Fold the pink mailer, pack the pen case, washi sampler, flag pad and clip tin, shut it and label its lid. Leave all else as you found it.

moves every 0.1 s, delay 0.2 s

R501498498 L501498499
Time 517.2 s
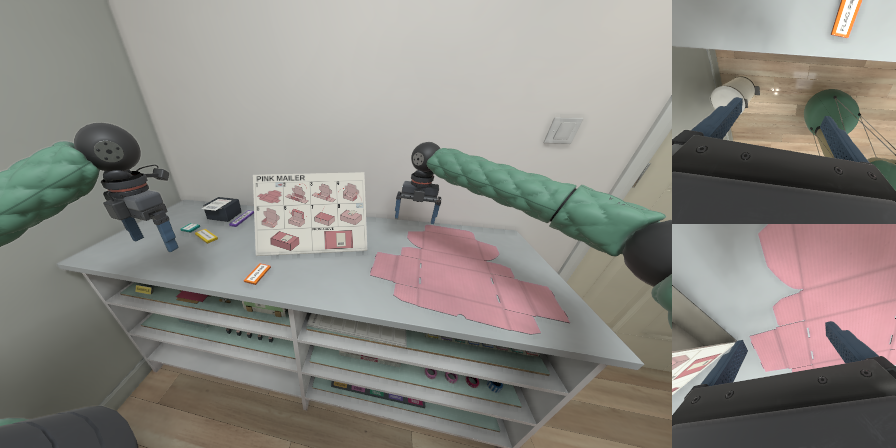C530 R569594427500600500594500465110e637553320 L393575361500600500594500465110e314575279

hold
R500499499
R500499499 L500498499
L500498500501499500500
L500498501
L501498502501499500500
L501498503501499500500
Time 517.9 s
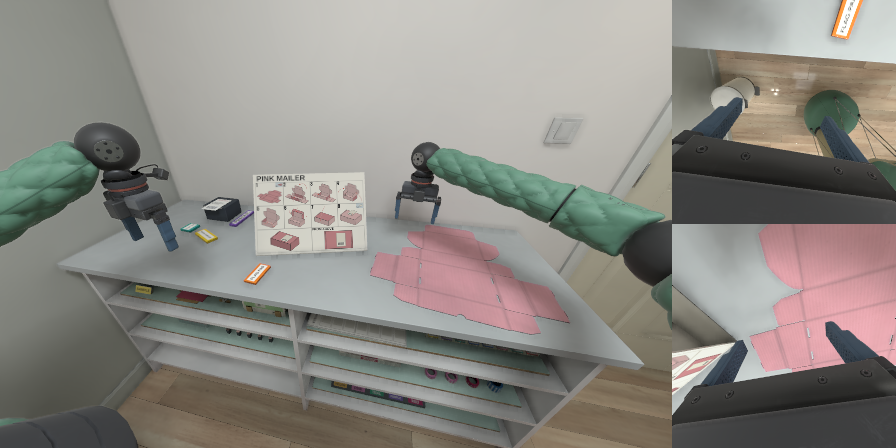C530 R569594427500600500594500465110e637553320 L393575361500600500594500466110e314575279

L501498503502499501500e501501506
L500498503502498501500e502502507
L500498504502498500500e503501508
L500498505502498500500e502499507
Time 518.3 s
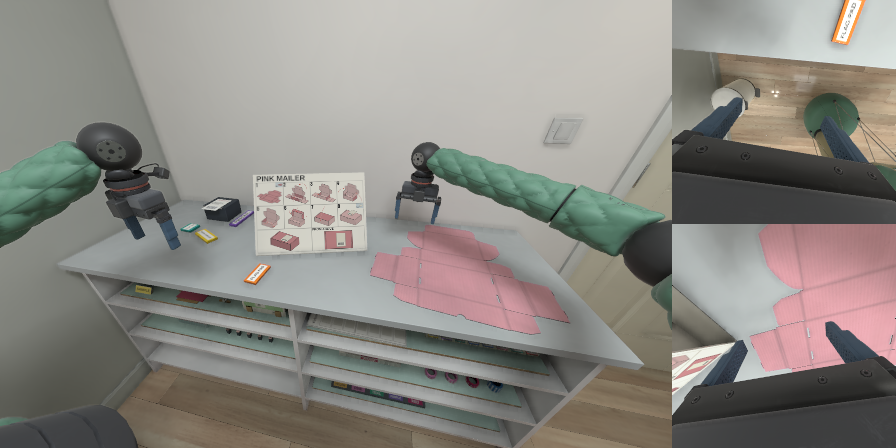C530 R569594427500600500594500465110e637553320 L393575363499600503595502467110e315576280

L501497506502498500500e501499507
L501497506502497500500e502498508
L501497507502497501500e501498508
L500497508503497501500e503499510
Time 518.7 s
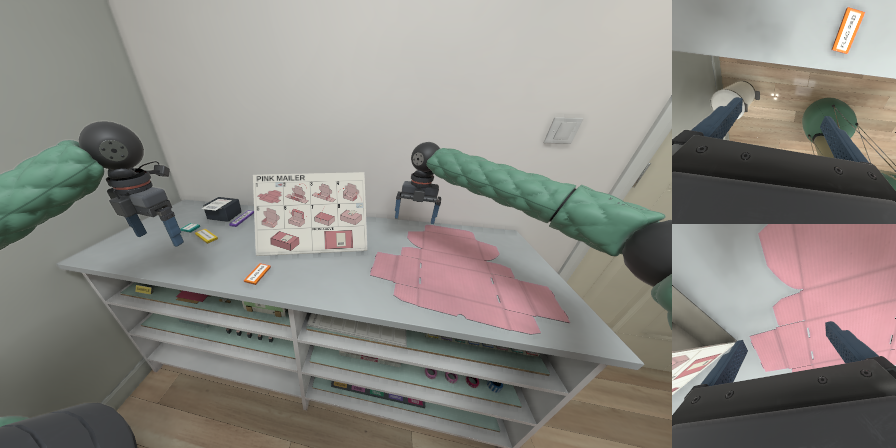C530 R569594427500600500594500465110e637553320 L393575366499600505596502471110e315576282

L500497508503497501500e503500510
L500497508503496500500e503500509
L500496509504496500500e502498507
L500496510504496501500e502499509
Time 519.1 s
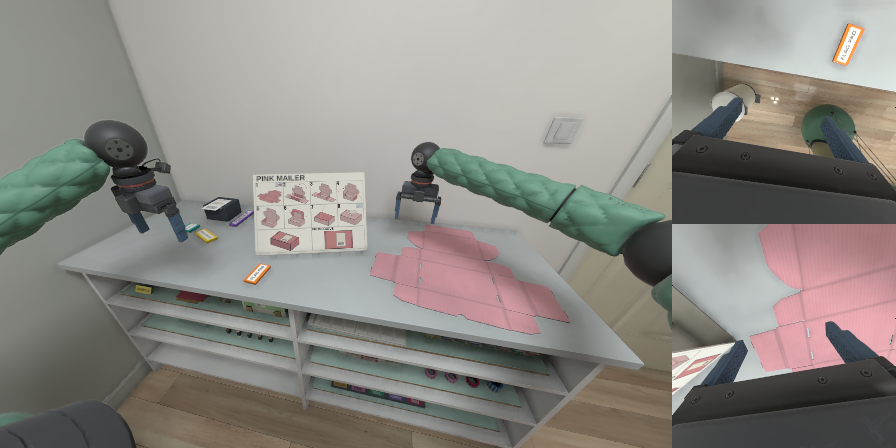C530 R569594427500600500594500465110e637553320 L393574370498600509597504476110e316577285

L501495510504496501500e503498511
L501495511504496501500e503499511
L500494511504496500500e503498510
L500495511504496500500e503499510
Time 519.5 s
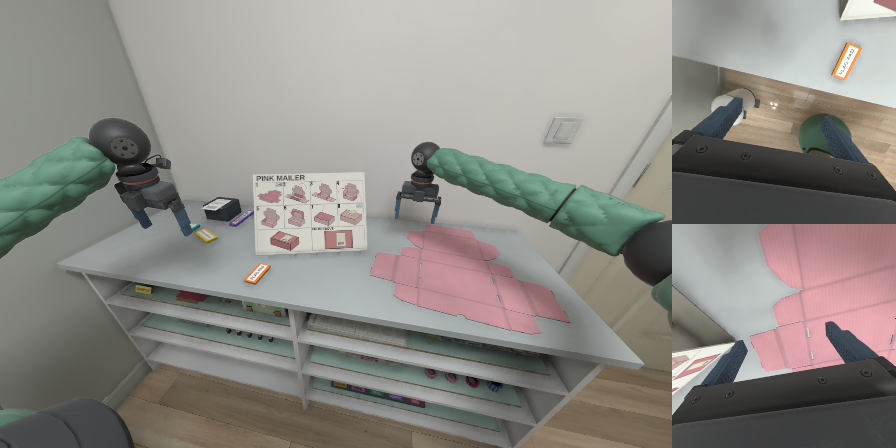C530 R569594427500600500594500465110e637553320 L393573375496599515598507483110e317578288

L501494511504496501500e502498510
L501494511504495501500e503497511
L502494510504495500500e503498510
L502495509504496500500e503499509
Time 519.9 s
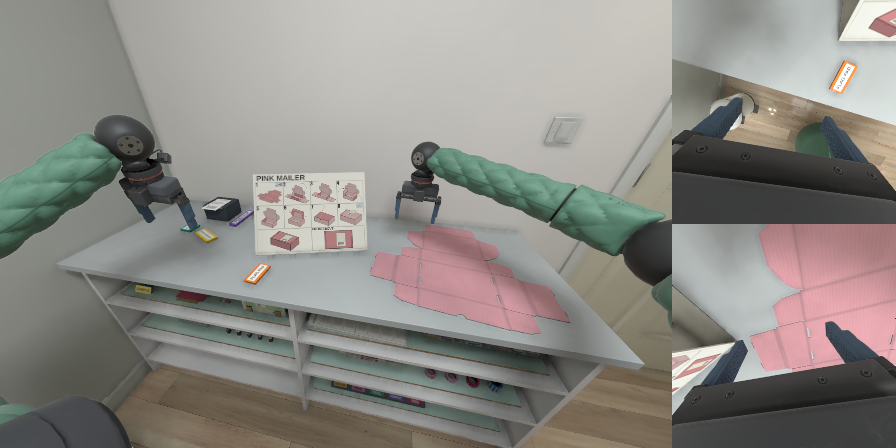C530 R569594427500600500594500465110e637552320 L393571380494598519599508489110e318578291

L503494508504496500500e504498511
L504495507503496500500e503498510
L506495505503497500500e504497511
L508495504503498500500e504497511
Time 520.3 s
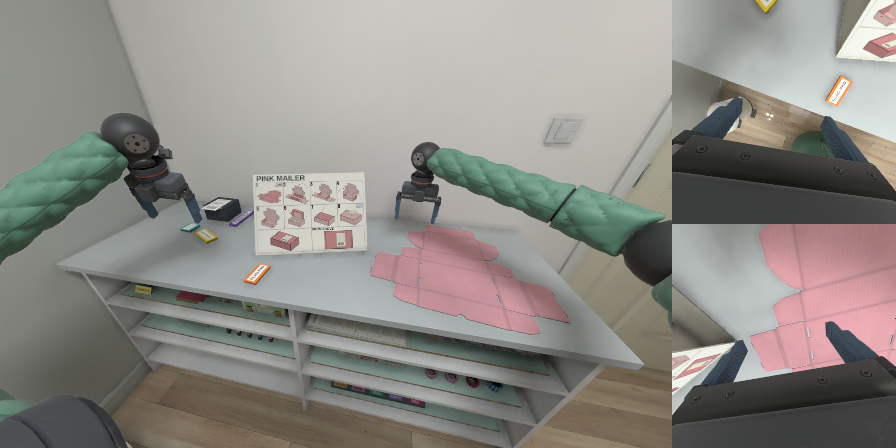C530 R569594427500600500594500465110e637553320 L394570385493597524600508496110e319579295

L509496502502498499500e503498509
L510496500501498498500e504498510
L511497499e503499509
L512498498501499499500e503499509
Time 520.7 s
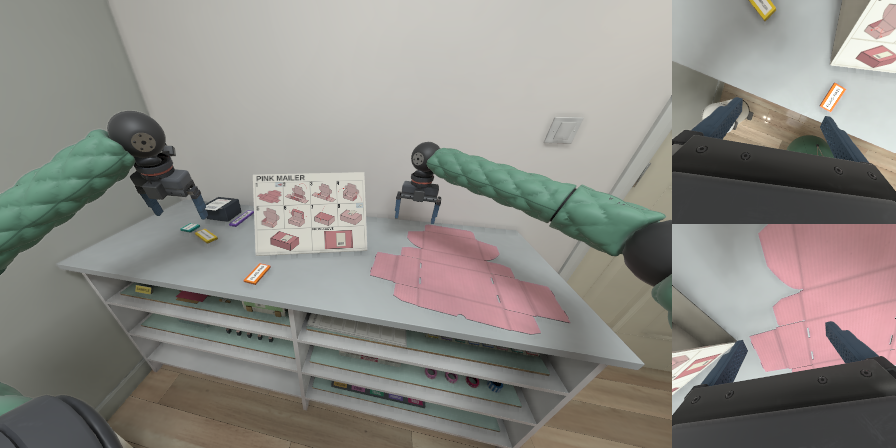C530 R569594426500600500594500465110e637553320 L397569386493596526600507499110e321579298

L513497497501499499500e503498509
L513497497501499498500e503497508
L514497497e503497509
L514497496501499499500e504498510
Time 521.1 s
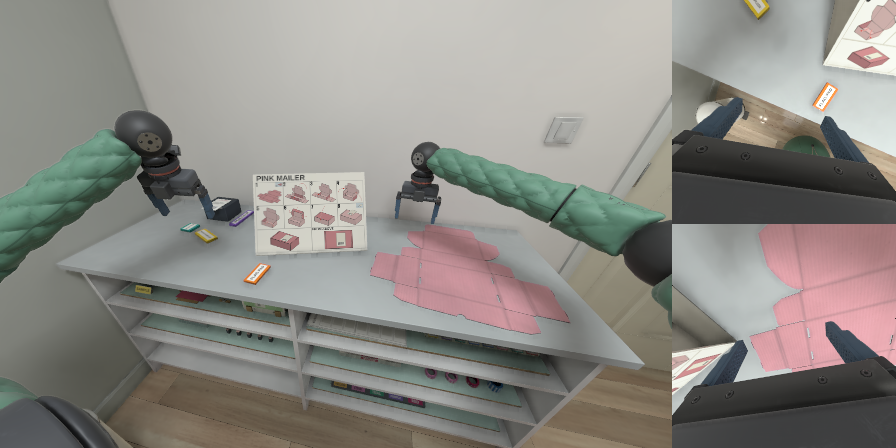C530 R569594426500600500594500465110e637553320 L403568385495596527600505500110e322580302

L514497496500499499500e504499511
L514496496500499499500e503497510
L513497496e503496509
L513496495501499499500e503496508
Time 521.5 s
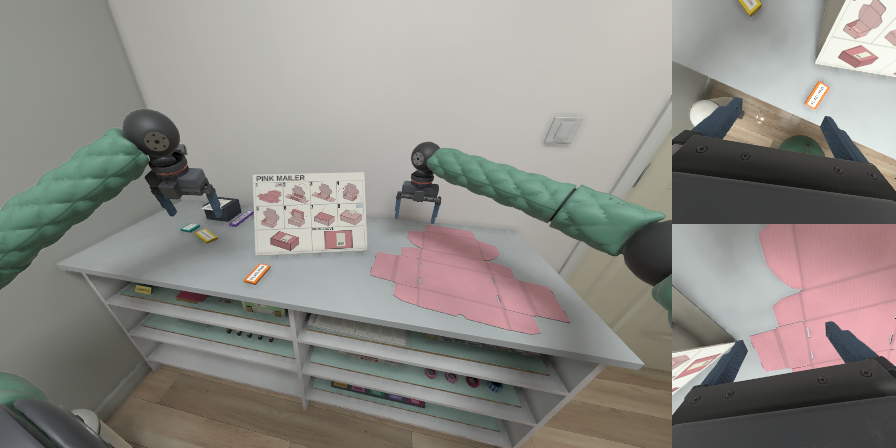C530 R569594426500600500594500465110e637552320 L408568384496596527600504502110e324580306

L514496495501499498500e503497508
L514496495e503495508
L514495495e503493509
L514495495501499499500e504493509
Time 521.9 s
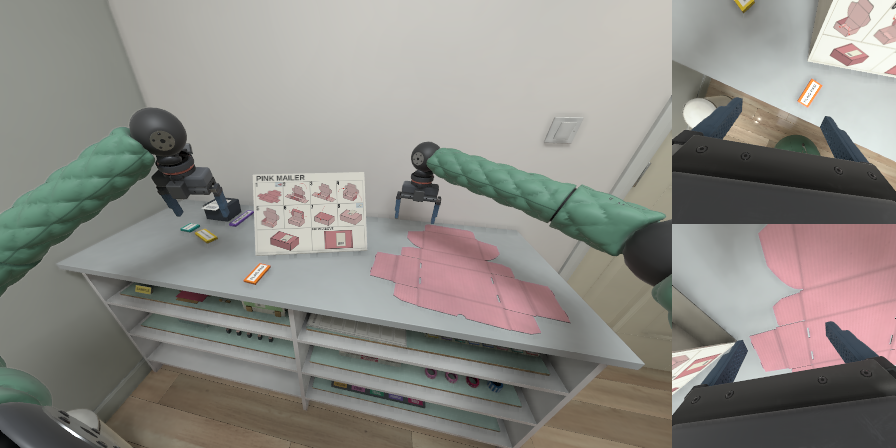C530 R569594426500600500594500465110e637553320 L414567383497596528600502503110e326580310

L513496495e504495509
L512495494e504494509
L512495494501499499500e503495508
L513495494e504495509
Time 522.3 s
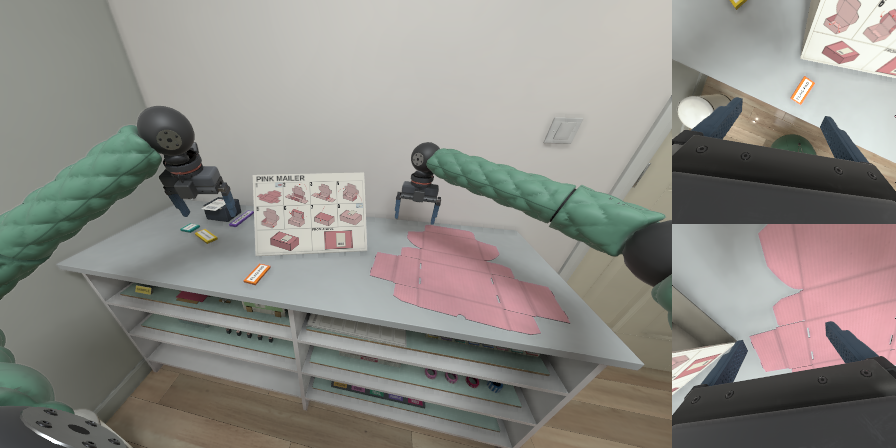C530 R569594426500600500594500465110e637553320 L419566382497596529600502504110e327579313

L513496494e504495509
L512495494e504496509
L513496493500500499500e504498509
L514498493
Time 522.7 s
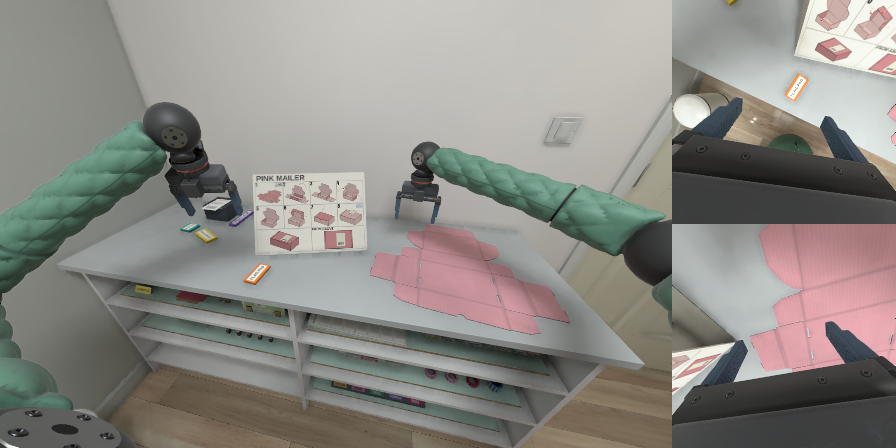C530 R569594426500600500594500465110e637553320 L424564380498596529600501505110e328576317

L516500493500500498500
L518501494499501498500e509505514
L520502493498502498500e511505516
L523502493497503497500e511507517
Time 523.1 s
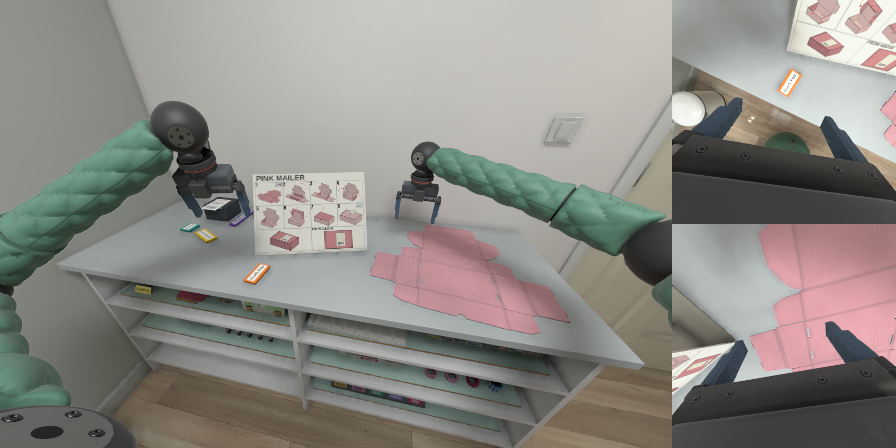C530 R569594426500600500594500465110e637552320 L431565378500596529600499504110e331575321

L525504492497504497500e513507518
L526505492497504497500e513508518
L527504491497505497500e515507519
L527503490496505497500e514508519
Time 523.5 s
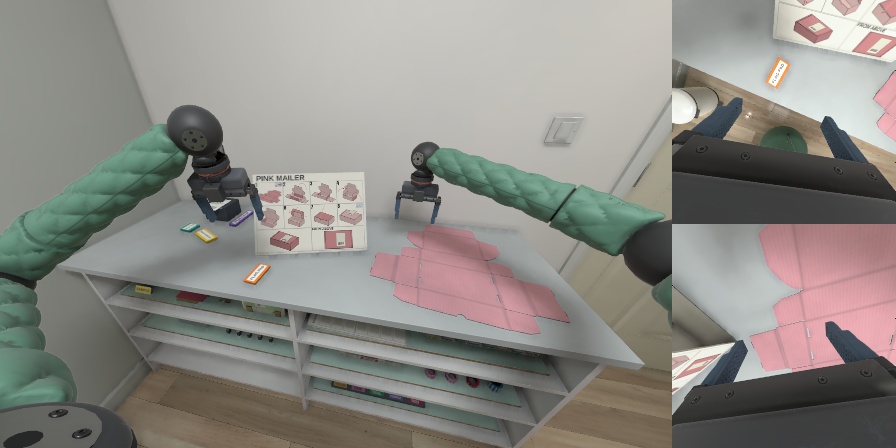C530 R569594426500600500594500465110e637552320 L442567375506597524600494499110e335577328

L528503489496505497500e516506520
L528503489497505498500e516504520
L527502489497505499500e516502520
L526501488497506499500e517499519
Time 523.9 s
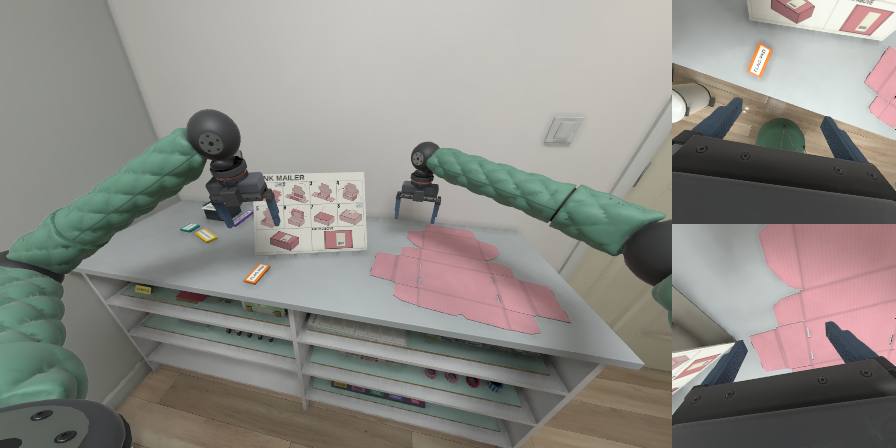C530 R569594426500600500594500465110e637552320 L452569371510598519599491493110e341578335

L526500488497506499500e517499519
L524500488497505499500e515498517
L523500487497504499500e515497516
L522500487497504500500e514497516
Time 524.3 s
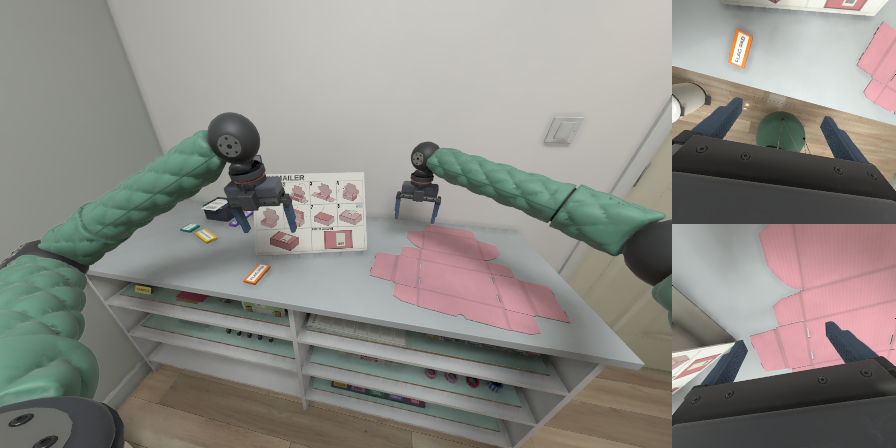C530 R568594426500600500594500465110e637552320 L462570367512598514598490485110e347576343

L521499487497504500500e514495515
L520499487498504501500e514493515
L519499487498504501500e516494515
L518499487498504501500e515494514
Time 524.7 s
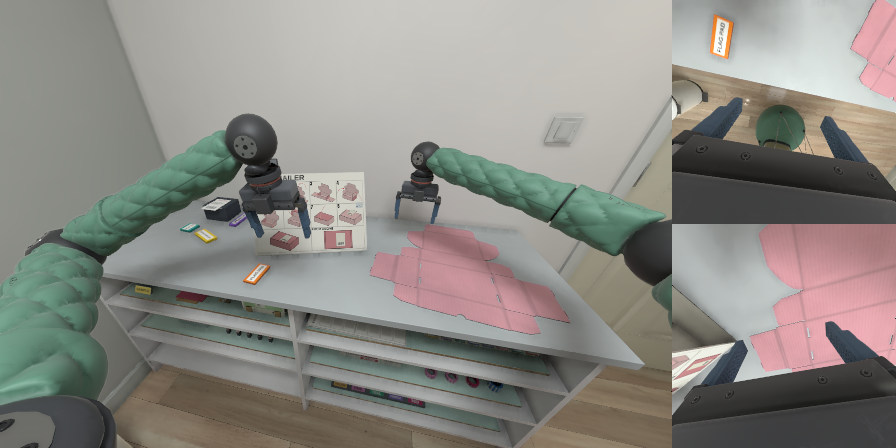C530 R568594426500600500594500465110e637552320 L471571362512599509597490480110e353573350

L516499487498504501500e513493512
L515498487498504501500e512492511
L514498488498503501500e511492510
L514499488499503502500e512491511
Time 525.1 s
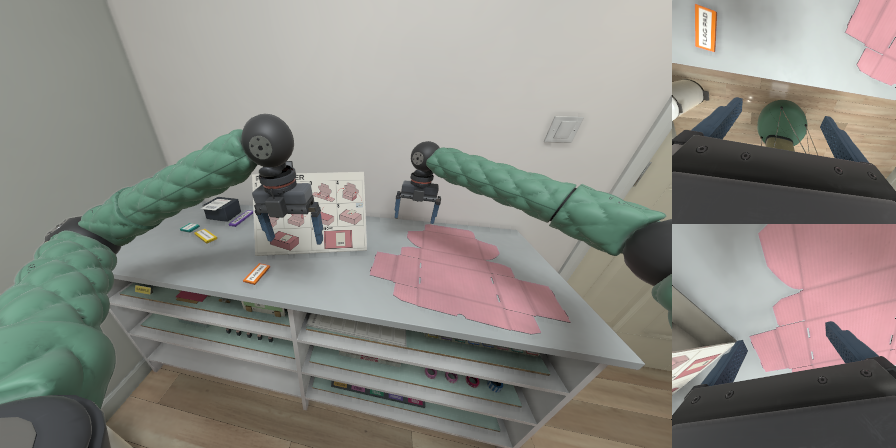C530 R568594426500600500594500465110e636552320 L478571357511599505596491475110e359568355

L513499488499503502500e514493511
L511498489499503502500e511493509
L510499489499502502500e510492508
L509499490499502502500e508492507
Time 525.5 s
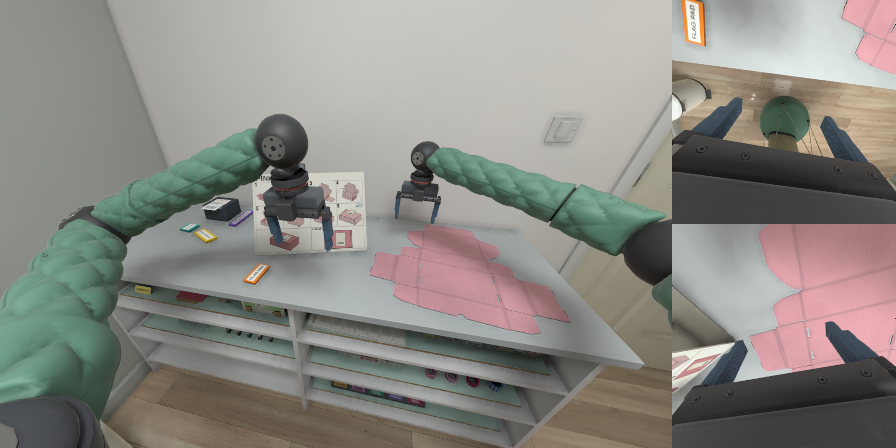C530 R568594426500600500594500465110e636552320 L483571353508600503595493471110e364564359

L508499491499502502500e508491506
L508498491499502502500e507492506
L507498491499502502500e508494506
L507499492e507496506
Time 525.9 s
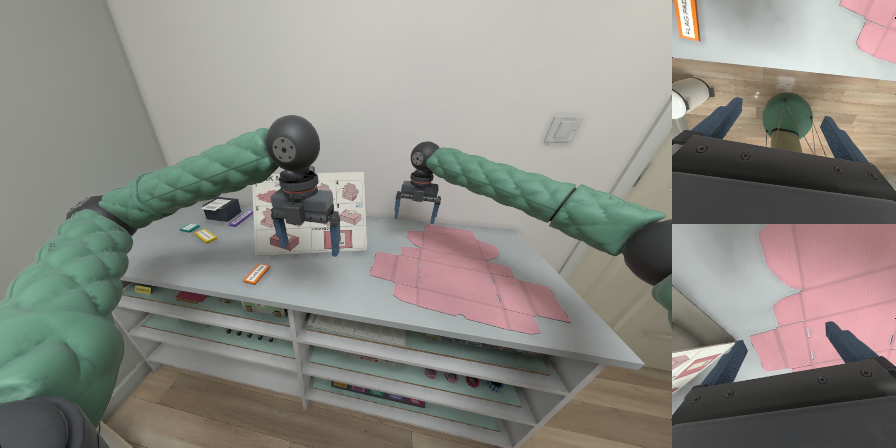C530 R568595426500600500594500465110e636552320 L486572349505600502595496468110e367559362

L506500492500501502500e507497505
L505498493500501502500e506496505
Re494502504 L504498493e505494503
L504499494499501501500e505495502
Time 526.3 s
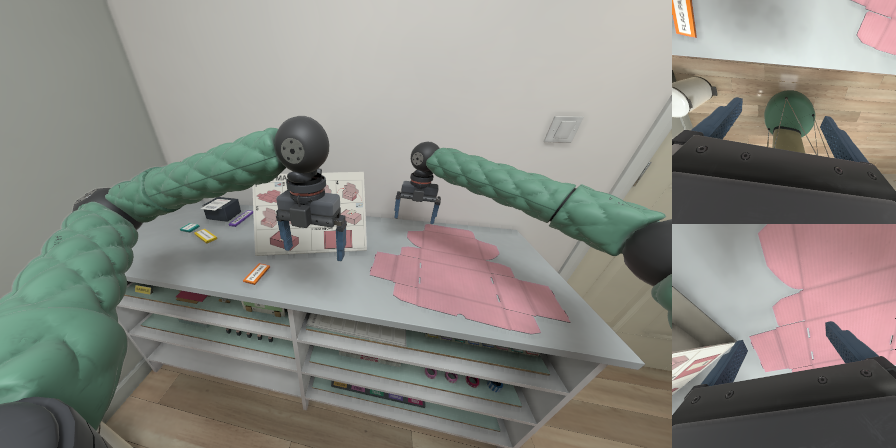C530 R568594426500600500594500465110e636552320 L489572347503600501594498466110e370556364

L503499494e504499502
L503498496500501501500e504497502
L503499496
L502498496500500501500
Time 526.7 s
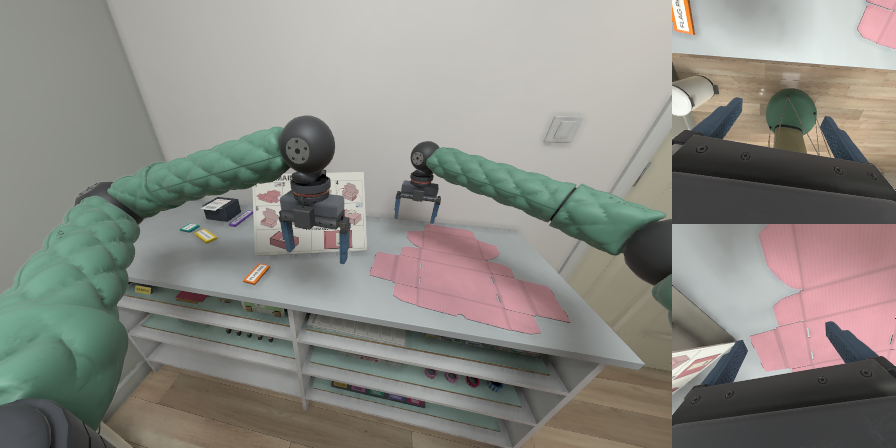C530 R568594426500600500594500465110e636552320 L490572345501600500594499465110e371552365

L502498496500500501500
hold
L501499498
hold
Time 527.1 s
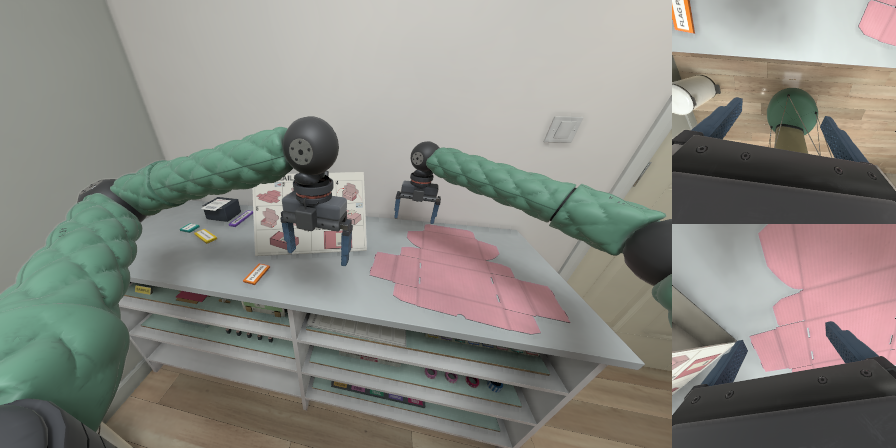C530 R568594426500600500594500465110e636552320 L490571344500600500594500465110e373552366

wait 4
L501497498
L501497497
hold
L501498498
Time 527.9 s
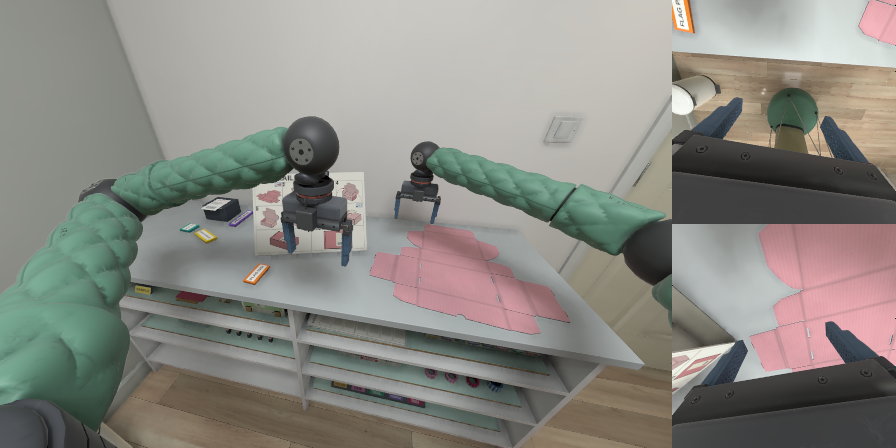C530 R568594426500600500594500465110e636552320 L490571344500600500594500465110e373552366

hold
B500500499
B499500491
B496499475
B493499458
B490499445
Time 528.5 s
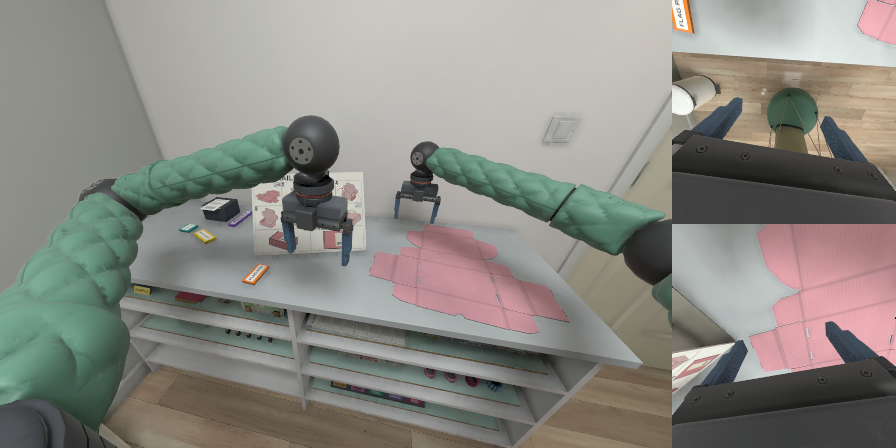C530 R568594426500600500594499465110e638552317 L491571344500600500594500465110e376551367

B489498440
B490498442
B492499452
B495499469
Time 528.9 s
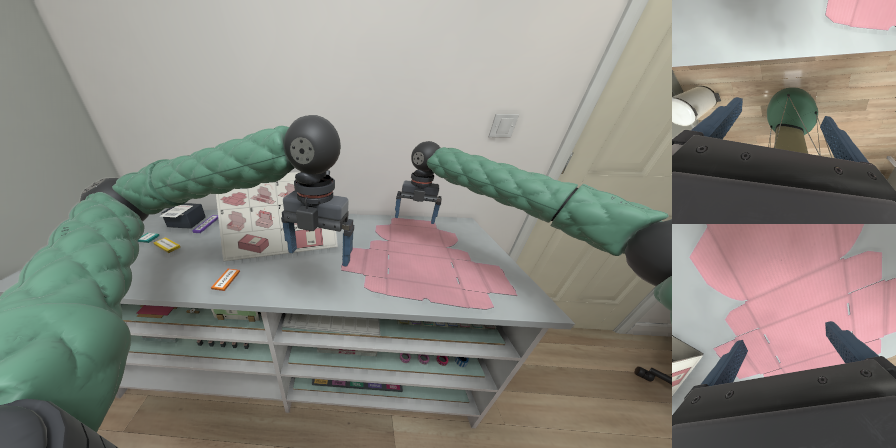C530 R568594426500600500594500465110e638552316 L491571344500600500594500465110e376551368

hold
hold
hold
hold
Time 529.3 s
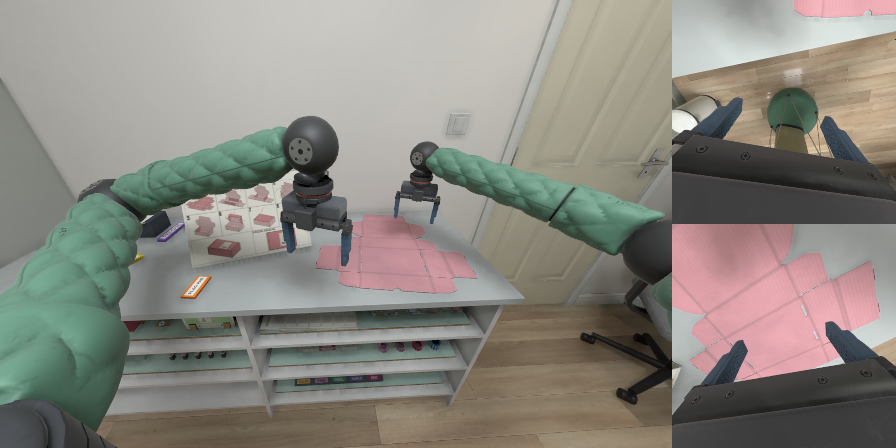C530 R568594426500600500594500465110e636552320 L490571344500600500594500465110e372552366

hold
hold
hold
hold
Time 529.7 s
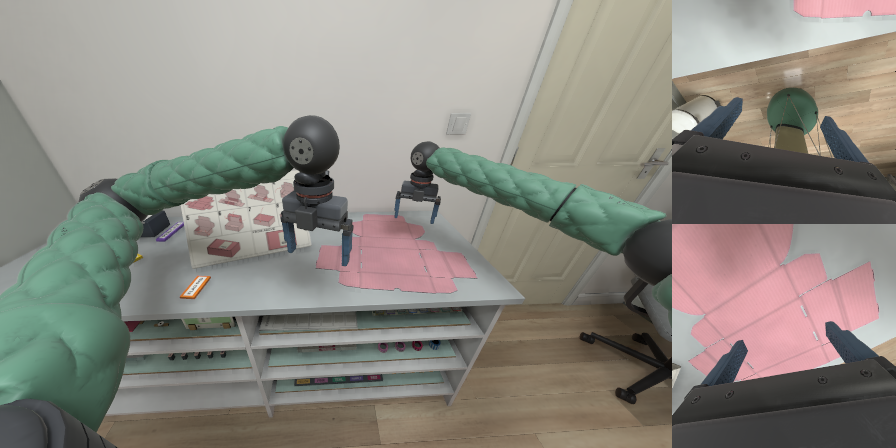C530 R568594426500600500594500465110e636552320 L490571344500600500594500465110e373551366

R497502489501507500460 L510507516500498500480e504495501
R495504479501514501460 L521515534500497500500e508497505
R495506474502518501460 L527519543500496500500
R494506476502518501500 L526519542501496500500
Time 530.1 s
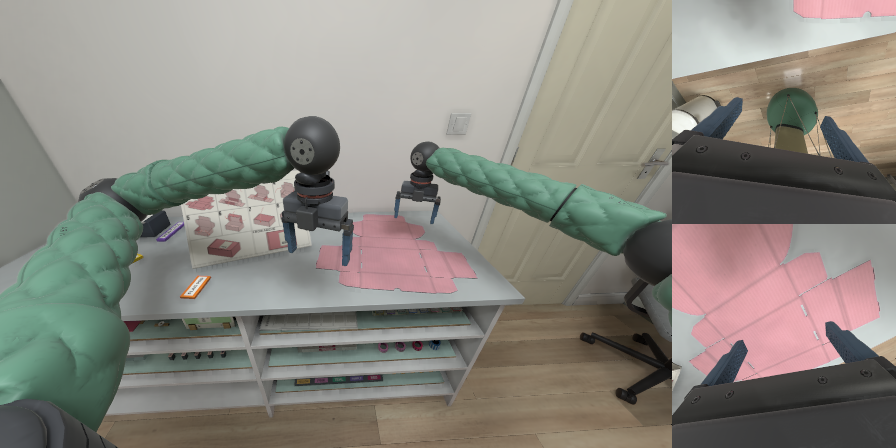C530 R567595422500600501590500456110e639553318 L495574351500600500594500467102e375549367

R492506476501518501460 L525520543501496500500
R492505476501518501462 L525520542501496500500
R493505475501518501500e509508493 L526520543501496500500
R494506475501517502500e510506492 L526519542501496499500
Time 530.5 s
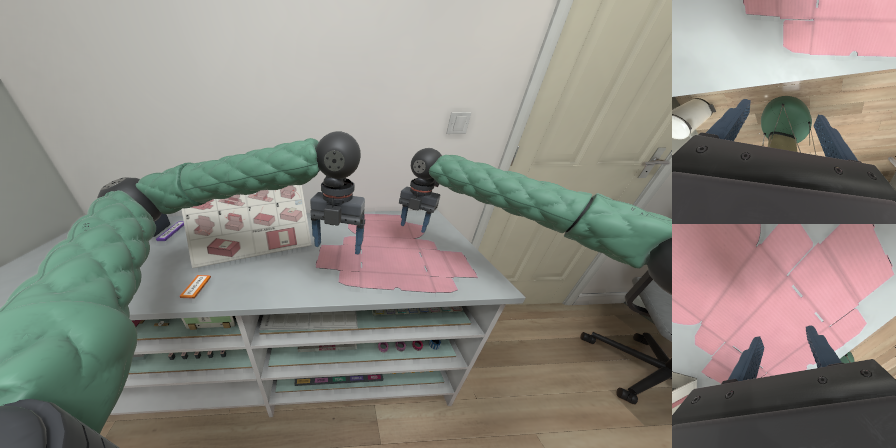C530 R564597414499600503577502436040e644556314 L503581367500600500596500472090e382554372

R494506475501517502500 L525519542501496499500
R493506475501517501500 L525520542501496500500
R493505476502517501500 L525519542501496500500e527510511
R493506476502518501500 L526519543501496500500e530509512
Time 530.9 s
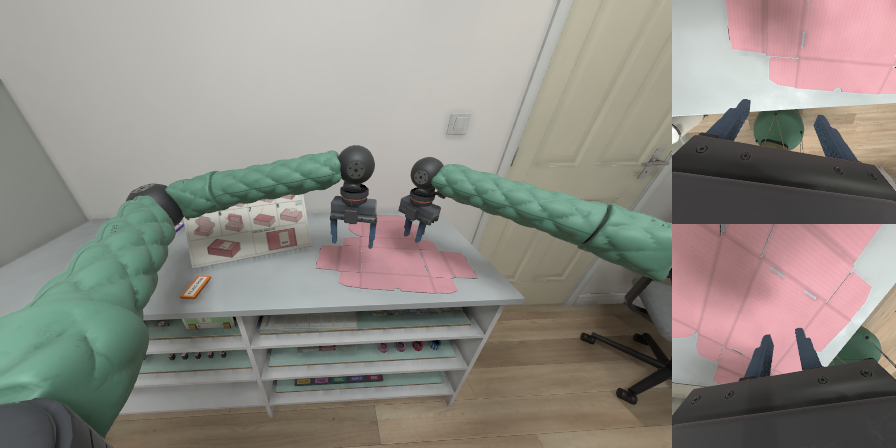C530 R561601404498600505558505419032e649558309 L513590385500600500597500477090e392559376

R494505476501518501500 L526519543501495500500e531511511
R493507475501518501500 L526521543500495500500e534514511
R492503476502517501500 L526517543501496500500e533508510
R493507475501517501500 L525520541501496500500e536509510
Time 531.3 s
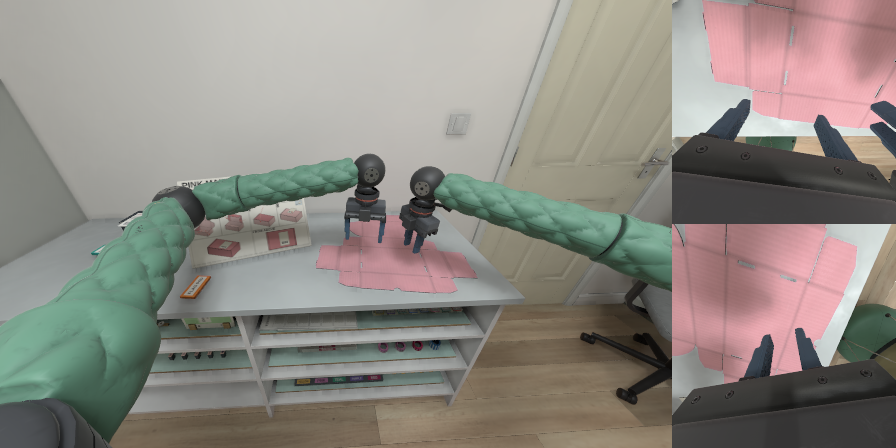C530 R558605393499600508532508406032e653560305 L525601406500600499599500485090e403562380

R493505475501517501500 L526519543501496500500
R492504476502517499500 L524518539500495501500
R493506476502517500500 L515511524
R494506477502516501500 L506503509
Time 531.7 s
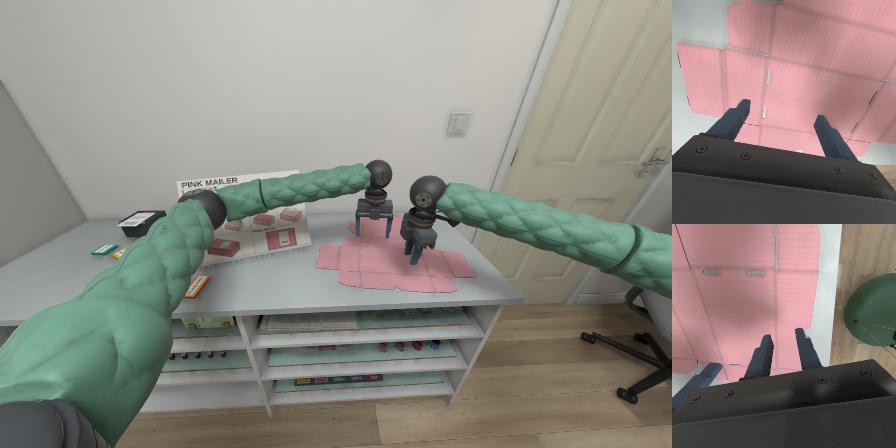C530 R555607383500599510507510401032e656562303 L535609423500600499599500490090e415565383

R497502485501510501500
hold
R500499499
hold
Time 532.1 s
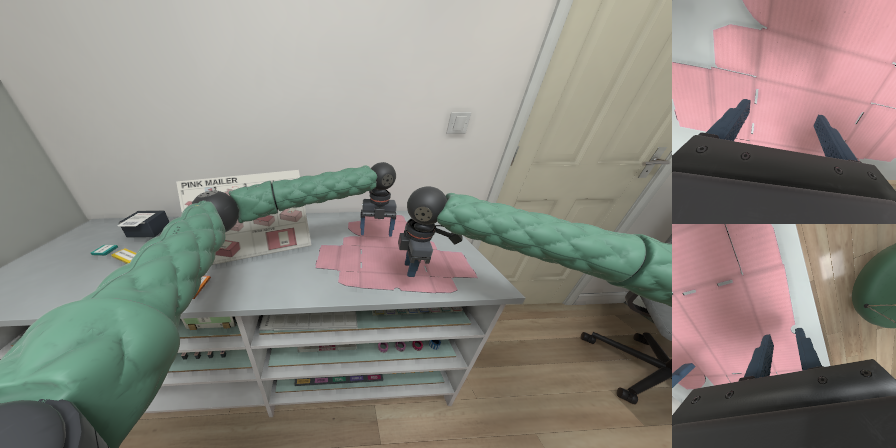C530 R553609377501599512491512401032e657564301 L536609426500600500600500491090e417565384

hold
hold
R500497498
R501497497
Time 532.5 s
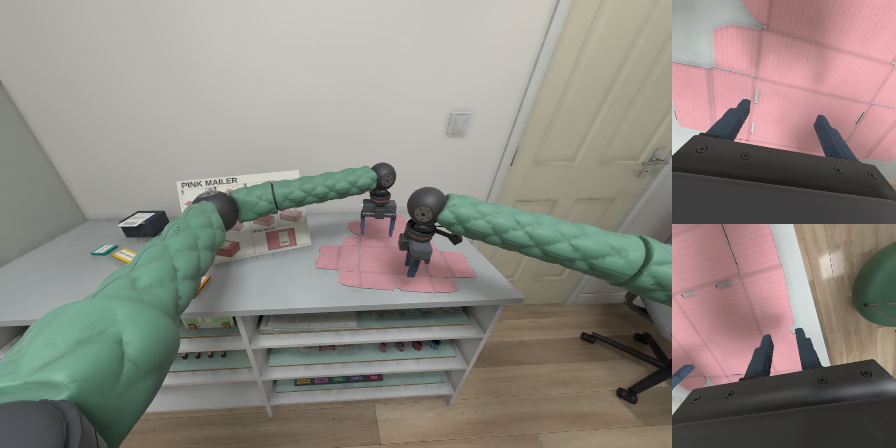C530 R553609377501599512491512401032e657564301 L536610426500600500600500491090e417565384

hold
hold
hold
R500511500e497507502 L500516498
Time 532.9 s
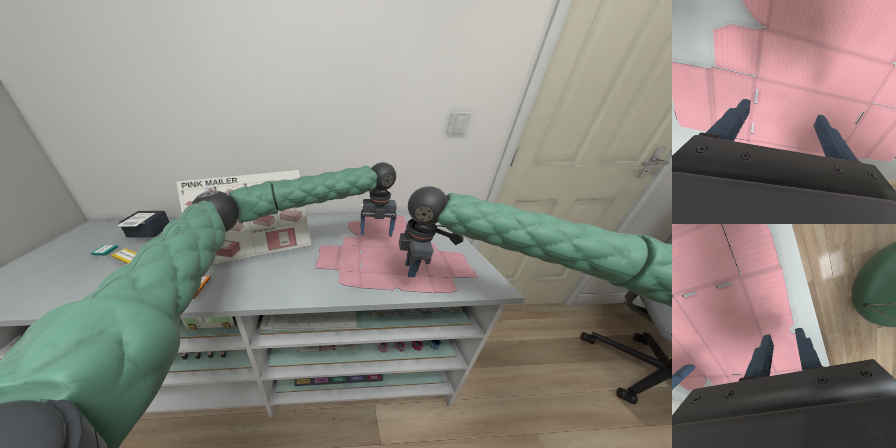C530 R553609376501599512491512401032e657564301 L536610426500600500600500491090e417565384

R499524500e498513501 L500533498
R499532500 L500539498
R500529500 L501531499
R500517500 L501520499
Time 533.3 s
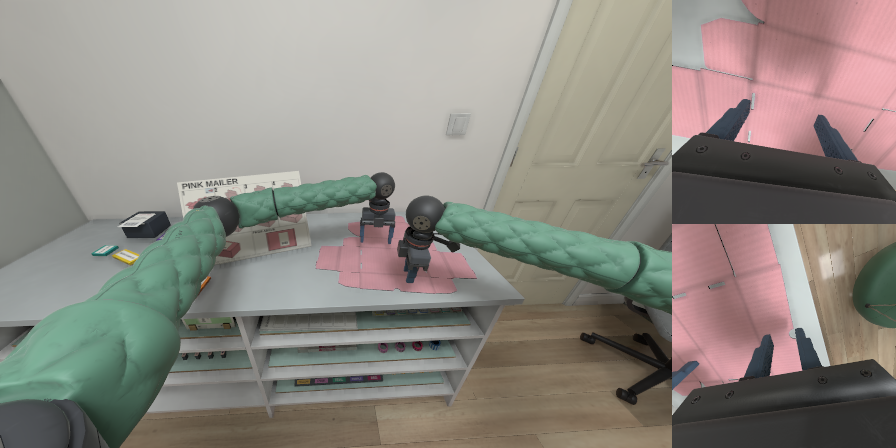C530 R553619377501599511491511401032e657568301 L536623426500600500600500491090e417571383

L500513498
R501498498501500499500 L500508498
L500509499
hold
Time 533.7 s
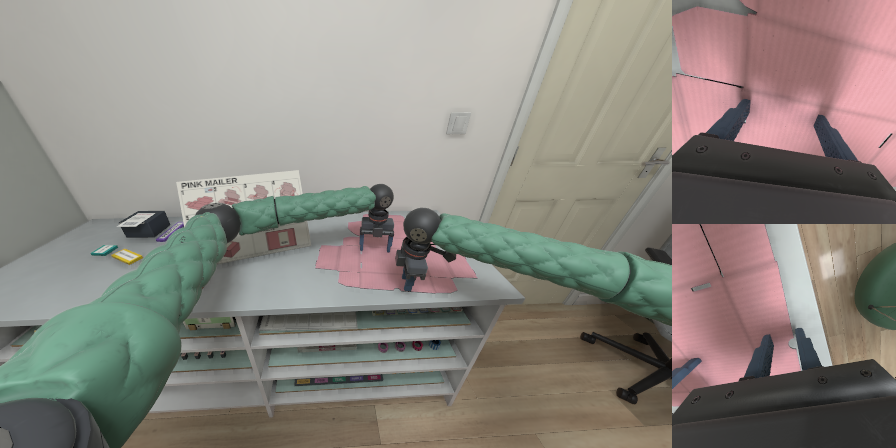C530 R553622377501599512491512401032e657571301 L536627426500600500600500491090e417574383

L500510499
hold
R500499500
hold
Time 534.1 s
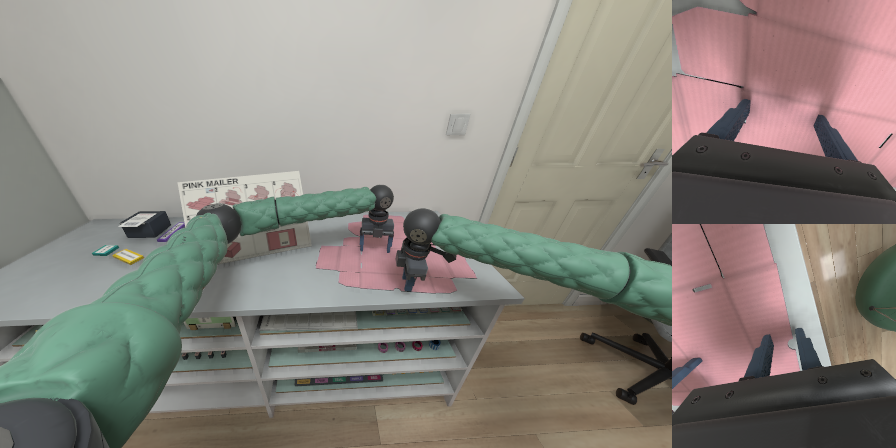C529 R553623377501599512491512401032e657571301 L537628427500600500600500491090e418574384

hold
R500507501 L500511499
R500514502 L500513499
R501514502
R501508502
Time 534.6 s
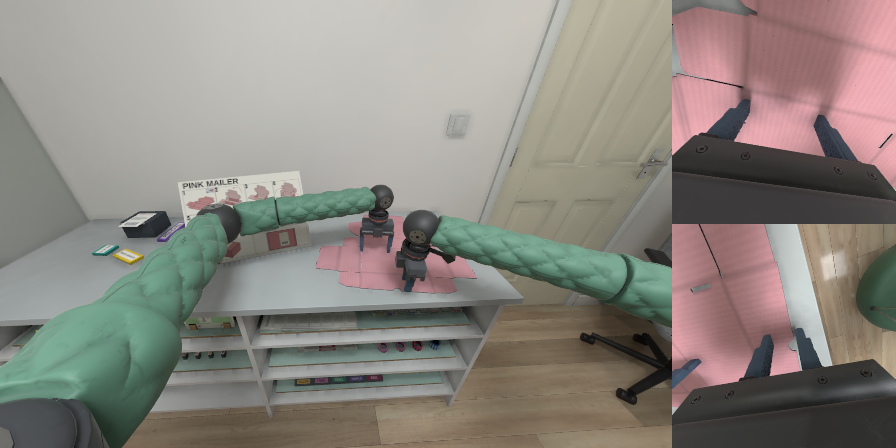C529 R553627378501599512491512401032e657573302 L537628427500600500600500491090e418575384

R501502505
R501501508
R501499507
R501496504e500497501
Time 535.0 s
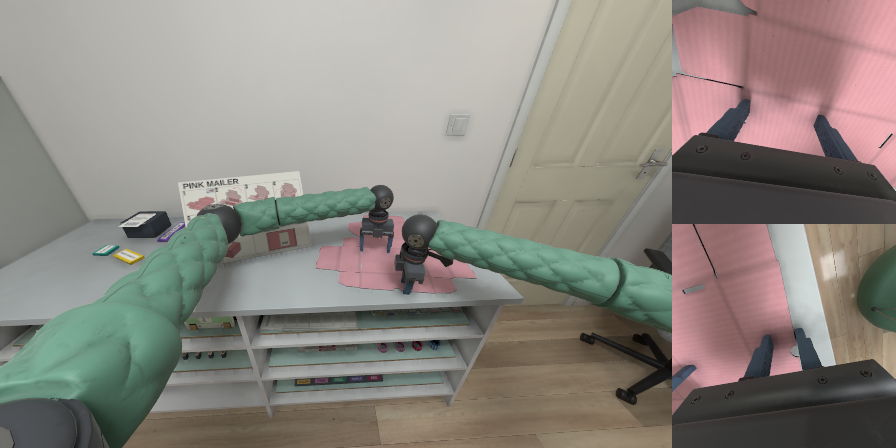C529 R553628380501599511492511401034e656574303 L537628427500600500600500491090e418575385

R500492504 L500513498500500500500
R500486504503501500500
R499482505508500500500
R499480507512500500500
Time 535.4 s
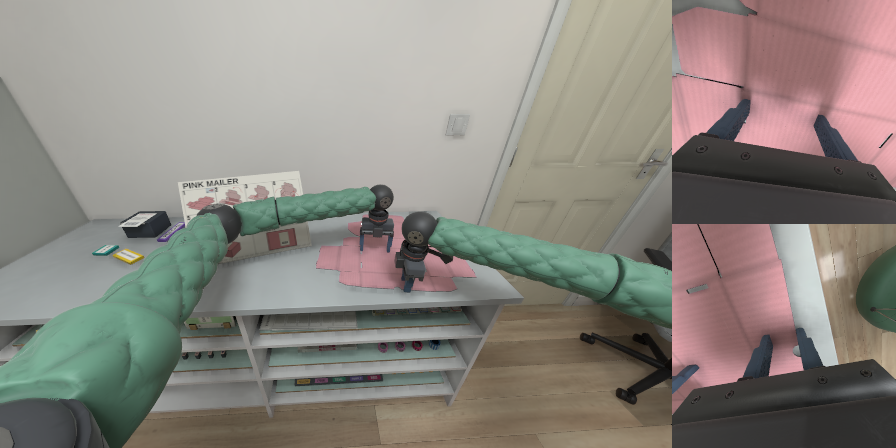C529 R554625380502599511491511401034e656572303 L537627427500600501600500491090e418575384

R500479509515500499500
R500478511517501499500
R500479511518500499500 L500513498
R501480512518500499500e504496495
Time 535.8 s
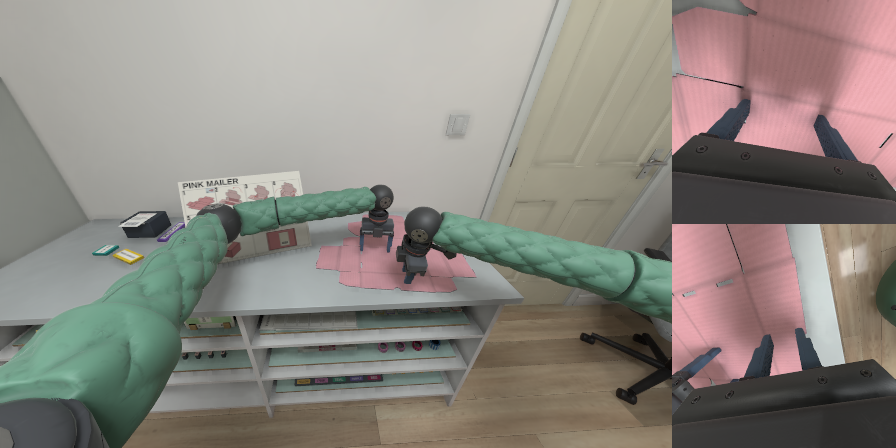C529 R554618384503595530492530405032e658569300 L537627427500600501600500491090e418574384

R502482515518500498500e504496496
R502485517519500498500e503500496 Le503506500
R502489519519500498500e501513497
R502490522519500498500e500531496
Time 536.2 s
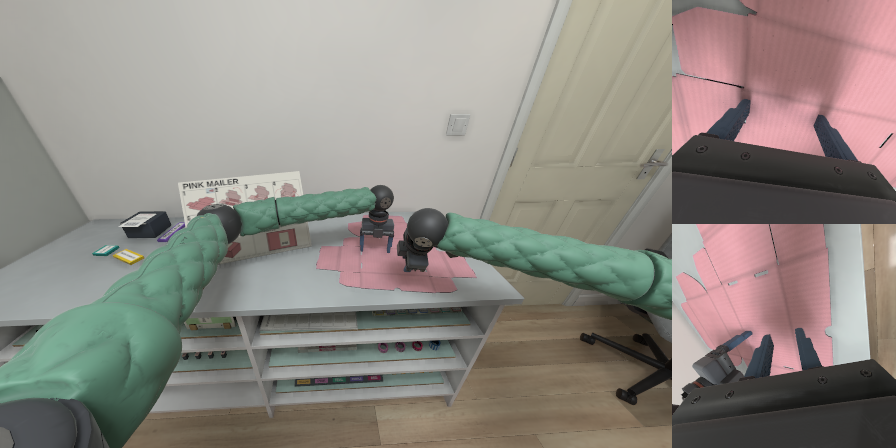C529 R554611390505584554493554416032e661567298 L537627427500600501600500491090e418574384

R502497525514500499500e495546498
R503503528508500500500e491539502
R503510527504500500500e490525505
R503516524e491514506
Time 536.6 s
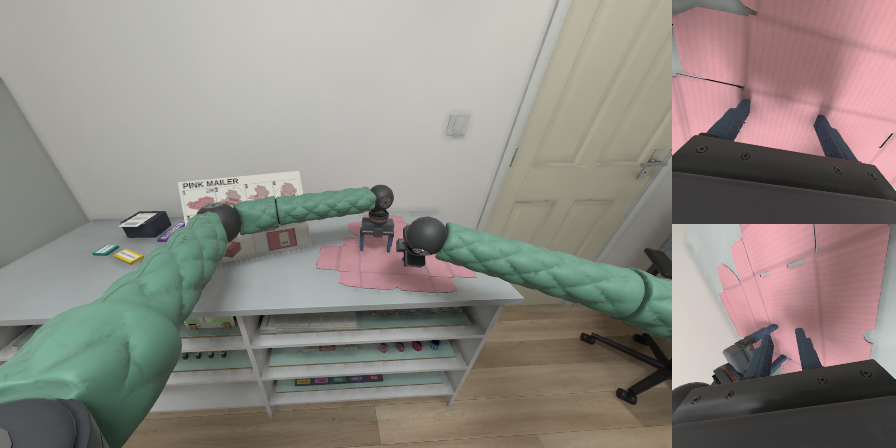C529 R555610402506572570493570429032e659581298 L537627427500600501600500491090e418574384

R502522519
R501522515
R501515509
R501501501
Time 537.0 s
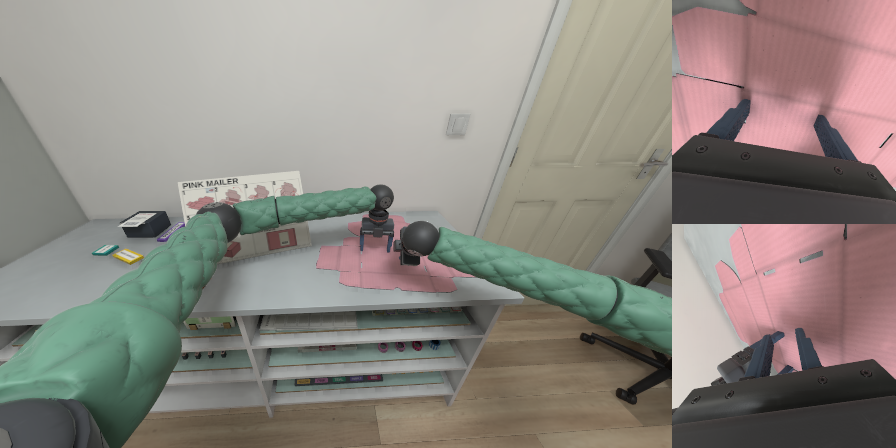C529 R556619410506571570494570429032e656586300 L537627427500600501600500491090e418574384

R499481486498500500500
R498466472494500500468e507482498
R503465465490500502500e510476495
R510472462487500503500e514479489
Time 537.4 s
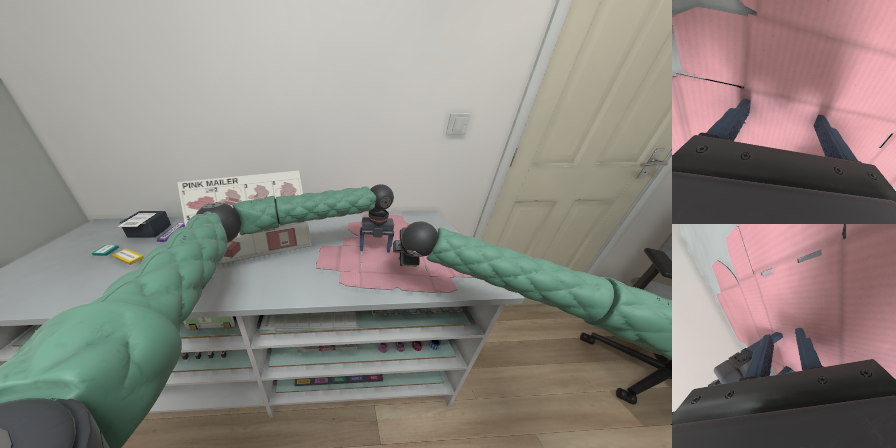C529 R556613405506573568494568427032e657583299 L537627427500600501600500491090e418574384

R517483463484500504500e515487485
R521491465482499505500e516491482
R525497468481499506500e515495481
R529499470481499506500e517496478
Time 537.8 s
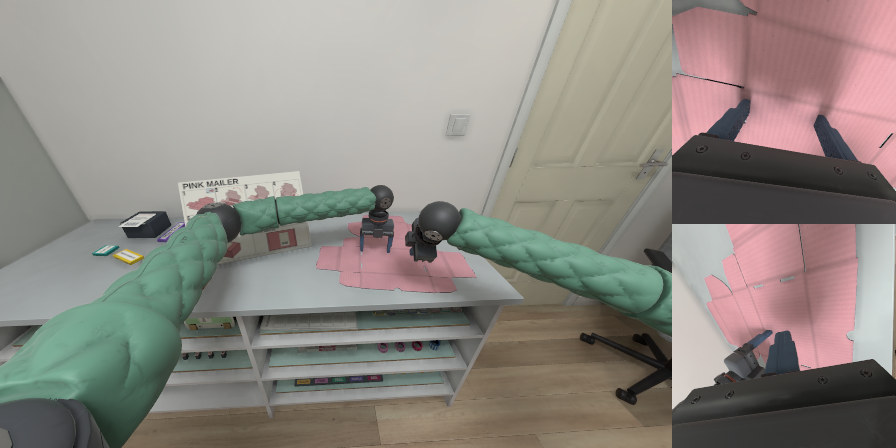C529 R563605389500588548491548413000e664576293 L537628427500600501600500491090e418574384

R534502473481499506500
R536506475481499506500
R536513480481498505500
R533521487482498505500
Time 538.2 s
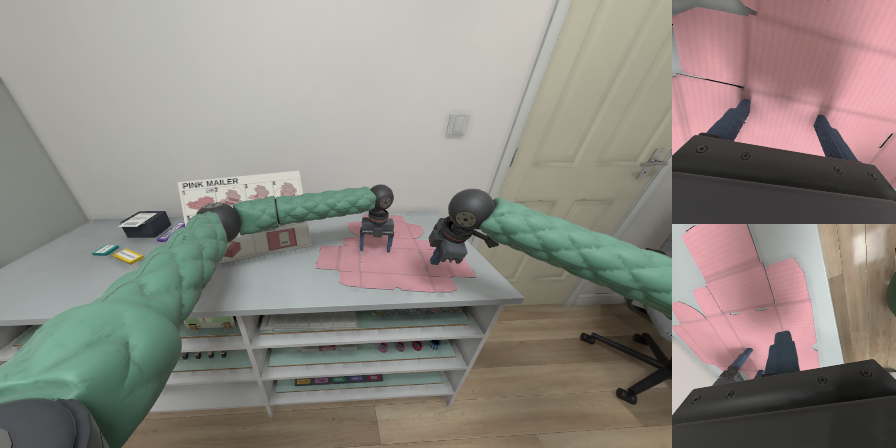C529 R575606379493596526489525404000e671575283 L537627427500600501600500491090e418574384

R526534498484499505500
R516540506488499503500e495518503
R508529506493499501500e494511506
R501509503
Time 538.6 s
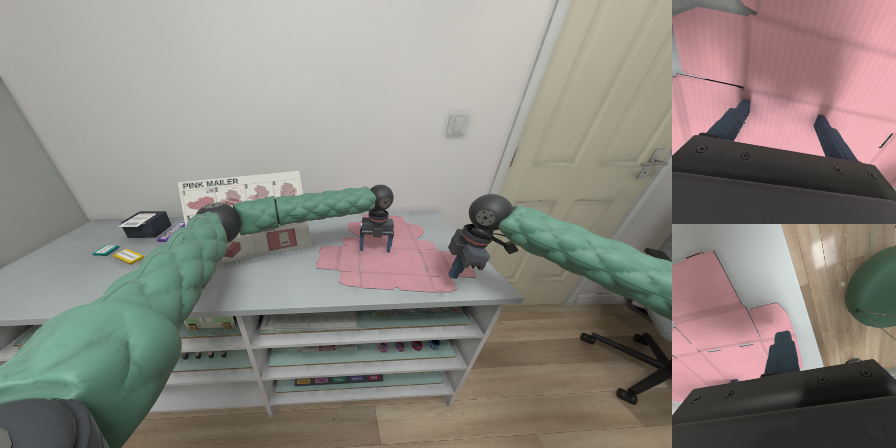C529 R586619377486599503490502400000e673580279 L536627427500600501600500491090e417574384

hold
hold
R495485486501500500532
R487474475501500499500
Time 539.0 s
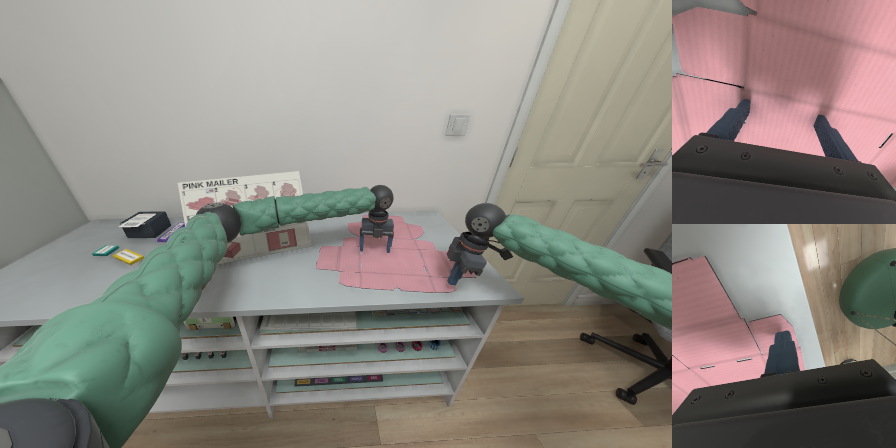C529 R587622378486599502491500400000e672581279 L536628427500600501600500491090e417574384

R471479479502500496500
R457495492503500494500
R450504500504500494500e478501534
R451505502504500494500e475500536
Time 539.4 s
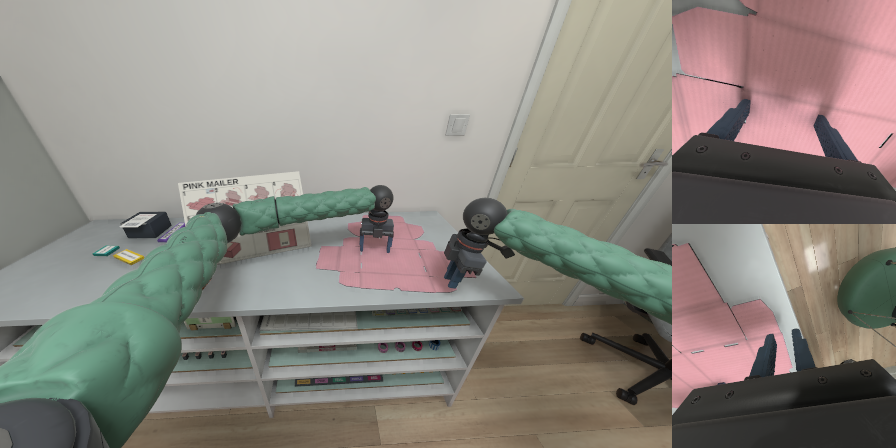C529 R576615371491599505491504400032e670579283 L536628427500600501600500491090e417574385

R452505503504500494500e472502537
R457507506504500495500e472504534
R472512513503500497500
R489516519502500498500
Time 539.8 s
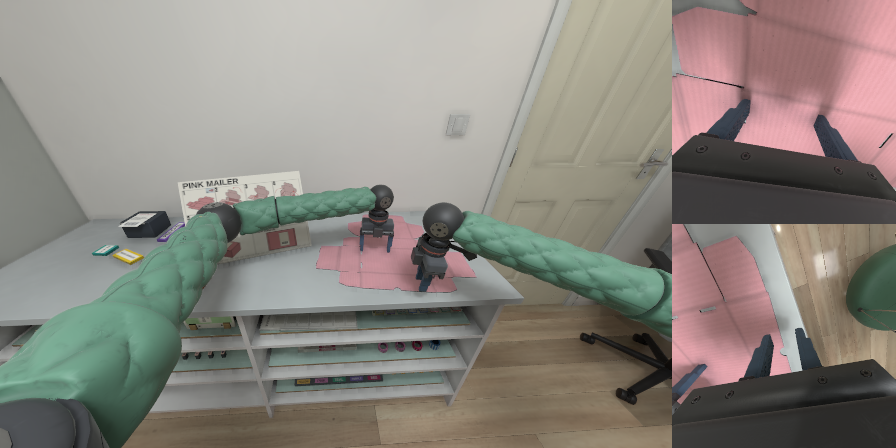C529 R556618372500599511492511401032e660578297 L537628427500600501600500491090e418574384

R499511514
R500503505
hold
hold
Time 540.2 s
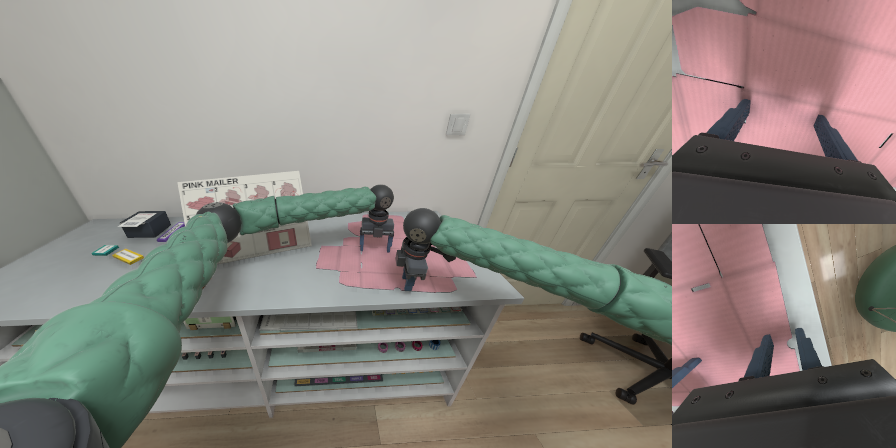C529 R553623378501599512492512401032e656580301 L537627427500600500600500491090e418574384

R501508501
R501516502
R501515502
R501507502
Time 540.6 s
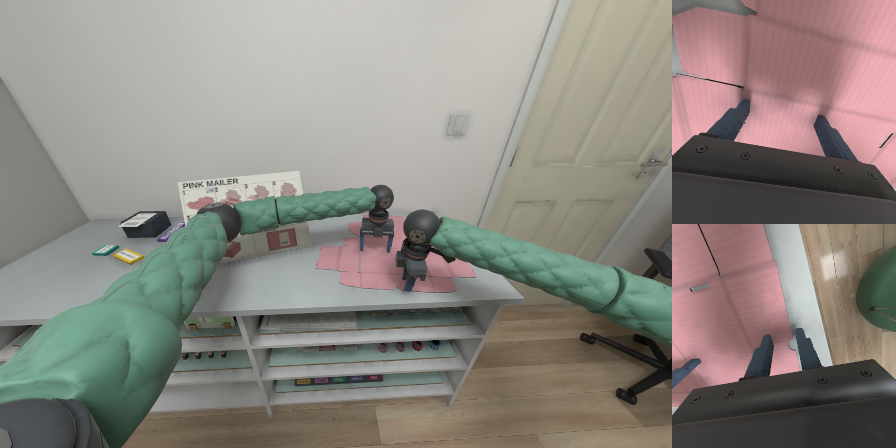C529 R554626378501599512492512401032e656582301 L537627427500600501600500491090e418574384

R501502505
R501501508
R501500507500500500500
R500497504
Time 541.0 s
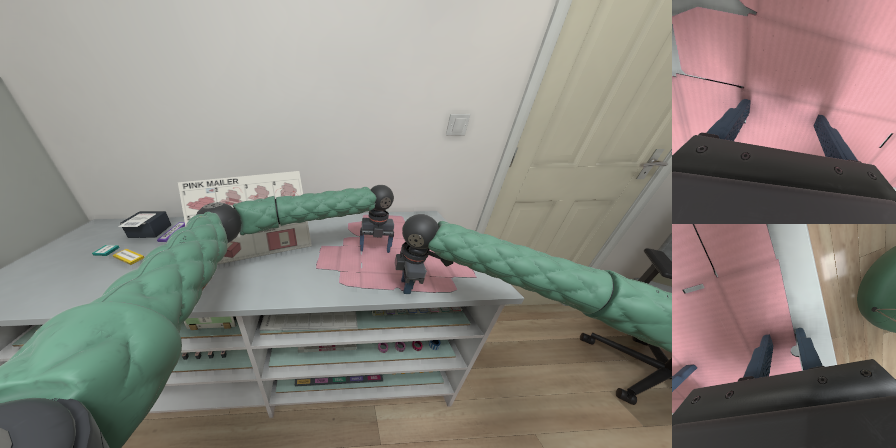C529 R554628380501599511492511401034e655583302 L537628427500600501600500491090e418574385

R500492504
R500487504503500500500
R500484506508500500500e503492499
R500481507513500499500
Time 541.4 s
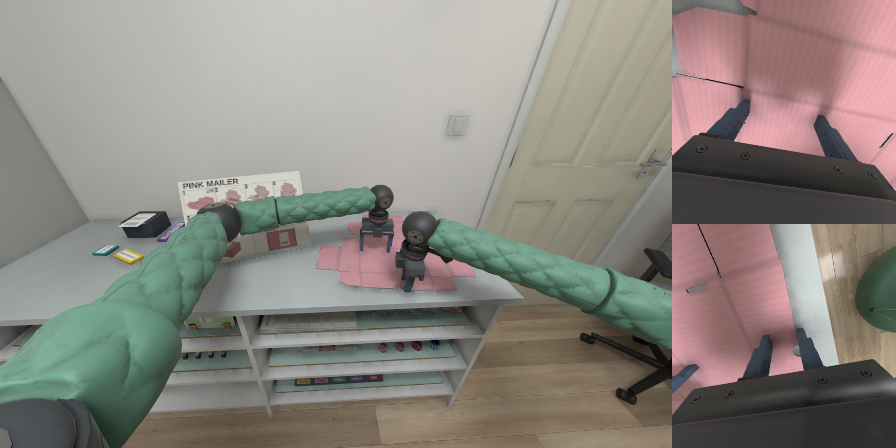C529 R554625381501599511492511401034e655582302 L537627427500600501600500492090e418574384

R500478509516500499500
R499479510517500499500
R500480510517500499500
R501480512518500499500
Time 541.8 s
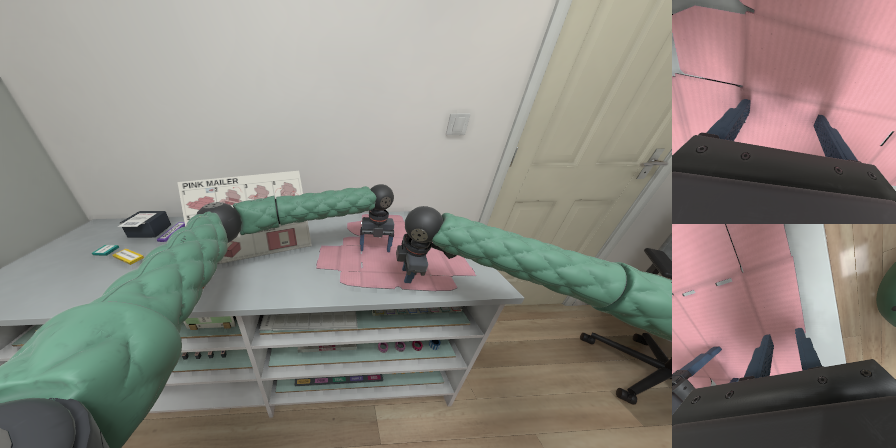C529 R554617384503594533493533406032e658578300 L537627427500600501600500491090e418574384

R502482515518500498500e505498495
R502485517518500498500e502500497
R501488519519500499500e502505496
R502491521519500499500e503509495
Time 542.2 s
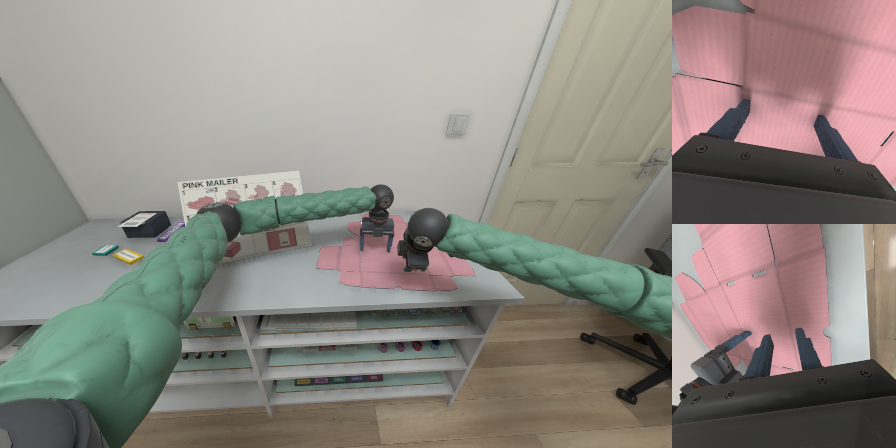C529 R555610391505583556494556418032e659577298 L537628427500600501600500491090e418574384

R502497525514500499500e497509501
R502503528509500499500e494509505
R502511528e492510507
R502516523e491511507
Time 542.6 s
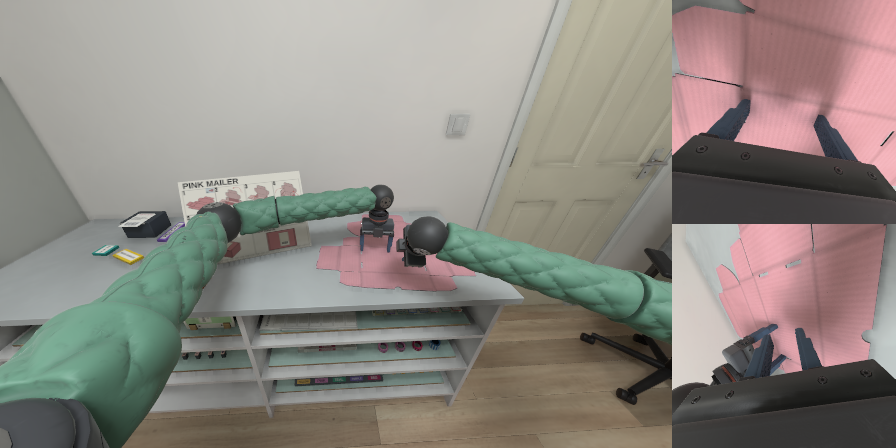C529 R555609401506572570494570429032e659579298 L537628427500600501600500491090e418574384

R502521519e492514505
R502522516e493514504
R501515509
R500501500
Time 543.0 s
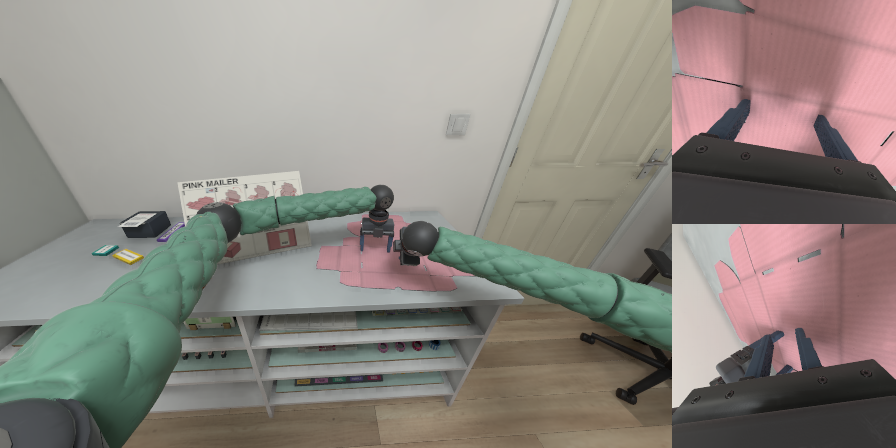C529 R556619411506571570495570429032e656584300 L537627427500600501600500491090e418573384

R499481485498500500500
R499466472495500501468e507481497
R503464465490500502500
R510472462486500503500
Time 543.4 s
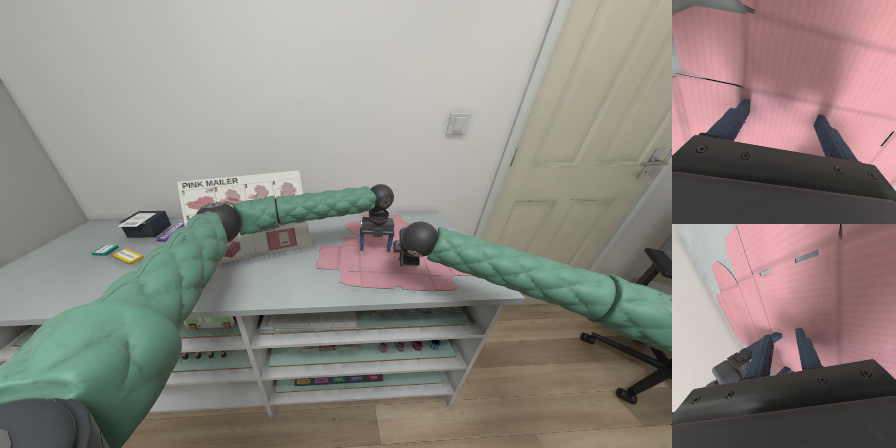C529 R556611403505574567494567426030e658581299 L537627427500600501600500491090e418574384

R517482463483499504500
R521491466482499505500e516489482
R525497468481499505500
R529499470481499505500
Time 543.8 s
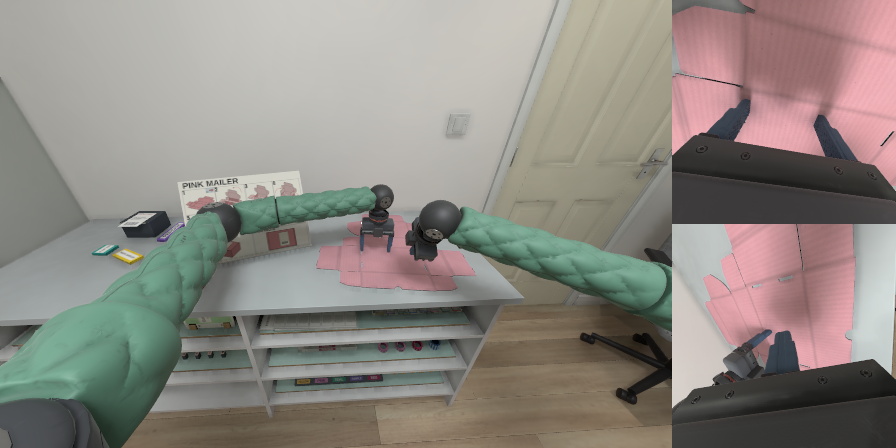C529 R562604391501586550492550414000e664574293 L537627427500600501600500491090e418574384

R534502473481499506500
R537506476481499506500
R536513481482499505500e512505480
R532521487483498505500e507505487
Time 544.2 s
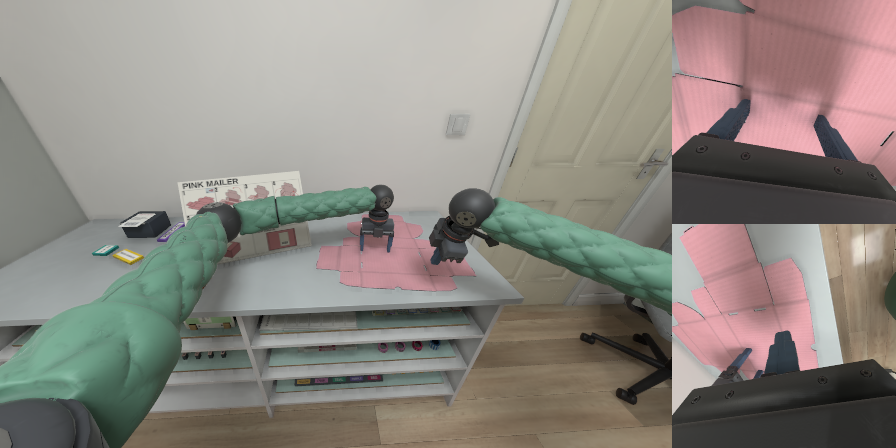C529 R576606380493596525490525404000e672573282 L537628427500600501600500491090e417574384

R526534498484498504500
R516541507488499503500
R507529507493499501500
R502510503
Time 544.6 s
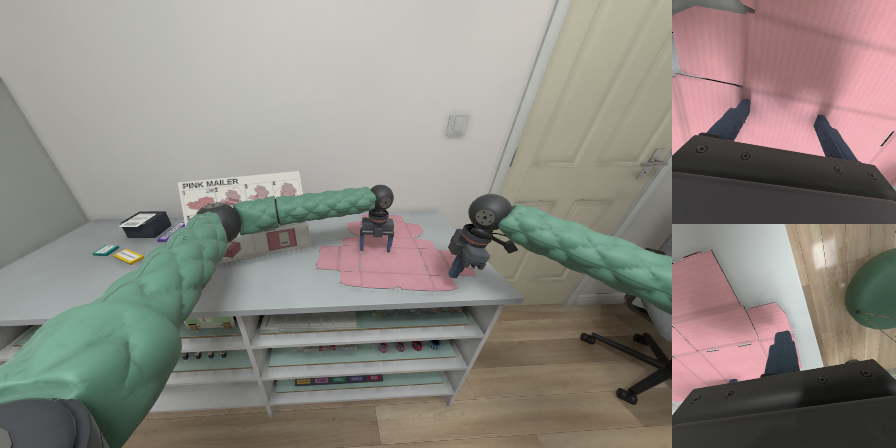C529 R587619378487599504492503400000e673577279 L537627427500600501600500491090e417574384

R500499500500500500500
hold
R498497497500500500532
R494486486500500499500
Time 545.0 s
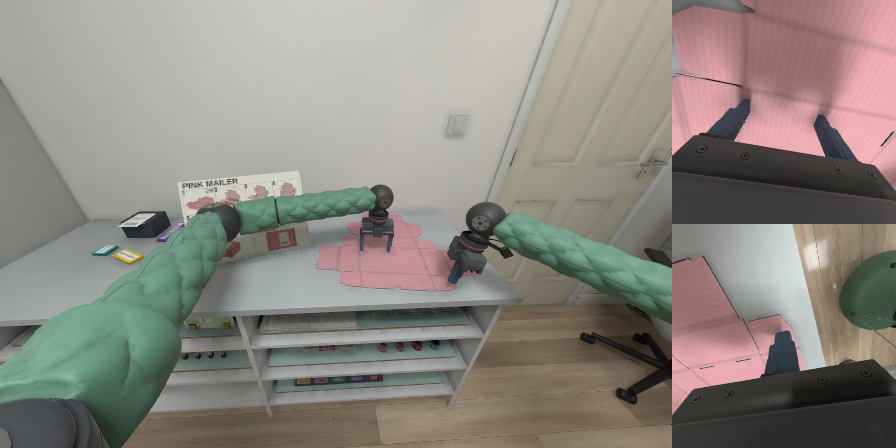C529 R587621379486599501492500400000e673579279 L537627427500600501600500491090e417574384

R487476476501500498500
R472481480503500497500
R458495492504500495500e485496525
R450503500504500494500
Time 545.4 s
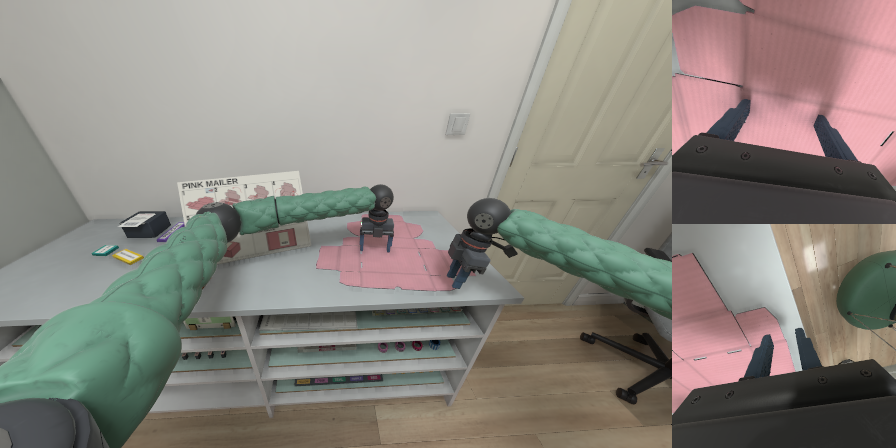C529 R579615372489599504492503400032e673576279 L537627427500600501600500491090e417574385

R449504502504500493500
R453506503504499494500
R458508506504499495500
R472512513503500497500
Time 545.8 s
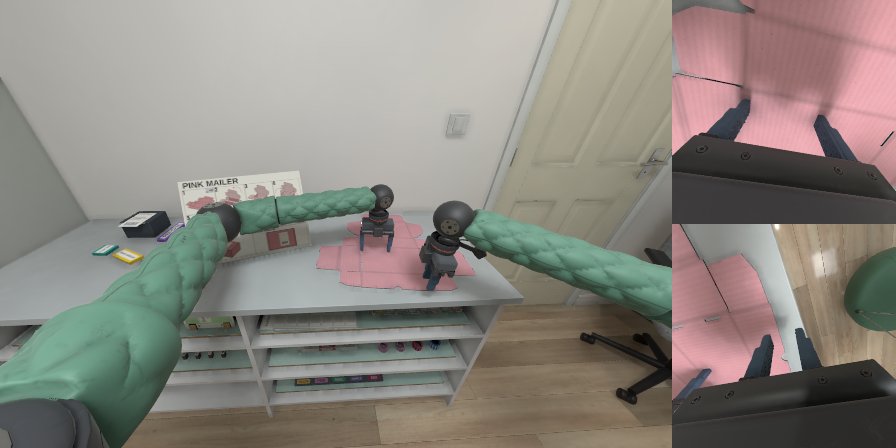C529 R559618372499599510494510401032e664575293 L537627427500600501600500491090e418574384

R488515519
R499511514
R500504505500500500500
hold
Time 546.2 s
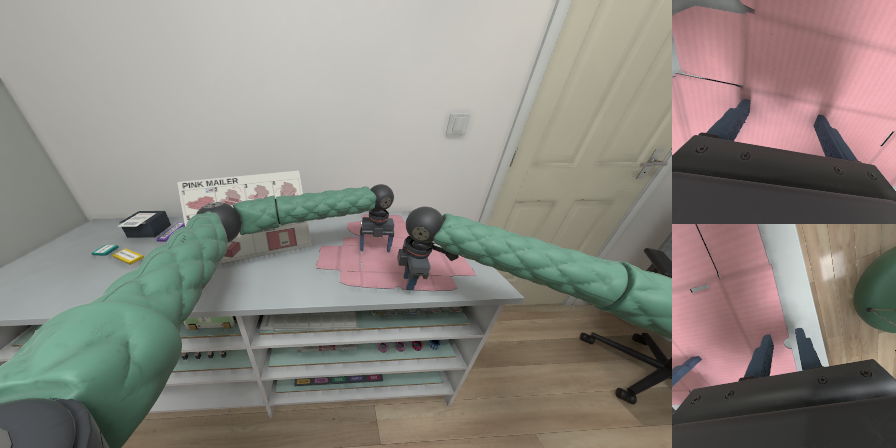C530 R554623378501599512493512401032e657578301 L537627427500600501600500491090e418574384

hold
R501506500
R502514502e500505499
R502514503e499505500
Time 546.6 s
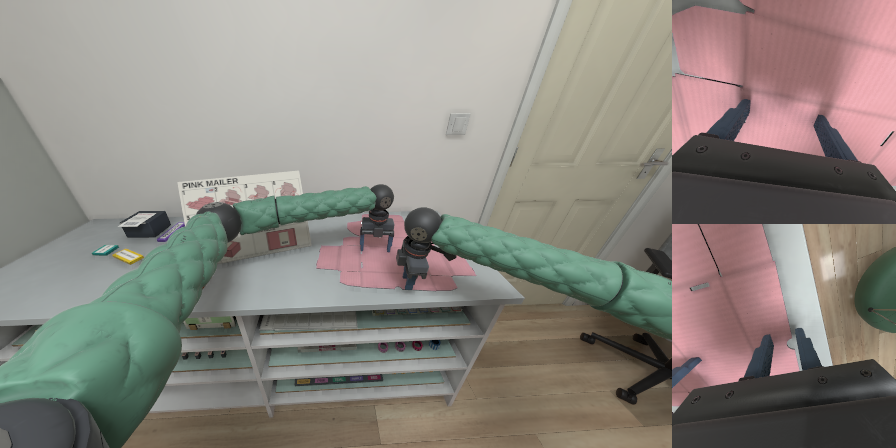C529 R554625379501599512493512401032e656579301 L537627427500600501600500491090e418574384

R501507503e498505501
R500502504
R500500507
R500499506
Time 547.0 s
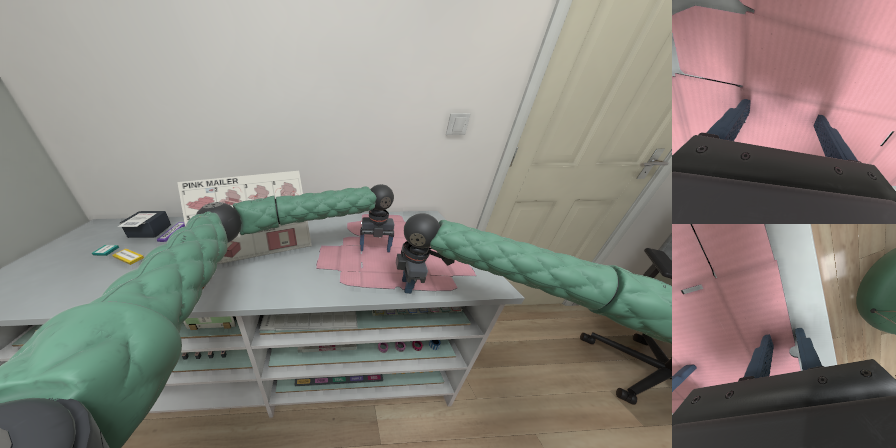C529 R554627380501599511494511401032e656580301 L537627427500600501600500491090e418574384

R500496504
R501491504502500500500
R500487504503500500500
R500484505507500500500
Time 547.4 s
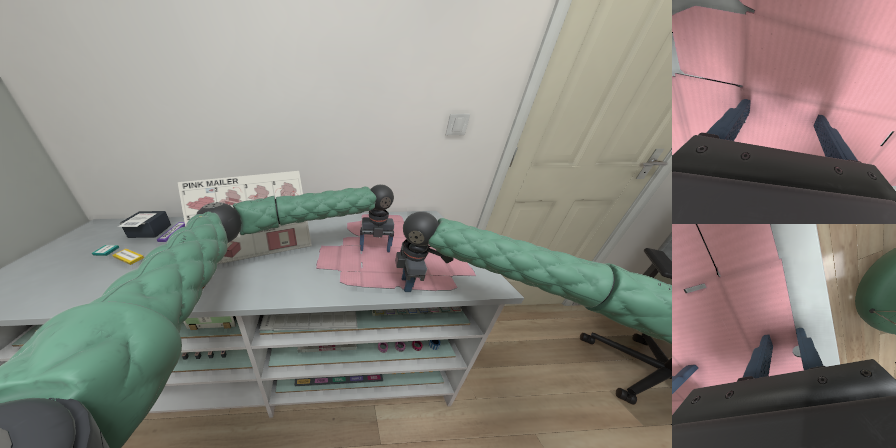C529 R555626381501599511494511401034e656579302 L537627427500600501600500492090e418574384

R500481507512500500500
R500479509516500499500
R500478511517500499500
R500479514518500499500
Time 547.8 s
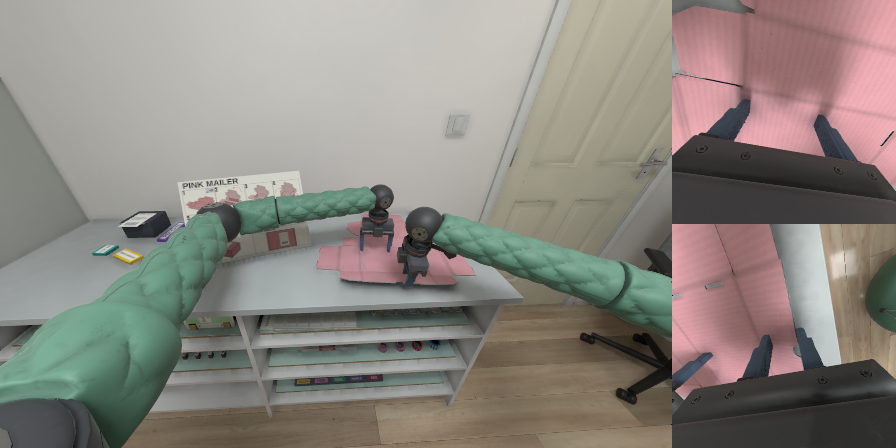C529 R555620383502597523494523403034e658577300 L537627427500600501600500492090e418574384

R500480517519500499500e505496495
R500483520520500499500e505498495
R501486522520501499500e503503496
R501491523521500499500e503509495
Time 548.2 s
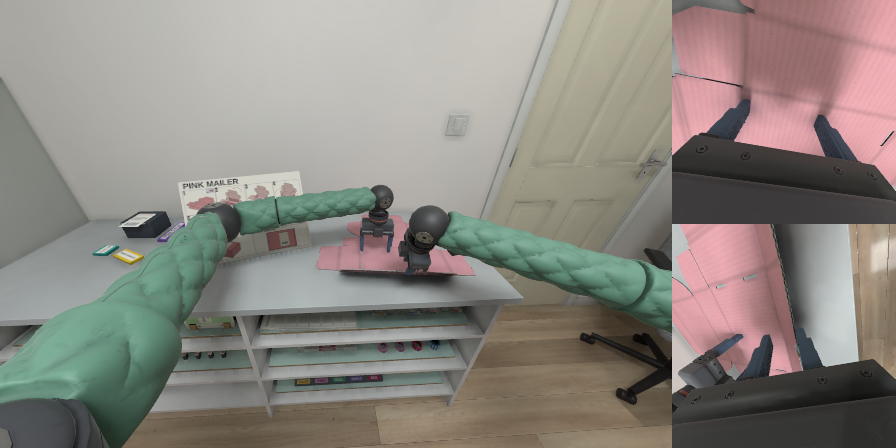C529 R555611389503588547495547412033e660574298 L537628428500600501600500492090e418574385

R501494525520500499500e502511496
R501501528515500500500e498513500
R501507531510500500500e492512506
R501516530
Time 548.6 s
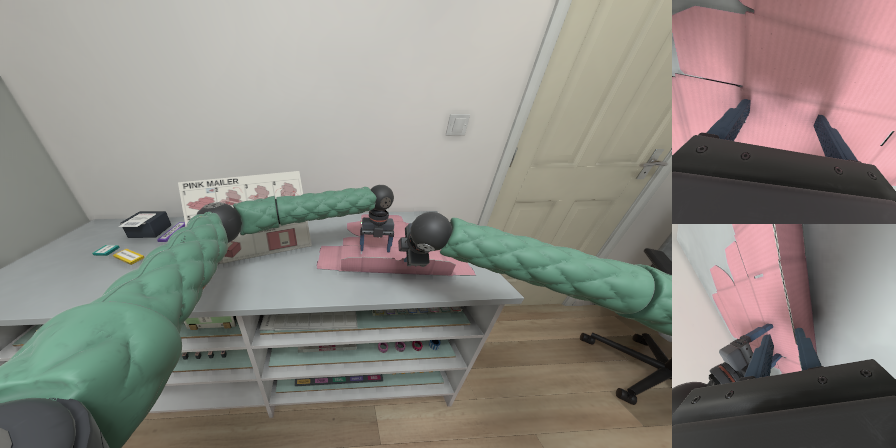C529 R556607400504573568495569427030e661576297 L537628428500600501600500492090e418574385

R501521527
R502521521
R501522515e492513505
R501517509
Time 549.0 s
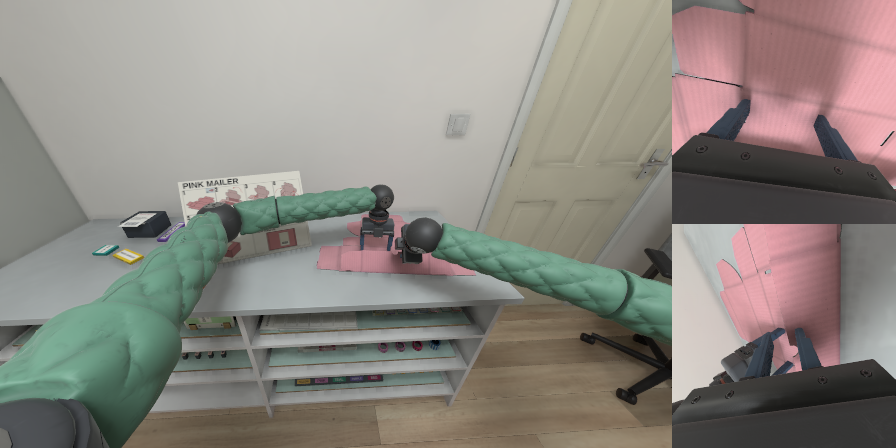C529 R556615410504571570496570429031e657581299 L537628427500600501600500492090e418574384

R501511505
R500494492498501500500
R500478478495501500470e505486498
R504469466490500501500e511478493
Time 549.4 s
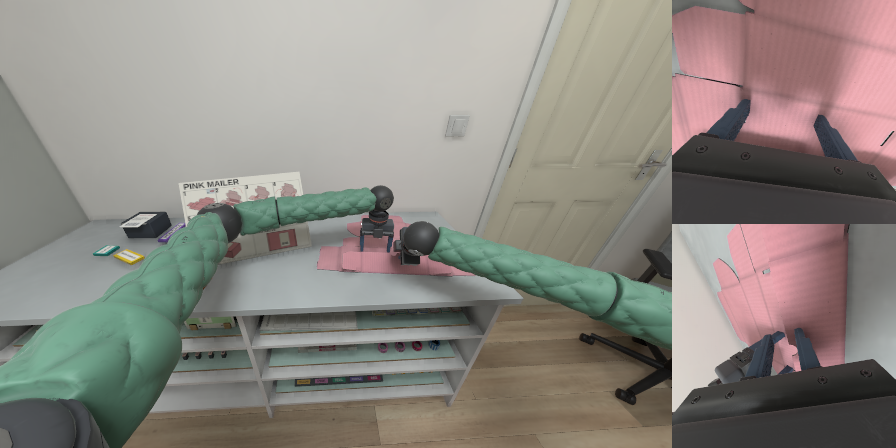C529 R556616410504572569495569428031e657581300 L537628428500600501600500492090e418574385

R511470462487499503500e515478487
R517480463484499504500
R521489465482499504500
R526494467481500505500
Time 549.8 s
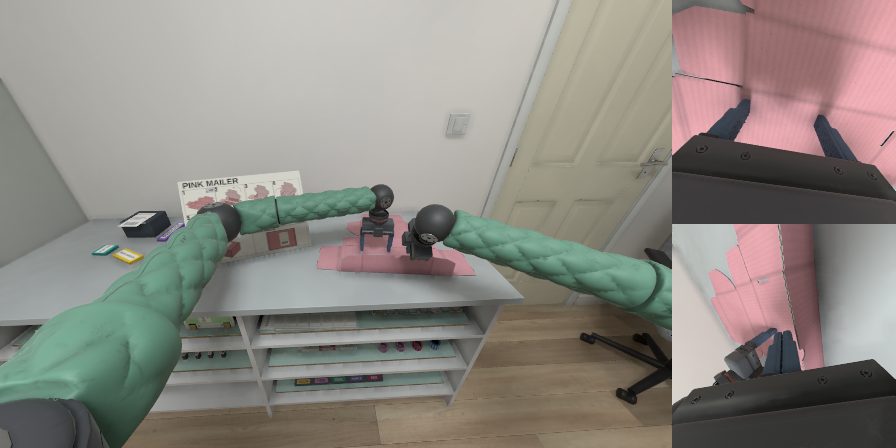C529 R560605395501583556494556417000e663572295 L537627427500600501600500492090e418574384

R529498470482499505500e516497478
R534502473481499505500e517498476
R537505476481499505500e515499478
R536512481482498505500
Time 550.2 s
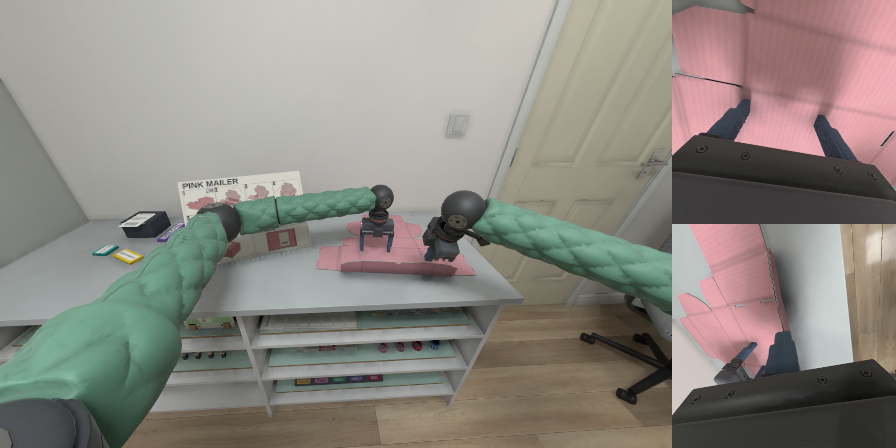C529 R574606382494596529492528404000e670571285 L537628427500600501600500492090e418574384

R534520487482498505500
R525532498484498504500
R516540507488499503500
R506528507493499501500
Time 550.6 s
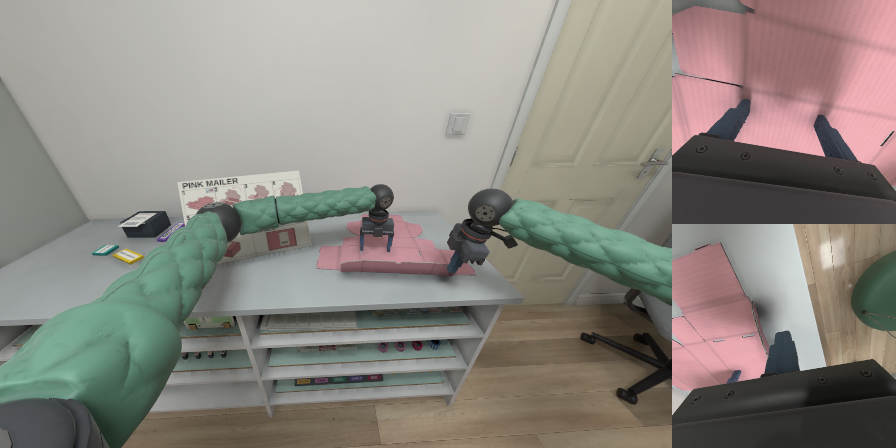C529 R586614378487599507493506400000e674573279 L537627427500600501600500492090e417574384

R501509502
R499499499500500500500
hold
R500499502
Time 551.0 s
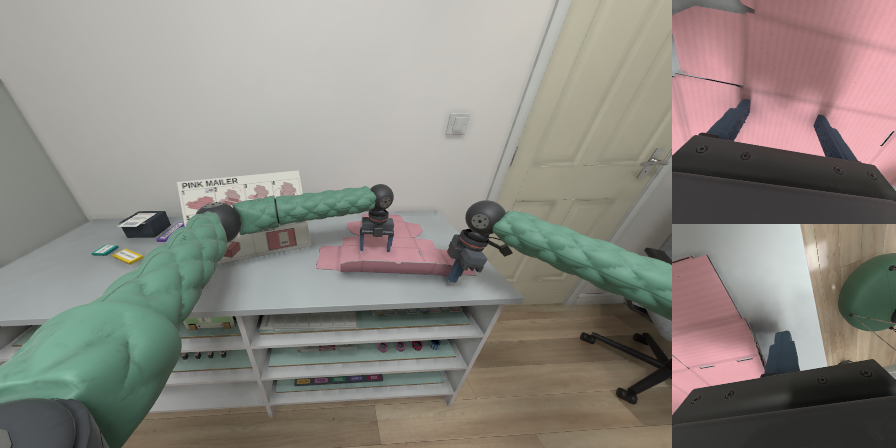C529 R588621380486599501494500400000e673577280 L537627427500600501600500492090e417574384

R501496514e493497512
R501492525
R500489530
R498489531
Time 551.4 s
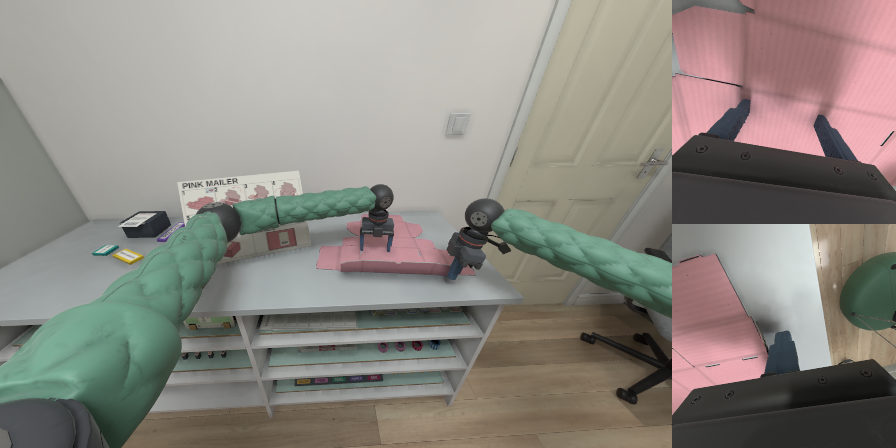C529 R588620385486599501494500400000e670575283 L537627427500600501600500492090e417574384

R493489529
R486490525
R479491520
R473493515e481498523
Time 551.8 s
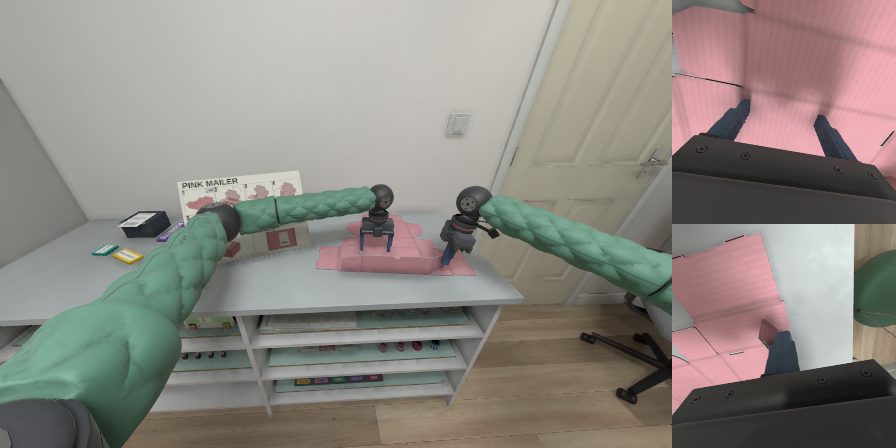C529 R585616398486599500494499400000e664574293 L537627427500600501600500492090e417573384

R469496507
R470498500
R473502492
R477504487
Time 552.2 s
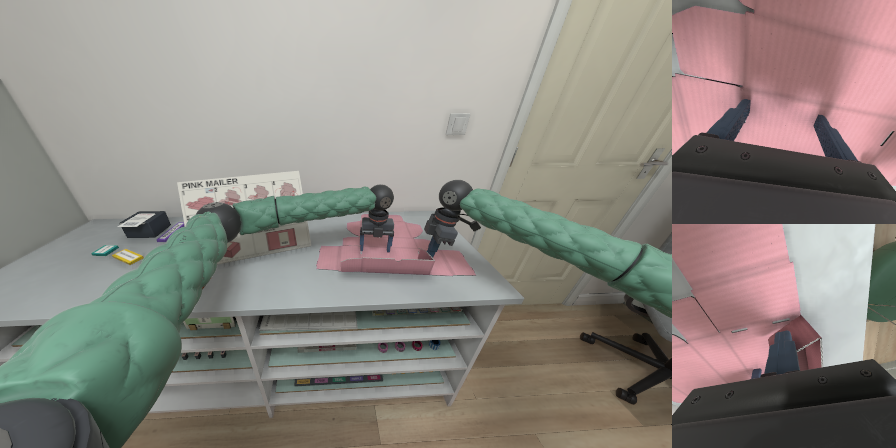C530 R573615401486599501494500400000e658573300 L537628427500600501600500492090e417574384

R481506483
R484506482
R490504487
hold
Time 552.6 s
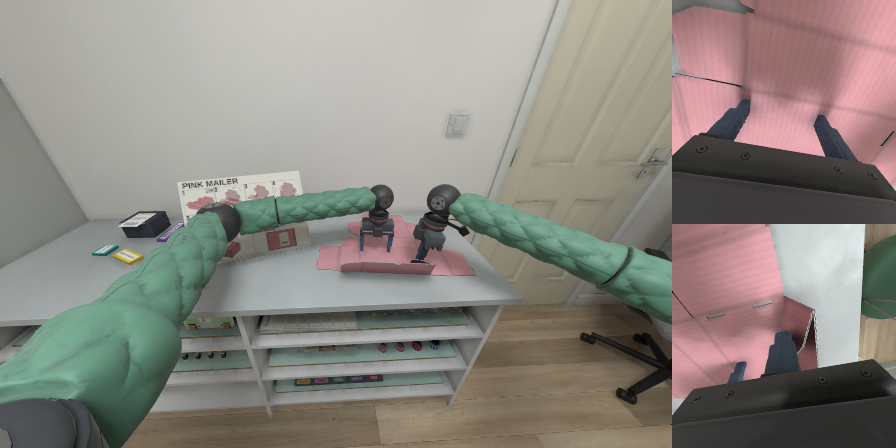C530 R565617395486599501494500400000e657575301 L537627427500600501600500492090e417574384

hold
hold
hold
R502498503500499500500
R511493518500498500500e494496507
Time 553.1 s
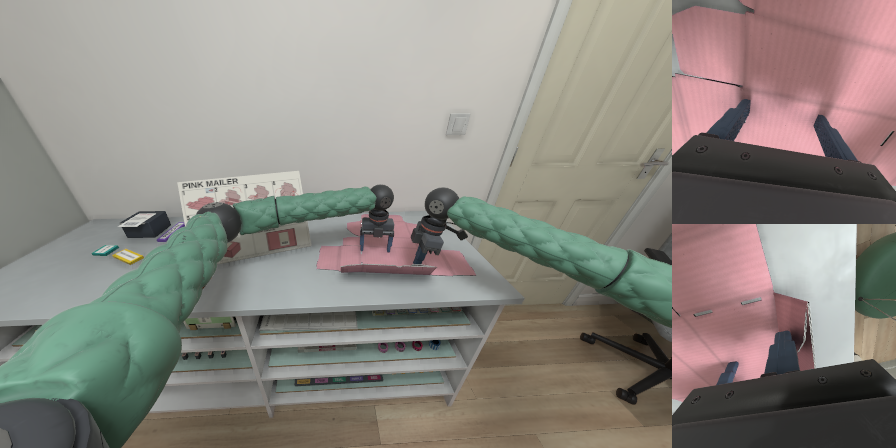C530 R565618394486599501494500400000e657576301 L537627427500600501600500492090e418574384

R519487534501496500500e489492513
R517488536502491500500e486492516
R509493530502485500500
R504496525503482499500
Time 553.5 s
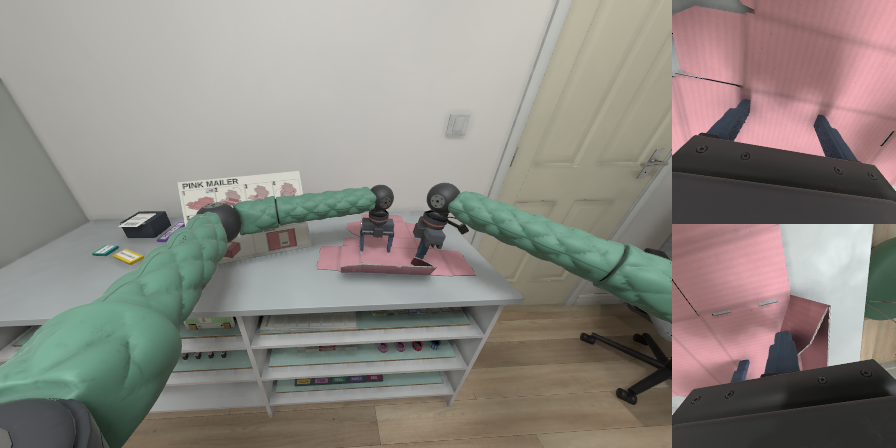C529 R570614403486599501499501400000e654572304 L537628427500600501600500492090e418574384

R503497523503481499500
R503497520503481499500
R506498519503481499532
R508499518503481500500
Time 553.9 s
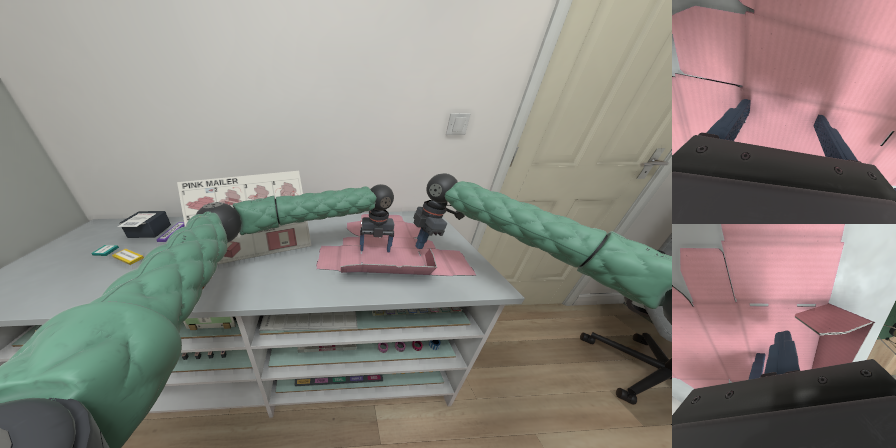C530 R572613414486599500525504403000e649571310 L537627427500600501600500492090e418574384

R510499517503481500500
R513500515503481499500e490498509
R514500514503481499500e491498508
R515500512503482500500e493500506
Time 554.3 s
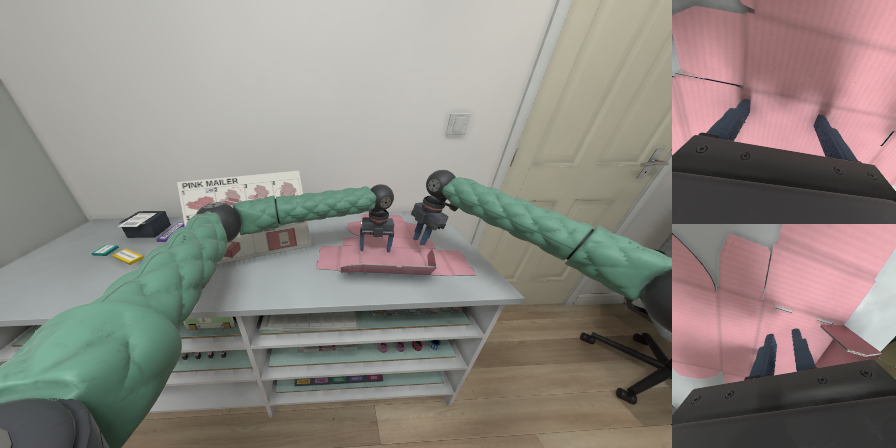C530 R575613422486599500551507414032e645570313 L537627427500600501600500492090e418573384

R516501512503482500500
R518501513503481499500
R517501512503481499500
R517501512502481500500
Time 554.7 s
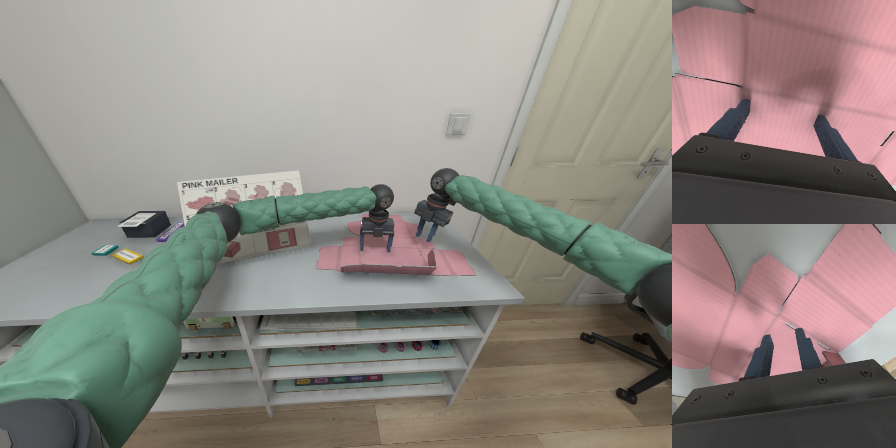C530 R582614428487599501572510432032e644569314 L537627427500600501600500492090e417573384

R517501512502481500500
R515502512503481499500
R514504511503481499500
R512508510503482499500e489501509
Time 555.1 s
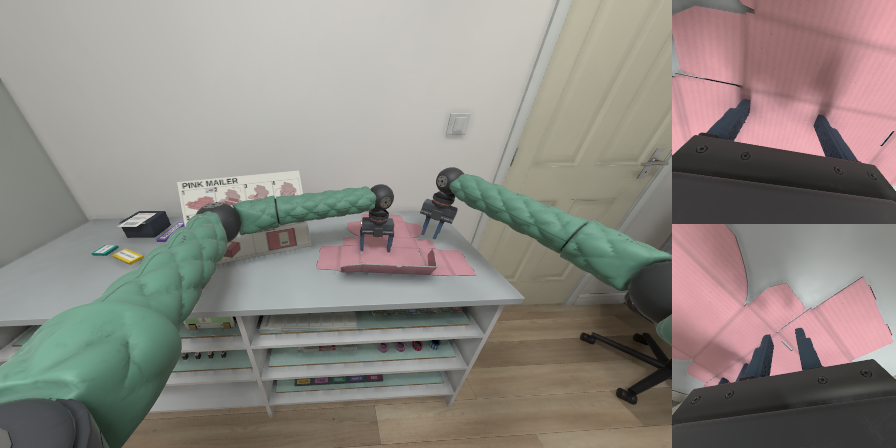C530 R590615434487599500590512458032e642569315 L537627427500600501600500492090e417573384

R510512508503481500500
R507515505503481500500
R504519503502482499500
R501512502502489499500
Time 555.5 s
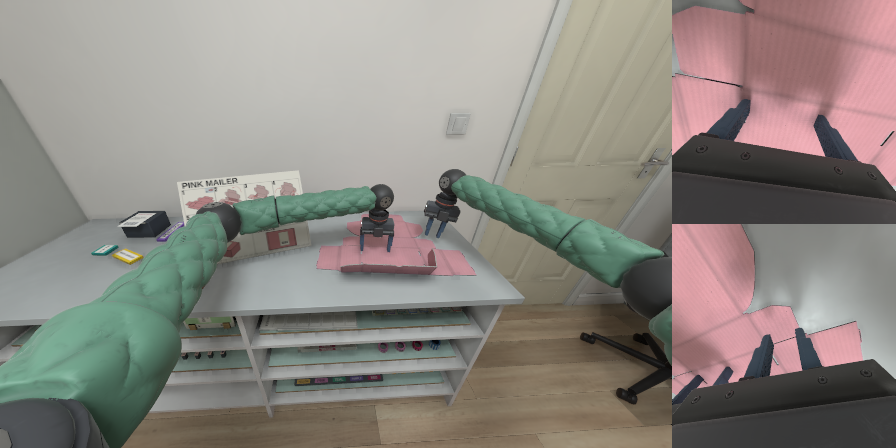C530 R594619437488599501597512481032e640570317 L537627427500600501600500492090e418573384

hold
hold
hold
R501505499
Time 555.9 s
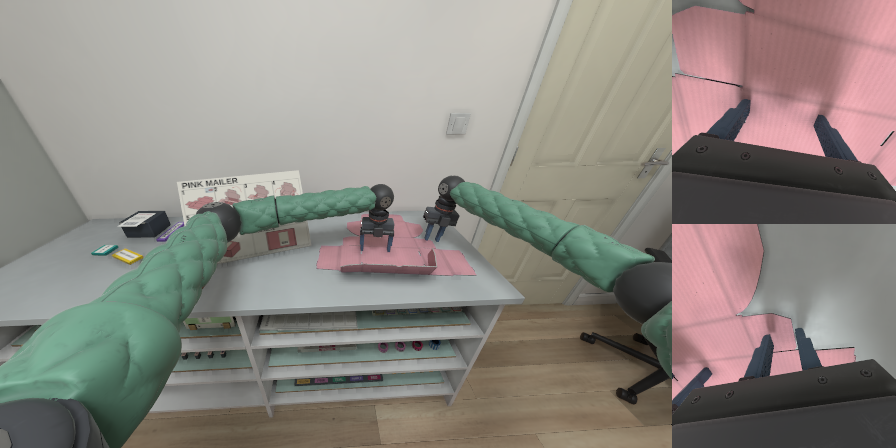C530 R594623438488599501599512495032e639571317 L537627427500600501600500492090e417573384

R501511500
R500512500
R498507500
R494502500
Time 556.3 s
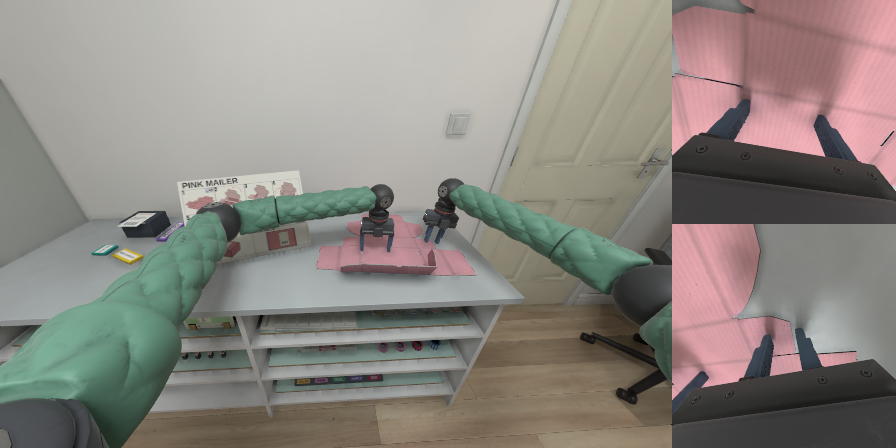C530 R594627439488599501599512495032e639573317 L537627427500600501600500492090e417573384

R491501500
R492499500
R495496499
R496492499500500502500
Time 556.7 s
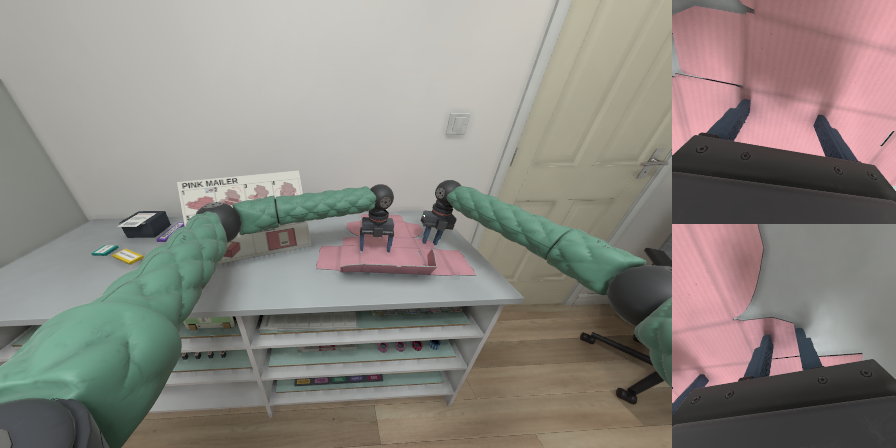C530 R593627439489599501599511495033e638574318 L537627427500600501600500492090e417573384

R495487499500500504500
R494484499500500508500
R493482499501500512500e498503502
R490481500501500515500
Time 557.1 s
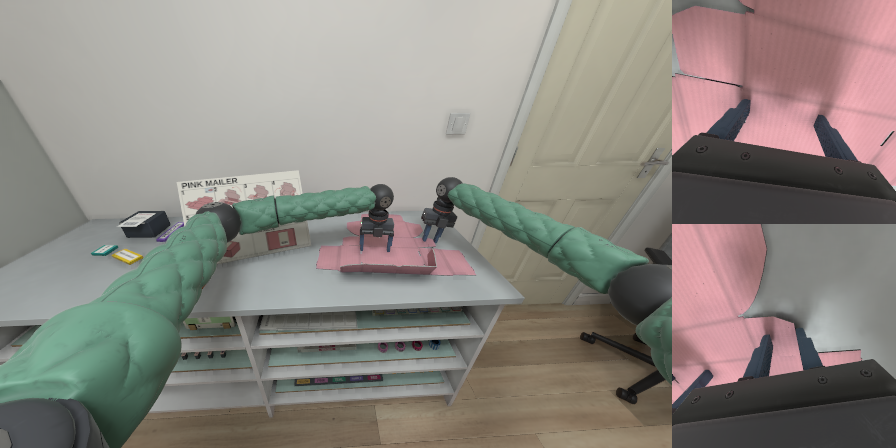C530 R592623439485599501599515494033e639573317 L536627427500600501600500492090e417573384

R488480500501500516500
R485481500501500518500
R483483500501500517500
R480486500501500512500
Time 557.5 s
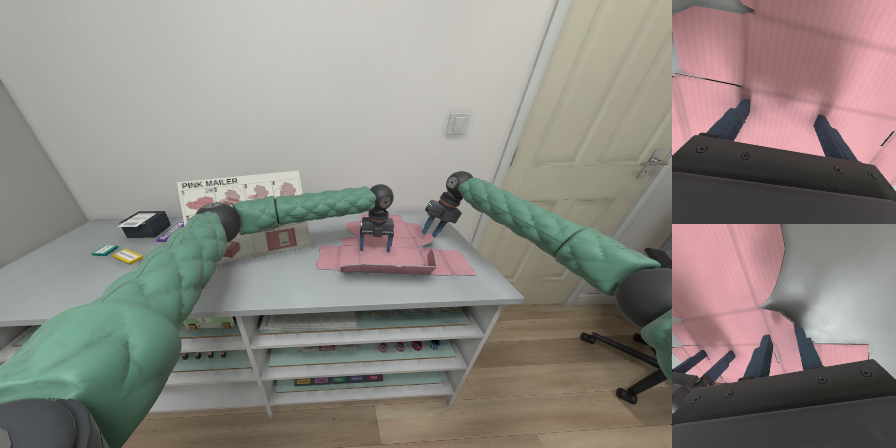C530 R589615439464593502593536494033e640575316 L536627427500600501600500492090e417573384

R477489501
R474492501500500503500
R473496501
R472502501e485504510
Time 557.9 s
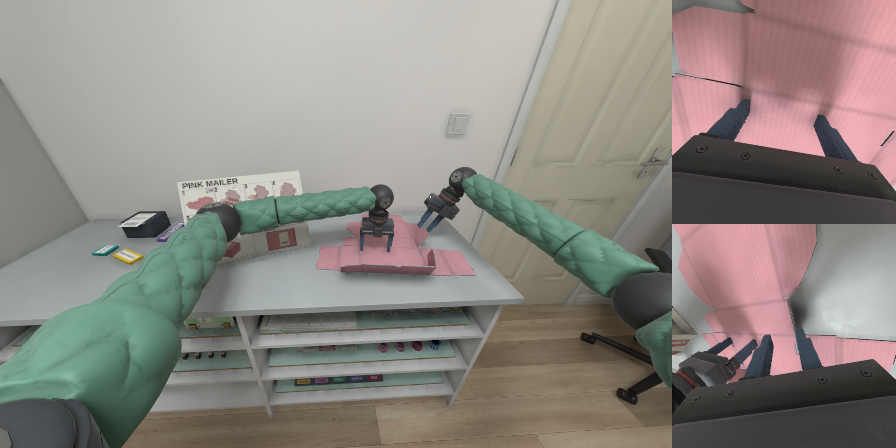C529 R581609440455589503589545495032e639576317 L537627427500600501600500492090e417574384

R472507501e485504510
R473513501
R477518501
R480519500
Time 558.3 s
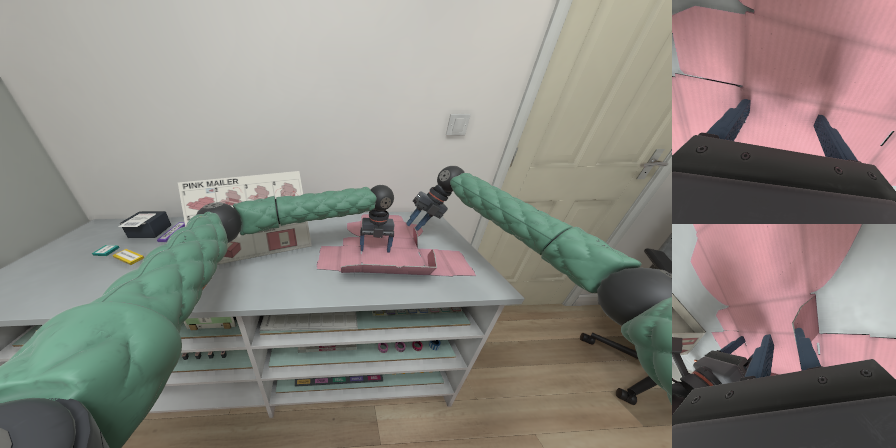C529 R571611440454589503589546494032e635577320 L537628427500600501600500492090e418574384

R484519499
R488522499
R491522500
R495513500
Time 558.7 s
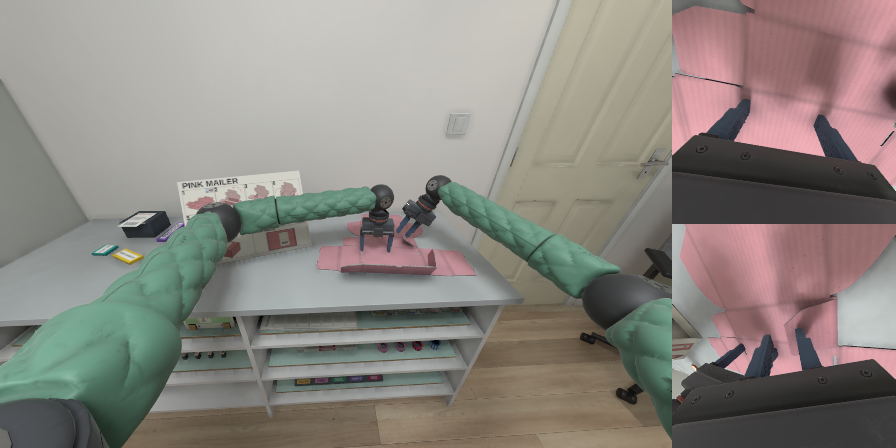C530 R563620440454589503589546495032e632582320 L537628427500600501600500492090e418574384

hold
hold
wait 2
R499499499500500500500
R504484499500500496500
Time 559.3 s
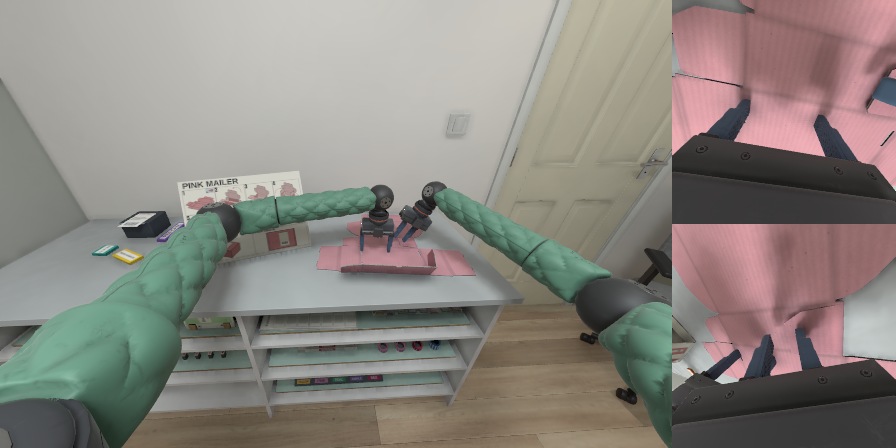C530 R562623441455589503589546495032e631584321 L537628427500600501600500492090e418574384

R509466498500500491500e497472508
R512454498499500489500e496463508
R512456498499500489500e493466509
R507472498499500493500
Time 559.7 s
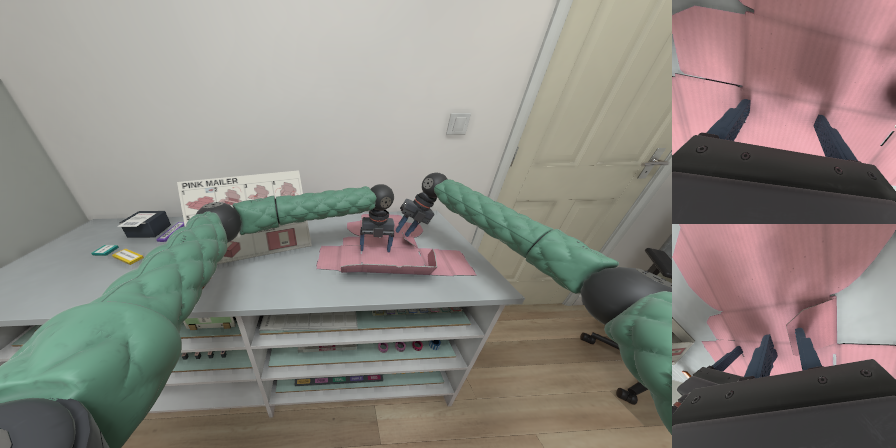C530 R566610440466594502594534494032e632574322 L537628427500600501600500492090e418574384

R503490498
R501499499
hold
hold
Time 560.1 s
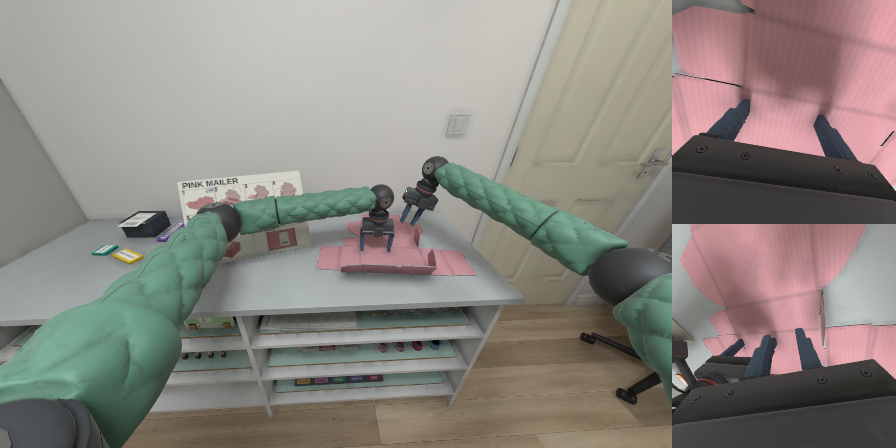C530 R567605440470595502595530494032e632568323 L537627427500600501600500492090e418573384

hold
R501499499
hold
hold
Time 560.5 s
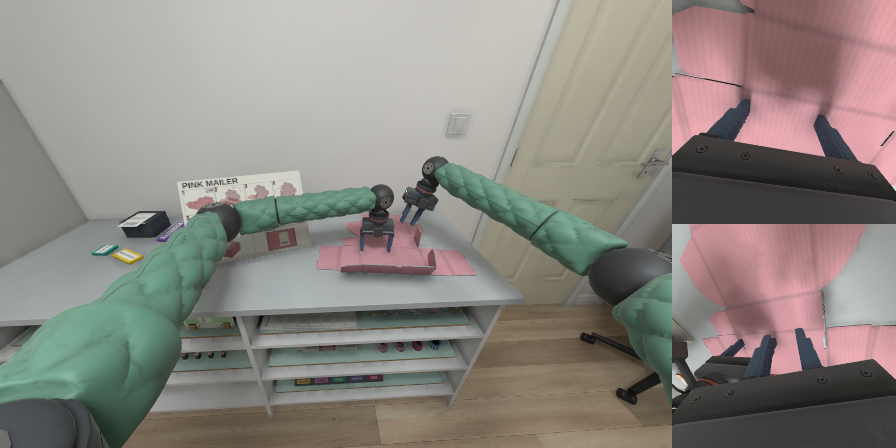C530 R567605440470595502595530494032e632568323 L537627427500600501600500492090e418573384

hold
L496495499499501500460
R500500495500500499518 L491478502499501499460
R499502478500500494500 L479472512500500497460
R498502459500499488500 L468478518500499496460e477494495
R498503449500500485500 L462486522500499495478e473497493
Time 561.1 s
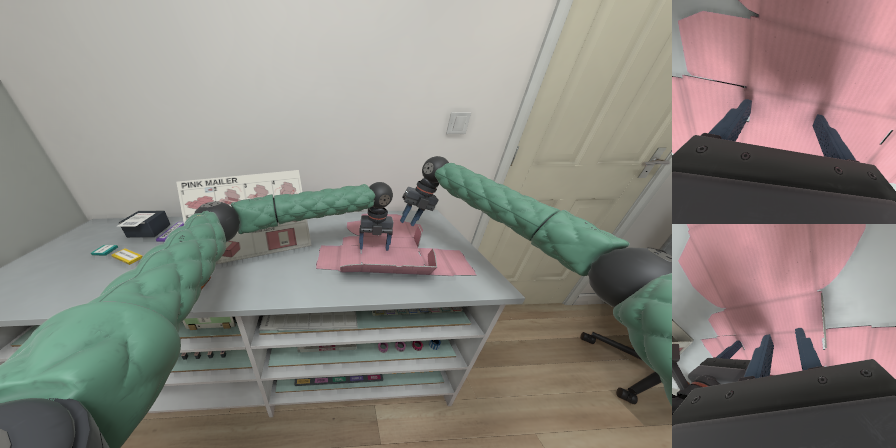C530 R567606438472596501596528494034e634568320 L534622427501600500600499491065e413571382

R497507449499500485500 L461490525500499495500
R498518456499500487500 L463496525499499495500
R499528465499500489500e507505494 L466501523499499496500
R500538479498500493500 L476511514500499497500
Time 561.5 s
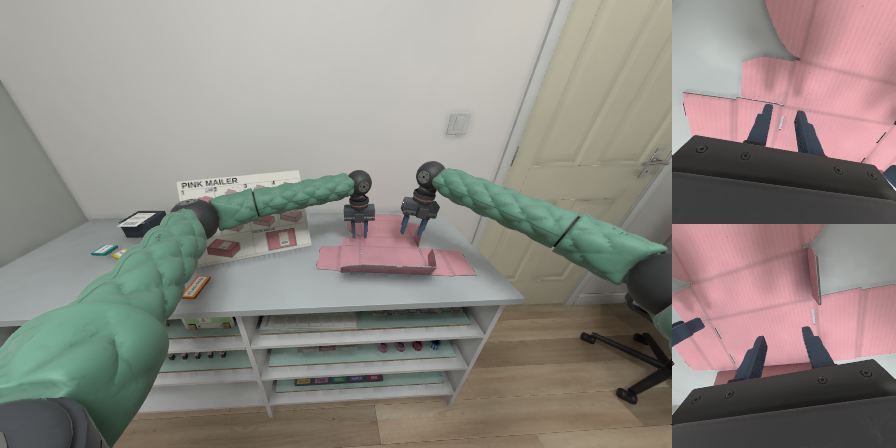C530 R566609419492600501599508494050e644566314 L518618437508600500599492493032e400570379

R501539490 L485518506
R500532497 L494514501
R501521498
R500513499
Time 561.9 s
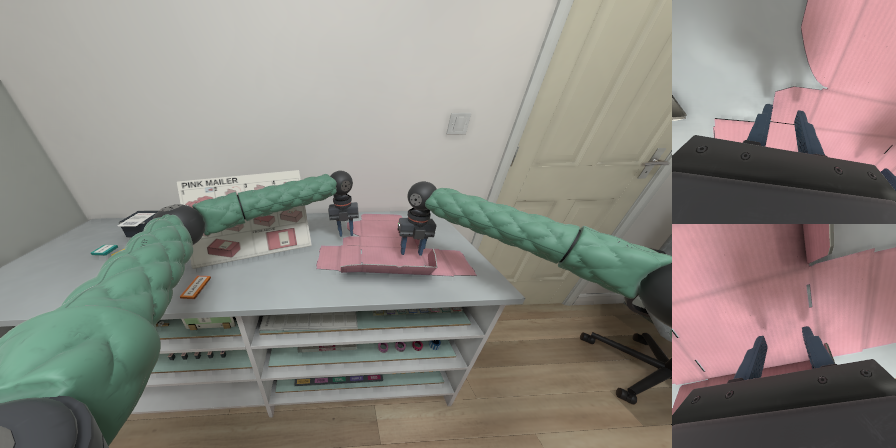C530 R566624411501600500600499494050e645571312 L509623443512599499599488494032e395573376

R500513498 L500498498
R500514498500500500500
hold
hold
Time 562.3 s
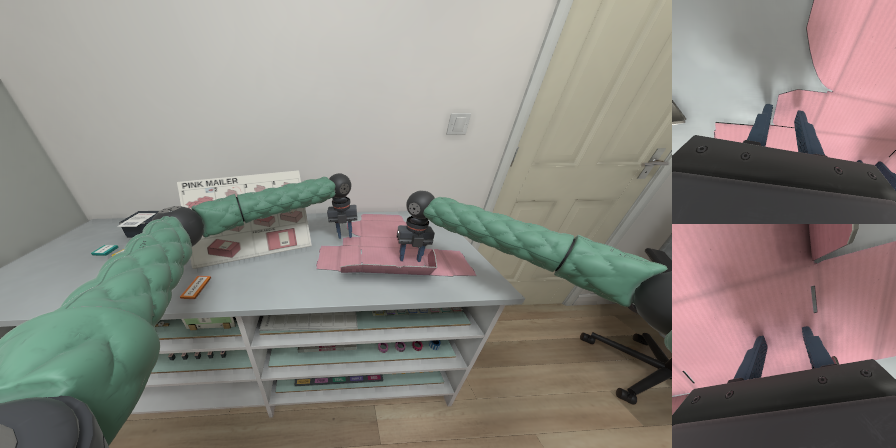C530 R566628412500600501600500494050e645573313 L509623443512599500599488494032e395574377

hold
hold
hold
hold
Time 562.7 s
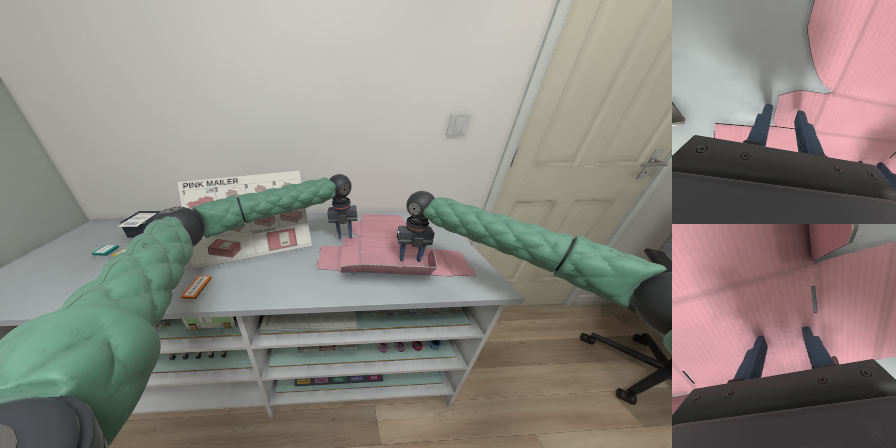C529 R566628412500600500600500494050e645573313 L509624444512599499599488494032e395574377

L501498500
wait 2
L501499499
hold
L501502499
L501508498
L502511498
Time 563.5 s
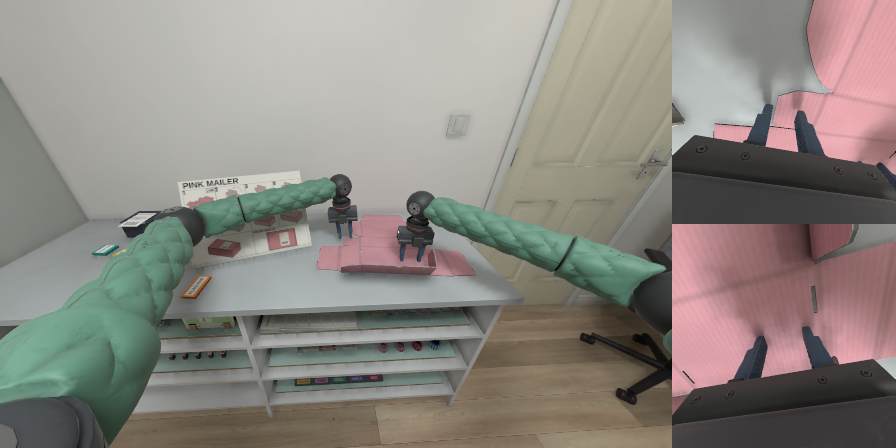C529 R566628412500600500600500494050e645573313 L509624444512599500599488494032e396574377

L503509498
L505504499
L508502499
L509501498
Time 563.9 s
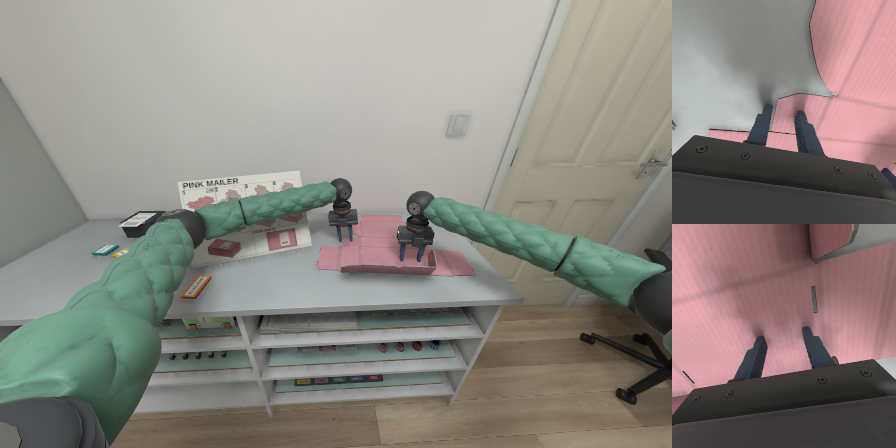C529 R566628412500600500600500494050e645573313 L510627444511599500599489494033e396576377

L508499498e508500503
L505495499
L505490499500500497500
L506485498500500494500
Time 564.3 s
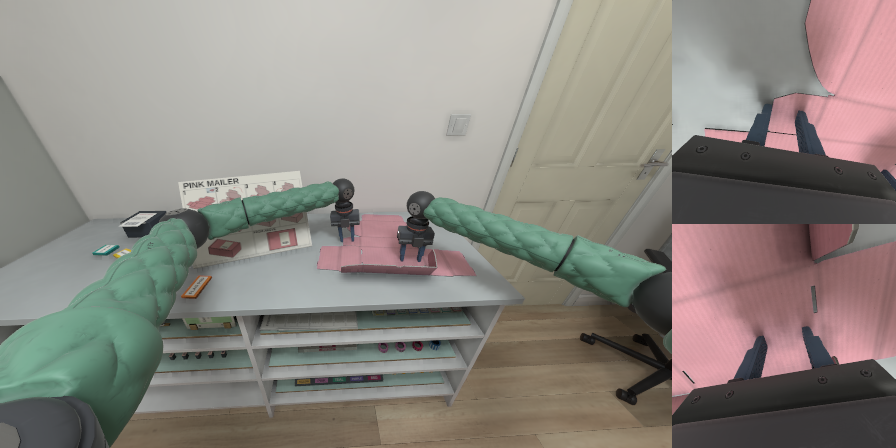C529 R567628412500600500600500494050e645573313 L511627444510599500599490494034e398574378

L507482498499500490500
L509481497499500486500
L511480497499500484500
L514481497499500483500
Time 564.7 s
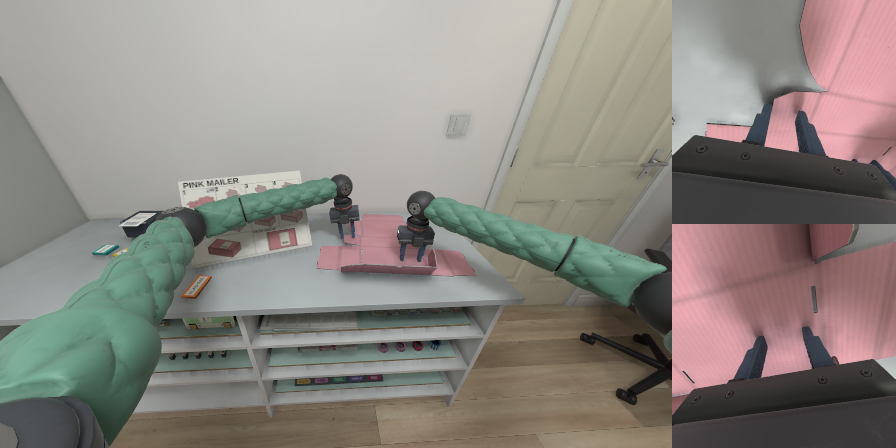C529 R567628412500600500600500494050e645573313 L512622444519598499598481495034e394575376

L517481497499500482500
R500514498 L519485497499501485500
L522488497499501491500e509505503
L525491497499500496500e517501507
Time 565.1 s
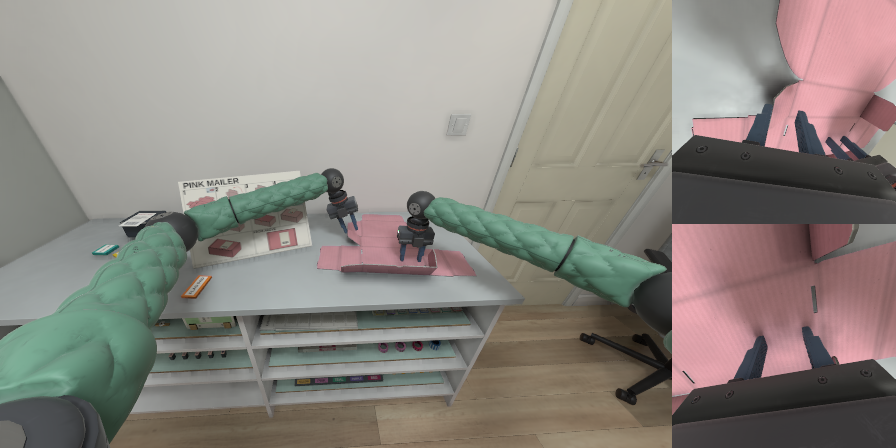C529 R567628413500600501600500494050e645573313 L517613444542590498590457495033e391578375

L527495497e521503508
L528500497e522504508
L528505497500500499500
L527511497
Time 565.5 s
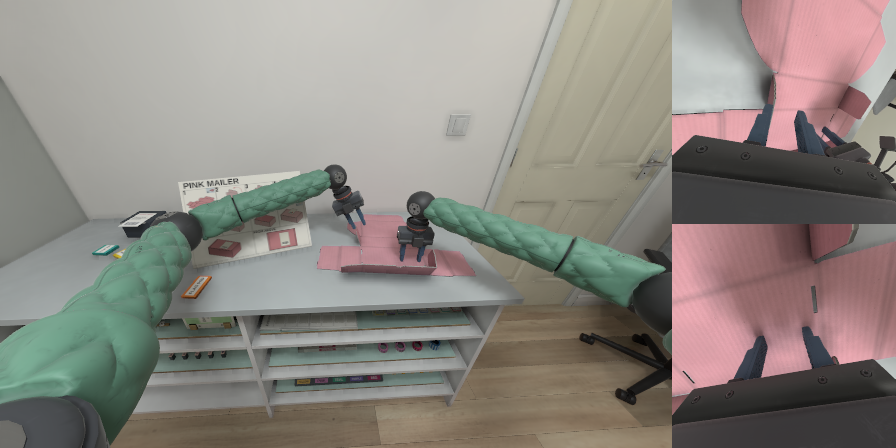C529 R566628413500600501600500494050e645573313 L527609443545589497589455495031e397577378

L526516497
L522521497
L518518498
L514520498
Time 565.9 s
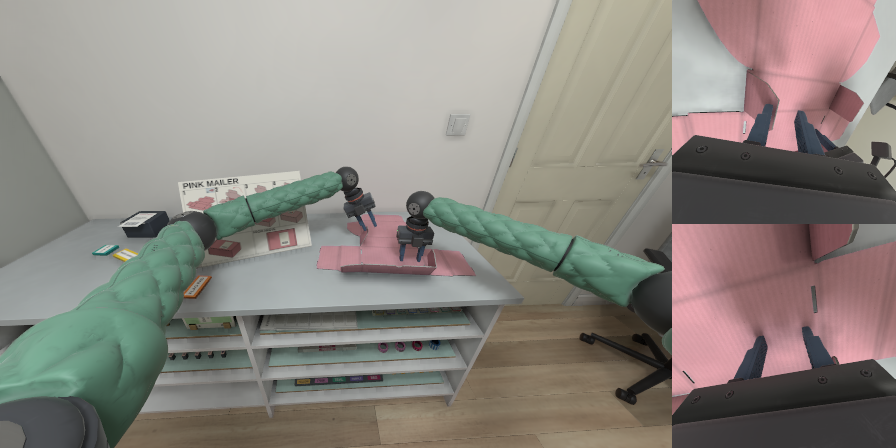C529 R566627412500600500600500494050e645573313 L537614442546589497589454495032e404579380

L512523498
L508518498
L504508499
hold
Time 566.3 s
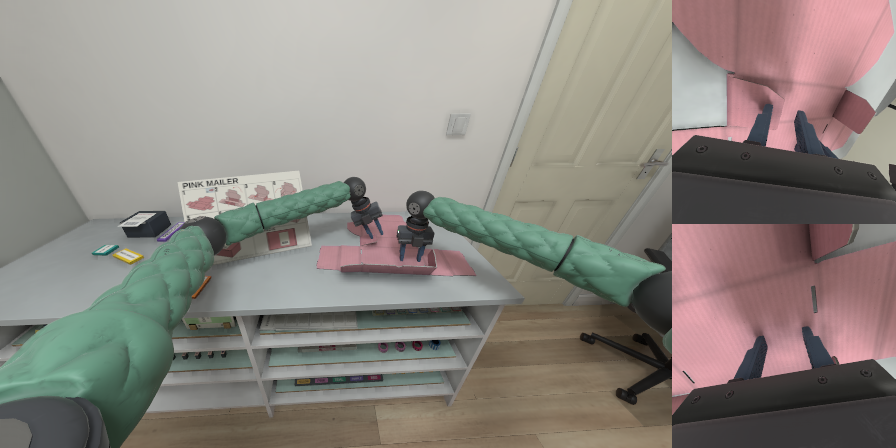C530 R566628412500600500600500494050e645573313 L541623442546589497589454495032e408584380

L502503499
hold
hold
L500493499500500502500e506493503
L495476499501500507500
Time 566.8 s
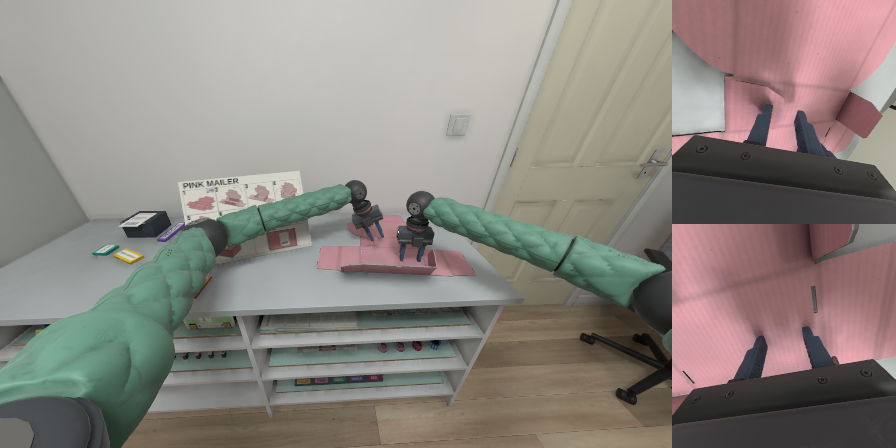C529 R566628413500600500600500494050e645573313 L541623442545589497589455495032e408584380

L490459500501500510500
L488452500501500511500
L491463499500500509500
L496482499500500505500
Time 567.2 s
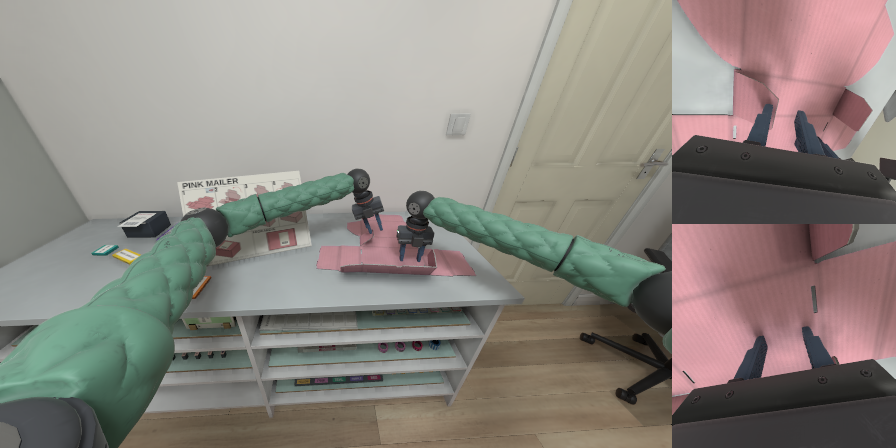C530 R566628412500600500600500494050e645573313 L538610442534594498594466495032e410573382

hold
hold
hold
hold
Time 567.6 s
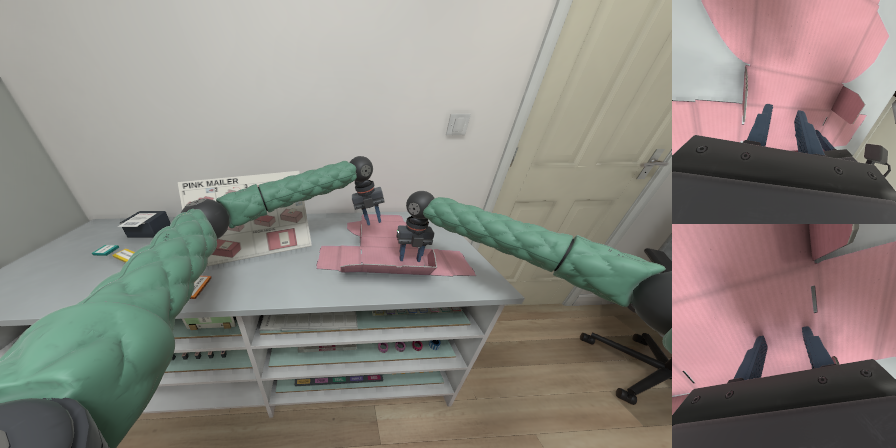C530 R566628412500600500600500494050e645573313 L537606442530595498595470495032e411570383

hold
L489495493499492501468
L477491487497485502500
L471489483496481502500e475495493
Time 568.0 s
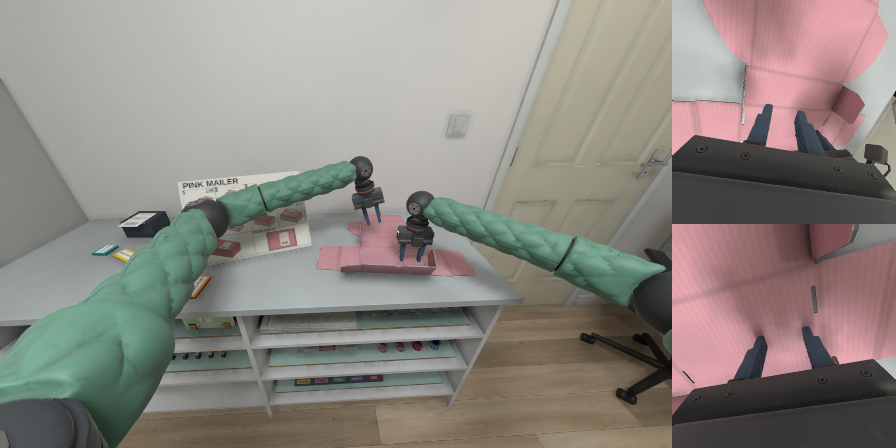C530 R566628412500600500600500494050e644573313 L533605440529596499596471502032e409570382

L473490482495481502500e477494493
L476492480495481502500
L479495476495481502500
L483497472496481502500
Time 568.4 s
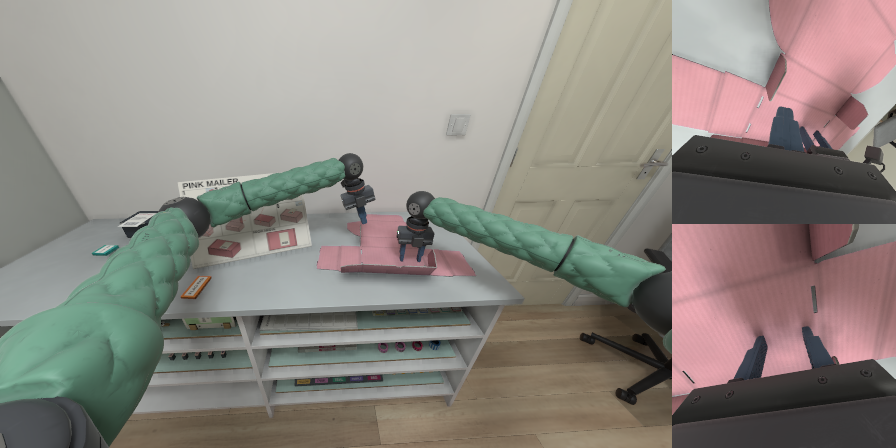C529 R566628412500600500600500494050e645573313 L522601433527596501592474530000e397567378

L486498468496481502500
L489500464496482502500e484500493
L490501462495481502500e487499494
L491501462495481502500e487499494
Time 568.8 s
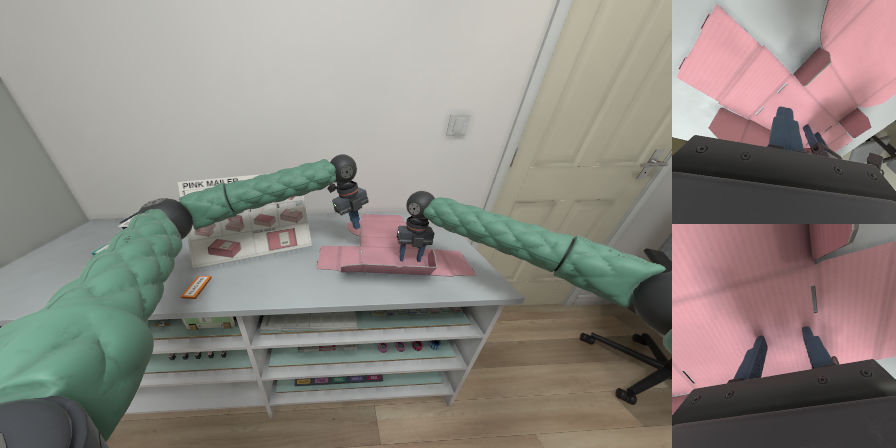C529 R566628412500600500600500494050e645573313 L517601419524597503580479556000e388567375

L491501462495481502500
L491501462496481502500
L491501461495481502500
L491501461495481502500
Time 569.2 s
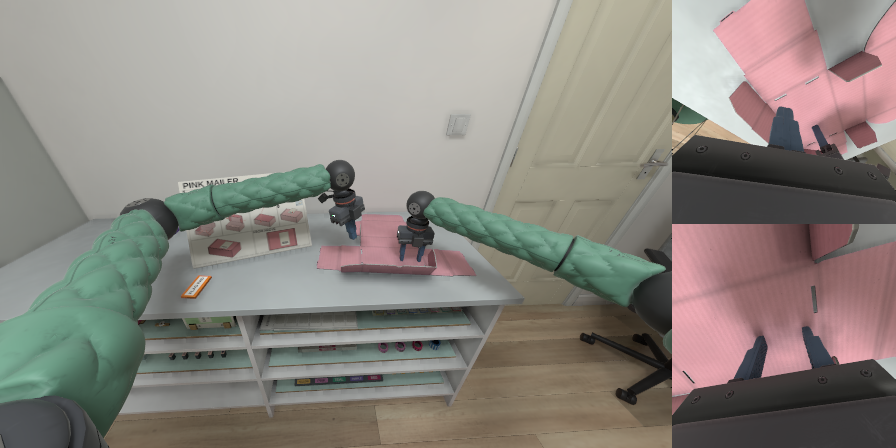C529 R566628413500600500600500494050e645573313 L513602403520598503562485577000e381566372

L491501462495481502500
L491503463496481502500
L493507466496481502500e493502496
L496519477495482502500e497506498
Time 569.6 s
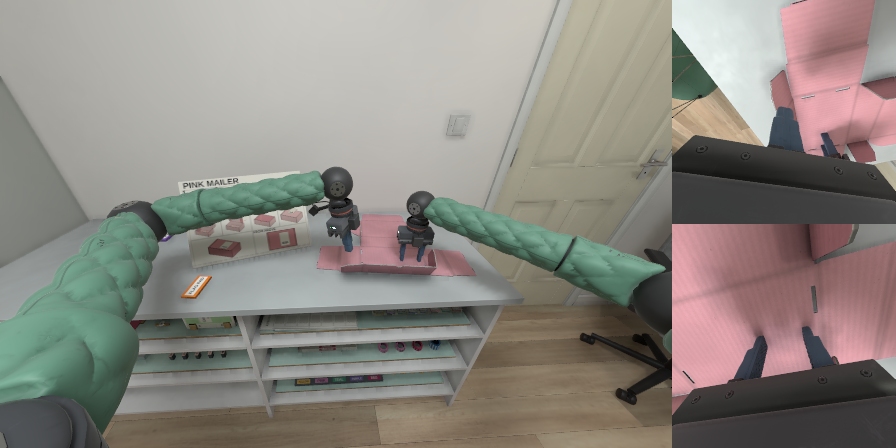C529 R567628413500600500600500494050e645573313 L509603387517598502538492592000e377567369

L498529487495483502500e500511499
L500526495497488501500
L501516499499493500500
L501511501499496500500
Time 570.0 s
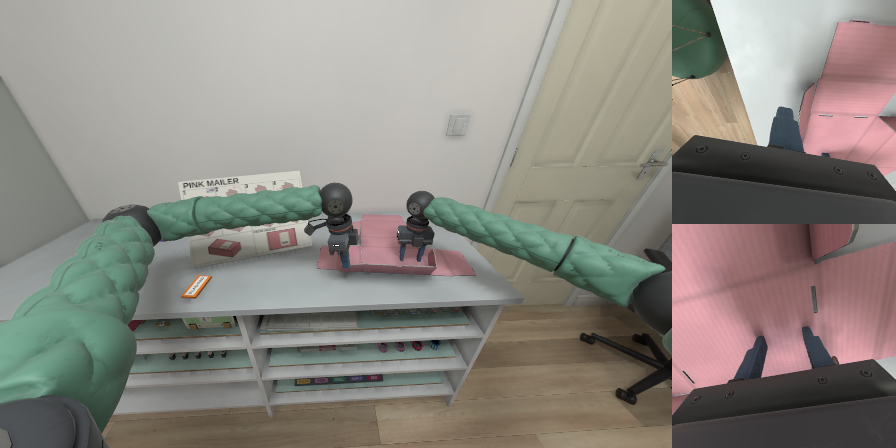C529 R566628413500600500600500494050e645573313 L508613383515599500519497598000e375569368

L501510501499496501500
L502510501499496501500
L502510501499497500500
L501510501500497500500
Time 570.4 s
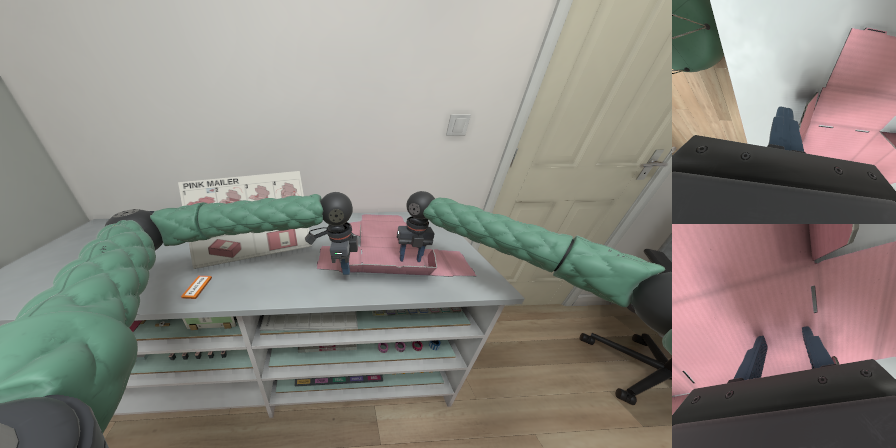C529 R567628413500600500600500494050e645573313 L508618383515599499513499599000e376572368

L501510500500497501500e506516501
L503509500500497501500e508536499
L502510501499497500500e507548495
L500506501e505535495
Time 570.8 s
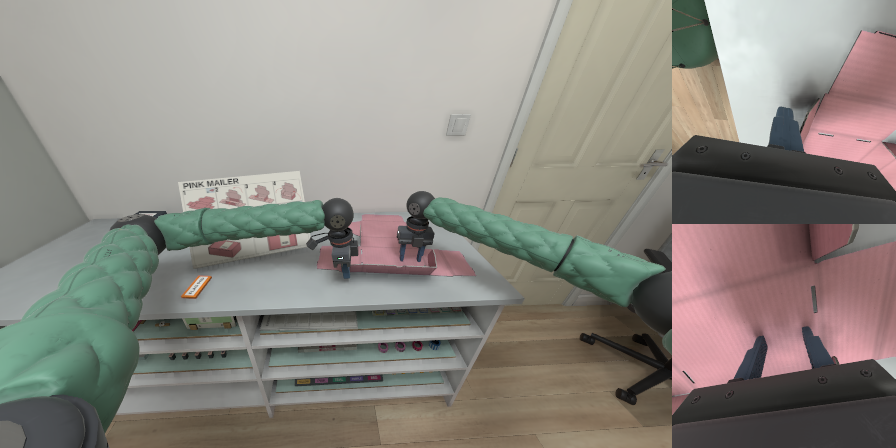C529 R566628413500600500600500494050e645573313 L509623384514599499508499600000e377579368

L499502500500499500500
hold
hold
L501492511
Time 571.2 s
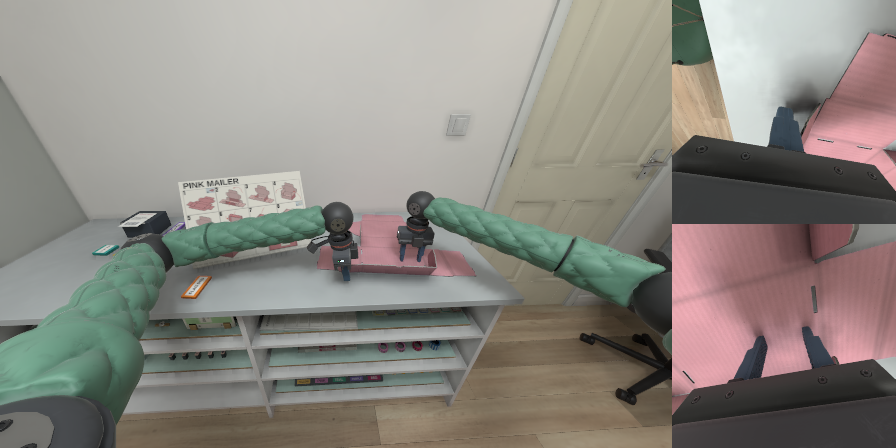C529 R567628413500600500600500494050e645573313 L508624384515599499506500600000e378588366

L502486524
L503483530
L505484529
L511485526
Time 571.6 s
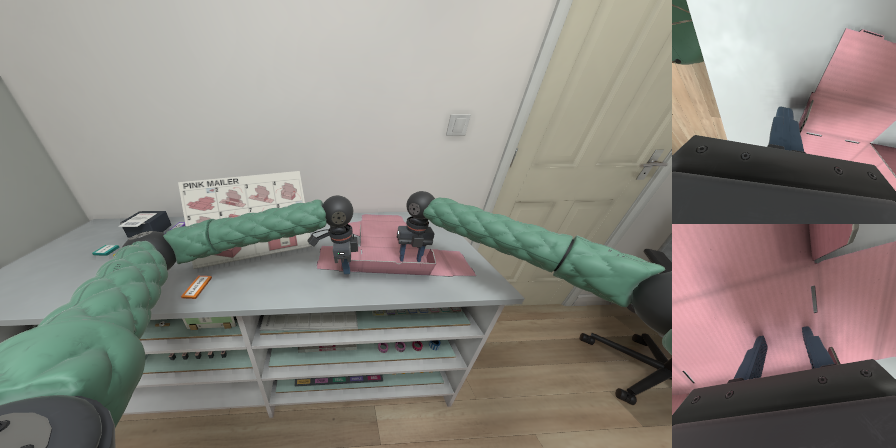C529 R566628413500600500600500494050e645573313 L509620393514599499506500600000e380586368

L517486524
L523489517
L529492510
L532495503e532500514
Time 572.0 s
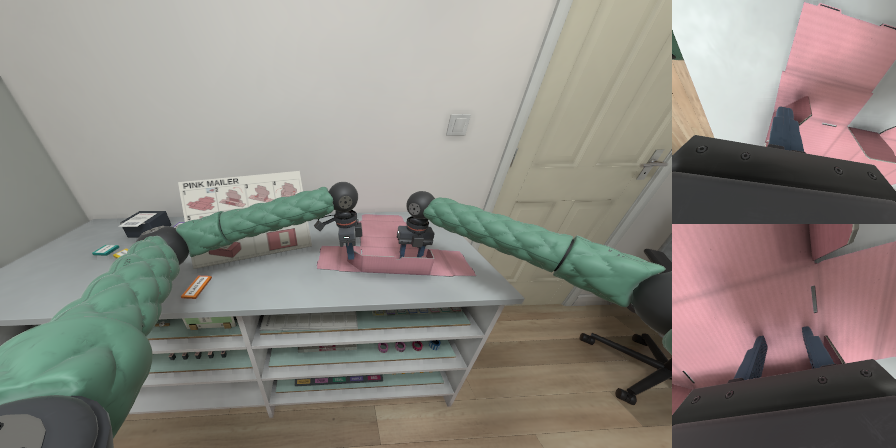C529 R567628413500600500600500494050e645573313 L515615402514599499506501600000e388585372

L531499497
L526503489
L522506484
L517507481
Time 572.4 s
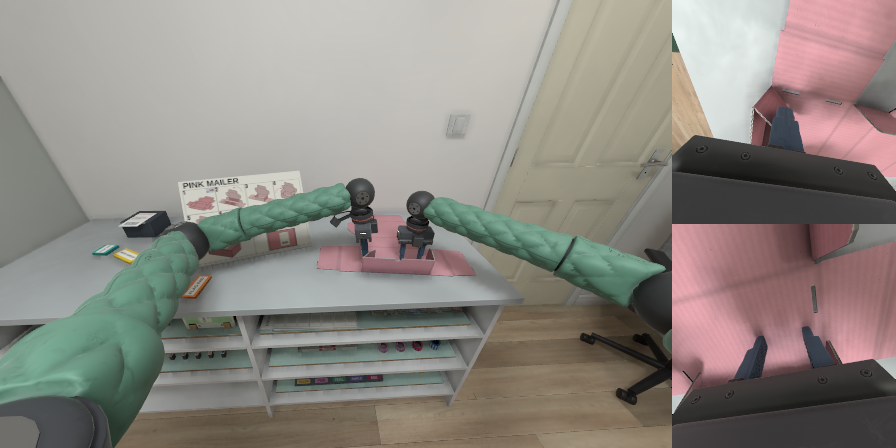C529 R566628413500600500600500494050e645573313 L527615402514599499506500600000e399585377

L514507481e518523500
L508505487e513524498
Le508514499
L501499499
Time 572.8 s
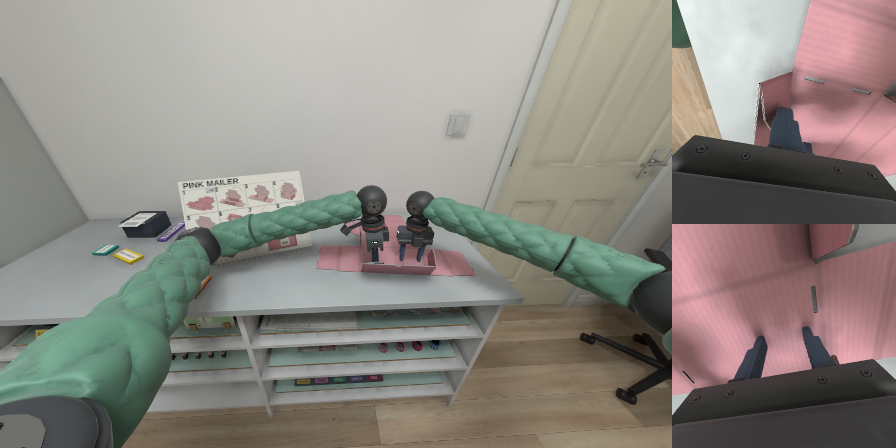C529 R566628413500600500600500494050e645573313 L533618395514599499506500600000e404592377

hold
hold
L499498502
L493492515
L487485530500500501530
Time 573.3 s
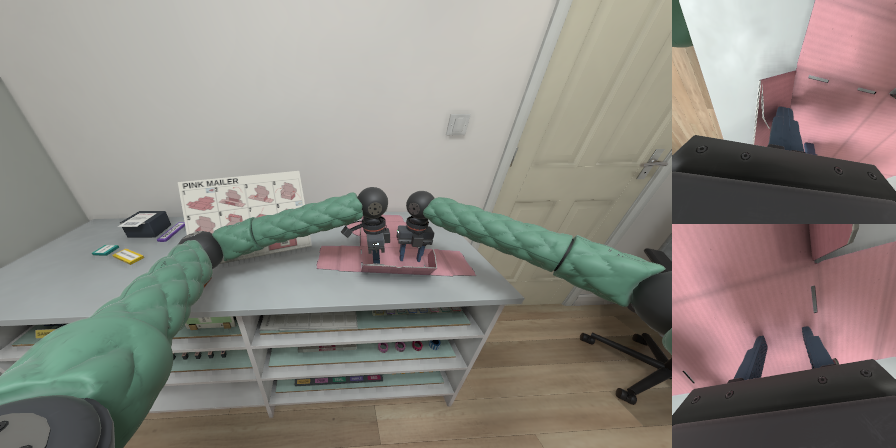C529 R566628413500600500600500494050e645573313 L533618395514599499506500600000e404592377

L486482539500500503500
L489483541500500504540
L493487542501501505540
L495489543501502505540
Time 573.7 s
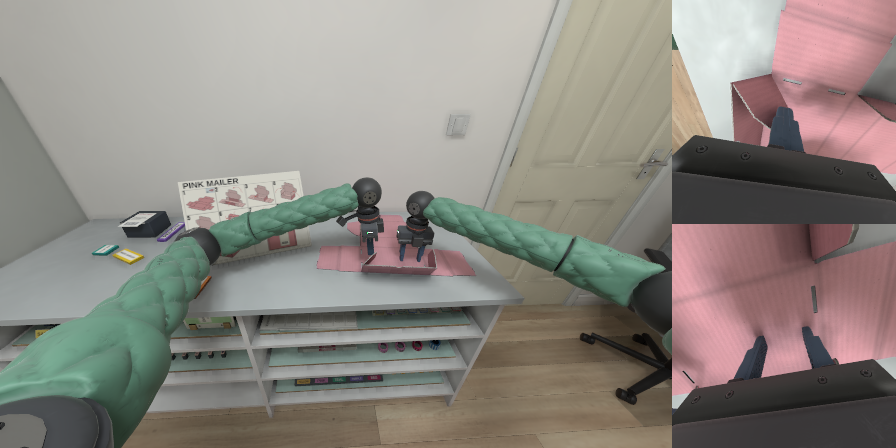C529 R566628413500600500600500494050e645573313 L528612408512599499506500600008e404588378

L495493544501503505540
L494495546501505505540e519486508
L494497545501506505531
L495496543502505504500
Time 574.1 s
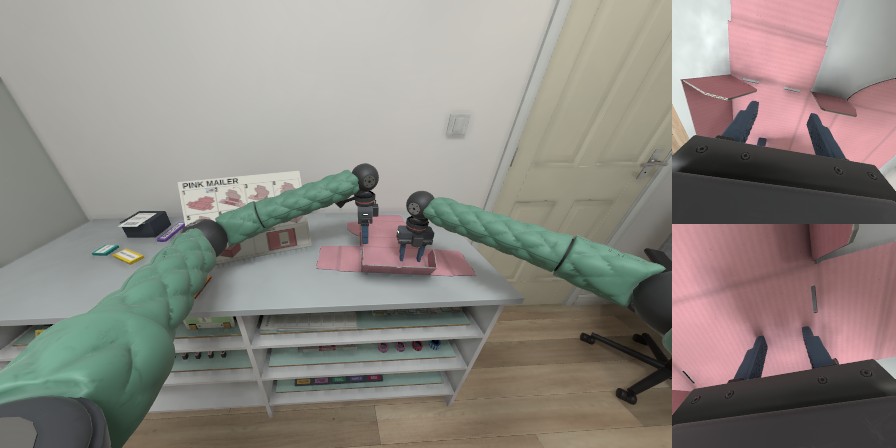C529 R566628412500600500600500494050e645573313 L525609427505600499510501600089e410582381

L497498526501503502500
L500498508
hold
hold
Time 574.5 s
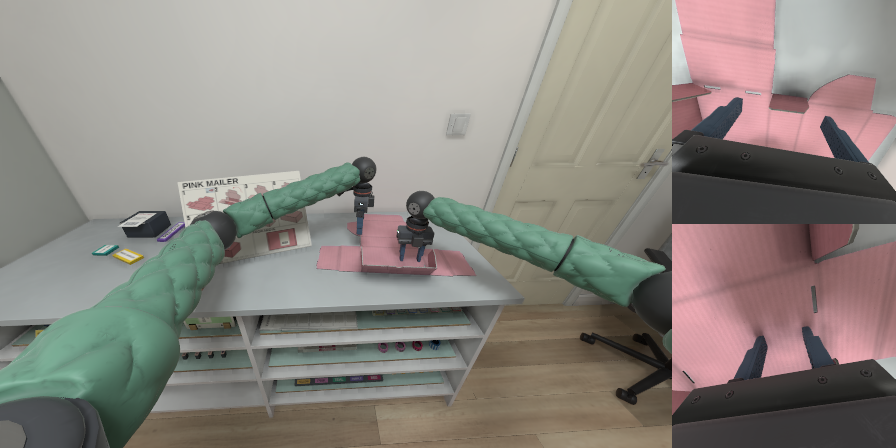C530 R566628412500600500600500494050e645573313 L523608441500600499516501599110e414579382

hold
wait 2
L501500499
hold
hold
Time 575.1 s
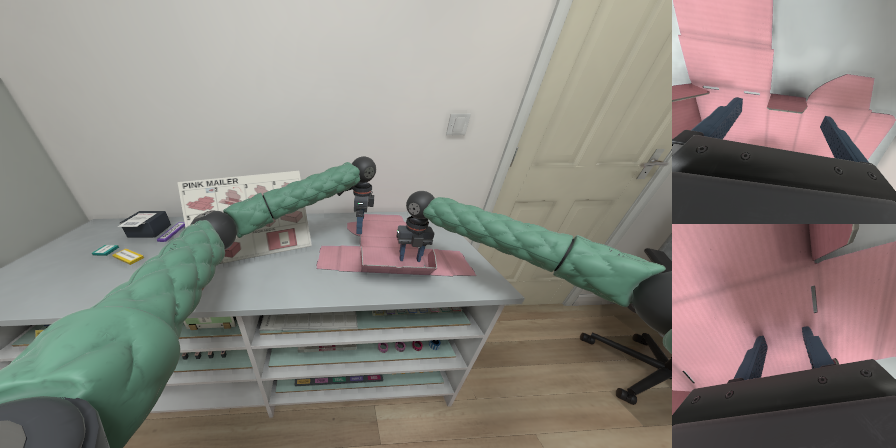C530 R566628412500600500600500494050e645573313 L523608441501600500516500599110e414579382

hold
L500517498
L500534496501500500500
L500528490
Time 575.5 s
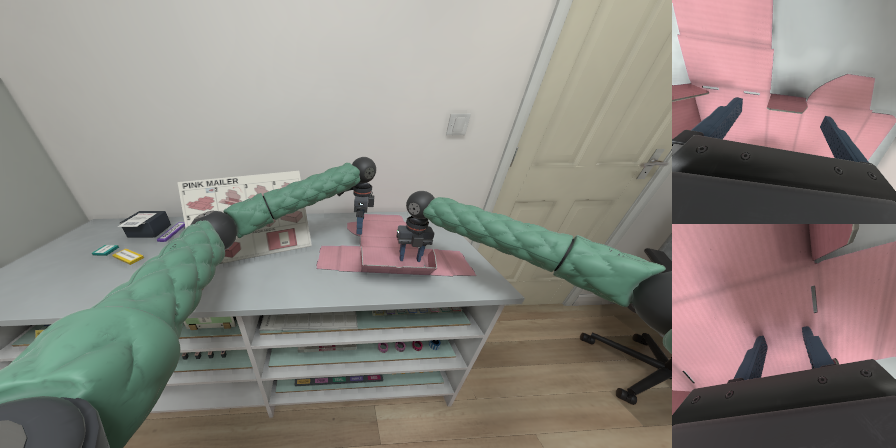C529 R566628412500600500600500494050e645573313 L523609441501600500516500599110e414580382

L500508485
L500491485498500501500
L500484485496500501500e504495502
L500481483494500501500e505492503
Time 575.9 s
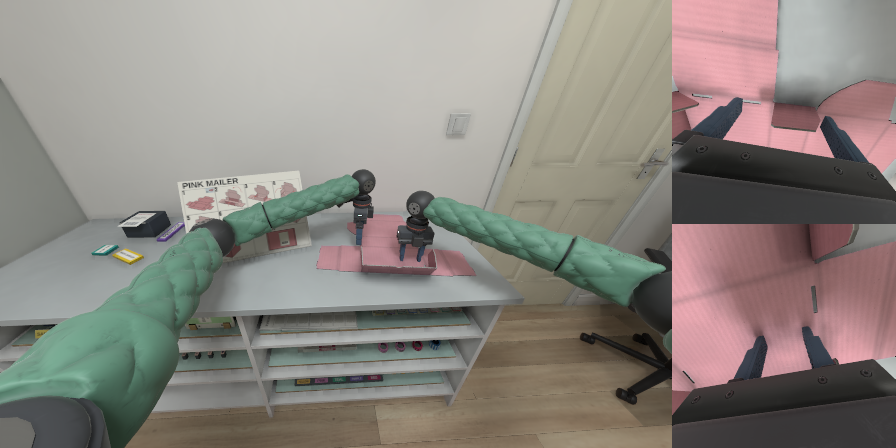C530 R566628412500600500600500494050e645573313 L523618437500600500516500599110e412584381

L500481481493500501500e503487503
L500483479492500502500e503481504
L499486478492500502500e500480503
L499489476492500501500e500480503
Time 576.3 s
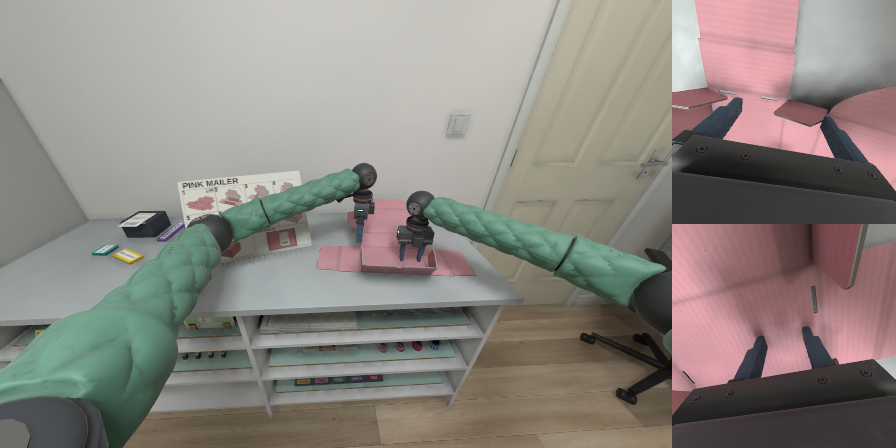C530 R566628412500600500600500494050e645573313 L522610431499600492515508599110e411578382

L499492476493500501500e496480501
L499496475495500501500e497482501
L499500474e497492500
L499504475e497503499
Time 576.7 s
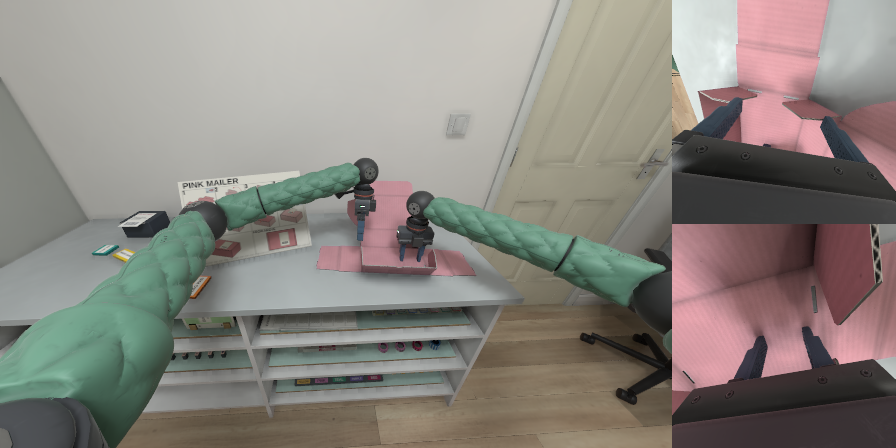C529 R566628412500600500600500494050e645573313 L522606422498599484515517597110e408569382

L499506478498500500500e498506499
L500505486
L500504493
hold
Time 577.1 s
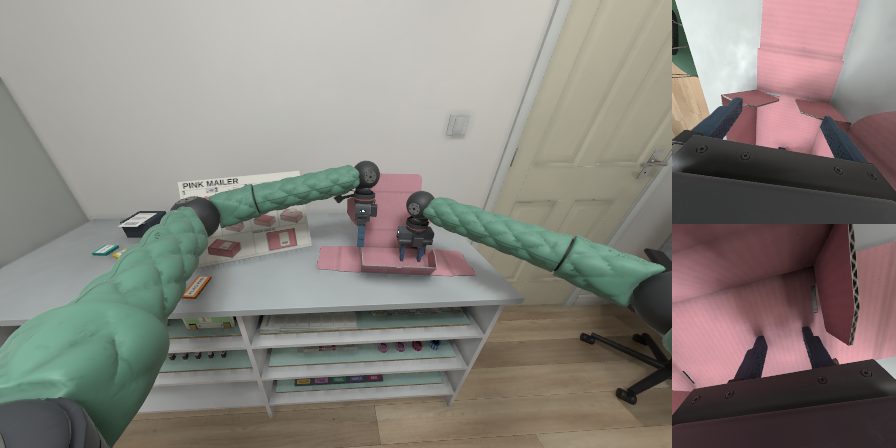C529 R566628413500600500600500494050e645573313 L521607413498598483515517597110e405568381

hold
L500504496501500500497
L500507495504500499479
L501507498
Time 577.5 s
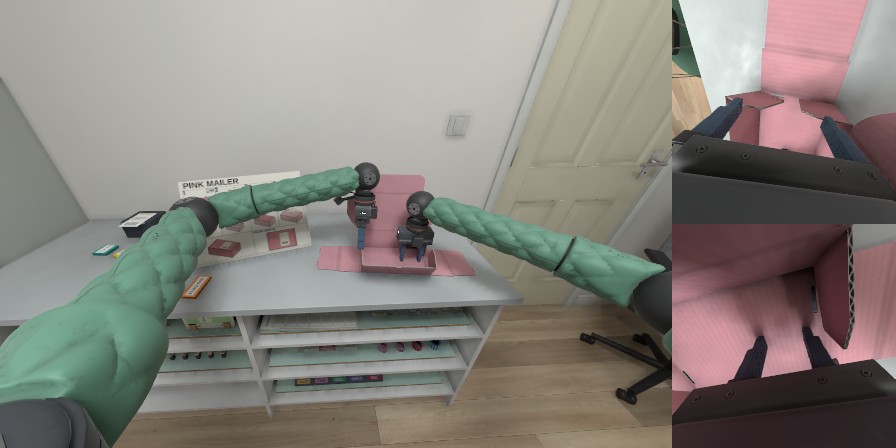C529 R566628413500600500600500494050e645573313 L521607413498599483515517597110e404568381

L501504503501500500484
L502505507501500500500
L502505507504500500483
L502508507507500499500
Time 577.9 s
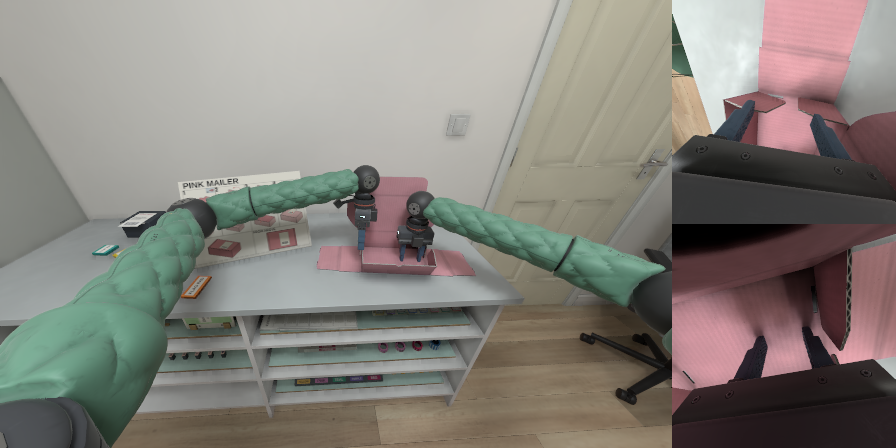C529 R566628413500600500600500494050e645573313 L522609413499599488515512598072e403569381

L502508505509500499490
L501510502507500499500
L501509500
L501509499
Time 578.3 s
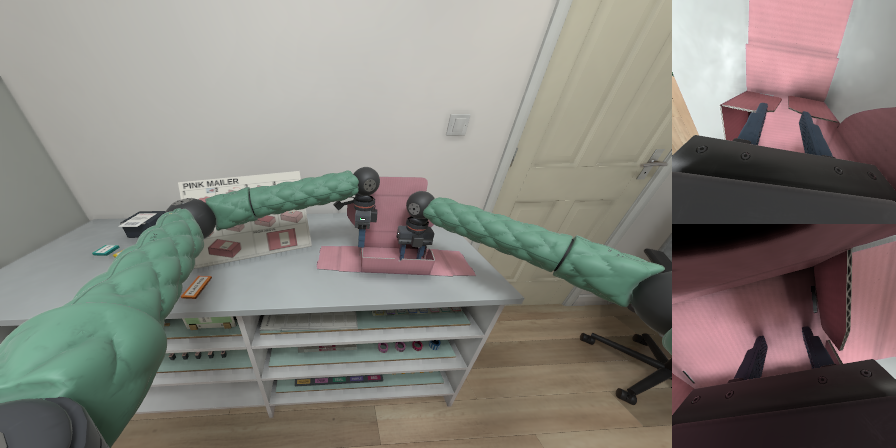C529 R566628413500600501600500494050e645573314 L522611416500600500515500599044e402569381

hold
hold
L501511499505500500494
L502512500510500499500
L501512499507500499500
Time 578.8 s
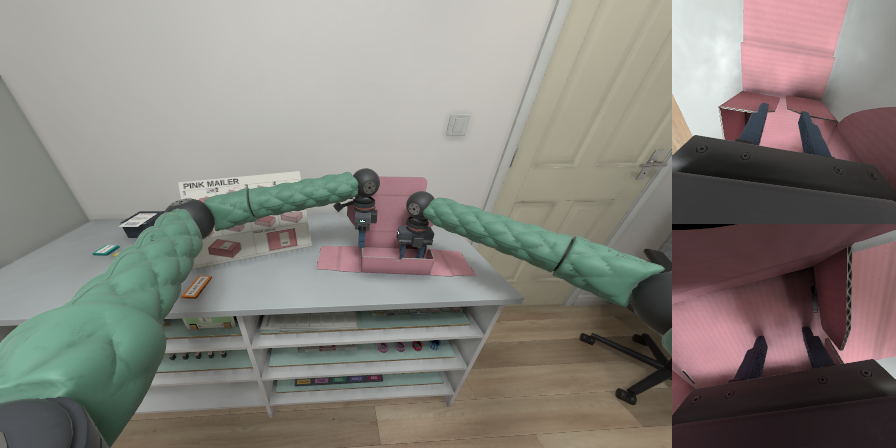C529 R566628413500600501600500494050e645573314 L522611416501600501515499599043e402569381

hold
hold
hold
hold
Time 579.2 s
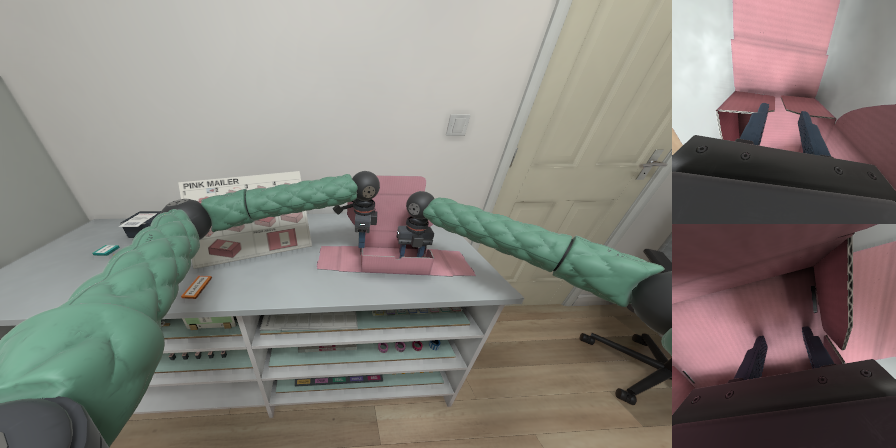C529 R566628413500600500600500494050e645573314 L522611417502599510515489598043e400569380

hold
hold
R501494496504500500506e504498497
R501474494509500499500e511489492
R502455493512500499500e515481489
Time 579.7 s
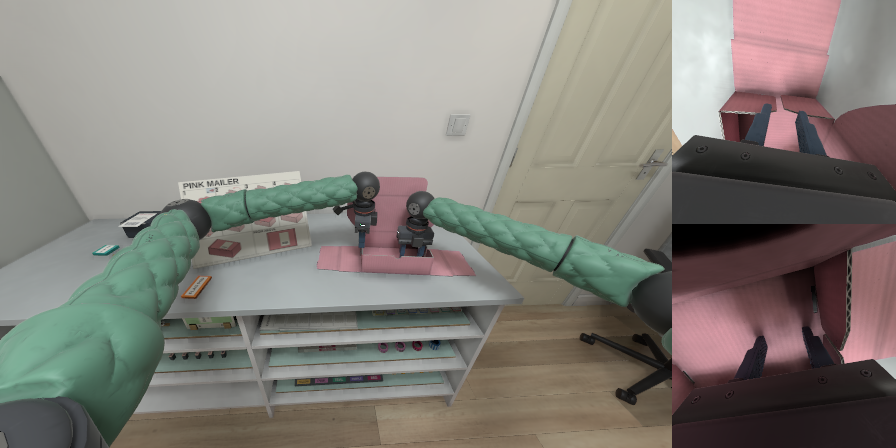C529 R566628413500600501600500494050e646572313 L522611417502599511515489598035e400569380

R502447493513500499500e515480488
R507458492514500499500e518485484
R513472491516500499500
R518486491516500499500
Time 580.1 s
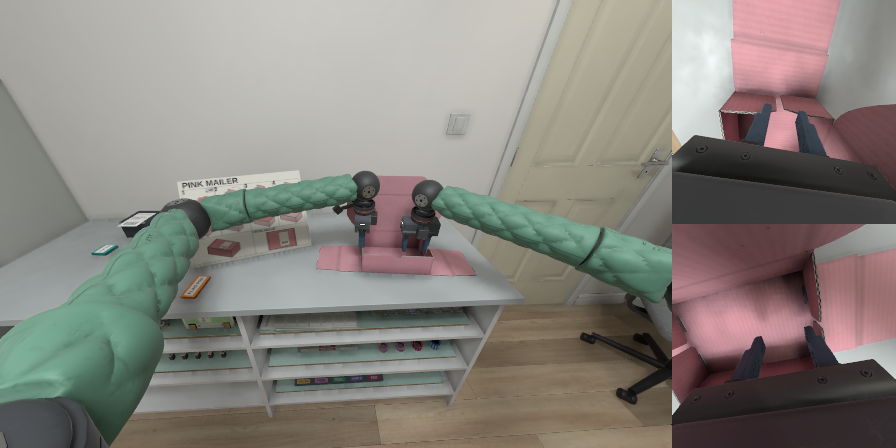C530 R567611410502598518600499494056e653564306 L522612416502599511515489598036e400569379

R520494492517500500500
R520506496516500500500
R518517502513500499500
R512529512508500499500
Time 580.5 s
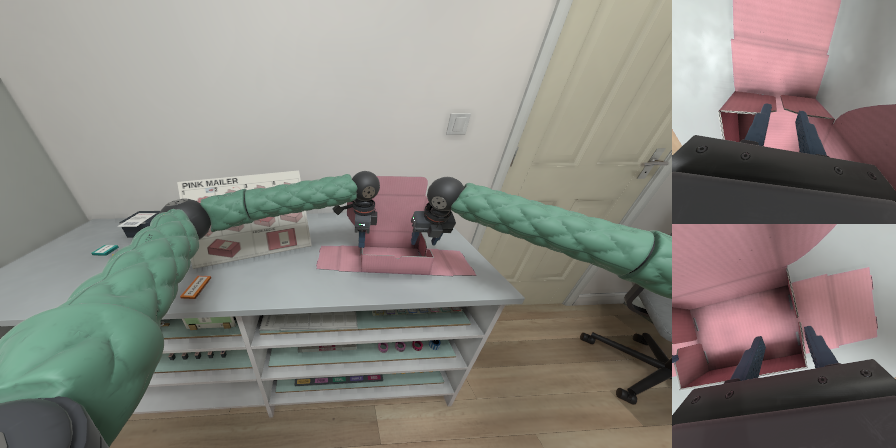C530 R574606407503591541600500494056e664566294 L522611416502599511515489598036e399569379

R505536519e494520505
R501534519
R501525514500500500460
R500513506501500500460
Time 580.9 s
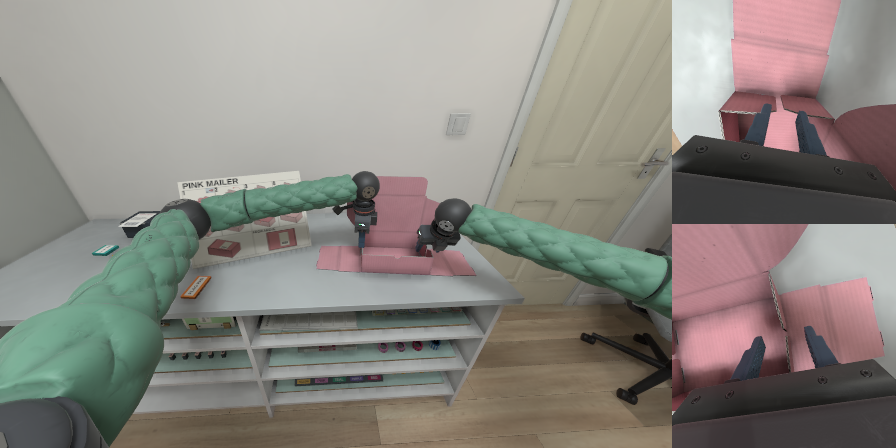C530 R578618413503587550600500494056e663572294 L522611416502599511515489598035e399569379

R500503501501500500460
R500498499500500500472
R499498499
hold
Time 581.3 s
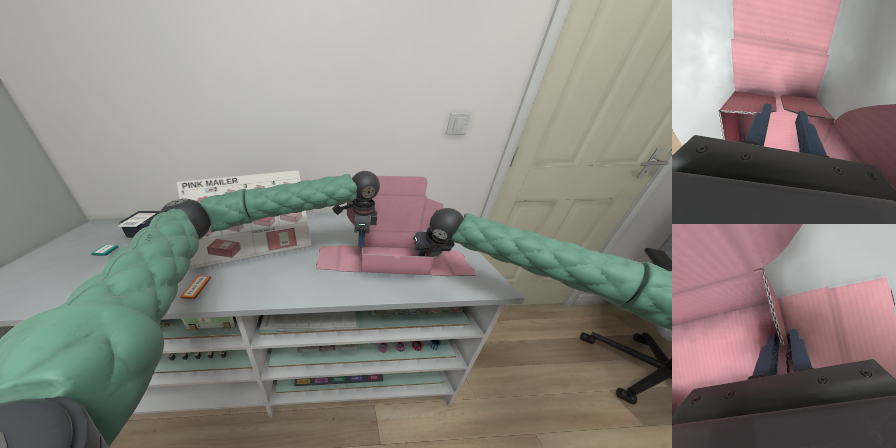C530 R578623415503586550600500494003e662575295 L522611416502599511514489598035e399569379

hold
hold
L496494495501505499465e497498499
L490480493503509497500e485494495
L484477492504513494500e476495491
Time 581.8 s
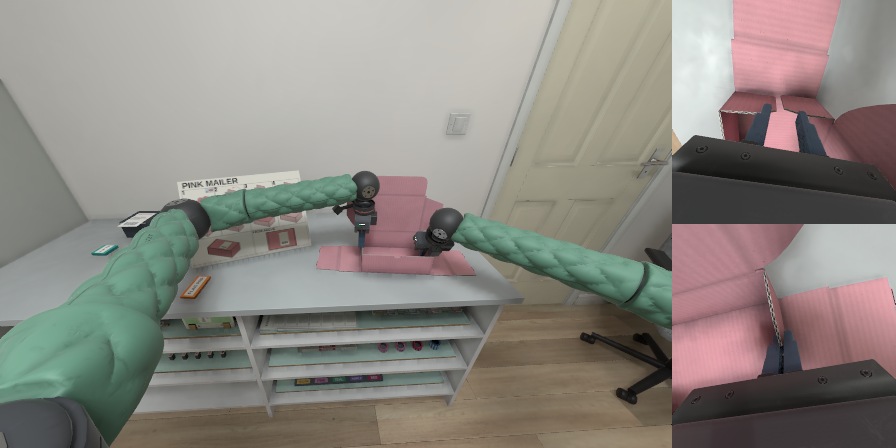C530 R578623415503587550600500494002e662575295 L522611416502599511515489598035e398568379

L482483491505515493500
R500499499 L481489491506516492500
L481491491506516492500
L481494492506516492500
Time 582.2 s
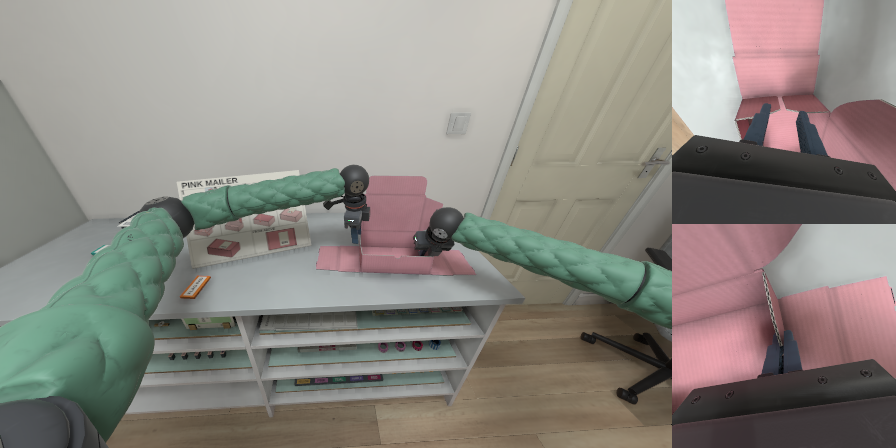C530 R578623415503587550600500494003e662574295 L515604413513598516532481593017e385566373

L481494493506517492500
L480495495506517492500
L479497497506516492500
L478499500506516493500
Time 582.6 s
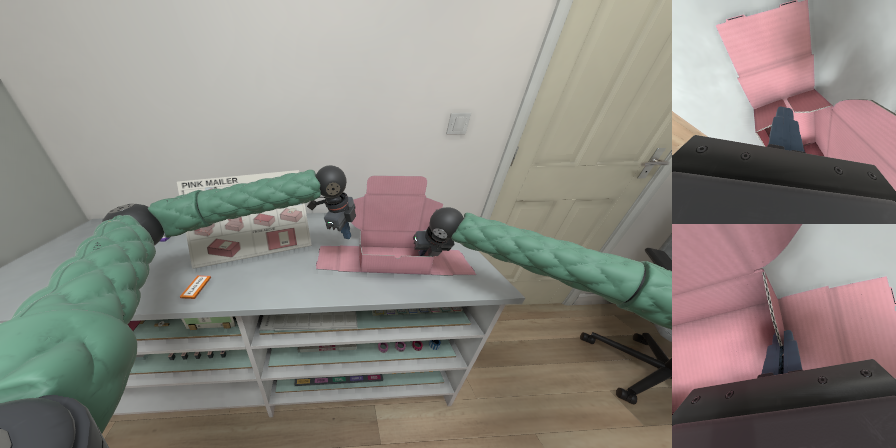C530 R578623415503587550600500494002e662574294 L507602410529594520551468580000e369568363

L478500502506516493500e470503477
L477500503507516492500e471501476
L477502504506516492500
L476503505506516492500
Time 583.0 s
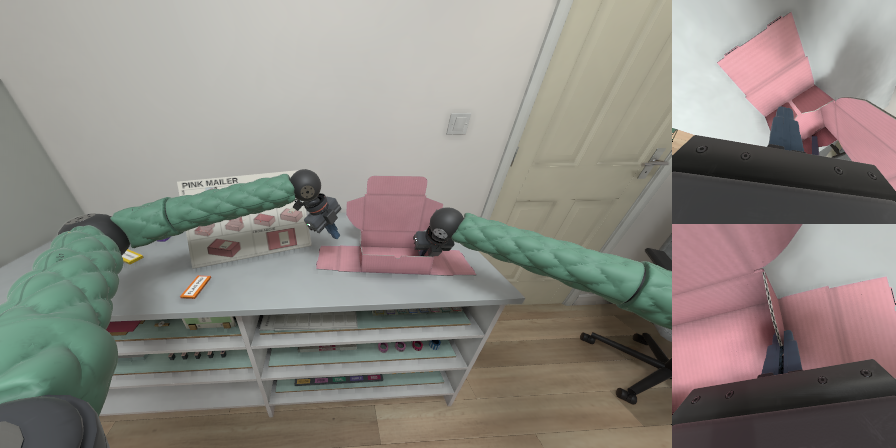C530 R578624415503587550600500494002e662575295 L498602410544588520563455563000e355569352

L476502505506517492500
L477504505506517492500
L479505505507516492500
R501499499500500503500 L482509506507516493500
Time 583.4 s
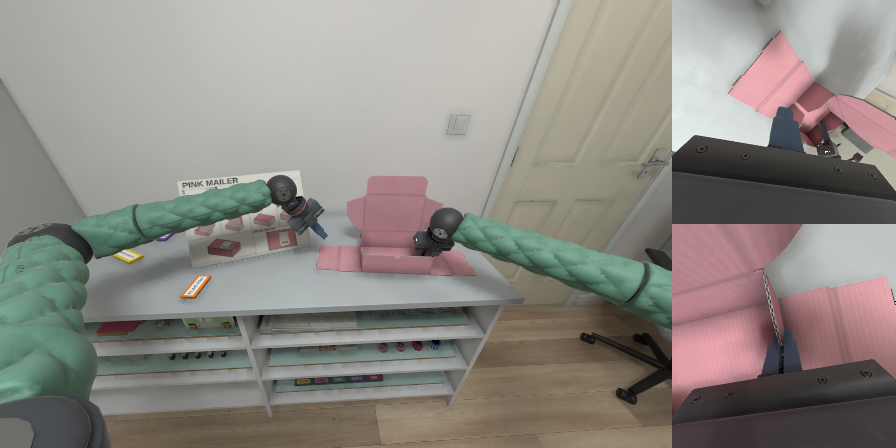C530 R578623415503587550600500494002e663575295 L488603413557580515570442542000e345570342

R502498499501500506500 L485513507506517493500
R503498499501500508500 L491520508506517492500
R502499499501500509500 L495526510507516492500
R501498499501500509500 L498530510507516492500
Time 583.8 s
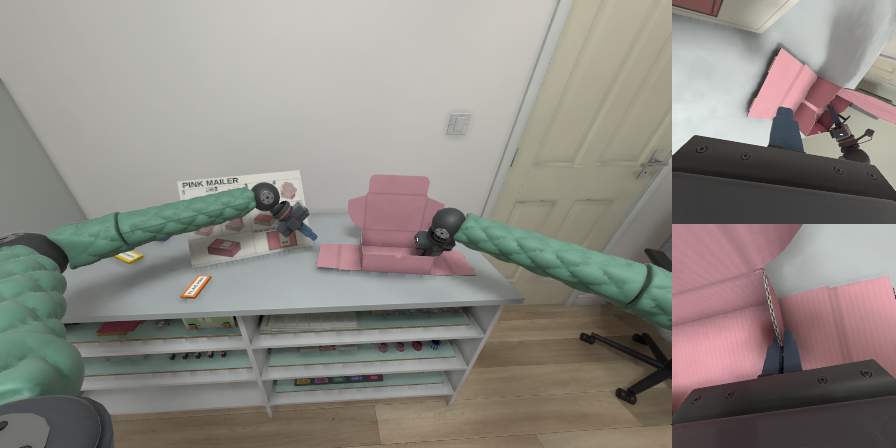C530 R579623415497586550600507494002e664577292 L480610417570571505570430516000e341572337

R502498499501500508500 L500529510506515493500
L501518506504510496500e511512510
R500498499500500502500
L501498498
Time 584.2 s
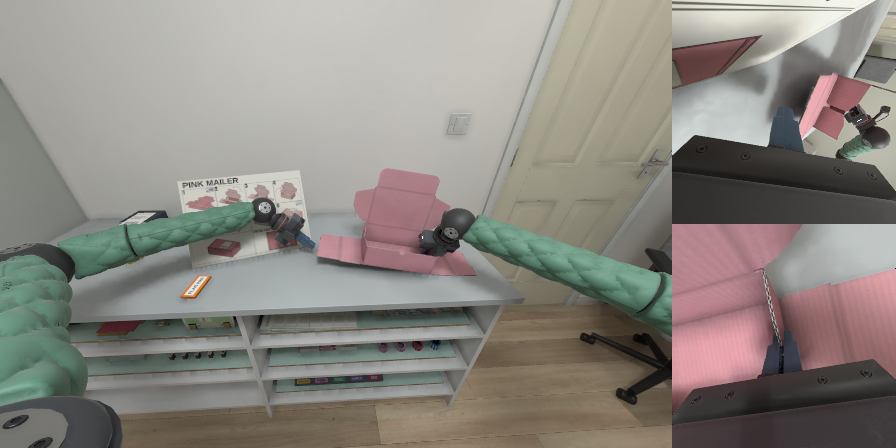C530 R580623415489585551598516494002e666579289 L479621421577564496564423497000e343578338

R500498498
hold
hold
L500498500
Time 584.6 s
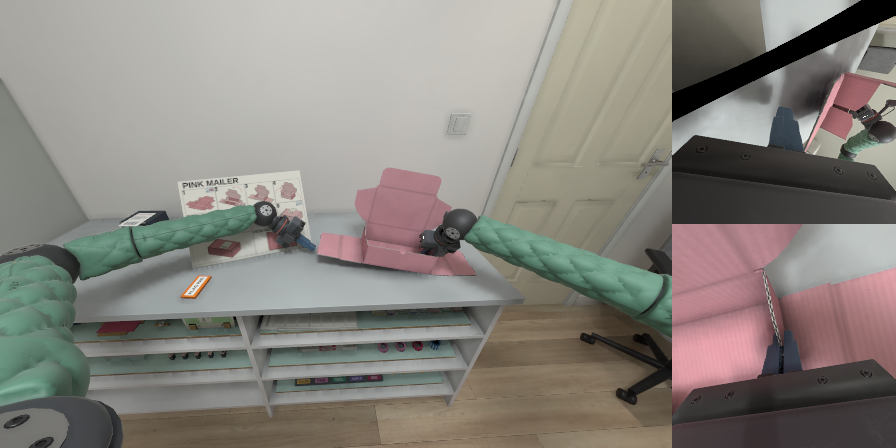C530 R580623415489585551598517494002e666579289 L480622421577564496564423496000e343578338

L500497500
hold
hold
hold
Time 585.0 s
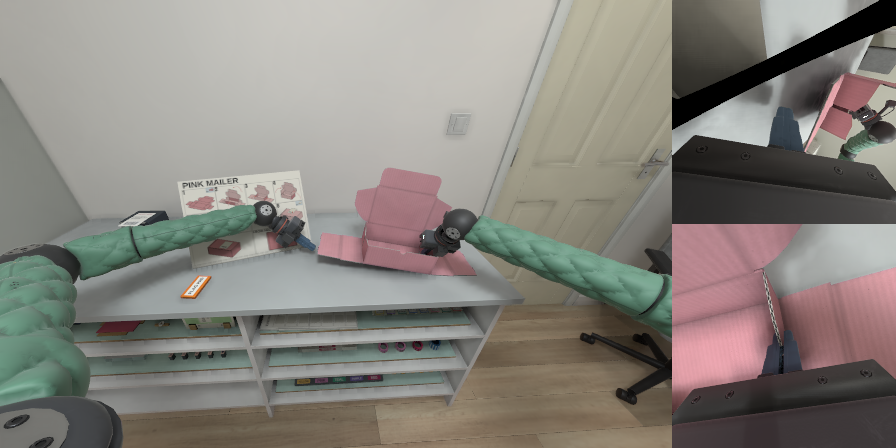C530 R580623415489585551598517494002e666579289 L479621421577564496564423496000e343578338

L522498497
L541497496
R500500499500500498500 L538491496
R499501499500500494500 L521483497500500500520
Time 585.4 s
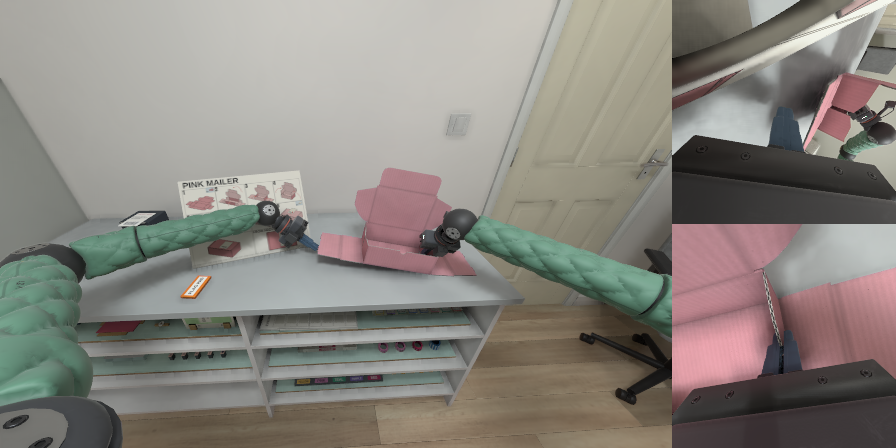C530 R580623415489585551598517494002e666579289 L488621420577564496564423496000e348580343

R497500498500500492500e492493512 L513478497
R497501499500500492500 L516478497500500500540
R499502499500500493500 L520480498500500498533
R500502499500500493500 L523483498500500496518
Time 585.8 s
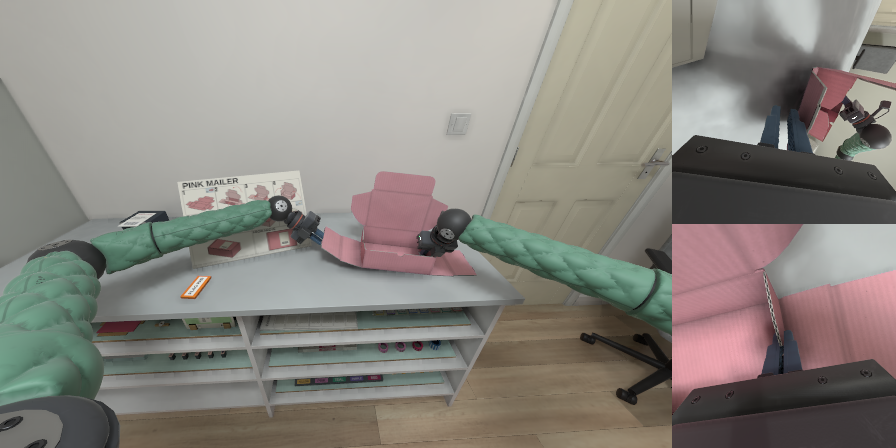C530 R579624415497586550600507494003e664576292 L496614420577564496564423496034e352580347

R500502499500500495500 L529485498500500494500
R500502499500500497500 L533487497500500494500e520508516
L536490497500500496500e524507519
L535492497e526506520
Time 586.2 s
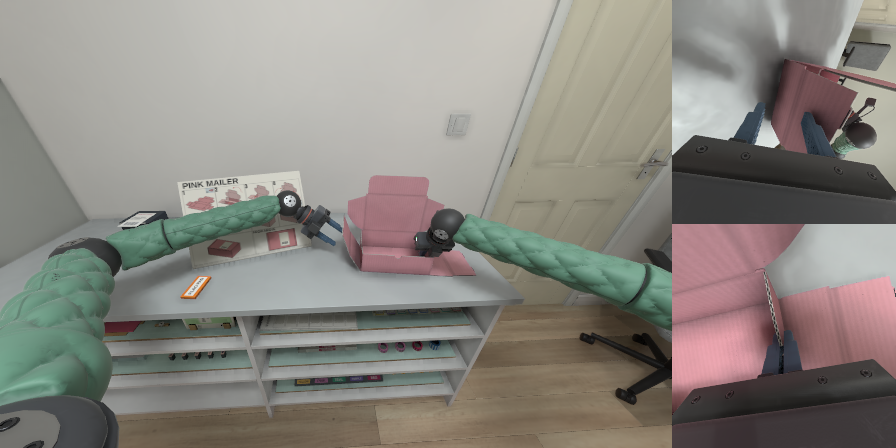C530 R579624415503586550600500494003e663575294 L509608419581558496558418497052e357582352

L531494497500500499500e524505518
L524496497e520506514
L520498497
L520498497500499501500
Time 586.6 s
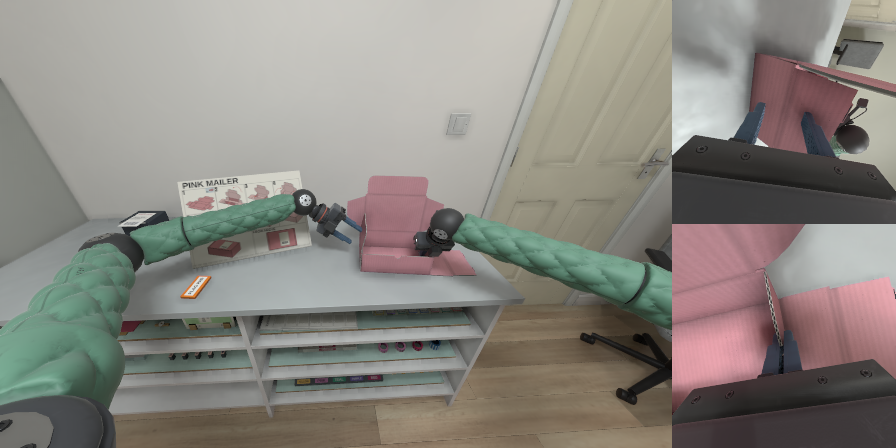C530 R578623415502586550600501494003e663575294 L520606419582557495557418497051e365582358

L516499497501499507500
L509500497503498513500
L505501498504497516500
L504502498504497517500
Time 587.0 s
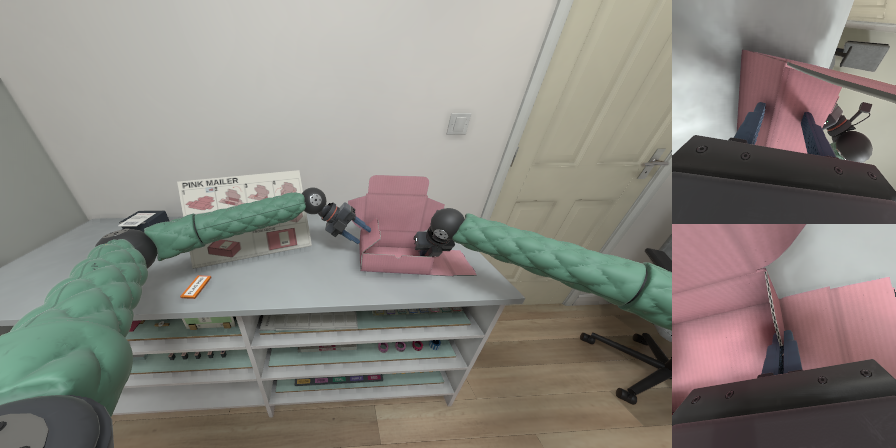C530 R579624415503586550600500494003e663575294 L525606418576564498564423496051e371580363

L504503499504497517500
L503503499505497517500e521483515
L502503499506496516500
L502504499507496516500
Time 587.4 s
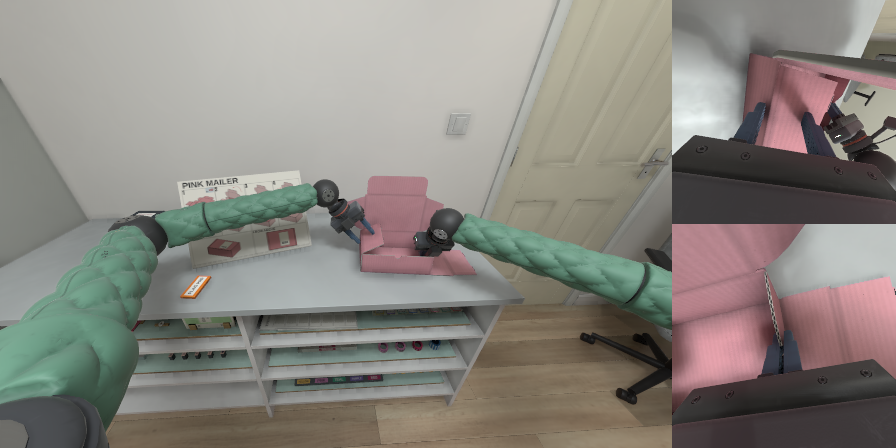C530 R578624415503586550600500494003e663575294 L526608418557582506582443495052e377573368

L502505499508496516500
L501504499509497515500
L501504498510497514500
L500506499511496514500
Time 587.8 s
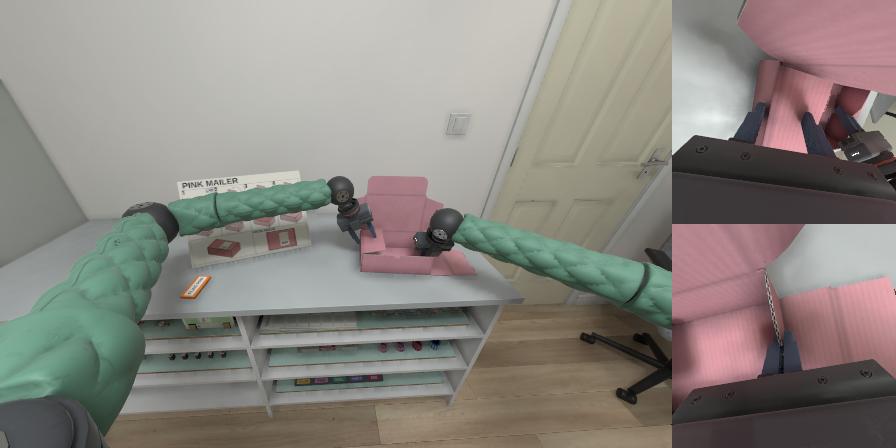C530 R578624415503586550600500494003e662575295 L527610418538591519593463495052e384567372

L500506499512496513500
L499506499512497512496e520492509
L498507499512498512500
L498506499513498511491
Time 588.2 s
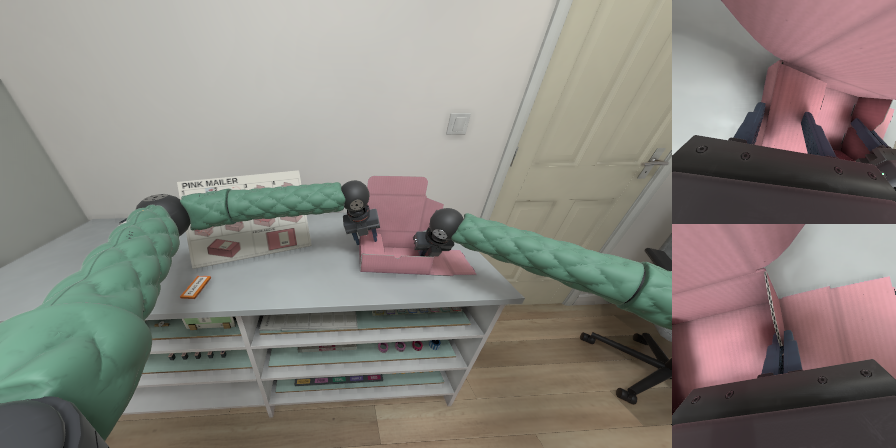C530 R578624415503586550600500494003e662575295 L527612418522591534598479495052e391563376

L497508498514498510500
L497509499515499508494
L496510499515499504500
L495510500514499500492
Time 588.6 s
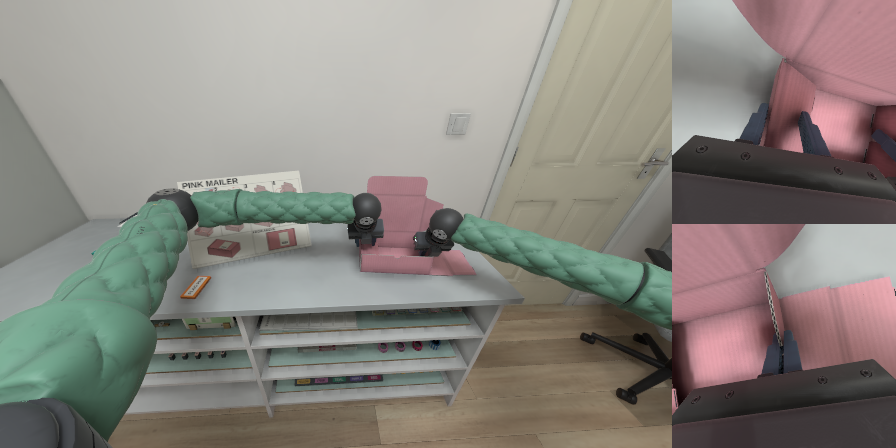C530 R578624415503586550600500494003e662575295 L525615418508585553600494495037e396562378

L492508499510499501500
R500502499 L490506499504500505500e502500501
L487502500
L485498501
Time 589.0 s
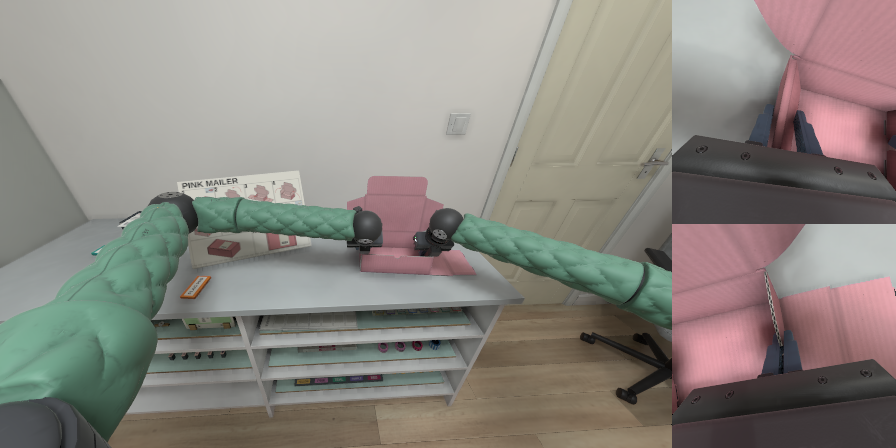C530 R578623415503586550600500494003e662574295 L523618418505576565600499494031e395563378

L484498501
L487497501
L495497500
L503497500500499502468
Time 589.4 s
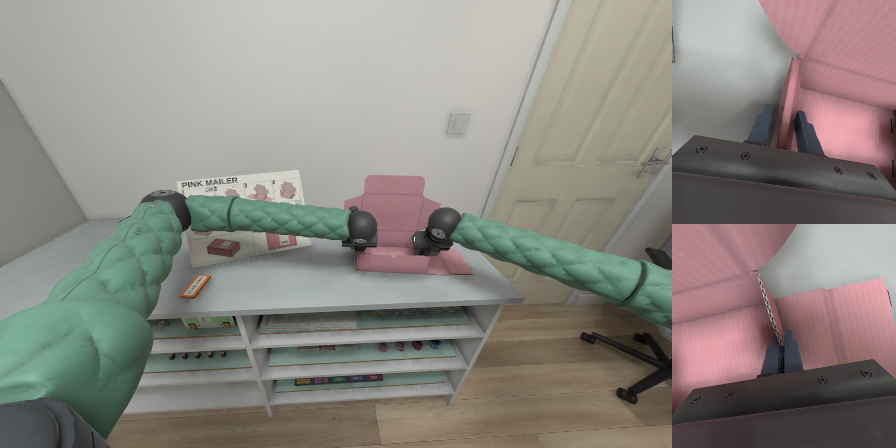C530 R577623415503586550600500494005e662574295 L519617418505576564600498494032e391562376

L508498499
L510498499
L505498499
hold
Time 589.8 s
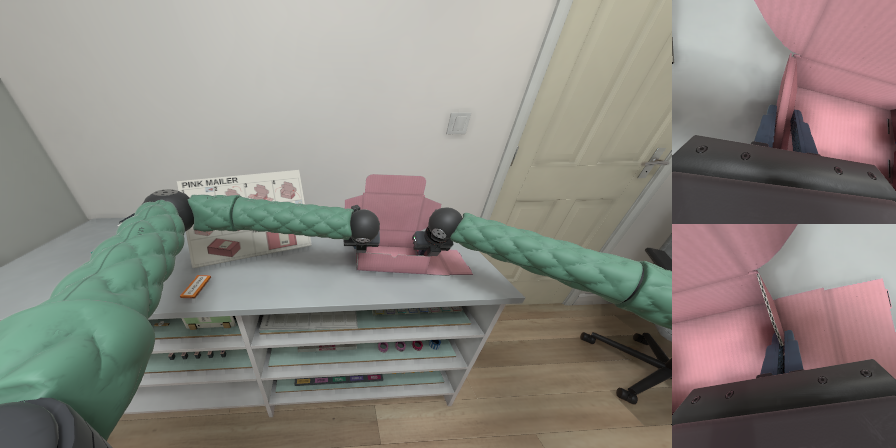C530 R577623415503586550600500494003e662575295 L522617418505576564600499494021e394562377

hold
hold
hold
hold
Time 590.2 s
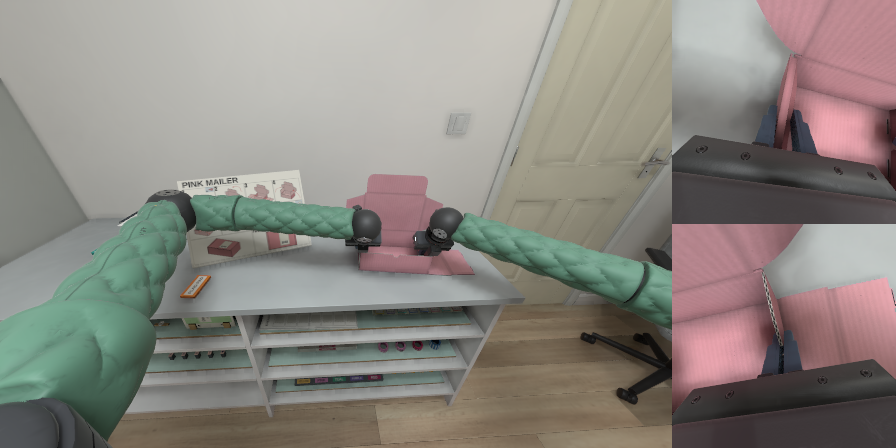C530 R578623415502586550600501494003e662575295 L522617418505576564600498494020e394562377

hold
hold
hold
hold
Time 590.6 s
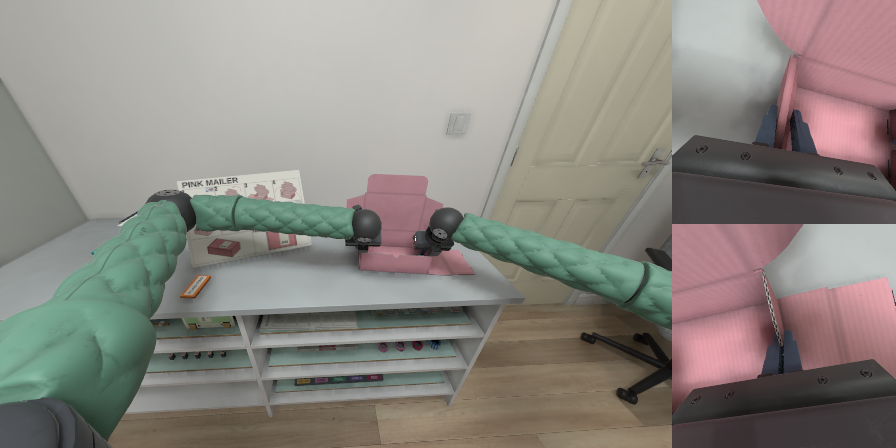C530 R578623415502586550600501494003e662575295 L522617418505576564600498494020e394562377

hold
hold
L502499500500499502517
L504498499
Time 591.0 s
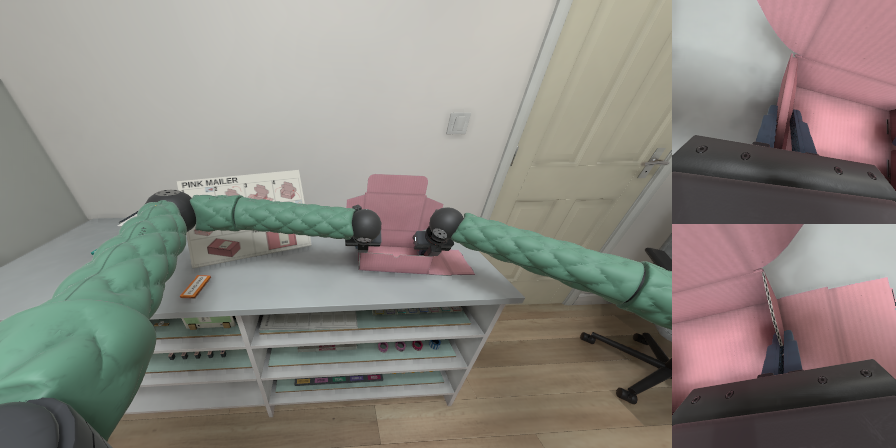C530 R578623415502586550600501494003e662575295 L522617418505576564600498494019e394562377

L506498499e513498505
L506499499
L503503499500500501500
L500508498
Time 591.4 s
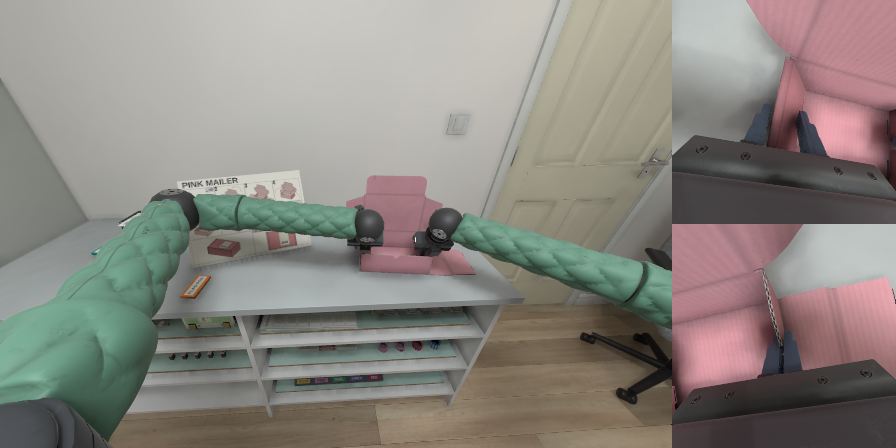C530 R578624415503586550600500494003e662575295 L524617418504576564600499495036e397562378

L494505499
L489500500
L483496500
L481495500
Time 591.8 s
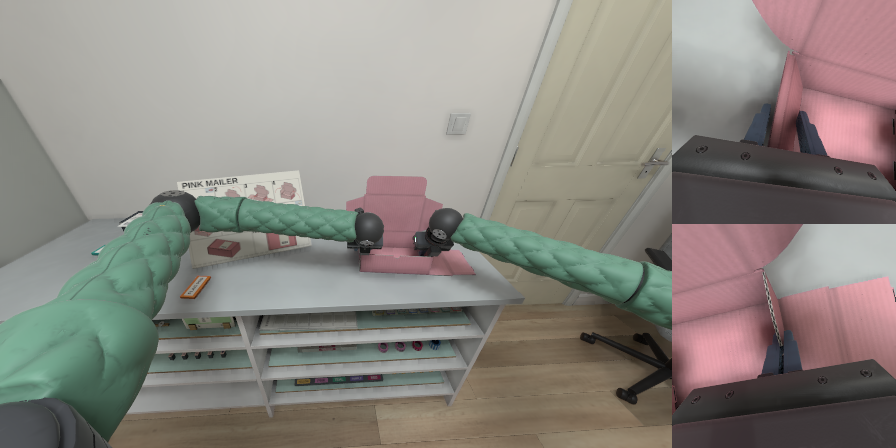C530 R578624415503586550600500494003e662575295 L522619418504577564600500495037e395563377

L484495501
L488496501e493498497
L497496500e503497502
L504496499501499501462
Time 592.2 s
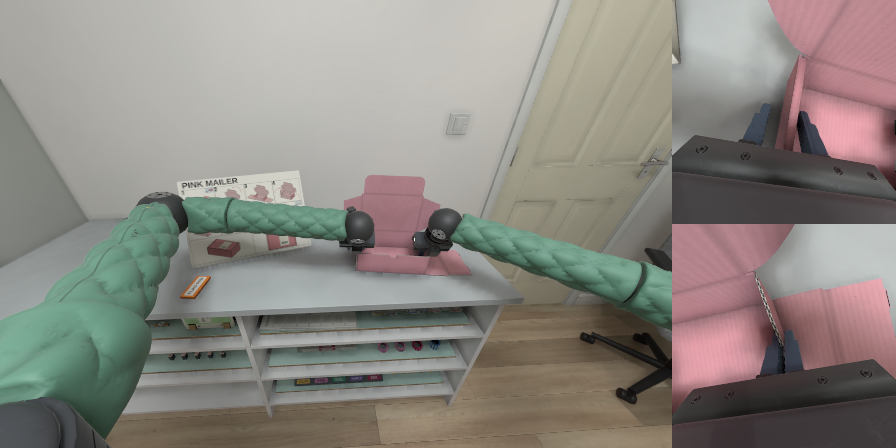C530 R577624415503586550600500494005e662575295 L517619418505577564600499494039e389563375

L512498498
L517496498500500501500
L511498499
hold
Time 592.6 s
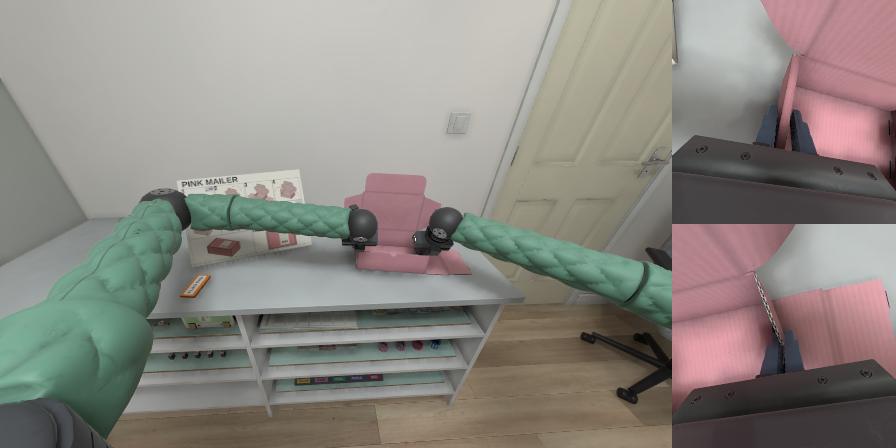C530 R577623415502586550600501495004e662574295 L521616418505576564600499494016e393561377

hold
hold
hold
hold
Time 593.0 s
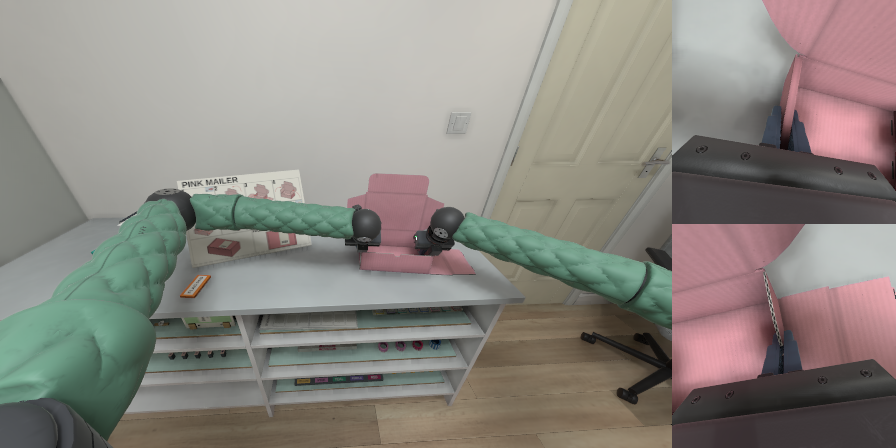C530 R578623415502586550600501494003e662575294 L522617419504577564600500494010e394561377

hold
L501498498
hold
L501499498500500499506
L501504499
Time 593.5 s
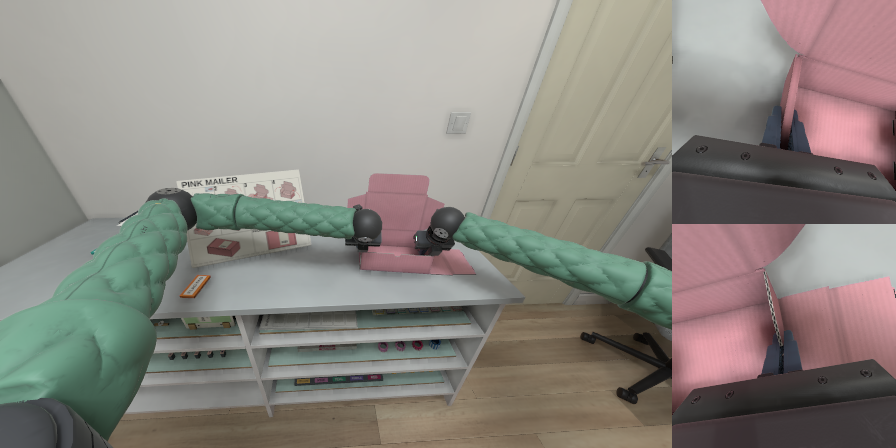C530 R578623415502586550600501494003e662575294 L522617418503577564600500494009e395561378

L501509499
L500511499
L500512499
L501516499e507507502
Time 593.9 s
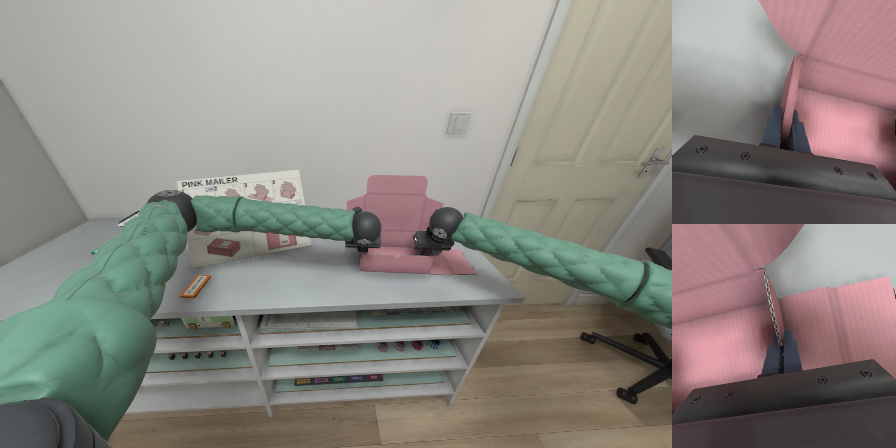C530 R578623415503586550600500494003e662574295 L522619419505576565600499494010e394563378

L501518499498499501506
L501516500
L501517500
L500516501502500500500
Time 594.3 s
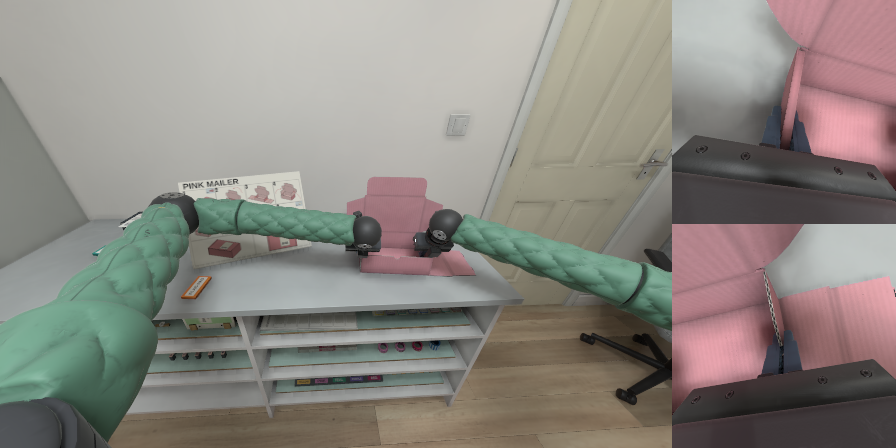C529 R578624416503586550600500494003e662575296 L522623419503578563600500495010e395565378

hold
hold
hold
hold
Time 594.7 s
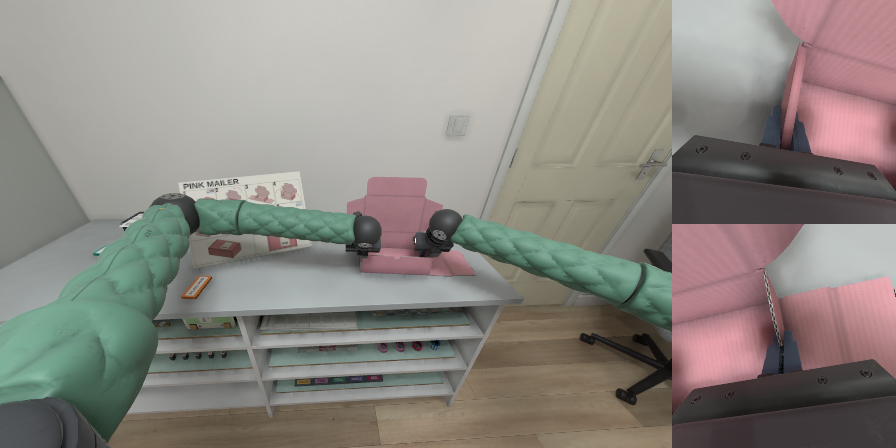C529 R578624416503586550600500494003e662575296 L522623419503579562600500495010e396565379

R501502499500500500537 L501511502504500500490
R501499497 L501508502
R500484488 L501505502
R499464479 L501502502
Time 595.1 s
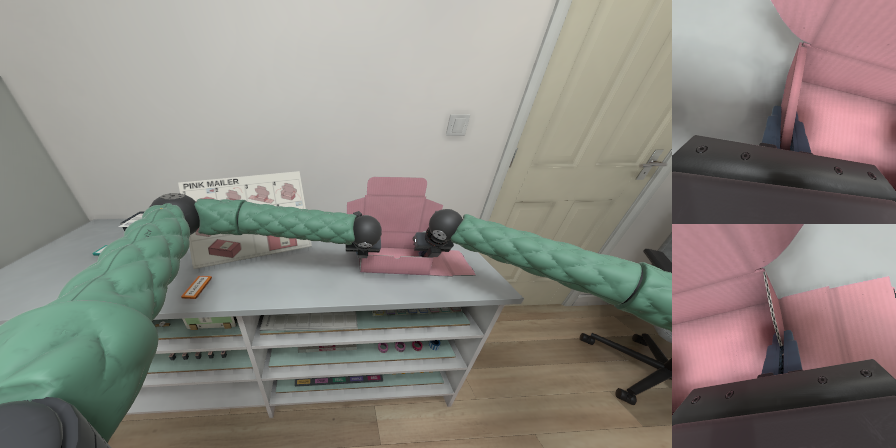C529 R578624416503586550600500494023e662575296 L522623419503579562600500495010e396565379

R498454473500501500500e509479492 L501499501
R497456472500503500500e507478494 L500497501
R496469475500507500500 L501495503503503499500
R494484479500510500500 L502495505502507500500e496497499
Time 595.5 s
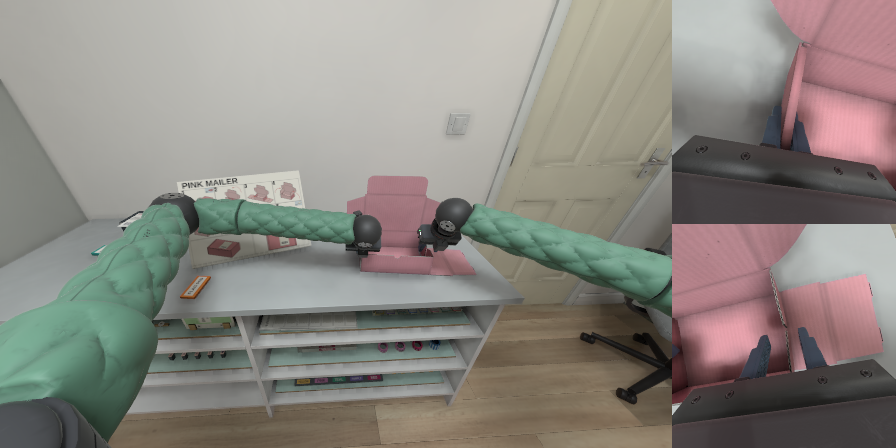C530 R577608405504586550600500492040e666567291 L522622418504577563600500494009e395564378

R494493483499512500500 L503496506501509500500
R495497486500512500500 L503497506500510500500
R495499487500511500500 L504498507500510500500
R495499487500510500500 L504498507500510499500
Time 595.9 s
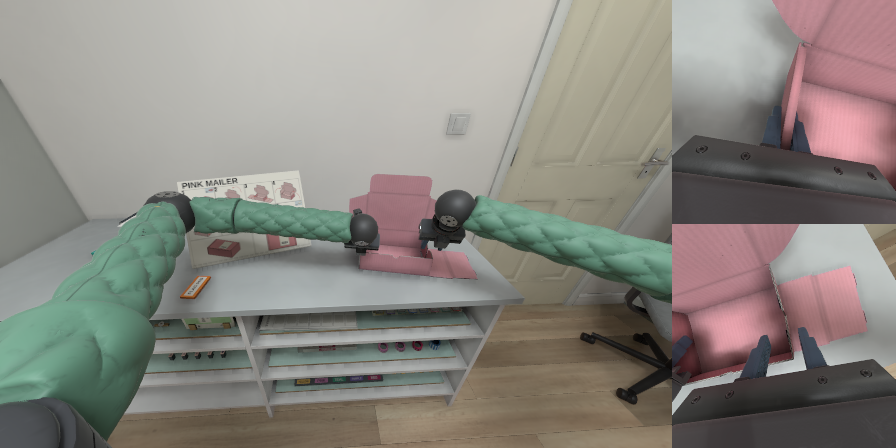C530 R575605398512586549597500476040e666565291 L523621421511577563598500483009e392563376

R497499492500507500500 L503500506500510499500
L502501505500509500500
L502500503
hold
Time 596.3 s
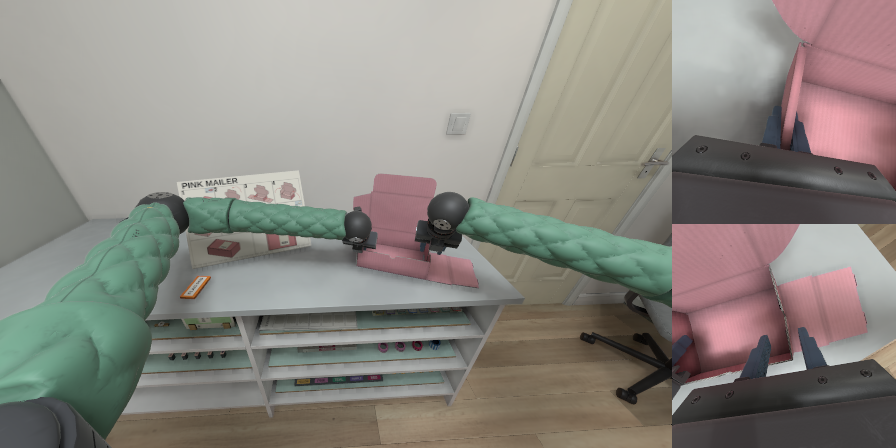C530 R574605395517586547594500467040e665565293 L524622424520577561595500469009e389563375

L501499499501500500500
hold
hold
hold
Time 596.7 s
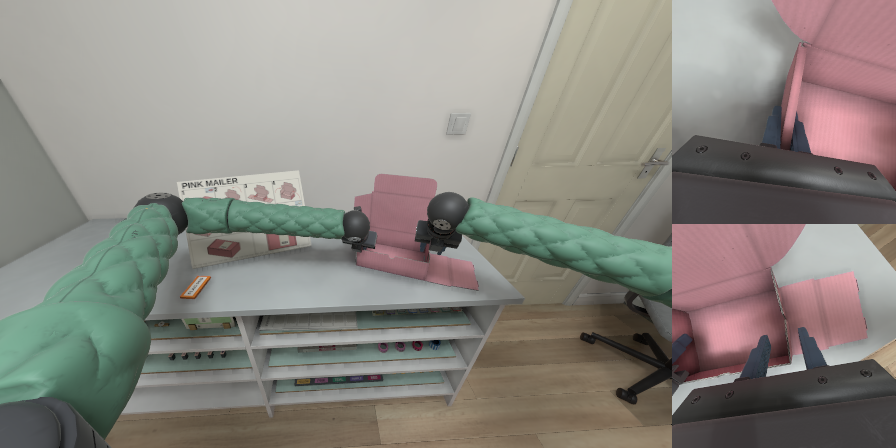C530 R574605395517586547594500467040e665565293 L524622425521577561595500468009e389563375

hold
L501499498
L500500498
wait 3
R513494496499498507500 L501498499
R526490493497496514500 L501497499
R534489491497496517500e526510461 L502495499501499500500
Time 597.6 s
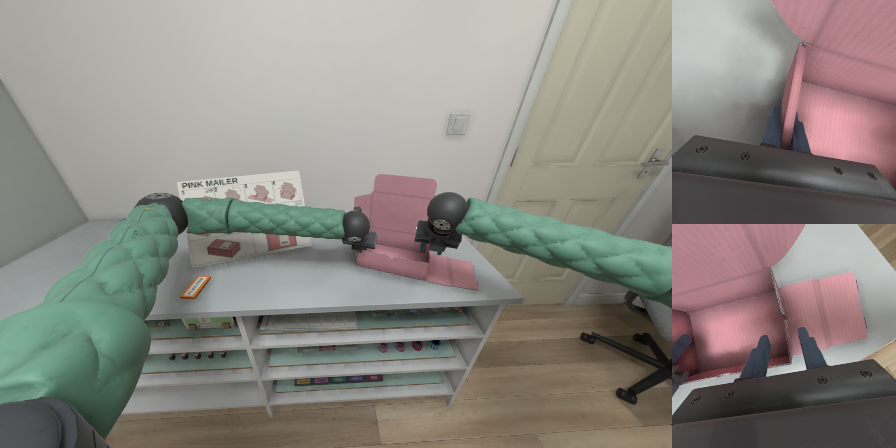C530 R578603394511588547595505468040e667566290 L525622424521577560595500468009e389563375

R533491491497496517460e522510463 L502495499e507498504
R530494493497496517500e518512467
R529497495497496517500
R529500495497495517500
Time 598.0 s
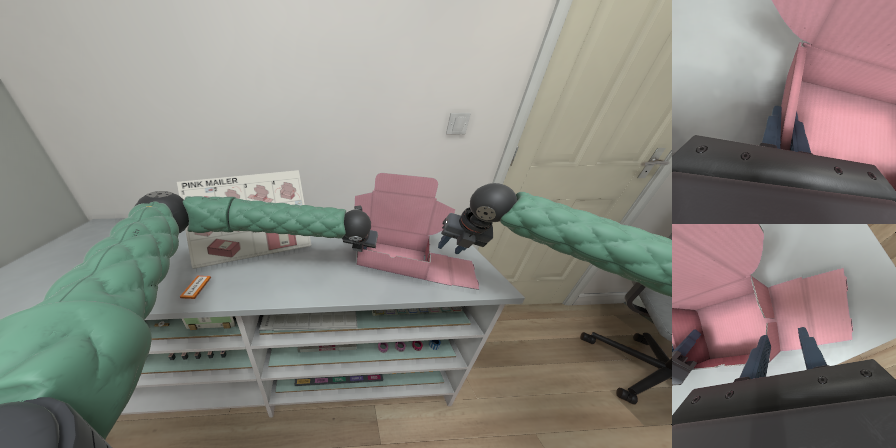C530 R590601392486590542592527473010e676569274 L525621425520577561595500469009e389562376

R529502495497495517500 L500498499
R530504495497496517500
R531506496497496517500 L500498499500500499500
R533508497497496517500 L499498499499500496500
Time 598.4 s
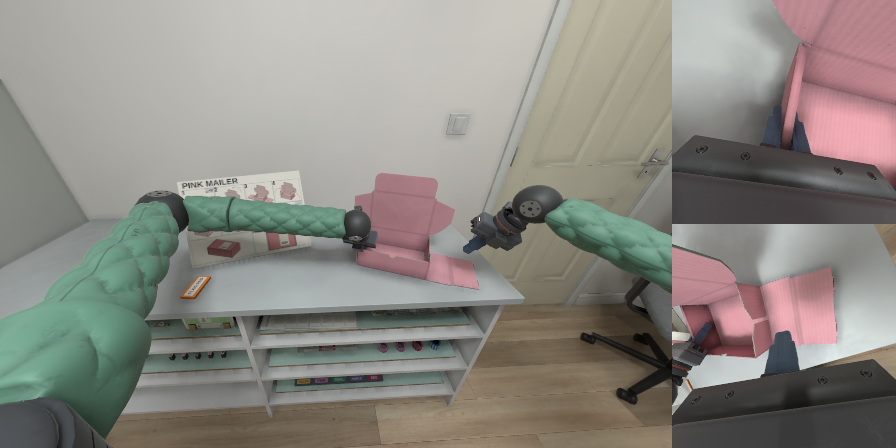C530 R603602390461585536584548477000e682576261 L525621425520577561595500469009e389562376

R533511498497496516500 L498498500498500494500
R529517500497496516500e499519493 L497498500498500493500
R524525503497496517500 L496498500498500492500
R513535507497496516500 L497498500497500492500
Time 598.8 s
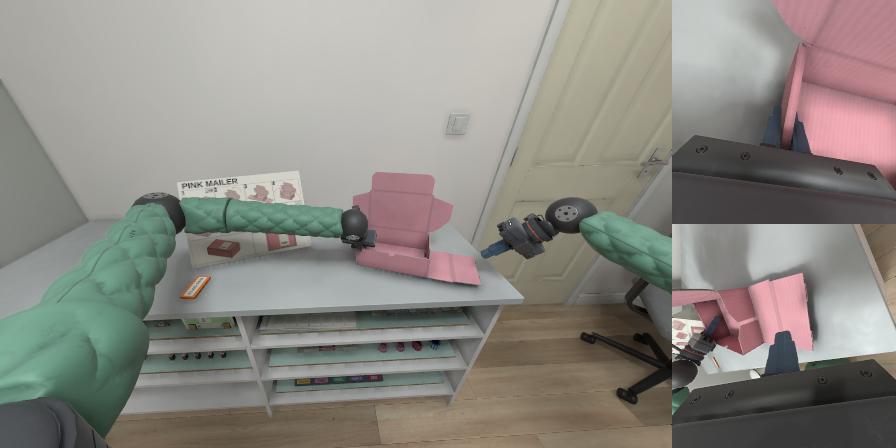C530 R615607390442576530574564479000e684583253 L524621425525576559595493469009e386563374

R504539509497496513500 L497498501497500492500
R499527507498498508500
hold
hold
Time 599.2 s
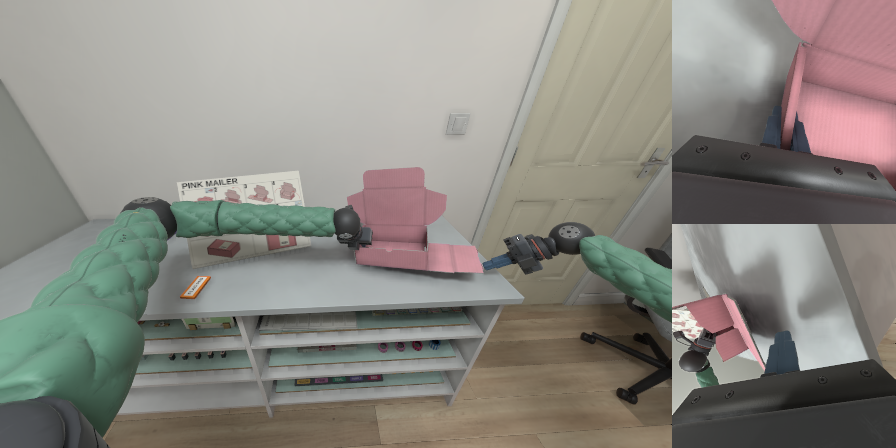C530 R619622393427564524561576479000e680594255 L523621425532576557594483469009e381565371

hold
R499499499
hold
R499499500
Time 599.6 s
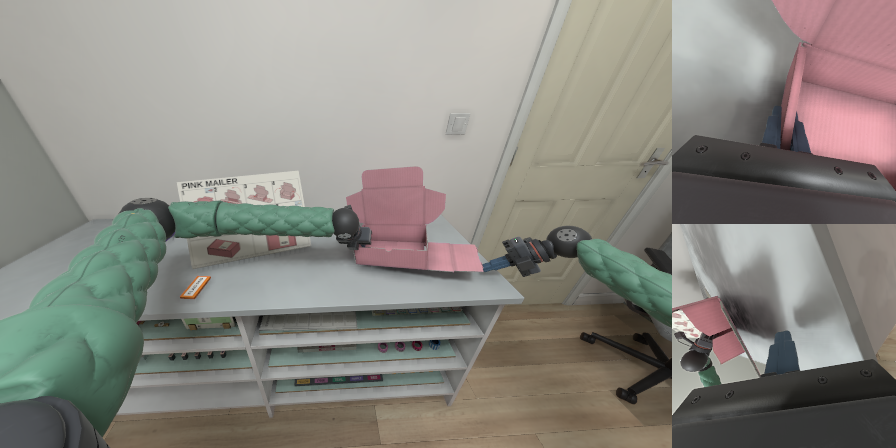C530 R619621393427564524561576479000e680594255 L523620425532576557594483469009e382565372

R498498500 L499499500
R498498500
hold
hold
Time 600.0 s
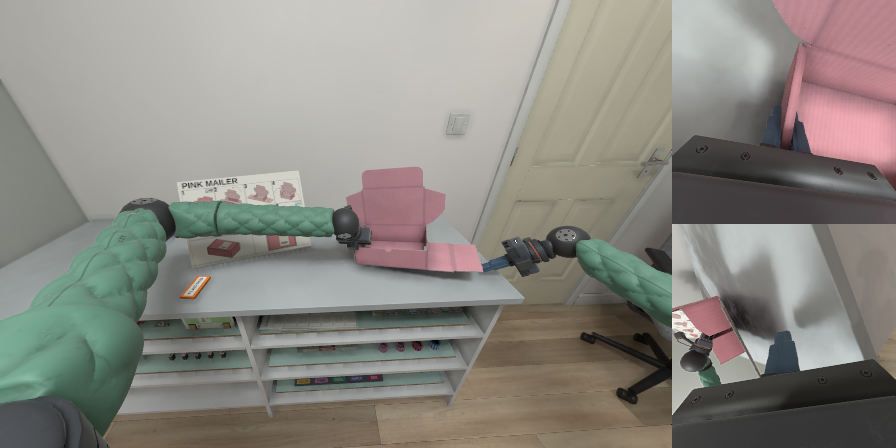C530 R618622393427564524561576479000e680594255 L523621425532576557594483469009e381565372

R480498506
R463497512e489504524
R465491510 L500499499501500502500
R480483505500500500520 L500500499502500505500
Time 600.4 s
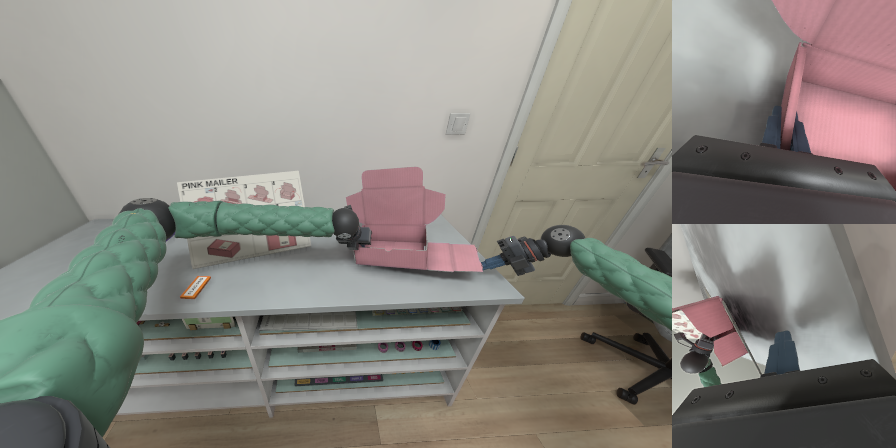C530 R611621396427564524561577479000e678594260 L523621425532576557594483469009e381566372

R487478503 L502500498503500507500
R485478504501500500540 L502500498503500508500
R481481505501500502537 L502500498503500508500
R478483507501500504523 L502500498503500507500
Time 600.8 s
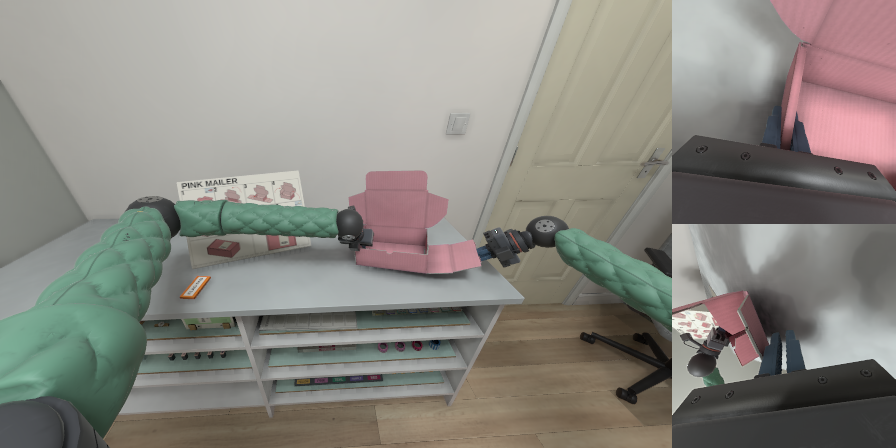C530 R603614398427564524561577479029e677592264 L524622425525576559595492469009e385565374

R473486509502500505500e490505518
R469487510502500505500e488506520 L499500499501501502500e507498503
R465488510502500504500e486506523
R466492511e486504523 L500499499
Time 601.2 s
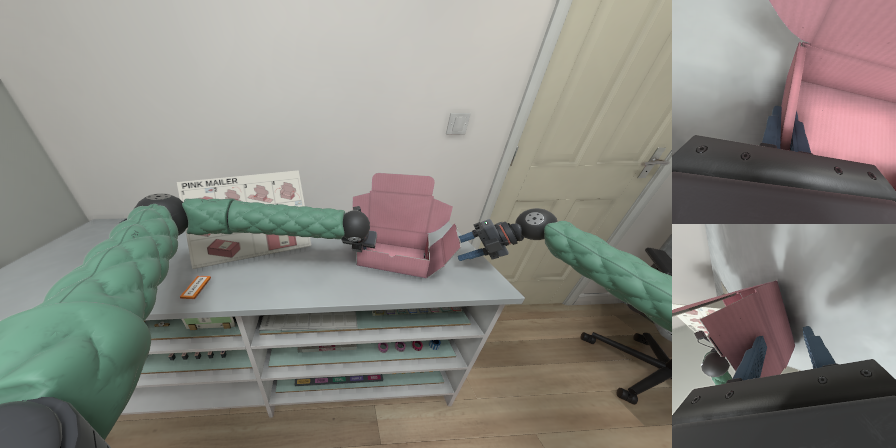C530 R591608403423558525555581481052e674593269 L524622425520576561595499469009e388563375

R471495509
R478497507
R480498505
R481499505500500499500 L500498499501500501500
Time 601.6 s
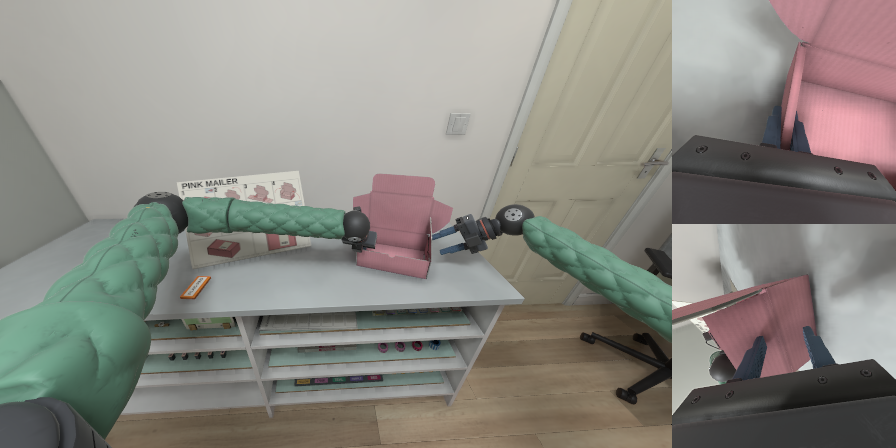C530 R581607406423558526555582482052e671593276 L524622425521577561595499469009e389563375

R485499504499501494500
R491501502497502487500
R495501500497502483500
R496502499497502483500
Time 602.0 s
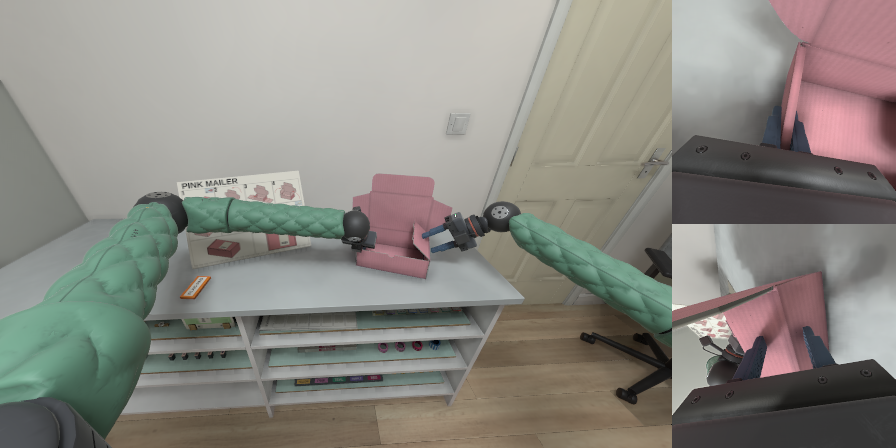C530 R575607408431567526564574479052e669590281 L524622425519577561595500469009e389563375

R497502500498503483500e494475518
R498503500498503483500
R498503499500504483500
R499504499501504483500
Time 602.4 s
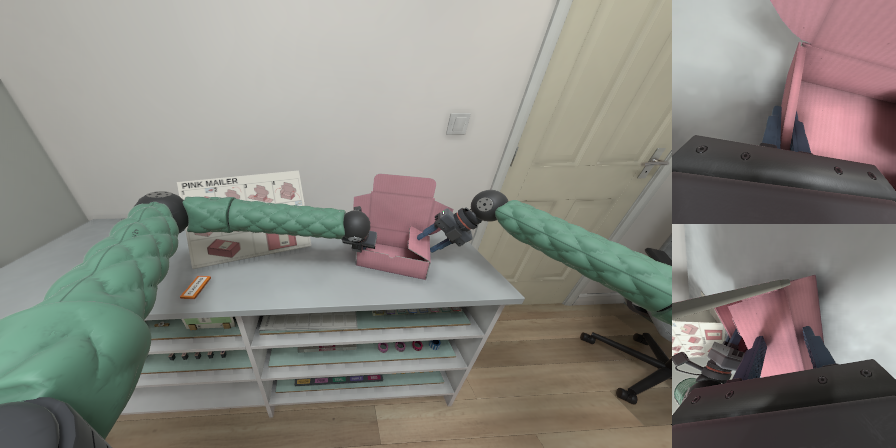C530 R574608408447581526577559475052e668578286 L524622425520577561595500469009e389562375

R499504499502504482500
R500504499502504482500
R500504499503504483500
R500505499504503484497e492486512
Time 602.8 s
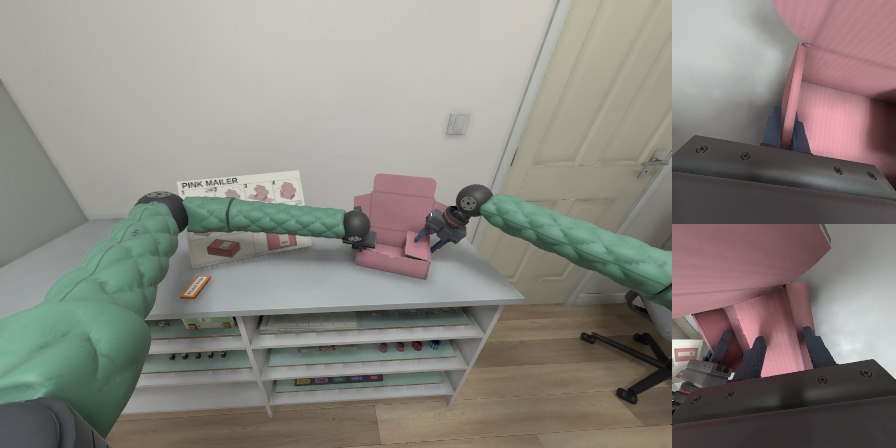C530 R573610408470590531587539471052e666570291 L524622425520577561595500469009e389563375

R501506498506503484500e493487510
R502506498507503484495
R502506498508503485500
R502507498509502485496
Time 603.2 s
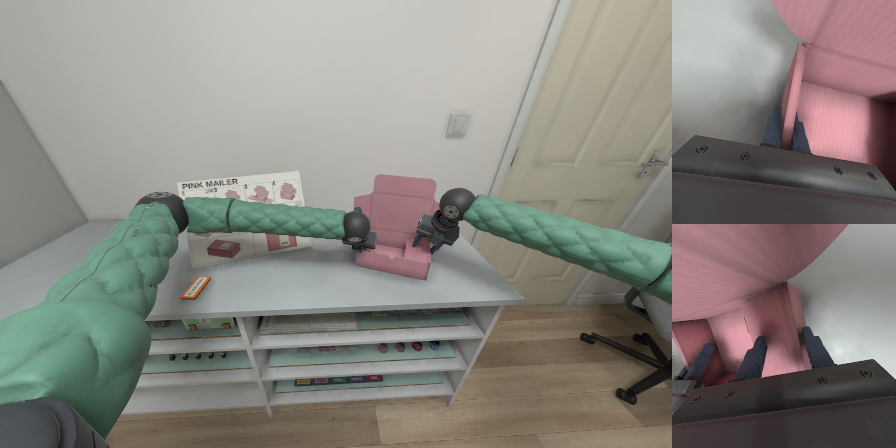C530 R574613408492592539593521469047e664565294 L524623425520577561595500469009e389563375

R503508498509501485500 L501498499
R504510497510501486493
R505510497512501491500e501507499
R505510497513501496490e504513494
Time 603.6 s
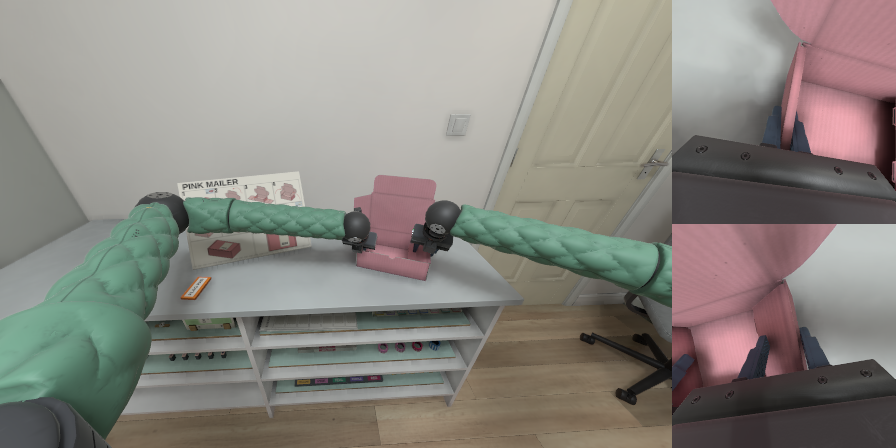C530 R575617408514583554595504468037e662563296 L524623425520577560595500469009e390563375

R509508496509500495492e503510495
R510504496502500494500e500500500
R513503495
R515500494
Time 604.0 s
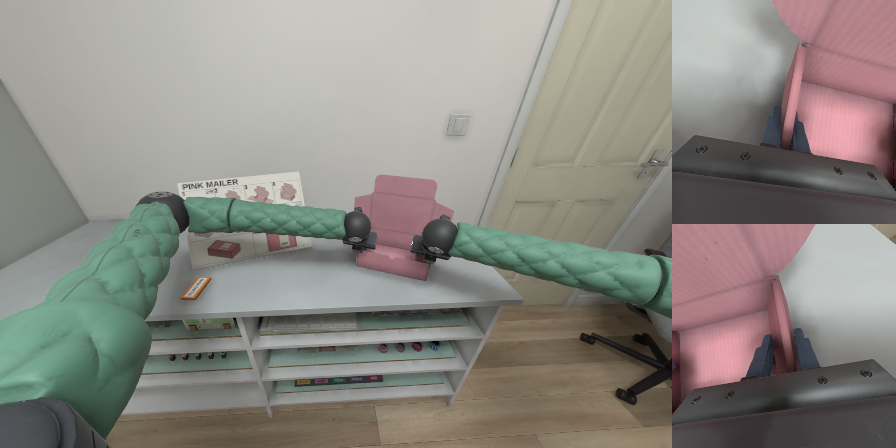C530 R577619407519576562595502469030e664564294 L525623425520577561595500469009e389563375

R516498495
R515497495
R509497498
R503498500499502497467
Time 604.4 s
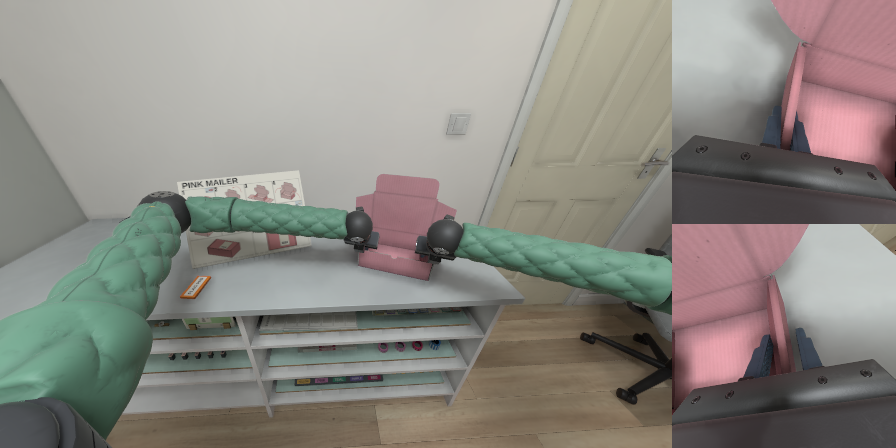C530 R580618406518576562595503470033e666564291 L526622424521577561595499468009e391563376

R499498501
R498498502
R501498501
R503499499499501498500
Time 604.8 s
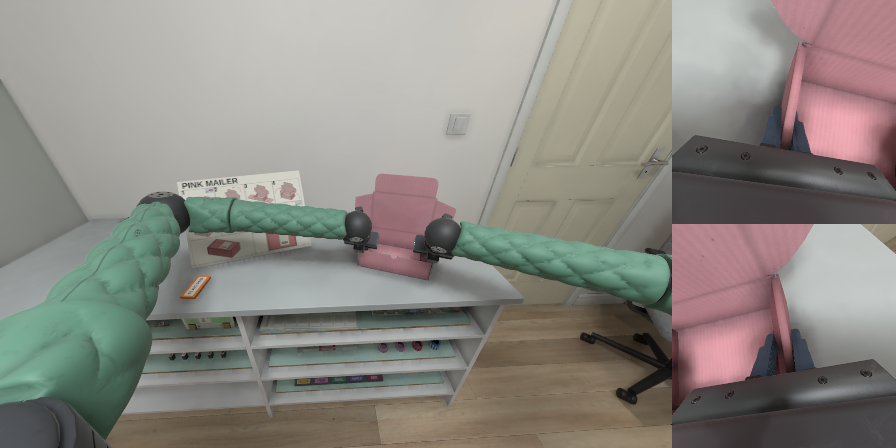C530 R577618407518577562595502469021e665564293 L525622424521576561595499468009e390563375

hold
hold
hold
hold
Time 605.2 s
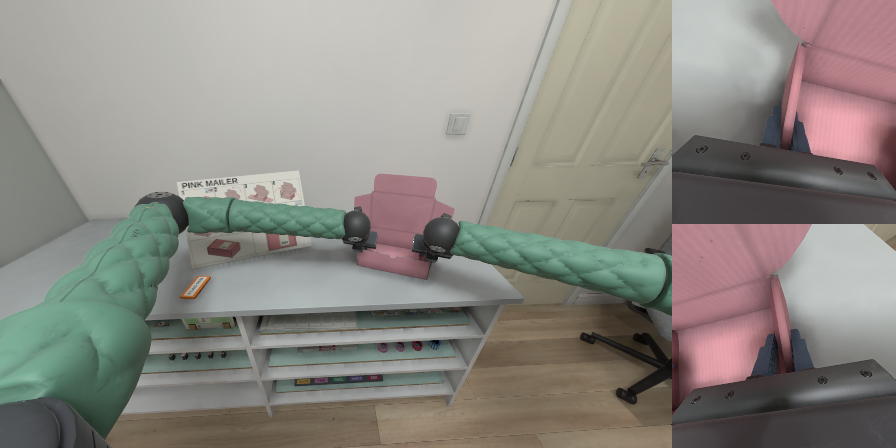C530 R577618407518577561595502469020e664564293 L525622424521577561595499468009e389563375

hold
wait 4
R501499500499501497516
R499499500
R498499501
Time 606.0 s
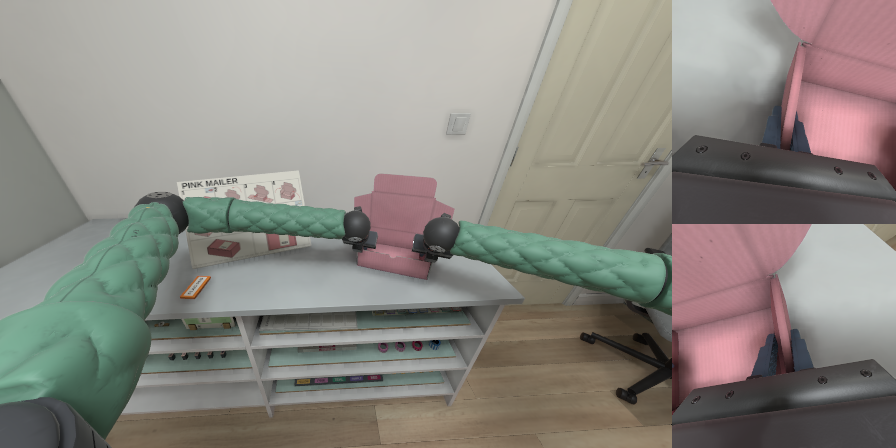C530 R577618407519577561595502469026e664564294 L525622425521577561595499469009e389563375

R497500501e495499507
R498503500
R500505499
R506503497500500500500
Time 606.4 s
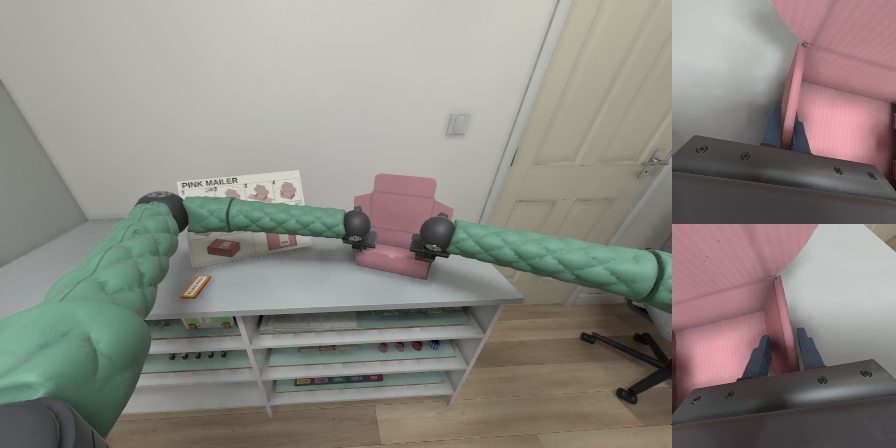C530 R576618408521577561595500468036e663562296 L524621425520577561595500469009e389562375

R512499495
R517496493
R519494492
R518495494e508497490
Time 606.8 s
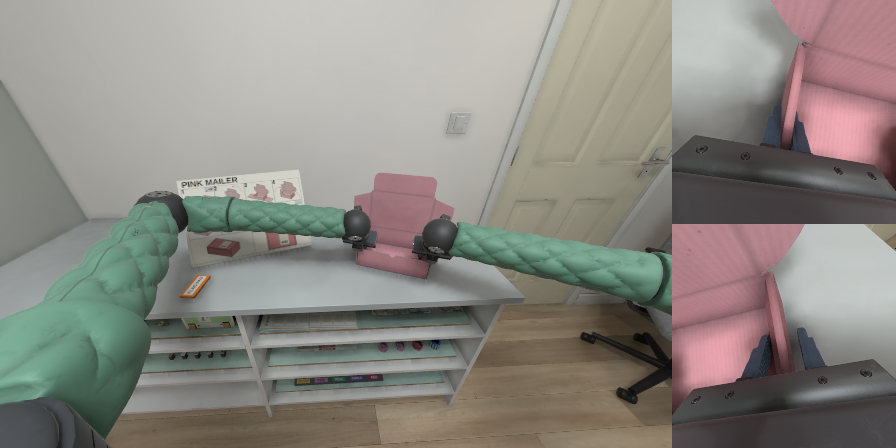C530 R579619406520577561595500469038e665563293 L525621424521576561595499468009e389562375

R514496496e504497495
R506497498
R498497500500501499461
R491497503
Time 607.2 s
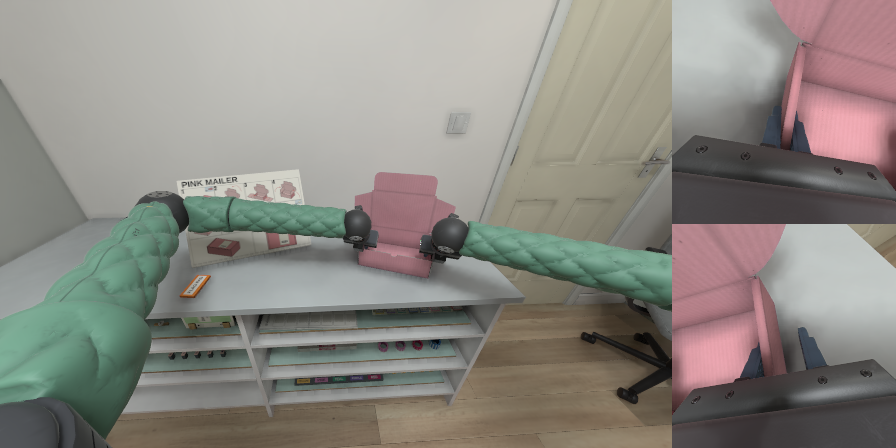C530 R582617405520577561595500469038e667562290 L525621424521576561595499469009e390562375

R486496504
R490497503
hold
hold
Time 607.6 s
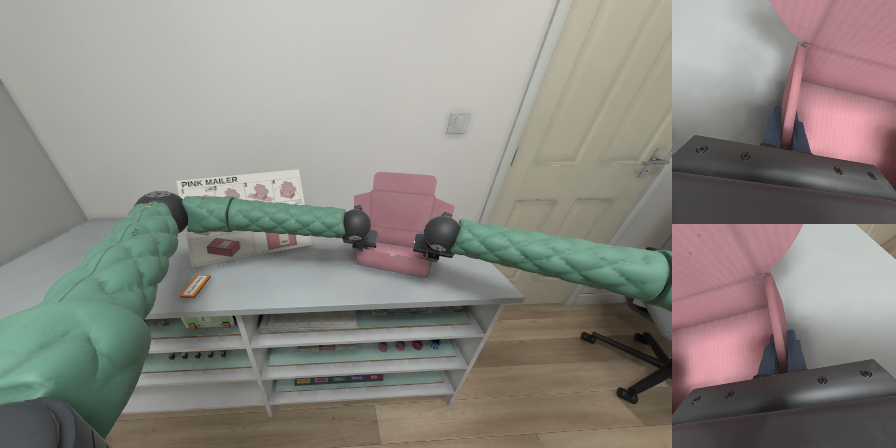C530 R578617407521577561595499468009e664562294 L525621425521576561595499469009e389562375

R501497498
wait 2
R500504499500500501506
R501510499
R501512499
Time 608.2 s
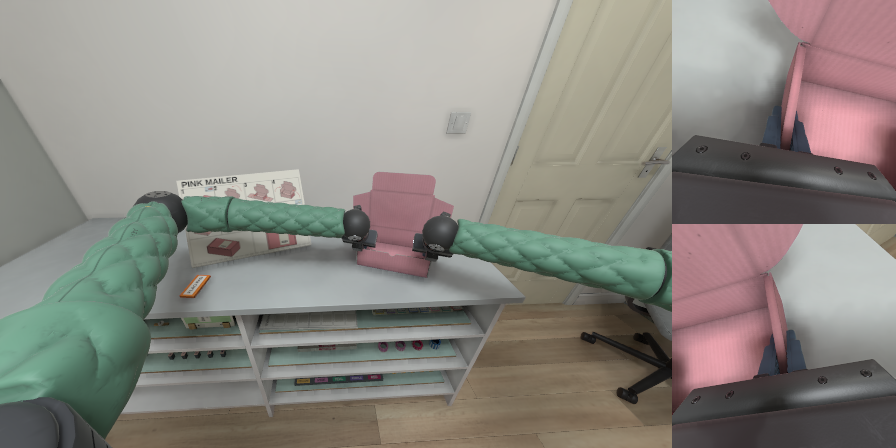C530 R578618407520577561595500468009e664562294 L525621425521576561595499469009e389562375

R501512499
R501514499
R501516499
R501515499
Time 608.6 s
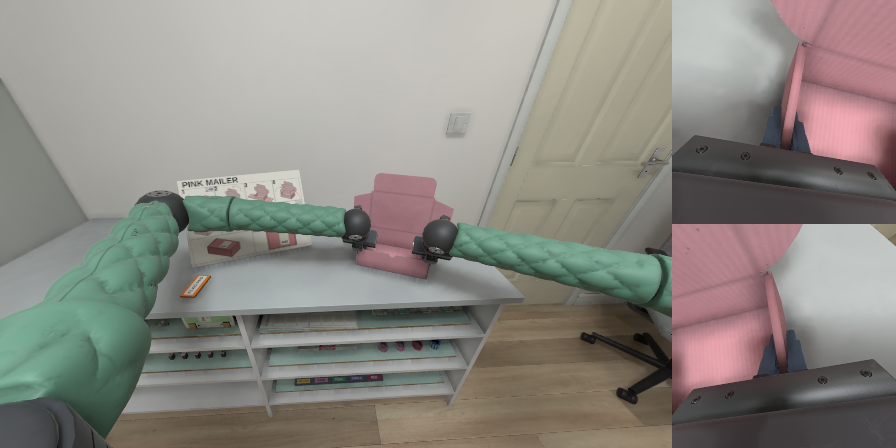C530 R578621407520577560595500469010e664565294 L525621425519578560595500469009e390562376

R501517499
R501517499
hold
hold
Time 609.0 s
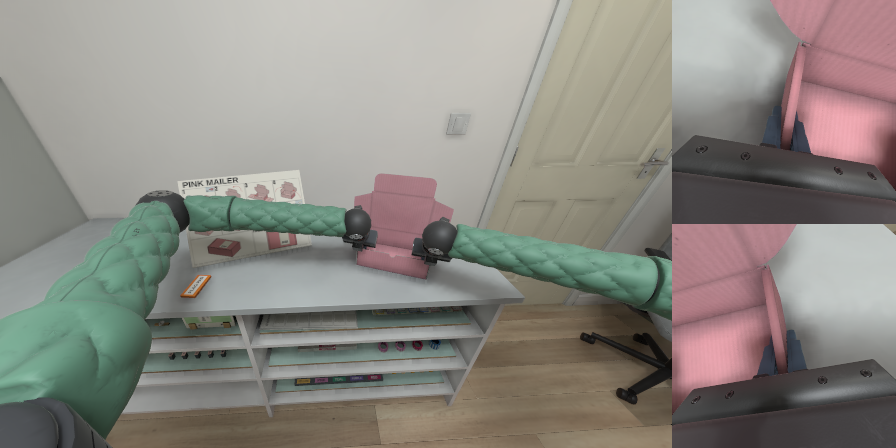C529 R578622407519579559595500469010e664566295 L525621425519578559595500469009e390562376

R501515500503500498520 L501497500503500499521
L501497500
hold
hold
hold
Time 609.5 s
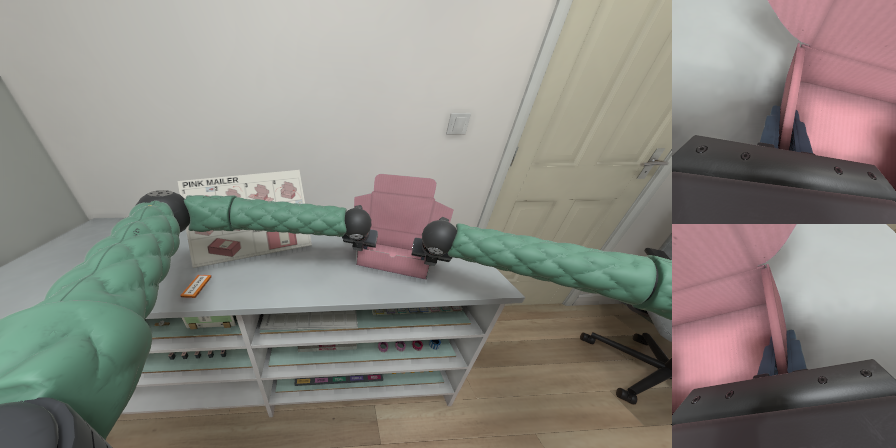C529 R578622407519580557595500469030e664566295 L525621425519578560595500469030e390562376

hold
R501505501e499504501 L499489497
R501492502e498499502 L497470493
R499476499e501491500 L493453489500500499528
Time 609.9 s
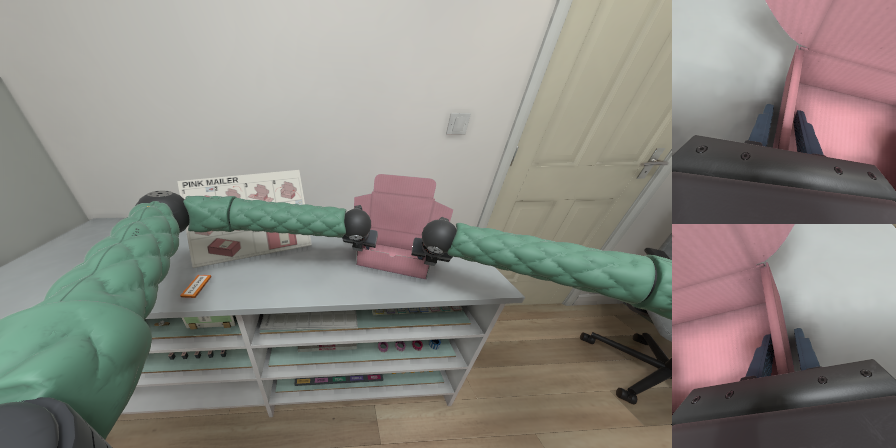C529 R578622407519580557595500469030e664565295 L524620425520577561595500469030e390562376

R497459491e501484499 L487447487e489480494
R499452483e506481494 L478448491499499500500e483478491
R508453480 L471450499497499501500
R521467478 L465459504496499501500
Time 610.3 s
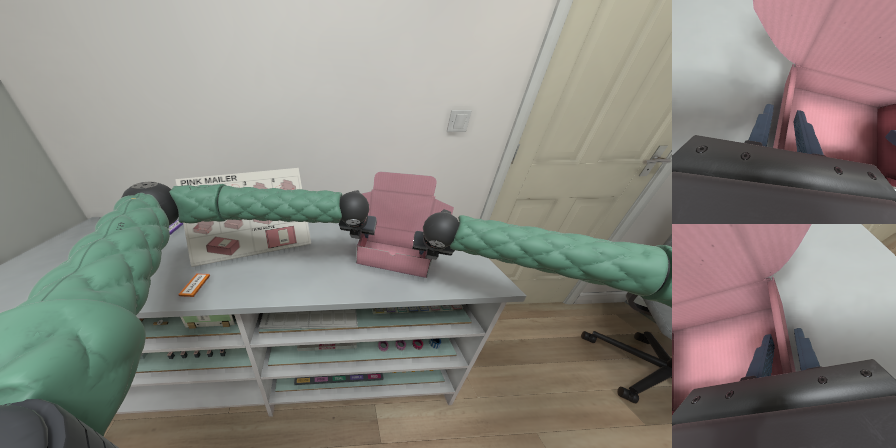C530 R577608404520577560595499469030e665557292 L519599421520577561595499470030e382552371

R533474479e521490469 L463458508496498501500
R541481479e523493464 L463460508495498501500e477487485
R543481478e523494461 L463458508495498501500
R542480478e521495462 L463457507496498501500e481486486
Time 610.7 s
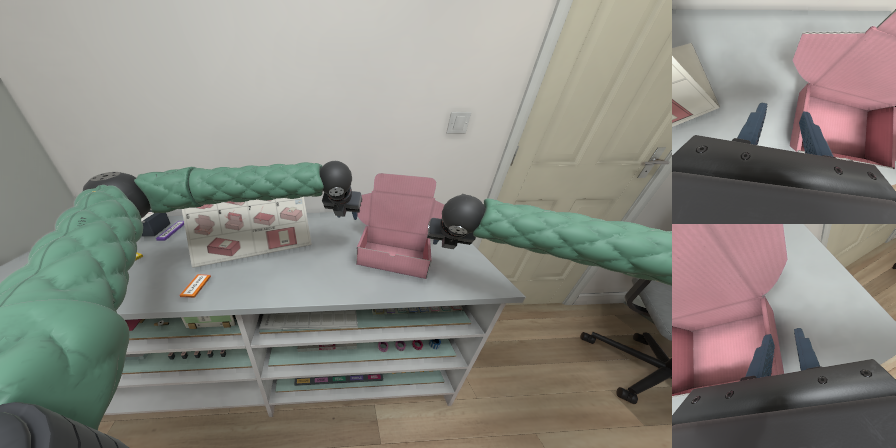C530 R590596395520577561595499469030e674551279 L503581424518581556596498472058e371545364

R542483477e519500462 L462460506496498501500
R533484483e514497470 L461458508496498501500
R517494490 L458463508496498501500
R504498498 L456466509495497501500
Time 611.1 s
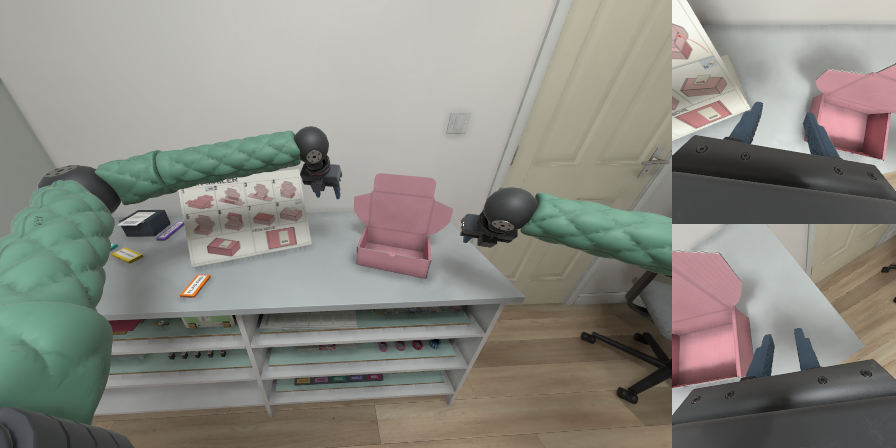C529 R606590387520577561595500469030e683550263 L487565427516585551597498474058e361541357

L454469510495497501500e484494486
L451474510496498501500
L450478509496498501500
L448484509495498501500
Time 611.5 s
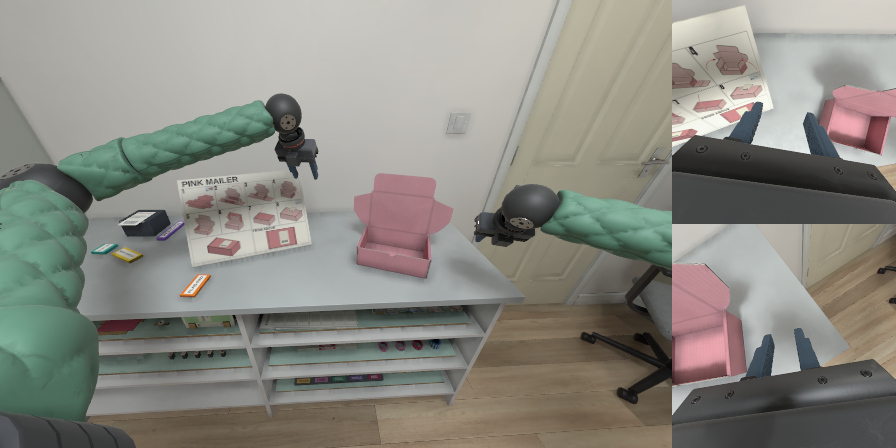C530 R607590387520577561595499469030e683549262 L467552431513588546597497478058e353539349

L447489510495498501500
L446494511496498502500e485504485
L446497511496498502500e486502485
L446498511496498501500
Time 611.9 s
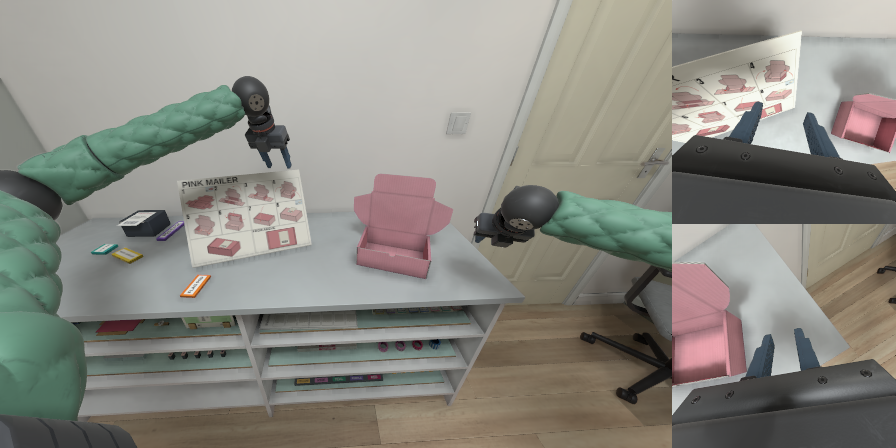C530 R607590387520577561595499469030e683549262 L445548436511591539598497480058e345541342

L445499511496498501500
L445499511496498501500
L446499510496498501500
L445499510496498501500
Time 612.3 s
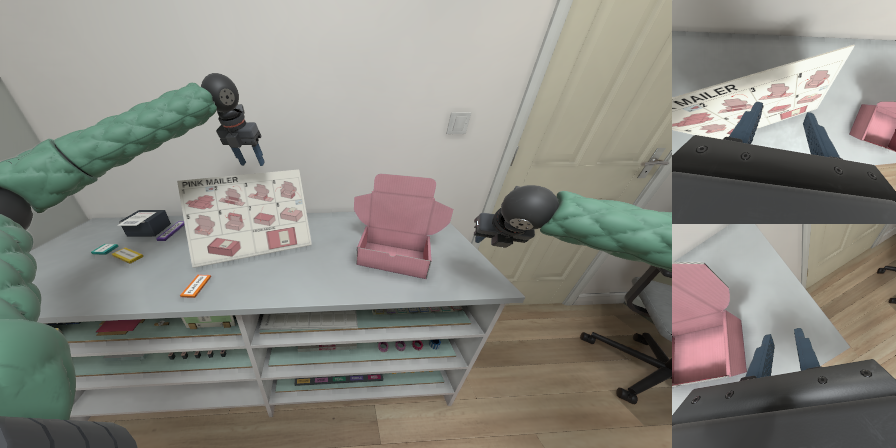C530 R607589387520577561595499469030e684549262 L421548441509594534599497483058e339544335

L445498510496498501500e496501495
L446499511496498501500e497500496
L447500511496498501500e498501497
L447504510496497502500e499500498
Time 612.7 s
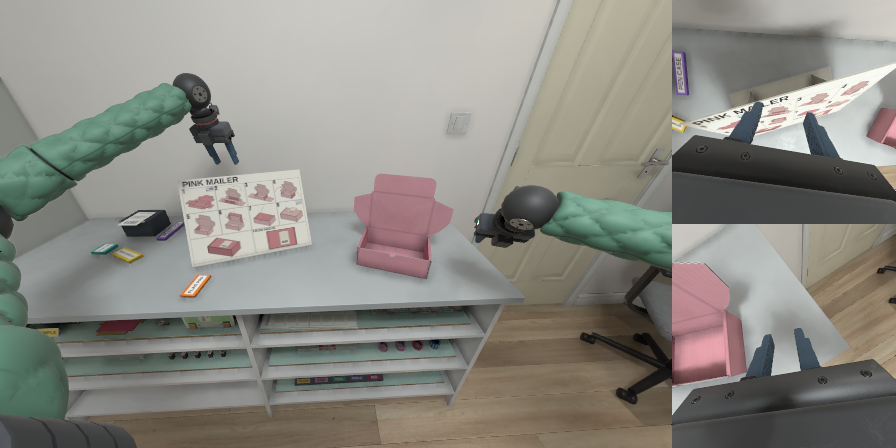C530 R607589387520577561595499469030e684549262 L401548445508595529599496486058e335545330

L447509510496497502500
L449514510496498501500
L451521509496498501500
L452526508496498502500
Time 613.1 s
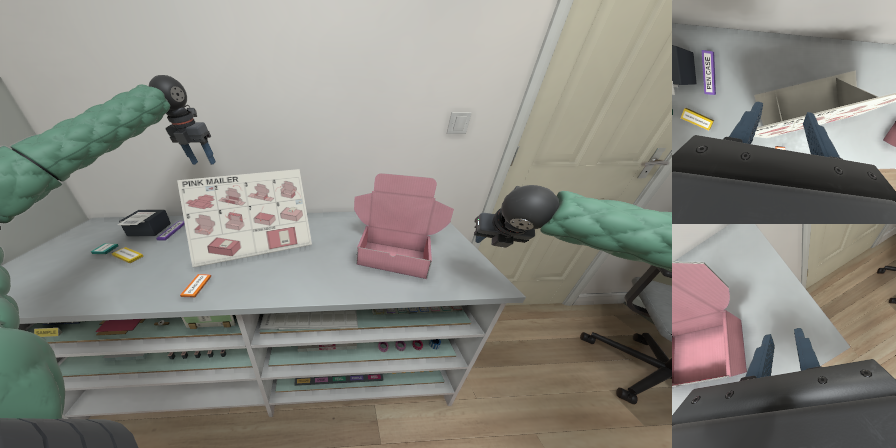C530 R608589387520577561595499469030e684549262 L375552451506597522599497489058e334546328

L456530508496498502500
L458535507496498501500
L461539507496498501500
L463540506496498501500
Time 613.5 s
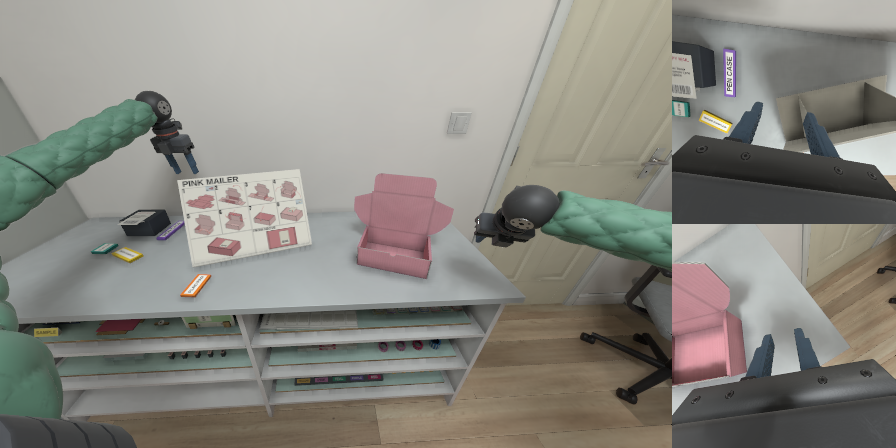C530 R608589387520577561595499469030e684549262 L358564454504599516600497492058e333549327

L465541506496498501500e506502510
L466541506496498501500
L466540506496498502500
L466542506496498502500
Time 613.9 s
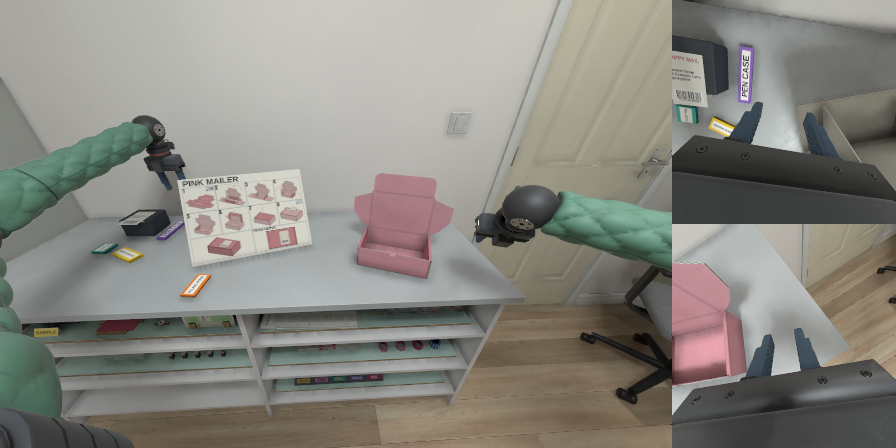C530 R608589387520577561595499469030e684549262 L341584458503600509600498495058e334551328

L465542506496498501500
L465541506496498501500
L466540505496498501500
L474531504498498501500
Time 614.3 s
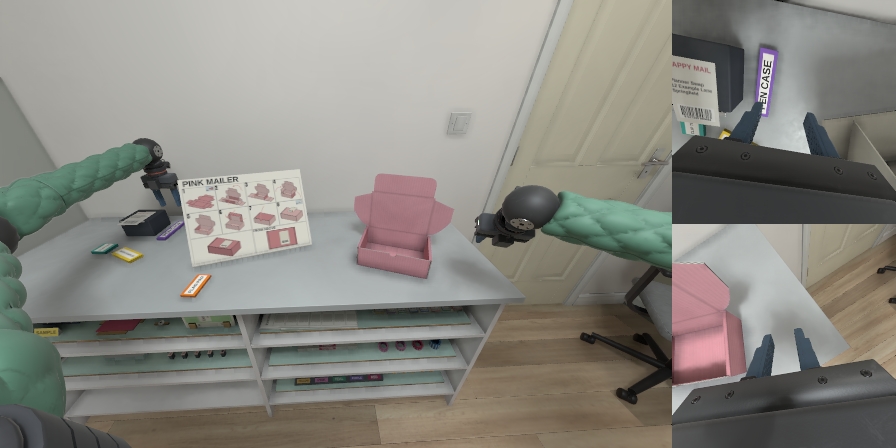C530 R608589387520577561595499469030e684549262 L327601461501600503600499498058e337554333

L487514501
L497500499500500501500
L500496498
hold
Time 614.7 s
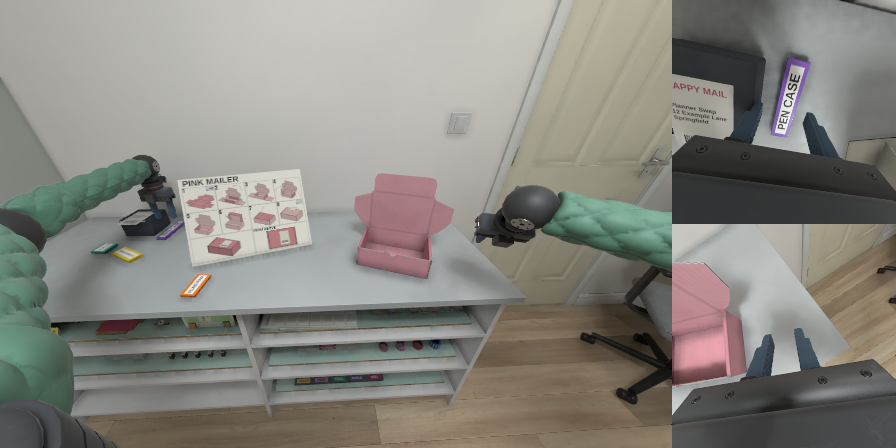C530 R608589387520577561595499469030e684549261 L319612462501600500600499500057e340556336

hold
hold
R502498498
hold
hold
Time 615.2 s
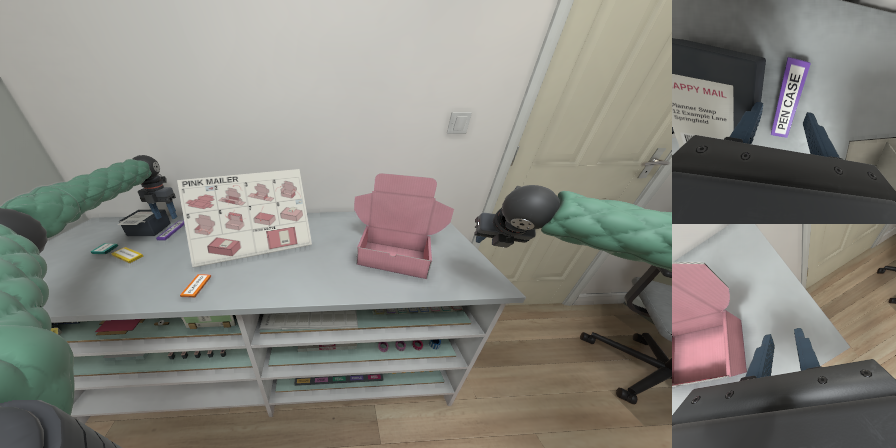C530 R608589387520577561595499469030e684549261 L318612462500600500600500500058e340556336

hold
L504503495500500501492
L508510492
L507520493e500505501
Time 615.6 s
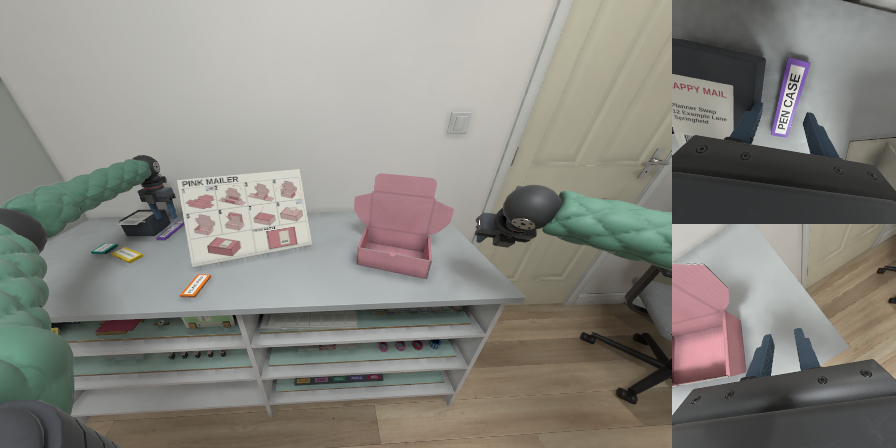C530 R608589386520577561595499469030e684549261 L319613462500600500600500500058e339556336

L503527496501499500500e504506506
L501525499e506506508
L501519499500500500500
L501508499
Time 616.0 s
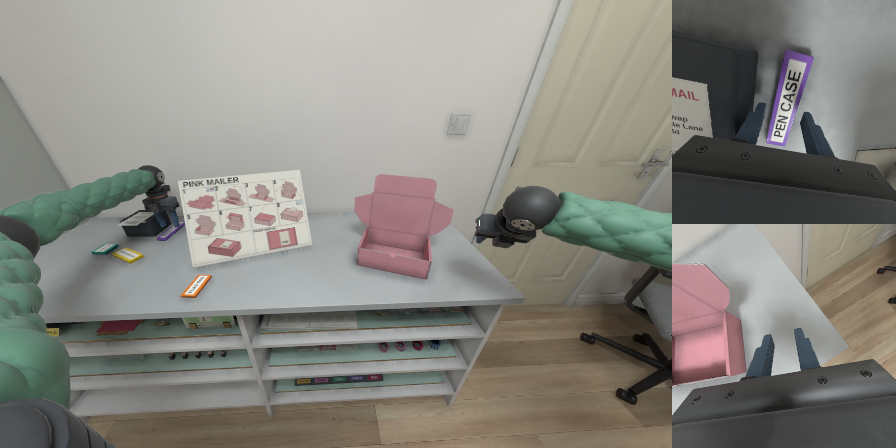C530 R608590387520577561595499469030e684550261 L320624460500600500600500501049e338559334

hold
hold
L501497498500500500484
hold
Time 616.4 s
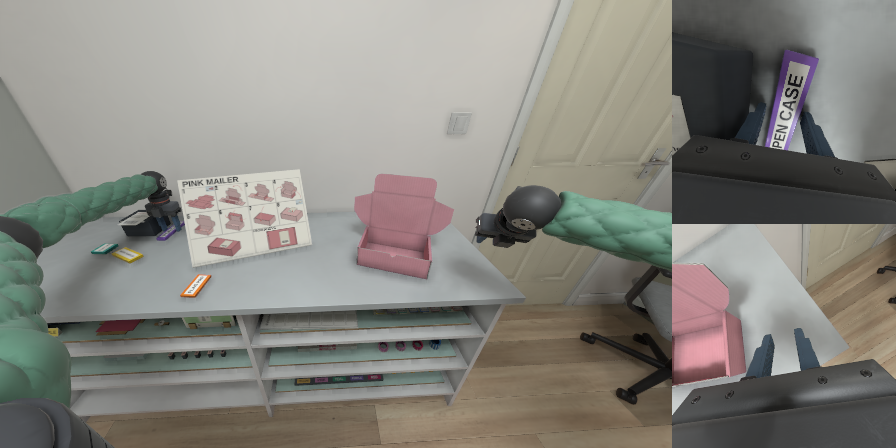C530 R608589387520577561595499469030e684549261 L320626460500600500600500500049e338559334

hold
hold
L501496499
L501487499
L501476499
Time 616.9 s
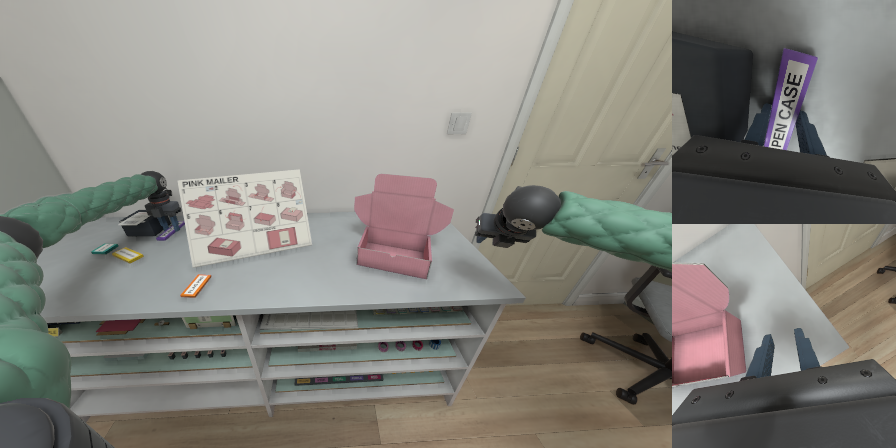C530 R608589387520577561595499469030e684549261 L321626460500600500600500500036e338559335

L500467498
L501461498
L501458499
L501460499
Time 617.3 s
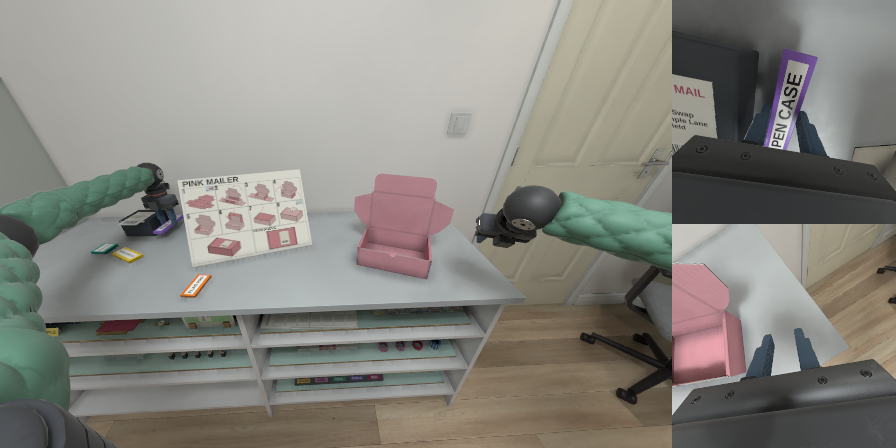C530 R608589387520577561595499469030e684549261 L320615460500600500600500500036e338557334

L501475499
hold
hold
hold
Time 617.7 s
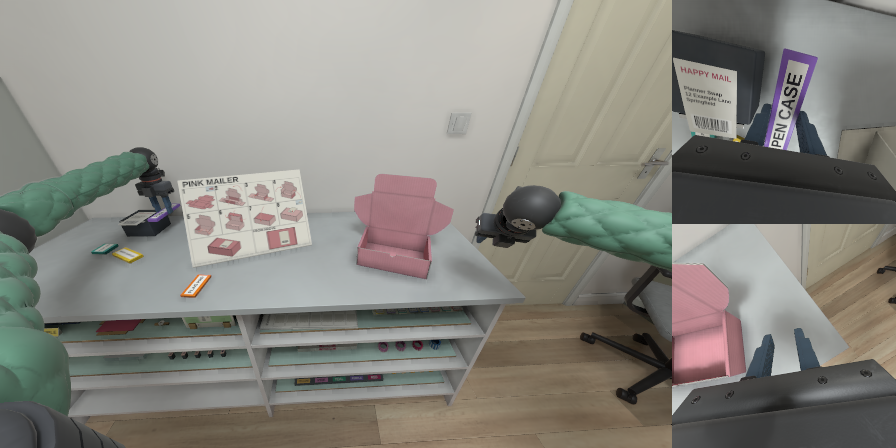C530 R608589387520577561595499469030e684549261 L320604460500600500600500500036e338555334

L501497498
hold
L508488497500502500500
L522472494500506500500e502492500
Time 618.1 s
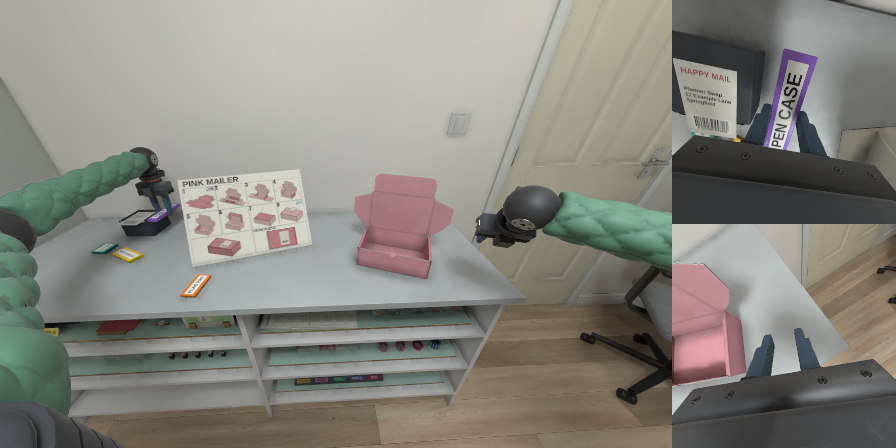C530 R608589387520577561595499469030e684549261 L321604460500600500600500500036e338555334

L532458492501509500500
L535454490500510500500
L536454490500510500500
L535457491500510500500
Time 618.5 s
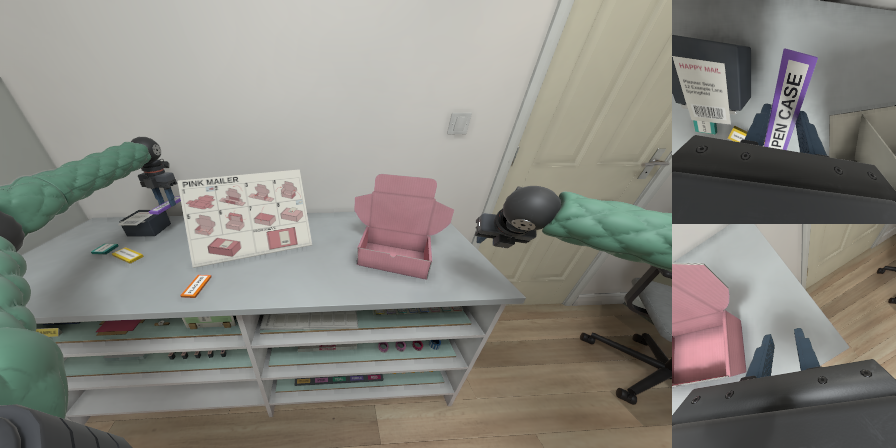C530 R608590386520577561595499469030e684550261 L332590458499600500599501489036e336551331

L535456492500510499500
L535456492499510499500
L535455491499510500500
L536454490500510500500e510487512
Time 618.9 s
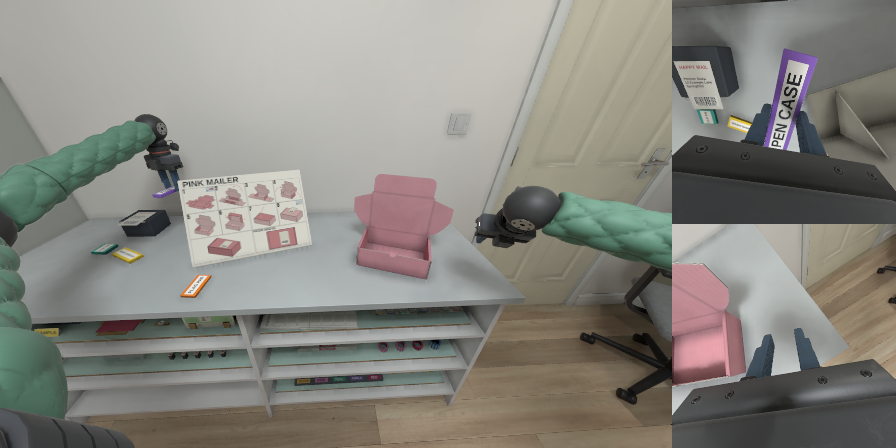C530 R608590387520577561595499469030e684549261 L348571454500600500596500473036e337549332

L536455490500510500500e511486512
L536457491500510500500e512486512
L538459491500511500500
L541461490500511500500
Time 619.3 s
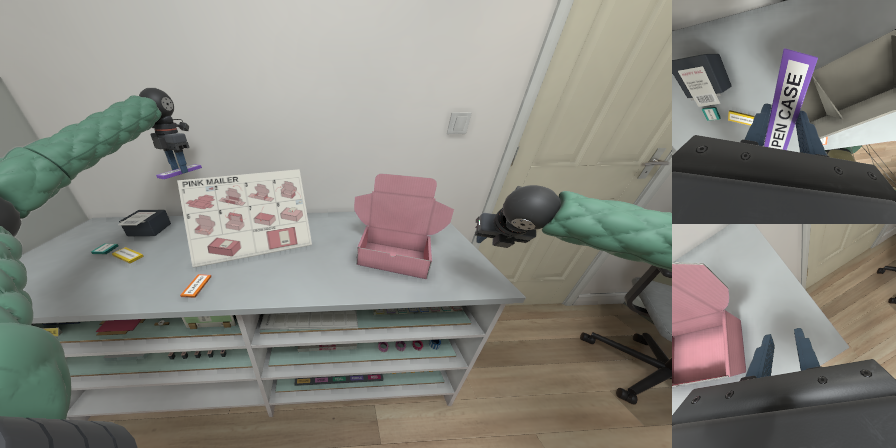C530 R608589387520577561595499469030e684549261 L363552451500600500591501459036e339543334

L543466489500511500500
L546469488500511500500e514486514
L549475488499511500500e514482512
L551479487500511500500e514482512
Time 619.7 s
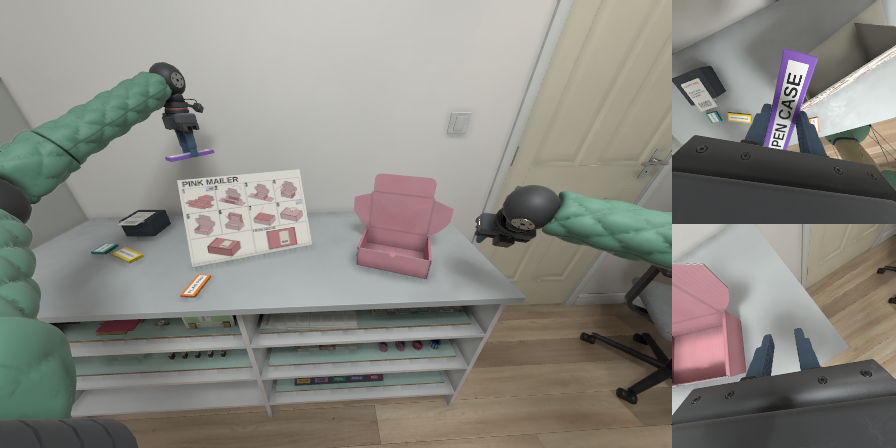C530 R608589387520577561595499469030e684549261 L379541447499600501584501446036e343538338

L553484487500510500500e515487513
L553489487500510499500e515491514
L555493487499511499500e517492516
R500499499 L554496486500511500500e517494516
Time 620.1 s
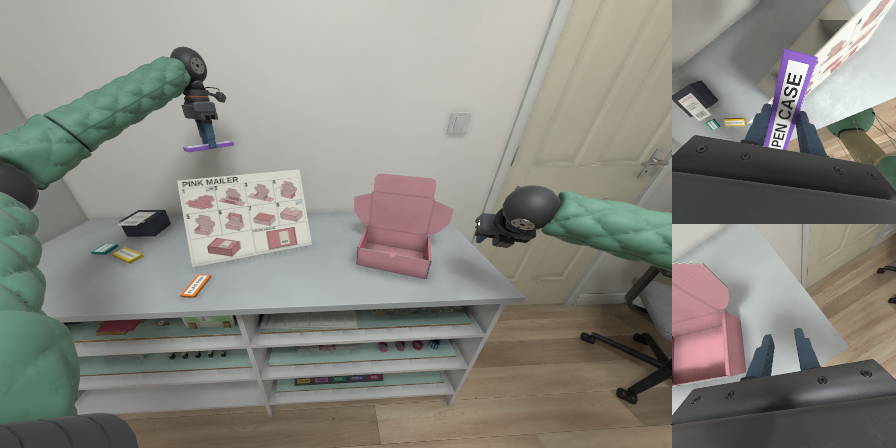C530 R608589387520577561595499469030e684549261 L401534443499600501575501434036e347533341

L554498486500510500500e518495517
L555498486500510499500e520494518
L554498487500510499500e522493519
L555498486500510500500e523490518
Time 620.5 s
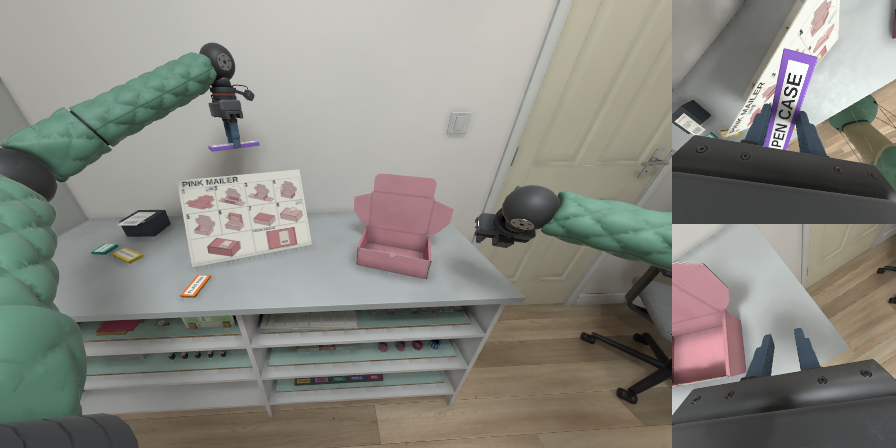C530 R608589387520577561595499469030e684549261 L426534437500600500562501422036e352530346

L555498487500510500500e524483516
L555498486500510500500e526483517
L554498486500510500500e527487518
L554498486500510499500e530489520
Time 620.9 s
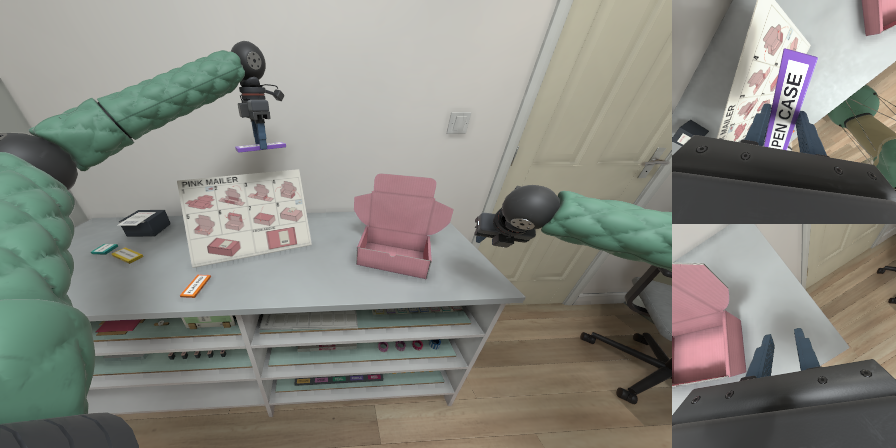C530 R608589387520577561595499469030e683549261 L446534433499600500552501414036e360524352

L553499487500510499500
L553501487500510500500
L553504487500510500500
L553509487500510500500e534496520
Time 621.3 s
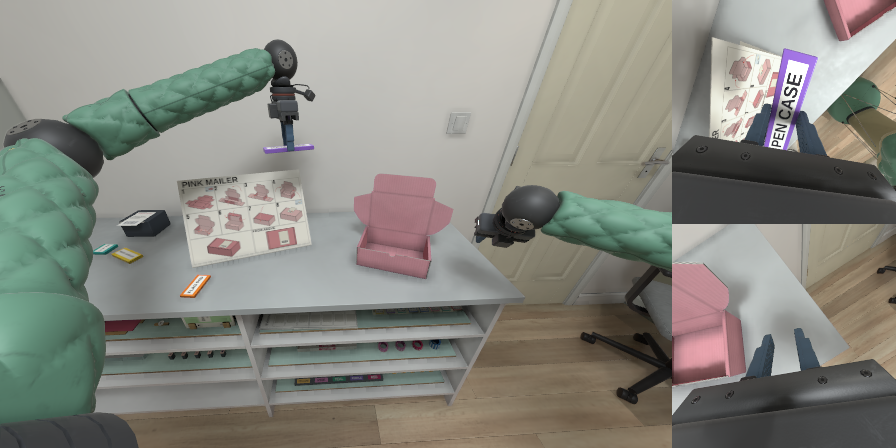C530 R607589387520577561595499469030e683549262 L469534428499600500538501408036e371520359

L551514487500511500500e534497519
L550518487500511500500e533501519
L547523488500511499500e532506519
L545528489500511499500e531508518
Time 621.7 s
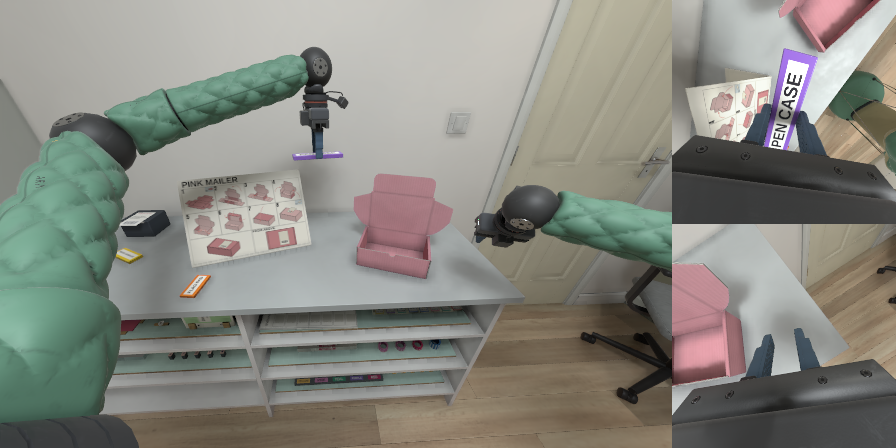C530 R607590387520577561595499469030e683549262 L491541423499600500523501403036e383519366

L542532489500511500500e530511517
L539535490500510500500e530514517
L536537491500510500500e528516516
L535539491500510499500e528516515
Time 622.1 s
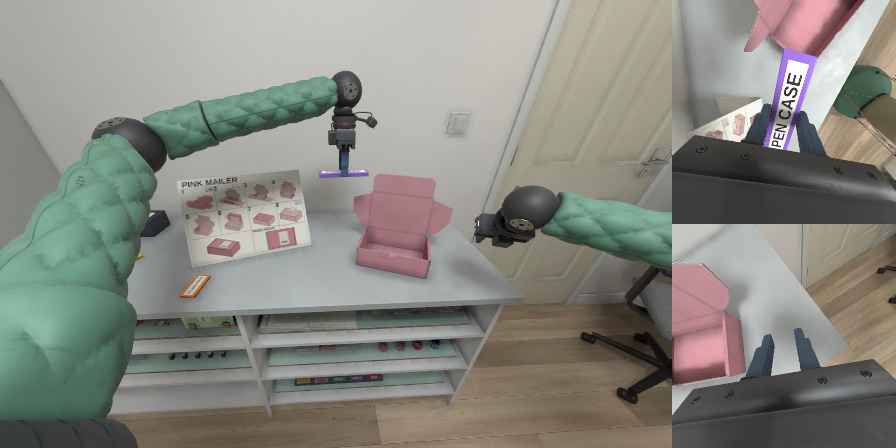C530 R607590386520577561595499469030e683549262 L509555419499600500508500400036e394522372

L535540490500510499500e530517515
L534540491500510500500e531520515
L534539492500510500500e532519514
L536541491500510499500e534520514
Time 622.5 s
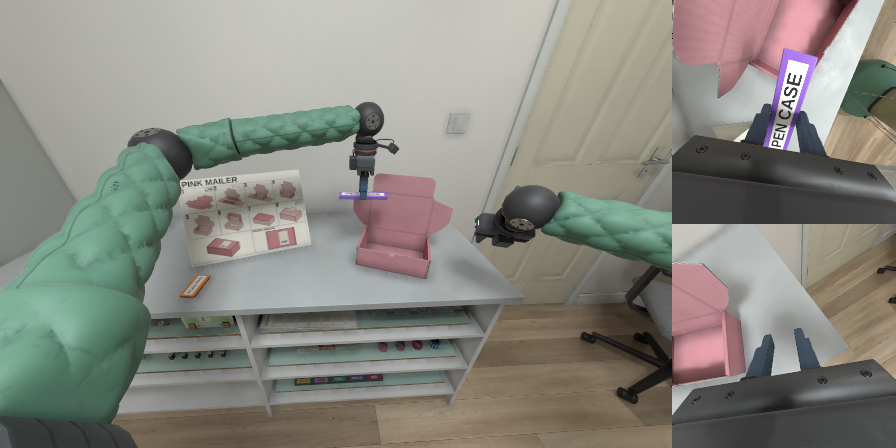C530 R607589386520577561595499469030e683549262 L526574416499600500491500400036e404528378

L534539491500510499500e533523513
L533539491500510500500e535529513
L533542492500509500500
L529541493500508500500
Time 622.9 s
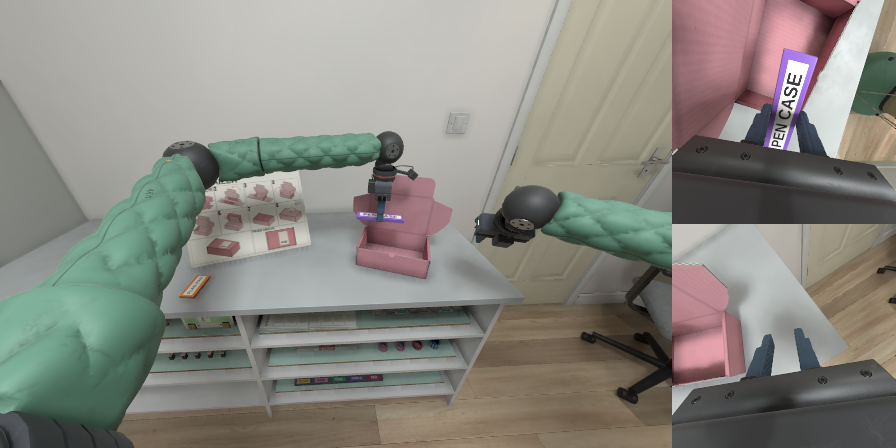C530 R607590386520577561595500469030e683549261 L539590413499600500478500402036e416537383

L521542494500506499500
L511543496501504499500e516525505
L502544498e509522503
L499543499
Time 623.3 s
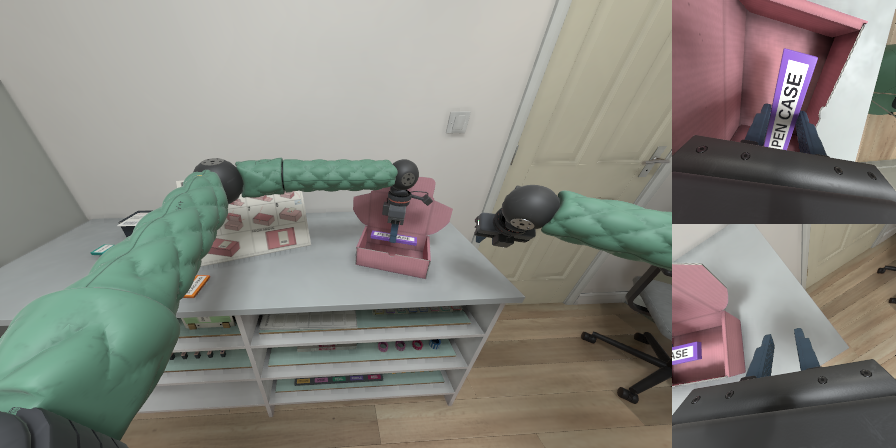C530 R607590386520577561595500469030e682549261 L548609410499600500469500405036e424547385

L499537500
L500525500
L499513499500500500516
hold
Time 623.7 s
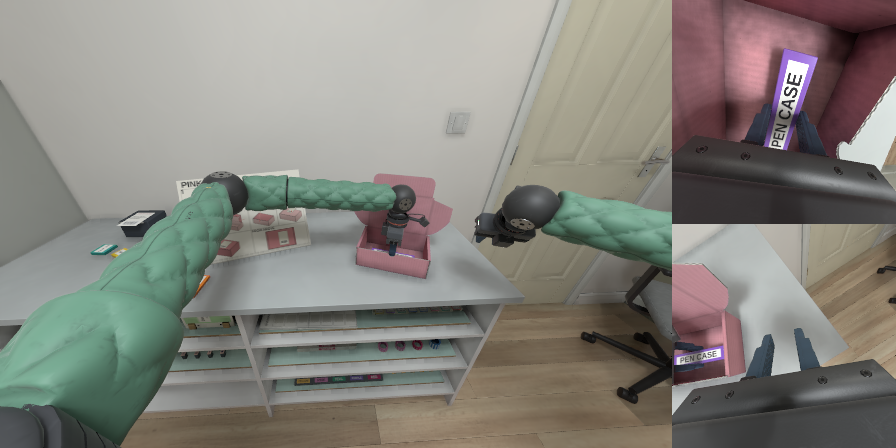C530 R607590386520577561595500469030e682549261 L549625411500600500469500405036e425554386

L499500499
hold
hold
hold
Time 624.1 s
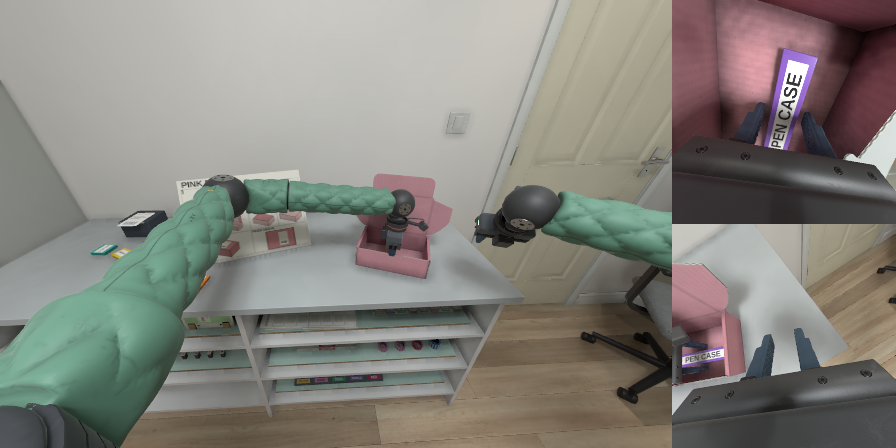C530 R607590386520577561595500469030e683549261 L549626411499600500469500405052e426555386

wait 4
L498498499
hold
hold
L499498499
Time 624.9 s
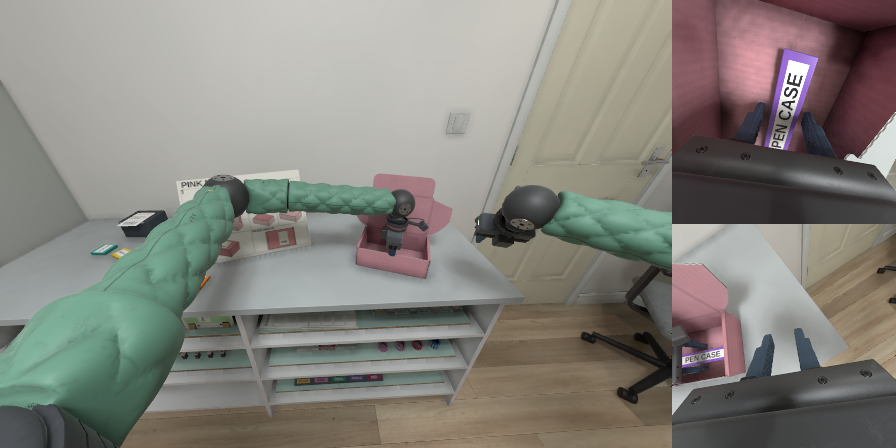C530 R607590386520577561595500469030e683549261 L549626410499600500469500405052e425555386

hold
L499496499
L499482499
L499466500e504486500
L498452499e501478499
L495448497500500500516e498478498
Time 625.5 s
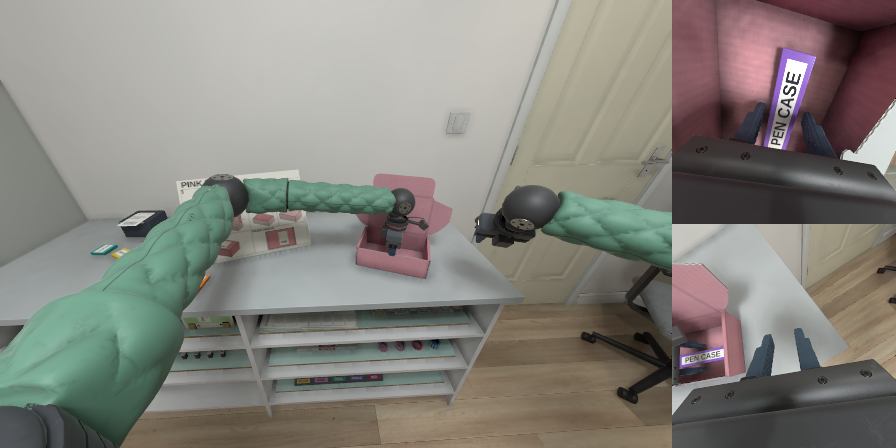C530 R607590386520577561595500469030e683549261 L548619410499600500469500405052e425552386

L480459492500500500500
L464472487
L453486483
L450494481500501500500
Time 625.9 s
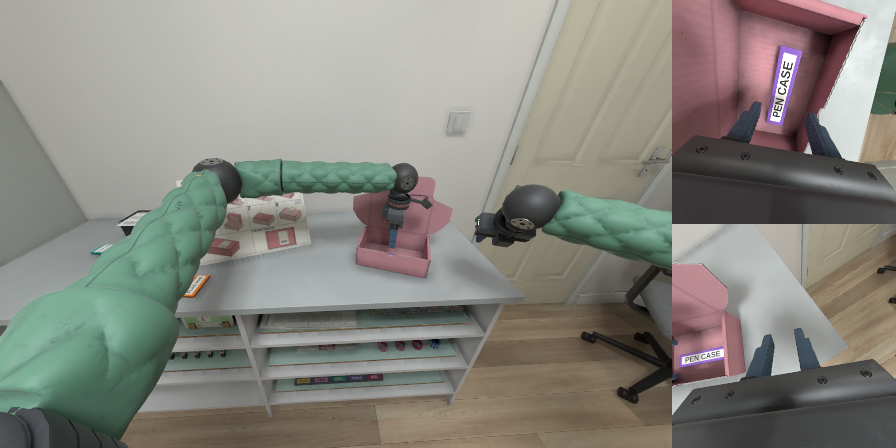C530 R607589386520577561595500469030e682549262 L541602407499600501469500405068e416543384

L448498480e454503487
L449499480e454503485
L448499481e454504483
L447499481499501500500e453506480
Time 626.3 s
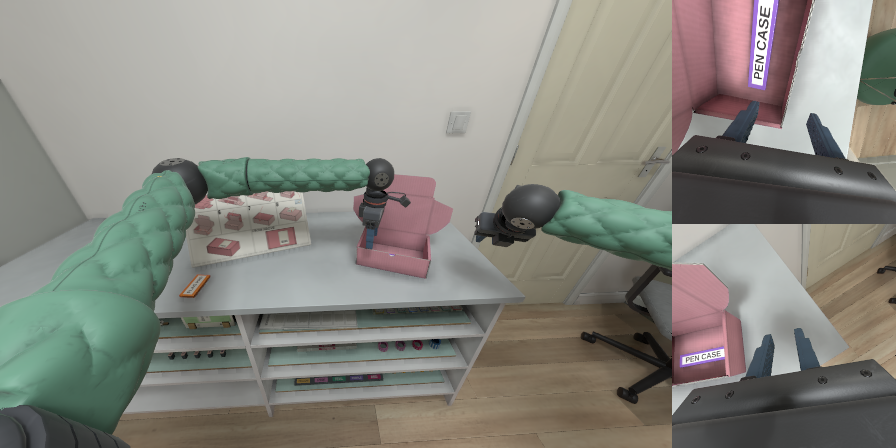C530 R607589386520577561595500469030e683549261 L523601400500600501468501405068e396543377

L447499484e454506478
L447499486e455507476
L446499487e455505473
L447499489500501501500
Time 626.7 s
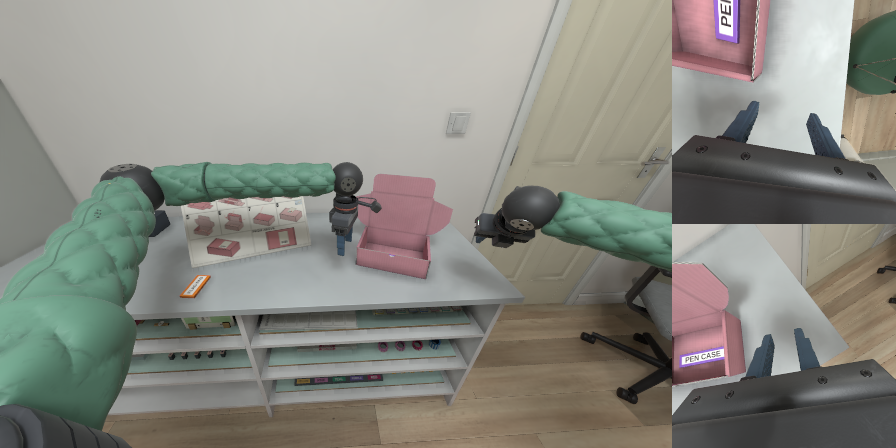C530 R607590386520577561595500469030e683549262 L501601393500600500467500406068e374545367

L447499492
L446498494
L446498495500501500500
L445498497
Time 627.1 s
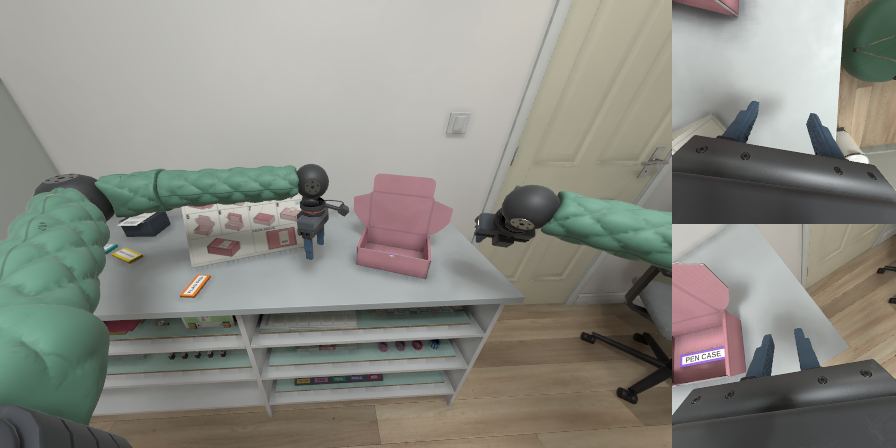C530 R607589387520577561595499469030e683549262 L475601389500600501466500406068e354548352

L445499499e464506462
L446499501
L446498501
L446498501500501501500
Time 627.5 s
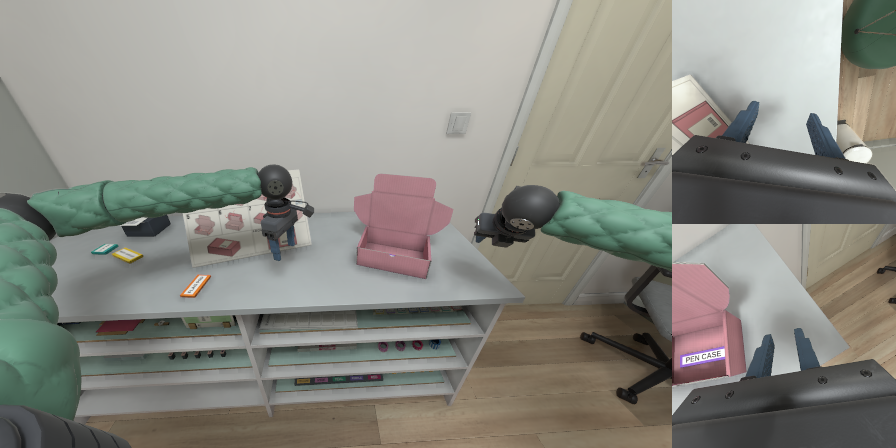C529 R608589387520577561595499469030e683549262 L455601389500600501465501406068e338551335

L446498501
L446498501
L445498501500501500500
L445498501
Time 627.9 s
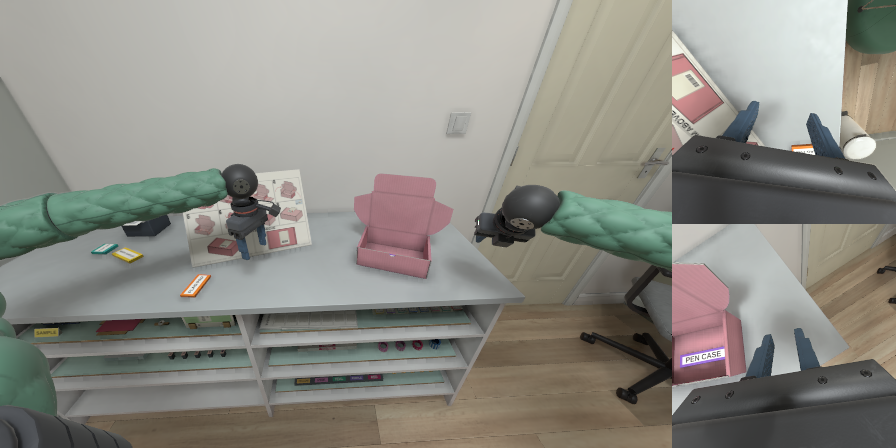C529 R608589387520577561595499469030e684549262 L430601390500600501464500407068e326555317

L445498500
L447498501
L446498501
L446498502500501501500e491507471
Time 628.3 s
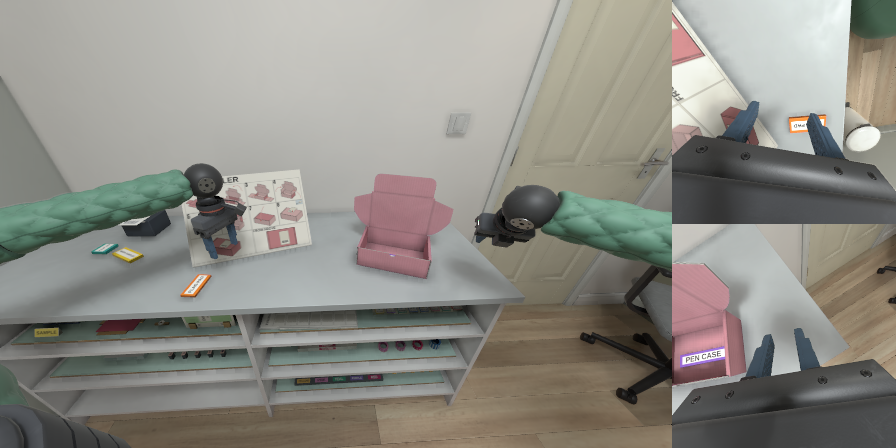C529 R608589387520577561595499469030e684549262 L409601390500600500464500407068e319558300

L447499503e493507476
L447500505e494506479
L446500506e495504481
L447501507500501500500e496505484
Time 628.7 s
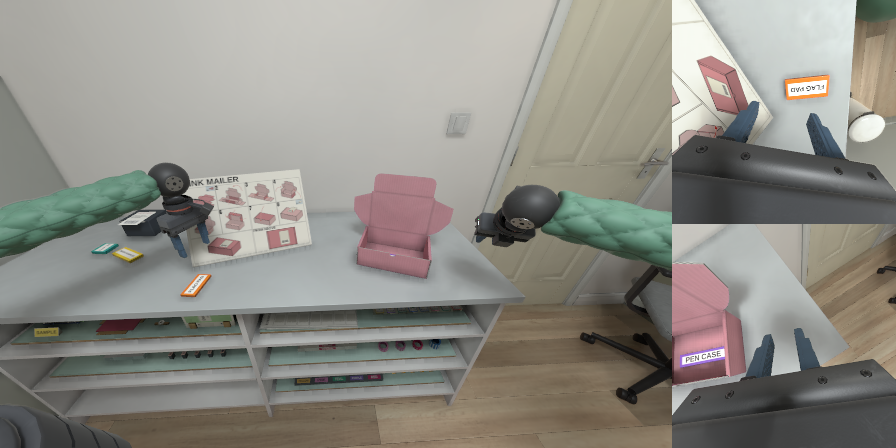C529 R608589387520577561595499469030e684550262 L383601392500600500463500407068e315561287

L448501510
L447502512
L448503514
L449503516501501501500
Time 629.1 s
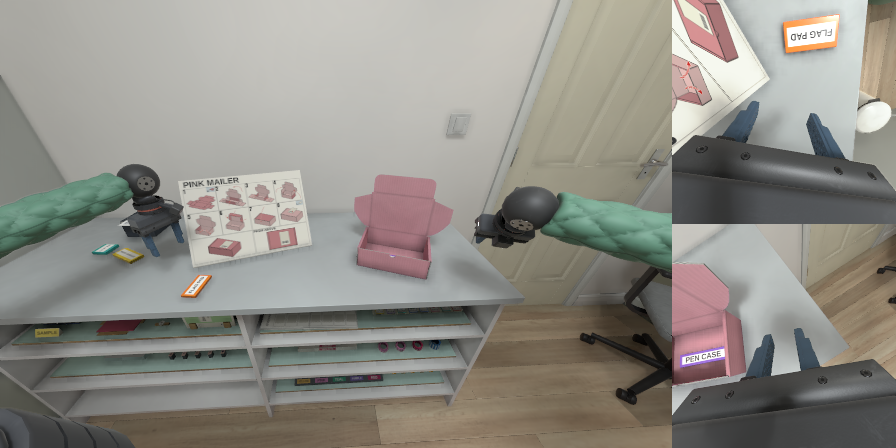C529 R608590387520577561595499469030e684550262 L364603396500600500462500408068e313563280

L450505518e502501508
L450505519
L450505520
L451506521500501501500
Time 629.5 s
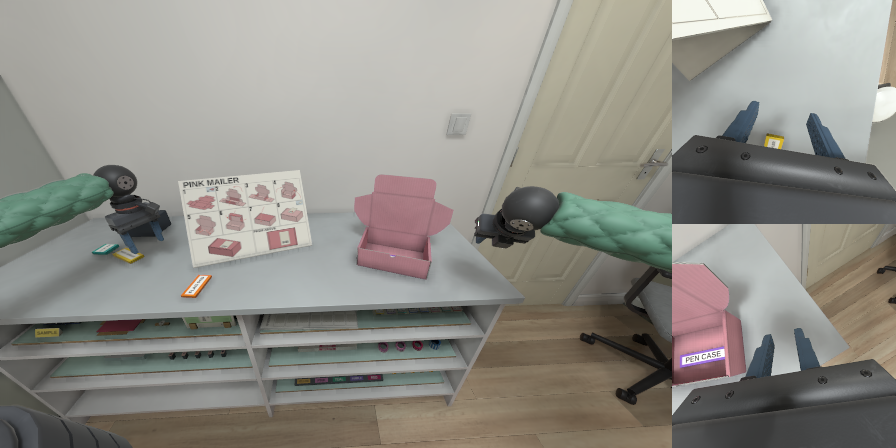C529 R608590387520577561595499469030e684550262 L342605403500600500461500408068e313563280

L453506521
L451505521
L451505521e507497524
L455504520501501500500e508499526
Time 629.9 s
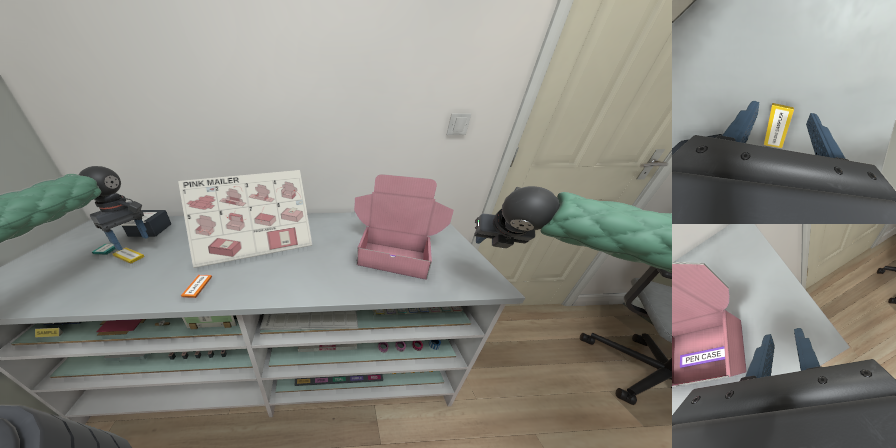C529 R608590387520577561595499469030e684550262 L321609412500600500460500408068e315561286

L472501512
hold
L501497499
hold
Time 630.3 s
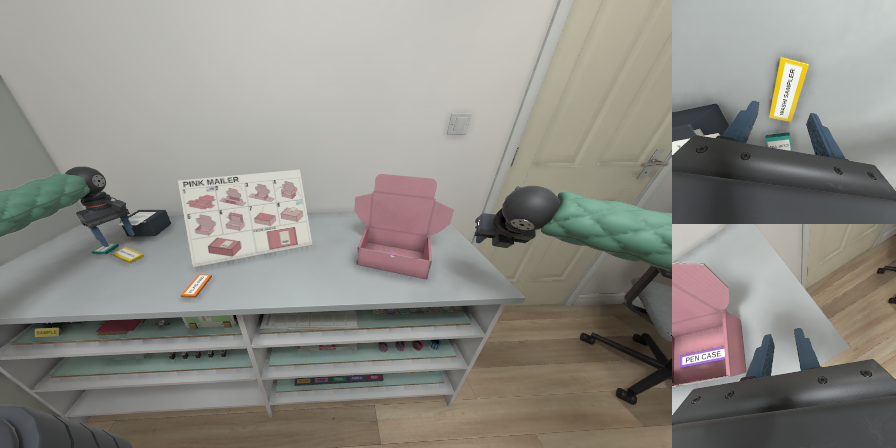C530 R608590387521577561595499469030e685550262 L305611418501600500459500409068e317561291

hold
hold
L501498500
L502498500
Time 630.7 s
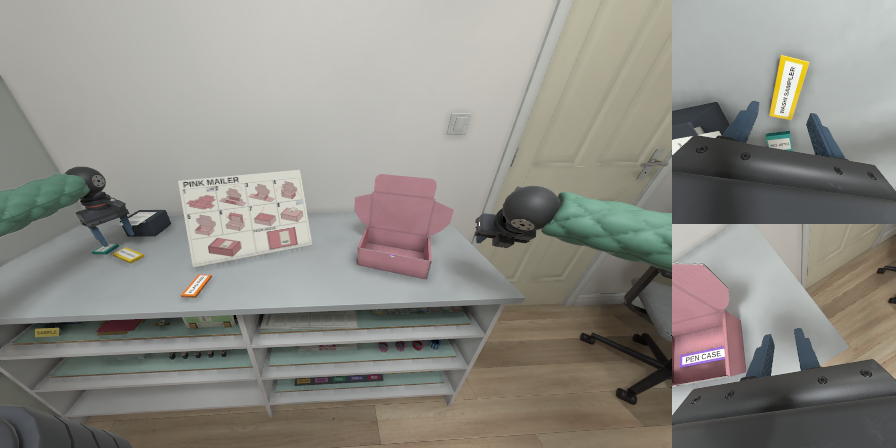C529 R608590387520577561595499469030e684550262 L305611418500600500459500409068e316561292

hold
L502498499
hold
hold
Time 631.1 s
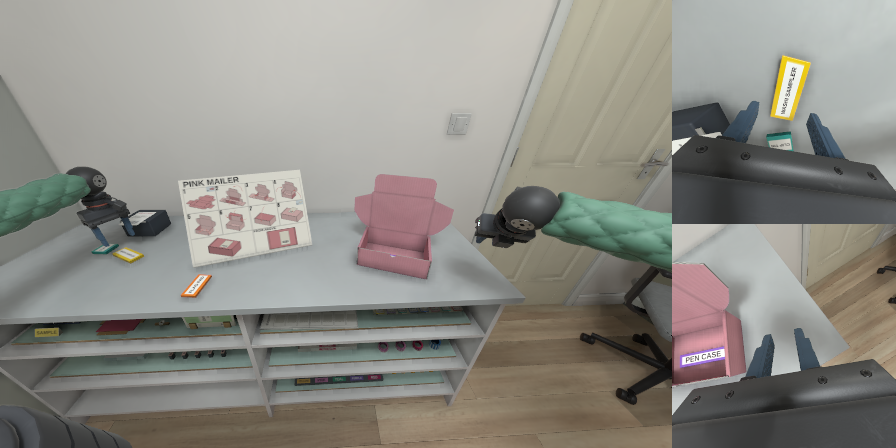C529 R608590387520577561595499469030e684550262 L306611418500600500459500409068e316561292

L505512494
L509526490
L507530491
L504526496
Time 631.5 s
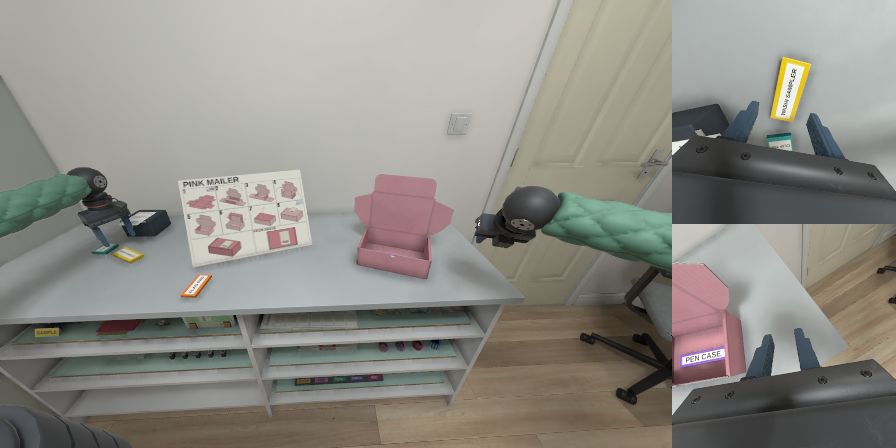C529 R608590387520577561595499469030e684550262 L308616417500600500459500409068e316561290

L502519499
L501513499
L500505499
L500500498
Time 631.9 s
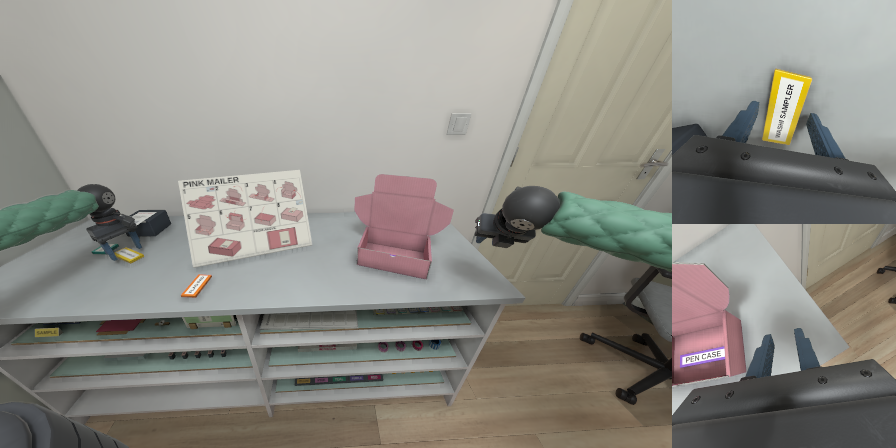C529 R608590387520577561595499469030e684550262 L309626416500600500459500409068e316561289

hold
L501498499500500500476
hold
hold
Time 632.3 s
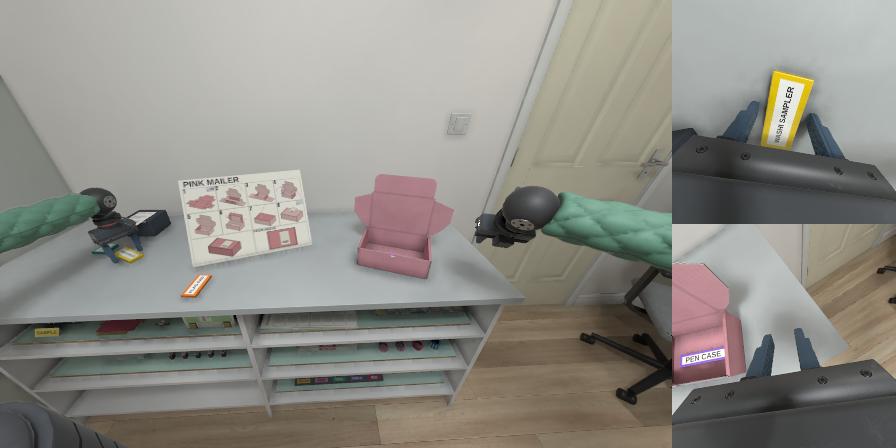C529 R608590387520577561595499469030e684550262 L308627416500600500459500409068e316561289

hold
L500496498
L500489499
L501481499
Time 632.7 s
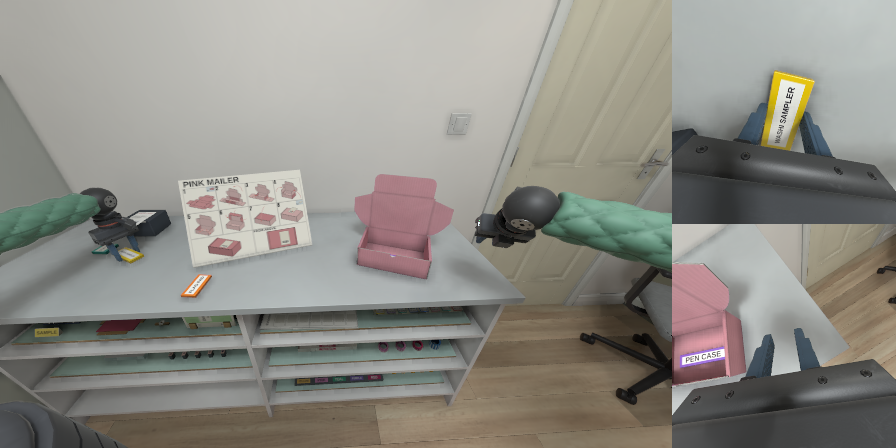C529 R608590387520577561595499469030e684550262 L309627416500600500459500409046e316561289

L501473499
L501469499
L501478499
hold
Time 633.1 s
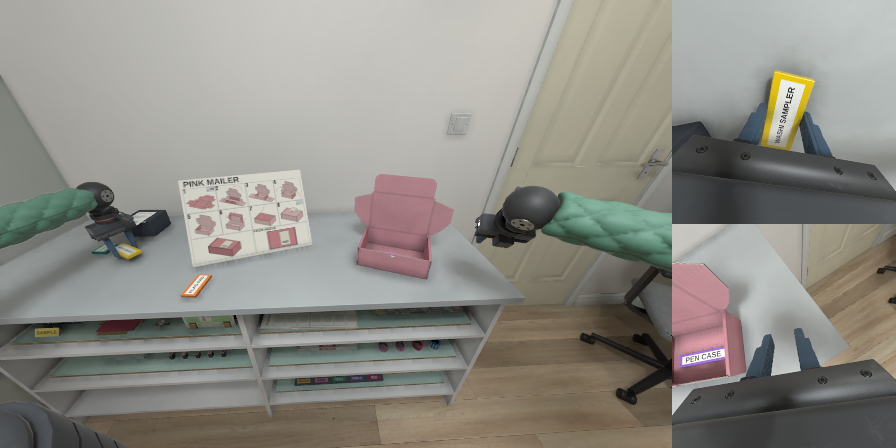C529 R608590387520577561595499469030e684550262 L309617416500600500459500409046e316560289

L500498499
L500498499
hold
hold
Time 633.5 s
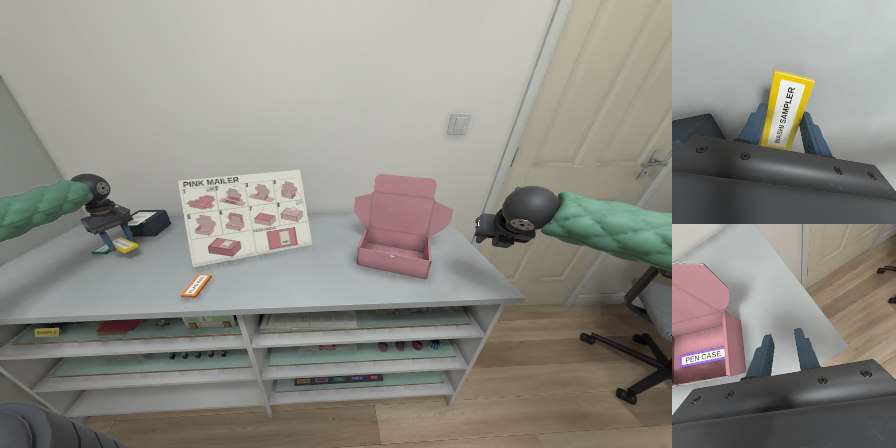C529 R608590387520577561595499469030e684550262 L308616416500600500459500409046e316560289

L501497498
hold
hold
hold
L521493490e500505497
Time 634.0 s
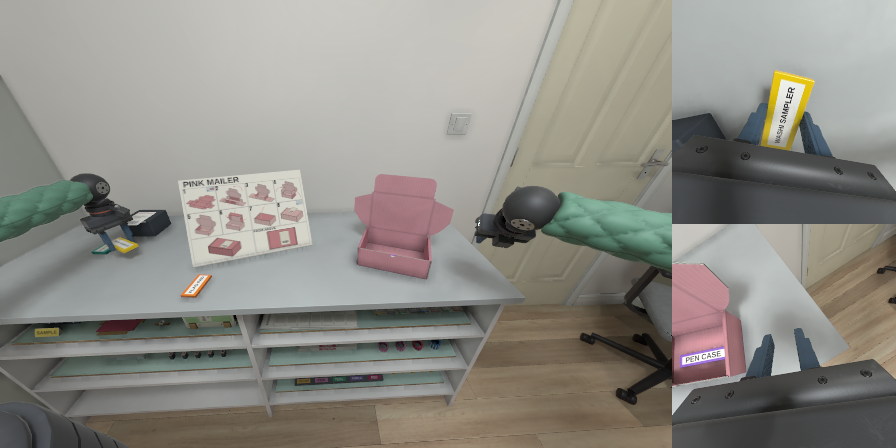C529 R608590387520577561595499469030e684550262 L309615416500600500459500409046e316560289

L542488481500499500500
L551485477
L550486477500499500500
L552487477
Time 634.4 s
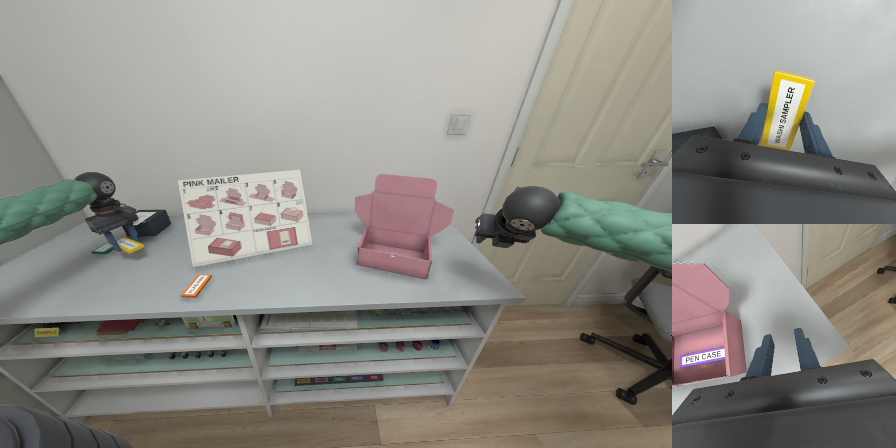C529 R608590387520577561595499469030e684550262 L322612410500600500460500408046e314562283

L551488477e499503494
L551487478e499504496
L550487479500499499500e500501500
L553488479e501500504
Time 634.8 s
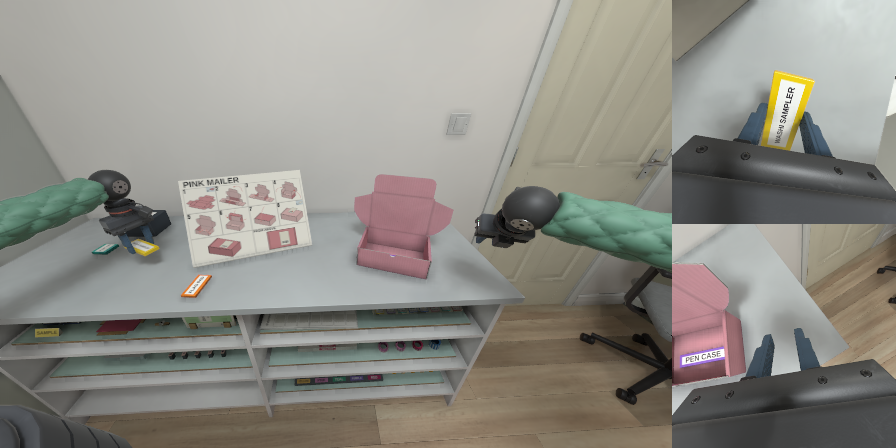C529 R608589387520577561595499469030e684549262 L346607400500600501461500408046e313563278

L553489481e502498509
L554491483499499500500e503498514
L555492485
L554492488
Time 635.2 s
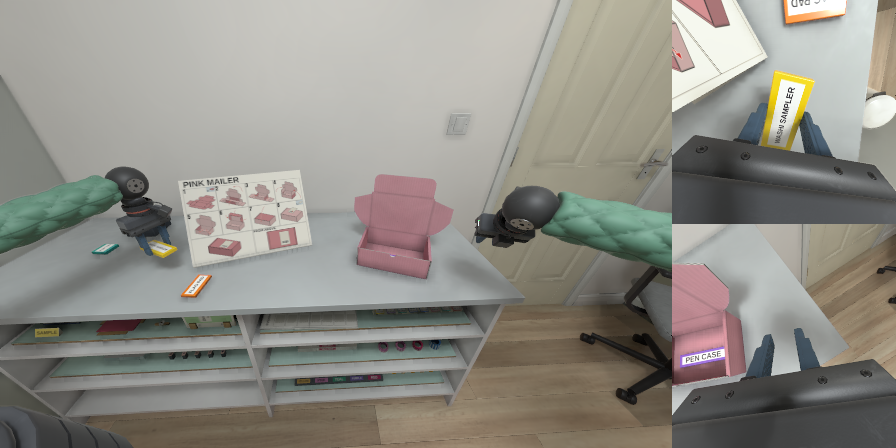C529 R608590387520577561595499469030e684550262 L368603393499600500462500408046e313563280

L555494490
L555495492500499499500
L556496494
L556497495
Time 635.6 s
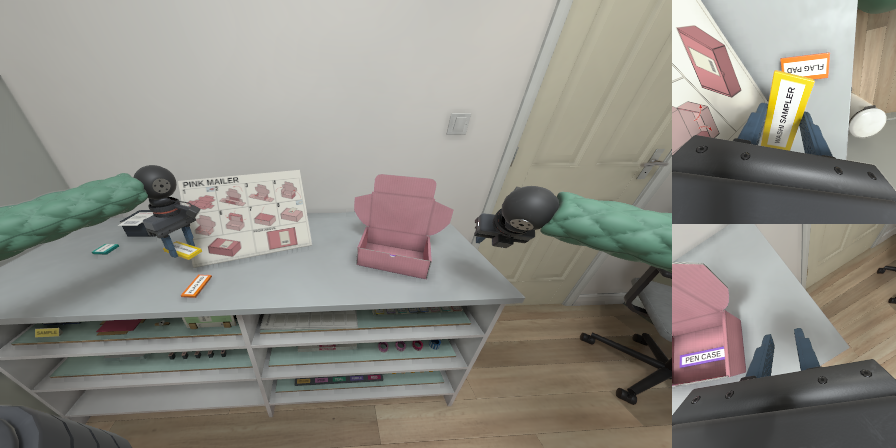C529 R608590387520577561595499469030e684550262 L391602390500600500463500407046e315561288

L556497496500499500500
L557497497
L557498498
L556499498
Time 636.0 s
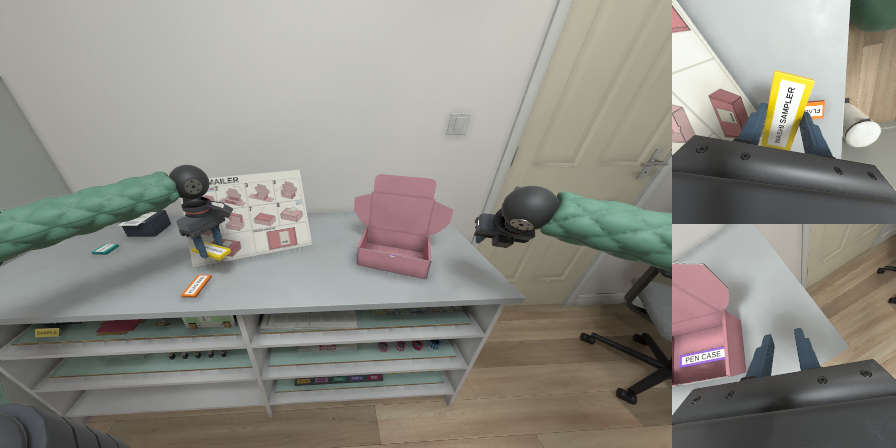C529 R608590387520577561595499469030e684550262 L415601389499600500464500407046e320558303

L555498497
Re498502504 L556498497500499499500e527490547
L555498497e529488546
L555497498
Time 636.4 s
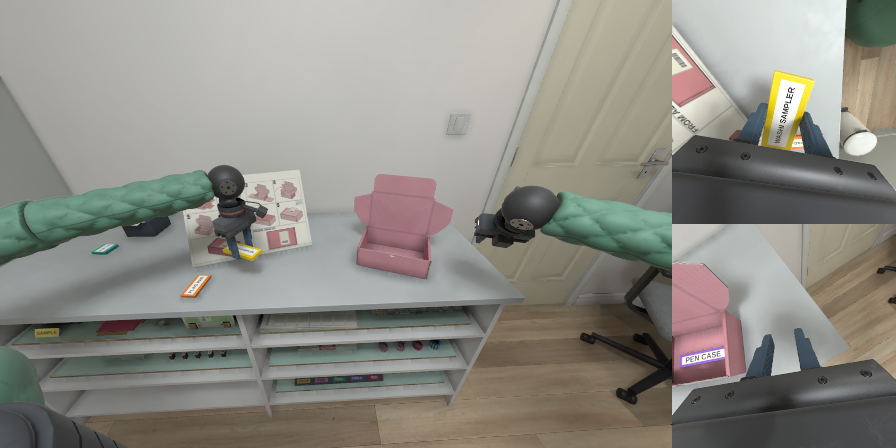C529 R608590387521577561595499469030e684550262 L435602388500600500464500407046e329555321

L555498497500499500500
L557498498
L556498498
L555498500e543492544
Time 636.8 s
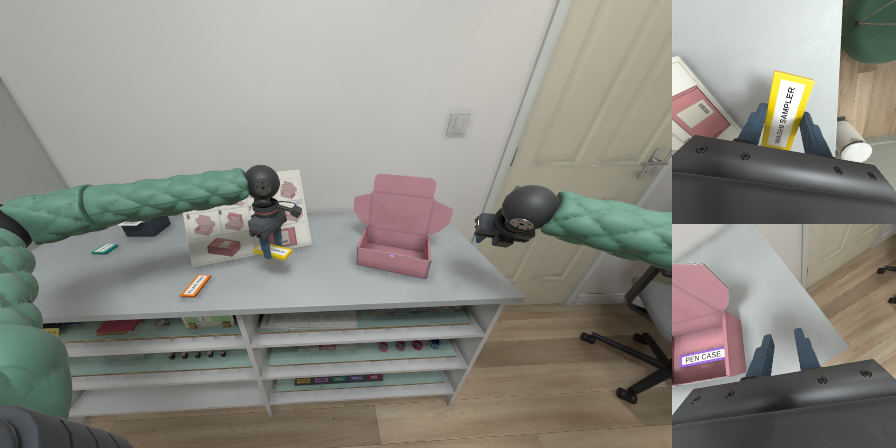C530 R608590387520577561595499469030e683550262 L462601388500600500465500406046e342551340

L555499501e547491543
L555498503500499500500e548492541
L554498505e549494538
L556498508e552495537
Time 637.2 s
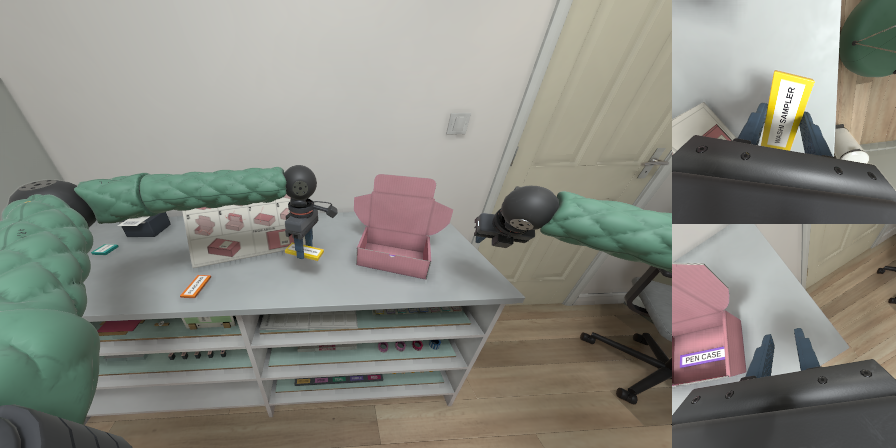C530 R607590387520577561595499469030e683550262 L485601389499600500466499406046e360547357

L554499510e551496533
L555498512501499499500
L552498514
L552498517
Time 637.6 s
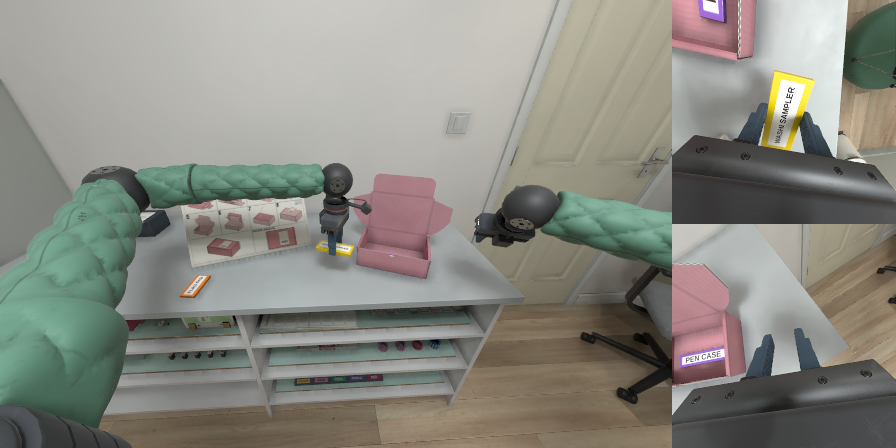C530 R607590387520577561595499469030e683549262 L504601394500600500467500406046e380544370

L551498518e554499522
L551498519500499500500e555499520
L551498519e557500518
L551499520e556501515
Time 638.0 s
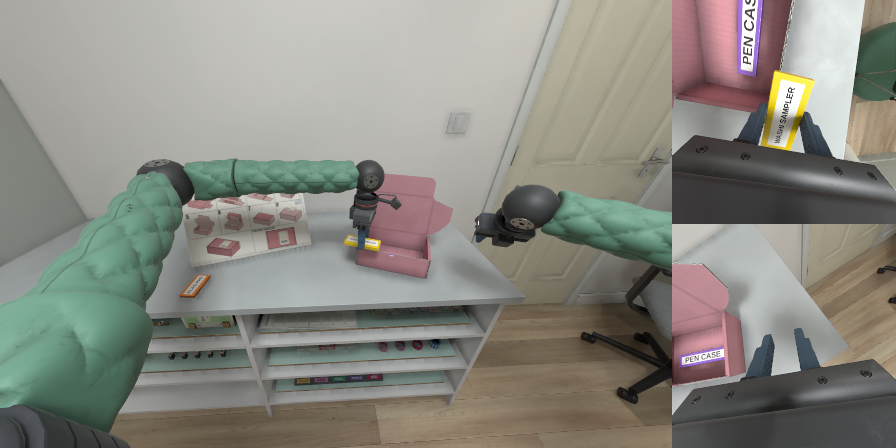C530 R607589386520577561595499469030e683549262 L526601402499600500468499405046e402543380

L548502519
L538515515
L524529510
L510540504
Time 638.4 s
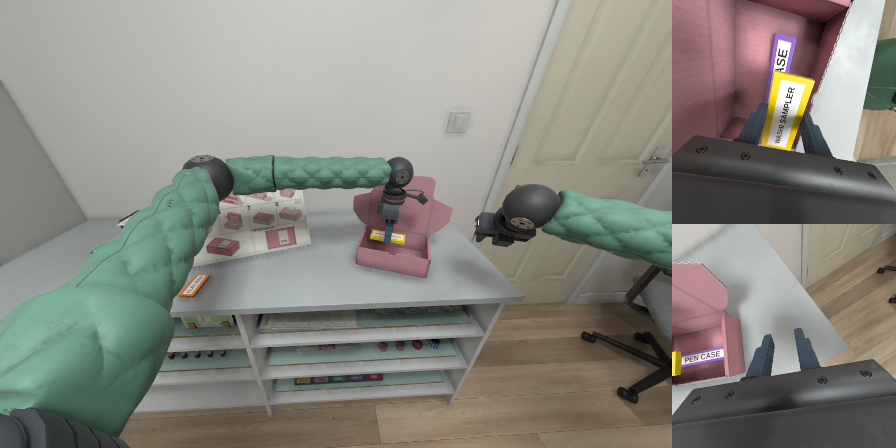C530 R607589386520577561595500469030e682549261 L546603410499600499468499405046e422543385

L502541502501499499500e510522503
L498532499
L498520499501500499516
L499509499
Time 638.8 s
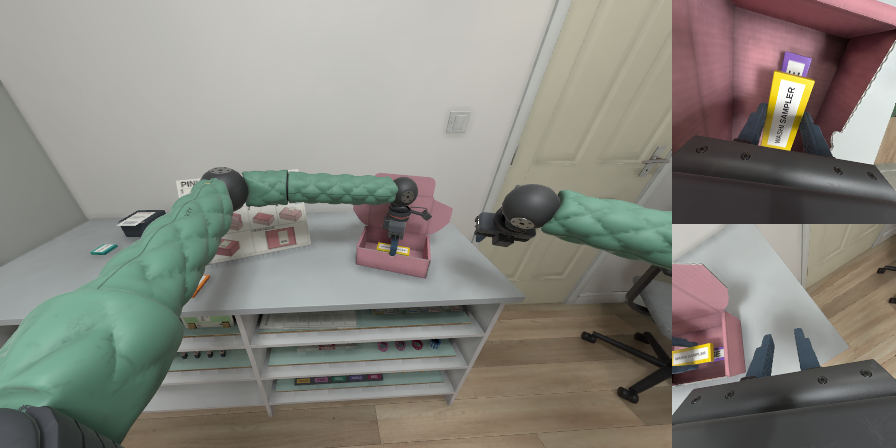C530 R607590386520577561595500469030e683549261 L549620411500600500469500405046e426552386

L499501500500500500500
L499498499
hold
hold
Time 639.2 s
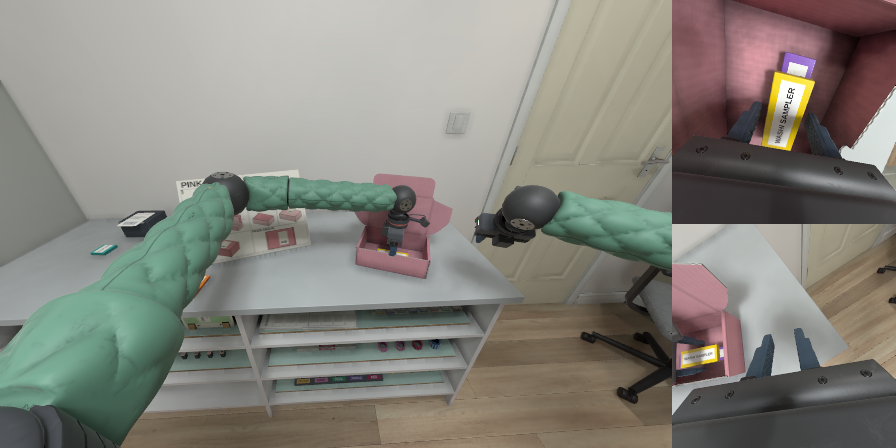C530 R607590386520577561595500469030e682549261 L549623411500600500469500405062e426553386

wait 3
L497499500
hold
hold
L499499499
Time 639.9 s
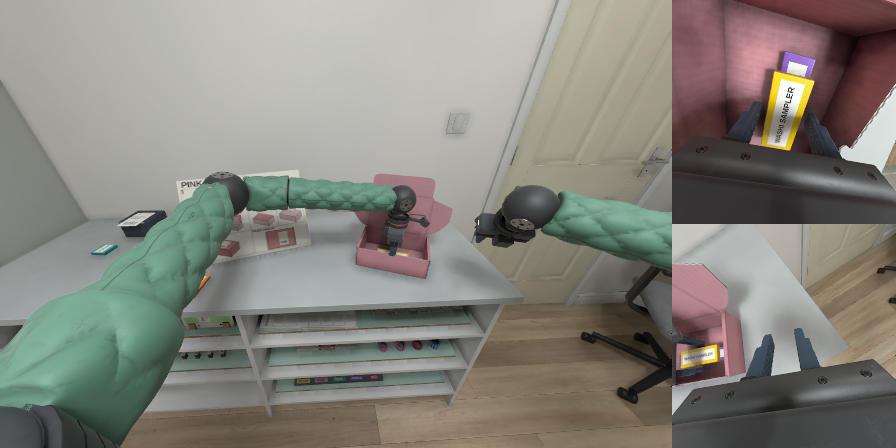C530 R607590386520577561595500469030e682549261 L549623411500600500469500405062e425553386

hold
L499498499
L499485499
L499469499500500500505
L496455499500499500500e500483499
L491450498500498500500e497478498
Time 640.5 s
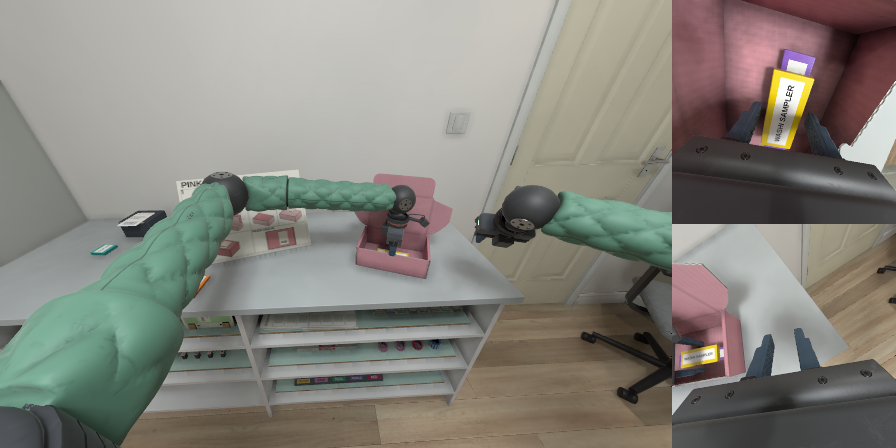C530 R607590386520577561595500469030e682549261 L549619411500600500469500405062e425551386

L476463495500493500500
L458480492500487500500
L447495490500483500500
L446500489500482500500e453503488
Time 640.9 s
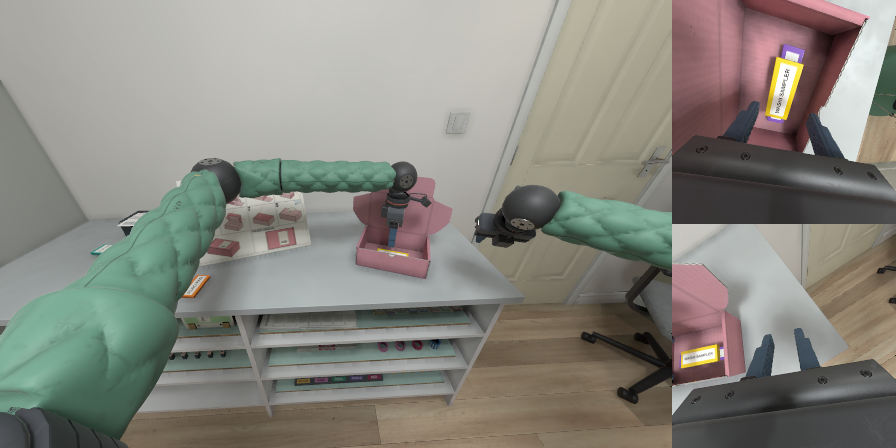C530 R607590386520577561595500469030e682549262 L539602409500600501479500402067e415544384

L446502489500482500500e453504486
L447502489499483500500e453505484
L447502488499483500500e454505482
L447502489500482500500e455505480
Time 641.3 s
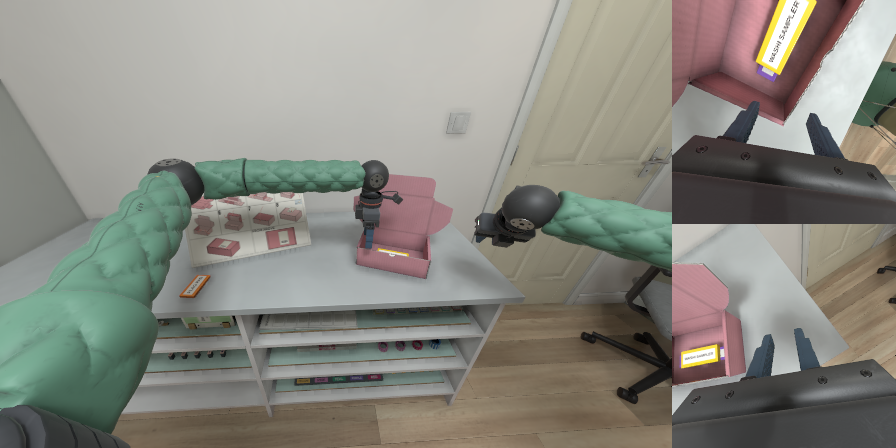C530 R607589386520577561595500469030e683549261 L517603404500600500505500400067e393544377

L446502489500482500500e456506478
L447502489499483500500
L447501488499483501500
L447502488500483501500
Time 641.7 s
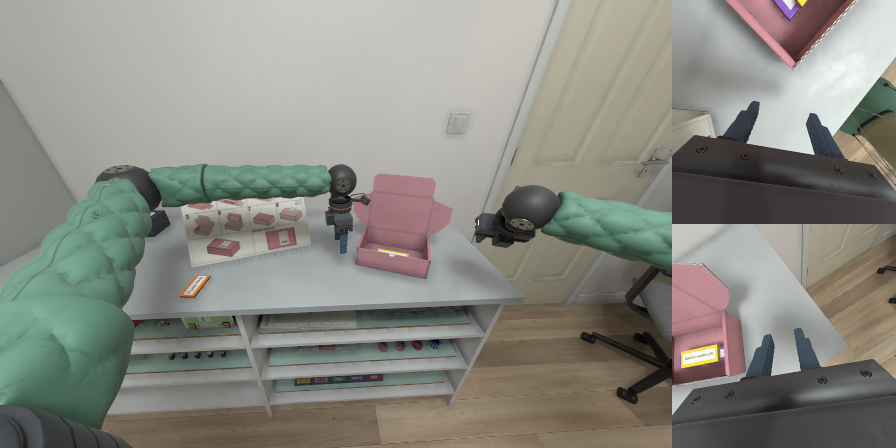C530 R607590386520577561595499469030e683550262 L497605400500600501527500404067e372546366

L446502489500482500500
L447501489500482500500e460505467
L448501489500483500500
L448501488500483501500
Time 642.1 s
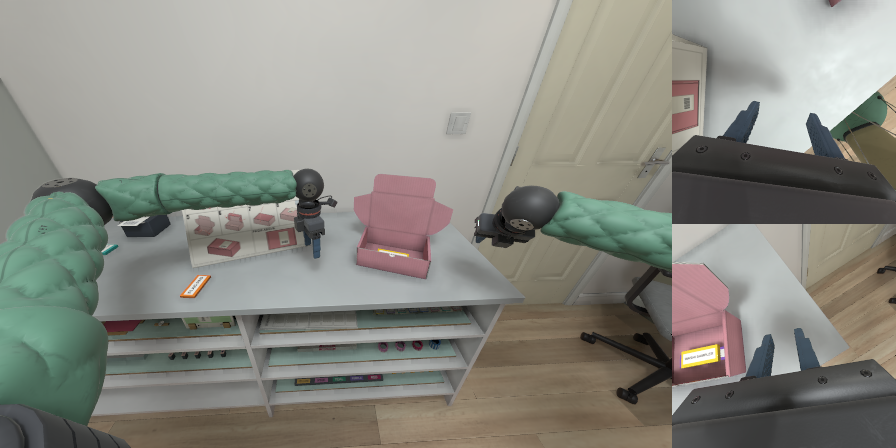C530 R607590387520577561595499469030e683550262 L475606396501600500551500414067e353549351

L447502488500482501500
L447502488500482500500
L448502489500483500500
L448502489499483500500
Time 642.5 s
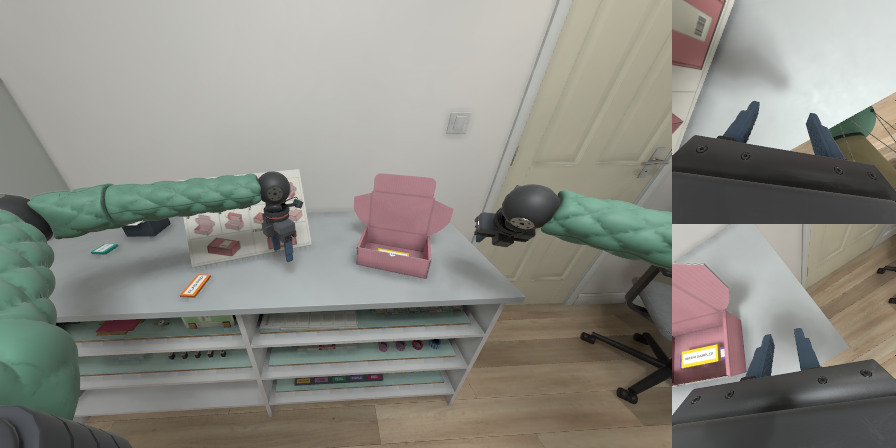C530 R608589387520577561595499469030e683549262 L450607391500600501574500433067e337553333

L448501489499482501500
L447501488500482501500
L447501488500483500500
L447502488500483500500
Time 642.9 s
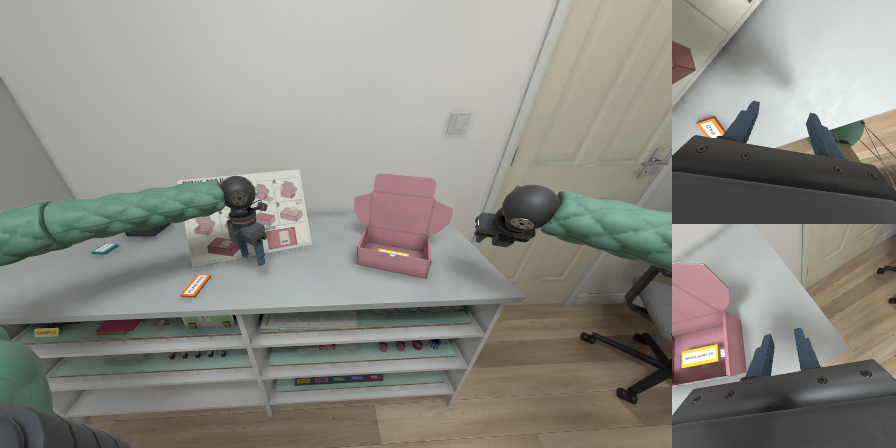C529 R608589387520577561595499469030e684550262 L428609386500600500589500454067e324557313

L447502489500482501500
L448502489500482501500e486508458
L447501489500482500500e488510458
L450501489500484500500e489508460
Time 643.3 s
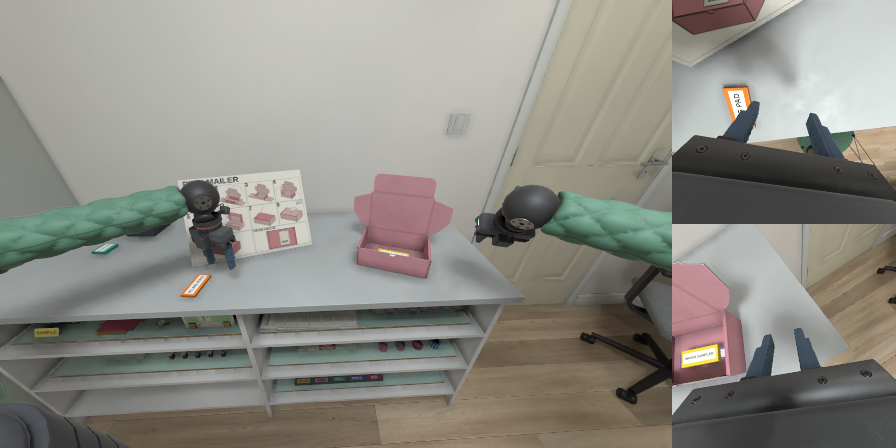C529 R608589387520577561595499469030e684550262 L408610383500600500597500475067e316560292

L465500492500489500500e495505476
L486500496500495501500
L499498499
hold
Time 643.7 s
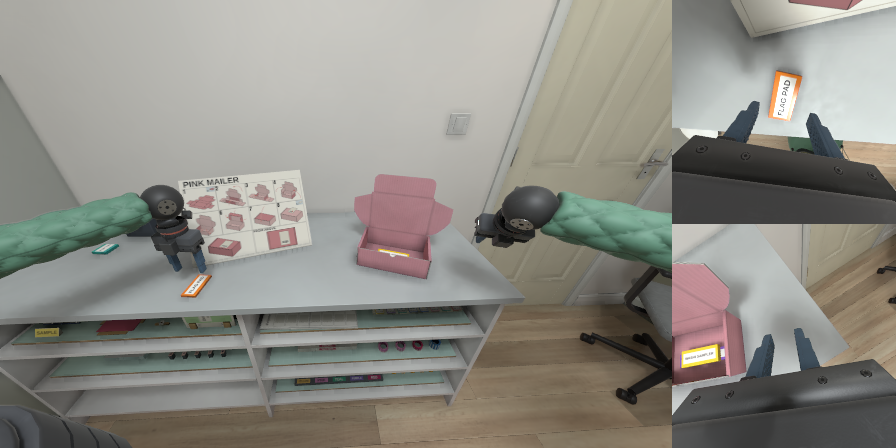C529 R608589387521577561595499469030e684550263 L390611379500600500600500495067e313564280

hold
hold
L501498499
L502498499
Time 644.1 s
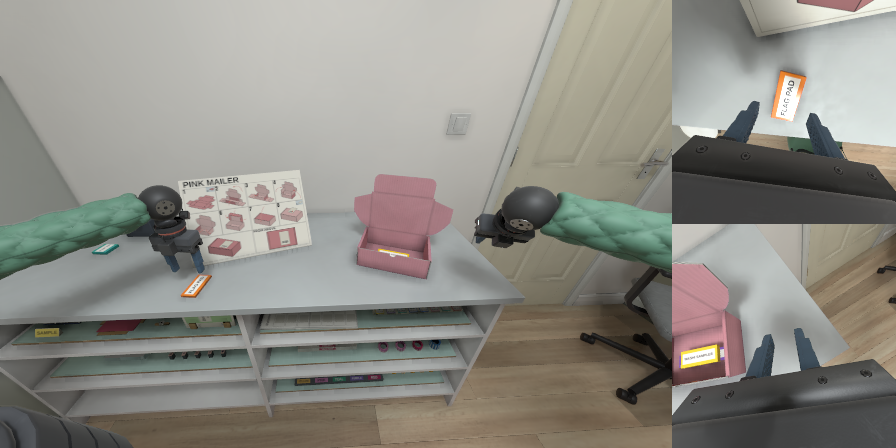C529 R608590387520577561595499469030e684550262 L390611379500600500600500495067e313563279

hold
hold
hold
L502511499
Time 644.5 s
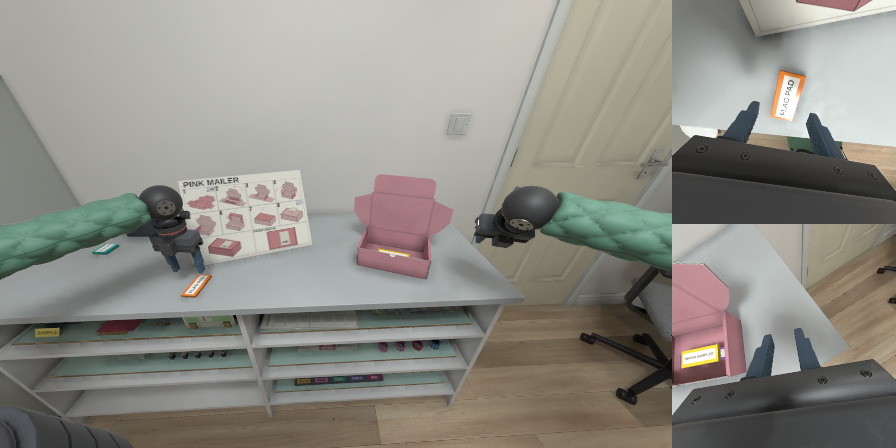C529 R608590387520577561595499469030e684550262 L391611379500600500600500495067e313563280

L504525499
L504529499
L503526499
L502519499
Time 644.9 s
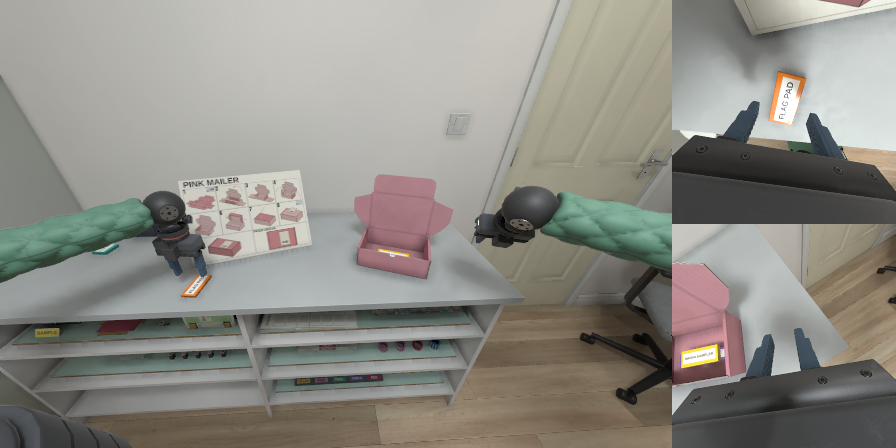C529 R608590387520577561595499469030e684550262 L392620379500600500600500495067e313563280

L501513499
L501505499
hold
hold
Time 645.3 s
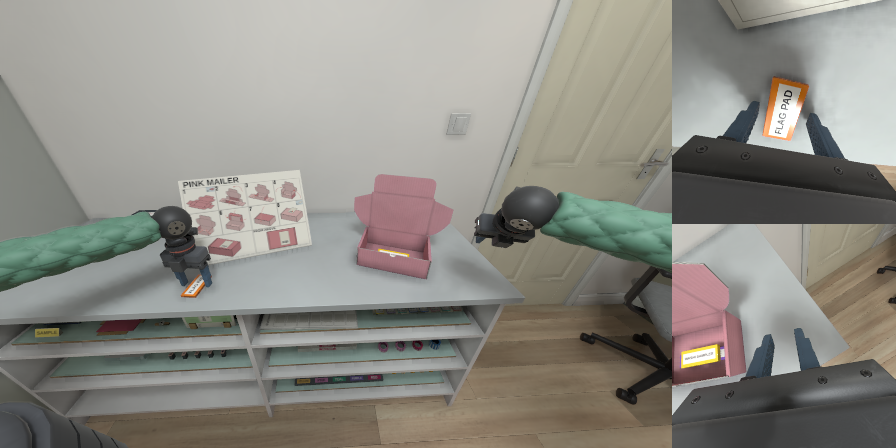C529 R608590387520577561595499469030e684550262 L392626379500600500600500495067e313562281

L500498499500500500476
hold
hold
hold
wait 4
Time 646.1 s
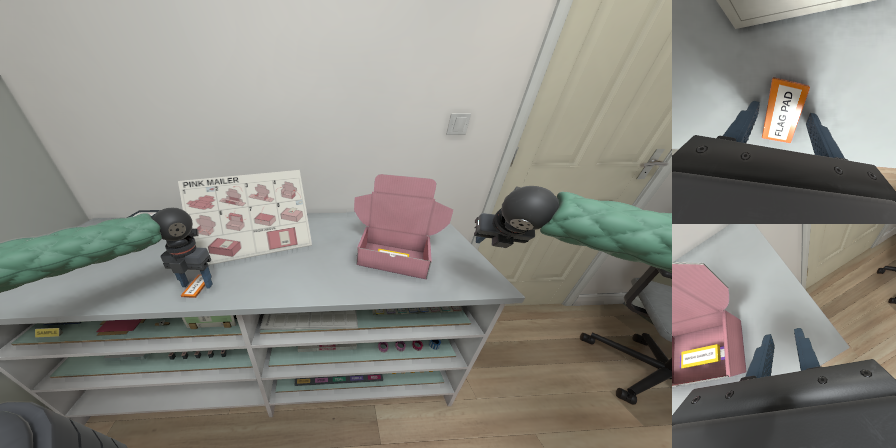C529 R608590387520577561595499469030e684550262 L392627379500600500600500495055e313562281

L500497499
L500490499
L501482499e501504504
L501474499
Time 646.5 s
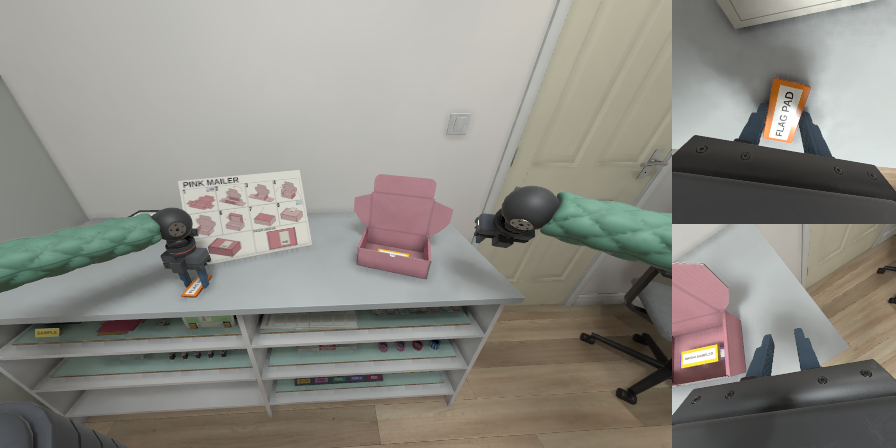C529 R608590387520577561595499469030e684550262 L392626379500600500600500495045e313562281

L501470499
L500478499
L500491499
hold
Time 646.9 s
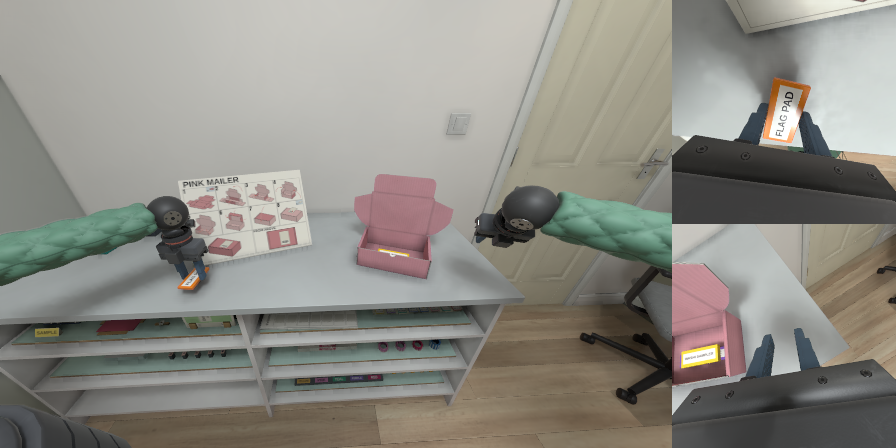C529 R608589387520577561595499469030e684550262 L392615379500600500600500495045e313563281

hold
hold
L522491503501495500500
L544483507501489500500
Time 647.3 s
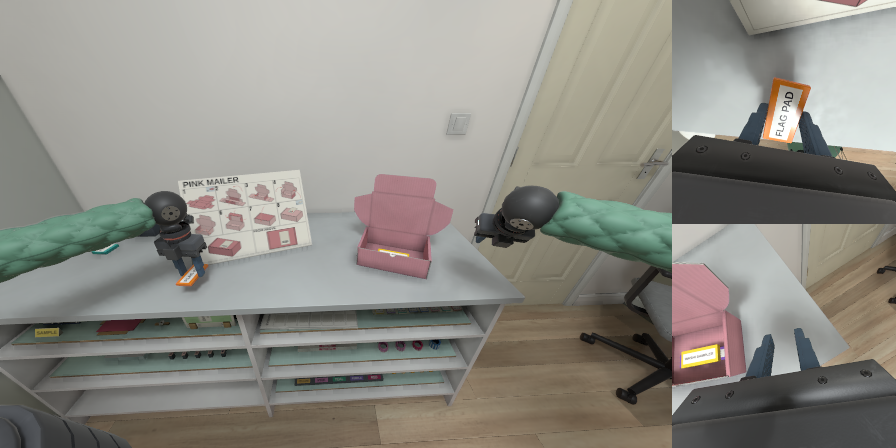C529 R608590387520577561595499469030e684550262 L392615379500600500600500495045e313563281

L555479510500487500500
L553480509500487500500
L552481508500488500500
L552483508500487500500
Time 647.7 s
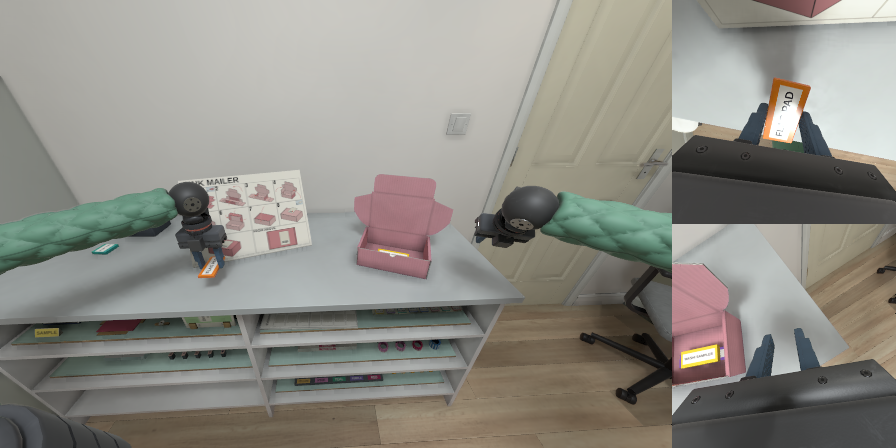C529 R608590387520577561595499469030e684550262 L412608383500600500599500512045e318559299

L553485509500487499500
L554488510500487499500e529488553
L555491510500487500500e533486554
L555493509500487500500e535485552
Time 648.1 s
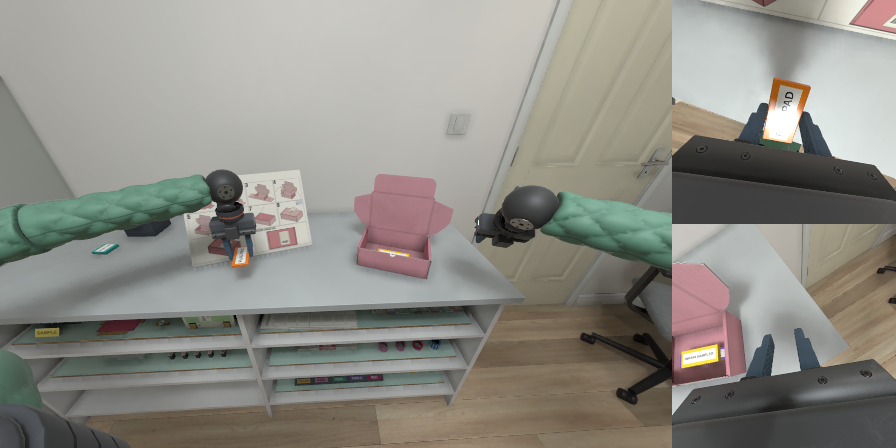C529 R608590387521577561595499469030e684550262 L434603388500600500595500531045e328555320

L556495509501488500500
L554496510501488500500
L556498509500487499500
L556498510500487499500
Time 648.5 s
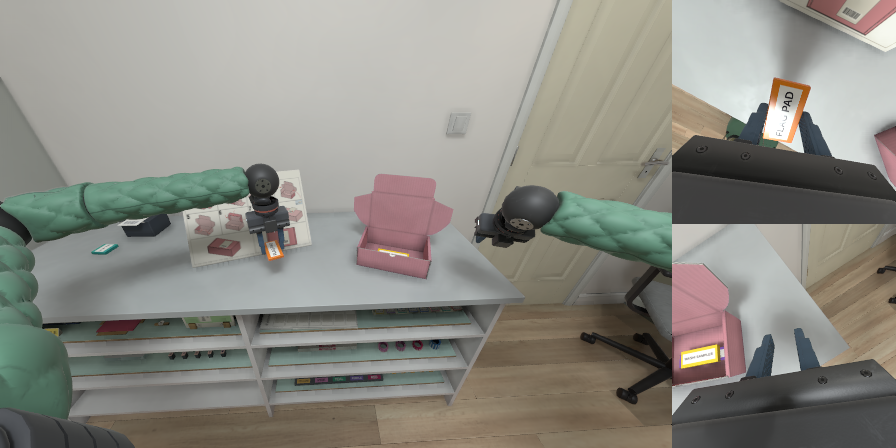C529 R608590387520577561595499469030e683550262 L457601392499600500588501548045e342549340

L556498510500487500500e548490544
L555498510501487500500
L554498509501488500500
L556499509500488499500
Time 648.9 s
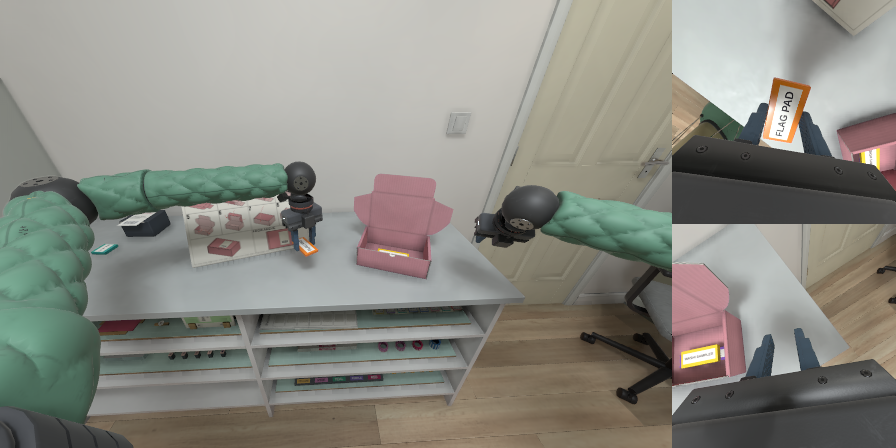C530 R607590387520577561595499469030e683550262 L483601398499600500575500566045e360545357

L555498509500487499500e553496533
L555498509501487500500e553493530
L554498509501488500500e556496528
L555498510501488500500e555497525
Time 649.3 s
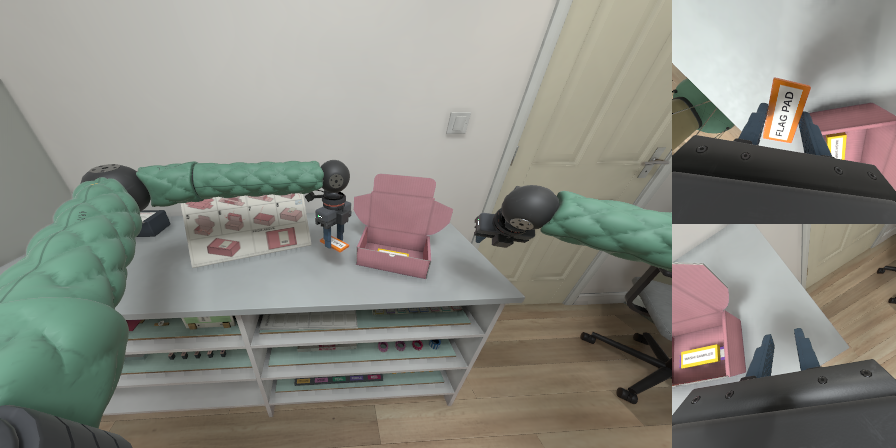C530 R607590387520577561595499469030e683549262 L506601402499600500562501578045e381543371

L555498510500487499500e557500523
L556498510500487499500e557498520
L554499510501487500500
L553500509501488500500
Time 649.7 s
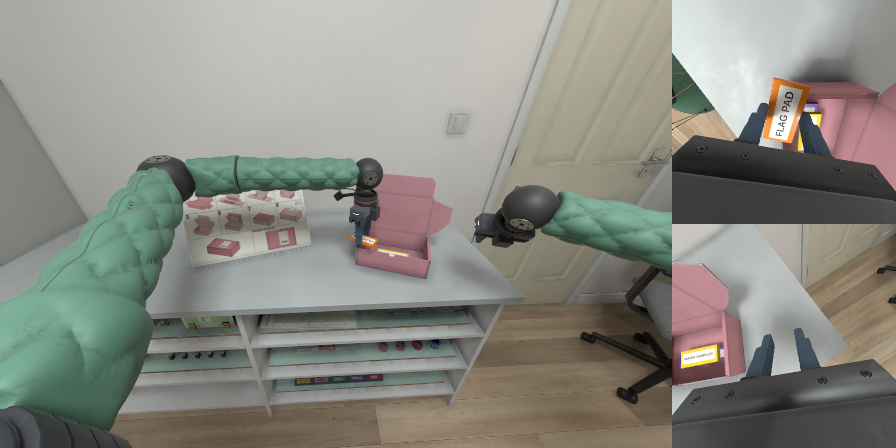C530 R607590386520577561595499469030e683550262 L527601406500600499548501588045e403541380

L548508508501489499500
L539519507501491499500
L523532504500494500500e531519507
L506538501e514521504
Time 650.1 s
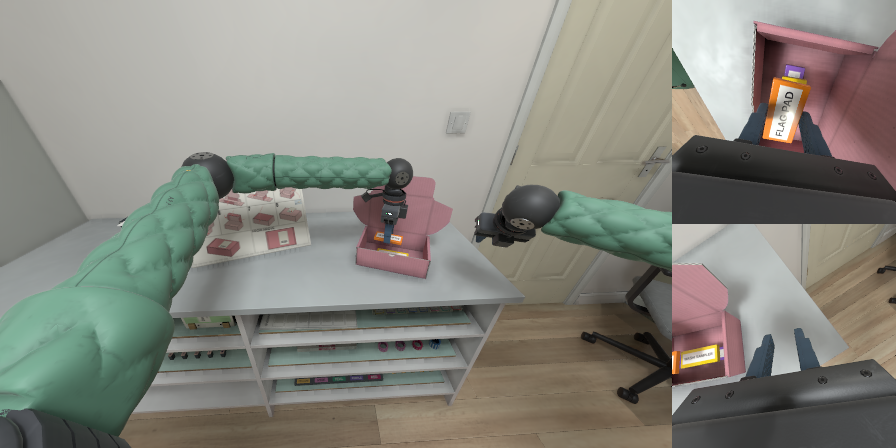C530 R607589386520577561595500469030e682549261 L549607410499600500532500595045e423542385

L498533500e505518502
L498521500501500499516e505516502
L499509499e504509501
Le505505501
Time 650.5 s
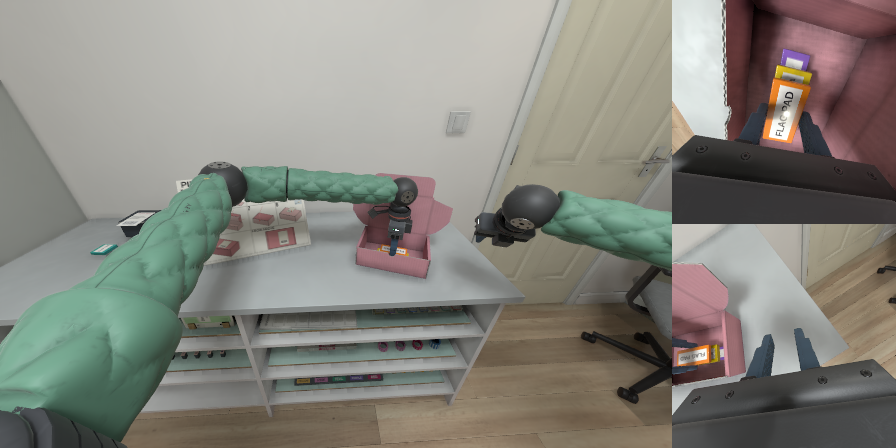C530 R607589386520577561595499469030e683549261 L549619411500600500531500595045e426548386

hold
hold
hold
hold
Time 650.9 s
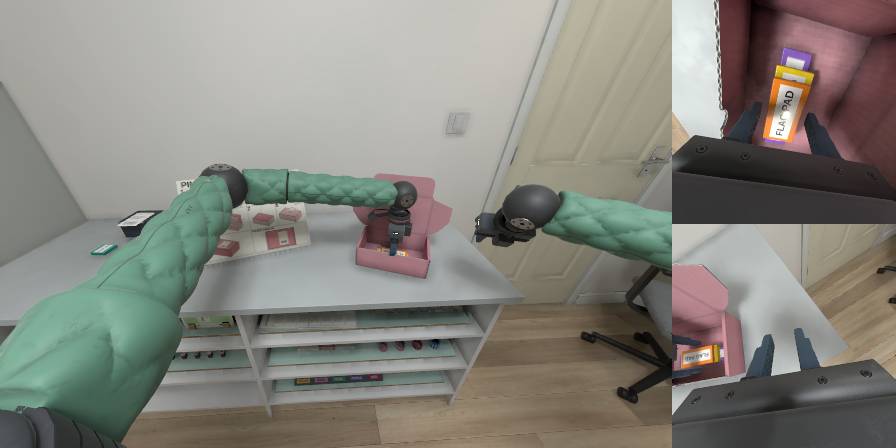C530 R607590386520577561595500469030e682549261 L549619410500600500531500595061e426548386

hold
hold
hold
L498499500
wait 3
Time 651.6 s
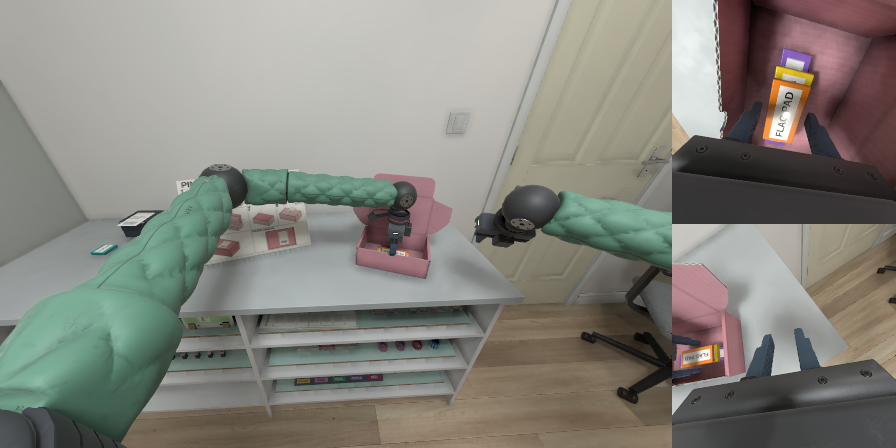C530 R607590386520577561595500469030e683549261 L549620411500600500531500595061e426548386

L499482499
L497464498500501500516
L490455496
L481457494500503500500e485484496
L465472490500505500500e472491494
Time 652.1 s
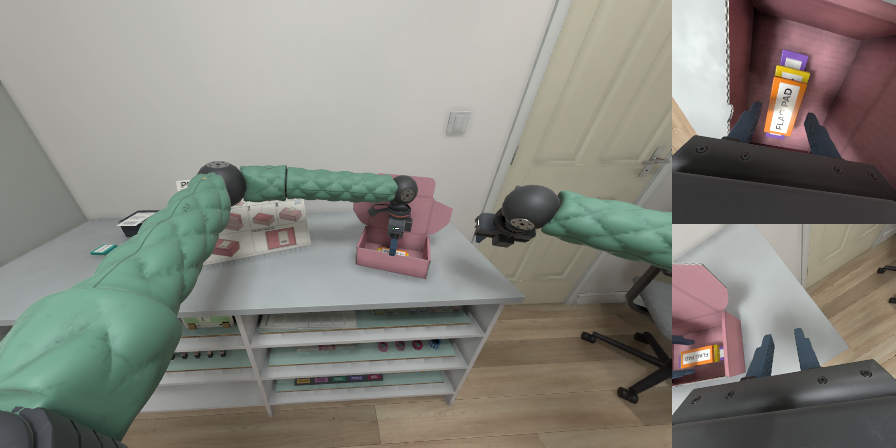C530 R607590386520577561595500469030e682549261 L548608410500600500532500595077e423544385

L453487486500506500500e458498491
L446497484499507500500e453505489
L447499484499507500500e454505487
L447500484500507500500e454506485
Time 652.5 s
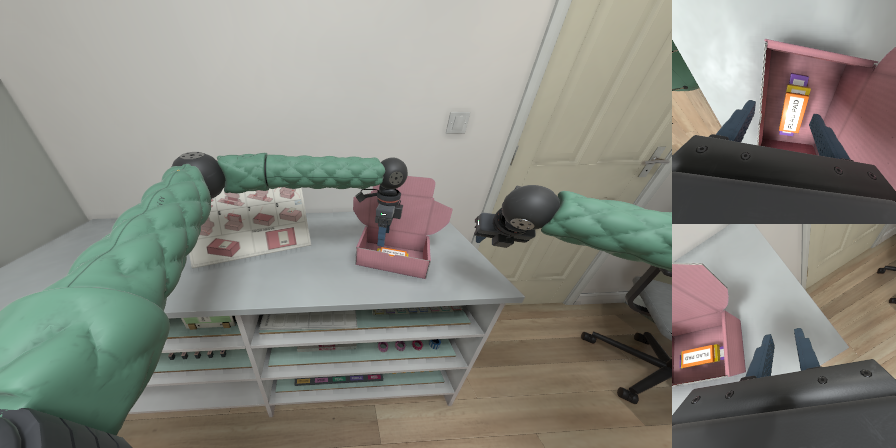C530 R607590386520577561595500469030e682549262 L533601406500600501539499592077e406540381

L446499483500507500500e452506482
L446498484500507500500
L446499485499507501500
L446499487499508501500
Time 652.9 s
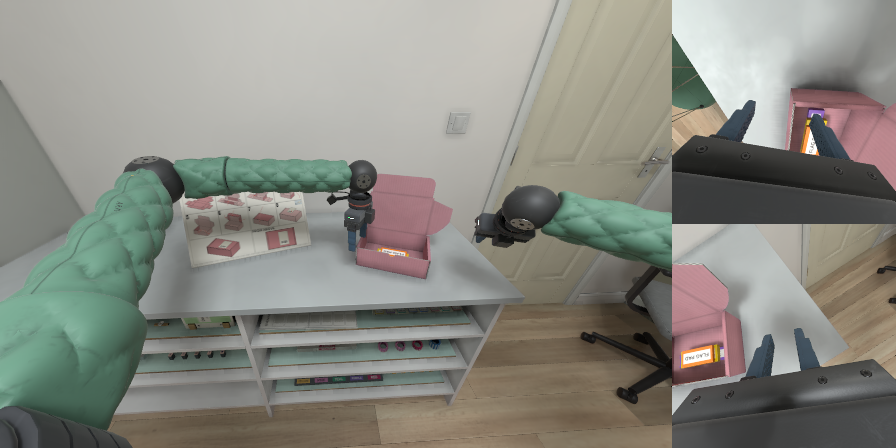C530 R607590386520577561595500469030e683550261 L511601399501600501548499588077e384542372

L447499488500508500500e457507474
L445499490500507500500e457506471
L446498492500507501500e459506470
L445499494499507501500
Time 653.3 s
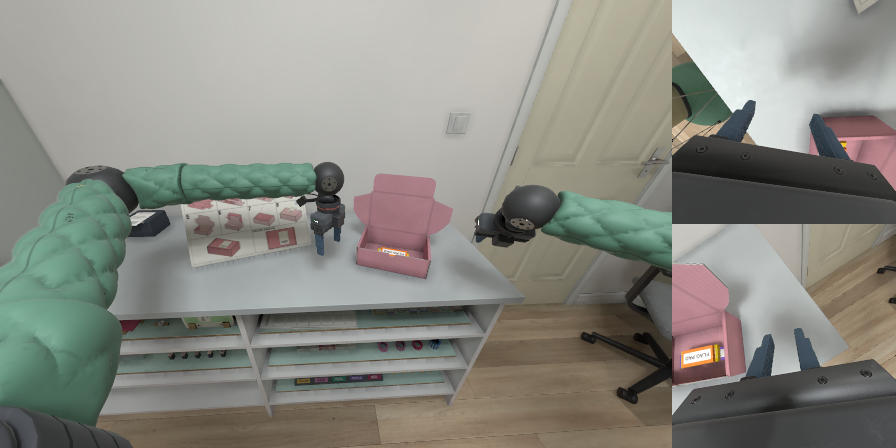C530 R607590387520577561595499469030e683549262 L489601394501600501558499582077e364544360

L446498496499507500500
L446498498500507500500
L446499500500507501500
L445499501500507501500
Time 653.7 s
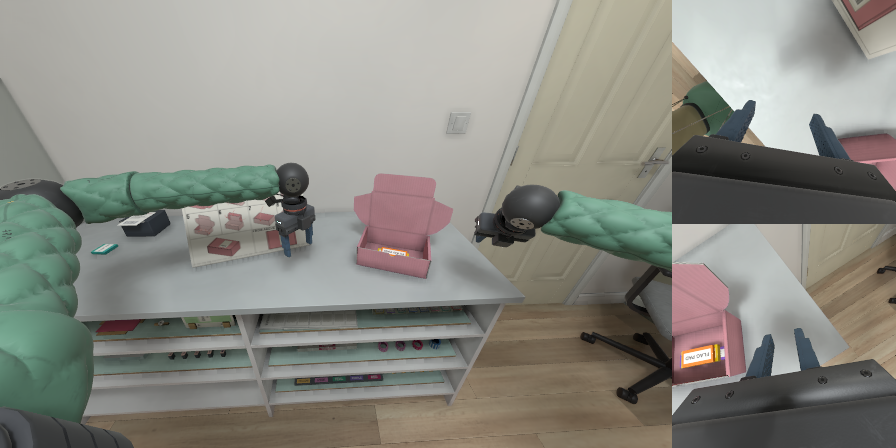C530 R607589387520577561595499469030e683549262 L465601392501600500566500575077e345549343

L447498502500507500500e474506466
L447498503500507500500
L446498503500507501500
L447499502500507501500
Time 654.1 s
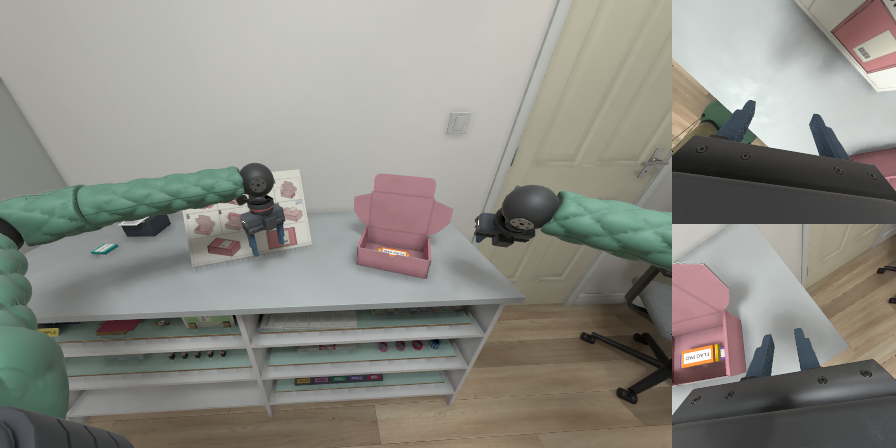C530 R608589387520577561595499469030e684550262 L442601393501600500574500568077e332553326

L446498503500507500500
L446498503500507500500
L447498502500507501500
L446498502501507501500
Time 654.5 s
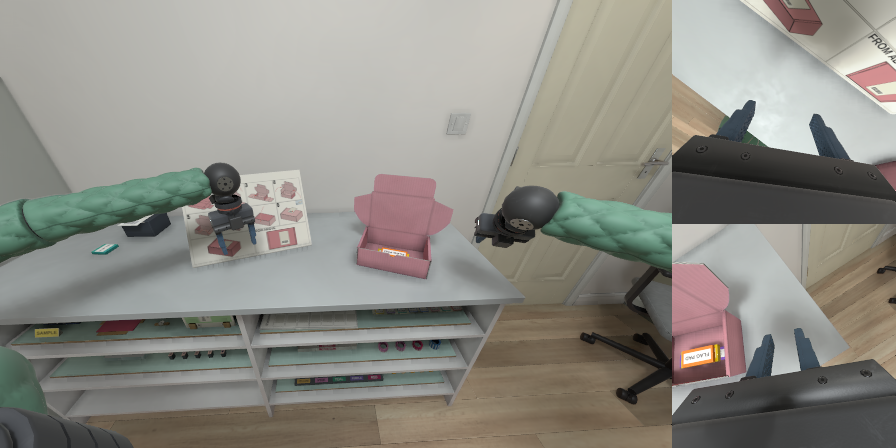C529 R608590387520577561595499469030e684550262 L416601395501600500581500559077e323557310

L446498503501507500500
L445498503500507500500e491507474
L445498503500508501500e493509476
L447498503500508501500e494507481
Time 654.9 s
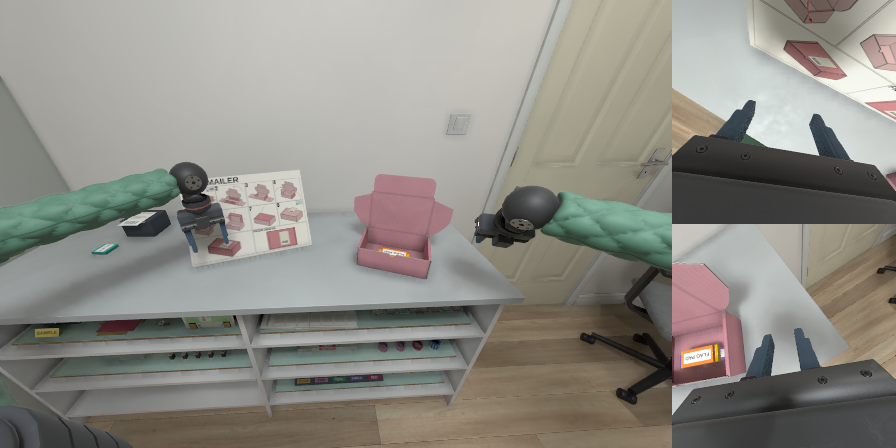C529 R608590387520577561595499469030e684550262 L396601396501600500586499551077e317560295

L447498503500507501500e495505482
L446499504500507501500
L447499505501507500500
L447500506501507500500
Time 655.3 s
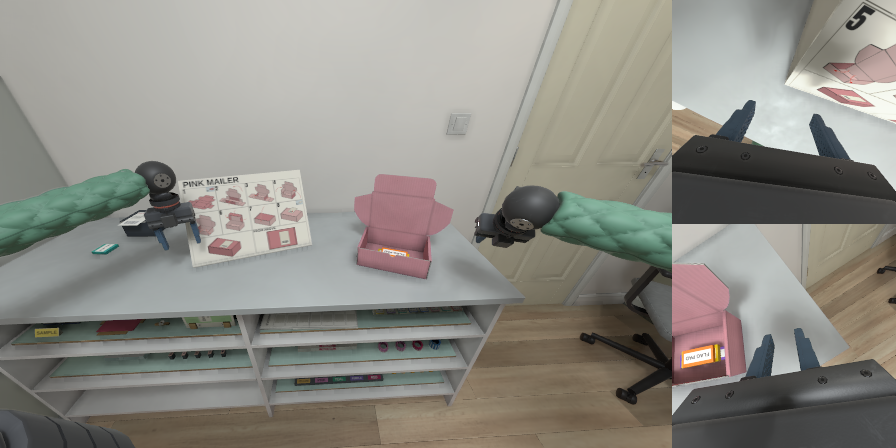C529 R608590387520577561595499469030e684550262 L373602398500600500591500541077e314563285

L446500508500507501500e499503495
L447501510500507501500
L449501511500507501500
L448502513500507501500
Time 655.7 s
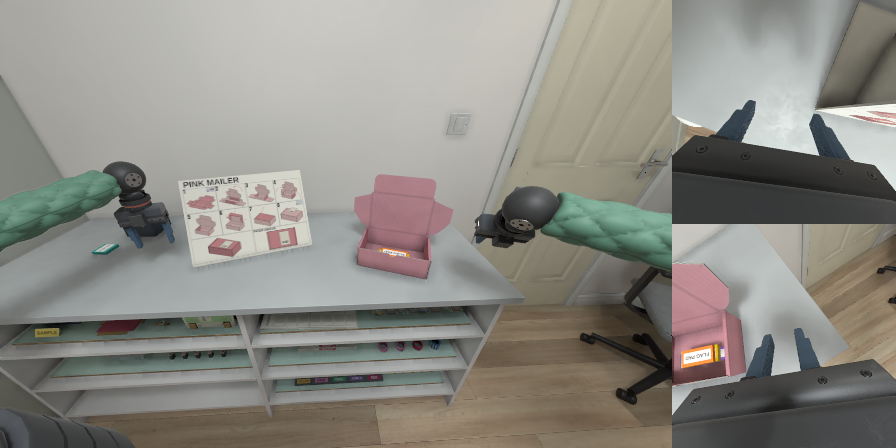C529 R608590387520577561595499469030e684550262 L350602401500600500595500531077e313564281

L449502515501507500500
L450503517501507500500e503498513
L450504518501507501500e505500520
L451505519500507501500
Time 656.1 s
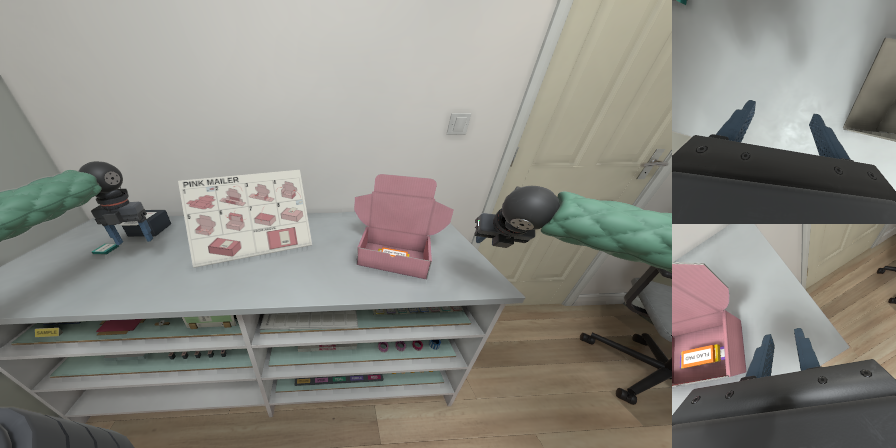C529 R608590387520577561595499469030e684550262 L328604407501600500598499521077e314563282

L450504521500507501500
L450505521500507501500
L451504521501507501500
L451504521501507501500
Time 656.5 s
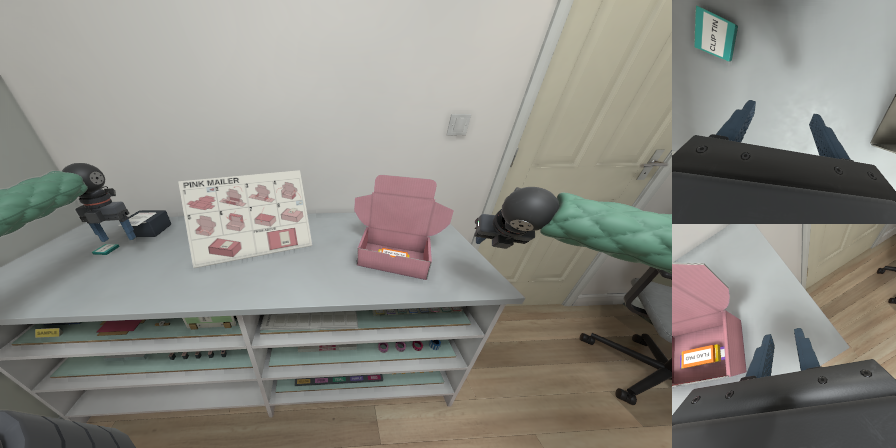C529 R608590387521577561595499469030e684550262 L304608416501600499600499509077e316561291

L451505521501507501500
L451505521501507501500
L454504519501507501500
L472501512
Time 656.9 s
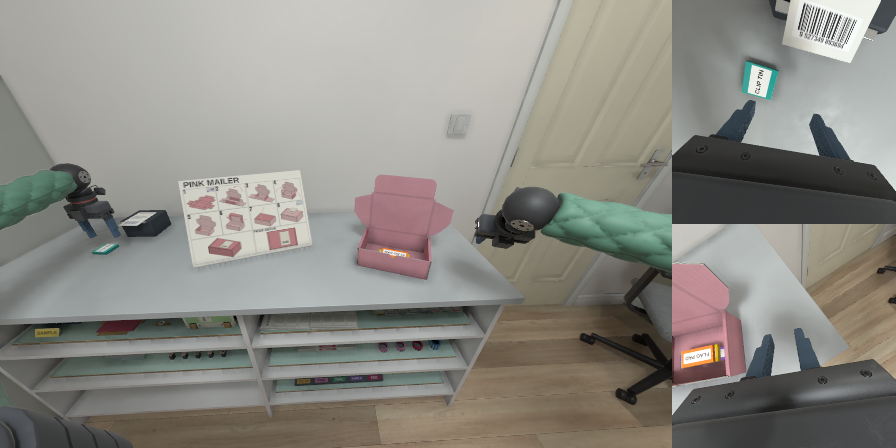C529 R608590387521577561595499469030e684550262 L282611425501600500600499498077e321558304

L491498504
L500496500500500501500
hold
hold
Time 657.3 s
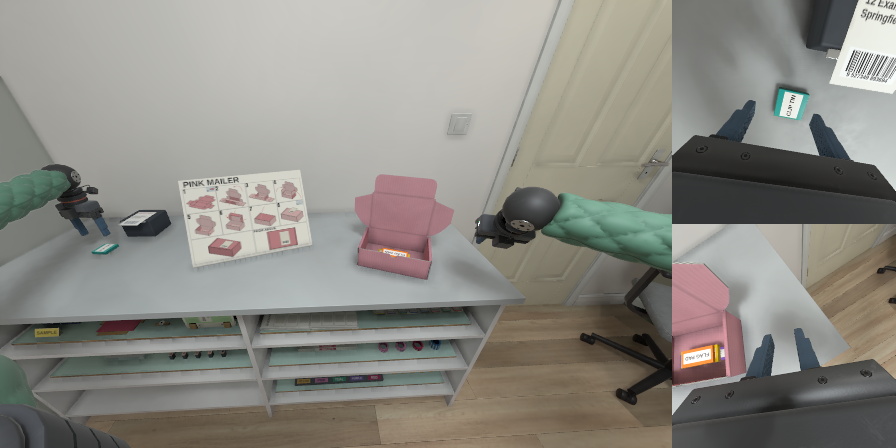C530 R608590387520577561595499469030e685550261 L275612428501600500600499495077e324557311

hold
hold
L502498499
L503498500
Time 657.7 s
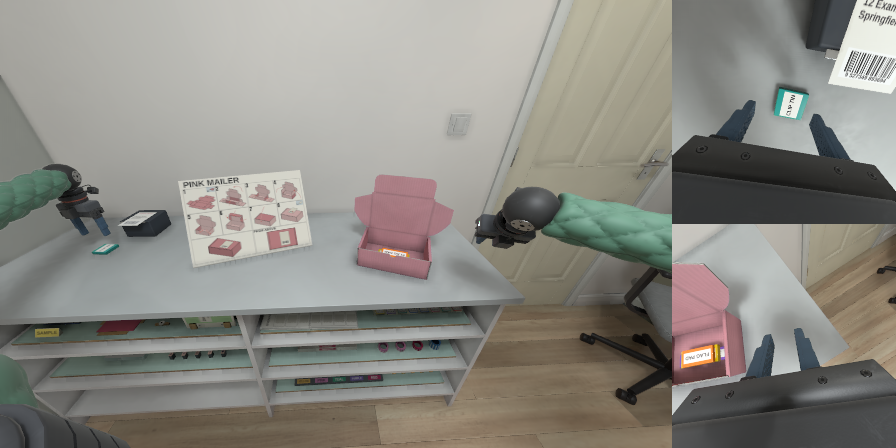C529 R608590387520577561595499469030e684550262 L275611428500600500600500495077e324557311

hold
hold
L502500498
L507511493
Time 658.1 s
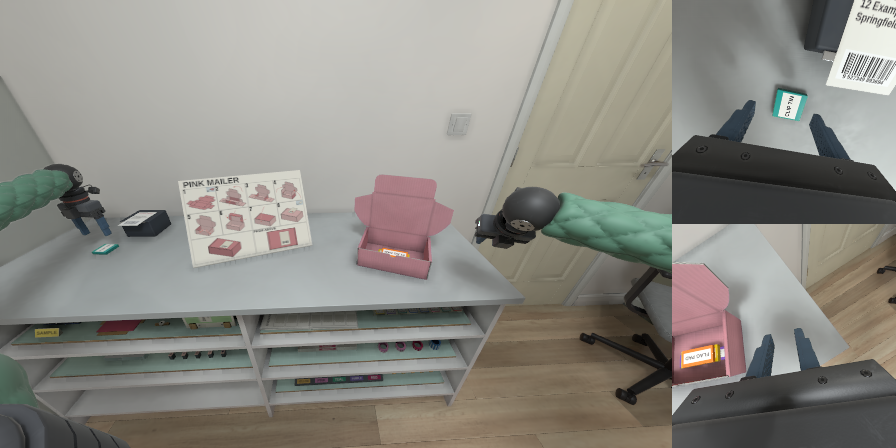C529 R608590387520577561595499469030e684550262 L275612429500600500600500495077e324557311

L512523489500499500500
L509528490
L505525496
L502519498
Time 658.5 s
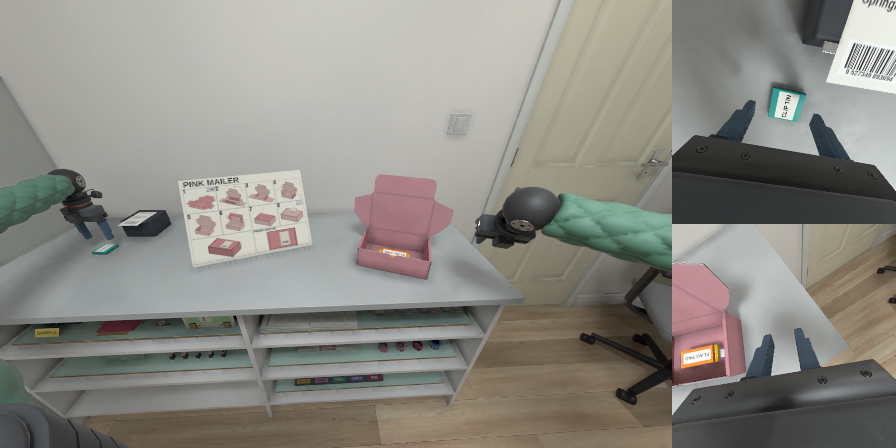C529 R608590387520577561595499469030e684550262 L279619426500600500600500496077e322559307

L501513499
L501505499
hold
hold
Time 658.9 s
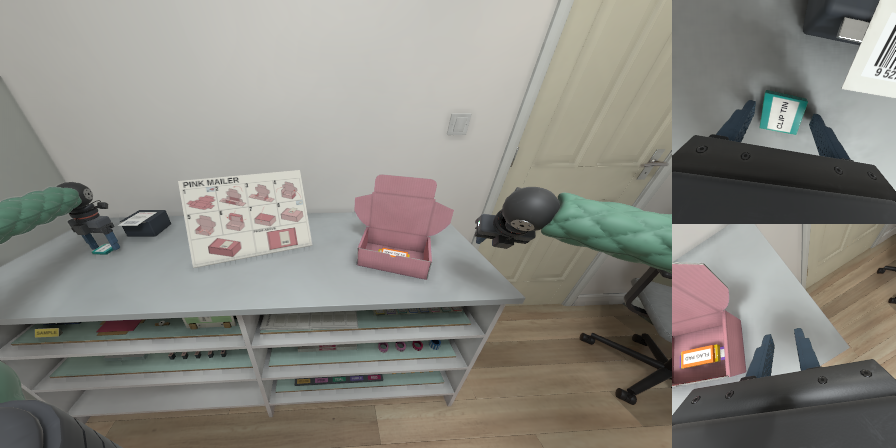C530 R608590387520577561595499469030e685550262 L279627426500600500600500496077e322559307

L500498498501500500476
hold
hold
L501497499
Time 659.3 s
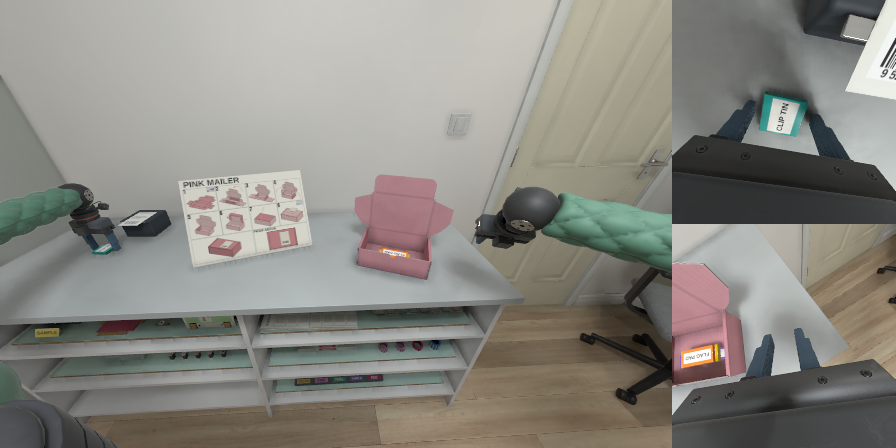C529 R608590387520577561595499469030e684550262 L279627426500600501600500496077e322559307

hold
hold
L501493499
L501486499
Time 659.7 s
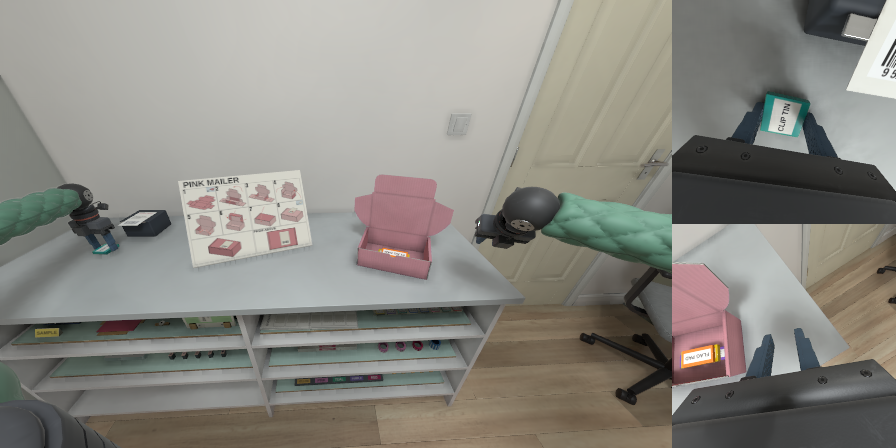C529 R608590387520577561595499469030e684550262 L279627426500600500600500496055e322559307

L501477498
L501469498
L500472499
L500484499
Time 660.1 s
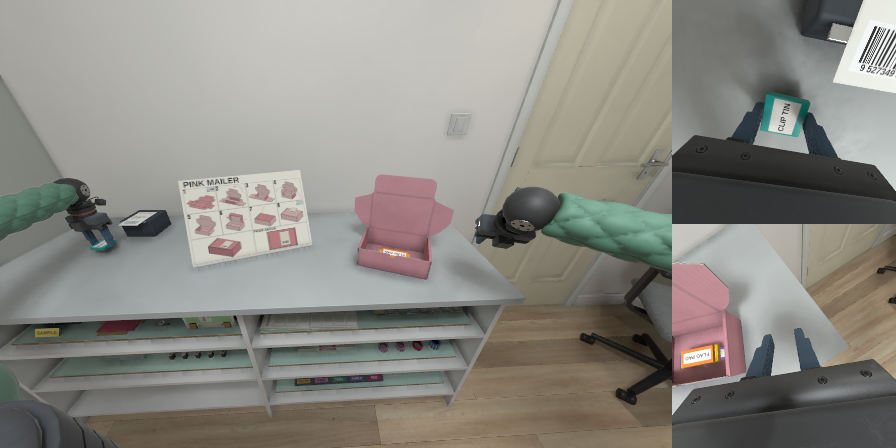C529 R608590387520577561595499469030e685550262 L279619426500600501600500496055e322558306

hold
hold
L501498499
L512495494
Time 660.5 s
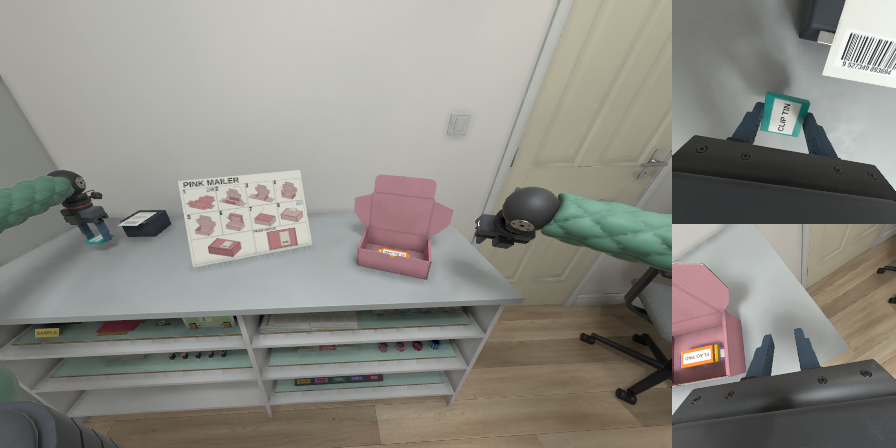C529 R608590387520577561595499469030e685550262 L279616426500600500600500496055e322558306

L532491486e493505483
Re499503505 L547488479500501500500e489508473
L551487477500502500500e491508474
L551487478500502500500e493505479
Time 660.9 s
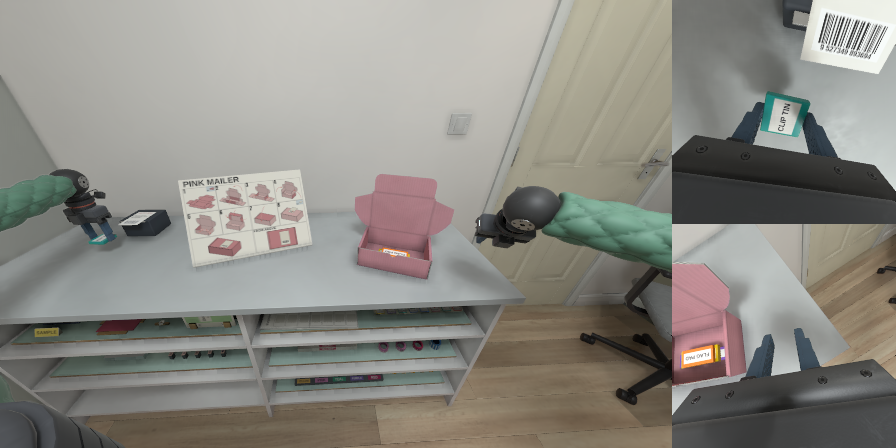C530 R608589387520577561595499469030e685550261 L290613421500600500600500495055e318559297

L552489478499502500500
L552489478
L551488478500502499500
L551488478
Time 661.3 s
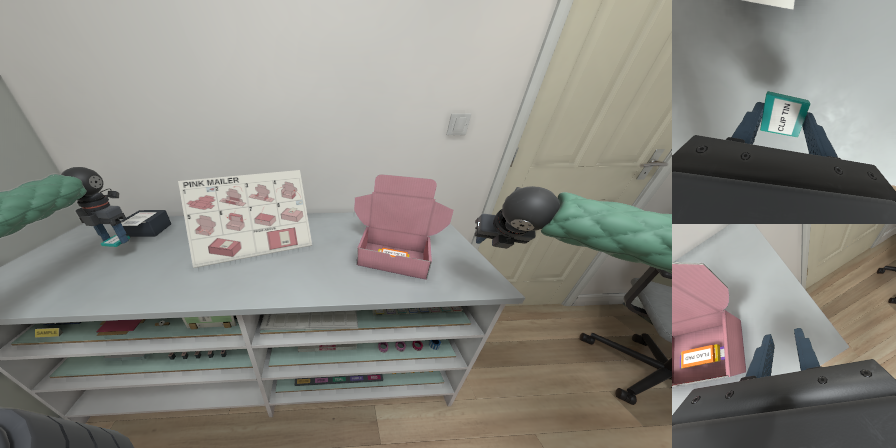C529 R608590387520577561595499469030e684550262 L314609412499600500600501493055e315562286

L553488478500502499500e498503491
L553490480e499503495
L553490483499502499500e500502500
L554491484e501501504
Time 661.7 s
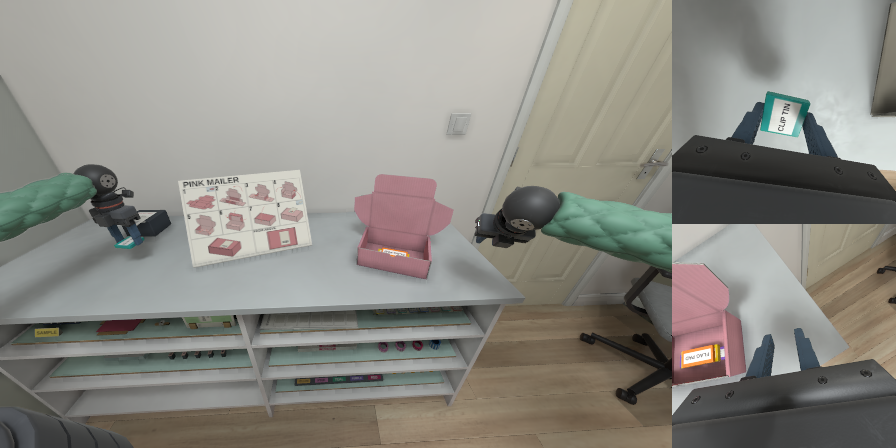C529 R608589387520577561595499469030e684550262 L333605404499600501600501490055e313563280

L555492485500502499500
L555493487
L557495488500502500500
L557495491
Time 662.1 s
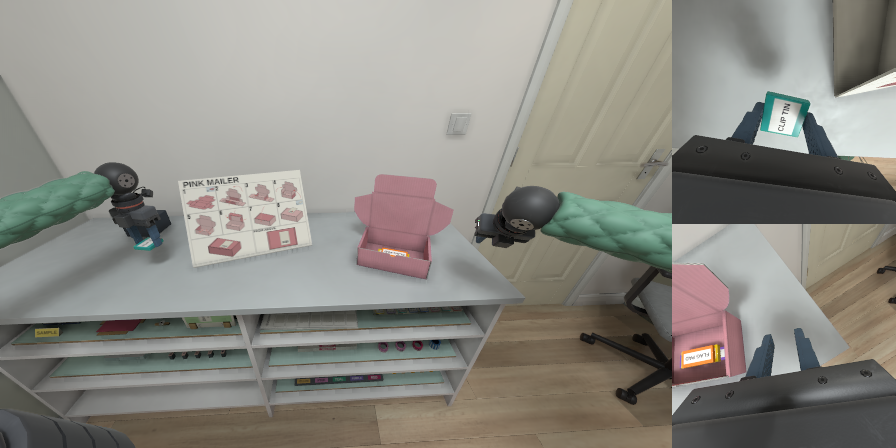C529 R608590387520577561595499469030e684550262 L358602398500600501599500488055e313564280

L555496493499502499500e506497524
L556498494e507498527
L557498495500502499500
L557498495
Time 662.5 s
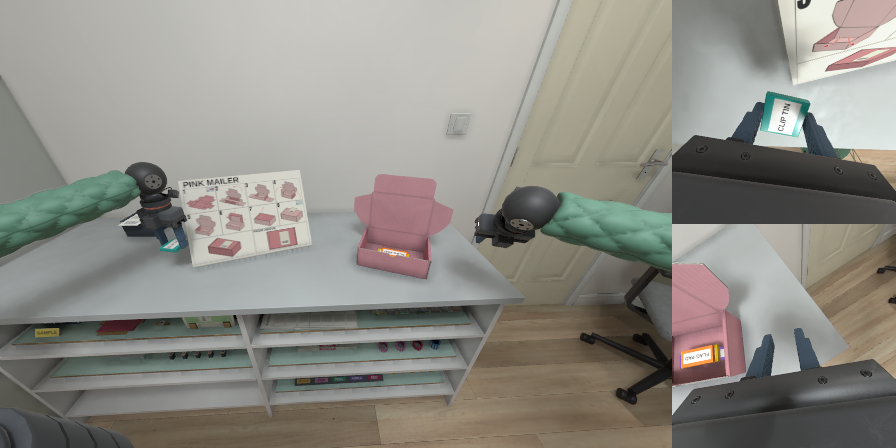C529 R608590387520577561595499469030e684550262 L378601396500600500599500486055e315562288

L555498496500502500500
L555498496
L556498495500501500500
L557498495500502499500
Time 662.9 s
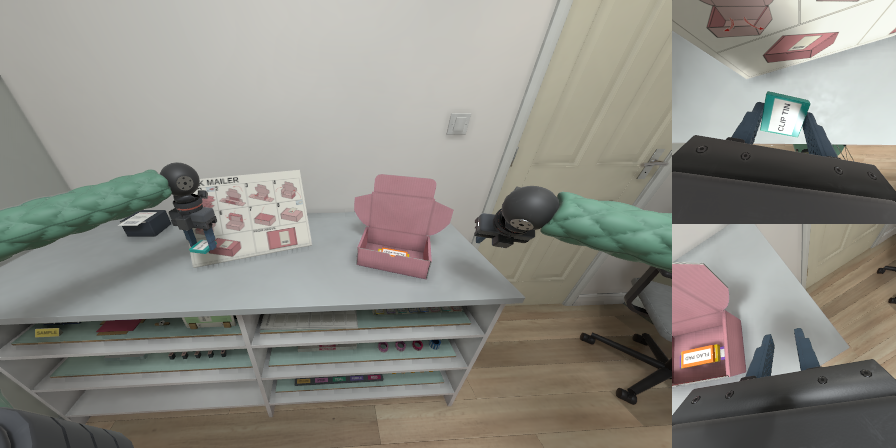C529 R608590387520577561595499469030e684550262 L402601395499600500599501483055e319559300

L557498495
L556498496500502500500
L554498496
L556498495500502500500e527489544
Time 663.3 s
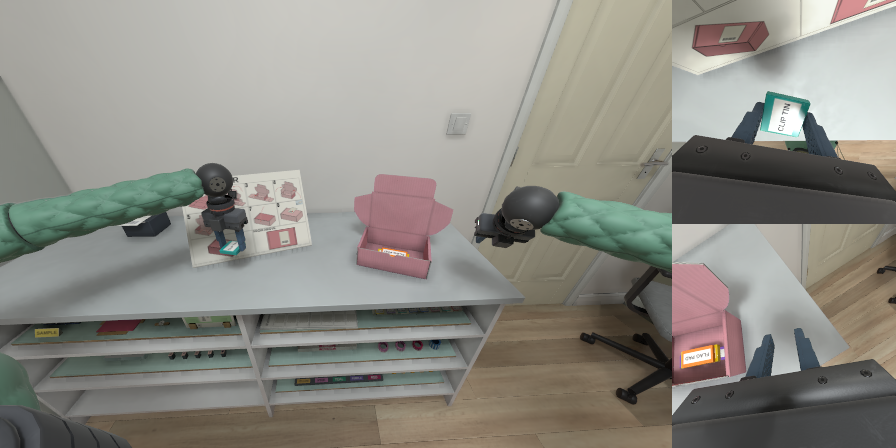C529 R608590387520577561595499469030e684550262 L425601393500600500598500481055e326556316

L556498495e529488544
L555497496500501499500e531488543
L556498496500502499500
L555498497
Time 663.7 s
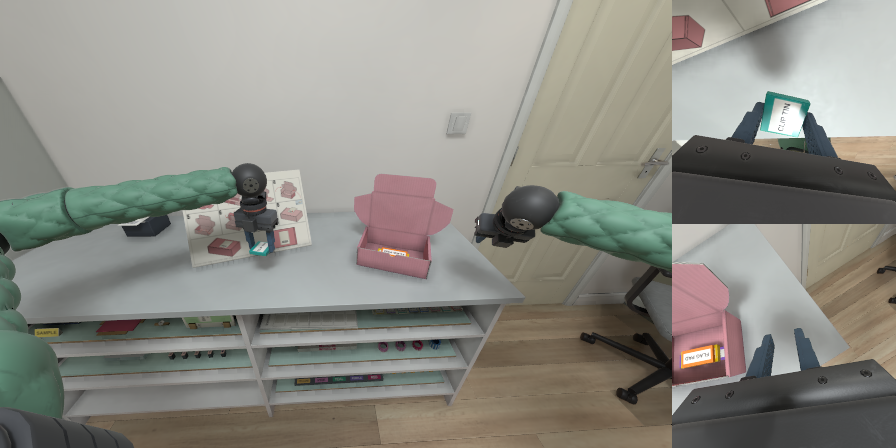C529 R608589387520577561595499469030e684550262 L449601392500600500598500479055e337551334

L556499498500502500500
L556498500
L556498502500502500500e547491542
L555498504e548491539
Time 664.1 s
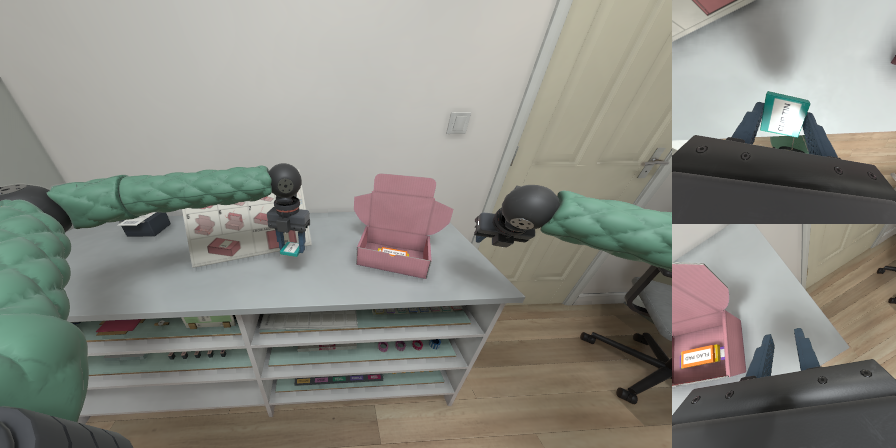C530 R608589387520577561595499469030e683550262 L472601392499600500597501477055e353548351

L554498506501502499500e550492536
L554499507
L555498510
L553498512500502500500
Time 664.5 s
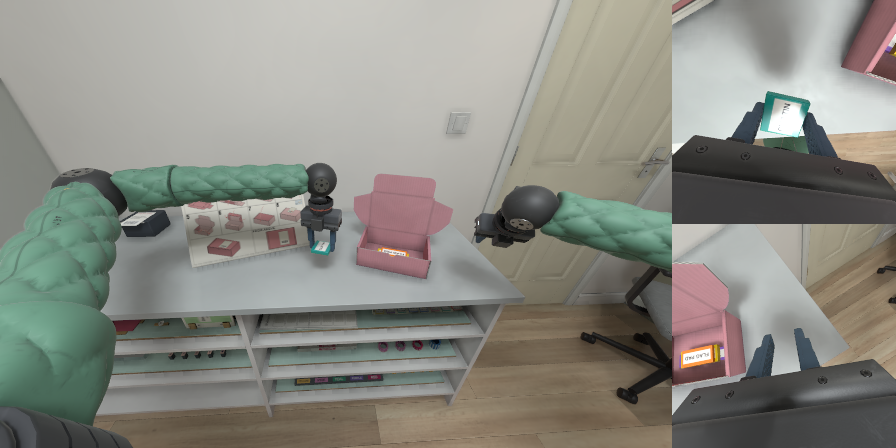C530 R607589387520577561595499469030e683550262 L495601395500600500597500474055e372544366

L554498513
L554498514500502500500e557498525
L553498515e557498522
L552498516501502499500e557499519
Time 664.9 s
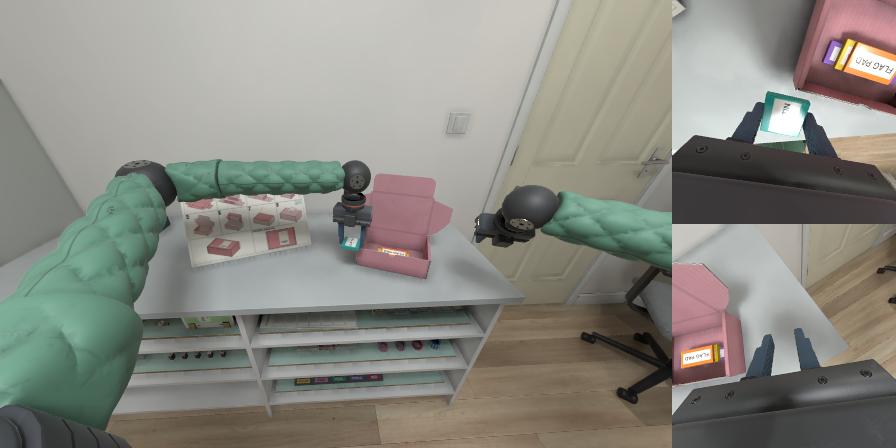C530 R607590386520577561595499469030e683550262 L521601401499600499596501472055e394543376

L551499515e554502516
L551502515e555503514
L548508515501501500500
L536519511501502500500
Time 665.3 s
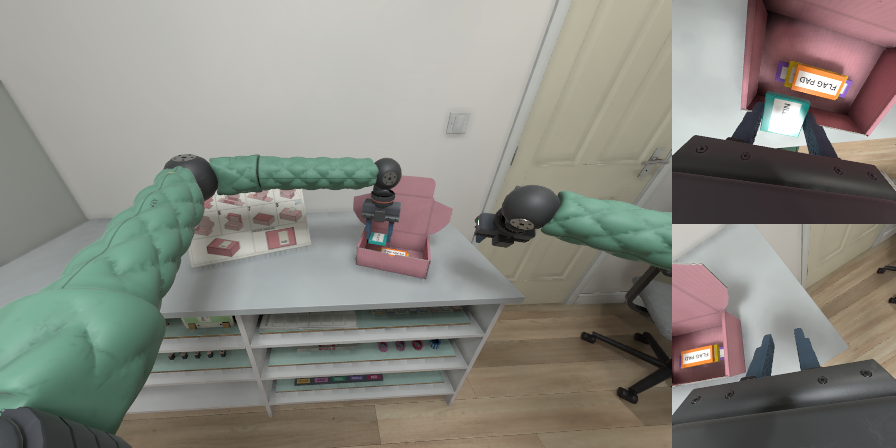C530 R607589386520577561595499469030e683549262 L539602407500600500595500470055e415541383

L518532506
L503535502500500499500
L498526500
L498514499500500499516e504508501
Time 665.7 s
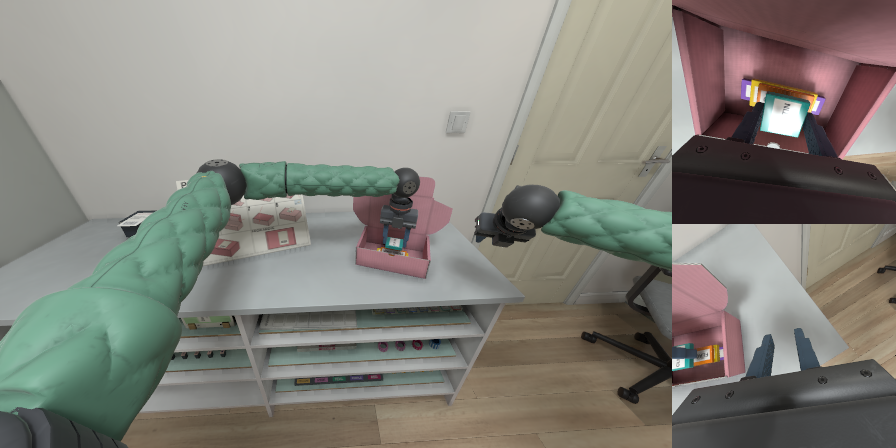C530 R607589386520577561595500469030e682549261 L549613411499600500595501469055e425547386

Le506503501
hold
hold
hold
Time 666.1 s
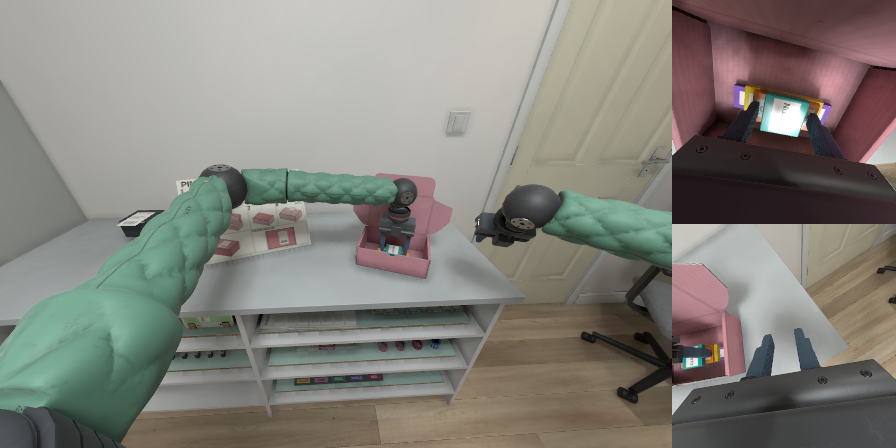C530 R607589386520577561595500469030e682549261 L549617411500600500595500469071e425549386

hold
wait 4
L497499498
hold
hold
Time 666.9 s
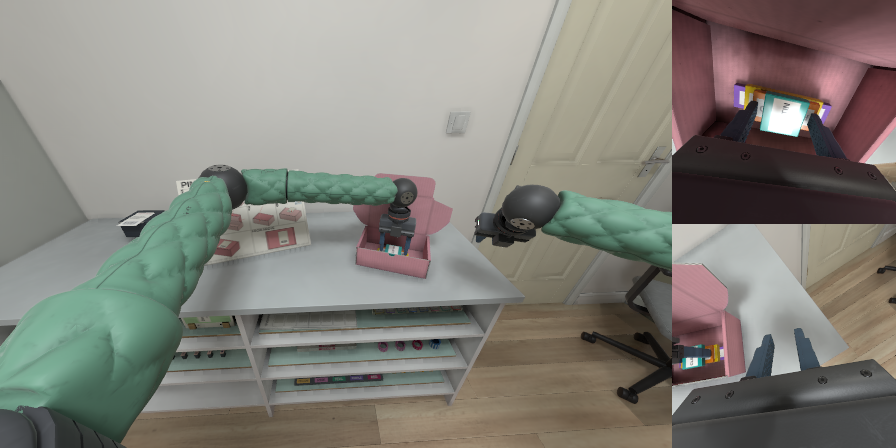C530 R607589386520577561595500469030e682549261 L549617411500600500595500469071e425549386

hold
L499485499
L499472499
L499460499
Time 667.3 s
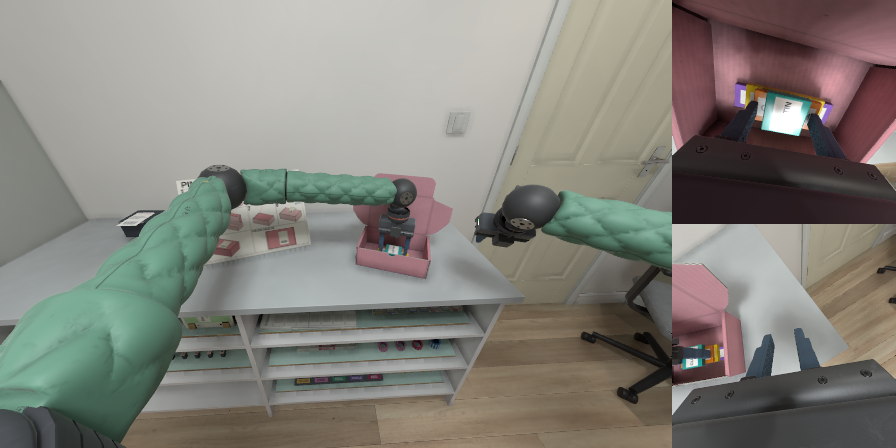C530 R607589386520577561595500469030e683549261 L549616410500600500595500469071e425548385

L498459499
L499471500e507489500
hold
hold
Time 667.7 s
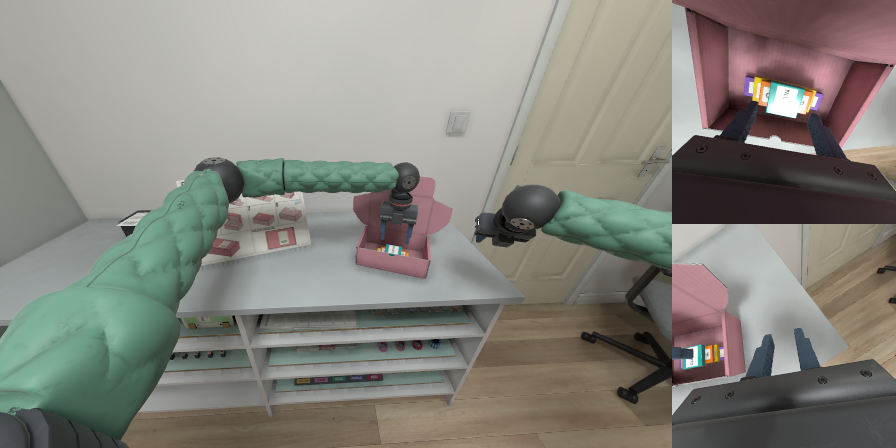C530 R607589386520577561595500469030e683549261 L549602410500600500595500469071e424542385

hold
hold
hold
B500498502
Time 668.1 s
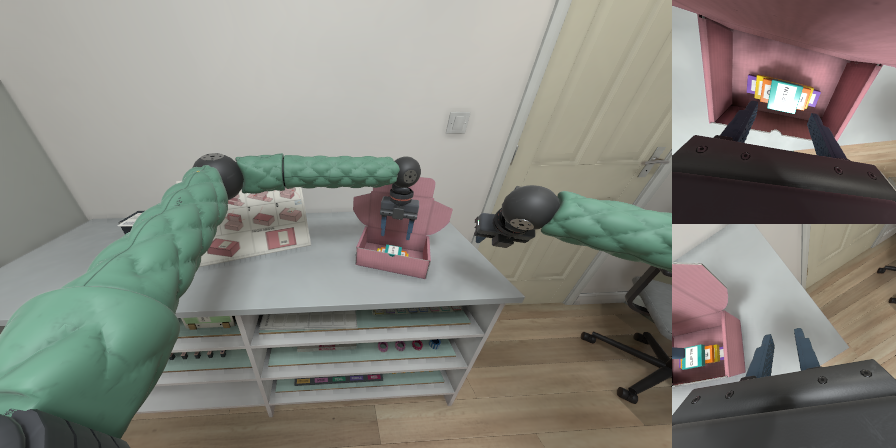C530 R607590386520577561595500469030e682550261 L549602410500600500595500469071e425541385

B501494511
B502488525
B503482538
B504476549
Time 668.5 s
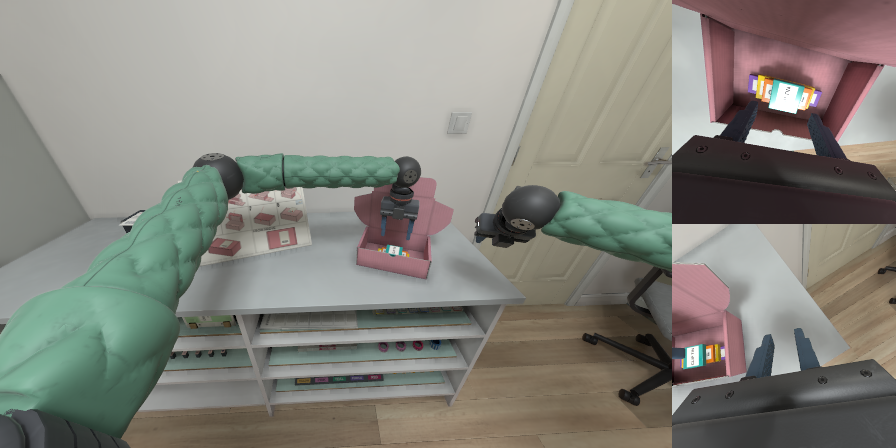C530 R607590386520577561595500469030e683550264 L549601410500600500595500469071e424541384

L499498499 B505471559
B506467568
B507464575
B507464576
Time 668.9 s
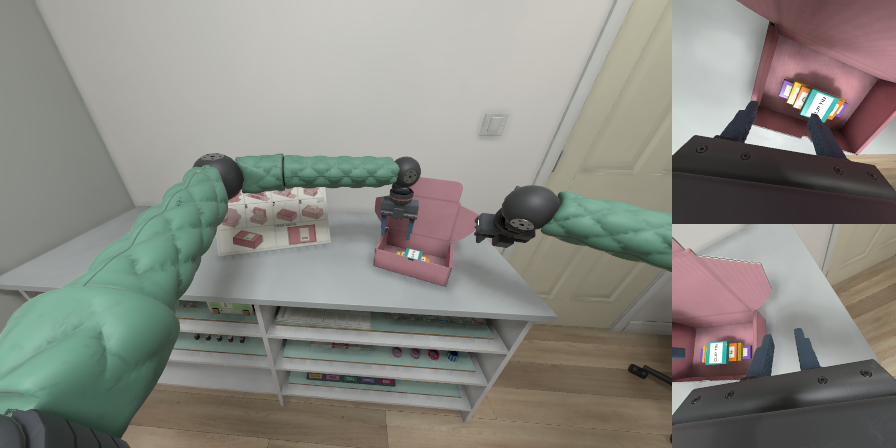C530 R607590386520577561595500469030e683550266 L549601410500600500595500469071e422541382

B508463577
B507464575
B507466571
B506468566
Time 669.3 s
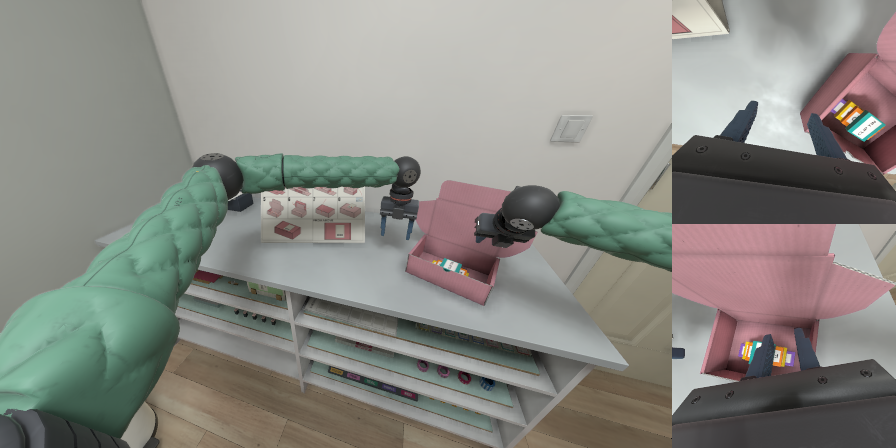C530 R607590386520577561595500469030e683550266 L549601410500600500595500469071e422541383

B505473556
B504478547
B503484533
B501490521
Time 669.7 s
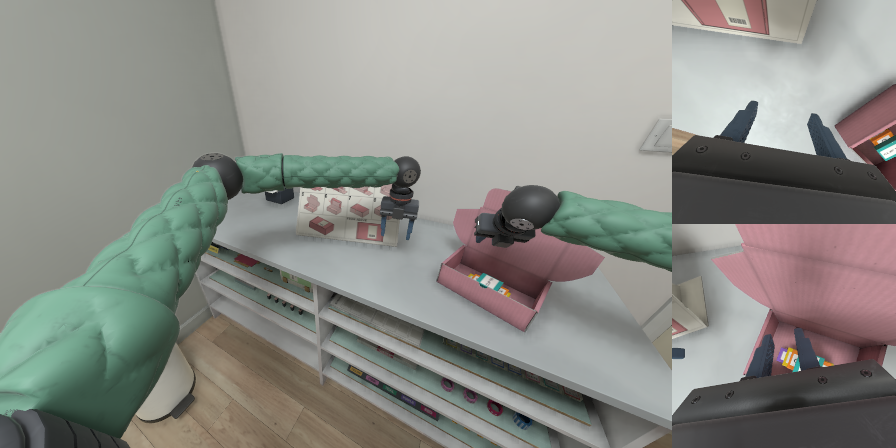C530 R607590386520577561595500469030e682550262 L549601410500600500595500469071e424541385

hold
hold
hold
hold
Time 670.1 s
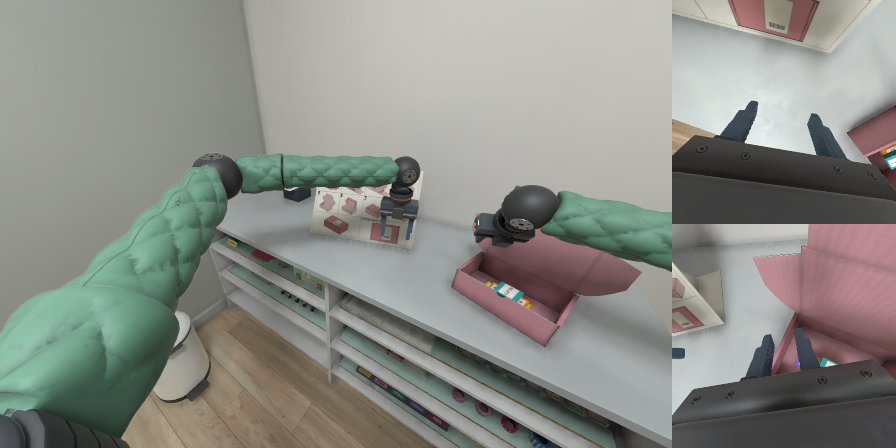C530 R607590386520577561595499469030e682549262 L549601410500600500595500469071e424541385

hold
hold
hold
hold
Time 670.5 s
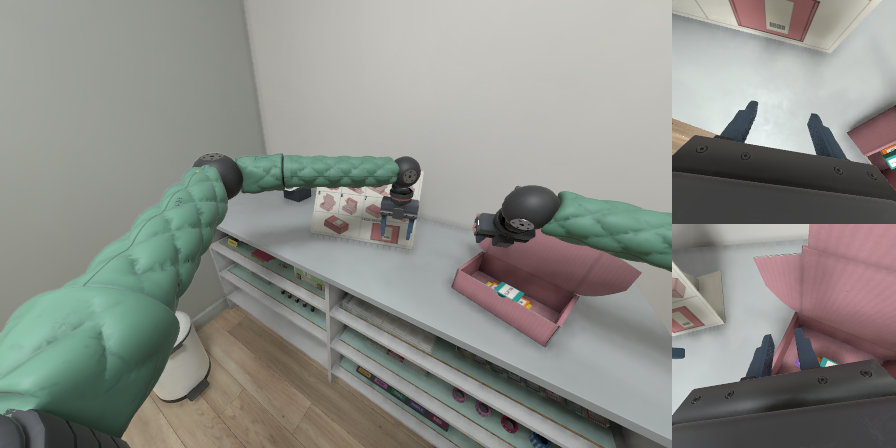C530 R607590386520577561595500469030e683550261 L549601410500600500595500469071e424541385

R501485483502496500540 L510491499494495499500
R503471468503491501540 L521485500488491498500
R506464459504489501540 L528481498486489498500
R505465460504489501536e514496453 L527481499486488498500
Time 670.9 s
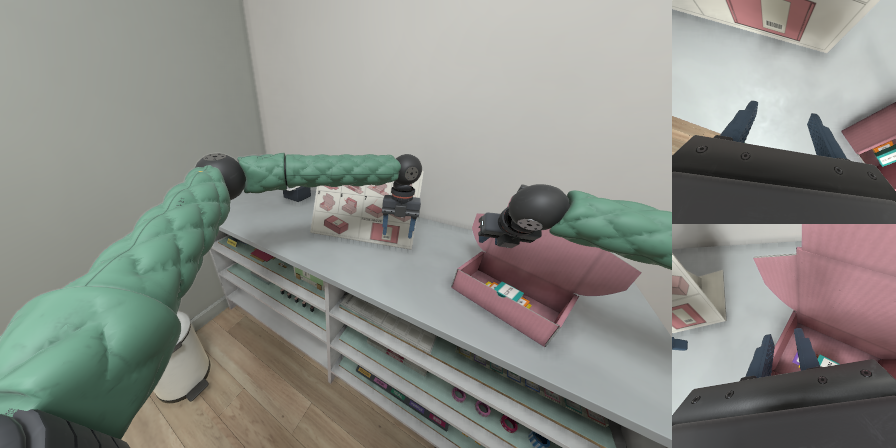C530 R608584380516576564597501475044e686549253 L554599410502600491597496475071e429542385

R506465460505489501500e511496451 L527481500485488498500
R508467461504488501500e510497447 L526481501485489498500
R513471462504488502500 L526481501486489498500
R520474462505487502500 L527480500486488498500
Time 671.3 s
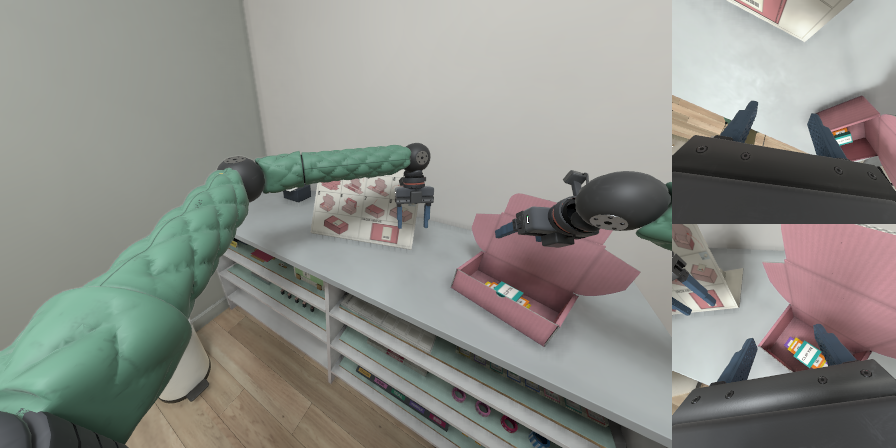C530 R611570363504571570600503491080e691546231 L565591411507595471599490493071e440544387

R530483466505488501500 L527480500486488498500e534507500
R537490469504488501500 L527481500485489498500e534508499
R541495473504489501500 L527480501485489497500e535508499
R542497475504489501500 L527480501486488497500
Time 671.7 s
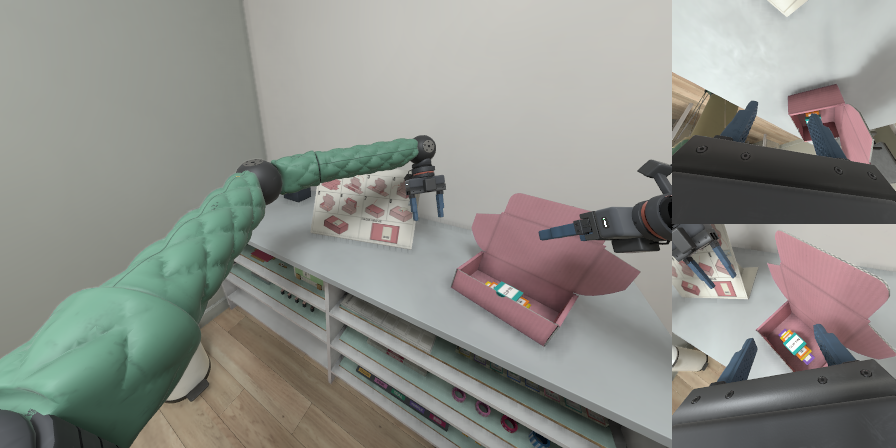C529 R626563348488566574599505511080e692550203 L578582412517586451598489515071e451546387

R542499477504489501500 L526480502486488498500
R544500479505488501500 L527479501485488498500
R543508486505488501500 L527480501486489498500
R544514494505488501500 L527480502486489498500
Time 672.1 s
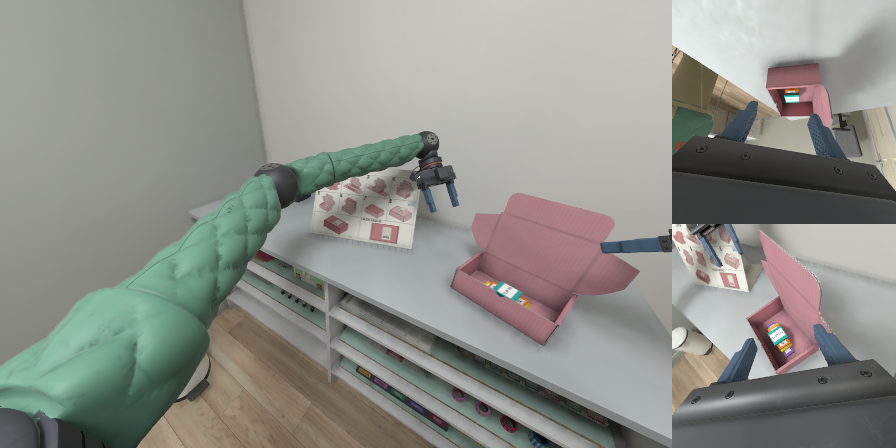C529 R642563340476561575596506526080e689554180 L589575413528575440594490532071e462549387

R543520502504489501500 L528479502486488498500e532507494
R542523507504489501500 L528479502485488498500e531506493
R539524509505489501500 L528479502485488497500
R539525511505489501500 L526480502486489497500
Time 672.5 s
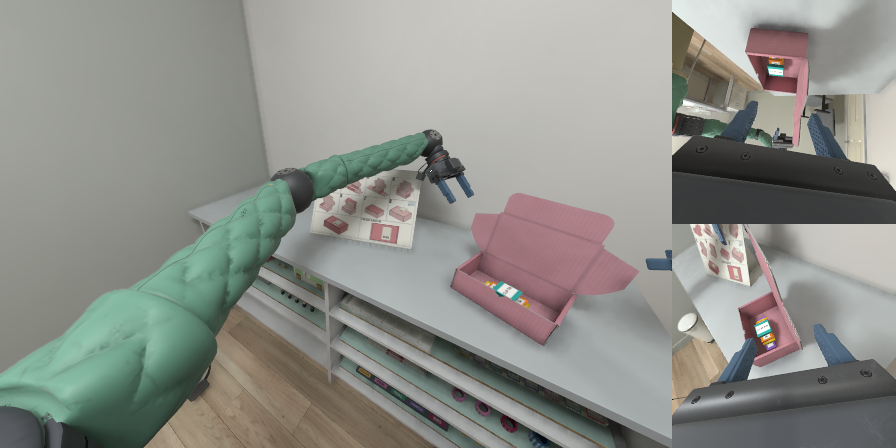C529 R662573340461555574590506544080e688556174 L602566414542558431586498550071e471551385

R538526512504489500500 L516486501491493498500e525512494
R534523511504490500500
R521514506503494500500
R507503502
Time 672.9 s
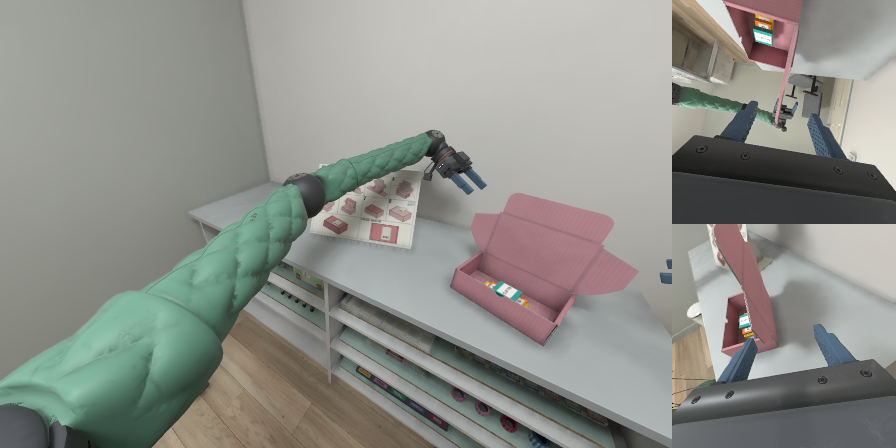C529 R676583345450551570583504556080e689558180 L608562415549550428582502557071e476554384

hold
hold
hold
hold
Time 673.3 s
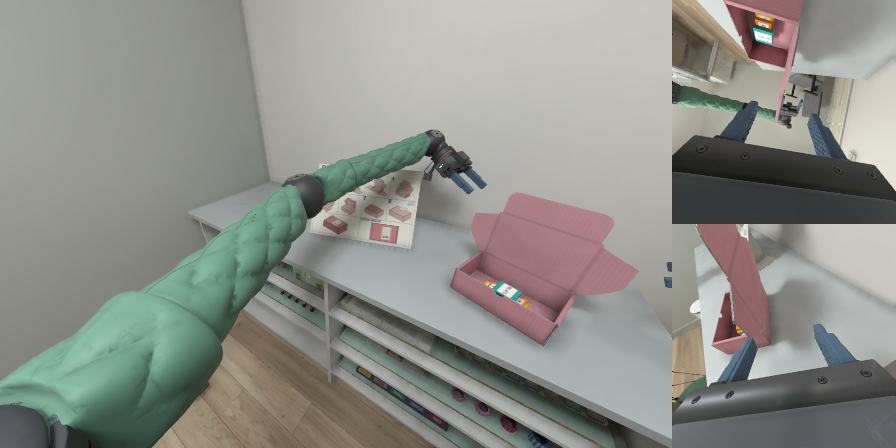C529 R679584345449550570582503557080e689558181 L608561415549550429582501557071e476554384

R498499500
R497498501 L498499500
hold
hold
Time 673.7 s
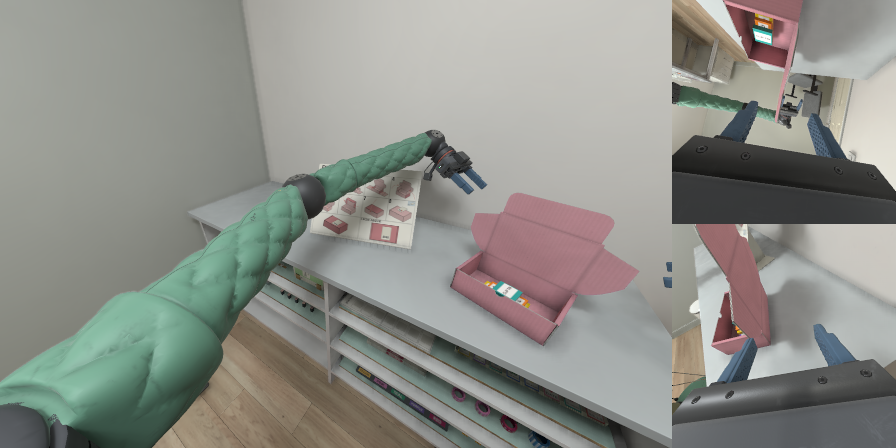C529 R678584346449550570582503557080e689558181 L608562415549550429582502557071e476554384

hold
R492501510500499500500 L508505484
R485505520e506500527 L519511469500499500500
R480507526e507501532 L525515462
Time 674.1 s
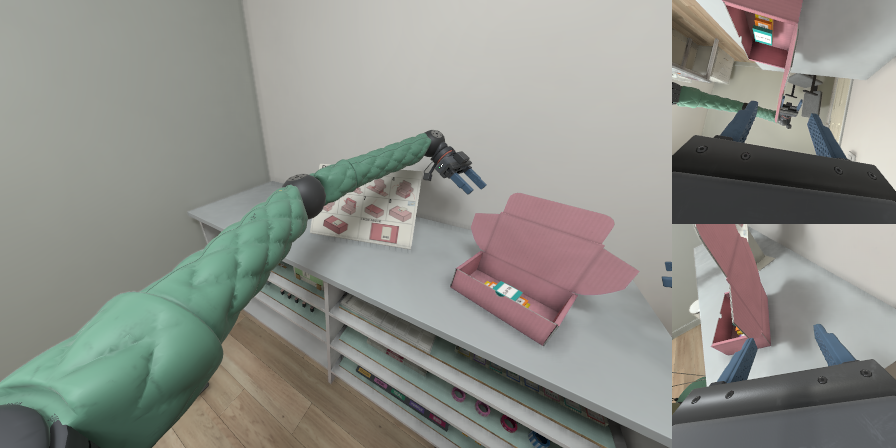C529 R677585349448550570581504558080e690559183 L611563411549550429582501557071e476554384

R482506524e505501530 L524514463
R488503514 L521515466
L520514467
L519516469
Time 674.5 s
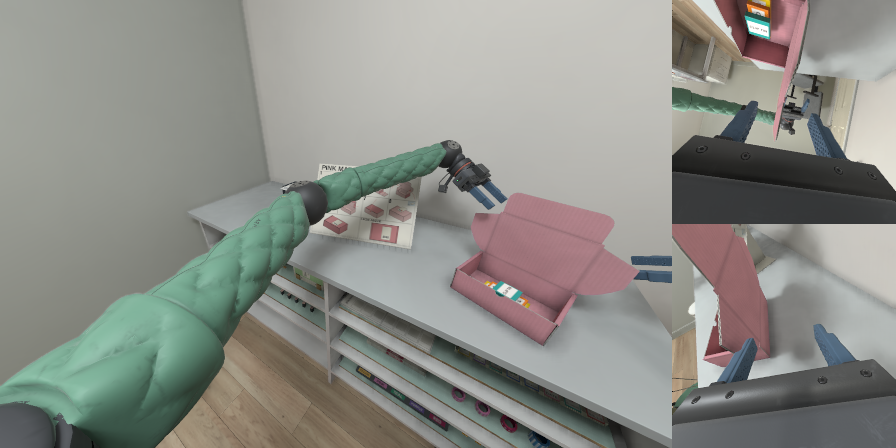C530 R671588356448550569581504558080e691558191 L621571396550550429581502558071e478559383

L518516471e517510494
L510510483e513507495
hold
L498499500
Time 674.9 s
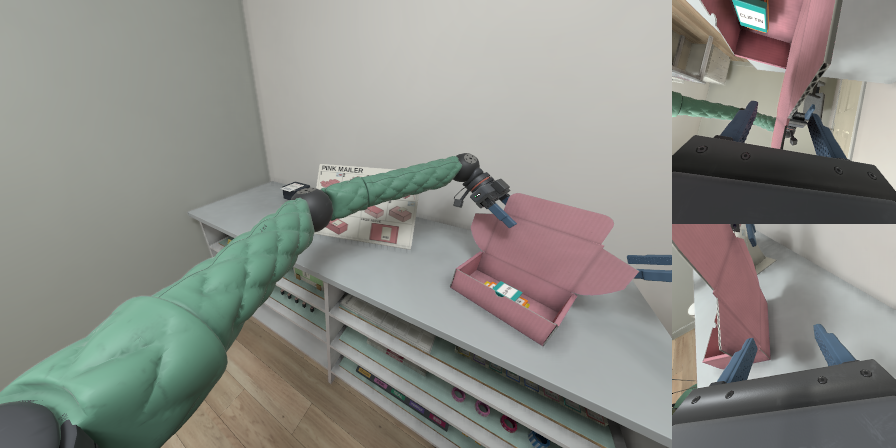C529 R671588356448550570581504558080e691558191 L627576387550550429581502558071e481562383

L498497500500500500460
L499498499501500500460
L499498499501500500460
L499498499500500500460
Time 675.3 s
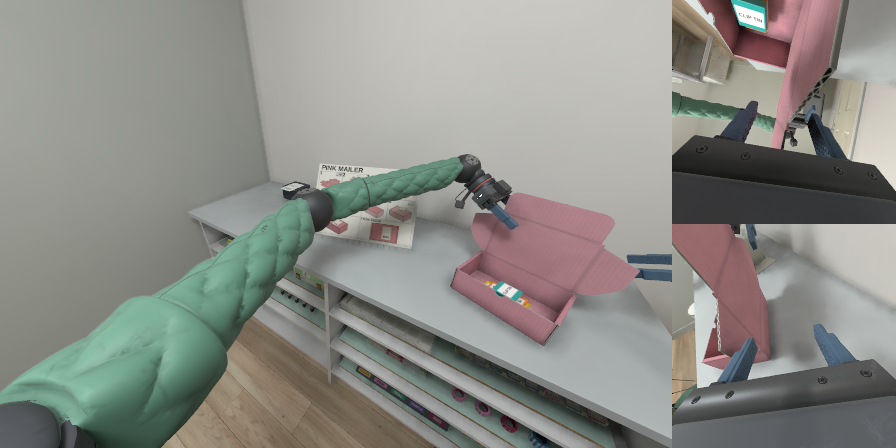C529 R671587356448550570581504558080e691558191 L627576387550550429581501558056e481562382

L498498499500500500465
hold
hold
hold
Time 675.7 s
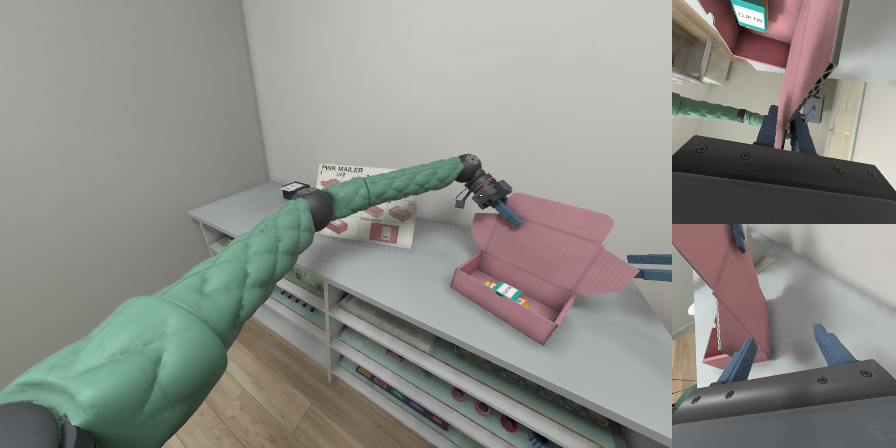C529 R671587356448550570581504558080e691558191 L627576387550550429581501558003e481562383

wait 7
R498498499 L498497500
hold
hold
hold
R488497492 L499499500499500500500
R477497486 L500500500499500501500
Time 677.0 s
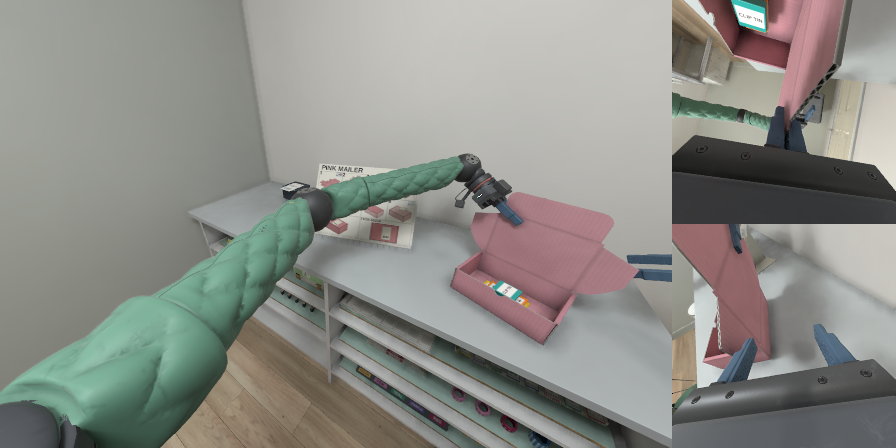C529 R671587356448550570581504558080e691558191 L627576387550550429581501558003e481562383

R471497486 L500499499499500501500
R469497492
R468497501
R468497508500499500470
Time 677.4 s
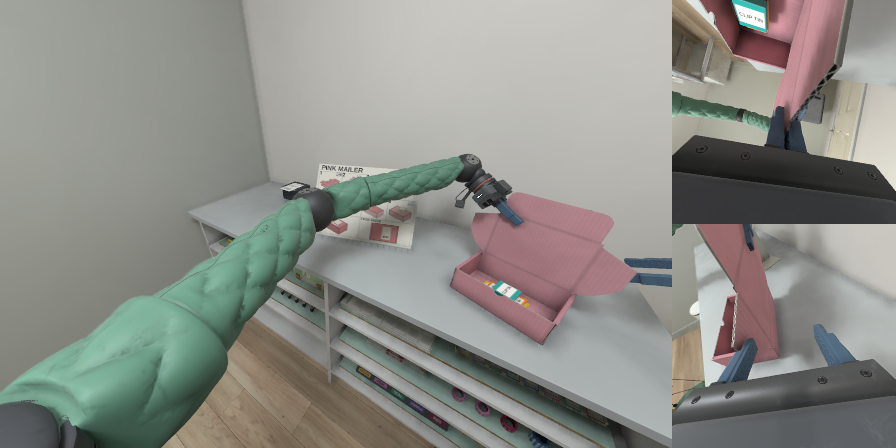C529 R662587352449550570582503558080e690558186 L627576388548550428582503557003e483562382

R468497513
R470498516500500500460e504498526
R477498521500500500460
R483498524500500500466
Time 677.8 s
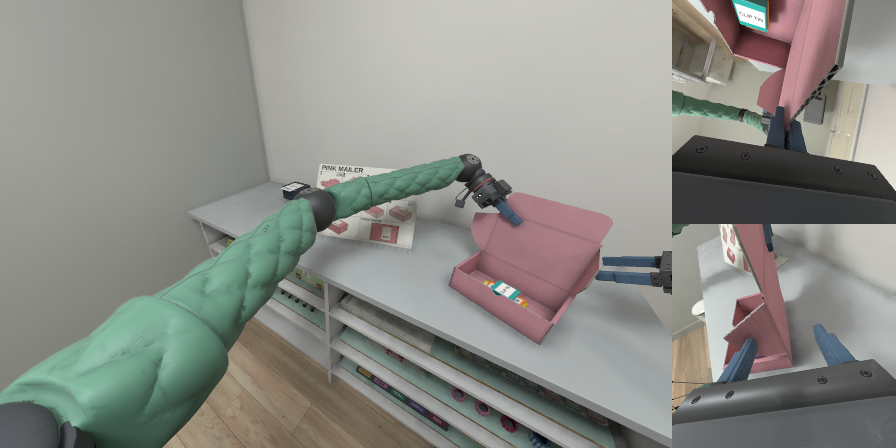C529 R648587356448550569581503558050e691559192 L628576388548550428582503558003e482562382

R491499519
R497498510500501500484
R500498503
hold
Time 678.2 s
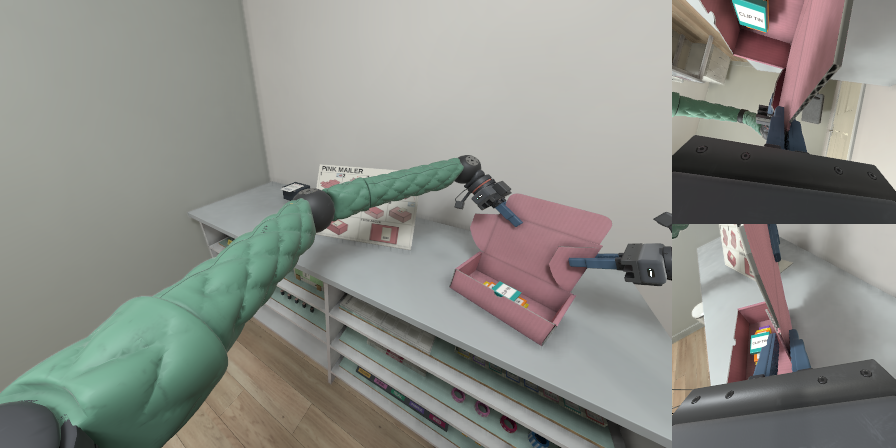C530 R644588363448550569581504559008e692559200 L628577388549550429581503558003e482562382

hold
R498498501 L499498497500500500537
L499495497
L499483495505501504500
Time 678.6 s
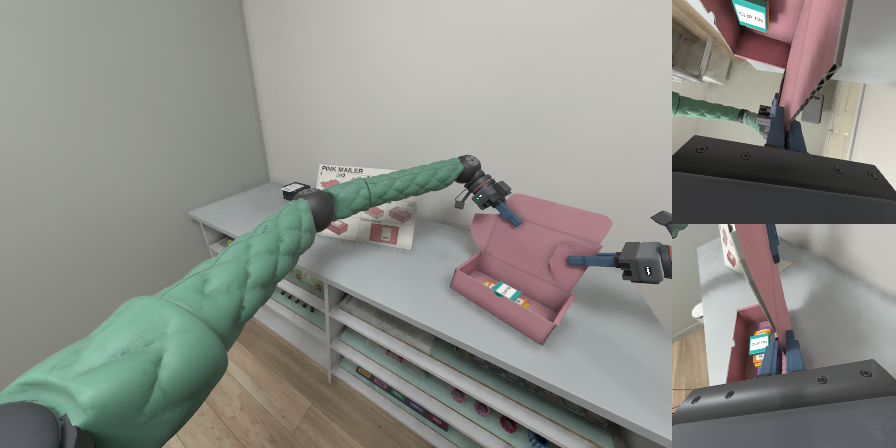C529 R644588363448550569581503559007e692559200 L628577388549550429581503558003e482563382

R499499500500501500500 L499471491511501508500
R499499499 L503467485514500510500
L508472479515500510500
R498500499 L514477473515501510500e530457484
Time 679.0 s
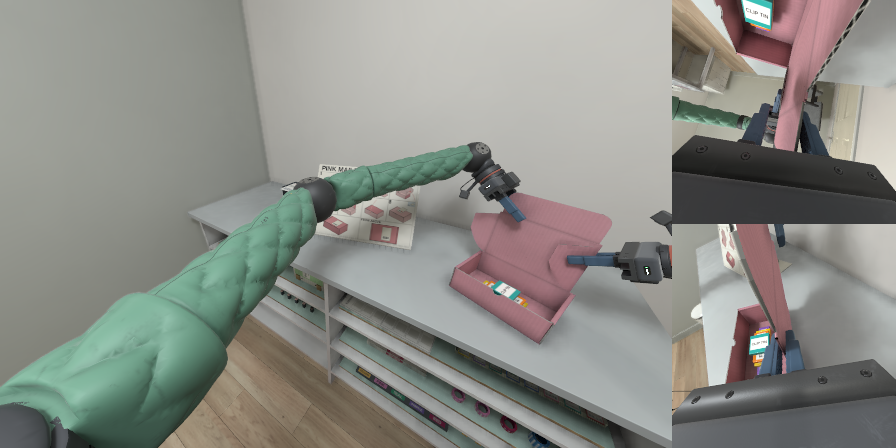C529 R644588363448550569581503558007e692559200 L628568385543563436581503558040e484550381

Re501501507 L515481471514501510500
R499501499 L504487472510500507500
R499502500 L490493476506500504500
R498503500 L479501481
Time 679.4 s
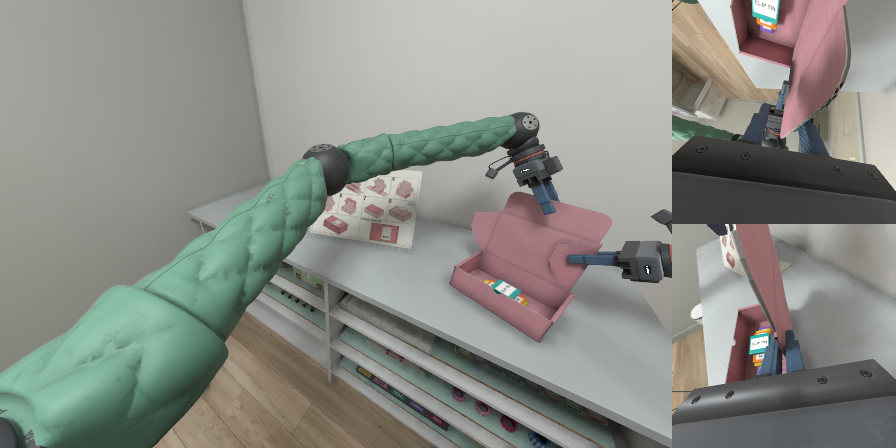C529 R644588364448550570581503558007e692558201 L633560373533580449581503558040e491532377

L477505482
R501504501 L478513484
L481518486
L485524489
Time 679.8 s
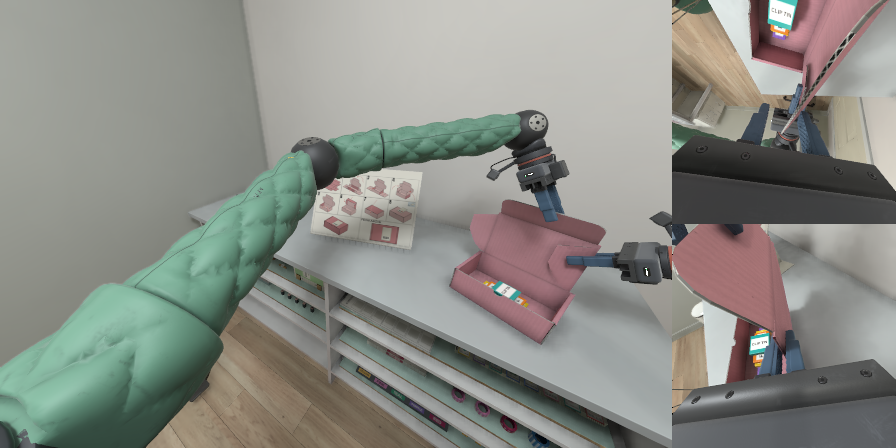C529 R644588364447549569580502560007e692558200 L625564366533581452581502559040e483532380

L490527493e497518504
L496530497e503519502
L502530501e509519500
L507528506
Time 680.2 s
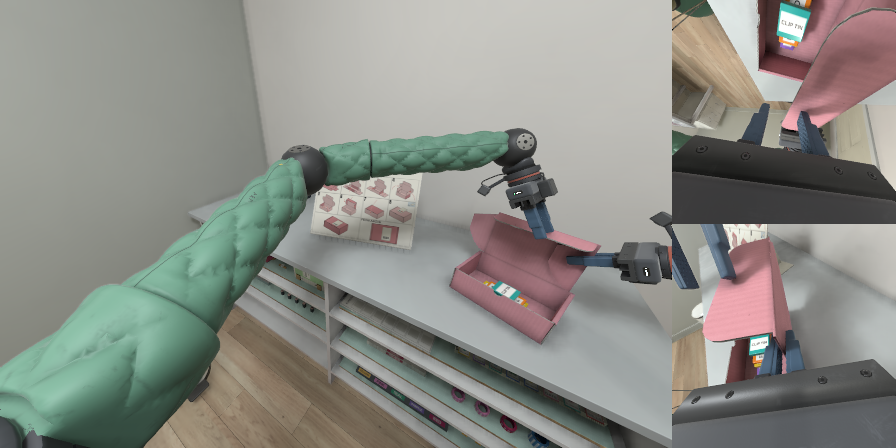C529 R644587364447549569580502559007e693559201 L623573364533581451581502558040e478537382

L509521507
R500504500 L500498500
L489472494500500500540
L488457499499500499500e497482498
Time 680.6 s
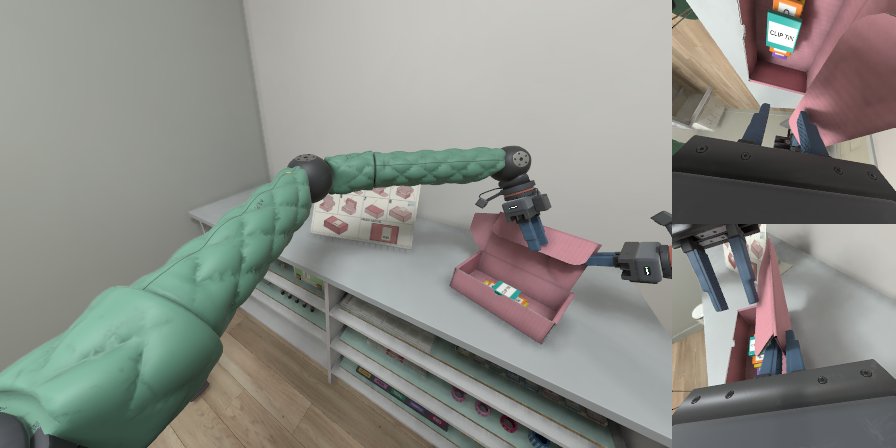C529 R645587364447549569581503559007e692559200 L625580365532581451581503558039e481541382

L492456511498500499500e503487497
L491468527495500497500e500501500
L487482540493500495500
L483491548492499495500
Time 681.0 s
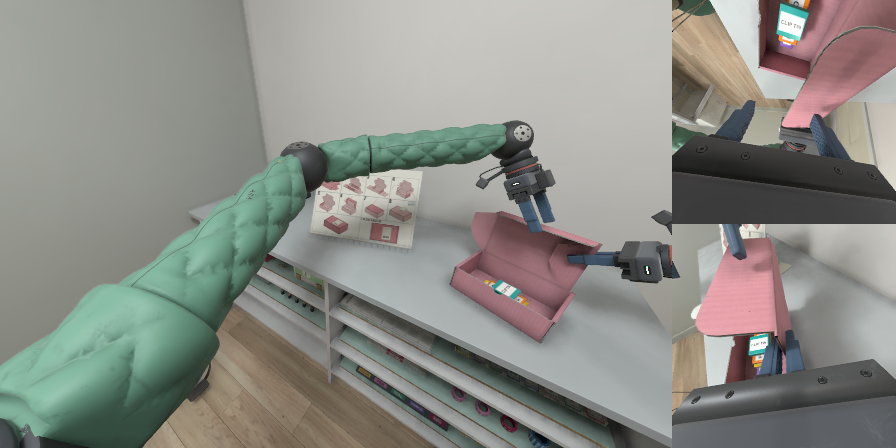C529 R645587364448549570581503559007e692558201 L620563372535578447581503558080e477534382

L483491547492500495500
L484490546493500494500
L484493545493499494500e505517502
L486499546492499494500e509518500
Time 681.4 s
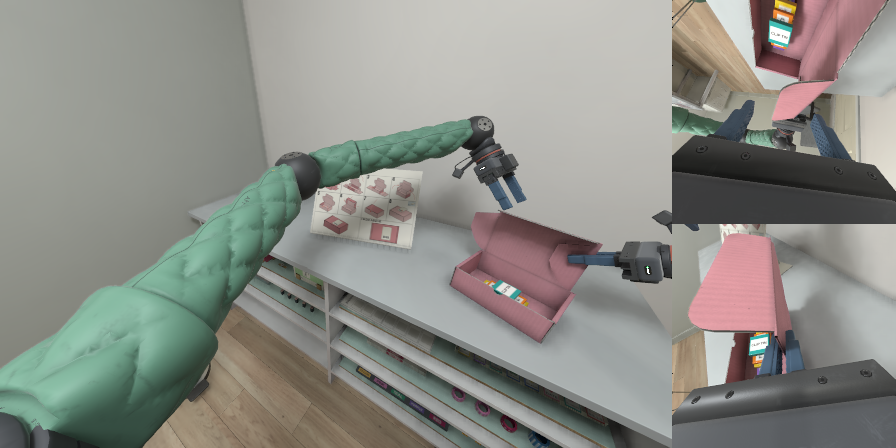C529 R645587364447549570581503559007e692558200 L614559392541568439581503558080e473542384

L490506546491500494500e517522497
L495514545491500494500e526525494
L499519543492500494500e535524491
L507524537494499495500e548521486
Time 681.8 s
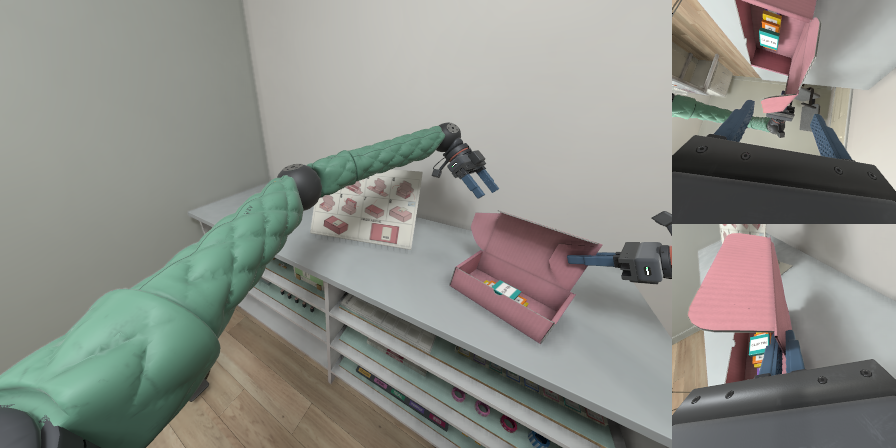C529 R645587364447549570581503559007e693559200 L610562410546558432581503558080e476550384

Re501498507 L517527530496499497500e563515480
L525529517498500498500e571513474
L528529506e574508468
L525535491e553514476
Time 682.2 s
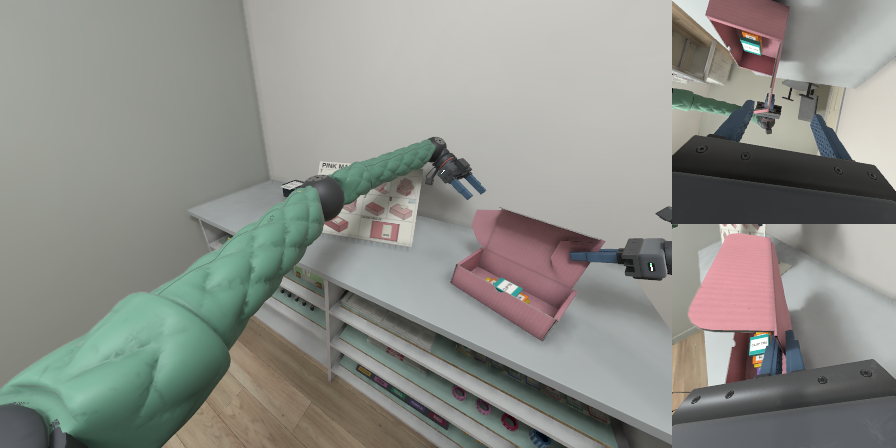C529 R645588364447549570581503559007e692558200 L618576424549550428582503558080e495556378

L523533479
L513523480
L505509489
hold
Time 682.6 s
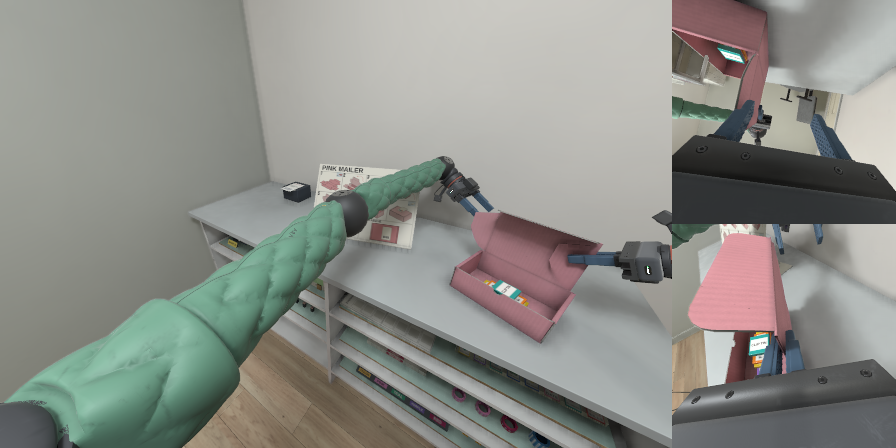C529 R645587364447549570581503559007e692557200 L626587419549550428582503558080e503562374

hold
L490498490500501500500
L482498481500502500500
L480498478
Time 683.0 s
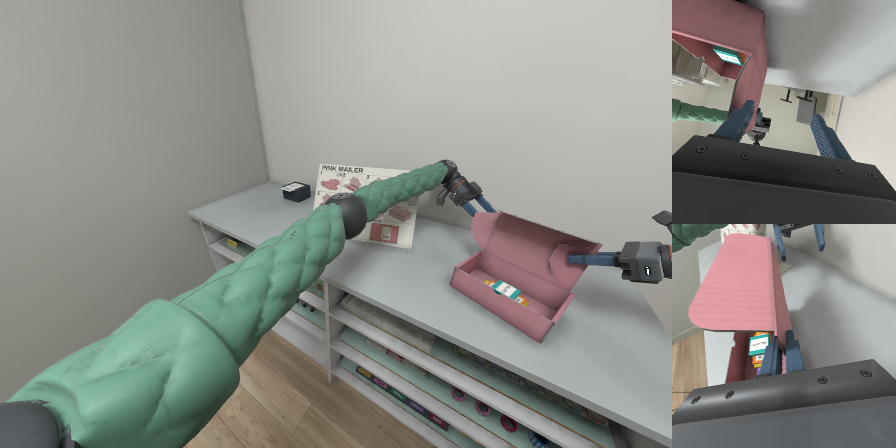C529 R644587364447549570581503559007e692557200 L624587416548550428582503557079e499563376

L485498474500501500491e474508508
L492498470e484505506
L497498468499500500471
L502498468499500500500
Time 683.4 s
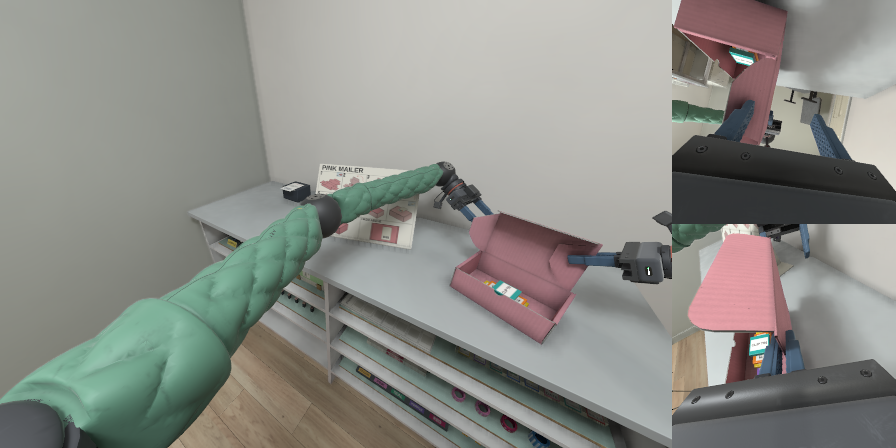C529 R645587363447549569580503559007e693558200 L620587407548550428583503556070e484566381

L506498470500500500479
L512498473
L516499478500500500486
L514499486
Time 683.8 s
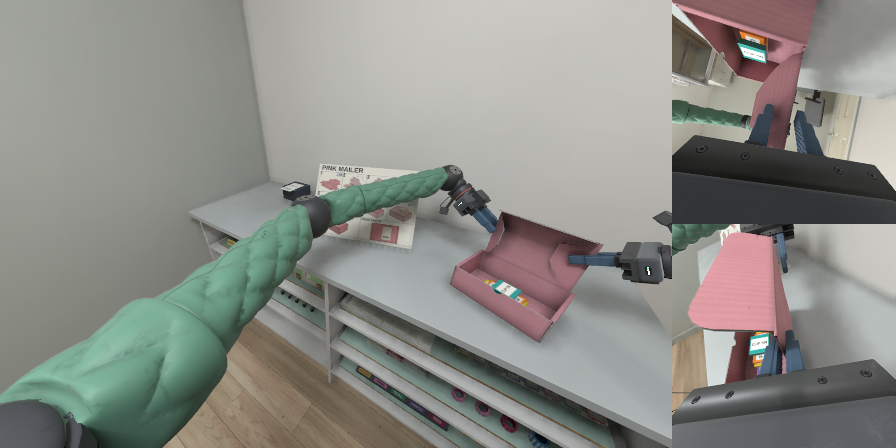C529 R645587364448549570581503558007e692557200 L622587395547550428583503556030e481568383

L508499494500500500484
hold
L500498499500499499500e509500498
hold
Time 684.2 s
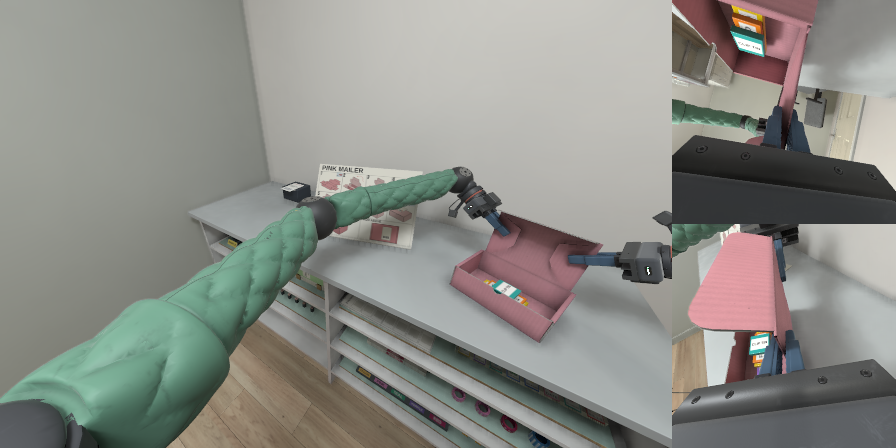C529 R645587364448549570581503558007e692557200 L626587392546550427583504555008e484568382

hold
hold
R496501499498501499523
R495498497498502499540
R494497495499502499540
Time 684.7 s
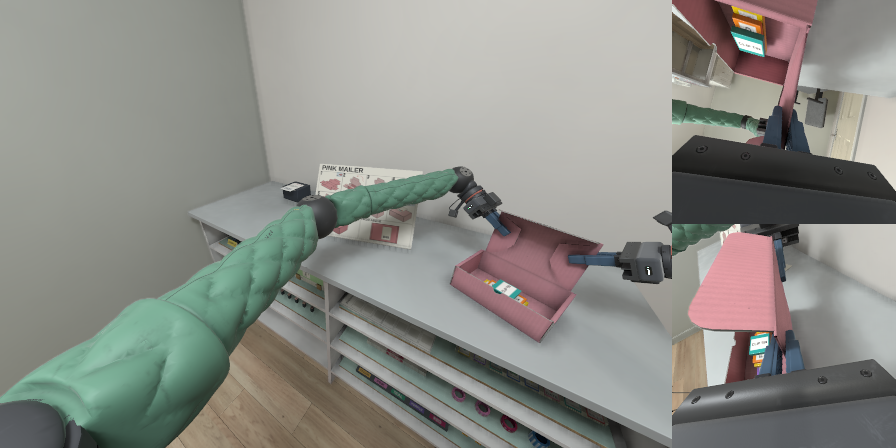C529 R645587364448549570581503558007e692557200 L626587392546550427584503555008e484567382

R494497492499501500540 L500498499500497500522
R497497487499500500540 L495498498
R499497482499500500540 L492498498500499500540
R504495477500500500528 L490498498500500500540
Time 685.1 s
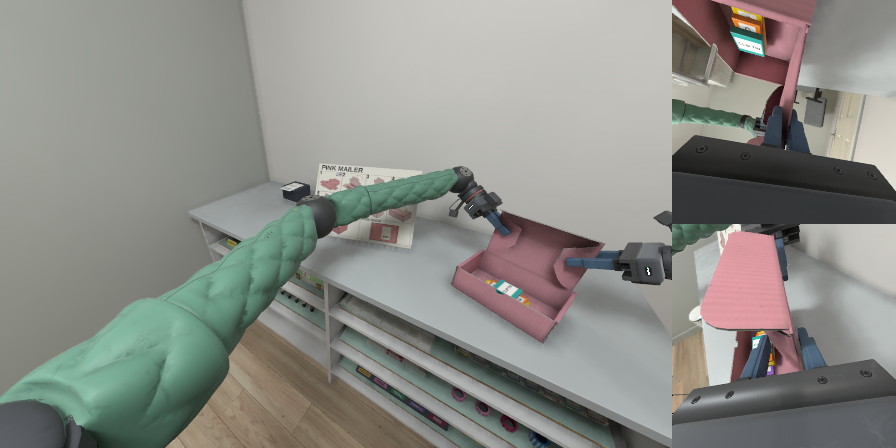C529 R643587361450550571582504556057e692557196 L626587391547550427583503556008e482567382

R510492473500500499483 L489498500500500500540
R516488466499499499500 L487498502500500500540
R518486462496499498500 L484498506500500500540
R512494463492499494500 L481496513500500500540
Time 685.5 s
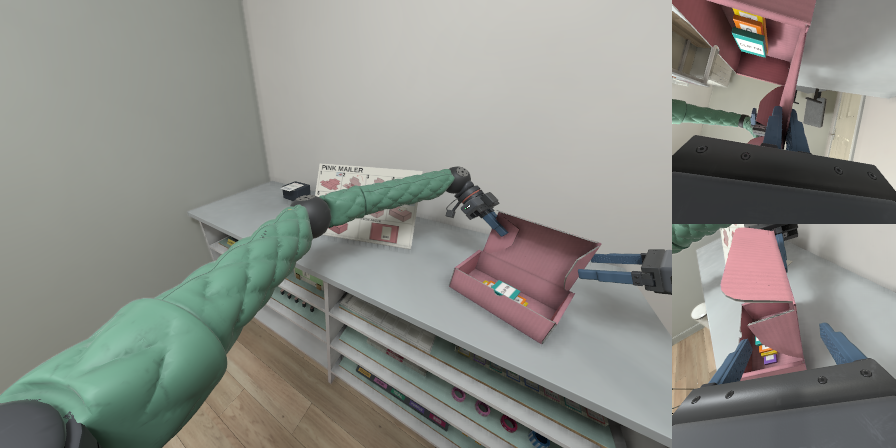C529 R646585351450550570582503557095e690557185 L622587391548550428582503556024e478568383

R502506469487499491490 L479492520500500500540e499496501
R493515478485500490500 L476484530501500501540
R488520486485500489500 L474477536504500502539
R481527496486499488500 L477472532509501506500
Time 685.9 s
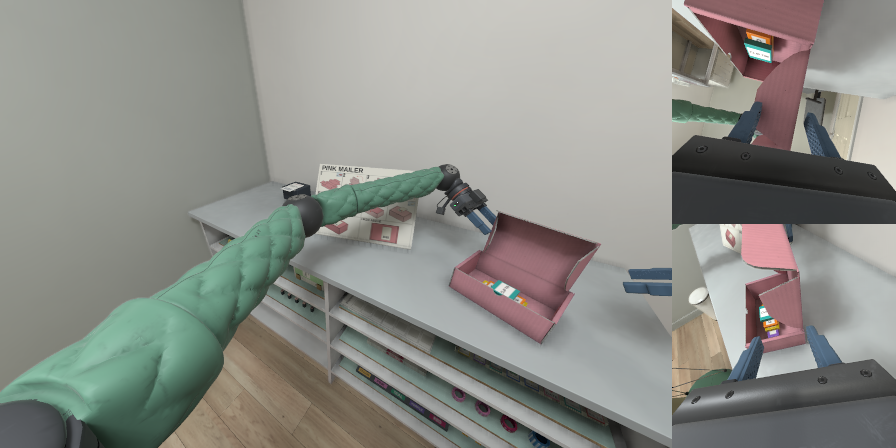C529 R651585337454564562582503557060e688557177 L615585398547550428582503556082e473566385

R475531505486499488500 L483471522514501509500
R471535510486500488500 L491473510516501511500e515457495
R472533511487500489500 L495479500517500511500
R482519508492500493500e504499536 L500482490517500510500
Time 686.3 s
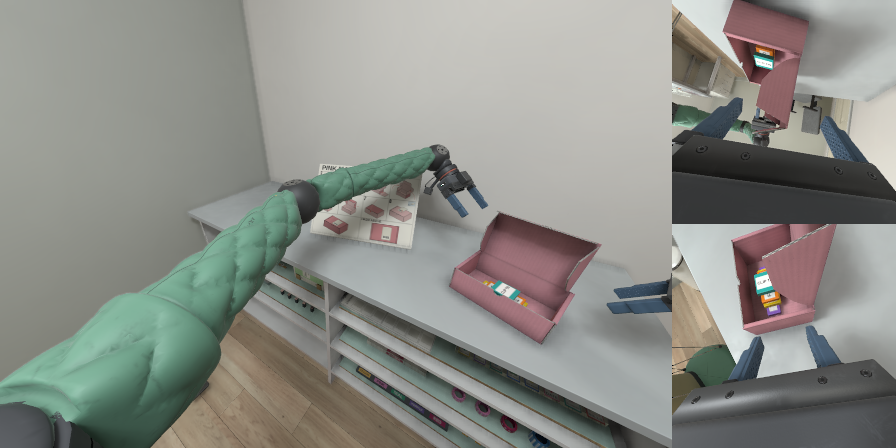C529 R643597336466582547582501557060e691557190 L607574410541565436583503556110e473550385

R492506503e502498517 L503484483517501510500
L506485477517501510500
L507486475517500510500
L508487474517500510500
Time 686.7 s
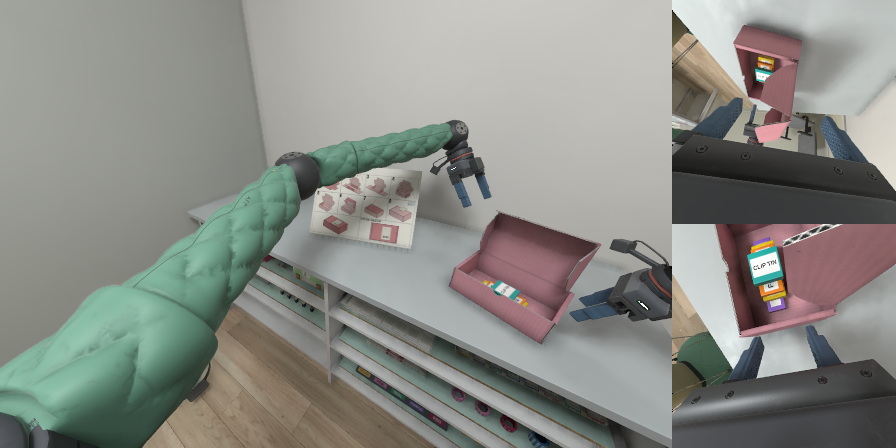C530 R637605339474588539582500557060e692556198 L608568405529584454583502556110e475534382

L510489473517500509500
L515493468517500508500e527471484
L520497461516500508500e533473481
L524500457515500507500e538478479
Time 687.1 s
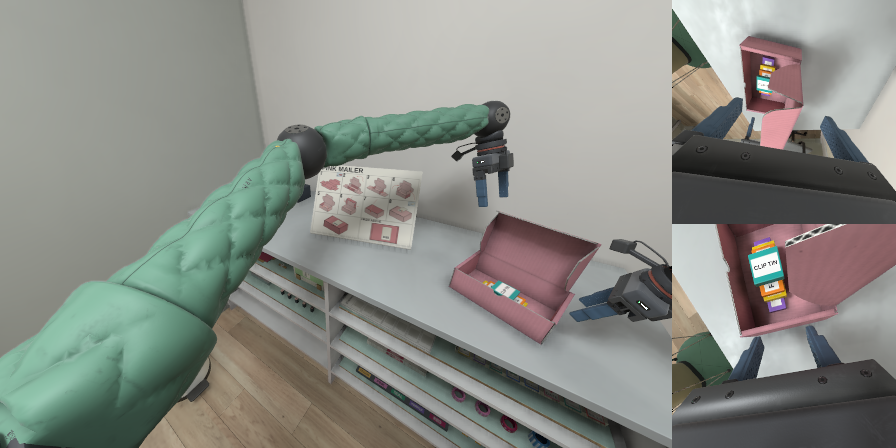C529 R637605339473588539582500557060e692556198 L613563392515597479582499557110e481520377

L526505456514500506500e540483478
L523516463511500505500e537494482
L517527472508500503500e532503488
L508537485504500501500
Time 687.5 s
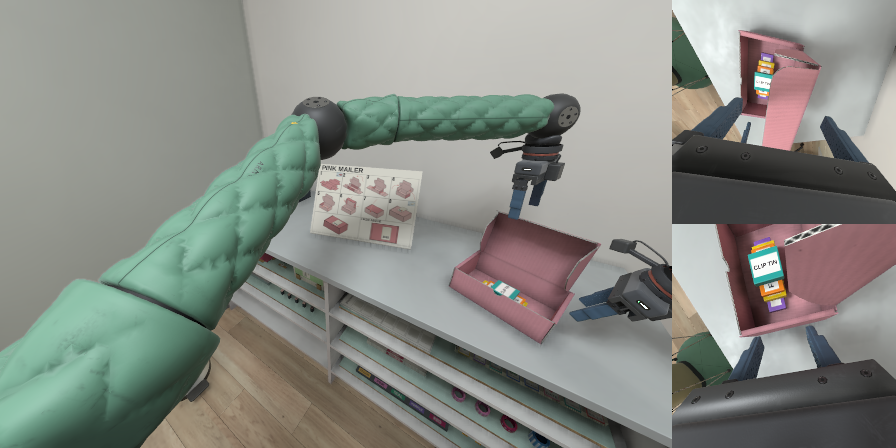C529 R637605339473588539582500557060e692556199 L623565377507600497583496556110e493510369

R498498500 L501539495502500500500
L498526499
L498509499
hold
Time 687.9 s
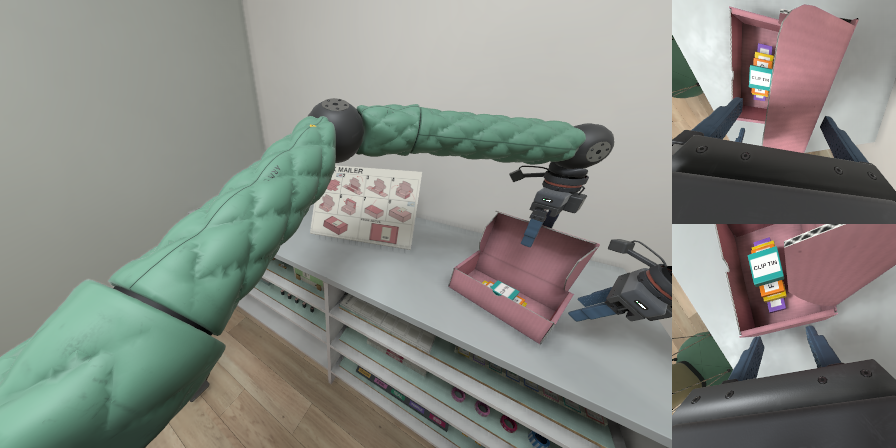C529 R636605339473588539582500557060e692556199 L626581372505600503583495556110e497515370

hold
R495504504500498500500
R492510509500497500500
R493513508
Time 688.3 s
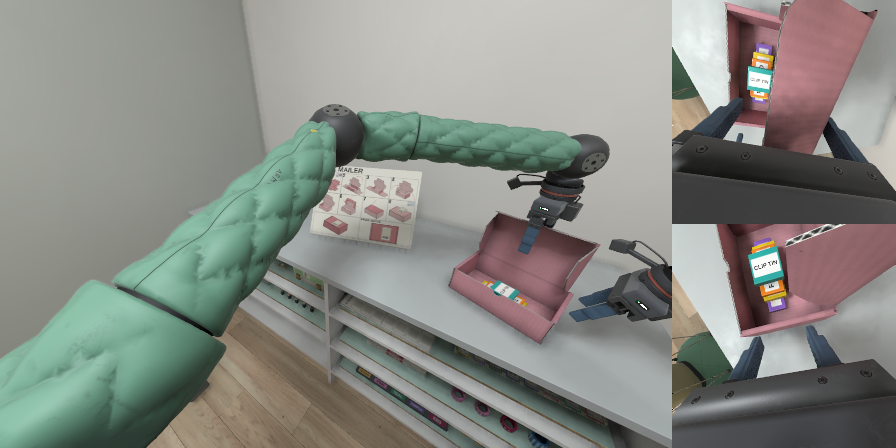C529 R636606340473588539582500558060e692556200 L626581372505600503583494556110e497515370

R496511503 L497499499500499500500
R499505499 L488499493500498500500
R499503498 L479500488499497501500e491499503
L474503485497498503500
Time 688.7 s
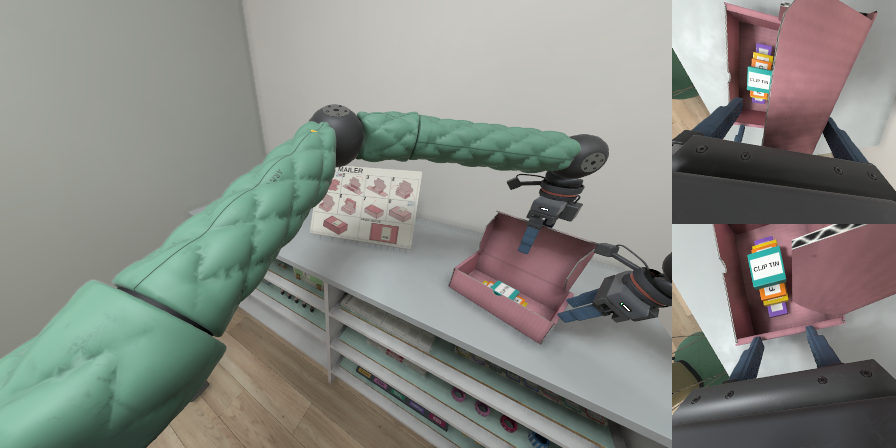C529 R635609342472588538581500559060e692557202 L626582371505600503582494557110e495515370

L474506484496499506500
L476511483495500508500
L478515484494500508500
L480519485494500507500
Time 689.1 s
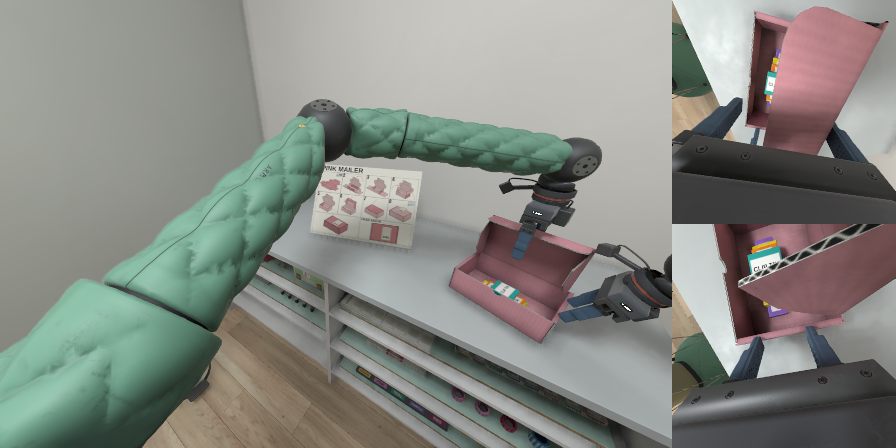C529 R635609342472588539581500559059e692557202 L615584365498600499581503559110e490514372

L482520488495500507500e505514503
L489513492
L495505496
hold
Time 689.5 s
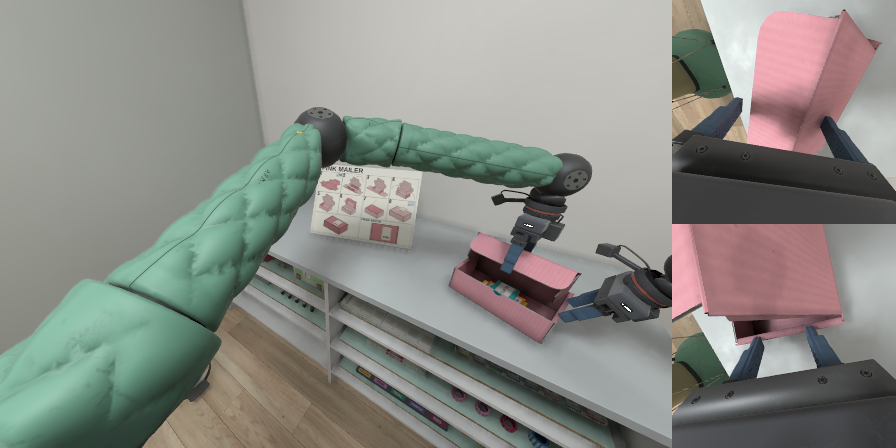C529 R635609342472588539581500559059e692557202 L609591360490599493580513558110e489517374

hold
L502503502501500498473
L505506504503500495462
L505507504505500493500
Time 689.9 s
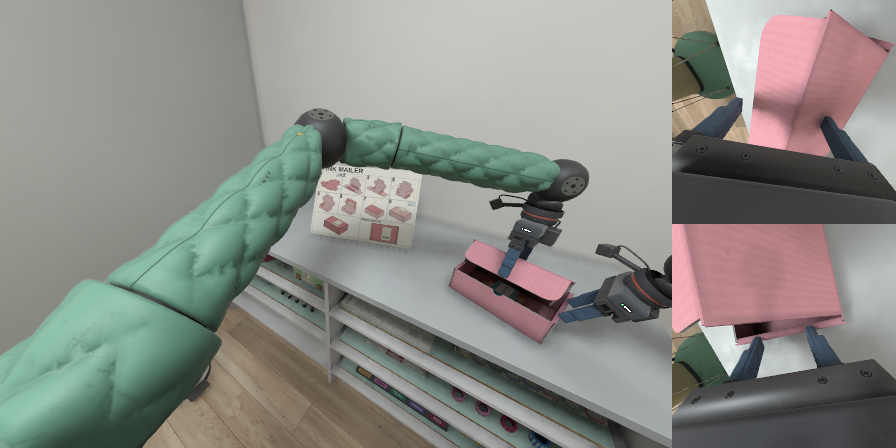C529 R635609342472588539581500559059e692557202 L609592360490599493580512559110e489517374

L502505502506500491500
L501504501507500490500
L501503501507500490484
L502503501508500490500
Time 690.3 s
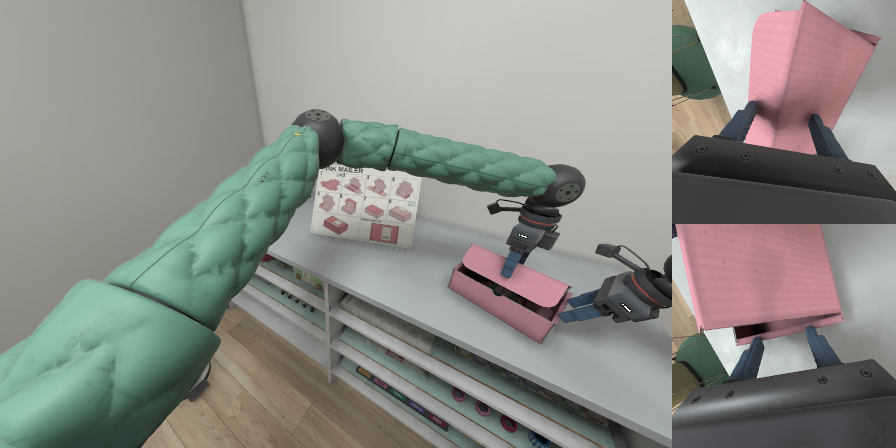C529 R635609342471588538581501559059e692557202 L610595361501600500581499559072e485517375

L502503501508501489500
L502503502507501489500e494500502
L502504503507500490500
L500507501507500490500
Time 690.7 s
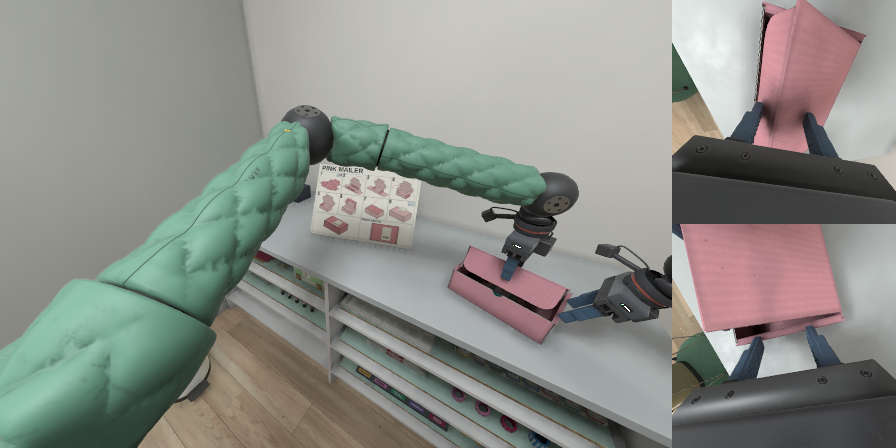C529 R635609342471588538581501559059e692557202 L612597362516598511579481558056e480515376

L497510498506500491497
L496512497505500493500
L496511498503500496497
L497508498501500498496
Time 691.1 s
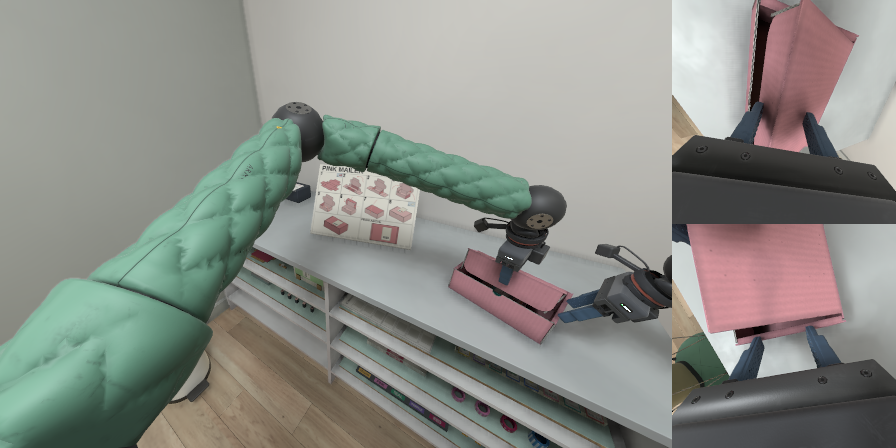C529 R635609342472588538581500559059e693557202 L611601362529593521575464555055e476515377

L498505499500500500521
L496502498497500504500
L494501496495500508500
L493500495493500510500e512505498
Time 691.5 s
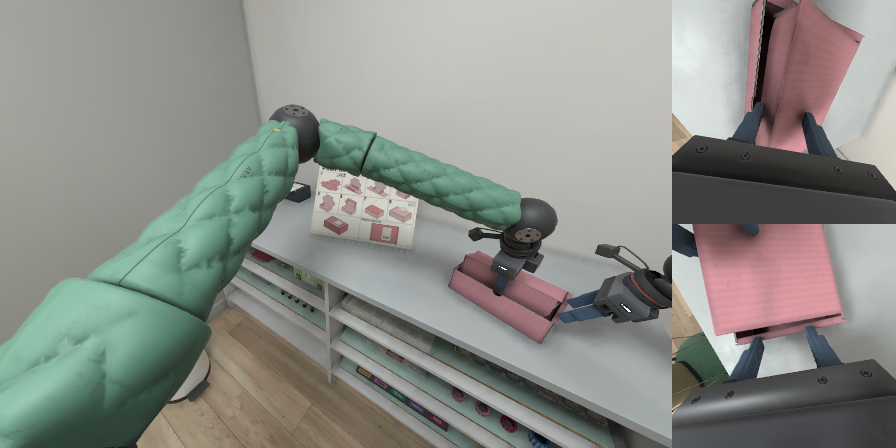C529 R635609342472588539581500559059e693557202 L611603362530593521575463555053e476516378

L493499495493500510512
L491502494492500512500
L489505493491500513500
L491508493492500511500
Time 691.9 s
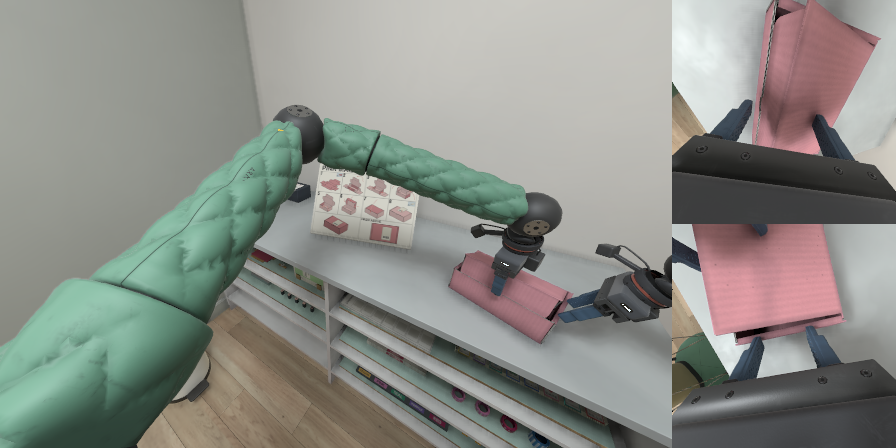C529 R635609342472588539581500559059e692557202 L608604360516598512579480558086e479516377

L493510495494500507500
L496511497497500504500
L498510499
L498506499
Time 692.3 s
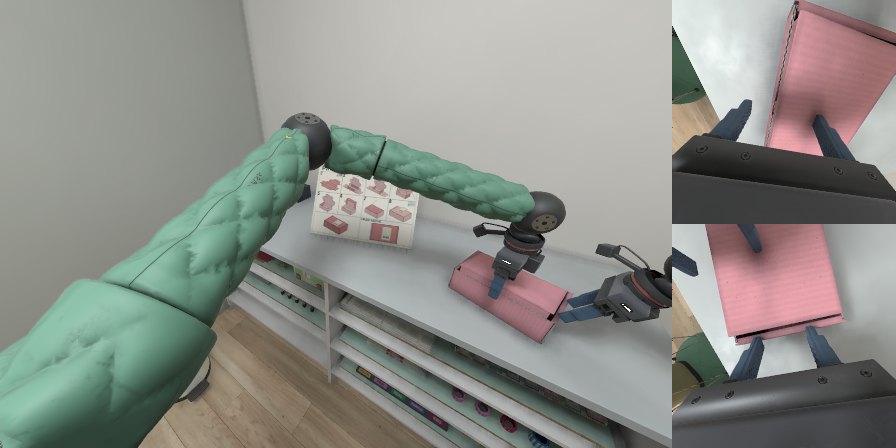C529 R635609342472588538581500559059e692557202 L605607358505600503580494559086e482521377

hold
hold
hold
hold
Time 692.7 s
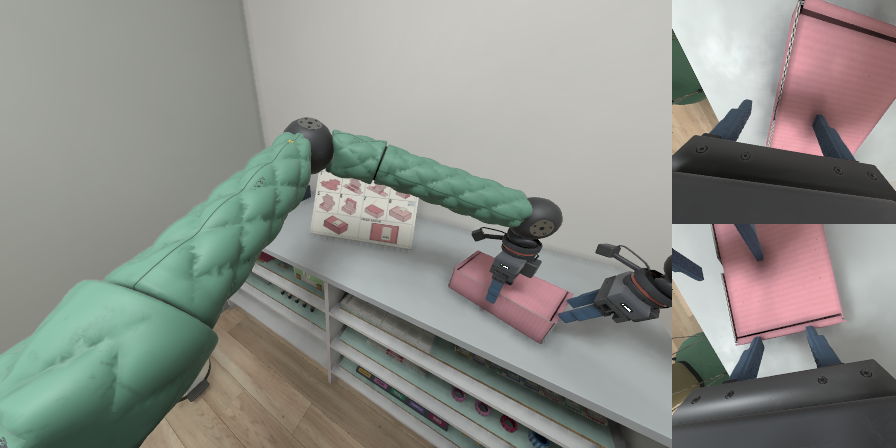C529 R635609342472588538581500559059e692557202 L605610358504600503580494559086e482522378

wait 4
L499482499e503496498
L499467500e501487496
L499472500
hold
hold
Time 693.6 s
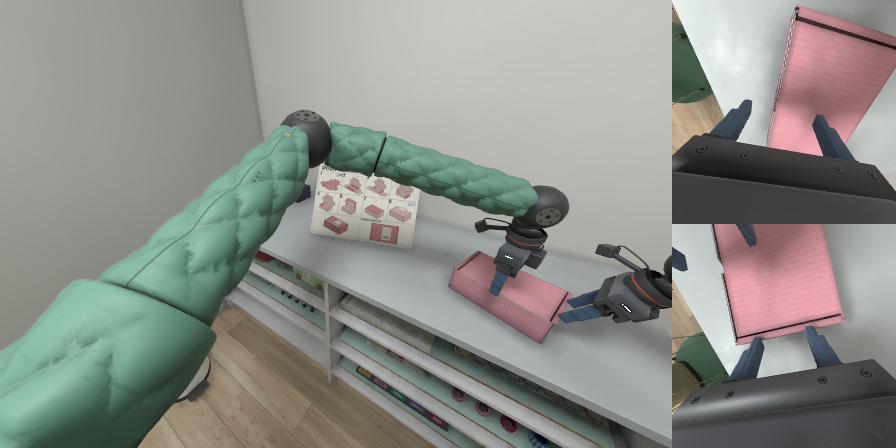C529 R635609342472588539581500559059e692557202 L605601358504600503580494559086e481517377

hold
hold
hold
R499492498 L482494515503506503460
R499481496499500499471 L465490530506511506460e481493503
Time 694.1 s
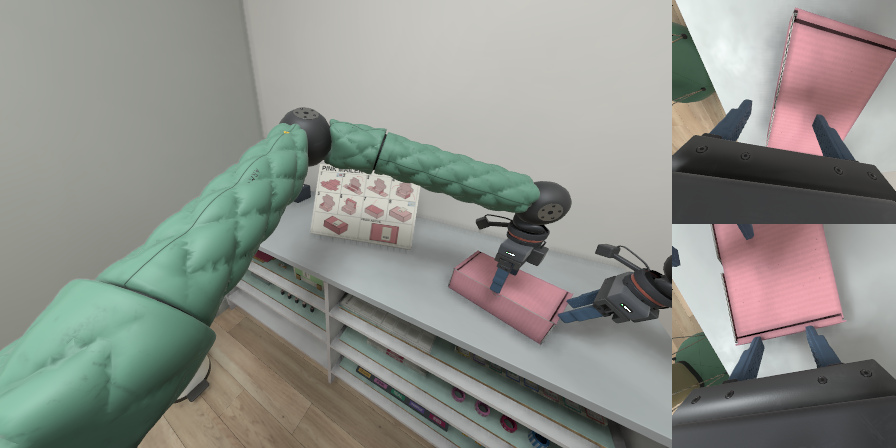C529 R635609342472588538581500559059e692557202 L605601358504600503580495559086e481517376

R501469495499504499500 L456487538508513508460e475489503
R505465494497508499500 L456487538509514508461e476489502
R504473500495513500500 L458488537508514508500e478491501
R501484508494516501500 L458488539508514508500e477491501
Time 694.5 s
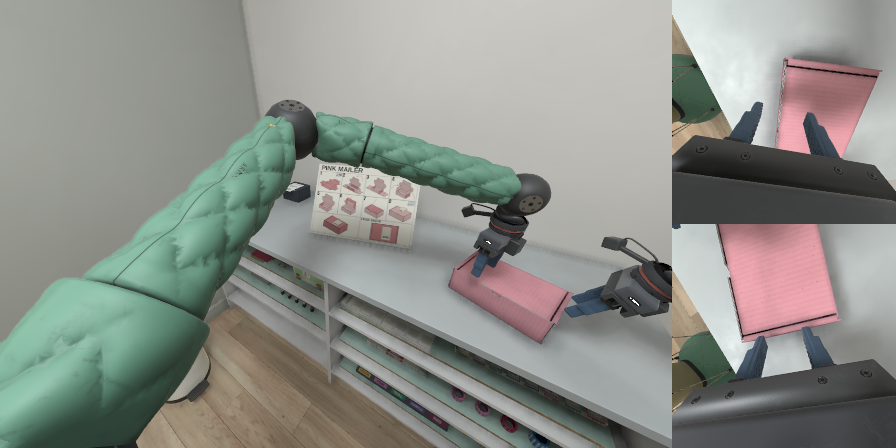C529 R635601340474589538583501555031e692555200 L592598370497599512589498546046e469511377

R498490513494518501500 L458490539508514509500e476492501
R497491514494518501500 L458489538508514509500e476492500
R497492513494518501500 L458490538509513508500e476492499
R497491514494518501500 L458489538509514508500e474493499
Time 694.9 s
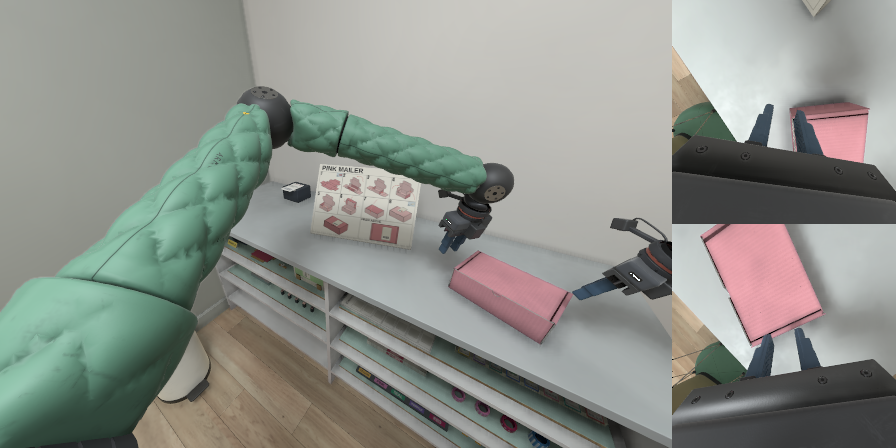C529 R636594345482592535595506531030e693552208 L572593388488596526597506524030e457506377

R496491513494518501500 L458491537508514508500e475495499
R496492513494518500500e498491530 L458492538508513508500e474497499
R497492513494518500500e497490530 L458493539509514508500e474498499
R497491513494518501500 L459494539509514508500e474499499
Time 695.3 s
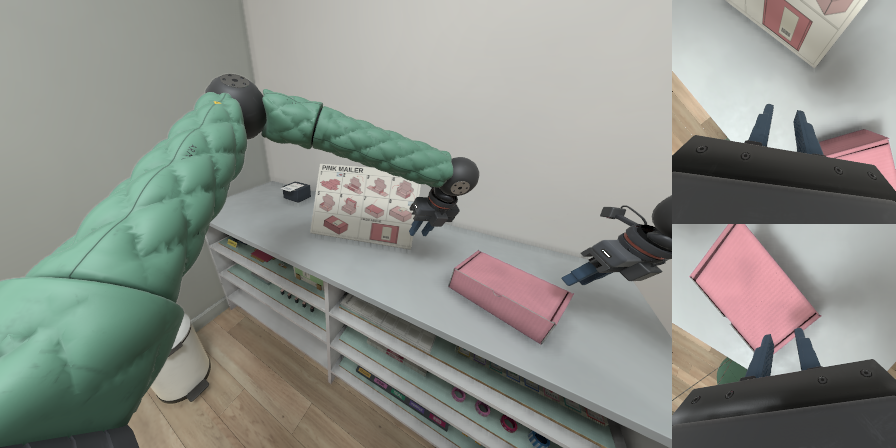C529 R636591350489594531599509508030e692549219 L557590402484591538599514508030e443501376

R497491513493518501500 L459495539508514508500e473498498
R496491512493517501500 L459496538508513508500
R496492512494518501500 L458496538509513508500
R496492512494518501500 L459497537508514508500e472503497
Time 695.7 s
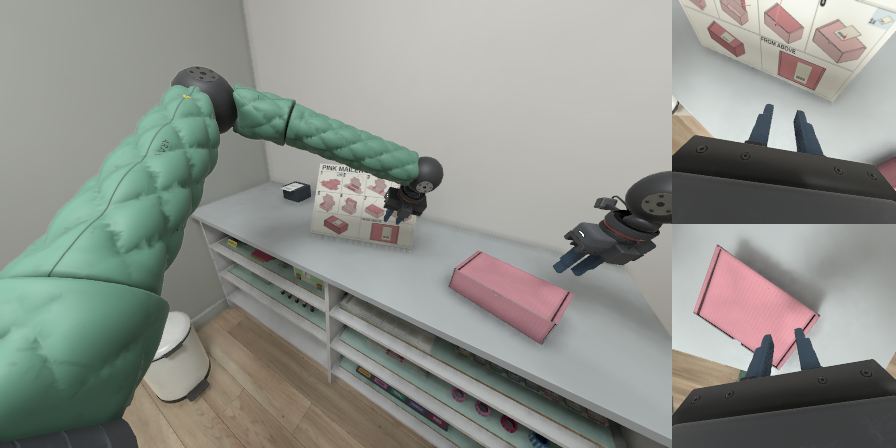C529 R635589355495597524598510481030e691545230 L540588419483584552596526490030e429500374

R496491513494518501500 L459497538508514508500e471507498
R496491512494517500500 L460497538508514508500e465522502
R496491512494518500500 L459497538509514508500e463526502
R495491513494518501500 L460498537509513508500e463528501
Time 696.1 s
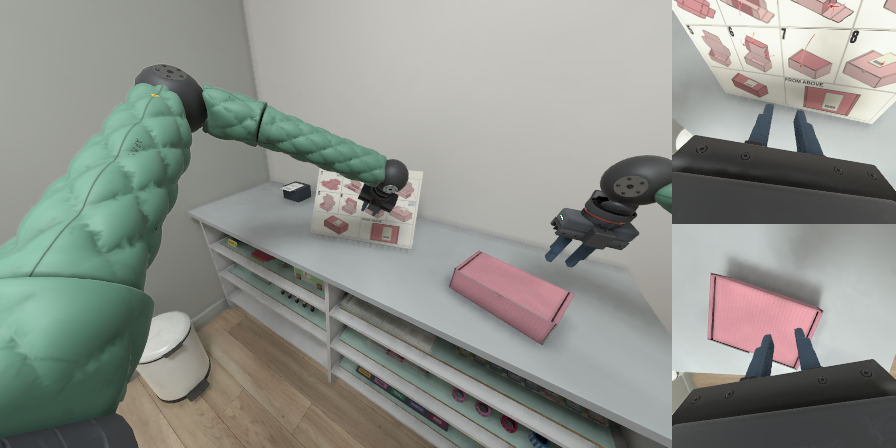C529 R634585361499599515588508452030e689541240 L521587437486574566587541473030e413503372

R495490513494518501500 L460496538509514508500e462530500
R496491512494517501500 L460497537508514508500e464526497
R496491512494517501500 L460497537508513507500e464530496
R496492511494516501500 L461497536508513507500e467528495
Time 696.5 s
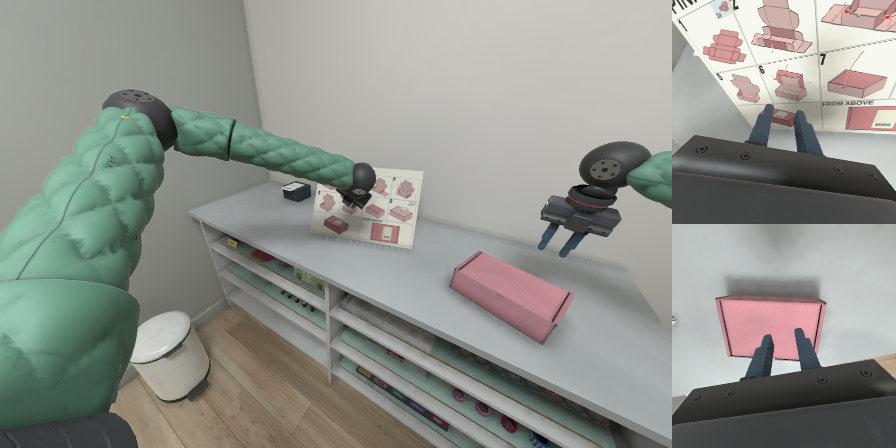C530 R633582367500600506572504431030e686538249 L505586453492564576575554462030e395513370

R497495507496511500500 L461498537508514508500e469524493
L462496537509514508500e470528493
L461497536509514508500
L462498535509514507500
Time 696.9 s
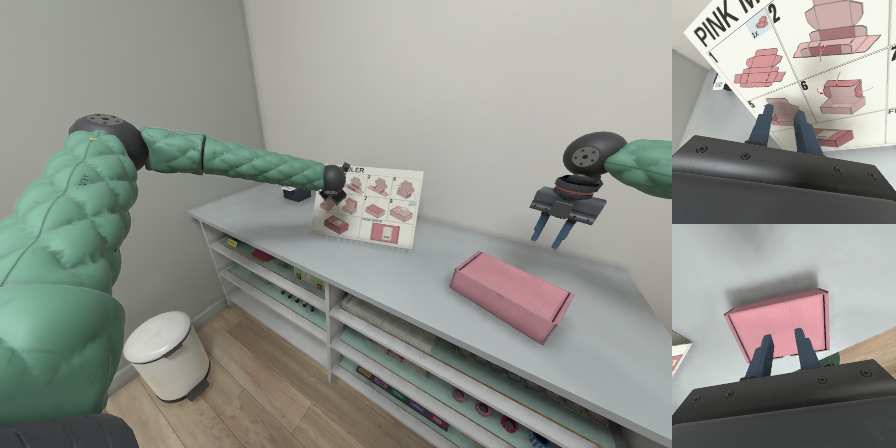C530 R632580370500600500560500420030e684536255 L491586467500556583561565456030e379524365

R500498499 L462498535508514507500
L462500536508514508500
L462501537509514508500e486521495
L462503536509513508500e489522497
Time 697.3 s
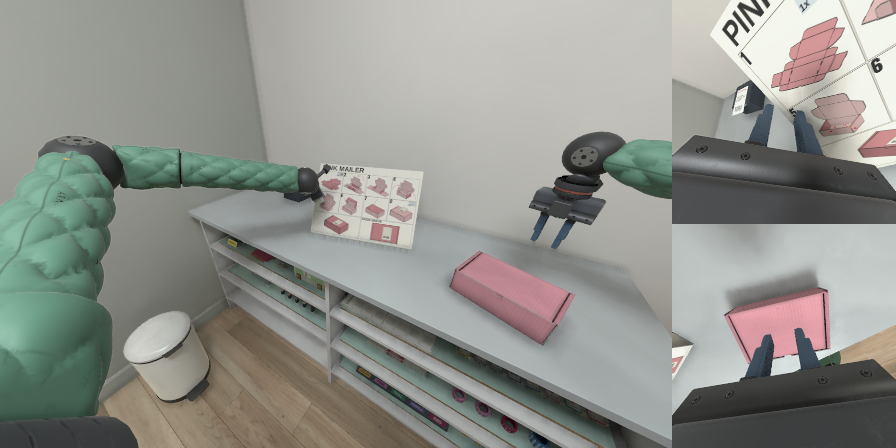C530 R632580370500600500560500420030e684536255 L473586484514545588542578453030e367531360

L461505536508513508500e493515498
L462503535508514508500e498510501
L463503534509514508500e502508503
L464503533509514507500
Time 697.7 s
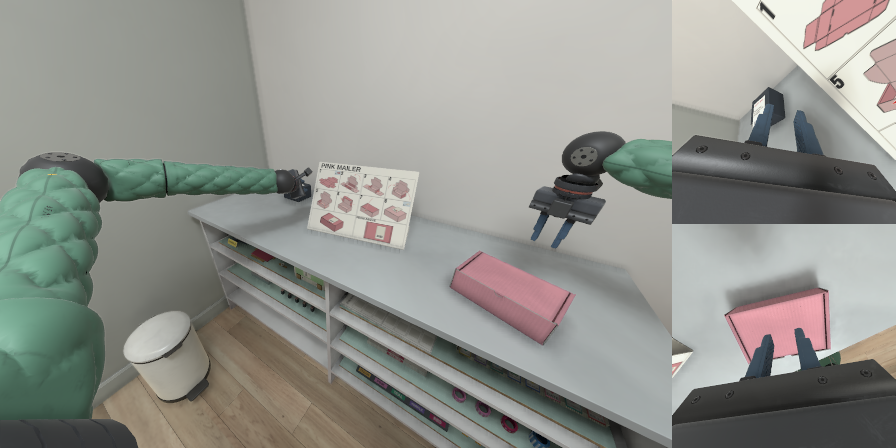C530 R632580370500600500560500420030e684536255 L459588498525538589525586456030e362537356

L465504533508514508500
L464506534508513508500
L464506534508513508500
L463507533508514508500
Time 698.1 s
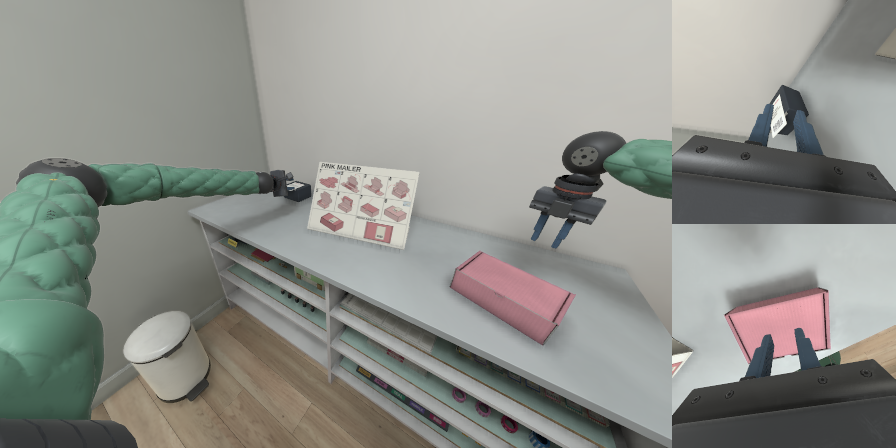C530 R632580370500600500560500420030e684536255 L443591513539531587506593464030e363539358

L464506533508514508500
L466506530508513507500
L479503518505508504500
hold
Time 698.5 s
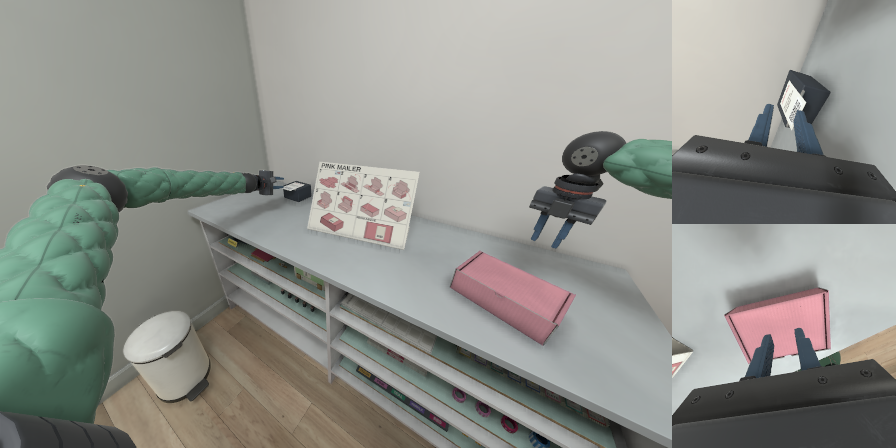C530 R632580370500600500560500420030e684536255 L426595529554527580487596476030e371547364

L500495498
hold
hold
hold
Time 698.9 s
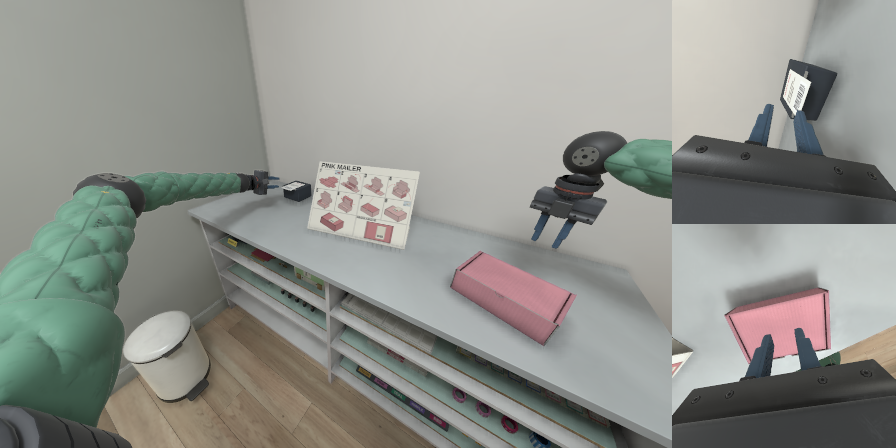C530 R632580370500600500560500420030e684536254 L423595531556526579485597478030e372548365

R501500499 L502499499
R502501498 L503498498
R502500498
L501497498
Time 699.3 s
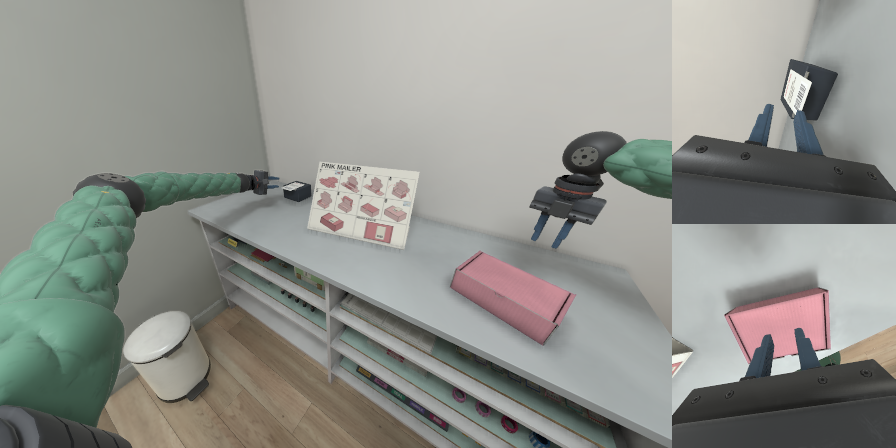C530 R632580370500600500560500420030e684536254 L424596531556526579486597478030e372548365

hold
R501499499
L501503500
L504521505501500501500
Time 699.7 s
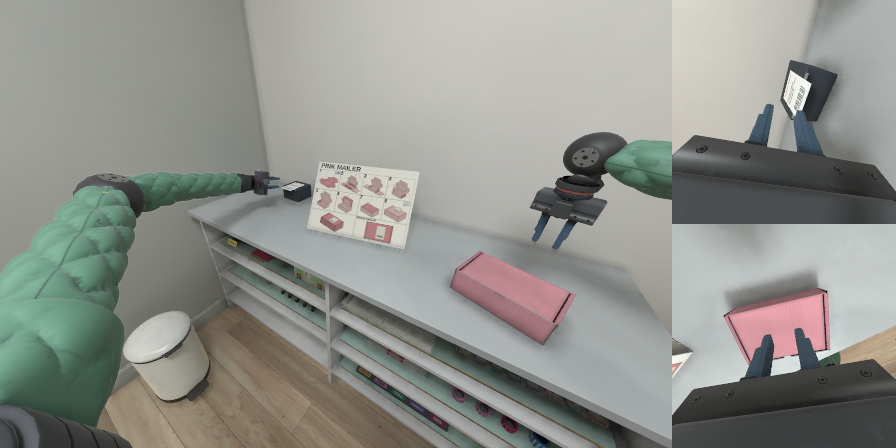C530 R632580370500600500560500420030e684536254 L424596531556526579486597478030e372548365

L509533511
L515528518
L517514521
L515502518
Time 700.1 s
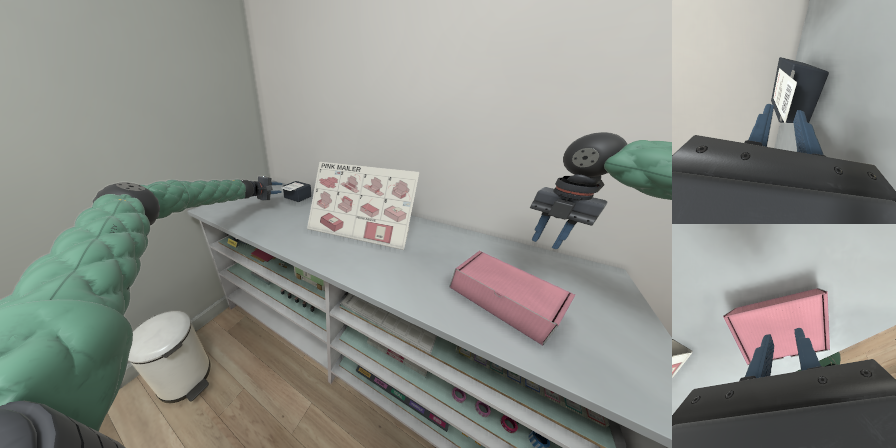C530 R633581370500600500560500420030e685536254 L428607537556526579485597479030e380557370

L511497511
L505495504
hold
L500498498
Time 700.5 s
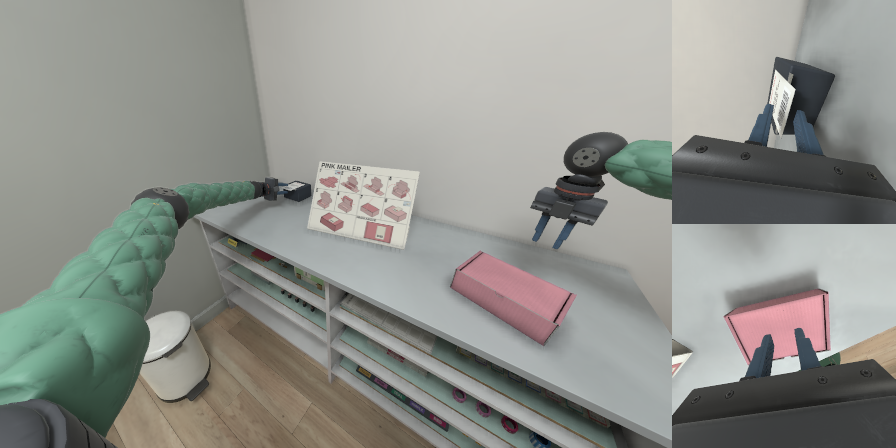C530 R632580370500600500560500420030e684536254 L432608542556526579485597479030e390560375

L501498498500499500470
hold
L500497498500500500500
hold
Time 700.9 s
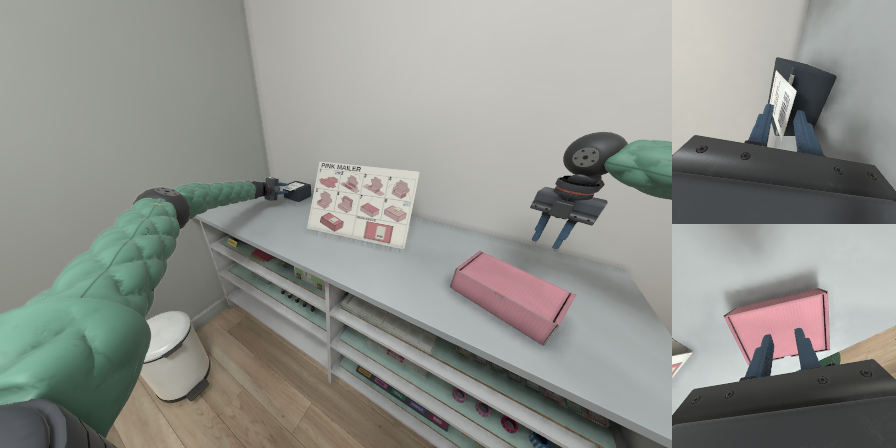C530 R632581370500600500560500420030e684536254 L432608542555526579485597479014e390560375

hold
hold
hold
hold
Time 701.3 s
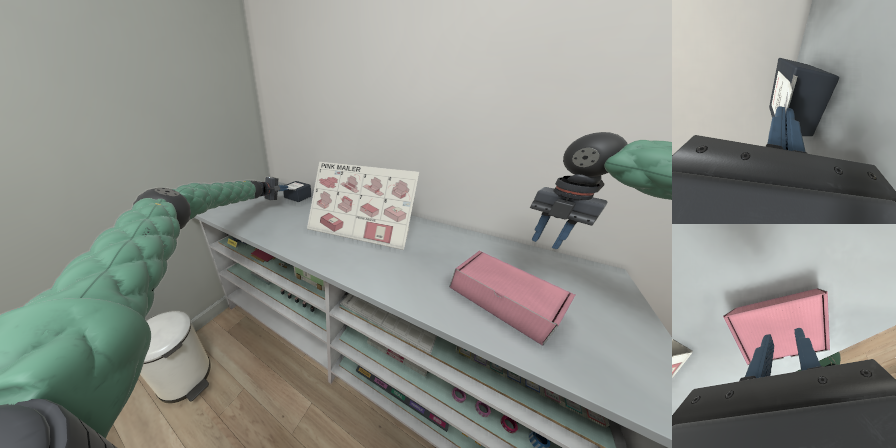C530 R632581370500600500560500420030e684536254 L432607542556525579486597480000e390560376

L498500495
L496497492
L493493489
L491486486
L493474488
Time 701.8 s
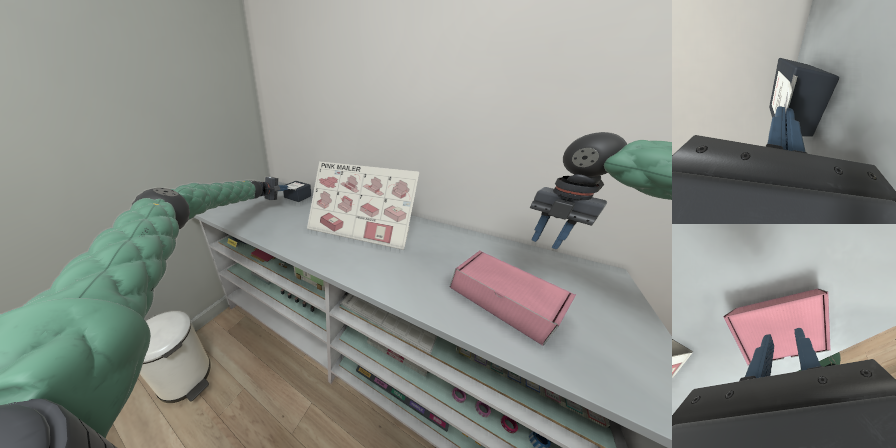C530 R632581370500600500560500420030e684536254 L431607541555525579485597479000e386559373

L496466490
L496461491
L496462492
L497474494
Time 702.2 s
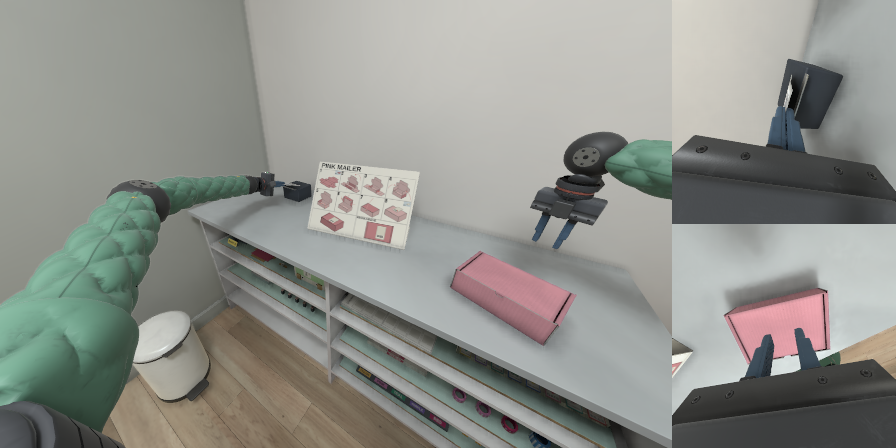C530 R632581370500600500560500420030e685536254 L428594537555526579485597479000e379550370

hold
hold
hold
hold
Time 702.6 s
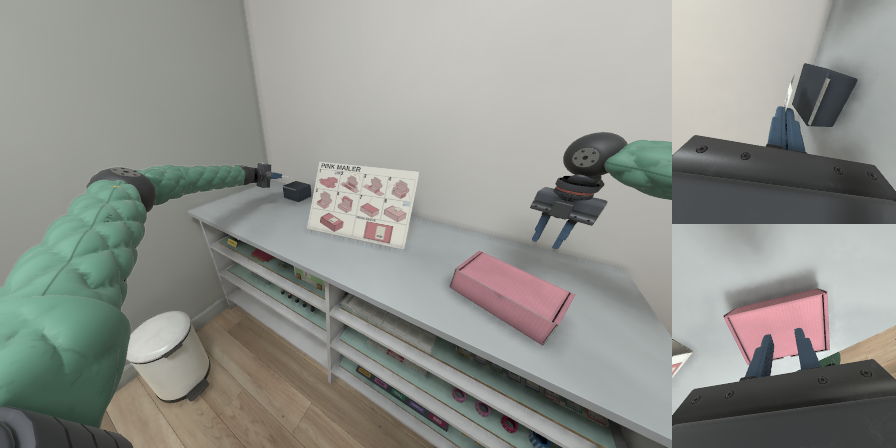C530 R632581370500600500560500420030e684536254 L427588536555526579485597479000e378546369

hold
L501495497
L501495497
hold
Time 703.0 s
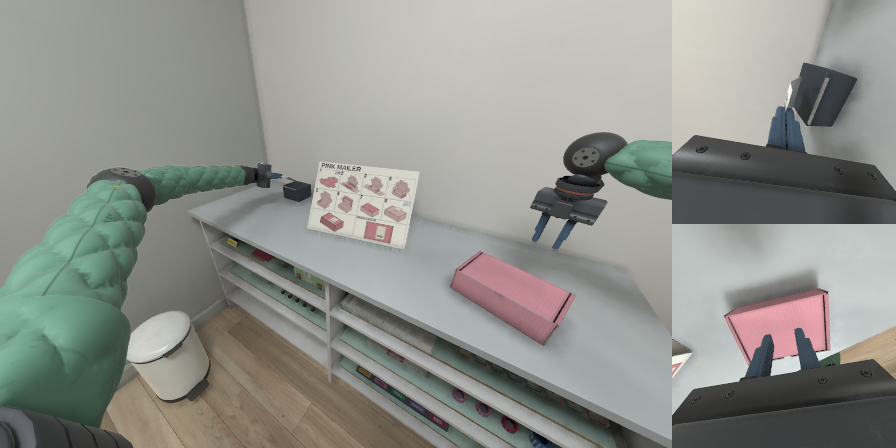C530 R632581370500600500560500420030e684536254 L427588535556526579485597479000e377546368

L500498498
hold
hold
L504494476500501500500
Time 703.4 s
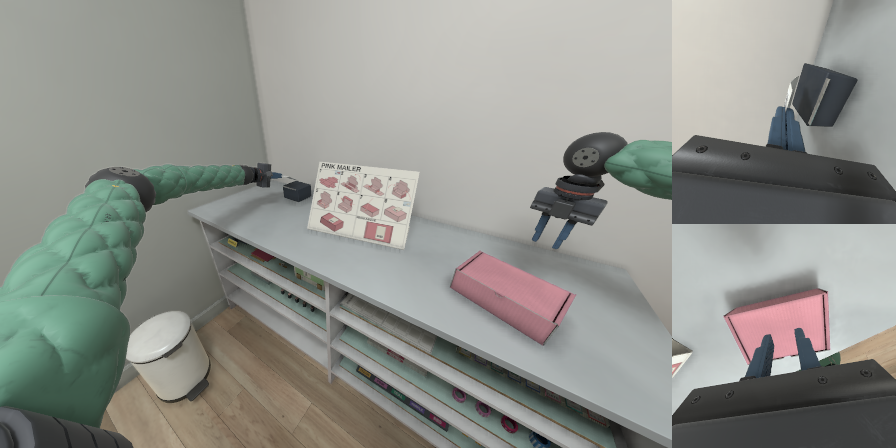C530 R632581370500600500560500420030e684536254 L427588535556526579485597479000e377546368

L508491453
L507488442501502500500
L509489442
L510491443500502500500
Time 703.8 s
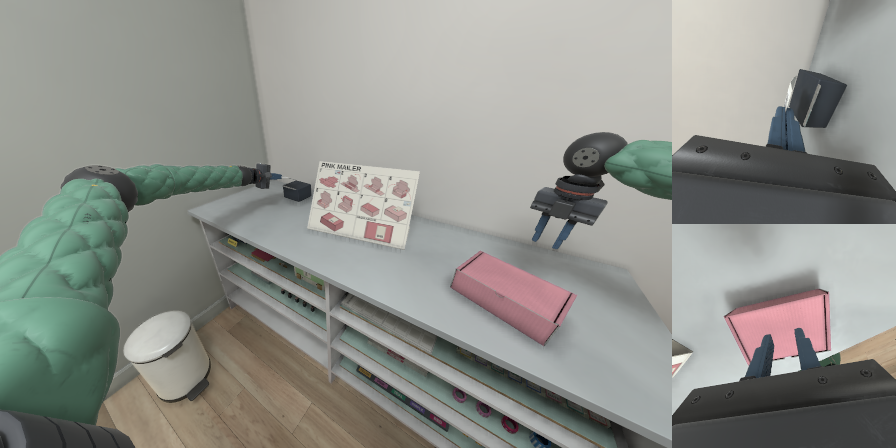C530 R632580370500600500560500420030e685536254 L430586520557526578485597479000e363542358

L510491444499502500500
L510491444499503500500
L510490443500503500500
L511490443
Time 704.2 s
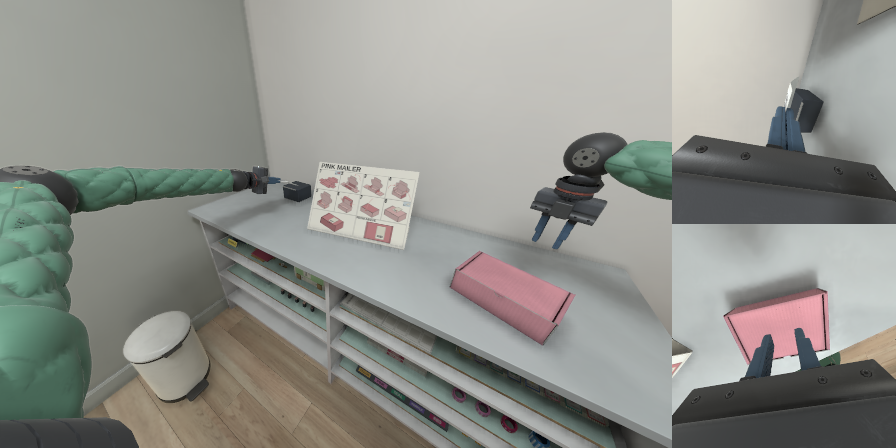C530 R633581370500600500560500420030e685536254 L434583497558526577484597479000e347538343

L511491446500502500500
L510492461500502500500
L507495479
L506497488
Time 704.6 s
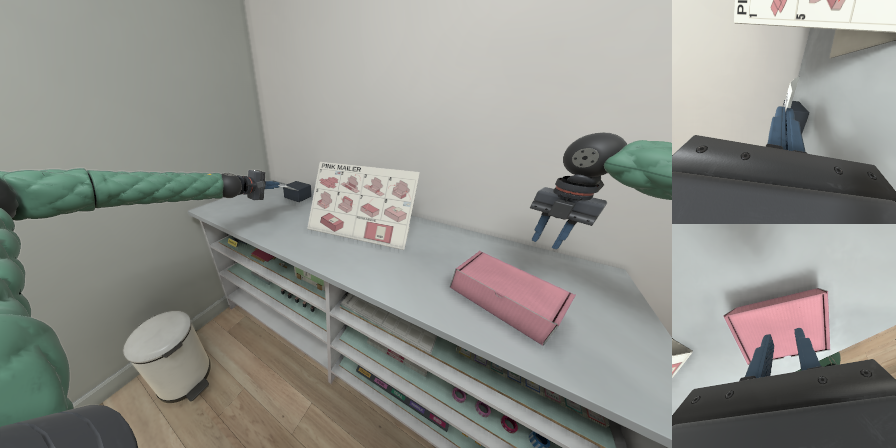C530 R633580370500600500560500420030e685536255 L438581478560526576484597480000e338535332

L505497489500501500500
L504495488
L504495487
L505495487
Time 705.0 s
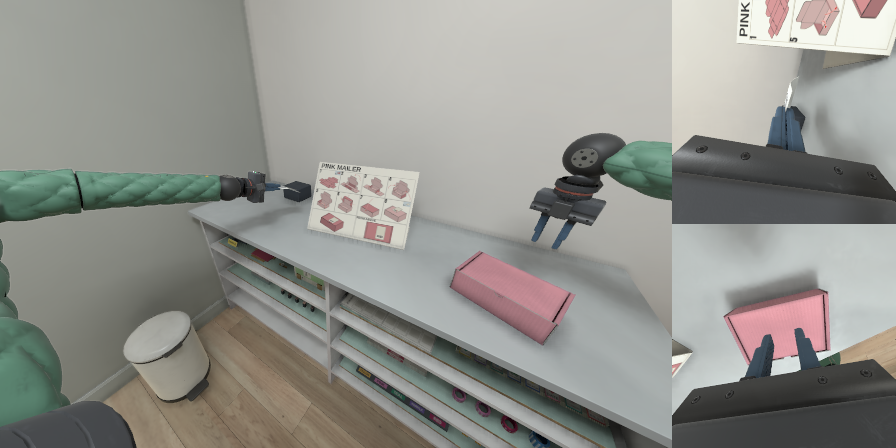C530 R633581370500600500560500420030e684536255 L440580473561526575484597480000e336535329

L505496488500501500500
L505496488
L508500482e498510500
L518503469499501501500e494517496
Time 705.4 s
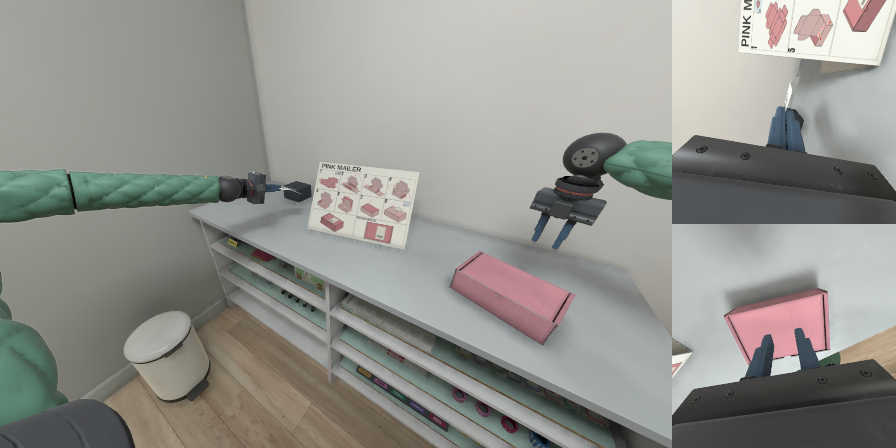C530 R633581370500600500560500420030e685536255 L442578469562525575484597481000e335534328

L533498456499502501500e492526495
L545491451500503501500
L546493459500503501500
L548495468
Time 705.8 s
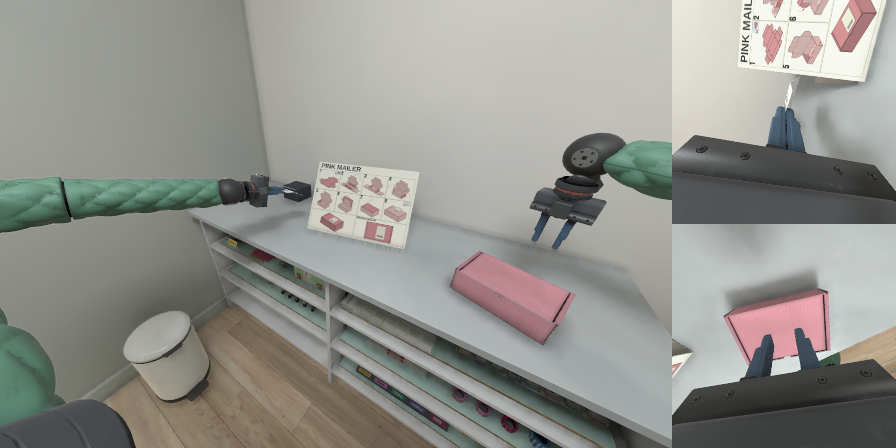C530 R633580370500600500560500420030e685536255 L454579454563526573483596480000e332543324

L550497473500502500500
L552499475500503499500
L553498476
L551499476501502500500e525495531
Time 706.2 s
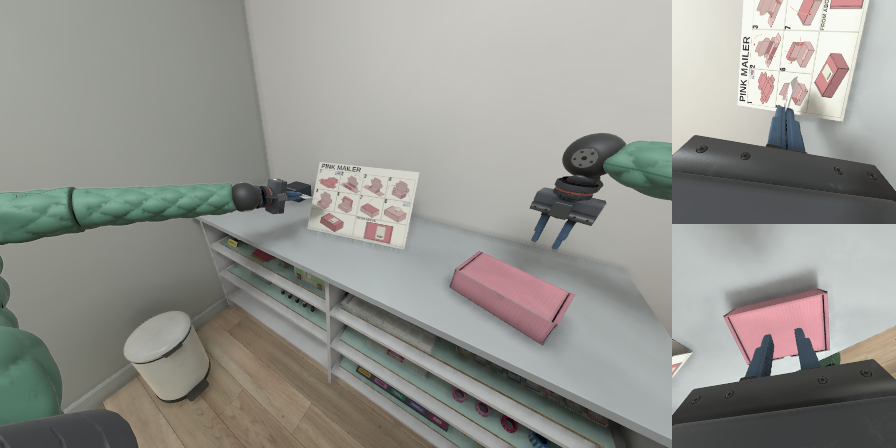C529 R633581371500600500560500420030e684536255 L475579443565527571482596480000e336545331

L553498475501502500500e528493533
L551498476500502500500e531492533
L552499476500502500500e533494534
L552499476500502500500e535495534
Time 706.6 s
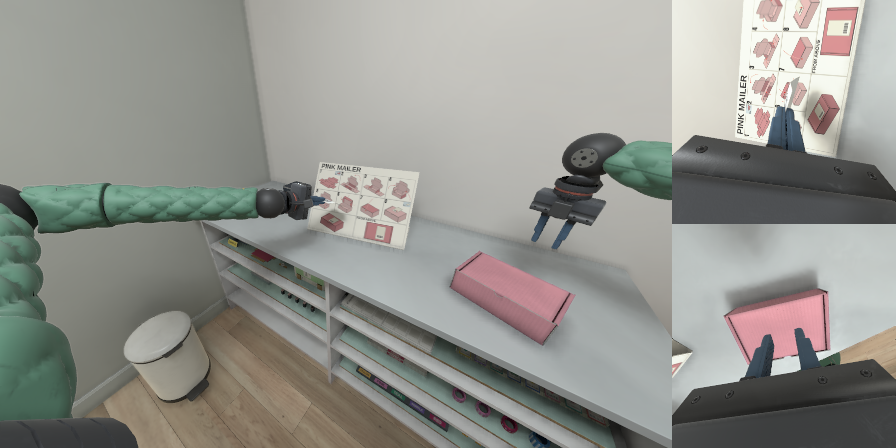C529 R632581370500600500560500420030e684536255 L496579433567526570482597481000e346543343

L551499476500502500500e538496534
L551500476501502500500e541496534
L552500475500502500500e544496534
L550500476500502500500e543496531
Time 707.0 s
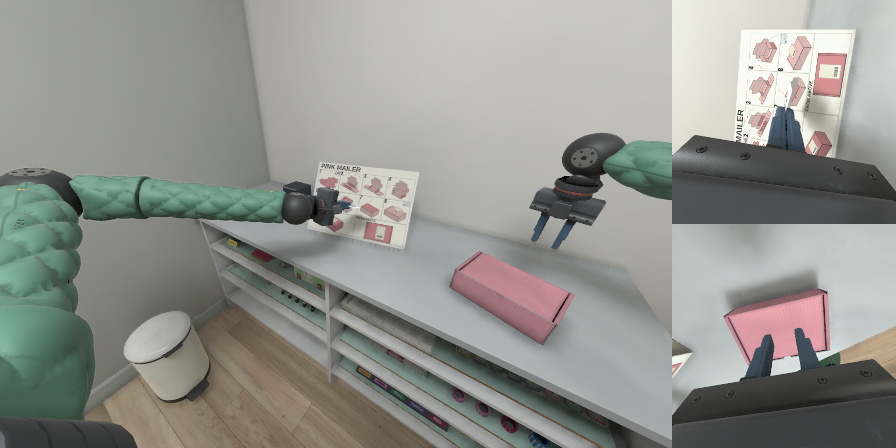C530 R632581370500600500560500420030e684536255 L515580425569526568481597482000e360541356

L549500475500502500500e547498530
L549500473500502500500e549499529
L548500472500502500500e549499527
L548501471e551501526
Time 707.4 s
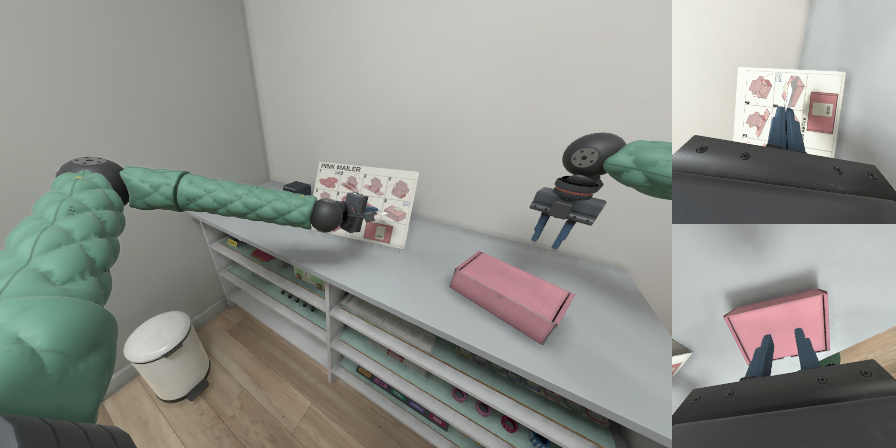C530 R632581370500600500560500420030e684536255 L537580415570526566481596482000e378538368

L548502469500502500500e553501524
L547502469e553502522
L546503467501502500500e555501519
L545503466501502499500e555503517
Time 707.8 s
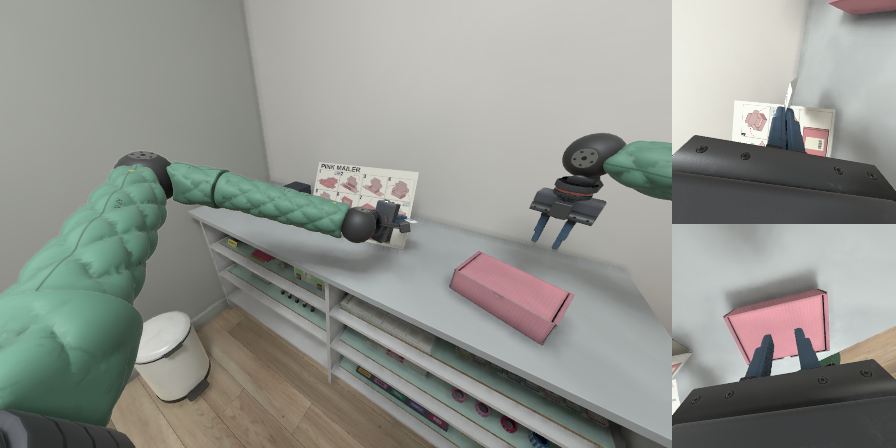C530 R632581370500600500560500420030e684536255 L557582403572527564480596482000e398538378

L544503465500502499500e554505515
L543503466500502500500e553505513
L542504465500502500500e556505510
L543504464500502500500e557506508
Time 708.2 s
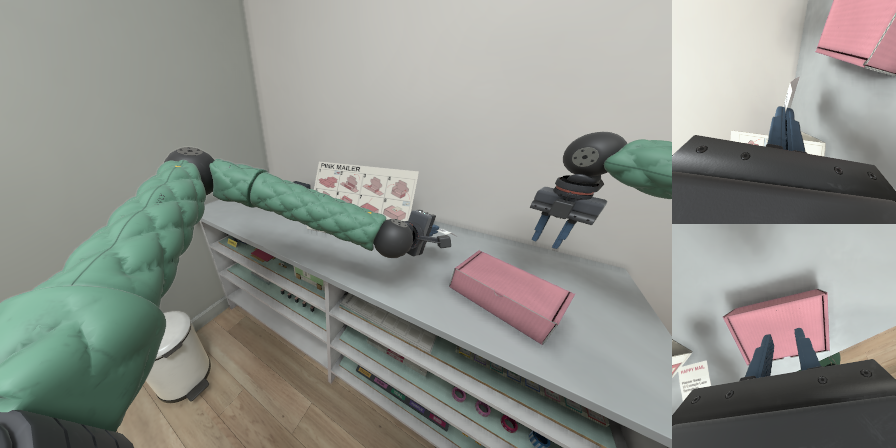C530 R632581370500600500560500420030e683536255 L579584387574526562480597483000e420538384

L542503465500502500500e557508505
L543504465500502500500e557508503
L542503466500502500500e557507500
L542503466500502500500e555507498
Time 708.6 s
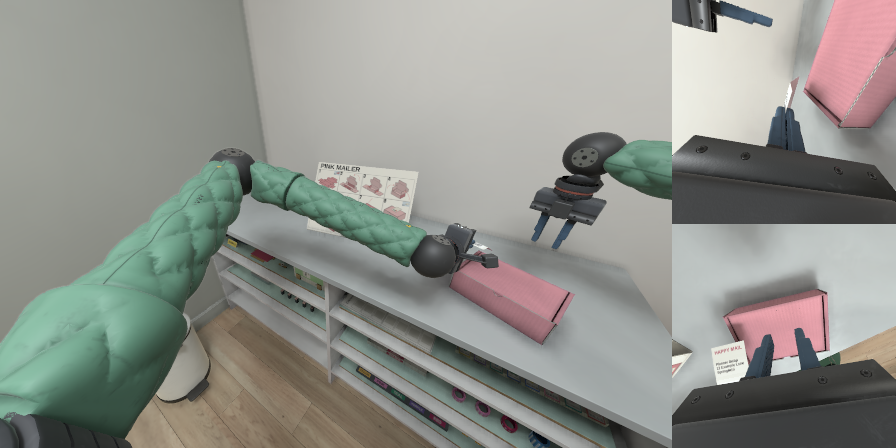C530 R632581370500600500560500420030e683536255 L598586372576526560479597484000e444539386

L539506466e552511497
L528512475500501499500e539514497
L517517483e527518498
L505520492
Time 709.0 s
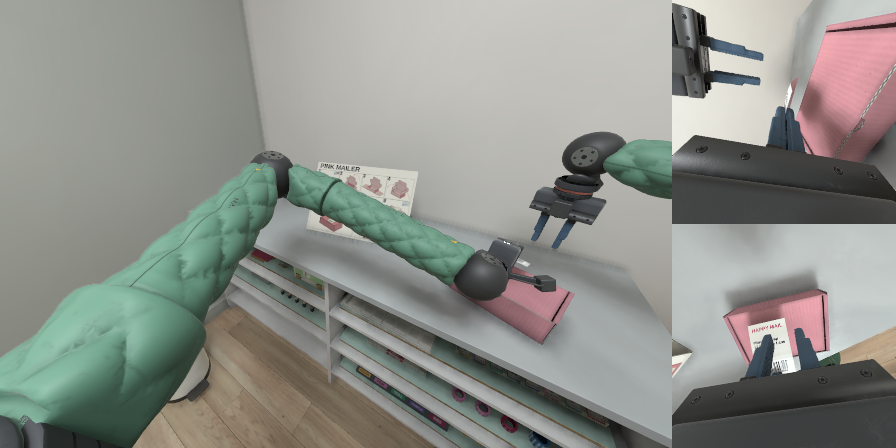C530 R632581370500600500560500420030e683536255 L612589361577526559479596484000e464542385

L498521495
L495520496
L494520495
L493518495e500513501
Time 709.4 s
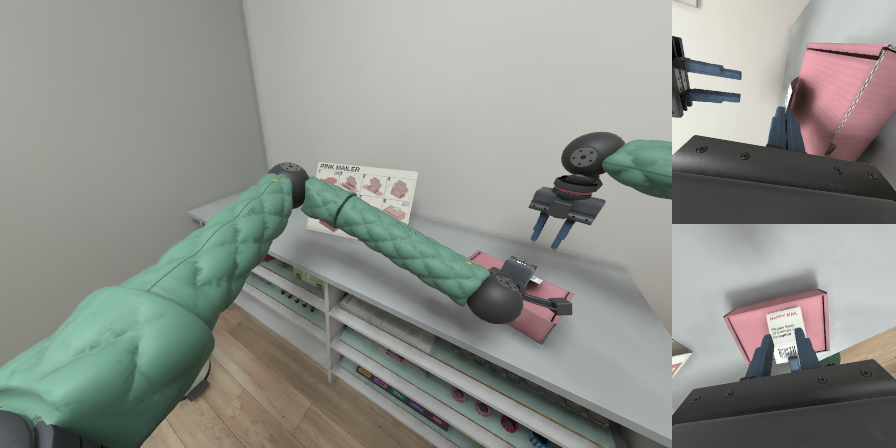C530 R631581370500600500560500420030e683536255 L615599357577526558480597484000e468550385

L494514496e501511500
L496506498
L498501499
hold
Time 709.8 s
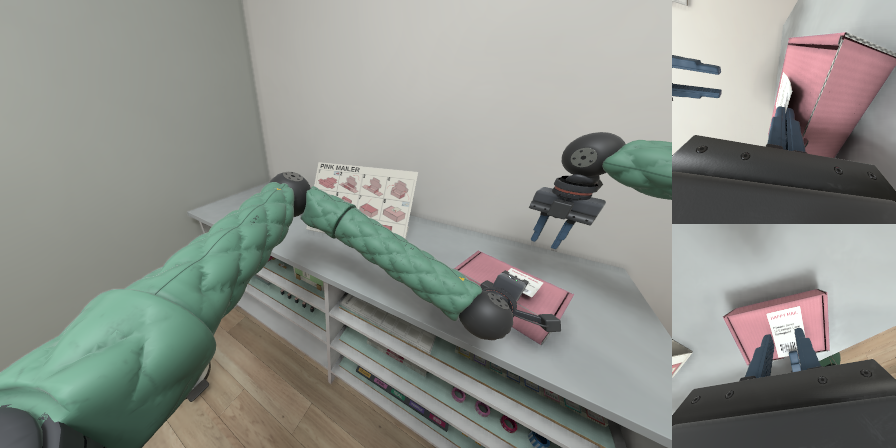C530 R632580370500600500560500420030e683536255 L613605356577526558480597484000e467553386

hold
hold
hold
L498499500
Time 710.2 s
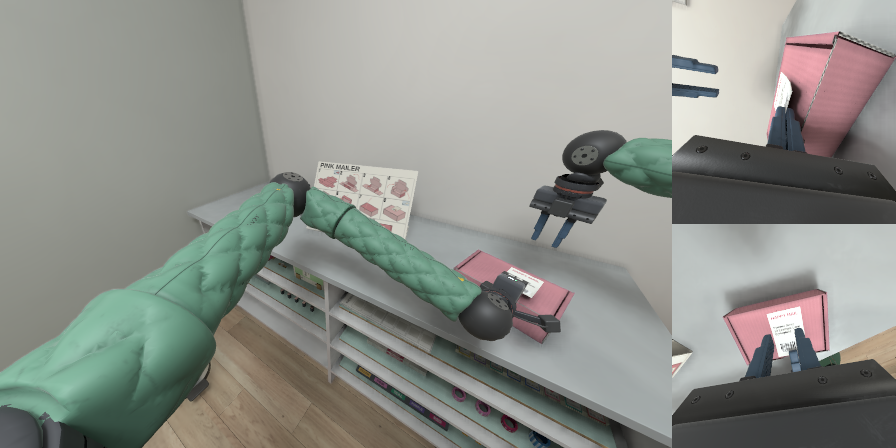C530 R631580370500600500560500420030e683536255 L613605356577526558480597484000e467553386

L497500501
hold
hold
hold
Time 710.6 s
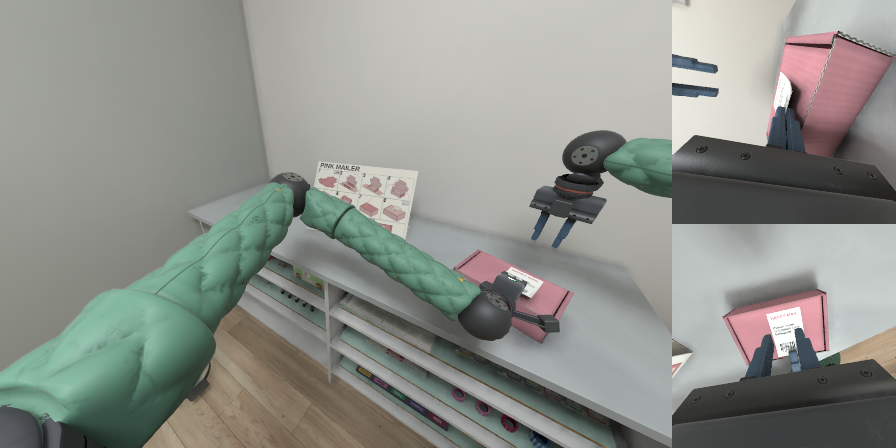C530 R632580370500600500560500420030e683536255 L612605356577526558480597484000e467553386

R498516499e500506504 L499497500
R497535499 L499496500
R496545498
R496543499
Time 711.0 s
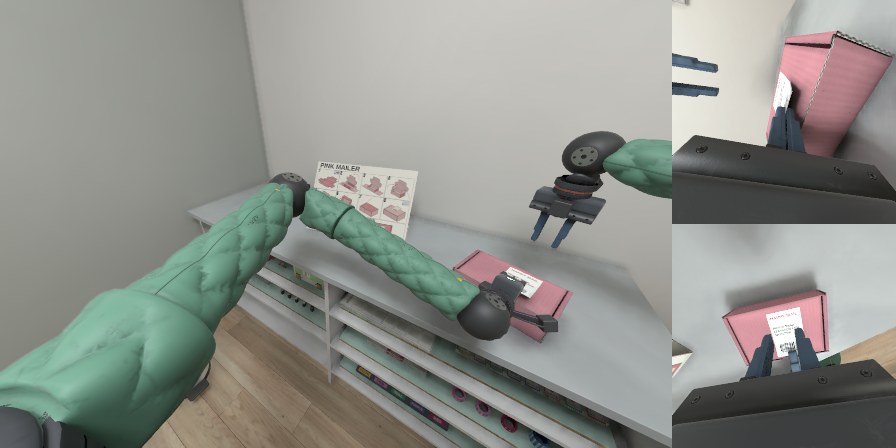C529 R631585370500600500560500420030e683538255 L613605356577526558480597484000e467553386

R497537499
R497531499e500515505
R497522498e500509503
R498513499
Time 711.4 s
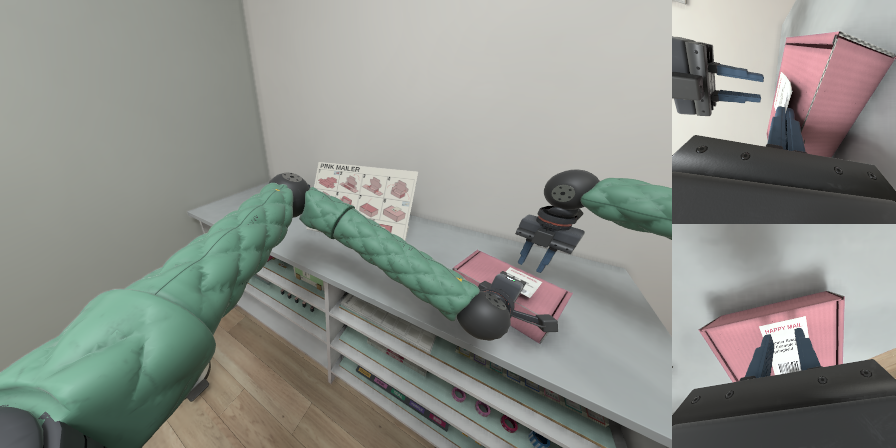C530 R630605370500600500560500420030e684546256 L612605356577526558479597484000e467554386

R499506499
L499498499500500500514
L498497499
L498495499
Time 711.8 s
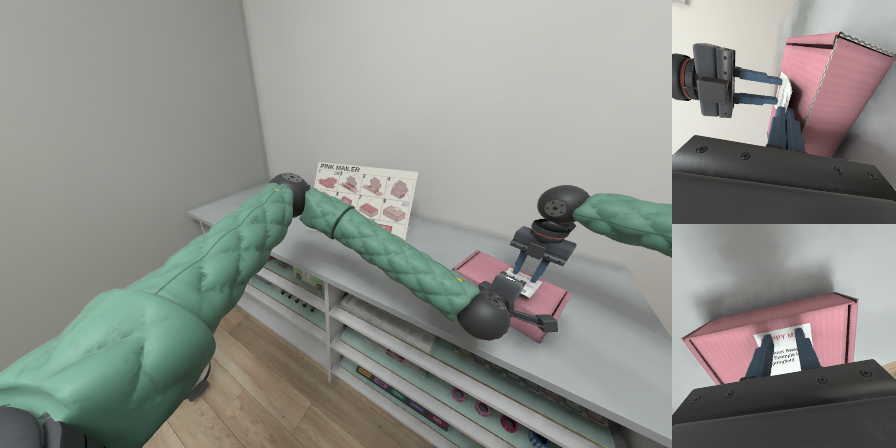C529 R630609370500600500560500420030e684546256 L613605357577526558480597484000e467554386

L496494498
L493494495
L485495489
L477498483500500501500
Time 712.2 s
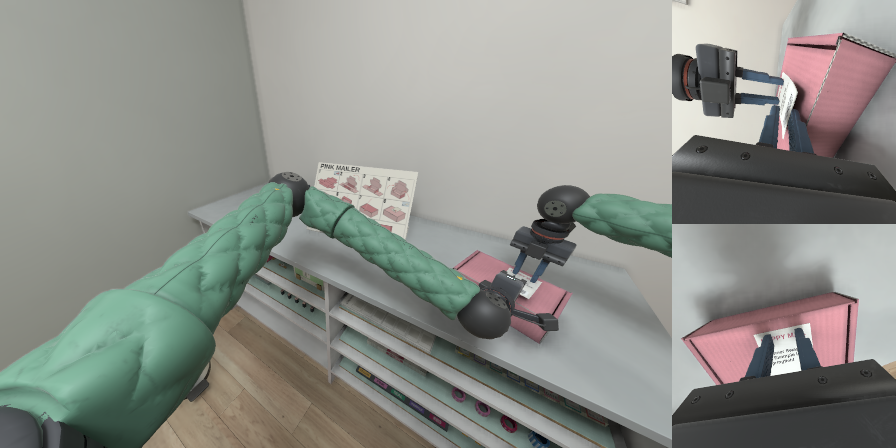C529 R630609370500600500560500420030e684546256 L612604356577526558479597484014e466553386

L478509484497500504500e493503501
L485520489495500507500e497502501
L496523497495500507500e503503500
L503520503496500505500
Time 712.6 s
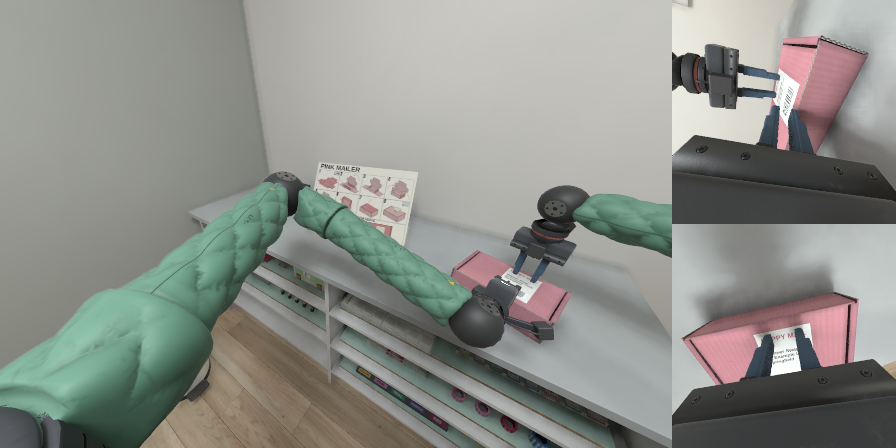C529 R630609370500600500560500420030e684547256 L604606351576531557476595482014e463553387

L504511503
hold
hold
L500501501
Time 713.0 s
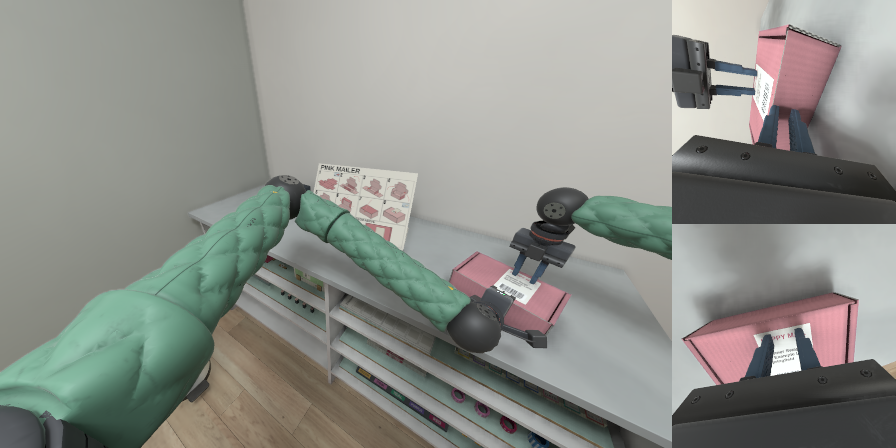C529 R631610370501600500560500420030e685547256 L605614351574537556471593478015e464556387

hold
R494502496
R488502492
R483503488
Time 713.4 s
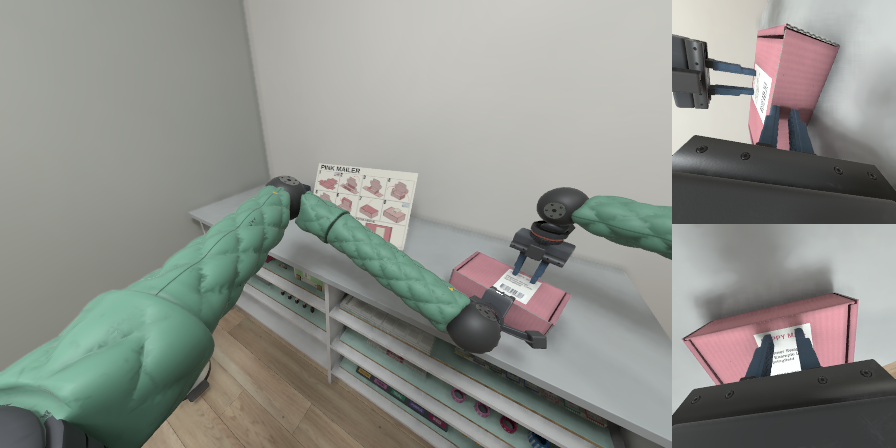C529 R630610370501600501560500420030e684547256 L605614351574537556470593478014e464556386

R481503486
R480503485
R480503485
R480503486
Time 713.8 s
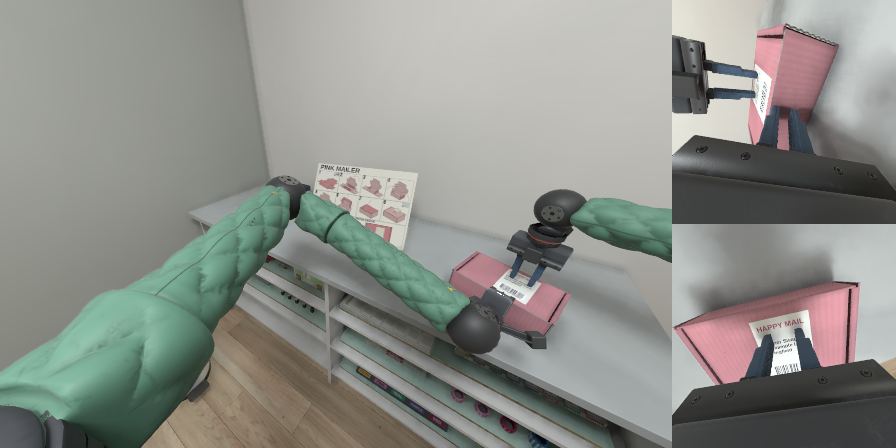C529 R625610366502600501560500420030e685547255 L604614351574537556470593477014e464556386

R480503486
R481503486e499501503
R481503486
R480503486
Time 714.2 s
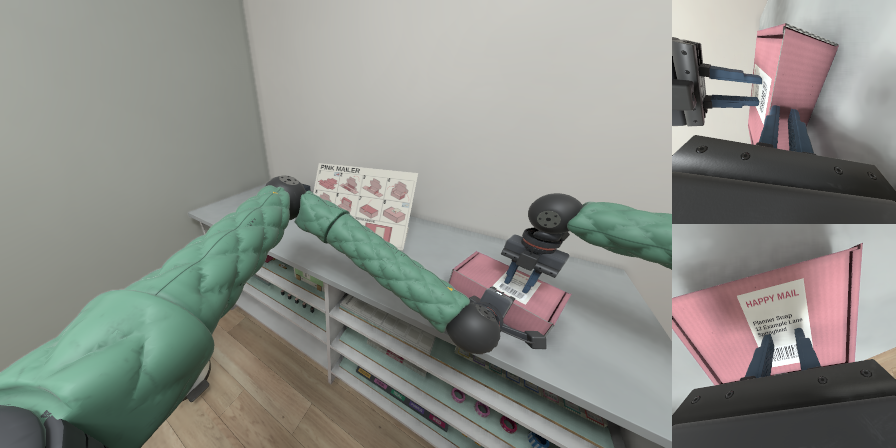C529 R618610361502600501560500420030e685547254 L605614351574537556470593477014e464556386

R480503486
R484503489
hold
hold
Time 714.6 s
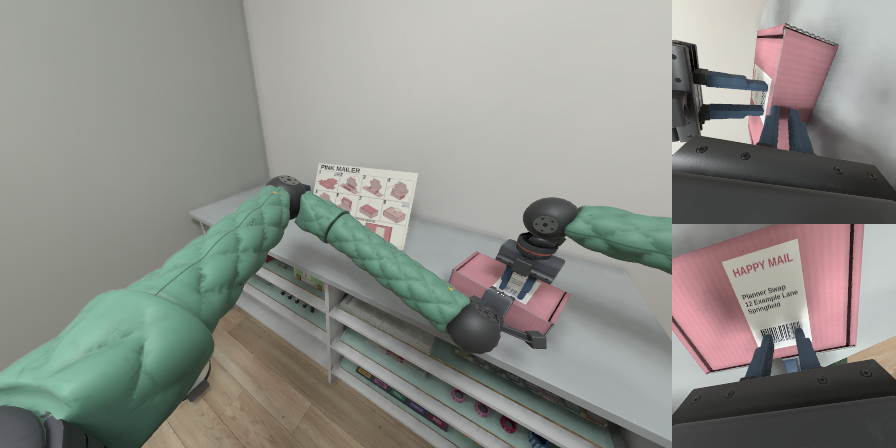C529 R612610356501600501560500420030e685547254 L604614351574537556470593477014e464556386

hold
R498500498499500501540 L499498500500500500536
R500491497 L491492500
R504479495 L482486499
R510466492 L476482497
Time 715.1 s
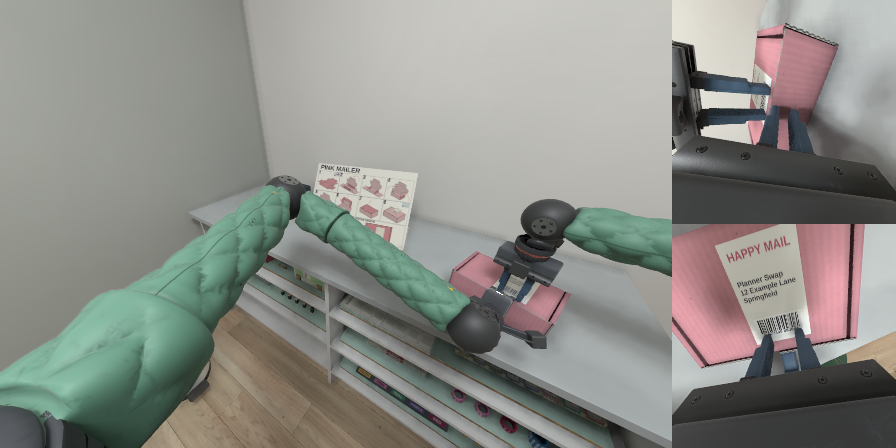C529 R611610355501600500560500420030e685547253 L603614351574538556470593477035e463555386

R516460488e504487482 L475481495e480488503
R520459486 L476482496e481486501
R519462487 L478485497e481489501
R512475492 L485490499e485497501
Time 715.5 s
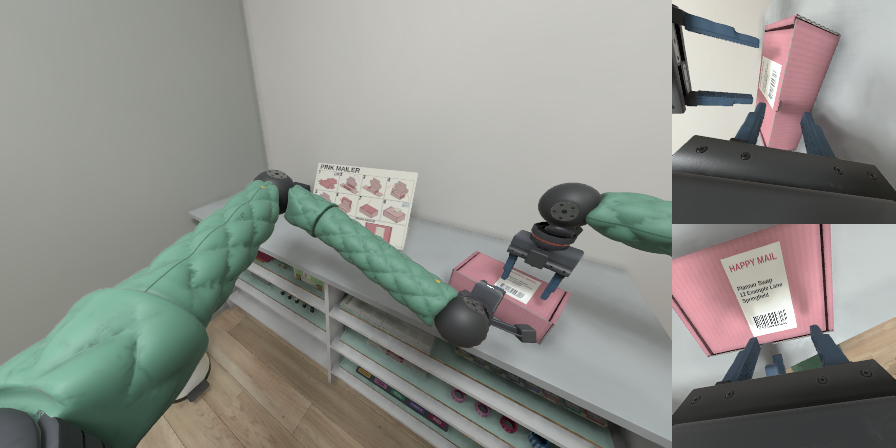C530 R616597351500600500560500420070e687541245 L595607350574537556470593478050e454549387

Le495501500
R500498500500500500500
R499499500
hold
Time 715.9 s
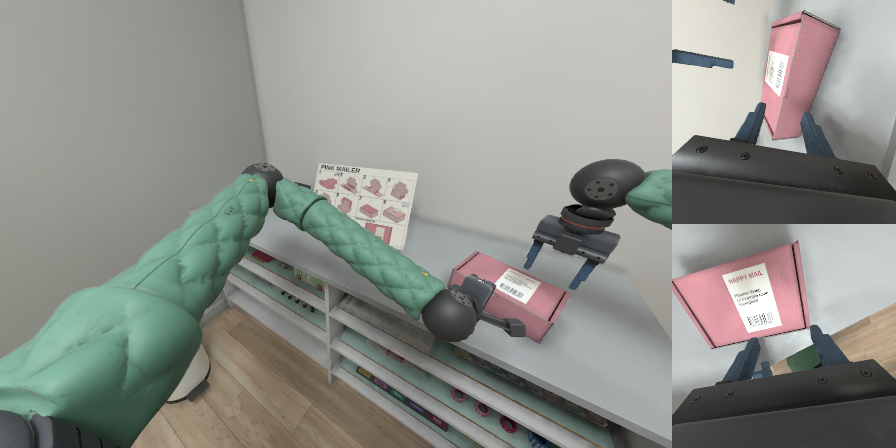C529 R621589349500600500560500420070e688540242 L590604350574538556470593477050e451547387

hold
R497497499
hold
R497498500
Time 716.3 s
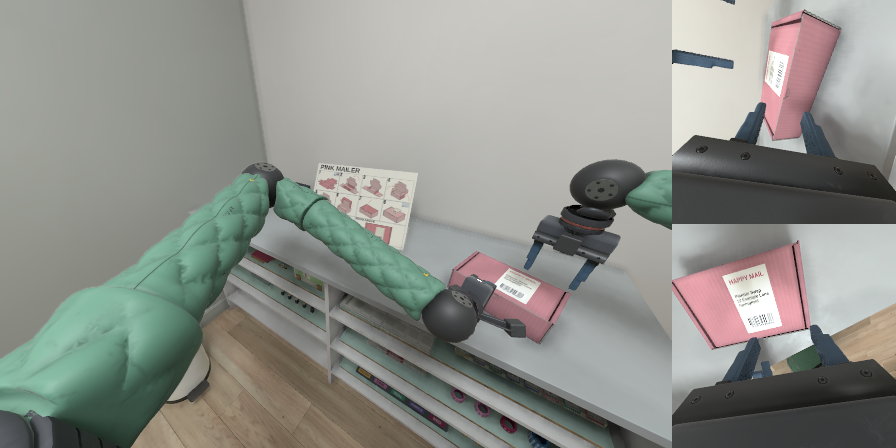C529 R620589349500600500560500420070e688540242 L590604349574537556470593477050e451547387

hold
hold
hold
hold
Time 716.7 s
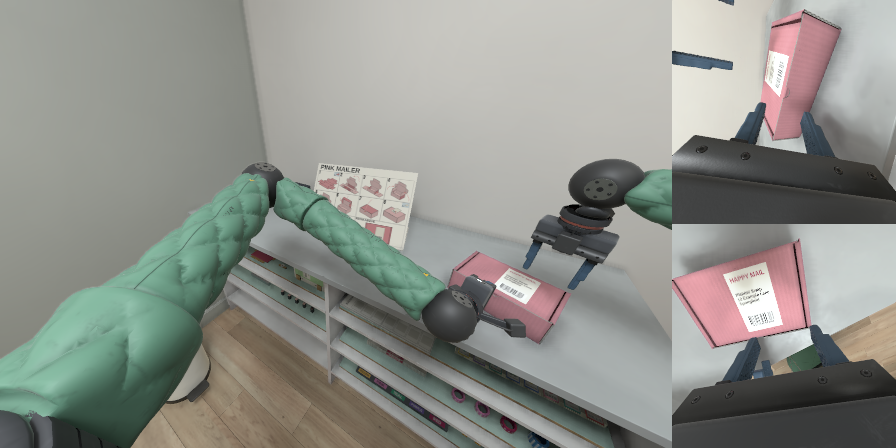C529 R620589349500600500560500420070e688539242 L590604349574538556470593477050e451547387

hold
hold
hold
hold
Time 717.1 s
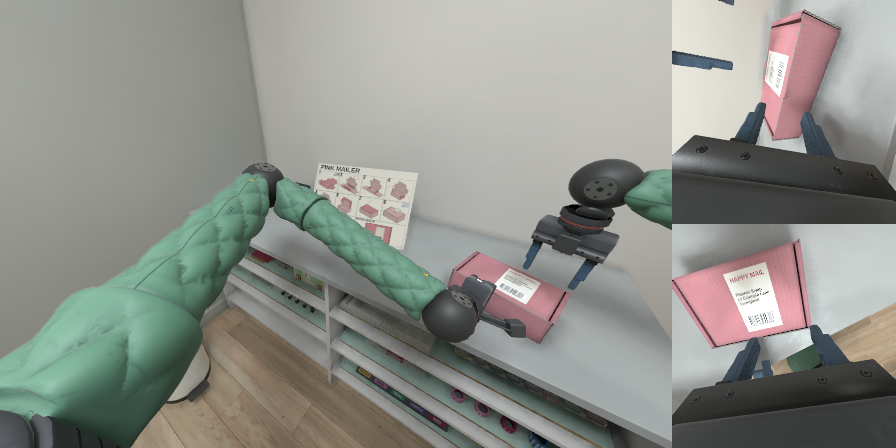C529 R620589349500600500560500420070e688539242 L590604349574538556470593477050e451547387

hold
hold
hold
hold
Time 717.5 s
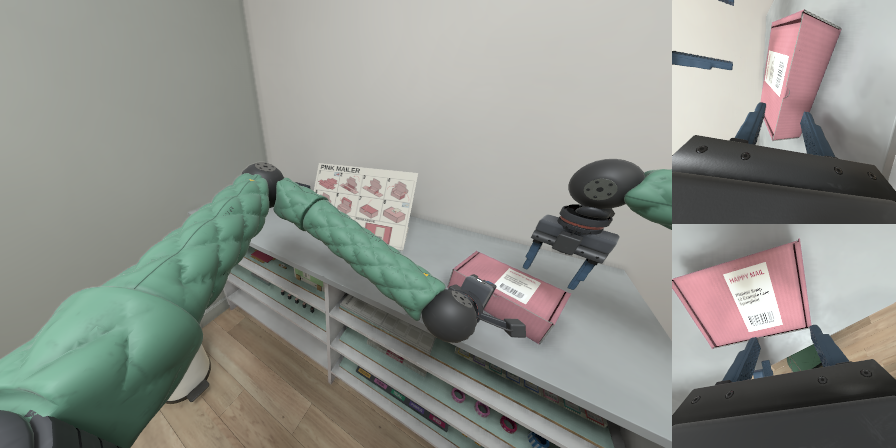C529 R620589349500600500560500420070e688539242 L590604349574538556470593477050e451547387

done
